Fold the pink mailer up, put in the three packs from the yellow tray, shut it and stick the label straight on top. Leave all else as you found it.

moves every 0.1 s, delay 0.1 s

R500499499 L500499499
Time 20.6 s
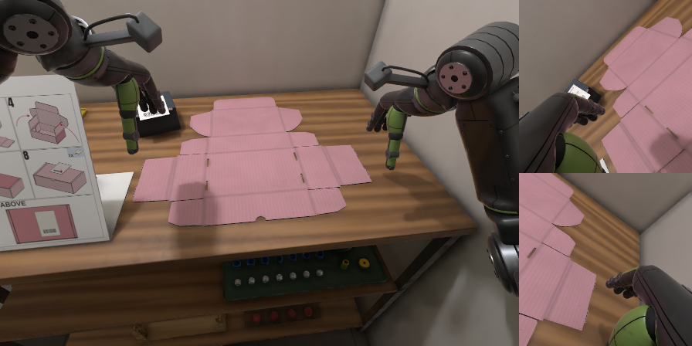C545 R558579348500600499505501600096t515488623i521606624m504606625r487607622l472604602e595586290 L449563341500600499496499400096t515512623i521394624m504394625r487393622l472396602e385548288 E503544

Lt500501499i500498499
Lt500508497i500491496m500495498r500498499
Lt499515492i500484491m500490494r500492495l499495497
Lt501520487i500478485m500481487r500485490l499489492
Lt502517486m500481486r500483488l498482484
Lt499509491i500490489l499487487
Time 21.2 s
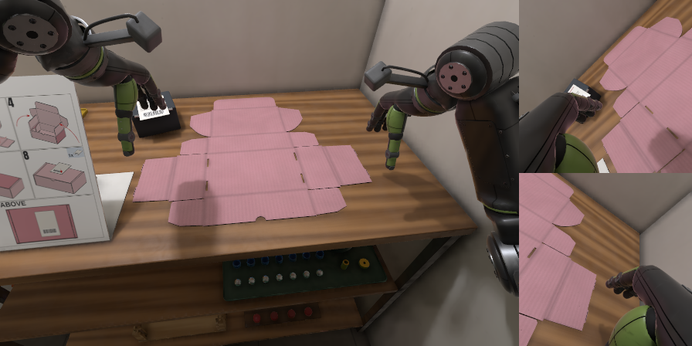C545 R558579348500600499505501600096t515488623i521606624m504606625r487607622l472604602e595586290 L449563341500600499496499400096t516530614i521377615m504380616r487382615l471388597e385548288 E503544

Lt499504495i500495494m500493494r500492494
Lr500494495l499496495
Ll499497496
Rt500499499i500502499 Ll499495495
Rt500492497i500509496m500505498r500503499
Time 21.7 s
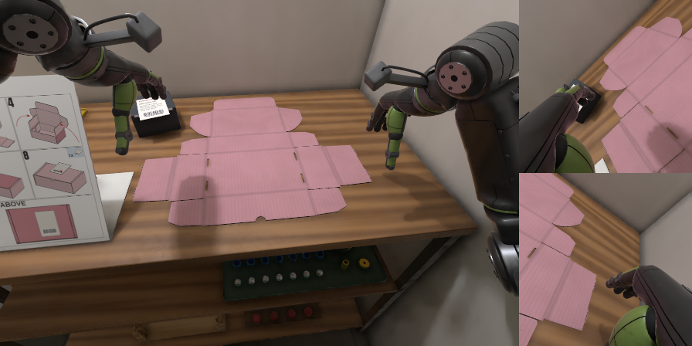C545 R558579348500600499505501600096t515488623i521606624m504606625r487607622l472604602e595586290 L449563341500600499496499400096t515536606i521370607m504369608r487370605l470378587e385548288 E503544

Rt498485492i500513493m500514492r500510495l499505497
Rt499480487i500521486m500519487r500514491l499511492
Rt499483487i500519485m500518486r500520485l498518484
Rt499490490r500514488l499514487
Rt501496495m500506495r500510492
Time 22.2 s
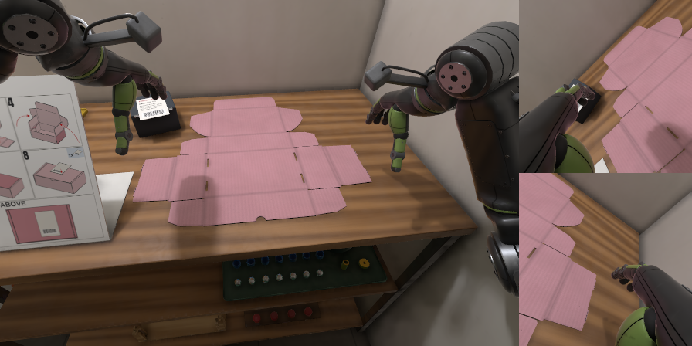C545 R558579348500600499505501600096t514466610i521626611m504627611r487625610l470618591e595586290 L449563341500600499496499400096t515536606i521370607m504369608r487369605l469375583e385548288 E503544

Rl499504495
hold
L512503505500500502500
L530508516499501504500
L542512523498501506500
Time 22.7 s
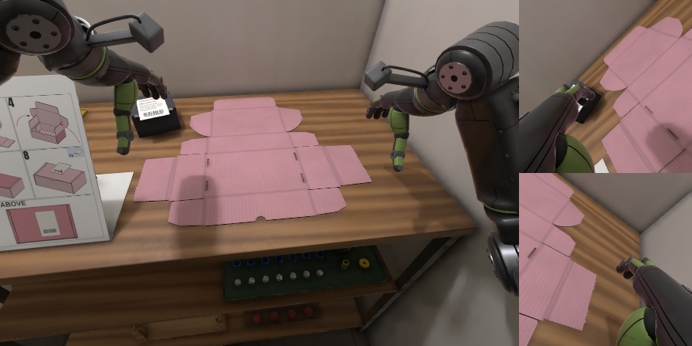C545 R558579348500600499505501600096t515464607i521630607m504630608r487631605l470623586e595586291 L450564342499600499496499400096t515536606i521370607m504369608r487369605l469375583e387548290 E503544

L545514524497501507500
L544514523498501507500
L543513523499501506500
L543513523499501506500
L543514523498501506500e550495518
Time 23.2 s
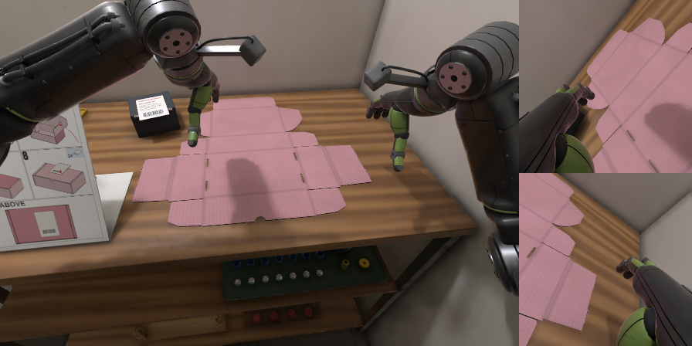C545 R558579348500600499505501600096t515464607i521630607m504630608r487631605l470623586e595586290 L475572356486599494495493400096t515536606i521370607m504369608r487369605l469375583e415546308 E503544

L544514524498501506500
L543513524499501506500
L533510517500500505500
L514504507500500502500
hold
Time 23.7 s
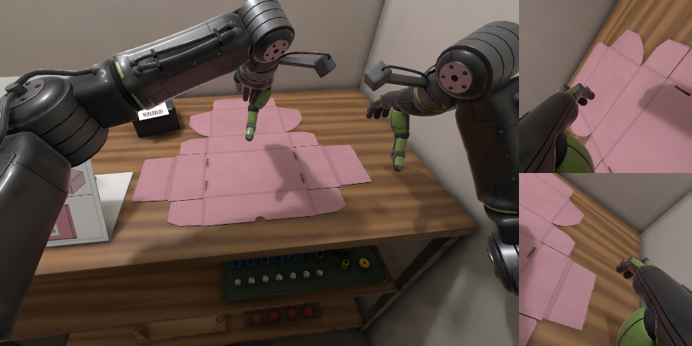C545 R558579348500600499505501600096t515464607i521630607m504630608r487631605l470623586e594586290 L494579367475596490495489401096t515536606i521370607m504369608r487369605l469375583e438545313 E503544

hold
hold
hold
hold
L500498499
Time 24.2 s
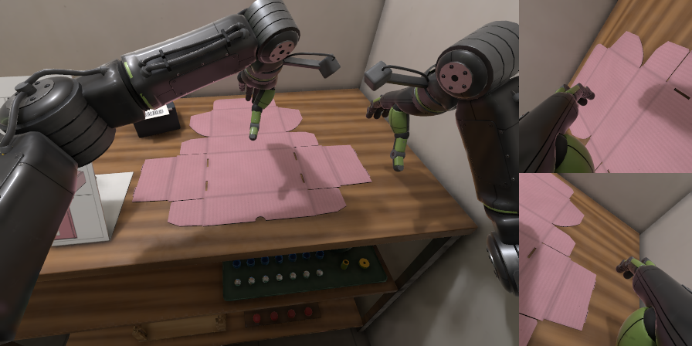C545 R558579348500600499505501600096t515464607i521630607m504630608r487631605l470623586e594586290 L494579368475596491495489401096t515536606i521370607m504369608r487369605l469375583e438545313 E503544

hold
hold
hold
B499501501
B495509508
L498498498 B488522520
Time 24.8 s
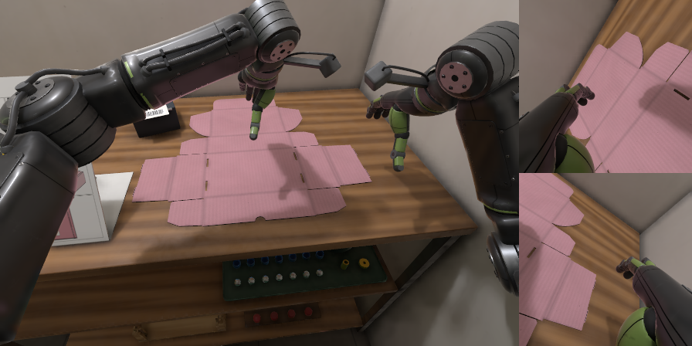C545 R558579348500600499505501600096t515464607i521630607m504630608r487631605l470623586e593586290 L494579368475596491494489401096t515536606i521370607m504369608r487369605l469375583e436545313 E503544

B480535532
B475543539
B473547542
B476542538
B481534531
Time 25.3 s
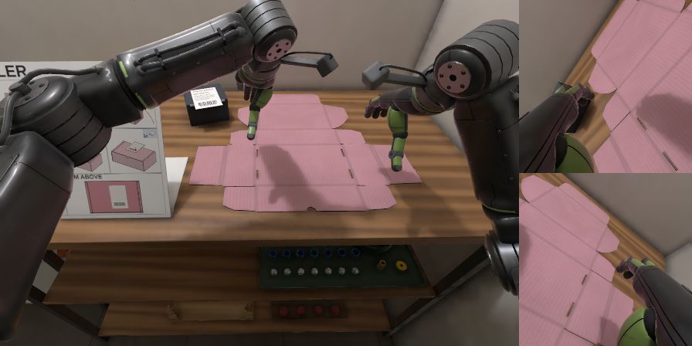C545 R558578347501600499505501600096t515464607i521630607m504630608r487631605l470623586e592586291 L494578367476597491495489401096t515536606i521370607m504369608r487369605l469375583e435545312 E503544

B489520519
hold
hold
hold
hold
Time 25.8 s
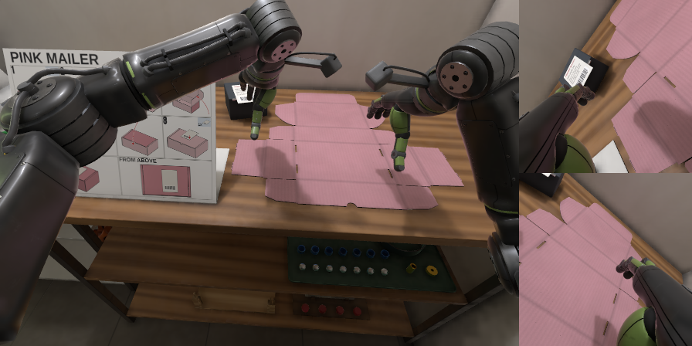C545 R559579348500600499505501600096t515464607i521630607m504630608r487631605l470623586e595586290 L495579368475596491494489401096t515536606i521370607m504369608r487369605l469375583e439545314 E503544

hold
hold
hold
hold
E499500
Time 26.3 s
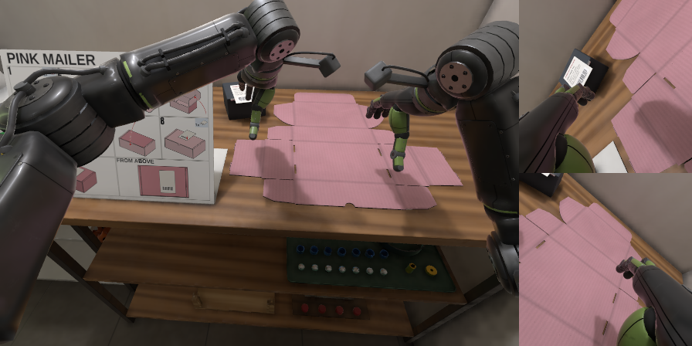C545 R558579348500600499505501600096t515464607i521630607m504630608r487631605l470623586e595586290 L494578367475596491495489401096t515536606i521370607m504369608r487369605l469375583e438545314 E503544

E486499
E458498
E425497
E400497
E395497
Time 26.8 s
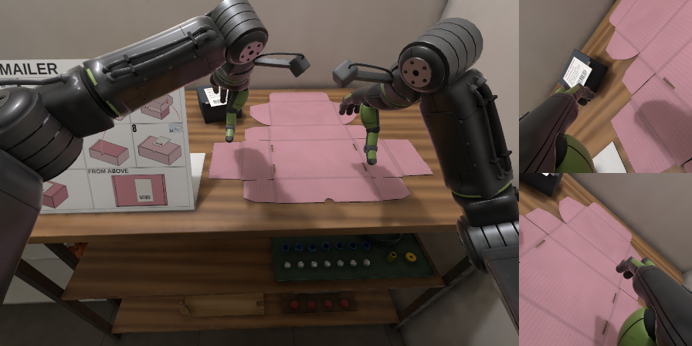C545 R540579355500600499491501600096t515464607i521630607m504630608r487631605l470623586e585586303 L475579365477596488509489401096t515536606i521370607m504369608r487369605l469375583e426545304 E495544

E410497
E442498
hold
hold
hold
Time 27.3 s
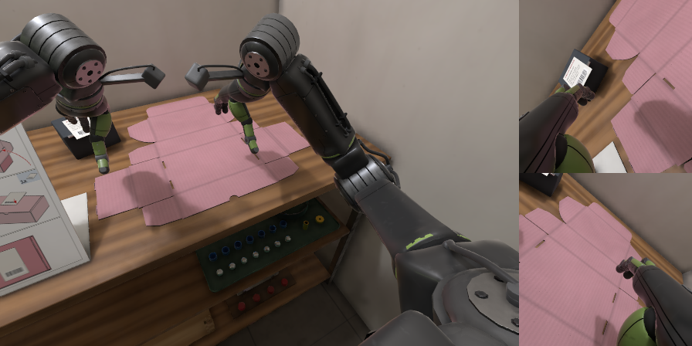C544 R484579361501600499450501587096t515464607i521630607m504630608r487631605l470623586e546586332 L420579343484596479549489414096t515536606i521370607m504369608r487369605l469375583e401545267 E470543

hold
hold
hold
R508506519500499499500t500504504i500494505m500494505r500493506l502494506e519492502 L496507505t500496504i500506505m500506505r500506505l501504505
R516513539499499497500t500512510i500488510m500488510r500487510l502489511e535485503 L492514511t500488510i500512510m500512510r500512510l502509510
R522517548499499497500i500488510m500487510r500487510l502488511e530488501 L491518515m500512509r500512510
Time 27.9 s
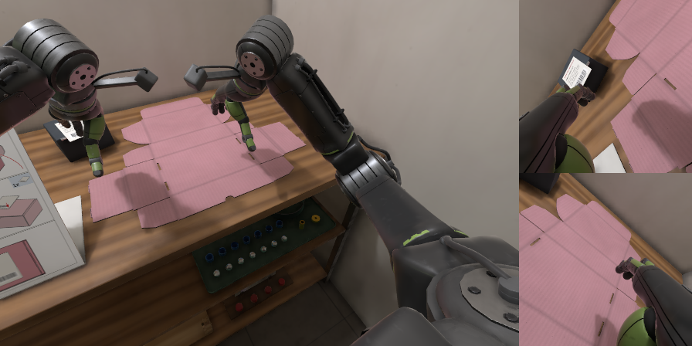C544 R485581367502600499449502586096t515466608i521627610m504628611r487628608l471619590e548585333 L418581344484596479550489414096t515534608i521373609m504372611r487372607l470377586e401546267 E470543

R522517548499499498500t500510507i500487509m500487509r500487509l500488509e517493500 L491518515t500491507i500512509m500512509r500512509l502509508
R521517547499499498500t500506503i500486508m500487507r500487508l500493505 L491518514t500494504i500512508m500512508r500513508l501510508
R521516548499499497500t500504502i500493504m500490506r500494503l500497502 L491517514t500496502i500512507m500511507r500508505l500510508
R520516547500499497500t500504502i500494503m500495503r500494503 L491517514t500496502i500507504m500506503r500506503l500506505
R521517548500499497500t500505503i500497502m500497502 L491517514t500495503i500504502m500504502r500503502l500504503
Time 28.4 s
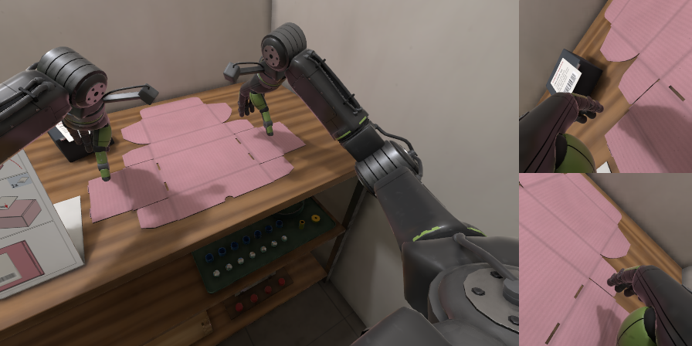C544 R498592395508600495447508585096t515480619i521609623m504608625r487609620l472604603e556579334 L412592353484596478550489414096t515520619i521393623m504392625r487391620l472393600e406552270 E470543

R521517549500499497500t500508504 L491518514t500493504
R519516544500499497500t500505501i500495502m500496501 L492516513501501500500t500498500i500504501m500502500l500502501
R512509526t500500501i500499500m500499500 L495509507t500486503i500509503m500506501r500501500
R504502508t500504502i500498501m500499500 L498502501t500497501i500499500m500500499
Rt500517504i500493502m500496500 Lt500493503i500501501m500501501
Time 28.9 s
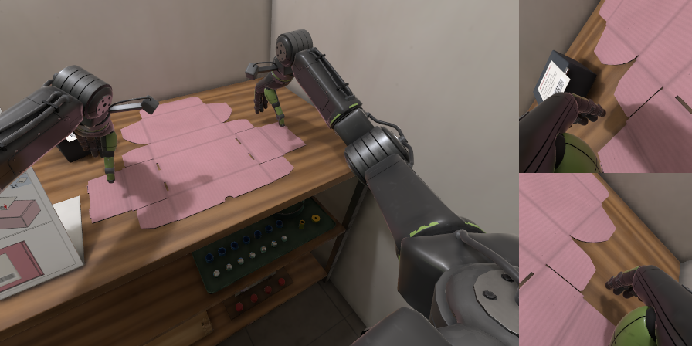C544 R505599412511599494447511584096t515485622i521604625m504605626r487607622l473604603e551574335 L409599359484596479549489413096t515510622i521399626m504396626r488393622l472396602e410555272 E470543

Rt500502501i500501500m500501500 Lt500488502i500505501m500502500
R500499499i500503499 Lt500502500i500497499m500498500
hold
hold
R499497498 L499499498m500499500
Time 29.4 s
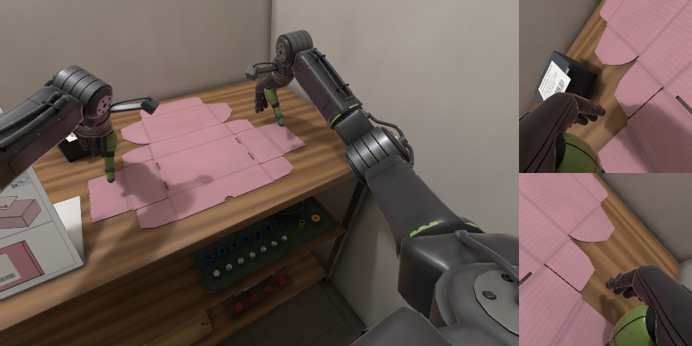C544 R505599413512599495447511584096t515488623i521605625m504606626r487607622l473604603e551574336 L409599359484596479549490413096t515511623i521394624m504394625r488393622l472396602e410555273 E470543

hold
hold
hold
R501510496 L501509497
R503520495 L502519496
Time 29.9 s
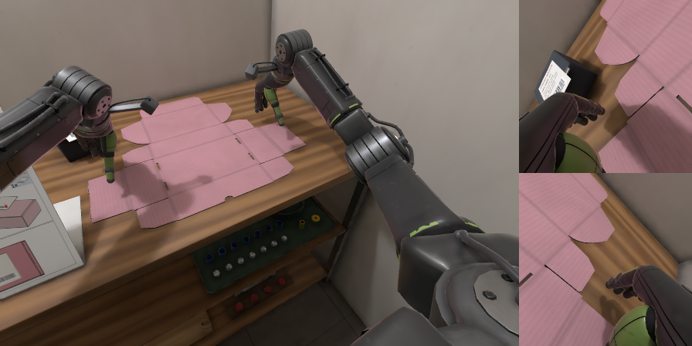C544 R505600412512599495447510584096t515487623i521605625m504606626r487607622l473604603e551576335 L409600359484596479549490413096t515512623i521394624m504394625r488393622l472396602e409556273 E470543

R503521496 L502520497
R501515497 L501515497
R501513496 L501512497
R501511497 L500511497
R500509498 L500511497
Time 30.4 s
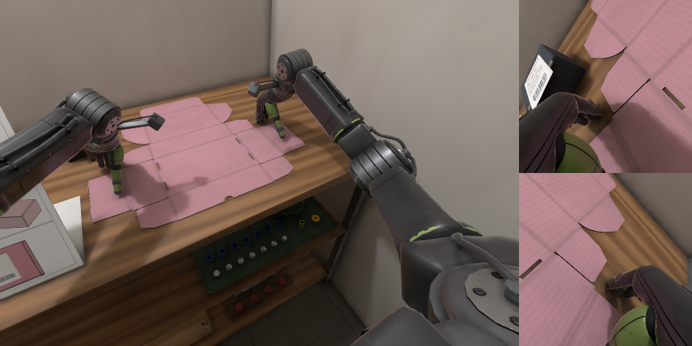C544 R506608412511599497447509584096t515487623i521605625m504607625r487607622l473604603e554581334 L409607359483597481549492413096t515512623i520393624m503393625r488393622l472396602e408560273 E470543

hold
Li501502501
Rm501499501 Lm501502501
R501507498 Li502502501m502502501
R503505495m501499501 L504506495
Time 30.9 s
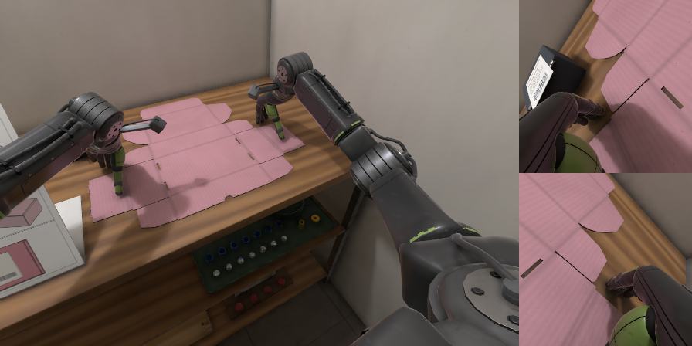C544 R506608412510599498447507584096t515487623i521605625m503607625r487607622l473604603e554581334 L409608359482597482549493413096t515512623i520393624m503393624r488393622l472396602e408561273 E470543

R505504490 L510504491m502502502
R510503485m501496502 L517502487i502503501e497497498
R516502480m501493502 L521501482m503506502
R522502477m501491502 L524501477i502504502m503507502
R525502475m501490502 L526502474m502507502
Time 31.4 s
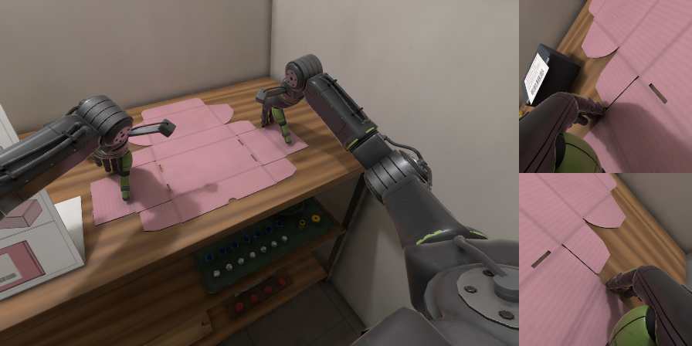C544 R513608404510599497446508584096t515488623i521605624m504611624r487607622l473604603e565585330 L418607352482597481549492413096t515512623i522393624m504391625r488393622l472396602e405560270 E470543

R527503475m500491502 L526502473m502507501
R527503474m500492502 L526502473i500502501m501506501
R526503474m499492502e528504485 L525503474m501506500
R526503475 L525503474e499502499
R527503474 L526502474i500501500m500504500
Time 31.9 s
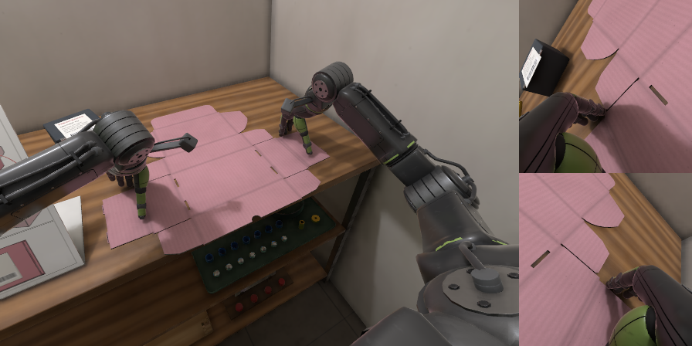C544 R526608392510599497446508584096t515488623i521605624m504607625r487607622l473604603e581587322 L432608340483597481549492413096t515512623i522394624m505395625r488393622l472396602e402562268 E470543

R527504474m500493501 L526502473m500503501
R527504474i500501500 L526502473m500501501
R527504474 L526502474i500502501e504500503
R526504475 L525502475m500501501e506490505
R524504476 L523502476e506483505
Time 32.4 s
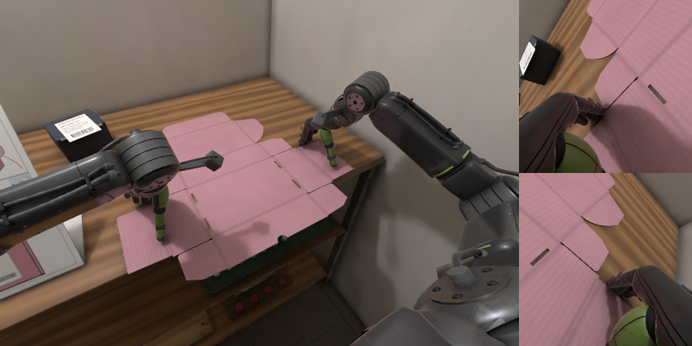C544 R538608381510599498446508584096t515487623i521607624m504606625r487607622l473604603e596582313 L444607328483597481549492413096t515512623i521393624m504394625r488393622l472396602e403562269 E470543

R518504479m499495501 L517502479i500503501e503482503
R511504483 L511502483m501504500e502491502
R506504489 Le501498501
L502502495
Ri500499501
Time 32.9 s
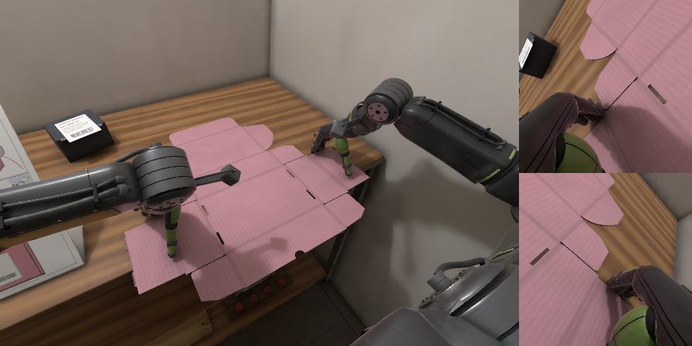C544 R544608373510599497446508584096t515487623i521607624m503606625r487607622l473604603e606573304 L450608321483597481549491413096t515512623i521394624m504395625r488393622l472396602e404556270 E470543

Rm501494502
R501503498i501498501 L499501498m501502501
R498498502497499499500 L495496498498499499500i501503501
R495491506497498499500 L492489497498498499500e496486496
R495478505m501497501 L492477498499498500500m500499500e498474497
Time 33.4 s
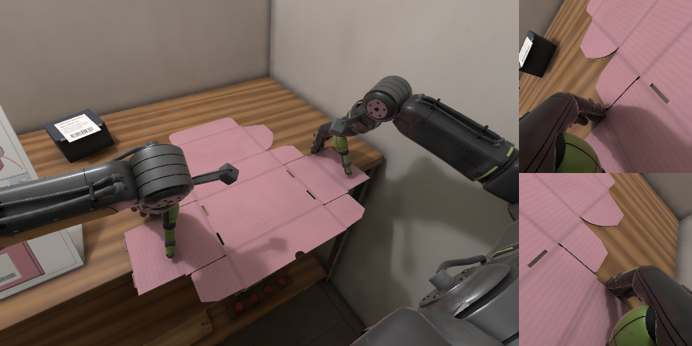C544 R544607374511599496446510583096t515487623i522605625m504603626r487607622l473604603e605573305 L449607320484597479550490414096t515512623i521396625m505396626r488393622l472396602e403555269 E470543

R497469502500499499500i499501500m500503499 L495470498500499500500i500499500e499475497
R499478500m500505498 L498479498i499498499m499498499e500485498
Le501495500
hold
R500499499m500501500 L500499499i500499500
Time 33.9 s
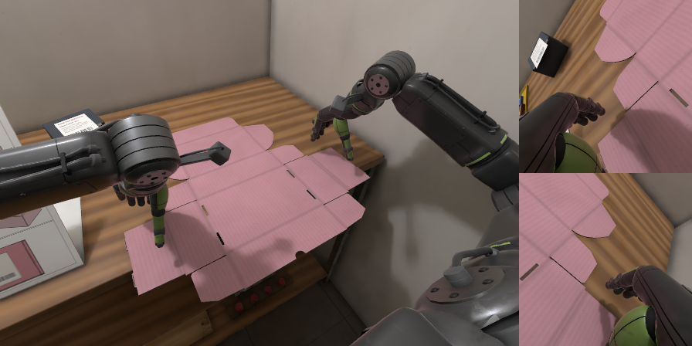C544 R543598376512599495445511583096t515487623i521604625m504606625r487607622l473604603e602573309 L447598320484597479551490415096t515512623i521395624m504394625r488393622l472396602e402546268 E470543

B499500501
B491501511
B476503529
B461504546
B454505554
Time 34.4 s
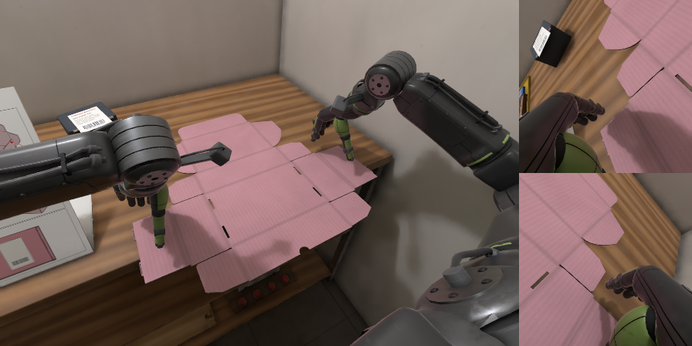C544 R543599374512599495445511582096t515487623i521604625m504606625r487607622l473604603e604572307 L448598319484596478551489415096t515512623i521394624m504394625r488393622l472396602e403546269 E470543

B455505552
B465504541
B481502523
hold
hold
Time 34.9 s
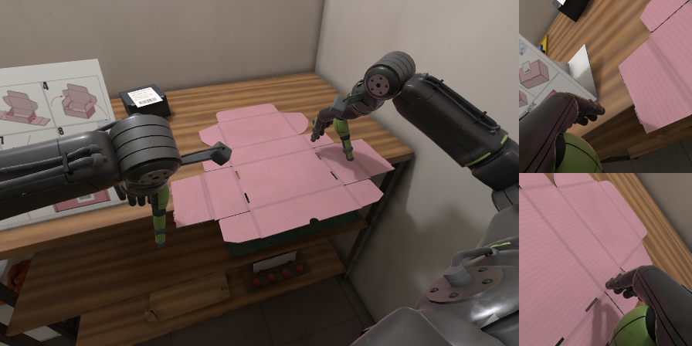C544 R543598376512599495445510583096t515487623i521604625m504606625r487607622l473604603e601573311 L447597321484597479551490414096t515512623i521394624m504394625r488393622l472396602e402546269 E470543

hold
hold
hold
hold
hold
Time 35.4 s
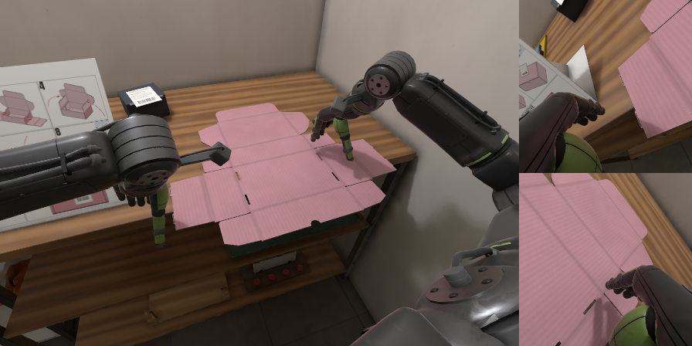C544 R543598376512599495445510583096t515487623i521604625m504606625r487607622l473604603e602573309 L447597320484597479551490415096t515512623i521394624m504394625r488393622l472396602e402546268 E470543

hold
hold
R499498498500500502500t500501500i500499500m500499500r500499500l499499501 L501498500501499498500t500499500i500501500m500502500r500501500l500499500
R495498493498502510500t500512501i500488500m500488500r500488500l500490505 L506492510506496489500t500489501i500512501m500513500r500512500l500506504
R489498488497504520500i500489500e511507483 L511486521512493479500i500511501
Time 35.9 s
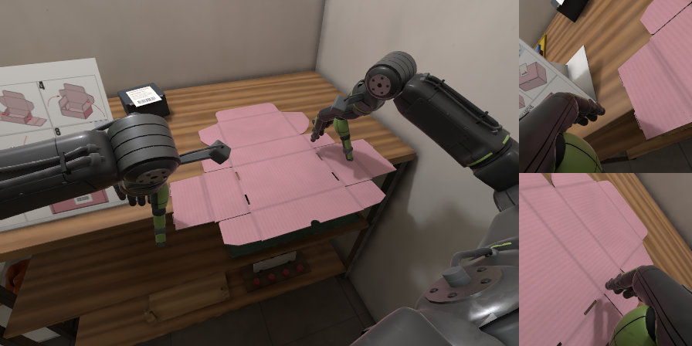C544 R542598375505600494445508583096t515491624i521600626m504603625r488604622l472601604e604572307 L449596322491598482552489415096t515509624i521398625m504398625r488397622l472396603e401547267 E470543

R486498486496505526500t500508501i500491499m500488500r500489500l500492504 L514482527515491473500t500485500i500512500m500512500r500511500l501507504
R486498485495505528500t500506500m500495500 L516482529516490471500t500487500i500512500m500512500r500511500l501506503
R486499485495505528500t500507501i500498500m500499500r500496500 L517482530517490470500t500487500i500512500m500512500r500511500l501508503
R486499484495505528500t500502500i501500500m500499500r500499500e492529488 L517483530517490470500t500491500i500505500m500503500l500512503e493522495
R486500484495505528500t500501500r500499500e484549474 L514484528516490470500t500498500i500501500m500501500r500502500
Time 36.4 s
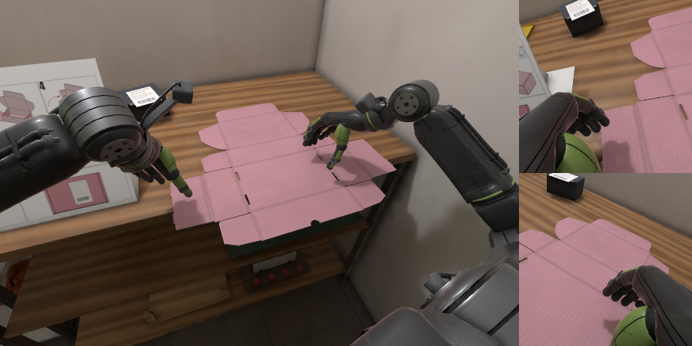C544 R532597367455588487454490588073t515503625i521590625m504592625r488592622l472593608e604591296 L460587340543589514560484421057t515489624i521417625m504417625r488415622l473410609e396557264 E470543

R486500483496506529500m500498500e474556472 L511485527515489470500t500491500i500505500m500503500r500504500l500507500
R486505486496505525500 L505488526513488468500t500500501i500501500m500501500r500501500l500501500
R490512489497503518500 L498492524510488468500t500492500i500505500m500502500r500503500l500501500
R493517493498502511500 L492493523509487467500t500503500i500501500m500502500
R497520497 L489495521507487467500i500501500
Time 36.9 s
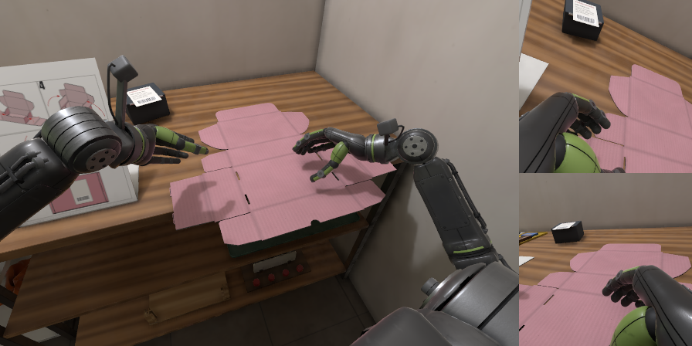C544 R525601361424563487468479592073t515503624i521591625m504591625r488592622l472593608e593613283 L463580355577547544562465430049t515483625i521420625m504418625r488418622l473416609e395574260 E470543

R499521499500500501500 L487496520506487467500t500504500
R500518499 L488495520506487467500e511534493
R499511499 L489496521506487467500e516533496
L489497522505487467500e522535498
R498509499t494498500r498498500l498499501 L490499523505487468500e528534500
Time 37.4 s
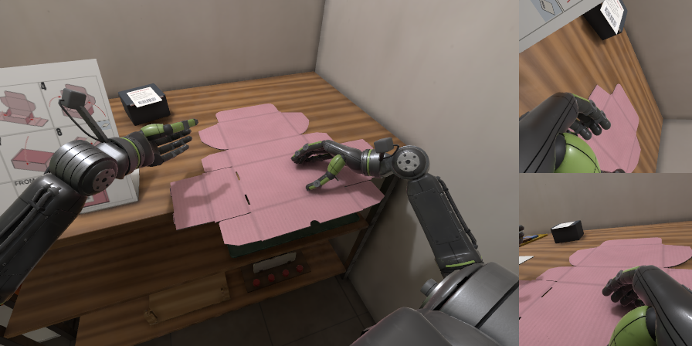C544 R525607361423562488468478592071t521504624i521591625m504591625r489593622l474594607e591616281 L457576368576492565547438438052t515487625i521420625m504419625r488419622l473417609e402593258 E470543

Rt492498500l498498501 L489500524505488470500
Rt490497500r497498500 L487507527504491479500
Rt489497499 L484517530502495489500
Rt488497499r497497500l497498501 L487516523
Rt487496499r497497500 L493507510
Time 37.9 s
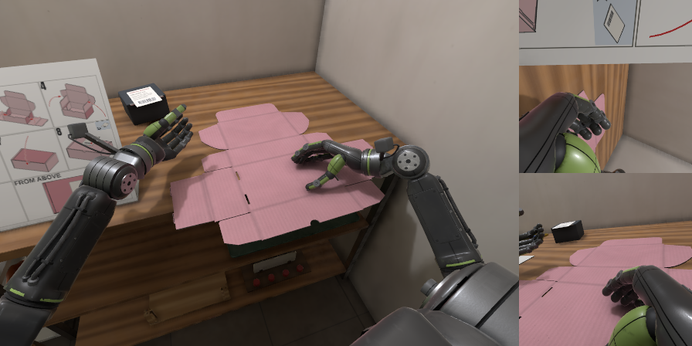C544 R525607361423562488468478592071t521504625i521591625m504591625r489593621l474594608e591616281 L450580381559465573533428439052t515487625i521420625m504420625r488419622l473417609e413600260 E470543

Rt486497499l497498501 L499500502500500500500
Rt485497499r497497501
Rt484496498
R499509498504500500500t483496498l497497501 L501500502499500500500
R500509497511500502500t483496498r497496500 L503501504
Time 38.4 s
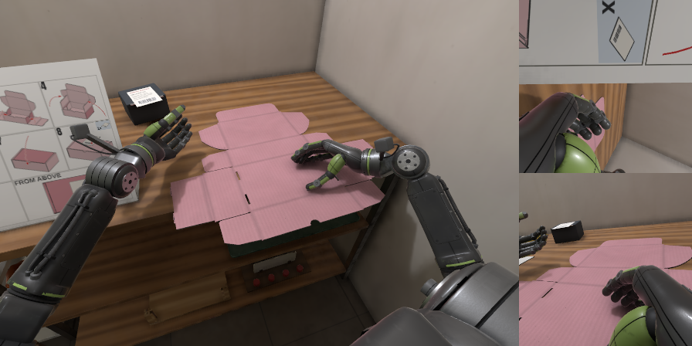C544 R525607361422562488468477592072t520504624i521591625m504591625r488592622l473593608e591616281 L450581383559465573533428439052t515487625i521420625m504420625r488419622l473417609e414599262 E470543

R500510496515500504500t482496498 L503501504
R500510496515500504500t481497498l498496501 L502501502
R500511497515500504500t480497498
R500511498516500505500
R500512498516500505500t480497497r499497501l498497501
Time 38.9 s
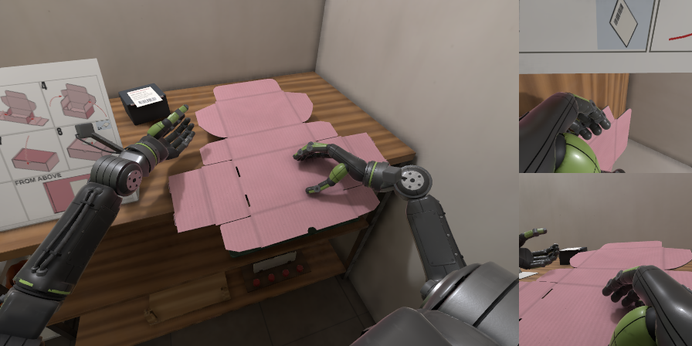C544 R526606360416554507472447580072t518504625i521591625m504591625r486592621l472592608e582625271 L451581384559465573533428439052t515487625i521420625m504420625r488419622l473417609e415599263 E470543

R500512499515500504500t479496497 L500501502499500500500
R499512501513500503500l498496501 L505500504499502501500
R499511502510500502500t478495496 L513499507499506503500
R499511503506500501500r499496500 L524498511498511507500
Rt477496496r500496500 L531498515497516510500
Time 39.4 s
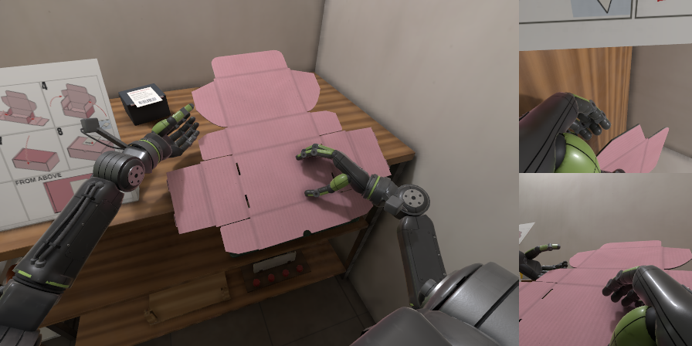C543 R526606359412545518477430567072t518504625i521591625m504591625r487592622l472592608e574629267 L455581385565468569531428438052t515487625i521420625m504420625r488419622l473417609e415596265 E470543

Rt477496496l498496502 L532496516496519512500
Rt477496496 L528495515495520513500
R498510505499499498500t476496496l498493502 L524492509496517510500e520470519
R498510506497499497500r499495500l498491502 L515490502499510506500e507479509
R498510506494499496500 L505494499500504503500e497489502
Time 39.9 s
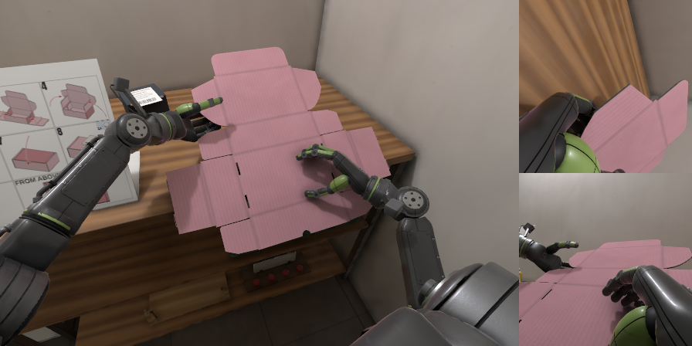C544 R526606359412544518478429567072t517503624i521591625m504591625r487591622l473592608e572630266 L470578390587487547525429434052t515487625i521420625m504420625r488419622l473417609e420577277 E470543

R497510506489499495500t475496495l497491502 L500500500501501502500e496496500
R497510507486499493500l496491502 L500505502502500502500e498500499
R497510507484499493500t476497495l496491502 L500507503502500501500e499501499
R498511507484499493500r499497501l496491502 L500509503502500501500e499501499
R498512507484499493500t479499496l496490503 L500509502502500502500i500503500
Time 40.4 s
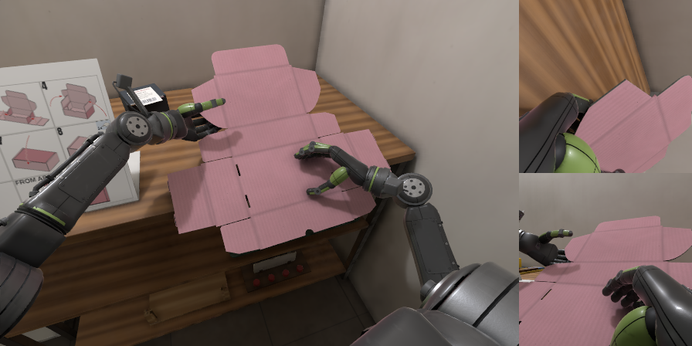C544 R526605360416554507473448581075t512501624i522591625m504591625r488590621l475588609e583624271 L471579390588488545527433431053t515487625i521418625m504419625r488419622l473417609e420575277 E470543

R497513506483499493500t481500496l495489503 L501508501502500502500
R497513505483499493500t482501496r498499501 L501509500502500502500i500504500
R497514505483499493500t484502497l494489502 L502508498504501503500e496503497
R498514504484498494500t485503497l493490502 L503506495506502504500i500505500e492501496
R498514502488498496500t486504498r497500501 L504500490510503505500m500501500e487503493
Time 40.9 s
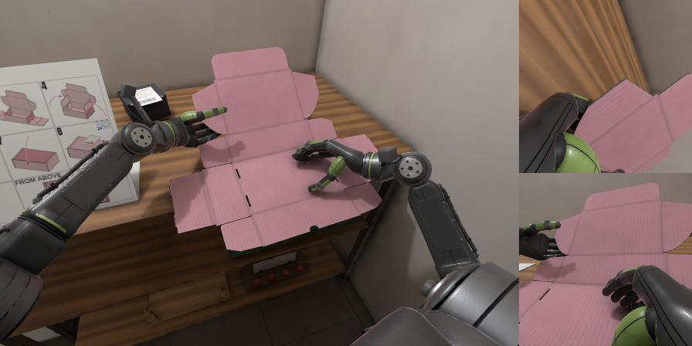C544 R525605361422562492469472591075t511501623i522591625m504591625r489589622l477586610e591616279 L472583388589490544529439426054t515487625i521418625m504419625r488419622l473417609e418576275 E470543

R499514501493499497500t487504498 L507493483515504508500i500506500e482506490
Rt488505498r497501500l492490502 L508491477518504510500e479507487
Rt489505498 L508492475519504511500m500501500e480508486
Rt489505499l493491502 L508499476518503513500i499505500e483507488
Rt490506499r498501500 L507508479516503516500e484500490
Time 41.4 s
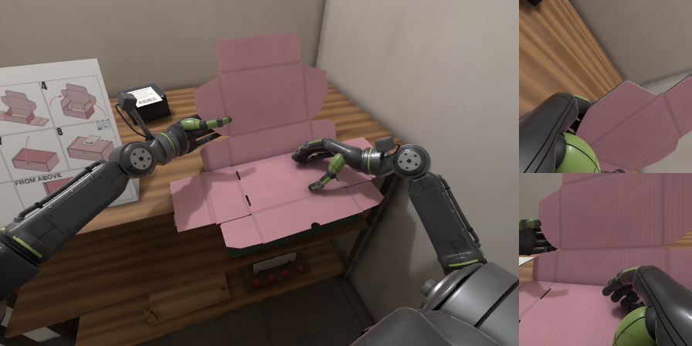C544 R525606362423563489468476592074t512502623i522591625m504591625r487590622l476585610e592615281 L475580378593495536532468411052t515487625i522419626m504419625r488419622l473417609e410579271 E470543

R498513500497500499500t490506499r498501500l494491502 L507515480514503518500
Rt490506499l494491501 L506517480514502520500
Rt491506499l495492501 L505519480514501520500
Rl495493501 L502520482514499521500i499505499
Rt491506500l495496501 L502521483515498523500
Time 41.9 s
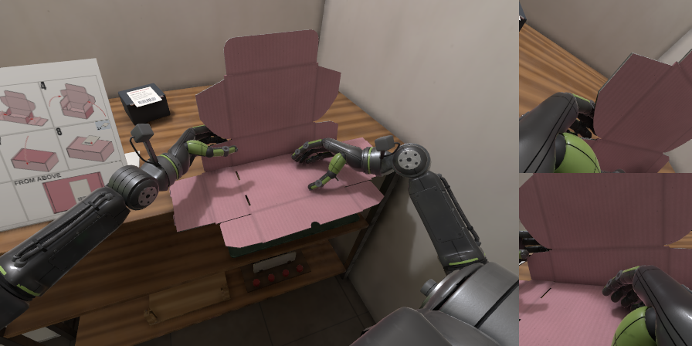C544 R525606362423563488467477592073t513503624i521591625m504591625r487591622l477583610e592615281 L479590366591522535534509406052t515487625i521419626m504420625r488419622l473417609e405591262 E470543

Rt492506500l496496501 L502522484516496525500
Rr498500500l497496501 L502523485518494525500i500505499
L503522486519493524500
L497517493508494517500e508518487
Rt492504500r498499500 L488502503489497506500i500506500e486482507
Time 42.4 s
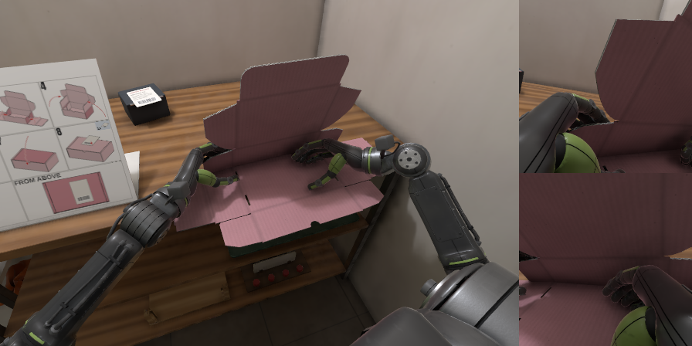C544 R525606362423563488467478592071t514504624i521591625m504591625r487592622l478583610e592615282 L479601359572545552530548417053t515487625i521419625m504420625r488419622l473417609e412609252 E470543

Rl496497500 L479495510476499497500e472457520
L476494509473500495500i500505500
Rr498499500l496498500 L478496504476501496500
Rr498499500 L484496498480502498500
Rt493504499 L493496492485505500500i500502500
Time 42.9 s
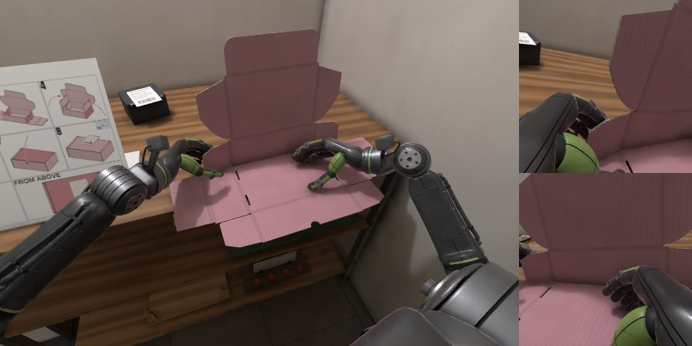C544 R525606362423563488467478592072t514504624i522591625m504591625r488592621l478583609e592614281 L469599360575559530532508405051t515487625i521422625m504420625r488419622l473417609e400587260 E470543

Rl496497501 L504495486491508502500
Rt493503500 L513496486495511503500
Rt493503500r497498501 L519495492498514504500i500501500
Rl495496501 L521495501499514504500
L521495509499512504500
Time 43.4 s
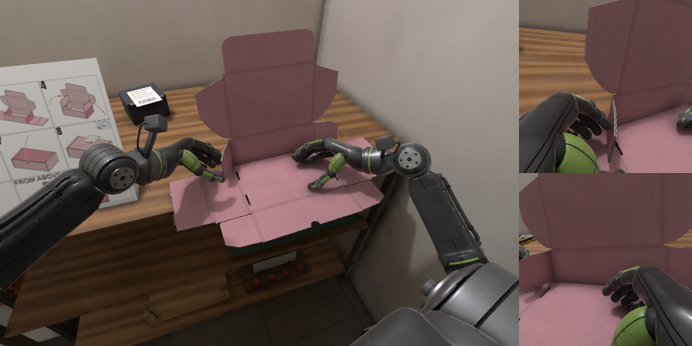C544 R526606362423563488468478592072t514504624i522591625m504591625r488592621l478582609e592615281 L475597355575565511514500401051t515487625i521422625m504420625r488419622l473417609e399581262 E470543

Rt493502500l496496501 L519497515499509503500
Rl496496501 L516498519499505501500i500499500
L512500521497502501500
Rt492501499r499499500l496496501 L509500522495501502500i500498500e525483518
Rl497495501 L502496509i500498500e508484508
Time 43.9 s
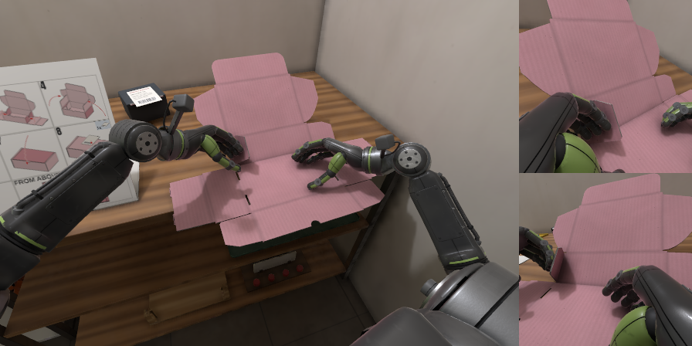C544 R525606362423563488467478592071t515504625i522591625m504591625r487591622l477582610e592614282 L484595363573568499502496400051t515487625i521422625m504420625r488419622l473417609e411576272 E470543

L493490485502497500500i500497500
Rt491501499 L484490469505495497500
L480494465504494495500
Rt490500500 L478500466502493493500
L477503465502492491500
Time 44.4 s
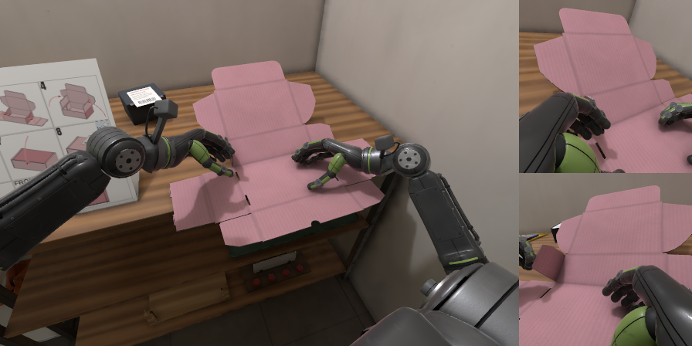C544 R525606362423563488467478592072t516504624i522591625m504591625r487591622l477581610e592615281 L477592350577564508511499401052t515487625i521419625m504420625r488419622l473417609e397576262 E470543

L476503465502490489500
Rl496496501 L477503464502489488500
L483501472501491490500e482518465
Rt490499499r499500500 L492500487
Rl497496501 L498500498
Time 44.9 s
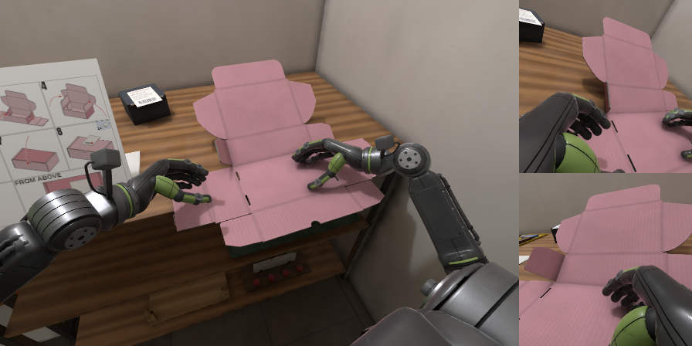C544 R526606362423563488468478592071t515504625i522591625m504591625r487591622l477581610e592615282 L469593336583550523527500404052t515487625i521419625m504420625r488419622l473417609e386586245 E470543

hold
Rt490498498l497497501 L499500502500500500500
hold
hold
R493495498501497496500t497505500i499494500m500490500r500489500l495499500 L515502483501498495500t500505500i500495500m500494500r500495500l500497500
R487480498503493492500t499506500l495501499 L532503464503495490500
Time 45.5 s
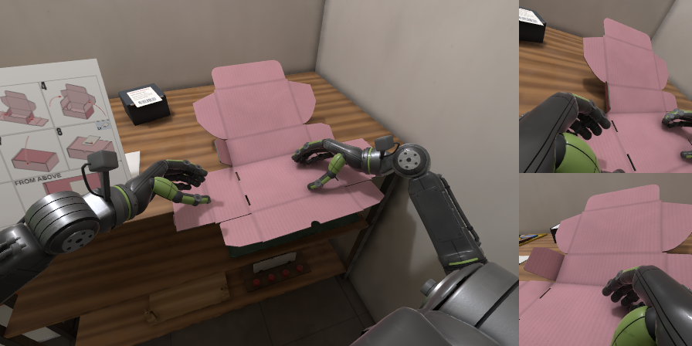C544 R525606362424563488467479592071t515504624i521591625m504590625r487591622l478581610e593614282 L469593335584550524527500404052t515487625i521419625m504420625r488419622l473417609e387589243 E470543

R476478498509486485500i500494500m500495500r501495500 L538503456505493486500
R468487496514480478500t503505500i500495500m500497500r500498500 L537503456507493483500m500499500l500498500
R466494495515478475500t502508500i500496500m500498500l499501500 L535507459508494480500e545565458
R467496495515478475500t501502500m500498500 L534510462508494478500e552559449
R468498495515478475500t501512500i500493500m500497500e483472544 L533516469509494479500e563552441
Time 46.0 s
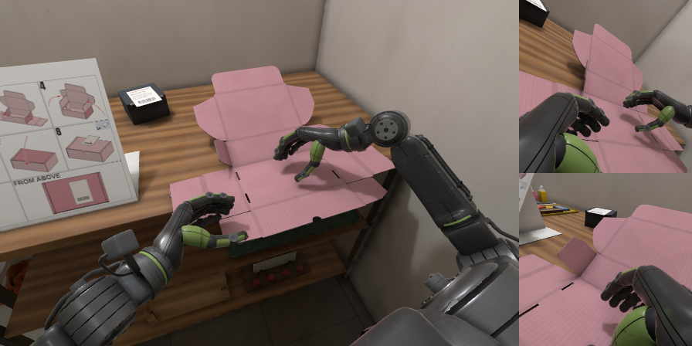C544 R512601359456588483433480572053t515514624i521582625m504581625r487581622l473583609e595596304 L490595313591520537538500407062t515492625i521414625m504415625r488414622l472412609e407621223 E470543

R468498495515479475500t500499500i500499500m499500500e470482542 L533523476509493481500e576543434
R471501495513481478500m500501500 L533534487508491483500
R476504496511484482500m500501500 L533543497508490485500
R484509497507489488500 L525547505505493489500
R490513498504494494500 L512543512502496494500
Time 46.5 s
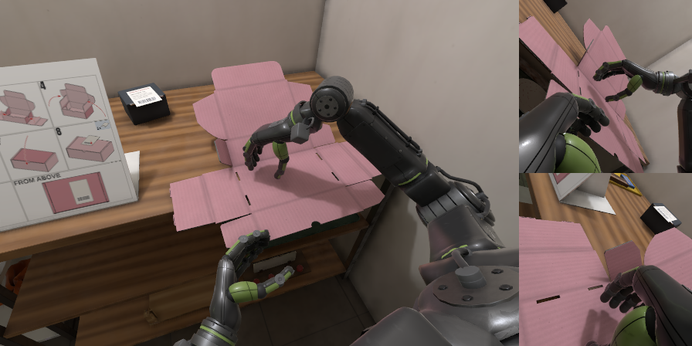C544 R499603358498600497409499541052t515514624i521580625m504580625r487581622l472583609e580591321 L508610305585484550550500414062t515492625i521414625m504415625r488414622l472412609e453635193 E470543

R494516499502498497500 L498527521
R497517500 L491510527500499499500
R499513500 L491500522
hold
R500508499499500499500 L498500502
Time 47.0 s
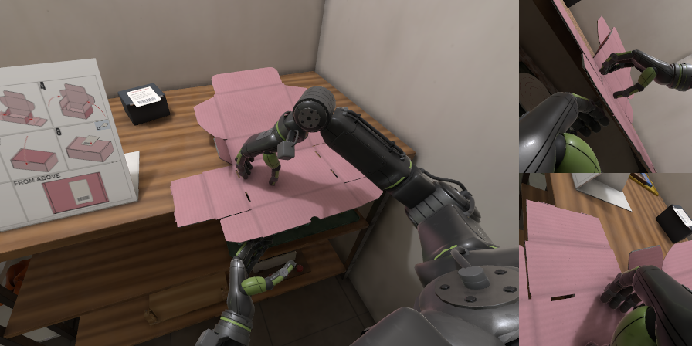C544 R498608358501600500407501538051t515513624i521579625m504579625r487581622l472583609e579593320 L507619316583480552553500415062t515492625i521414625m504415625r488414622l472412609e456635200 E470543

R500508500t500500501i500502501m500502501
hold
hold
L499500501
Ri501503500m500502500 L499501502
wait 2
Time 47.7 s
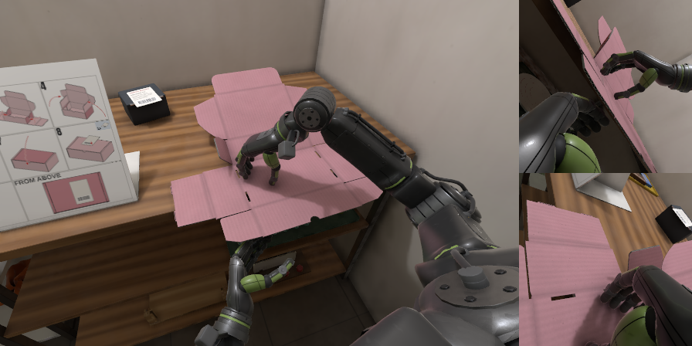C544 R498608358501600500407501538051t515514625i521579625m504580625r487581622l472583609e579593320 L507619316583481552553500415062t515492625i521414625m504415625r488414622l472412609e456635201 E470543

Rt499499500
Ri500503501m500502501
Rt499498500 L499497502
Ri500504501 L501490506499500502500
L503482509497499504500
Rt499498500 L503477508495499508500
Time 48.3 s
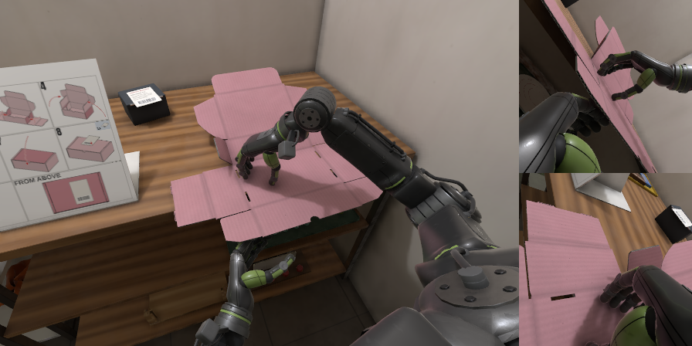C544 R498608358500600500407500538051t515514625i521579626m504581625r487581622l472583609e579593320 L508616318584483552553500415062t515492625i521414625m504415625r488414622l472412609e455635202 E470543

L502474506493500512500e469500529
Ri500505500 L502472507491500515500e466497540
L502472510490499516500e475493547
Rm500501500 L502473514489499518500e483488555
Ri501506500 L501475517488500520500e481480565
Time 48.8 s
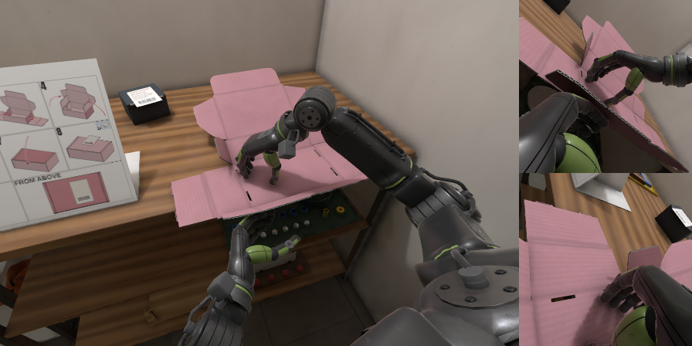C544 R498608358501600500407501538052t514513624i521579625m504581626r487581622l472583609e579593320 L509606322583513555556498417061t515492625i518416625m504415625r488414622l472412609e443634218 E470543

L500478518487502521500i503498500e476469574
Rt501498500i501505500 L498481519485503522500i503498500e474456579
Rt502497500m500499500 L496485519484505524500i501499500m502497500e474443577
L495487519483507525500m502497500e475431571
Ri500503500 L494491519483508525500i499500500m502496500e478424560
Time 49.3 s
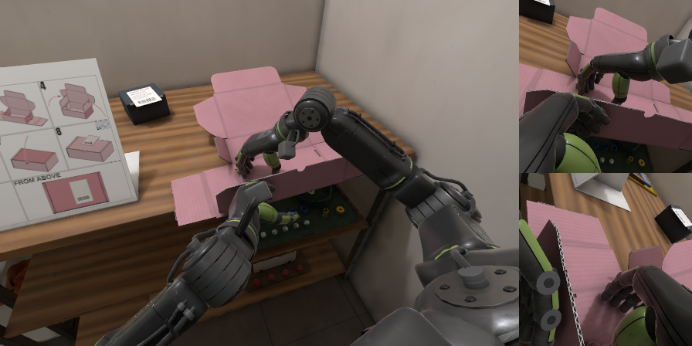C544 R498608358501600501407500538053t514514624i521582625m504581625r487581622l472583609e579593320 L507598331568562540553496415062t515492625i522414625m504416625r488414622l472412609e429608261 E470543

Rt503497500 L493493518484509525500e484422547
Rt503497501 L491496518484510525500e491422537
Ri500502501 L491499518485510525500m501493500e500426528
Ri501502501m500499501 L489504520487510525500m501490500e508431521
Rt504496501i501500501 L491504517490508522500m501486500r500494499e512437514
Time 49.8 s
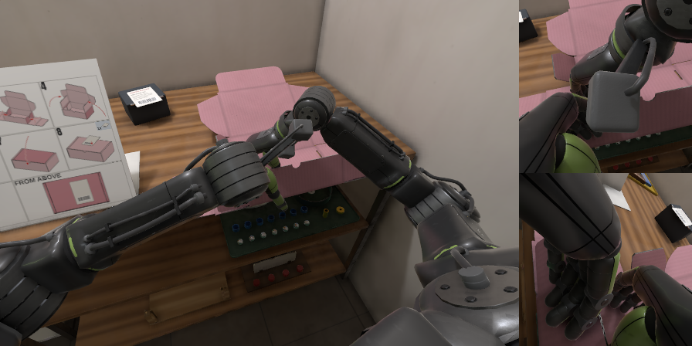C544 R498608359501600500407501538052t513515625i520584626m504581625r487581622l472583609e579593321 L503598338535593509541493409057t515492625i521415625m504425624r488419622l472412609e427569280 E470543

Rt505496500i502499500 L498497502495501511500m501482501r500493499e507454506
R500509494t505495500i502498500e504502496 L506490487499495500500m501479501r500492499e503465502
Rt506495500i502497500m501499500e504503496 L513487477500494494500m500480501e502469500
Rt505496500i501497500 L513485474500496492500r500501500e499471498
Ri501496500m501500500 L503480478502498488500m499495500e484474493
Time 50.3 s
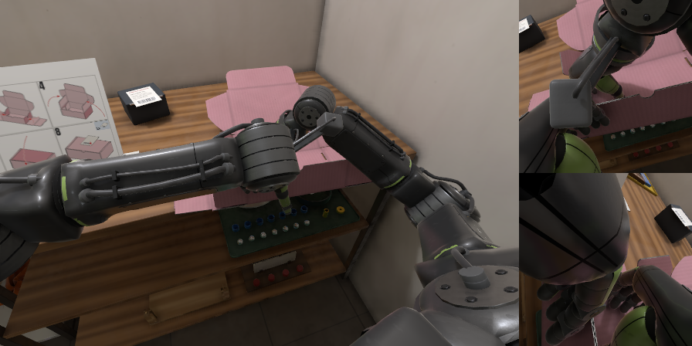C544 R498608358501600501407501538053t514513624i521583626m504580625r487581622l472583609e579592320 L506593330532595508546492412067t515492625i521414625m505405625r488411621l472412609e429549281 E470543

Rt506496500 L490476484504500485500m499499500r500503501e469480488
Ri500495500 L479474489506502485500m499502500e458482482
Ri500495500 L477477493505503487500m500505500e459490481
Rt505498500i500495500 L486487496503502493500m500509500
Ri501495500m500501500 L496495499m500508500
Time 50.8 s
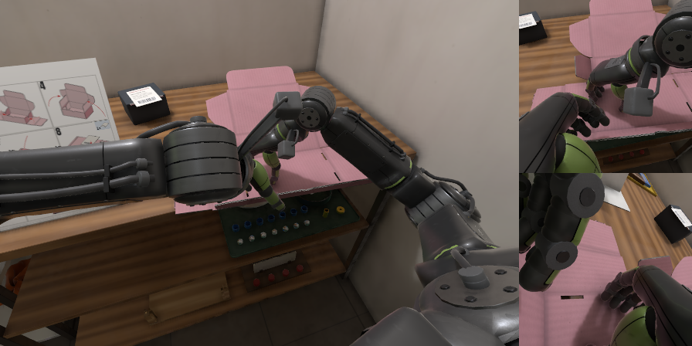C544 R498608358501600501408500538055t516511624i521582625m504579625r487581622l472583609e580593320 L499582325551584515543490410065t515492625i521414625m504409625r488414622l472412609e412541273 E470543

Rt504500500i501494500
hold
Rt504500501
Rt503501501i501493500
Rm500501501 L500498498500500499500
Ri500493499
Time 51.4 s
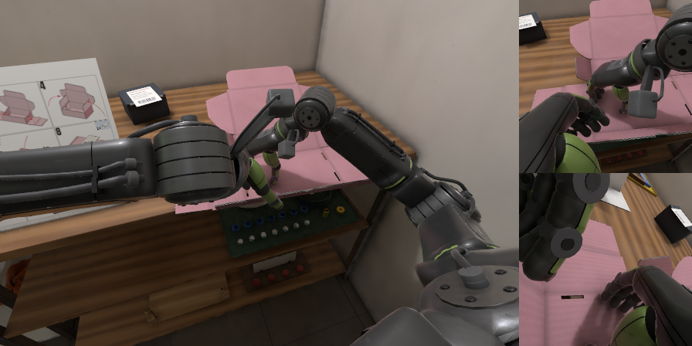C544 R498608358501600501407500538054t516512625i521581625m504580625r487581622l472583609e579593320 L500582325552584515542490410063t515492625i521414625m504414625r488414622l472412609e412541273 E470543

Rt503502500
Ri500494500m499500500
Ri500502500m500499500
Rt503499500i500507500m500501500r500502500l500502500 L499499500
R502497498499502499500t503486500i500521500m500515500r500514500l500513497 L485497507501505504500
R505481498498505500500t504474499i499532498m500527500r500524500l500521493 L465494516502512509500
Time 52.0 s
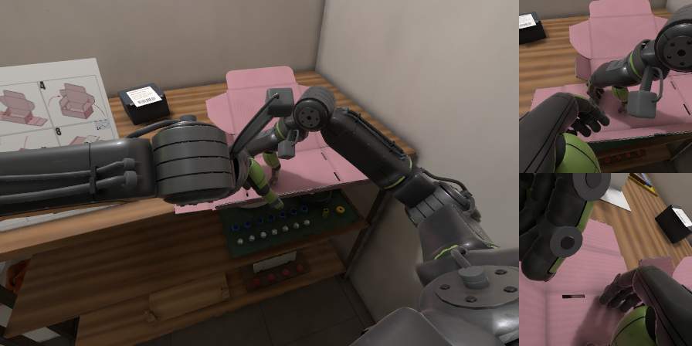C544 R498608358501600500407501538053t516512624i521578625m504582625r487582622l472584609e579592320 L499582325552584514541490410063t515492625i521414625m504414625r488414622l472412609e410541272 E470543

R509476502499512502500t500473497i499531496m501530498r500522499l500515494 L453493522502516512500
R514484504499520502500t497486497i500514497m500515498r500514499l500511495 L452494524502516513500
R518494504498523503500i500501500m500502499 L458498526500514513500e489496491
R520496505498524503500 L463504530498512513500e498498498
R519497506498524503500 L467511535496510512500e508503507
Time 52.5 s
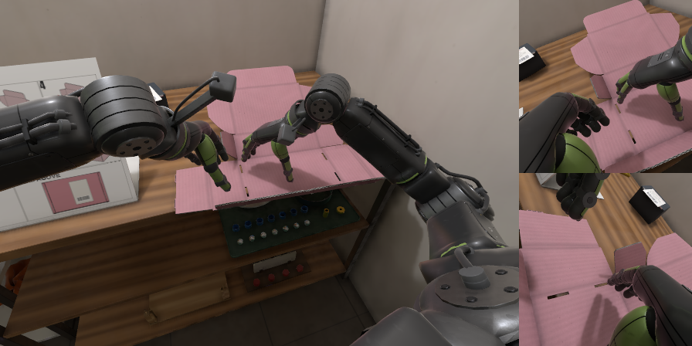C544 R505601359498600497423500564096t516486622i521609623m504609624r487608621l472605601e586589318 L476580337534594503518497402063t515492625i521414625m504414625r488414622l472412609e402540266 E470543

R518497506498524503500 L470518539495507512500e518508515
R518498505498524503500 L472521541494506513500e526508518
R518498504498523502500 L475523540493505513500e534510521
R519497505499523502500 L480527537494504512500e540513523
R518496505499523503500 L485535533495503511500
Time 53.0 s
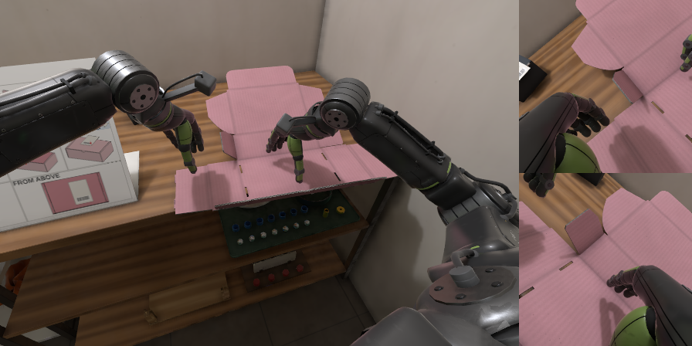C544 R515600363491600496458500591096t515486622i521608623m504608624r487608621l472606601e591587314 L459591358512599488507487401063t515492625i521414625m504414625r488414622l472412609e416545276 E470543

R512498503499516502500 L491533522497502508500
R505498500499507500500 L496528511498501505500
L498522504
L500518499
L501511494501500501500
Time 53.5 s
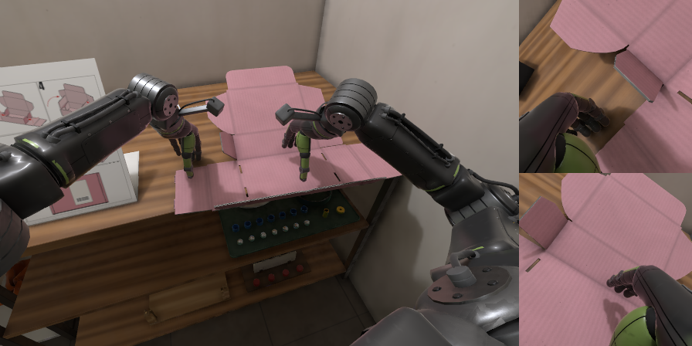C544 R519600364488599497477500597096t515486622i521608623m504608624r487608621l472606601e592587313 L455606367502598482506482402062t515492625i521415625m504415625r488414622l472412609e426553280 E470543

L502509488
L503508484
L504508482i500504501e488507496
L504507481i500507501
L504507481i500508501
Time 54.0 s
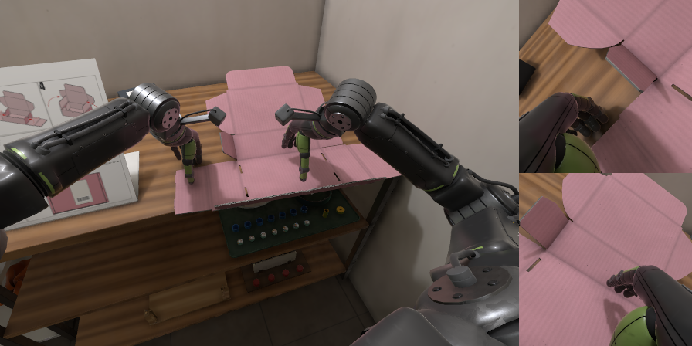C544 R519600364488599497477500597096t515486622i521608623m504608624r487608621l472606601e592587314 L456607363501599486506486401066t515492625i521408625m504414625r488414622l472412609e419553278 E470543

L503507485i500511501
Li501511501m501501501
Li501512501m501502501
Li501512500
Li500510500
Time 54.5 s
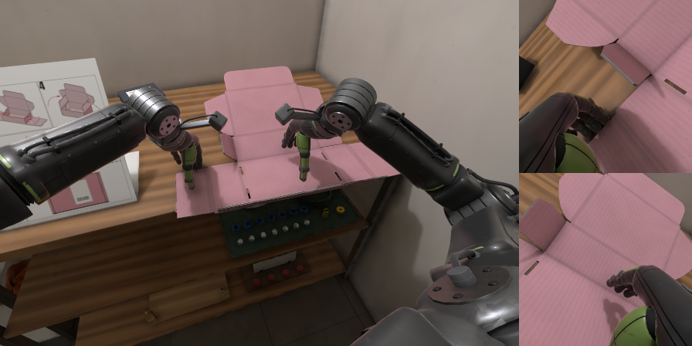C544 R519600364488599497477500597096t515486622i521608623m504608624r487608621l472606601e592587314 L456606360501599486506486401063t515492625i522414626m504414625r488414622l472412609e417553277 E470543

hold
Li499497500
L502506492i500494500
L504505485i500493500m500503501
L504498482498500499500
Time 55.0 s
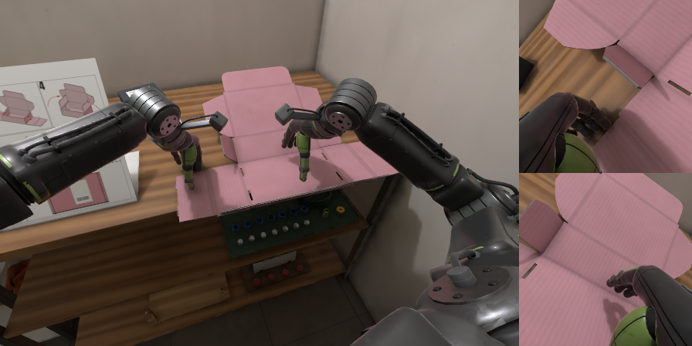C544 R519600364488599497477500597096t515486622i521608623m504608624r487608621l472606601e592587314 L457607358501599485506485401062t515492625i521417626m504413625r488414622l472412609e416553276 E470543

L502484486m500503501
L502473486503497496500
R500498499 L505472476510493490500m500499500
R499500499501499500500 L508479465516490486500e458494473
R499506498501495500500 L510484459520490484500m500498499e457503469
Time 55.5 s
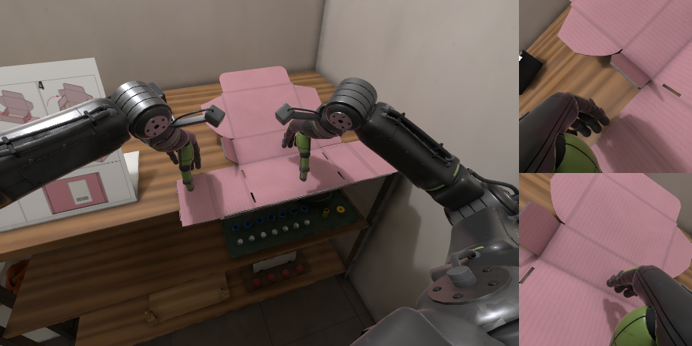C544 R519600364488599497477500597096t515486622i521608623m504608624r487608621l472606601e592587313 L459598350508599492510491401062t515492625i521414626m504416626r488414622l472412609e407549271 E470543

R500512497500492500500 L512489455522490482500
R500515497500492500500 L514493455523492481500
R500514499 L514498457525496481500
R500512499 L514503460526499482500
R499512499500500500500 L515515475520500489500
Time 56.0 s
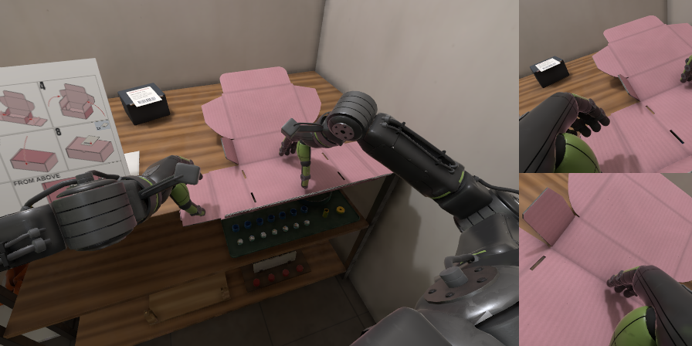C544 R519607364488599496467500594096t515486622i521608623m504608624r487608621l472606601e595588309 L468593328539583539528530409063t515492625i521414626m504414625r488414622l472412609e386568252 E470543

R499513499 L519526492511499496500e511542500
R500511499 L525522506504499500500e521525516
Ri500499500m501502500 L527510512501499501500e525512523
Rt500506502i500497501m500501500 L519503510
Rt500512503i500494502m500499501
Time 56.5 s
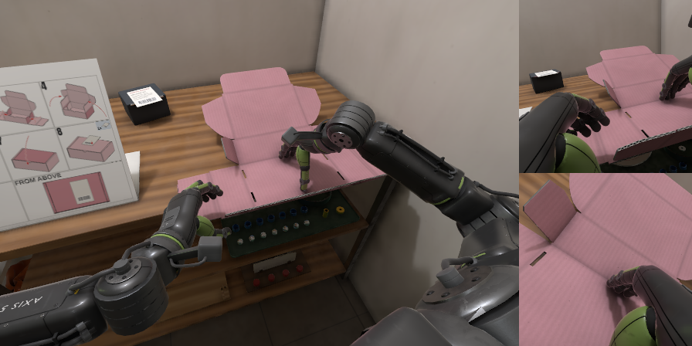C544 R519609365488599498467497594096t516486622i521607624m504608623r487608621l472606601e596589309 L480601328543574552531542415063t515492625i521414626m504414625r488414622l472412609e395580258 E470543

Rt499518504i500492503m499497501 L500500501
Rt499518504i500493502
Rt499514504i500498501m500496502
Rt499509502i500502499 L499500501
R499510500t499506502i500504499 L499500502
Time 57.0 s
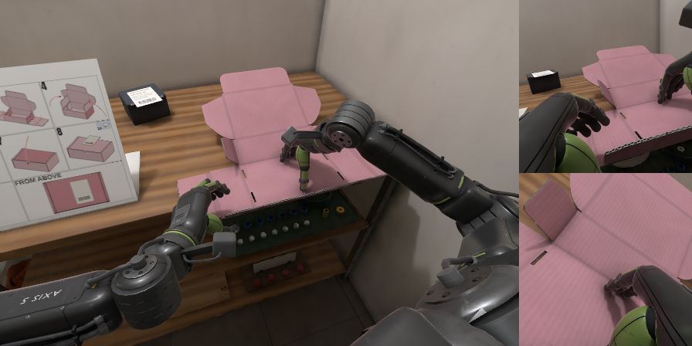C544 R519609365488599497467498594096t516489623i521599626m504609623r487608621l472606601e596589309 L481602328543574552531542415063t515492625i521414626m504414625r488414622l472412609e395581258 E470543

Rt499503501i500505499m500497502 L498501503
Rt499502501i500504499
Rt499502500
Rt499501500i500502499m500499501
hold
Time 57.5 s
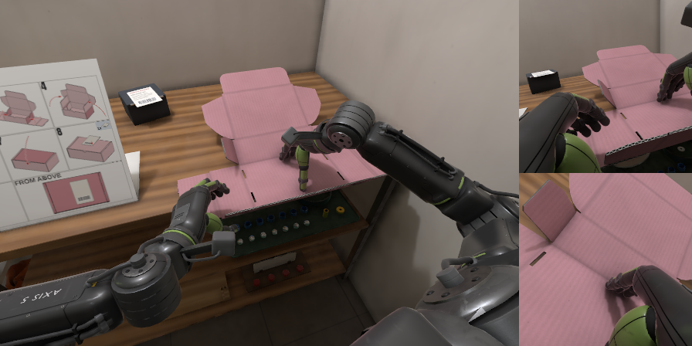C544 R519609365488599498467497594096t516487623i521605625m504608623r487608621l472606601e596589309 L481602329543574552531542415063t515492625i521414626m504414625r488414622l472412609e395581258 E470543

Ri500502499 L499500504500500501500
Rt499501501 L498500514500501502500
L497500523
L495500526498501500500e502491506
L495500525496500499500e503490507
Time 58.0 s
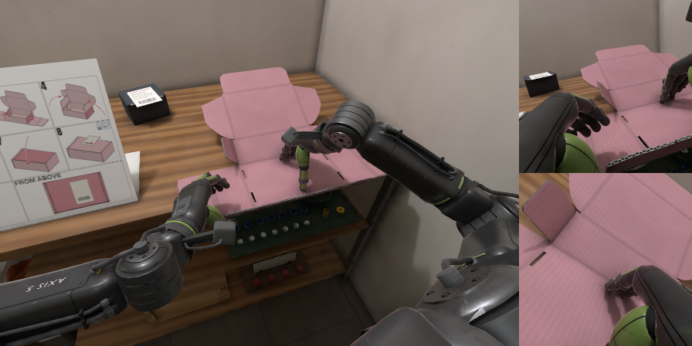C544 R519609365488599499467497594096t516486623i521602625m505607623r487608621l472606601e596589309 L480602335542575551529542414063t515492625i521414626m504414625r488414622l472412609e396578260 E470543

L495499526494499497500e504489508
L497497526492498495500e507489510
L501495525490497492500e510488512
L507494523489497489500
L511494521489497488500t501497500
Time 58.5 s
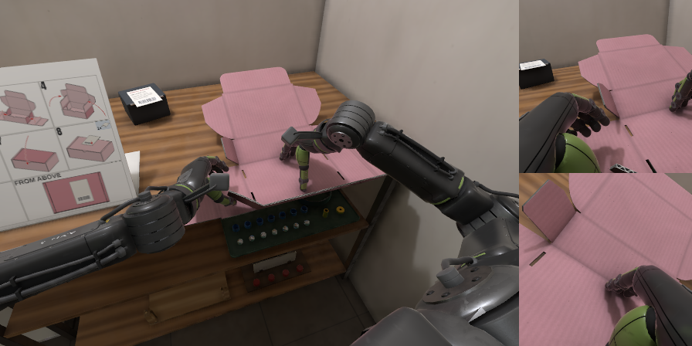C544 R519609365488599499467497594096t516486623i521602625m505607623r487608621l472606601e596589309 L479601347547577543534529410065t515494624i521414626m504414625r488414622l472412609e399574265 E470543

L515497518491497489500
L517499514493498490500
L519502510494499490500
L520503508494499491500e516503509
L510504503495501492500
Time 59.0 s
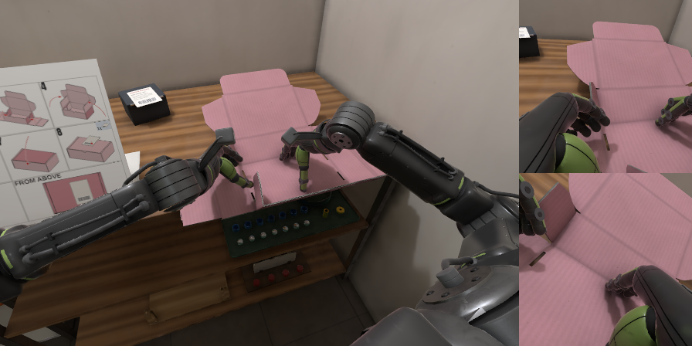C544 R519609365488599499467497594096t516486622i521602625m505607623r487608621l472606601e596589309 L489600356562571532541505409062t514491624i521415626m504414625r488414622l472412609e410574272 E470543

L483502494499505493500t502499500
L461500484503506492500
L459497473505504489500t501501500e456514461
L469495465506501485500t499502500e463523456
L479495458507496482500e473539450
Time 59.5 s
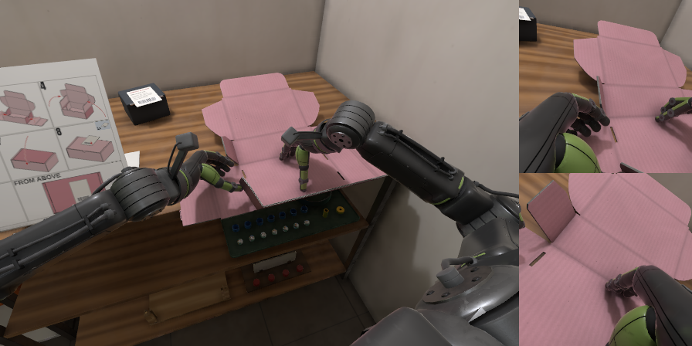C544 R519609365488599499467497594096t515486622i521602625m504607623r487608621l472606601e596589309 L478599347575559529536500407061t516490624i521414626m504414625r488414622l472412609e393581256 E470543

L486495454508493480500
L493498453509493479500
L501502456509494479500
L510509459509495479500
L515517466509497481500
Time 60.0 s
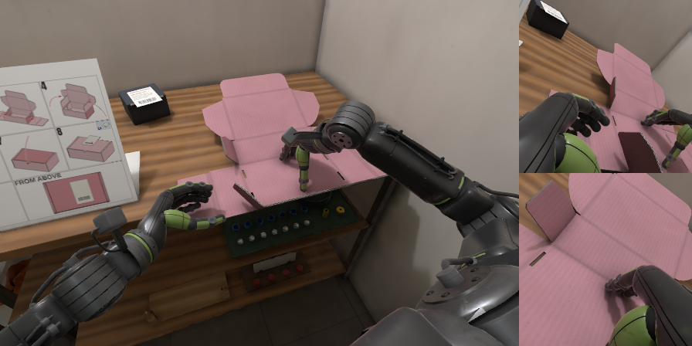C544 R519609365488599499467497594096t516486622i521602625m504607623r487608621l472606601e596589309 L475598324587523544545500411063t515492624i521414626m504414625r488414622l472412609e395611226 E470543

L514526478507499486500
L510532489504500492500e531528466
L505537498502501496500e521516478
L502537506e515510491
L500530516500501499500e511506504
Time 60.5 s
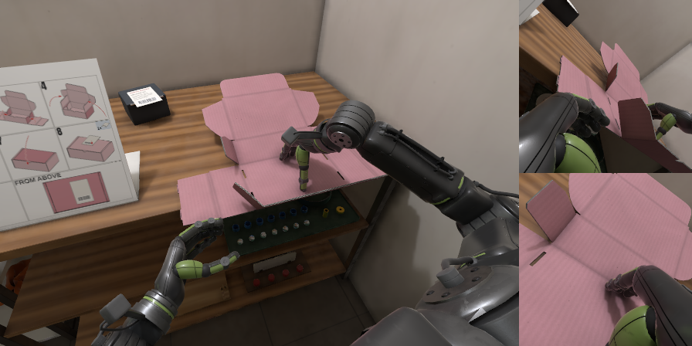C544 R519609365488599498467498594096t516487623i521602625m504608623r487608621l472606601e596589309 L481613315589503545546500411063t515492624i521414626m504414625r488414622l472412609e409625210 E470543

L500517524e507502517
L500504529e503498526
L499495527e499495527
L499487516e494493519
L500481506e492493512
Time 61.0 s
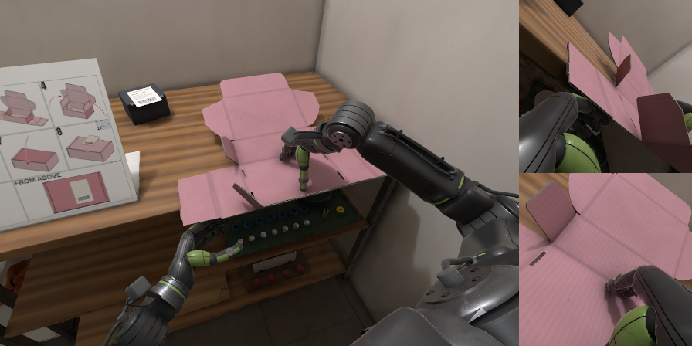C544 R519609365488599498467497594096t516487623i521602625m505608623r487608621l472606601e596589309 L481617327589503545545500411063t515492624i521414626m504414625r488414622l472412609e410624221 E470543

L501479501e492493509
L503480501e494494510
L506480503500501500500e498495511
L509480504e501496513
L512482504
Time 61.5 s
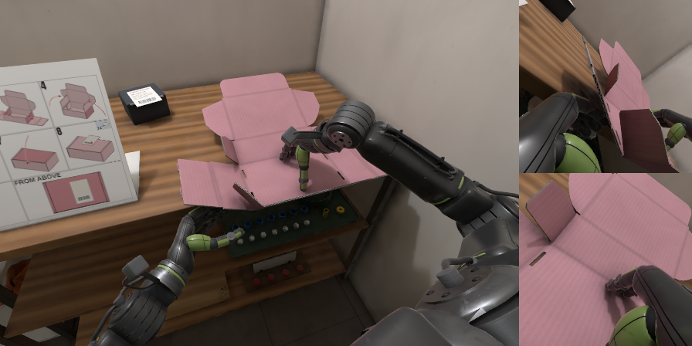C544 R519609365488599498467497594096t516486623i521602625m504608623r487608621l472606601e596589309 L484607328590503544545500410063t515492624i520414626m504414625r488414622l472412609e408621226 E470543

L513485505
L515487506
L517490506i502501499
L518493506
L512496504
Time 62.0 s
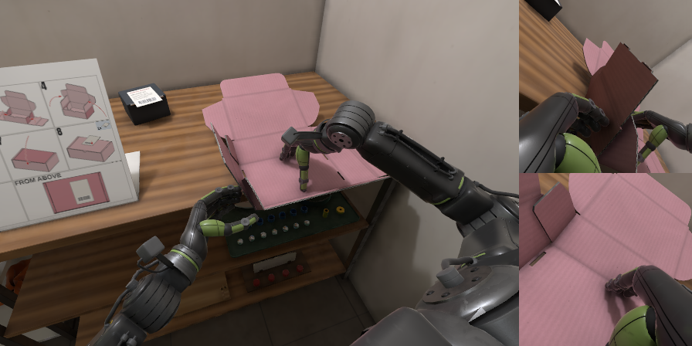C544 R519609365488599499467497594096t516486623i521602625m504608623r487608621l472606601e596589309 L492600331589503545545500411063t515492624i521414625m504414625r488414622l472412609e414622233 E470543

L495503499
L481510494i501502501
L477516493i500502501
L479519493
L482521494i499501500
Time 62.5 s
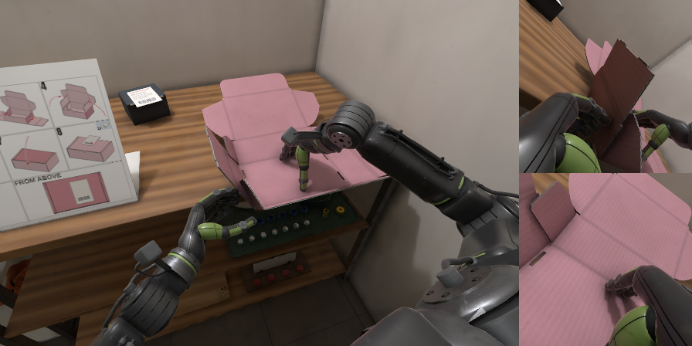C544 R519609365488599498467497594096t516486623i521602625m504608623r487608621l472606601e596589309 L487604329590503544544500410062t515492624i522415625m504414625r488414622l472412609e410622226 E470543

L485519495i499500500
L492512498i499499500
hold
hold
hold
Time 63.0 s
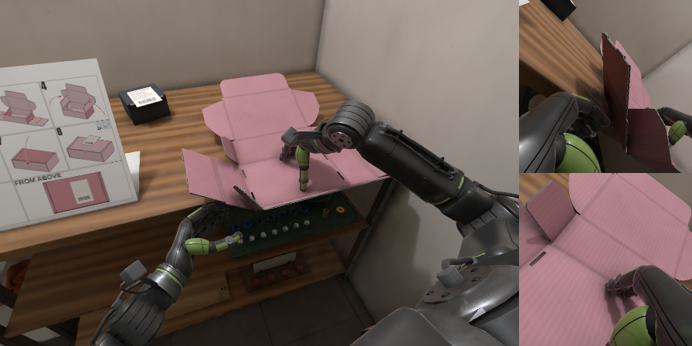C544 R519609365488599498467497594096t516486623i521602625m505608623r487608621l472606601e596589309 L482611327590503544544500410063t515492624i521415625m504414625r488414622l472412609e409623222 E470543

R500510498 L500500500
R503510495 L502499498 B503499502
R506510491497501499500 L504500495500501500500 B506498505
R509510489 L506500493500502500500e497499498 B509497508
R511510486498501499500 L508501492 B511496510
R512510485498502499500 L509500491500502500500 B512496511
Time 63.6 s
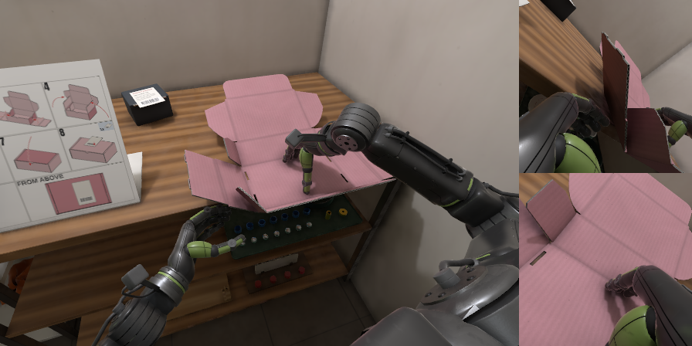C544 R522609362488599498468498595096t516487623i521602625m505608623r487608621l472606601e600586307 L484610324590503543543500410063t515492624i521415625m504414625r488414622l472412609e409623221 E470543

R512510484497502499500e512501483 L509500490499502500500 B512496511
R511510485497502499500 L507500490499502500500 B511496510
R509510487 L506500492500502500500 B510497508
R506510491497501500500 L504501495 B507498505
R503510494 L502500498 B503499503
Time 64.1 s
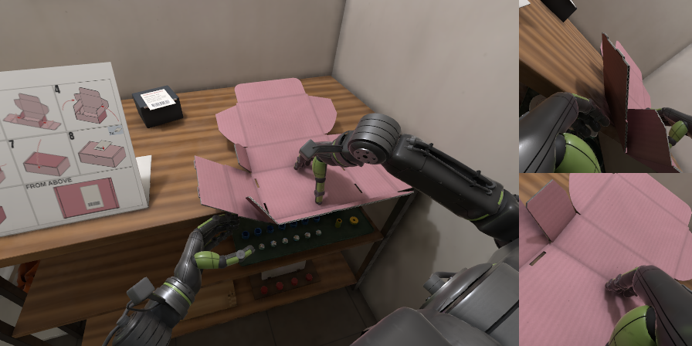C544 R528609355488599499472497596096t516486622i521602625m505607623r487608621l472606601e605587299 L489611319592503540540500408063t515492624i521415625m504414625r488414622l472412609e409624219 E470543

hold
hold
hold
hold
R499489501500500500500
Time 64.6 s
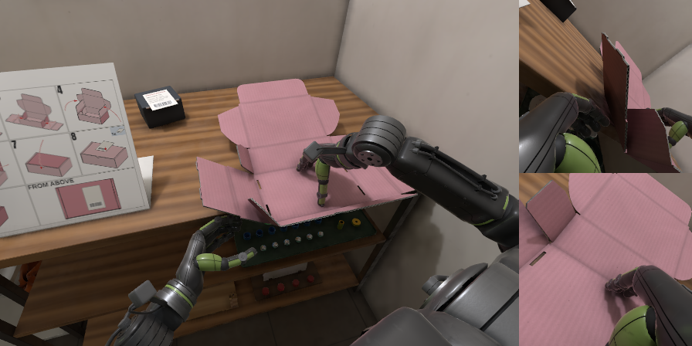C544 R528609354488599499472498596096t516487623i521602625m505608623r487608621l472606601e605587298 L489611318592503540540500408063t515492624i521415625m504414625r488414622l472412609e410624219 E470543

R499479500
R499482501t500499500m499500501
R499493499i500505498
hold
hold
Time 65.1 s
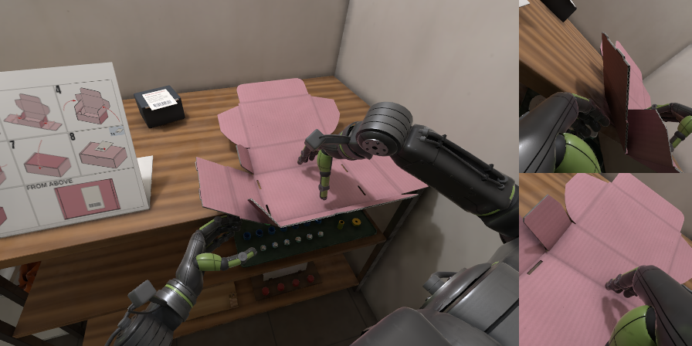C544 R528603354488599499472498596096t515487623i521603625m504608625r487608621l472606601e605584300 L489611318592503540540500408063t515492624i521415625m504414625r488414622l472412609e409624218 E470543

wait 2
R499499500
hold
R499499500
hold
R499499500
hold
R503488501500501501500t500512502i500489501m500488501r500487500l500492505 Lt500510500i500489500m500490500r500489500l500493498
R510468503499504504500
R522457507498508509500i501490500m500487500r500488500l500493504 Ll500494498
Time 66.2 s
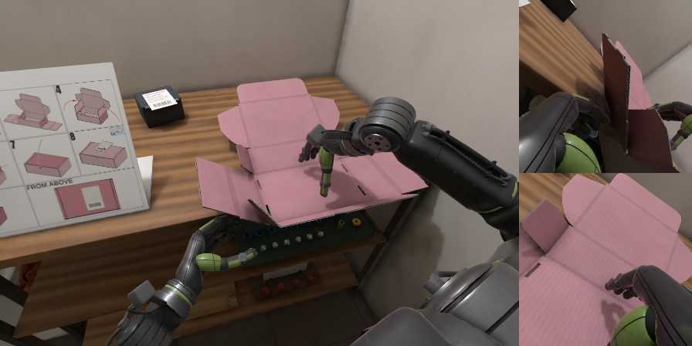C544 R529600355486599499474497596093t515492624i520598626m504602625r487601622l472602604e605583300 L489611318592503540540500408073t515497625i521409626m504409625r488409622l472408608e409624218 E470543

R536460512496513516500t500510500i501492499m500489500r500488500l500496502 Ll500497499
R536475510496512515500i500491500m500488500r500487500l500492503 Ll500498499
R520489505498507508500t500507500i500489500m500488500r500488500l500490503 Lt500501500e493495506
Rt500509500i500489500m500488500r500488500l500491502 Le487490510
Rt500511500i500495500m500495500r500495500l500487501 L499499499e487489511
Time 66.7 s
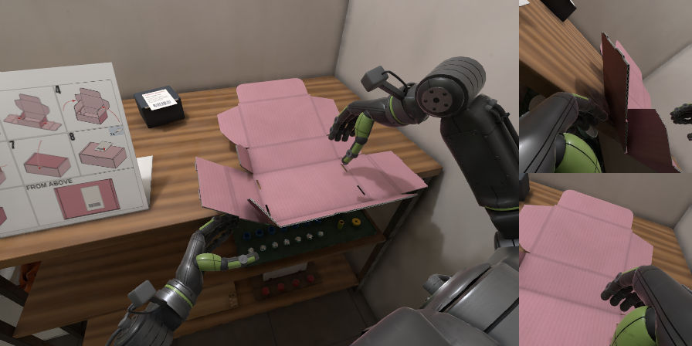C544 R542585359466594498490498600058t515507625i521580626m504581625r487581621l472588609e604590297 L489611318592504540540500408083t515502624i521404625m504404625r488403622l473405607e406622220 E470543

Rt500510500i500495500m500495500r500495500l500494500 Le488489511
Rt500501500i500496500l500493500 Le488488512
R506497504499503504500t499500500i500497500l500498500 L500499499503495502500e498496505
R521490515497511515500t500508499i500495499m500498499l500498500 L500499499509483506500
R532486526494519525500t501525495i500488497m500494498l500499500 L501497498515473509500e552537473
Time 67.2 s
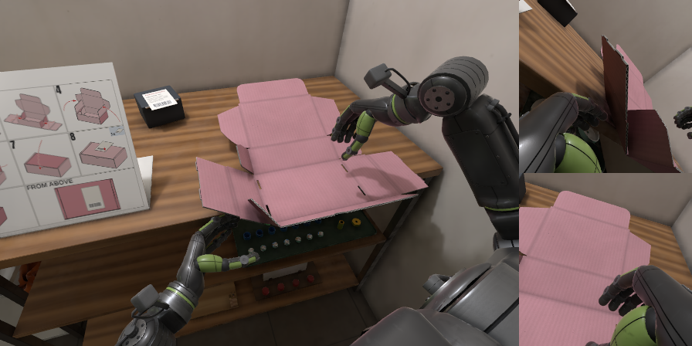C544 R545583362458591499497500600044t515516625i521574626m504576625r487576622l473578609e603593296 L489611318587504550549507413084t515502624i521404625m504404625r488403622l473405607e407622221 E470543

R532490535493523530500t500502500i500500499m500499500 L501498498517467510500e565537471
R527495540493525532500t500495501i500505501 L500499499517466511500e562526481
R522499543493526533500 L500499499517467511500e554516495
R518503545492525533500 L501498499515472509500
R515509546490523532500 L501499499509485504500
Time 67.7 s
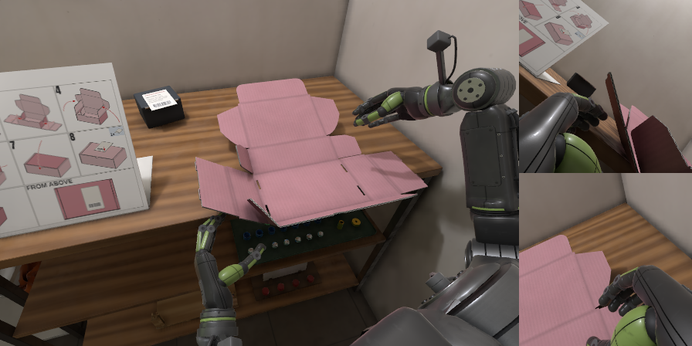C544 R558580384417553518535525590041t515519625i521575626m504575625r487576622l473578609e594602298 L489609319546496589582542460084t515503624i521404625m504404625r488403622l473405607e435634214 E470543

R511516546488521531500 L500500500
R506524548486518530500
R503529548485515529500
R501532548485513528500
R493529540486507523500
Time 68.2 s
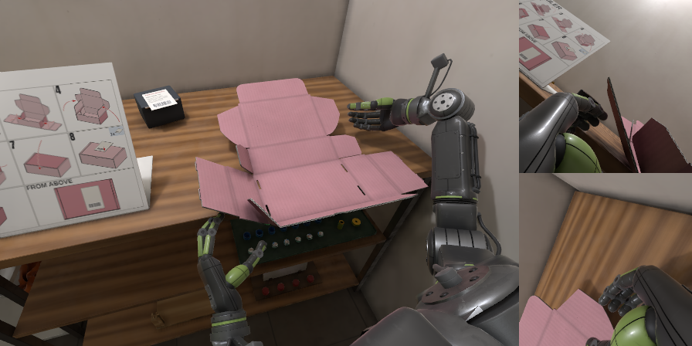C544 R562592410408510537534567566041t515519625i521575626m504575625r487576622l473578609e582604308 L489609319543493590583543464084t515503624i521404625m504404625r488403622l473405607e437634214 E470543

R475518521490494514500
R463507506495483506500
R462501498499478501500
R465500495500478500500
R468500495500480500500
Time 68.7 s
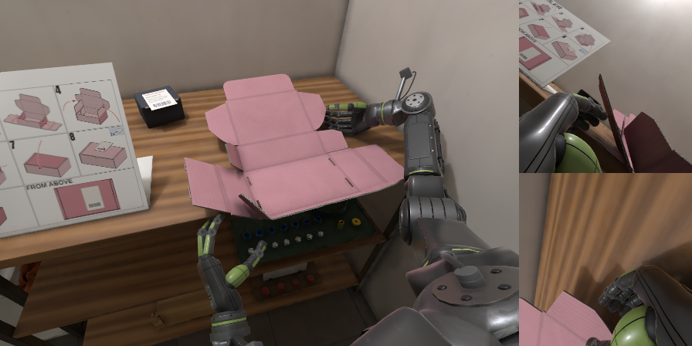C544 R546596414401500510507577564041t515519625i521575626m504575625r487575622l473577609e574596320 L489609319543494590583543464084t515503624i521404625m504404625r488403622l473405607e437634214 E470543

R474500495500484500500
R486500497500492500500
R495500499500498500500l499501500
R499500499
hold
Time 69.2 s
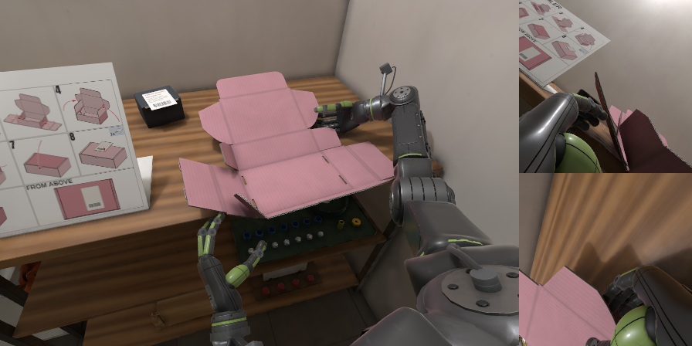C544 R539597412400500495497577564042t515518625i521575626m504575625r487575622l473578609e571591325 L489609319543494590583543464084t515503624i521404625m504404625r488403622l473405607e437634214 E470543

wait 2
Rr501501500 L499498498
Rl498501500
L500499499
hold
Rr499500500
hold
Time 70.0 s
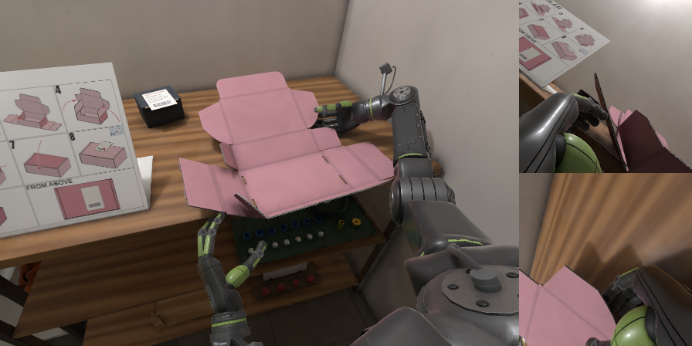C544 R539596412400500495497577564042t515518625i521575626m504575625r488576621l472578609e571591325 L489609318543494590583543464084t515503624i521404625m504404625r488403622l473405607e437634214 E470543

Re506499498
Re513496497
Rl499501499e516494496
R500500499e516493497
Re516492497
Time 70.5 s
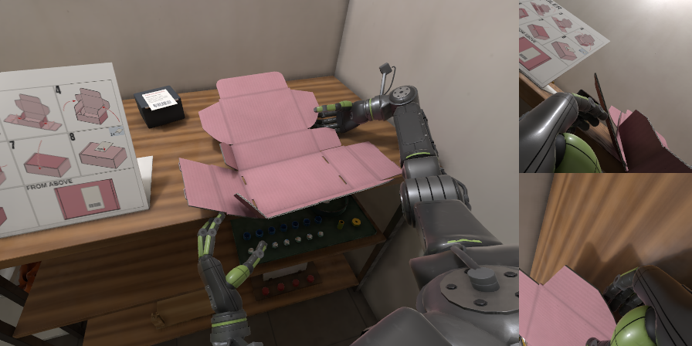C544 R539596412400500495497577564042t515518625i521575626m504575625r487576622l473577609e577589323 L489609318543494590583543464084t515503624i521404625m504404625r488403622l473405607e437634214 E470543

R500501500500500500500e514490496
R500501500l499501500e514488497
Re513488497
Re511489497
Rl499502500e510488498
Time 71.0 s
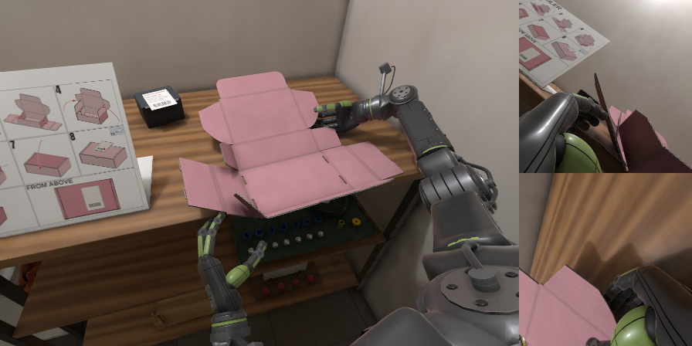C544 R539596412400501495497577564042t515518625i521575626m504575625r487576622l473577609e584583322 L489609319543494590583543464084t515503624i521404625m504404625r488403622l473405607e437634214 E470543

R499500499e509488499
Re508488499
Re507488500
Re506488500
Rl499501501e505488501
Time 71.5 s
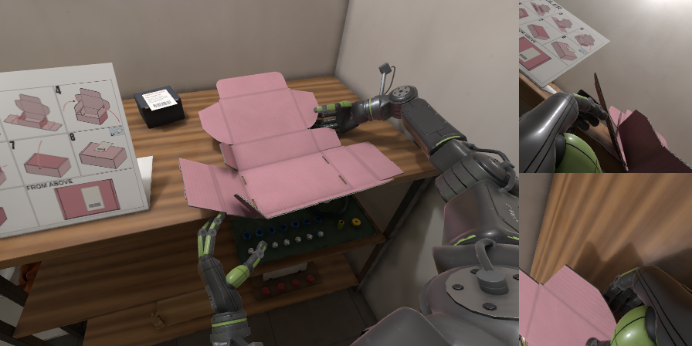C544 R539596412400501495497577564042t515518625i521575626m504575625r487576622l473578609e588576321 L489609318543494590583543464084t515503624i521404625m504404625r488403622l473405607e437634214 E470543

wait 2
Rl499500500
Rl499501500
hold
Rl500500499
R494499502l500500499 L495500498
R486499507501498501500l500500499 L488500496
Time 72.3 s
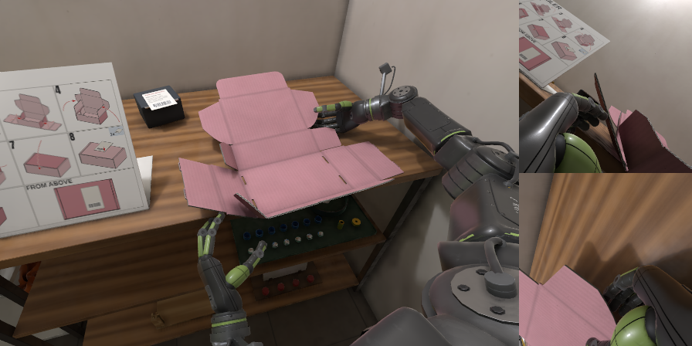C544 R539597412400501495498577564042t515518625i521575626m504575625r487576622l472579610e589574321 L489609318543494590583543464084t515503624i521404625m504404625r488403622l473405607e437634214 E470543

R480499510502497501500 L483500494
R477499508501496500500l499500500 L481501494
R477500505501496500500 L485501495500500500500
R477500501501496500500
R482500499500496501500
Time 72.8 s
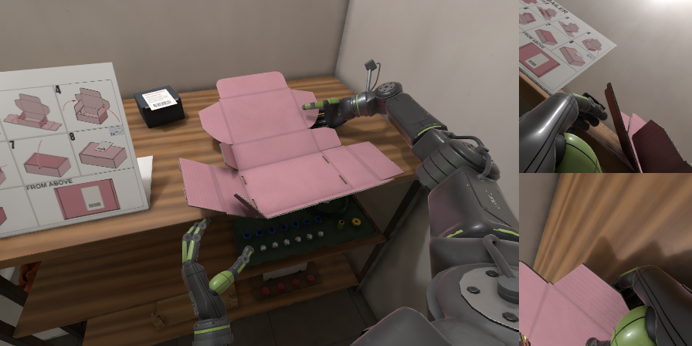C544 R529596416401501489494576565042t515518625i521575626m504575625r487576622l472577609e578575328 L481610316543494590583543464084t515502624i521404625m504404625r488403622l473405607e430633210 E470543

R491499499l500501500
hold
hold
L499499499
R499499499501500500500t500506500i500494500m500495500r500495500l500495500e502497500
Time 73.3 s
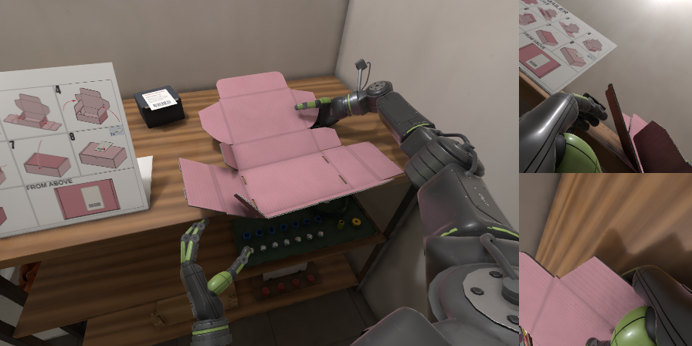C544 R526596416401500487491576565042t515518625i521575626m504575625r487576622l473578609e576575329 L481610316543494590583543464084t515503624i521404625m504404625r488403622l473405607e430633210 E470543

R498500499
R498500499501501501500t500506500i500494500m500495500r500495500l500495500
R498499499501501501500t500505500i500494500m500495500r500495500l500495500
Rt500505500i500494500m500495500r500495500l499495500
Rt500505500i500494500m500495500r500495500l499495500
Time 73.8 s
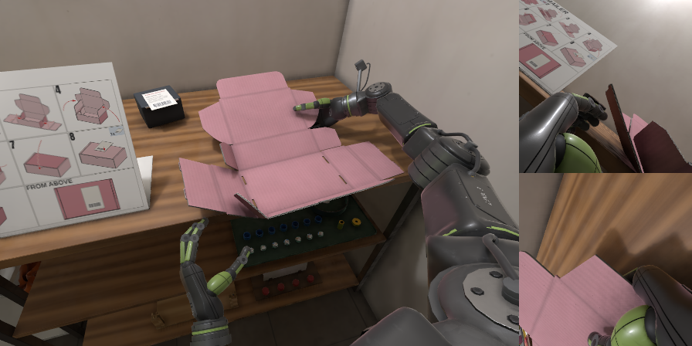C544 R525597416401500487492575566025t515527625i521566626m504567625r487568622l473570609e577574328 L481610316543494590583543464084t515503624i521404625m504404625r488403622l473405607e430633210 E470543

Rt500505500i500494500m500495500r500495500l500495500
Rt500505500i500494500m500495500r500495500l500495500
R500498498t500505500i500494500m500495500r500495500l500495500
Rt500506500i500493500m500495500r500495500l500495500
R500498498t499506500i500493500m500495500r500495500l500495500
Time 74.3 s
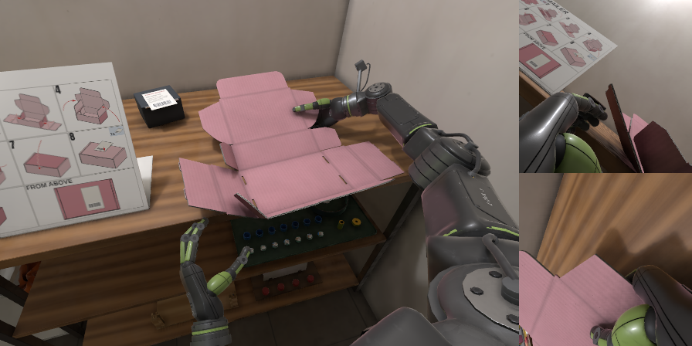C544 R525597415401500487492575566009t516534625i521557626m504559625r487561622l473562609e578574328 L481610316543494590583543464084t515503624i521404625m504404625r488403622l473405607e430633210 E470543

Rt499506500i500494500m500495500r500495500l500495500
Rt500501499m500495500r500495500l500495500
Ri500497499m500495500r500495500l500495500
R500498498t501513496i499491497m500498499r500491500l500492500
R504498493500501500500t503531488i498485494m501496497
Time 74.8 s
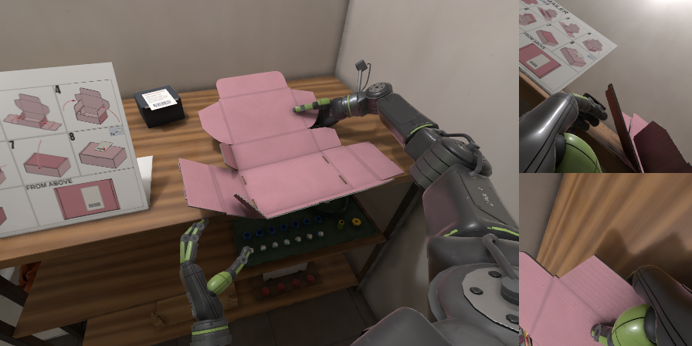C544 R525597415401500487492575566003t515534625i521551626m504553626r487554622l473555609e578574328 L481610316543494590583543464084t515503624i521404625m504404625r488403622l473405607e430633210 E470543

R508499488500503500500t505544478i498479490m501493495
R511499483500504500500t505544475i498476488m501492495
R510499481501504500500t505541476i499474487m500494497
R509499483501504500500t504539477i498472486m500493496
R508499486500503500500
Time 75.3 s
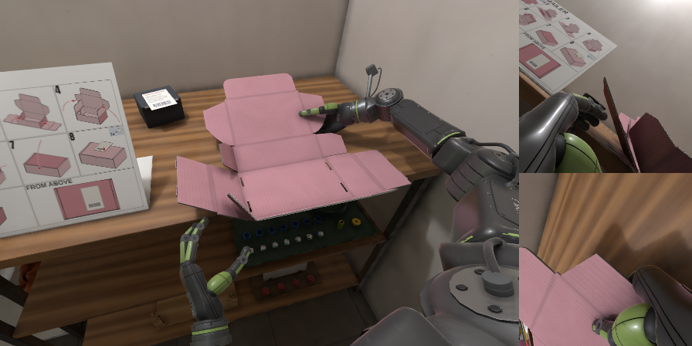C544 R530596409400500493496575566000t517541624i521554627m504551623r487547622l473549609e590574320 L481610316543494590583543464084t515503624i521404625m504404625r488403622l473405607e430633210 E470543

R504499492
hold
hold
hold
hold
Rt502538478
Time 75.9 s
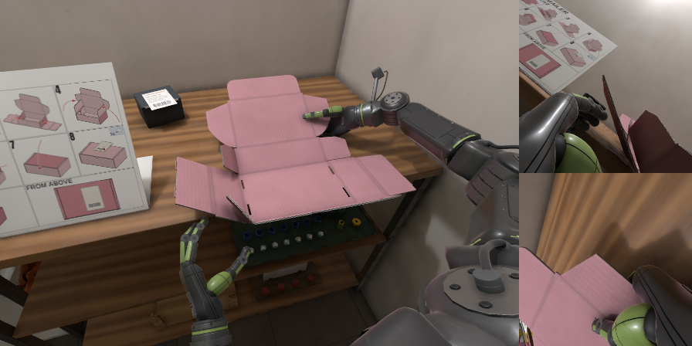C544 R532596406400500495497575566000t517541624i521554627m504550623r487547622l473549609e595573316 L481610316543494590583543464084t515503624i521404625m504404625r488403622l473405607e430633210 E470543

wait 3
L498491504500503500500
R499499499502501499500 L496484507499507500500
R499497498507501499500 L496481506499511500500
R500494496512502500500 L498482503498515501500
R501491493518503501500 L500483500497518501500
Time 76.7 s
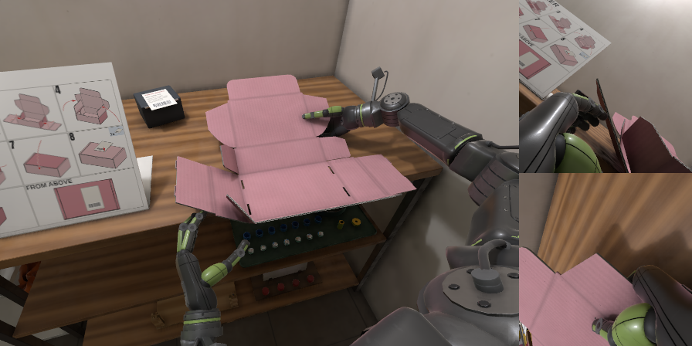C544 R531596406400501497498571571000t517541624i521554627m504550623r487547622l473549609e598572314 L481604318553495584578543453084t515503624i521404625m504404625r488403622l473405607e423631212 E470543

R502489490523503500500 L502485498497519500500e467486509
R503488488523503500500e516497482 L502490498498515500500
R503488486521502500500t500538478i497471485e514501482 L502493499499511500500
R503488485519501500500e512504483 L502495499499507500500
R502487485519501499500e510509483 L502495500499505499500i500501500e498499501
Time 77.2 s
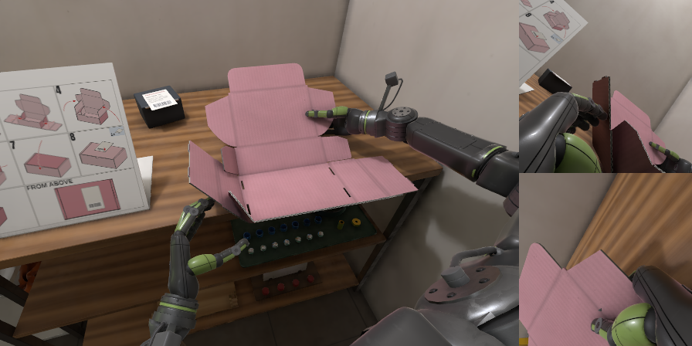C544 R533591401400500501501543590000t518541624i521554627m504549622r487547622l473549609e605571307 L482599317573499568563540433084t515503624i521404625m504404625r488403622l473405607e412626215 E470543

R502486485519501499500e508517482 L502496500499505500500e502501499
R503487484519501499500t498538478i497470485m500496498e505526480 L502496500499505500500e501500500
R504488484519502499500e502533479 L503496500500504500500i501500500e500500503
R504488485518502499500e498535480 L504495500500504500500e501500504
R504489484518502499500e494537481 L506495501e504501505
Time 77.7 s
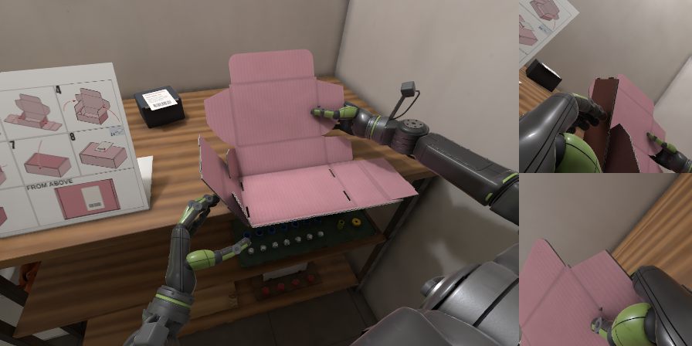C544 R534584393400500504504508600000t519541624i521555627m504548622r487547622l473549609e608584295 L484597317579500561556539427083t515503624i521405625m504404625r488403622l473405607e411626216 E470543

R504490483518502499500t496538478e491537481 L509495502500502499500e506502507
R504492482517502499500e488537481 L511495502e507501510
R503493483516502498500e486534483 L511495502e506501511
R501496490511502498500 L507496501e504500508
Le501500503
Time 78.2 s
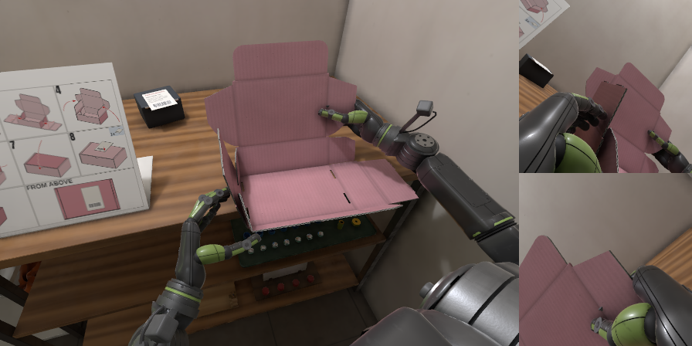C544 R537580385400500506506481598000t519541624i521555627m504548622r487547622l473549609e604599287 L489594318581499559555538425084t515503624i521404625m504404625r488403622l473405607e414626220 E470543

Rt494538478i497469484
hold
L500500500500500501500
L501503500504498503500e517510491
Rt493538478m501497498 L503506501507495504500e536518480
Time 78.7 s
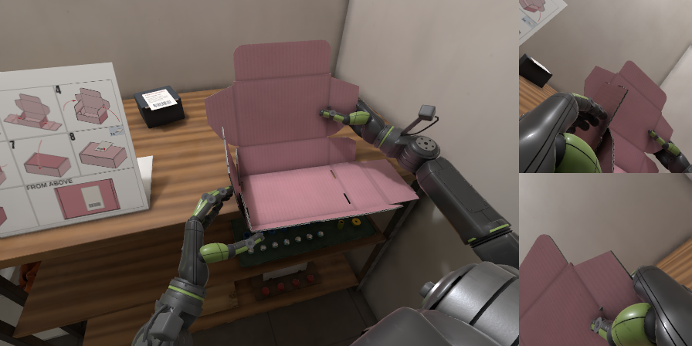C544 R537579384400499506506478597000t519541624i521555627m504548622r487547622l473549609e603601286 L490594318581500559555539426084t515502624i521404625m504404625r488403622l473405607e414626221 E470543

R499499499 L503505505508494503500e540517484
L502502509506495503500e533511493
Rt492538478 L501501508503497502500e520505499
Li499501500e507501501
hold
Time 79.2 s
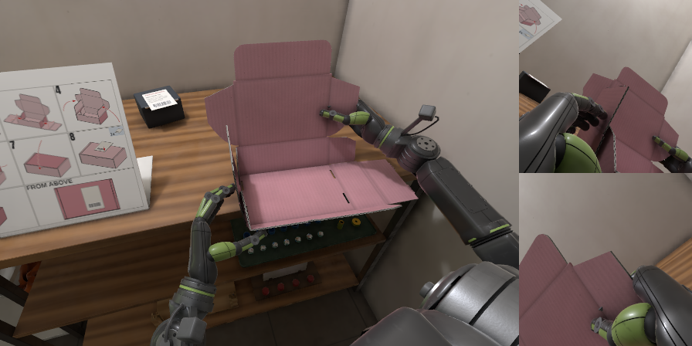C544 R537579384400499506506478597000t519541624i521555627m505548622r487547622l473549609e602601286 L491596321576497565557550435084t515503624i521404625m504404625r488403622l473405607e430633214 E470543

hold
R499499498503496499500e492508504 L500499506499500499500t500488500i500513500m500512500r500511500l500505502
R499498496505491499500 L501497511498500498500
R499499497506490499500 L501497514498500498500t500499500i500501500m500499500r500506500l500503501
R500499496506490499500 L500497515498499498500t500498501i500498501m500495500
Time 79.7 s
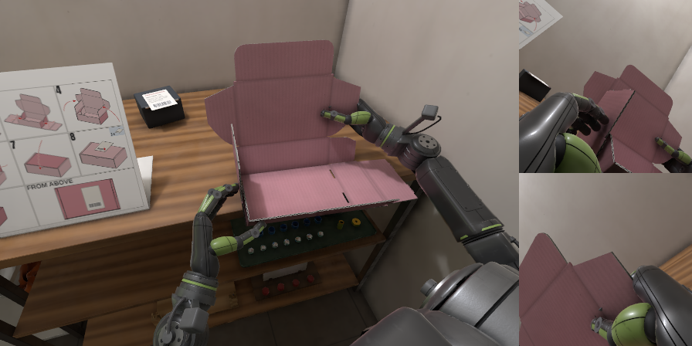C544 R537579382400499495496473596000t519541624i521555627m505549623r487547622l473549609e599603290 L492595325576497565559547434067t515495624i521413625m504413625r488413622l473410609e430632218 E470543

R500499495506489499500 L500497514498499498500t500496501i500501501m500499500r500499500l500501500
R500499496506489499500e487505514 L501497513498500498500t500489500i500508500m500506500r500506500l500505500
R499500498504493500500 L501498509l499504500
Ll499502499
R498501499 Lr500502500
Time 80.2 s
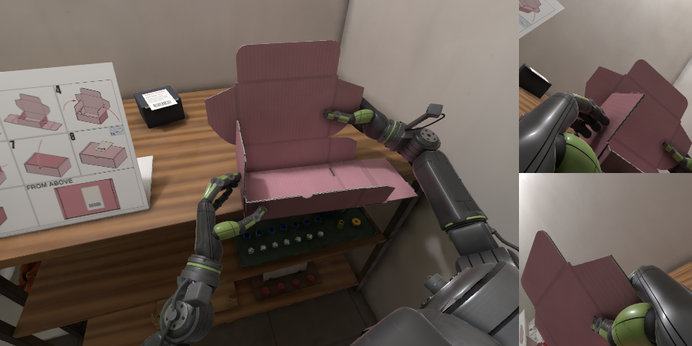C544 R538578380402499482483466593000t518541624i521555627m505549622r487547622l473549609e594605294 L492594330575496566560544433063t515492625i521415625m504414625r488418622l473418611e431631224 E470543

Lt500494500i500504500m500502500r500502500l499499498
Lt500493500l500500499
R498501499501500499500 L499499501500499501500t500495500i500503500
R498501496503500499500 L498496502504497507500t500498500i500501500m500501500r500499500
R499501493505500500500 L497493503509495512500t500501500i500499500m500498500r500498500l500499501e501499504
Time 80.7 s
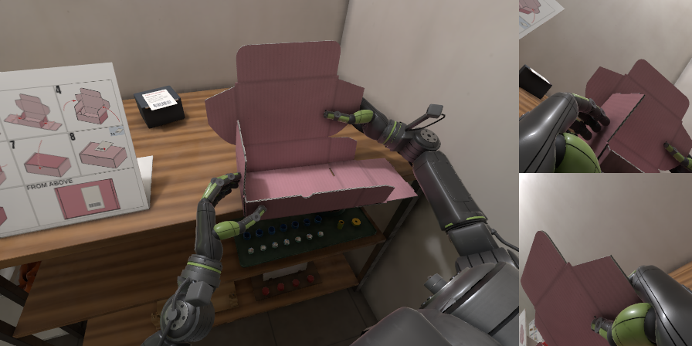C544 R538577380402499482483465592000t518541624i521555627m505549622r487547622l473549609e594605294 L492593331574498567560548435062t516492625i521415625m504415625r488419622l473418609e431631224 E470543

R498501494505499500500 L497492503511494515500t499503500i500496500m500495500r500495500l500496501
L498493502511494516500t499503500
L498494502512493516500
R498502500500500499500 L498494502511494514500
L499496501507496509500t498498500
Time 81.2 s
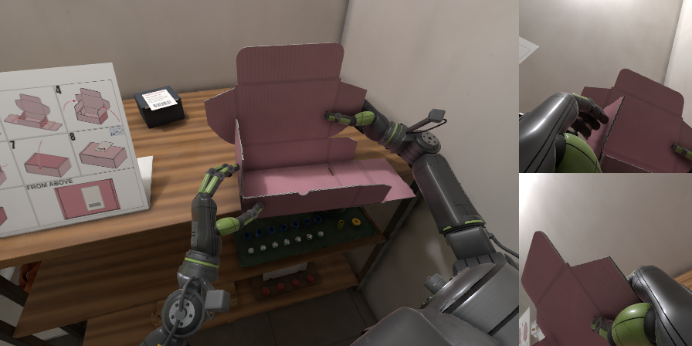C544 R538577378402499482483461590000t518541624i521555627m505549623r487547622l473549609e593607293 L491590332566503575549574454073t517498625i521410625m504410625r488415622l473414610e431631226 E470543

hold
Lt498497500
Rt492537478i496469484m500497499 Lt497496500
hold
Re508492499 Li501501500
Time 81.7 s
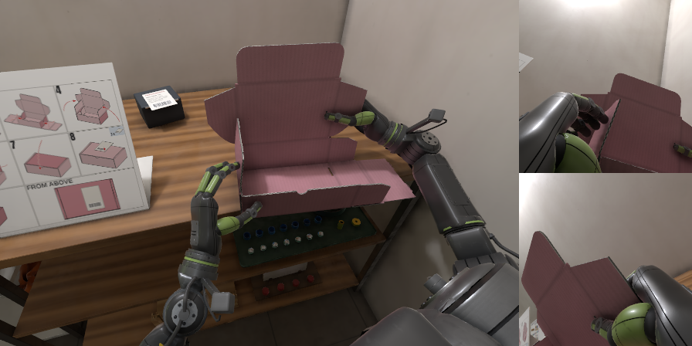C544 R538577378402499482483461591000t518541624i522555627m504549623r487547622l473549609e594607293 L491590332565504576547577456073t516498624i521410625m504410625r488414622l473414610e430630226 E470543

Re515485499 Lt498496500
Re517481499
Re515481500 Lt498496501
Re513482501 Lt498496501
hold
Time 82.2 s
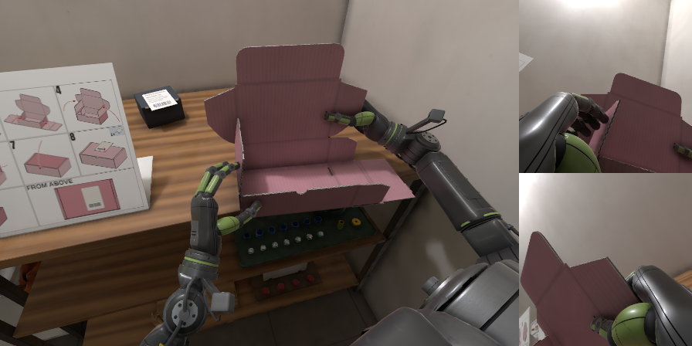C544 R538577378402499482483461591000t518541624i522555627m504549623r487547622l473549609e601598293 L491590332565503576547577456072t515497625i521410625m504410625r488414622l473414610e430630226 E470543

Lt499499500r500496500l500496499
Lt500497500i500503500m500501500r500502500l500500499
Lt500494500i499505500m500502500l500501499
Ll500502500
L500499502500500502500m500502500l499499499e497498504
R498501502499500499500 L501497505498502510500t500494500i500504500m500502500r500502500l499498498e484492513
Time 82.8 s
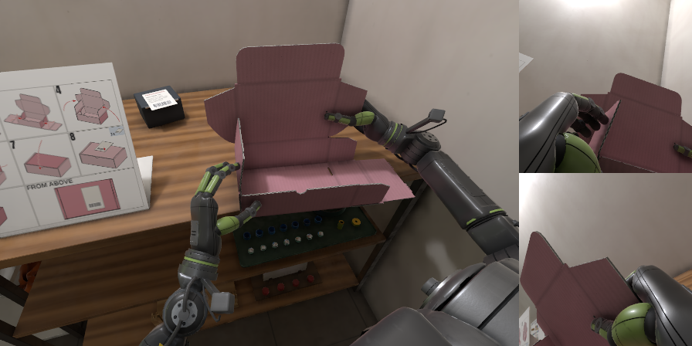C544 R538577378402500482483461591000t518541624i522555627m504549623r487547622l473549609e602597293 L491590332565504576547577456069t515496625i520412625m504412625r488416622l474418611e429630227 E470543

R497501503498500499500 L502495508496504517500m500502500l499498498e463478527
R497501503498499499500e497502503 L505495508495507521500t499496500i501503500r500502500l499500498e446461540
Re495505502 L508497508494509523500t498498500e442444547
L509500507490511522500t498499500i501500501
Ri495470485 L509502507487512520500t498500500
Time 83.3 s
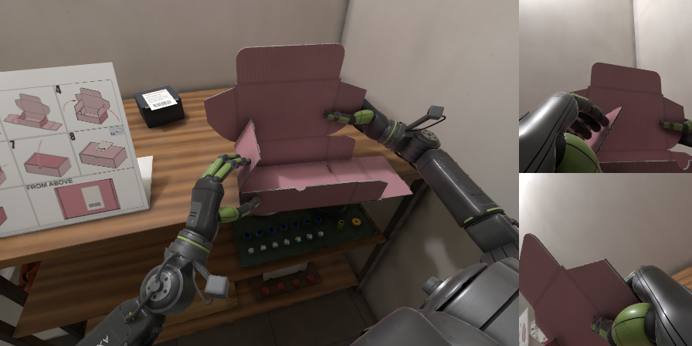C544 R538577379402499481483463591000t518541624i522554627m504550623r487547622l473549609e601598294 L494590335567532567514583446065t515494625i521415625m504414625r488418622l472417609e405608246 E470543

R499501498501500499500 L508505507484512517500
R499501496503500500500e495509497 L507507508482512514500
R500501492507500501500e489518495 L503508508479511511500t500501500
R501501488510500501500e486523493 L501509507476509508500r499500500
R501500490508500500500e489516495 L498506505483505505500
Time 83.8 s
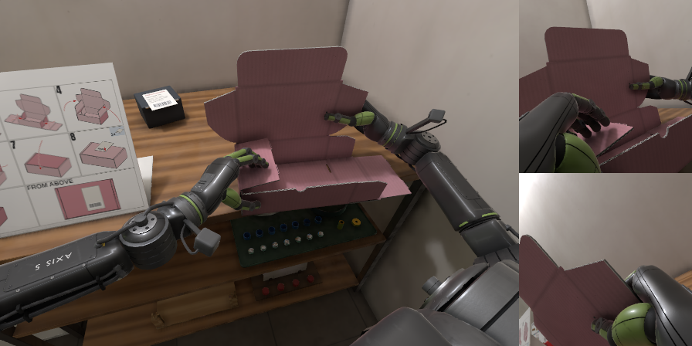C544 R538577377402499481483457589000t517541624i522554627m504550623r487547622l473549609e598604292 L496594338565566537482561423065t515495625i521415626m504414625r488417622l472417609e396566264 E470543

R500500495504500500500e495507498 Li500496500m500496500r499493500l500493500
L499502500497500500500t500502499i500495499l498489498
Lm500496500r499493500l498492499
R500500500 Lr499497500l499499500
hold
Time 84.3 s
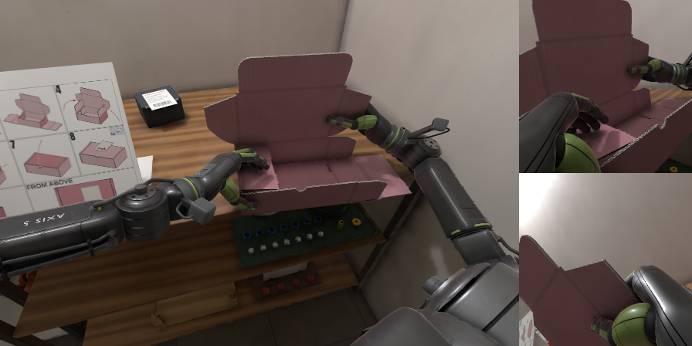C544 R538577375402500481484453587000t517541624i522554627m504550623r487547622l473549609e596606291 L495595339564572528478552417071t515496624i521410625m504410625r488408622l473406608e397559265 E470543

L500500500
Lr499501500l499501500
hold
Lr499502500e500512499
Le500521498
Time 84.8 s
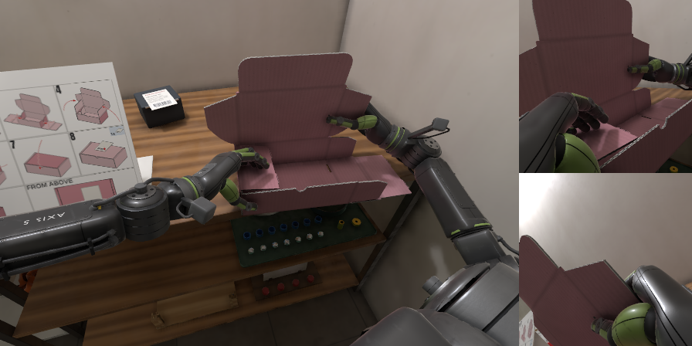C544 R538577375402500481484453587000t517541624i522554627m504550623r487547622l473549609e596605291 L495595339564572528478552417072t515497624i521410625m504410625r488407621l473409608e397560265 E470543

Rm500495497 Lr499502500e499525496
Le499526495
L499500499500500499500r499503500l498498499e501528495
Le502530494
Ll498497499e505532494
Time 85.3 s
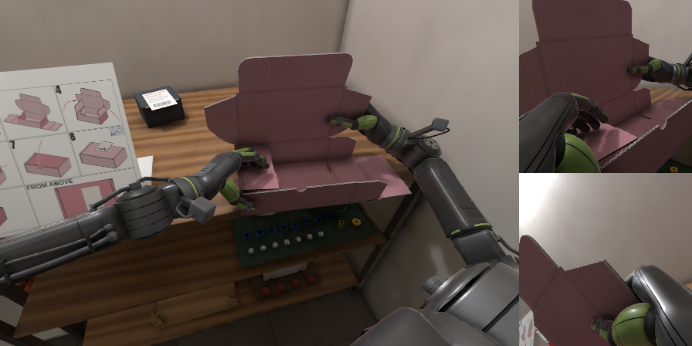C544 R538577375402500481484453587000t517541624i522554627m504550623r487547622l473549609e596606291 L495595339564572527477552417072t515497624i521410625m504410625r487408621l473409609e397573262 E470543

Lr499503501e507535493
L499500500e510538492
Lr499504501e514540492
L498500500e518541491
L498500500500499500500r500503500l500499500e523542490
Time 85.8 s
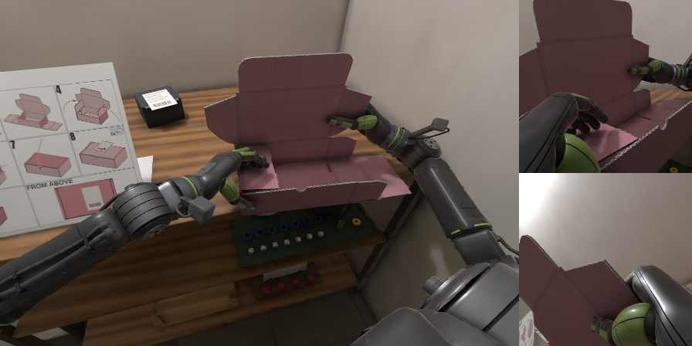C544 R538577375402500481484453587000t517541624i522554627m504550623r487547622l473549609e596606291 L496595339564572527477552417072t515497624i521410625m504410625r487409622l472408608e402592258 E470543

L498500500l501500500e528541489
L497501500e532540489
Le531534490
L497501500
hold
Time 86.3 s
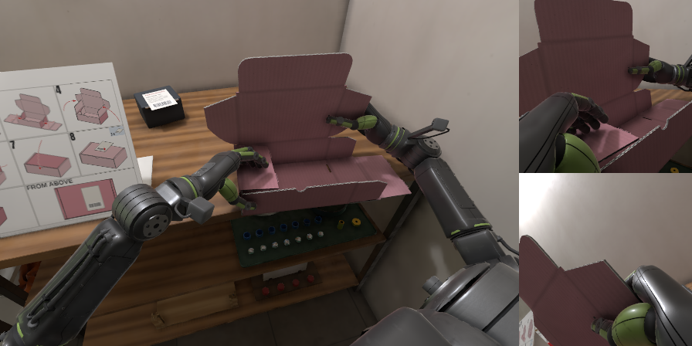C544 R538577375402500481484453587000t517541624i522554627m504550623r487547622l473549609e596606291 L496595339564572527477552418072t515497624i521410625m504410625r487409622l473408608e416609254 E470543

hold
hold
L497500500499499501500r499503500
L493499499499502510500
L488499497499504519500
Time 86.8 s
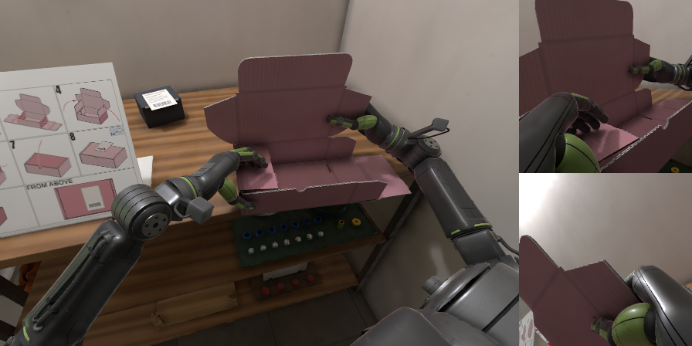C544 R538577375402500481484453587000t517541624i522554627m504550623r487547622l473549609e596606291 L496595339564572527477551417072t515497624i521410625m504410625r488409622l473408608e415609254 E470543

L487499496502504523500r499504500
L489499496506505524500
L491499499509507521500
L494499503510510517500
L498500509510516511500m499502500r500501500
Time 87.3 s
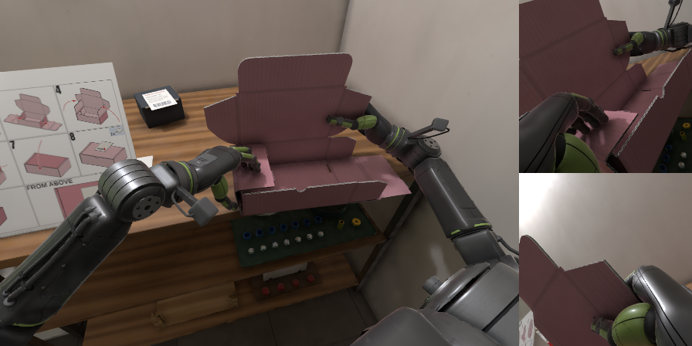C544 R538577375402500481484453587000t517541624i522554627m504550623r487547622l473549609e596606291 L488595338532590530448543427073t515497624i521410625m505408625r487412622l473408608e407594261 E470543

L500501515509520506500r501498500
L502501519508523503500r501497500e507489511
L504500520507524500500
L506499520506525498500
L506499519506524497500
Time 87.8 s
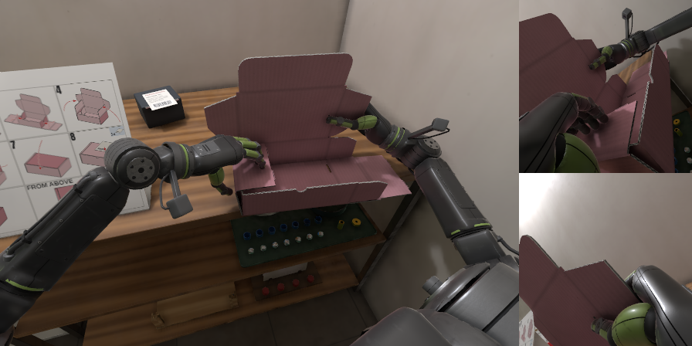C544 R538577375402500481484453587000t517541624i522554627m504550623r487547622l473549609e596606291 L489595347537588530421547460072t515497624i521410625m504410625r488410622l473408608e413588268 E470543

L505498511504515498500e518492513
Lt500499501i500500501
hold
hold
L503504499497503508500t500498500i500505500m500506500r500506500l500505501e502480509
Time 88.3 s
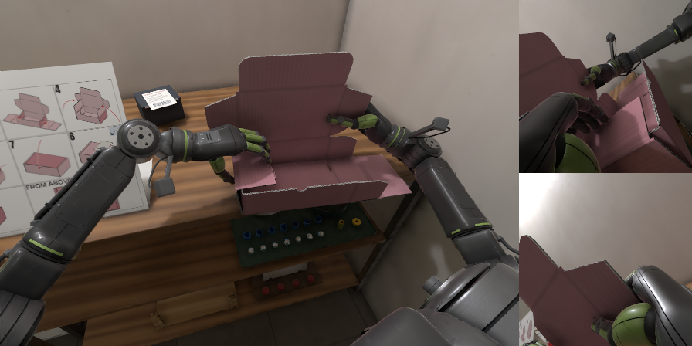C544 R538577375402500482484453587000t517541624i522554627m504550623r487547622l473549609e596605291 L491595350545586526417550477075t515499624i521409626m504410625r488410622l473408608e417586271 E470543

L506508498493507516500t500499500i500510499m500512500r500512500l500512501e507461517
L507510496491508520500i500498500m500504500r500508500l500510501e513454519
L505511496492507519500t500492501i500499500m501500500r500499500l500499500e518460516
Ri495470484m501494497 L500507497495504512500e512472510
L496502498e503487504
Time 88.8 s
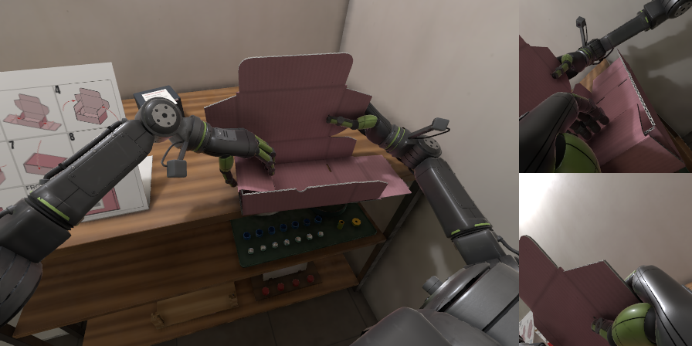C544 R538577375402500481484453587000t517541624i522554627m504550623r487547622l473549609e596606291 L493599349521597511404523482069t515496625i521411626m504414625r488417622l473415610e422566278 E470543

L496500498t500494500i500503500m500502500r500501500l500501500e498496500
L497500498t501497499m500505499e499497501
Lt501496499i500505500m500506499e500497501
Lt501496500i500505500m500507499
Lt500495500i500506500
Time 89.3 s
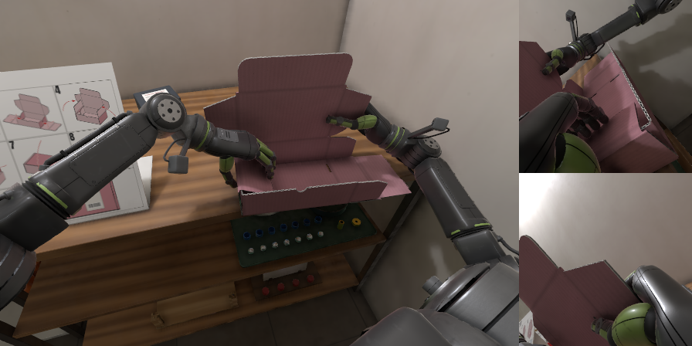C544 R538577375402500481484453587000t517541624i522554627m504550623r487547622l473549609e596606291 L491600349519598510404521482065t515491624i521411625m504412625r488416622l473415609e421565278 E470543

Lt500495500i500506500m500507500r500504500l500504500
Lt500495500r500505500
Lt500495500i500504500m500506500l500504500
Lt500494500r500503500l500502500
L500500499500500502500t500493500m500505500r500502500l500502500
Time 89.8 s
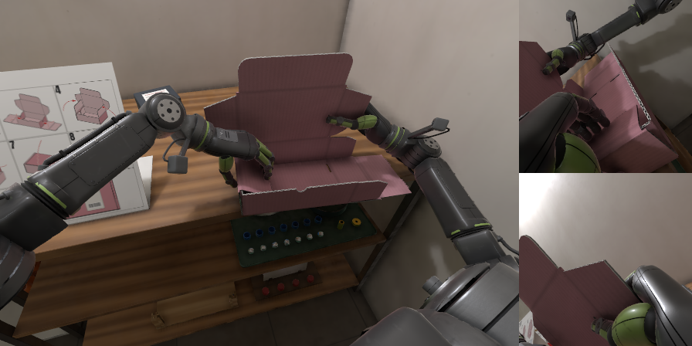C544 R538577375402500481484453587000t517541624i522554627m504550623r487547622l473549609e596606291 L491600349520597511404521482057t515490625i521417625m504418625r488421622l473419610e421565278 E470543

L500503499499501505500i500502500r500502500
L500506500499501507500t500493499i500503500m500505499r500502500l499502500e509489504
L500508500499500508500t500493499i500503500r500502500l499502500e509488504
L500508500499500508500i500503500m501504500r500503500l500503500e510489504
L500508500498500507500t500492499i500504499m500504500e511490504
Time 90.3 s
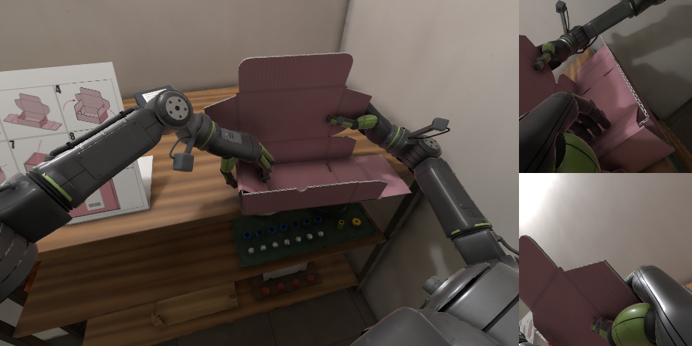C544 R538577375402500481484453587000t517541624i522554627m504550623r487547622l473549609e596606291 L491602349509599509402511482049t515486624i521420625m504422624r488424622l472422609e425560280 E470543

L499506500498500507500t500491499i500505499m500504500r500503500l500503500e512494504
L498504500499500506500t500489499i500505500m500504500r500503500e508497501
L498501499500500504500t500489499i500505500m500505500l500503500
L497499499500500502500t500488499i500505500m500505500r500503500
L496497499t501488498i500506499m500506499r500503500l500503500
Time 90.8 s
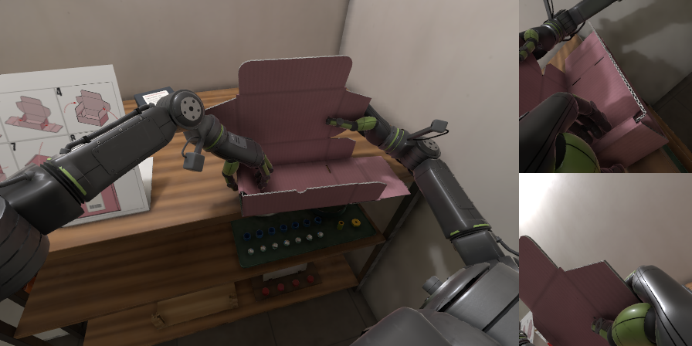C544 R538579375402500481484453587000t517541624i522554627m504550623r487547622l473549609e596606290 L489605349500600507402501483039t515480624i521426625m504426625r488428622l472426609e427559281 E470543

L495496499t501487498i500507499m500507499r500504500l500503500
L495495498t501487498i500508499m500508499r500504500l500504500
L495496498t500487497i500508498m500508498r500504500l500504500
L496497499t500487497i500508499m500508498r500504500l500504500
L498498499t500487497i500508499m501508498r500504500l500504500
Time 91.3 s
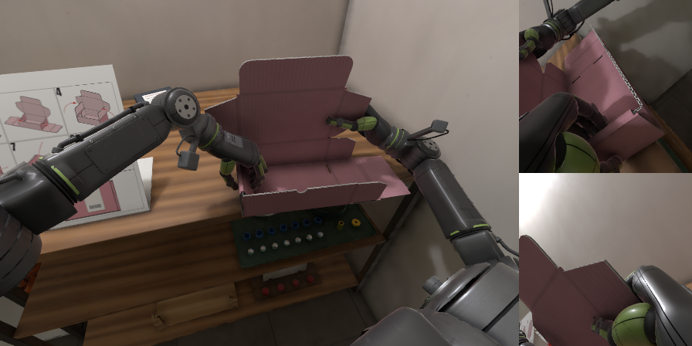C544 R538578375402499482484453587000t517541624i522554627m504550623r487547622l473549609e596606290 L487604349499600507402500483022t516470623i521434624m504433624r488433622l472431610e425558280 E470543

Lt500487497i500508499
Lt500486496i500508498m500507498r500503500l500504500
Lt500484495i499508498m500507498r500504500l500504500
L501497499t500483494i499508497m500508498l500504500
L501496499t501481493i499509497r500503500
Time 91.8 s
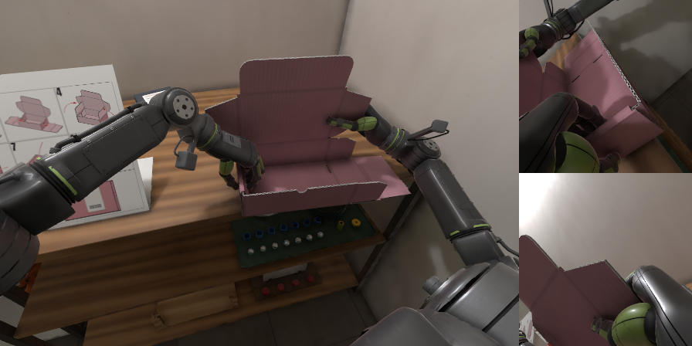C544 R538578375402499482484453587000t517541624i522554627m504550623r487547622l473549609e596606290 L487604349499600507402500482014t516467623i521439624m504439624r488438622l472437610e425558280 E470543

Lt501479492i500510497m500508497r500505498l500502500
L501497499t501477491
Lt501476491i500510497m500508497r500505498
Lt501474490i500510496m501508497l500501500
Lt501474489i499511496m501509497l500502500
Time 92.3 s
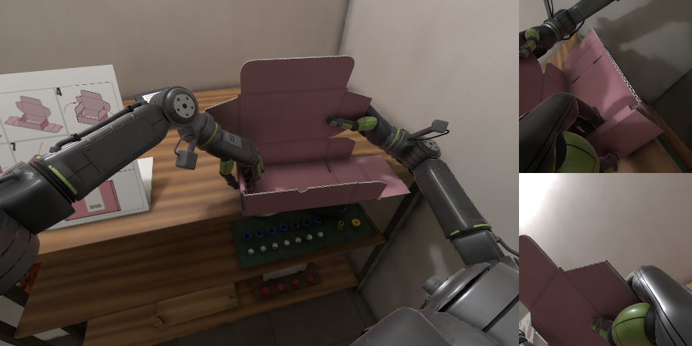C544 R539578375402499482484453587000t517541624i522553627m504550623r487547622l473549609e596606290 L487604349499600507402500483010t516466623i521441624m504441624r487441621l473440610e425558280 E470543

Lt501473489i499512496m501509497
Lt501472488r501503499l500502500
Lt502471487i500513495m500510496r501504499
L501497499t502470486
Lt502469485i499514494
hold
Lt502467484i499514494m501510495r500504498
L501497500
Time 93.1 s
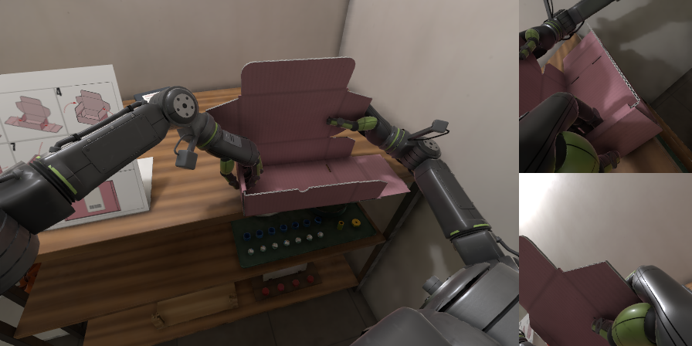C544 R539578375402499482484453587000t517541624i522553627m504550623r487547622l473549609e596606290 L487604349499600507402500483008t516465623i520443624m504442625r488442621l472442610e425558280 E470543

Lt503465482i500515493m501511494r500505498
hold
R496500497 L500497498t503464481i500516493m500512494
R491500495e495506499 L495497495500499500500t503463480i500517493
R485500492e490512497 L489497492500498500500
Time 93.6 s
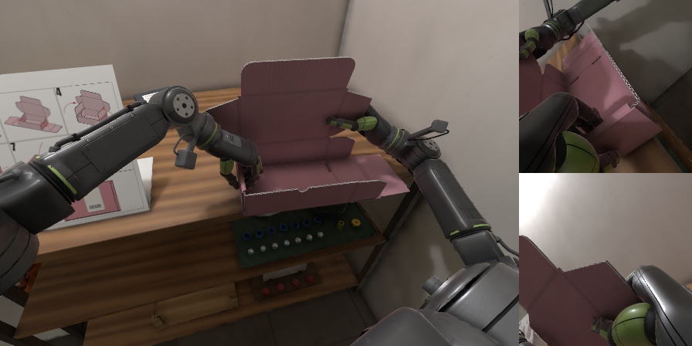C544 R537578375402500482484453587000t517541624i522553627m504550623r487547622l473549609e595607290 L486604348499600506402500482007t516465623i521443624m504443624r487443621l472442610e424558279 E470543

R478500488i495470484r501495497e485517495 L482497488501498500500t503462479i499518492r501505498
R473500486e485516494 L478497485501498500500
R470500486 L476497483500497500500
R470500486 L476497483500497500500
R471500485 L476498483500497499500t502461478i494516492
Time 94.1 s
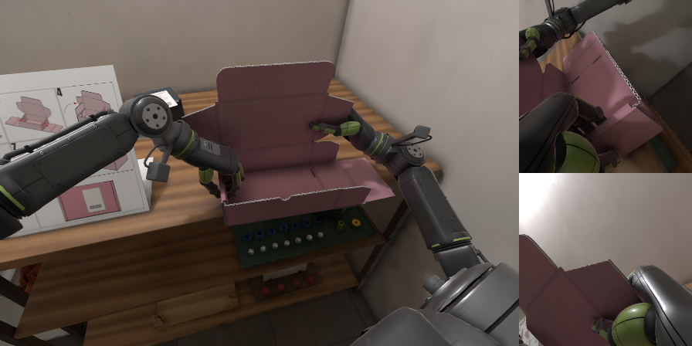C544 R525579369402500481484453587000t517541624i522553627m504550623r487546621l473549609e589614287 L474604341498600507402500478007t517465623i526444624m504443624r488443621l473442610e409558273 E470543

R471500485 L476497483500498499500
R470500485 L476497483500498500500e477497485
R471500486 L477497484500498500500e479496485
R476500488 L481497486500498500500e483497487
R481500490 L486497490500498500500
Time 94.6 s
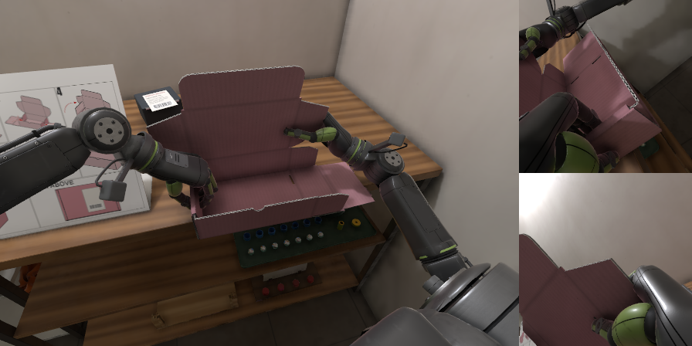C544 R512578363402500481484453587000t517541624i522553627m504550623r487546621l473549609e587617285 L462604332498600507403500475007t515465623i518443623m504443624r488443621l472442610e397558265 E470543

R489500493 L492498494
hold
hold
hold
L499496498499500499500t501479492i501509497m501506497r500503499
R498500497 L497493497t500499500i500501500m500501500r500501500
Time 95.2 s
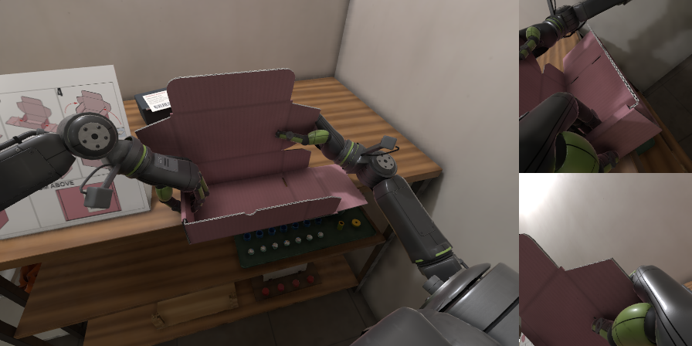C544 R509579362402499481484453587000t517541624i522553627m504550623r487546621l473549609e587617285 L460604331498600506403500474007t515465623i518443623m504443624r488443621l472442610e395558263 E470543

L496486497499500500500t500502500i500498500m500498500r500498500l500498500
L496478497t500504500i499496500m500496500r500496500l500495500
Ri495469483m501493496 L497471498t500508499i500491500m500491499r500494499l501491500
L496470498t500508500i502491501m500492500r500491500l500492500
L491480497t500505501i503495501l500492500
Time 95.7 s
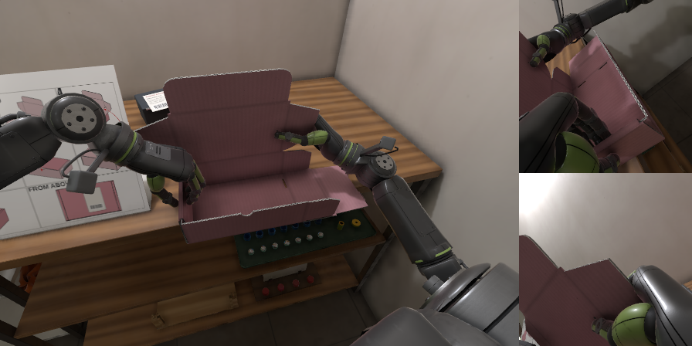C544 R509579362402500481484453587000t517541624i522553627m505550623r487546621l473549609e587617285 L459594330499600505403500474020t515471623i517436624m504436624r487438621l473436610e395553262 E470543

Rm500495497r501497499 L488493496t500501501m500498501e494496494
L491503497l500498500e495501495
L496508498500501500500e498503498
L498513499i501500500
L498516499
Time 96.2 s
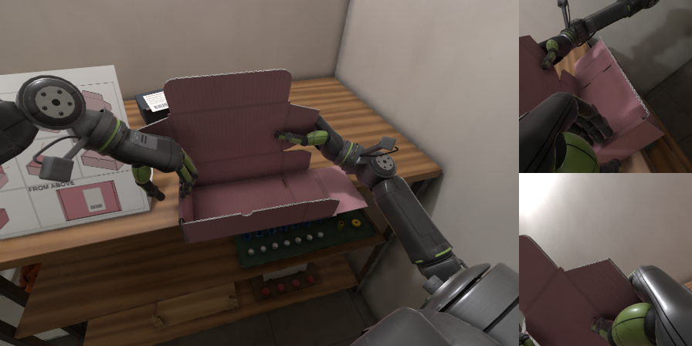C544 R509578362402500481484453587000t517541624i522553627m505550623r487546621l473549609e587617285 L455591330500600506403501475026t515474624i520433625m504433624r488432621l473430610e393552261 E470543

L497515498i501499501
L496514498m501498504
hold
Lm501497505
Rt498528487i497476489m500495498r501498499 L496512498t500507500i500494499m500488506r500493500l500493500
Rt497510496i499491497m500498499r500499500 L495503498t500518500i500482500m501474506r500486501l500482500
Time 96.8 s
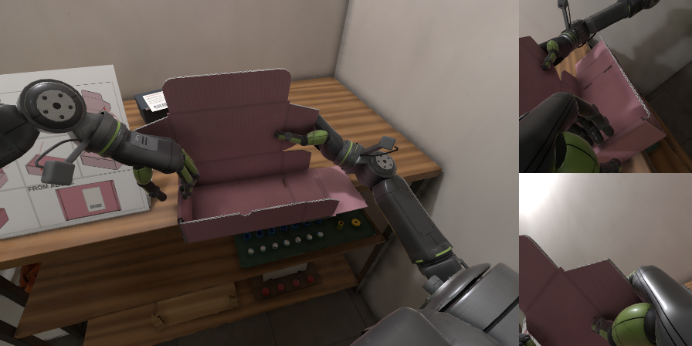C544 R508578362402500481484453586000t517541624i522553627m505550623r487546621l473549609e586617286 L456591330500600507403502475026t515474624i521432626m504435622r488432621l473430610e392553261 E470543

R500499501t500499500i500501500m500501500r500501500l500501500 L497492498t500529500i500471500m501463505r500476501l499476497
Rt499497500i501504501m500503500r500503500l500504500 L508480501498499501500t501532498i499472499m501447496r500470499l498470490
R501499499t499495500i500505500m500505500r500506500l500505500 L518469504499496499500t500526496i500475496m499473495r500477498l500479490
R502498499t498484499i500515498m500518501r499519501l499519500 L522478504498486496500i500486496m499491496r500483497e506483503
Rt498473499i499527496m500523502r499528502l500529500 L521492505497476493500t500507498m499505500r500490498l501496497
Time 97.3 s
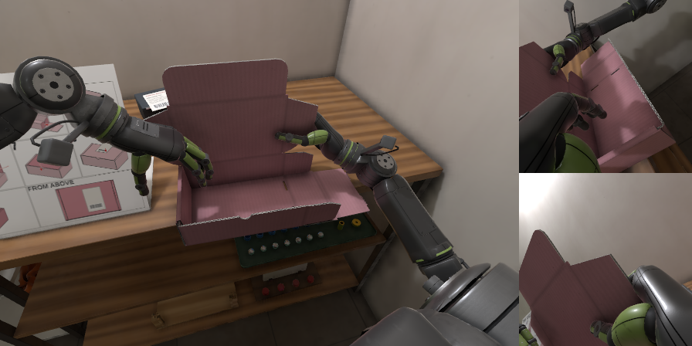C544 R509579362402500481483453586005t517536625i522559627m505554623r487550621l473554609e587617285 L460583331500600504405502470096t515512622i521394624m505384623r487397621l472394601e396547263 E470543

R500497499t498473500i499526498m499525502r500529501l499526501 L518500506496470492500r500494499l500498498
R502497500498501500500t499483500i499517499m499518501l499519500 L518502506496469491500
R515498505490508500500i499505500m499511500r501512499l501509499e521487490 L519503506496469490500
R528499510481515500500l501505499 L519503505496469491500l499498499
R535499512477517500500 L520503504496468491500e510475502
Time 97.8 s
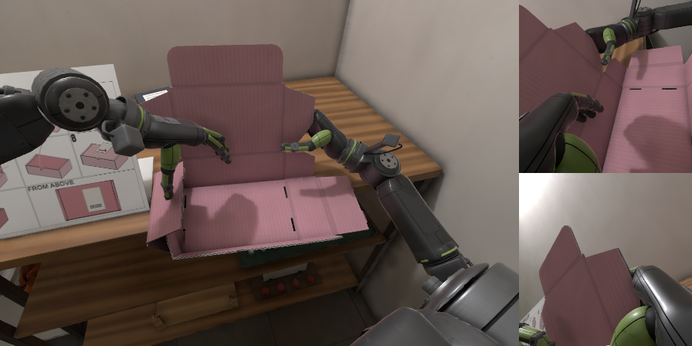C544 R514578364401499489490462592062t515508624i521586625m504585626r487584622l472586610e596611281 L471583335515599501436510424096t515517621i521390622m504389623r487389620l473395602e396540261 E470543

R535498512477517499500 L520503505496469491500e514475504
R530499508483514495500 L518504505496471491500l499497498e516480506
R524499503489509491500 L516504505496472491500t501498500
R523499497496505484500e523450491 L515504505496472491500
R522500490503500475500e514469485 L516505505496471491500t501498500
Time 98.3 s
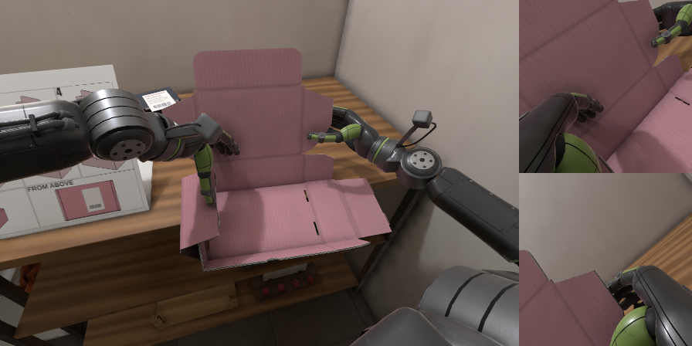C544 R530579370401509514513492599063t515508624i521586625m504586625r487586622l472588609e616581275 L481585338529596506486510401096t515517621i521390622m504389623r488389620l472392600e404531265 E470543

R523503482508496469500e505492481 L516510505497474493500
R521505475511493467500e499512478 L514515505498480494500
R516508467512492469500i501498501e494526475 L510523504498487496500
R509511459513492471500e489534471 L506531503499492498500r499497499
R503515456512493476500e485536467 L504535503
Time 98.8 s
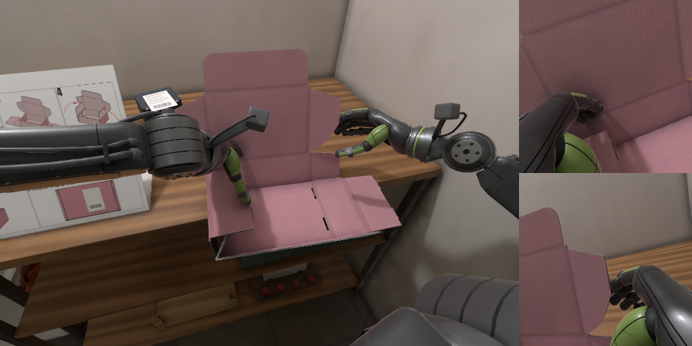C544 R542583357419558512494472596064t515508624i521588625m504586625r487586622l472588609e616587262 L488592341535593514523506403096t517516620i521391622m504391624r488391620l472392600e413534272 E470543

R499518455510493480500i501496501e481535465 L501537503r499497499l499498499
R495523463507495487500e479530467 L502536503l499498499
R491528475503497493500i501498500e483521471 L500534500t499501500i499497499m499494499r497505502e502527507
R490523487e490510482 L499534499496498497500m499489498r496510505l499503502e497534505
R493511496500498499500e497503493 L497537497m500486498e496535504
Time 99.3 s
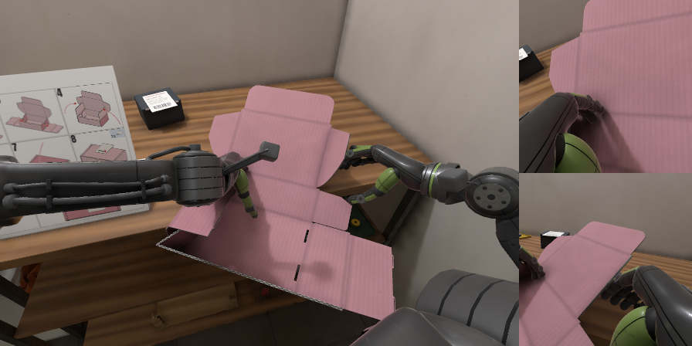C544 R541597338436575515478463590062t515508624i521584626m504586625r487586622l472588609e606601247 L490603344532593518522511403096t515516621i521390622m504399624r492378613l473387596e414543276 E470543

Ri501501500 L497536495m500484498r495516508l497504503e496530502
R498498502499501500500 L500492503501501499500t500497502i501503502m500491501r495517508l497506504e502494500
R500498502i499502500 Lt500496502m500503502r495517507l498503502e499490498
Lm500507503r497510503l500502501
Lm500507502r501499500l501501500
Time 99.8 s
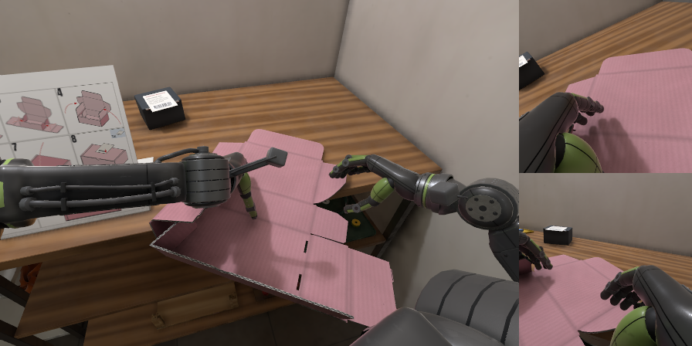C544 R541598338436575515478463590062t515508624i521585626m504586625r487586622l472588609e607600245 L490604344528594518521513403096t515514622i521392623m504387624r485397623l471398603e416543276 E470543

Lm500504500r502495498l501498499
L499500499500499498500m500502500r502494498
Lt500501500l500496498
Ll500497498
Ll500496497
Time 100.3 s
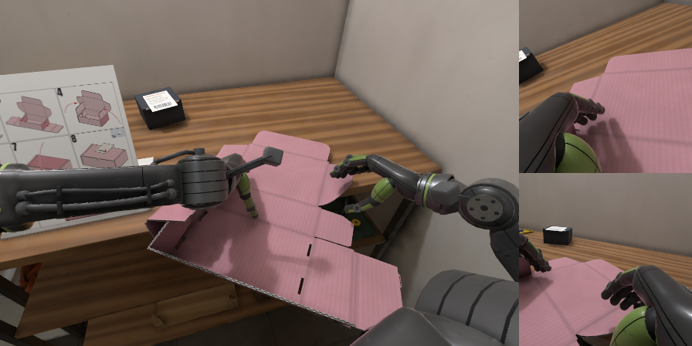C544 R541598338436575515478463590062t515508624i521585626m504586625r487586622l472588609e607600246 L490604344531593518522512403096t515513623i521393624m504393625r487392621l472396603e415543276 E470543

hold
R497499501500500499500 Ll500496497
R486501510498500496500 Ll500495497
R473503520495501493500
R467504525493501491500 Ll499496497
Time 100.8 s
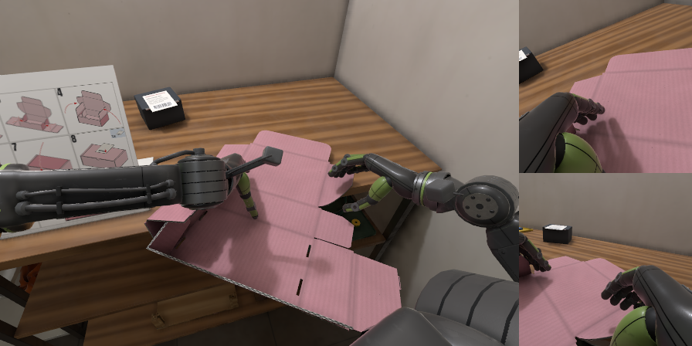C544 R538598341439578513476466591062t515508624i521585626m504586625r487586622l472588609e610597256 L490604344531593518522512403096t515514623i521393624m504393625r487392621l472393601e415543276 E470543

R466503526493501490500 Ll500500499
R467503525494502490500 Ll500502501
R468503524494502490500
R471504521494501491500 Ll499499499
R473506518494501492500
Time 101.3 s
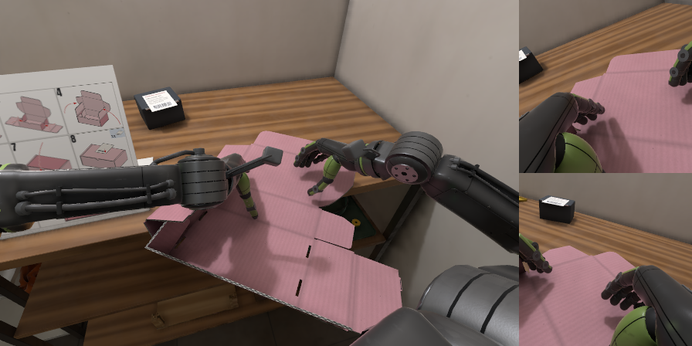C544 R521601353454589503474483595062t515508624i521585626m504586625r487586622l472588609e612577291 L490604344531593518522512403096t515514623i521393624m504393625r487392621l473395602e415543275 E470543

R479509513494501494500
R485511509494501496500
R491511505496501497500 Ll499497498
R495511501
R498511499
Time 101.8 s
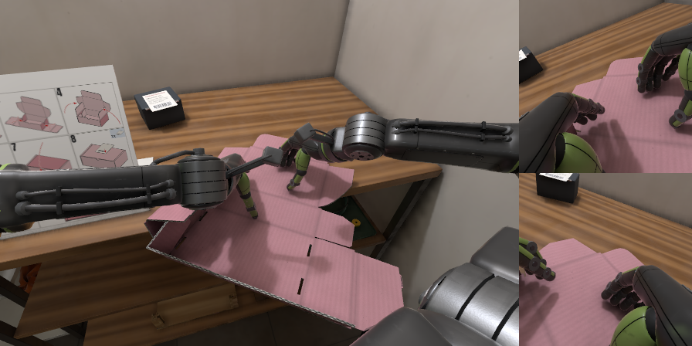C544 R513607359463593495474494596062t515508624i521585626m504586625r487586622l472588609e606549307 L490604344531593518522512403096t515514623i521393624m504393625r487392621l472395602e415543275 E470543

R500510498 Ll499496497
R500509497
Rr499501500
R500509498498500500500r499501500
Ll500497497
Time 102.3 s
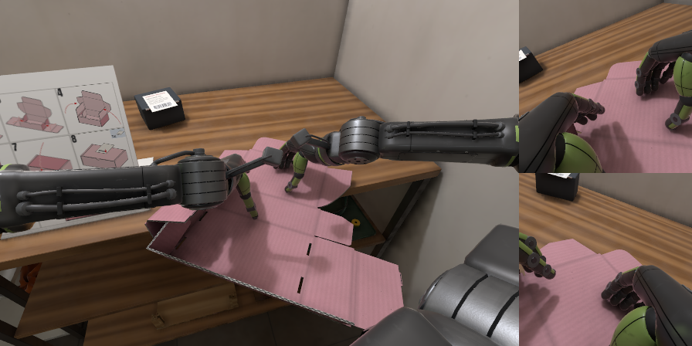C544 R513609360463593497474493596062t515508624i521585626m504586625r488586621l472588609e605548308 L490604344531593518522512403096t515514623i521393624m504393625r487392621l471394601e415544276 E470543

Ll500496497
L499500501
R499509500r499502501 L499500503l499496496 B499500500
R498509503 L498500505l500499499 B496501499
R498509506t499500501r499503502 L497500508l500501500 B493503499
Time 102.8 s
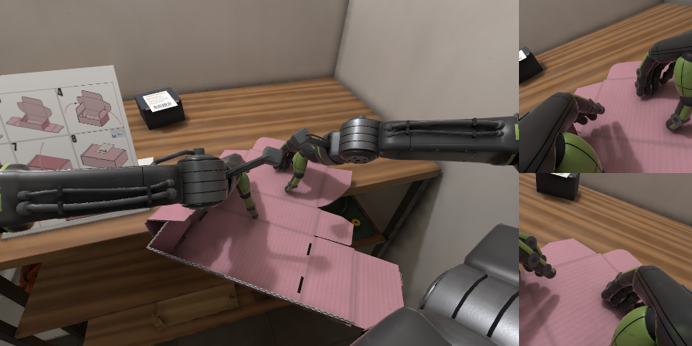C544 R512609360463593496474494596063t515507624i521585626m504586625r488585621l472588609e604546308 L490604345531593518522512403096t515514623i521393624m504393625r487392621l472393600e416544276 E470543

R498509508 L497500510l500499500 B490504499
R498509510r498504502 L497500512 B488504499
R497509511i500501500r499503501 L497500513l499498499 B487504500
R497509512t500506500i500498500m500498500r499502500 L497500514l500501500 B487505500
R497509512t501513499i500494500m500496500r500501500 L496500513l500502501 B487505499
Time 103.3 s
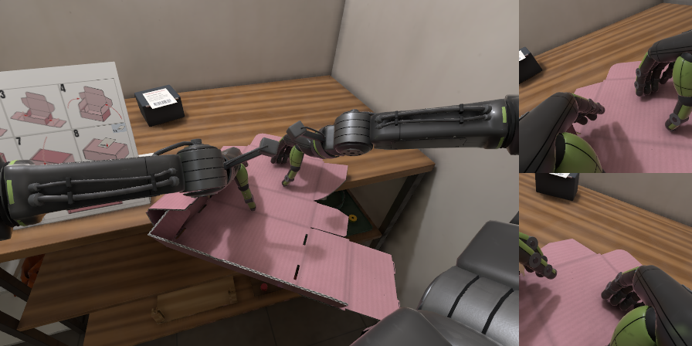C544 R511608367463593496474493596062t515508625i521585626m504586625r488585622l472588609e599540312 L489604351531593518522512403096t515513623i521393624m504393625r487392621l471393600e417545276 E470543

R497509511t501521497i500490499m500494499 L496500512 B488504499
R498509509t501519498m500496499 L497500510l501500500e505499502 B490504499
R498508507t500506499i500498499m500500499 L498500509l501500500 B493503499
R498508504t499483501i500509500m500505500r498500501 L497500506 B495502499
Rm500505501 Ll500501501
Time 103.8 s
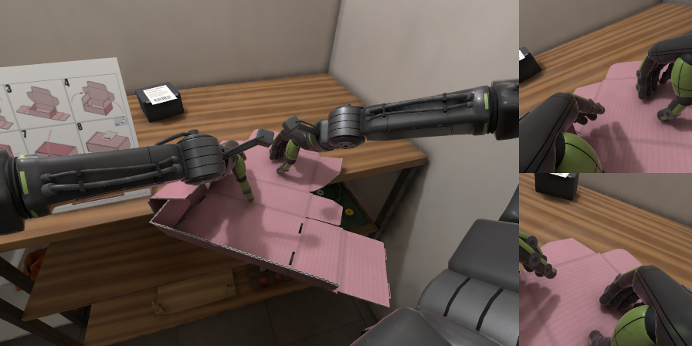C544 R510609372463593497474492596039t516525623i521577625m504581624r489586620l472588609e596537316 L487604357531593518522512403096t515513623i521393624m504393625r487392621l472394601e419545278 E470543

R500508499497499500500t499485501r498500502
R501508498t498487500 Ll501503502
Rt498488500r498501502 Ll501502501
Rr498502502
Rt498492500
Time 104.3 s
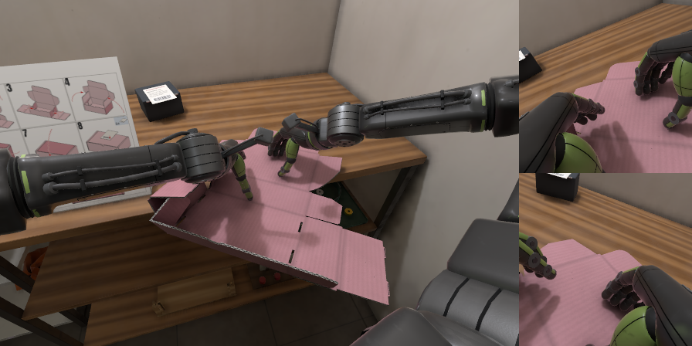C544 R510609373463593497473492596062t516508624i521585625m504585625r488584621l472588609e596536316 L487604357531593518522512403096t515514623i521393624m504393625r487392621l473396602e419545277 E470543

Rt497494500r498503502
hold
Rt497497500
Rt497499500r498504501
R499501500500500500500 L500498500t500493502i500507502m500507501r500506501l499501501
R499504500t497500500r497504501 L502489499t500488502i500513502m500512501r500511501e501501501
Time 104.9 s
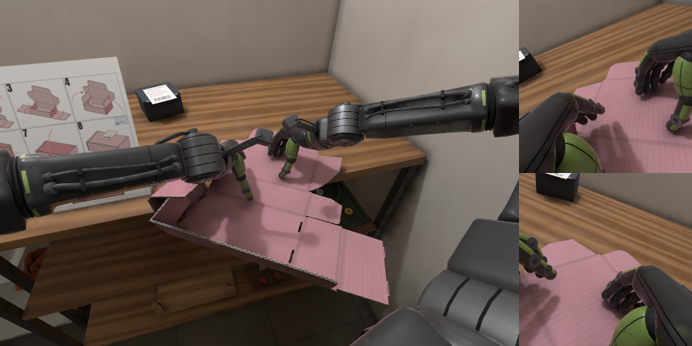C544 R510608372463593498473492596066t515504625i521585625m504585625r487586622l472588609e596537316 L487604357531593518522512403096t515512623i521394624m504394625r487393621l473398603e419545277 E470543

R500508500t498501500r498504500 L505480497m500512500r500513501e499502500
R501509498t499504500r500500499 L505475495500501499500t499488500i500511500m500511500r500512500e496505499
Rt499505500 L505474494500503498500t499489500i500510500m500511500r500511500e494505498
Rt499505500r501499499 L503473490499507496500t500489500i500510500m500512500r500511500e487508495
Rt499506500r501498500 L501470484499512494500t500497500i500499500m500503500r500505500e481506492
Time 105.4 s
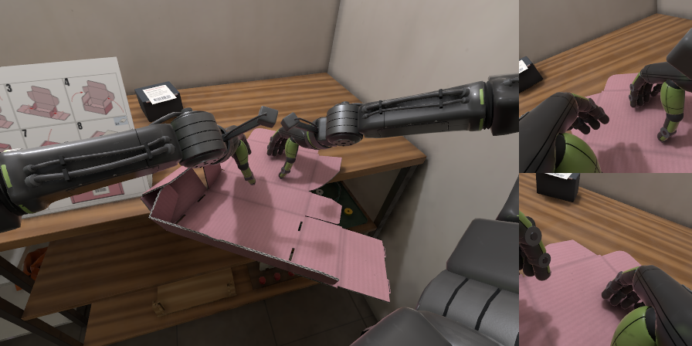C544 R509608373463593497473492596067t515503624i521585625m504585625r487589621l472588609e595536316 L490591354535592516517510402065t515493625i521414626m504413626r487413622l472399604e415548276 E470543

Rt499507500r501497500 L499468477499516491500t501487499i499505499m500502499r500505500
Rt498508500 L499468471499519490500t500497500i500503500m500504500r500504500l500504502
Rt498509500r500496500 L498472466499518491500t500497500i500504500l501509504
Rt499510501 L498476462500516492500t500494500i500504500m500502500l501513505
Rt499510501r500495500 L497480459501514494500t501477496i500512499m500504499l500515503
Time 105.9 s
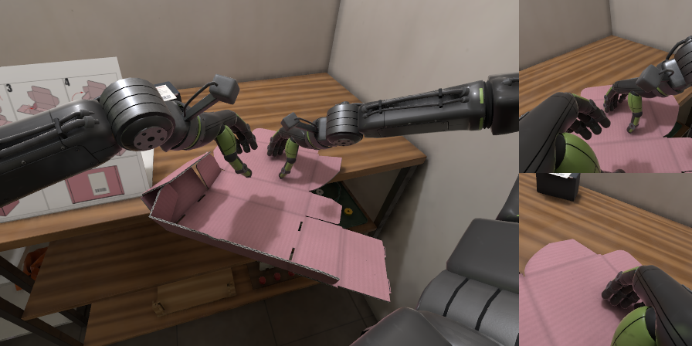C544 R509609373463593496473493596066t515504624i521585625m504585625r488588621l472588609e595536316 L491576337551586502488509401053t515486625i521418626m504419625r487419622l473407608e401549268 E470543

Rt499511501 L497484458502513495500t500494499i500504499l500504501
Rt499511500r500496501 L496489458502511496500t500507500i500498500m500501500l499502500
Rt499512500 L494493460502509497500l500502500e479502480
Rt500512500 L493498463501506498500
Rt499513500 L492504466501504498500
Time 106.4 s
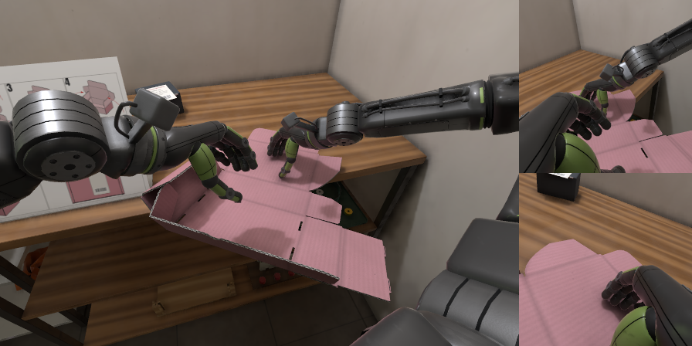C544 R509608373463593497473493596065t515505624i521585625m504585625r488586622l472588609e595536316 L490570315556583496472515405050t515485624i521420625m504420625r487419622l472417609e389550258 E470543

L490509468501503499500m500499500
Rt499513500r499497500 L489511470501503499500
Rt499513500 L489511470
Rt499513500 L490510473
L494506484500501500500
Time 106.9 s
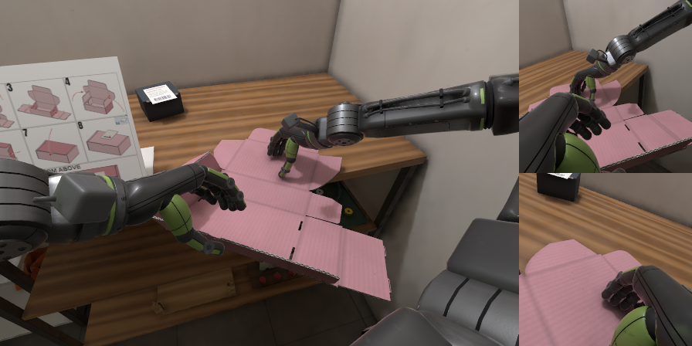C544 R509608373463593497473493596063t515508624i521585625m504585625r487586622l472588609e595536317 L485575298558582496469517407052t515486624i521420625m504420625r487419622l472417609e381555247 E470543

hold
hold
L499500502
hold
L499502502t500495500i500505500m500505500r500505500l500505500
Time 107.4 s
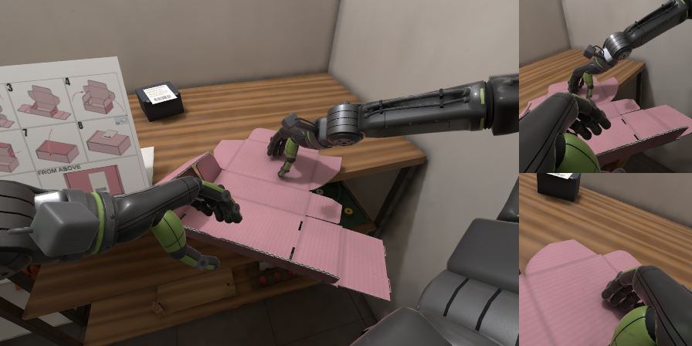C544 R509608373463593497473492596061t515509625i521585625m504585625r487586621l472588609e595536317 L484576296557582495468517407052t515486624i521420625m504419625r487419622l472417609e380556246 E470543

L500510506501500499500
L502518511i500505500r500505500l500505500
Rt498510499 L502521512501500499500t500496500i500504500m500504500r500505500l500504500
L501520511t500496500m500501500e503512503
Rr500496501 L501519509t501482496i500510498m500505499e503509503
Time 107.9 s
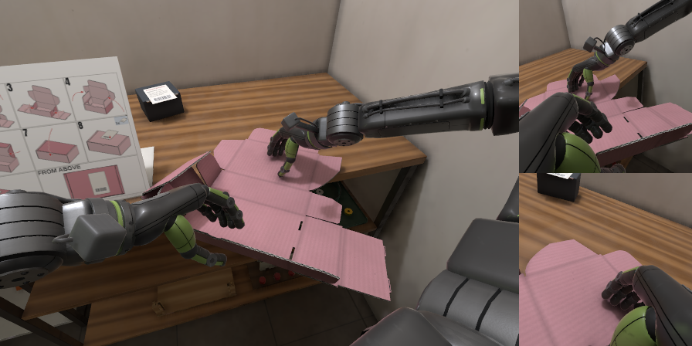C544 R509609373463593497473492596058t516512624i521585625m504585625r487586621l472588609e595536316 L486584301558581496468519407039t516480624i521427625m504426625r488427622l472424609e381562247 E470543

Rt498506500r500497501 L501517507t500495500i500504500m500502500
Rt497503500 L502516505t501485496i500509498m500506499
R501508499t497502500 L501514505t499509502i500495501m500499501
Rt497500500r499498500 L500509504
Rt496499500r499499500
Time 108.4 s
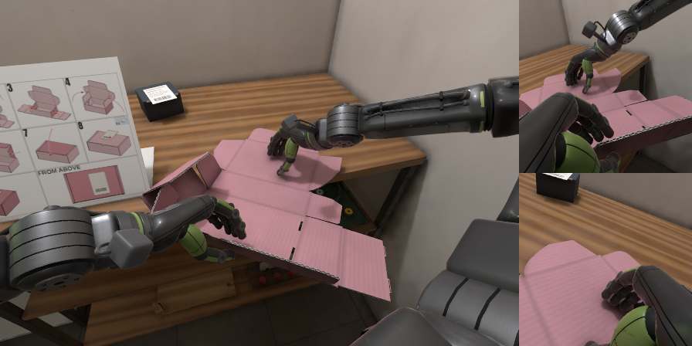C544 R509609373463593498473491596056t516514624i521585625m504585625r488585622l472588609e596537316 L487592303558581496468519407030t515474624i521430625m504428625r488427622l472425609e383567248 E470543

Rt496498500
Rt496497500
Rt496496500 Lt500495500i500505500m500505500r500506500l500505500
Rt496495500r500500501
Rt496494500 Lt500495500i500505500m500505500r500506500l500505500
Rt496493500r500501501 Lt500496500i500505500m500505500r500506500l500505500
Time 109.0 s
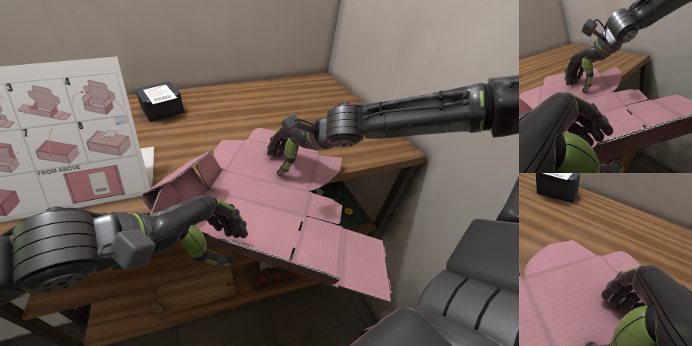C544 R509609373463593498473492596057t516513624i521585625m504585625r488584621l472588609e595537316 L487592303558581496468519407028t515474624i521432625m504432625r488432622l472429609e383567248 E470543

Rt495492500r499502501 Lt500496500i500505500m500505500r500506500l500505500
Lt500496500i500505500m500505500r500506500l500505500
Rt495491500 Lt500496500i500505500m500505500r500506500l500506500
Rt495490500r499503501 Lt500496500i500505500m500505500r500506500l500506500
Rt495489500r499504500 Lt500496500i500505500m500506500r500506500l501506500
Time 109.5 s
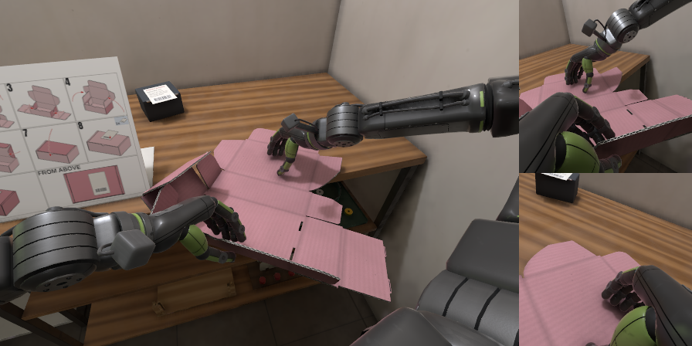C544 R509609373463593498473491596058t516513624i521585625m504585625r487584622l472588609e596537316 L487592303558581496468519407015t515469624i521439625m504439626r487441622l472437609e383567248 E470543

Rt495488500 Lt500496500i500505500m500506500r500506500l501506500
Rt495487500r499505500 Lt500496500i500506500m500506500r500505499l500506500
Rt495486499 Lt500496500i500506500m500506500l500505500
Rr500502500 Lt500499500i500503500m500501500r500501499l500505500
Rt495485499 Lt501484494i499508496m500503497r501503499
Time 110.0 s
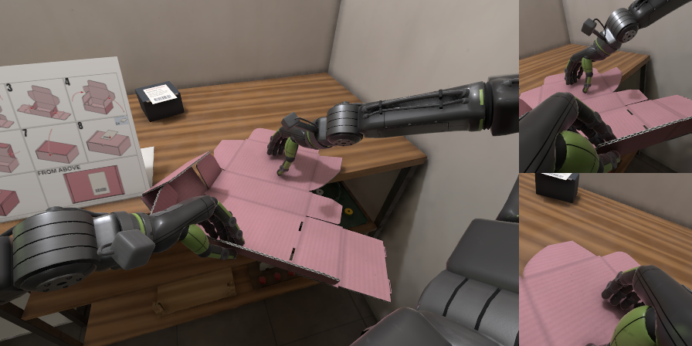C544 R509608373462593497473492596059t515512625i521585625m504585625r487587622l472588609e595536316 L487592303558581496468519407002t515465625i521447626m504447626r487447622l472446609e383567248 E470543

Rt494485499 Lt504469485i499514492m501507495r501505498
Rt494484498 Lt505462478i499518490m501510494r501506497l501503499
Rr501500500 Lt505464480r501507497
Rt494484498 Li498519491m500511495l501504499
Rt494484498r500499500 Li499519490
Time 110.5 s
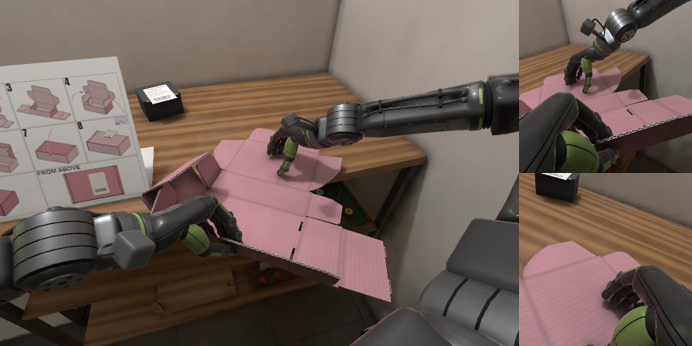C544 R509609373462593497473492596060t516510624i521585625m504585625r487588622l472588609e595536316 L487592303558581496467519408000t515461623i520449624m505448624r488447622l472448610e383567248 E470543

Rt494484498
Rt494483498
Rr500499501
Re506514499
Rt493487498e509522498
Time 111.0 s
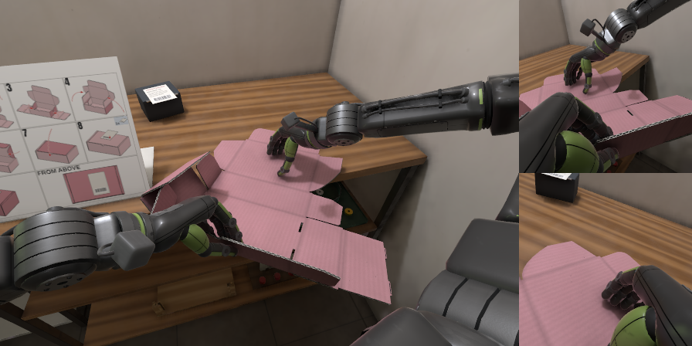C544 R509609373462593497473492596064t516506624i521585625m504585625r488587622l472588609e596537316 L487592303558581496467519408000t516461623i521449624m503449625r488448622l472449610e383567248 E470543

Rt494490498e510524497
Rt494492498r500499500e507521498
Rt494494498e508520497
R502508497t494495499e507518497
Rt494498499e503514499
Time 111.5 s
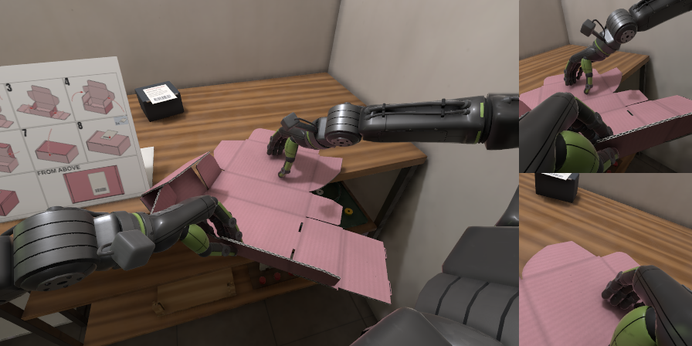C544 R509609373462593497473492596066t516504623i521585625m504585625r488588622l472588609e599547315 L487592303558581496467519408000t516461623i521449624m503449625r488448622l472449610e383567248 E470543

Rt494499499r499497500
hold
Rt494500499
R503507498t494501500 Lm501509495l502503498
Rr499496500
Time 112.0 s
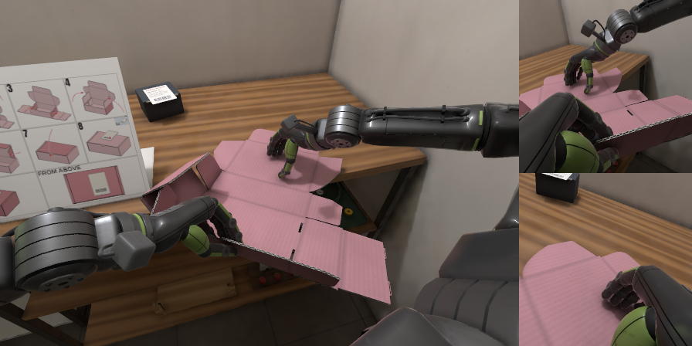C544 R509609373462593498473491596066t516505622i521585625m504585625r488588621l472588609e600549315 L487593303558581496467519408000t516461623i521449624m503449625r488448622l472449610e383567248 E470543

R503504498t494502500r499495501
R502493498
R502480499t494502500r499494501e504492495
R503470502498501502500t501502501r500498500e504489494
R505469505496503505500t504501502r500502500 L499498499
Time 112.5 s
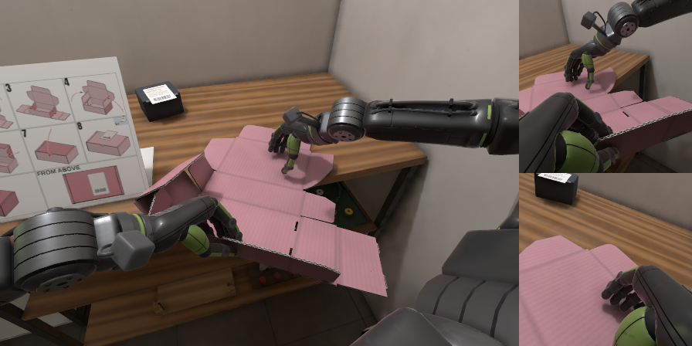C544 R510602373462592496474493596063t510507623i521585625m504585625r487583622l472588609e600546313 L486592303558581496467519407000t516461623i521449625m503449624r488450621l473451608e383567247 E470543

R510472511492505510500t505501502r501503499 L500497503500498498500t504465480m502509495l500500501
R515475517489508515500 L501495509499496497500
R519478522486510519500 L502496514499495498500
R521480525484511522500r500501500 L504497517499494498500
R520481525483513523500 L505497520500492499500
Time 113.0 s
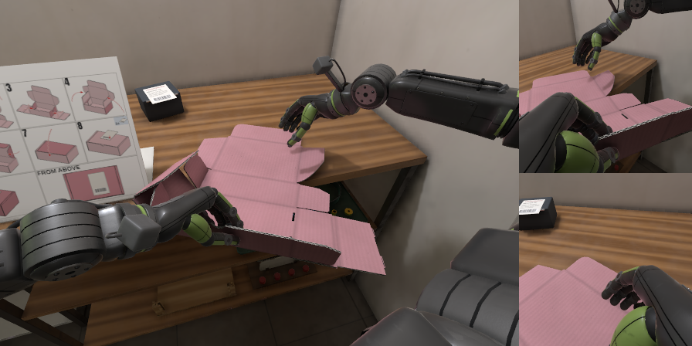C544 R518589383435575485489510599062t515508625i521585625m504585625r488586621l472588609e604548310 L487591309561579500475519405000t516460623i522448625m503449624r488450621l473451609e385568250 E470543

R519484524483514522500 L505497521500491499500
R517489524485515522500 L505498521500491499500t503466481i498520489
R515494523486516522500 L505499521500491499500
R513499522487517521500 L507499520500491500500
R512502522487519521500 L508499520500490500500
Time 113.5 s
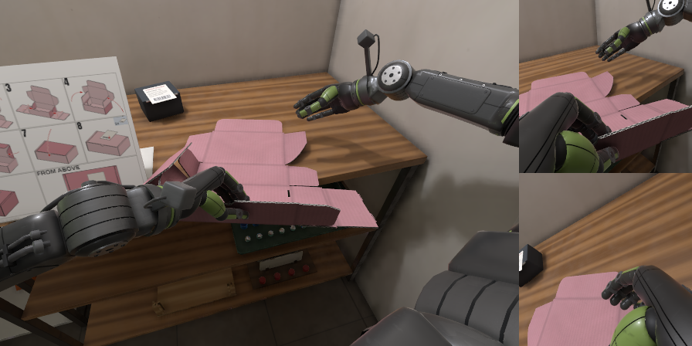C544 R525583396408539492507537593062t515508625i521585625m504585625r488586621l472588609e604550310 L491590321561579509490519402000t516460623i520448625m503449624r488451620l473451609e392571258 E470543

R511503522487520521500 L509500519500489500500
R510503521488519521500 L509501518500489500500e519503516
R509503521488519521500 L509502518500488501500
R508503520488518519500 L509501517500488501500
R504501511493511511500 L509501514500489501500t502467482i499522488
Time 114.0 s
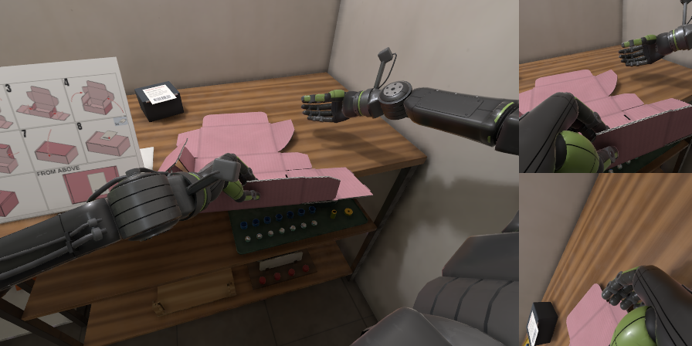C544 R530584409402505519518560578062t515508625i521585625m504585625r488586621l472588609e603551311 L495591331557580520508519402000t516460623i520447625m503449624r488451621l473451609e399573264 E470543

L509501512500489502500
L510502510500489502500
L509502508500491502500
L505502505500494501500
L501500501
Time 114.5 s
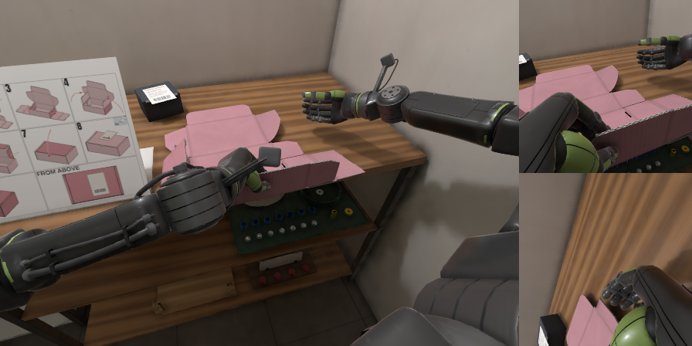C544 R531585411403500525519564574062t515508625i521585625m504585625r488586621l472588609e602551312 L500593338550581530526519405000t516460623i521448625m503449624r488451621l473451609e411574272 E470543

hold
hold
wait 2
R500497498
R500497497 L500499498
hold
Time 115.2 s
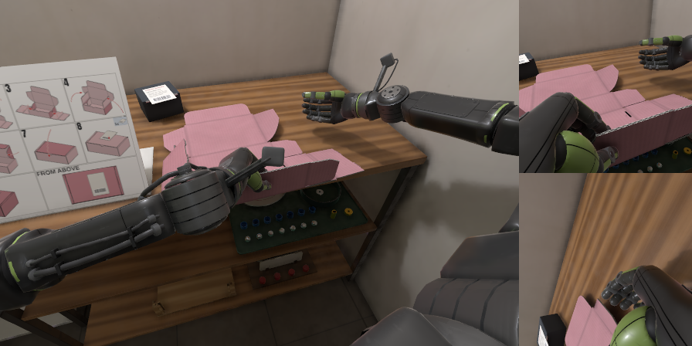C544 R531584411403500525519564574062t515508625i521585625m504585625r488586621l472588609e602551312 L500593338550581530526519405000t516460623i521448625m503449624r488451621l473451609e412574272 E470543

R500498498
Lt501468483l500501499
hold
hold
hold
hold
hold
hold
hold
hold
Lm501508496l502501500
hold
hold
hold
hold
hold
hold
hold
hold
Lt500468483l500501499
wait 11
Lt500468483m502509495
hold
hold
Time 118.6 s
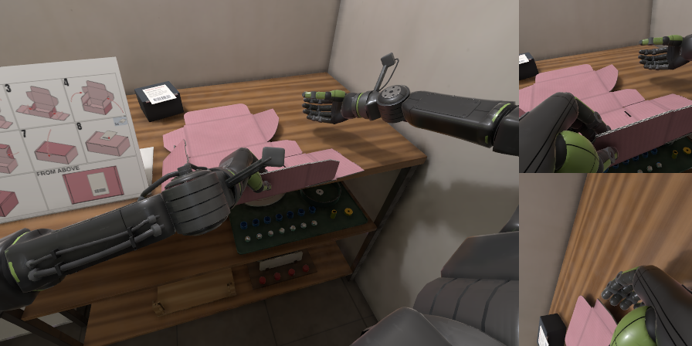C544 R531584411403500525519564574062t515508625i521585625m504585625r488586621l472588609e602551312 L500593338550581530526519405000t516460623i521448625m504449624r488450621l473451608e412574272 E470543

Lm500507496
hold
hold
Lm501508496
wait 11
Lt499469484i498522488r500503498
hold
hold
hold
hold
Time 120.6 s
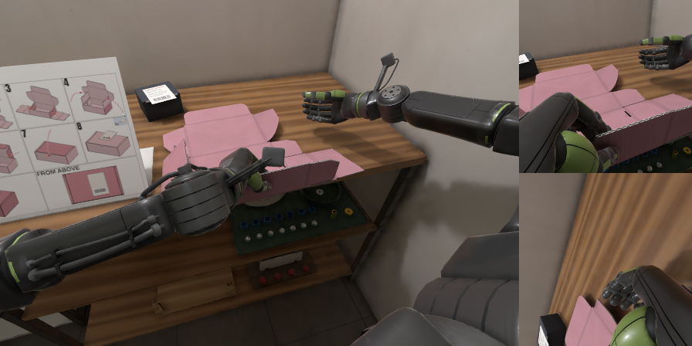C544 R531584411403500525519564574062t515508625i521585625m504585625r488586621l472588609e602551312 L500593338550581530526519405000t516460623i521448625m504449624r487450620l474451608e412574272 E470543

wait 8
Re502505499
hold
hold
hold
hold
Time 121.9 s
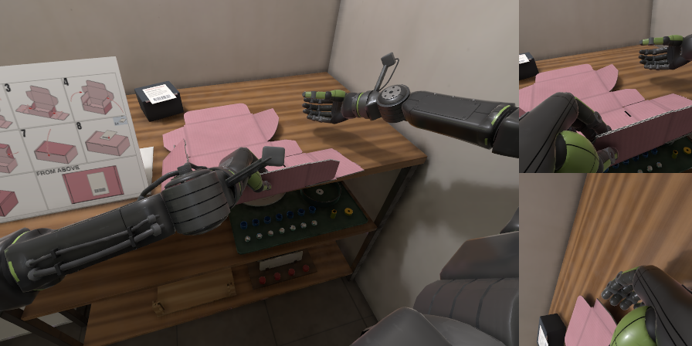C544 R531584410403500525519564574062t515508625i521585625m504585625r488586621l472588609e602552311 L500592338550581530526519405000t516460623i521448625m504449625r487450620l474451608e412574272 E470543

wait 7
Re498496501
Li498522488r500502499l501502499
hold
hold
hold
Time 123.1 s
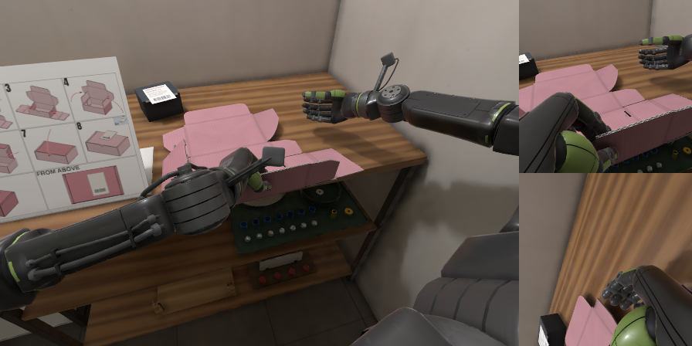C544 R531584411403500525519564574062t515508625i521585625m504585625r488586621l472588609e602551312 L500593338550581530526519405000t515460623i521448624m504449625r487450621l473452608e412574272 E470543

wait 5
Re502505499
hold
hold
hold
hold
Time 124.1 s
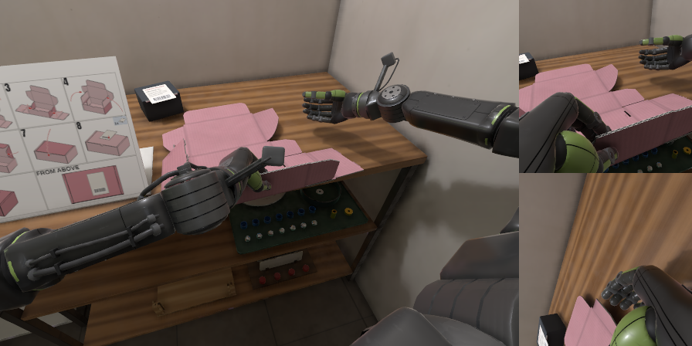C544 R531584410403500525519564574062t515508625i521585625m504585625r488586621l472588609e602552311 L500592338550581530526519405000t515460623i521448624m504449625r487450621l473452608e412574272 E470543

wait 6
R501497498
R504496498
R507494499501501500500
R510493499502501499500
R513492498502501499500
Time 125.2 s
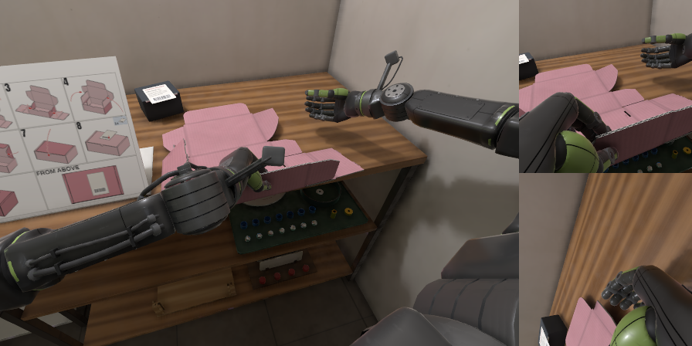C544 R534583411403501526520563575062t515508625i521585625m504585625r488586621l472588609e604553310 L500592338550581530526519405000t515460623i521448624m504449625r487450621l473452608e412574272 E470543

R515491497501502499500
R517490497501502499500
R519491497502502499500
R519493496502502499500
R519494495501502500500
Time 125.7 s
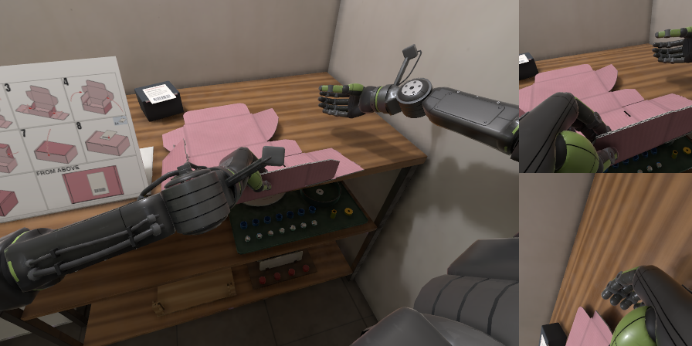C544 R544579410404502529524561576062t515508625i521585625m504585625r488586621l472588609e608555305 L500592338550581530526519405000t515460623i521448624m504449625r487450621l473452608e412574272 E470543

R518496495500502500500
R516499496500502500500e505513491 Le502500500
R513501496500502501500e504518492 Le502499501
R509502496e502521494 L499499499
R505505496499501501500e500523496
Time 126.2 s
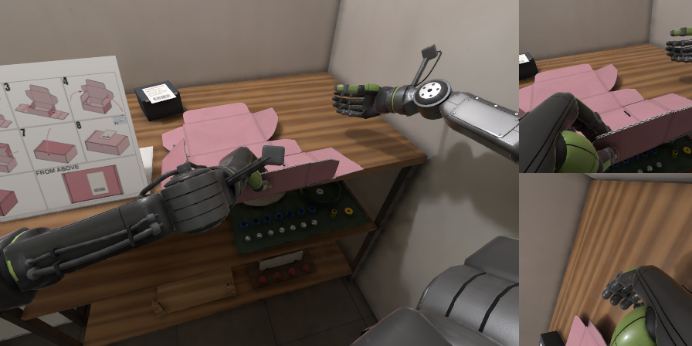C544 R552579409405501532526561575062t515508625i521585625m504585625r488586621l472588609e610563300 L500592338550581530526519405000t515460623i521448624m504449625r487450621l473452608e411574272 E470543

R500507497e498522499
R495506498499500501500e496521501
R490506499499499501500e494521503
R486505500499498501500e492519505
R483504501499498501500e490519507
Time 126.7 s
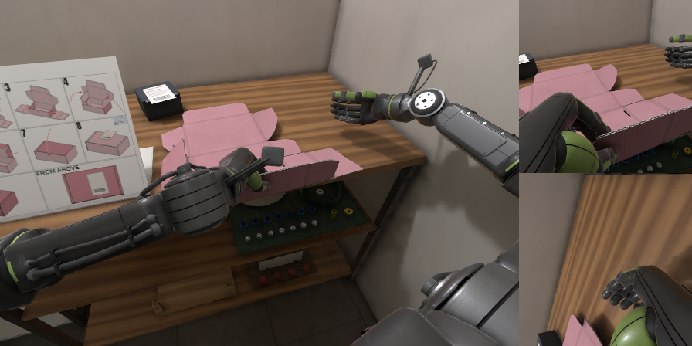C544 R549583409405500532525563573062t515508625i521585625m504585625r488586621l472588609e609571300 L499592338550581530526519405000t515460623i521448624m504449625r487450621l473452608e411574272 E470543

R481502502499498501500e488518510
R479501502499498501500e488516510
R479499502500498500500e488513510
R479498501500498500500e488511510
R481497501500498500500e489508510
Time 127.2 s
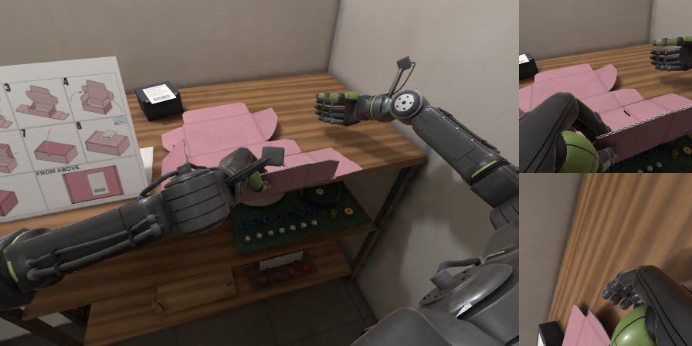C544 R538585410404499528521565573062t515508625i521585625m504585625r488586621l472588609e602581306 L500592338550581530526519405000t515460623i521448624m504449625r487450621l473452608e411574272 E470543

R483496501500498499500e490506509
R486496501
R489496500501499500500
R492497499
hold
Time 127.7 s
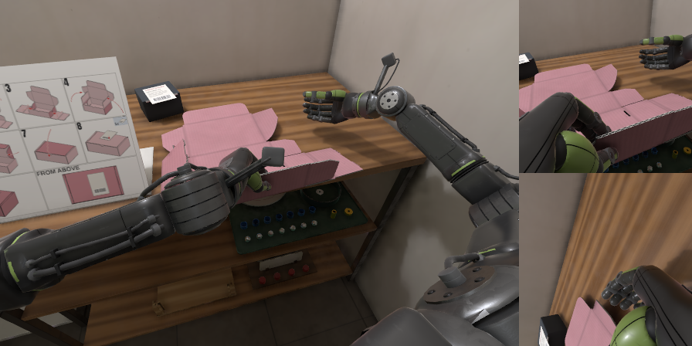C544 R531584411403500525519564574062t515508625i521585625m504585625r488586621l472588609e598583309 L500593338550581530526519405000t515460623i521448624m504449625r487450621l473452608e412574272 E470543

hold
hold
hold
hold
Lt499469484i498523487r501503499l500501500
hold
hold
hold
hold
hold
hold
hold
hold
hold
hold
hold
Li498522488m501507497l501502499
hold
hold
hold
hold
hold
hold
hold
hold
hold
Lm500506497l502502499
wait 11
Lt500469485l502502499
hold
hold
hold
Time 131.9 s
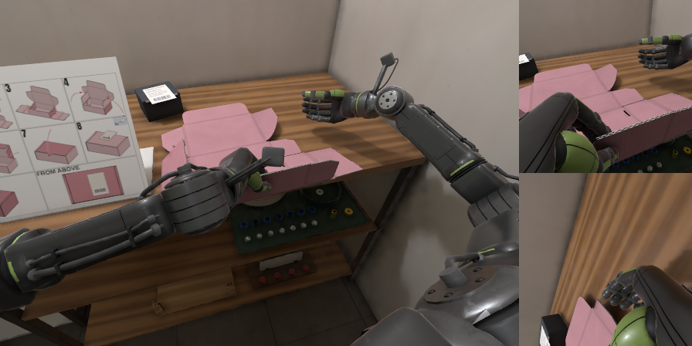C544 R531584411403500525519564574062t515508625i521585625m504585625r488586621l472588609e598583309 L500593338550581530526519405000t515461624i520448624m504449625r487450621l474452608e412574272 E470543

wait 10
Rt500504500i500495500m500495500r500495500l500495500 L506501500
R499500500499499500500 L512503501e510498506
R497506506496498501500t500504500 L514503502500501500500e512491508
R494513511492496502500t500504500i500498501 L514502502t500469484r501503498l500501499e511487508
R491517514490495502500t501512499i500494500m500497499 L514503502e511491507
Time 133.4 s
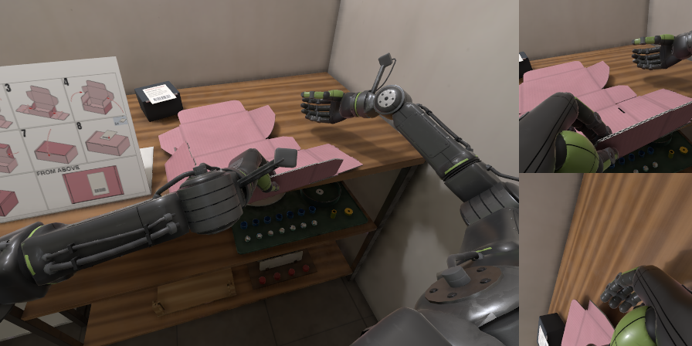C544 R530587414402500522516569571053t515512625i521581625m504581625r488581621l473583609e593585313 L505594339550581530525519405000t515461624i520448624m504449625r488451621l475454607e415571275 E470543

R492515513490496502500t500503500i500498500m500499500 L514503502
R494508507494498501500t500498500i500501500m500501500 L514503502500501500500t500468483i498523487m500507496l499497502
R498501501 L514503501
Rm500501500 L514503501
L514502502
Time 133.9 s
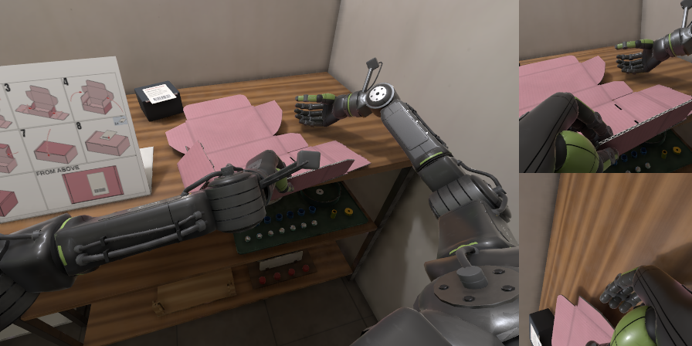C544 R528592417402500518512576564051t515514625i521580626m504581625r488581621l473583609e587587318 L513596341550581529525519405000t515461624i521449624m504449624r488451620l473451609e422571277 E470543

L514503503501501500500
L514503503
L514503502
L514503501
L514503501500501500500e515498504
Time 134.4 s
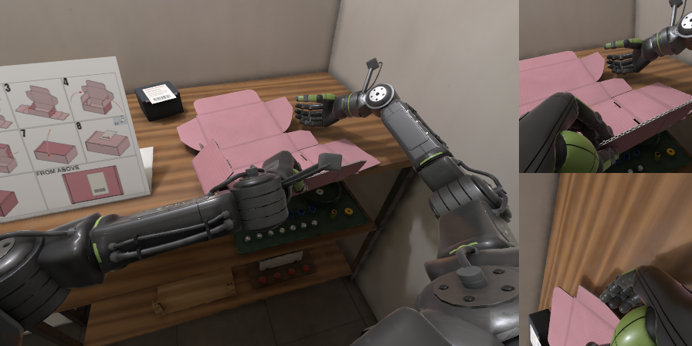C544 R528592417402500519512576564052t515514625i521580626m504581625r488581621l473583609e587587317 L520599343550581530524520405000t515461624i521449624m504449624r488451620l473451609e430573279 E470543

L514503502
L513503503
L514503502t501467483i497522488m501508496r500501500l500501500
L513503501501501500500
L513504500
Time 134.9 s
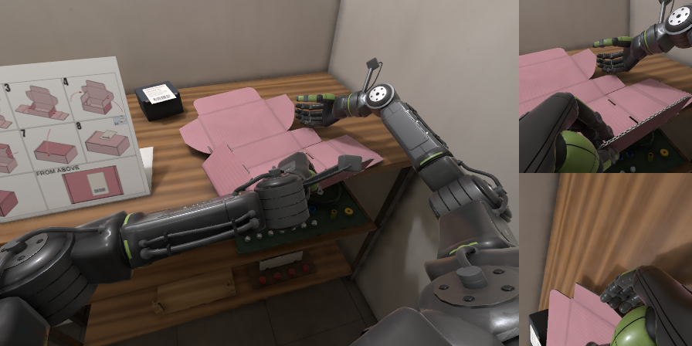C544 R528592417402500519512576564052t515514625i521580626m504581625r488581621l473583609e587586317 L527601345550581530523520405000t516461624i522448624m504450624r488452620l473451609e436573280 E470543

L510504499502501500500t498467482i497523487m501507496r500502499l500499500
L507505497504501500500e507510498
L504506495505501501500e503511497
L502506494505501501500m500506497r501502499l500501500
L501505495
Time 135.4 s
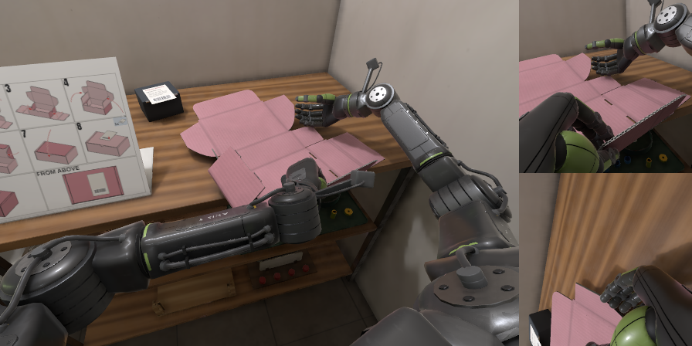C544 R528592417402500519512575564052t515514625i521580626m504580625r488581621l473583609e587587318 L531604344549580536523528407000t516461624i521448625m504450624r488453619l473451609e440578280 E470543

L501503497501501500500
hold
R499499499
hold
hold
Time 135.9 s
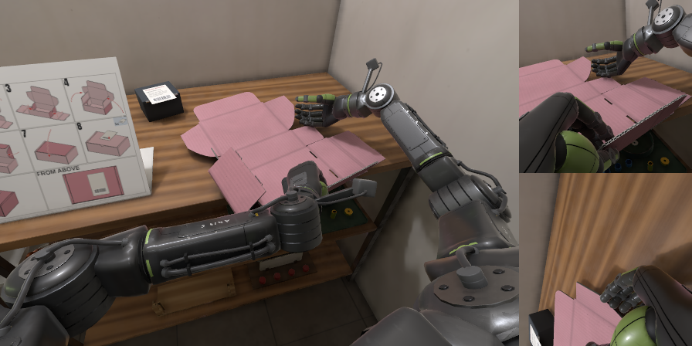C544 R528592417402500519512576564051t515514625i521580626m504580625r488581621l473583609e587587318 L531604344549579537523530407000t516461624i521448625m503450624r489453619l473452609e440578280 E470543

hold
R499499499
Rm500500501
hold
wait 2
R501488500
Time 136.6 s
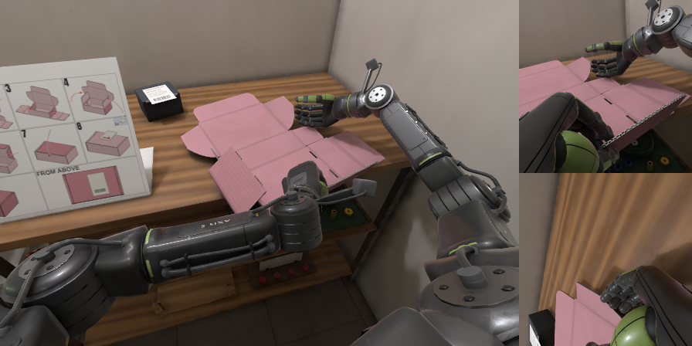C544 R527592417402500519512576564051t515514625i521580626m504580626r488581621l473583609e586587318 L531604344549579537523530407000t516461624i521448625m503450624r489453619l473452609e440578280 E470543

R503477501 L499500498
R504471501 L497496498
R504473501m500500499 L493492498498501500500
R502482500r500499500 L490489497498501499500
L488490497498501499500
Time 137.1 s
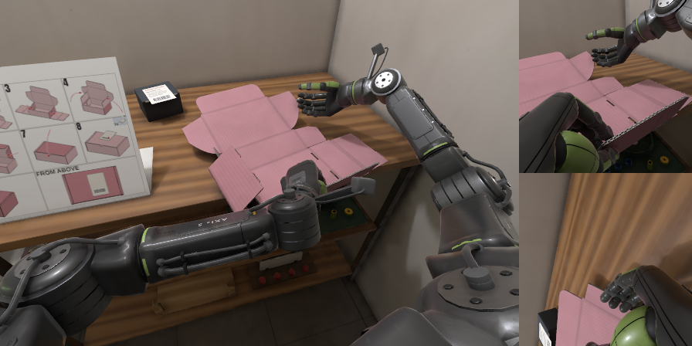C544 R529581418402500519512576564051t515514625i521580626m504580625r488581621l473583609e586582320 L530602343549580535522528407000t515461624i521449624m503450624r488452620l473452609e437577280 E470543

L485492497r500504498l500499500
L482494497498500500500
L478496495e480496497
L476498494499500500500e479497496
L474498494499500499500i498521488m501506498r502506497e477499494
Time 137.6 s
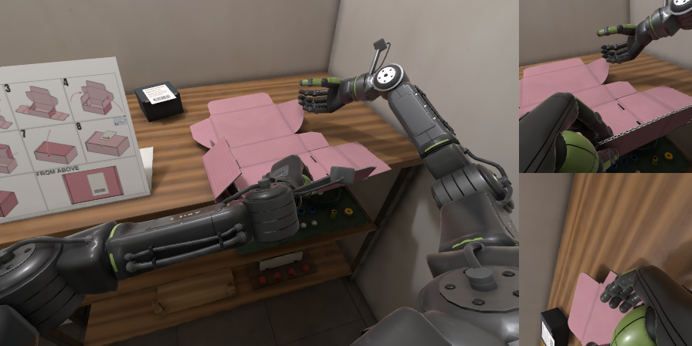C544 R529581418402500519512576564052t515514625i521580626m504580625r488581621l473583609e586582320 L520600341550580533522525406000t515461624i521450624m503450624r487451620l473451609e427575278 E470543

L474498495498500499500e477499493
L473499495e479498493
L474499494498499500500
L475499494
L476499495498500500500
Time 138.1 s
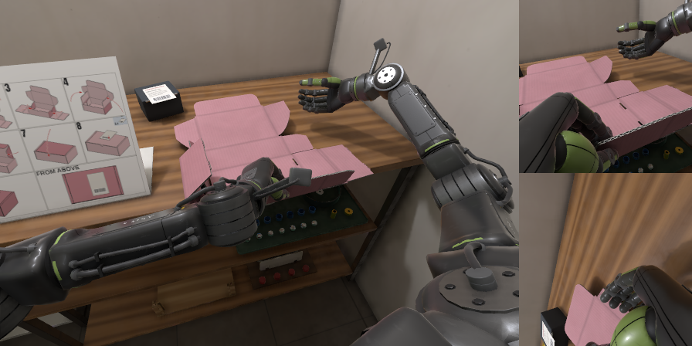C544 R529581418402500519512576564052t515514625i521580626m504580625r488581621l473583609e587582320 L507599339550581531522522405000t514461624i520450624m504449625r489450621l473451609e415575273 E470543

L480500495
L485499496499500499500t501467483r500507496
L492499497
hold
hold
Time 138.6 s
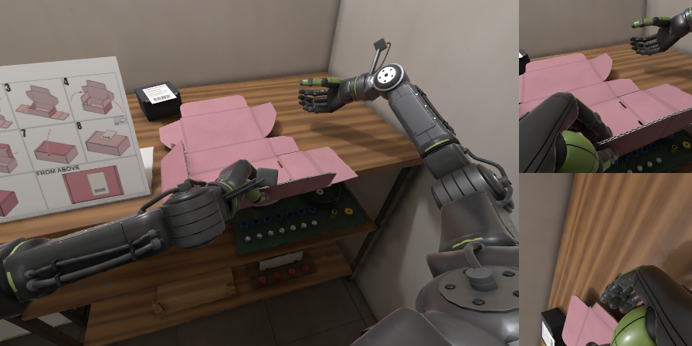C544 R529581418402500519512576564052t515514625i521580626m504580625r488581621l473583609e587582320 L499599337551581529522521405000t514461624i520450624m504449625r487451620l473451609e409575270 E470543

L501500494500501500500
L501501489500502500500
L501502488500502500500e497501498
R499499498500499500500 L501504490501501500500r502507496e499501499
R497506497499499500500 L501506492503501501500
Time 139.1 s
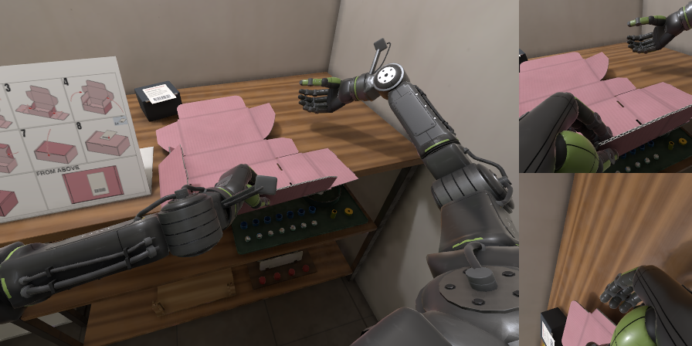C544 R529581418402500518512576564052t515514625i521580626m504580625r488581621l473583609e587582320 L499600334551581528520521404000t515461624i520449624m504449625r487451620l473451609e408576269 E470543

R494513496498499500500 L500508494504500501500
R493516495498498500500 L500508495505500501500
R493516495498498500500 L501509495506500501500
R493516495498498500500 L501510494506500501500
R494516495498498501500 L501509494505500500500
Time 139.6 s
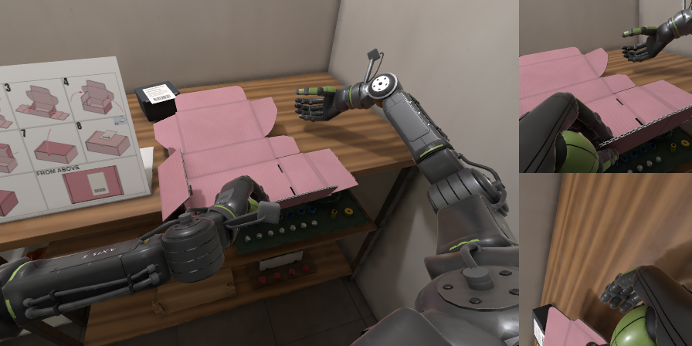C544 R526589417401500515510578562052t515513625i521580626m504580625r488581621l473583609e585585319 L500605331550579536519530407000t515462624i520450624m504449625r488451620l473451609e407582267 E470543

R497510496 L500505496503500500500i499520489m501506497r501508495
R499502498500500500500 L500502498
hold
hold
R486496495502497499500
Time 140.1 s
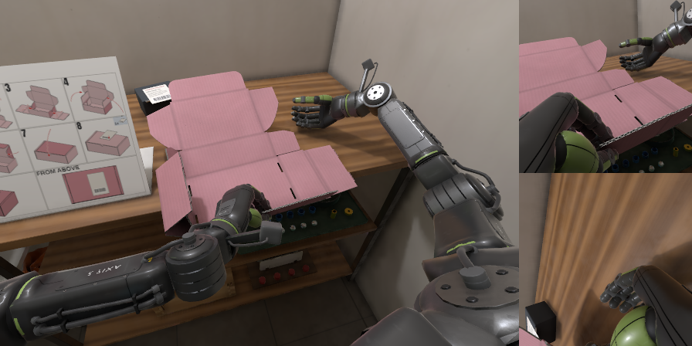C544 R525593416401500514509579561052t515514625i521580626m504580625r488581621l473583609e585587319 L500607330549578539518534408000t515462624i520450624m504449625r487451619l473451609e407584266 E470543

R473495490503494499500
R465495488503493499500
R465496488502492500500
R466497488500491500500
R468498488500490500500
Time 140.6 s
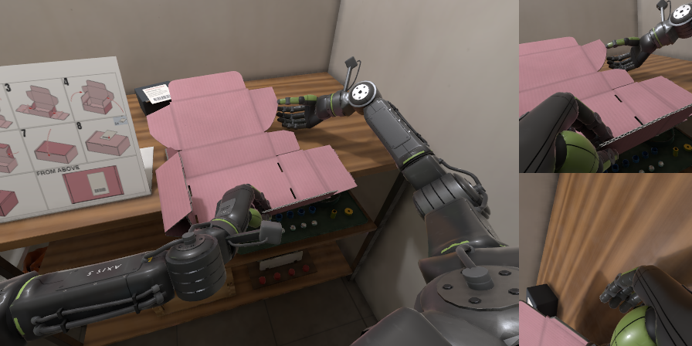C544 R510591411400500502502576564052t515513625i521580626m504580625r488581621l473583609e579589322 L500607331549578539518534408000t515462624i520450624m504449625r487451619l473451609e407584266 E470543

R471499489500491500500
R474499491500492500500 Lm501505498
R477499492500494500500
R480499493500495500500
R488499495
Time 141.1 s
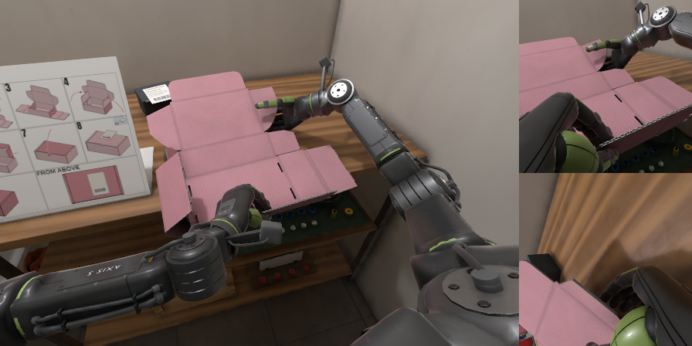C544 R496592405401500488492577564052t515513625i521580626m504580625r488581621l473583609e571590325 L500607331549578539518534408000t515462624i520450624m505449625r487451619l473451609e408584266 E470543

Lt501467483i499519490m500504498
hold
hold
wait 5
R500499499t500505500i500495500m500495500r500495500l500495500
R500500500
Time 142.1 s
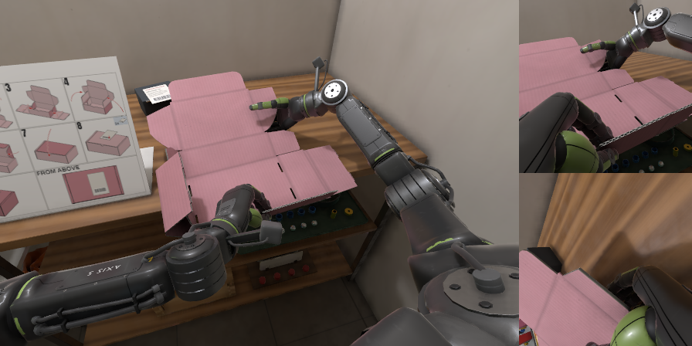C544 R494592405401500487491577564051t515514625i521580626m504580625r488581621l473583609e571590325 L500607331549578539518534408000t515462624i520449624m505449625r487451619l473451609e408584266 E470543

R499500500501500500500t500505500i500495500r500495500l500495500
R498500499t500504500i500494500m500495500r500495500l500495500 Lt502467483r502508495
R499500499t500504500i500494500r500495500l500495500
R499500499t500504500i500494500m500495500r500495500l500495500
R499500499t500505500i500494500m500495500r500495500l500495500
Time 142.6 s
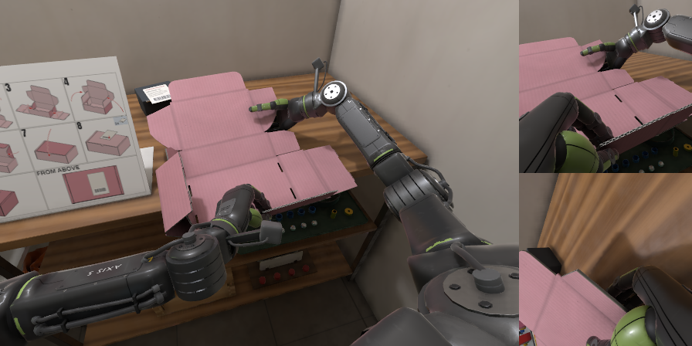C544 R494592405401500487491576564034t515521625i521570626m504571625r488571621l473573609e570591325 L500607331549578539518534408000t515462624i520449624m505449625r488451619l473451609e408584266 E470543

R499501499t500505500i500494500r500495500l500495500
R499501500t500505500i500494500m500495500r500495500l500495500
R498500500t500505500i500494500m500495501r500495500l500495500
R498500499t500505500i500493500m500495501r500495500l500495500
R499500499501500500500t500505500i500493500m500495500r500495500l500495500
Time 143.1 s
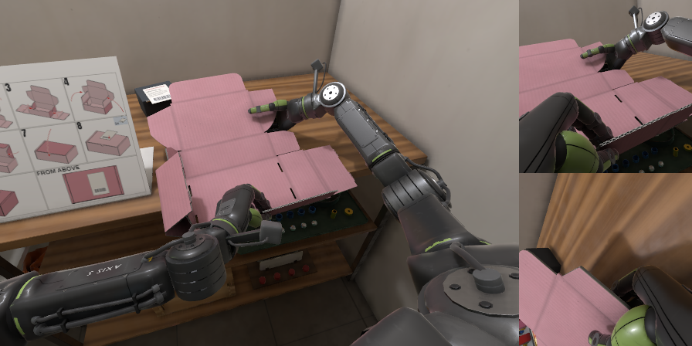C544 R493593406401500487491576564019t515528625i521560626m504564626r488564622l473566609e570591325 L500607331549578539518534408000t515462624i520449624m505449625r488451619l473451609e408584266 E470543

R499500499t500505500i500493500m500494500r500495500l500495500
R499500499t500505499i500493499m500494499r500495500l500495500
R499501499t500500499i500494499m500494499r500495500l500495500
R499501500t500499500i500498500m500494500r500495500l500495500
Rm500495500r500495500l500495500
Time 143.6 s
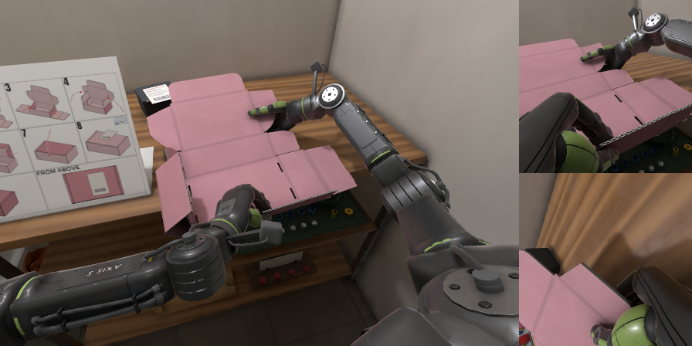C544 R493595406401500487491576565006t515532624i521552626m504555625r488556622l473558609e569591325 L500607331549578539518534408000t515462624i520449624m505449625r488452619l473451609e408584266 E470543

R499498499m500495500r500495500l500495500
Rt501514496i500491496m500498498r500493500l500493500
Rt503529488i499482492m500495496
R500498498502500500500t505538480i498477488m501493495
R501497498508500501500t504534481e507502496 L499497501497499499500i499518490r502509494
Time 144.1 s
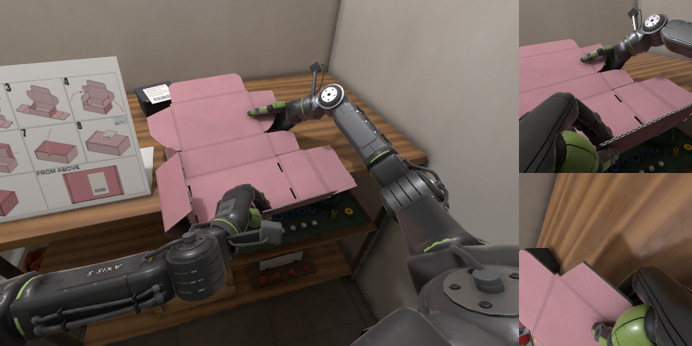C544 R493594406401500487491575565000t516539623i518552625m504549623r488548622l473550609e569591325 L500607331549578539518534408000t515462624i520449624m505449625r488452619l473451609e408584266 E470543

R503496497514500502500i500474487m501493497r500499500l500499500 L498495503494499499500
R504495496518501502500t503532483i498473487 L497493504492500499500
R503495495519501502500i498472486 L497493504492500499500
R504493494518501502500 L496494505492500499500e500485505
R505491493518502503500 L496494506492500498500e499486504
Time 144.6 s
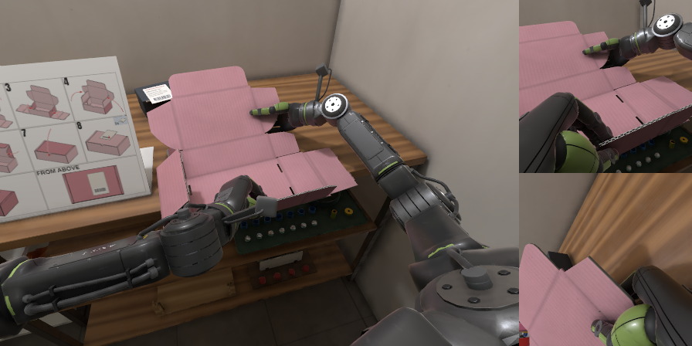C544 R495592404401501488490552585000t518539623i521552626m506548623r488547622l473549609e574596320 L499604333551581528519522404000t515462624i520450624m505449625r488452619l473451609e407578268 E470543

R506490491518503502500 L495494507492500498500e500487504
R506489489518503502500 L496495506493500499500e499489503
R506487487519503502500 L496496505495500499500
R506487486519503502500 L497497504496500499500t503467482i499517491r501508495
R506487484518502501500 L496497504497500500500
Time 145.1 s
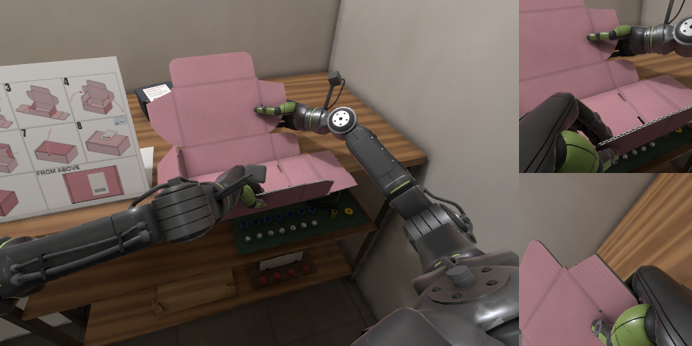C544 R498587400400500493494524597000t519539623i521552626m506547623r488547622l473549609e579601314 L497602335554582519519510402000t515462624i520450624m505449625r488451619l473451609e407573269 E470543

R506487483518502501500t499532483 L497498503497500500500
R506489482519502501500 L498499503
R505490481519502500500 L499499502498499500500
R505491480519503500500 L498498501
R505492481517502500500 L498498501499500500500
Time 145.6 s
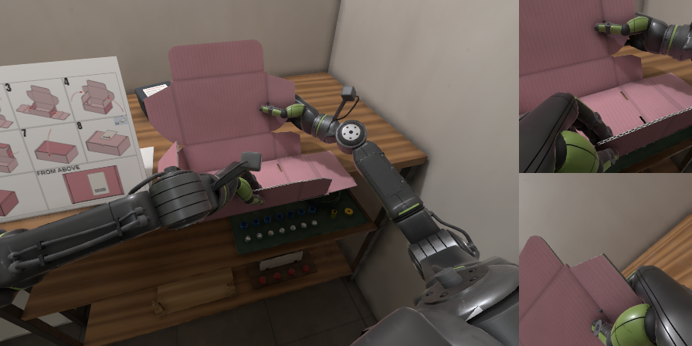C544 R501581390400500498498487599000t519539623i520552626m506547623r488547622l473549609e580611303 L496602337554583515519506402000t515462624i521450624m505449625r488451619l473451609e407572270 E470543

R503495487511501500500
Lt503467483i499516492r502509494l499501500
Rt497532483i498473485m499494496 L500499499500499500500
hold
Li500518491r500508494
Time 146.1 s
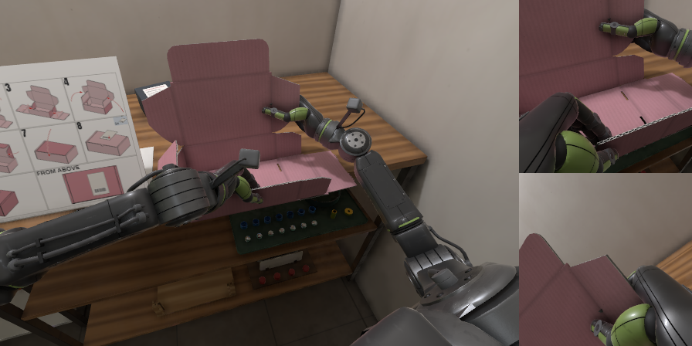C544 R502580387400500499499478598000t519539623i521552626m504547622r488547622l473549609e579614300 L496602338554583515519505402000t515461624i519449624m505449625r489450619l472451609e407572270 E470543

hold
hold
Rt496531484 L500499497t501482493i500509496m500502499r501504498
L500499494t500499500i499500500m500501500r501500500
L499498493t500502500i499498500m500498500r501498501l500498500
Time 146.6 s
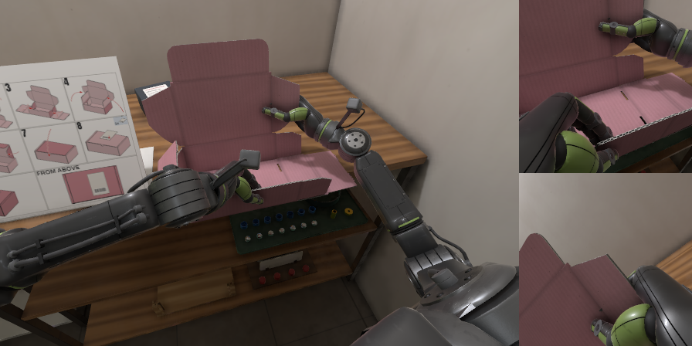C544 R502580387400500499499478598000t519539623i521552626m504547622r488547622l473549609e579614300 L496602337554583515519505402000t515463624i521449624m505448625r488450618l472451609e406572269 E470543

R500498498 L500498493t500503500i499495500m500496500r501496500l500496500
L500499494t500508499i499488500m500489500r500492501l500486500
Rt495531483 L500499494t501522499i500476501m500477500r500475502l500471500
L499499494500501500500t501537498i501469502m500467500r500469503l500470501
L499496494t501534499i501468501m500473501r500467502l499471498
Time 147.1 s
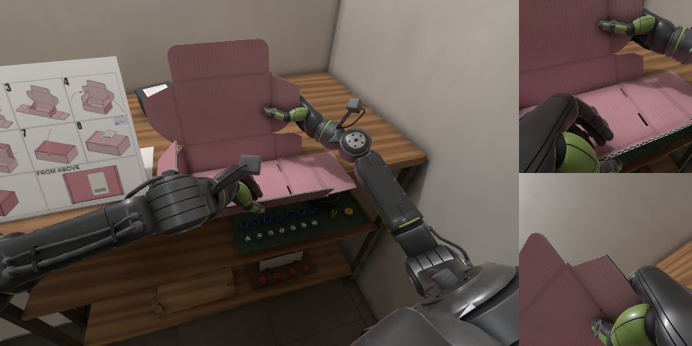C544 R502580387400500499499478598000t518539623i521552626m504547622r488547622l473549609e579614300 L496602334554583515519505402045t515485624i519426625m505426626r488427621l471424610e405572269 E470543

Rt494531483i497472485 L496482494500503500500t500518500i501479500m499479500l500479496
L492468493500505500500t501504500i501489499r499488500l501487496e491478498
L485465493501508500500t500498501l502495498e481476491
L476470492503511500500r500497500l501499499e474481483
Rt493530484 L465477491505513500500e469488475
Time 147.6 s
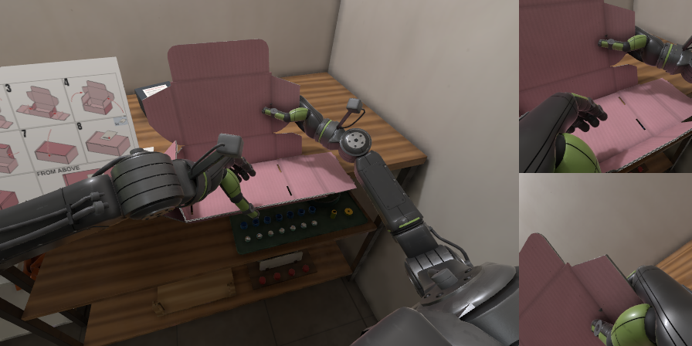C544 R502580387400500499499478598000t518539623i521552626m504547622r488547622l473549609e579614300 L491590331555583511510506401083t516503624i521404625m504405626r487405622l472403606e401565267 E470543

L457483489506514499500m500499500e464494466
L453485489506515499500l500501501
L452487489506515499500
L453490489506514499500l500501501
L453494489505513498500l500499500
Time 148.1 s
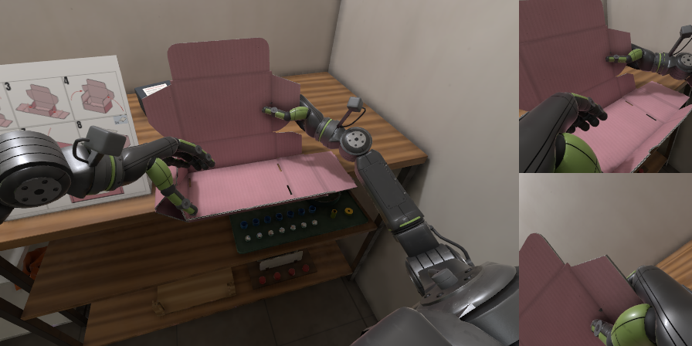C544 R503579387400500499499478598000t518539623i521552626m504547622r488547622l473549609e579613300 L465580325559581504482518403083t515502625i521404625m504404626r488404622l473404607e381562245 E470543

Rt492530484m501494496 L455499489503511496500
L456503488502509495500
L456506489501507494500
L461507490501506494500
L476505494500504496500
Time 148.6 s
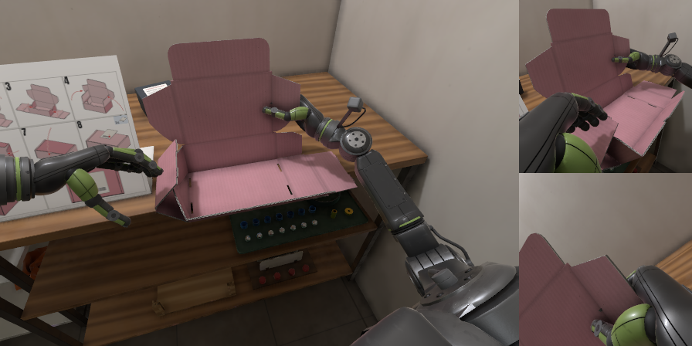C544 R503579387400500499499479598000t518539623i521552626m503547622r488547622l473549609e579614300 L444582320565576498470523408083t515502625i521404625m504404626r488404622l472403606e376570233 E470543

hold
L500499499
hold
hold
Rm502493496 Le504509503
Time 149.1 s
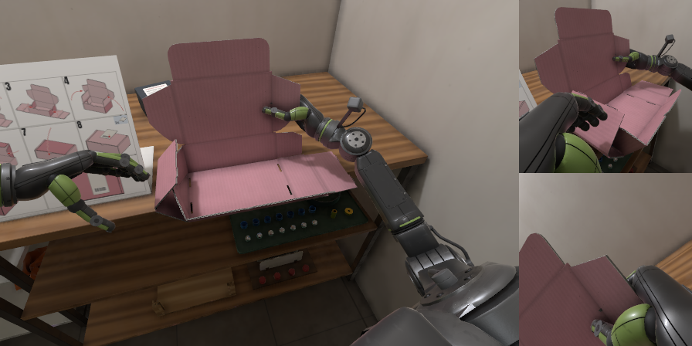C544 R503579387400500499499479598000t518539623i521552626m503547622r488547622l473549609e579614300 L441583319567574496468524408083t515502625i521404625m504404626r488404622l472403606e376573230 E470543

Le508521504
L500499499e512528507
Rm499495497 Le515531508
L499499499e517530510
Le520530511
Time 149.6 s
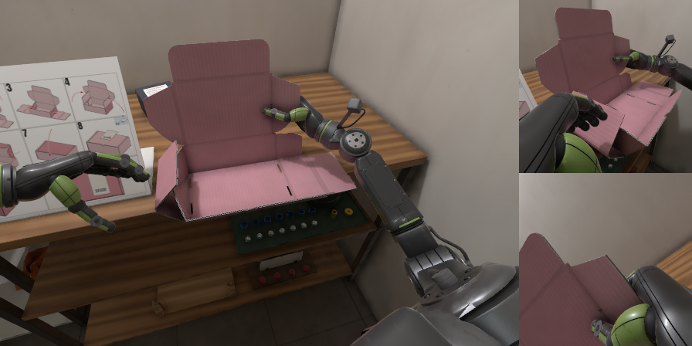C544 R503580387400500499499478598000t518539623i521552626m506547623r488547622l473549609e579614300 L441583319567574496468524408083t515502625i521404625m504404626r488404622l472403606e382588234 E470543

Le522529512
Le525528514
L499500499e527526515
Le530524516
Le532521517
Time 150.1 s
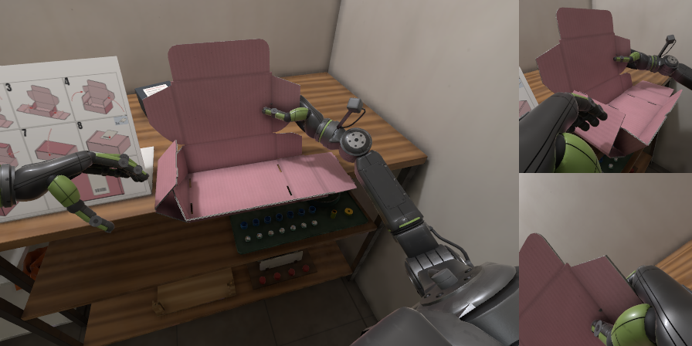C544 R503580387400500499499479598000t518539623i521552626m506547623r488547622l473549609e579614300 L440583319567574496468524408083t515502625i521404625m504404626r488404622l472403606e396603241 E470543

L500499499500499501500e534518518
L499499499e535515519
Le532511518
hold
hold
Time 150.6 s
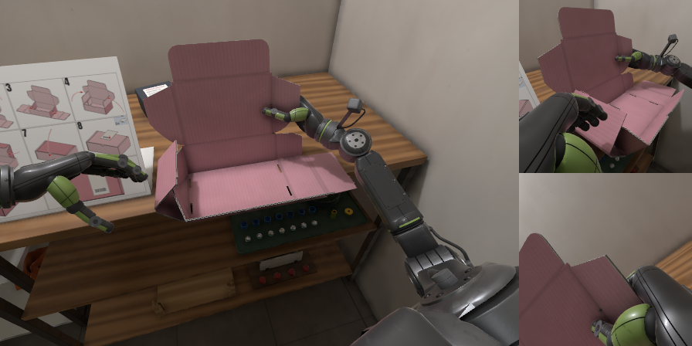C544 R503580387400500499499479598000t518539623i521552626m506547623r488547622l473549609e579614300 L440583319567574496469524408083t515502625i521404625m504404626r488404622l472403606e411609250 E470543

hold
L500508496504488486500t500506500i500495501m500495500r500495500l500496498e502524470
Rm499494496 L500518493507476473500e507544438
L500522490508472467500e520549424
L502521490508472467500e529540426
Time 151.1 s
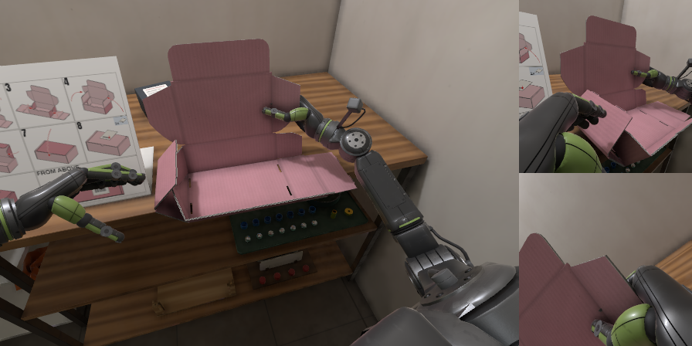C544 R503579387400500499499478598000t518539623i521552626m504547622r488547622l473549609e579614300 L442588318584550522503536407093t515508624i521400626m504399626r488399622l473399604e415623229 E470543

Rm501492495 L504523492508474469500e540533432
R500499500 L506524494508477473500i500498499e543522443
Rm501493496 L508528497508483479500e535512454
Rm498497498 L510531499508489485500e523505468
L510534502507494491500e517503483
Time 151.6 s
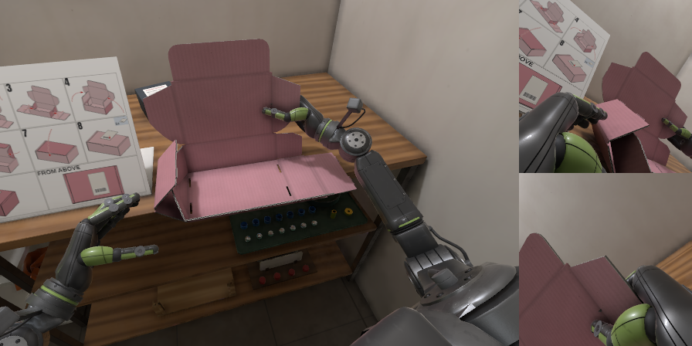C544 R503579388400500499499478598000t518538623i521552626m507547623r488547622l473549609e579614301 L445601317582506557551536422092t515508624i521403627m504399626r488399622l473399604e433634202 E470543

L511533505506498496500e517503495
R499500499501501500500m499494497 L511517507505499498500e508501503
L511499507e493499505
R499500499501501499500 L511489507e483498505
R499500499501502499500m500494496 L512486506500500500500e482497505
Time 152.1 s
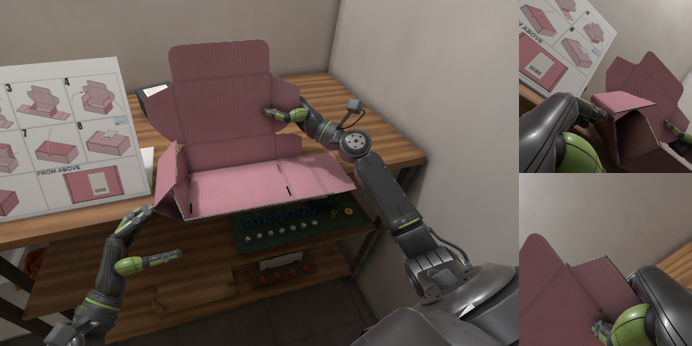C544 R503580388400500500500478598000t518539623i521552626m505547623r488547622l473549609e579614300 L452607321580499559555539426092t515508624i521403627m504399626r488399622l473399604e434634202 E470543

L512485507499498499500e482496506
R499499498502501500500 L511486507499497498500i500495498e479495507
R499499498m501493496 L511487507499497498500i501494498e484496509
R499499498502501499500 L510488507499497499500i501493497e505501509
L506492504i501493497e513503506
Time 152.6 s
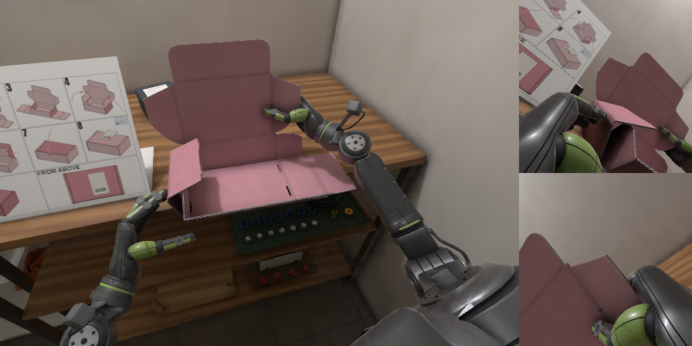C544 R503580387400500501501477597000t518539623i521552626m505547623r488547622l473549609e579614299 L458601325577498563560536428093t515508624i521401626m504399626r488399622l473399604e428633206 E470543

Rm500494496 L501497501i501494497e507502502
R499500499 Li501493496e501501501
Rm499495497 L499499500500500499500i501492496
Li500497498
R499500499501500500500 L500500500500500500500t500494500i499505501m500505500r500505500
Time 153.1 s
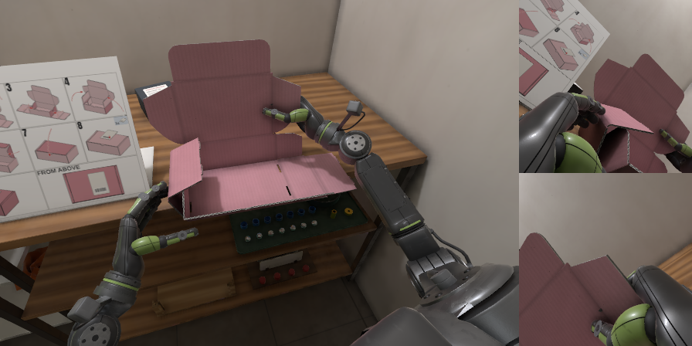C544 R503579387400500501501476597000t518539623i521552626m505547623r488547622l473549609e579614299 L458600326577498564560535429096t515508624i522393623m504399626r488399622l473399604e430633206 E470543

R499500498503496500500m500494496 L501498504501499501500t500488500i499506503m500511500r500511500l500505502
R500499497504492500500 L503496507502498502500i500506502m500511500r500511500
R500499496505490500500 L504496509503498502500t500490500i500513501m500512500r500511500l500503502
R500499496506490500500 L504496509503498502500t500499500i500513500m500510500r500504500l500502501
R500499496506490500500 L504496510502498501500t500501500i500511500m500505500r500504500l500511503
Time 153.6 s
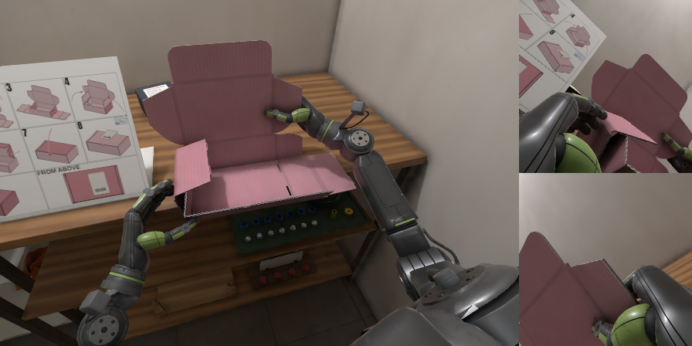C544 R503579385401500488489470595000t518539623i521552626m506547622r488547622l473549609e574616302 L459599329575498566561540432070t516496625i521409626m504413625r488413622l473404606e431633210 E470543

R500499495505490500500 L505495510502498501500t499498500i500498500m501500500l500509503
R500500496503493500500 L504495510503498502500t500490500i500499501m500499500
L503496509503498502500t500489500l500501500
L501497506i500502500m500502500l500501500
L500498503i500502500m500504500r500502500l500502500
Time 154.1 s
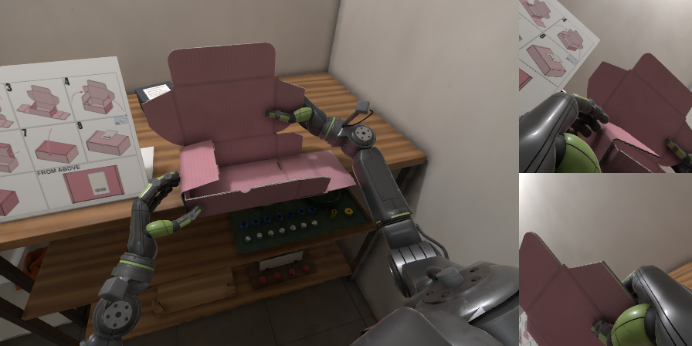C544 R504578384402499479481466592000t518539623i521552626m506548622r488547622l473549609e572615304 L461597334573497568562544436063t515491624i521411626m504414625r488415622l473413609e432633215 E470543

Lt500496500i500503500m500504500r500503500l500502500
L499499501t500495500m500504500r500503500l500503500
Lm500504500
Li500502499r500502500
Lt500495500m500503499l500501500
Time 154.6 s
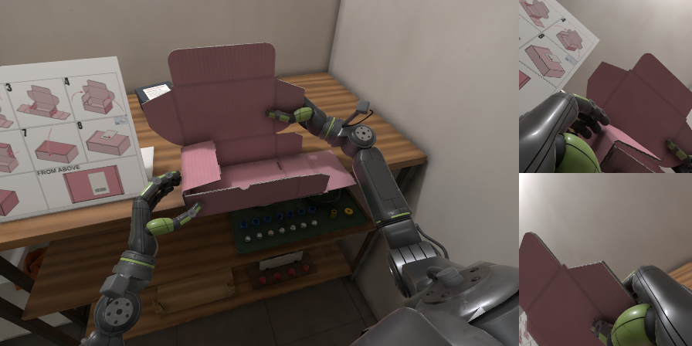C544 R504578384402499479481466592000t518539623i521552626m506548622r488547622l473549609e572615304 L461596334573497568562544436059t515490624i521414626m504417625r488418622l473416609e432633215 E470543

Lt500494500i500502500m500503500r500502500l500501500
L504496500503501500500t500493500i500502500m500504500r500502500l500502500
L504496501507503502500m500504500e434475515
L502498500509504504500t500492500m501503500r500502500l500502500e423464522
L500499499511505505500m501503500
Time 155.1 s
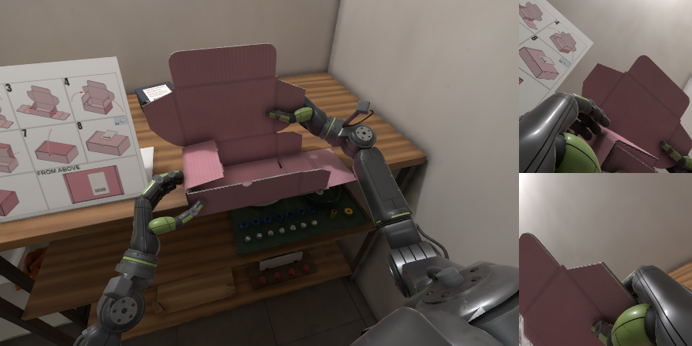C544 R504579384402499479481466592000t518539623i522552626m506548623r488547622l473549609e572615304 L462596334575494566559552438056t516488625i521417625m503418625r488421622l473419609e412625220 E470543

R498501498501499499500 L503497499512506506500
R498501497 L505495500511507507500t499494499
R498501496502499500500 L504496501508508509500r500501500l499501500
R498501495503499500500 L504496501504507512500t499498499
R498501494504499500500 L505495501500506513500t497499500i500499500
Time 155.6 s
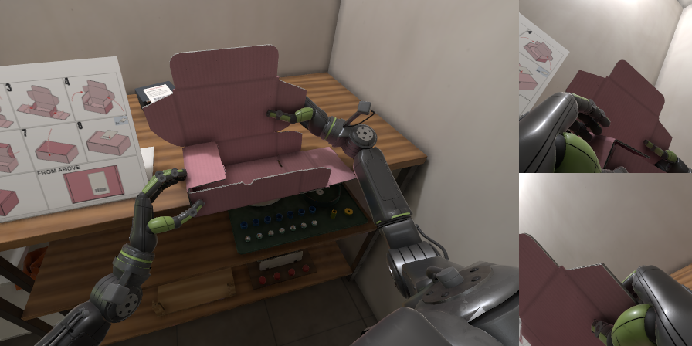C544 R505578383402500479481464591000t517539623i522551626m506548623r488547622l473549609e571616303 L463595334582496557544569442052t518485624i521417625m504420625r487423621l472420609e398612229 E470543

R498501493504500500500 L505495501497505513500t497499500
R497501493503500500500 L505496501495503513500t497499500
R496501493503499500500 L506496501493501513500i500499500
R496500493m499491495r501495497 L507495502493501513500t498498500r500497501
R496500493502499500500 L507495502493501514500
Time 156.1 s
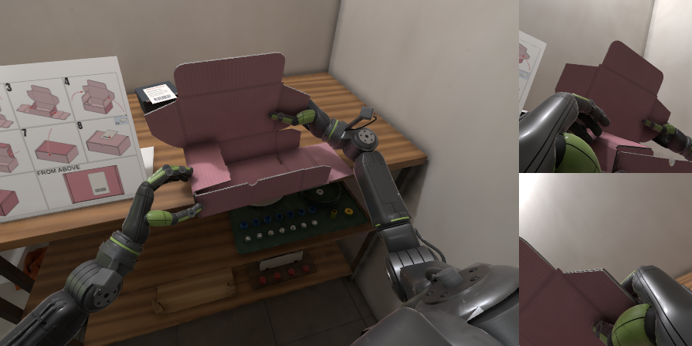C544 R506579382402500479481459589000t516539623i522551626m507549623r487547622l473549609e570617302 L464595335581522554526570433056t517489625i521416625m504421625r487427620l472420609e394608229 E470543

R496500492503499500500 L508496501492501514500
R495501492503499500500 L508497501492501513500
R495501493 L508498501492501512500
R494501494501499499500 L508500501495501507500
L507501501
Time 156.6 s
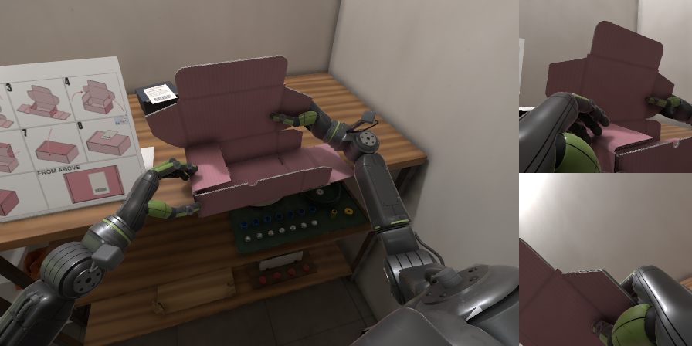C544 R506579381402500480482456588000t516539623i522551626m508549623r487547621l473549609e570618301 L464595336573545551513565425057t517490625i521416625m504421625r487428619l472420609e399613229 E470543

R493500495501498499500
L506501501499503500500
hold
R494501495t495530485i496474486m497490494r501495497
L506502500499502499500
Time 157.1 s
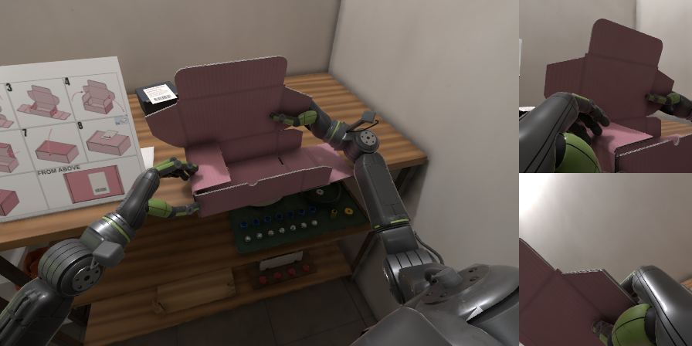C544 R506578381402500479482455587000t516539623i522551626m508549623r487547621l473549609e570618302 L464595336573546551512565425057t517490625i521416625m504421625r487429619l472420609e398612230 E470543

R495500496 L504502500497500496500
R496500498500500499500 L502502500495498493500
R497499499 L501503500494498494500t499497500
R498499500501500500500 L500502501494497498500m499501500
R498499500 L500502501494496503500
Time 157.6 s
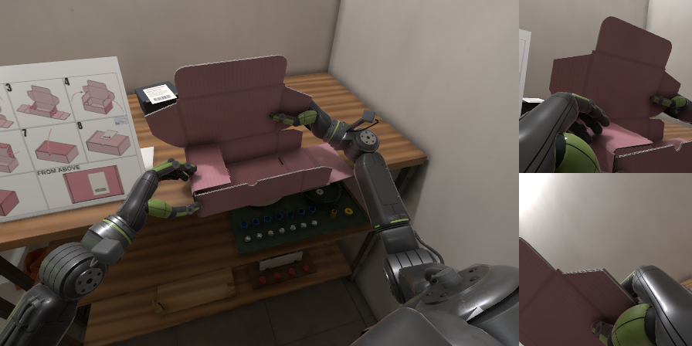C544 R506578382402500480482455587000t516538623i522550626m507549623r487545620l473549609e569618302 L464595336573545551520558421057t515489625i521416625m505419625r487426621l472420609e404617229 E470543

R498499500 L501502501493496507500
R498499500t495531484m498490494 L502502501493496511500
R497499500 L502503502493495512500
R497499501501500500500 L502503502492495512500
L502504502492495512500
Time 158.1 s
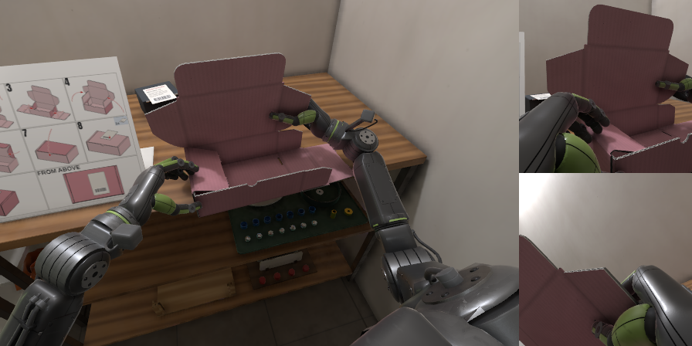C544 R506578382402500480482455587000t516538623i522550626m503547622r488545620l473549609e568618303 L465595336559562551516553417057t515489625i521416625m505418626r487424621l472420609e409618234 E470543

R497499501 L502504503493496513500
R498499501501500499500 L502504503492496513500
R498499501 L503504502492495512500
R498499501501500500500r501498499 L503505501493495511500e502489519
L502505501495497507500e499490512
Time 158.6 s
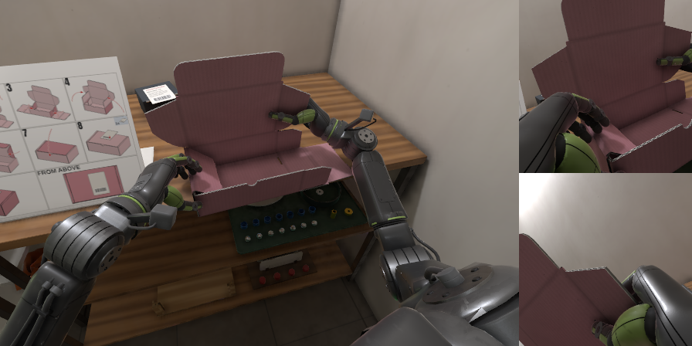C544 R506578383402500480482454587000t516538623i522550626m503547622r488544620l473549609e568617303 L466595337538579548512548413057t515489625i521416625m505417625r487424621l472420609e410614244 E470543

R498499499501501500500 L500505501e499495505
Le500499501
Rm502491494r500499500 L499505500498500500500
hold
Lt500494500i500501500m499504500
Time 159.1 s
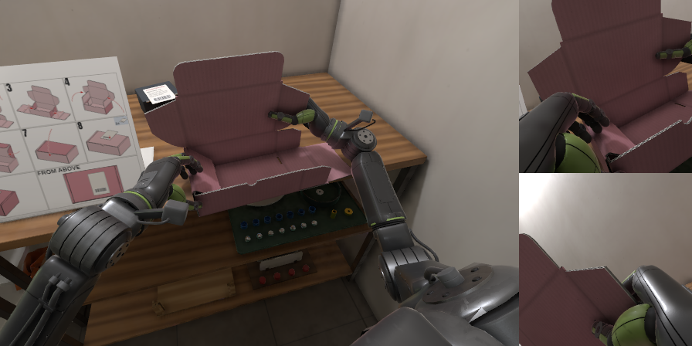C544 R505578383402500481483453587000t516538623i522550626m505548622r488545620l473549609e568618303 L466595337535580548511547413057t515489625i521416625m505417625r487424621l472420609e410612245 E470543

L499504502t501480497i500509500m499508499
L499503503t502470494i500514499m499511498e496494503
L499502503i500513499m499512498r501500500
L499502502498502500500t501476494i500512498m499515498r501503500l500505500
L498502500499510501500t501477494m499516498r501506500l500506500
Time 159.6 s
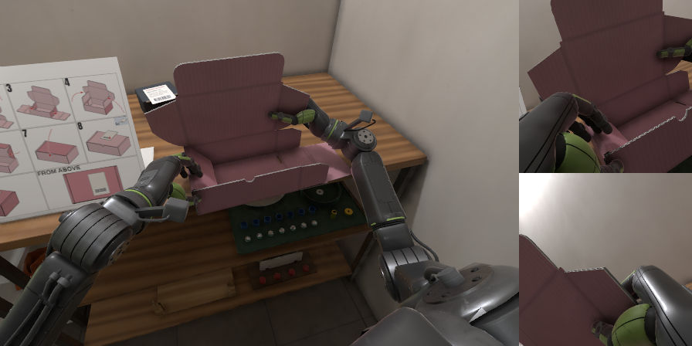C544 R506578383402500481483453587000t516538623i522550626m506548623r488545621l473549609e568618303 L465595338535581547510546412036t516476624i521431624m506419626r486422621l472421609e408610246 E470543

L496502498501517503500t500484496i500501499m499514498r502507500l500506500
L494501498502520505500t499491498i500495501m498511498
L495501498504520507500t496497499i500493501m498509498r503505500
L496501499506517510500t492500500i500493502m499508499r503503500
L497502500507515512500t490502500i500495501r502499501
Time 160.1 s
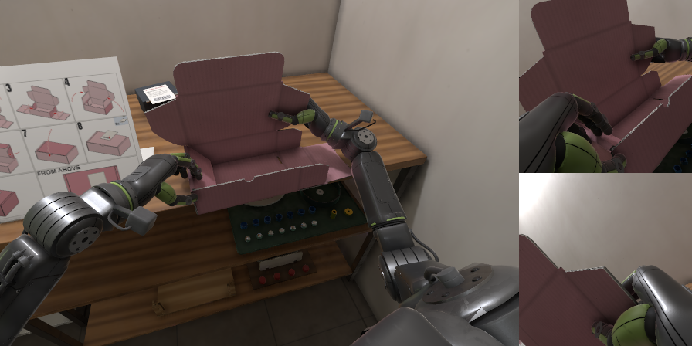C544 R506578383402500481483453587000t516538623i522550626m506548622r488545621l473549609e568618303 L463596337539583540477551417035t522474624i521428625m504422626r486431621l472427609e396601243 E470543

L499503502508511515500t491501500i500496500m500507499r502497501
L501504504508508517500t496501500m500506499
L503505506508504518500t501509501i500497500m499499499r500487501l500493500
L505506508507502519500m499497500r500483502
L506507509505504517500r500480503
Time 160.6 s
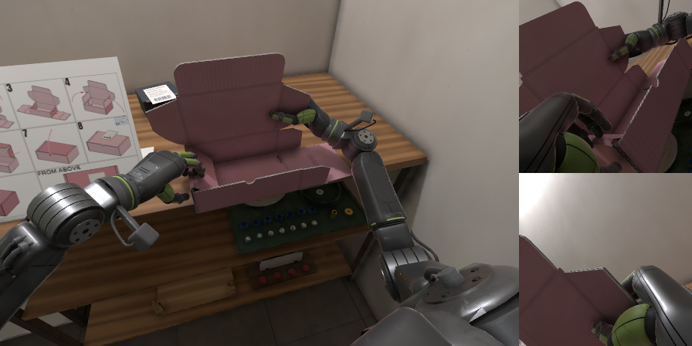C544 R506578384402500481484453587000t516538623i522550626m506548623r488545621l473549609e568618303 L462597340517586549452550428044t514481624i521422625m504423625r488435618l472422609e395596247 E470543

L506506510502507514500m499499500r501483503
L506507509497512510500r501480503
L506508509493517506500r500477504
Rm500489493r501497499 L506509509490520503500r500473507
L507510509488521503500m500501500r500469508
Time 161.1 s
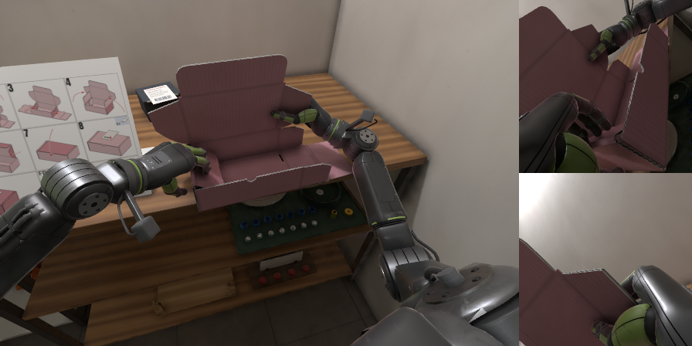C544 R507578384402500482484453587000t516538623i522550626m505548623r488546621l473549609e568617304 L462597345512589544430539440047t515484625i521422625m503422625r488436615l472420609e393584255 E470543

L507513509487521503500r500468507
L501503509489520502500r499500501
L501501506489520501500m501501500r499511500e522485525
Ri496473485m502491494r500499499 L502500506491519501500i500501500r499514500e525485525
L502500503495512501500t500496499
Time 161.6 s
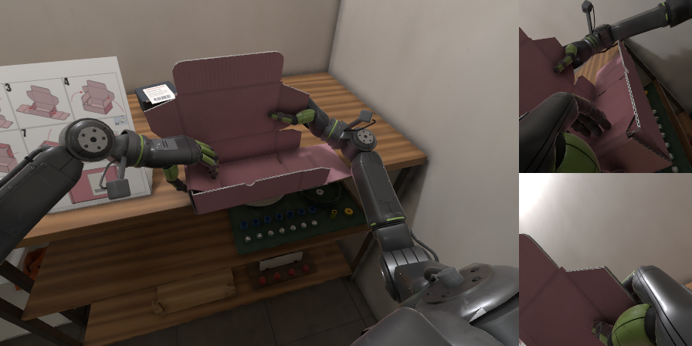C544 R505578383402500481483454587000t516538623i521550626m503547622r488544621l473549609e568618303 L464601348520596517410525463051t515488625i521422625m504422625r487419622l472420609e404576266 E470543

L501499500
R499499498 Lt499493499
Lt499492499
L500500499500500501500
L499502500499501503500t499491499
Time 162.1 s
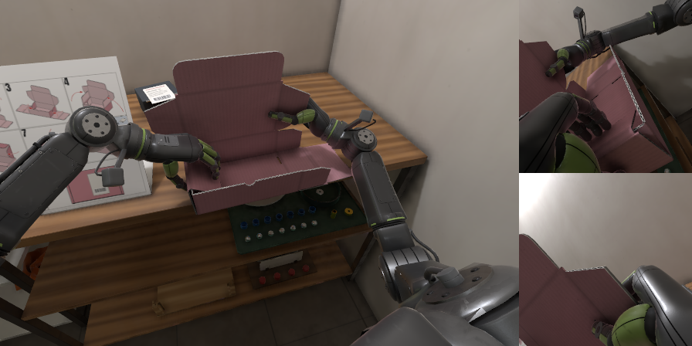C544 R506578383402500481483454587000t516538623i521550626m504547622r488545620l473549609e568618303 L464601348520597515409524466050t516487624i521422625m504422625r487421622l472420609e405575268 E470543

L499504501498501506500t499491500
L498505501498501507500m499501500
L497506501498501508500t498492500
L496508501498501508500
L495509501498500508500
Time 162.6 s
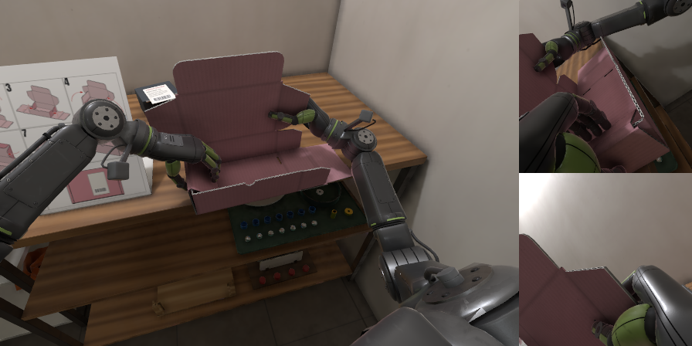C544 R505578383402500481483454587000t516538623i521550626m504547622r488545620l473549609e568618303 L463603349509599511406512468046t515482624i521421625m504421625r487421622l472420609e408571271 E470543

L494509500497499508500
L493508499497499508500t498497499i500503500
L493507499498499506500t499499500
L493505499499499505500t499501500m500504500
L493503498t500503500
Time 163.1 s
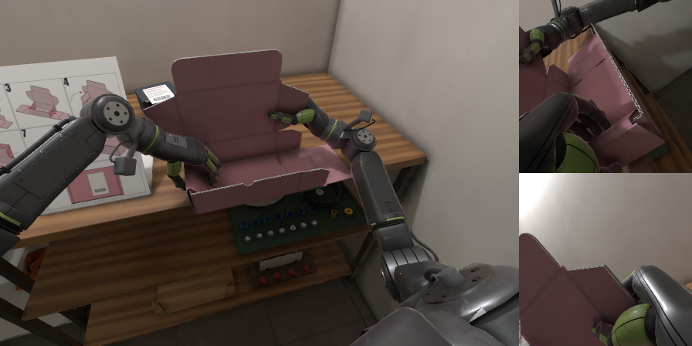C544 R505578383402500481483454587000t516538623i521551626m504547622r488544620l473549609e568618303 L460605349500600508405502468043t514479624i521421625m503421625r487421622l472420609e410569272 E470543

Rr501498499 L494500498t501504500i500504500m501504500
L495499498t501504500
L497498498
L497498498i500503500
L497498499500500501500
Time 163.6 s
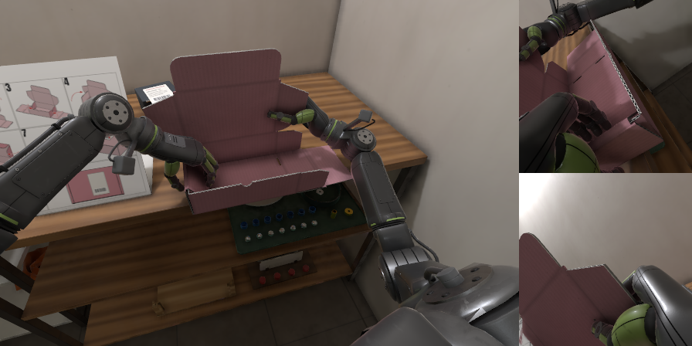C544 R505578383402500481483454587000t517538623i521551626m504547622r489543620l473549609e568618302 L460604349498600507405501467046t514484624i521423625m504422626r487421622l472420609e409568272 E470543

hold
Li499502500
hold
hold
hold
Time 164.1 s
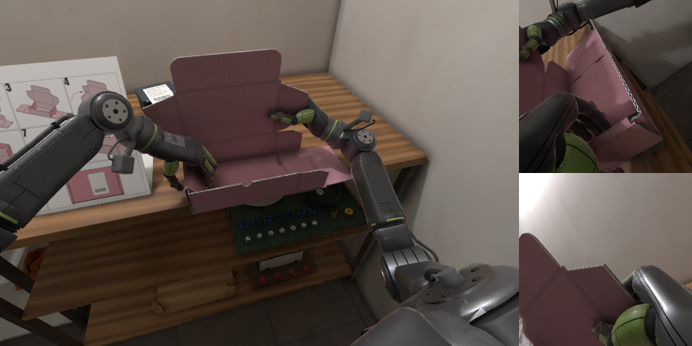C544 R505578383402500481483454587000t517538623i521551626m504547622r489543620l473549609e568618302 L459604349498600507405500468046t514484624i521423626m504423626r487421622l472420609e410568272 E470543

L500498499t501495501m500501500r500506500l500506500
hold
L501498499t500495500i501501500r500506500l500506500
Lt500495500r500501499l500505500
Lt500495500l500506500
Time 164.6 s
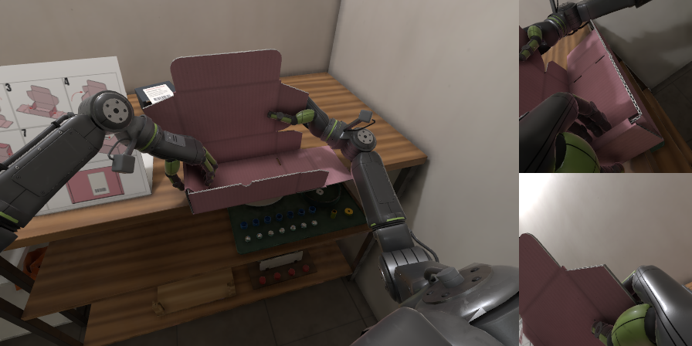C544 R505578383402500481483454587000t517538623i521551626m504547622r489543620l473549609e568618302 L460604349498600507405500467039t515478625i521424626m504424626r487427622l472427609e410568272 E470543

Lt500495500l500505500
Lt500495500l500505500
Lt500495500l500505500
L499498499t501484495i499510498m500505498r501501500l500496500
Lt503468487i499519495m500510497r501504500
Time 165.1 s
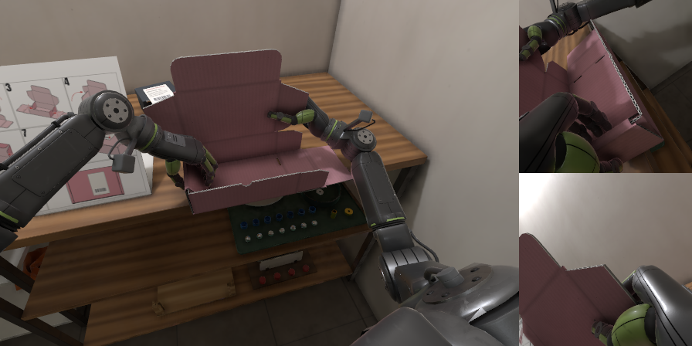C544 R505578383402500481483454587000t517538623i521551626m504547622r489543620l473549609e568618302 L459604349498600507405500467033t515472625i521425625m504424625r487426621l472434609e410568272 E470543

L500498499t505458478i499525493m500513496r501505499
Lt504463481r500505499
Lt503467483i499520494m500509498r500505499l500503500
Li499520493m500509498
Lt503469483i500521492r500503500
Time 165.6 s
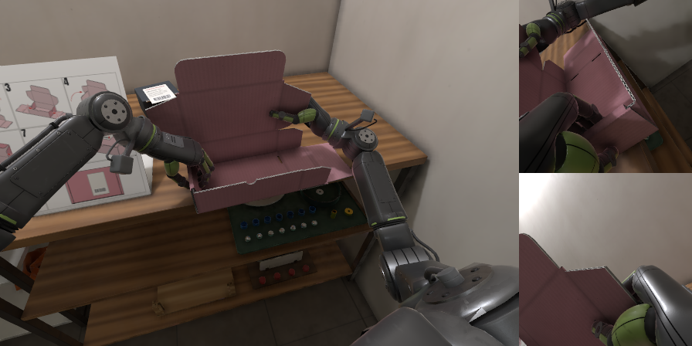C544 R506578383402500481483453587000t516538623i521551626m504547622r489544620l473549609e568617303 L458604348497600507406499467010t517460621i520435624m504434623r488433620l472431609e409568272 E470543

Lt503468482i500521492m500510497r500503500l500503500
Lr500503500
Lr500503499l500503500
L503494500r500504499l500503500
hold
hold
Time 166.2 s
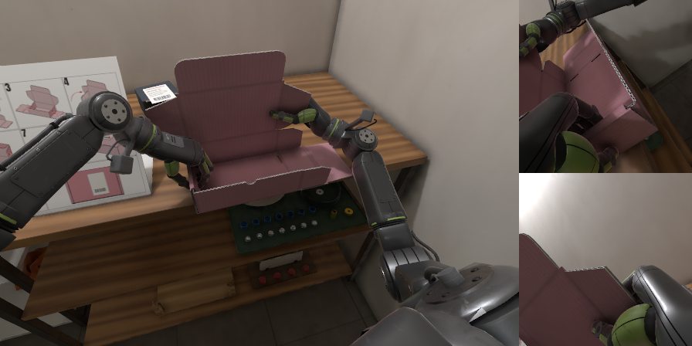C544 R506578383402500481483453587000t516538623i521551626m504547622r489544620l473549609e568617303 L458604348497600507405499467009t517460622i521437624m504436624r488435620l472435609e409568272 E470543

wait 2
Rm501492495r500497498 L503495500
Lt502467482l500499500
hold
Rm498493496r501496498
hold
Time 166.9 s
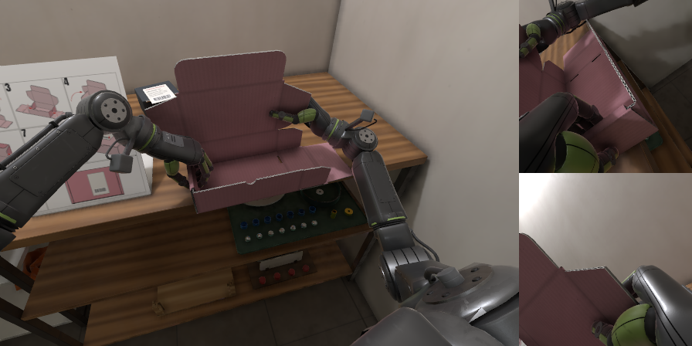C544 R506578383402500481483453587000t517538623i521550626m507548622r488544620l473549609e568617303 L458604348497600506405499467009t516460622i521437624m504436624r488436620l472435609e409568272 E470543

Lt501468482i500519493m501509496r500504499l500501500
Rm501491495 L503494500
hold
hold
Rm497494496
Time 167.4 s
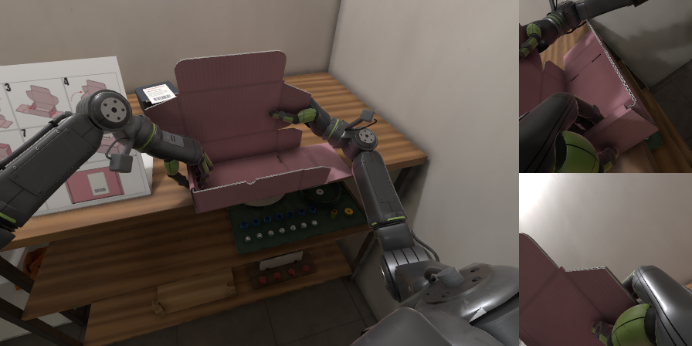C544 R506578383402500481483453587000t517538623i521550626m508548623r488544620l473549609e568617303 L458604348497600506405499467009t516460622i522437624m505436624r487436621l472436609e409568272 E470543

hold
hold
R496500491m501492495r501495497 L501496495t500469483r501505499l500499500
R496500486500500499500 L499496490501501499500
R496499483501501499500 L498496488501502499500
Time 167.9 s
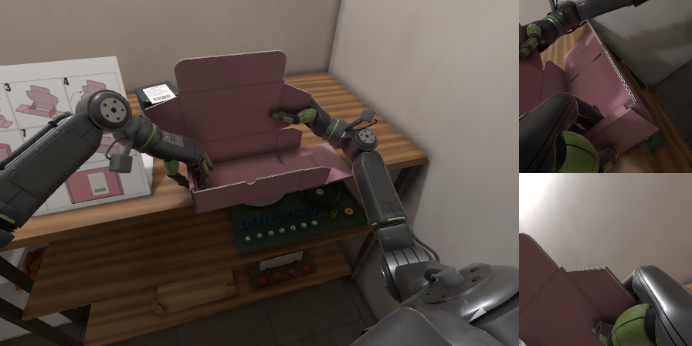C544 R506578382402500481483453587000t516538623i521550626m503548622r488544620l473549609e568618302 L458604348497600506405499467009t516460622i522437624m505436624r488436621l472436609e408568271 E470543

R496499483501502500500 L498497488500502499500
R496500484 L498498488500502499500m500509495r500506498l500501500
R497499485500501500500 L498498489
R498498490 L499497493
hold
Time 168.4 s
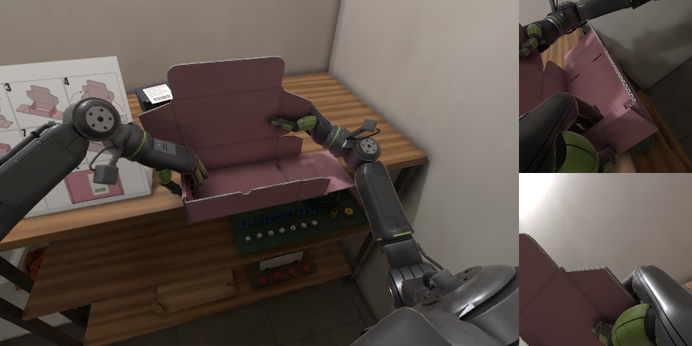C544 R505578375401500484486453587000t516538623i521550626m503547622r487543620l473549609e571621295 L456604341498600507405500470008t516460622i522437624m505437623r488436621l473436609e403570267 E470543

hold
Lt500470484i498518493
L501495500500501500500t499477489i498513495m500507497r501505498
L501485500500502500500t499492497i500505499m500502499r500502499e503490504
L500474500499503499500t500501500i501499500m500499500r500499500l500499500e504482506
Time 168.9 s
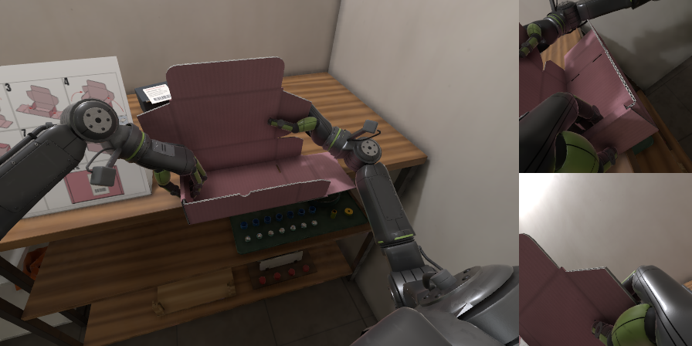C544 R505578374401499484486453587000t516538623i521550626m503547622r487543620l473549609e571621295 L456603341497600506404499471009t516460622i521437624m504437623r488437621l473436609e403568268 E470543

R498500497r503495497 L500467500499503499500t500502499i501497500m500497500r500496500l500496500
L498466499t500500499i500496500m500496500
L493478497i500498500r500498500l500497500
Rt495532483r500497498 L488493496t500505500i500499500m500501500l500497500
L491503496t500507501i500501500m500502501r500500501l500498500
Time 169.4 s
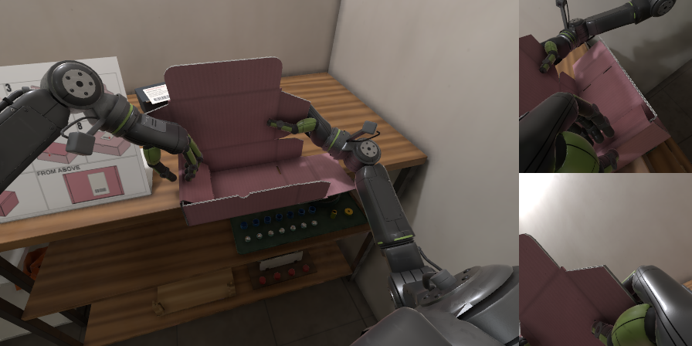C544 R505578374401500484486453587000t516538623i521550626m504547622r489543619l473549609e571622294 L454591341498600505403500474016t516464622i522433625m504433623r488433621l473432609e403562269 E470543

L496508498t499508502i499500501m500501502
L498512498
Ri496472484r501496498 L497516499
L496516499
Lm500500503
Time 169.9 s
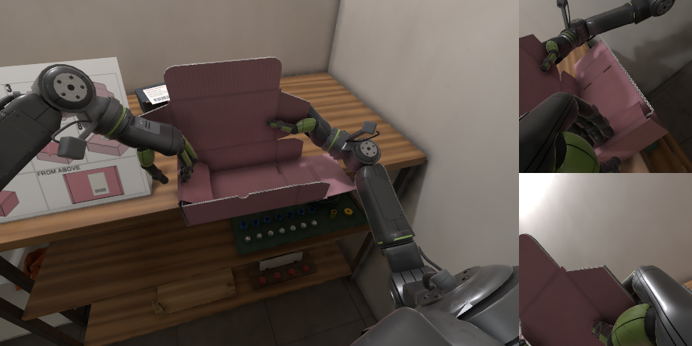C544 R504578374401500484486453587000t516538623i521550626m504547622r488543619l473549609e570622295 L453592341500600506403502475026t515472624i521432626m504432624r488433622l473430609e402564269 E470543

Li500503499
Li500504499m500504500
L496506499500499500500i500503499m500503499l500505500
L497507499502499494500t501493499i500506499m500504499r500501500l500506500
L498507500504499487500m500504499
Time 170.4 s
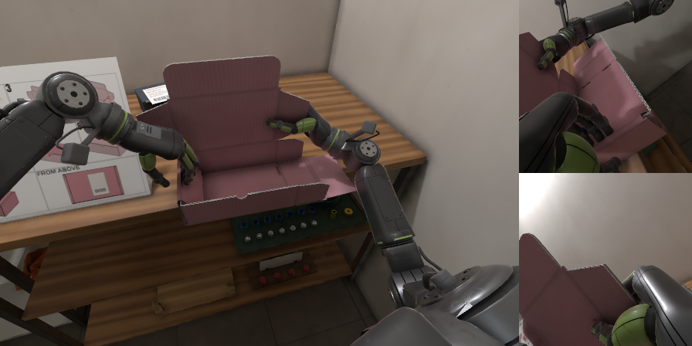C544 R504578374401500484486454587000t517537623i521550626m504547622r488542619l473549609e570621295 L453594341504600508404506474025t515471624i521432625m504431626r488433622l473434609e401566267 E470543

L500507501504499484500m500503499
L501507502504499485500r500501500
L503507502503500491500t500498499
L504508502t500496499i500504499m500502500r500501500l500501500
L505509502499500503500t500496499i500505499m500503500r500501500
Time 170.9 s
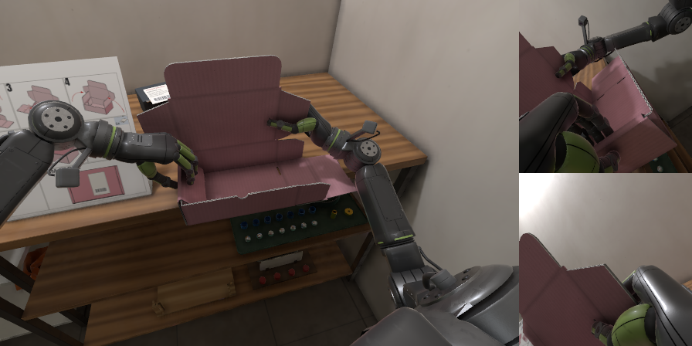C544 R505578374401500484486454587000t517537623i521550626m504547622r488542619l473549609e571621295 L456597343524596514407527475017t516466623i521435625m504434625r488434622l473436609e400576264 E470543

L506511503498500509500t499504501i500499500m500499500r500504500
L506513503497500512500t500499500i499500500m500499500
L505514502497500513500t500493498i499502500e508487509
L504512501497500513500t501488497m500502500r500501500l500499500
L503511500497500512500t501487496i500504499
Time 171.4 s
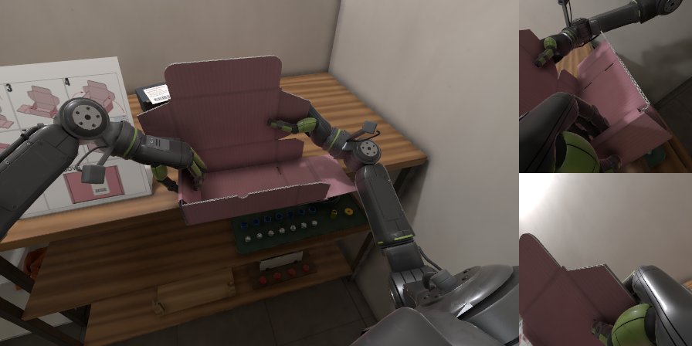C544 R505578374401500484486454587000t516537623i521550626m504547622r488542619l473549609e571621295 L457603344504599509404507474020t515469624i520435625m504434625r488436622l473437609e404570269 E470543

L503509500498500507500t501489497i500503499
Lt501491498i500502500
Lt501493498i500501500
Li500501500m500500499
Lt501490498
L501501499t502483495i500505498m500502499r500502499
Rm501494497 L500498499t503478492i500508497m500503499r500503499
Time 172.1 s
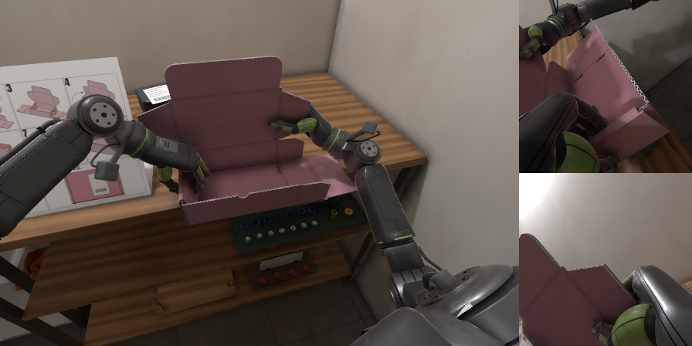C544 R505578374401500484486453587000t516537623i521550626m504547622r488542619l473549609e571621295 L457604344498600508403500474019t515469624i521435625m504435624r488436622l473436609e406569270 E470543

L499497498m500504499
L499497498i500509498l500501500
L499496498t502482493m500504499r500504499
L499496498
Rt494532483m502493496 L500496499i499510497m500504499
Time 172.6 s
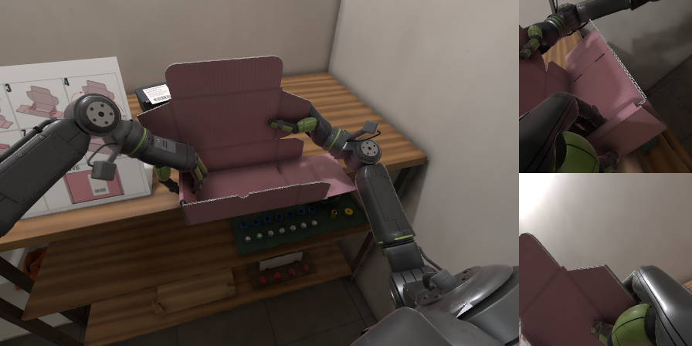C544 R505578374401500484486453587000t516537623i521550626m503547622r488542619l473549609e571621294 L456604344498600507403500474014t516465623i521436625m504436624r488437622l473437609e405568269 E470543

Lt502482494m500504499
Ll500501500
Rm500495497 L501497499i500509497
hold
hold
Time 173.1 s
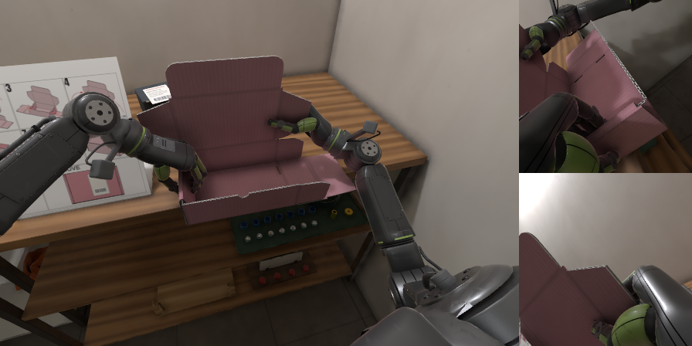C544 R505578374401500484486453587000t516537623i521550626m505547623r488542619l473549609e571621294 L456603344498600507403500474014t516465623i521437625m504436625r487437622l473438609e405568269 E470543

L500498499501499496500t502478490i500511496m500505498r500504498
L499498499502499492500t503473487i499514495m500507497r501505498
L498497499503499491500t503472487i499514495
L498497499503500491500i499515495m500507498l500502500
Rr502495497 L499497499503500490500
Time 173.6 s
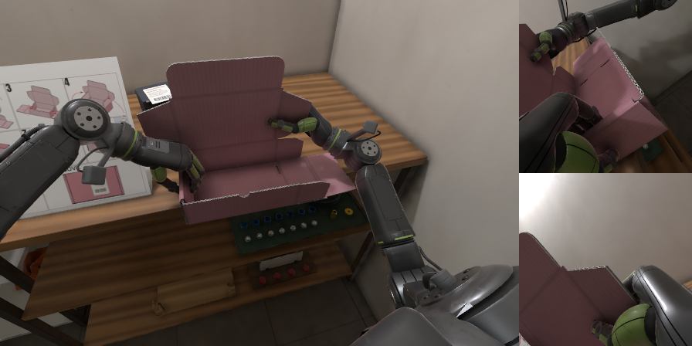C544 R505578374401499484486453587000t516538623i521550626m504547623r488543619l473549609e571621295 L456603344510599510404512474010t516462622i521438625m504437624r488437621l473437609e403572267 E470543

L499497499503499490500l500503499
L499497499503499490500l500504499
L498497499503499491500
Rr501496498 L499497500502499494500
hold
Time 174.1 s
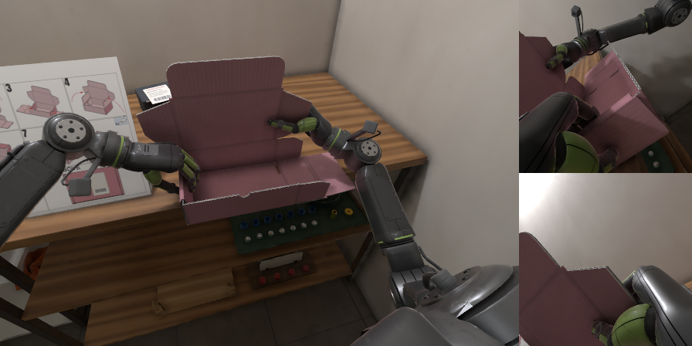C544 R505578374401499484486453587000t516538623i521550626m504547623r489543620l473549609e571621295 L455603343523596513407526475009t516462622i521438625m504437625r488437622l473436610e401578264 E470543

L500497500
hold
L501497500t502481492i500511496m501505497r500504499l501504499
L503497501500498502500t500493498i500504499m500502499r500501500l500501500
L506497502500498505500t500501500i500499500m500499500r500499500l500499500
L509497502499499506500t500502500i500497500m499497500r500497500l499497500
L509499501498500507500t500502499i500495500m500495500r500494500l500494500
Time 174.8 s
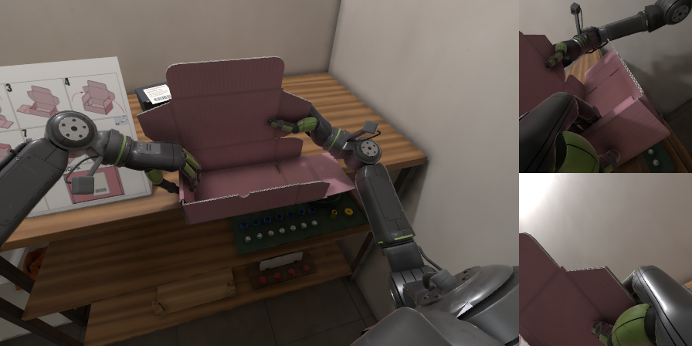C544 R505578374401500484486453587000t516538623i521550626m504547623r489543620l473549609e571621295 L457603344518598513406521473016t516467624i521437625m504437625r488436622l473435610e403575266 E470543

L506502500498500507500t499505500i500492500m500493500r500494500l500492500
L504504499499500507500t499505500i500492500m500494500
L502508499499500507500t499505500i500494500m500497500
L502510499498500507500i500498500l500500499
L501511500498500507500i500502500m501500500e505493505
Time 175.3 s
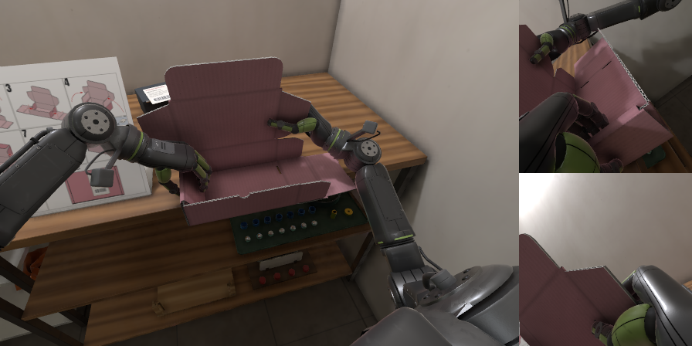C544 R505578374401500484486453587000t516537623i521550626m504547623r489543620l473549609e571621295 L458606344505599509404508473034t515477624i521427625m504428625r488430622l473427610e405573269 E470543

L500510500499500506500t500493500m500501500r500503500l500503500e504495504
L500506499499499504500t501483497i500507499m500504499
Lt502474492i499512497m500507498
Lt503477493r500504499
Lt501485496i500506499m500504500l500503500
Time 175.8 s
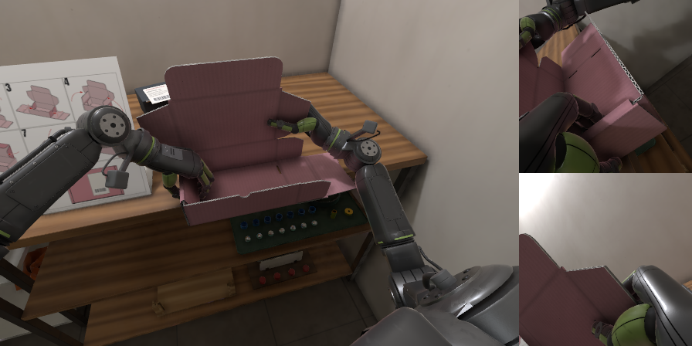C544 R505578374401500484486453587000t516538623i521550626m504547623r489543620l473549609e571621295 L458609344498600507404499472020t516468623i521434624m504433624r488432622l473430609e406571270 E470543

Lt500494499i500500501m500500501
Lt499498500i500498501m500498501
L502497499t500485495i500506498m500502499r500501500
L500497498t503470487i500514495m500507498r500503499
L498496498t504463481i500518493m500509496r500504499
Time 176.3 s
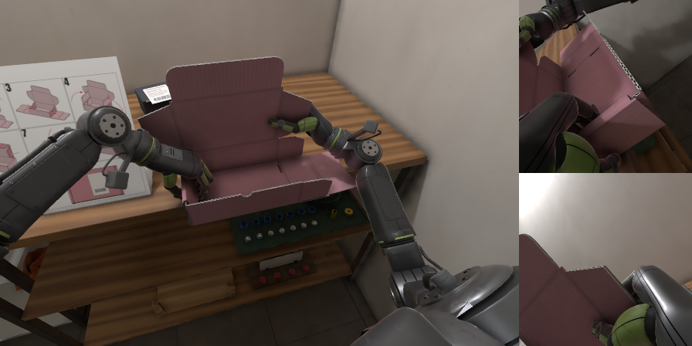C544 R505578374401500484486453587000t516538623i521550626m504547623r489543620l473549609e571621295 L458609344498600507404500472019t516468623i521435624m504434624r488435621l473433609e406571270 E470543

L499494498t504464481i499517494m501509497r500504499l500501500
L499493499t503467482i499518493m501509497l500504500
L499493499i499519493r500503500
L499494499t503467481i499520492m500510496r500503499l499504500
L500493499t503467481i499520492m500510496r500504499l499503500
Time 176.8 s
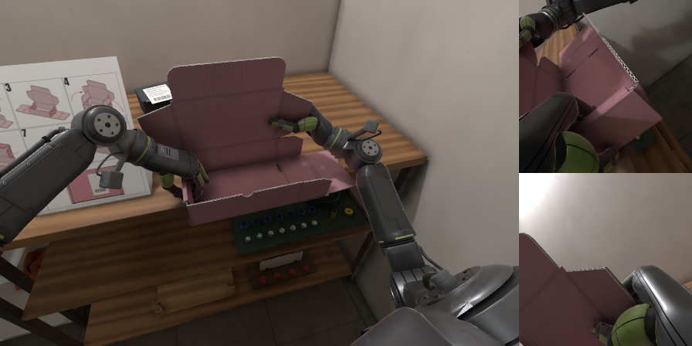C544 R505578374401500484486453587000t516538623i521550626m504548623r489544620l473549609e571621295 L456608344498600506404499472006t517460622i521439623m505439623r488438620l473436609e405571269 E470543

Ll500503500
L501494499
L502494500
Rt495532483m501493496r501494496
L502495500
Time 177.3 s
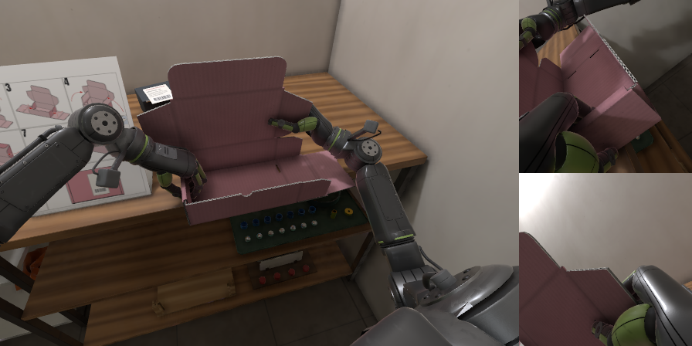C544 R505578374401499484486453587000t516538623i521550626m504548623r489544620l473549609e571621295 L456607344498600506404499472005t516461622i520441624m504440623r487440620l473439609e405570269 E470543

Rm500494496
Rm498496498r501495496
L501497500t501472486i501514495m500508497
Rm500494496 L501499500t500477490i501511496m500506498
Rm501493495r500496497 L501500500t499481492i500510496r500502500
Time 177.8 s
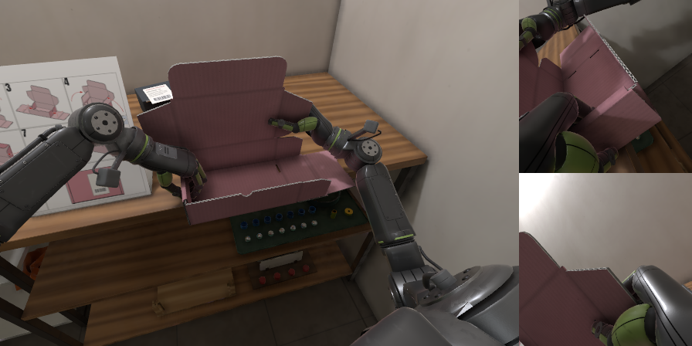C544 R505578374401499484486453587000t516538623i521550626m504548623r489544619l473549609e571621295 L456608344498600506404499472006t516461622i521440624m504440624r487440620l473439609e405570269 E470543

L500501499t499484493i499509497m501505498
Rm500494497 L500502499t499485494i499508497
Rm498496498r501495497 L499503499t498486495i500507498m500504498
L499503499t498488495
Rm499494496 L498505498i500506498
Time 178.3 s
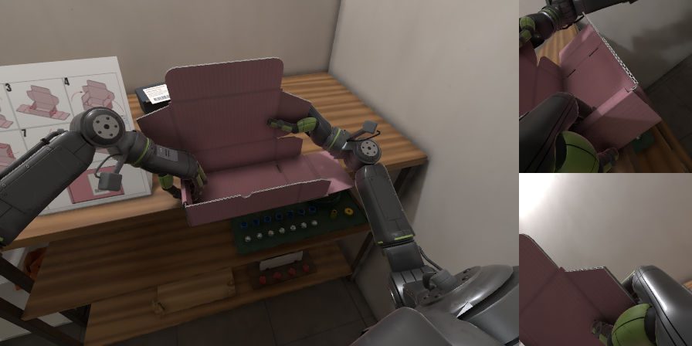C544 R505578374401500484486453587000t516538623i521550626m506548623r488544619l473549609e571621295 L456609344498600507404500472007t515461623i521440624m504440624r487440621l473439609e405571269 E470543

Rm501493495r502494497 Lt498489496
Li500505498
hold
R499498499m499495498r500497498
Lt499490497i500505499
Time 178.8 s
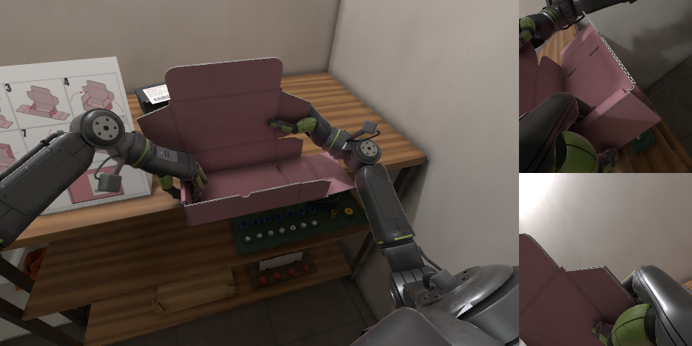C544 R505578374401500484486453587000t516537623i521550626m506548622r490543619l473549609e571621295 L456609344498600507404500472007t515462623i521440624m504440623r487439621l473439609e405572268 E470543

L499504499t499495499i500502500m500502500r500501500
Rm500494496r501496497 L501504500t500501500i500499500m500499500r500499500
L502504500t500502500i500497500m500497500r500497500l500497500
L502504499t500503499i500495500m500495500r500495500l500495500
Rm501493496r500497498 L502503499m500497500
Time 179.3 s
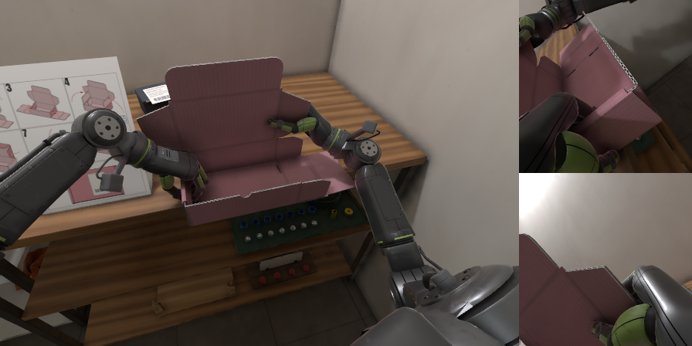C544 R505578374401500484486453587000t516538623i521550626m504547622r489544619l473549609e571621295 L456610344498600507404500472011t514465623i521441623m504438623r487438621l473438609e405572269 E470543

hold
L501502499i500493502
Rm498496498 L501502499i500491502
Li500490503
L502501499i500490503
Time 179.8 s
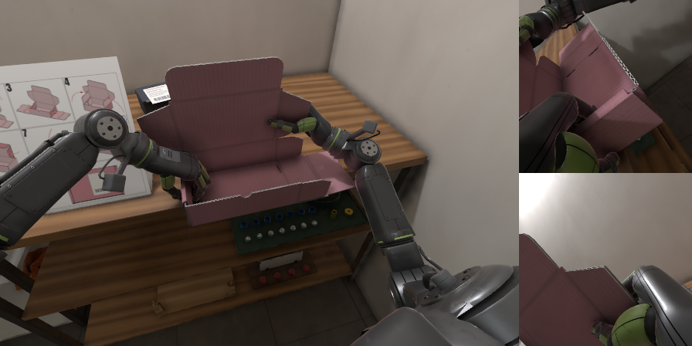C544 R505578374401500484486453587000t516538623i521550626m505548623r489544619l473549609e571621295 L457610344498600507404500472014t514467623i521440622m504436623r487435621l473434609e406572269 E470543

Rm500493495r501496498 Li500490503
Li501489503
Rm502492495 L502502499t501498500
Li501489503
L502502499t501497500
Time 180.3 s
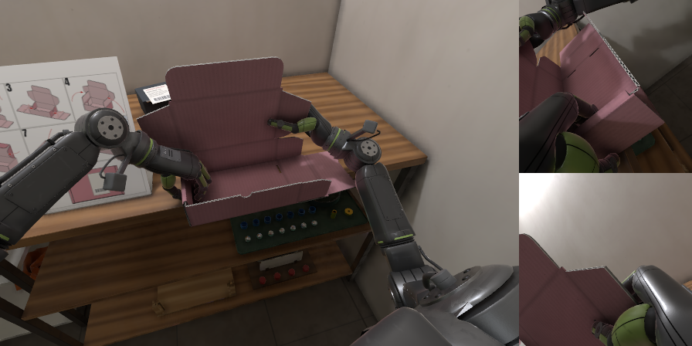C544 R505578374401500484486453587000t516538623i521550626m503547622r489544619l473549609e571621295 L457610344498600507404500472017t515468623i521437624m504436623r487435621l473434609e406572269 E470543

Li500489503
Lt500496499
hold
Lt500495499i500490502
L501501499
Rm502491495r500497498 L501499499
L501496499t500495498
Rm502492495 L501494498t500495498i501495501
Rm499495497r501496498 L501494498t500494498i501500500
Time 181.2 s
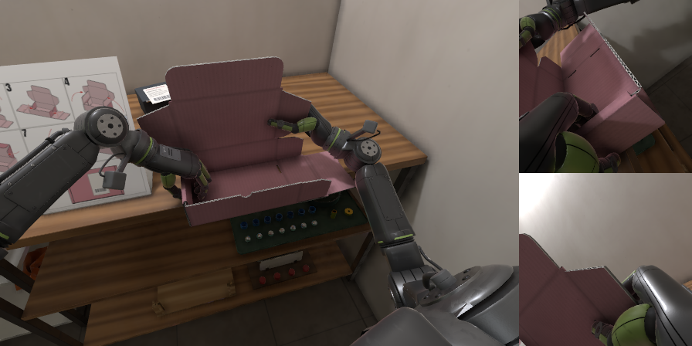C544 R505578374401500484486453587000t516537623i521550626m506547622r488544619l473549609e571621295 L457609344498600507404500472021t515468623i521427626m504436623r487435621l473434609e406571269 E470543

Li500509498
Rm502491494 Li499511498
Rm502492494
Rm501493496
L500493497
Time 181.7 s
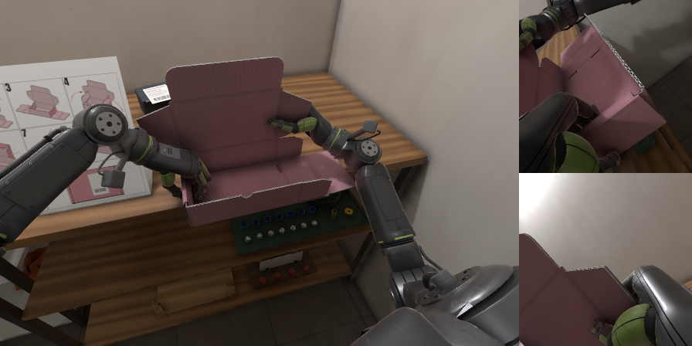C544 R505578374401500484486453587000t516538623i521550626m504547622r488543619l473549609e571621295 L457608344498600507404500472015t515467623i521437624m504436623r487435621l473434609e406571269 E470543

L499486494
Rm499496498 L498478492499500499500t499495498
L498474493
L498470496499500500500e499480503
Rm499494496 L498468498t500499500
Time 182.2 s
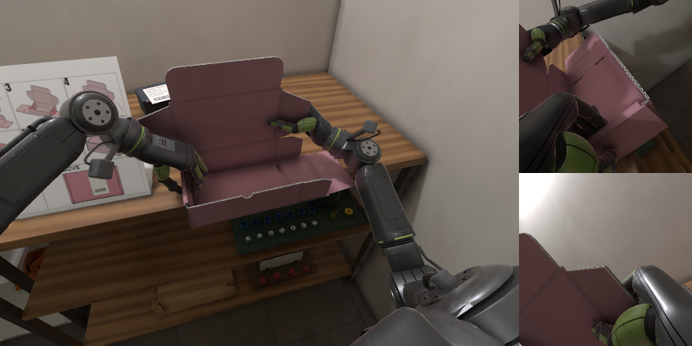C544 R505578374401500483485453587000t516538623i521550626m505548623r488543619l473549609e571621295 L457599342499600506404501472011t514463621i521437624m504436623r487435621l473434609e404565269 E470543

L495474497t500501500
L490486496t500506501i500499500r500499500l500497500
Rm501492495 L489498496t501509502i500498501m500498501r500498500l500495500
L494506497t501509502i500497501l500496500
L498511498t501506502i500498501m500498501
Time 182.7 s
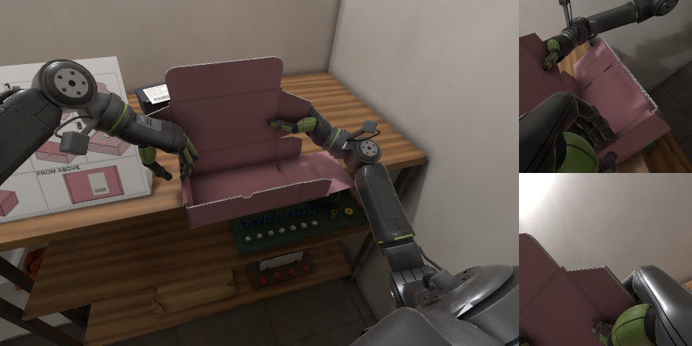C544 R505578374401500483485453587000t516538623i521550626m504547622r488543619l473549609e571621295 L453590341499600506404501472019t515468623i521435625m504435624r487433621l473431610e402562268 E470543

L498515499t500503501i501498501
L497517499i501497501
Li501496501m500497501
Li501495502m500497502
Lm500496502
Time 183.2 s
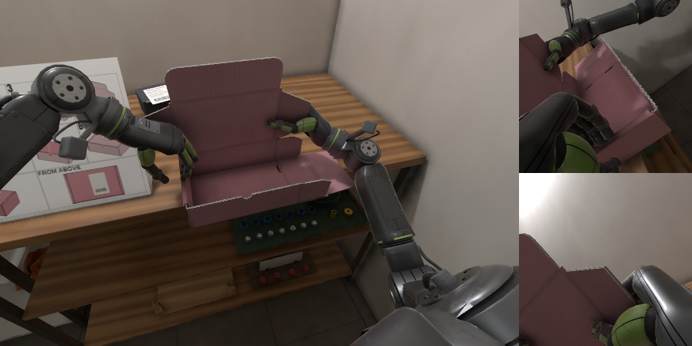C544 R505578374401500483486453587000t516537623i521550626m504547622r488543619l473549609e570621296 L454591341501600507404503472022t515473624i521436624m504435623r487433621l473430609e402563269 E470543

Li501495503m500496503
R499500502497500499500 Li501494503
R498499504491500498500e517491502 Lm500495503
R498499504488500497500 Li501493502
R498499504488500497500 L498515499m500495502
R497499503490500498500 L498511498i501492502
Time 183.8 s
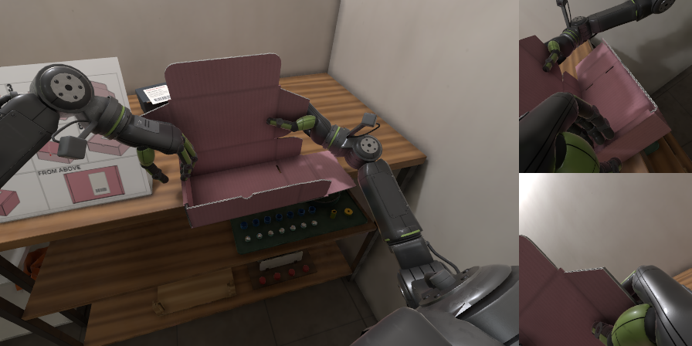C544 R504578376401500483484465593000t516537623i521550625m504547622r488544619l473549609e578617297 L453591341501600507404503472023t515473624i521436625m504435624r487433621l473430609e401563269 E470543

R497499502493500499500 L498505497m500494503
R498499501496500499500 L499498495
R498499499 L500490493499499502500i500493501
L501487494i499501499
Li499504499m500501499
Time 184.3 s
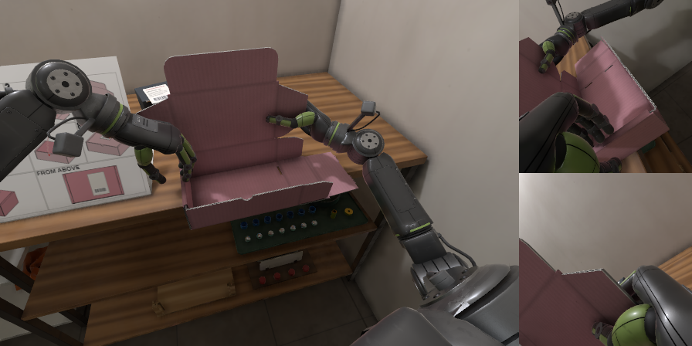C544 R504578376401500484484475595000t516537623i521550625m504547622r488544619l473549609e581615297 L453588339499600505404500471029t515473624i522428627m504429627r487433621l473430609e401561267 E470543

L500497498i500505499m500503498
Rr502494497 Lt500501500m500503498
Lt500502500i500500499m500501499r500498500l500499500
L507493500500497499500t500514501i500487500m500488500r500487501l500487500
Rr499497498 L517484501499491497500t500525500i500475500m500477500r501480501l500480499
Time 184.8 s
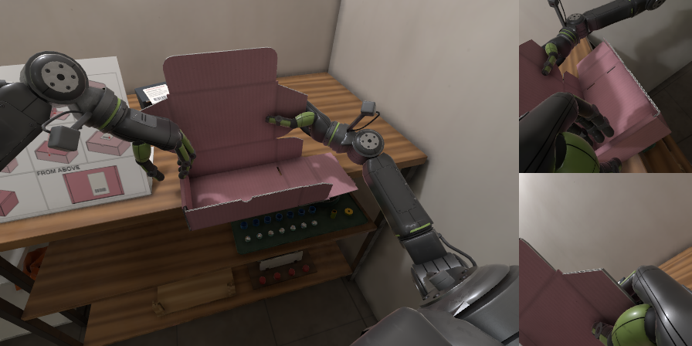C544 R504577376401500484484474595000t516537623i521550625m504547622r490544619l473549609e581615297 L454587339499600505405500470027t515474624i521432625m504432625r487431621l473429610e401560268 E470543

L523485503498483494500t500534499i500466499m500469500r500469501l500474495
L522494506497475492500t500531496i500470496m500471498r500471498l499474490e498499498
Rr501495497 L520501507496470491500m500479497r500479497e496500497
Rr502494496 L520502507496469490500r500488497e496499497
L520503506496469490500l500497498e499501499
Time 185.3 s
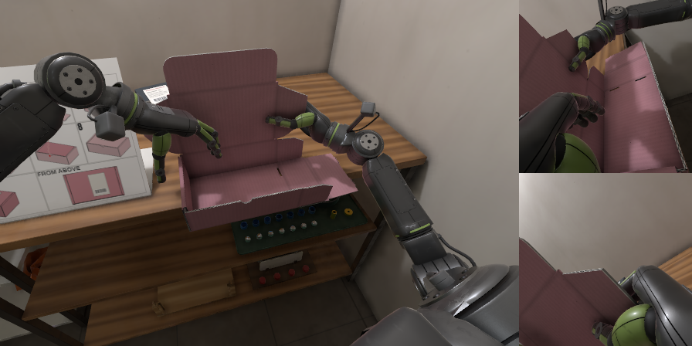C544 R504578376401500484484474595000t516537623i521550625m504547622r488544619l473549609e581615297 L464583342508600502421508439096t515513622i521393623m504394624r487394621l472395602e401559268 E470543

Rr501495497 L520503506496468490500e502498502
Rr500497498e501501502 L521503506496468490500e505497504
L521504505496468490500
L521501506496468490500
L521504506496468491500
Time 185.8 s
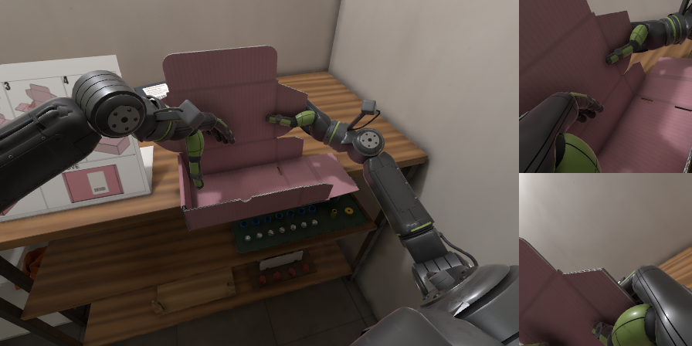C544 R504577376401500484484475595000t516537623i521550625m504547622r489545619l473549609e581614297 L477585346525597505476512404096t515516621i521391622m504390623r487389620l472392600e404557270 E470543

L521503506496468491500
L521503506496469490500
L515502504497477492500
L507501501499489497500
hold
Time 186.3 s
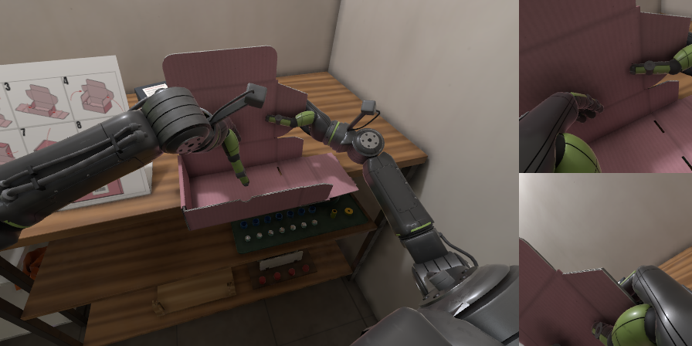C544 R504577376401500484484475595000t516537623i521550625m504547622r489545619l473549609e581614297 L487586350535593515527506404096t515516621i521391622m504390623r487389620l472392600e414558276 E470543

hold
L499501498500500500500
L499515500499500499500
L499529502
L498535503e501518499
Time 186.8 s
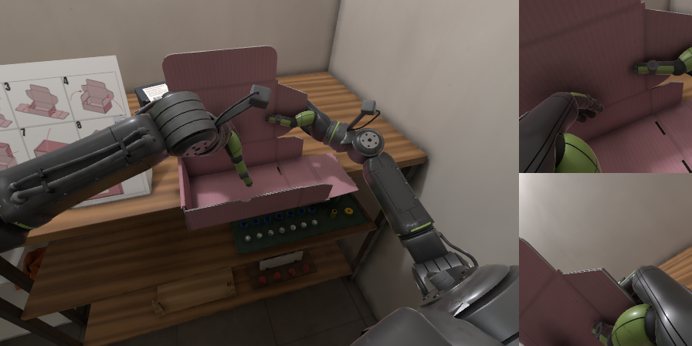C544 R504577376401500484484475595000t516537623i521550625m504547622r489545619l473549609e581614297 L487589350535593515528505404096t515516621i521391622m504390623r487389620l472392600e414559276 E470543

L498534502500501500500e500516498
L498529501
L499526500499500500500
L499521500
L500517499
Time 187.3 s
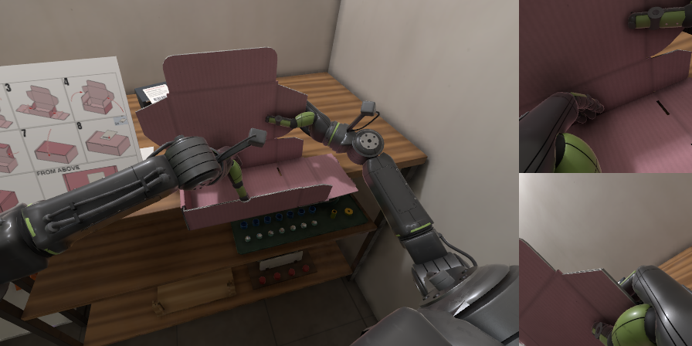C544 R504577376401500484484475595000t516537623i521550625m504547622r489545619l473549609e581615297 L486608352535593513527504404096t515516621i521391622m504391623r487389620l472392600e415570274 E470543

L499511498
L500509498r499503501
Lr498504501
Lm499500501
R499498500499501500500 L500509498r497504502
R498499502494503499500 Lr497504502
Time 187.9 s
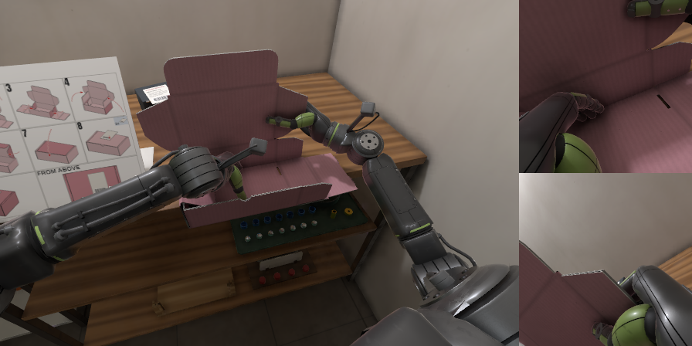C544 R504578376401500484484474595000t515537623i521549625m504547622r489545619l473549609e581615297 L486610352534593515527506404096t515517621i521391622m505390623r489387618l472392600e414571275 E470543

R498499504490505498500 Lr497505502
R498499503493504499500 Lr497505502
hold
R499499500499501500500 Lr497506503
Lm499499500
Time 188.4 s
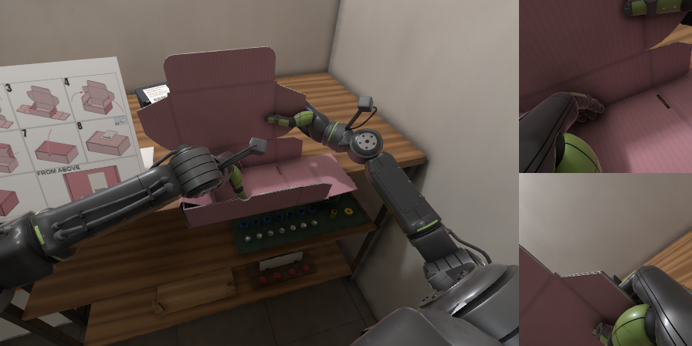C544 R504578378401500489489484598000t515537623i521549625m504548622r489546619l473549609e586611297 L486610352534593515527506404096t515517621i521391622m504390623r488387619l472392600e414571275 E470543

Lt499499500
L500509498498500498500t499495502i500503502m499505502r498510503l500505503
L499505498497499495500t499488504i500510504m500512502r499515503l500509506
L498501498496499491500i500510503m500512502l500509505
L498498498496499489500i500510501m500512501r499512502
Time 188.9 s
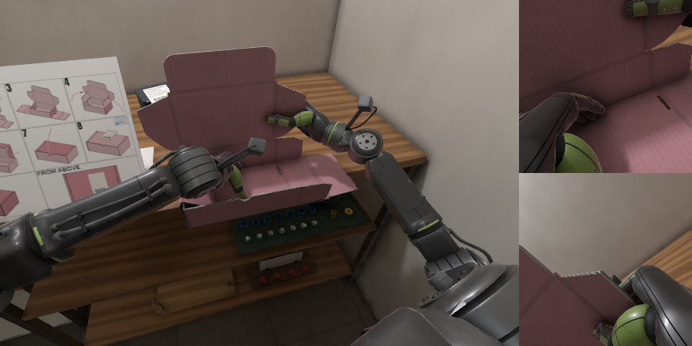C544 R504578378401500489489485598000t515537623i521549625m504548622r489546619l473549609e586611297 L486609352537592516527505404096t515510623i521396625m504394625r489391620l472398603e413572274 E470543

L498496497496499489500t500495500i500506500r499508502l500504502
R499498498 L498494497496499489500t500497500i500505500m500505500r499510502l500501501
L498492498497499490500t500496500m500504500r499509502
L497491498498500493500t500492501i500506501r499510501l500503501e494498497
L495491498498502496500t501475501i500514501m500507500
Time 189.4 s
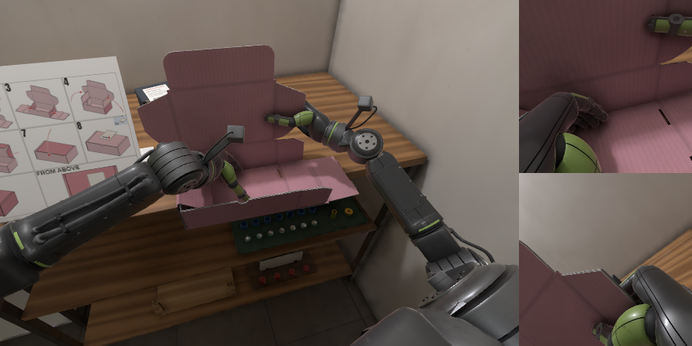C544 R504578378401500489489485598000t515537623i521549625m504547622r489545619l473549609e586611297 L486606352552584513529496404081t515502624i521406625m504406625r488402622l473402606e410574271 E470543

L493492498498505500500t502465498i499519500m500510500
L491493497498508503500t500506499i500495499m500499500l499499500
L490494497498510506500i500488499l499498500
L490495496498510508500l499499500
L490495496498511509500t500509499l499502501
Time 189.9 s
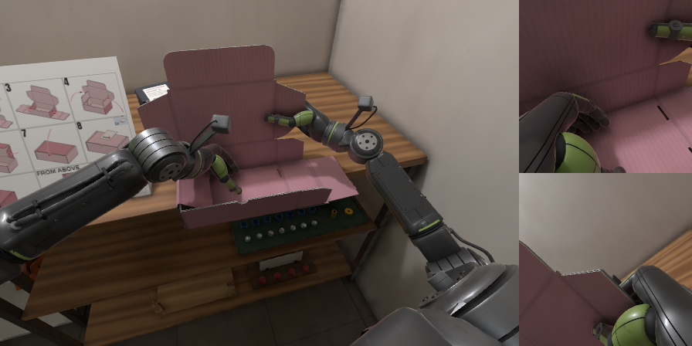C544 R504578378401500490490485598000t515537623i521549625m504547622r489545619l473549609e586611297 L481603351549587503517493402072t515495625i521409625m504408625r488406622l473404607e407569271 E470543

L489494496497512510500
L490493496495514511500
L490494495494515513500
L491494495494516513500
L491494495494516514500
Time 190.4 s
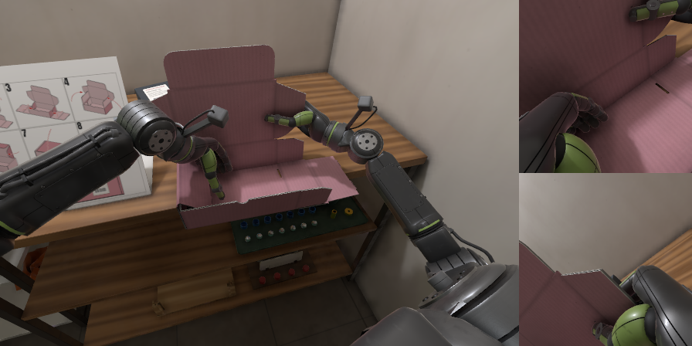C544 R504578378401500490490485598000t515537623i521549625m504547622r489545619l473549609e586611297 L475601348529595485494486401078t515499624i521407625m504407625r488406622l472406607e411561274 E470543

L493494495494516514500l499500500e516480509
L493495495494515515500e519474509
L494495496494515515500e523476510
L495495497494515515500
L496495497494514515500r499500500l500499499
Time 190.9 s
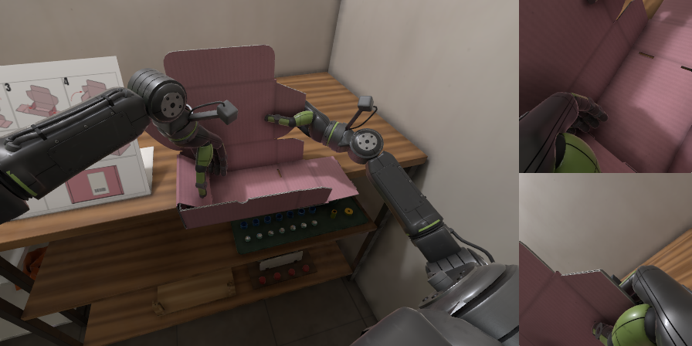C544 R504578378401500489490485598000t515537623i521549625m504547622r489545619l473549609e586611297 L470598346496595469472469409078t515500624i521407625m504407625r488406622l472407608e421550278 E470543

L495495497494515516500
L494495497496516513500
L493496497497517510500l500497499
L490496498498518507500r499503500
L490496499500520504500
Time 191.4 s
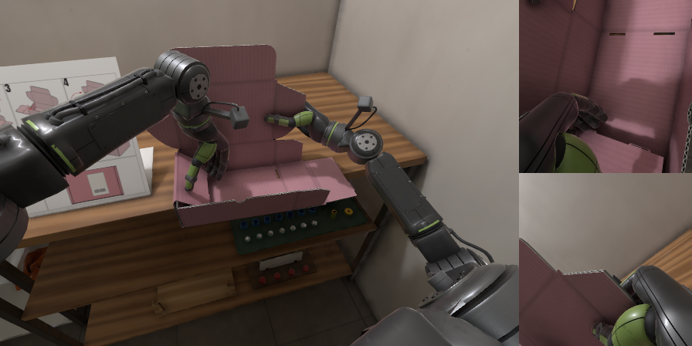C544 R503578378401500490490485598000t515537623i521549625m504547622r489545619l473549609e586611297 L466596345465588467455453424078t515500624i521407625m504407625r488403621l473408608e430547280 E470543

L489496500500521501500r499505501
Rt497532484i497472484 L488497500500522500500r499506501
L489498500500521499500r500507501
L490498500499522499500t499500500r500508501
L490498500499522499500t498500500r500508501e498501500
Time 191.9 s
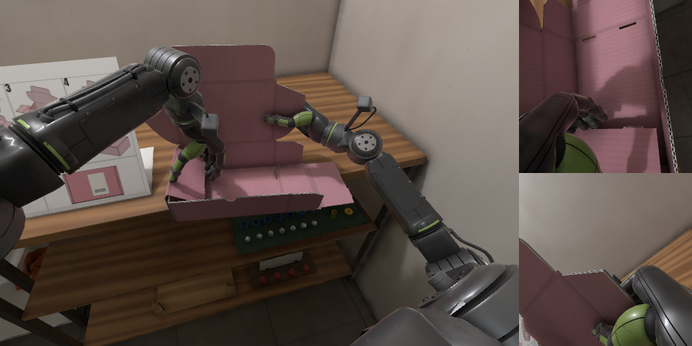C544 R503578378401500490490485598000t515537624i521549625m504547622r489544619l473549609e586611297 L461595346453587483429452448078t516499624i521407625m504407625r487404621l472405607e427548280 E470543

L491499500499520498500t498501500e499500501
L494499500499512499500r501507500
L497499499
Lt500499500
Lt501499500
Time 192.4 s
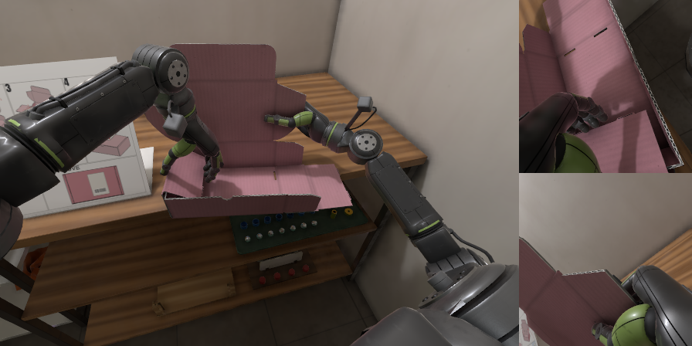C544 R503578378401500490490485598000t515536624i520549625m504547622r489544618l473549609e586611297 L458594347451587492419452468079t514501624i521407625m504407625r487407622l472405607e427548280 E470543

L498499499501500499500t501501500i500498500m500498500r500503500l500498499
L496500499501504496500t501502500
L494501499502507494500r500502500
L493501499503508492500
L494501500503508490500e484505494
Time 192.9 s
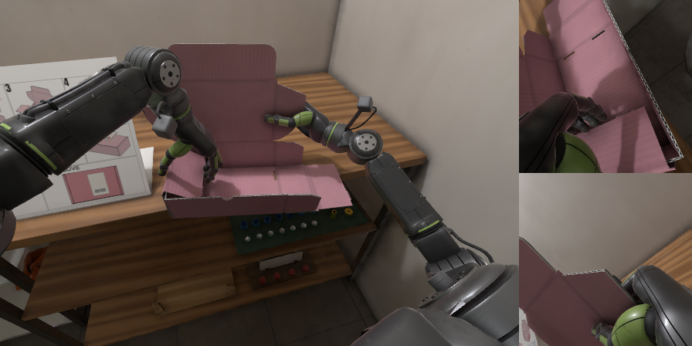C544 R503578378401500490490485598000t515536624i520549625m504547622r489544618l473549609e586611297 L457595347456590498414457473082t515502624i521405625m504405625r487406621l473405607e422550279 E470543

L495503500502507489500r500502501e486503494
L495503500501506489500r500501501e489505495
L495503500501506488500e489507495
L495503500502505489500r501500500e490506497
L496502500501503493500r500498499e495503498
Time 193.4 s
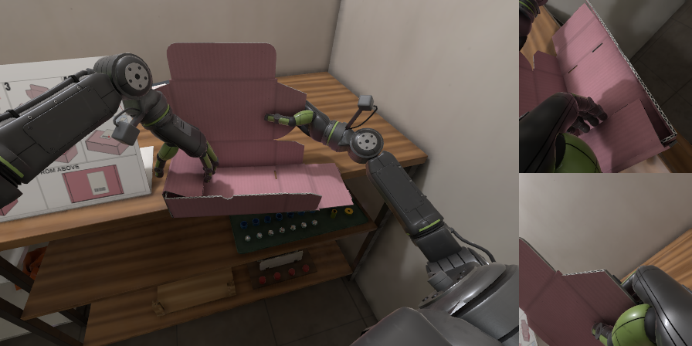C544 R504578378401500490490485598000t515536624i520549625m504547622r489544618l473549609e586611297 L455597348474596504405475483083t515502624i521405625m504404625r487407622l473405607e417552277 E470543

hold
hold
Lm500502500r500499500
Lt500494500i500502500m500501500r500506500l500506502
Rt497533483r500499499 L501500498500501500500t500488500r500512500l500512502
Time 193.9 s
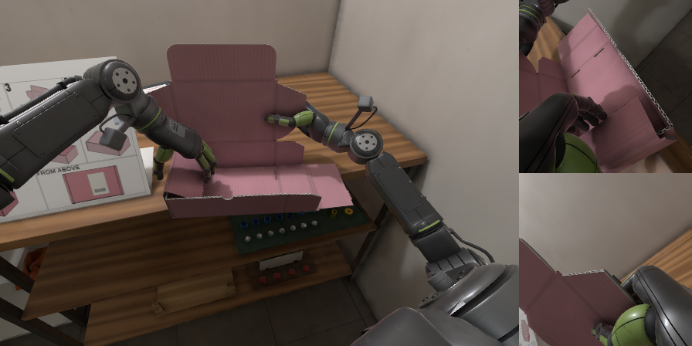C544 R504578378401500490490485598000t515536624i520549625m504547622r489544618l473549609e586611297 L455598348480598506403481485083t515501624i521404625m504404625r487406622l473407608e415553276 E470543

L502501499499503499500t500488500r500512500l499513502
L501502499499503498500t500488500r500512500l499510500
L499502499500501498500t500489500r500512500l499509499
L497502499500500497500t500490500r500512500l500510500
L496502499500500496500t500491500r500512500l500506500
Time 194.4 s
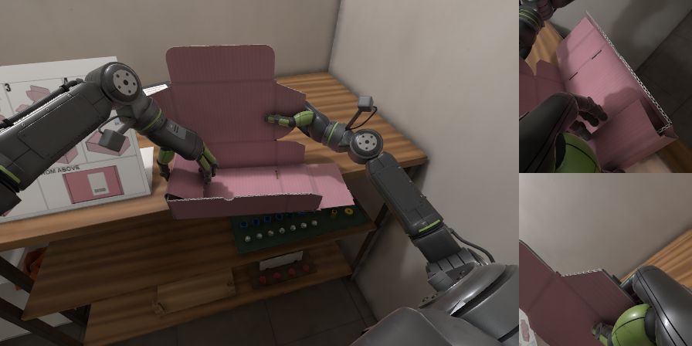C544 R504578378401500490490485598000t515536624i520549625m504547622r489544618l473549609e586611297 L455599349483598506402484489064t515484625i521406625m504404625r487424622l472426609e416554276 E470543

L496504498500500496500t500496499i500506501m500503500r500488500l500484500
L496505498501500496500
L496507499501500495500
L496507499500500495500t500497500i500505500m500504500r500498499l501500499
L495508499500500496500r500501500
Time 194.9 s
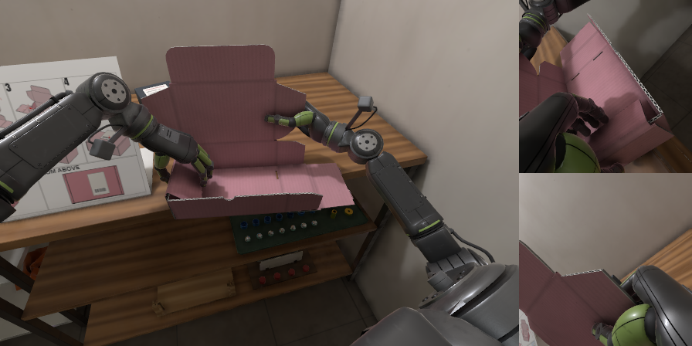C544 R504578378401500490490485598000t515536624i520549625m504547622r489544618l473549609e586611297 L454602348492599506401493489056t515480624i521411626m504408625r487413622l473411609e413558275 E470543

L495509499501500496500t500497500i500505500m500503500l500503500
L495510499501500496500t500497500i500505500m500503500r500501500l500502500
L494511498500500496500m500502500
Ll500501500
Lt500497499i500506500m500503500l500502500
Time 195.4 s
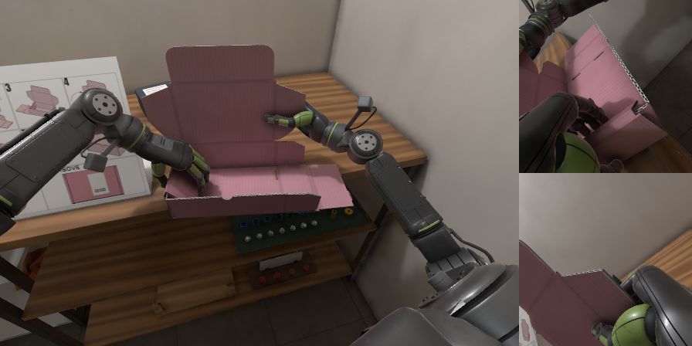C544 R503578378401500490490485598000t515536624i520549625m504547622r489544618l473549609e586611297 L452607348500600507401501489049t516476624i521413625m504411625r487413621l473415609e411563274 E470543

Lt500496499i500507500
R500499499500500500500r500499500 L500499499500500500500t500495499i500507500m500504500
Lt500494499i500508500
Lt500493499i500508500m500504500
Lt501491498i500508500r500502500l499501500
Lt501489498i500509500m500504500
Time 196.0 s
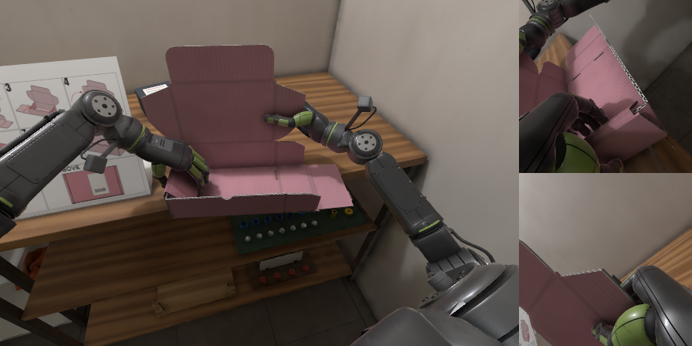C544 R503578378401500490490485598000t515536624i520549625m504547622r488544619l473549609e586611297 L453607349500600507401501489046t515475624i521415626m504413625r487414621l473417609e411563274 E470543

Rt498536481i497471482m501492495 L498499498t501488497i500510499r500503500
R501498499501499500500 L497500498500499501500t501487497m500505499
R501498499502499500500 L496501499t501487497i499511499l500501500
Rt498537480m500494496 L497500499t501486496i499512499m500506499r501504500
Lt502486496i499513499m500507499
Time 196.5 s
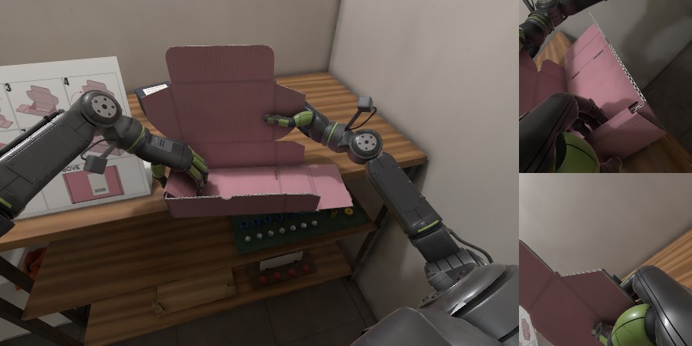C544 R503578378401500489489484598000t515536624i521549625m505547622r488544618l473549609e586611297 L452607349499600507401500488043t515472623i521415625m504413625r487414621l472418609e411563274 E470543

Rm499495497 Lt502485496i500514499
Lt503484496
Lt503483495i500515499m500508499
R501498499m501492495 L497499499500500500500
L497499499500501500500t503481494i499516498r500505500
L497498499
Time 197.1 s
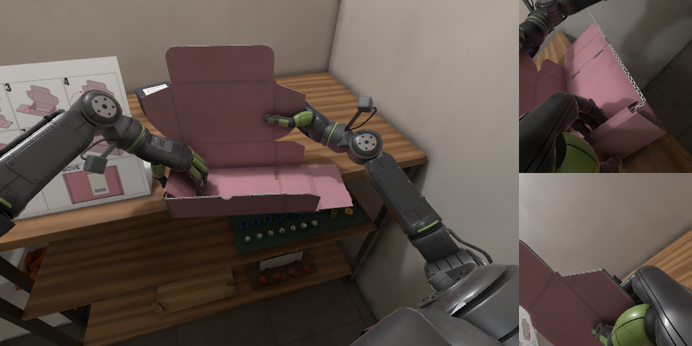C544 R503578378401500489489484598000t515536624i521549625m504547622r488544618l473549609e586611297 L452607349499600507401500489042t515472623i521416625m504414625r488414621l472418609e411563274 E470543

Rm500494496 L497498499t503480493i499517498m500509499
L496498499t503479493i500518498r500505500
Lt503478493r500506500
L497498498t503477492i499519498m500510498
Rm501493496 L497498498
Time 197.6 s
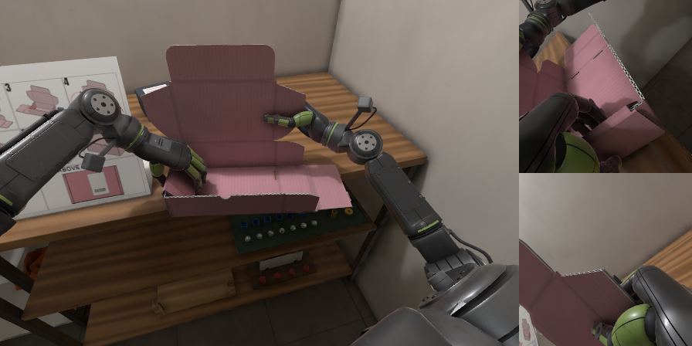C544 R503578378401500489489484598000t515536624i521549625m504547622r488544619l473549609e586611297 L451607349499600507401499490041t515471623i521416625m504414625r487414621l472418609e412563274 E470543

L496498498t503475491i499520497
L496498498500500499500t504474490i500521497m500511498r501506500
Rm499496498 L496497499
Lt504473489i499522497r501507500
L497498498
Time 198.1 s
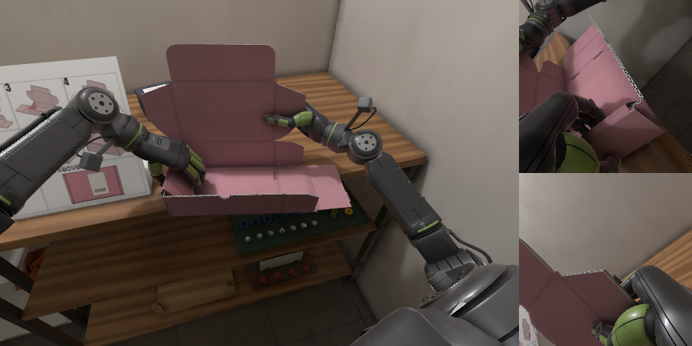C544 R503578378401500489490484598000t516536624i521549625m506547622r488544619l473549609e586611297 L450606349499600507400499490040t515470623i521416625m504414625r487414621l472418609e412562274 E470543

Rm499494496 L497498498t504472489i499524497m501512498
L497497498t504471488i500524496m501513498
hold
Rm502491495 L497498499t505469487i499526496
Rm502491494
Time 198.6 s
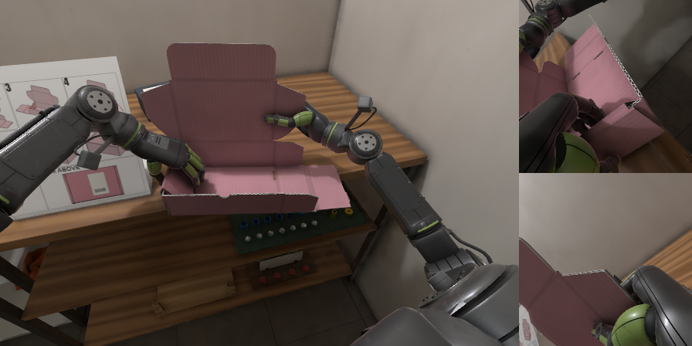C544 R503578378401500489489484598000t515536624i521549625m503546622r488544619l473549609e586611297 L450605349498600507400499490040t515470622i521416625m504414625r487415621l472418609e411562274 E470543

Lt505468485i499527495m500514497r500508500
Rm501493495
Rm500495497 L498499498500500499500t505472488i499524496m500513497r500507500
L498501499500500500500t504477492i499521497m500511498
L498502499500500500500t503481493i499519497m500510498r501506499
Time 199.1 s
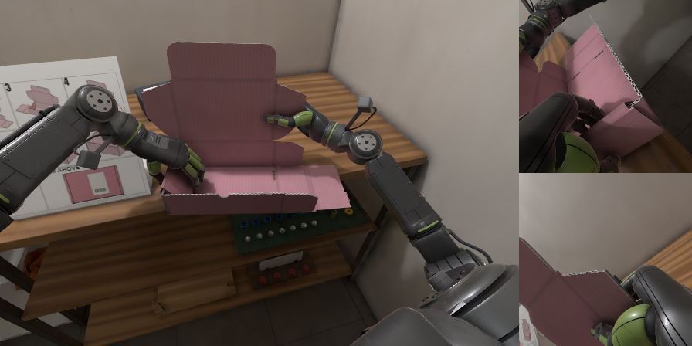C544 R503578378401500489489484598000t516536624i521549625m505547622r488544619l473549609e586611297 L450605349498600507400499491039t516469622i521416626m504414625r487415622l472418609e412562274 E470543

L498503499500500500500t503482495i500518498
L498503499499500501500t503484495i500517498m500509498r501505500
L498503499t503484496m500508499
L498503498500500501500t503485496i499515499
L498504498500500501500m500507499
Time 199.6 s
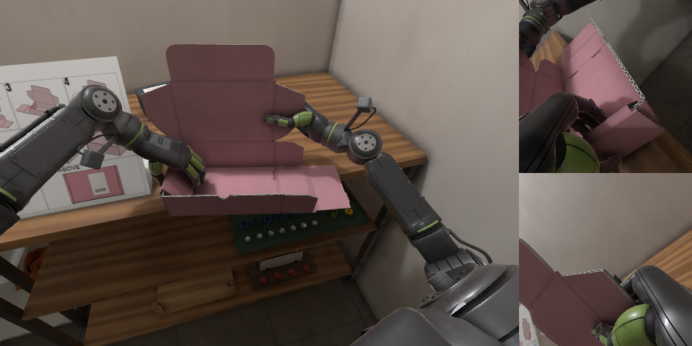C544 R503578378401500489489484598000t516536624i521549625m505547622r488544619l473549609e586611297 L450606349496600507400497491040t516471623i521417625m504415625r487415621l472418609e413562275 E470543

L497504498499499502500t502485496i499514499
L497504498499499502500t502486496
L497504498
L497504498499500502500m500506499
L497504498
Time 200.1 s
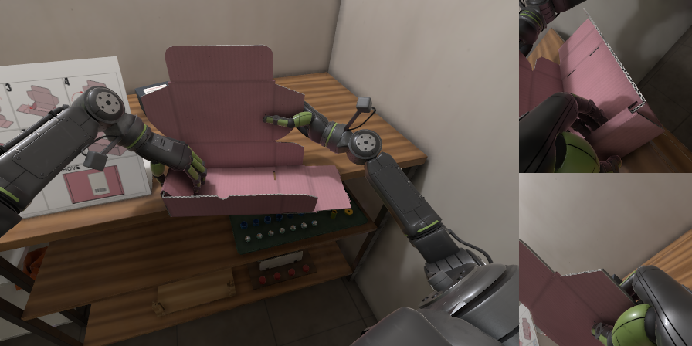C544 R503578378401500489489484598000t515536624i521549625m505547622r489544618l473549609e586611297 L450607349494600507400495492040t516471623i521417626m504415625r487415621l472418609e414562275 E470543

Lt503485496i500514498m500507499r500505500l500502500
hold
hold
R503498496502504500500t498535482i497473484 Lt503487497i500512499m500505499r500505500
R502498492503509500500t496528487i497477487m500497498r500501501 L497503498500499499500t502491498i500510500m500504500r500504500
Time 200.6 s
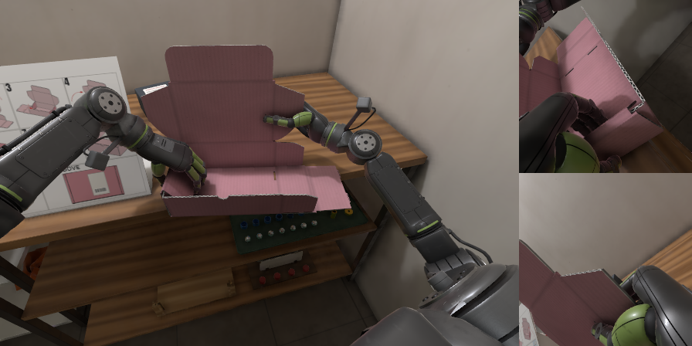C544 R503578377400500491492484598000t516536624i521549625m505547622r488544618l473549609e587611296 L450608349493600507401493492038t515470623i521418625m504417625r487414621l472420609e414562275 E470543

R502498490503510500500t494520492i498482491m500499499 L498502498t502493499i500509500m500503500l500501500
R500498490503509500500t495516494i498485493m500499500 L498502498500500498500t502495499i500507500m500502500
R499498491502508500500t495513495i498487494m500500501 Lt502495499m500501500r500504500
R499498492502506501500t496511496i498489496m500501501 L499503499500500498500t502496499i500505500
R498498494502504501500t497509497i499490496e500503494 L499504498500500497500i499504500m500499500r500503500
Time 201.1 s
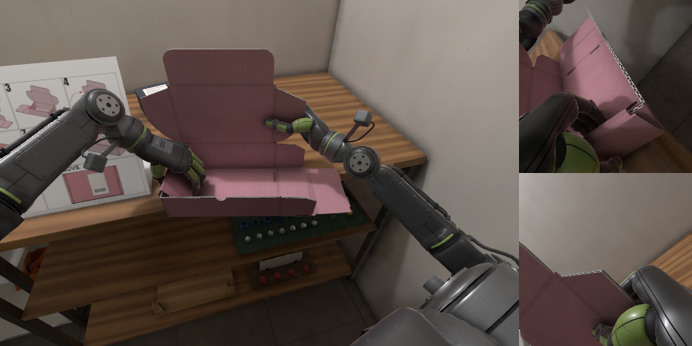C544 R503578374400500508507480598000t514536624i518550625m505549624r488546620l473549609e594608291 L450608349495600507400496493039t516473624i521420626m504418625r487414622l473420609e413563275 E470543

R498499496t498508498i502491497e499504496 L499505498t502494499m500502500
Rt498507498r500499500 L499506499500499498500
Rt498507498i499492497r499500500 L499508499499499498500t501494499
R498498498t498506498m499500500r500499500 Li500502500
hold
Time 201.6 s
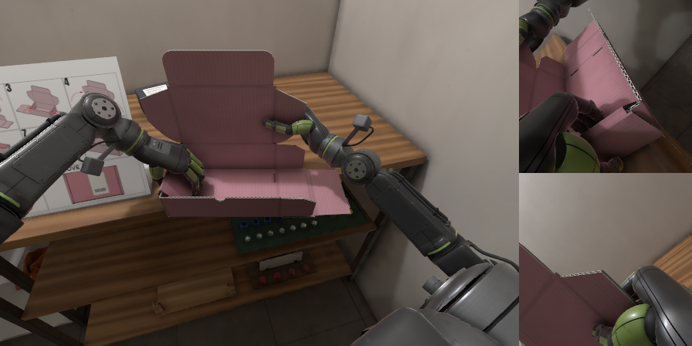C544 R503578374400500509509479597000t515536624i520550625m505549624r488546620l473549609e593609290 L450609349500600507400500492038t516474624i521421625m504420625r487415622l472420609e413564275 E470543

Ri500493497
Rm500501500
Li500496500m500496501r500496500l499504500
Ri500495498
Rt499507498 Li499496500m500496501r501496500
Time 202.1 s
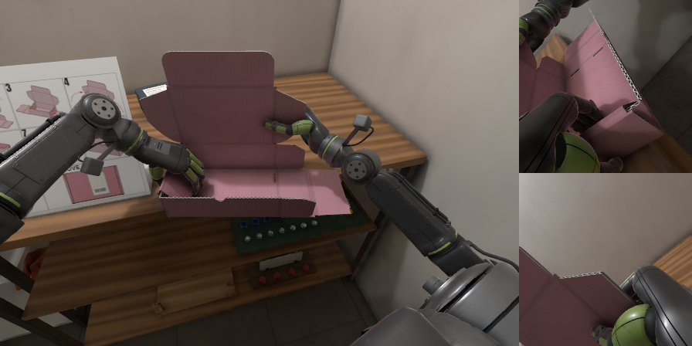C544 R503578373400500509509479597000t515534624i521549625m504550624r488546620l473549609e593609290 L450609349500600507400501492040t516473624i521420625m504417626r487412622l472420609e413564275 E470543

Li499496500m500496500r500496500
Li499496500m501496500r500496500
Li499496500m501496500
Li499496500m501496500
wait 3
L500505499i502491501m499493500
L500504499i503489500m498489499
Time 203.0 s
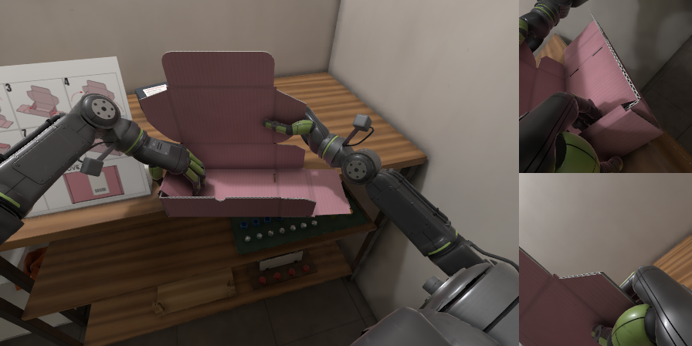C544 R503578373400500509509479597000t515534624i521549625m504550624r488546620l473549609e593609290 L450609349500600507400500493044t516473624i520417625m505411625r487408622l472419608e413564275 E470543

Li504487500m497488499
Li504485499m499498500
Lm501504500
Li499495500m502506501
Li497505501m502508500l500508501
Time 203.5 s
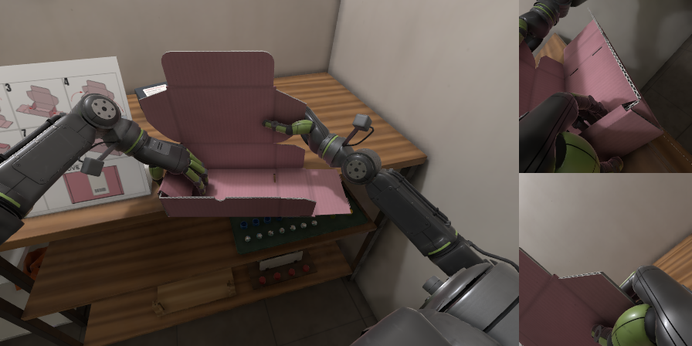C544 R503578373400500509509479597000t515534624i521549625m504550624r488546620l473549609e593609290 L450609349500600507400500493056t516473624i524399624m504405625r487408622l472420608e413564275 E470543

Li497509501m502509500l499514501
Lm501511500l499513501
Lt501493498i499506500
Lt501491498i499508500m499498500l500509500
Lt501490498i499510500m499494500l500508500
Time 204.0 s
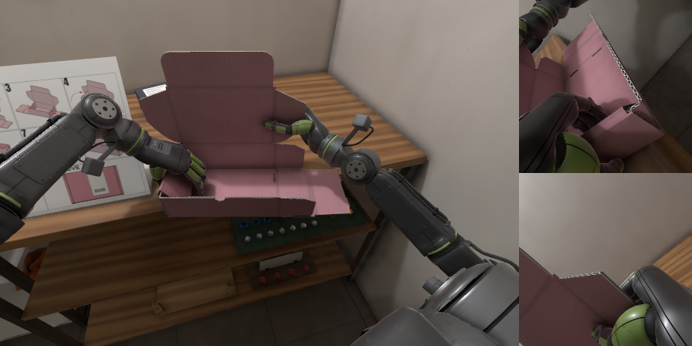C544 R503578373400500509509479597000t515534624i521549625m504550624r488546620l473549609e593609290 L450609349500600508400500493049t516475624i521407625m505416625r487408622l472424610e413564275 E470543

Rt499507498i499496499r500499499 Li500510500m499491500
hold
hold
hold
hold
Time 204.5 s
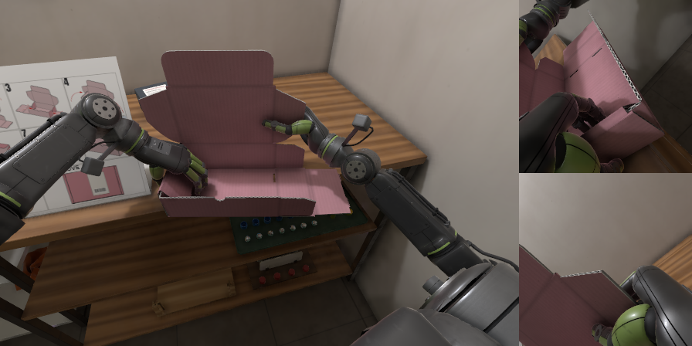C544 R503578373400500509509479597000t515535624i521550626m504550624r488546620l473549609e593609290 L450609349500600507400500493050t516475624i520414625m504407625r487408622l472424610e413564275 E470543

R498498502501498500500e505492505 L500504498500496501500
R499499507501496500500e507486511 L503504496500494501500
R500500512500495499500e499493512 L506504495499492500500
R500499514500494499500t500506498i500493497r500502501e488504512 L509504494499490500500
R499498514501493500500e479512511 L510504493499489500500i501491500m500501500
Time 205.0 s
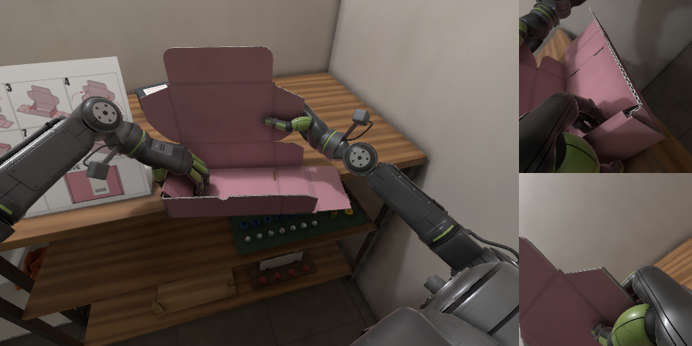C544 R503578378400501502502478598000t516535624i521551626m504550624r488545620l473549609e592607295 L453609348499600508401500483050t515476624i520416625m504407625r487408622l471425610e409565272 E470543

R499498513502493500500e476513512 L510504493499490500500i501489500
R499498514502493500500e477510514 L511504493499490500500i502487499
R499498513501493500500e480505515 L510504493499490500500i502488499
R499498511501494500500e484501513 L509504494499491500500
R499498508501496500500e488499510 L507504495499492500500i499502501m500501500
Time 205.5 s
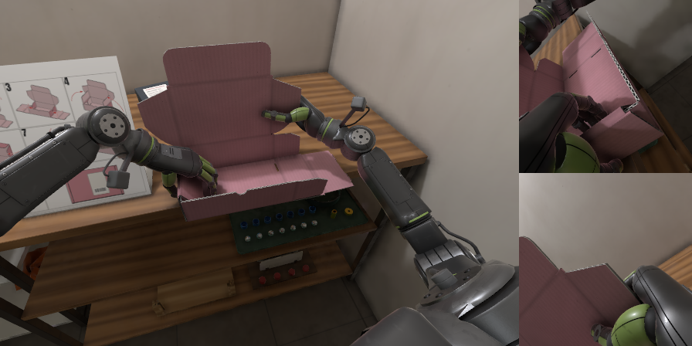C544 R502578384401500488489476596001t516535624i522550625m504550624r488548621l473549609e581611302 L458609346498600508406500467056t515475624i523400624m504407625r487408622l471425610e404565269 E470543

R500498504501498500500e494500506
Re498500502 L501504496
R501498500
hold
Lt500501500i501500500m500495500r500493500l499493500
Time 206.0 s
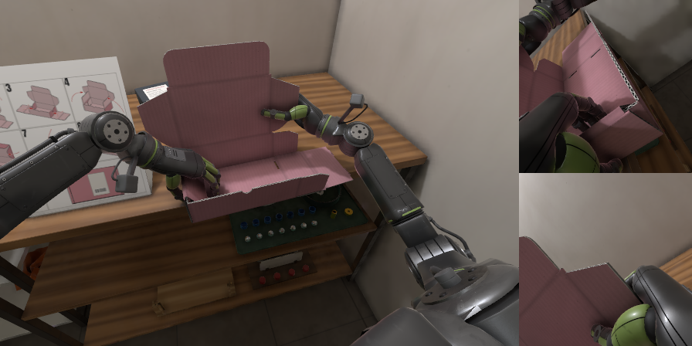C544 R502578386401500486486475596001t516534624i522550625m504550624r488548621l473549609e579611304 L459610345497600508407500464054t515474624i521404625m504408625r487408622l470425610e404565269 E470543

Lt500501500i501500500m500492500l500491500
Lt500499500i500501500m500489500l501490499
Lt500499500m500489500l500491498
Ll499495499
Li499503501m500497500l498502500
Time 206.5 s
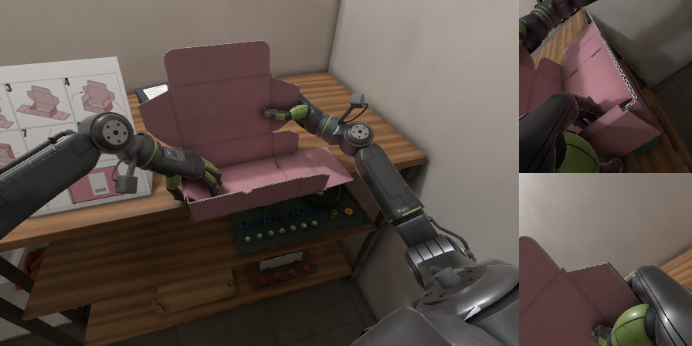C544 R502578386401500486487475596001t516534624i522550625m504550624r488548621l473549609e579611304 L459610345498600507407501463060t515474624i521403625m504396625r487401622l470410608e403566269 E470543

R500499499 Li499504501m500506500l498511502
Li500505501m500509500
Li500505501
L499503499t501497500i501505501m500504501l501503501
Lm500503501l501502500
Li502504500
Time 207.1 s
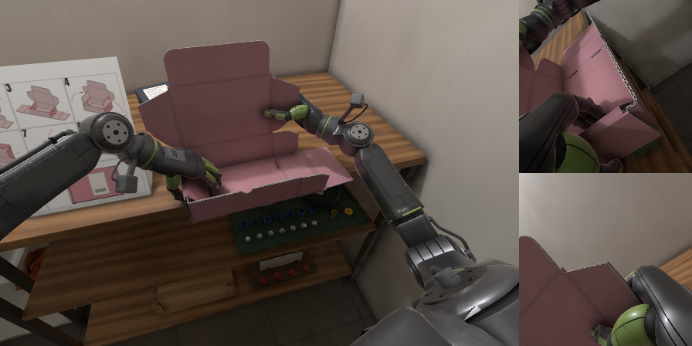C544 R502578386401501487487475596001t516534624i522550625m504550624r488548621l473549609e579611304 L459610345499600507407501464056t515475625i521405626m504404625r487401622l469418610e403566269 E470543

Lt500498499i502503500m500503500
Li502502500
L498501498501500496500
L497498498503500491500i499498500e491509492
L496496498504500488500i498497500
L497495498504500487500t500499500
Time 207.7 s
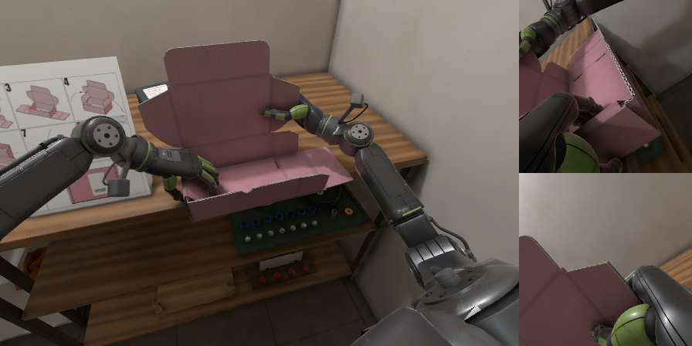C544 R502578386401500487487476596001t516534624i522550625m504550624r488548621l473549609e580611303 L459609345510599511408513464054t515475624i521404625m504407625r487401622l469417609e400569266 E470543

L497495498505499487500
L497495498505499486500i500501500
L496496497504500486500
L495496498504500487500
L496497498504500487500
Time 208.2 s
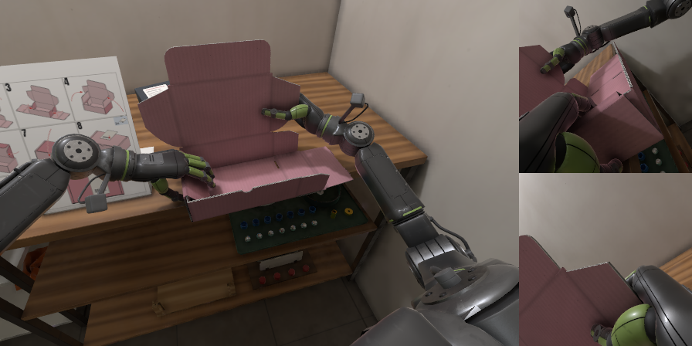C544 R502578386401501487487475596001t516535624i522550625m504550624r488548621l473549609e580611303 L458607344534592519414538466054t515475624i521404625m504407625r487401622l469418609e397579260 E470543

L496497498504500488500
L497498498503500492500
hold
hold
hold
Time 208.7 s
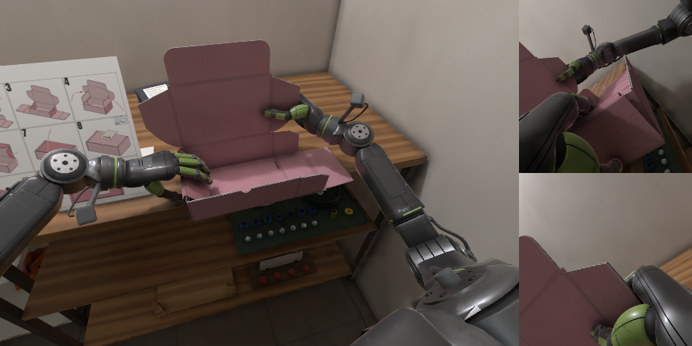C544 R502578386401501487487475596001t516534624i522550625m504550624r488548621l473549609e580611303 L458606344544587522419549468054t515475624i521404625m504407625r487401622l469418609e397585257 E470543

hold
Lt500505501i500505500m500505500r500505500l504500500
hold
Li500505500m500505500r500505500
Lt501503500i500505500m500505500r500505500l501500500
Li500505500m500505500r500505500
Lt500502500i500505500m500505500r500505500
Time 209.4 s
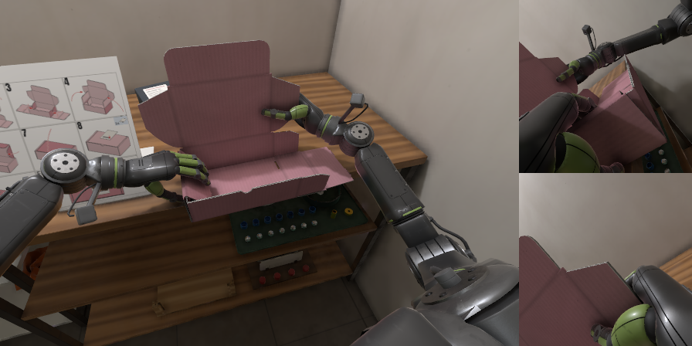C544 R502578386401501487487475596001t516534624i522550625m504550624r488548621l473549609e580611303 L458606344544587522419549468053t515480625i521411625m504413625r487407622l472416609e397585257 E470543

Lt500502500i500505500m500499500r500505500
Lt500502500i500505500m500499500r500505500
Li500501500r500505500
Lt500494499i500503500m500503500r500507500
Lt501486497i500507499m500505499
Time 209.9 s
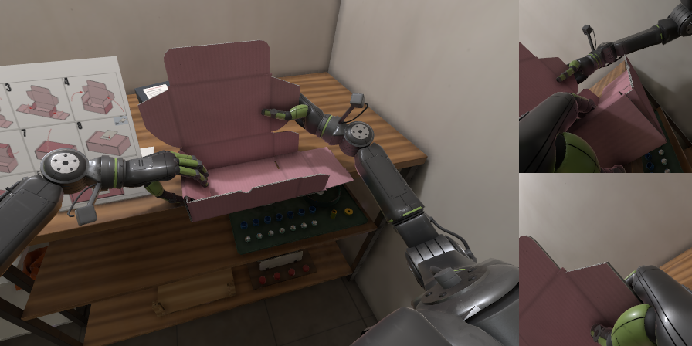C544 R502578386401501487487475596001t516534624i522550625m504550624r488548621l473549609e580611303 L458606344544587522419549468053t515482625i521416625m504414625r487415622l472416609e397585257 E470543

Lt501480495i500510499m500507499r500503500l500501500
Lt501485496r500503500
Lt501487497i500510499m500506499r500503500
Li500510499m500506499r500504500l500501500
Lt501488497i500510499
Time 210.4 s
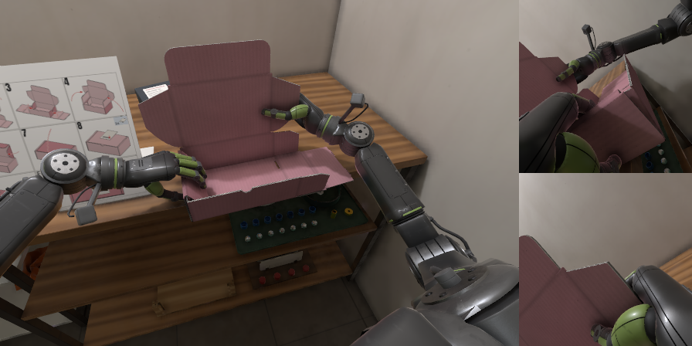C544 R502578386401500487487475596001t516535624i522550625m504550624r488548621l473549609e580611303 L458607344544587522419549468035t516471622i521422625m504420625r487419622l472417609e397585257 E470543

L499498499t501487497i500510499m500505500r501504499l500502500
Rt500508498i499494498 Lm500505500
L499498498
Lt501486496m500505499r500503500l500501500
L498499498i500510499
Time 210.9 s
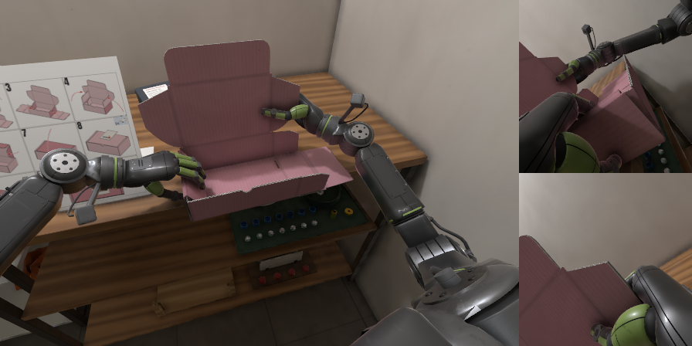C544 R502578386401501487487475596001t517535624i522551626m504550624r488548621l473549609e580611303 L458606344544587522419549468033t516470623i521423625m504422625r488421621l472419609e397584257 E470543

hold
hold
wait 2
L498499498
hold
hold
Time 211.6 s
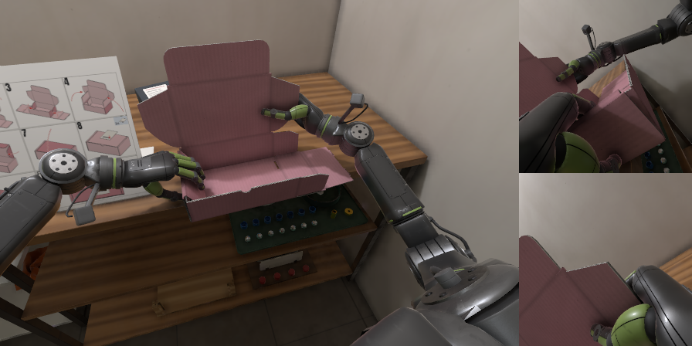C544 R502578386401501487487475596001t517535624i522551626m504550624r488548621l473549609e580611303 L457607344544587522419549468032t516470623i521424626m504422625r488421622l472419609e397585257 E470543

hold
Lt502475491i499516497m501509498r500505499l501502500
Lt504463483i499523494m501513497r500507499l501503500
Lt504463482i499523494
L499498499t504463481i499524493m500513496r500507499l500504500
L498497499500499499500i499524493m500514496r500507499
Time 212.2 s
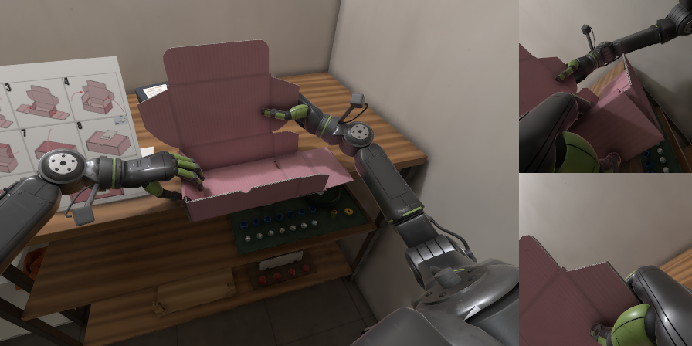C544 R502578386401501487487475596001t517535624i522551626m504550624r488548621l473549609e580611303 L457607344544587522419549468028t516467623i521425625m504424625r487422622l473420609e397584257 E470543

hold
Li500524493r501507499l500504500
hold
hold
L498498498
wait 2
L498499499
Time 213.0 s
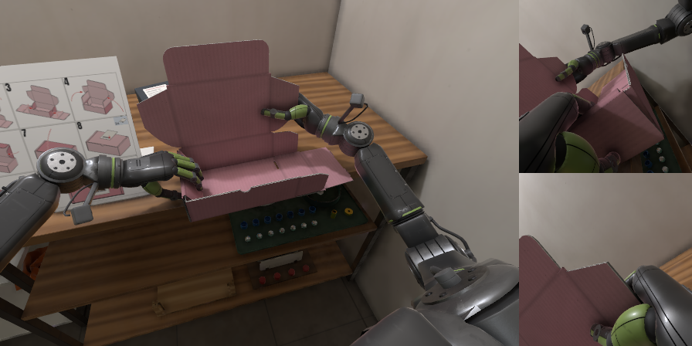C544 R502578386401501486487475596001t517535624i522551626m504550624r488548621l473549609e580611303 L457606344543588521418548468027t516467623i521426625m504424625r488423622l473421609e397584257 E470543

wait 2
Lt500483493i500503499m500498500r500498500l499495500
Lt495513500i500494500m500497500r500497500l501495500
Lt495518499i500493500m500497500r500497500l502495500
Lm500501499l503497500
Lt498508500i500499500m500504499r500503500
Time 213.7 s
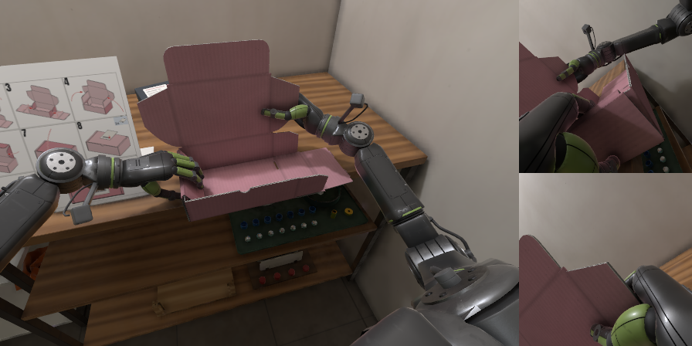C544 R502578386401501487487475596001t517535624i522551626m504550624r488548621l473549609e580611303 L456606344544587522419549468044t511479622i521419625m504420625r487419622l474415609e396584257 E470543

Rt498507498 Lt500495501i500503500m500508499r501506499l499498500
Lt501491501i500504500m500510499r501509499l496500501
Lt501491500i500504500m501511498r501510499l494502501
Lm501510498l494505501
Lt500497500m501507499r499505499l497505500
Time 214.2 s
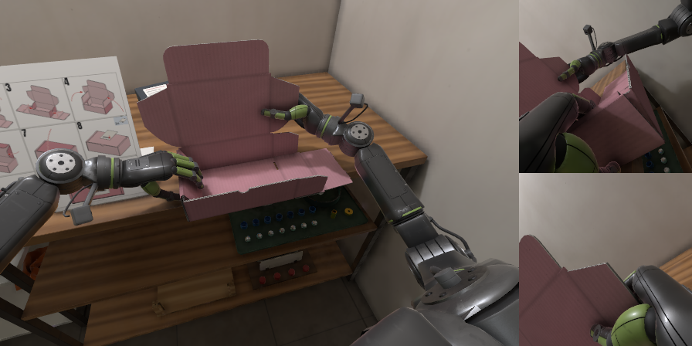C544 R502578386401501486487475596001t517534625i522551626m504550624r488548621l473549609e580611303 L457606344544587522419549468036t512475623i521423625m504426625r488425621l470414609e397584257 E470543

Lm500502499r499501500l501502500
Lt501497500m500498500r498497500l503498499
Lt503496499m499495499r499494500l503497500
L499502498t504496499m499493499r500493500
L499504498t504496498m499494499r501494500l502499500e499499499
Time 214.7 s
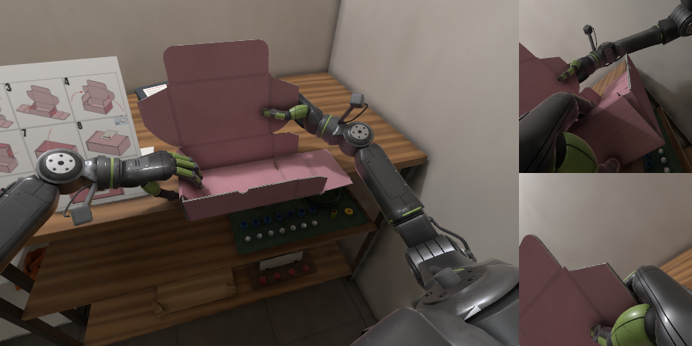C544 R502578386401501487487475596001t517534625i522551626m504550624r488548621l473549609e580611303 L456606344544587522419549468034t513472623i521423625m504422625r486420622l471415609e397585257 E470543

L499504498t503497498m500497500r502498500l503501500
L500506498t503498498i500502500m500502501r501503500l504502500
L500507498
L500508498
L500508498t500507504m501504500r499504500l498504501
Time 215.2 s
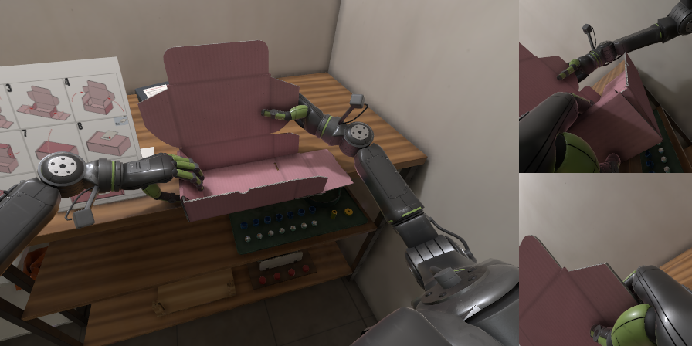C544 R502578386401501487487475596001t516534625i522551626m504550624r488548621l473549609e579611304 L456608344544587523419550468034t516470620i521422625m504420625r488419622l474413608e396585257 E470543

Lt500509505i500503500m501506500r499506500l496506501
Lt499509505m501508500r499508500l495508502
Lt500503502m501508500r500507500l497509502
Lt500502500i500500499m500506499r501506499l500506502
Lt501500498i500499500m500503498r502503499l503503501
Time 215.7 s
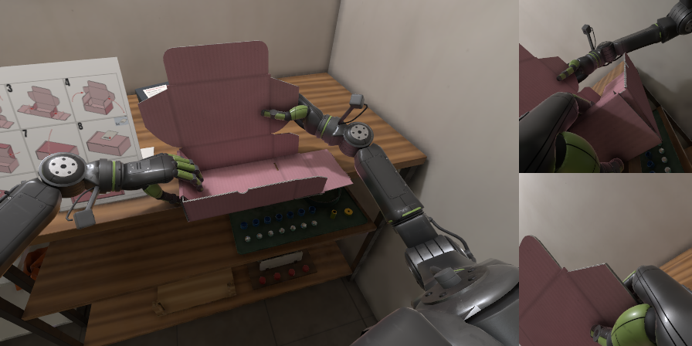C544 R502578386401501486487475596001t516534625i522550626m504550624r488548621l473549609e579611304 L457608344544587523419550469035t516475625i521425625m505426626r487424622l469418610e396585257 E470543

Lt500504498i500498500m499499498r502499498l507499500
R501498497503499501500 Lt500505498m499496498r502496499l507498499
R502498493508497502500 Lt500502498m498494498r501494499l507498498
R503499491510496502500 Lt500497497m499494499r500494500
R503499490511496502500 Lt501493498m499496501r498496501l500501499
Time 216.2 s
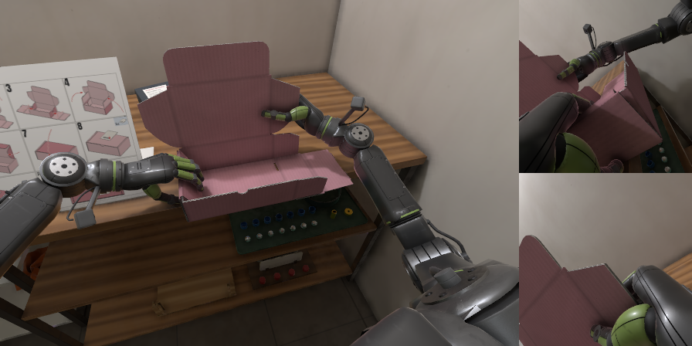C544 R502578384401500484485469594001t516534625i522551626m504550624r488548621l473549609e576614303 L457608344544587523419550469039t516476621i521423625m503421623r489420621l476412608e396585257 E470543

R503499489511496502500 Lt501494498m501500502r498501501l496505501
R502499489511496502500 Li500502500m501503502r499504501l495508502
R501499492508498501500 Lt501497499i499503500m501504501l495510503
Lt501496498i499504500m500503500r500504500l495508503
R500500498501499500500 Lr500505500l496508503
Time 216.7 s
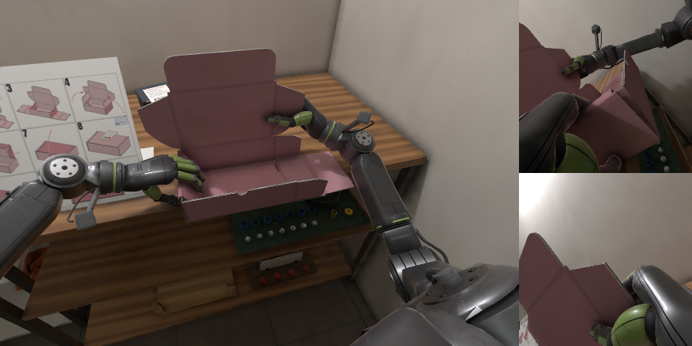C544 R504578380402500479481453586001t517535624i522551626m504550624r488548621l473549609e571617302 L457609344544587523419550469035t516473620i521424625m504421625r487420622l471416609e396585257 E470543

Li500502500r501506499l499507503
Li501500500l503505502
Li502498500r501503499l507504501
L497504499496500503500
L498501498495501509500
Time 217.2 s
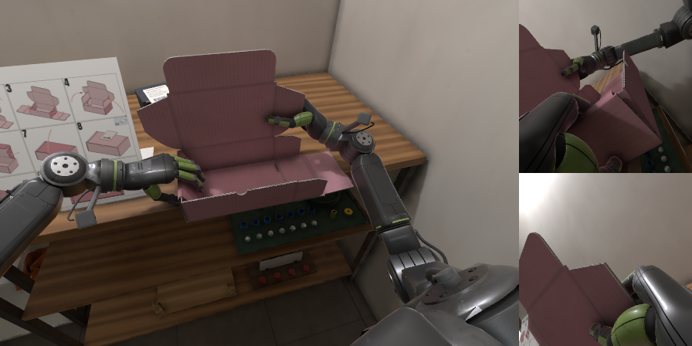C544 R503578379402500478481453586001t517535624i522552626m504550624r488548621l473549609e571617302 L457608344543587523418548470035t517474619i522424625m504422625r488424621l472413610e397583258 E470543

L499498498495501513500i499499500r499498500l499499499
L500497499495502514500t500496499r498496501l495494498
L501496500495502514500t500497498i499500500r498495501l494495498
L501496500495502515500m501502500l498499499
L501497499496503515500t500498499m501503500r500501500l502502500
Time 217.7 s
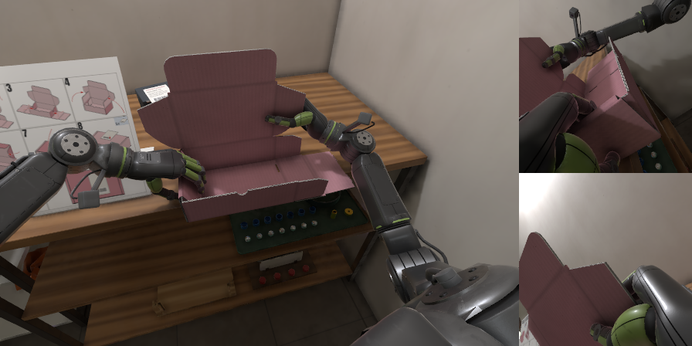C544 R504578379402500478481453586001t517535624i522552626m504550624r488548621l473549609e571617301 L456607344520597513408523470031t517468617i521423625m504422625r487419622l469412608e399572264 E470543

L501497500496503515500t500498499i500502500m501504500
L500497500497502511500t501497498r501503499l502501501
Li500502499
Lt501497498m499502500
Lt501497498m499501500l500501500
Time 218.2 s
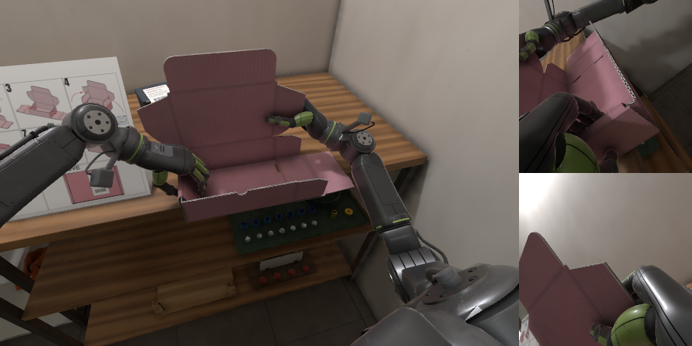C544 R504578379402500478481453586001t517535624i522552626m504550624r488548621l473549609e571617301 L455606344503600508404505473027t518466616i521424625m505424625r487422621l472414609e402566268 E470543

Lt500497500i500500501r500502500l501502500
L500499499t499495504i500509499m500506498r500507500l501513500
L500500499500499501500t500482499i499518496m500510497
Lt502472491i499523494m500513496
L501500499500500501500t503471487i499518495
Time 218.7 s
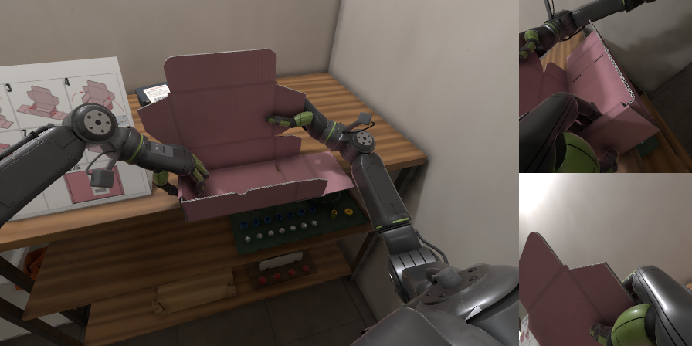C544 R504578380402500478481453586001t517535624i522552626m504550624r488548621l473549609e571617301 L455607344502600508404504472015t517461619i520431624m504430624r487428621l473427609e402566268 E470543

L502499500t503471486i500519495m501510498r500505500l500504500
L502498500t503473486i500519494m501511498l500505500
L502498500501500499500t503473485i500521494r500505500
L502498499t503471484i499521493m500512497r501506499l500504500
L501498499500500499500t503471483e500498500
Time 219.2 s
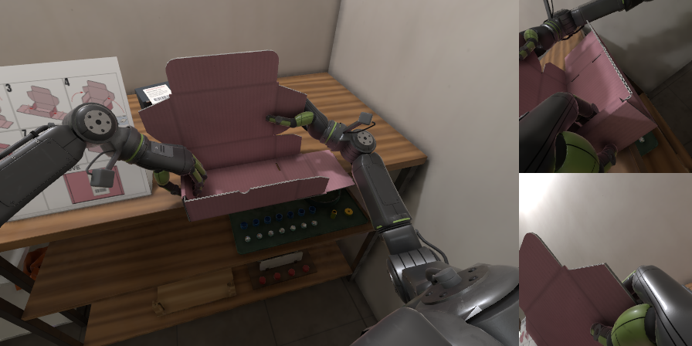C544 R504578380402500478481453586000t517536624i522552626m504550624r488548621l473549609e571617301 L455606344502600508404504472010t517458620i521433625m504432625r487432622l473432609e402566268 E470543

L501497499500500498500r500506498e500497501
Lt504470482l500503499
hold
L501496500
L501496500501499499500
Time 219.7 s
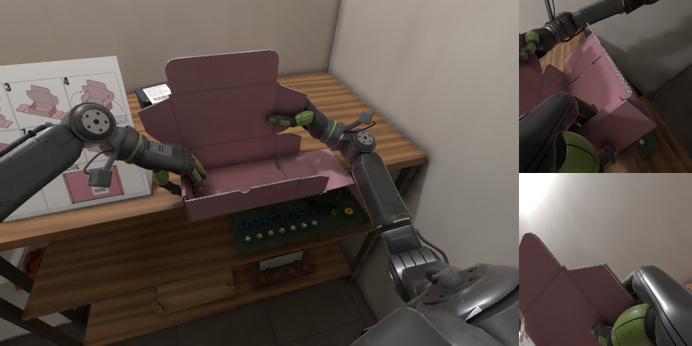C544 R504578380402500478481453586000t517536624i522552626m504550624r488548621l473549609e572617301 L455606344503600508404505473010t518457620i520433625m504433625r487433621l472434609e402565268 E470543

hold
Lt504469480r501504499l500501500
hold
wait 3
L500498499500500501500
L500499499500500502500
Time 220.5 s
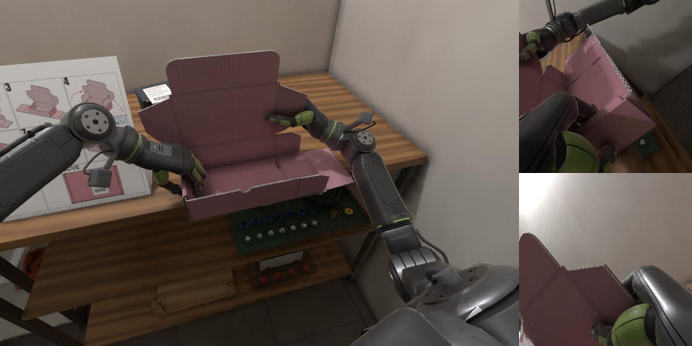C544 R504578380402500478481453586000t517536624i522552626m504550624r488548621l473549609e572617301 L455606344503600508404506472009t518457619i520433625m504433625r488433622l472434609e402565268 E470543

L500499499500499503500
L499500499500499503500
L499502499499499503500t504469479l500502500
L499503499499499503500
L499505499499499503500
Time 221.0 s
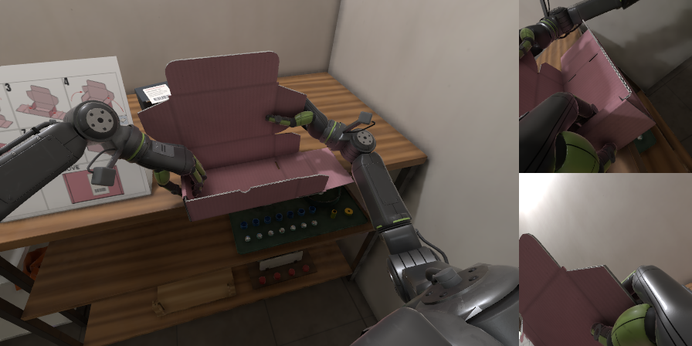C544 R504578380402500478481453586000t516536624i522552626m504550624r488548621l473549609e571617302 L455606344498600507404500472008t518456619i520433625m504433625r488433621l472434609e403563269 E470543

L499507499499500504500
L499508499498500504500
L499510499498499504500t504469479m500510497r500504499l499500500
L499512498498499505500
L499512498t503475486i500521493m500511496r500505499l500501500
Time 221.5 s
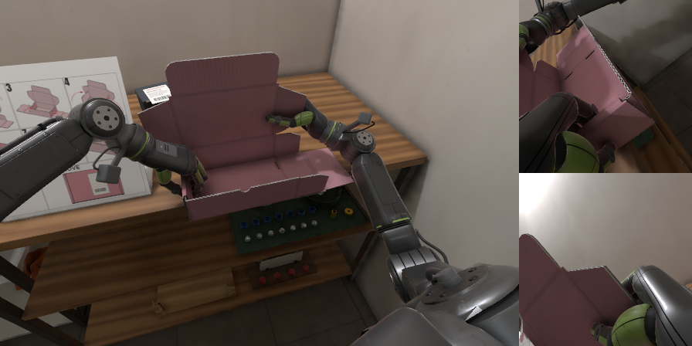C544 R504578380402500478481453586000t516536624i522552626m504550624r488548621l473549609e571617302 L455606344493600507404495472008t518456619i520433624m504433625r487433621l472434609e404562270 E470543

hold
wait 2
Rt499504498i499495498 Lt503473485r501505499l500499500
Rt500501499i500498499
Rt500499500i500501500m500501500r500501500l500501500
Rt500497500i500503500m500504500r500504500l500504500
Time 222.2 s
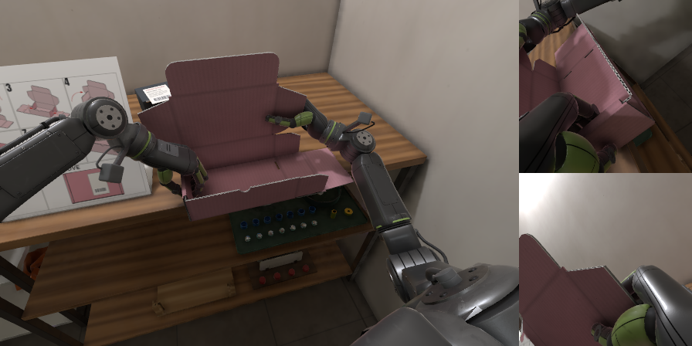C544 R504578380402500478481453586001t516535624i522553626m504550624r488548621l473549609e571617302 L455606345492600506404494472008t518457620i521434624m504434624r488434621l472434609e404562270 E470543

Rt500495500i500505500m500506500r500506500l500505500
Rt499484500i500521498m500514500r500519501l499523501
Rt499474501i501537497m500526502r500530501l500530501
Ri499534495r500526501l500530500
Rt500487500i498517498m500519501
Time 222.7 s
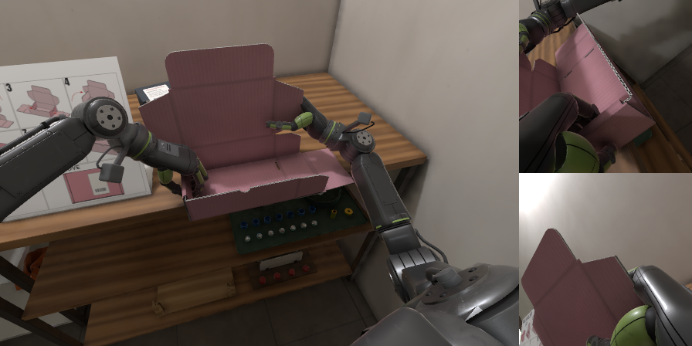C544 R504578380402500478481453586045t515516625i523582625m504571625r488572622l472575611e571617302 L455606345492600506404494472008t518457620i521434624m504434624r488434621l472434609e404562270 E470543

Ri498499501m500510500r500509499l501508498
Ri500494503m500506500
hold
Rl500501500
Ri500499500
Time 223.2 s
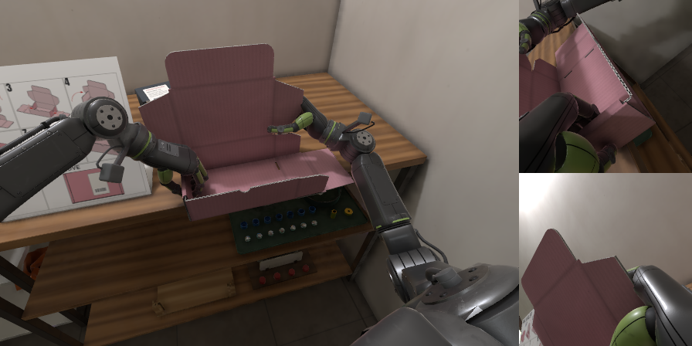C544 R504578380402500478481453586063t515508624i521586625m504585625r488586621l473588609e571617302 L455606345492600506404494472008t518457620i521434624m504434624r488434621l472434609e404562270 E470543

hold
R500499500
hold
R500499500
R500499500
hold
R502499501498501500500
R511500506489506500500
R521500510480512499500e538487486
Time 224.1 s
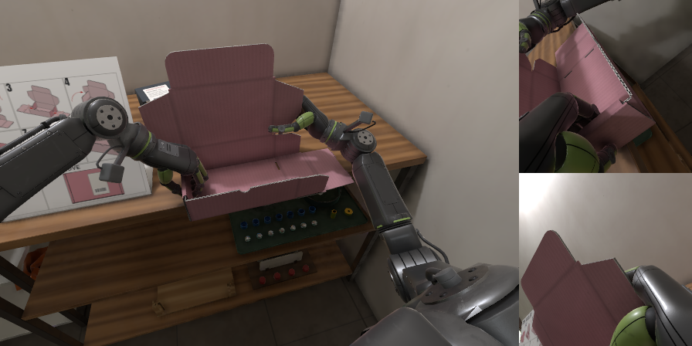C544 R505578380402500480482455588063t515508624i521586625m504585625r488586621l473588609e574616301 L455606345492600506404494472008t518457620i521434624m504434624r488434621l472434609e404562270 E470543

R527499511475515498500
R527499511475514498500
R527499511478514499500
R528498509483513499500
R530497506491509498500
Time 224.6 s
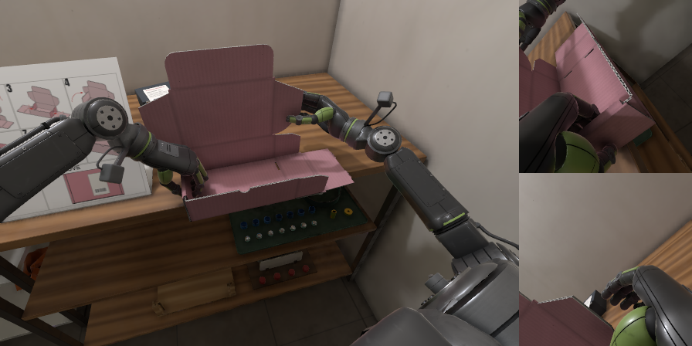C544 R520578387400500507507496600063t515508624i521586625m504585625r488586621l473588609e602596294 L455606345492599506404494472008t518457620i521434624m504434624r488434621l472434609e404562270 E470543

R530497502498505495500
R526495493502500487500
R519492484504494479500
R513489478506488473500
R508488475506485470500
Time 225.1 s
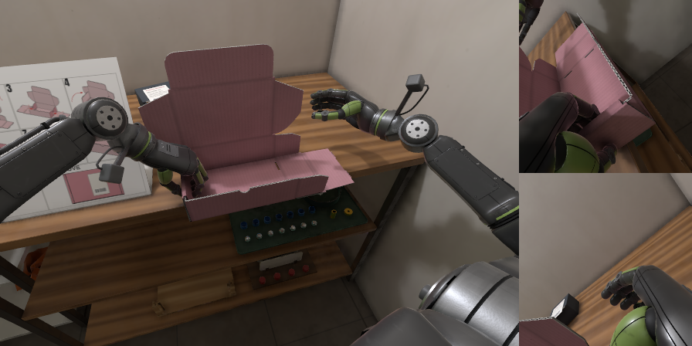C544 R534576384403522508507494600063t515508624i521586625m504585625r488586621l473588609e610587289 L455606345492599506404494472008t518457620i521434624m504434624r488434621l472434609e404562270 E470543

R499488473507484469500
R490488472508482470500
R481487471509480472500
R474487471509479473500
R470488470509478473500
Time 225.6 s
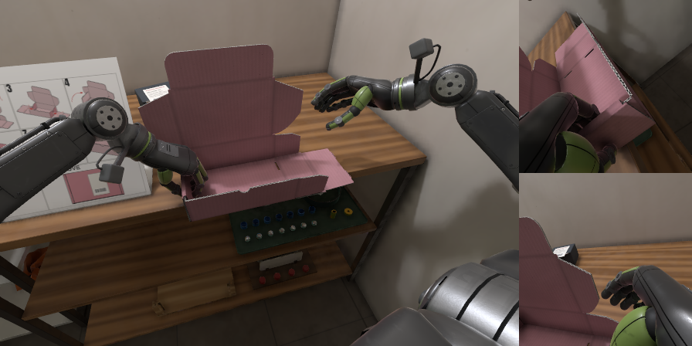C544 R531571368430570487469486594063t515508624i521586625m504585625r488586621l473588609e611571296 L455606345492599506404494472008t518457620i521434624m504434624r488434621l472434609e404562270 E470543

R470489471509479475500
R480493482506487485500
R493498494
hold
hold
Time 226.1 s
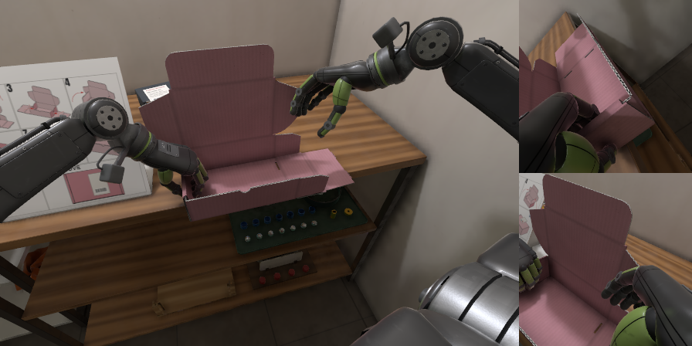C544 R523569358456588482444489582063t515508624i521586625m504585625r488586621l473588609e610560302 L455607345492600506404494472008t518457620i521434624m504434624r488434621l472434609e404562270 E470543

R499499501500500500500
hold
hold
hold
hold
R498499500e498506502 Le501504500
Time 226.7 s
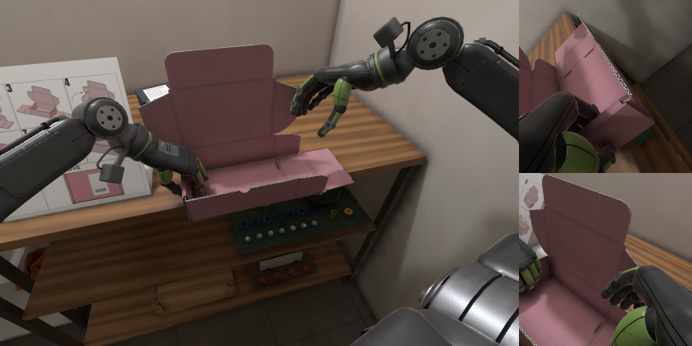C544 R523569359456588482444489582063t515508624i521586625m504585625r488586621l473588609e610559302 L455607345492599506404494472008t518457620i521434624m504434624r488434621l472434609e404562270 E470543

Re498507503
Re497509503
Re497510503
Re496511504
Re495515505
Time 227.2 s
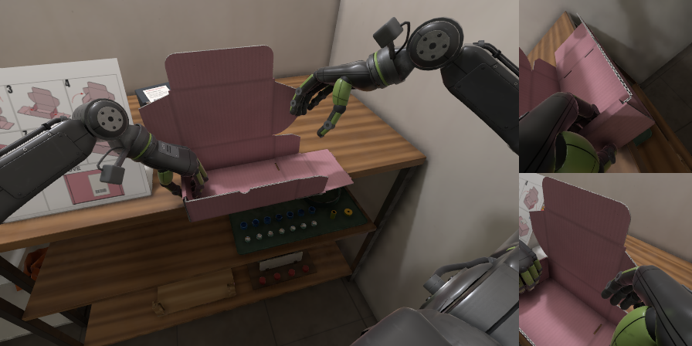C544 R523569358456588482444489582063t515508624i521586625m504585625r488586621l473588609e608564303 L455607345492599506404494472008t518457620i521435624m504434624r488435621l472434609e404562270 E470543

Re492519507
Re490522508
Re487524510
Re486524510
Re488518508
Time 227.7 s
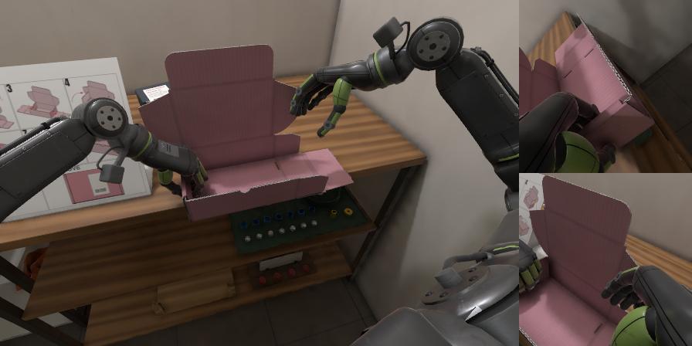C544 R523568358456588482444489582063t515508624i521586625m504585625r488586621l473588609e603575308 L455606345492599506404494472008t518457620i521435624m504434624r488435621l472434609e404562270 E470543

hold
hold
hold
Rt502501500i500502500
Rt523511501i501515498m500508501r500503501
Rt548537491i502531492m500524501r499516500l498505498
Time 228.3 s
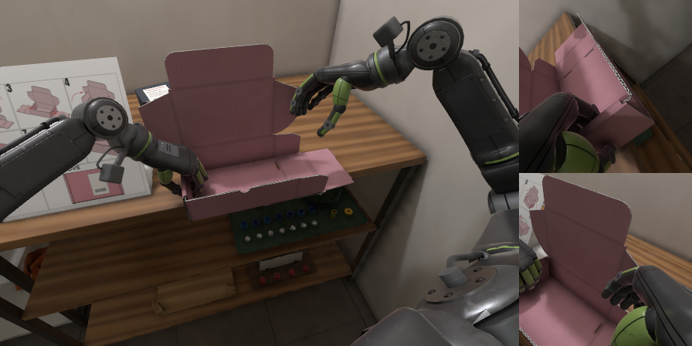C544 R523569358456588482444489582064t521510625i521590625m504587626r488586621l473588609e601577309 L455606345492599506404494472008t518457620i521435624m504434624r488435621l472434609e404562270 E470543

Rt553560473i504546479m500546493r497532496l494516493
Rt529574457i504539478m500552481r496544485l490528483
Rt495564458i503525482m501537481r496536482l490527480
Rt483539473i502511490m501518487r498521486l494517486
Rt491513490i501504495
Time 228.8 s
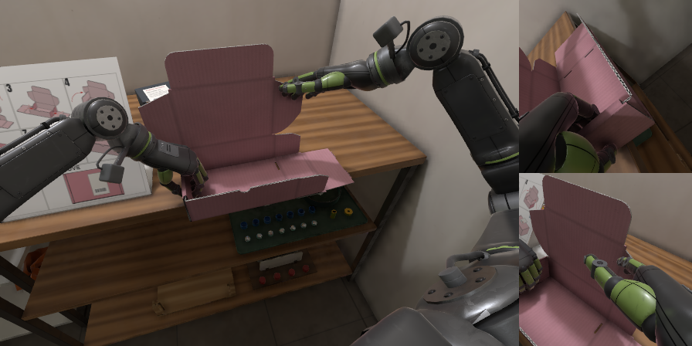C544 R523569358456588482444489582034t568594581i526640601m504645610r483634607l462617592e601577309 L455606345492599506404494472008t518457620i521435624m504434624r488435621l472434609e404562270 E470543

Rt494500502i501496503m500486510r500497503l499501499
Rt493491512i502486512m500430516r502464517l501483512
Rt484485517i502473520m501397483r505414502l509441514
Rt477483515i502478516m501414448r507406459l516419484
Rt480486508m501460445r505439441l514437455
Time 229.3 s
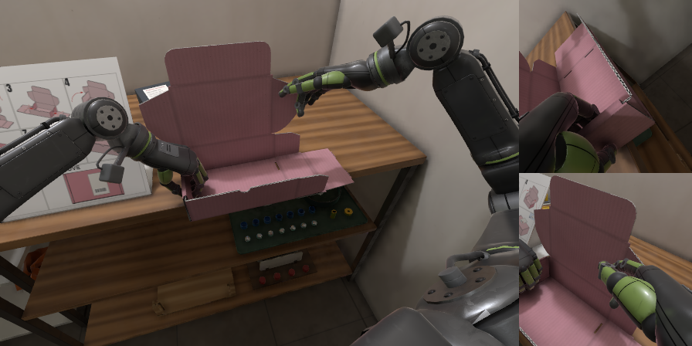C544 R523569358456588482444489582000t545587593i529619617m505546597r488554607l468562602e601577309 L455606345492599506404494472008t518457620i521435624m504434624r488435621l472434609e404562270 E470543

Rt488492502i500491504l510475454
Rt496498500l503499476
Rt499498500m500501495r500501494
R492502494502496499500m500501496r500501496l500500498
R476508480507487495500
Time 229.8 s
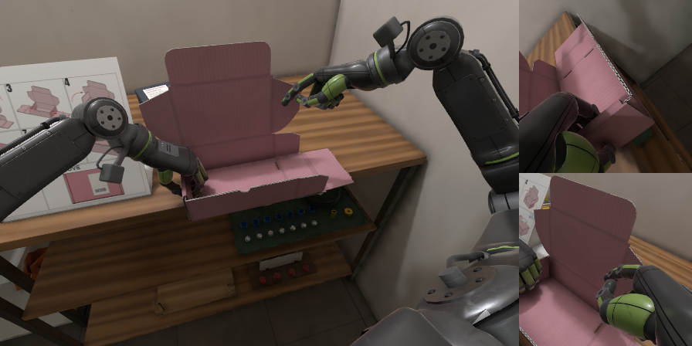C544 R522569357457588482442488581000t533579594i529610621m505540565r490537560l478537555e601577309 L455606345492599506404494472008t518457620i521435624m504434624r488435621l472434609e404562270 E470543

R463513468512479492500
R457515464514476492500
R457515464513477493500
R456515466513478493500
R457515472512480494500e464517524
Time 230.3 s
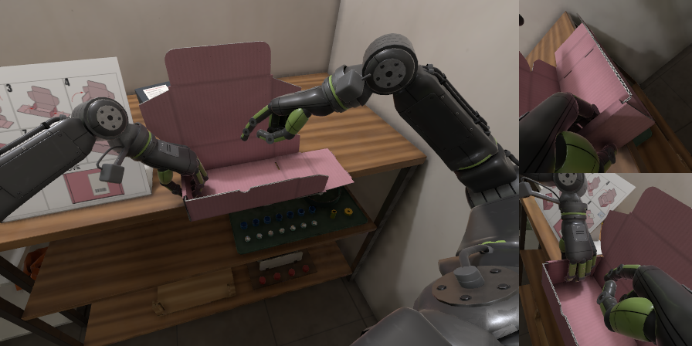C544 R501577340476597490413484547000t533578595i529610621m505540564r490537559l478537555e593579317 L455606345492599506404494472008t518457620i521435624m504434624r488435621l472434609e404562270 E470543

R455516479511483495500e457519524
R457516487509487496500
R462516493506491498500
R469517496504494499500
R478517498
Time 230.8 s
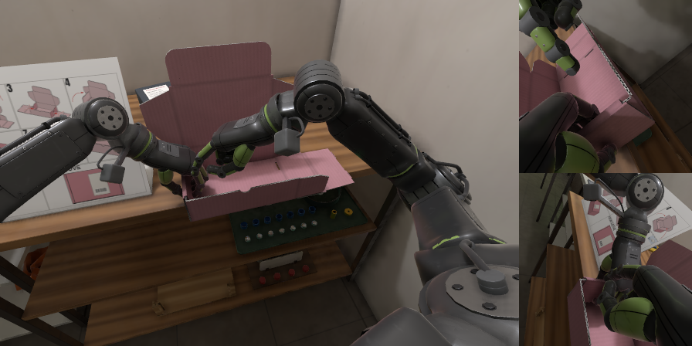C544 R481587333484599500404485524000t533578595i529610621m505540564r490537559l478537555e573587326 L455607345492600506404494472008t518457620i521435624m504434624r488435621l472434609e405562270 E470543

R487514499
R494508499501500500500
hold
hold
hold
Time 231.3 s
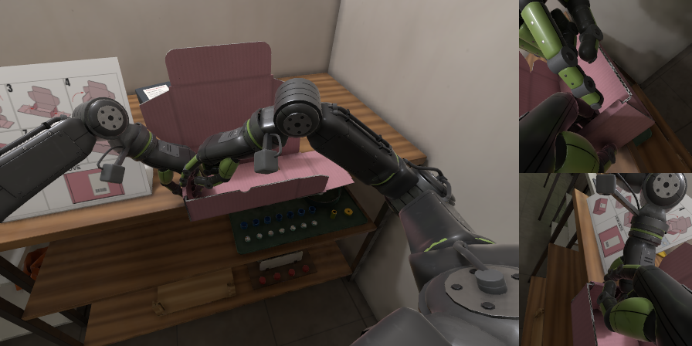C544 R478591333484599501404484523000t533578595i529610621m505540564r490537559l478537555e571589326 L455607345492600506404494472008t518457620i521435624m504434624r488435621l472434609e405562271 E470543

hold
hold
R499500501
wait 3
R498504500
R497508501
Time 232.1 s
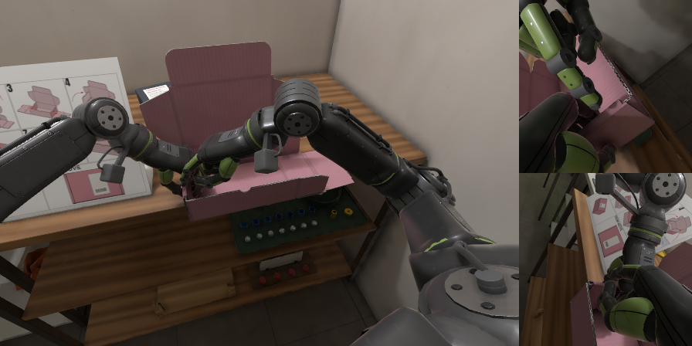C544 R478592333484599501404484523000t533578595i529610621m505540564r490537559l478537555e571590326 L455607345492599506404494472008t518457620i521435624m504434624r488435621l472434609e405562271 E470543

R498509501
R499508501
R499507500
R499506500
R499508500
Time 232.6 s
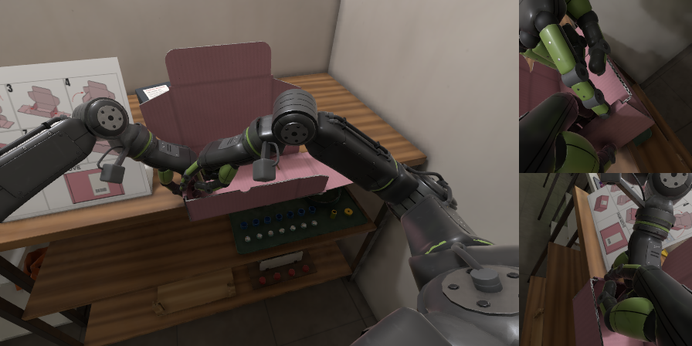C544 R477595334483599501404484523000t533578595i529612620m505540564r490537559l478537555e572592325 L455607345492599506404494472008t518457620i521435624m504434624r488435621l472434609e405562271 E470543

R499508500
R500507500i499497502
Ri499497502
Ri499495502
Ri499494503
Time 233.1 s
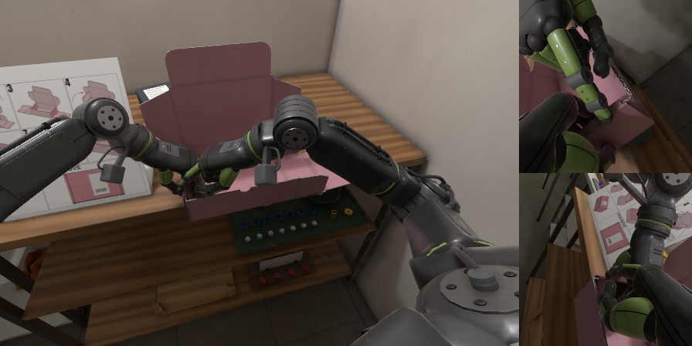C544 R477597334482598501404482523000t533578595i530616619m505540564r490537559l478537555e573592324 L455607345492599506404494472008t518457620i521435624m504434624r488435621l472434609e405562271 E470543

R500502500i498493503
R503493500i498492504
R508484501i498491504
R517479505i499491503
R524480510498501499500i500497500
R525486520492503499500i501502499
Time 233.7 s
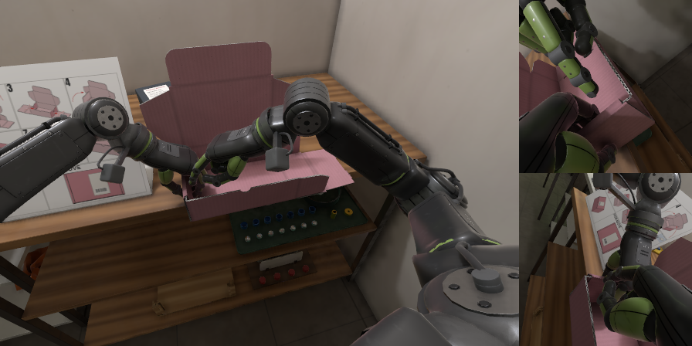C544 R484589336484599500404484524000t533578595i528605623m505540564r490537559l478537555e577587325 L455607345492600506404494472008t518457620i521435624m504434624r488435621l472434609e405562271 E470543

R521492531485505498500i501504499
R515496540478506496500
R510498542476507496500
R504500527484505497500
hold
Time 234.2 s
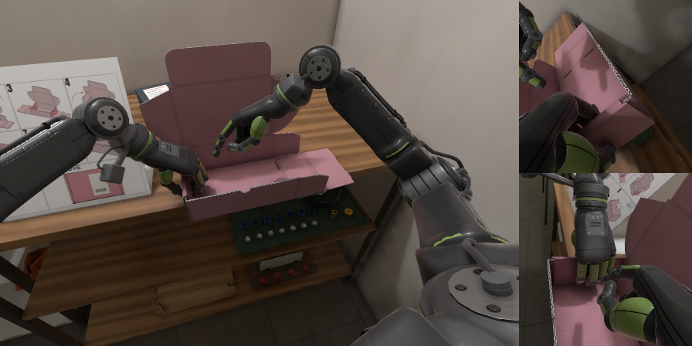C544 R492587352487594469407499537000t533578595i529610622m505540564r490537559l478537555e574583327 L455607344492600506404494472007t518457620i521435624m504434624r488435621l472434609e404562270 E470543

hold
hold
L498510498
L498507498
L498505498
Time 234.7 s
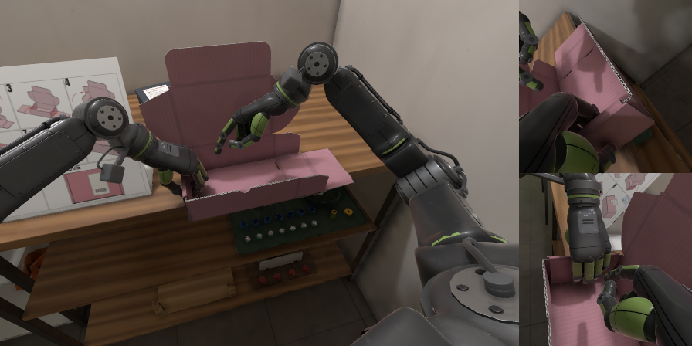C544 R492587352487594469407500537000t533578595i529610622m505540564r490537559l478537555e574583327 L455606344492600506404494472008t518457620i521435624m504434624r488435621l472434609e405562270 E470543

L498504498499500500500
L497503498500500498500
L497502498501499497500
L497502498501499496500
L497502498501499494500
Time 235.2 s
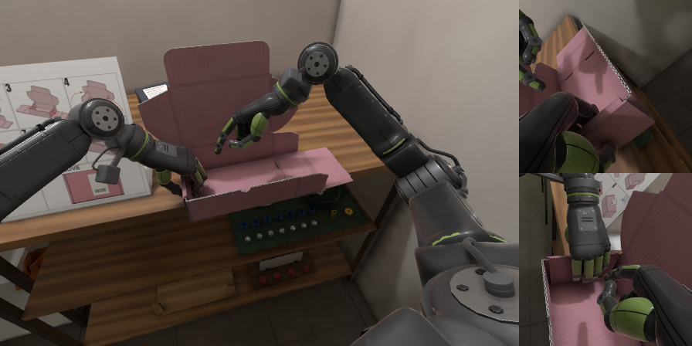C544 R492587352488594469407500537000t533578595i529610622m505540564r490537559l478537555e574583327 L455606344497600507404499472007t518456620i521434625m504434625r488435621l472434609e403563269 E470543

L497503498501500494500
L498503498502500494500
R500499499 L498502498502499494500
L498502498502499494500t502476486i499521492r500506498l500501500
L499502498501500496500
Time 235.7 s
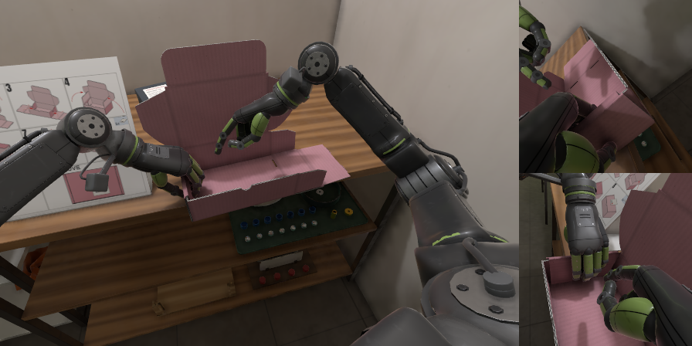C544 R492587352488594469407500537000t533578595i529610622m505540564r490537559l478537555e574583327 L455607344508599510405511472006t518455619i521433625m504434625r488435621l472434609e400568266 E470543

hold
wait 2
Rt501491510i499504498m500500505r500500501
Rt498459529i496510493m500508527r500500515l501499505
Rt491420529i494516489m499539548r498520546l500504531
Rt485401505i494516488m499574542r494566553l495538550 Lt501477487i499522491m501511495
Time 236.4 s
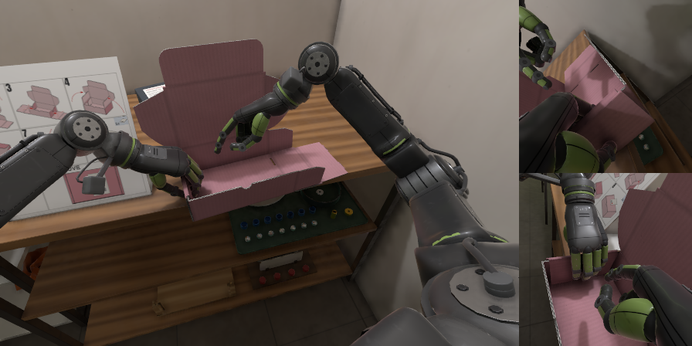C544 R492587352488594469407500537007t533557615i527616618m506542581r490536568l479536558e574583327 L455607344509599510405512472006t518454619i521433625m503434625r487435621l472435609e400568266 E470543

Rt486423486i496511491m499582516r496592528l490581529
Rt490457481m500555496r500574500l490581501
Rm500524492l497552479
Rt498495495m500507496r502510494l500517485
Rl501506493 L500501499
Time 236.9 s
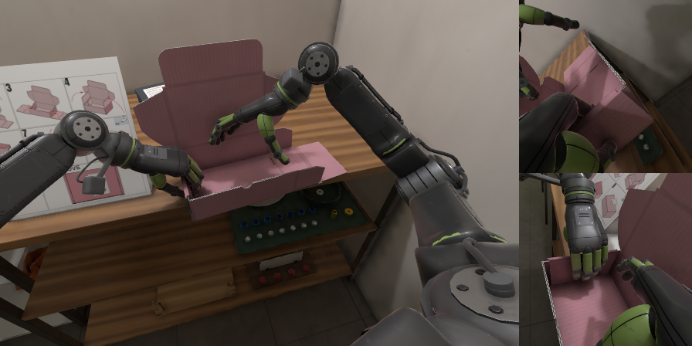C544 R492587352487594469407500537096t516465608i521630607m504629609r488628606l468621588e574583327 L455607344509599510405512472006t518454619i520433625m504434625r487435621l472435609e400568266 E470543

Lt500478487
Rt499500499
R498500500502498499500t500508507i500488510m500488510r500489510l503489511
R496503500505494498500t500512509l503490511
R495506500508491497500t500512508i500488509m500488509r500488509l502490510
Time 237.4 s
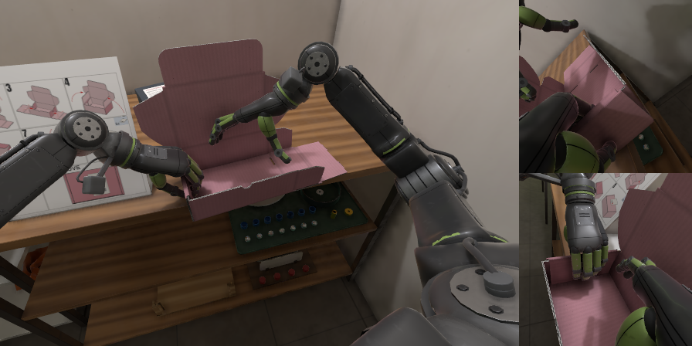C544 R492588353489595471406500535096t515467610i521624612m504625613r488625610l471619590e573583328 L454607344509599510405512472006t518455619i520433625m504434624r487435621l472435609e400568266 E470543

R495507500509490496500t500509505i500487508m500488508r500487508l501490508
R494506501509490496500t500505503i500488507m500489507r500487507l500489508
R494507501509490496500t500503502i500489506m500489506r500488506l500490507
R495507500509490497500t500503502i500490504m500488503r500489503l500490506 Lt499478488l500499500
R495507500509490497500t500504502i500490502m500488501r500490501l500492504
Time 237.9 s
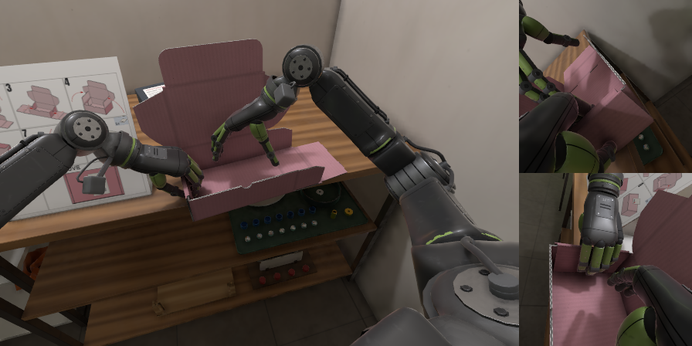C544 R489592354500599485401502517096t515479618i521606624m504607625r488606621l472604602e569583329 L455607344509599510405512472006t518455619i520433625m504434624r487435621l472435609e400568266 E470543

R495507500508490497500t500507504m500494500r500495500l500497501
R494507500507491496500t500508504i500495500m500495500r500496500l500498501
R494509501506491497500t500511504 Lt499479488l500501500
R494510502505492498500t500511502
R495512503503493498500t500504501
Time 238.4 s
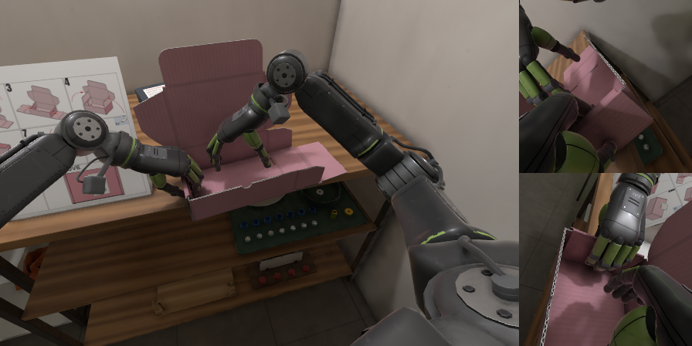C544 R487597355507600499400507499090t515491624i521596625m504596625r488597622l472598606e565584330 L455607344509599510405512472006t518455619i520433625m504434624r487435621l472435609e400568266 E470543

R495512503501494498500t500504502i500497501m500498500
R494513503500494498500t500503500i500500501m499500500
R495513503500495499500t500504500
R496512502501496499500i500501500m500501500
R497511501501497499500
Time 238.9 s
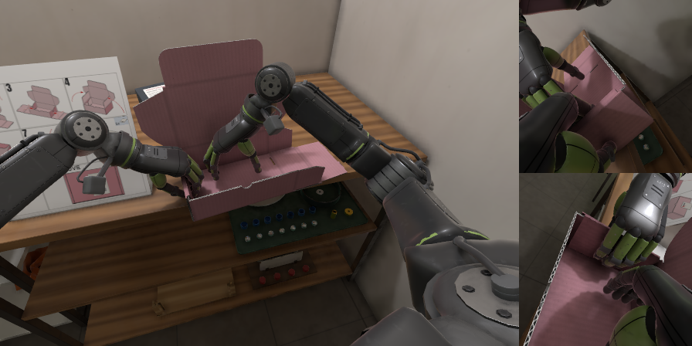C544 R485604358510600501401510489083t515498625i521596626m503596625r488597622l472597606e562586330 L455607344509599510405512472006t518455619i520434625m504434624r487436621l472435609e400568266 E470543

R498511500
R499510499
R499509499
R500510499
R500512499
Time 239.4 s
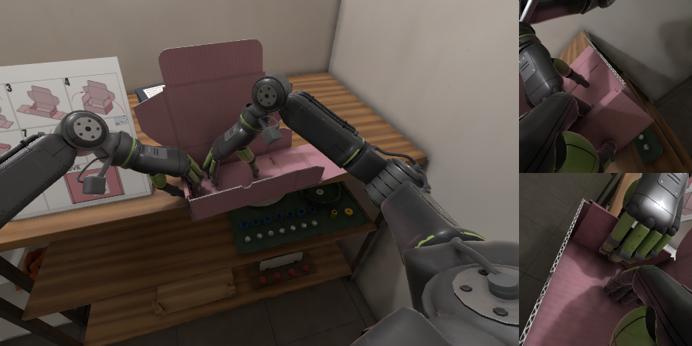C544 R483609358509600502401509487082t515498624i521595626m504595625r488597622l472597606e562588330 L454607344509599510405512472006t518455619i520434625m504434624r487436621l472435609e400569266 E470543

Ri499502499 Lt499479489i500522491
Rm499503501
R501511499
Ri499503500m499504501
hold
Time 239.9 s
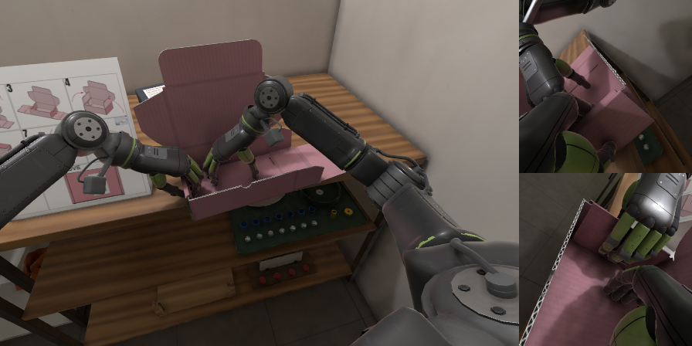C544 R483609359506600502401507486082t515498624i521595625m504594625r488597622l472597606e562588330 L454607344509599510405512472006t518455619i521434625m504435624r487436621l472435609e400569267 E470543

Ri499503500m499504501 L500499499
Rm499505501 L500497499
L500495499
R500511499500500495500i499504499 L500494499
L500492499t499476488i499524491m501513495l500502500
Rm499506501 L499492499
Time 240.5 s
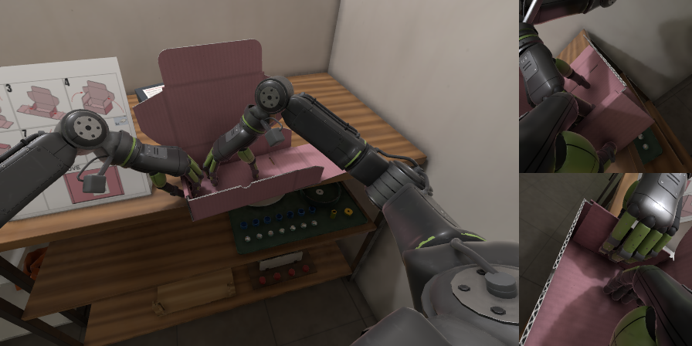C544 R483609358506600502401506486082t515498624i521595625m504595625r488597622l472597606e562588329 L454607344509599510405511472006t518456619i521434625m504435624r487436621l472435609e400568266 E470543

Rm499506502
Lt500473485i500525490m500513494r501504499l500502500
Ri500501500
Ri500498501 Lt500472484l500503500
L501495499500500500500t499478489i499520492m500511496r500503499
Rm498507502 L502497500498499501500t497484493i499516494m500508497r500501500
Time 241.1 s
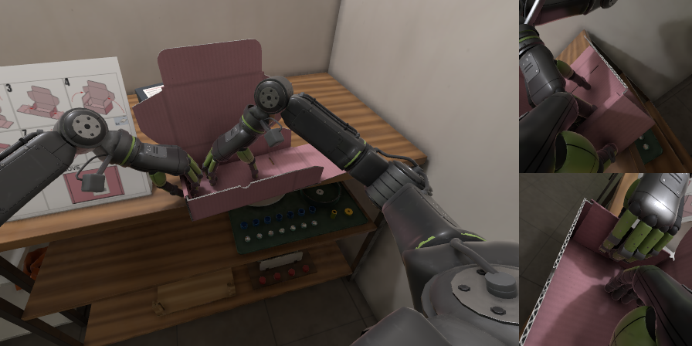C544 R483609358506600503401506486084t515498624i520598625m505595624r488597622l472597606e562588329 L454606344509599510405511472006t517457621i522436625m504437624r488437621l472438609e400568266 E470543

Ri501498500 L502499500497498501500t496491497i499512496m501506498l501500500
Ri501497500m498508502 L502501501496498502500t496493497i499509497m501504498r500499500
L502504501496498502500t496494498i499507498m501503499l500499500
Rm498508502 L501506501496498502500t497495498i500506498r500501500l500501500
Rm499509502 L501507501495498503500t498495499i500504499m500502500r499500500
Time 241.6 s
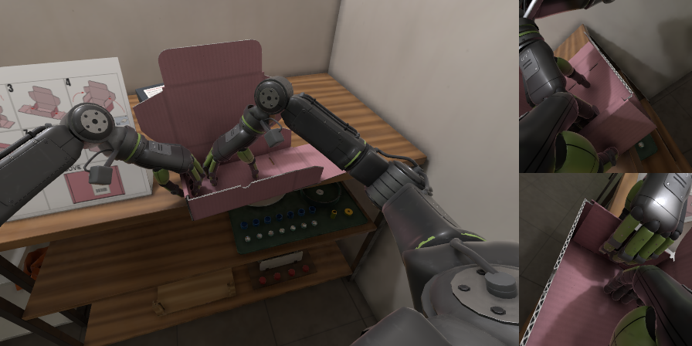C544 R483609359506600503401507486082t515498624i521596625m504595625r488597622l472597606e562588330 L455606345506600505405507469009t516461623i521437625m504437625r488437621l473438609e403566269 E470543

L501509501495498503500t499495498
R501511500i500501500m499509502 L500510501495499503500t500495499i500502500m500501500
L500510501495499503500l500499500
L500508500496498503500t501495499
Lt502493498m500500499r501500500
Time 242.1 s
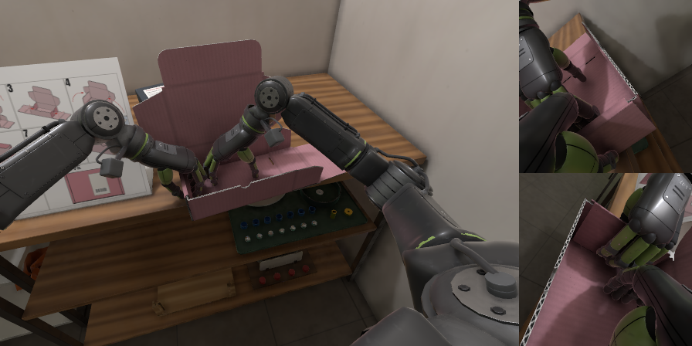C544 R483609359506600503401507486083t515498624i521596625m504596625r488597622l472597606e562588330 L456608345501600496406499465012t514464624i521437625m504437625r487437621l473439609e407565272 E470543

Rm498509501 L499505500
Li500501500
Lm500500501
L499505499t502493498
L499507499
L500508500t503493498
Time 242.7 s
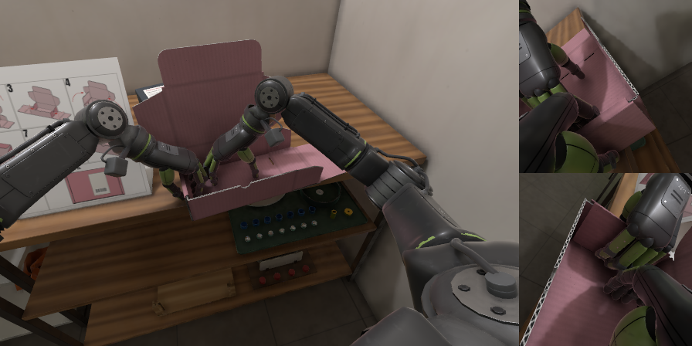C544 R483609359506600503401507486083t515498624i521596625m504596625r488597622l472597606e562588330 L456609345500600495407498464013t515464624i522437625m504436625r488437621l473438609e407565272 E470543

L500509500
Lt502494498
Lt502493498
hold
Rm498510501 L499507499
hold
L499506499t504480492i499506498m500501500r500501500l500501500
L499504499t506466482i499513495m500505498r500503499
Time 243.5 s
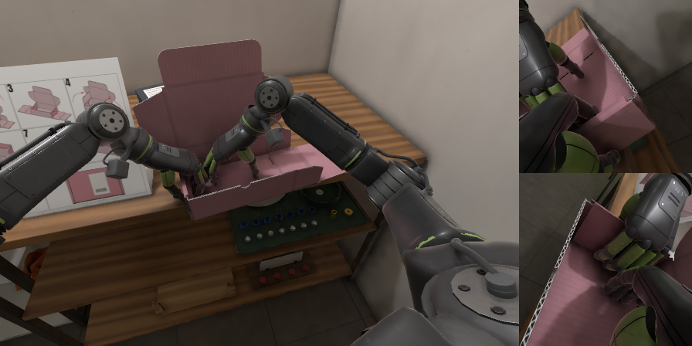C544 R483609359506600503401507486083t515498624i521596625m504596625r488597622l472597606e562588330 L456609345500600496407499464012t516464624i521437625m504437625r488437621l473439609e407565272 E470543

L499502499t507458474i499519493m500509497r500504499l500502499
L500500500t507460474i499517493r500504499l500501500
L503497500t507463476l500502500e501495502
Rm498511500 L503496500i499516493
L503495500r500503499l500501500
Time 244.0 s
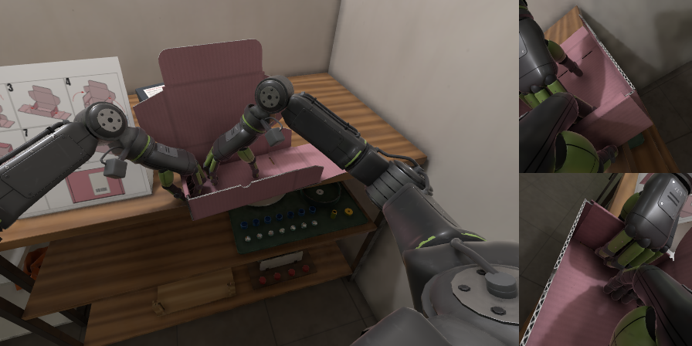C544 R483609359506600503401507486083t515498624i521596625m504595625r488597622l472597606e562588330 L455609344499600495407498464004t517458622i521440624m504440624r488439621l473440609e407564272 E470543

Rm498511500 L503494500l500499500
L503493500
Rm497511501
L503492500t507463475i498517493l500501499
Rm497512501
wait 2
L503494500
L503497500
Ri499499500 L502499500500500499500
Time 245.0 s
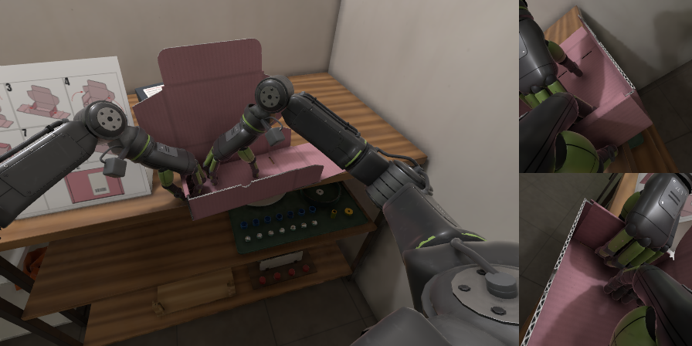C544 R483609359506600503401507486083t515498624i521596625m504595625r488597622l472597606e562588330 L455609344499600495407497464004t517458622i521439624m504439624r488440621l473440609e407564271 E470543

L502501500
L502503500
Ri500499501 L502505500
Rm498513502 L502507500t508463474
L502509500
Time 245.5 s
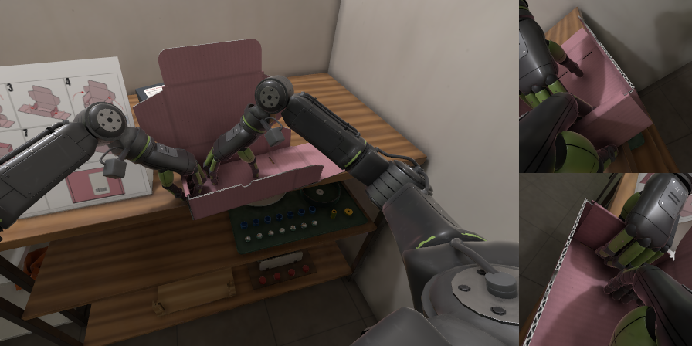C544 R483609359507600503401507486083t515498624i520596626m503595625r488597622l472597606e562588330 L455610345500600495407499465003t517458622i521440624m504440624r488440620l473440609e407565272 E470543

Ri501500500m498513501
hold
Rm499513500 Lt508462473m500505499r500502500
Rm499514500
Lt507465477i499515495m500504500l499500500
Lt506470482i499511496m500502500
L502510500t506473485i499509497m500501501
Rm500514499 Lt506476487i499507498m500500501l501501500
L501510500t501483492i499509497m501504499
Lt501484493i500508497m501503499
Lt501485494i500507498r500501500
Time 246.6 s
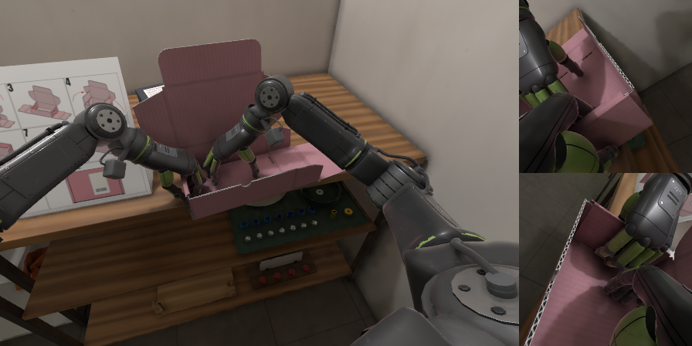C544 R483609359507600503401507487084t515498624i521596626m504597625r488597622l472597606e562588330 L455610345501600496407499464004t516460622i521441624m504441623r488441621l473441609e407565272 E470543

Li500505498m500501500
Lt501485494l500499500
Ri500500499 L500509499t501488496i500503499
L500507499t500496499i500501500l499500500
Rm500512500 L500505499t500501500i500499500m500499500r500499500l500499500
L501502499t500503500i500497500m500497500r500497500l500497500
Ri500500501 L500500499t500503499i500496500m500495500r500495500l500496500
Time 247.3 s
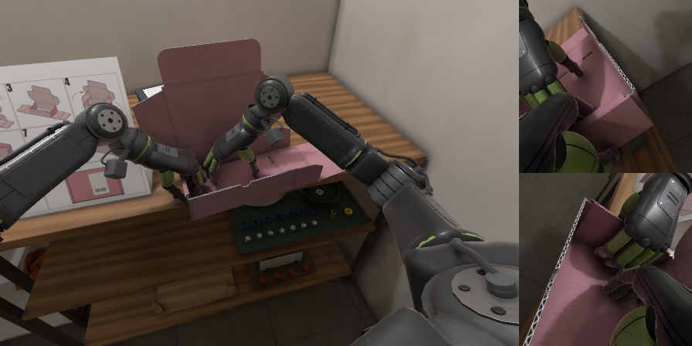C544 R483609359506600503401507487084t515498624i521596625m505597625r488597622l472597606e562588330 L455610345500600495407498464007t516462623i521441623m504441623r487440621l473440609e407565272 E470543

L499497499l500497500
Rm498511501 L499496500i500498500r500498500
L499497500t501500500
hold
Li500501500
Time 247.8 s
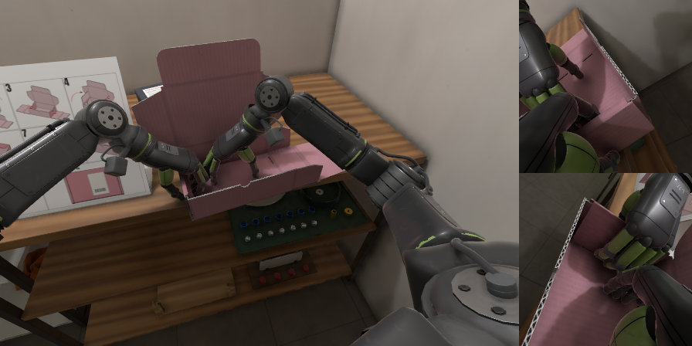C544 R483609359506600503401507487084t515498624i521596626m505597625r488597622l472597606e562588330 L456608344500600494407498464016t517466623i521435624m504435623r487436621l473436609e407564272 E470543

Rm498510501
Ri500500499 Lt499504502i500496502m500497502r500500501l499498501
Lt499500501i500498501m500498502
L498500500t499495499i500501500m500500501
L498500501t499505500i500502500m500501500r500498500l500497500
Rm498511501 Li500501500
Ri500500501
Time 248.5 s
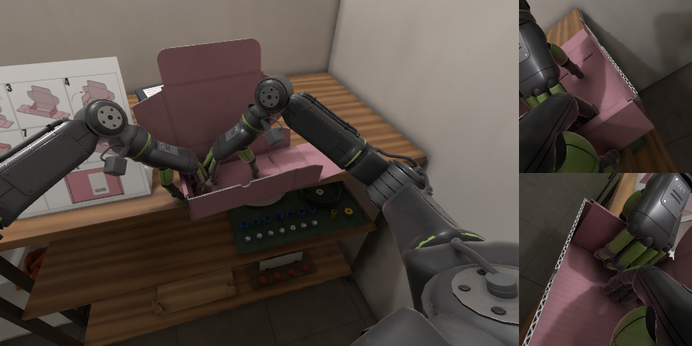C544 R483609359506600503401507486083t515498624i521596625m504596625r488597622l472597606e562588330 L455608345500600494407498464019t515467623i521434625m504434625r487434622l472433610e407564272 E470543

Lt500503501
hold
Lt500496500i499500500r500506500l500506500
L498498500t500495500
Lt500495500r500506500l500506500
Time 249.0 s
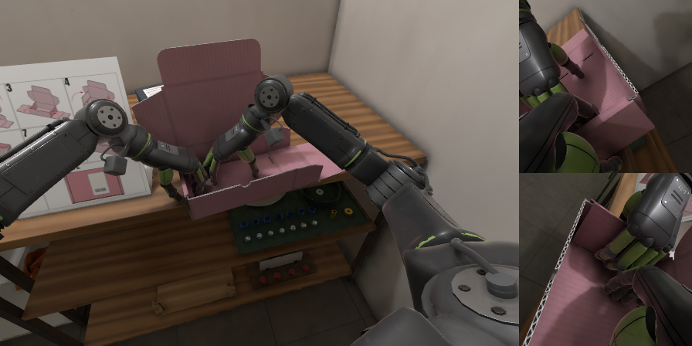C544 R483609359506600503401507486083t515498624i521596626m504596625r488597622l472597606e562588330 L455608345500600494407498464021t515470624i521433625m504434625r487436622l472436610e407564272 E470543

L498497500t500496500r500500499l500506500
Ri500500499 L498497499t500496500i501500500l500506500
L498497499t500496500
L498498500t500496500l501501499
L499497500t500496500l501500499
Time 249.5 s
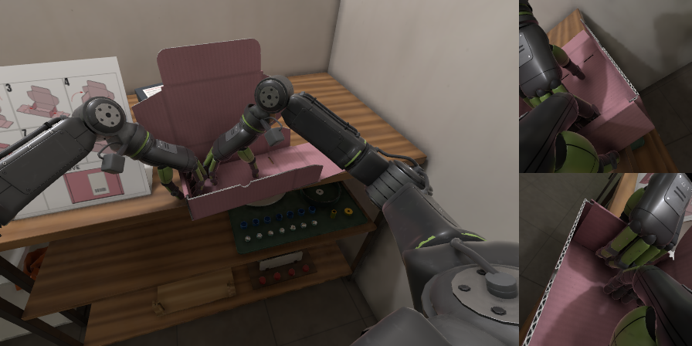C544 R483609359506600503401507486083t515498624i521596625m504596625r488597622l472597606e562588330 L455607345500600494407498465016t515464624i521433625m504434625r487436621l471440610e407564272 E470543

Rm498510501 L499497500t500496500
Ri500500501 L499497500t500500499l500497500
Lt502484494i499508498m500504499r501502500
Lt504469484i499517494m500509497r501504499
Lt506460475i499523491m501512495r501506498
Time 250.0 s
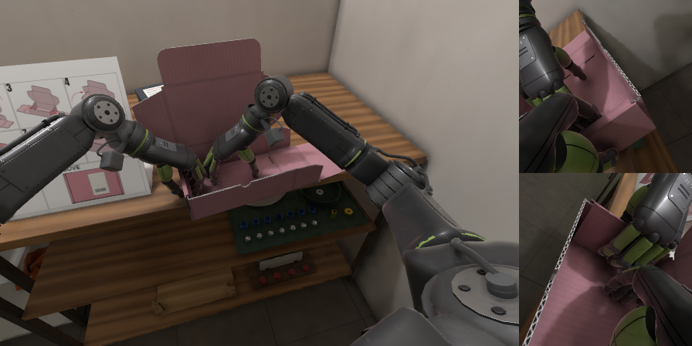C544 R483609359506600503401507486083t515498624i521596626m504596625r488597622l472597606e562588330 L455606345500600494407498464005t516458623i521438624m504437624r488437621l472437610e407563272 E470543

Rm498511501 Lt505464477i499518493r500505498l500501499
Rm498512501 Lt505465478i499519493l501503499
L502499500i499519492
L502501500
Rm498512501 L502503500l500501500
L502505501
L501508501
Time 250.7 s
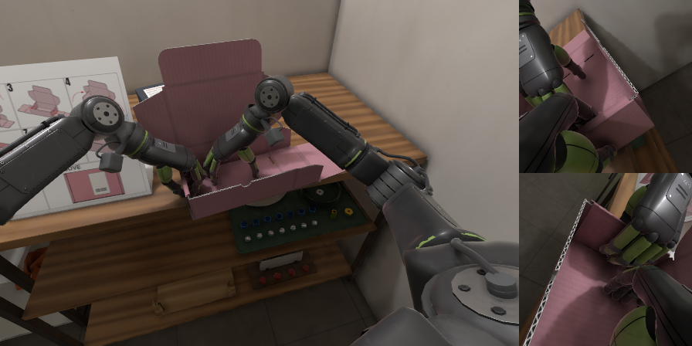C544 R483609359506600503401507486083t515498624i521596626m504595625r488597622l472597606e562588330 L455607345500600495407498464003t516457622i519439624m505438623r487439621l473439609e407563272 E470543

Rm499513501 L501510500
L501512500
L501514501
L501515501
Rm500512500
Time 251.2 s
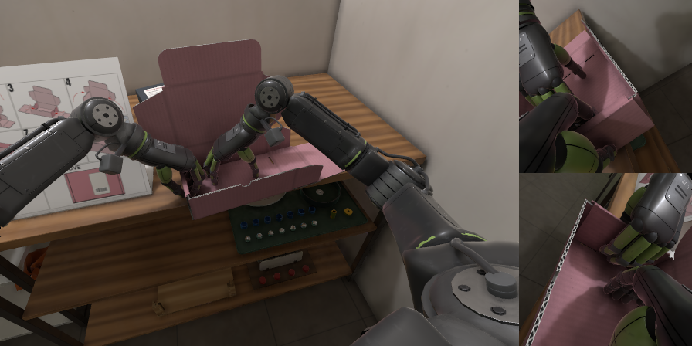C544 R483609359507600503401507487083t515498624i521596626m503596626r488597622l472597606e562588331 L455607345501600496407499464003t516457622i519439624m505439623r488439620l473439609e407564273 E470543

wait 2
L502511501t504470483i501515495m500506498r500502500
Rm501512500 L502509501t503475487i501512496m500504499l500499500
L502509501t503479490i501510497m500503499r500501500
Lt502481492i500508498m500503500
L502510500t501483493i499507498m500502500
L502511500t501484493i499506498
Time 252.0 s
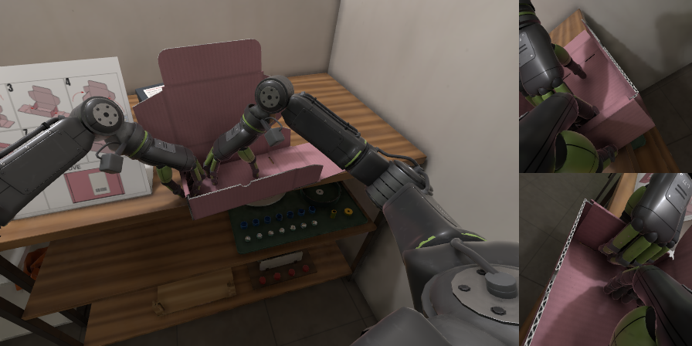C544 R483609359507600503401507487083t515498624i521596626m504596625r488597622l472597606e562588330 L455607345500600495407499464004t516458623i521439624m504438624r487439621l473438609e407564272 E470543

L502512500t501485494m500501500e501502500
L502512500t501486494i500505498
L501510500i500504499
L501510500
Lt501487495
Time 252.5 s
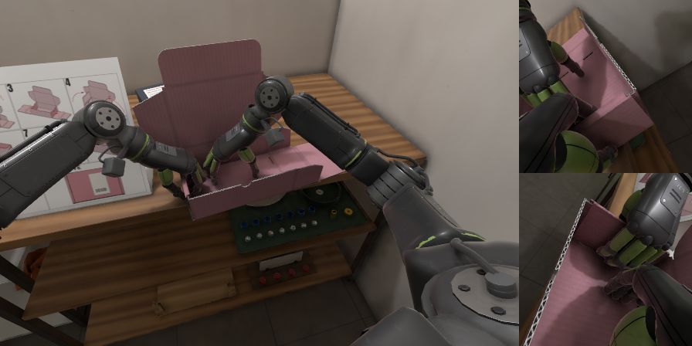C544 R483609359507600503401507487083t515498624i521596626m504596625r488597622l472597606e562588330 L455609345500600495407498464005t516458623i521438624m504438624r487439621l473438609e407564272 E470543

L502508500
Rm499511500
Lr501500500
Lt500491496i500503499r501500500
L501503500t500497499i500501500m500501500r500501500
L501499500t500501500i500499500m500499500r499499500l500499500
Ri500500499 L500496499t500503500i500497500m500496500r499497500l500496500
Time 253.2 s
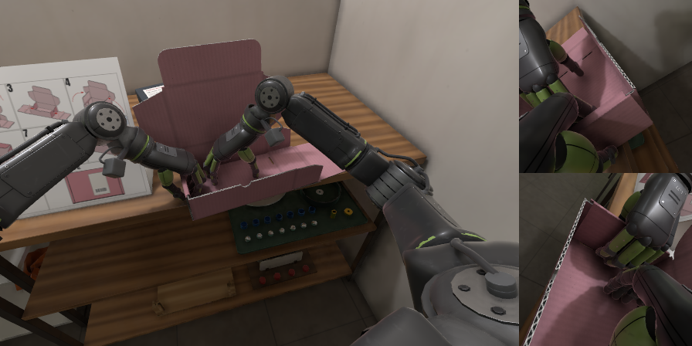C544 R483609359506600503401507487084t515498624i521596626m504597625r488597622l472597606e562588330 L455609345500600495407498464007t516460623i521438624m504438624r488438621l473438609e407564272 E470543

L500493499t500504500i500495500m500494500r500494500l500494500
L498490499m500496500r500496500
Rm498510501 L498490500i500498500m500499500
L498491500
Ri500500501 L498492499m500502500
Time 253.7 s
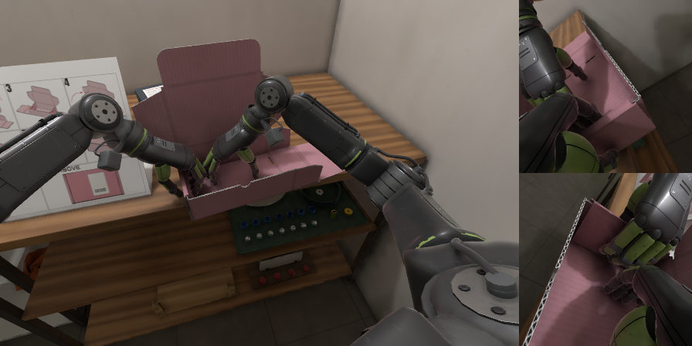C544 R483609359506600503401507487084t515498624i521596625m504597625r488597622l472597606e562588330 L455605345500600495407498464016t516463623i521432624m504432625r487433621l473432609e406562272 E470543

L498494499
hold
Lr500501500
Lm500503499
Rm498509502
L498502500
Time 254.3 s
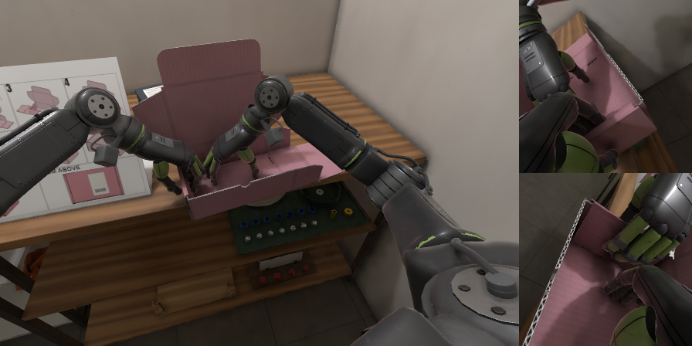C544 R483609359506600503401507486084t515498624i521596626m504596625r488597622l472597606e562588330 L454603344500600494407498464016t516464623i521432624m504433625r487433621l473432609e406561272 E470543

Ri500500499 L497503499
L497504499m500503499
L497504499m500503499
L496505499
Ri500500501 L496505499
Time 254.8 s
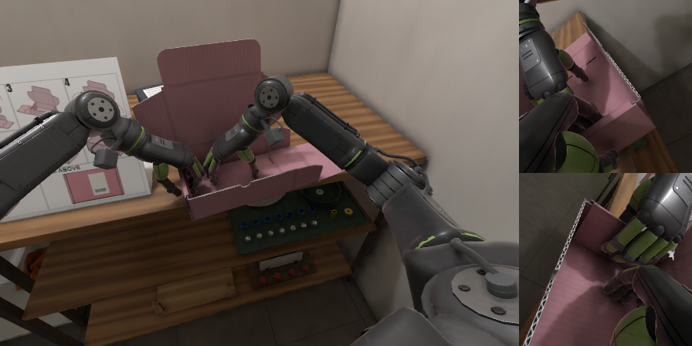C544 R483609359506600503401506486083t515498624i521596625m504596626r488597622l472597606e562588330 L454605344500600495407498464016t516464623i521432624m504433624r487433621l473432609e405562271 E470543

Rm499510501 L495506499
Rm499510500 L495506499i500501500
L494507499
L495505499i500502500
Rm499503501 L497504499i500504500m501502499
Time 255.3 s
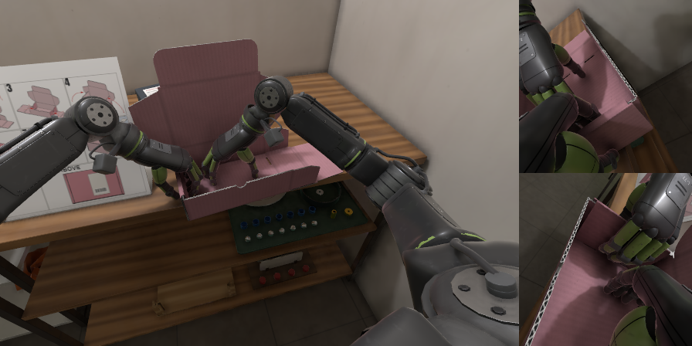C544 R483609359506600503401506486086t515498624i521596626m504601625r488597622l472597606e562588330 L453607344500600495407498464015t516464623i521433624m504434624r487434621l473432609e405564271 E470543

Rm499502501 L497504499
Rm499500502 L496505498i500504499
Ri500500499m499499502 L496505498i500505499
Rm500498502 Lm500502500
Rm500497502 L496503499i500505499
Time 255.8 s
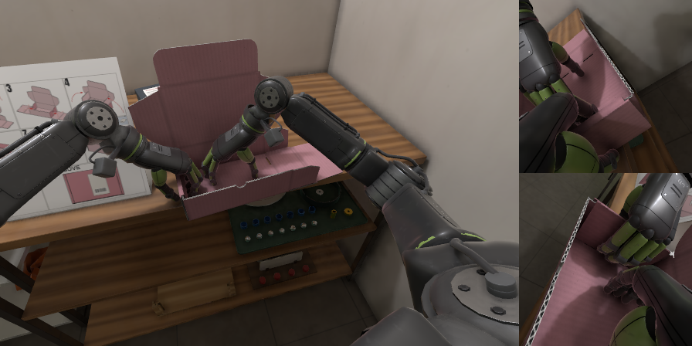C544 R483609359506600503401506486086t515498624i521596625m503602625r488597622l472597606e562588330 L452608344501600495407499464015t516464623i521434625m505434624r487434621l473432609e405564270 E470543

Rm500496502 L496503499i500506499m499502500
Rm500495502
Ri500500501m500494502 Lt499500502i500500501m499499501r500499500l500504500
Rm500493503 L497503499i500498500m499498501
Rm500492503 L498503500t499499501m500498501l500504500
L499502500t500495500l500499500
Rm500492502 L500502500t500495500i500499500
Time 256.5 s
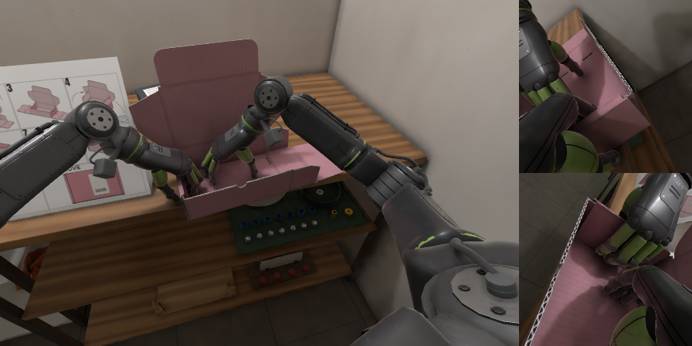C544 R483609359506600503401506486085t515498624i521596626m503600625r488597622l472597606e562588330 L453609344500600495407498465017t515463625i521431625m504431625r487432621l473435609e405565271 E470543

Rm501491502 Lt500495500
L501501500t500497498i500501500m500502499
Rm501491502 Lt502484492i500509498m500505498r500502500
Rm501490502 L501501500t504470483i499517495m500509497r501504499l500501500
L501500500t506462475i499522492m500512496r501505499l500502500
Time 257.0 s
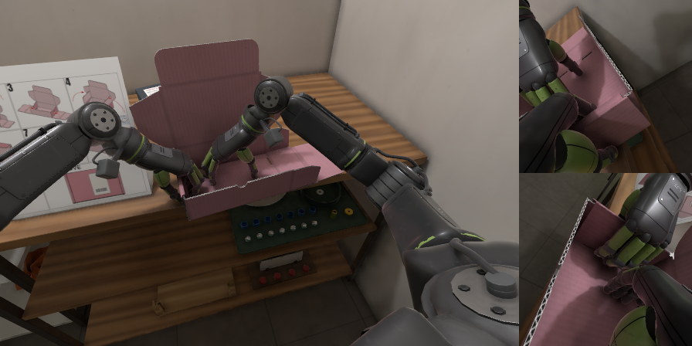C544 R483609359506600503401506486085t515498624i521596626m504599625r488597622l472597606e562588330 L453609344500600494407498464009t515457623i521433625m504433624r487433621l473434609e406565271 E470543

Rm500490502 Lt506464477i499518493r501505499
Rm500490502 Li500518493r500504499
Lr500504499l500502500
Rm501490502 Lt504474485i500514495m500507498r500503499l500501500
L501498501t501491496i499505499m500502500r500501500
Rm501489502 L500496501t500501500i499499500m500499500r500499500l500498500
L499495502t500503500i499497500m500497500r500496500l500496500
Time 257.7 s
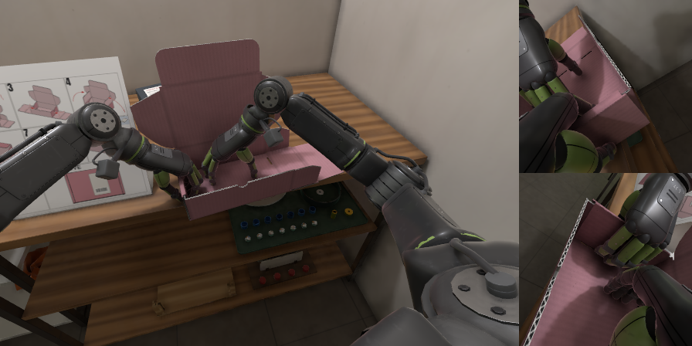C544 R483609359506600503401506486084t515498624i521596626m504597625r488597622l472597606e562588330 L453609344500600494407498465005t516455622i521435624m504435624r488435621l473436609e406565271 E470543

L497495502t500504500i499495500m500495500r500494500l500494500
Rm501488501 L497495501t499526501i500482501m500485501r500487500l500487500
L497494501t499526502i500480501m500482501l500488500
L497486500i501488500m500489501r500494500e499489501
L497477499i500501500m500500501
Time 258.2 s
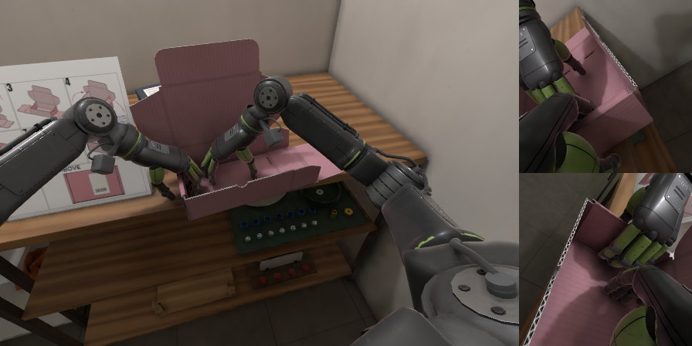C544 R482609359506600503401506486084t515498624i521596626m504597625r488597622l472597606e562588330 L451607345500600494407498464040t515475624i521419626m504421625r488423621l473423609e406564271 E470543

Rm501488502 L498471498501500499500t500503500i500508500m500506500
L499471498501500497500
Ri500500499m501487501 L498471499500500495500m500502500r500499500
L497474499500500494500
L494482497501500495500
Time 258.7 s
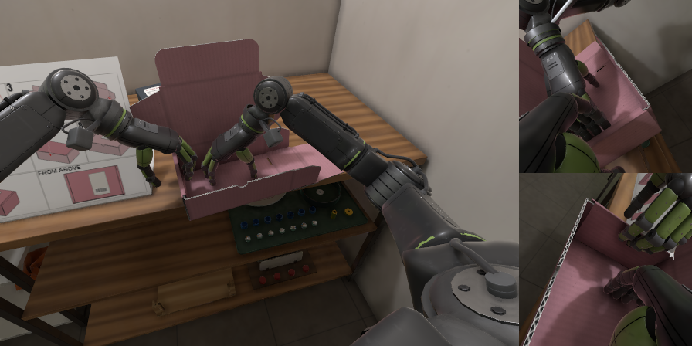C544 R482609359506600503401506486084t515498624i521596625m504597625r488597622l472597606e562588330 L450592344505600495407503464046t515484624i521422625m504422625r488422621l473420609e404557270 E470543

L491491496501500496500
Ri500500501m501487502 L493499497
Rm501487502 L496504498
Rm501487502 L500507499
L501508500
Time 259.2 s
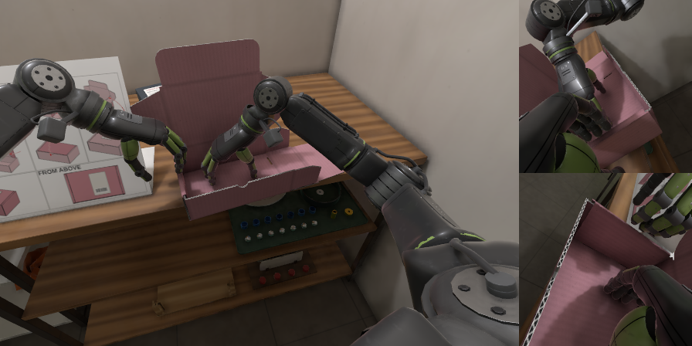C544 R482609359506600503401506486084t515498624i521596626m504597625r488597622l472597606e562588330 L447590343510599496407508464046t515484624i521422625m504422626r488421621l473420609e402558268 E470543

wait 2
Rm501486501
hold
Rm501485501 L500504499m500498501
L500506499
Ri500500499 L500508500
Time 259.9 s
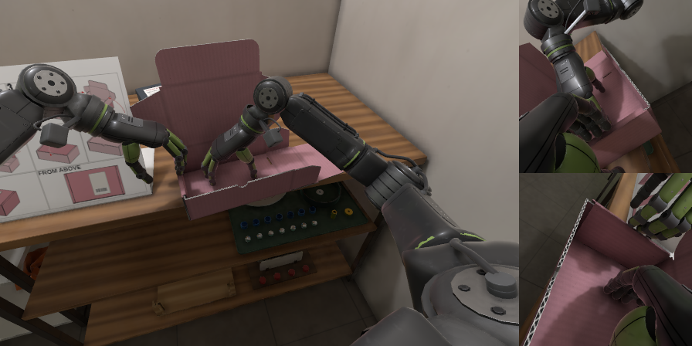C544 R482609359506600503401506486084t515498624i521596626m504597625r488597622l472597606e562588330 L447591343511599497407509464046t515484624i521422625m504423625r488421621l473420609e402559268 E470543

L500510500
L500512500499500501500m500498502e499502498
Rm502486501 L500513499
L499514499m500497504
L499514500m500496504
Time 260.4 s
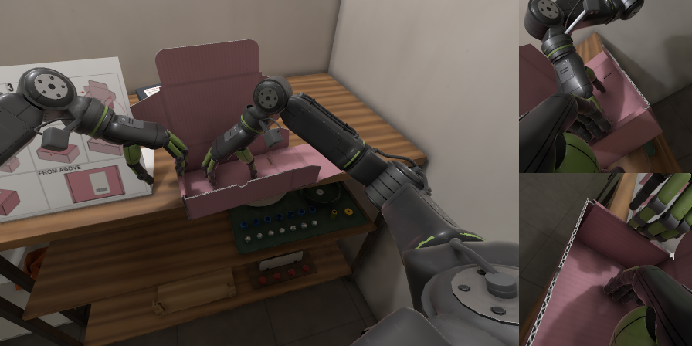C544 R482609359506600503401506487083t515498624i521596625m504595625r488597622l472597606e562588330 L448592344512599499407511465046t515484624i521423625m504424623r488421621l473420609e401559268 E470543

hold
Lm500495505
Rm501488502 Li501499500m499494505
Rm501489502 L499515499
Rm501490502 L499518499m499493505
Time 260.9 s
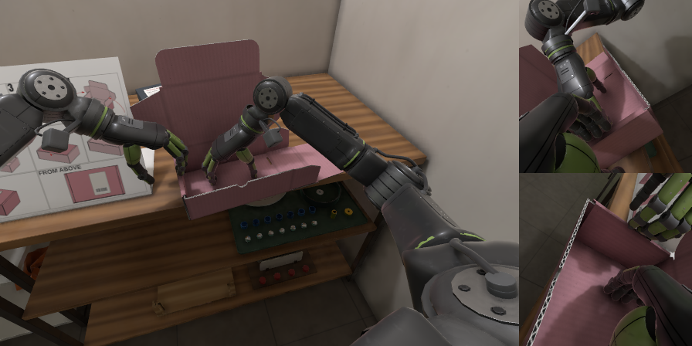C544 R482609359506600503401506487082t515498624i521596625m504593625r488597622l472597606e562588330 L448591344513599500407512465045t515484624i521422625m504425624r488421621l473420609e401559268 E470543

L499519500m500492505
Rm501491502 L498512500i499500500m500492506
Rm501492502 L498503500m500491506
L499495500
Rm501493501 L501490500
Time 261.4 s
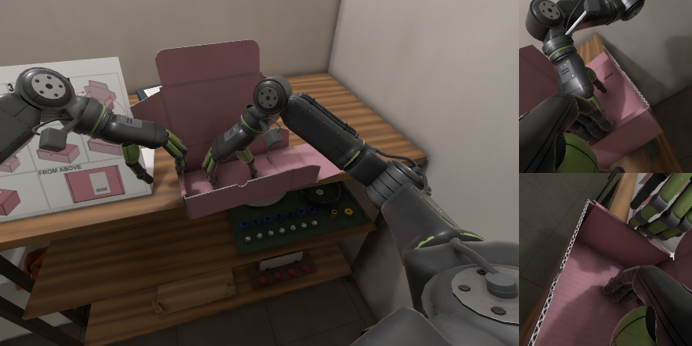C544 R482609359506600503401506487082t515498624i521596625m504593626r488597622l472597606e562588330 L447590343512599499407511465047t515484624i521422625m504422627r488421621l473420609e401558268 E470543

Rm501494501 L502490500
Rm500495501 Lm500504497
Rm500495502 Lm500506496
Rm500496502
Lm500502498
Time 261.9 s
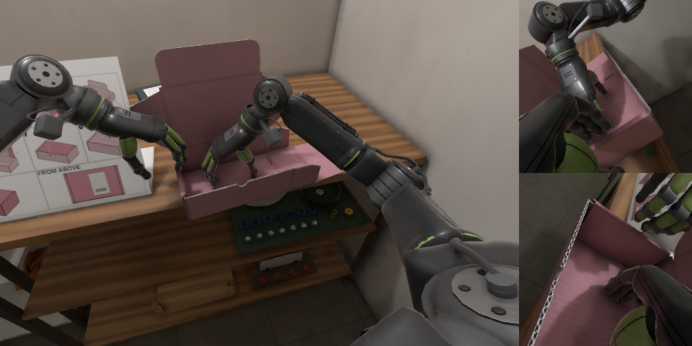C544 R483609359506600503401506486082t515498624i521596625m505593625r488597622l472597606e562588330 L447588343510599497407509464047t515484624i521422625m504421626r488421621l473420609e402557269 E470543

Rm499496502
Rm499497502 L501499500
L502499500
Rm499498502
hold
Rm499498502
Rm499499502
R501503499t500510500i500493501m500494501r499489500l501491503 L500499499t500513500i500488500m500488500r500488500l500491500
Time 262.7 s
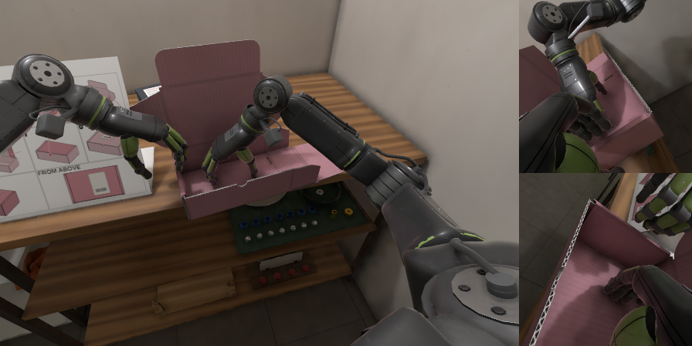C544 R483609359506600503401506486082t515498624i521596625m504594625r488597622l472597606e562588330 L448588343510599497407508464047t515484624i521422625m504422625r488421621l473420609e402556269 E470543

R496490499m500494500 L500497499t500524500i500477500m500476500r500480500l499478495
R494475498499502497500t500504500i500494500m500495500r500496500 L500495499t500530497i500473497m500474500r500475499l499474491
R498461496500505501500t500503500i500496500m500495500r500498500 L501494498i500480496m500479498r500481498
R508456494499510505500i500496500m500497500 L506492498502499503500r500488498
R519457494498515508500t500509500 L516489500505497507500r500493499l500496497
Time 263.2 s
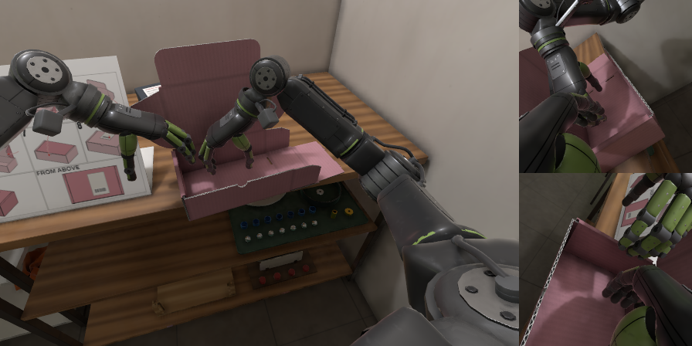C544 R483595357506600500400506494065t515507625i521587626m504587626r487587622l473588609e561583332 L449586343509600498407507464096t515515622i521391622m504391624r488393620l472394601e402555268 E470543

R530462498494521510500t500501500 L522489503506492508500
R539472502488526511500t500510500i500495500m500496500r500499500 L523493506503484503500l499497498e500487499
R545481506484531513500t500497500i501500500m500499500 L521498508500477498500
R549487509482534515500i500501500 L519502509498472493500
R545492510484531515500m500502500e556492465 L517503508498472491500
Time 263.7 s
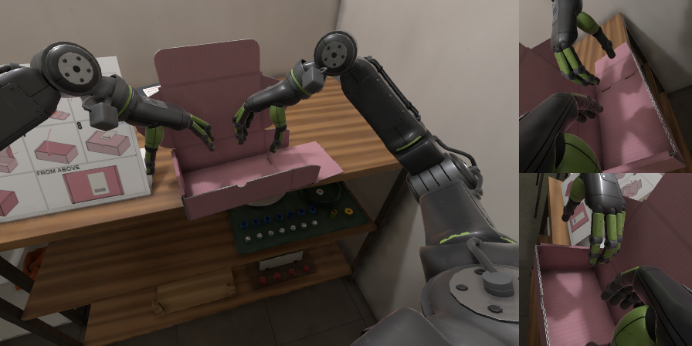C544 R503581359479596483411488545059t515510625i521584626m504584625r487586622l473588609e585581322 L460583347505600502424506436096t515516621i521390622m504390623r488389620l472392600e402549268 E470543

R536496510489524514500e548487466 L514502505498477492500
R529498510492519513500e537492468 L511501504499481494500
R527499510494517512500e522507473 L510501504499483495500
R529501511495518513500e509529474 L511501505498482494500
R533504514495521516500e502542471 L512502505498480493500
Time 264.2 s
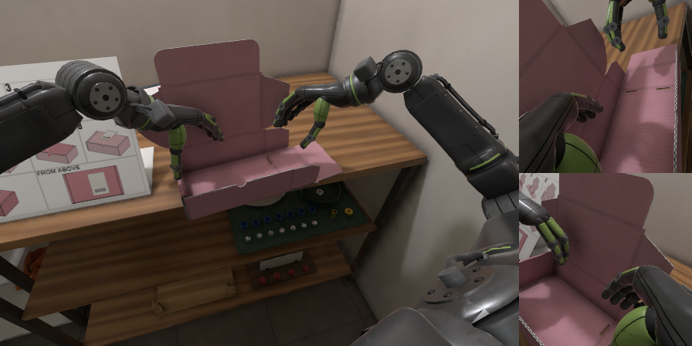C544 R519580365448584483440478577062t515508625i521585626m504586625r487586622l473588609e601583306 L467585351516599504454511412096t515516621i521390622m504390623r488389620l472392600e402547268 E470543

R536505515495522518500 L513502505498478493500
R539506513496523518500 L516502506498475493500
R541509509497524518500 L518504507497471491500
R534512495501518510500 L520504507497469490500
R523515477505510499500 L519505508497469490500e526492513
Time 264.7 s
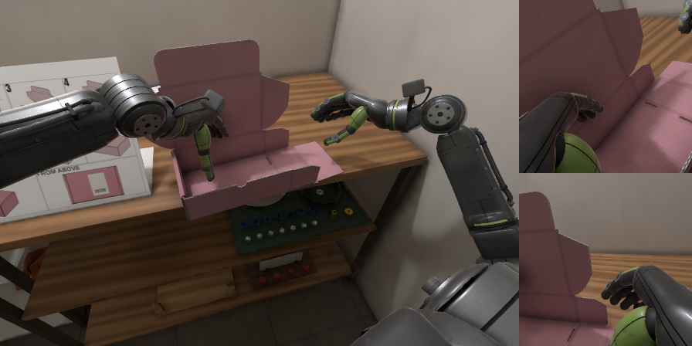C544 R538584371423563506483470594062t515508625i521585626m504586625r487586622l473588609e599605287 L476587355528596511502510401096t515516621i521390622m504390623r488389620l472392600e408542271 E470543

R511516463508502490500 L516508507497473492500e526498513
R503519455509497485500 L513512506498478494500e522514513
R496525461507495487500 L508520505498485495500e514531511
R491531473504497493500 L503527504499492497500e509534508
R492523487501498497500 L499531503499497499500
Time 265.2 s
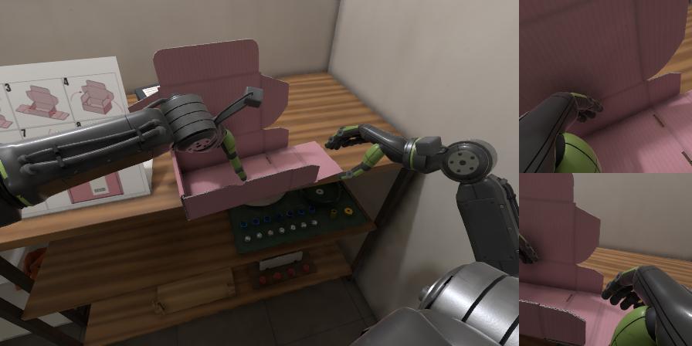C544 R540596353435574514476462589062t515508625i521585626m504586625r487586622l473588609e596614267 L482596360533593518537505407096t515516621i521390622m504390623r488389620l472391599e417551277 E470543

R496509495e497503496 L499530502e503524502
Re499498498 L499526501500500499500e502527501
L499523500e502525500
L498520500e501516499
L499517499
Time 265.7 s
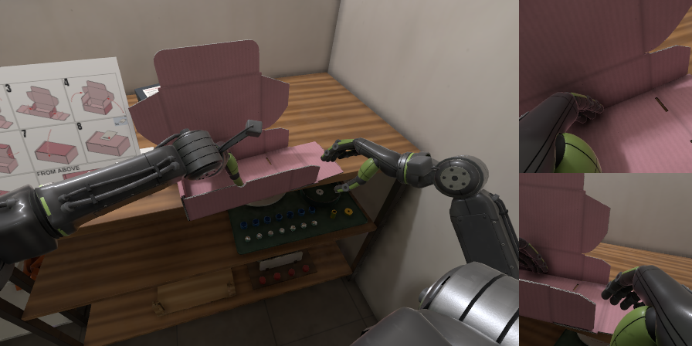C544 R539599352435575513475462589062t515508625i521585626m504586625r487586622l473588609e595615265 L482609361533593518537505407096t515516621i521390622m504390623r489388619l472392599e418563277 E470543

L500515498
Lr498502501
Lt499500499r497503501
hold
Lr496504501
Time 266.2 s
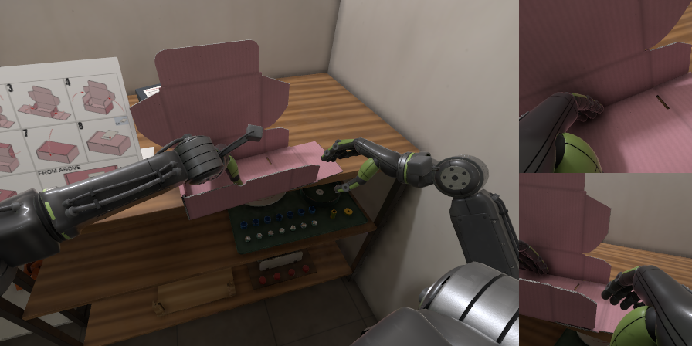C544 R539598352435575513475462589062t515508625i521585626m504586625r487586622l473588609e595615266 L482610361533593519537506407096t516517621i521390622m505390623r490387619l472391600e418563278 E470543

Lm498500500
hold
R498501502 Lt499499501r495505502
Lt499498501
R499500502 Lr495506503
Lm499500501
hold
L501514498497500499500r495507503
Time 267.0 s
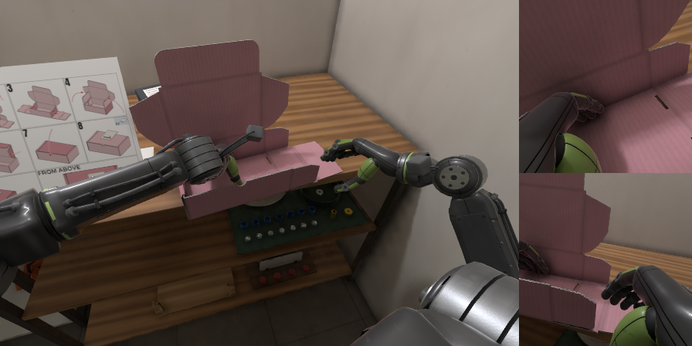C544 R539599353435575513475462589062t515508625i521585626m504586625r487586622l473588609e595615266 L482610361532593519537506407096t516517620i521390622m504389623r488387619l472391600e418563278 E470543

L504514493497503499500t498497501
L508514489497506499500
L511514486498508499500m500502501r496509503
L512514485498507499500r498511504
Lt496503499m501503501r500513504
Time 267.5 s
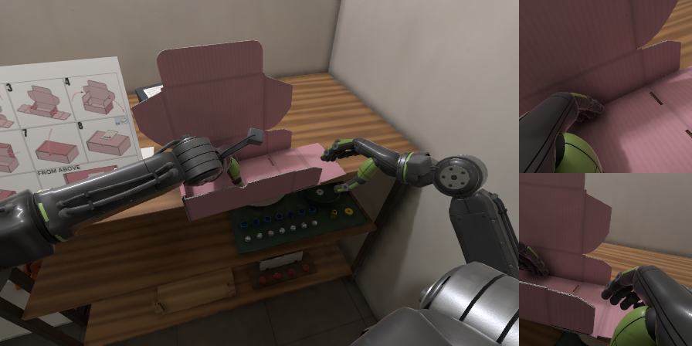C544 R539599353435575513475462589062t515508625i521585626m504586625r487586622l473588609e596615266 L485609358534593515528506404096t517512622i521390622m503388623r484384618l472392600e417563277 E470543

Lt495504499r500514504
Lt495504498m501504501r501515505
Lt494504498r501515505
L505513494r501516505
L505512494498502498500t494504498m500503500r502517505
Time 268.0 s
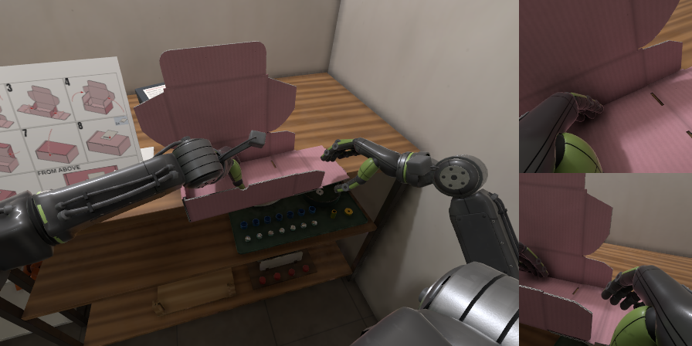C544 R539599353435575513475462589062t515508625i521585626m504586625r487586622l473588609e596615266 L485610357533593516528506404096t517515622i521390622m504389624r485385618l472392600e416563277 E470543

L505511494498503498500m500503500
L505510493498504499500t495503498r502517505
L505510492497505499500r501517504
L505510492497505498500
L505510492497505498500t496500500m500499500r499516504
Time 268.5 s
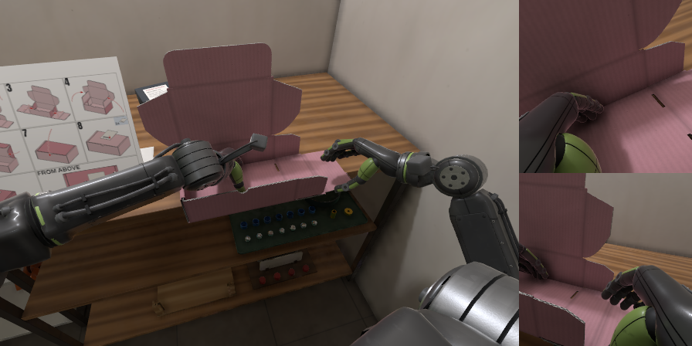C544 R539599353435575513475462589062t515508625i521585626m504586625r487586622l473588609e595615266 L486610355534593514523507403096t514518620i521390622m504392623r489390619l472392600e415563276 E470543

L505510492497505498500
L504510492497504499500t497499500m500498500
L503510494
Lt498499500r498513504
L502510496497501498500
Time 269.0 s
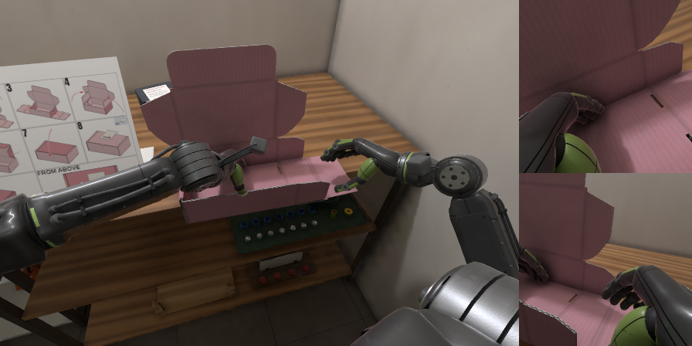C544 R539599353435575513475462589062t515508625i521585626m504586625r487586622l473588609e595615266 L487609354534593513519507402096t513518620i521390622m504390624r489391620l472392600e415563276 E470543

Lt499499500r497512504
R498499501 L501510496t499500500
R496500501 L499510496 B500500498
R494500502500499500500 L496510496497500499500t499501500r497512503 B500500495
R492499503500498500500 L493510496497499499500 B500500491
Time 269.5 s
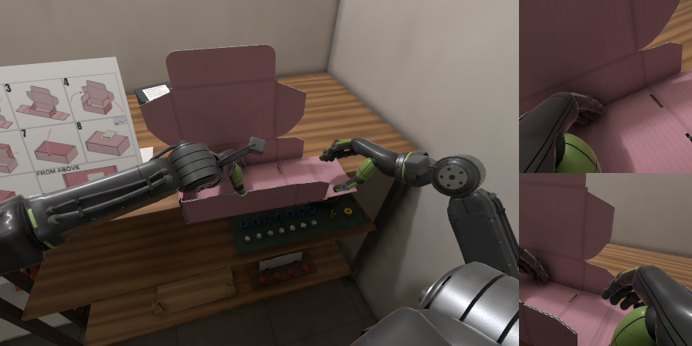C544 R538599353435575513474462589062t515508625i521585626m504586625r487586622l473588609e595615267 L486609354535593513519507402096t514517620i521390622m504390624r489391620l472392600e414564276 E470543

R489499503500498500500 L491510496497498498500r497511503 B500500489
R486499504500497500500 L488510495497497498500t499501500r496510503e494502497 B500500486
R484499504501497500500 L486510494496497499500e491501495 B500500484
R483499505501496500500 L484510494496496499500t500501499e491502495 B500500482
R481500504500496500500 L483510493497496498500t500502499e490505494 B500500480
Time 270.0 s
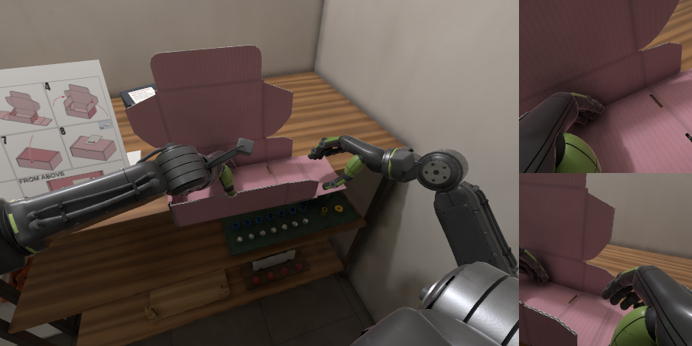C544 R532599354434575510470462587062t515508625i521585626m504586625r487586622l473588609e595614271 L480609353534593515523507403096t514517621i521390622m504390624r488391620l472392600e410563273 E470543

R480499505500496500500 L481510493497496498500r496509502e489505493 B500500479
R479499504500496500500 L481511493497495498500t501502499e488504492 B500500478
R478499504500495500500 L480511492497495498500 B500501477
R478499504500495500500 L480510491496495499500t501502499r496508502 B500501477
R478499503500496500500 L481510491496495499500 B500500478
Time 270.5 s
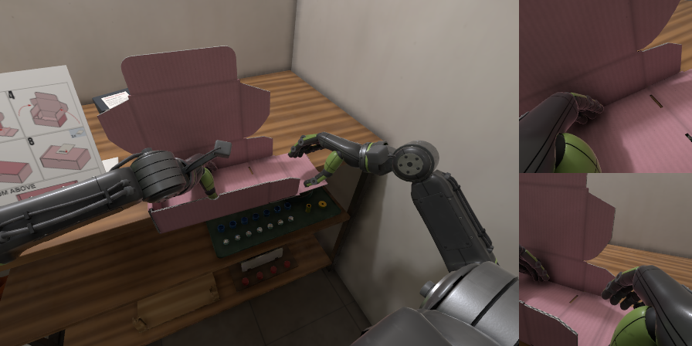C544 R520599357434575504461462584062t515508625i521585626m504586625r487586622l473588609e594613281 L469610351533593518532507405096t515517620i521390622m504390624r488390620l472392600e402563269 E470543

R479499503500496500500 L481510491497495498500t501504499r495508503 B500500478
R481499502500496500500 L482510491497495498500 B500500479
R482499502500496500500 L484510491497496498500t501504498r495507503 B500500481
R483499501500497500500 L486510491497496498500t501505498 B501500483
R485499501500497500500 L488510492497496498500 B501500485
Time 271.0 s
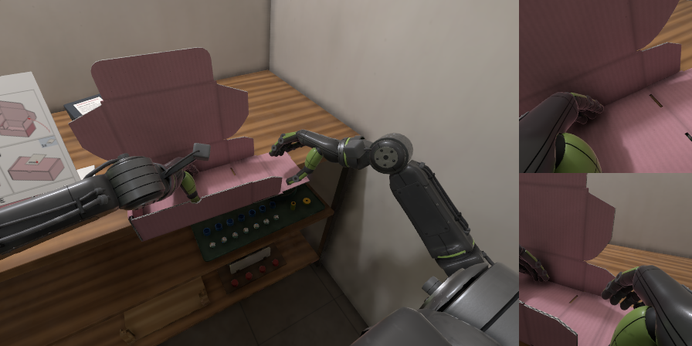C544 R510599358434575499456462581062t515508625i521585626m504586625r487586622l473588609e591612288 L460610348531593520539507408096t515517620i521390622m504390624r488391620l472392600e396564264 E470543

R488500501 L490510493497497498500t501506498 B500500487
R491500501500498500500 L492510494496498498500r495506502e495499496 B500500490
R493499500 L495510494496498498500t501506497r495505502e498501498 B500500493
Lt501507497e499502499 B500500496
R498499500 L500510496t501508497r495505502
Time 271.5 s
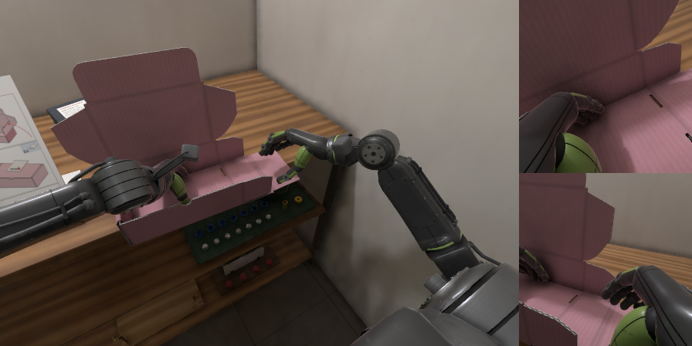C544 R506598358434575497453462580062t515508625i521585626m504586625r487586622l473588609e590612291 L456609347530593522542507410096t514518620i521390622m504390624r488391620l472392600e394562262 E470543

Lt501508497r495504502
Lt501509496r495504501
Lt501510495
Lr495503501
L501510496t502509496
Lr495502501
hold
Lr495501501
Lt502508496
R499500495500501499500 L499499500500500500500r494501501
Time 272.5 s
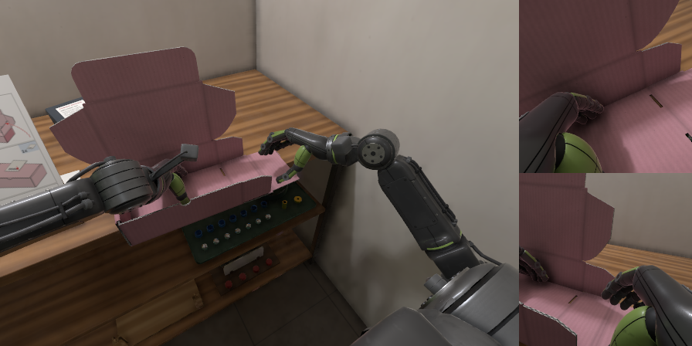C544 R506598358434575497453462580062t515508625i521585626m504586625r487586622l473588609e590611291 L456609347530593521542507410096t515518621i521390622m504390624r488391620l472392600e394562262 E470543

R500501487499504498500 Lr494501501
R497501482499506498500 L500500499t502506497r496500501
R489501484499504497500 Lt500497501i500504501m500501500r502498500l501500500
R483501493 Lt500483505i500510503m500505501r503498499
R482501505499500498500 Lt500471506i500516504m500509501r503499499
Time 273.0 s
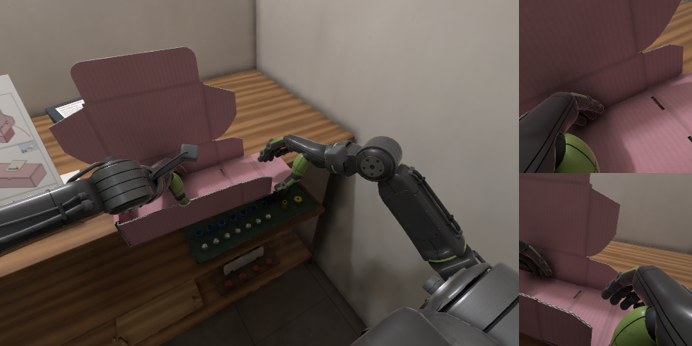C544 R504599352436577499457465583062t515508625i521585626m504586625r487586622l473588609e590613288 L455609347529593522542508410096t516521619i521391622m504390624r484390621l471392600e394562262 E470543

R484501513498500498500 Lt500472505
R486501517497500498500 Lt499480504i500504501m500502500
R485501518495501498500 Lt498497501i500495499m500498500
R483501517494502498500t500501500 Lt498506500i500491498m500496500
R482501515493503498500 Lt498511499i500491498m500496500
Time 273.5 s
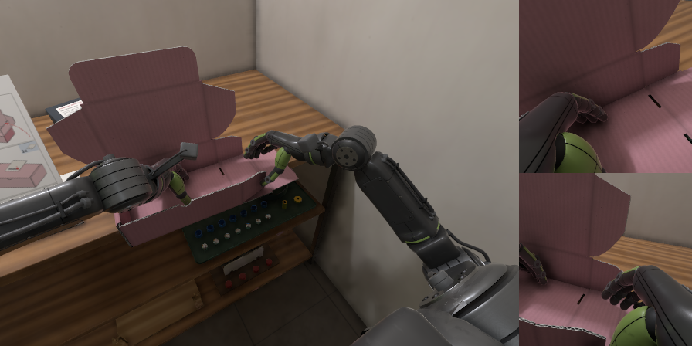C544 R495600360440580495456473586064t515507625i521585626m504586625r487586622l473588609e582610302 L455608347530593521542507410082t517496625i521402626m504396624r487389620l472392600e394561262 E470543

R481502512492504499500t500502500 Lt498512498i500493498m500496499
R479501508491504499500 Lt498512497
R478501503492503499500t500503500 Lt498509497i500497499
R479501500493501500500 Lt498507498m500499500
R479501498493500500500 Lt498506498i500498499
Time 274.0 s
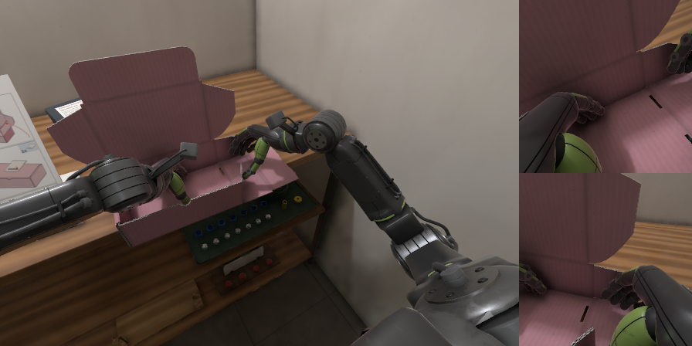C544 R484602364441580486461487591063t514507624i521585626m504586625r487586622l473588609e571610310 L455609346530593521542507410096t517509623i521393623m504391623r487389620l472392600e394562262 E470543

R490500501493499499500t501503500 Lm500499500
R514498507492496499500
R533496514491494498500 Li500499500
R538493520490496496500t501500500
R531493524489498493500t500499500 Lt498500500i500501500
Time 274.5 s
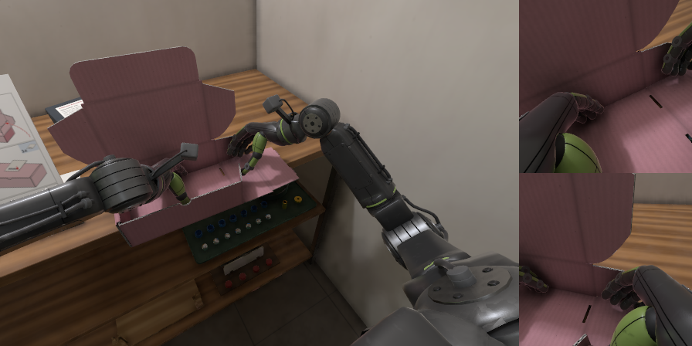C544 R489601368445578470455503589061t515510624i521585626m504586625r487586622l473588609e573603316 L456609346530593521542507410096t517513622i521391622m504391624r487389619l472392600e394562262 E470543

R520493528488498490500t500498500 Lt499501500i500501500
R505494529488499488500
R489495529489499487500 Li500499500
R479497519492499488500
R475499500497499492500 Lt498502499
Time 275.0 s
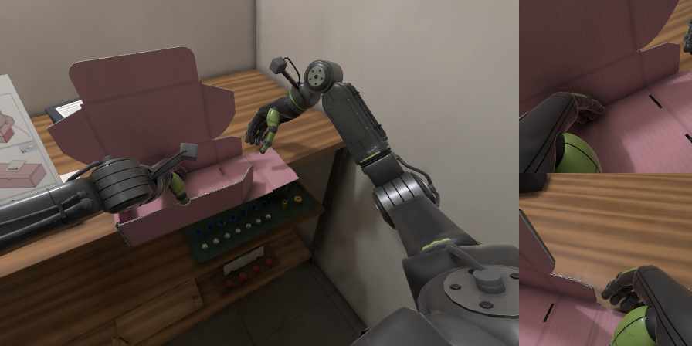C544 R494599382461578451456531584062t515508624i521585626m504586625r487586622l473588609e559588330 L455609346530593521542507410096t517513622i521391622m504391624r487389620l472392600e394562262 E470543

R481501485501497496500
R495501479504493500500 L501500498
R506502478506488503500
R511502480508482505500
R510503480511476507500
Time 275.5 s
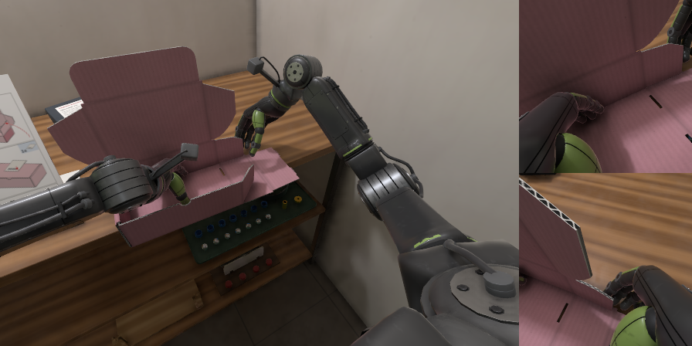C544 R491600374470581450445528579063t515508624i521586626m504586625r487586622l473588609e561592328 L456609346530593521542507410096t516515621i521391622m504391624r487389620l472392600e394562262 E470543

R505504481514474510500
R501504482514482510500
R497502484512498507500
R494500486509512503500i501498500
R491498487507520502500
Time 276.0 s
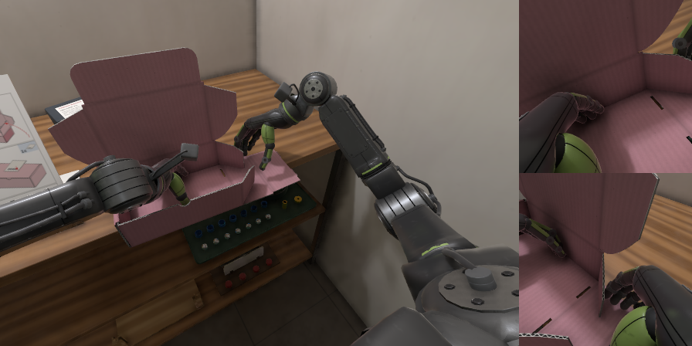C544 R492603366470588463425502566063t515508624i520586626m504586625r487586622l473588609e570599320 L456609346530593521542507410096t515516621i521391622m504391624r488389620l472392600e394562262 E470543

R489498487505522501500e507514486
R487498487505520501500
R485497489504515500500
R484497489503510499500
R482498489502506498500i501501500
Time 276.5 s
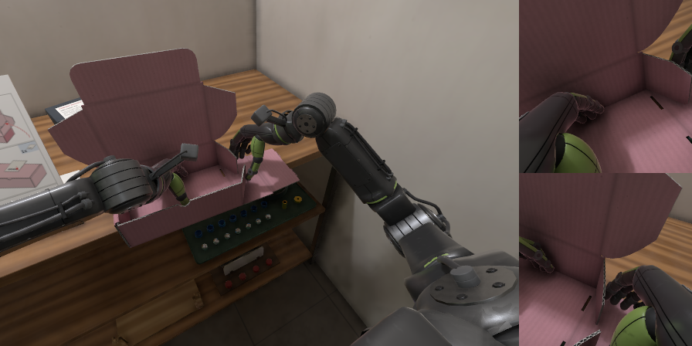C544 R485602361460590484452494587062t514508624i521584626m504586625r487586622l473588609e570604316 L456609346530593521542507410096t515516621i521391622m504391624r487389620l472392600e394562262 E470543

R481498489502502498500
R481499490501500498500i501502499
R481499490501500497500t502500500
R484499491t502500500
R491498495
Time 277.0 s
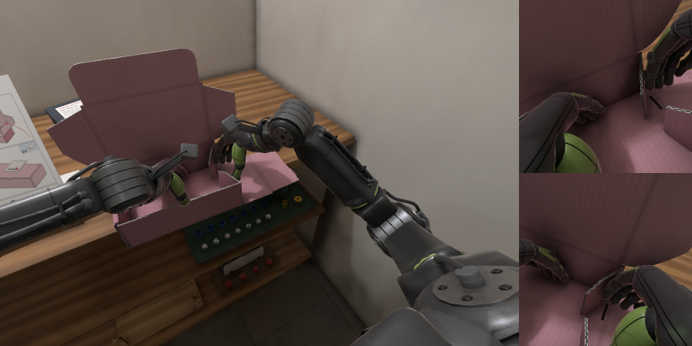C544 R476602356463592489455493589062t514508624i521585625m504586625r487586622l473588609e562605319 L456609346530593521542507410096t515516621i521391622m504391624r487389619l472392600e394562262 E470543

Rt502500500i500501501
R499499499
Rt503499500
Rt503488500i500512500m500510500r500510500l500508497
R497500498t503474497i500526496m500522499r500519500l499515493
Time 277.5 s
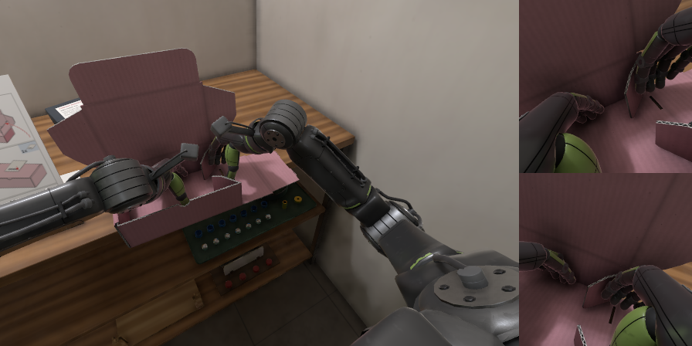C544 R475602356463592488454493589065t515507624i521587626m504588626r487588622l473590609e562605319 L456609346530593521542507410096t515516621i521391622m504391624r487389619l472392600e394562262 E470543

R496500497t502469494i500531493m500522498r500520498l499518492
R496499497t502473491i500526491r500514497
R497498497t501483493i500516493r500507498
R497498498t500491495
R496498498t501492496
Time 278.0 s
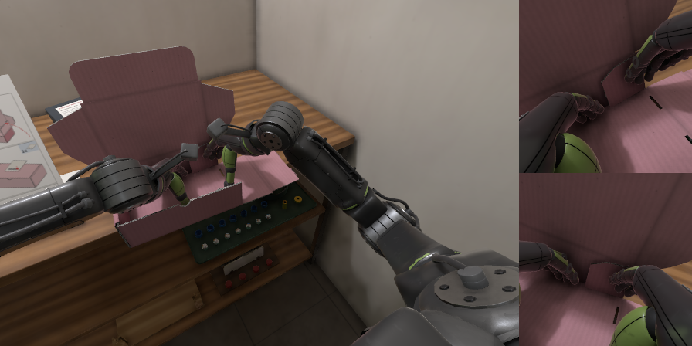C544 R474603355464592488454493589096t516481620i520613621m504609624r487610620l472607600e560606319 L456609346530593521542507410096t515516621i521391622m504391624r487389619l472392600e394562262 E470543

R496498497t501493496i502508496
R496499497t503493497i502507497
R496499497t502494497
R496499497t502495497i502505498
R496499497i503504498
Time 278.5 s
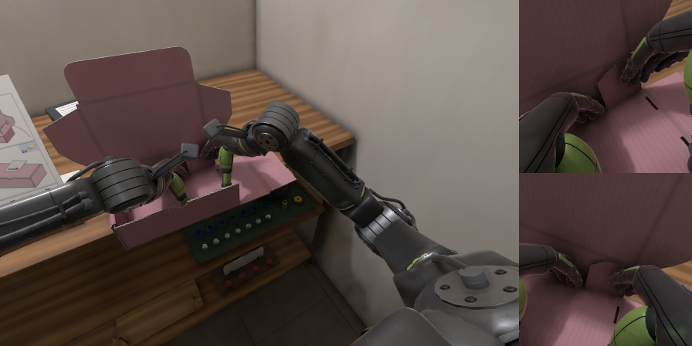C544 R472603354464592488454493589096t515481620i520614621m504610624r487610620l472607600e559606319 L456609346530593521542507410096t514516621i521391622m504391624r487388619l472392600e394562262 E470543

R496499497t503496498
R496500497t503497498i502499500
R496500497t501510503i500490504m500496501
Rt500523505i499482505m500492501
Rt500533505i499479505m500490501
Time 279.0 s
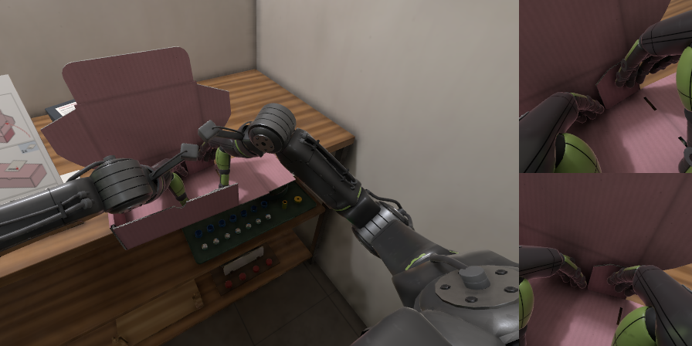C544 R470603353463592488454493589096t515490622i521604624m504606624r487610620l472607600e558606319 L456609346530593521542507410096t515516621i521391622m504391624r487388619l472392600e395562262 E470543

Rt500526503i499487502
Rt501511502i500499500m500500501
Rt500493501i500507499m500505500
Rt500484500i500510498m500507499
R500499498t500482498i500509498m500507499
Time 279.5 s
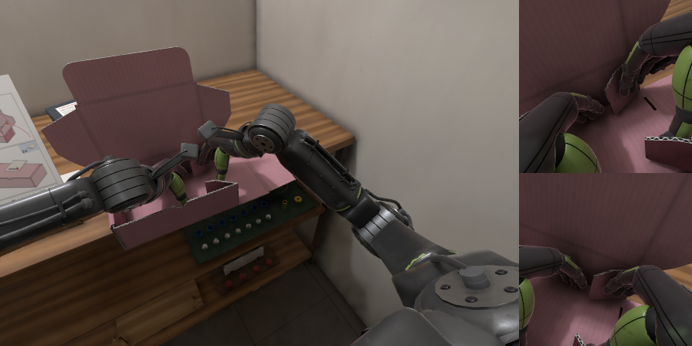C544 R470603353463592488454493589079t515506626i521598625m504602625r487610620l472607600e558606319 L456609346530593521542507409096t515516621i521391622m504391624r487388619l472392600e394562262 E470543

R500498497t500485498i500508498m500506499
Rt500489497
Rt500492498i500504499
R500499499t500494498i500504499m500501499
Rt500495499
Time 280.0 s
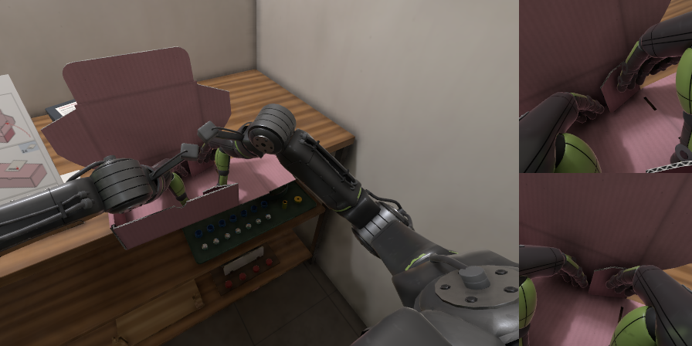C544 R471603353464592488454493589096t515491623i521606624m504608624r487610620l472607600e558606319 L456609346530593521542507410096t515516621i521391622m504391624r487388619l472392600e395562262 E470543

Rt500496499m500501500
Rt500496499m500501500
hold
hold
hold
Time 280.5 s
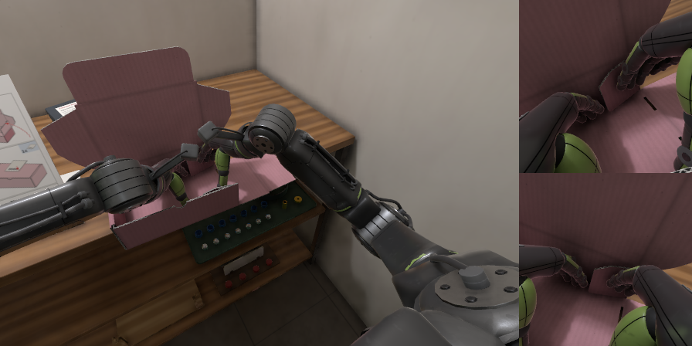C544 R471603353464592488454493589096t515488622i521607623m504609624r487610620l472607600e558606319 L456609346530593521542507410096t515516621i521391622m504391624r487388619l472392600e395562262 E470543

R500489499t500513503i500480502m500480502r500478502l501485508 L497496499500499499500
R501478499500499500500t501528504i500472502m500476501l501483508 L493493498499498499500
R501474499t502544501i500468500m500475500 L490495498499496498500t500501500i500499500m500499500
R504475501499499501500t503548493i500473497m500484498 L490501497499496498500
R513477504496500506500t503536490i500484498m500489499 L494508498499497499500
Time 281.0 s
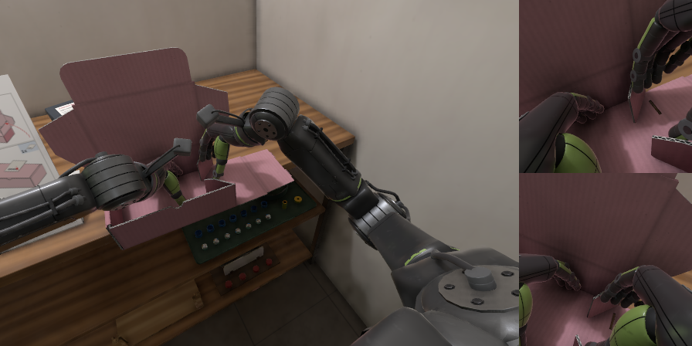C544 R472593353463592487453493588032t516530625i520572625m504581624r487589622l473590608e556602323 L452608346532592521546504411096t515516621i521390622m504390624r487389620l472392600e393562260 E470543

R525480508493501511500t499485500i501507501m500498501r500491500l500495501 L498511499
R539485511490503516500t498463504i501523502m500510502r501500500l500500501 L500510499
R543489513488503518500m500511501r500502500
R527494509492502512500 Lt500499500m499500499
Rl500501500 Lr497501501
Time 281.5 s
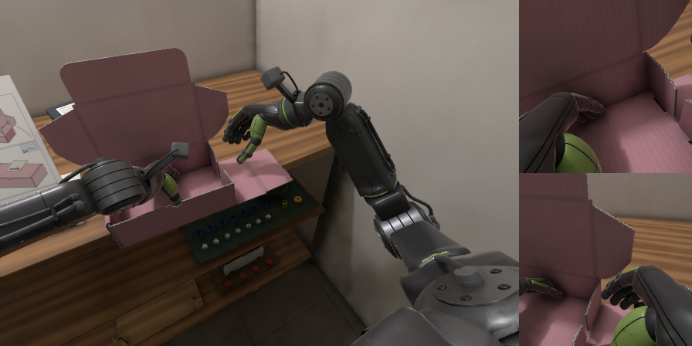C544 R487585359441577476458496591065t515507624i521587626m504587625r487588622l472590609e568605317 L451609346530593523547506412096t515517621i521390622m504390623r489388619l472392600e392563261 E470543

R498499500
Lr496502501
Lm500499500
L499500500500500500500
Lm500499501r495502501
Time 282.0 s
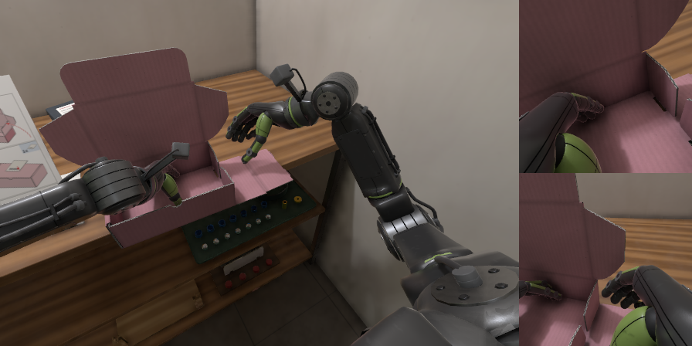C544 R487585359441577476458497591067t515506624i522588626m504588625r487588622l472591609e568604317 L451609346530593523547506412096t515517621i521390622m504390623r488389619l472392600e393563261 E470543

hold
hold
hold
R521500499494502513500 L500505498498500498500r499502501
R542504497487505526500 L500509497496500497500m501500499
R548513487486507532500e515547434 L501510497
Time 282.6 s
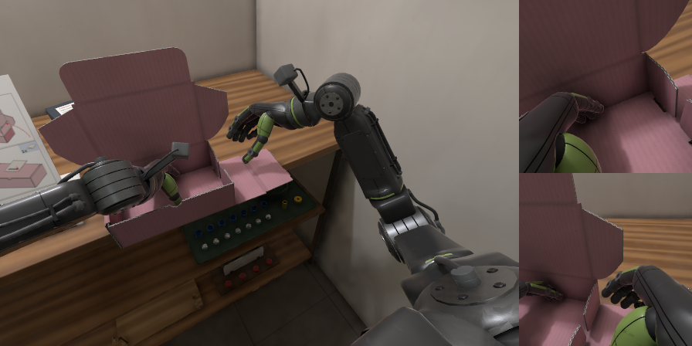C544 R493585358431567472461497592067t515506624i522588626m504588625r487588622l472591609e574611308 L452609346531592523547506412096t515516621i521390622m504390624r487388619l472392600e393563260 E470543

R540522475487508532500e497552420
R532529465488507530500e486546411 Lr497505502
R527531459490505528500e479535410 Lm499500500r497506502
R519532460493500521500e479521425 Lr497506503
R512536463495496515500e489508441 Lr497507503
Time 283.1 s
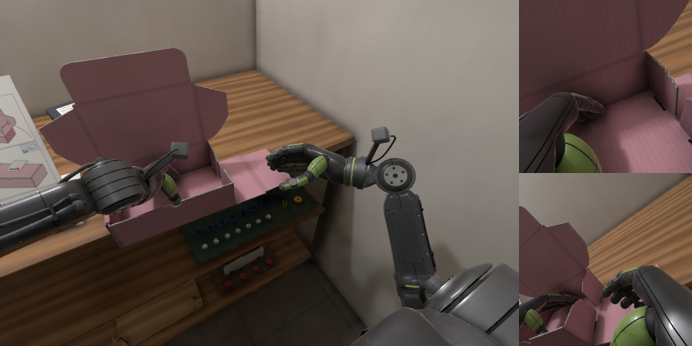C544 R510596342405515473473500596068t515506624i522588626m504588625r487588622l472591609e567631265 L451609346531593522547505412096t515516621i521390622m504390623r488387618l472392600e392563261 E470543

R503541477497494508500e507497462
R498547493499495504500e513495481 Lr497508503
R492542505e503499498 Lt499501500
R486530512500498500500e492504509 Lr497509503
R480515517 Lm500500501
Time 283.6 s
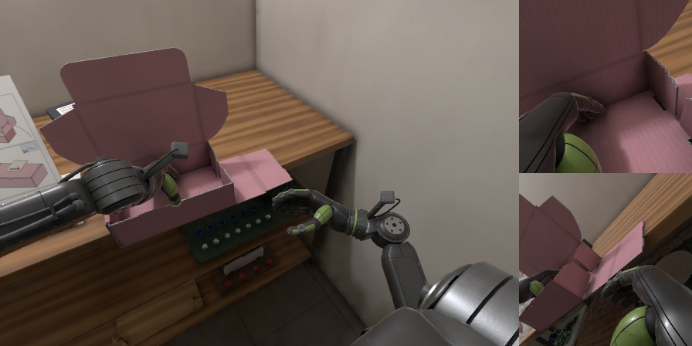C544 R511617336406503466466499594068t515506624i522588626m504588625r487588622l472591609e568631256 L451609347530593522547506412096t515516621i521390622m504390623r488387619l472392600e392563261 E470543

R477504520 Lr496510503
R484499514
R493499506 Lt499499500r496510504
hold
Lr497510504
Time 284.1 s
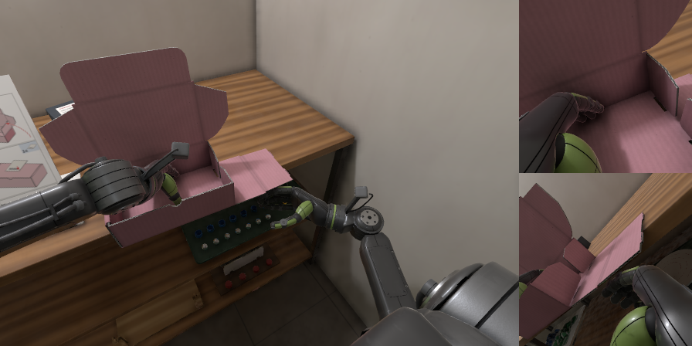C544 R503620342406503465465499594068t515506624i522588626m504588625r487588622l472591609e565632262 L451609347530593523547506412096t515517621i521390622m504389624r488388619l472392600e393563261 E470543

Lr497511504
hold
Lr497512503
R499500501 Lt499498501
hold
Lr497512504
Lm500500499
Lr497513504
R497496500 L501510498
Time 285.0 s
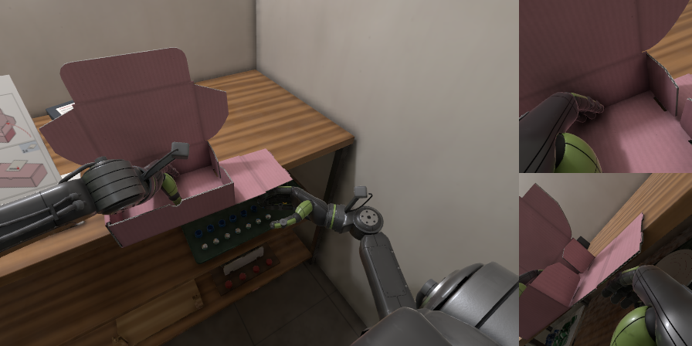C544 R503620342406503465465499594068t515506624i522588626m504588625r487588622l472591609e565632262 L451609347530593523547506412096t515517621i521390622m504390623r488388619l472392600e393563261 E470543

R494490499499501500500 L501512498t499497500
R493484499 L501513498r497514504
R494481499500501500500
R495480499
R494481499
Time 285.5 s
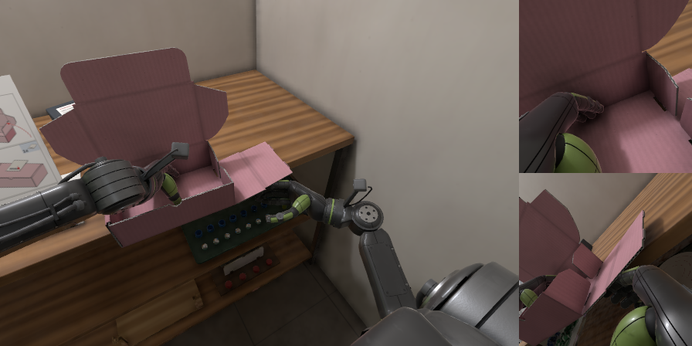C544 R501613342406503467467500594068t515506624i521588626m504588625r487588622l472591609e565632263 L451609347530593523547506412096t516517620i521390622m504390623r488388619l472392600e393563261 E470543

R492481499502499500500 Lr496515504
R490482499505498500500i501500500
R487484499509497501500 Lt498496501r496516504
R484487500514496501500
R483490501519495501500i501501500 Lr497516505
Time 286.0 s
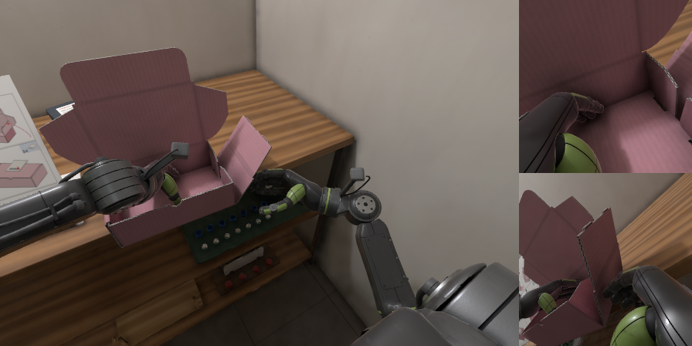C544 R496604341407506464464491593067t515505624i520587625m504588625r487588622l472591609e565632266 L451609347530593523547506412096t516517620i521390622m504390623r487388619l472392600e392563261 E470543

R484493503523493501500
R485494504525492501500i502502500 Lr497517505
R487492506525492501500
R489490507526492501500i503504500
R491487507526492500500i503506500
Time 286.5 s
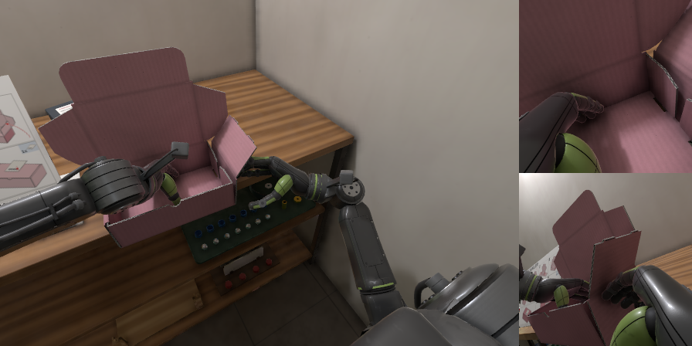C544 R490600344412523459453449572066t515505624i520584625m504588625r487588622l472591609e557632280 L451609347530593523547506412096t514516621i521390622m504390623r487388619l472392600e392563261 E470543

R492486508526492500500 Lt499497501r498517505
R491483509527491501500i504513500 Lm500499500
R490482510527491501500i504517500 Lt500497501
R488483509527492501500i505522500 Lm500498500r498516504
R485485508526492501500i504526499m501503500 Lm501497500
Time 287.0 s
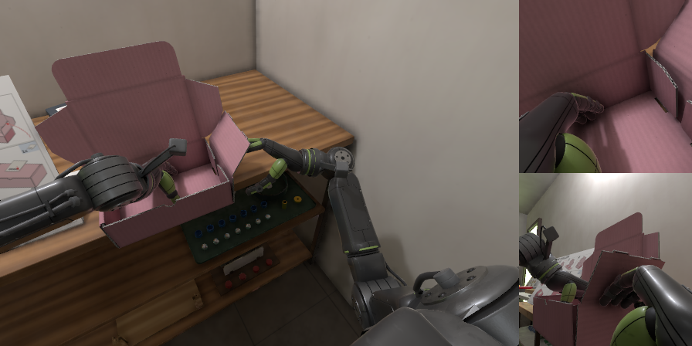C544 R487595349417542463446423534059t515505624i521574625m503584625r487588622l472591609e553626296 L450607347530593522547506412096t514517621i521390622m504392623r487390620l472392600e392562261 E470543

R483486507526491500500i504528498m501505500
R482493506526491498500i502521497 Lt501498501
R482498505526492496500 Lt500499501r497513503
R482502504524493493500i500507499 Lr497512503
R480506502521494488500i499505499m500499500 Lt501500500m500497499r497511503
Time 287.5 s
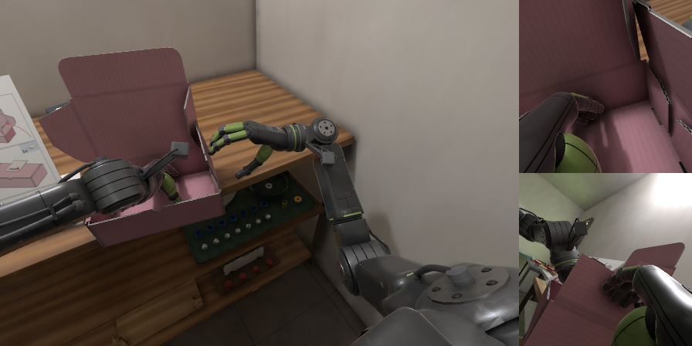C544 R479592352424560474441420486073t515505624i524599624m504589625r487589622l472591609e548618310 L450609347529593523548507412096t514515622i521390622m504391624r488392620l472392600e392563261 E470543

R482509500517496483500i498501500
R485511500513498478500i497496501 Lr497510503
R489512500509500479500i498489502m499500501 Lt501501500r496509503
Ri499489501m499499501 Lm500496499
R499503501501501496500i499492501 Lr496508502
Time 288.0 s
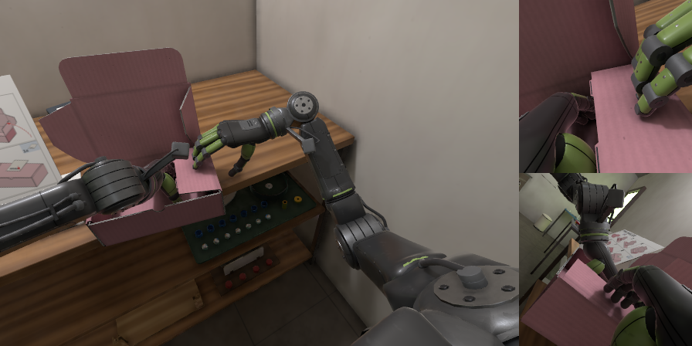C544 R475596352446583487423444469071t515505624i521594625m504589625r487589622l472591609e548611317 L451609347530593523547507412096t515515622i521390622m504390624r488392620l472392600e393563261 E470543

hold
R499502501 Lt500501499r496508502
Ri500498500m500498501 Lm500497499r496508503
Ri500497500 L500511498r496507503
Rm500497500 L498504498
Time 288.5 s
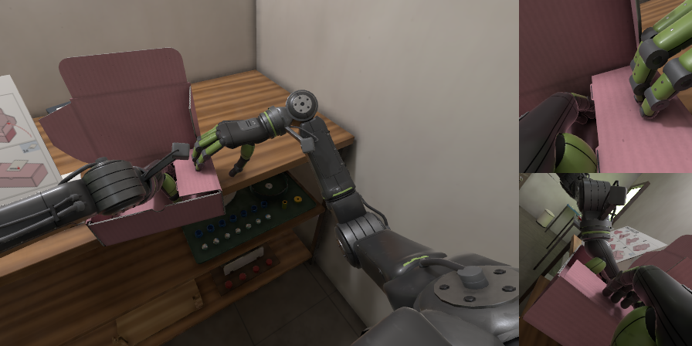C544 R475596353447584487422445469069t515505624i521589625m504589626r487589622l473590609e549611318 L451609347530593523547507412096t516516621i521390622m504389623r488391620l472392600e393563261 E470543

L493498497496502497500
L486495494497505497500m500499499r495507502
Rl499500500 L483496492498507498500m500499499
L484500492499510499500r497502501
L489506494499509499500r498500500e490499488
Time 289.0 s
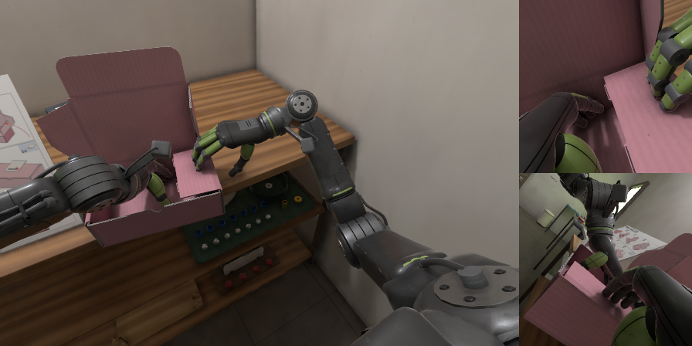C544 R475596352447584487422445469068t515505624i521588625m504588625r487589622l473590609e549611317 L446607343533593517537504407096t516516621i521390622m504388622r485396622l472392600e387562254 E470543

Rl499501500 L494512497m500501500r499498500
L497516498m500502501r499497499
L499515498498500499500r498495499
Rm500498500 Lr496494499
Lr495494499
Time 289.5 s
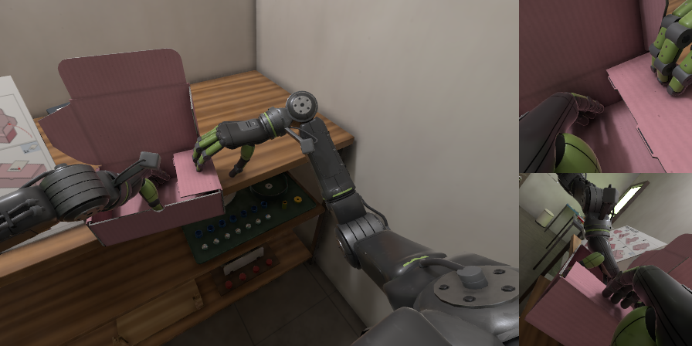C544 R475597353447584487422445469068t515505624i521588625m504588625r487589622l472590609e549611317 L444609343533593519534507406096t516517621i521390622m504390623r489393620l472392600e386563253 E470543

Lr494495499
R497502498501500497500t500511500m500499500r500490500l500490500 Lr494496499
R493504494503501491500t500508500i500495500m500498500r500494500l500494500e497499502 Lt499499501
R490506490505502486500 Lr494499500
R489506488505503484500t500504500i500494500m501496500r500498500l500500499 Lr494499501
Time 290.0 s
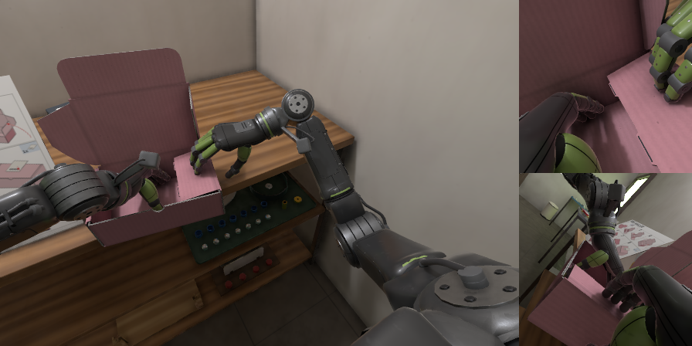C544 R473598350456589491416455469058t515513624i520586625m504587625r487582622l473583609e548610318 L444609343534593518533506406096t515517621i521390622m504390623r488388619l472392600e386563253 E470543

R490506487505503484500t500503500l500499500 Lr494500501
R490506487506502484500 Lt499499500
R492505491505502487500t500504499i501494500m500495499r500496500l500496500 Lr493501501
R496503496502501493500t500504500i501494500m500495500r500496500 Lr493502501
Rt500504500i500494500r500496500l500496500 Lt499498500
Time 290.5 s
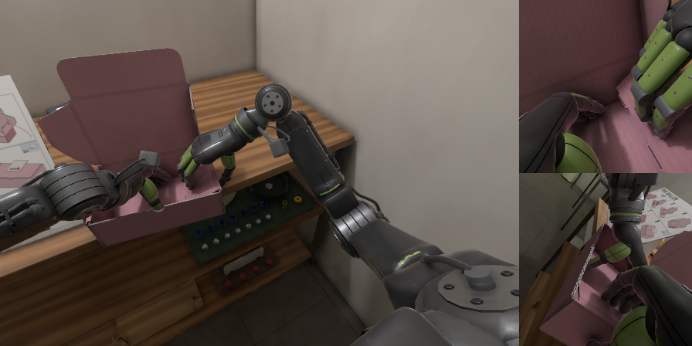C544 R470600345477597500407478470049t515517624i521581625m504581625r487578622l473579609e546606321 L444609343534592518533506406096t515517621i521390622m504390623r488387619l472392600e386563253 E470543

R499500500500500499500t501505500i500495500m500497500r500497500l500497500 Lr493503501
Rt501506499m500497500r500497500l500497500
Ri500495500m500497500 Lr494504501
R499502500500500499500t501507499r500498500l500498500
R500505501501500496500 Lr494505502
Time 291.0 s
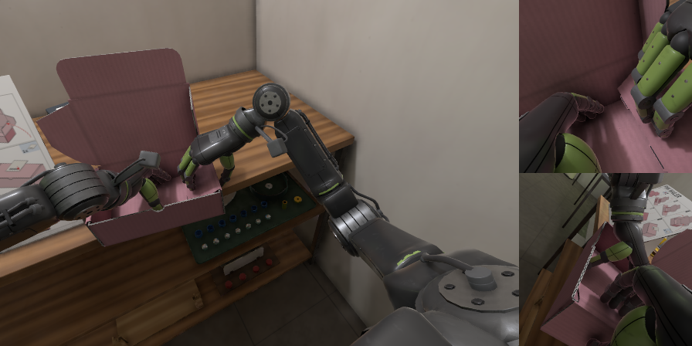C544 R470601345478598501407479470046t515518624i521578625m504578625r487574622l473576609e546606321 L444609343534593517533506406096t515517620i521390622m504390623r487387618l472392600e386563253 E470543

R501507501502499493500
R501508501502499492500t501506500i500496500m500498500r500498499l499498500 Lt499497501r495506503
R501508502502500493500i500496500m500497500r500498499
R502508502502501493500t501504500i500496500m500497500l500498500 Lr495507503
R502507502502500493500t501504499i500496499m500497499l500498500
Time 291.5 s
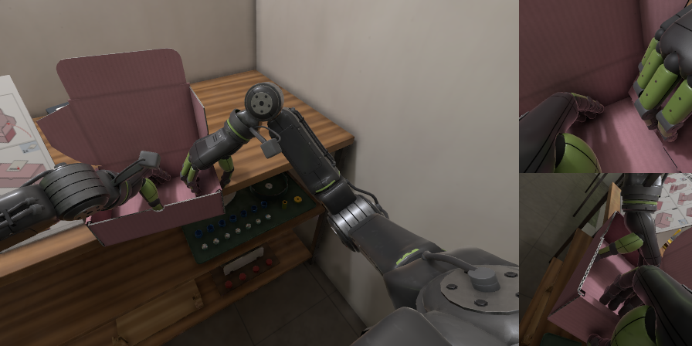C544 R471604346490599504405492469036t516523624i520574625m504575625r487572621l472573609e546604323 L444609343534592518533506406096t515517620i521390622m504390623r487387619l472392600e386563253 E470543

R502505502502500494500t500504499i500495499m500497499l500497500 Lt499496501r495508503
R503502502502500495500m500497500e505493505
R504500502e509491506
R503498502t500501500l500499500e508493504 Lt499496501r495509503
R502497501t500503500i500496500m500498500l500499500 Lt499496501
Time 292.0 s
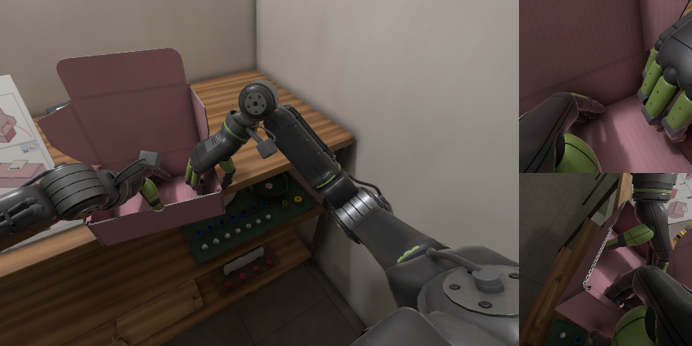C544 R473605347497600507405499468030t516527623i521572625m504573625r487572621l472570609e548601325 L444609343534592518533506406096t515516621i521390622m504390623r487387619l472392600e386563253 E470543

R501496501t500504500i500495500l500499500 Lr495509503
R501497501500500499500t500505499i500494499m500496499l500498500 L499511499r495509503
Rt500506499i500493499m500495499l500498500
Rt500506499i500492499m500495499r500499500l500497500 Lt498497501r495510503
Rt500506499i500492499m500495499
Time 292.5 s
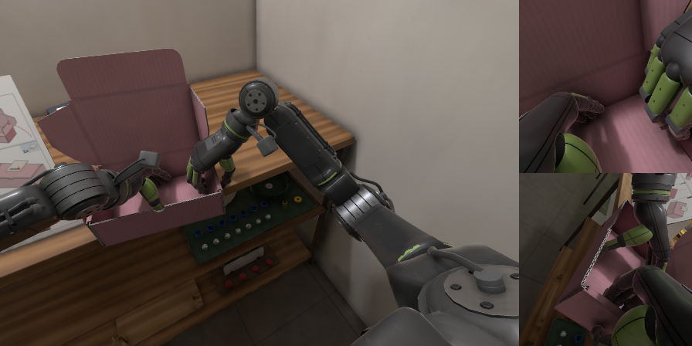C544 R474605347498600507405500468022t516533622i521570625m504570625r487572621l472568609e548600326 L444609343534592518533506406096t516516621i521390622m504390623r487388619l472392600e386563253 E470543

Rt500507498i500491498m500495499l500498500
R500500500t501509498i500490498m500494499r500499500l500498500 L500500500500500500500
Rt501510497i500489497
Rt501511497m500494499r500499500l500498500 Lt498498501l499498499
Rt501513495i499489497m500494498r500499500
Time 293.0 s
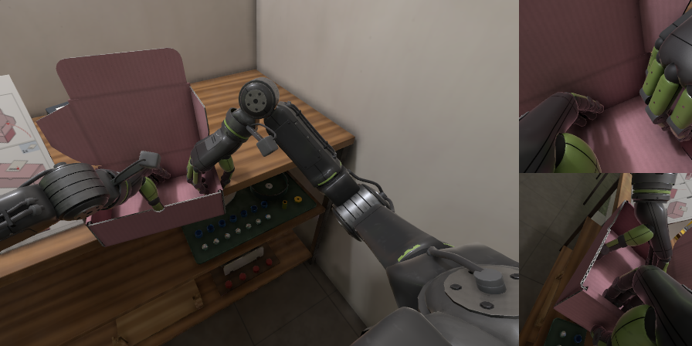C544 R473605347498600507405500468020t516533623i521568625m504569625r487570621l473565609e548600325 L444609343533593519532508406096t515514622i521390622m504391624r485393621l472392600e386562253 E470543

Rt501514495i499488497r500498500 Lt499500500m500498500r498504501
Rt501515495m500493498 Lm500497499r499503501
R502500500t501516495i500487497r500498500 L500506498497499499500t500501499r499502501
R503500500t501517494i500486497r500498500 L500510497495499498500t500502499m500497499r500502501
Rt502518493i500485496m500492497 L501512497495499498500r500502501l501500500
Lt501502500r499502501
Rt502519492i499484495m500491497r500497499 L502511499496500498500t501501500
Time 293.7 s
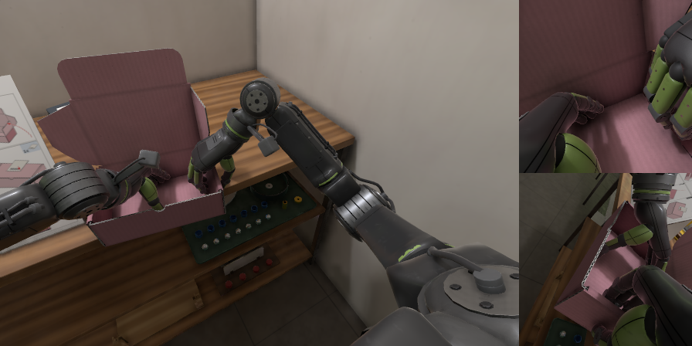C544 R474605347498600507405500468019t515535623i521568626m504569625r487568621l473564609e548600326 L444609343533593518534506406096t514515621i521390622m504389623r488390620l472391599e386563253 E470543

Rt503520492i499483495m500491497 Ll500501500
Rt503521491m500490497 L502510499m499499500
Rt503522491i500482495 Lr497502501
Rt503523490
R501499500t503524489i500481494 Lm499500500
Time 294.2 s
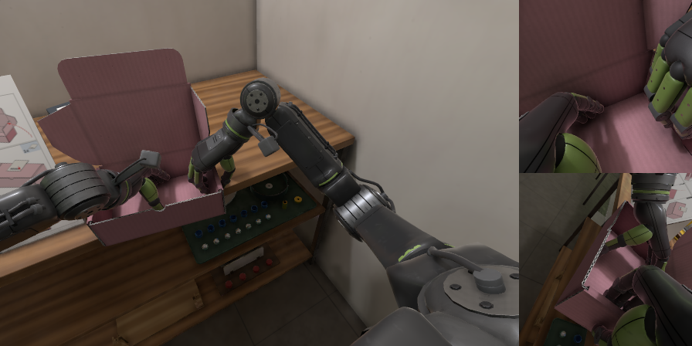C544 R474605347497600507405500468018t515535623i521568626m504568625r487568621l472564609e549600326 L444609343533593518534506406096t515516621i521390622m504389623r488390619l472392599e386563254 E470543

R501498500 Lr496502502
R501497500t504527488i499479493m501488496r501497500l500498500
R500496500t504528487i499479493m501488496 Lt501500500m500501500r496501502
Rt504529486r501497500l500498500 Lm501501500
R499496499t504529485i500481493m500490496r500497499l500497500
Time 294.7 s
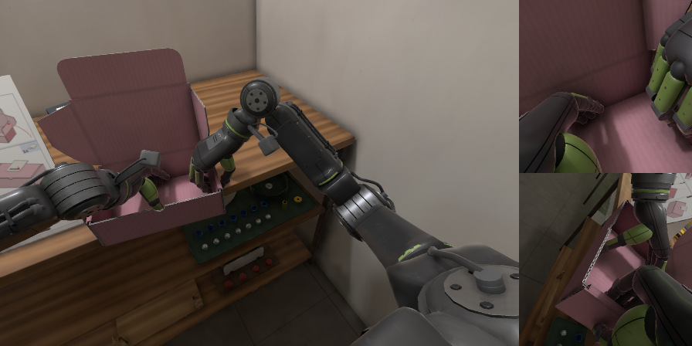C544 R474604347498600507405501469007t516539622i520561624m504562624r488565621l472563609e548600326 L444609343533593518534506406096t515517621i521390622m503389623r488390620l472392599e386563253 E470543

Rt503527486i500484494m500492498r500497499 Lr497503501
Rt504528485i500483493m500492497r500497499
R498497499t504529484i499481493m501491497r500498500
R498499499t504531482i499480492m501490496r500498500l501498500 Lr497504501
R498502498 Lt501498500
R498504498t505534481i499479491m500489496r500498500
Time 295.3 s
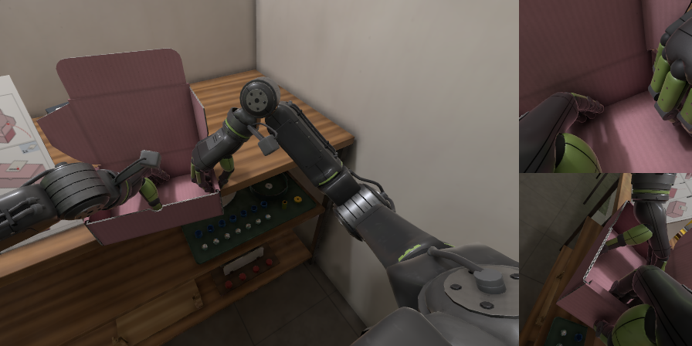C544 R474605347498600507405500469003t516541622i522559625m505559624r488561620l473560609e548600326 L444609343533593518534506406096t515517621i521390622m504389623r487387619l472392599e386563253 E470543

R497506498t505535480r500498500l500498499 Lt500498500r497505502
R497508498
R497509498 Lr497506503
Rt505536479r500497499l500499500 Lr497507503
Rt505535479i498479490 Lt499499501
Lr498508503
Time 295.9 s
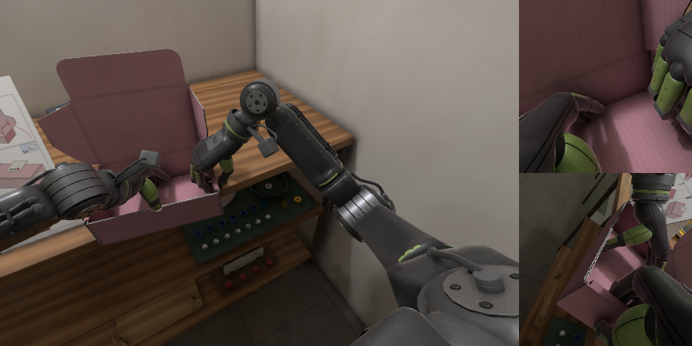C544 R473605347497600508405500469003t516540622i522558625m504559624r488560620l472560609e548600326 L444609343533593518534506406096t516516620i521390622m504389623r487387619l472392599e386563254 E470543

Lr498509503
R498509498498499499500t502521491i495487495m500494498r500499500
R499509499496496498500t500502499i497498499m500499500r500501500l499500500 Lr498509503
R500503499495494497500t500499500i499502500m500502500r500502500l500502500e498494504 Lt499499500
R501492500496496497500t500497500i500504500m500505500r500505500l500505500e503485509 Lr498510504
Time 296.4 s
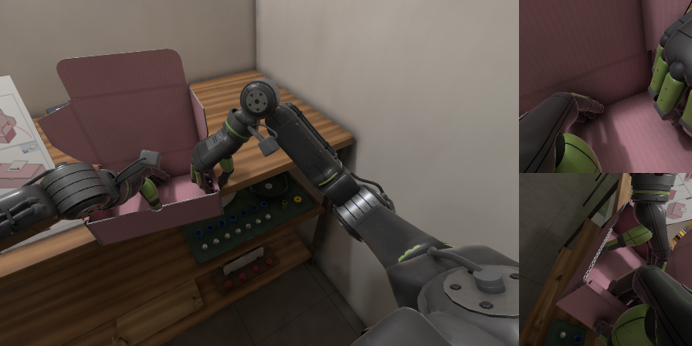C544 R474605347498600504406499466005t516538623i523558625m504558624r488560620l472559609e547599327 L444609343533593518534506406096t516516621i521390622m504389623r487387619l472392599e386563254 E470543

R504478501496499499500t500491500i500510500m500511500r500510501l500511500e506478512 Lt498499500
R506470501496500500500t499478501i500521500m500517501r500514501l499514501e507476513 Lr497510504
R506469502495500501500t499481502i497519500r500513501l500513500e506477511
R506472503493500503500i497510500l500511500e506479509
R508477505494500503500i498500500m500503500r500504500e508483506 Lt498500500
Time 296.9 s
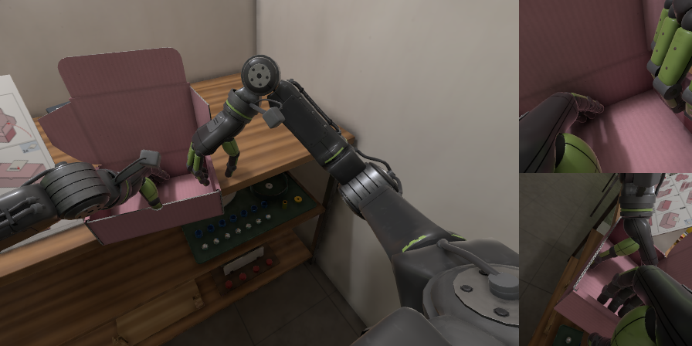C544 R476593347498600496407497464044t515518624i523580625m504576625r488575621l472576610e551587332 L444609343533593518534506406096t516516621i521390622m504389623r488388619l472392599e386563253 E470543

R511488507496500503500r500502500l500503500 Lt498500500r497510503
R510497507
R506505503499500501500 Lr497510503
R501509500 Lr497510503
R499510500
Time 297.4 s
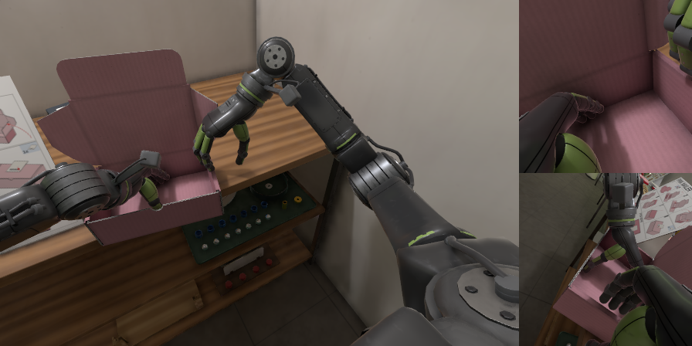C544 R480590350494599491407491464046t515516624i522578625m504578625r488578621l472580609e554586332 L444609343533593518534506406096t515516621i521390622m504390623r488389619l472392599e386563253 E470543

R499509500 Lt498499500
R500510500 Lr497511503
R500513501
R501515501m499502503
R501516501499500497500
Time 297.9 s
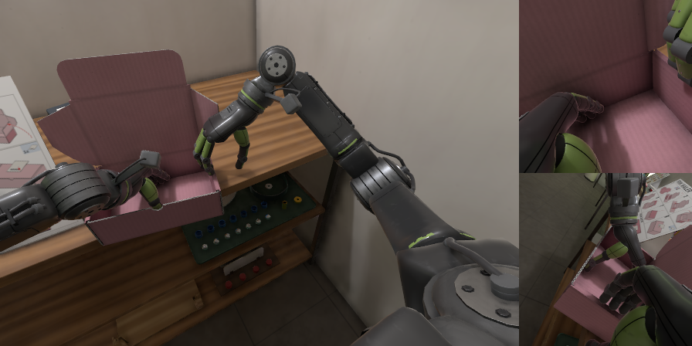C544 R480592350492599491407489464046t515516624i522578625m505576623r488578621l472580609e555588332 L444610344533593518534506406096t515516621i521390622m504390623r488388619l472392599e386563254 E470543

Ri499500500m499502504 Lt497500500
Ri499500501m499502505 Lt497501500r497513504
Rm499503505
hold
R501514501m499504505 L501505499t500490503i500512503m500511502r499515503l500509506
R501511501499501495500m499504506 L500494500t501487503i500514503m500512502r500514503l500510506
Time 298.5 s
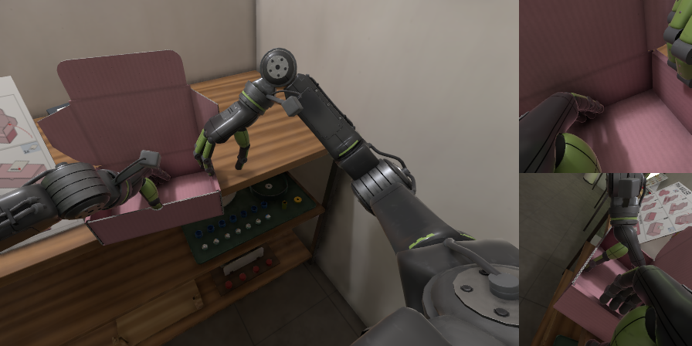C544 R480592350490599491408488463046t515516624i521577626m504577623r488578621l472580609e555589332 L444610344533593518534506406096t514516621i521390623m504390623r487388619l472392599e386563254 E470543

R500508500499502495500 L499480501497501498500i500511502r500513503
R500506500m499504505 L499465501t501495501i500511500m500513500r500509501l501504502
R500506500499502496500m499505504e498501500 L498456499500503500500i500512500m500512500r500512500e498474498
L496457496501507502500i500512500m500512500r500511500e495474493
R500507499m499506502 L491466494502514504500t500495500i500512500m500512500r500511500
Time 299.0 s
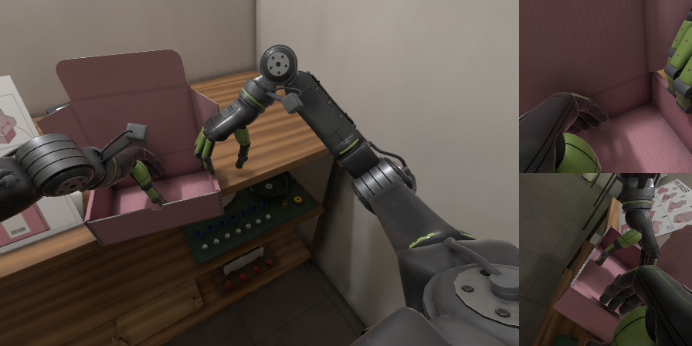C544 R480591349491599491407489466046t515516624i521578626m504577627r488578621l472580609e555588331 L443594343535593515530504405077t515504624i521412625m504411625r487408622l472402606e385553252 E470543

L485479493503522507500t500488500i500505500m500510500r500511500l500501501
L481488493504529508500t500488500i500505500m500505500r500505500
Rm500505501 L479494492504532509500t500489500m500503500r500505500l499492496
L478495491504533509500t500498500i500501500m500501500l500496498
L478495491504534510500t500485499i500509499m500506499l500499500
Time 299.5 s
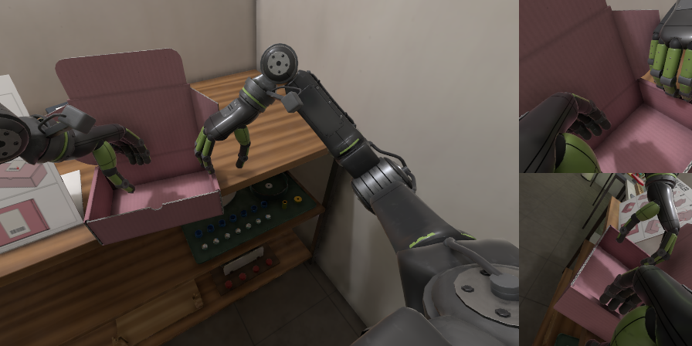C544 R480591349492599491407489466046t515516624i521578626m504578626r488578621l472580609e556588331 L435585338526596505483510402054t515490624i521422625m504421625r487420622l472399604e381553246 E470543

Rm499505501 L479496490505534510500t500497500i500501500m500501500l500502501
L480496490505534510500t500496500i500499500l500509504
L479496490504534510500l500519504
Re499500500 L479495491504534510500l500516503e507496511
L479496491504532509500m500499500
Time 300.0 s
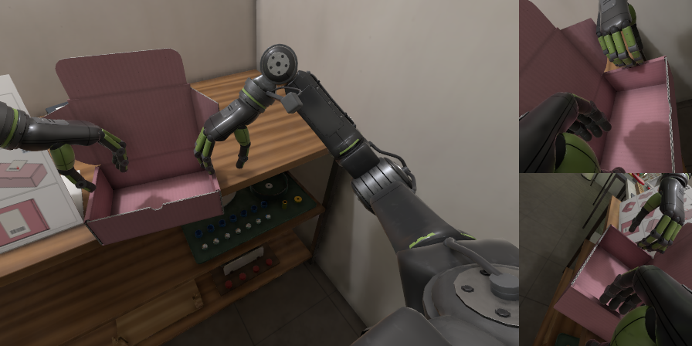C544 R480591349492599491407489466047t515516624i521578626m504578625r488578621l472580609e556588331 L423583333510599501427508432047t515485624i521423625m504423625r487421622l472414610e383555249 E470543

Rm500505502 L479498491503529507500l500502500
L479504492500523502500
L478510494497515497500
L481514495495507494500
L487514497496503495500
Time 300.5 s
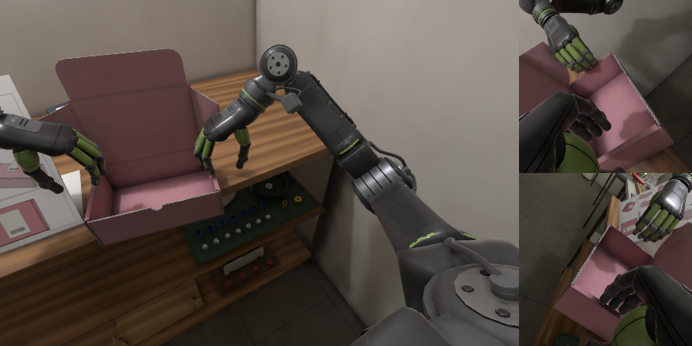C544 R480591349492599491407489466047t515516624i521578626m504578625r488578621l472580609e556588331 L411585329507600499406506468047t515485624i521422625m504422625r487421622l472420610e386556254 E470543

L493513498497501497500
L498511499
Rm499505502 L500510499
L500510499
L499514499
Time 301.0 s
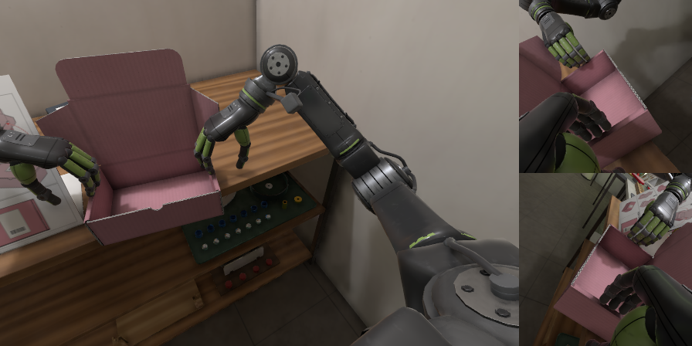C544 R480591349492599491406490466047t515516624i521578626m504578625r488578621l472580609e556588331 L409591328512599496405510469047t515484624i521422625m504423624r487421622l472420610e387559254 E470543

L499517499m500499502
Rm500504502 L498518499m500498504
hold
L497517499
Rm501503502 Lm499496506
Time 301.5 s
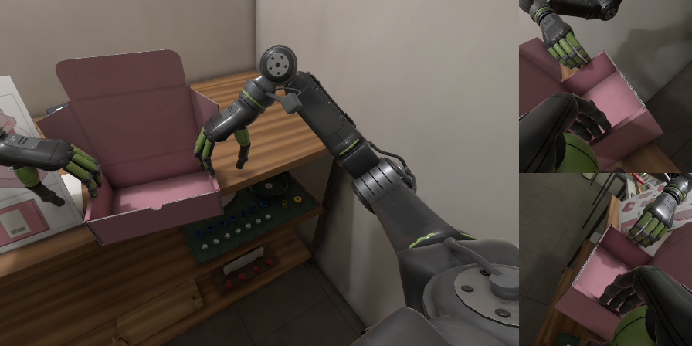C544 R480591350492599491406490466047t515516624i521578626m503579625r488578621l472580609e555588332 L409592329513599498406512470046t515484624i521422625m504425622r487421622l472420610e386561255 E470543

hold
Lm499495507
L497512499m499494507
R500505501m501502502 L497502498m499493507e500493500
L498499498m499492506
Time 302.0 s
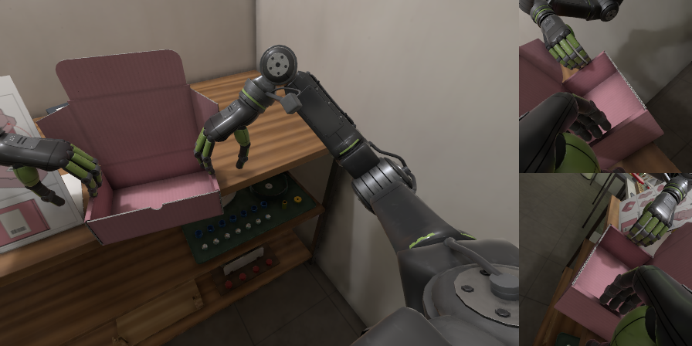C544 R480591350492599491406490466047t515516624i521578626m504579625r488578621l472580609e555588332 L409591329513599498406512470046t515484624i521422625m504424625r487421622l472420610e386559254 E470543

R501505501 L499504499497499502500
R501505502500499498500 L501508500m500494501
R501505507500497498500 L502509502498498502500
R500505513499496497500m499501501 L503509504498496502500m501494500
R500505519499496497500 L504508507498495501500
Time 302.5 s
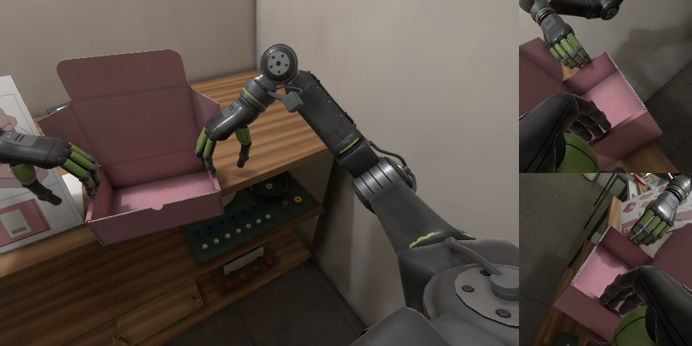C544 R481591352492599491408489463048t515516624i521578626m505580626r488578621l472580609e554587333 L409591329512599496406510467048t515484624i521422625m504420628r487421622l472420610e386559254 E470543

R500505521500495498500m499499500 L504502509499495501500m501500499
R501504520500495498500m499497500 L505500508500495501500m500504498
R501504521500495498500m499495500 L506499507500494501500m500505497
R500504521501495498500m498494500 L506499507500494500500
R499504521501495498500m498494500e489481507 L505499508500495500500m500502499
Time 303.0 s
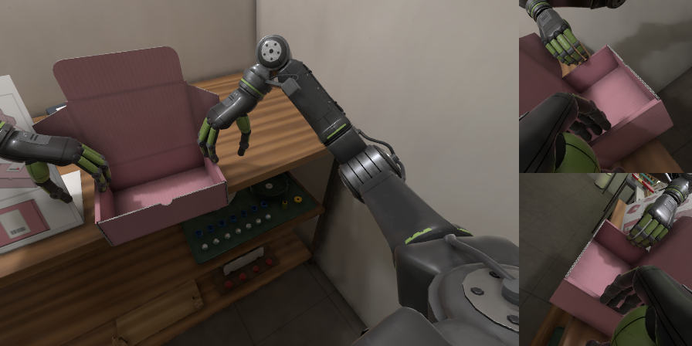C544 R481591362493599489411489455048t515516624i521578626m505581626r488578621l472580609e547581335 L412593333512599496410509458048t515484624i521422625m504421626r487421622l472420610e388560255 E470543

R500505522500495497500e489477507 L505499508500495500500
R501504521500496497500m499496501 L505499508500495500500
R501505517501497498500m500495501 L505499506500496500500
R501505511501498498500m500495500 L503499504500497500500
R501503505m500499500
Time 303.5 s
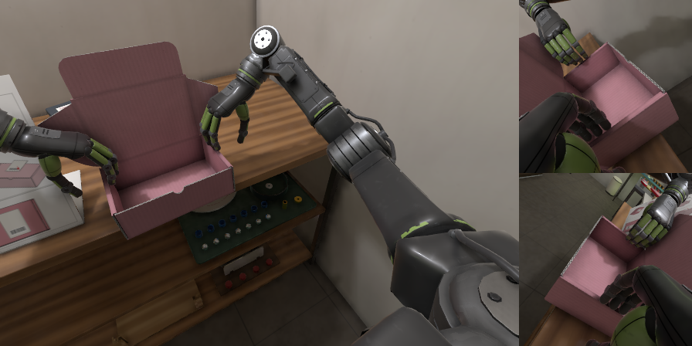C544 R480591371495599489415490448046t515516624i521578626m503577626r488578621l472580609e542572337 L414593337512599497413509451048t515484624i521422625m504422625r487421622l472420610e389559256 E470543

Ri500498499m500502499
Ri500497499
R500503500i500496499m501502500
R503499497i499495500 L503495497t500511500i500489500m500489500r500489500l500490499
R510490491e514499500 L507484491500499501500t500515500i500485500m500485500r500485500l500486498
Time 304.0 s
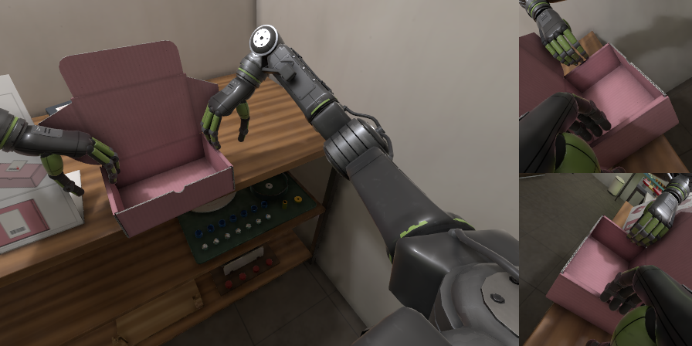C544 R480592372496599489416490447048t515516624i522580625m504577625r488578621l472580609e541571337 L415592337512599497414509450048t515485624i521422625m504422625r487421622l472419610e389559256 E470543

R517481484501504499500e529498500 L511477486499493501500
R524476478503512498500i500501500 L515477481498483502500l500495498
R527477476504522497500 L518481479497474503500m500498500e480485471
R526476478505533497500 L520483478497467503500e481479468
R525478483505540497500 L520485479497463502500l501500500
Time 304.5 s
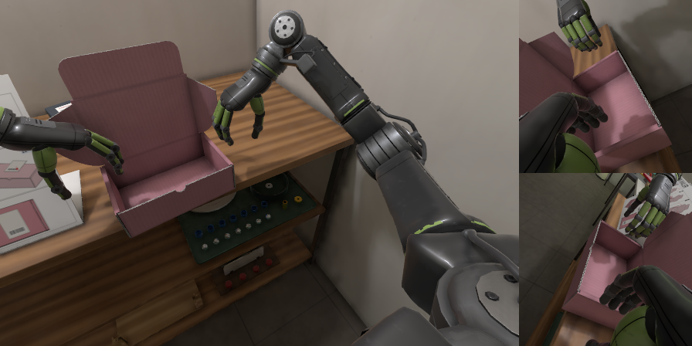C544 R492582364498600495405496469046t515516624i521577625m504578626r488578621l472580609e565573334 L422582329509600497432504427077t515499624i521407625m504407625r487406622l472406607e380551242 E470543

R526481488503543497500 L520487480497462500500l501501501
R526483492501543499500 L519487482497462499500
R525484495500543500500 L517488483497462498500l500499500
R520487496499535501500 L517488484498462497500
R510492497499518501500 L517487484499462496500e510473505
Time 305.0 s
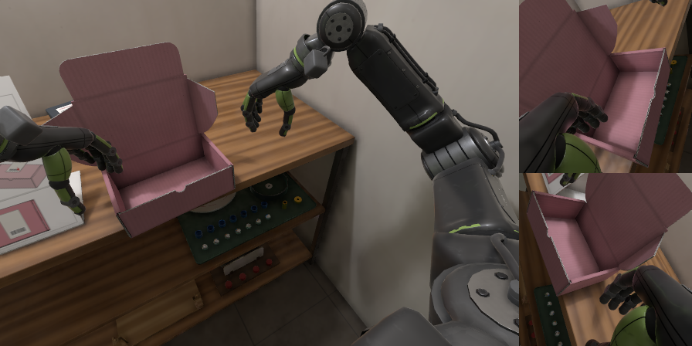C544 R505573359500600501411500546046t515516624i521577625m504578626r488578621l472580609e584568326 L432576320511599499496499400078t515500624i521407625m504407625r487406622l473406607e378539237 E470543

L513489488500469496500e510477506
R499499499500500499500 L506494494500484498500
hold
hold
L500500498
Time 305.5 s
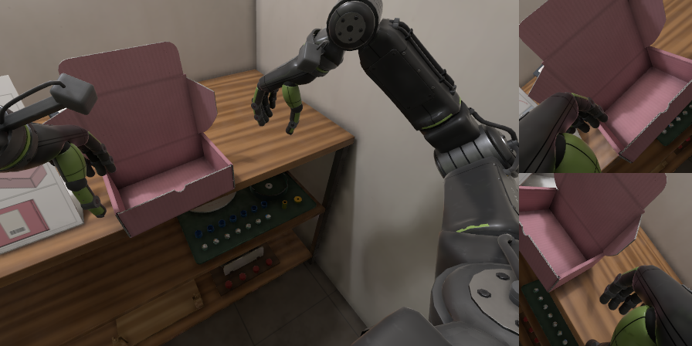C544 R507572359500600500415500553046t515516624i521577625m504578626r488578621l472580609e584567326 L436572316514599503531499405078t515500624i521407625m504407625r487406622l473405607e381532238 E470543

hold
hold
R501498498
R501498497
hold
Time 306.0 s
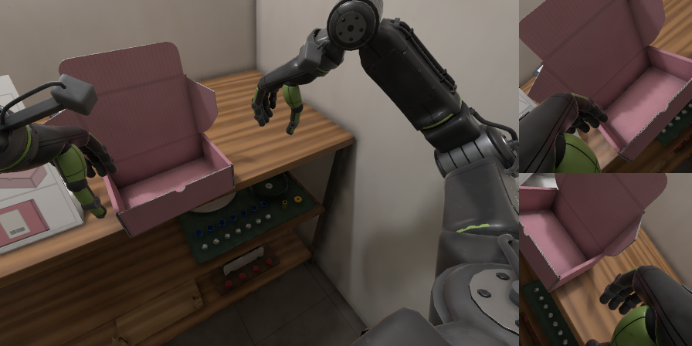C544 R507572359500600500415500553046t515516624i521577625m504578626r488578621l472580609e584567326 L437572316514599503531499405078t515500624i521407625m504407625r487406622l473405607e381532239 E470543

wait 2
R500498499 L500498499
R500494499e500495500 L500494499e500495500
R499488499e500488500 L499487499e500488500
R499481499e500482500 L499481498e500482500
R499476498e499479500 L500477498e500479500
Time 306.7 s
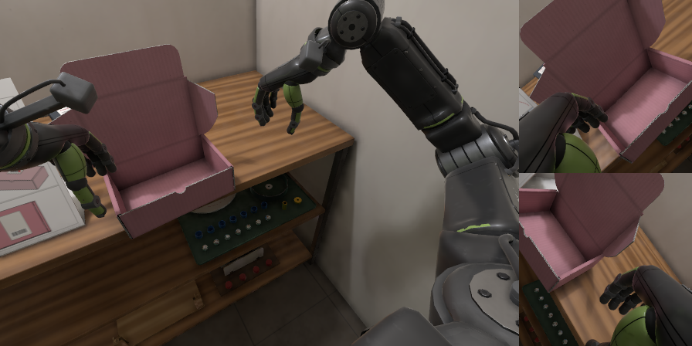C544 R507571359500600500415500553046t515516624i521577625m504578626r488578621l472580609e585566326 L436572316514599503531499405078t515500624i521407625m504407625r487406622l473405607e381531238 E470543

R500472498e498476501 L500472499e501476500
R500473499e498477501 L500473499e501477500
R500476499e499479501 L500477498e500479500
R499478498e500480500 L500479498e500479500
R499478498e500479500 L499478499e500479500
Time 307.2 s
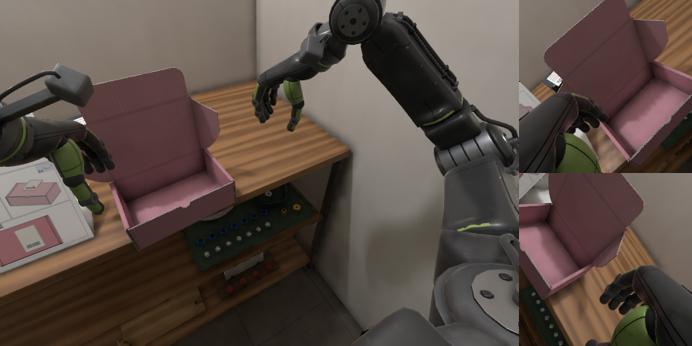C544 R507570359500600500415500553046t515516624i521577625m504578626r488578621l472580609e584565327 L437570316514599503531499405078t515500624i521407625m504407625r487406622l473405607e381530238 E470543

R500479498e500480500 L499478499e500480501
R500479499e501480499 L500479499e500480501
R500478499e500478500 L500478498e500478500
R500477499e500478500 L500478498e500478500
R500476498e499478500 L499477498e500478500
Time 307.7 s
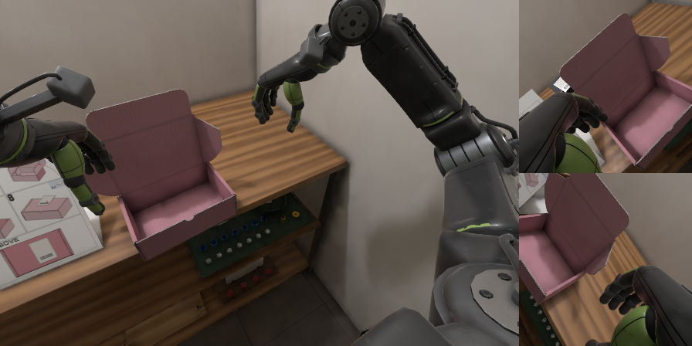C544 R507570359500600500415500553046t515516624i521577625m504578626r488578621l472580609e584565326 L437571316514599503531499405078t515500624i521407625m504407625r487406622l473405607e381530238 E470543

R499475498e499478500 L499476499e500478501
R499479498e501478499 L500479499e500479501
R500485498e503482498 L500486498e500482501
R500492499e501490499 L500492498
hold
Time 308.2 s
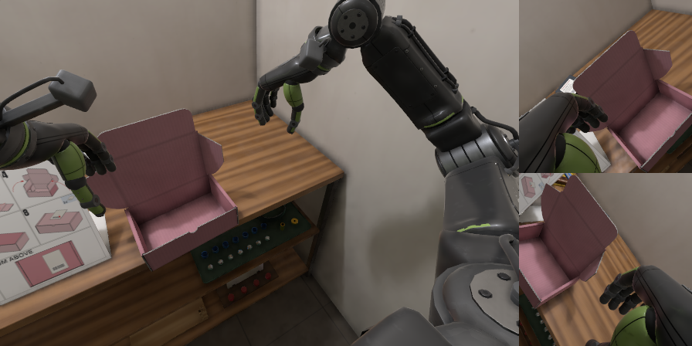C544 R507572358500600500415500553046t515516624i521577625m504578626r488578621l472580609e585567326 L437572316514599503531499405078t515500624i521407625m504407625r487406622l473405607e381532238 E470543

hold
hold
hold
hold
B500502498
B499506492
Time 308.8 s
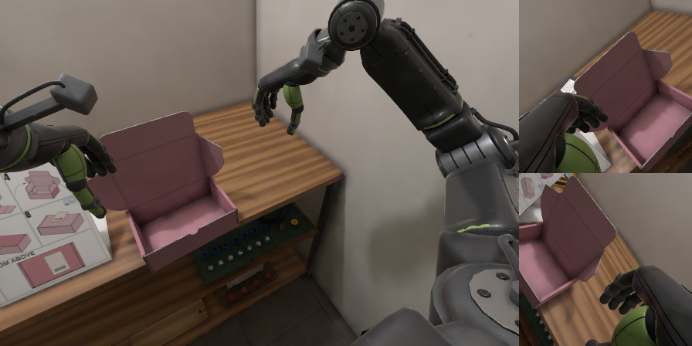C544 R507572359500600500415500553046t515516624i521577625m504578626r488578621l472580609e585567325 L437572316514599503531499405078t515500624i521407625m504407625r487406622l473405607e381532238 E470543

B497512484
B496519476
B495525468
B494530460
R499498498 B493536453
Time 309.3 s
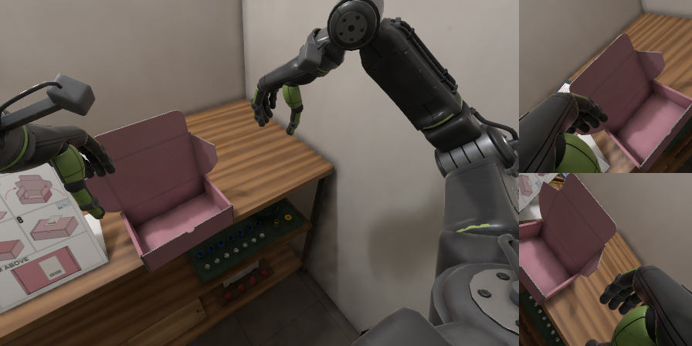C544 R507572358500600500415500553046t515516624i521577625m504578626r488578621l472580609e585567323 L436572315514599503531499405078t515500624i521407625m504407625r487406622l473405607e379532238 E470543

B492541446
B492545440
B492549435
B491553431
B490558425
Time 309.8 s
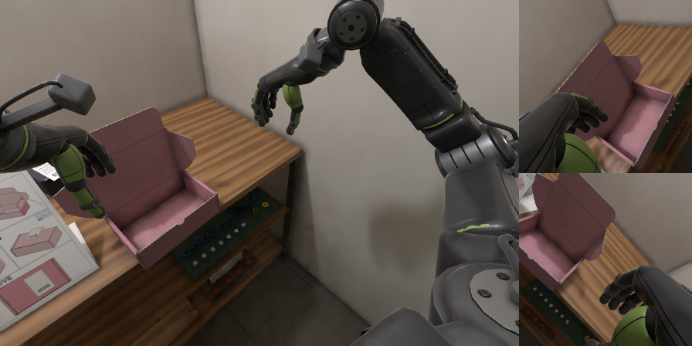C544 R507571358500600500415500553046t515516624i521577625m504578626r488578621l472580609e585567321 L436572316514599503531499405078t515500624i521407625m504407625r487406622l473405607e379532239 E470543

B490560422
B490562420
B490563419
B490563418
B491563417
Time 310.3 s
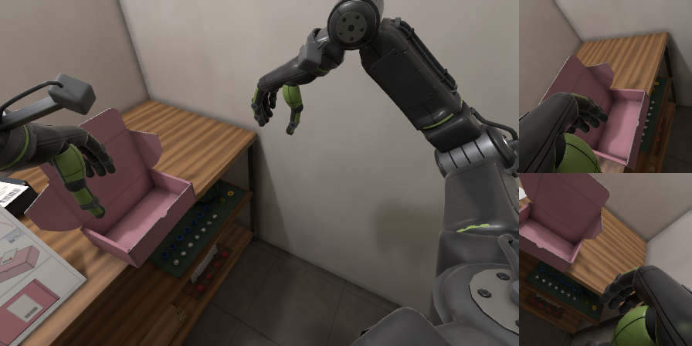C544 R507571359500600500415500553046t515516624i521577625m504578626r488578621l472580609e585567322 L436572316514599503531499405078t515500624i521407625m504407625r487406622l473405607e379532240 E470543

B491564417
B490563418
B490560421
B491557425
B491555428
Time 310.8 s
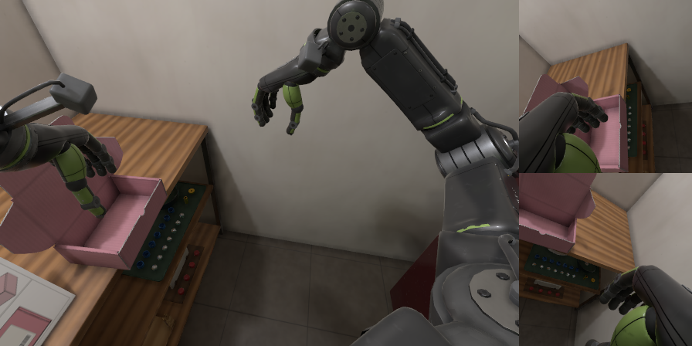C544 R507571359500600500415500553046t515516624i521577625m504578626r488578621l472580609e585567326 L436572316514599503531499405078t515500624i521407625m504407625r487406622l473405607e381532239 E470543

B491552432
B492547438
B492543444
B493539449
B494533456
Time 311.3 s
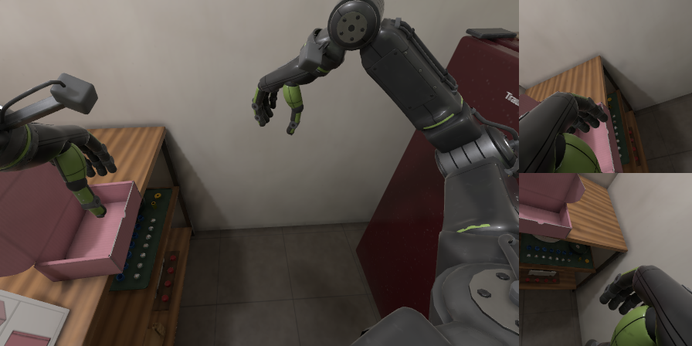C544 R507571359500600500415500553046t515516624i521577625m504578626r488578621l472580609e585567323 L437572316514599503531499405078t515500624i521407625m504407625r487406622l473405607e380532240 E470543

B494528463
B495522472
B497516480
B498510487
hold
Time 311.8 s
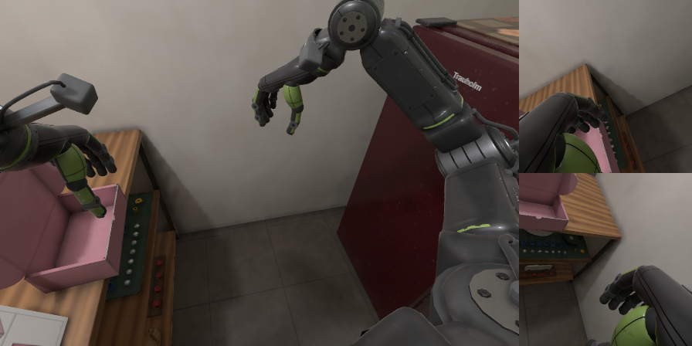C544 R507571359500600500415500553046t515516624i521577625m504578626r488578621l472580609e585567326 L437572316514599503531499405078t515500624i521407625m504407625r487406622l473405607e381532239 E470543

hold
B500500500
Le501494498
Le504483495
L499499497e506476492
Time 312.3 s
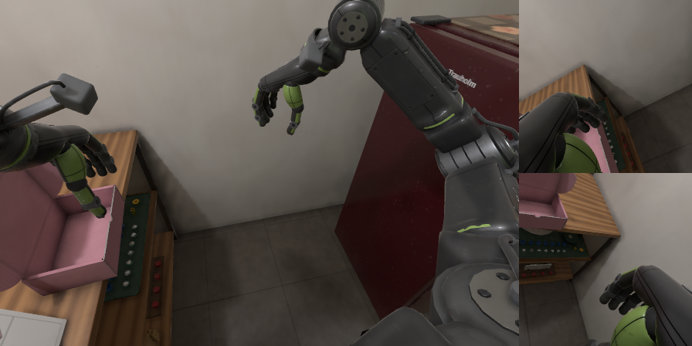C544 R507572358500600500415500553046t515516624i521577625m504578626r488578621l472580609e585567325 L437572316514599503531499405078t515500624i521407625m504407625r487406622l473405607e382529237 E470543

Le508475492
Le509476493
L500499499e508481495
Le504490497
hold
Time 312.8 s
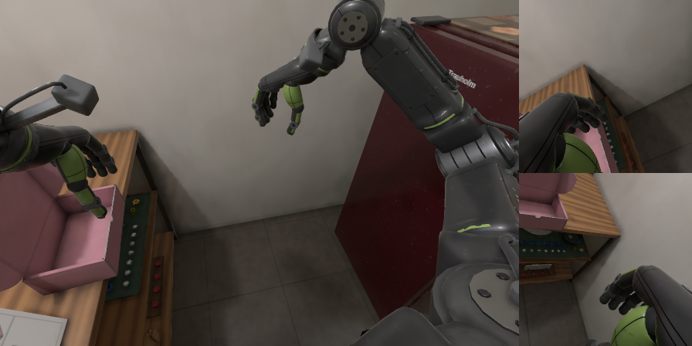C544 R507572358500600500415500553046t515516624i521577625m504578626r488578621l472580609e585567326 L437572316514599503531499405078t515500624i521407625m504407625r487406622l473405607e385518234 E470543

hold
hold
hold
L477497486500491501500
L454496473499481502500
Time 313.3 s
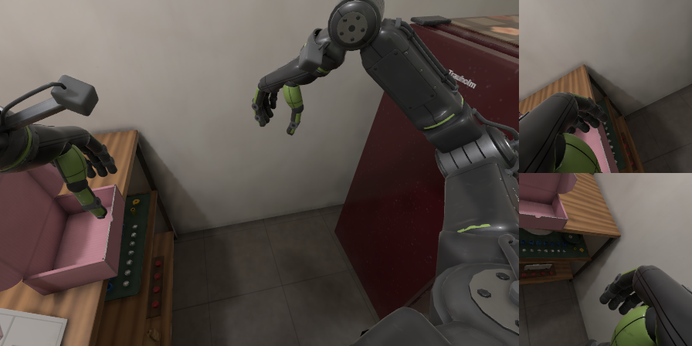C544 R507572358500600500415500553046t515516624i521577625m504578626r488578621l472580609e585567326 L436572315514599504532499405078t515500624i521407625m504407625r487406622l473405607e384518231 E470543

L444495466499477502500e485502459
L444495467500477502500e488503460
L445495468499478502500e490505463
L446496469499477503500e491508465
L446496469499477503500e493509467
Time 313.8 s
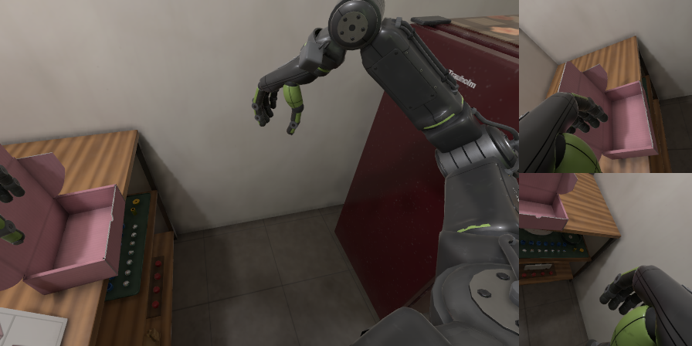C544 R507571358500600500415500553046t515516624i521577625m504578626r488578621l472580609e585567326 L410570301509599507564499423078t515500624i521407625m504407625r487406622l473405607e379520214 E470543

L445496469499477502500e494511469
L445495469499478502500e495512471
L446495468499479503500e496514473
L446496467499484503500e496518471
L446498467499491502500e497523467
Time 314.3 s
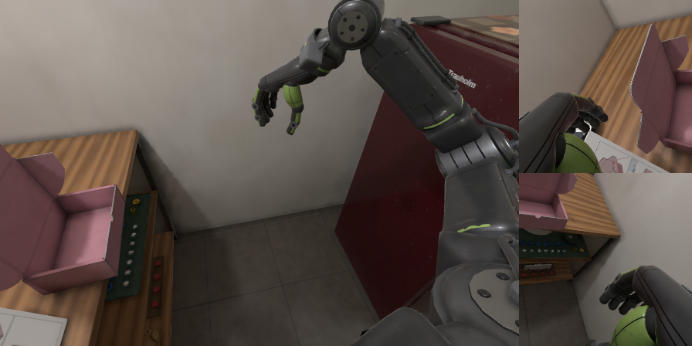C544 R507571359500600500415500553046t515516624i521577625m504578626r488578621l472580609e585567326 L378568282502600508591502458078t515500624i521407625m504407625r487406622l473405607e375529193 E470543

L447500465499500501500
L449502464500508501500
L450503462500514501500
L454505460500516501500
L463509457500516501500
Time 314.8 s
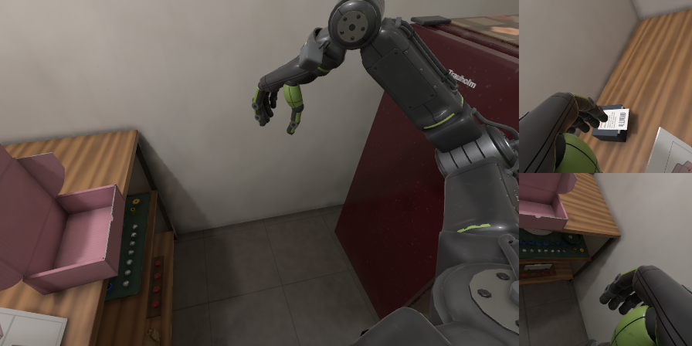C544 R507571359500600500415500553046t515516624i521577625m504578626r488578621l472580609e585567326 L350570263502600507586502449078t515500624i521407625m504407625r487406622l473405607e377549172 E470543

L473513454500516501500
L484518449499515501500
L492521445499514501500e522547473
L497524443500513501500e526549476
L500526445500513500500e527544481
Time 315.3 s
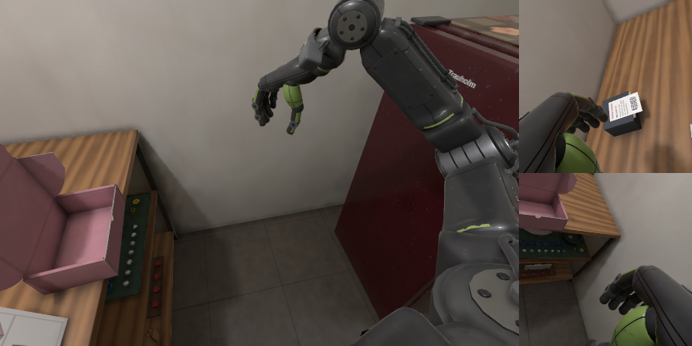C544 R507571359500600500415500553046t515516624i521577625m504578626r488578621l472580609e585567326 L339580236503600507569503427078t515500624i521407625m504407625r487406622l473405607e387573157 E470543

L501530446499512500500e529539483
L502534450499510500500e529533485
L505539455499509500500e530529486
L506543458499508500500e532527488
L506544459499507500500e531524490
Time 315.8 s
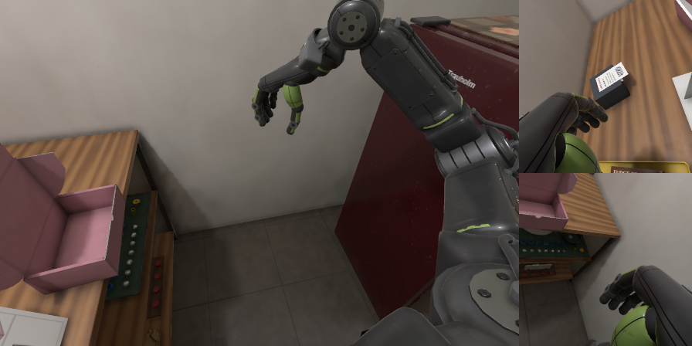C544 R507571359500600500415500553046t515516624i521577625m504578626r488578621l472580609e585567327 L341599210505600507553503415078t515500624i521407625m504407625r487406622l473405607e404591149 E470543

L507546460499507500500e530521492
L506547466499506500500e527518495
L504546474499504500500e522515498
L503547483e518515500
L502544492500501501500e514510499
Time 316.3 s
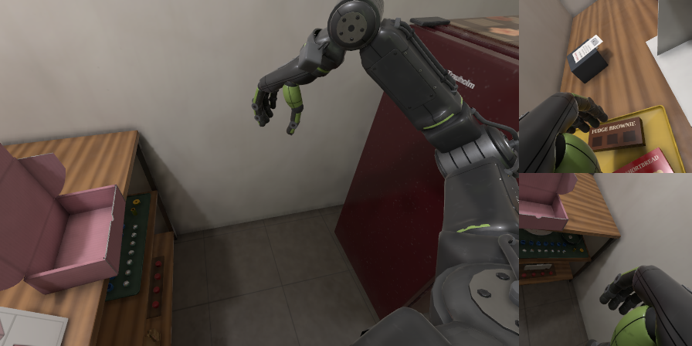C544 R507571359500600500415500553046t515516624i521577625m504578626r488578621l472580609e585567327 L343622193505600505544502410078t515500624i521407625m504407625r487406622l473405607e415600147 E470543

L501527498e508503498
hold
hold
hold
hold
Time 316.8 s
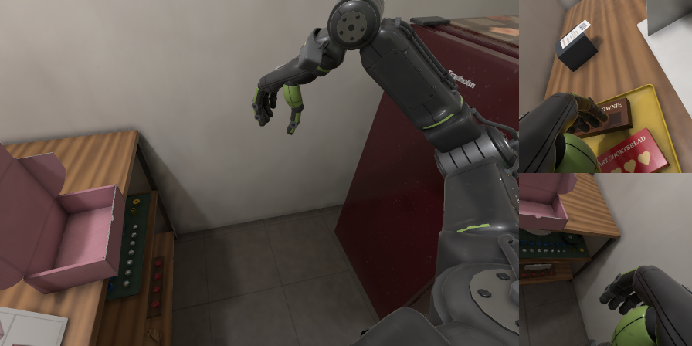C544 R507571359500600500415500553046t515516624i521577625m504578626r488578621l472580609e585567327 L344635191505600505543503410078t515500624i521407625m504407625r487406622l473405607e419602147 E470543

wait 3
Le500494496
Le500485489
Le499478485
L501499501e498475484
Le497474486
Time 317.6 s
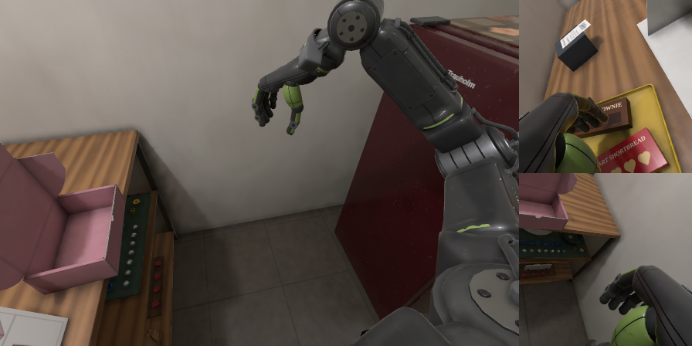C544 R507571359500600500415500553046t515516624i521577625m504578626r488578621l472580609e585567327 L344635190505600505544503410078t515500624i521407625m504407625r487406622l473405607e419594141 E470543

L501499502e496474488
Le496476491
hold
L500499500500500500500
hold
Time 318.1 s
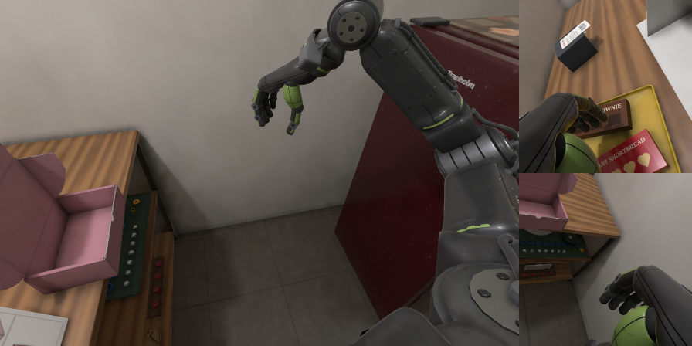C544 R507572359500600500415500553046t515516624i521577625m504578626r488578621l472580609e585567327 L344635191505600505544503410078t515500624i521407625m504407625r487406622l473405607e418585137 E470543

hold
L499511494
L497522489501500499500
L497523490
L498519494
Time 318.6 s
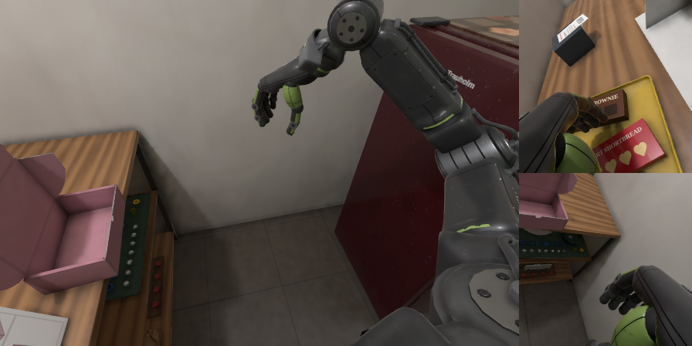C544 R507572359500600500415500553046t515516624i521577625m504578626r488578621l472580609e585567327 L343641188506600506544503410078t515500624i521407625m504407625r487406622l473405607e418586138 E470543

L499516498
L500513500
L501507501
hold
hold
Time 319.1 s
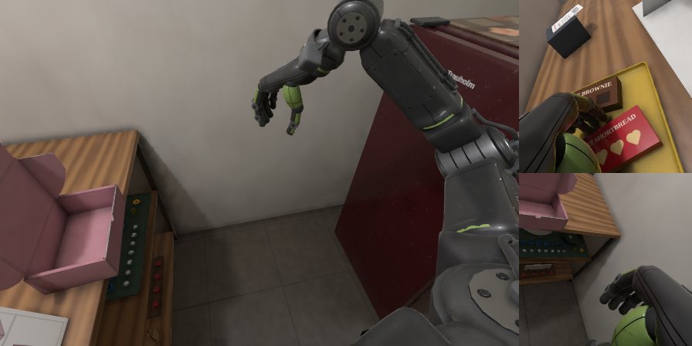C544 R507572359500600500415500553046t515516624i521577625m504578626r488578621l472580609e585567327 L343648187506600506544503410078t515500624i521407625m504407625r487406622l473405607e418589139 E470543

L500500500t500488500i500512500m500512500r500511500l500511502
L500499501
Lt500488500i500512500m500512500r500511500l500511501
Lt500489500i500512500m500512500r500512500l500512500
Lt500490500i500512500m500512500r500512500l500512500
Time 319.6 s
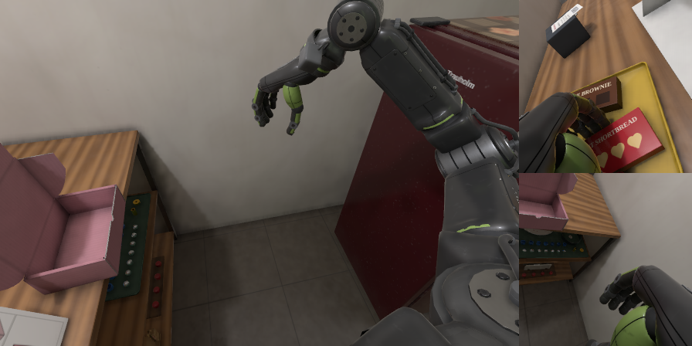C544 R507571359500600500415500553046t515516624i521577625m504578626r488578621l472580609e585567327 L343647187506600506544503410054t515489624i521421625m504421626r487420622l473420609e417589139 E470543

Lt500496500i500501500m500501500r500506500l500504500
L500498500t501482498i500504499m500500499r500502499
L500492500t502469494i500510498m500503498r500503499
L500483501t501466493i500514497m500507498r501504499
L501472501t501466492i500519496m500511497l500502500
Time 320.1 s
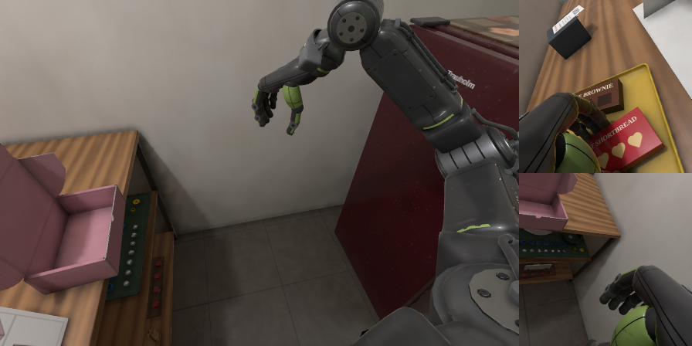C544 R507571359500600500415500553046t515516624i521577625m504578626r488578621l472580609e585567327 L342644187506600506544503410050t516487624i521422625m504422626r487422622l473424609e418588139 E470543

L501466501i500520496m500512497l500504500
L501476501t500467492
hold
hold
hold
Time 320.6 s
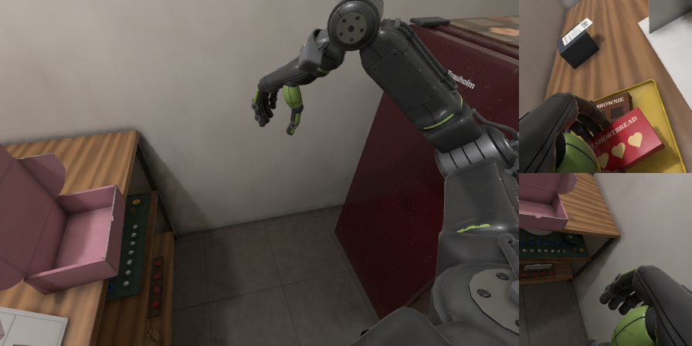C544 R507571359500600500415500553046t515516624i521577625m504578626r488578621l472580609e585567327 L343635187506600506544503410050t516487625i521422625m504422625r488423622l473428609e418584137 E470543

L500499500
L500494501
L502473506
L503450513e495486497
L501442524500497500500e488484500
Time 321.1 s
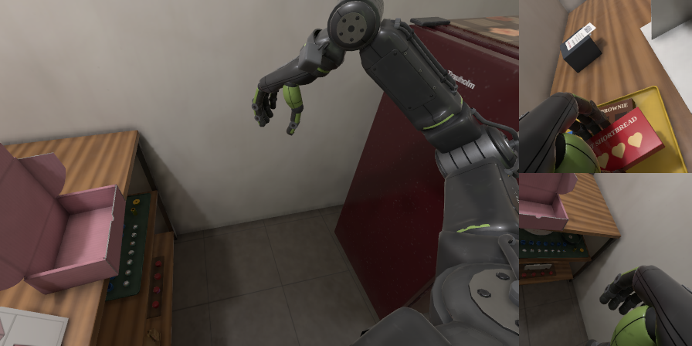C544 R507571359500600500415500553046t515516624i521577625m504578626r488578621l472580609e585567327 L343624190505600506544503410050t516487625i521422625m504422625r488423622l473428609e417581136 E470543

L497446534500495500500e481483504
L495450540499494500500e475482508
L494451543500493500500
L495454544500493500500
L496456545500492500500
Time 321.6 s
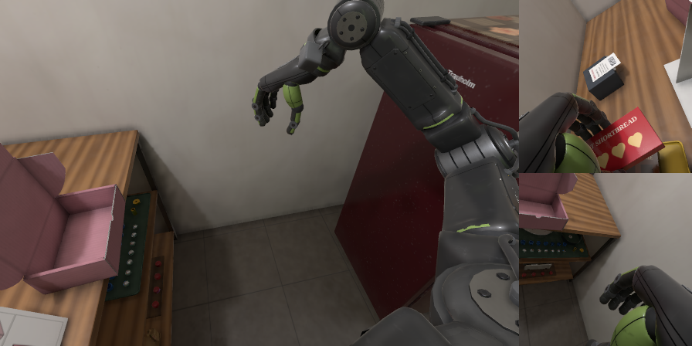C544 R507571359500600500415500553046t515516624i521577625m504578626r488578621l472580609e585567327 L340597211504600506554503416050t516487625i521422625m504422625r488423622l473428609e404570141 E470543

L499460549500491500500t499467492m501511498
L501464553501489500500
L503468557501488500500
L504472558500487500500
L508475557500486500500
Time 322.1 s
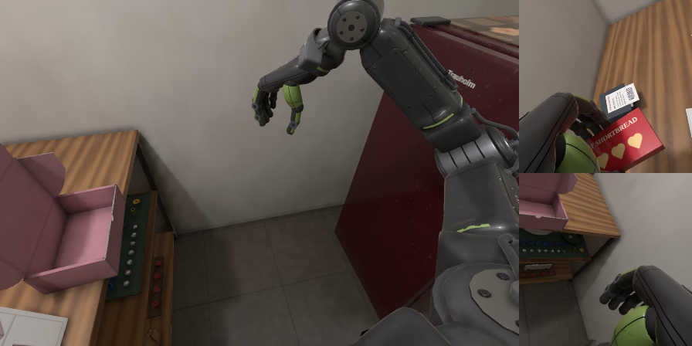C544 R507571359500600500415500553046t515516624i521577625m504578626r488578621l472580609e585567327 L339578239503600506570502429050t515487624i521423625m504422626r488422622l473428609e386559156 E470543

L513477555501485500500
L523481550501484500500
L534484545501483500500
L545489541500483500500e485479543
L551492538500482500500e487476548
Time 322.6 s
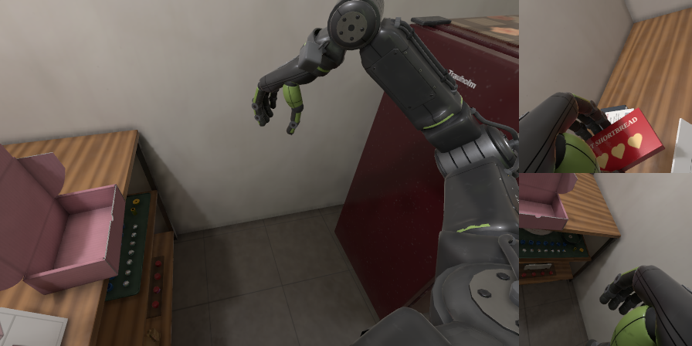C544 R507571359500600500415500553046t515516624i521577625m504578626r488578621l472580609e585567326 L354570266502600507588502452050t515487624i521423625m505422626r488422622l473428609e374549179 E470543

L551496537500482500500
L550502540500483499500
L546507542500485499500
L545511545500486499500e506480569
L543514546500486499500e516470566
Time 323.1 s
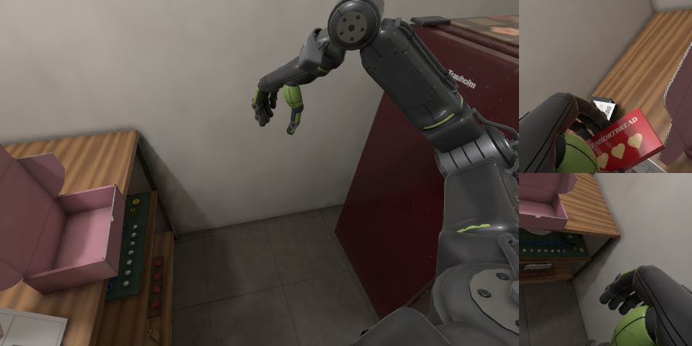C544 R507571359500600500415500553046t515516624i521577625m504578626r488578621l472580609e585567326 L379572289499600507598502481049t515487624i521423625m505422626r488422622l473428609e372538212 E470543

L542515546500487500500e526463565
L536518545500487500500e531469561
L530523546501487500500e532487560
L521531546501488499500e529508557
L513537545500489499500e527521552
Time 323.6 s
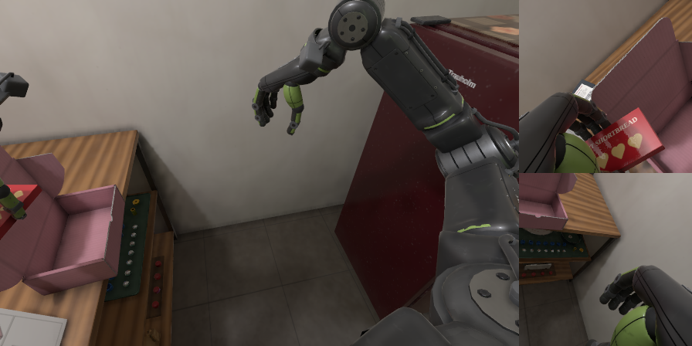C544 R507571358500600500415500553046t515516624i521577625m504578626r488578621l472580609e585567326 L395584314497600506600502506050t515487624i521423625m505422626r488422622l473428609e387528245 E470543

L506542544501490499500e527527547
L501544542501491500500e528531542
L493546537501493500500e525536535
L485547530501495500500e520539526
L475551523t501467492i499518496m500511497
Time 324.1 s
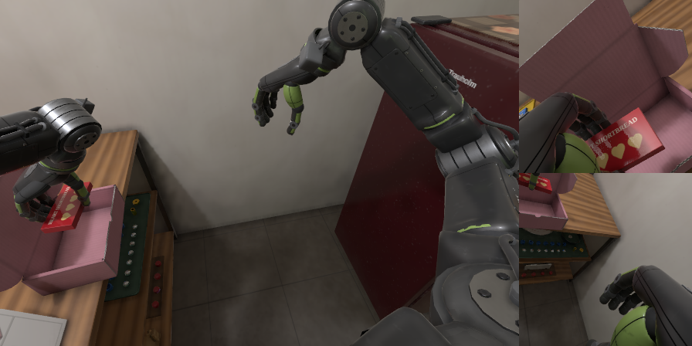C544 R507571358500600500415500553046t515516624i521577625m504578626r488578621l472580609e585567325 L394608336497600506598502521049t515487624i521423625m505422626r488422622l473428609e401545266 E470543

L470548516
L479530507501500500500
L491510501
hold
hold
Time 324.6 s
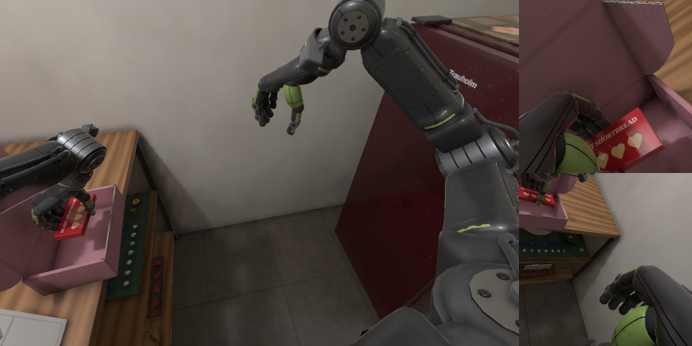C544 R507571358500600500415500553046t515516624i521577625m504578626r488578621l472580609e585567325 L386622341497600506598502522049t515487624i521423625m504422626r488422622l473428609e404556269 E470543

hold
hold
L498499498
L497499497
L498499497
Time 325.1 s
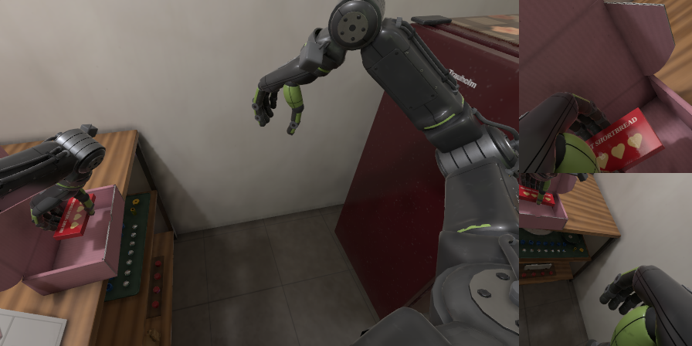C544 R507571358500600500415500553046t515516624i521577625m504578626r488578621l472580609e585567325 L386622341496600506598502522049t515487624i521423625m504422626r488422622l473428609e403556268 E470543

hold
hold
L498515497
L497531495
L496537494
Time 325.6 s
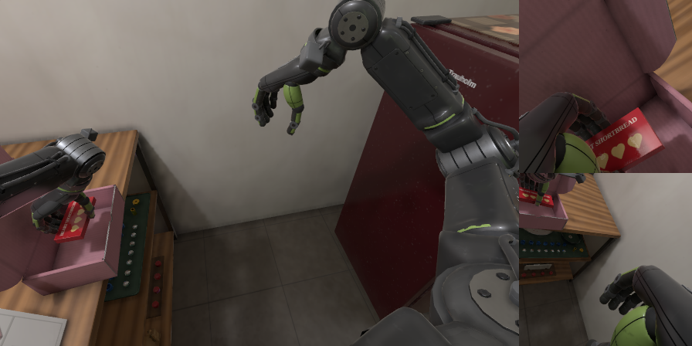C544 R507571358500600500415500553046t515516624i521577625m504578626r488578621l472580609e585567325 L385628340496600506598502522049t515487624i521423625m504422626r488422622l473428609e403560269 E470543

L497534495e506519503
L498528496
L499524497
L499519497
L499515498
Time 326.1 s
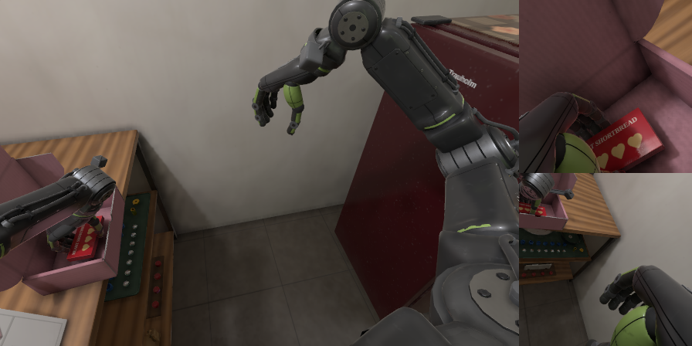C544 R507571358500600500415500553046t515516624i521577625m504578626r488578621l472580609e585567325 L384644339496600506598502521049t515487624i521423625m504422626r488422622l473428609e406568269 E470543

L499508498
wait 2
Lt501474495i499513498m500508498r500503499
Lt500491499i500505499m500503499r500501500
L500499499t500501500i500499500m500499500r500499500l500499500
Lt500503500i500497500m500497500r500497500l500496500
L501498498t500504500i500495500m500495500r500495500l500494500
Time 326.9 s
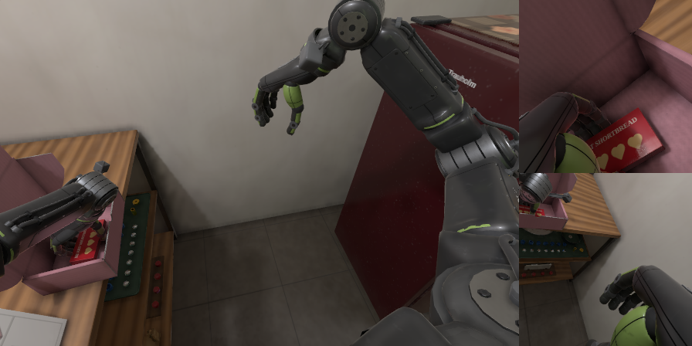C544 R507571358500600500415500553046t515516624i521577625m504578626r488578621l472580609e585567326 L383646339496600506598503521053t515490624i521422625m504422625r487422622l473427609e406570269 E470543

L501494499t500514499i500483500m500483500r500484500l500481499
L500472500t500512500m500484500r500486500
L501449501t500507500i500491500m500490500e491470499
L504438500m500499500l500495498e491463498
L509440497t500498500e493465496
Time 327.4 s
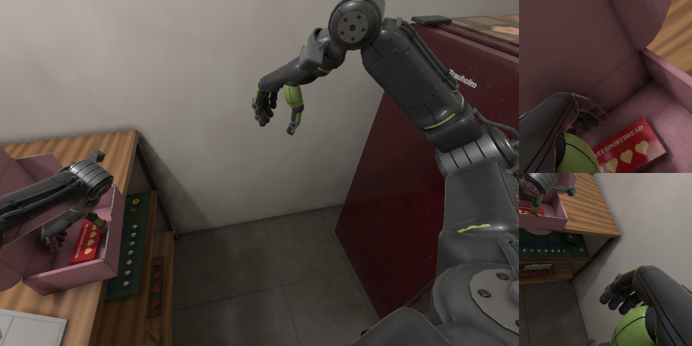C544 R507572358500600500415500553046t515516624i521577625m504578626r488578621l472580609e585567325 L384632339496600507598502522082t515502624i521406625m504405625r487406622l472407608e403559268 E470543

L516444491e494466496
L523446486
L521449478500503500500
L516451470500506500500
L508454462499509500500e477469469
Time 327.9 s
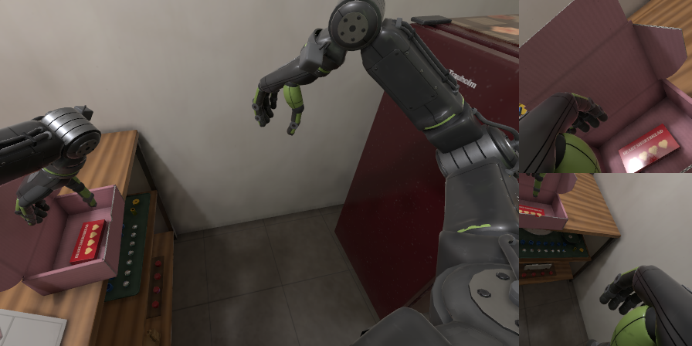C544 R507572358500600500415500553046t515516624i521577625m504578626r488578621l472580609e585567325 L394603332496600507598502519079t515500624i521406625m504406626r487406622l473407608e395541260 E470543

L501456457499511500500e475470462
L495458454500512500500e474474456
L491461453500513500500
L484466453499514500500
L476472454499515499500
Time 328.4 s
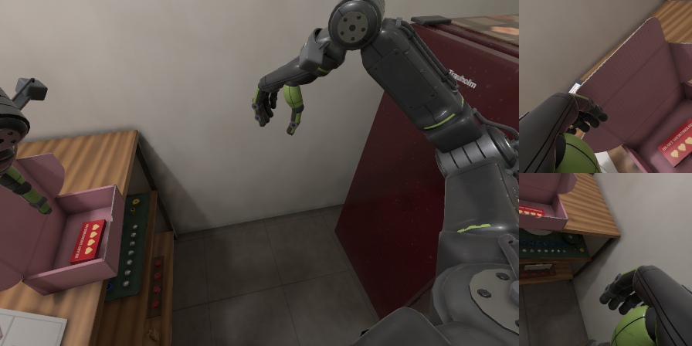C544 R507571358500600500415500553046t515516624i521577625m504578626r488578621l472580609e585567326 L393580310497600508600503497079t515500624i521406625m504406626r487406622l473407608e381528235 E470543

L468478454499516499500
L463482454500516500500e481509431
L461484454500516500500e487514429
L460485454500517500500e492522430
L458489456499518501500e497528435
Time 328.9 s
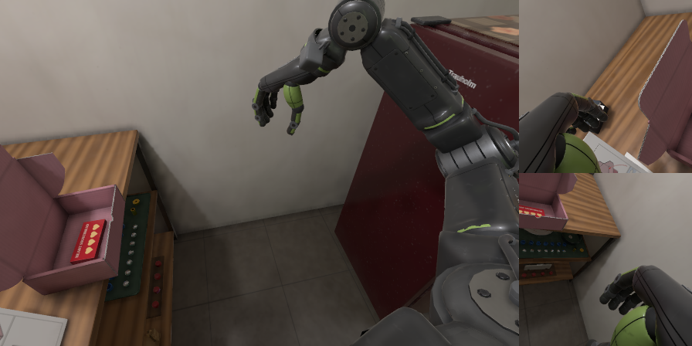C544 R507571359500600500415500553046t515516624i521577625m504578626r488578621l472580609e585567326 L376570286501600508595502468079t515500624i521406625m504406626r487406622l473407608e373534198 E470543

L456493458499519501500
L453498461500520500500
L451501463500521500500
L453505462500522501500
L456508461500522501500
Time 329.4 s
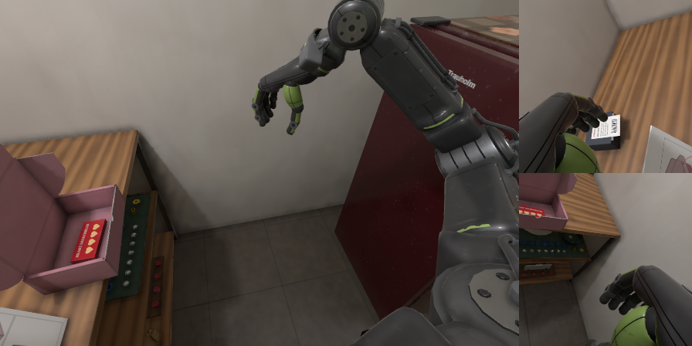C544 R507571359500600500415500553046t515516624i521577625m504578626r488578621l472580609e585567326 L351569264504600507576502435079t515500624i521406625m504406626r487406622l473407608e376551172 E470543

L463513458500522501500
L470518455500521501500
L476524452500520501500
L481527451500520501500e513520482
L485531452500518501500
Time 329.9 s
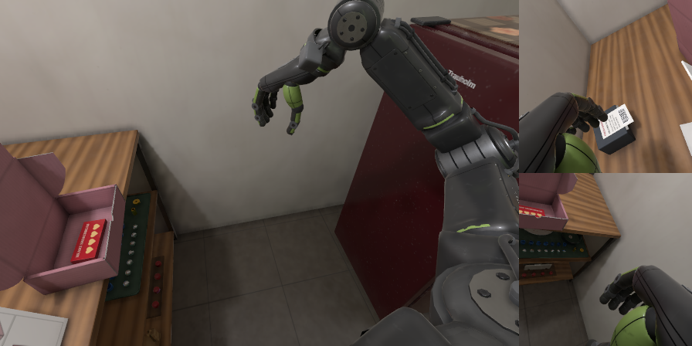C544 R507571359500600500415500553046t515516624i521577625m504578626r488578621l472580609e585567326 L335578243506600506549503413079t515500624i521406625m504406626r487406622l473407608e382559162 E470543

L488535456500517501500
L492542460499515501500
L496547464499513501500
L499549468500511500500e511513490
L500551471500510500500e509512493
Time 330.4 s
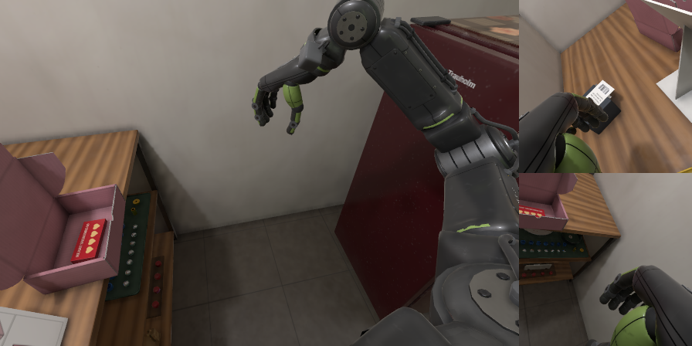C544 R507571359500600500415500553046t515516624i521577625m504578626r488578621l472580609e585567327 L329602218507600504519503402079t515500624i521406625m504406626r487406622l473407608e390568153 E470543

L501551474500508501500e507512495
L501550478499506501500
L501548484500503500500
L502544489500501500500
L502526494
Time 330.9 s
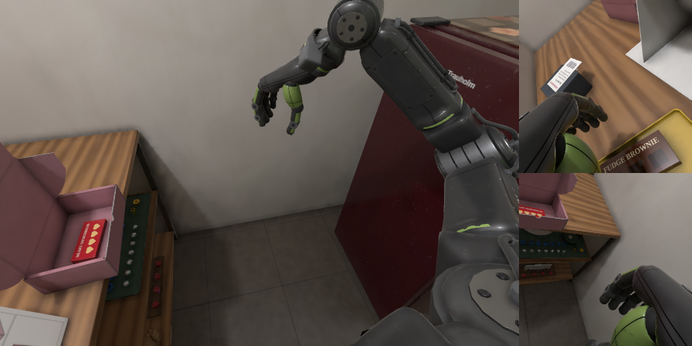C544 R507571359500600500415500553046t515516624i521577625m504578626r488578621l472580609e585567327 L329630207508600504508503400079t515500624i521406625m504406626r487406622l473407608e392573152 E470543

L501507499
L501499500
hold
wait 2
L502498501
L503498502
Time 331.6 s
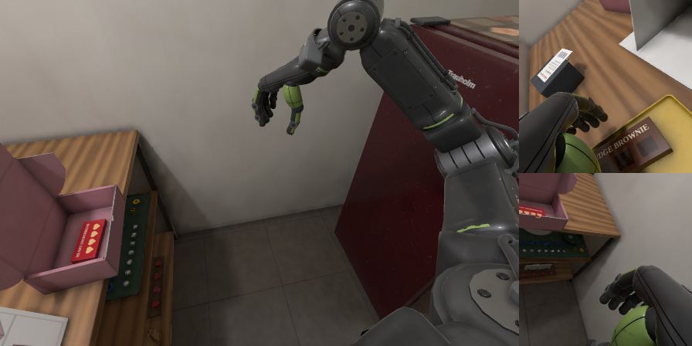C544 R507571359500600500415500553046t515516624i521577625m504578626r488578621l472580609e585567327 L329634206507600504508503400079t515500624i521406625m504407626r487406622l473407608e392573152 E470543

hold
hold
L501500500
L502509498500498500500
L502518497500497500500
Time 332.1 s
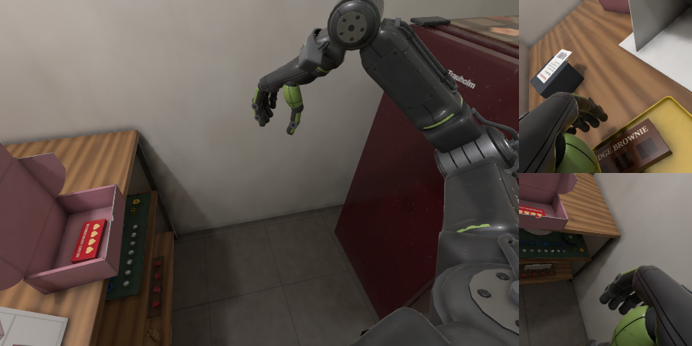C544 R507571359500600500415500553046t515516624i521577625m504578626r488578621l472580609e585567327 L330635206507600504508503400079t515500624i521406625m504407626r487406622l473407608e392574152 E470543

L501520497500497500500
L501517499500497500500e502508501
L501513500
L501510499
L501506496
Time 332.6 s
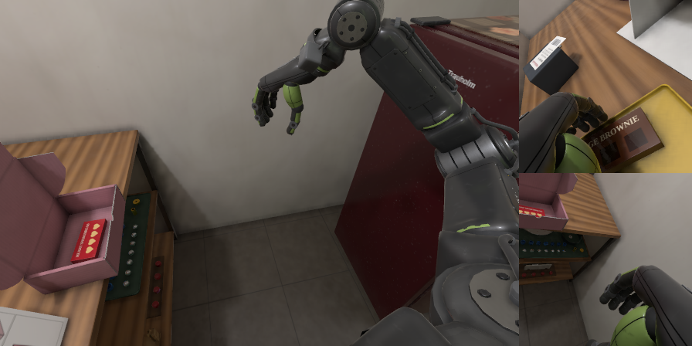C544 R507571359500600500415500553046t515516624i521577625m504578626r488578621l472580609e585567327 L330644205507600504513503401079t515500624i521406625m504407626r487406622l473407608e392577153 E470543

L502503493
L502502492
L502503493
L501501496
hold
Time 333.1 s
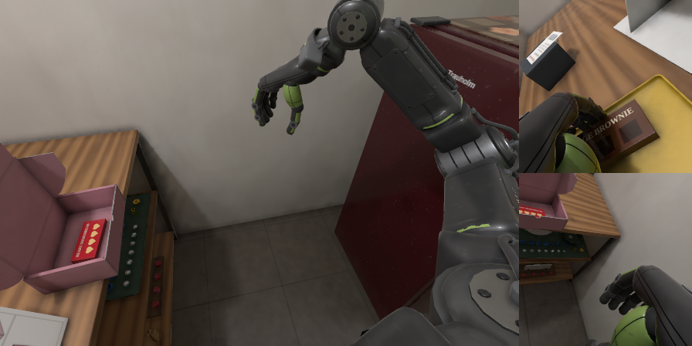C544 R507571359500600500415500553046t515516624i521577625m504578626r488578621l472580609e585567327 L331647202507600504513503401079t515500624i521406625m504406626r487406622l473407608e393578152 E470543

L501499500
hold
Lt500494500i500506500m500506500r500506500l500506501
L501499501t500488500i500512500m500512500r500512500l500513501
L500499503t500488500i500512500m500512500r500512500l500512501
Lt500488500i500512500m500512500r500512500
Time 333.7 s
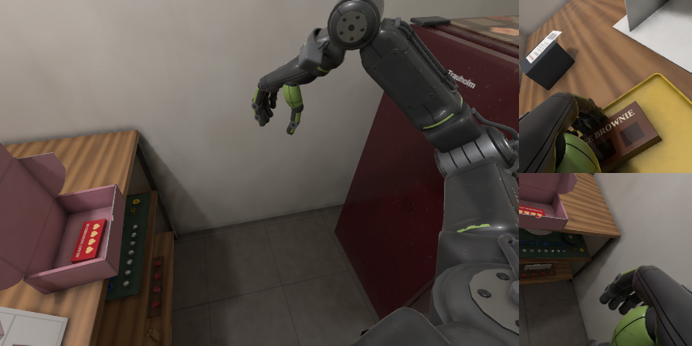C544 R507571359500600500415500553046t515516624i521577625m504578626r488578621l472580609e585567327 L330647202507600503513502401060t515491624i521416625m504417626r487416622l473420610e393577152 E470543

Lt500489500i500512500m500512500r500512500l499508499
Lt500490500i500511500m500507500r500510500l500503500
Lt500495499i500502499m500500499r500501500
L502498499t501481497i500506498m500502498r500502499
L502491499t502469494i500512498m500505498r500504499
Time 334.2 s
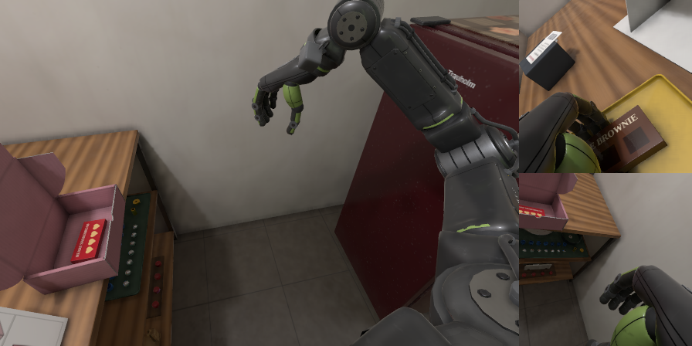C544 R507571359500600500415500553046t515516624i521577625m504578626r488578621l472580609e585567327 L331647202507600503513502401051t515488624i521422625m504422625r487423622l473424610e393577152 E470543

L501481501t502468493i500515497m500508498r501504499
L500470502t501467492i500519497m500511498l500503500
L501465502
L501475501
L501490500l500500499
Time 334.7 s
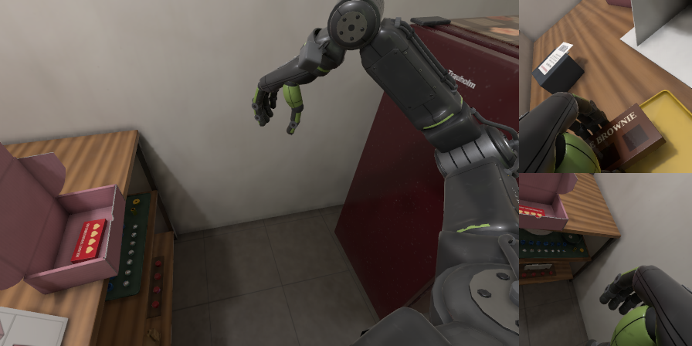C544 R507571359500600500415500553046t515516624i521577625m504578626r488578621l472580609e585567327 L330635203507600504513503401049t516486624i521422625m504423625r488423622l473425610e394574150 E470543

hold
hold
Lt500467492l500502500
hold
L501484502
L501460505
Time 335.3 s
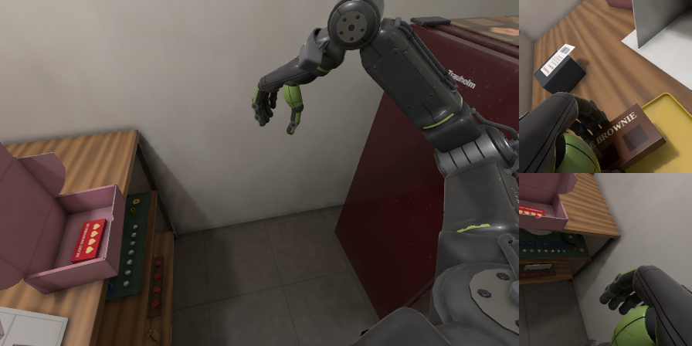C544 R507571359500600500415500553046t515516624i521577625m504578626r488578621l472580609e585567327 L330634203507600504513503401049t516486624i521422625m504423625r488423622l473426609e395573149 E470543

L501444511500498500500
L501441520500495500500
L501444528500493500500
L500446532500491500500e489490509
L501448534500490500500e487491512
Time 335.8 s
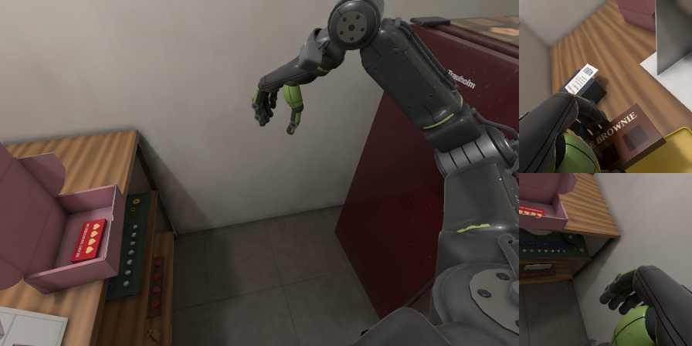C544 R507571359500600500415500553046t515516624i521577625m504578626r488578621l472580609e585567327 L330606213507600505521503402049t516486624i521422625m504423625r488423622l473426609e392567151 E470543

L504451536500489500500e486491514
L508456540500488500500e486489515
L512460545500486500500
L515465548500484500500t499467492m501510498r500504499l500502500
L518469551500482500500
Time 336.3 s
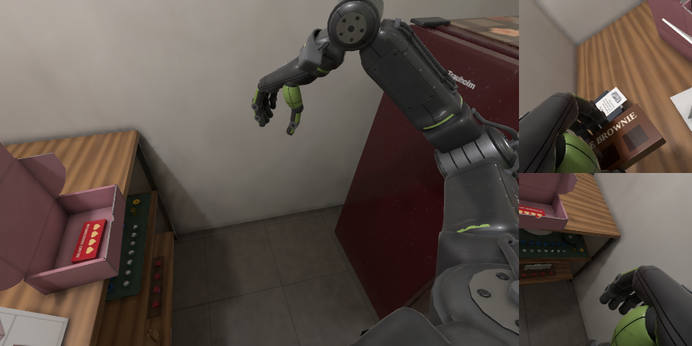C544 R507572359500600500415500553046t515516624i521577625m504578626r488578621l472580609e585567326 L333582235506600505543502410049t516486624i521422625m504423625r488423622l473426609e384561159 E470543

L522472550501481500500
L528476548501480500500
L535481544500480500500
L542486540500479500500
L547490537501479500500
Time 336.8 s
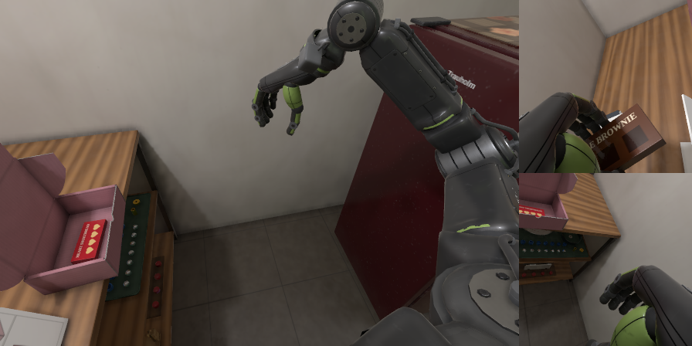C544 R507572359500600500415500553046t515516624i521577625m504578626r488578621l472580609e585567326 L347570260503600506572502431049t515486624i521422625m504422626r488423622l473427609e376551173 E470543

L550494537501478499500
L549498537500479499500e490472550
L547501539500480499500e494470558
L545505541500481500500e499471564
L542511542500483499500
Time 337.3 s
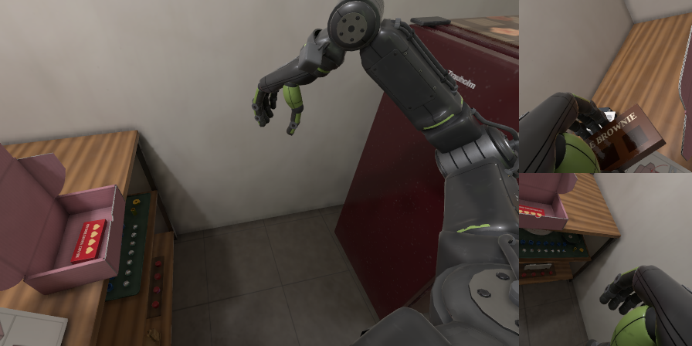C544 R507571359500600500415500553046t515516624i521577625m504578626r488578621l472580609e585567326 L372569281500600507593502463049t515486624i521422625m504422626r488423622l473427609e372537201 E470543

L541514544501484499500
L539515544500484499500e518483570
L536518544500484500500e525483568
L530522544500485500500e530487562
L521528543500486499500e531496556
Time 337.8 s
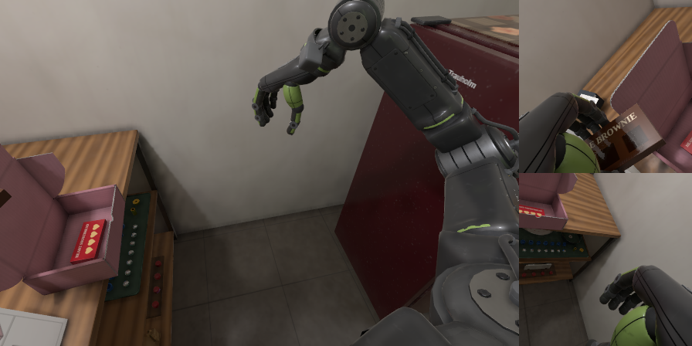C544 R507572358500600500415500553046t515516624i521577625m504578626r488578621l472580609e585567326 L392578306498600507600503492049t515486624i521422625m504422626r488423622l473427609e382528237 E470543

L512534543501487500500e529509552
L505538543501488500500e527521548
L501542542501488499500e528529545
L495544538501490499500m500511497l501501500
L487545532501493500500
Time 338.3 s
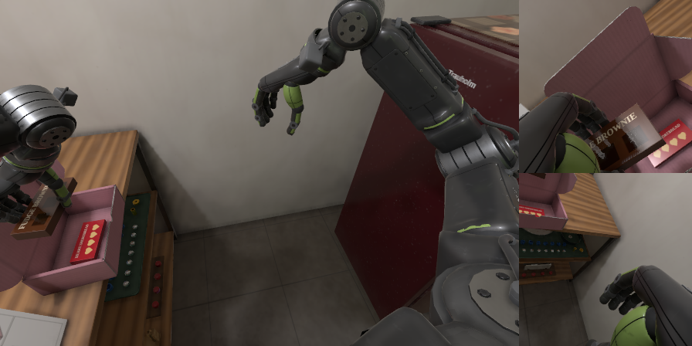C544 R507572358500600500415500553046t515516624i521577625m504578626r488578621l472580609e585567325 L396598330497600506599502517049t515486624i521422625m504422626r488423622l473427609e397539262 E470543

L479546524501496500500
L472549518
L474538511
L485518504
L495502499
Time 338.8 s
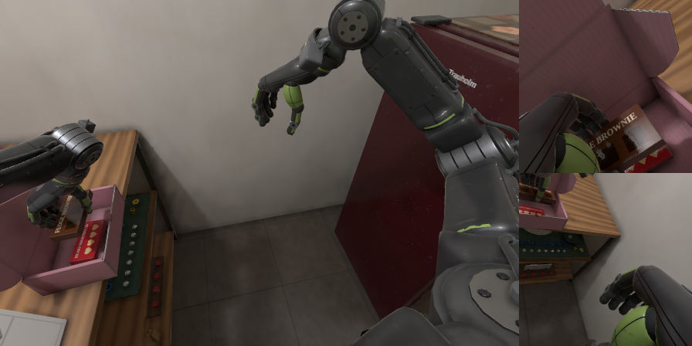C544 R507571358500600500415500553046t515516624i521577625m504578626r488578621l472580609e585567325 L385621341497600506598502522049t515486624i521422625m504422626r488423622l473427609e403555268 E470543

hold
hold
hold
hold
L498500498
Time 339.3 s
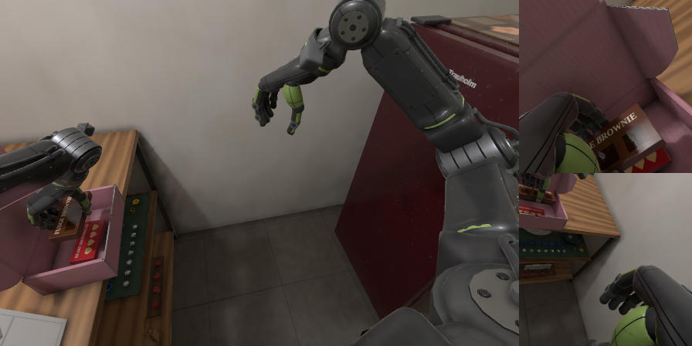C544 R507571358500600500415500553046t515516624i521577625m504578626r488578621l472580609e585567325 L385621341497600507598502521049t515486624i521422625m504422626r488423622l473427609e403554268 E470543

L497499497
hold
hold
hold
L500513498
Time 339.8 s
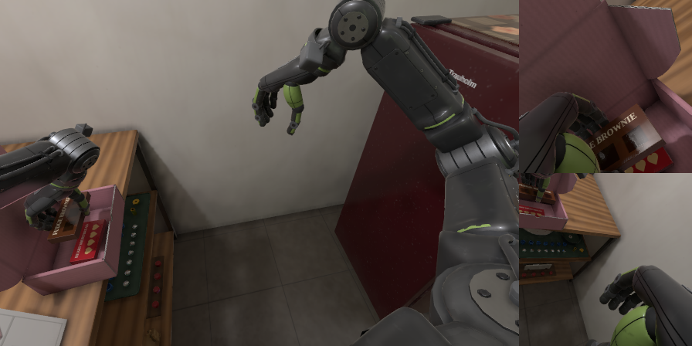C544 R507571358500600500415500553046t515516624i521577625m504578626r488578621l472580609e585567325 L384621340497600507598502522049t515486624i521422625m504422626r488423622l473427609e402554268 E470543

L499527498t501467492
L498532498
L498528498
L499524498
L500519498
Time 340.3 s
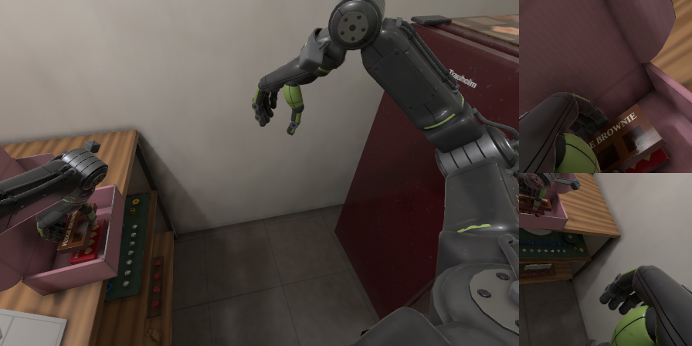C544 R507571358500600500415500553046t515516624i521577625m504578626r488578621l472580609e585567325 L383635340497600506598502521049t515486624i521422625m504422626r488423622l473427609e405564269 E470543

L499515498
L499512498
L500506499
hold
L500499498
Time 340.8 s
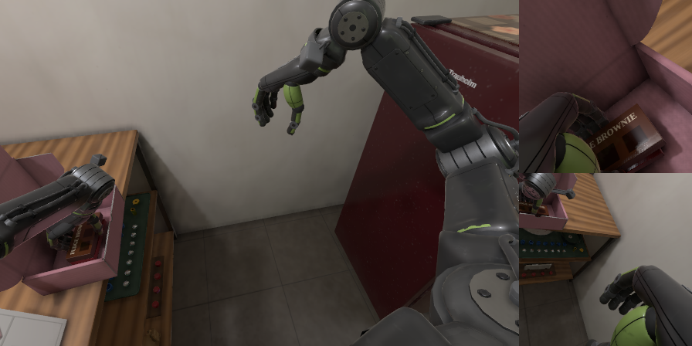C544 R507571358500600500415500553046t515516624i521577625m504578626r488578621l472580609e585567325 L383642340496600507598502521049t515486624i521422625m504422626r488423622l473427609e406568270 E470543

hold
L500499498500499500500t501475495i499514498m501508498r500503500l499501500
Lt500491499i500505499m500503499r500501500l500501500
Lt500501500i500499500m500499500r500499500l500499500
L500498499t500503500i500497500m500497500r500497500l500496500
L500497499t500504500i500495500m500495500r500495500l500495500
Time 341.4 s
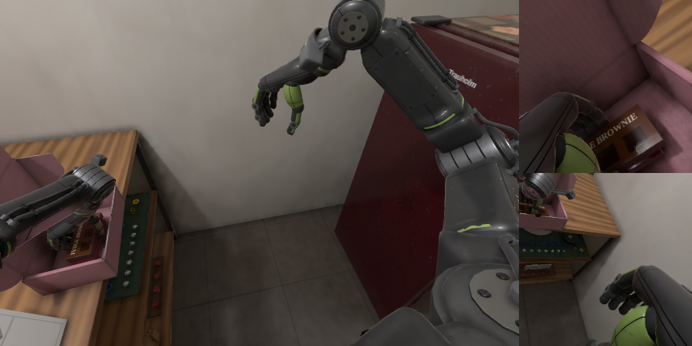C544 R507571358500600500415500553046t515516624i521577625m504578626r488578621l472580609e585567325 L383642340496600506598502522053t515488624i521421625m504421626r487422622l473427609e407568270 E470543

Lt500513500i500486500m500486500r500487500l500481499
L500493498t500510500i500490500m500489500l500485500
L501472499t500505500m500493500l500491499e495481499
L503449499l499498499e491466497
L508439495m500501500e488463494
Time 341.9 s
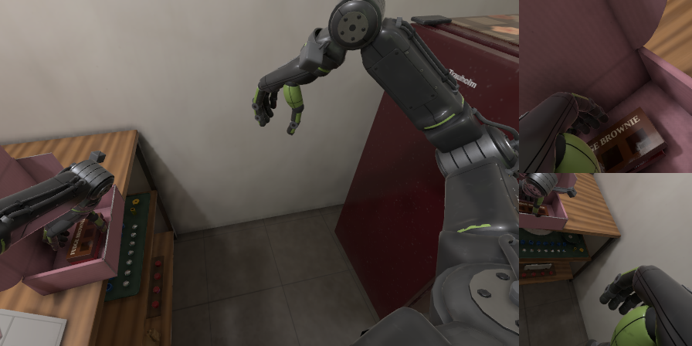C544 R507571358500600500415500553046t515516624i521577625m504578626r488578621l472580609e585567325 L384633340496600507597502522075t515499625i521409625m504409626r487409622l474411609e404560269 E470543

L515442490t500499500e490465492
L520445486e491466490
L524448480499501500500e491469489
L518451472e487468483
L510453464500500500500e483469477
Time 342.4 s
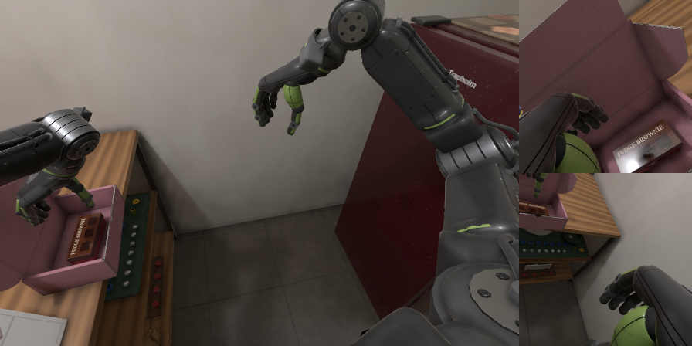C544 R507572358500600500415500553046t515516624i521577625m504578626r488578621l472580609e585567325 L394604334496600507598502521074t515498625i521409625m504409626r487408622l473411609e397541262 E470543

L503454458500500500500e483463470
L498456455e487455465
L492460453e486462461
L485464453e480479458
L476472453
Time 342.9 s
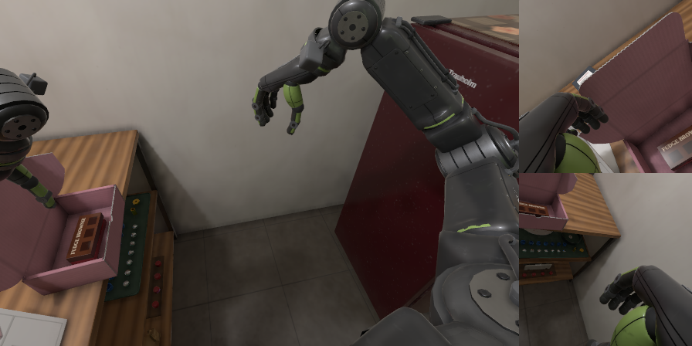C544 R507571358500600500415500553046t515516624i521577625m504578626r488578621l472580609e585567326 L394581311496600508598502521073t515497625i521409625m504409626r487408622l473411609e387523242 E470543

L468477454499500500500
L463481453
L461483453e482503447
L459485454e485507446
L458488456e488512448
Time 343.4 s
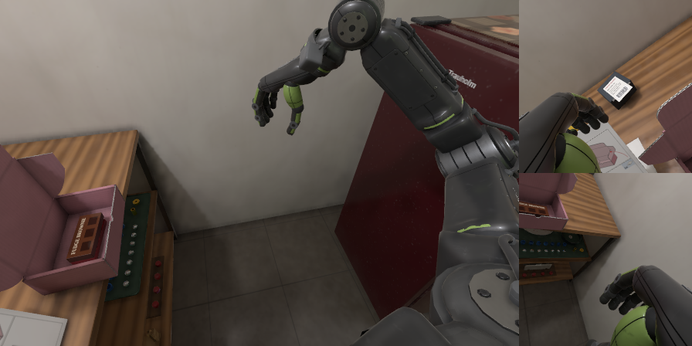C544 R507572358500600500415500553046t515516624i521577625m504578626r488578621l472580609e585567326 L376570286496600507598502521073t515497625i521409625m504409626r487408622l473411609e377524213 E470543

L456493458e491517452
L453497460e493520454
L451501462500501501500e496522458
L450503463
L451507462
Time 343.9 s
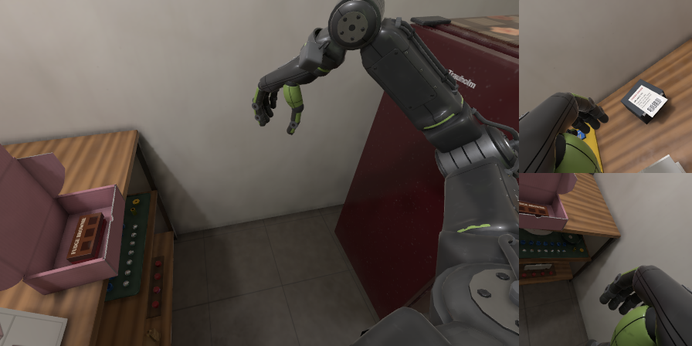C544 R507571359500600500415500553046t515516624i521577625m504578626r488578621l472580609e585567326 L354568267497600507598502520073t515497625i521409625m504409626r487408622l473411609e374532193 E470543

L455509460
L459512458
L462515455
L464518453
L466519453
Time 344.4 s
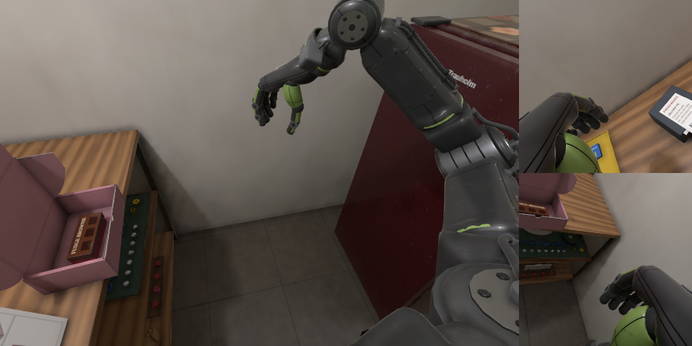C544 R507571359500600500415500553046t515516624i521577625m504578626r488578621l472580609e585567326 L330575245497600507598502520073t515497625i521409625m504409626r487408622l473411609e376548175 E470543

L467519453
L467521453
L471525455e513525481
L477531456
L484537459
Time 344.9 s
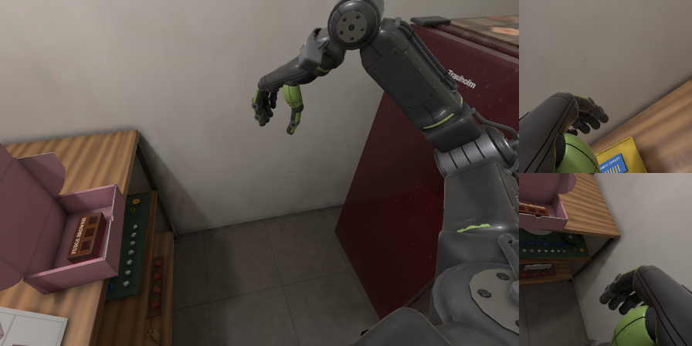C544 R507571359500600500415500553046t515516624i521577625m504578626r488578621l472580609e585567327 L310589217497600507598502520073t515497625i521409625m504409626r487408622l473411609e383564160 E470543

L488543460
L491545462e519524483
L493546463500500501500e518523486
L495547469e516518488
L497548475e513513491
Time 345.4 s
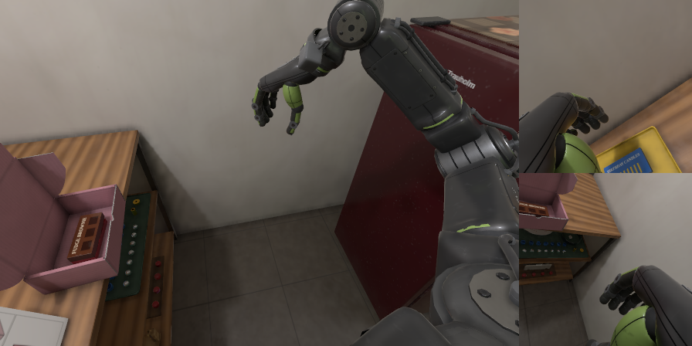C544 R507571359500600500415500553046t515516624i521577625m504578626r488578621l472580609e585567327 L305614197497600507598502519073t515497625i521409625m504409626r487408622l473411609e393576152 E470543

L500547484e509511495
L502544492e505509498
L502526498
L502508500
hold
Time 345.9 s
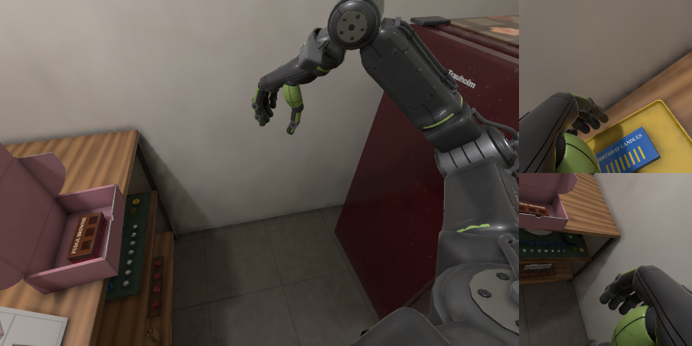C544 R507571359500600500415500553046t515516624i521577625m504578626r488578621l472580609e585567327 L304634191497600507598502519073t515497625i521409625m504409626r487408622l473411609e395579151 E470543

hold
hold
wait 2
L502498501
hold
L502498500
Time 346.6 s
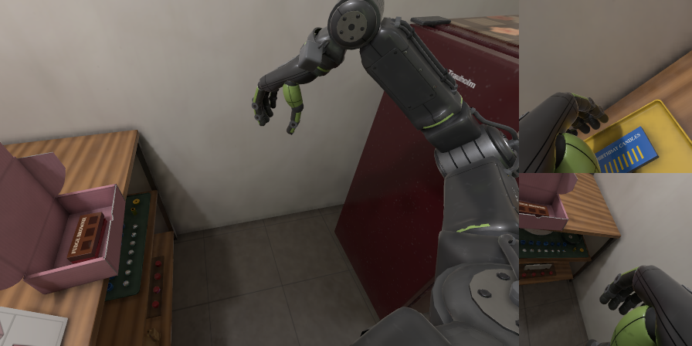C544 R507571359500600500415500553046t515516624i521577625m504578626r488578621l472580609e585567327 L305634191496600507598502519073t515497625i521409625m504409626r487408622l473411609e395579151 E470543

hold
hold
L499509499500501500500
L496519497500502500500
L496522497
L497519498e497504505
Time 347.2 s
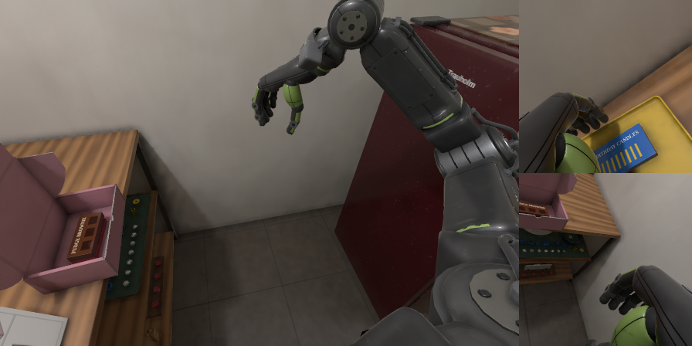C544 R507571359500600500415500553046t515516624i521577625m504578626r488578621l472580609e585567327 L304640190497600506598502518073t515497625i521409625m504409626r487408622l473411609e394579152 E470543

L499514499e499505504
L500511499e501507503
L500509497e507523505
L500509498e512538510
L501506501e509530510
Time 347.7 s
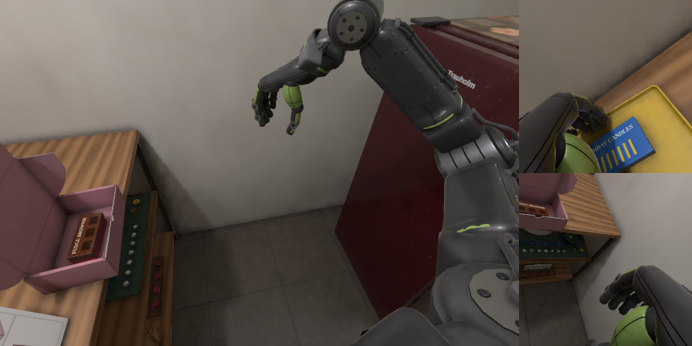C544 R507571359500600500415500553046t515516624i521577625m504578626r488578621l472580609e585567327 L303647189497600507598502517074t515498624i521409625m504410626r487408622l473411609e396589155 E470543

Lt501499500
hold
Lt503499500
Lt503494500i500506500m500506500r500505500l499503500
L502501499t502487500i500512500m500512500r500512500l499510500
L502498499i500512500
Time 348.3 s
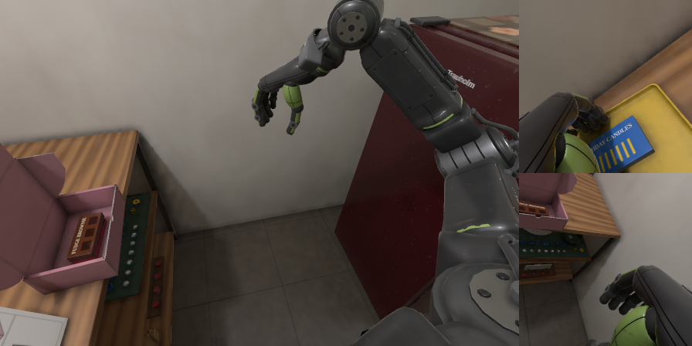C544 R507571359500600500415500553046t515516624i521577625m504578626r488578621l472580609e585567327 L302648190497600507599502517070t513497624i521412625m504411625r487411622l473414610e396592156 E470543

Lt501487500i500512500m500512500r500512500
Lt500489500i500512500m500512500r500512500l500507499
Lt500494501i500509500m500512500r500512500l500510500
Lt501490499i500504499m500500499r500502499l500503500
L501498500t502475495i500507498m500500498r500500499
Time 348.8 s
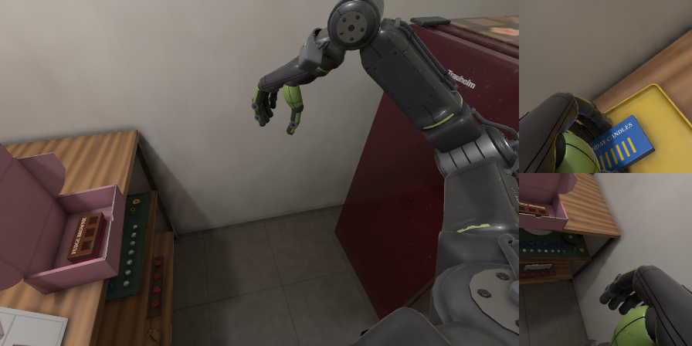C544 R507571359500600500415500553046t515516624i521577625m504578626r488578621l472580609e585567327 L303647190497600507598502517046t515488625i521426626m504427626r487428622l472429609e397591156 E470543

L500491500t502464491i499512497m500502498r500498500
L500480500t501469492i499515497m500506498r501504499
L501469500t501469491i499521495m500512497l500503500
L501464500
L501475501500501500500
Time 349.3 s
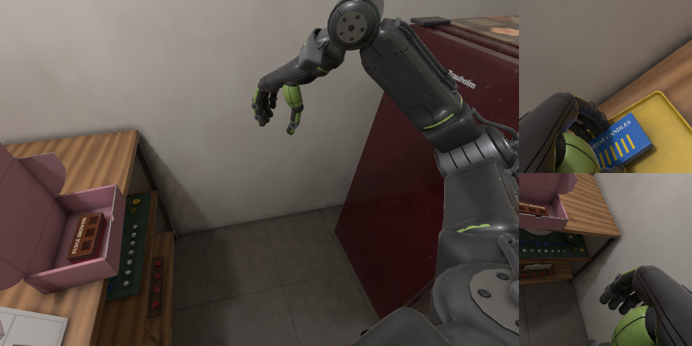C544 R507571359500600500415500553046t515516624i521577625m504578626r488578621l472580609e585567327 L303640190497600507598502517044t516482624i521423626m504424625r488425622l472426609e397589154 E470543

Li500520496m501510498
L501498500
hold
L501494500
L500473503e497496501
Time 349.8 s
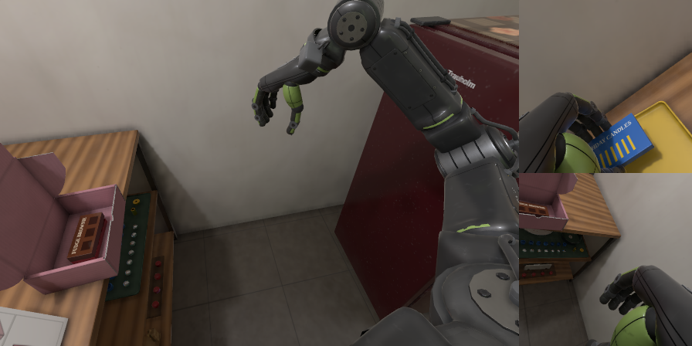C544 R507571359500600500415500553046t515516624i521577625m504578626r488578621l472580609e585567327 L303634190497600507599502517043t516483624i521424626m504425625r488425621l472429609e396587154 E470543

L501450508e492489502
L504442519t500468491e487482504
L507445529e484480508
L509447536e481474510
L510449539e480467511
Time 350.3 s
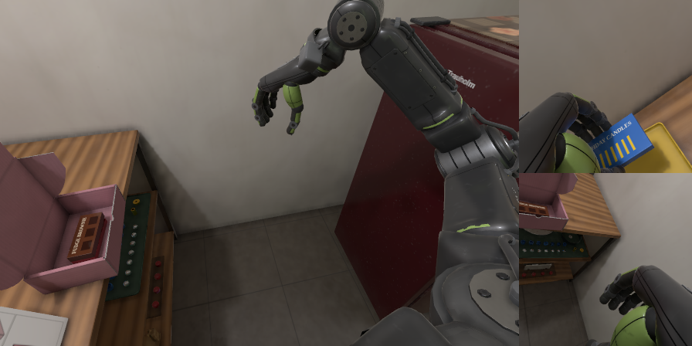C544 R507571359500600500415500553046t515516624i521577625m504578626r488578621l472580609e585567327 L304609199496600507599502517043t515483624i521424626m504425625r488425621l472429609e389578156 E470543

L513453541
L516456541
L522461542500499500500
L528468543
L533474546
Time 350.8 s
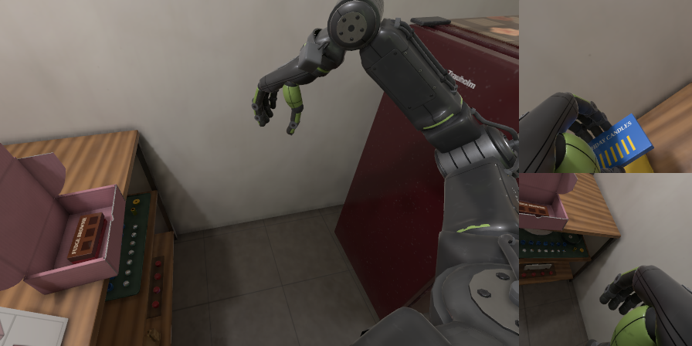C544 R507571359500600500415500553046t515516624i521577625m504578626r488578621l472580609e585567326 L312586221496600507598503518043t515483624i521424626m504425625r488425621l472429609e381561164 E470543

L537477547
L539478548500500499500
L539479547
L540480546
L542483544
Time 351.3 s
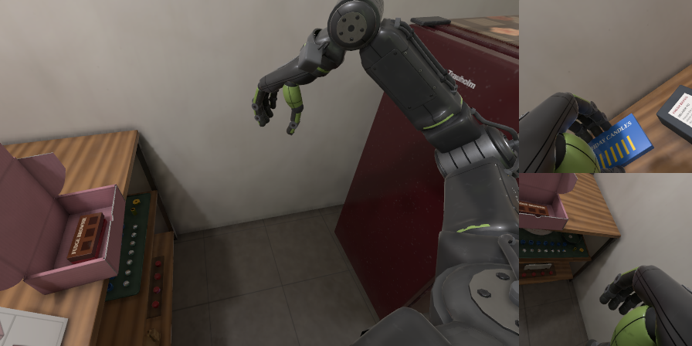C544 R507571359500600500415500553046t515516624i521577625m504578626r488578621l472580609e585567326 L332574247496600506598503518043t515483624i521424626m504425625r488425621l472429609e375544178 E470543

L545485541e497468534
L548489539e500467535
L551492537500499499500e503468537
L551495535e505472540
L551498537e507475544
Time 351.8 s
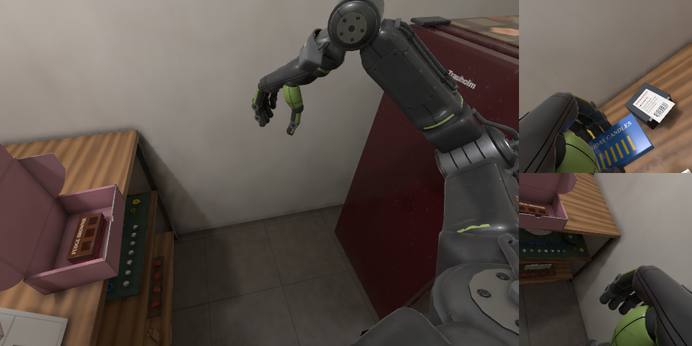C544 R507571359500600500415500553046t515516624i521577625m504578626r488578621l472580609e585567326 L356568269496600506598502520043t515483624i521424626m504425625r488425621l472429609e375527198 E470543

L548501539e509478549
L545508541e512483552
L542512543501499499500e515488555
L541515545e518493557
L539515545t499468491i500519496r500504500e521498557
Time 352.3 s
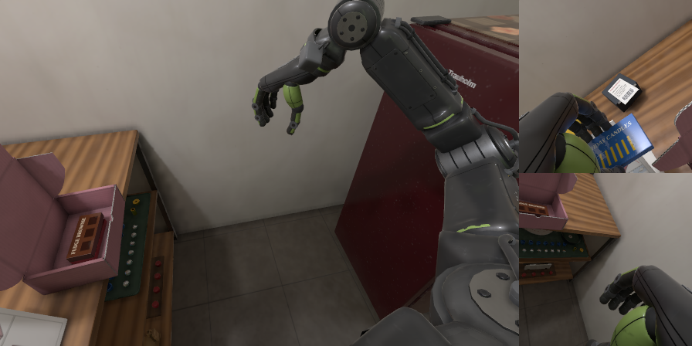C544 R507571359500600500415500553046t515516624i521577625m504578626r488578621l472580609e585567326 L381572292496600506598502521043t515483624i521424626m504425625r488425621l472429609e382519226 E470543

L534520544e523504554
L528525545
L519531544500500500500
L510536544
L503541543501499500500
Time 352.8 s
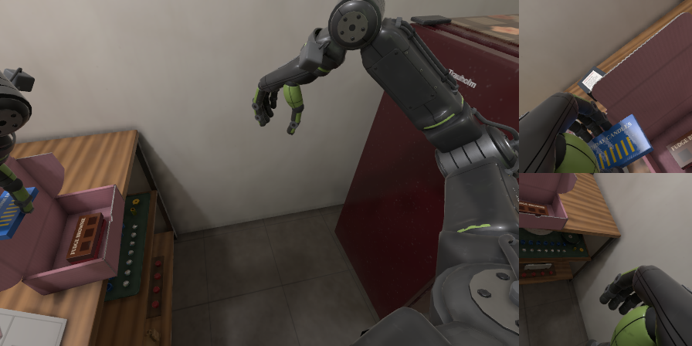C544 R507571358500600500415500553046t515516624i521577625m504578626r488578621l472580609e585567326 L396585317496600506598503521043t513483624i522425626m504424626r488424622l472429609e394526253 E470543

L499544542t502469491
L491546536
L483547529501500500500
L473549522
L469547516
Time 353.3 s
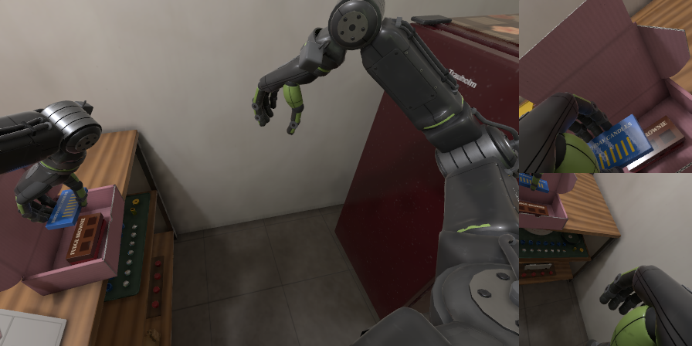C544 R507571358500600500415500553046t515516624i521577625m504578626r488578621l472580609e585567325 L392610337497600506597502522043t513483624i522425626m504424626r488424622l472429609e403546268 E470543

L478529507t503468491r500506499
hold
hold
hold
hold
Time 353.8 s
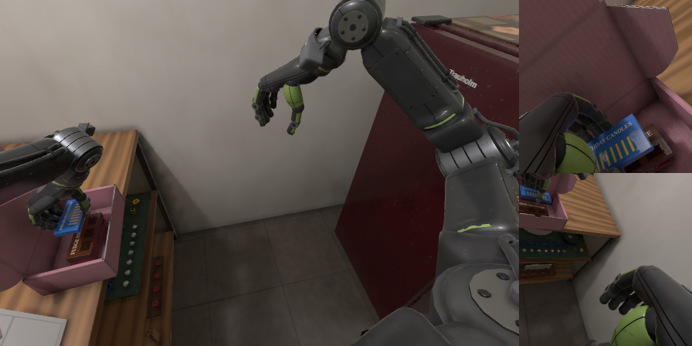C544 R507571358500600500415500553046t515516624i521577625m504578626r488578621l472580609e585567325 L385621340496600506598502522043t514483624i522425626m504424626r487425622l472429609e404552269 E470543

hold
L498500499
L497500498
hold
hold
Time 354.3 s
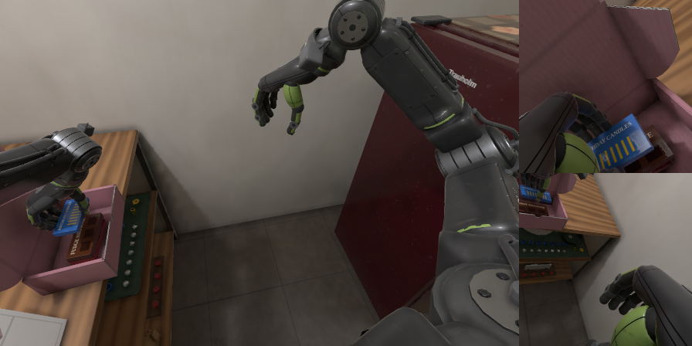C544 R507571358500600500415500553046t515516624i521577625m504578626r488578621l472580609e585567325 L384621340496600506598503522043t514483624i522425626m504424626r487425622l472429609e404552269 E470543

L500501498
L498515498t503468491
L497529497
L498532497e506520504
L498526498e507516504
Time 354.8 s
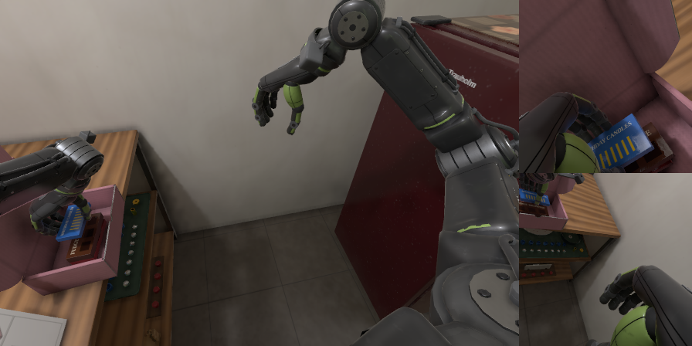C544 R507571358500600500415500553046t515516624i521577625m504578626r488578621l472580609e585567325 L383629340496600506598503522043t515483624i522425626m504425626r487425622l472429609e405558270 E470543

L499520498e507513504
L500515498
L500508499
hold
hold
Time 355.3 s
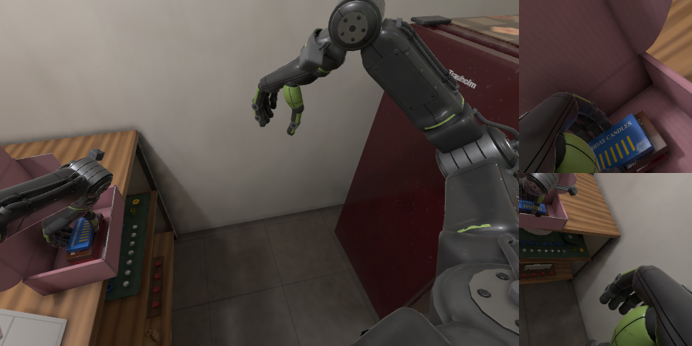C544 R507572358500600500415500553046t515516624i521577625m504578626r488578621l472580609e585567326 L383638340495600507598503522043t515483624i522425626m504425626r487425622l472429609e407562271 E470543

hold
L500501498500500499500t502475494i499514497m500507498r500504499
L500500498t500491499i500505499m500503499r500501500
Lt500501500i500499500m500499500r500499500l500499500
L500499498t500503500i500497500m500497500r500496500l500496500
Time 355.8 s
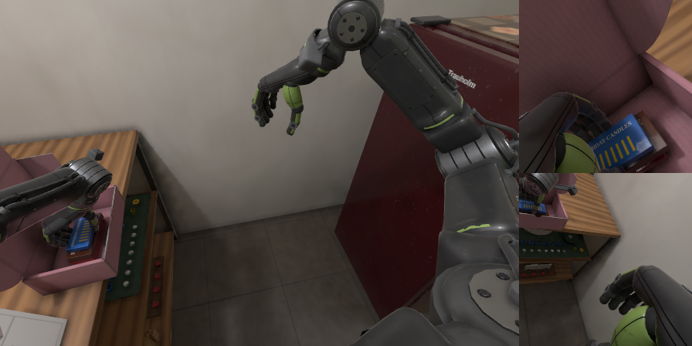C544 R507572358500600500415500553046t515516624i521577625m504578626r488578621l472580609e585567326 L383638340496600507598502522045t515484624i521424625m504424625r487425622l472429609e407562271 E470543

L500498498t500504500i500495500m500495500r500495500l500494500
L500493498t500515500i500483500m500483500r500484500l500483500
L502473498t500513500i500486500m500487500r500486500l500485499
L505452497500501500500t500508500i500492500r500491499
L512445491499504500500l500495498e489460491
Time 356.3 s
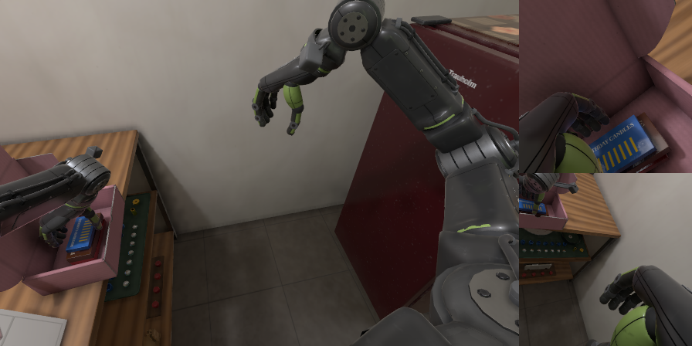C544 R507572358500600500415500553046t515516624i521577625m504578626r488578621l472580609e585567325 L384630340496600507598502522074t515498625i522408626m504409626r487409622l472411609e404555269 E470543

L519449483498508499500t500499500e485460485
L526453477497510499500e485463482
L530456474497512498500t500499500e487465481
L532458474497514498500
L533458475497517499500
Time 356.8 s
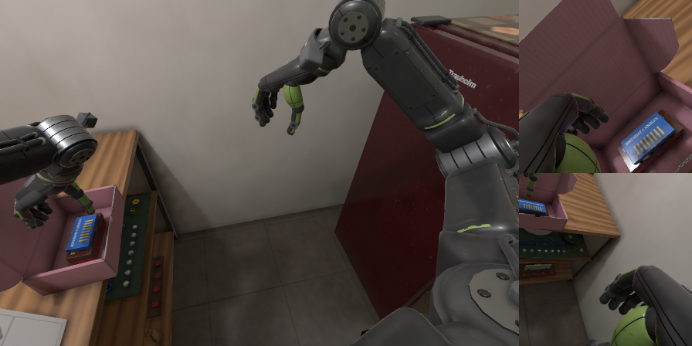C544 R507571358500600500415500553046t515516624i521577625m504578626r488578621l472580609e585567325 L397605330499600504600501505074t515498625i522409626m504409626r487409621l473411609e396534259 E470543

L535458478497521499500
L537458481498525499500
L539458484499529500500e499473482
L539459486499530500500
L539459486499531500500
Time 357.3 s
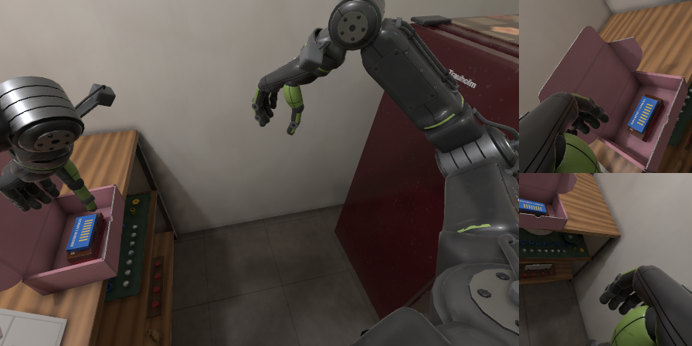C544 R507571358500600500415500553046t515516624i521577625m504578626r488578621l472580609e585567326 L417582321499600501592501461074t515497625i522409626m504409626r487409621l473411609e394520249 E470543

L537461487500529499500
L523475491500518499500
hold
L499499499500501499500
hold
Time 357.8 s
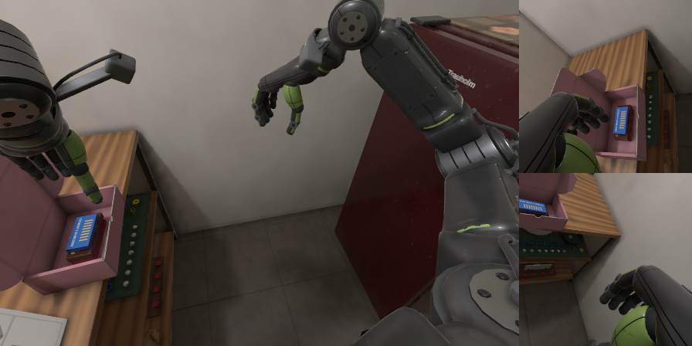C544 R507571358500600500415500553046t515516624i521577625m504578626r488578621l472580609e585567326 L429570317500600500574500433074t515497625i522409626m504409626r487409621l473411609e394516245 E470543

L500499499500500500500
hold
L500499498
B501497504
B503492511
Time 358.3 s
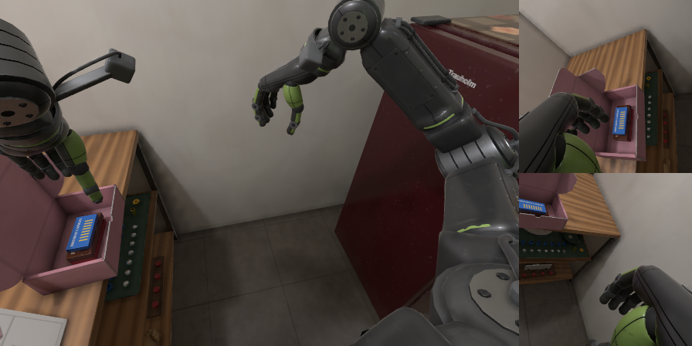C544 R507571358500600500415500553046t515516624i521577625m504578626r488578621l472580609e585567326 L429570317500600500574500432074t515497625i522409626m504409625r487409621l473411609e394516245 E470543

B505487520
B506481527
B508476535
B511471542
B513466549
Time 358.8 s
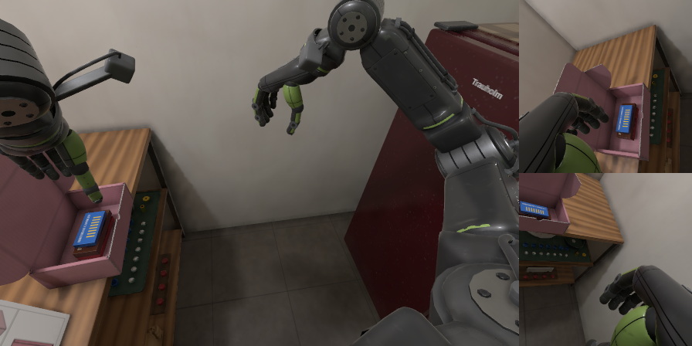C544 R507571359500600500415500553046t515516624i521577625m504578626r488578621l472580609e584567329 L429570317500600500574500432074t515497625i522409626m504409625r487409621l473411609e395516245 E470543

B514462556
B516459561
B518455567
B519451571
B520449575
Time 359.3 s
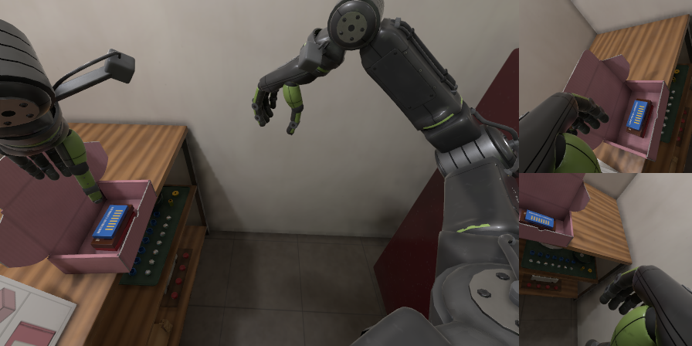C544 R507571359500600500415500553046t515516624i521577625m504578626r488578621l472580609e585567326 L429570318500600500574500432074t515497625i522409626m504409625r487409621l473411609e394516246 E470543

B521447579
B522446580
B523444583
B523444584
B523444583
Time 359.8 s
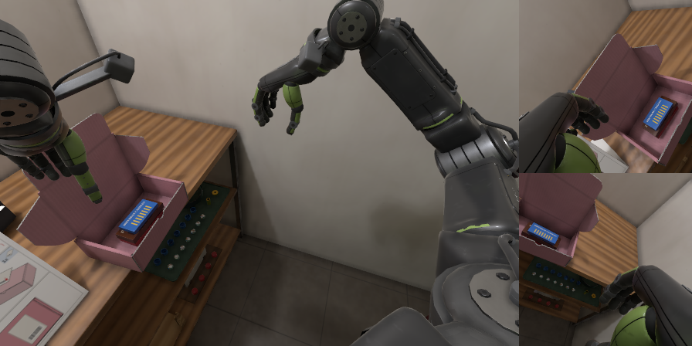C544 R507572359500600500415500553046t515516624i521577625m504578626r488578621l472580609e583567331 L429570317500600500574500432074t515497625i522409626m504409625r487409621l473411609e395516244 E470543

B523444583
B522446580
B521447579
B521448576
B520451572
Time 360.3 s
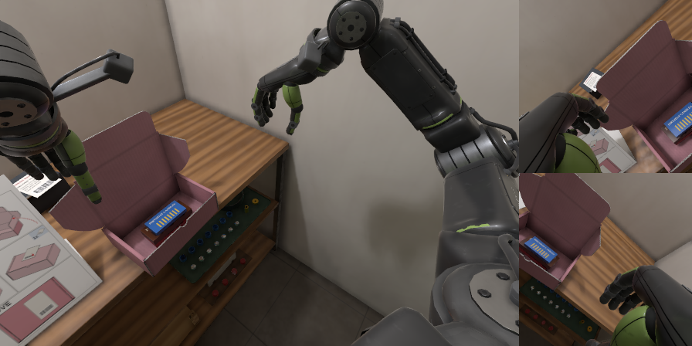C544 R507571358500600500415500553046t515516624i521577625m504578626r488578621l472580609e583567331 L429570317500600500574500432074t515497625i522409626m504409625r487409621l473411609e395516244 E470543

B518455567
B516458562
B514462556
B512466550
B510471543
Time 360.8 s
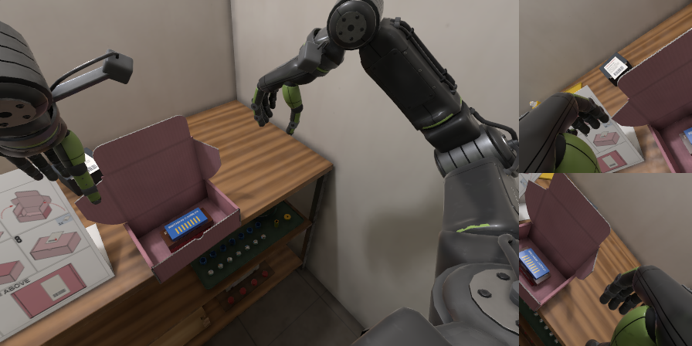C544 R507572358500600500415500553046t515516624i521577625m504578626r488578621l472580609e583567328 L429570317500600500574500432074t515497625i522409626m504409625r487409621l473411609e394516244 E470543

B509475536
B507481528
B505486520
B503491512
hold
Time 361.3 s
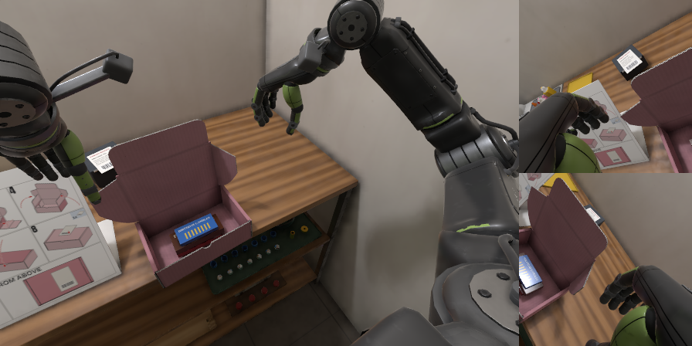C544 R507572358500600500415500553046t515516624i521577625m504578626r488578621l472580609e584567326 L429570317500600500574500432074t515497625i522409626m504409626r487409621l473411609e393516244 E470543

hold
hold
hold
hold
hold
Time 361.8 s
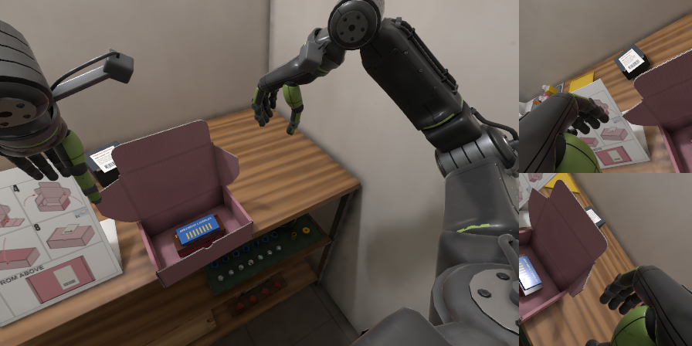C544 R507571358500600500415500553046t515516624i521577625m504578626r488578621l472580609e585567326 L429570317500600500574500432074t515497625i522409626m504409625r487409621l473411609e394516245 E470543

hold
hold
hold
R499501498 L500501498
R500506499e500508500 L500506499e501507501
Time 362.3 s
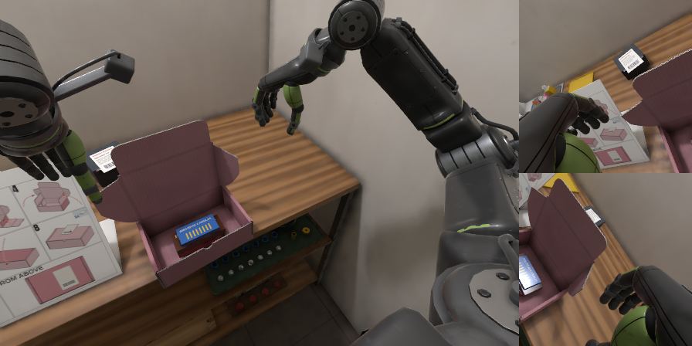C544 R507571358500600500415500553046t515516624i521577625m504578626r488578621l472580609e585567326 L429570317500600500574500432074t515497625i522409626m504409625r487409621l473411609e394516245 E470543

R500513499e499515501 L500513499e501515501
R500519499e499521500 L500520498e500522501
R500523498e501522499 L500524498e499523502
R500524498e502522498 L499524498e499523502
R499519498e500520500 L499519499e500520501
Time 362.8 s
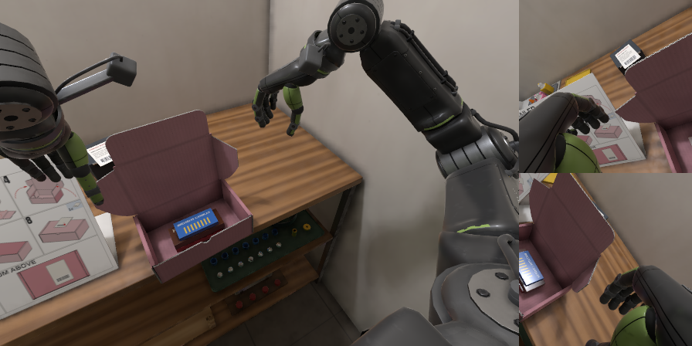C544 R507573358500600500415500553046t515516624i521577625m504578626r488578621l472580609e585569325 L429572317500600500574500432074t515497625i522409626m504409625r487409621l473411609e393518246 E470543

R499517499e499519501 L499517499e501519500
R499520499e500521500 L500520499e501521500
R500520498e500522500 L500521499e501522501
R500520498e500522500 L500521499e500522501
R500518499e499521500 L499519498e500521500
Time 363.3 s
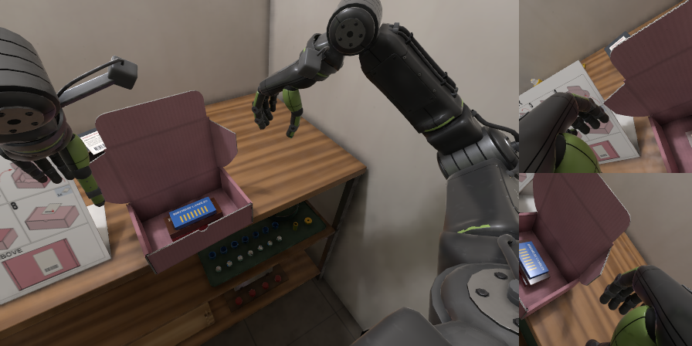C544 R507573359500600500415500553046t515516624i521577625m504578626r488578621l472580609e585568325 L429571317500600500574500432074t515497625i522409626m504409625r487409621l473411609e394517246 E470543

R499519499e499521500 L499519498e500521500
R499518498e499520500 L499518498e500520500
R500518498e500520500 L500518499e501520501
R500515499e498519501 L500515499e501518500
R500508499e497513502 L500508499e502513499
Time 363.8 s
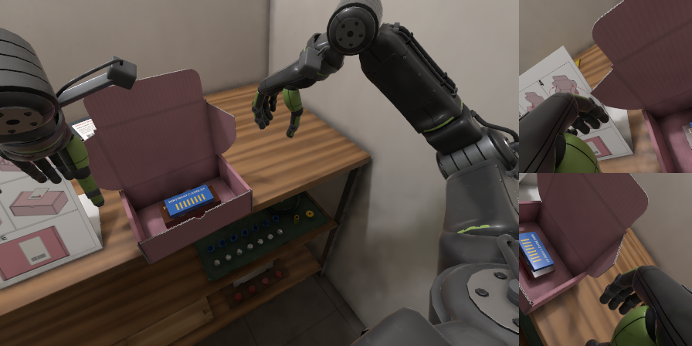C544 R507573358500600500415500553046t515516624i521577625m504578626r488578621l472580609e585568325 L429571317500600500574500432074t515497625i522409626m504409625r487409621l473411609e393517246 E470543

hold
hold
hold
hold
hold
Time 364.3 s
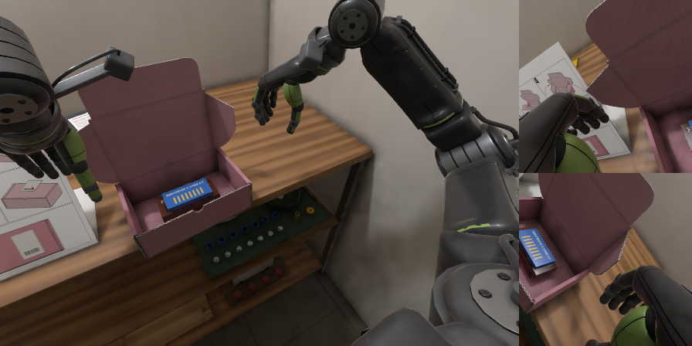C544 R507571359500600500415500553046t515516624i521577625m504578626r488578621l472580609e585567326 L429569317500600500574500432074t515497625i522409626m504409625r487409621l473411609e394516245 E470543

E507496
E526483
E548469
E558463
E546471
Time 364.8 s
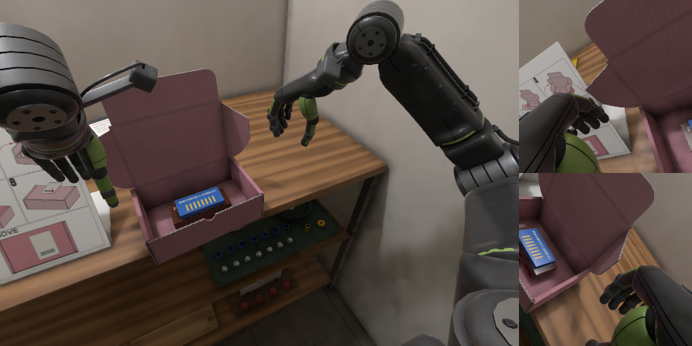C539 R523573356500600500422500563046t515516624i521577625m504578626r488578621l472580609e596569314 L441571325500600500565500424074t515497625i522409626m504409625r487409621l473411609e397518257 E477539

hold
hold
hold
hold
hold
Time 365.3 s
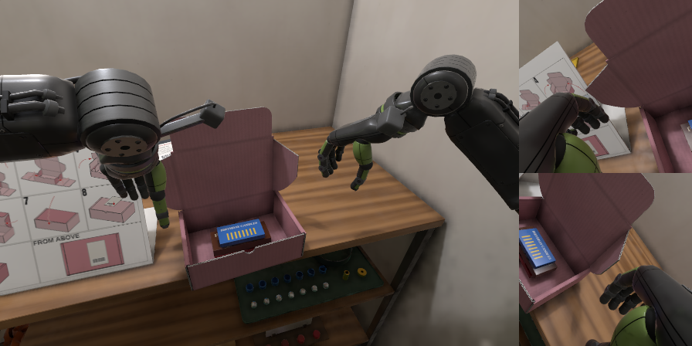C535 R539575351500600500431500573046t515516624i521577625m504578626r488578621l472580609e606570301 L453573331500600500555500416074t515497625i522409626m504409625r487409621l473411609e401519270 E484534

R499499499
R499499499500500501500 L499500498501501500500t500504500i499496500m500496500r500495500l499493497
R494496499493499512500 L495501492505512495500t500515498i499488499m500484499r500486500l499486494
R488492499484498525500 L490504484511527489500t500517497i500484497m500483498r500485499l499484492
R483485506481500528500 L486505479516535487500r500489499
R482480516483504524500 L486505479517536487500i500494498r500494499e443543445
R483474528486508517500 L493504485518530491500l499494496e461537454
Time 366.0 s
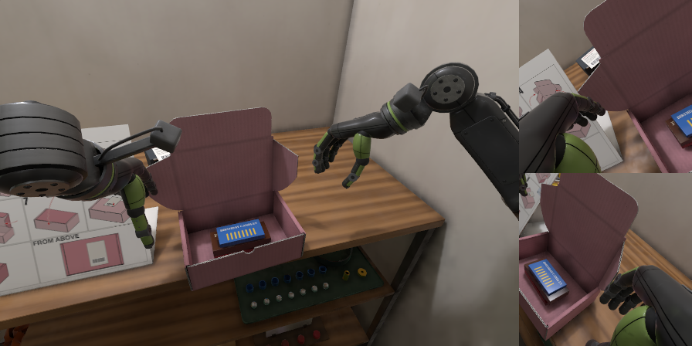C535 R532570353468592479432493573046t515516624i521577625m504578626r488578621l472580609e603574303 L450575325517598514519511402096t515514622i521393623m504392624r487393621l473397603e378534251 E484534

R484470537488511511500 L502504491519522497500l499496498
R484469540490512509500 L515504498521510505500l499496498
R484470539491511508500 L524503504523498511500l499497498
R483476537492510508500 L532501509525490515500l500499499
R480483536492509510500 L536500513526486517500l500499499
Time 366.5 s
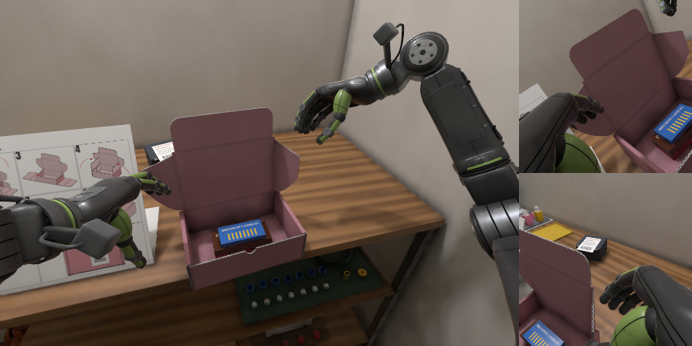C535 R523555373445577469448498586046t515516624i521577625m504578626r488578621l472580609e586567317 L456578325515588545494546411096t515515622i521392623m504391624r487391620l472394601e379542257 E484534

R477492537492509513500 L539500516528483518500l500499499e570511582
R472500539492508515500 L540501518529481519500e582527577
R472506534493506515500 L540503517527482519500e587528560
R483504518496503509500 L536505517522486516500e568538538
Re496499501 L532505518518490514500l499498498e547564520
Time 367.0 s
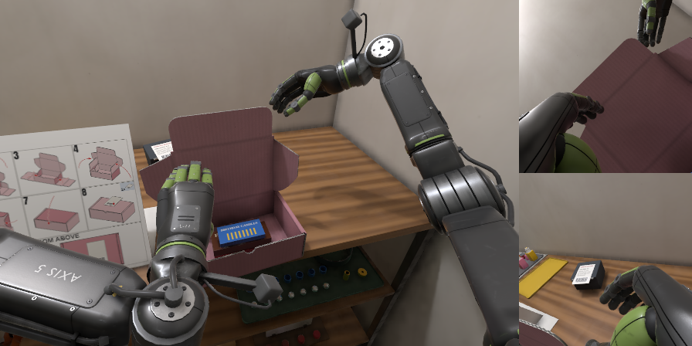C535 R510552390426558467459501591046t515516624i521577625m504578626r488578621l472580609e572564322 L473577334474559577495579438096t515515622i521392623m504391624r487391620l473396603e410549286 E484534

R499497498 L528509522512493512500e533562508
L529515529506497511500e529549502
L532516536501502510500e526537499
L533519540497505509500e522535496
L524515532497506507500e515527495
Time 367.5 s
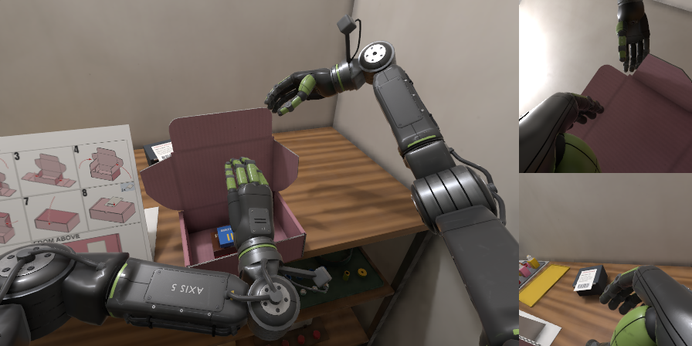C535 R508553392424556467460500592046t515516624i521577625m504578626r488578621l472580609e571565322 L492584351457536583479585452096t515515622i521392623m504391624r487391620l473397603e433580292 E484534

L510507515
L501501503
hold
hold
L499500500499500500500
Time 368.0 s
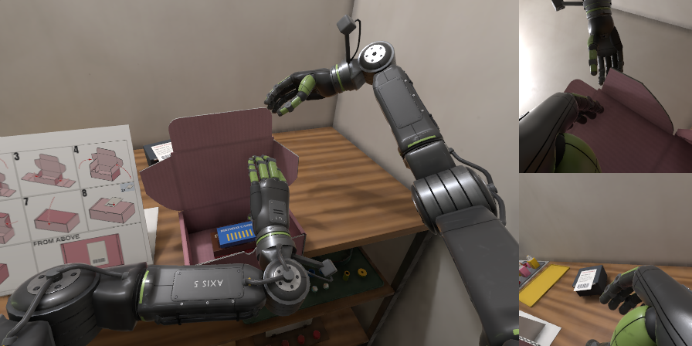C535 R508553392424556467460500592046t515516624i521577625m504578626r488578621l472580609e571565322 L497587357459536584473583452096t515515622i521392623m504391624r487391620l473397603e435583291 E484534

R498499498
R492498494 L499505501496499500500l499497498e502510497
R486498491 L499511502493497499500e506517495
R483498489 L499515503492497499500
R482498489 L500515504492497499500
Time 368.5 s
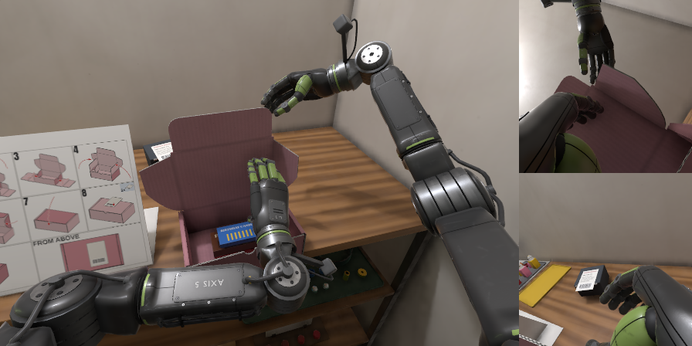C535 R505553390424556467460500592046t515516624i521577625m504578626r488578621l472580609e571567322 L497591358457542580476580445096t515515622i521392623m504391624r487391620l473397603e436588289 E484534

R482497489 L499514504491497499500
R484498489500501500500 L499513503492497499500
R490499492 L499510502495498500500
Lt504505499
Lt507508498
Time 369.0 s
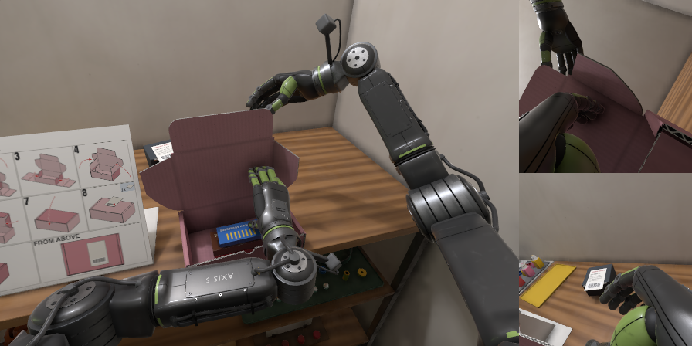C535 R498552386424556468461500592046t515516624i521577625m504578626r488578621l472580609e570569322 L497596360454552572479572434096t510509623i521392623m504391624r487391620l473397603e439589290 E484534

R498499500 Lt508509498
R499498498 Lt509510498m500500501
R502499490 L496506501t510511497
R506500481t500499500 L496508501t511512497
R507501477 L496509501t512513496
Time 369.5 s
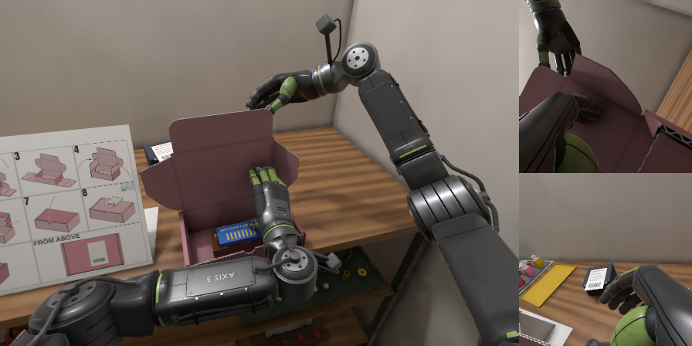C535 R498552383424556468461500592045t515518624i521577625m504578626r488578621l472580609e573571321 L497596360454552572478572434096t510509623i521392623m504392624r487391620l473397603e440589290 E484534

R507504478 Lt513515495m500498500
R506508480501499500500t500496500 Lt515517494
R505512481503499501500t500494500 Lt516518493r500499500
R504517483505500502500t499493500 Lt517520492r500498500
R503520486507500503500t498492500 Lt518521491m500496500
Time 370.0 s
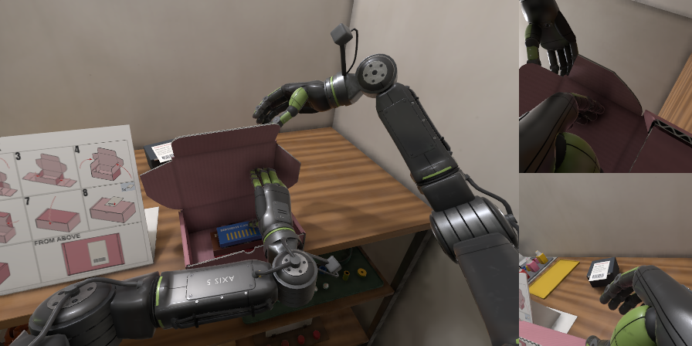C535 R502556373423556470461496592041t517521624i521577625m504578626r488578621l472580609e583579316 L497596360454550573477573436096t510507624i521392623m504393624r488392621l473397603e439590290 E484534

R501524491507499503500t496490501 Lt518522490
R499521496505499502500t495489501 Lt518523489m499495499r500497499
R499500505498500498500t493487501 Lt518524489m499494499r500496499
R503478513492500494500t492488500 Lt517523489
R513473522494501492500t492492500 Lt516522490m499494499
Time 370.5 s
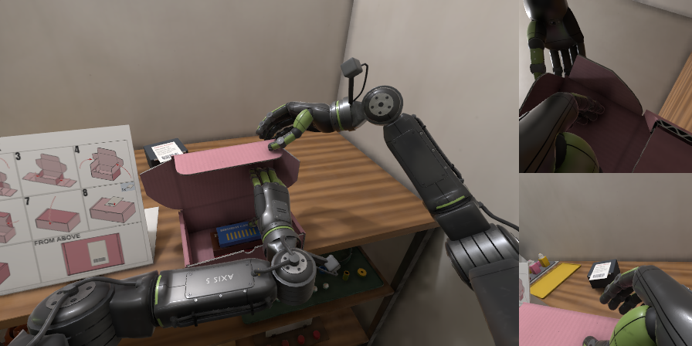C535 R504560371422556472461492592049t517513625i521577625m504578626r488578621l472580609e584580315 L497596361454551573477572435096t512509623i521392623m504392624r488390620l473397603e439589290 E484534

R523484528498502490500t494496499 Lt515520490m499495499r500501500
R524497534501504489500t496499500 Lt512519491
R517507537503506489500t502505500 Lt511518492m500499500
R509517534504507489500t504507500 Lt512517492m500501500
R505524526505507489500 Lt506516493m501502500
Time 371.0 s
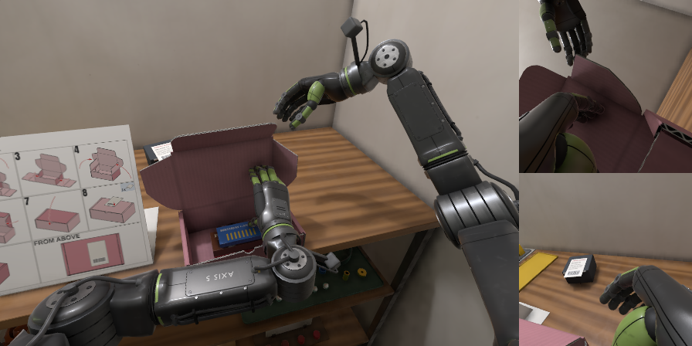C535 R514557388432569475467501594052t512511624i521577625m504578626r488578621l472580609e578568320 L497596361454552572478572434096t511510623i521392623m503388624r488390620l473397603e439589290 E484534

R502532514504506491500t502504500 Lt510515493
R500538505503505493500 Lt508514494m501502500
R498541499502505494500t501501500e513518492 Lt508514494
R497539496502504494500 Lt508513494m500502500
R498524496 Lt509512495
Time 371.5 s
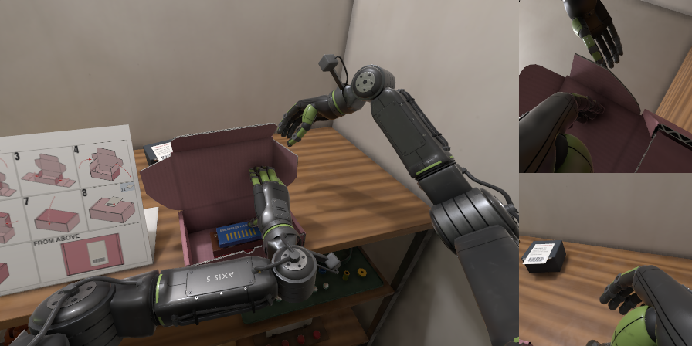C535 R516577393441580485476500597046t515516624i521577625m504578626r488578621l472580609e582575317 L497597361454552572478572434096t509509622i521392623m504390624r488390620l473397603e439589290 E484534

R499508498 Lt509512495
R499499499 Lt509512495
Lt509511496m500500501
hold
Lt508512495
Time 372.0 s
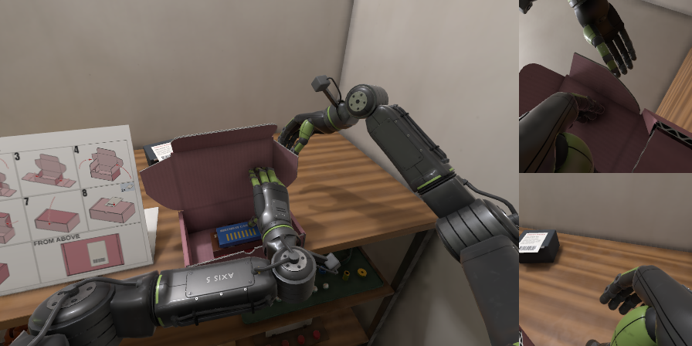C535 R516582393443581487477500597046t515516624i521577625m504578626r488578621l472580609e583577316 L497597361454552572478572434096t509507622i521392623m504391624r488390620l473396603e439590289 E484534

R499498500 Lt509511495l499497498
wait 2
R499499499 Lt508512496
Lt508512496
Lm499500499
hold
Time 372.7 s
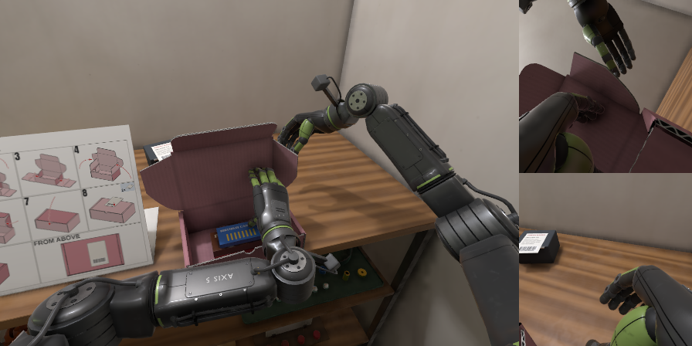C535 R515582393443581487477500597046t515516624i521577625m504578626r488578621l472580609e582576316 L497597361454552572478572434096t510507622i521392623m504391624r488390620l472396602e439590289 E484534

hold
hold
Lm501500501
hold
hold
hold
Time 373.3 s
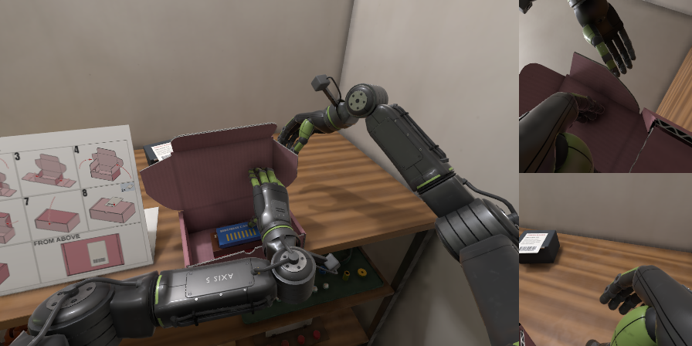C535 R515582393443581487477500597046t515516624i521577625m504578626r488578621l472580609e582577316 L497597361454552572478572434096t510508622i521392623m504391624r488390620l472395602e439590289 E484534

hold
hold
hold
hold
Lm500499499
hold
hold
hold
hold
hold
Lm500500501
Ll500497498
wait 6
Lm500501499
hold
hold
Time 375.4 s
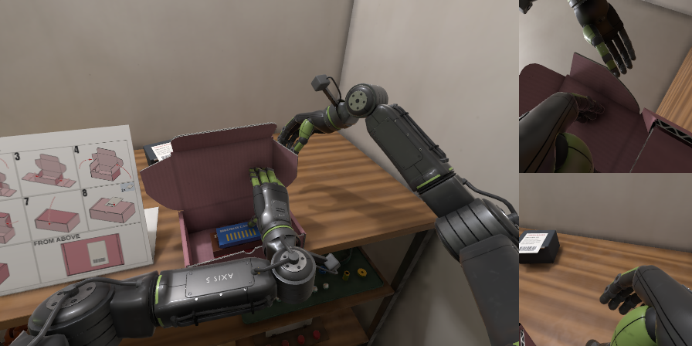C535 R515582393443581487477500597046t515516624i521577625m504578626r488578621l472580609e582576316 L497597361454552572478572434096t509507622i521392623m504392624r488390620l472393601e439590289 E484534

Lm500499500
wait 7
Lm500499501
hold
hold
hold
hold
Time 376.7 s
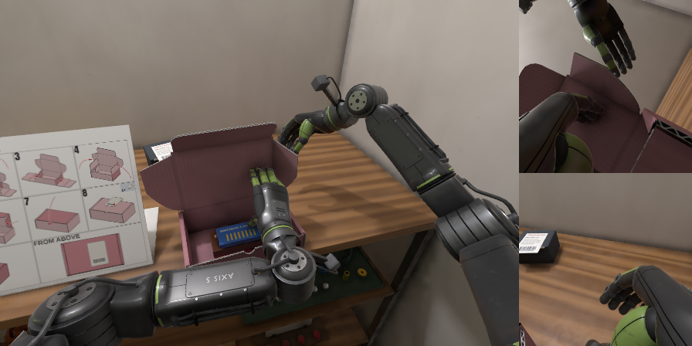C535 R515582393443581487477500597046t515516624i521577625m504578626r488578621l472580609e582576316 L497597361454552572478572434096t509507622i521392623m504391624r488390620l472393601e439590289 E484534

Lm500498499
hold
R500499497
R501500489499500502500 L498506501
R503500481499501504500 L498506502
R505500478499500507500 L498506502
R504500478498500510500 Lm500499500
R500501479497500512500
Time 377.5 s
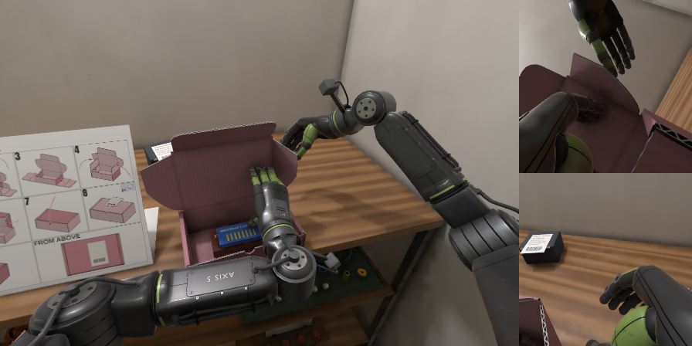C535 R517582385436576486478499597046t515516624i521577625m504578626r488578621l472580609e590581311 L497597361454552572478572434096t508509621i521392623m504391624r488390620l472393601e440590290 E484534

R496501480496499513500 L496506500501499498500
R492501482496498514500 L492505499503497495500
R489501484496497515500 L487504497506493492500m500500499
R487501487496496513500 L482503495509489488500
R484501490497495510500 L477503494511487485500
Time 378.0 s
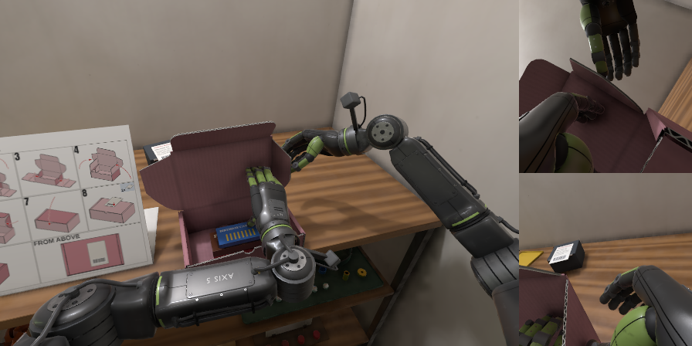C535 R513582376420556479475500597046t515516624i521577625m504578626r488578621l472580609e594589304 L494596360453552571488576437096t511507622i521392623m504391624r488390620l472393601e440592289 E484534

R482500492499494505500 L475504494511486485500t504512495
R483500494499494502500 L476506495509487487500t503512496m500500501e502509496
R489499497 L484508497505492493500t496511496
R496500500 Lt497511496
Rt501499500 L494508501t493511495
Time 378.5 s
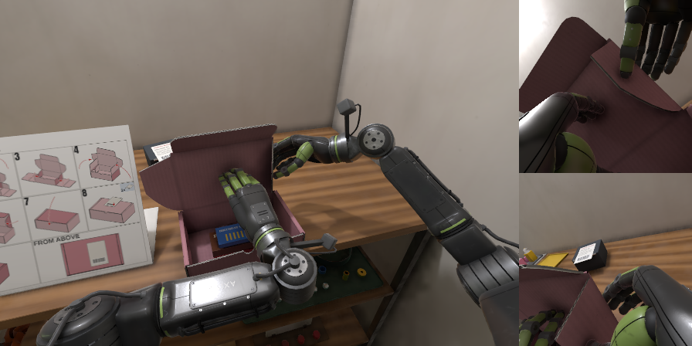C535 R506582372418550471467500594046t515516624i521577625m504578626r488578621l472580609e591592306 L487595357452553570517584448096t521507623i521392623m504391624r488390620l472393601e441595287 E484534

Lt497512495
Lt496512495
Rt501500501 Lt493512495
R498500500 L495508501500499502500t497512495
R498501501 Lt496512495
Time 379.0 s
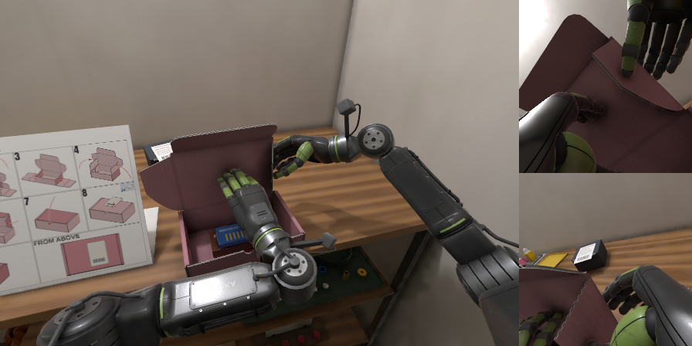C535 R506582372418550472467500595047t515515625i521577625m504578626r488578621l472580609e591592306 L487595357452553570518584448096t521506622i521392623m504391624r488390620l472393601e441595287 E484534

Lt493512495
Rt500501500 Lt497512496
L495507501t496512496
Rt499501499 Lt493512495
Lt497513495
Rt499501499 Lt493512495
Rt500506500i500496500m500495500r500496500l500496500 Lt497512495
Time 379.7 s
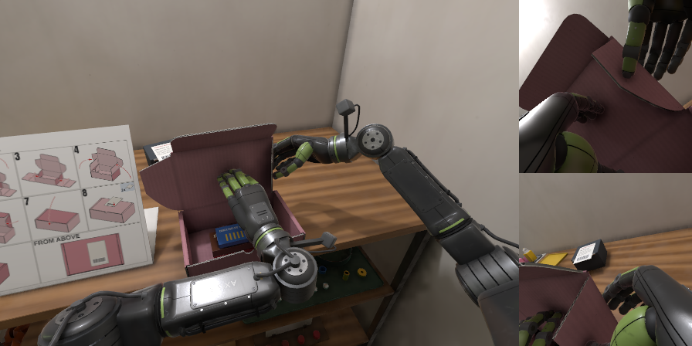C535 R506582373418550472467500595047t515515624i521577625m504578626r488578621l472580609e591592306 L486595358452553570518584448096t521507622i521392623m504391624r488390620l472393601e441595287 E484534

R496500500t500505500i500495500r500495500 Lt496512495
R492500500m500495500r500495500l500496500 Lt499513495
R490500500t500505500i500495500m500495500r500495500l500496500
R490500500i500496500m500495500r500495500l500496500 Lt499512495
R490500500t501499500i500496500m500495500r500495500l500496500 Lt497512495
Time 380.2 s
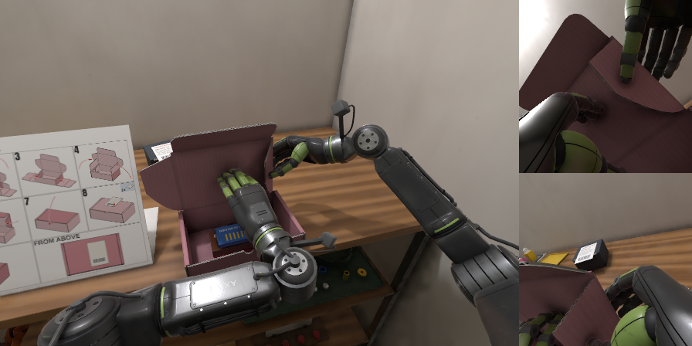C535 R503582373418550472467500595035t514520624i521570625m504570626r488571621l473574609e589592307 L486595358452553570518584448096t522507623i521392623m504391624r488390620l472393601e441595287 E484534

R490500500i500496500m500494500r500495500l500495500 Lt496512495
R490501500i500496500m500495500r500495500l500495500
R490501500i500496500m500494500r500495500l500495500 Lt495512495
R492500501i500495500m500494500r500495500l500495500
R495499503i500495500m500494500r500495500l500495500 Lt495511495
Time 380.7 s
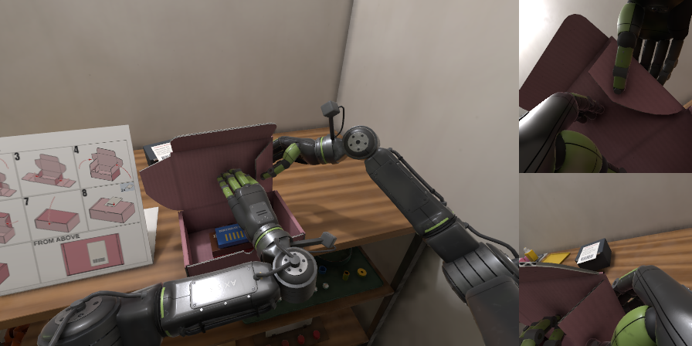C535 R499583373418550471467500594030t514517624i521564625m504561626r488563621l472567609e586592308 L486595358452553570518584448096t520507623i521392623m504391624r488390620l472393601e441595287 E484534

R497499504i500495500m500494500r500495500l500494500 Lt495511495
R498500503i500495500m500494500r500495500l500494500 Lt494511495
R498500502i500495500m500494500r500495500l500494500 Lt495512495
Rt500502500i500495500m500495499r500495500l500494500 Lt498513495
Ri500495500m500499499r500495500l500494500 Lt498512495
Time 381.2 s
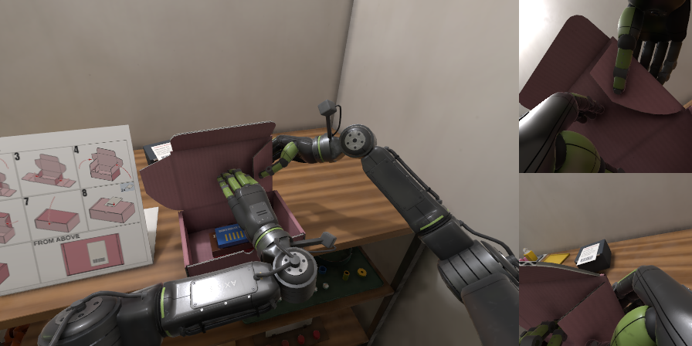C535 R498583374418550472467500595024t515516625i521556625m504553626r488555622l472558609e585592309 L486595358452553570518584448096t519506622i521392623m504391624r488390620l472393601e441595287 E484534

Ri500495500r500496500 Lt497512495
Rt501513499i500496499m500497499r500494500l500494500
Rt502531493i499489495m500492497 Lt498512495
Rt504545483i499481489m500488494r501494497 Lt497512495
Rt504541482i499479488m501487493r502491496
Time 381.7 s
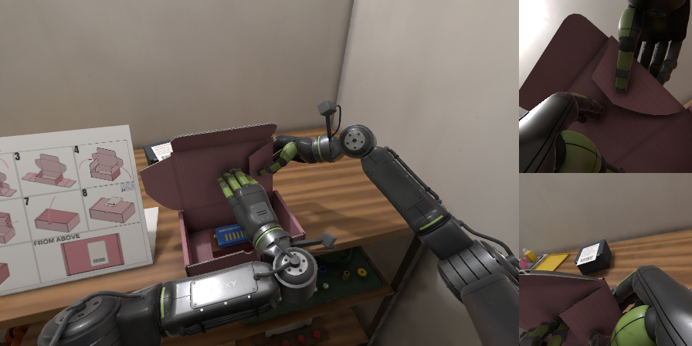C535 R498583374418550472467500595005t516531623i520551624m504550625r487550622l472550610e585592309 L486595357452553570518584448096t519506623i521392623m504391624r488390620l472393601e441595287 E484534

Rt504535483i499479488m502486492r502491496 Lt497512495
Ri499476488m503484492r501493496l500499500
Rr501492496
hold
Lt498512495
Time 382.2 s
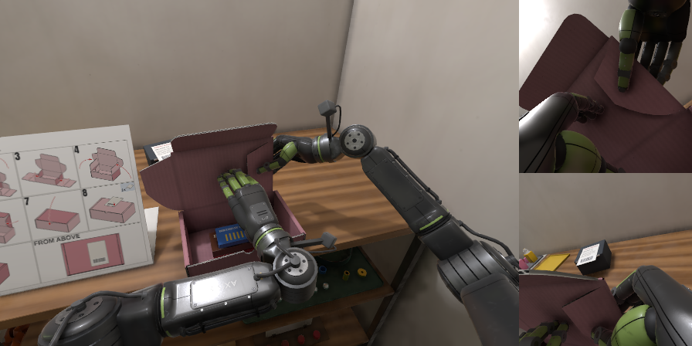C535 R498583375418550472467500595002t516532623i521549624m504548625r488548621l472549610e585592309 L487595357452553570518584448096t519506622i521392623m504391624r488390620l472393601e441595287 E484534

hold
Li501499500
Lt499513495
Lt500513495
hold
Lt499513495
Lt498513495i501499499
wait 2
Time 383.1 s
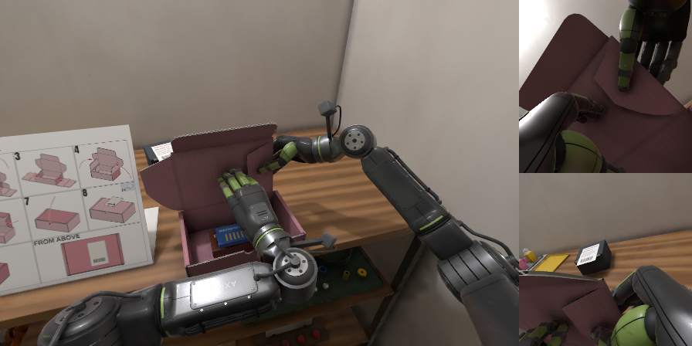C535 R498583375418550472467500595002t516532623i521549624m504548625r488548621l472549610e585592309 L487595357452553570518584448096t520506623i521392623m504391624r488390620l472393601e441595287 E484534

Lt497512495
Li501499500
Rt503536483m501484491r501492495
L496502499503500503500t496494500i500506503m500510501r500510501l500509505
L497489495509500505500t496491501i500511502m500513501r500512501l500511506
L497475490514500506500t495492502i500511502e496499500
L496466485513500505500t499519495i500511501m500513501r500514501l500511504e494499500
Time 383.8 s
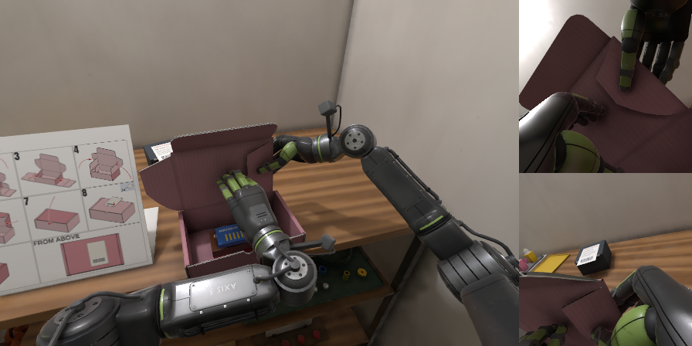C535 R498583374418549472467500594002t516531623i521548624m504547625r487547621l472549610e585592309 L486594357450548572516587453090t517503623i521397625m504399625r488398621l473402605e440595287 E484534

L492470481509500503500t500520496i500512500m500512500r500513501l500511502
L487473478t500502501i500512500m500512500r500513500l500512501
R501499499 L485476476499502499500t500483503i500510500m500512500r500511500l499507500
R507499501m501484490 L486481478494505495500t500488502i500505500m500505500r500505500
R515499504500501499500 L488486481489508490500t500498500i500505500m500505500r500505500l500501500e486509493
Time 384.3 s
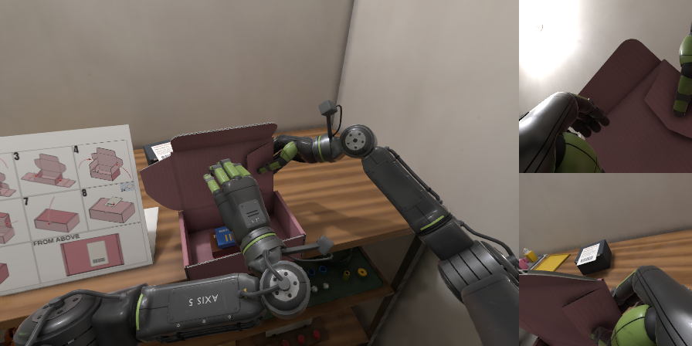C535 R499583374418550471467500594002t516531623i521548624m504547625r487547620l472549610e586592308 L481577346451539578512592462070t515502625i521417626m504419625r488418622l472419609e432593287 E484534

R522499507 L491491485483513485500t500496500i500505500e489517489
R526499508500502500500 L493495488479516481500t500487500e491515490
R528499509t501537482r502496499 L494498490476519478500t500487500m500501500e488509492
R527499508500501500500 L494500492475519478500t500489500e490507493
R527499509500501499500 L494501493475520478500t500498500i500502500m500502500e486504494
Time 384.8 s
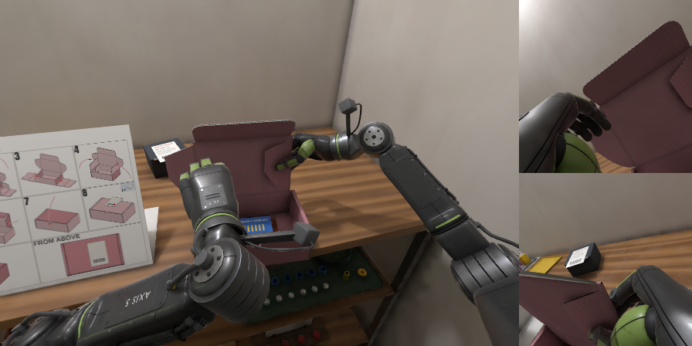C535 R512583379417550473469500595001t517531623i521548624m505546625r488544619l472549610e591591306 L479576339491576565523565427054t515491624i521422626m504422625r488422622l473420609e426600282 E484534

R528499509500502499500 L495503493474521477500t500488499i500508499m500504499e475493496
R528499509m501486490r500498499 L496503493474521477500t500498500i500501500m500501500e464484496
R528499508500501500500 L496502494477517480500t500497500i500498500m500499500e465483495
R526499508500501500500 L498500496488509489500e481491496
R524499507 L500499498496503496500
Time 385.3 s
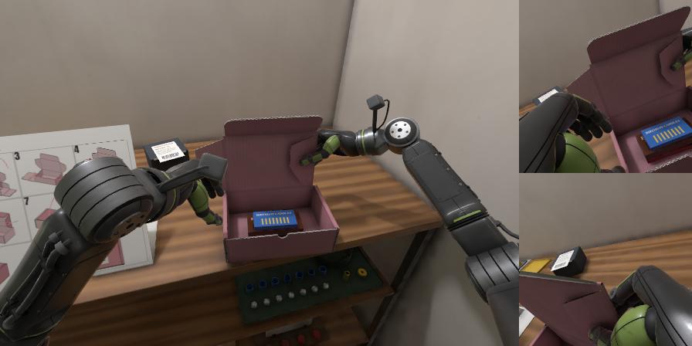C535 R526583384417550476472500596001t517530623i521548624m504546624r489543620l472549610e594589305 L479578335537590524511521403045t515484624i521425625m504424625r488422622l473420609e413595280 E484534

R521499506500501500500 Li500499500
R514499504
Rt499533485i498480490r500499499
R500499499t499534484i498480489
Rt497527490i498484492m501488492r499500500
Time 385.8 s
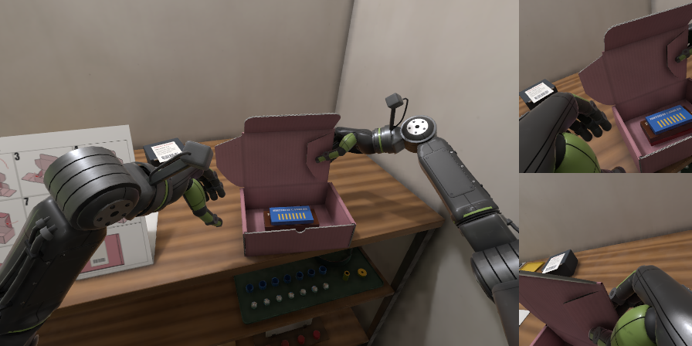C535 R535583387416550477473500596001t517530623i521548625m504546624r489544619l472549610e595587305 L479578334541589519509517402047t515484624i521423625m504423625r488422622l473420609e412595279 E484534

Rt497526490i498485492m501489492
hold
Rt498531487i497484492m501488492r501499500
Rt498535484i497482490m501487491
Rt499539481i497480489r501498499 L500500499
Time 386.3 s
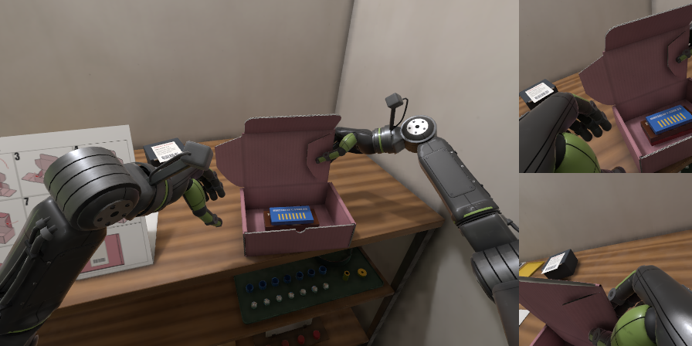C535 R535583387416550477473500596002t516529624i521547624m504545624r488544620l472549610e595587305 L479578334541589519509517402047t515484624i521423625m504423625r488422622l473420609e412595279 E484534

Ri497480488m501486490
Ri498479488
hold
R499499499 L499499500
L491499517497500499500
L481498539493501498500
Rt498533485i498482490m501487491r500499500 L477499551491502496500e493477508
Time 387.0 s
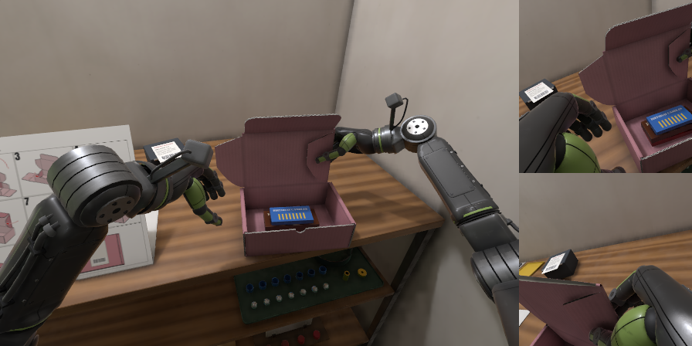C535 R535583387416550477473500596001t516530624i520547624m505545624r488543620l472549610e594587305 L476578340542589516509514401047t515484624i521423625m504423625r488422622l473420609e412593281 E484534

Rt497531487i498484491m501488492r500500501 L477500554491501496500e495472510
Rt498535484i498482490m501487491r500499500 L479499555494498496500
Rt499539481i497480488m501486490 L486499554496497497500
L490500555498495497500
Rt499538481 L493500556500493498500
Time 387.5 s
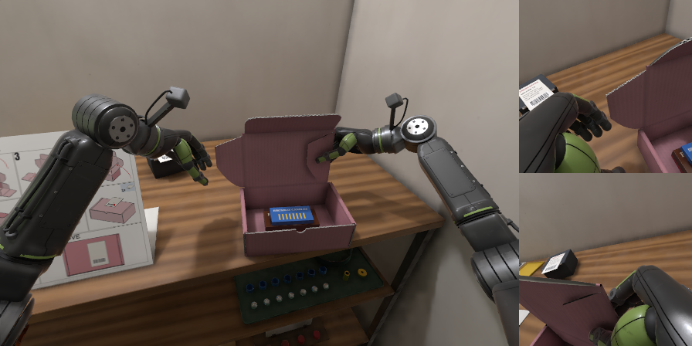C535 R535583387416550477473500596001t516530624i521547624m504545624r488544620l472549610e595587305 L467579369548588505511499401047t515484624i521422625m504423625r488422622l473420609e417579288 E484534

Rt498535484i498482490m501487491 L500502550501492497500
Rt499538481i497480489m501486490 L508504541502493494500e528479512
L514506525503496493500e516489506
Ri498479488 L518507509503498493500e508502502
R499499499500499500500 L515505496502498495500e499511498
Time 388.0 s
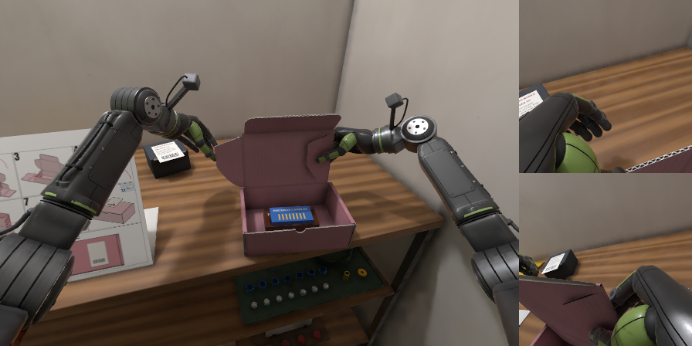C535 R535583386416550477473500596001t516530623i521548624m504545624r488544620l472549610e595587305 L469581390555583511520499402047t515484624i521422625m504423625r488422622l473420609e427571292 E484534

R499499501500497500500 L510501489501497498500e495513496
R500499502500496499500 L504499487501495499500
R500499503500495499500 L502499486500494500500
R500499504500494500500 L501499486500494500500t500501500
R499500503500493500500t499538481r501497498 L501499486500493500500
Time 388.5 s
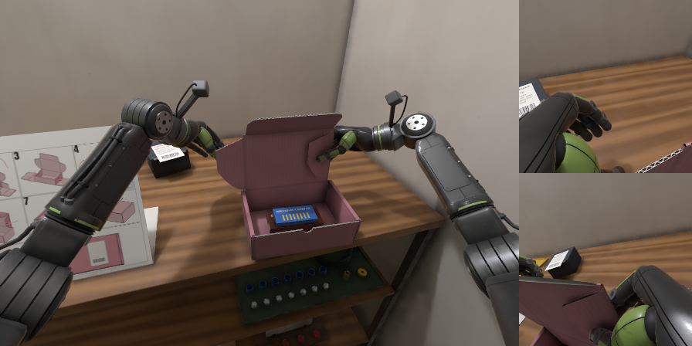C535 R535583387418550472468500595001t516530623i521547624m504546624r488544621l472549610e592585308 L474582386557581516527500404046t515484624i521422625m504423625r488422622l473420609e424576291 E484534

R500500503500493500500 L502499486500493500500
R500499503500493500500 L502499486500493500500
R500499502501495499500 L501499491500495500500
L500499496
R499499499500500500500t497534484i498482490r500498499 Lt500501500
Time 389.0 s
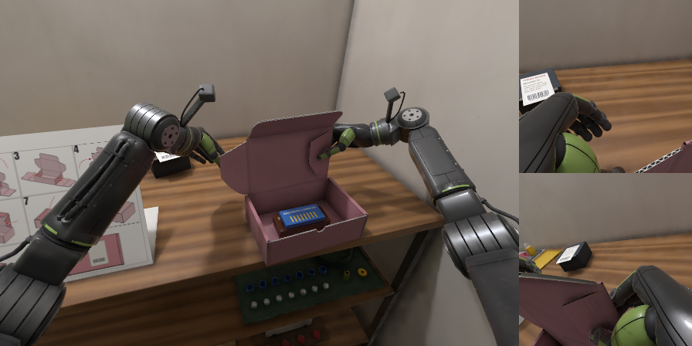C535 R535583389422550462456500590001t516530623i521547624m504546624r488544620l472549610e585580314 L475582380554581523539500408047t515484624i521422625m504423625r488422622l473420609e421581289 E484534

Rt498538481i498479488m501485489
hold
Ri498480488
hold
L500498498
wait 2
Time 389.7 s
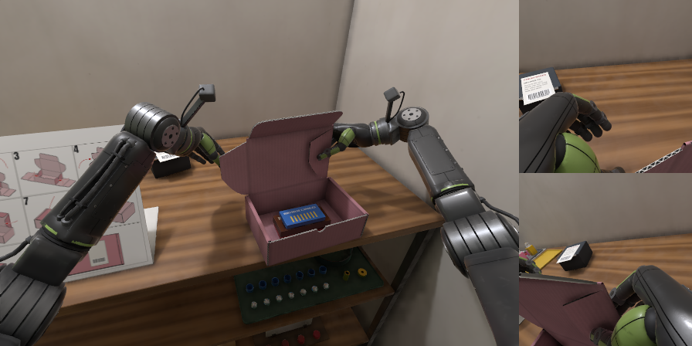C535 R535583389422550462456500590001t515530623i520547624m505546624r488544620l472549610e585581314 L475581380554581522538500408047t515484624i521422625m504423625r488422622l473420609e421580289 E484534

R504499498500501500500t499534486i498483491m501487491
R509499498500503500500t498515496i499493497m500494497r500499500
R511500498500504500500t500499500i500501500m500501500r500501500l500501500
R512500497500504499500t500497500i500503500m500502500r500503500l500503500
R511500497500504499500t500496499i500505500m501504499r500504500l500505500
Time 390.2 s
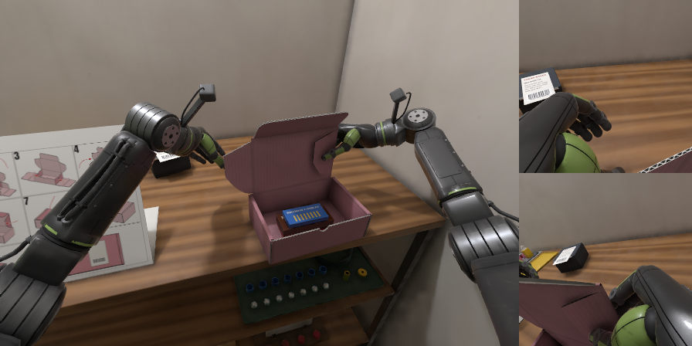C535 R539583389420550465460500592005t516528624i520549624m504547625r487546621l472549610e587581312 L475581379554581522538500408047t515484624i521422625m504423625r488422622l473420609e421580289 E484534

R511498497501504500500t499489500i500518501m500517500r498524501l499522501
R512497498502503498500t499480500i500527501m500531501r500530501l500527500 Lt500499500
R514496500503502494500t499481500i500522501m500523500r500523500
R517493502504501488500t500486499i500513500m500515500r501511499l501511499
R518492503506501484500t500501500m500504500r501504500l500505499
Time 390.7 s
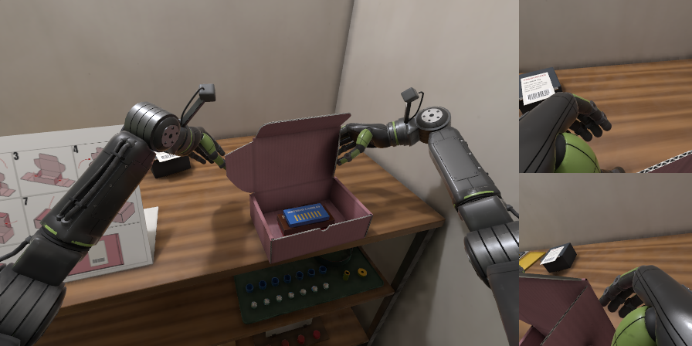C535 R546583389422556471465500594053t515507624i521575625m504575625r487575622l472577610e592581309 L475581379554581522538500408046t515484624i521422625m504423625r488422622l473420609e421580289 E484534

R512494500504500489500t500509501
R504497497502500496500t500511501
R500499497500500499500r500501500
hold
hold
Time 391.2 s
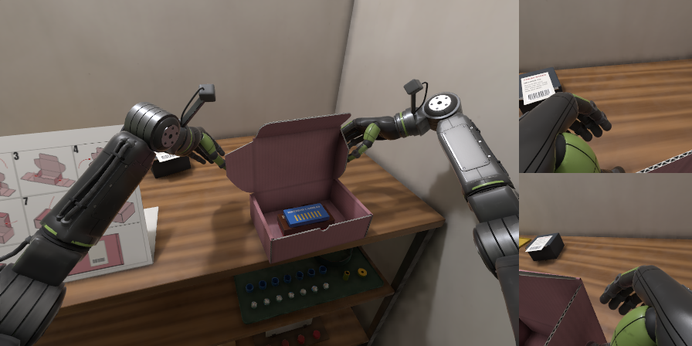C535 R551582390430567474465500594047t515516625i521578625m504578625r488578622l472581609e593577309 L475581379554581522538500408046t515484624i521422625m504423625r488422622l473420609e421580289 E484534

hold
hold
hold
R500497497
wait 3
R509494477507495488500t500489500i500511500m500511500r500511500l500510500e520495486
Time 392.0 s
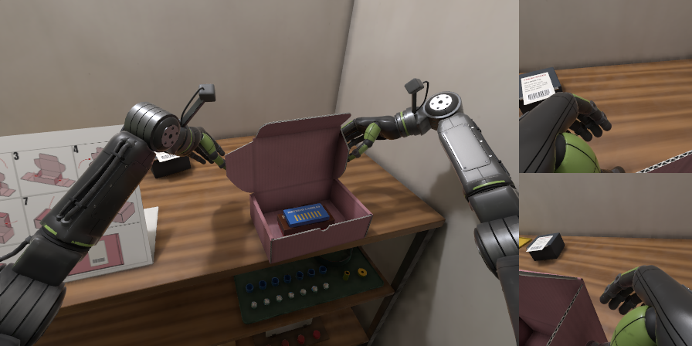C535 R551581389430567474465500594047t515516625i521578625m504578625r488578622l472581609e594577309 L475581379554581522538500408046t515484624i521422625m504423625r488422622l473420609e421580289 E484534

R519489455514490477500t500477500i500523500m500523500r500519500l500518496
R520488445523489477500t500471497i500526498m500529499r500524499l501519493
R512491447530488482500i501519497r500519498l501514493
R502493456531490487500i501513496r500512498l499511494e547476439
R495494466528493492500i501508497r500507499l499507496e540454438
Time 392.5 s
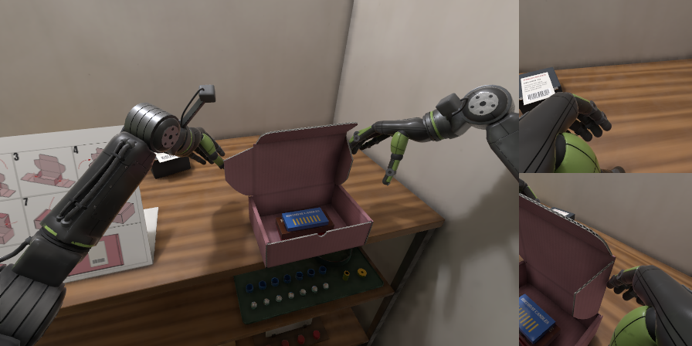C535 R559579368460592496448481583096t515487622i520607623m504608625r487605621l473601604e612574291 L475582379554581522538500408046t515484624i521422625m504423625r488422622l473420609e421581289 E484534

R491496472525495495500i501505498l499504498e529439443
R490497482519498497500e514450460
R492498492512501500500i502499500l499503498e505474479
R493500497508502501500i501497501
R493499497507502501500i501497501
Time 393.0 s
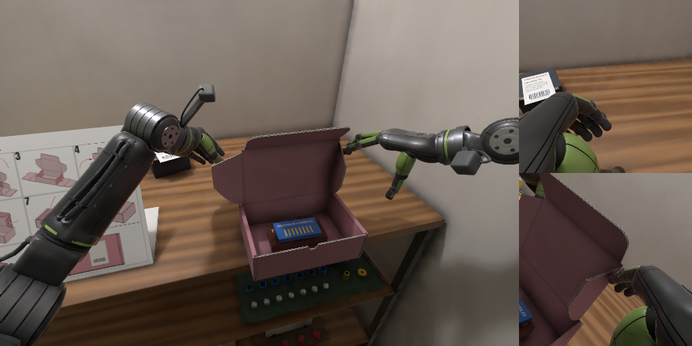C535 R556578360467590529443456570096t515485622i521611621m504609624r487610620l472607601e625550266 L475582380554581522538500408046t515484624i521422625m504423625r488422622l473420609e421581289 E484534

R493499496507502500500i501497501
R492499495508502500500i501498501e501495493
R493499496508503500500
R492499496508503501500
R492499496508503500500e499492496
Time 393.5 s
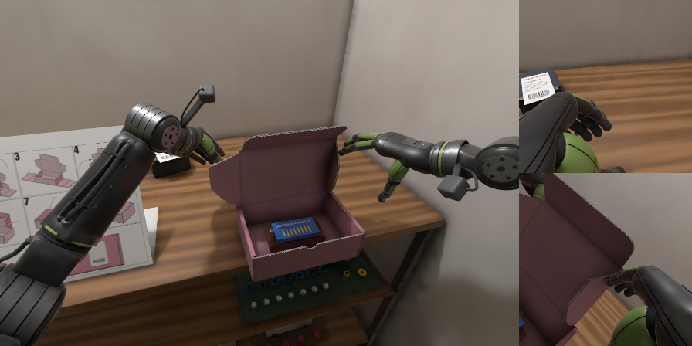C535 R552578359468584543447446566096t515485622i521608623m504609624r487610620l472607600e625545262 L475582380554581522538500408046t515484624i521422625m504423625r488422622l473420609e421581289 E484534

R491499496508502500500
R492500496508502500500
R490500496509503501500i500501500
R489499496509503501500
R489499497509503501500
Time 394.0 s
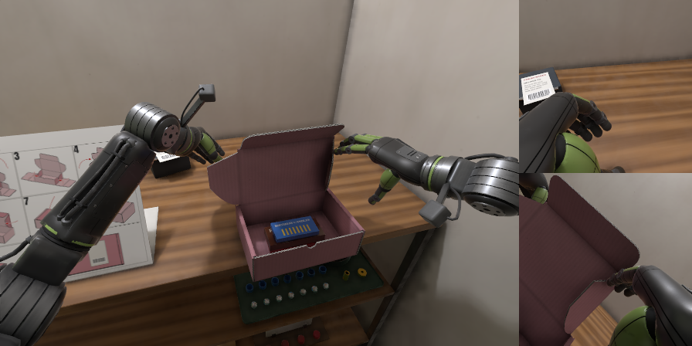C535 R548578358469576557451436559096t515485622i521609623m504609624r487610620l472607600e627552262 L475581380554581522538500408046t515484624i521422625m504423625r488422622l473420609e421580289 E484534

R490500498509504500500
R489499498510504501500
R490500498509504501500
R490499497509504501500
R490499497509504501500
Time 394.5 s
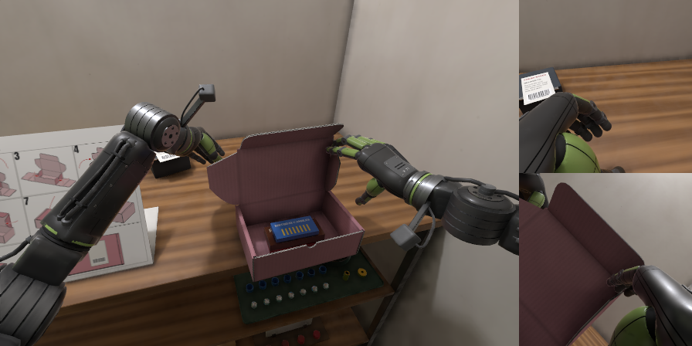C535 R543578358473565571456426551096t515485622i521609623m504609624r487610620l472607600e626557264 L475581380554581522538500408046t515484624i521422625m504423625r488422622l473420609e421580289 E484534

R485501498512504501500
R474504498518506500500
R464506498523507500500
R455509500520504499500e472521558
R449514504514500496500e465520558
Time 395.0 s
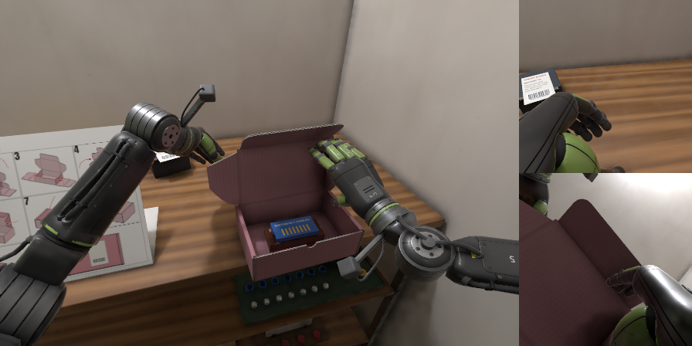C535 R528581358480540589460413530096t515485622i521609623m504609624r487610620l472607600e619565284 L475582380554581522538500408046t515484624i521422625m504423625r488422622l473420609e421580289 E484534

R447516508508497492500e465519549
R448519509503495490500
R465512505500496493500
R487504501
Rm500500499
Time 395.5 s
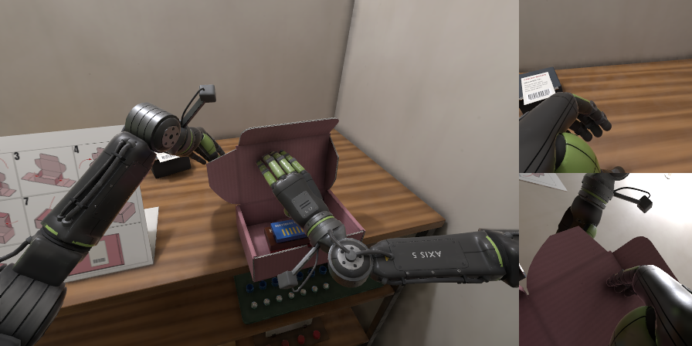C535 R508588362479536591449417521096t515485622i521609623m504609624r487610620l472607600e605572301 L475582380554581522538500408046t515484624i521422625m504423625r488422622l473420609e422581289 E484534

hold
hold
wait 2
R499499500
Rm500500501
hold
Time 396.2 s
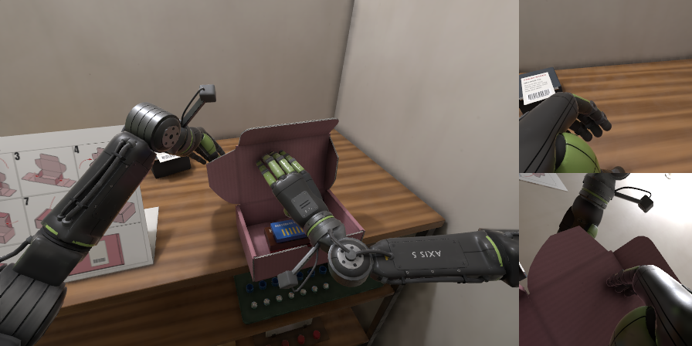C535 R508588362479536591449417521096t515485622i521609623m504609623r487610620l472607600e605572301 L475582380554581523538500408046t515484624i521422625m504423625r488422622l473420609e421581289 E484534

hold
R496504496498501498500 L492498490
R493509493496503497500 L485497481
R490511491494505496500 L481497477500499500500
R490510490494505496500 L484498479
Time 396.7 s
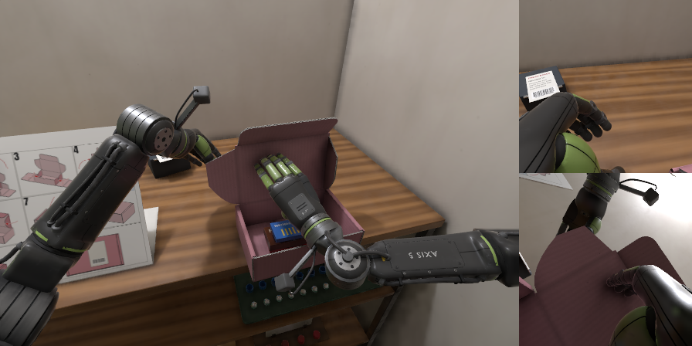C535 R506591360483540590447419526096t515485622i521609623m504609624r487610620l472607600e602574304 L471581375554581523539500408046t515484624i521422625m504423625r488422622l473420609e416583286 E484534

R491510491495504496500 L491499487t500501500
R492511492495504497500 L497499494
R492511492494505497500
R491511492494504496500
R493508494496502497500t505496499 Lt500502500
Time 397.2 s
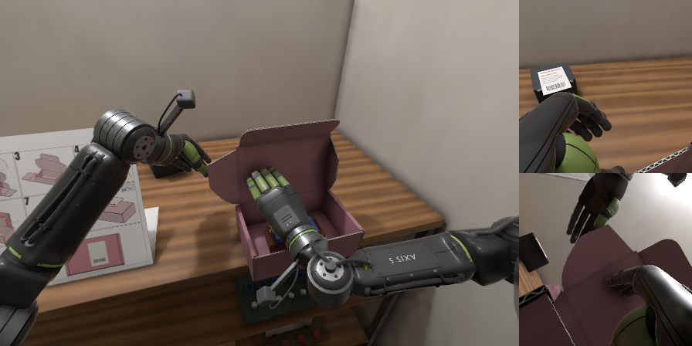C535 R502597356493550586445426538096t510490623i521609623m504609624r487610620l472607600e594577309 L468581370554581523539500408046t515483624i521422625m504423625r488422622l473420609e413585285 E484534

Rt509493499
Rt512490498m501499500
Rt513489498
Rt514487497 L500499498
R499506499t515487496m500500499 L504499491501500499500
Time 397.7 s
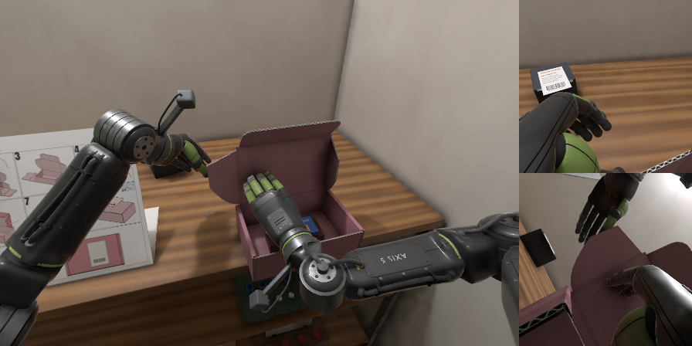C535 R502597355495551586443428540096t508492623i521609623m504608624r487610620l472607600e594577310 L468581370554581523539500408047t515484624i521422625m504423625r488422622l473420609e413585285 E484534

R499508499t516486495m500501499 L508499483501500497500
R499509499t518485495 L509499479502500494500e493512492
Rt517483494m500502500 L509500479504500492500
Rt518482494 L510500481505500489500
R500508500498501502500t519480493 L513501483505500487500
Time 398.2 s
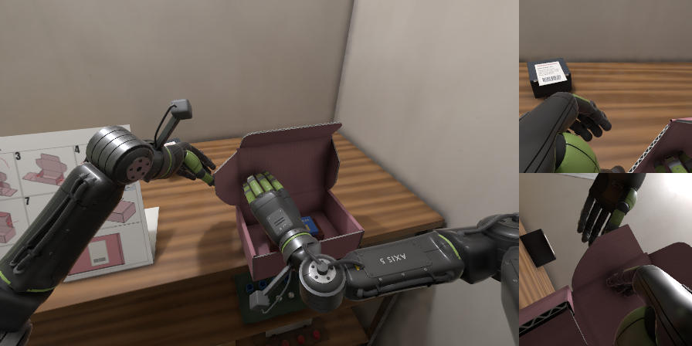C535 R502598355495551586443428539096t508492623i521609623m504608623r487610620l472607600e594577310 L473581361563572527539501408045t515482624i521422625m504423625r488422622l473420609e410593280 E484534

R503507501498503505500t518480492m501503501 L515501487505501486500
R507507502498505509500t519478491 L517501491505502486500t501505500
R514506504498509514500t520477490e500509497 L518501495505504487500
R520505505498513519500t518476489e500511497 L519501499504505489500t502506501
R523507507497514521500m499501500 L520500503503506493500e503502500
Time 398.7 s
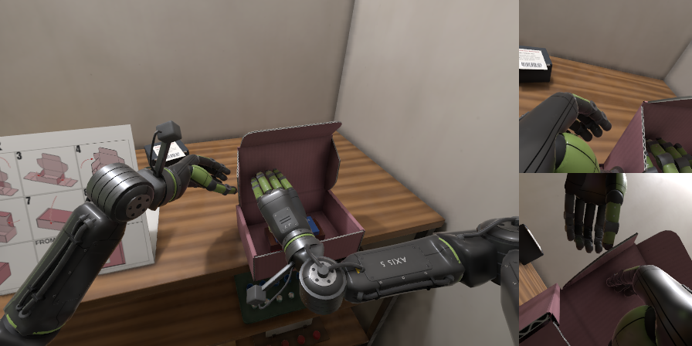C535 R506596357496550586457421544096t513493624i521609623m505610624r487610620l472607600e594579310 L482581357579554530535500406046t514484624i521422625m504423625r488422622l473420609e413603275 E484534

R522509507497514519500t513477489 L519500505501506497500e497491505
R515510505498509511500t508477490m499500500 L511500504e497491505
R506511503499504504500t503478490m500499499
Rt500479491 L500500501t502500500
Rt497480491m500499500 Lt502499500
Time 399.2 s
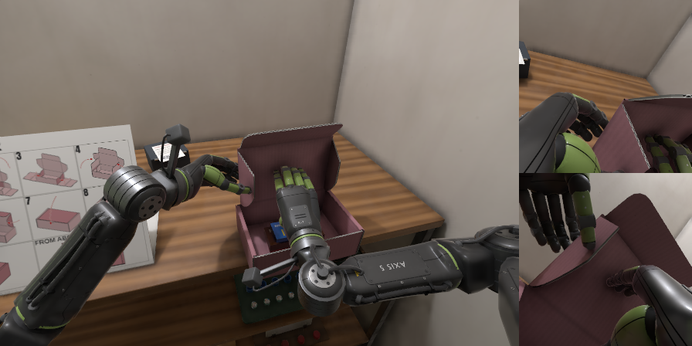C535 R512595358498552585484416551096t525493624i521609623m504609624r487610620l472607600e594582309 L488581358583550525529500404050t515487625i521422625m504423625r488422622l473420609e413601276 E484534

Rt495480492 Lt502498500
Rt492481492
Rt494481492 L500500502t501497499
Rt492481492 L501500503
Rt495481493 Lt501497499
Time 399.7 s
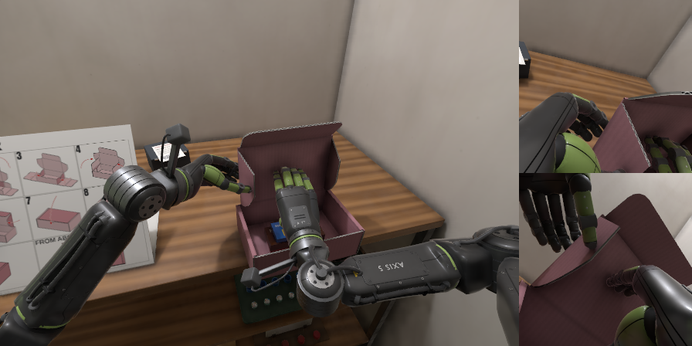C535 R512595358498552585484416551096t522495623i521609623m504609624r487610620l472607600e593583309 L488581359583550525529500404049t516486624i521422625m504423625r488422622l473420609e413601277 E484534

Rt496481493 Lt500497500
Rt496482493 Lt500497500
Rt494483493 Lt500497500
R502509502t497483493 Lt500497500
Rt496483493 Lt500497500
Rt494484494
Rt497484494 L501500501t500494500i500505500m500505500r500505500l500505500
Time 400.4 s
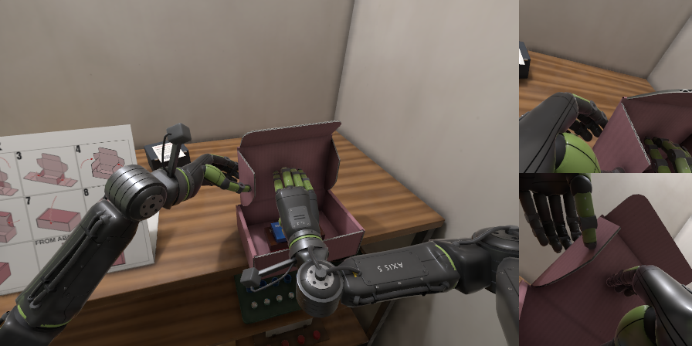C535 R512596358498552585484416551096t522496624i521609623m504609624r487610620l472607600e593583309 L488581359583550525529500404047t515484624i521422625m504423625r488422622l473420609e413601277 E484534

Rt496485494 L504501503t500495500e499497502
Rt495485494 L507501505i500502500m500505500r500505500l500505500e499494503
Rt497485494 L508501506t500496500i500498500m500499500r500505500l500505500e500493504
Rt496484494 L508501506r500505500l500505500e501494504
Rt494484494 L508501505t500496500m500497500r500505500l500505500
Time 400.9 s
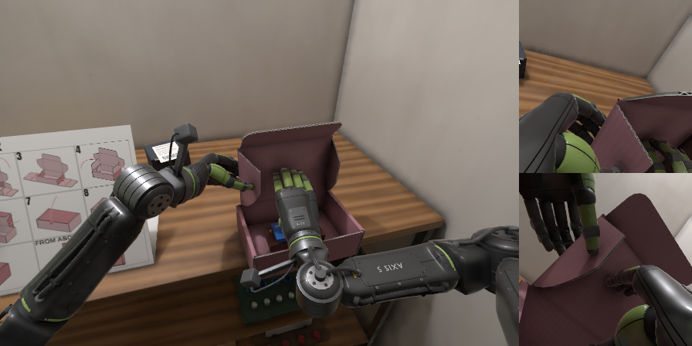C535 R512596358498552585484416551096t522497624i521609623m504609624r487610620l472607600e593583309 L491582361583550525529500404040t515480624i521424626m504425625r488429622l473428609e413599278 E484534

Rt497484494 L507501505i500503500m500502500r500502500l500501500
Rt496484494 L507501505t501494499i500505499m500504499
Rt494484494 L507501506t501494499i500505499l499500500
Rt497484494 L504501506t501494499i500504500m500503500r499501500l500501500
Rt496484494 L501500505i500503500m500502500l500502500
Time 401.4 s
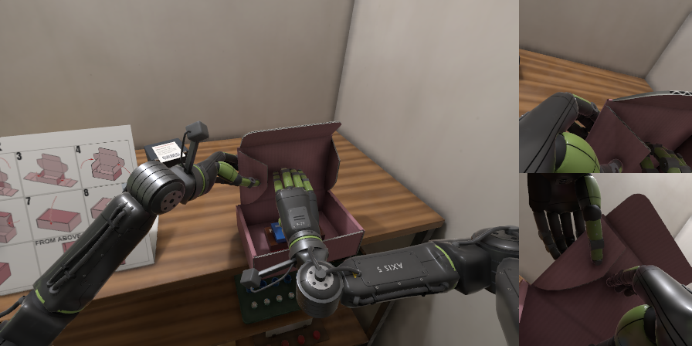C535 R512596358498552585484416551096t522497624i521609623m504609624r487610620l472607600e593583309 L494582364583550525529500404031t515474624i521429625m504429625r488432622l472429609e416598280 E484534

Rt494484494 L499500504t500497500m500502500r500502500l500502500
Rt497484494 L499500504t500496500i500502500m500502500r500502500l500503500
Rt496484494 Li500502500m500502500r500502500
Rt494484494 Lt500496499i500502500m500502500r500502500l500502500
Rt497484494 Lt500496499i500503500m500503500r500502500l500502500
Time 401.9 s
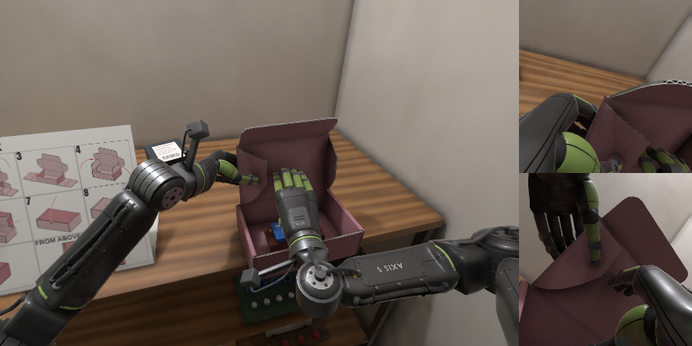C535 R512596358498552585484416551096t522497624i521609623m504609624r487610620l472607600e593583309 L494582365583550525529500404025t516472624i521432625m504432625r487435622l473433609e416597281 E484534

R500500500500500500500t496484494 Lt500496499r500502500l500502500
Rt494484494 Lr500502500
Rt498485495 Lt500494499i500503499m500502500r500502500l500502500
Rt498489495
Rt497489495 Lt500494499i500503499
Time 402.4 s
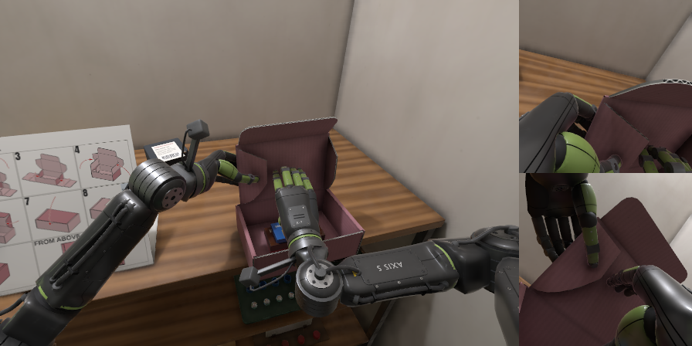C535 R512595358498553585485416552096t520492623i521609623m504609624r487610620l472607600e593583309 L494582365583550525530500404020t516470623i521434625m504435625r487437622l473436609e416597280 E484534

R501503500t496490495 Lt500493499i500504500m500502500r500502500l500501500
Rt496489495 Lt500492498i500504499
R502506499500500498500t499489496 L499498499t500492498i500505499m500503499r500503500l500501500
R504510500501499497500t499489496 L498497498t500491497i500506498m500503499r500503499l500502500
R504512500t498490496 Lt500491498i500506499m500503499r501504499
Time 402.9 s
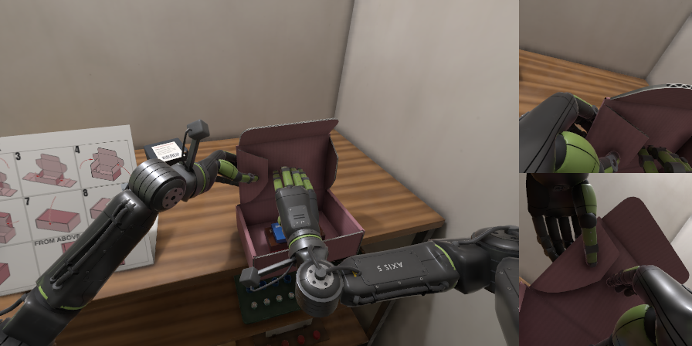C535 R512595358498552585484415551096t520493623i521609623m504609624r487610620l472607600e593583308 L493582365583550525530500404013t516465623i521437624m504437624r487439622l473437609e416597280 E484534

Rt500487495 Lt501491497i499506498m500503499r501504498
Rt499487494 Lt501491497m500503499l500501500
Rt498486494 Lt501490497i499507498m500504499r500504499l500502500
Lr500503499
Rt499485494 Lt501491497i500506498m500503499
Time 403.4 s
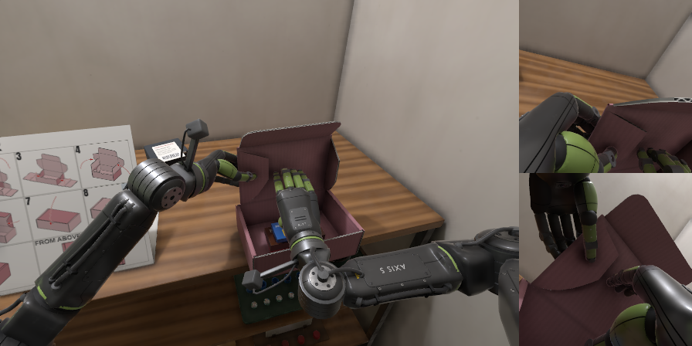C535 R512596358498552585483416551096t520496624i521609623m504609624r487610620l472607600e594583308 L493582365583550525530500404004t516460622i520441624m504441624r488442621l473440609e416597280 E484534

Rt498485494 Lt502489496i500507498m500504499r500503499l500501500
Lt502488496i500508498l500501500
Rt497485494 Lt502487495m500504499
Lt502485494i500510497m500505498r500504499l500502500
Lt502484493m500506498
Rt496486494 Lt502482493i500511496
L500499500t503481492i499511496m501506498r501505498l500501500
Lt503479491i499512495m501507497l500501500
Lt503478490i499513495m501508497l500502500
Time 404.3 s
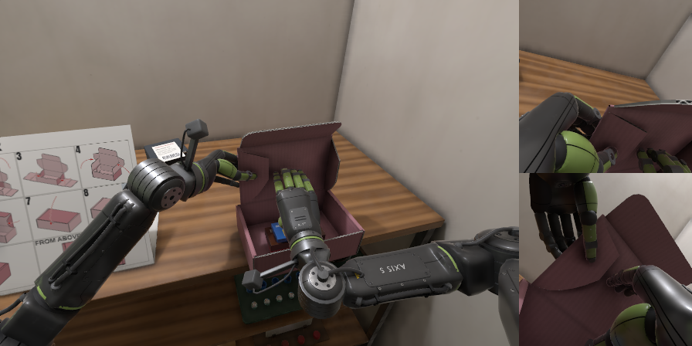C535 R512596358498552585483416551096t520496623i521609623m504609624r487610620l472607600e594583308 L493582365583550526530500404002t516459622i521443624m504442624r487443621l473443609e416597280 E484534

Rt499484495 Lt503477490i500514495
Lt503476488i499515494
Rt499485494 Lt503474488i499516494m500509496r501505498l500502499
Lt504473487m500510496
Lt504472486i500517493
Rt500485494
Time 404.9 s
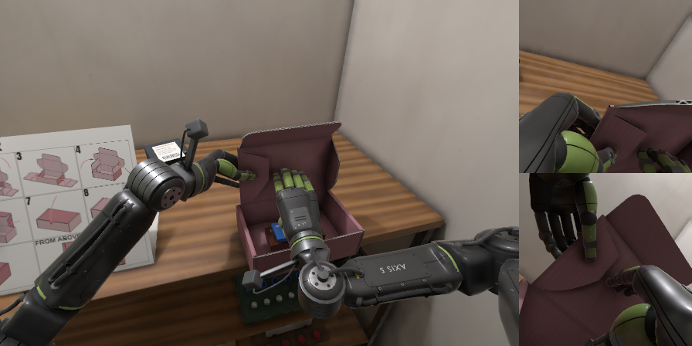C535 R512596358498552585483416551096t520496623i521609623m504609624r487610620l472607600e594583308 L493582365583550526529500404002t516459623i521443625m504443625r488443621l472445609e416597280 E484534

Lt504470484i499518492m501510495r500505498
hold
Rt498485494 Lt504468482i497519491m501511494r500506498l501500500
hold
Lt504466481i493519491
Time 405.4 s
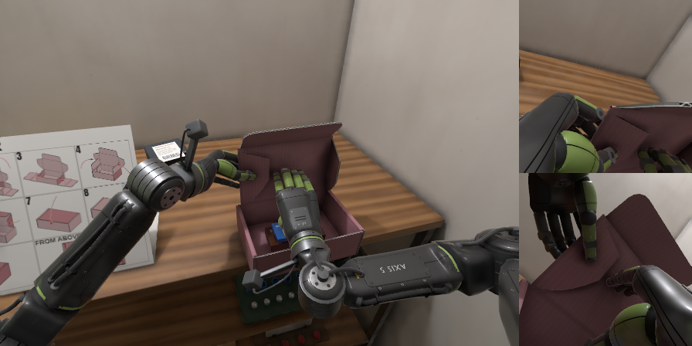C535 R512596358498552585483416551096t520496623i521609623m504609624r487610620l472607600e594583308 L493582365583550525530500404001t517461623i530445624m505444624r488444621l473445609e416597280 E484534

Rt498485494 L501498501t505464479i490518491m500510495
Rt497485494 Lt505463478i492519490r501506498
hold
Lt507464478i500521490m500512494r501507497l500501500
Rt497485494
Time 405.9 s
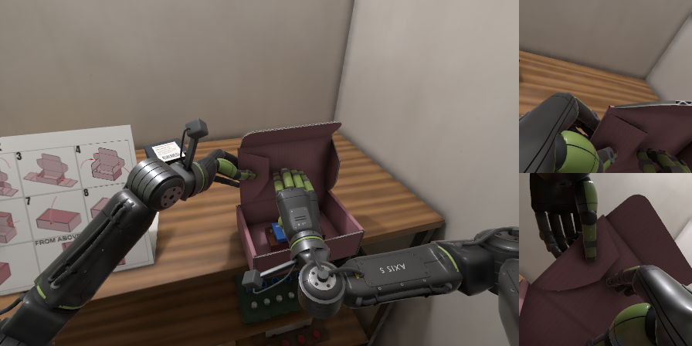C535 R512596358498552585483416551096t519496623i521609623m504609624r487610620l472607600e594583308 L493582365583550526529500404001t515459623i517444624m504444625r487444621l473445609e416597280 E484534

Rt497485494
Rt496486494
hold
hold
Rt498485494
Rt500485495
Rt500485494
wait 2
Rt501485494
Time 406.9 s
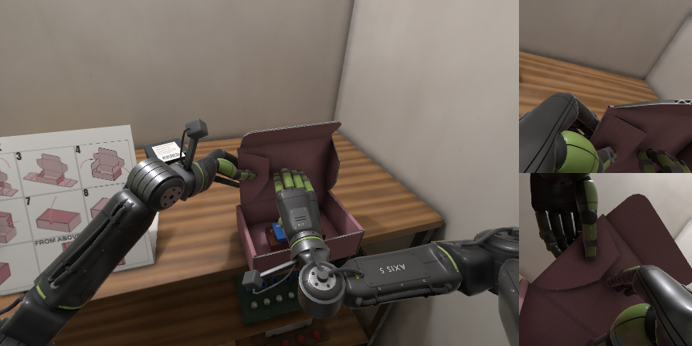C535 R513596358498552585483416551096t519496623i521609623m504609624r487610620l472607600e594583308 L493582365583550526529501404001t515459623i517444624m503444625r487444621l472445609e416597280 E484534

Rt500485494
Rt501485494
hold
hold
Rt499485494
Rt501484494 Lt506464479i503521490l500502500
hold
Rt500485494
Rt499485494
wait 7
Lm501512493r501506498l502501499
hold
hold
Rt499485494
hold
R502506502t499506496i500478503m500475501r500475501l501481509
R504496500t498508495l500482509
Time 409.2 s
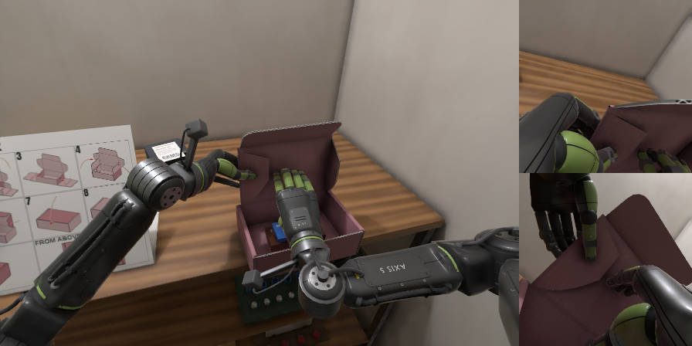C535 R512596358498552585483416551096t519497623i521608623m504608624r487609620l472607600e594583308 L493582365583550525529500404001t516460623i519444624m503444624r487444622l473446609e416597280 E484534

R506485500501500499500t499506496l500485506 L501500501
R508476500501498500500t498501501i500493500l500494502 L502499504
R511479501500496500500t496500501m500499500 L504499507500500500500
R516483506499494500500t496500500l500498500 L505499510
R519485509497492500500t498501498 L506499512t504464479m502512494l499500500
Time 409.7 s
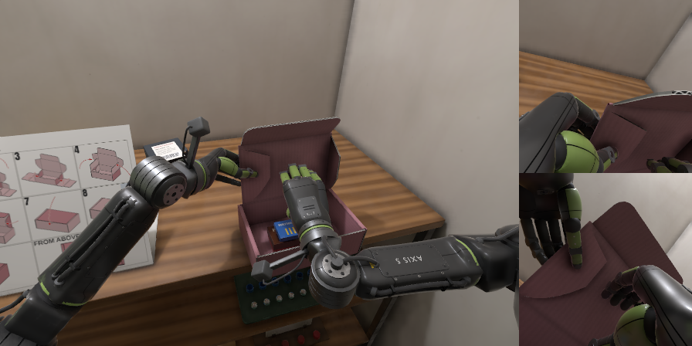C535 R516590358496553585481417552061t517509627i521585626m504584625r487585621l472588609e599578305 L494582367583550525529500404001t516459623i519443625m503444624r488445621l473447608e417596281 E484534

R520487506495491500500l500499500 L505499513
R521487502492489500500 L505499513500500500500
R521487496489488499500 L504499511
R520486491486488498500 L504499508
R519487487484488497500
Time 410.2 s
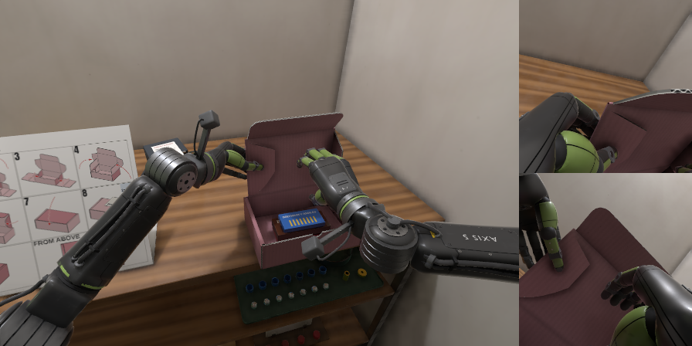C535 R528583360481566573469425559060t515509625i521585626m504584625r487585621l472587609e618564285 L497582374583550525528500404001t516459623i519443625m504444624r488445621l472447608e422593285 E484534

R518487487484488497500
R516489488485489498500
R514489488486490499500
R511491490488491499500
R505495494
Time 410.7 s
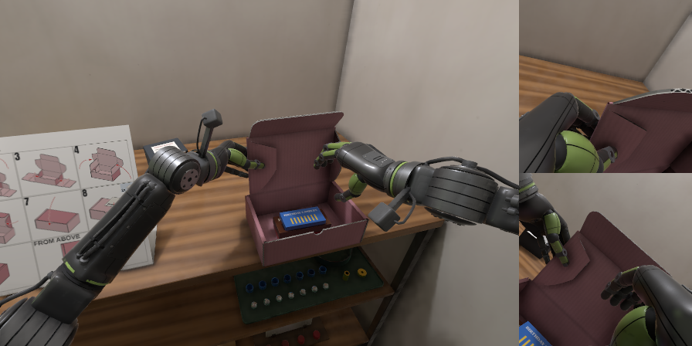C535 R536577353472583548454444569060t515509625i521585626m504584625r487585621l472586609e625559271 L497582375583550525529500404001t516459623i519443625m504444624r488445621l472447608e422593285 E484534

R500498497
hold
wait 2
Lt503465479i500521490l501500500
R499500498 L498499498
L498498497
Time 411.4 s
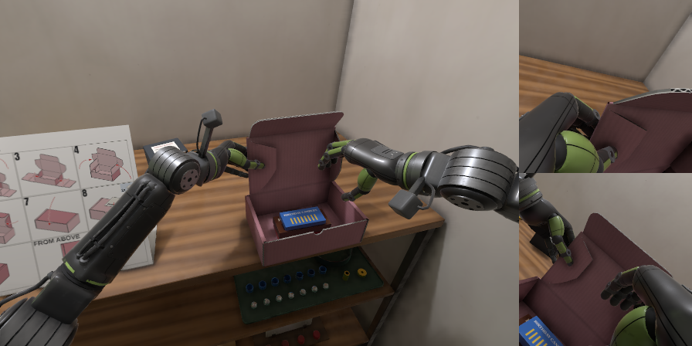C535 R537577352471585544452447570060t515509625i521585626m504584625r487585621l472586609e625559270 L497582375583550525529500404001t516459623i522443625m504444624r488445621l473447608e422593285 E484534

R499499498 Lt502469483i498517493m501511494r500504498
Lt500473486i498513494m501509495r500503499
Lt501469483i498516493m500511494r500504498
Lt501470484
L497498497t500485494i499508497m500505498r500502499
L494499494t500501500i499500500m501500500r500499500
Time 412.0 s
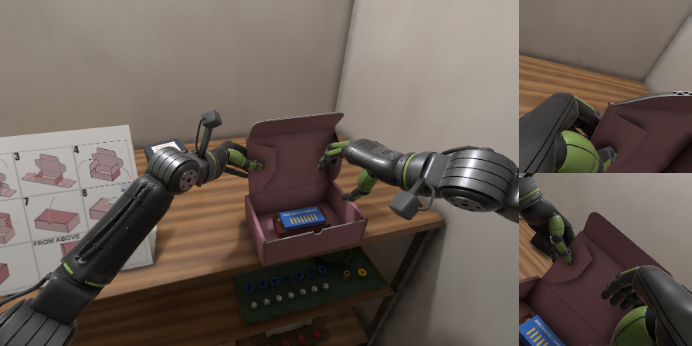C535 R537577352471585544452447570060t515509625i521585626m504584625r487585621l472586609e625559270 L497582374583550525529500404001t516459623i522443625m503444624r487445621l473447608e422593284 E484534

L491500492t500503500i500497500m501497500r500497500l500497500
L490500492t500504500i500495500m501495500r500495500l500495500
L491500492500501500500t499514500i500486500m501486500r500487500l500488501
L491500492t499524500i500477499m501478499r501483500l499478501
R500485500496501500500 L490500492t499525500i500482500m500483500
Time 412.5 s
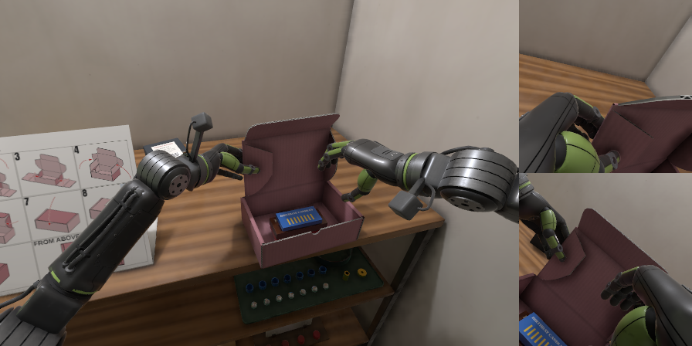C535 R537577352471585544452447570060t515509625i521585626m504584625r487585621l472586609e625559270 L493582371583550525528500404022t516470624i522433625m505434625r487435621l473438609e417595282 E484534

R500465501491501501500 L489499492499500502500t499515500i500493500m499492500r500490500l500486500
R500453500488501501500 L485498491498500505500t500502501m499500501
R500451499488502501500 L482496491498500507500t500496501r500497500
R497453501488502501500e485487529 L479498495498501509500t500495500
R494456503489502501500 L480500502497502510500t500497500i500501500
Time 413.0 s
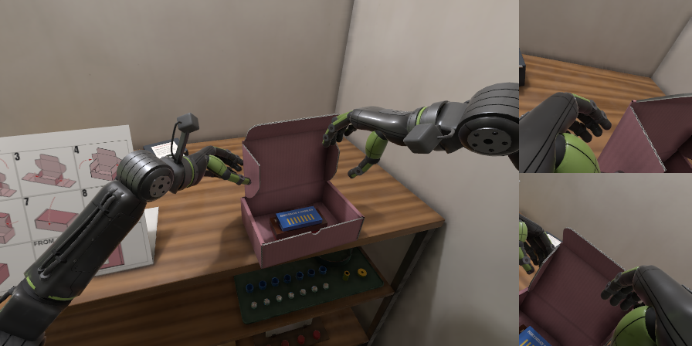C535 R537558352470591529455459580060t515509625i521585626m504584625r487585621l472586609e620555283 L485582367579557523528500404050t515486624i522421625m504422625r487422621l473420609e411593280 E484534

R488464508491503500500 L483505513497502509500
R480474513493504499500 L488509523498503508500
R472482519496505498500 L493514528499504507500
R465489523499505498500 L498518529499504505500
R462493525500505497500 L505523524499504503500
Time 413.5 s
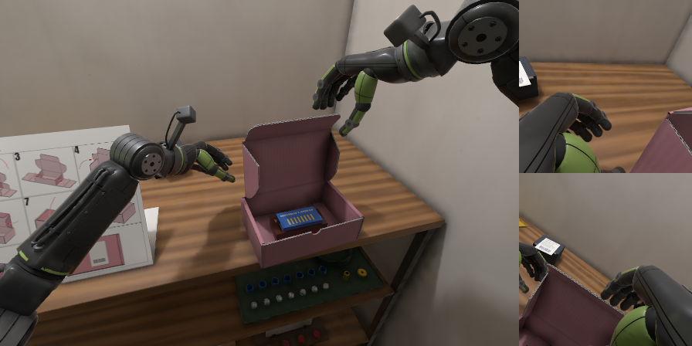C535 R527543359472594518460472587060t515509625i521585626m504584625r487585621l472586609e605546301 L478588377570569516523500403047t515484624i521422625m504422625r488422621l473420609e415586285 E484534

R461495526500505497500 L511527517500504501500
R462497527500505497500 L516531511501504500500
R464501528499506496500e460486522 L519533507501504499500e518509502
R467507530499507495500e458487520 L515523504
R470512532498507494500e459491517
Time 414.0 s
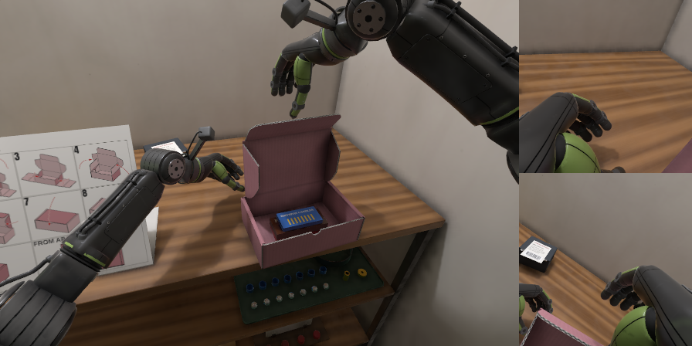C535 R510543373479596518466476591060t515509625i521585626m504584625r487585621l472586609e588540312 L485602385570570510515500401047t515484624i521422625m504422625r488422621l473420609e424588287 E484534

R480510523499505496500 L500500499501500499500
R492504509 L499499498
R500500500501501500500 L500498498500500500500
L501497498
hold
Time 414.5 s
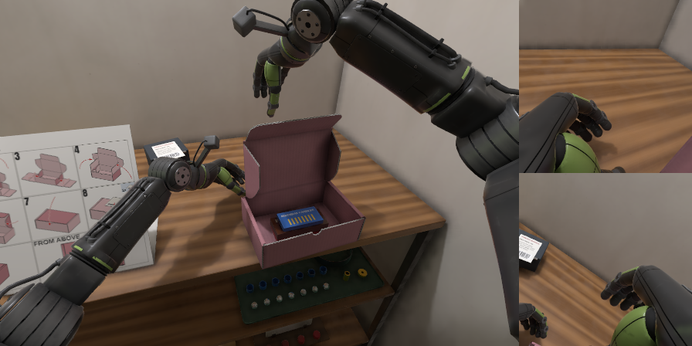C535 R502547382486598517472479594060t515509625i521585626m504584625r487585621l472586609e576537317 L486605385571570510515500401047t515484624i521422625m504422625r488422621l473420609e425589287 E484534

R494501493500499500500 L502503496500498500500
R488505485500498500500 L506507493500496499500
R487507480500498500500 L506507490
R492509480500498500500 L504502489500499500500
R497510481498499500500 L502499492
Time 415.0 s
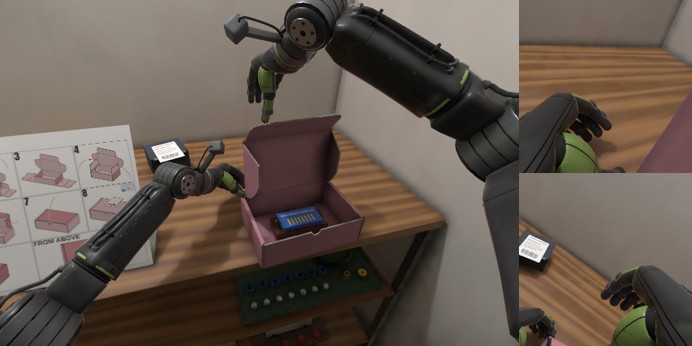C535 R498549376486597517470479593060t515509625i521585626m504584625r487585621l472586609e577539317 L489608382571569513518500402047t515484624i521422625m504422625r488422621l473420609e424592285 E484534

R502512483496499499500
R504512484495500498500
R505513484494500498500
R504515485495500498500
R503516486495500498500
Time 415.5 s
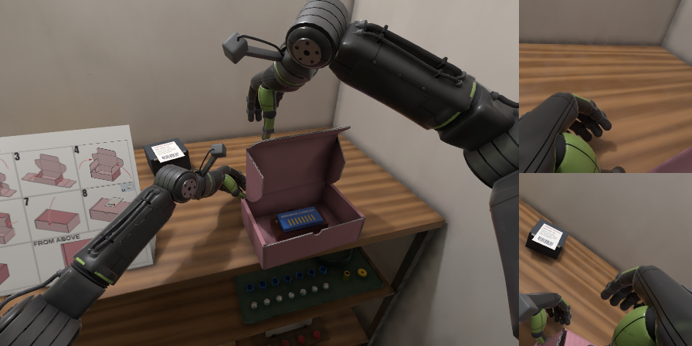C535 R500556368488599509469487594059t515510625i521585626m504584625r487585621l472586609e581541317 L489608381571570513518500402047t515484624i521422625m504422625r488422621l473420609e424593285 E484534

R503518488495500498500
R503519489495500498500t500498499
R502521491494500498500
R501522492492500497500e502504500
R501522493492500497500t501502500
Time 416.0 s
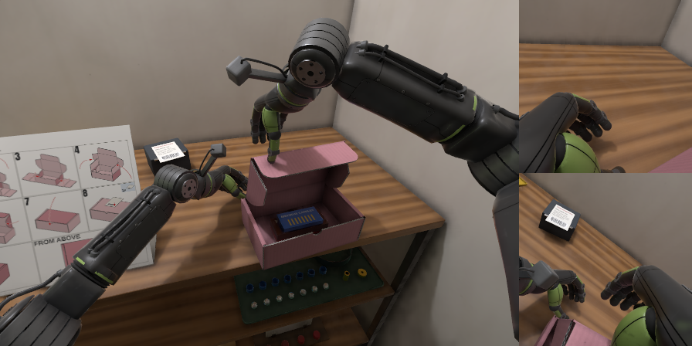C535 R501566362491600499468498595064t514506624i521585626m504584625r487585621l472586609e582544317 L489608381571569513518500402047t515484624i521422625m504422625r488422621l473420609e424593285 E484534

R501521493494500498500t501504501 L499499499
R502523492t501505501
R503522490502500500500t501507501
R504521488506500502500t501511501
R504521487509500503500t501513501
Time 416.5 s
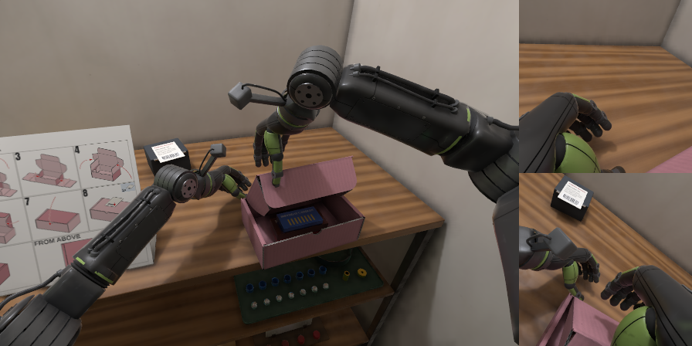C535 R503576357494600493468505595068t515501624i521585626m504584625r487585621l472586609e586548316 L489608382571569513518500402046t515483624i521422625m504422625r488422621l473420609e424593285 E484534

R504521487513500504500t501515500
R503521487516500505500t501516500 Lt500502500
R503520489516500506500t501517500 Lt500504500
R502520490514500505500t502517500 Lt500506500
R501518492512500504500t502519500 Lt500507500
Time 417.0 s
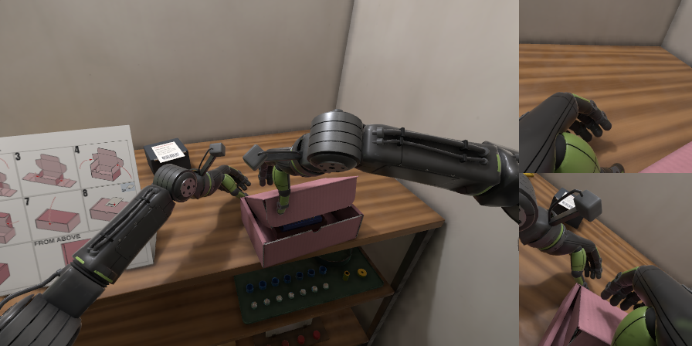C535 R505586351487598513468483593066t514503624i521585626m504584625r487585621l472586609e595555311 L489607382571569513518500402043t515480624i521422625m504422625r488422621l473420609e424592286 E484534

R500517494509500504500t503519500 Lt500508500
R500514495t504520500 Lt500509500
R500512495 Lt500510500
R500509496496500498500t505518499e500499501 Lt500511501
R500507496489500496500e495493504 Le501502499
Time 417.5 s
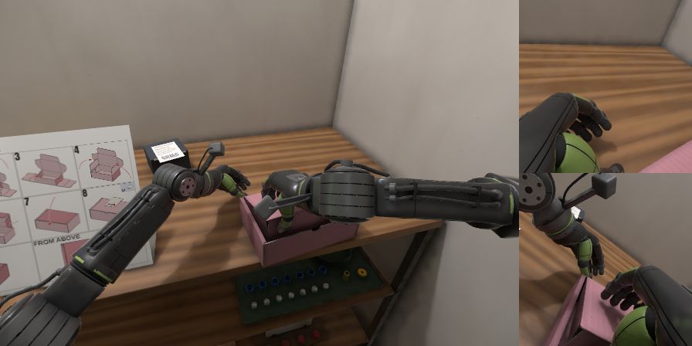C535 R507595346483596523469473591059t513511624i521585626m504584625r487585621l472586609e599560308 L488607382571569513518499402043t515481624i521422625m504422625r488422621l473420609e423592285 E484534

R499503497490500497500 Lt501511500
Rt504512499 Lt501510500
Rt503511499m500496501
Ri500499499 Lt500510500
R498502500498501499500t503510499m500495501
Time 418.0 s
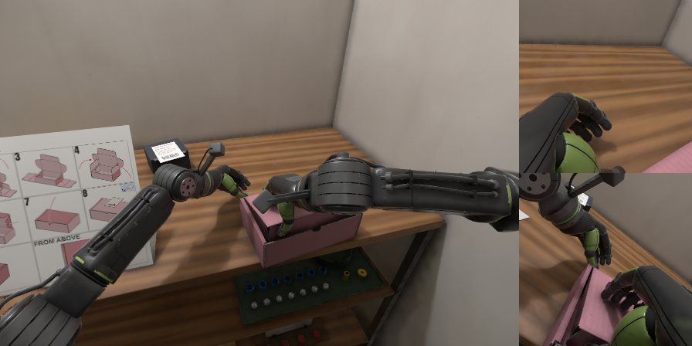C535 R507596345486598514468482593058t516513624i521585626m504587624r487585621l472586609e598558309 L488608382571569513518499402046t515484625i521422625m504422625r488422621l473420609e424592285 E484534

R499503499493501498500m500494502
R501504497487500496500t503509500
R501506497484500495500t502509500m500493502 Lt501509499
R500508499483500494500t501509500m500491501
R499507500487500496500t500509499m500490500 Lt501506499
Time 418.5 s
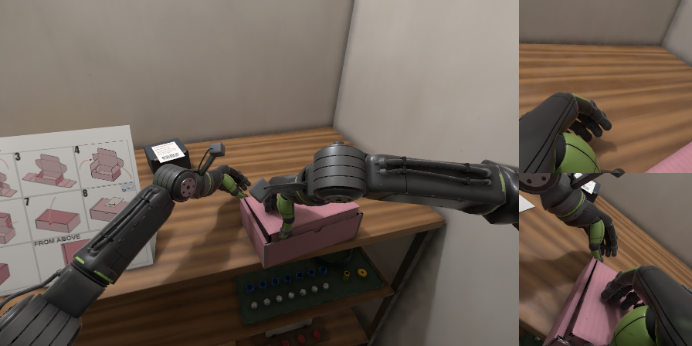C535 R508597343492600498468500595055t518515625i521584625m504585626r487585621l472586609e595557311 L489608382571569512518499402052t515489624i521422625m504422625r488422621l473420609e424593285 E484534

R499503499t498497500 Lt500501500
Rt497491500m500498499 Lt500496500
Rt498491500 Lt500495500
Rt499494500m500500499 Lt500494500
R499500499499500500500m500502500 Li500502500m500503500r500502500l500501500
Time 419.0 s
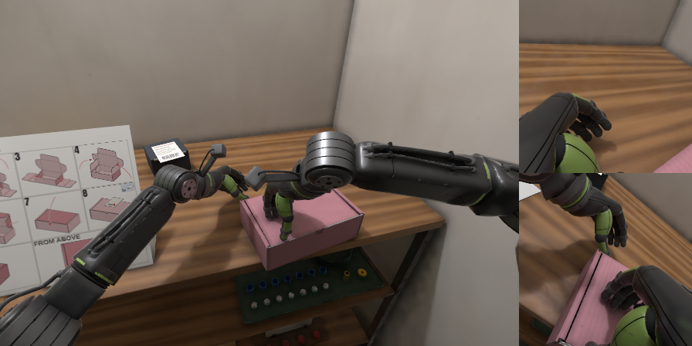C535 R508599343494599490468508594055t515511624i521584625m504580625r487585621l472586609e594557312 L489608381571570513518500402051t516488624i521422625m504422625r488422621l473420609e424593285 E484534

R500495496501499500500 L493496503500499500500t499487500i500512500m500512500r500512500l500511500
R502490492504496502500m500503501 L484492507m500512500
R502491488511488506500m500503500 L476483503500497502500t500489500i500512500m500513500r500512500l500511500
R503499484520478510500 L472473495499494504500t500490500i499505500m500506500r500505500
R501508484523473514500 L474464485499493507500t500492500i500505500m500504500r500505500l500505500
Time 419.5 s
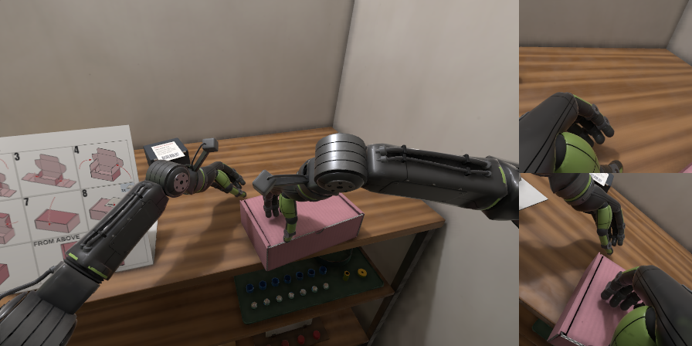C535 R509596340489599500456495590059t515510625i521584625m504583625r487585621l472586609e603559304 L482603383569571515522500402024t515474624i521435625m504436626r488435621l472432610e419589285 E484534

R499514488523473516500 L475461477498493509500t500496499i500504499m500503499e474480498
R497512497516481512500 L482463470497496511500t500501500i500501500m500501500r500501500
R494505507e504503495 L489467463496500514500t501494498i500503499m500503499r500501500
R492500514501498501500e496499507 L496470456496503516500t502481494i499509497m500505498
R493499514e493499509 L501473451495506517500t500500501i500499500m500499500
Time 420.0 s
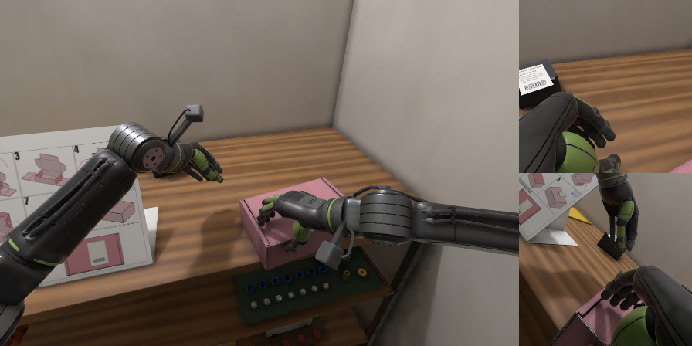C535 R506601340468592520434463565060t516509625i521584625m504584625r487585621l472586609e611564295 L471584368552584517529501404011t515466623i521440625m504440625r488438621l472436610e407578284 E484534

R494499513e492500509 L503478448495508516500t500496499i500502500m500501500
R494499513e493499509 L502482447496508514500t499509503i500495502m500497501
R496491507501501501500t499501499 L499487445497509512500i500498501
R500478499 L497489444498510510500
R500466500503503502500t498501499 L496490443498510509500
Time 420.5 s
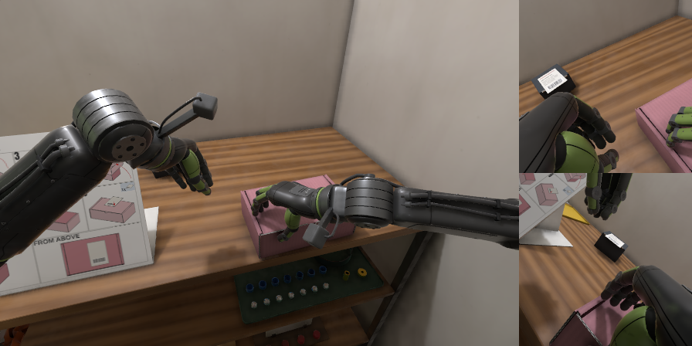C535 R504598345467592521435462565060t516509624i521584625m504584625r487585621l472586609e609562298 L471575340530595506516501401011t515465624i521440625m504440625r488439621l472436610e401569282 E484534

R497458508505505504500t499500500 L496491443499510509500e483480490
R494454515506507505500 L497492443499511509500e478464486
R494454517506508506500 L497492444498510509500e478456483
R496467512505505504500 L497495460498507507500e485468487
R498485504503502502500 L499498481e495484494
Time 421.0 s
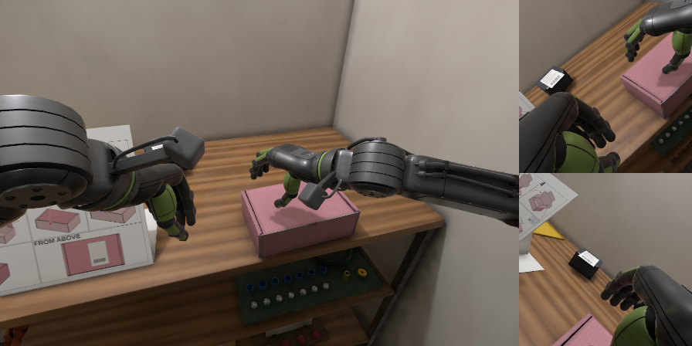C535 R502576353463587533445451568059t514509624i521584625m504584625r487585621l472586609e607558301 L469571311515599502499502400012t515467624i521439625m504440625r488439621l472436610e392554275 E484534

Le499497499
hold
R499499499
R499496498 L499496499
R500491498e500492500 L499491498e500492500
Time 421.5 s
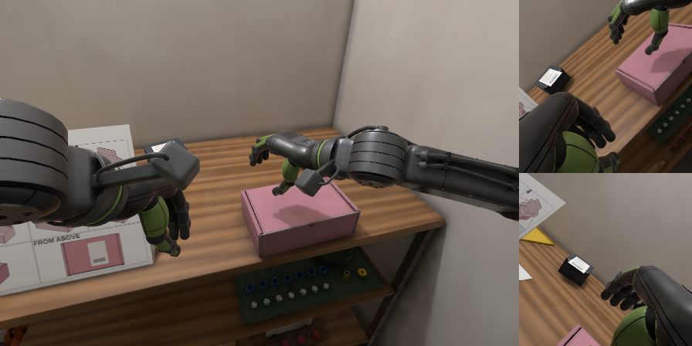C535 R502575353462586534446450568059t514509624i521584625m504584625r487585621l472586609e607558301 L469571309514599500497500400012t515467624i521439625m504440625r488439621l472436610e391552275 E484534

R500484499e500484500 L500485498e500485500
R499478499500500500500e500480500 L500479499e500480500
R499475499e499480501 L499474499e501477500
R499475499e499480501 L499475499e501478500
R500482499e500482500 L500482499e500483500
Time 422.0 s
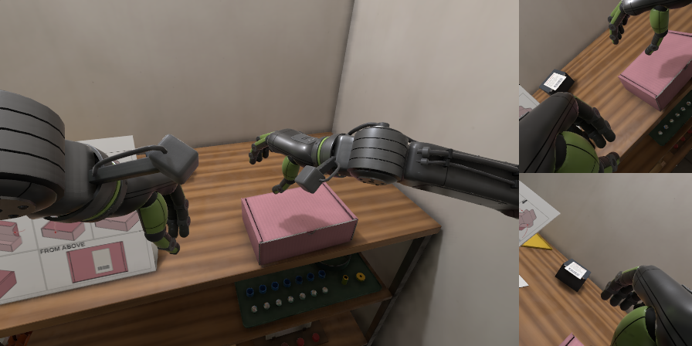C535 R502572353462586534446450568059t514509624i521584625m504584625r487585621l472586609e606556301 L469568309514599500497500400012t515467624i521439625m504440625r488439621l472436610e391550275 E484534

R500484499e500484500 L500485499e500485500
R500484498e500485500 L500485499e499485500
R499481498e500482500 L499481498e500482500
R499480499e500481500 L499480498e500482500
R499481499e499483501 L499481498e500483500
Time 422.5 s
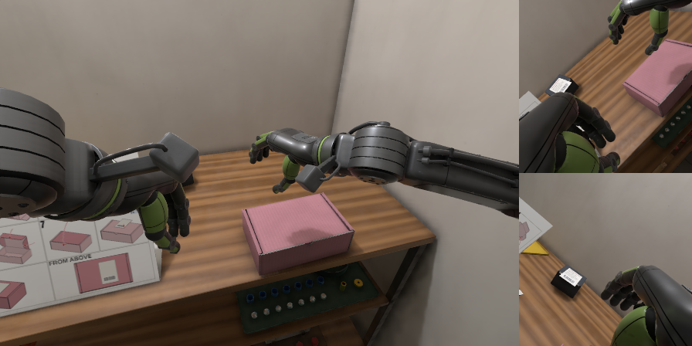C535 R502573353462586534446450568059t514509624i521584625m504584625r487585621l472586609e606556301 L469569309514599500497500400012t515467624i521439625m504440625r488439621l472436610e391551275 E484534

R499481498e500482500 L499481499e500482500
R500479498e500480500 L500479499e500480500
R500480499e500481500 L500481499e500482500
R500482499e499484501 L500483498e500484500
R499483499e499484501 L499484498e500485500
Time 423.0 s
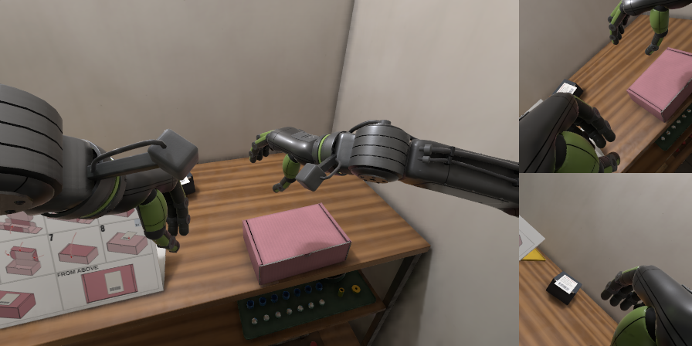C535 R502572353462586534446450568059t514509624i521584625m504584625r487585621l472586609e607556301 L469569309514599500497500400012t515467624i521439625m504440625r488439621l472436610e392550275 E484534

R499484498e500483500 L499483499e499484500
R499488498e500484500 L499487499e498485499
R499493499 Le500493500
hold
hold
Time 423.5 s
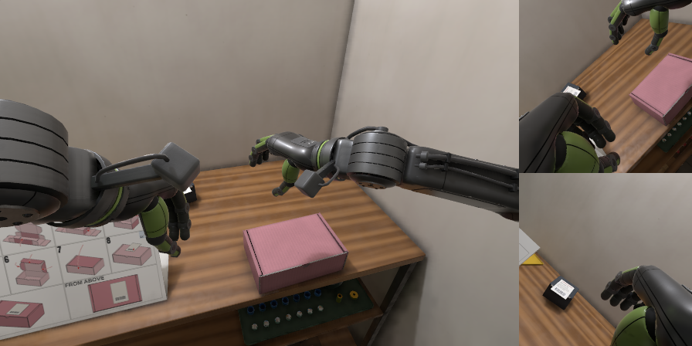C535 R502575353462586534446450568059t514509624i521584625m504584625r487585621l472586609e607558301 L469572309514599500497500400012t515467624i521439625m504440625r488439621l472436610e391553275 E484534

hold
hold
hold
B501500507
B503501521
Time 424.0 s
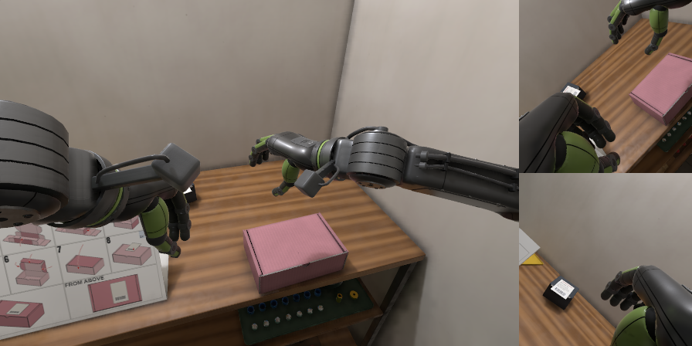C535 R502575353462586534446450568059t514509624i521584625m504584625r487585621l472586609e606558301 L469571309514599500497500400012t515467624i521439625m504440625r488439621l472436610e391553275 E484534

B505502537
B507502550
R498499499 B509503561
B510503569
B511503571
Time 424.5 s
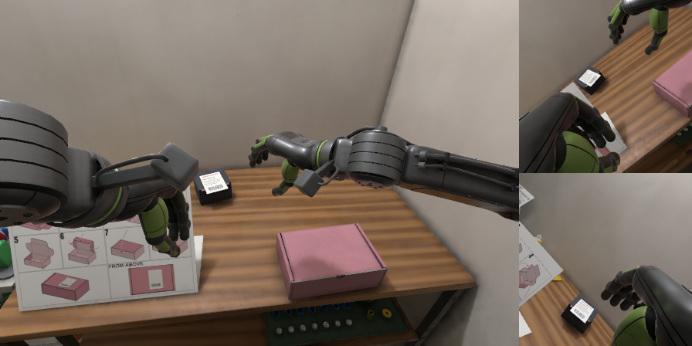C535 R502575353462586534446450568059t514509624i521584625m504584625r487585621l472586609e606558301 L469571309514599500497500400012t515467624i521439625m504440625r488439621l472436610e391553274 E484534

B510503569
B509504564
B508503557
B506502543
B504501528
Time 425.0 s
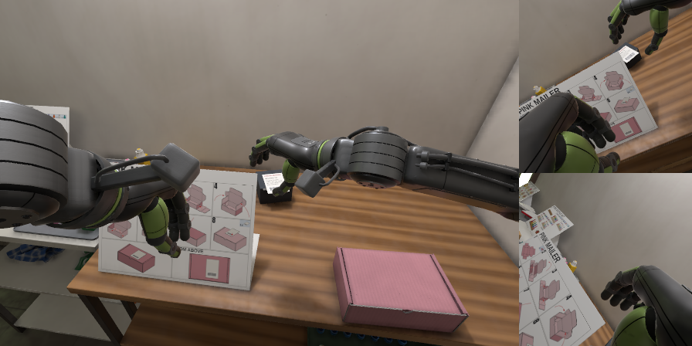C535 R502575353462586534446450568059t514509624i521584625m504584625r487585621l472586609e607558301 L469571309514599500497500400012t515467624i521439625m504440625r488439621l472436610e392553274 E484534

B502500512
hold
hold
hold
hold
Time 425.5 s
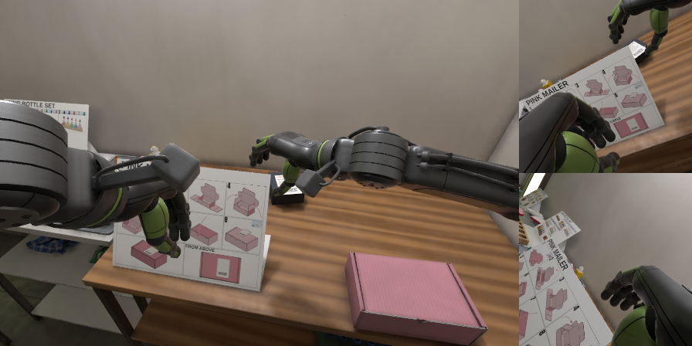C535 R502575353462586534446450568059t514509624i521584625m504584625r487585621l472586609e607558301 L469571309514599500497500400012t515467624i521439625m504440625r488439621l472436610e391553275 E484534

hold
R513514509503507500500t501512500i500489500m500489500r500489500l500490500
R527530519506515501500t501507500i500496500m500499500r500493500l500494500
R533537523507518501500t502521497i499490499m500495499r500494500l500495500
R533535523507518501500t500503500i500496500m500495500r500495500l500496500
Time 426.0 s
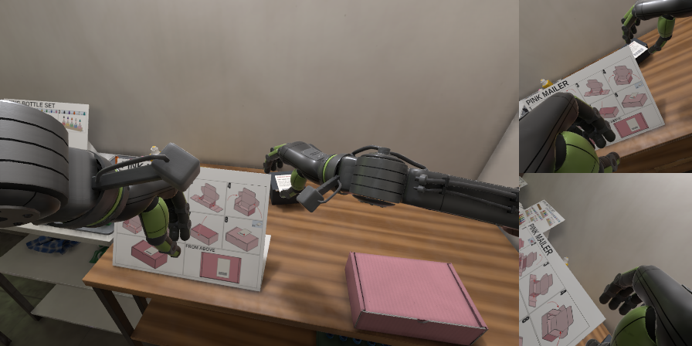C535 R512586360468583546459445572044t516520624i521577625m504580625r487577621l472580609e610564297 L469571309514599500497500400012t515467624i521439625m504440625r488439621l472436610e391553275 E484534

R532535523507518501500t499501501m500495501r500496500
R531536524507518500500i500499501m500496501
R529536525507517500500t500509499i500495500m500498500
R527536526507516500500t502525493i499488498m500494498e493517504
R519535529507513501500t500499500i500501500m500499500e488518509
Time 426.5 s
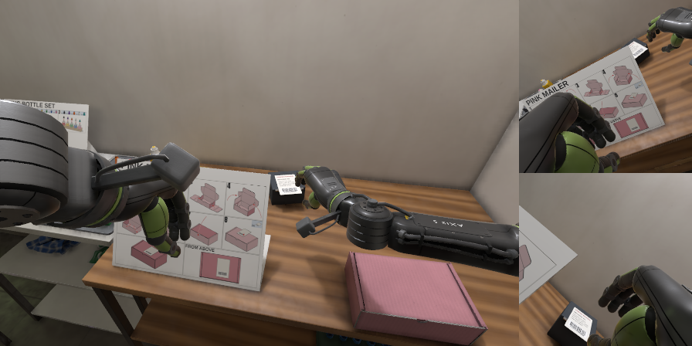C535 R528604373484577562481436575031t515526624i521571625m504573625r487573621l472575609e611572295 L469571309514599500497500400012t515467624i521439625m504440625r488439621l472436610e391553275 E484534

R510533533507510501500e483521513
R501534537507506501500i500507501e477524516
R494533541507502501500
R490532542507501500500
R490530539507501500500
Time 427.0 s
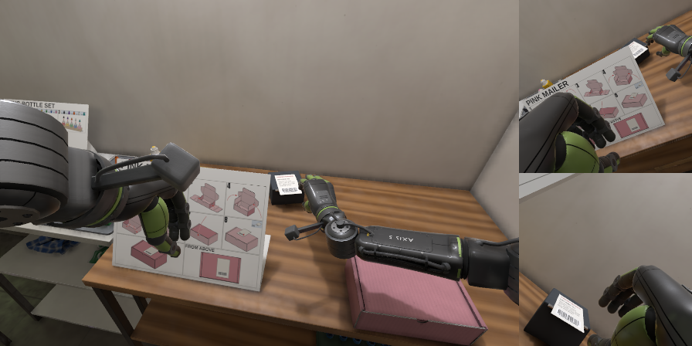C535 R531622394490568572491427568035t515522624i521572625m504573626r487573621l472575609e601583301 L469571309514599500497500400012t515467624i521439625m504440625r488439621l472436610e391553275 E484534

R493518523505500501500
R497505508
R499497500501500500500
R500497498
R499499500
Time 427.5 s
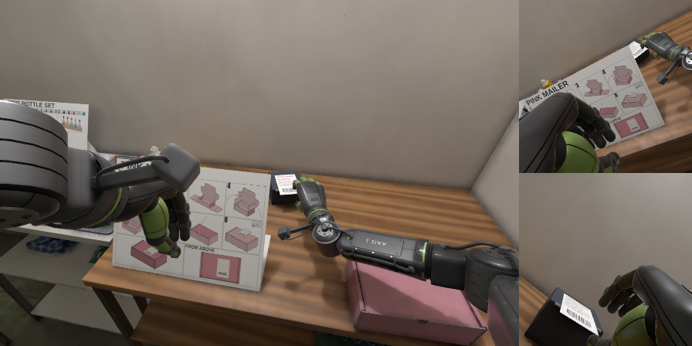C535 R529629403490564576492423564036t515522624i521572625m504573626r487573621l472575609e592591305 L469571309514599500497500400012t515467624i521439625m504440625r488439621l472436610e391553275 E484534

R498507508504500500500
R496515516507500501500e479514506
R494517518507501501500e474515507
R494513517507501501500e474513507
R495508514
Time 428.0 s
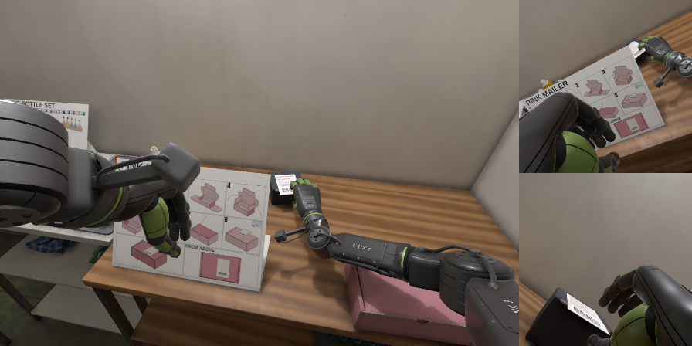C535 R527636411490556582493417556036t515522624i521572625m504573626r487573621l472575609e582597308 L469571309514599500497500400012t515467624i521439625m504440625r488439621l472436610e391553274 E484534

R497503513502500500500
R497499513
R497498512
R497498507
hold
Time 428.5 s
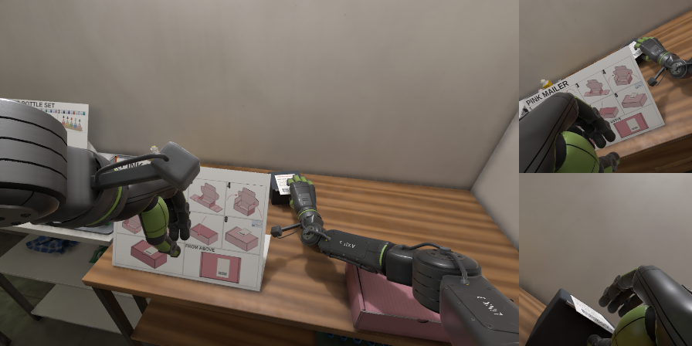C535 R526637417490555583493416554036t515522624i521572625m504573626r487573621l472575609e575598310 L469571309514599500497500400012t515467624i521439625m504440625r488439621l472436610e391553274 E484534

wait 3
R500498499
hold
R501498499
R501498499
R500498499
hold
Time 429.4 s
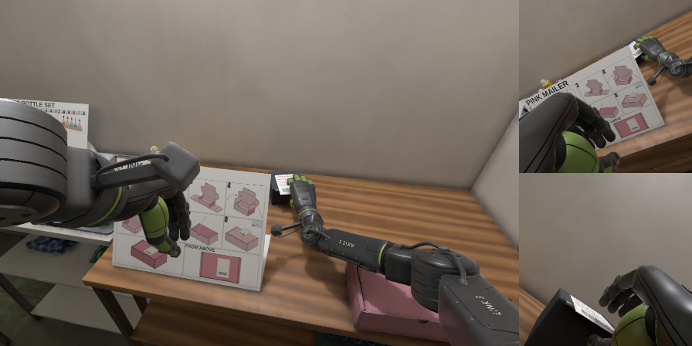C535 R526636418490555583493416554036t515522624i521572625m504573626r487573621l472575609e575598310 L469571309514599500497500400012t515467624i521439625m504440625r488439621l472436610e391553274 E484534

Rt500505500i500495500m500494500r500495500l500496500
hold
Rt500505500m500494500r500495500l500496500
Rt500504500i500495500m500494500r500495500l500495500
Rt500504500i500495500m500494500r500495500l500495500
Rt500504500m500494499r500495500l500495500
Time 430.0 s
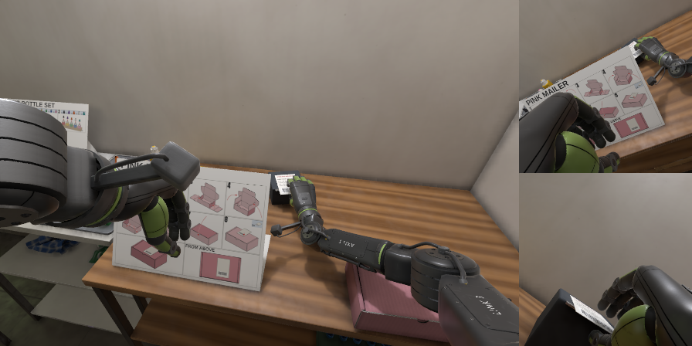C535 R526636418490555583493416554021t515528624i521565625m504563626r487565621l472568610e575598310 L469571309514599500497500400012t515467624i521439625m504440625r488439621l472436610e391553274 E484534

Rt500504500i500495500m500494499r500495500l500494500
Rt500504500i500495500m500494500r500495500l500494500
Rt500504500i500495500r500495500l500494500
Rt500504500i500495500m500495500r500495500l500494500
Rt500504500i500495500m500495500r500495500l500494500
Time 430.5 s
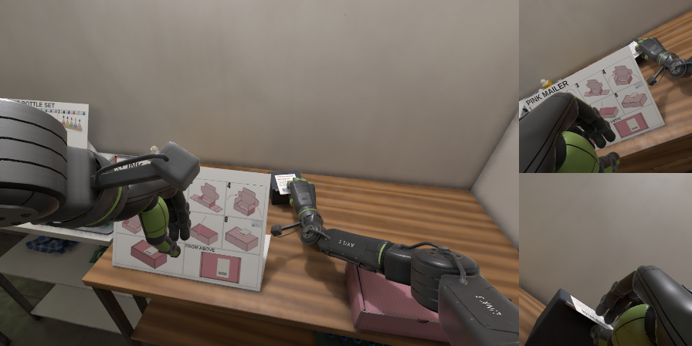C535 R526636418490555583493416554007t515534624i521558625m504555626r487558621l472560610e575598310 L469571309514599500497500400012t515467624i521439625m504440625r488439621l472436610e391553274 E484534

Rt500505500i500495500m500495500r500495500l500494500
Rt500505500i500494500r500495500l500495500
Rt500504499i500498499m500498499r500493500l500494500
Rt501513495i500494497m500495497
Rt502522491i499490495m501493496
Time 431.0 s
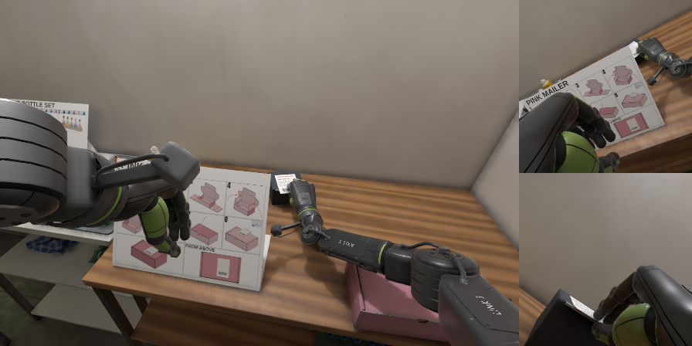C535 R526636418490554583493416554000t515538624i521552625m504552626r487550622l472551610e575598310 L469571309514599500497500400012t515467624i521439625m504440625r488439621l472436610e391553275 E484534

Rt503524489i499489495m501491495r501496498
Rt503523490i499489495m501490495r501495498l500499499
Rr501494497
Rl500499500
hold
R500500499
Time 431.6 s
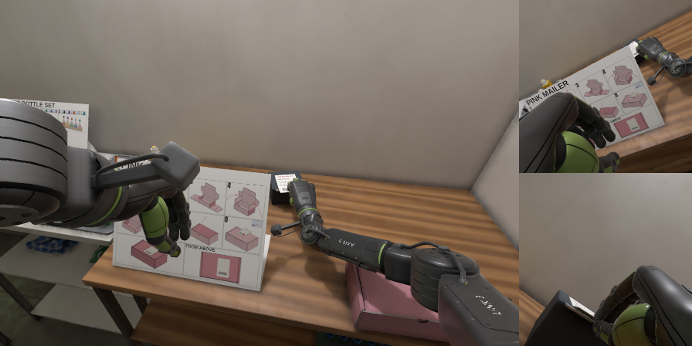C535 R526636418490554584493416554000t515540624i520551624m504552626r487550622l472549609e575598311 L469571309514599500497500400012t515467624i521439625m504440625r488439621l472436610e392553275 E484534

R500494499
R500487500
R500481501
R501477501
R503475500t502520491i500488495m501493496r501499500
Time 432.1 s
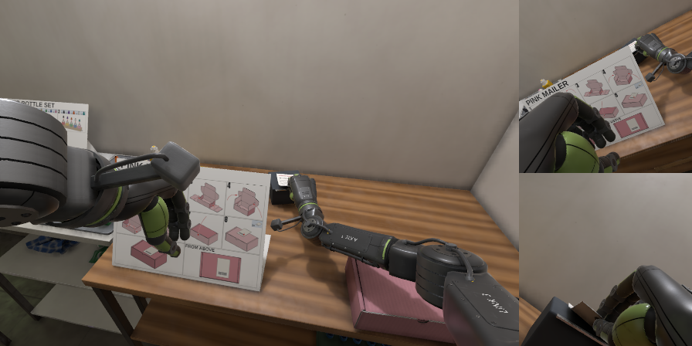C535 R526631418490555583493416554000t515541623i520552625m504550625r488545620l472549609e577596311 L469571309514599500497500400012t515467624i521439625m504440625r488439621l472436610e391553274 E484534

R506473498e513486501
R511471495e518484499
R515469491e523485495
R516472481e528486490
R514476471e530486487
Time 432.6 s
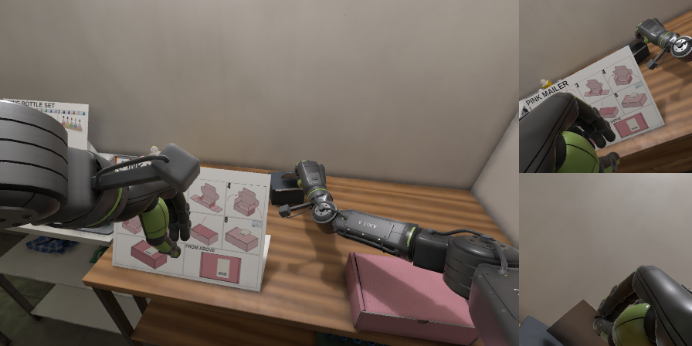C535 R531617416490555583493416554000t516542623i520552625m505550625r489545620l472549609e586589309 L469571309514599500497500400012t515467624i521439625m504440625r488439621l472436610e391553274 E484534

R510482460e530490483
R507486452e530491480
R506488448e528490479
R505490447e525490479
R505490446e524490478
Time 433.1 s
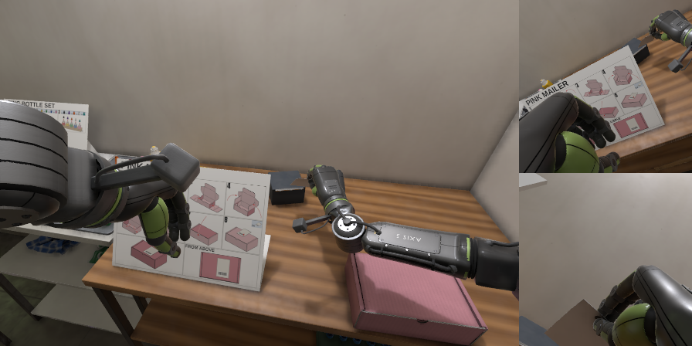C535 R537608390490555583493416554000t516542623i520552625m505550625r489545620l472549609e606582297 L469571309514599500497500400012t515467624i521439625m504440625r488439621l472436610e391553275 E484534

R505491450e520490480
R503494468
R501498489
Rt501519492m500492496
hold
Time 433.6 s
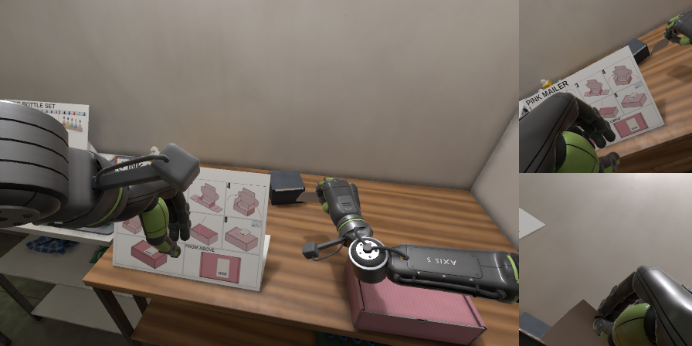C535 R538606377490555583493416554000t516542623i520552625m505550625r489545620l472549609e612579292 L469571309514599500497500400012t515467624i521439625m504440625r488439621l472436610e391553275 E484534

hold
R499498498501500500500
B500500497
B500499487
B500498472
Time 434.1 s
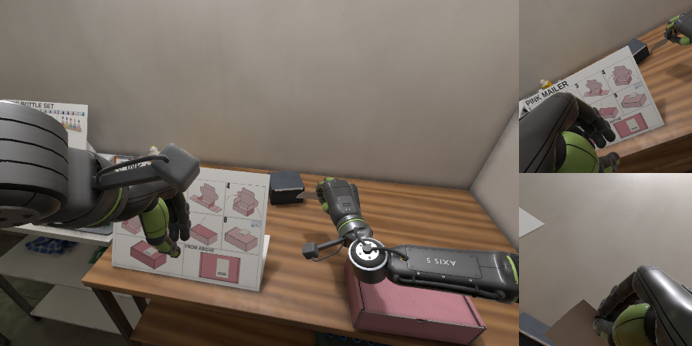C535 R538605376490554583493416554000t515542623i520553625m504550625r489545620l472549609e612579292 L469571309514599500497500400012t515467624i521439625m504440625r488439621l472436610e391553275 E484534

B499497457
B499497445
B499496437
B499496431
B498496426
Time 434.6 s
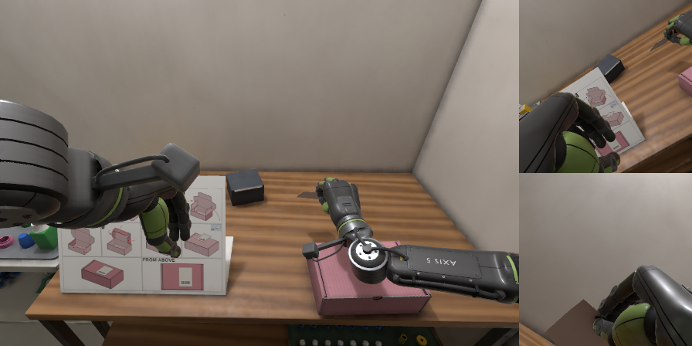C535 R538606376490554583493416554000t515542623i520553625m504550625r489545620l472549609e612579291 L469571309514599500497500400012t515467624i521439625m504440625r488439621l472436610e391553275 E484534

B498496427
B499495431
B499496437
Rt500518492 B499497446
B499498458
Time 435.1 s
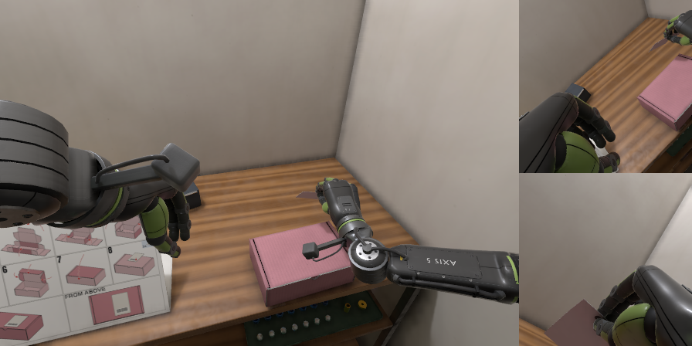C535 R538606376490554583493416554000t515542623i520552625m504550625r489545620l472549609e611579291 L469571309514599500497500400012t515467624i521439625m504440625r488439621l472436610e391553274 E484534

B500498472
B500499487
hold
hold
hold
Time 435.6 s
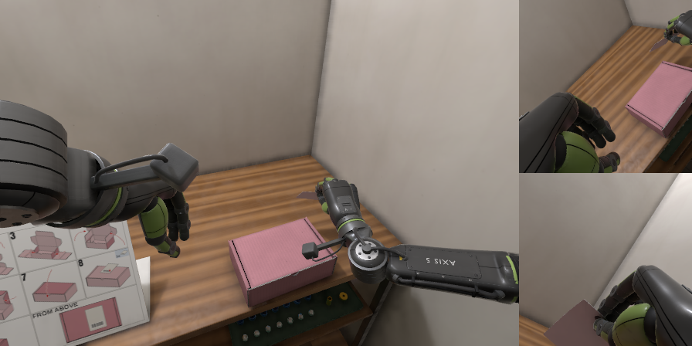C535 R538606376490554583493416554000t515542623i520552625m504550625r489545620l472549609e611579292 L469571309514599500497500400012t515467624i521439625m504440625r488439621l472436610e391553274 E484534

hold
hold
R479503486504495501500 L503516514499503501500
R459508473509489502500 L505533529497506502500
R450510469510487502500 L506541536496508503500
R452511469510487502500e482523509 L506541537497508503500
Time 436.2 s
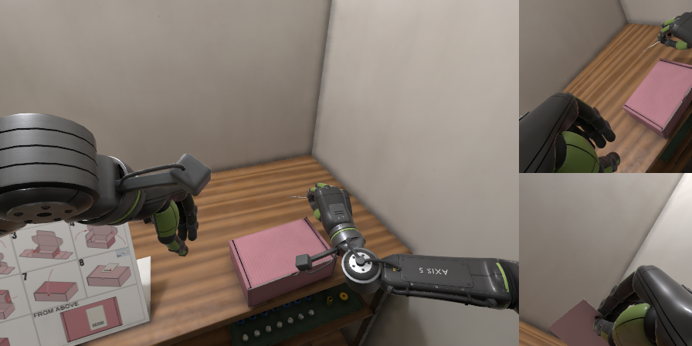C535 R527608370480547586490412546000t515542623i519552625m504550625r489545620l472549609e607586294 L470580317511599496491497400012t515467624i521439625m504440625r488439621l472436610e393561277 E484534

R465516471508490502500 L507540535498508502500
R480520473506493502500 L507539534498507502500
R492520478503496501500 L507540535498507503500
R500516486t499518492m501491494 L507540535498508503500
R503515489 L507541536497508502500
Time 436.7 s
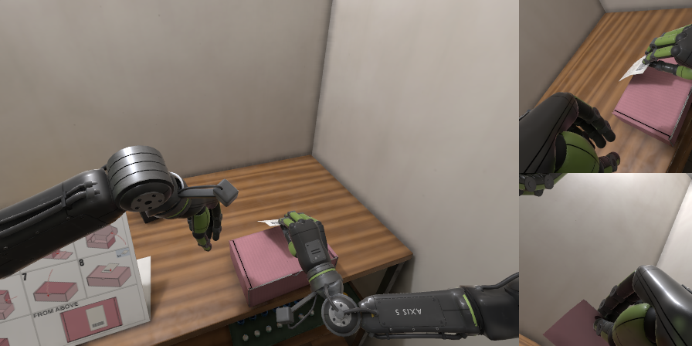C535 R514617356468537587487407535000t515542623i519552625m504550625r489545620l472549609e603594294 L474602337505599489477490403012t515467624i521439625m504440625r488439621l472436610e402571282 E484534

R503515489 L506538534498507502500
R503515489 L503524521499504502500
R503515490 L501508506
R503515490
R502515491e497505499
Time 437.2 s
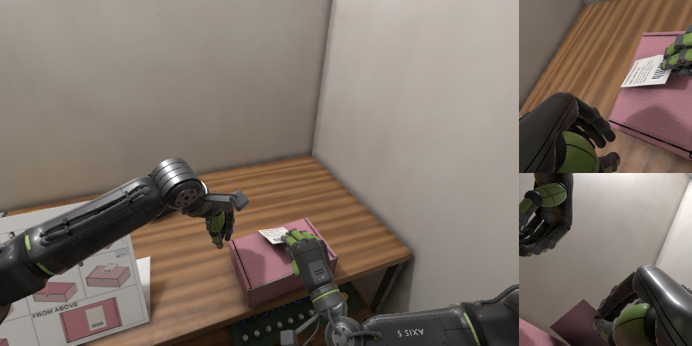C535 R515624352467537587487407535000t515542623i520552625m506550625r489545620l472549609e602597291 L476615348500599485470485406012t515467624i521439625m504440625r488439621l472436610e408575284 E484534

R501509495e497502501
hold
hold
hold
R503498497500498500500 L515503507e515497508
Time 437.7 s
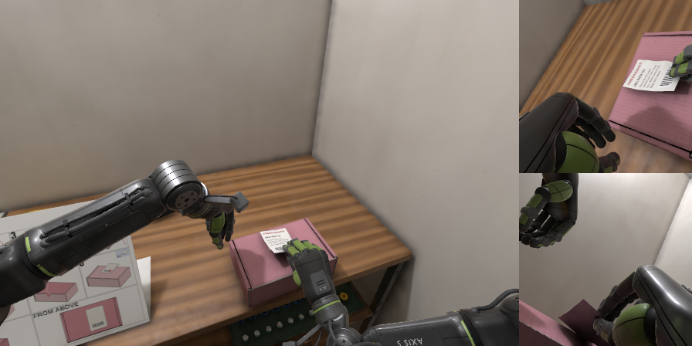C535 R516629350467537587487407535000t515542623i520552625m506550625r489545620l472549609e602598291 L476616348501599485470486406012t515467624i521439625m504440625r488439621l472436610e408575285 E484534

R506498495500496500500 L530508515
R506499496500496500500 L538510518500501500500
L538510518
L537511517e542499511
L535511516e541490510
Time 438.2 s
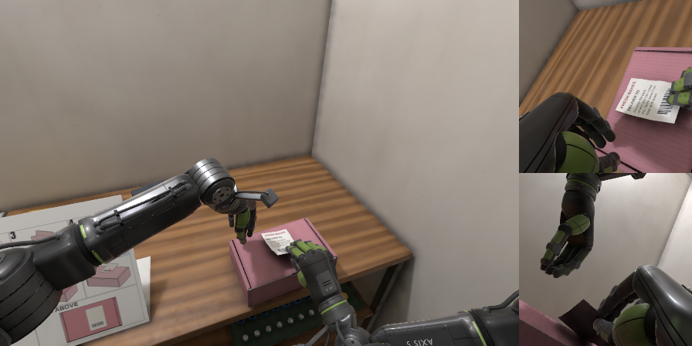C535 R518629349463537585485407534000t515542623i520552625m506550625r489545620l472549609e604596290 L492621356500599485469485406012t515467624i521439625m504440625r488439621l472436610e428575292 E484534

Rt500518492m499490494 L534510516501500499500e541485508
L531509515e542491505
L521509510
Rm500491495 L510510505
L502510501
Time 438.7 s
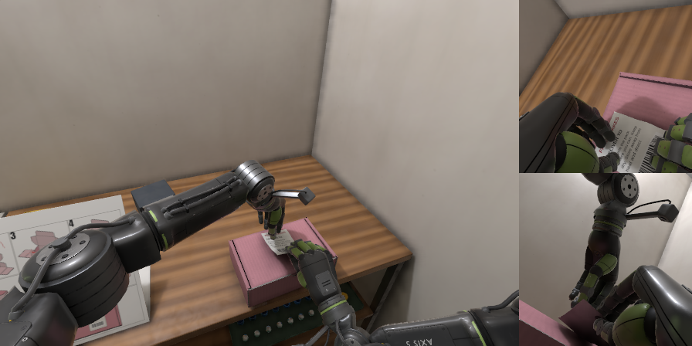C535 R518629348463537585485407534000t515542623i519552625m505550625r489545620l472549609e604596290 L507626364501599485469486406012t515467624i521439625m504440625r488439621l472436610e444572294 E484534

L499508499
L498508499
L499507499
L500507498
L500507498
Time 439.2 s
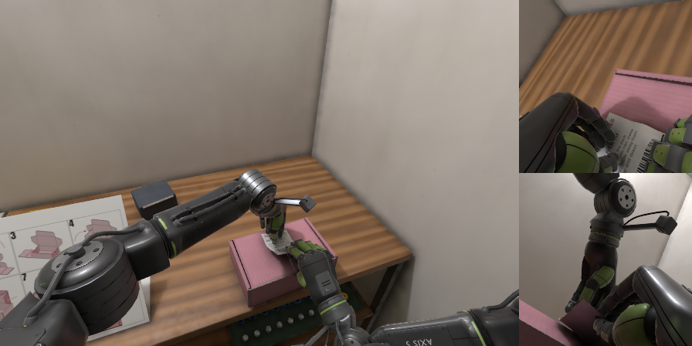C535 R518629348463537585485407534000t515542623i519552625m504550625r489545620l472549609e604596290 L508632365501599485469486406012t515467624i521439625m504440625r488439621l472436610e446575293 E484534

hold
Lt500501501
Lm500499501
hold
L499502498
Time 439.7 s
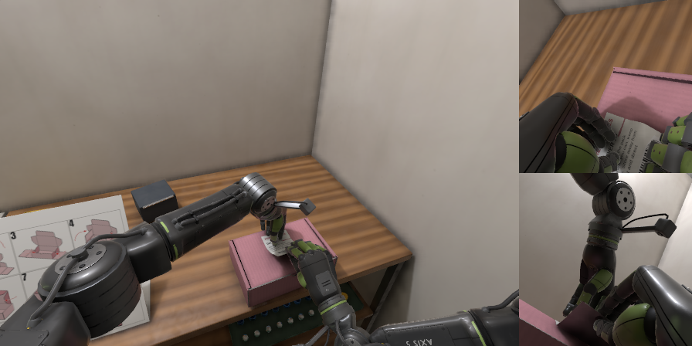C535 R518629349463537585485407534000t515541623i519552625m504551625r489545620l472549609e604596290 L508633365501599486469487406012t515466624i521439625m504440625r488439621l472436610e447575293 E484534

Lt500502500
R499498500
hold
R499498500 Lt500502501m499498501
hold
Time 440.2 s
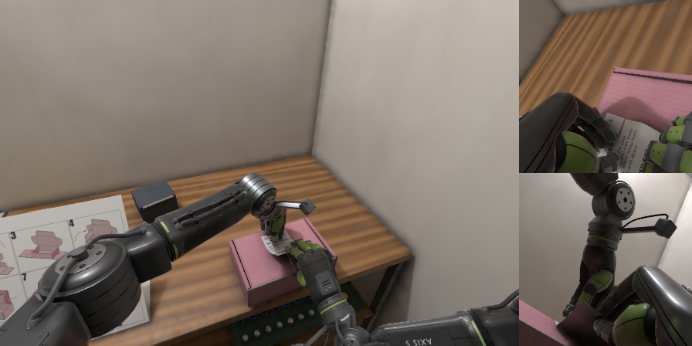C535 R518629349463537585485407534000t515542623i519552625m504551625r489545620l472549609e604596290 L508633365501599486469487406012t515467624i521439625m504440625r488439621l472436610e447575294 E484534

hold
L499502498m500497501
R499498500t500509497i500494498m500495498 Lt501503501
R499497500t501500500i500499500m500499500 L499504499
R499497501t500498500i500502500m500502500r500502500l500502500 L499504500
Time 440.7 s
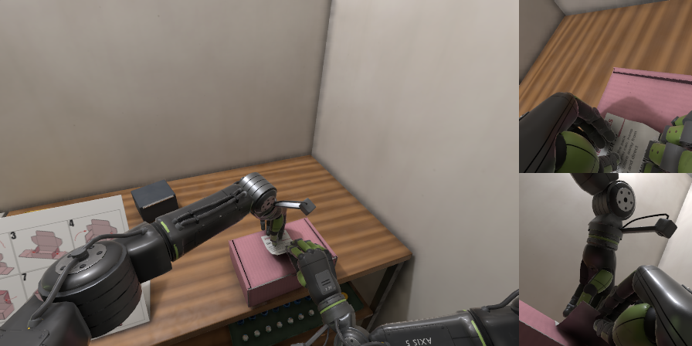C535 R517629349463537585485407534000t515541623i519552625m504551625r489545620l472549609e604596290 L508633365501599486469487406012t515467625i521439625m504440625r488439621l472436610e447575294 E484534

R500497500t500496500i500504500m500504499r500505500l499504500 L499504499t500502500
Rt500490500i500513500m500511500r500517501l500513500
Rt500487500m500514500r500517502l499515501 Lm500496502
Rt500486500i501509500m500510500r500511501l500511500 Lm500495502
Rt500489500i501503500r499507500l500507500 Lt500499500i500499501
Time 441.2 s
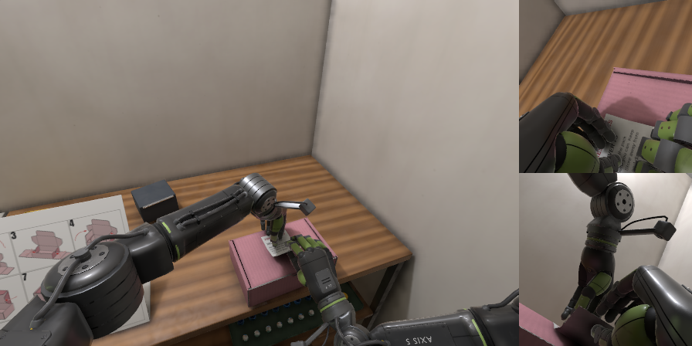C535 R518628349463537585485407534020t515529624i520564625m504564626r488561621l472562610e604596290 L508634365501599486469487406014t515469625i521440625m504441624r488439621l472436610e447576294 E484534

Rr499504500l501505499 Lt500498500i500498501
R499501499 Lm500494503
Rt500499500
Rt500501501
Rt500502501 Lm500494503
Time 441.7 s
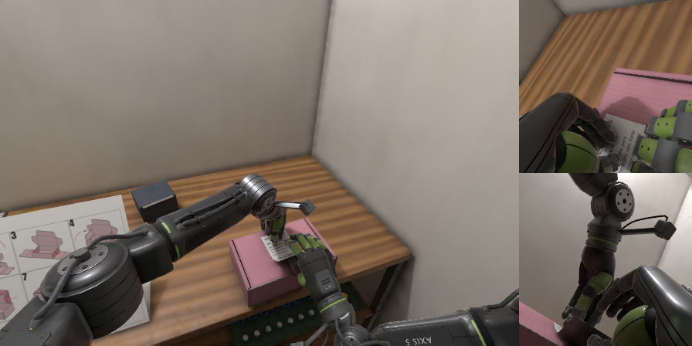C535 R518628349463537585485407534029t515521624i520566625m504566625r488566622l473568609e604596290 L508633366501599486469487406012t515467625i521440625m504440625r488439621l472436610e447576294 E484534

Li501497501
R500499499t501502500
R501499496t501502500 Lm500493503
R503499492
R504498487t500504500 Li500496501
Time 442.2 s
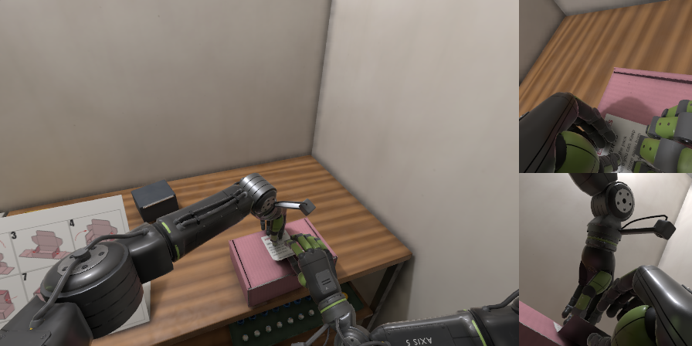C535 R518629349463537585485407534029t515522625i520566625m504566625r488566622l473568609e605596290 L508633365501599486469487406012t515467625i521440625m504440625r488439621l472436610e447576294 E484534

R506497484
R511494485499502500500t500507499 Lm499492504
R518490490499504499500t500508499 Li500495501
R530486504499509499500t499509498
R539484519499513500500t498509498 L496504499i500494501m499492504
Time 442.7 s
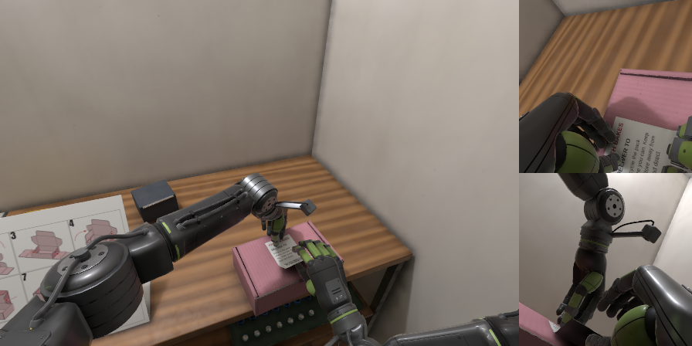C535 R524627344467538586486408536027t518524625i520566625m504566625r488566622l473568609e610592286 L509633365501599486469487406013t515467625i521440625m504440625r488439621l472436610e447576294 E484534

R543484529500514500500t496508498e512479497 Lm499492503
R542486533501514500500t496504499 Li500498500
R542487535501515500500t494502499 Li500499501m500497501
R538488532501514500500 Li500498501m501505498
R523492518501509500500t498499500 Lm501507497
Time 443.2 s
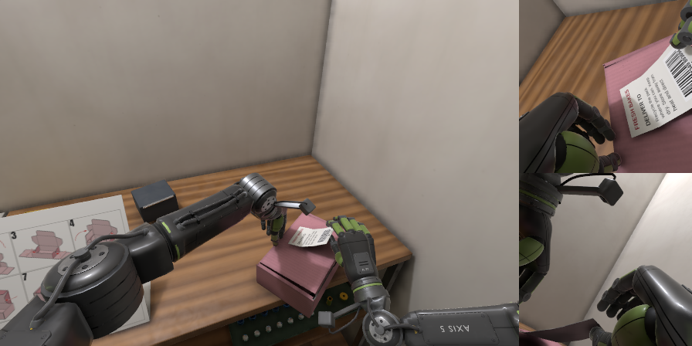C535 R548619361490538592496407538020t514531623i520566625m504566625r488566622l473568609e614584285 L508633366501599486469487406017t515467625i521439625m503433628r488439621l472436610e447576293 E484534

R508496506t499498500
Rt500497500
Rt500497501
Rt501497501 Li499498501
Rt501497501
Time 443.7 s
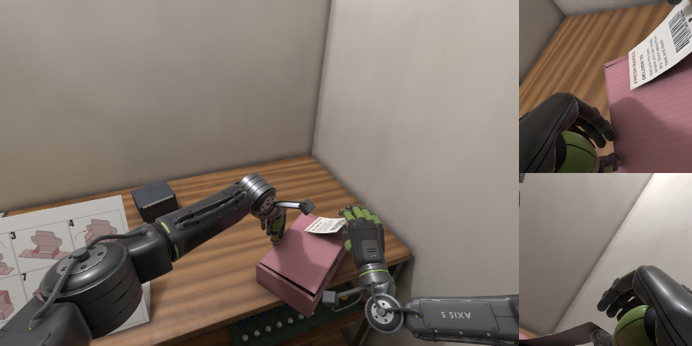C535 R552618364495537593498407537023t513528624i520566625m504566625r488566622l473568609e614584285 L508633366502599486469487406014t515467625i521439625m504439625r488439621l472436610e447576294 E484534

Rt502498500
hold
hold
Rt501500500 Li500498501
hold
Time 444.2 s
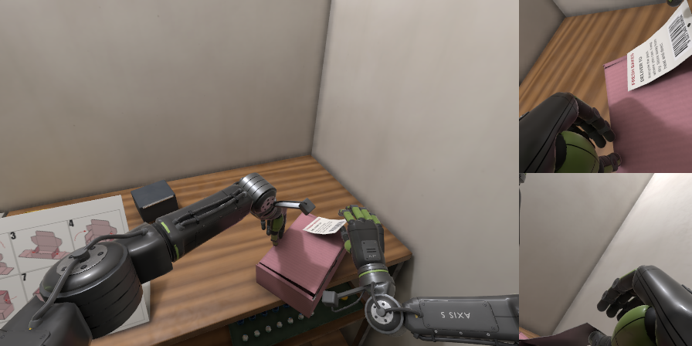C535 R552618364495537593498407537025t515526624i520566625m504566625r488566622l473568609e614584285 L508633366502599486469488406014t515467625i521439625m504439625r488439621l472436610e447576294 E484534

Rt501499500i501496500m500495500r500495500l500495500
R499500498t500499500
R499502497i500496500m500495500r500495500l500495500
R499503497i500496500m500495500r500495500l500495500
R499503498i500496500m500495500r500495500l500495500
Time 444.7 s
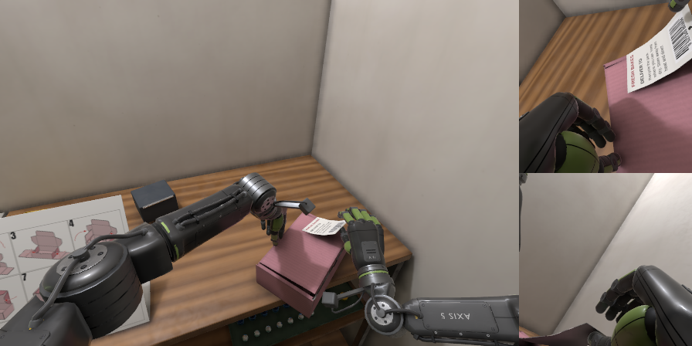C535 R552619363495537593498407537022t515525624i521562625m504561625r488561622l473564609e614584285 L508633366502599486469488406013t515467625i521439626m504439625r488439621l472436610e447576294 E484534

R499503497i500495500m500495500r500495500l500495500
R500503497i500495500m500495500r500495500l500495500 Li501498501
Ri500495500m500495500r500495500l500495500 Li501497500
Ri500495500m500495500r500496500l500495500
R499499499t500502500m500499500r500496500l500496500
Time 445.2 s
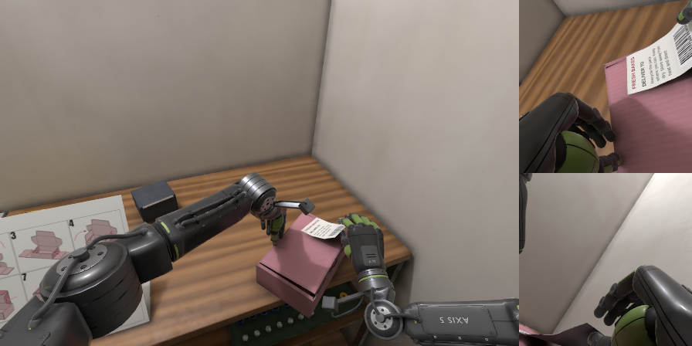C535 R552621363495537593498407537014t515525624i521554625m504553626r487553622l472555609e614585285 L508633366502599486469488406014t515467625i522439625m504439625r488439621l472436610e447576293 E484534

Rt500507499i500499499m500500499r500496500l500496500
Rt501512498i499497498m500499499
Rt501517496i499494497m501497498 Li499498501
Rt501513496
Rt501510497i500494498m500495498r500498500l500498500 Li499499501
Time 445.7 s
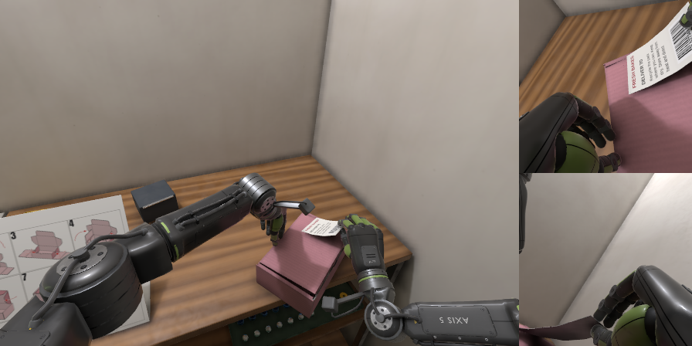C535 R552621363495537593498407537000t516536622i520550624m504551624r487549622l472551609e614585285 L508633366502599486469487406014t515467625i522439625m504439625r488439621l472436610e447576293 E484534

R499497499t500504499i500496499m500496499
R499492499t500505499i500495499
R499487499t500507498i499494498m500498500
R499484499i499493498
R500485499t500508498
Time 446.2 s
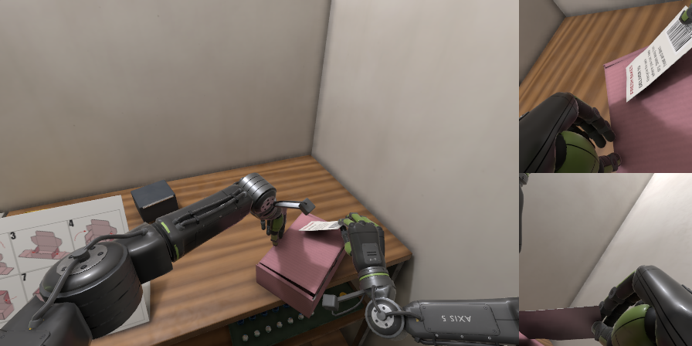C535 R552618362495537593498407537000t516537622i520548624m504547624r487547622l472549609e615583284 L508633366502599486469488406013t515467625i521439625m504439625r488439621l472436610e447576293 E484534

R500491499m500498500
R499496499t501509497i500493497
Rt501510497m500497500
Ri500492497
R499497499 L497501497t500493500i500504501m500505500r500505500l500506500
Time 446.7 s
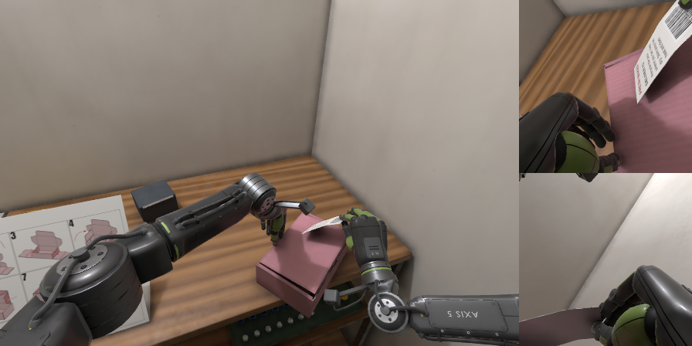C535 R552615363495537593498407537000t516538623i521548624m504547625r487547622l472549609e615582284 L508633366502599486469488406014t515467625i521439625m504439625r488439621l472436610e447576294 E484534

R498491498501500499500t501510497i499491497 L497493496i500505500
R495485498501499498500t501511497 L496483493500500501500t500493500i500507500m500505500r500505500l500506500
R487486495501499495500t501512496i498491496 L494477485504500499500t500494499i500508499m500506500r500505500l500506500
R480490493502499492500 L490477476507500498500m500505500r500505500l500505500e461490500
R475494492502498491500 L487479469508500497500t500494498i500504498m500501499r500504500
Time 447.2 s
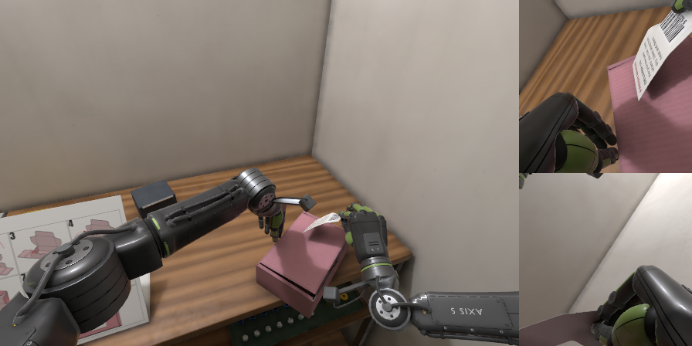C535 R548610361496537593493407536000t515537623i521546624m503547626r487547622l472549609e615581284 L506627361502599490469491405000t515459625i521447626m504446626r488446622l472445610e435572293 E484534

R473497492503497490500t502514495i499493497m501496498e491508510 L488481468508500497500t502479492i499511495m500504497
R473499492503497490500e490508511 L493489479t502476490i499512495m500504497
R475501493502498490500t503514495 Lt501487495i499508497m500502499
R480504495502498492500 Lt501498499i500503499m500499500
R484506496502498494500 Lt501500500m500499501
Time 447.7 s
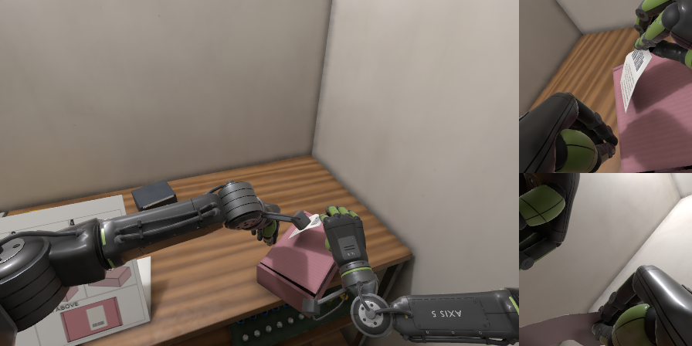C535 R535610358499533594475409532000t515537623i520546624m504547626r487547622l472549609e610587289 L503621352505600498469500405000t514454623i521446626m504448624r488449622l472447610e426571292 E484534

R490509496501499496500 Lt501499499i500503499
R496510497 L499498498
R499506498
hold
hold
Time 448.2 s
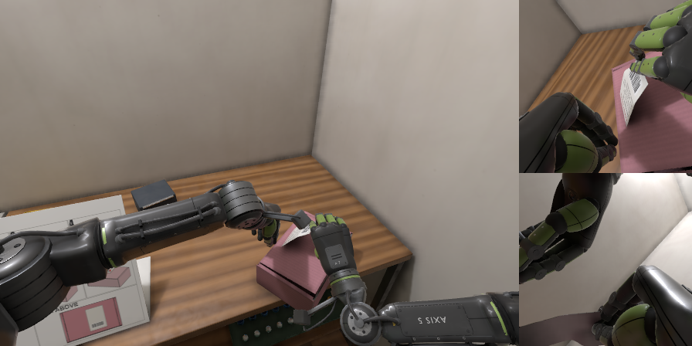C535 R532614357499532595470409530000t515537623i520546624m504547626r487547622l472549609e608589290 L503621352505600498469500405000t514456623i521447626m504447625r488449622l472447610e425571292 E484534

R500500498 L500499499
R504505495500501500500 L504497502
R509510492 L509496506
R511513491500501500500 L513498510
R511514491500502500500 L516501512
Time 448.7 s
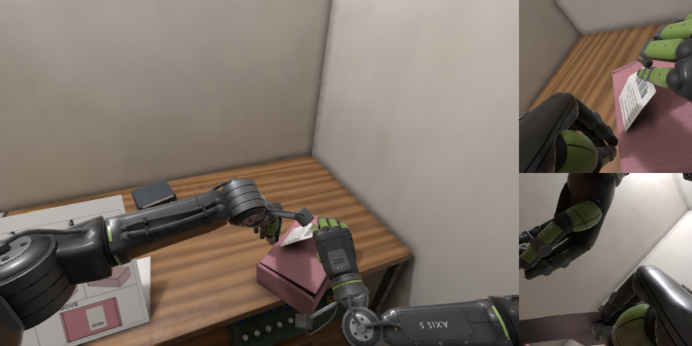C535 R535617355500532595470410530000t515537623i520546624m504547626r487547622l472549609e610590288 L506620354505600498469500405000t514456623i521447626m504447625r488449622l472447610e430570293 E484534

R509516492500502500500 L520505514
R507517493 L522508517
R506518493500501500500 L523510519
R505516494t504514495e497504501 L522509517
R503510496 L514505510
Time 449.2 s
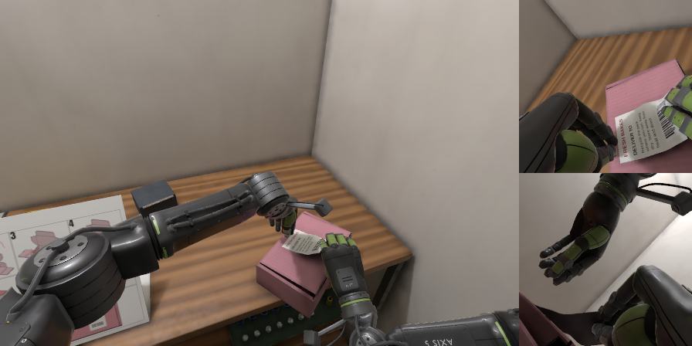C535 R539627352502532595471409531000t515537623i520546624m504547626r487547622l472549609e609593286 L517624363504600498469499405000t514456623i521447626m504447625r488449622l472447610e448573294 E484534

hold
hold
Rt504515495
hold
Rt504516494m501496497
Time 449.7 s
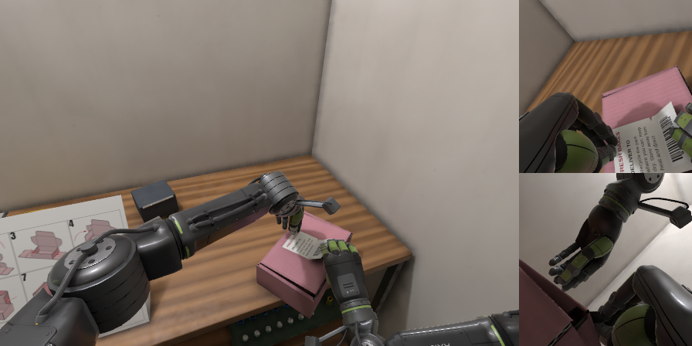C535 R540629351502532595471409531000t515537624i520546624m504546626r487547622l472549609e608593287 L519625365505600498469500405000t514456623i521447626m504447625r488449622l472447610e450573294 E484534

hold
L501499499
hold
hold
Rt504517493i499491496m500495497
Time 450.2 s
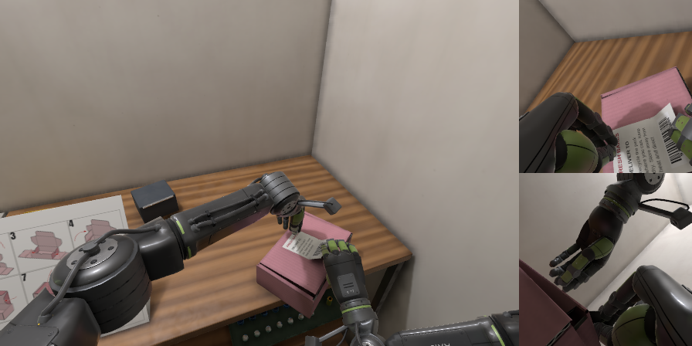C535 R540629351502532595471409531000t516537623i520546624m505547625r487547622l472549609e608593287 L520626365505600498469500405000t514456623i521447626m504447625r488449622l472447610e451573293 E484534

hold
Rt504518493 L499502498
L500508497
L501513497
L501513497
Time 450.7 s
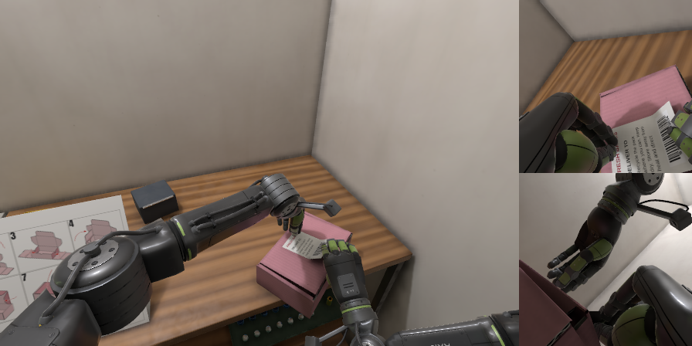C535 R540629351502532595471409531000t515537623i519546624m504547625r487547622l472549609e608593287 L520628365505600498469500405000t514456623i521447626m504447625r488449622l472447610e451575293 E484534

L501512498
L500511498t501496500i499504499
L500509498
L499511498t502489497i499507498m500502499
L499512498t504473487i499516493m501507496
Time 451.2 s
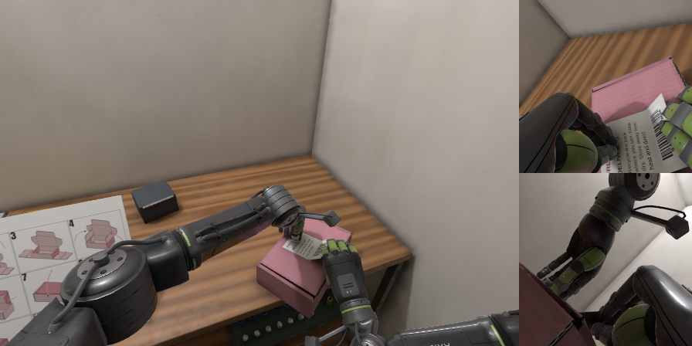C535 R540629352502532595471410532000t515537624i519546624m504546625r487547622l472549609e608593287 L521633365505600499468500405000t514456624i521447626m504447625r488449622l472447610e453577293 E484534

Rt505520492m500496498 L498511499t507460474i498524487m501511494
L498510499t507459473i497524487
Lm501510495
Lt508465476
Rt502510497i500496499 L497509496499500500500
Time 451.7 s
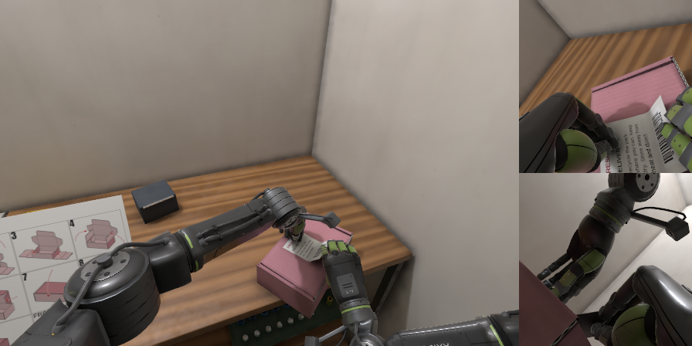C535 R540629352502533595471410532000t516536624i519546624m504543623r487547622l472549609e608593287 L521634366505600499468501405000t513449622i522451625m504449624r488449622l472447610e453578293 E484534

R499495499t500501500i500501500m500501500
Rt500498500i500502501m500503500r500502500l500502500
Rt500496500i499507502m500505501r500505500l499504500 L498509497
R500497500t500491499i499516501m499517501r499517500l500513500
Rt499485499i500521502m499522502r499519500l499517501 Lt505472482i498517492m499507497
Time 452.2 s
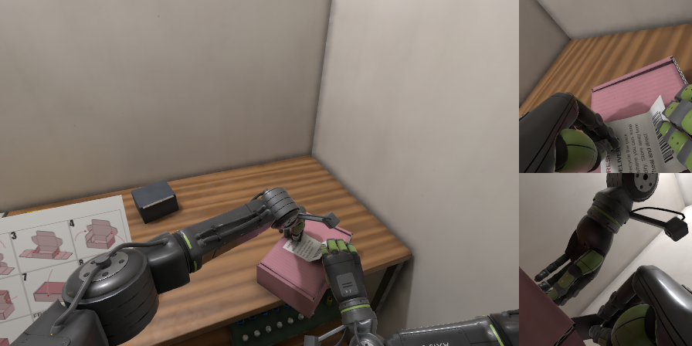C535 R540628352502532595471409531002t517531625i519549625m504547624r487550622l472551609e608593287 L521634366506600500468501405000t514449622i522450625m505449624r488449622l472447610e453578293 E484534

R499498499t498485499i501517501m500517501r500515500l500514500 Lt503480487i499512494m499505498
Rt499488500i502510500m501510501r501509500l500508500 Lt502487492i500508497m499502500
Rt499493499r501504500l501506499 Lt501496496i501503499m500500501
Rt499497500 Lt498511503i498493503m499497503
Rt499500500m500501500 Lt498511504
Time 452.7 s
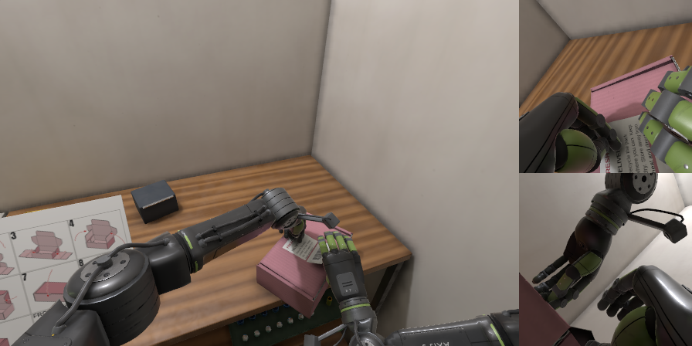C535 R539628352502532595471409531039t515514623i520568626m504568625r488569622l472569609e608593287 L521634366505600500468501405000t514444618i524454624m503449623r488450621l472447610e453578293 E484534

R500498498t499502500l500501500 Lt498510504i500495502
R502498496t500504500 Lt498510504i501495502
R503498495t499504500 Lt498510503i502495502
R503497493t499505500 Lm500496503
R504497492t498505500 Lt497510503i502494502
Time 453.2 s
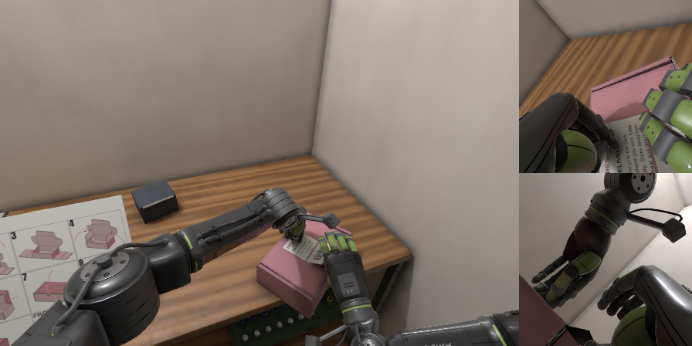C535 R540628351502532595471409531038t516515624i521568626m504568625r488569622l473571609e609593287 L521634365506600499468501405000t514446618i523453624m503450623r488450621l472447610e453578292 E484534

R504497492t497505500 Lt497509503i502494502
R504497494t495505500 Li503493502
Rt494505499 Lt496509503i503493503
Rt498503500 Lt496509502
Rt501504500 Lt495510502i503493503
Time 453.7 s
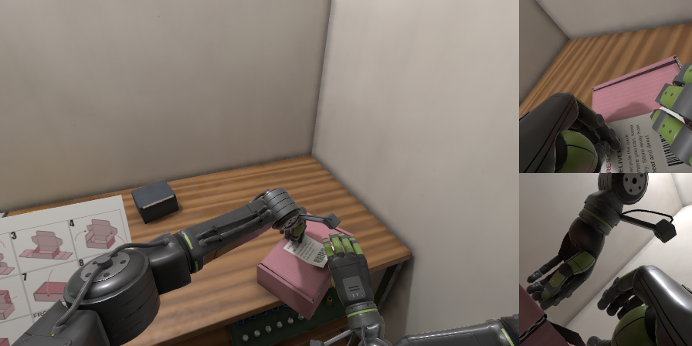C535 R542627349502532595471409531032t513521624i521568626m504568625r488569622l473571609e610591286 L521634366505600499468501405000t514447617i523454624m503451623r488450621l472447610e453578293 E484534

Lt495509502
hold
R499499500t501501500
R499499501
hold
hold
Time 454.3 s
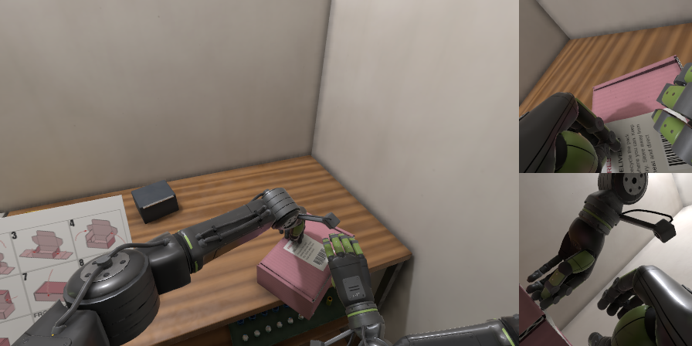C535 R542627350502532595471409531029t515525624i521568626m504568625r488569622l473571609e610591286 L521634366506600499468501405000t514448616i524454624m503451623r488450621l472447610e453578293 E484534

hold
R507498490t500505500i500494500m500495500r500495500l500495500 L497500498
R514498481 L497492498e497491502
R515501475499499503500m500495500r500495500l500495500 L499485498e498489503
R511506472498498506500t500501500m500499500r500497500l500497500 L501480496
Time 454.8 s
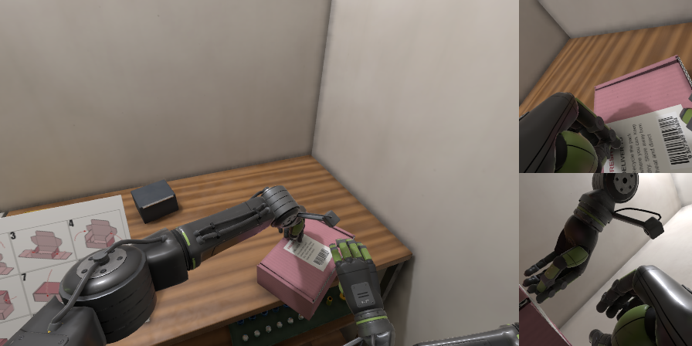C535 R546627343501533594473409532019t515529624i521563626m504564625r488565622l473567609e613588282 L521631365505600498469500405000t514448616i526449626m503450624r488449622l472447610e451575293 E484534

R507513468496497510500t500506499i500496499m500499500 L505481492500501500500
R503519467495496513500t500502500i501500500m500499500 L509484489
R498523470494494514500t500506499i500497499m500498500 L513488486500502500500
R494525475493494512500t500499500i500502500m500499500 L516492485t495506502
R488527483492493507500 L517497484500501500500
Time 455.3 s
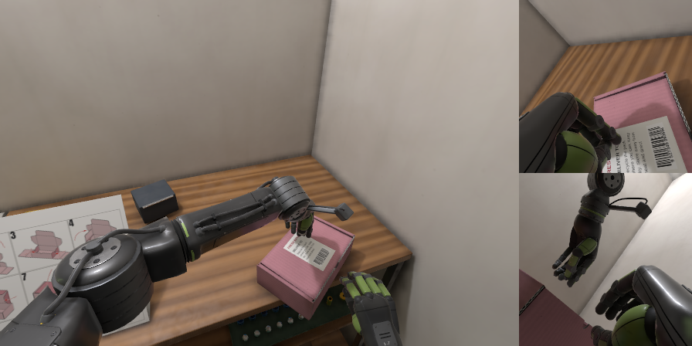C535 R546638327485541590490409540012t515534624i521560625m504562625r488563622l473565609e614592278 L527624360505600498467500406000t514450617i526447627m503450624r488449622l472447610e452572294 E484534

R485524491493492502500 L518501483
R489514495496494500500 L517505484i500501500
R495504498 L517505485t495505503i499501500
Re499498504 L510503490m500497501
L503500495m500498501
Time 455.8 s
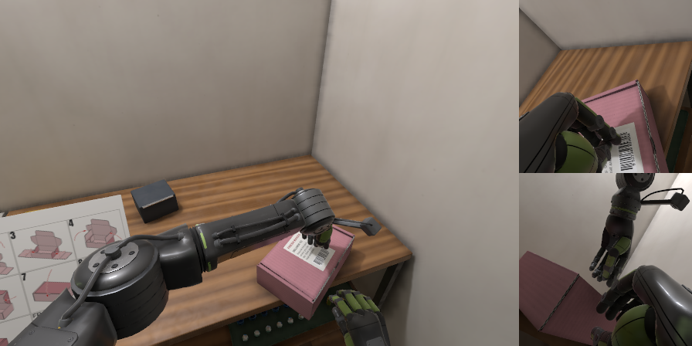C535 R542645325477546586488411545016t515531624i521562625m504562625r488563622l473565609e612595278 L535627353505600498466500406000t514450618i526447626m503448625r488449622l472447610e457574293 E484534

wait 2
L499499499
Li500501500
R500498498
R500498497
Li499501500m501499500
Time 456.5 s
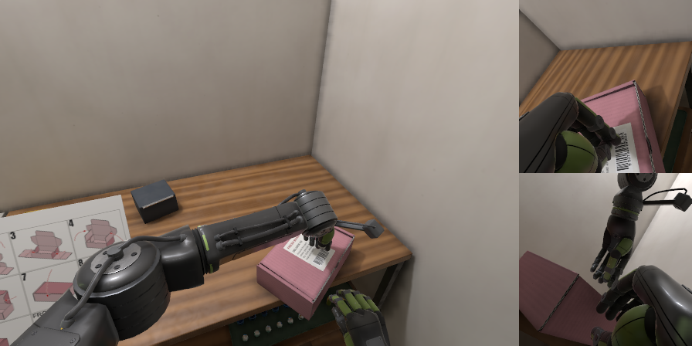C535 R542645324477546586488411545016t515531624i521562625m504562625r488563622l473565609e612595279 L535627353505600498466500406000t514450618i526448626m503448625r488449622l472447610e457574293 E484534

hold
hold
L498505499t495504502
L496512499
L496514499
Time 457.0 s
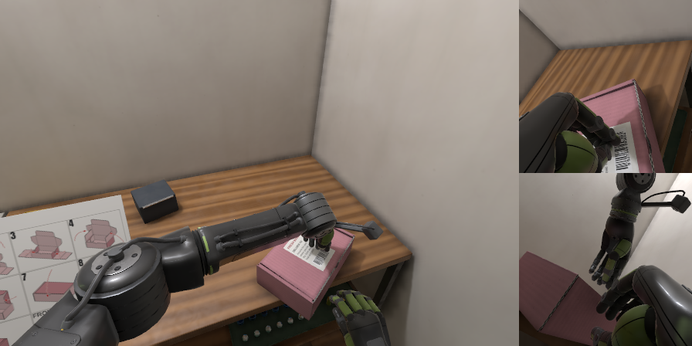C535 R542645324477546586488411545016t515531624i521562625m504562625r488563622l473565609e612595279 L535630353505600498466500406000t514451618i525448626m504448625r488449622l472447610e457575292 E484534

L497511498
L498509498t495504501e502502499
L499508499
L500504499
hold
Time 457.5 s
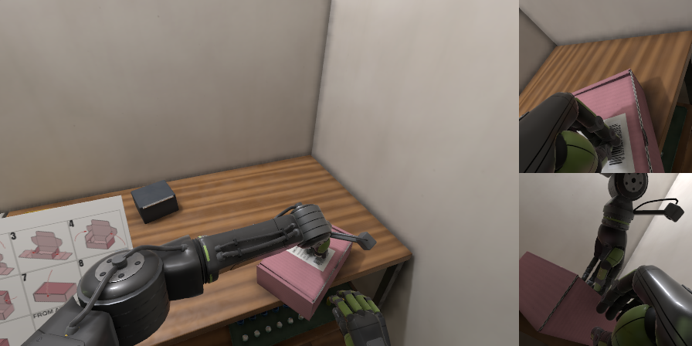C535 R542645324477546586488411545016t515531624i521562625m504562625r488563622l473565609e612595279 L534635353505600499466500406000t514451618i525448626m504448624r488449622l472447610e457577292 E484534

L499501498
hold
hold
L499503498
L499505498e503508498
L499505498
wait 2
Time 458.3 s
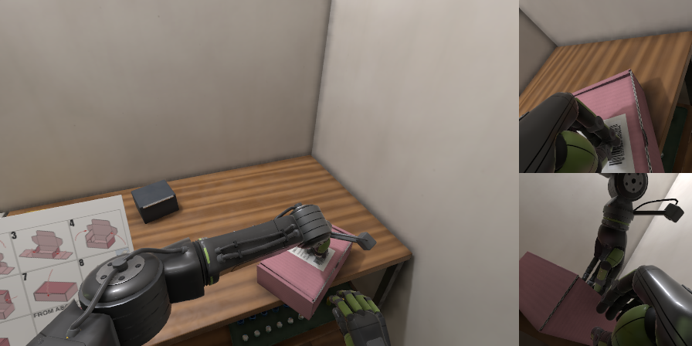C535 R542645324477546586488411545016t515531624i521562625m504562625r488563622l473565609e612595279 L534635353505600499466501406000t514451618i525449626m504449624r488449622l472447610e457579292 E484534

R495499503 L498491498t495506501i500498500m500497501r500498500l500498500
R491499507 L496478497t495516503i501491502m500490502r499490501l499491501
R488498509 L489470494501499499500t495526503i502482503m500486501r500483501l499484500
R486499509 L479471489502498499500t498525502i501480502m500484500r500481500l500482500
R484499511 L468474485503496499500t501516501i499488500m500487500l501488499
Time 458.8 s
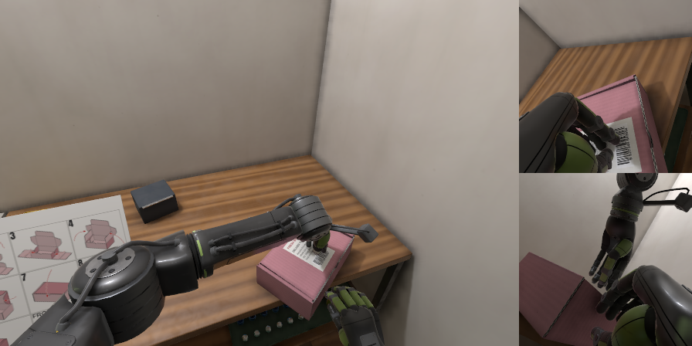C535 R538645327477546586488411545016t515531624i521562625m504562625r488563622l473565609e609597280 L531626351506600499467501406016t509469621i526439628m504437625r487437622l471435610e449574293 E484534

R482498514 L460477481503495499500t503507501i499489499l501493499e456489502
R481498516 L456480480503494499500i499491499m500497500
R481499516 L456483480502494500500t502500501i498495498
R481499516 L456485480502495500500t502499501i498500498
R481498516 L455486480503495500500i498502498e458494490
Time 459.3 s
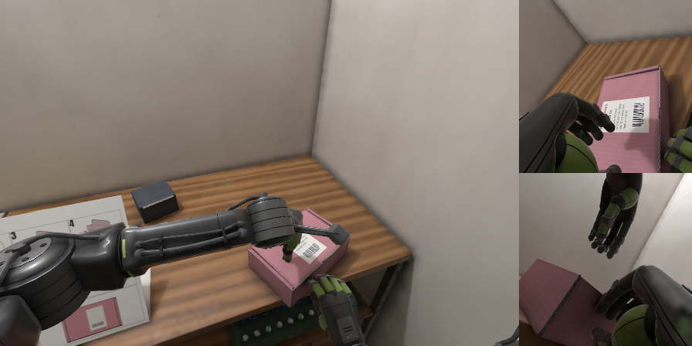C535 R529645336477546586488411544015t515531624i521561625m504562625r488563622l473565609e604602284 L510616342507600506477508403038t512480623i523426627m504428625r487427622l472425609e425571292 E484534

R481498516i501501501 L454488480503494500500e457494487
R482498515 L453489480502493499500t501500501e458495484
R485499512 L453490480502494499500t501500501e459496481
R489499509 L457490482503494500500
R494499505i500502500 L473494488t501499501i499500500
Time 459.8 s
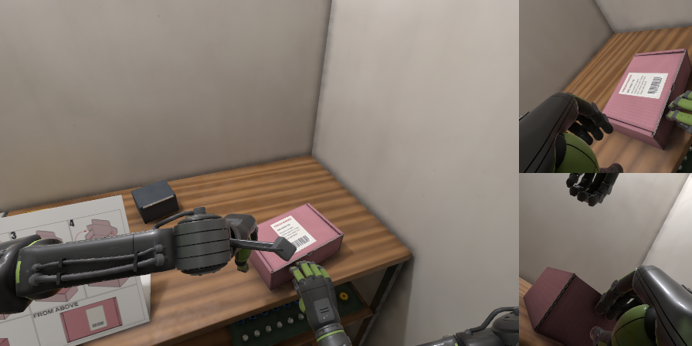C535 R520645344477546586488411545015t515531624i522562626m504562625r488563622l473565609e599605288 L486610332508599513488514402037t514480624i522428626m504428625r487427622l472425609e402569283 E484534

L491498495
hold
hold
Ri499500500
hold
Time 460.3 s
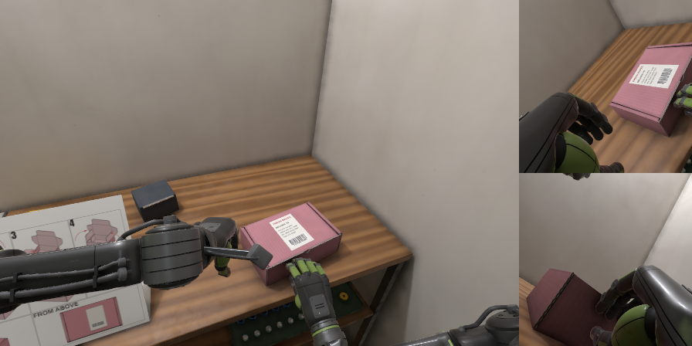C535 R520645345477546586488411545016t515531624i522563625m504562625r488563622l473565609e598605289 L482609330507599514490514402036t515479625i521427626m504428625r487427622l472425609e401569282 E484534

L498499498
hold
L499499499
L499499499
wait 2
R507497492t500487500i500512500m500513500r500511500l500512500 Lt500511500i500489500m500489500r500489500l500489500
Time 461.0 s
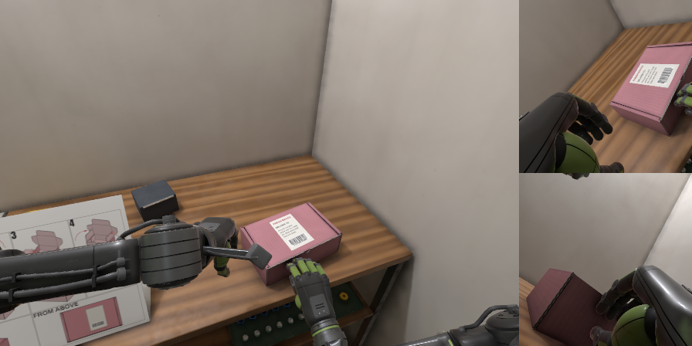C535 R520645345477546586488411545016t515531624i521563625m504562625r488563622l473565609e598605289 L482609330507599513490514402036t515479625i521427626m504428625r487427622l472425609e400568281 E484534

R515495485t500477500i500523500m500524500r500518500l499520501 Lt500513500i500487500m500487500r500487500l500487500
R521493480e517487493
R524491477t500487500r500513500l501509500
R526489475500500500500r500508500l501505499 Lr500498500
R527489473
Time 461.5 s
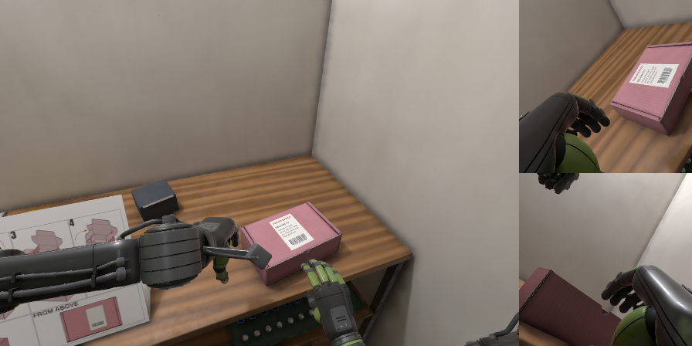C535 R531641335477547586488411545062t515508624i521585625m504586625r488584622l473585610e608598284 L482609330507599513490514402062t515491625i521415626m504415625r487414622l472412609e400568282 E484534

R528489472
R526489474
R516493484
R505497494
hold
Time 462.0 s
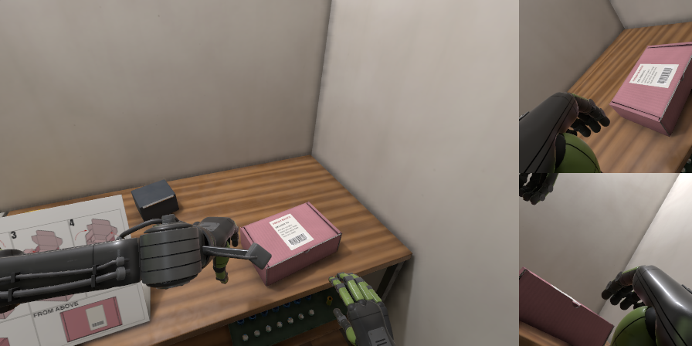C535 R541637325477547585488412545063t515508624i521585625m504586625r488586622l473588609e615591278 L481609330507599514490514402062t515492625i521415626m504415625r487414622l472412609e400568282 E484534

hold
hold
hold
R499499499
L500498498
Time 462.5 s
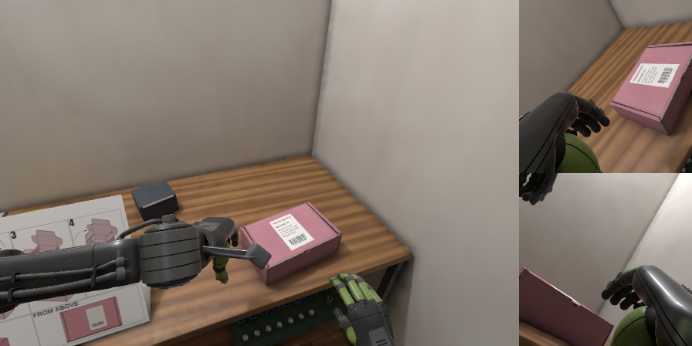C535 R541637325477546586488411545063t515508624i521585625m504586625r488586622l473588609e615591278 L481609330507599513490514402062t515492625i521415626m504415625r487414622l472412609e400568282 E484534

hold
L500499499
hold
hold
hold
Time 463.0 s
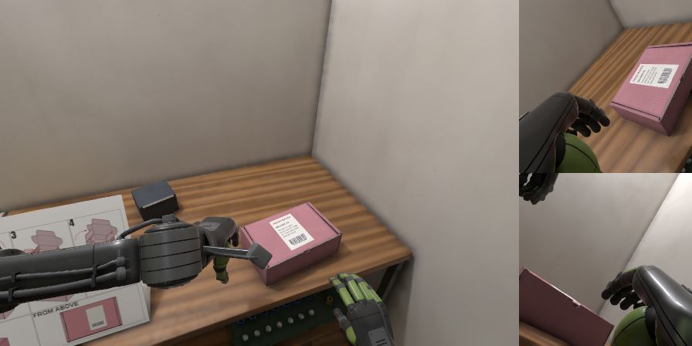C535 R541638325477546586488411545063t515508624i521585625m504586625r488586622l473588609e615591278 L482609330507599513490514402062t515492625i521415626m504415625r487414622l472412609e400568282 E484534

done
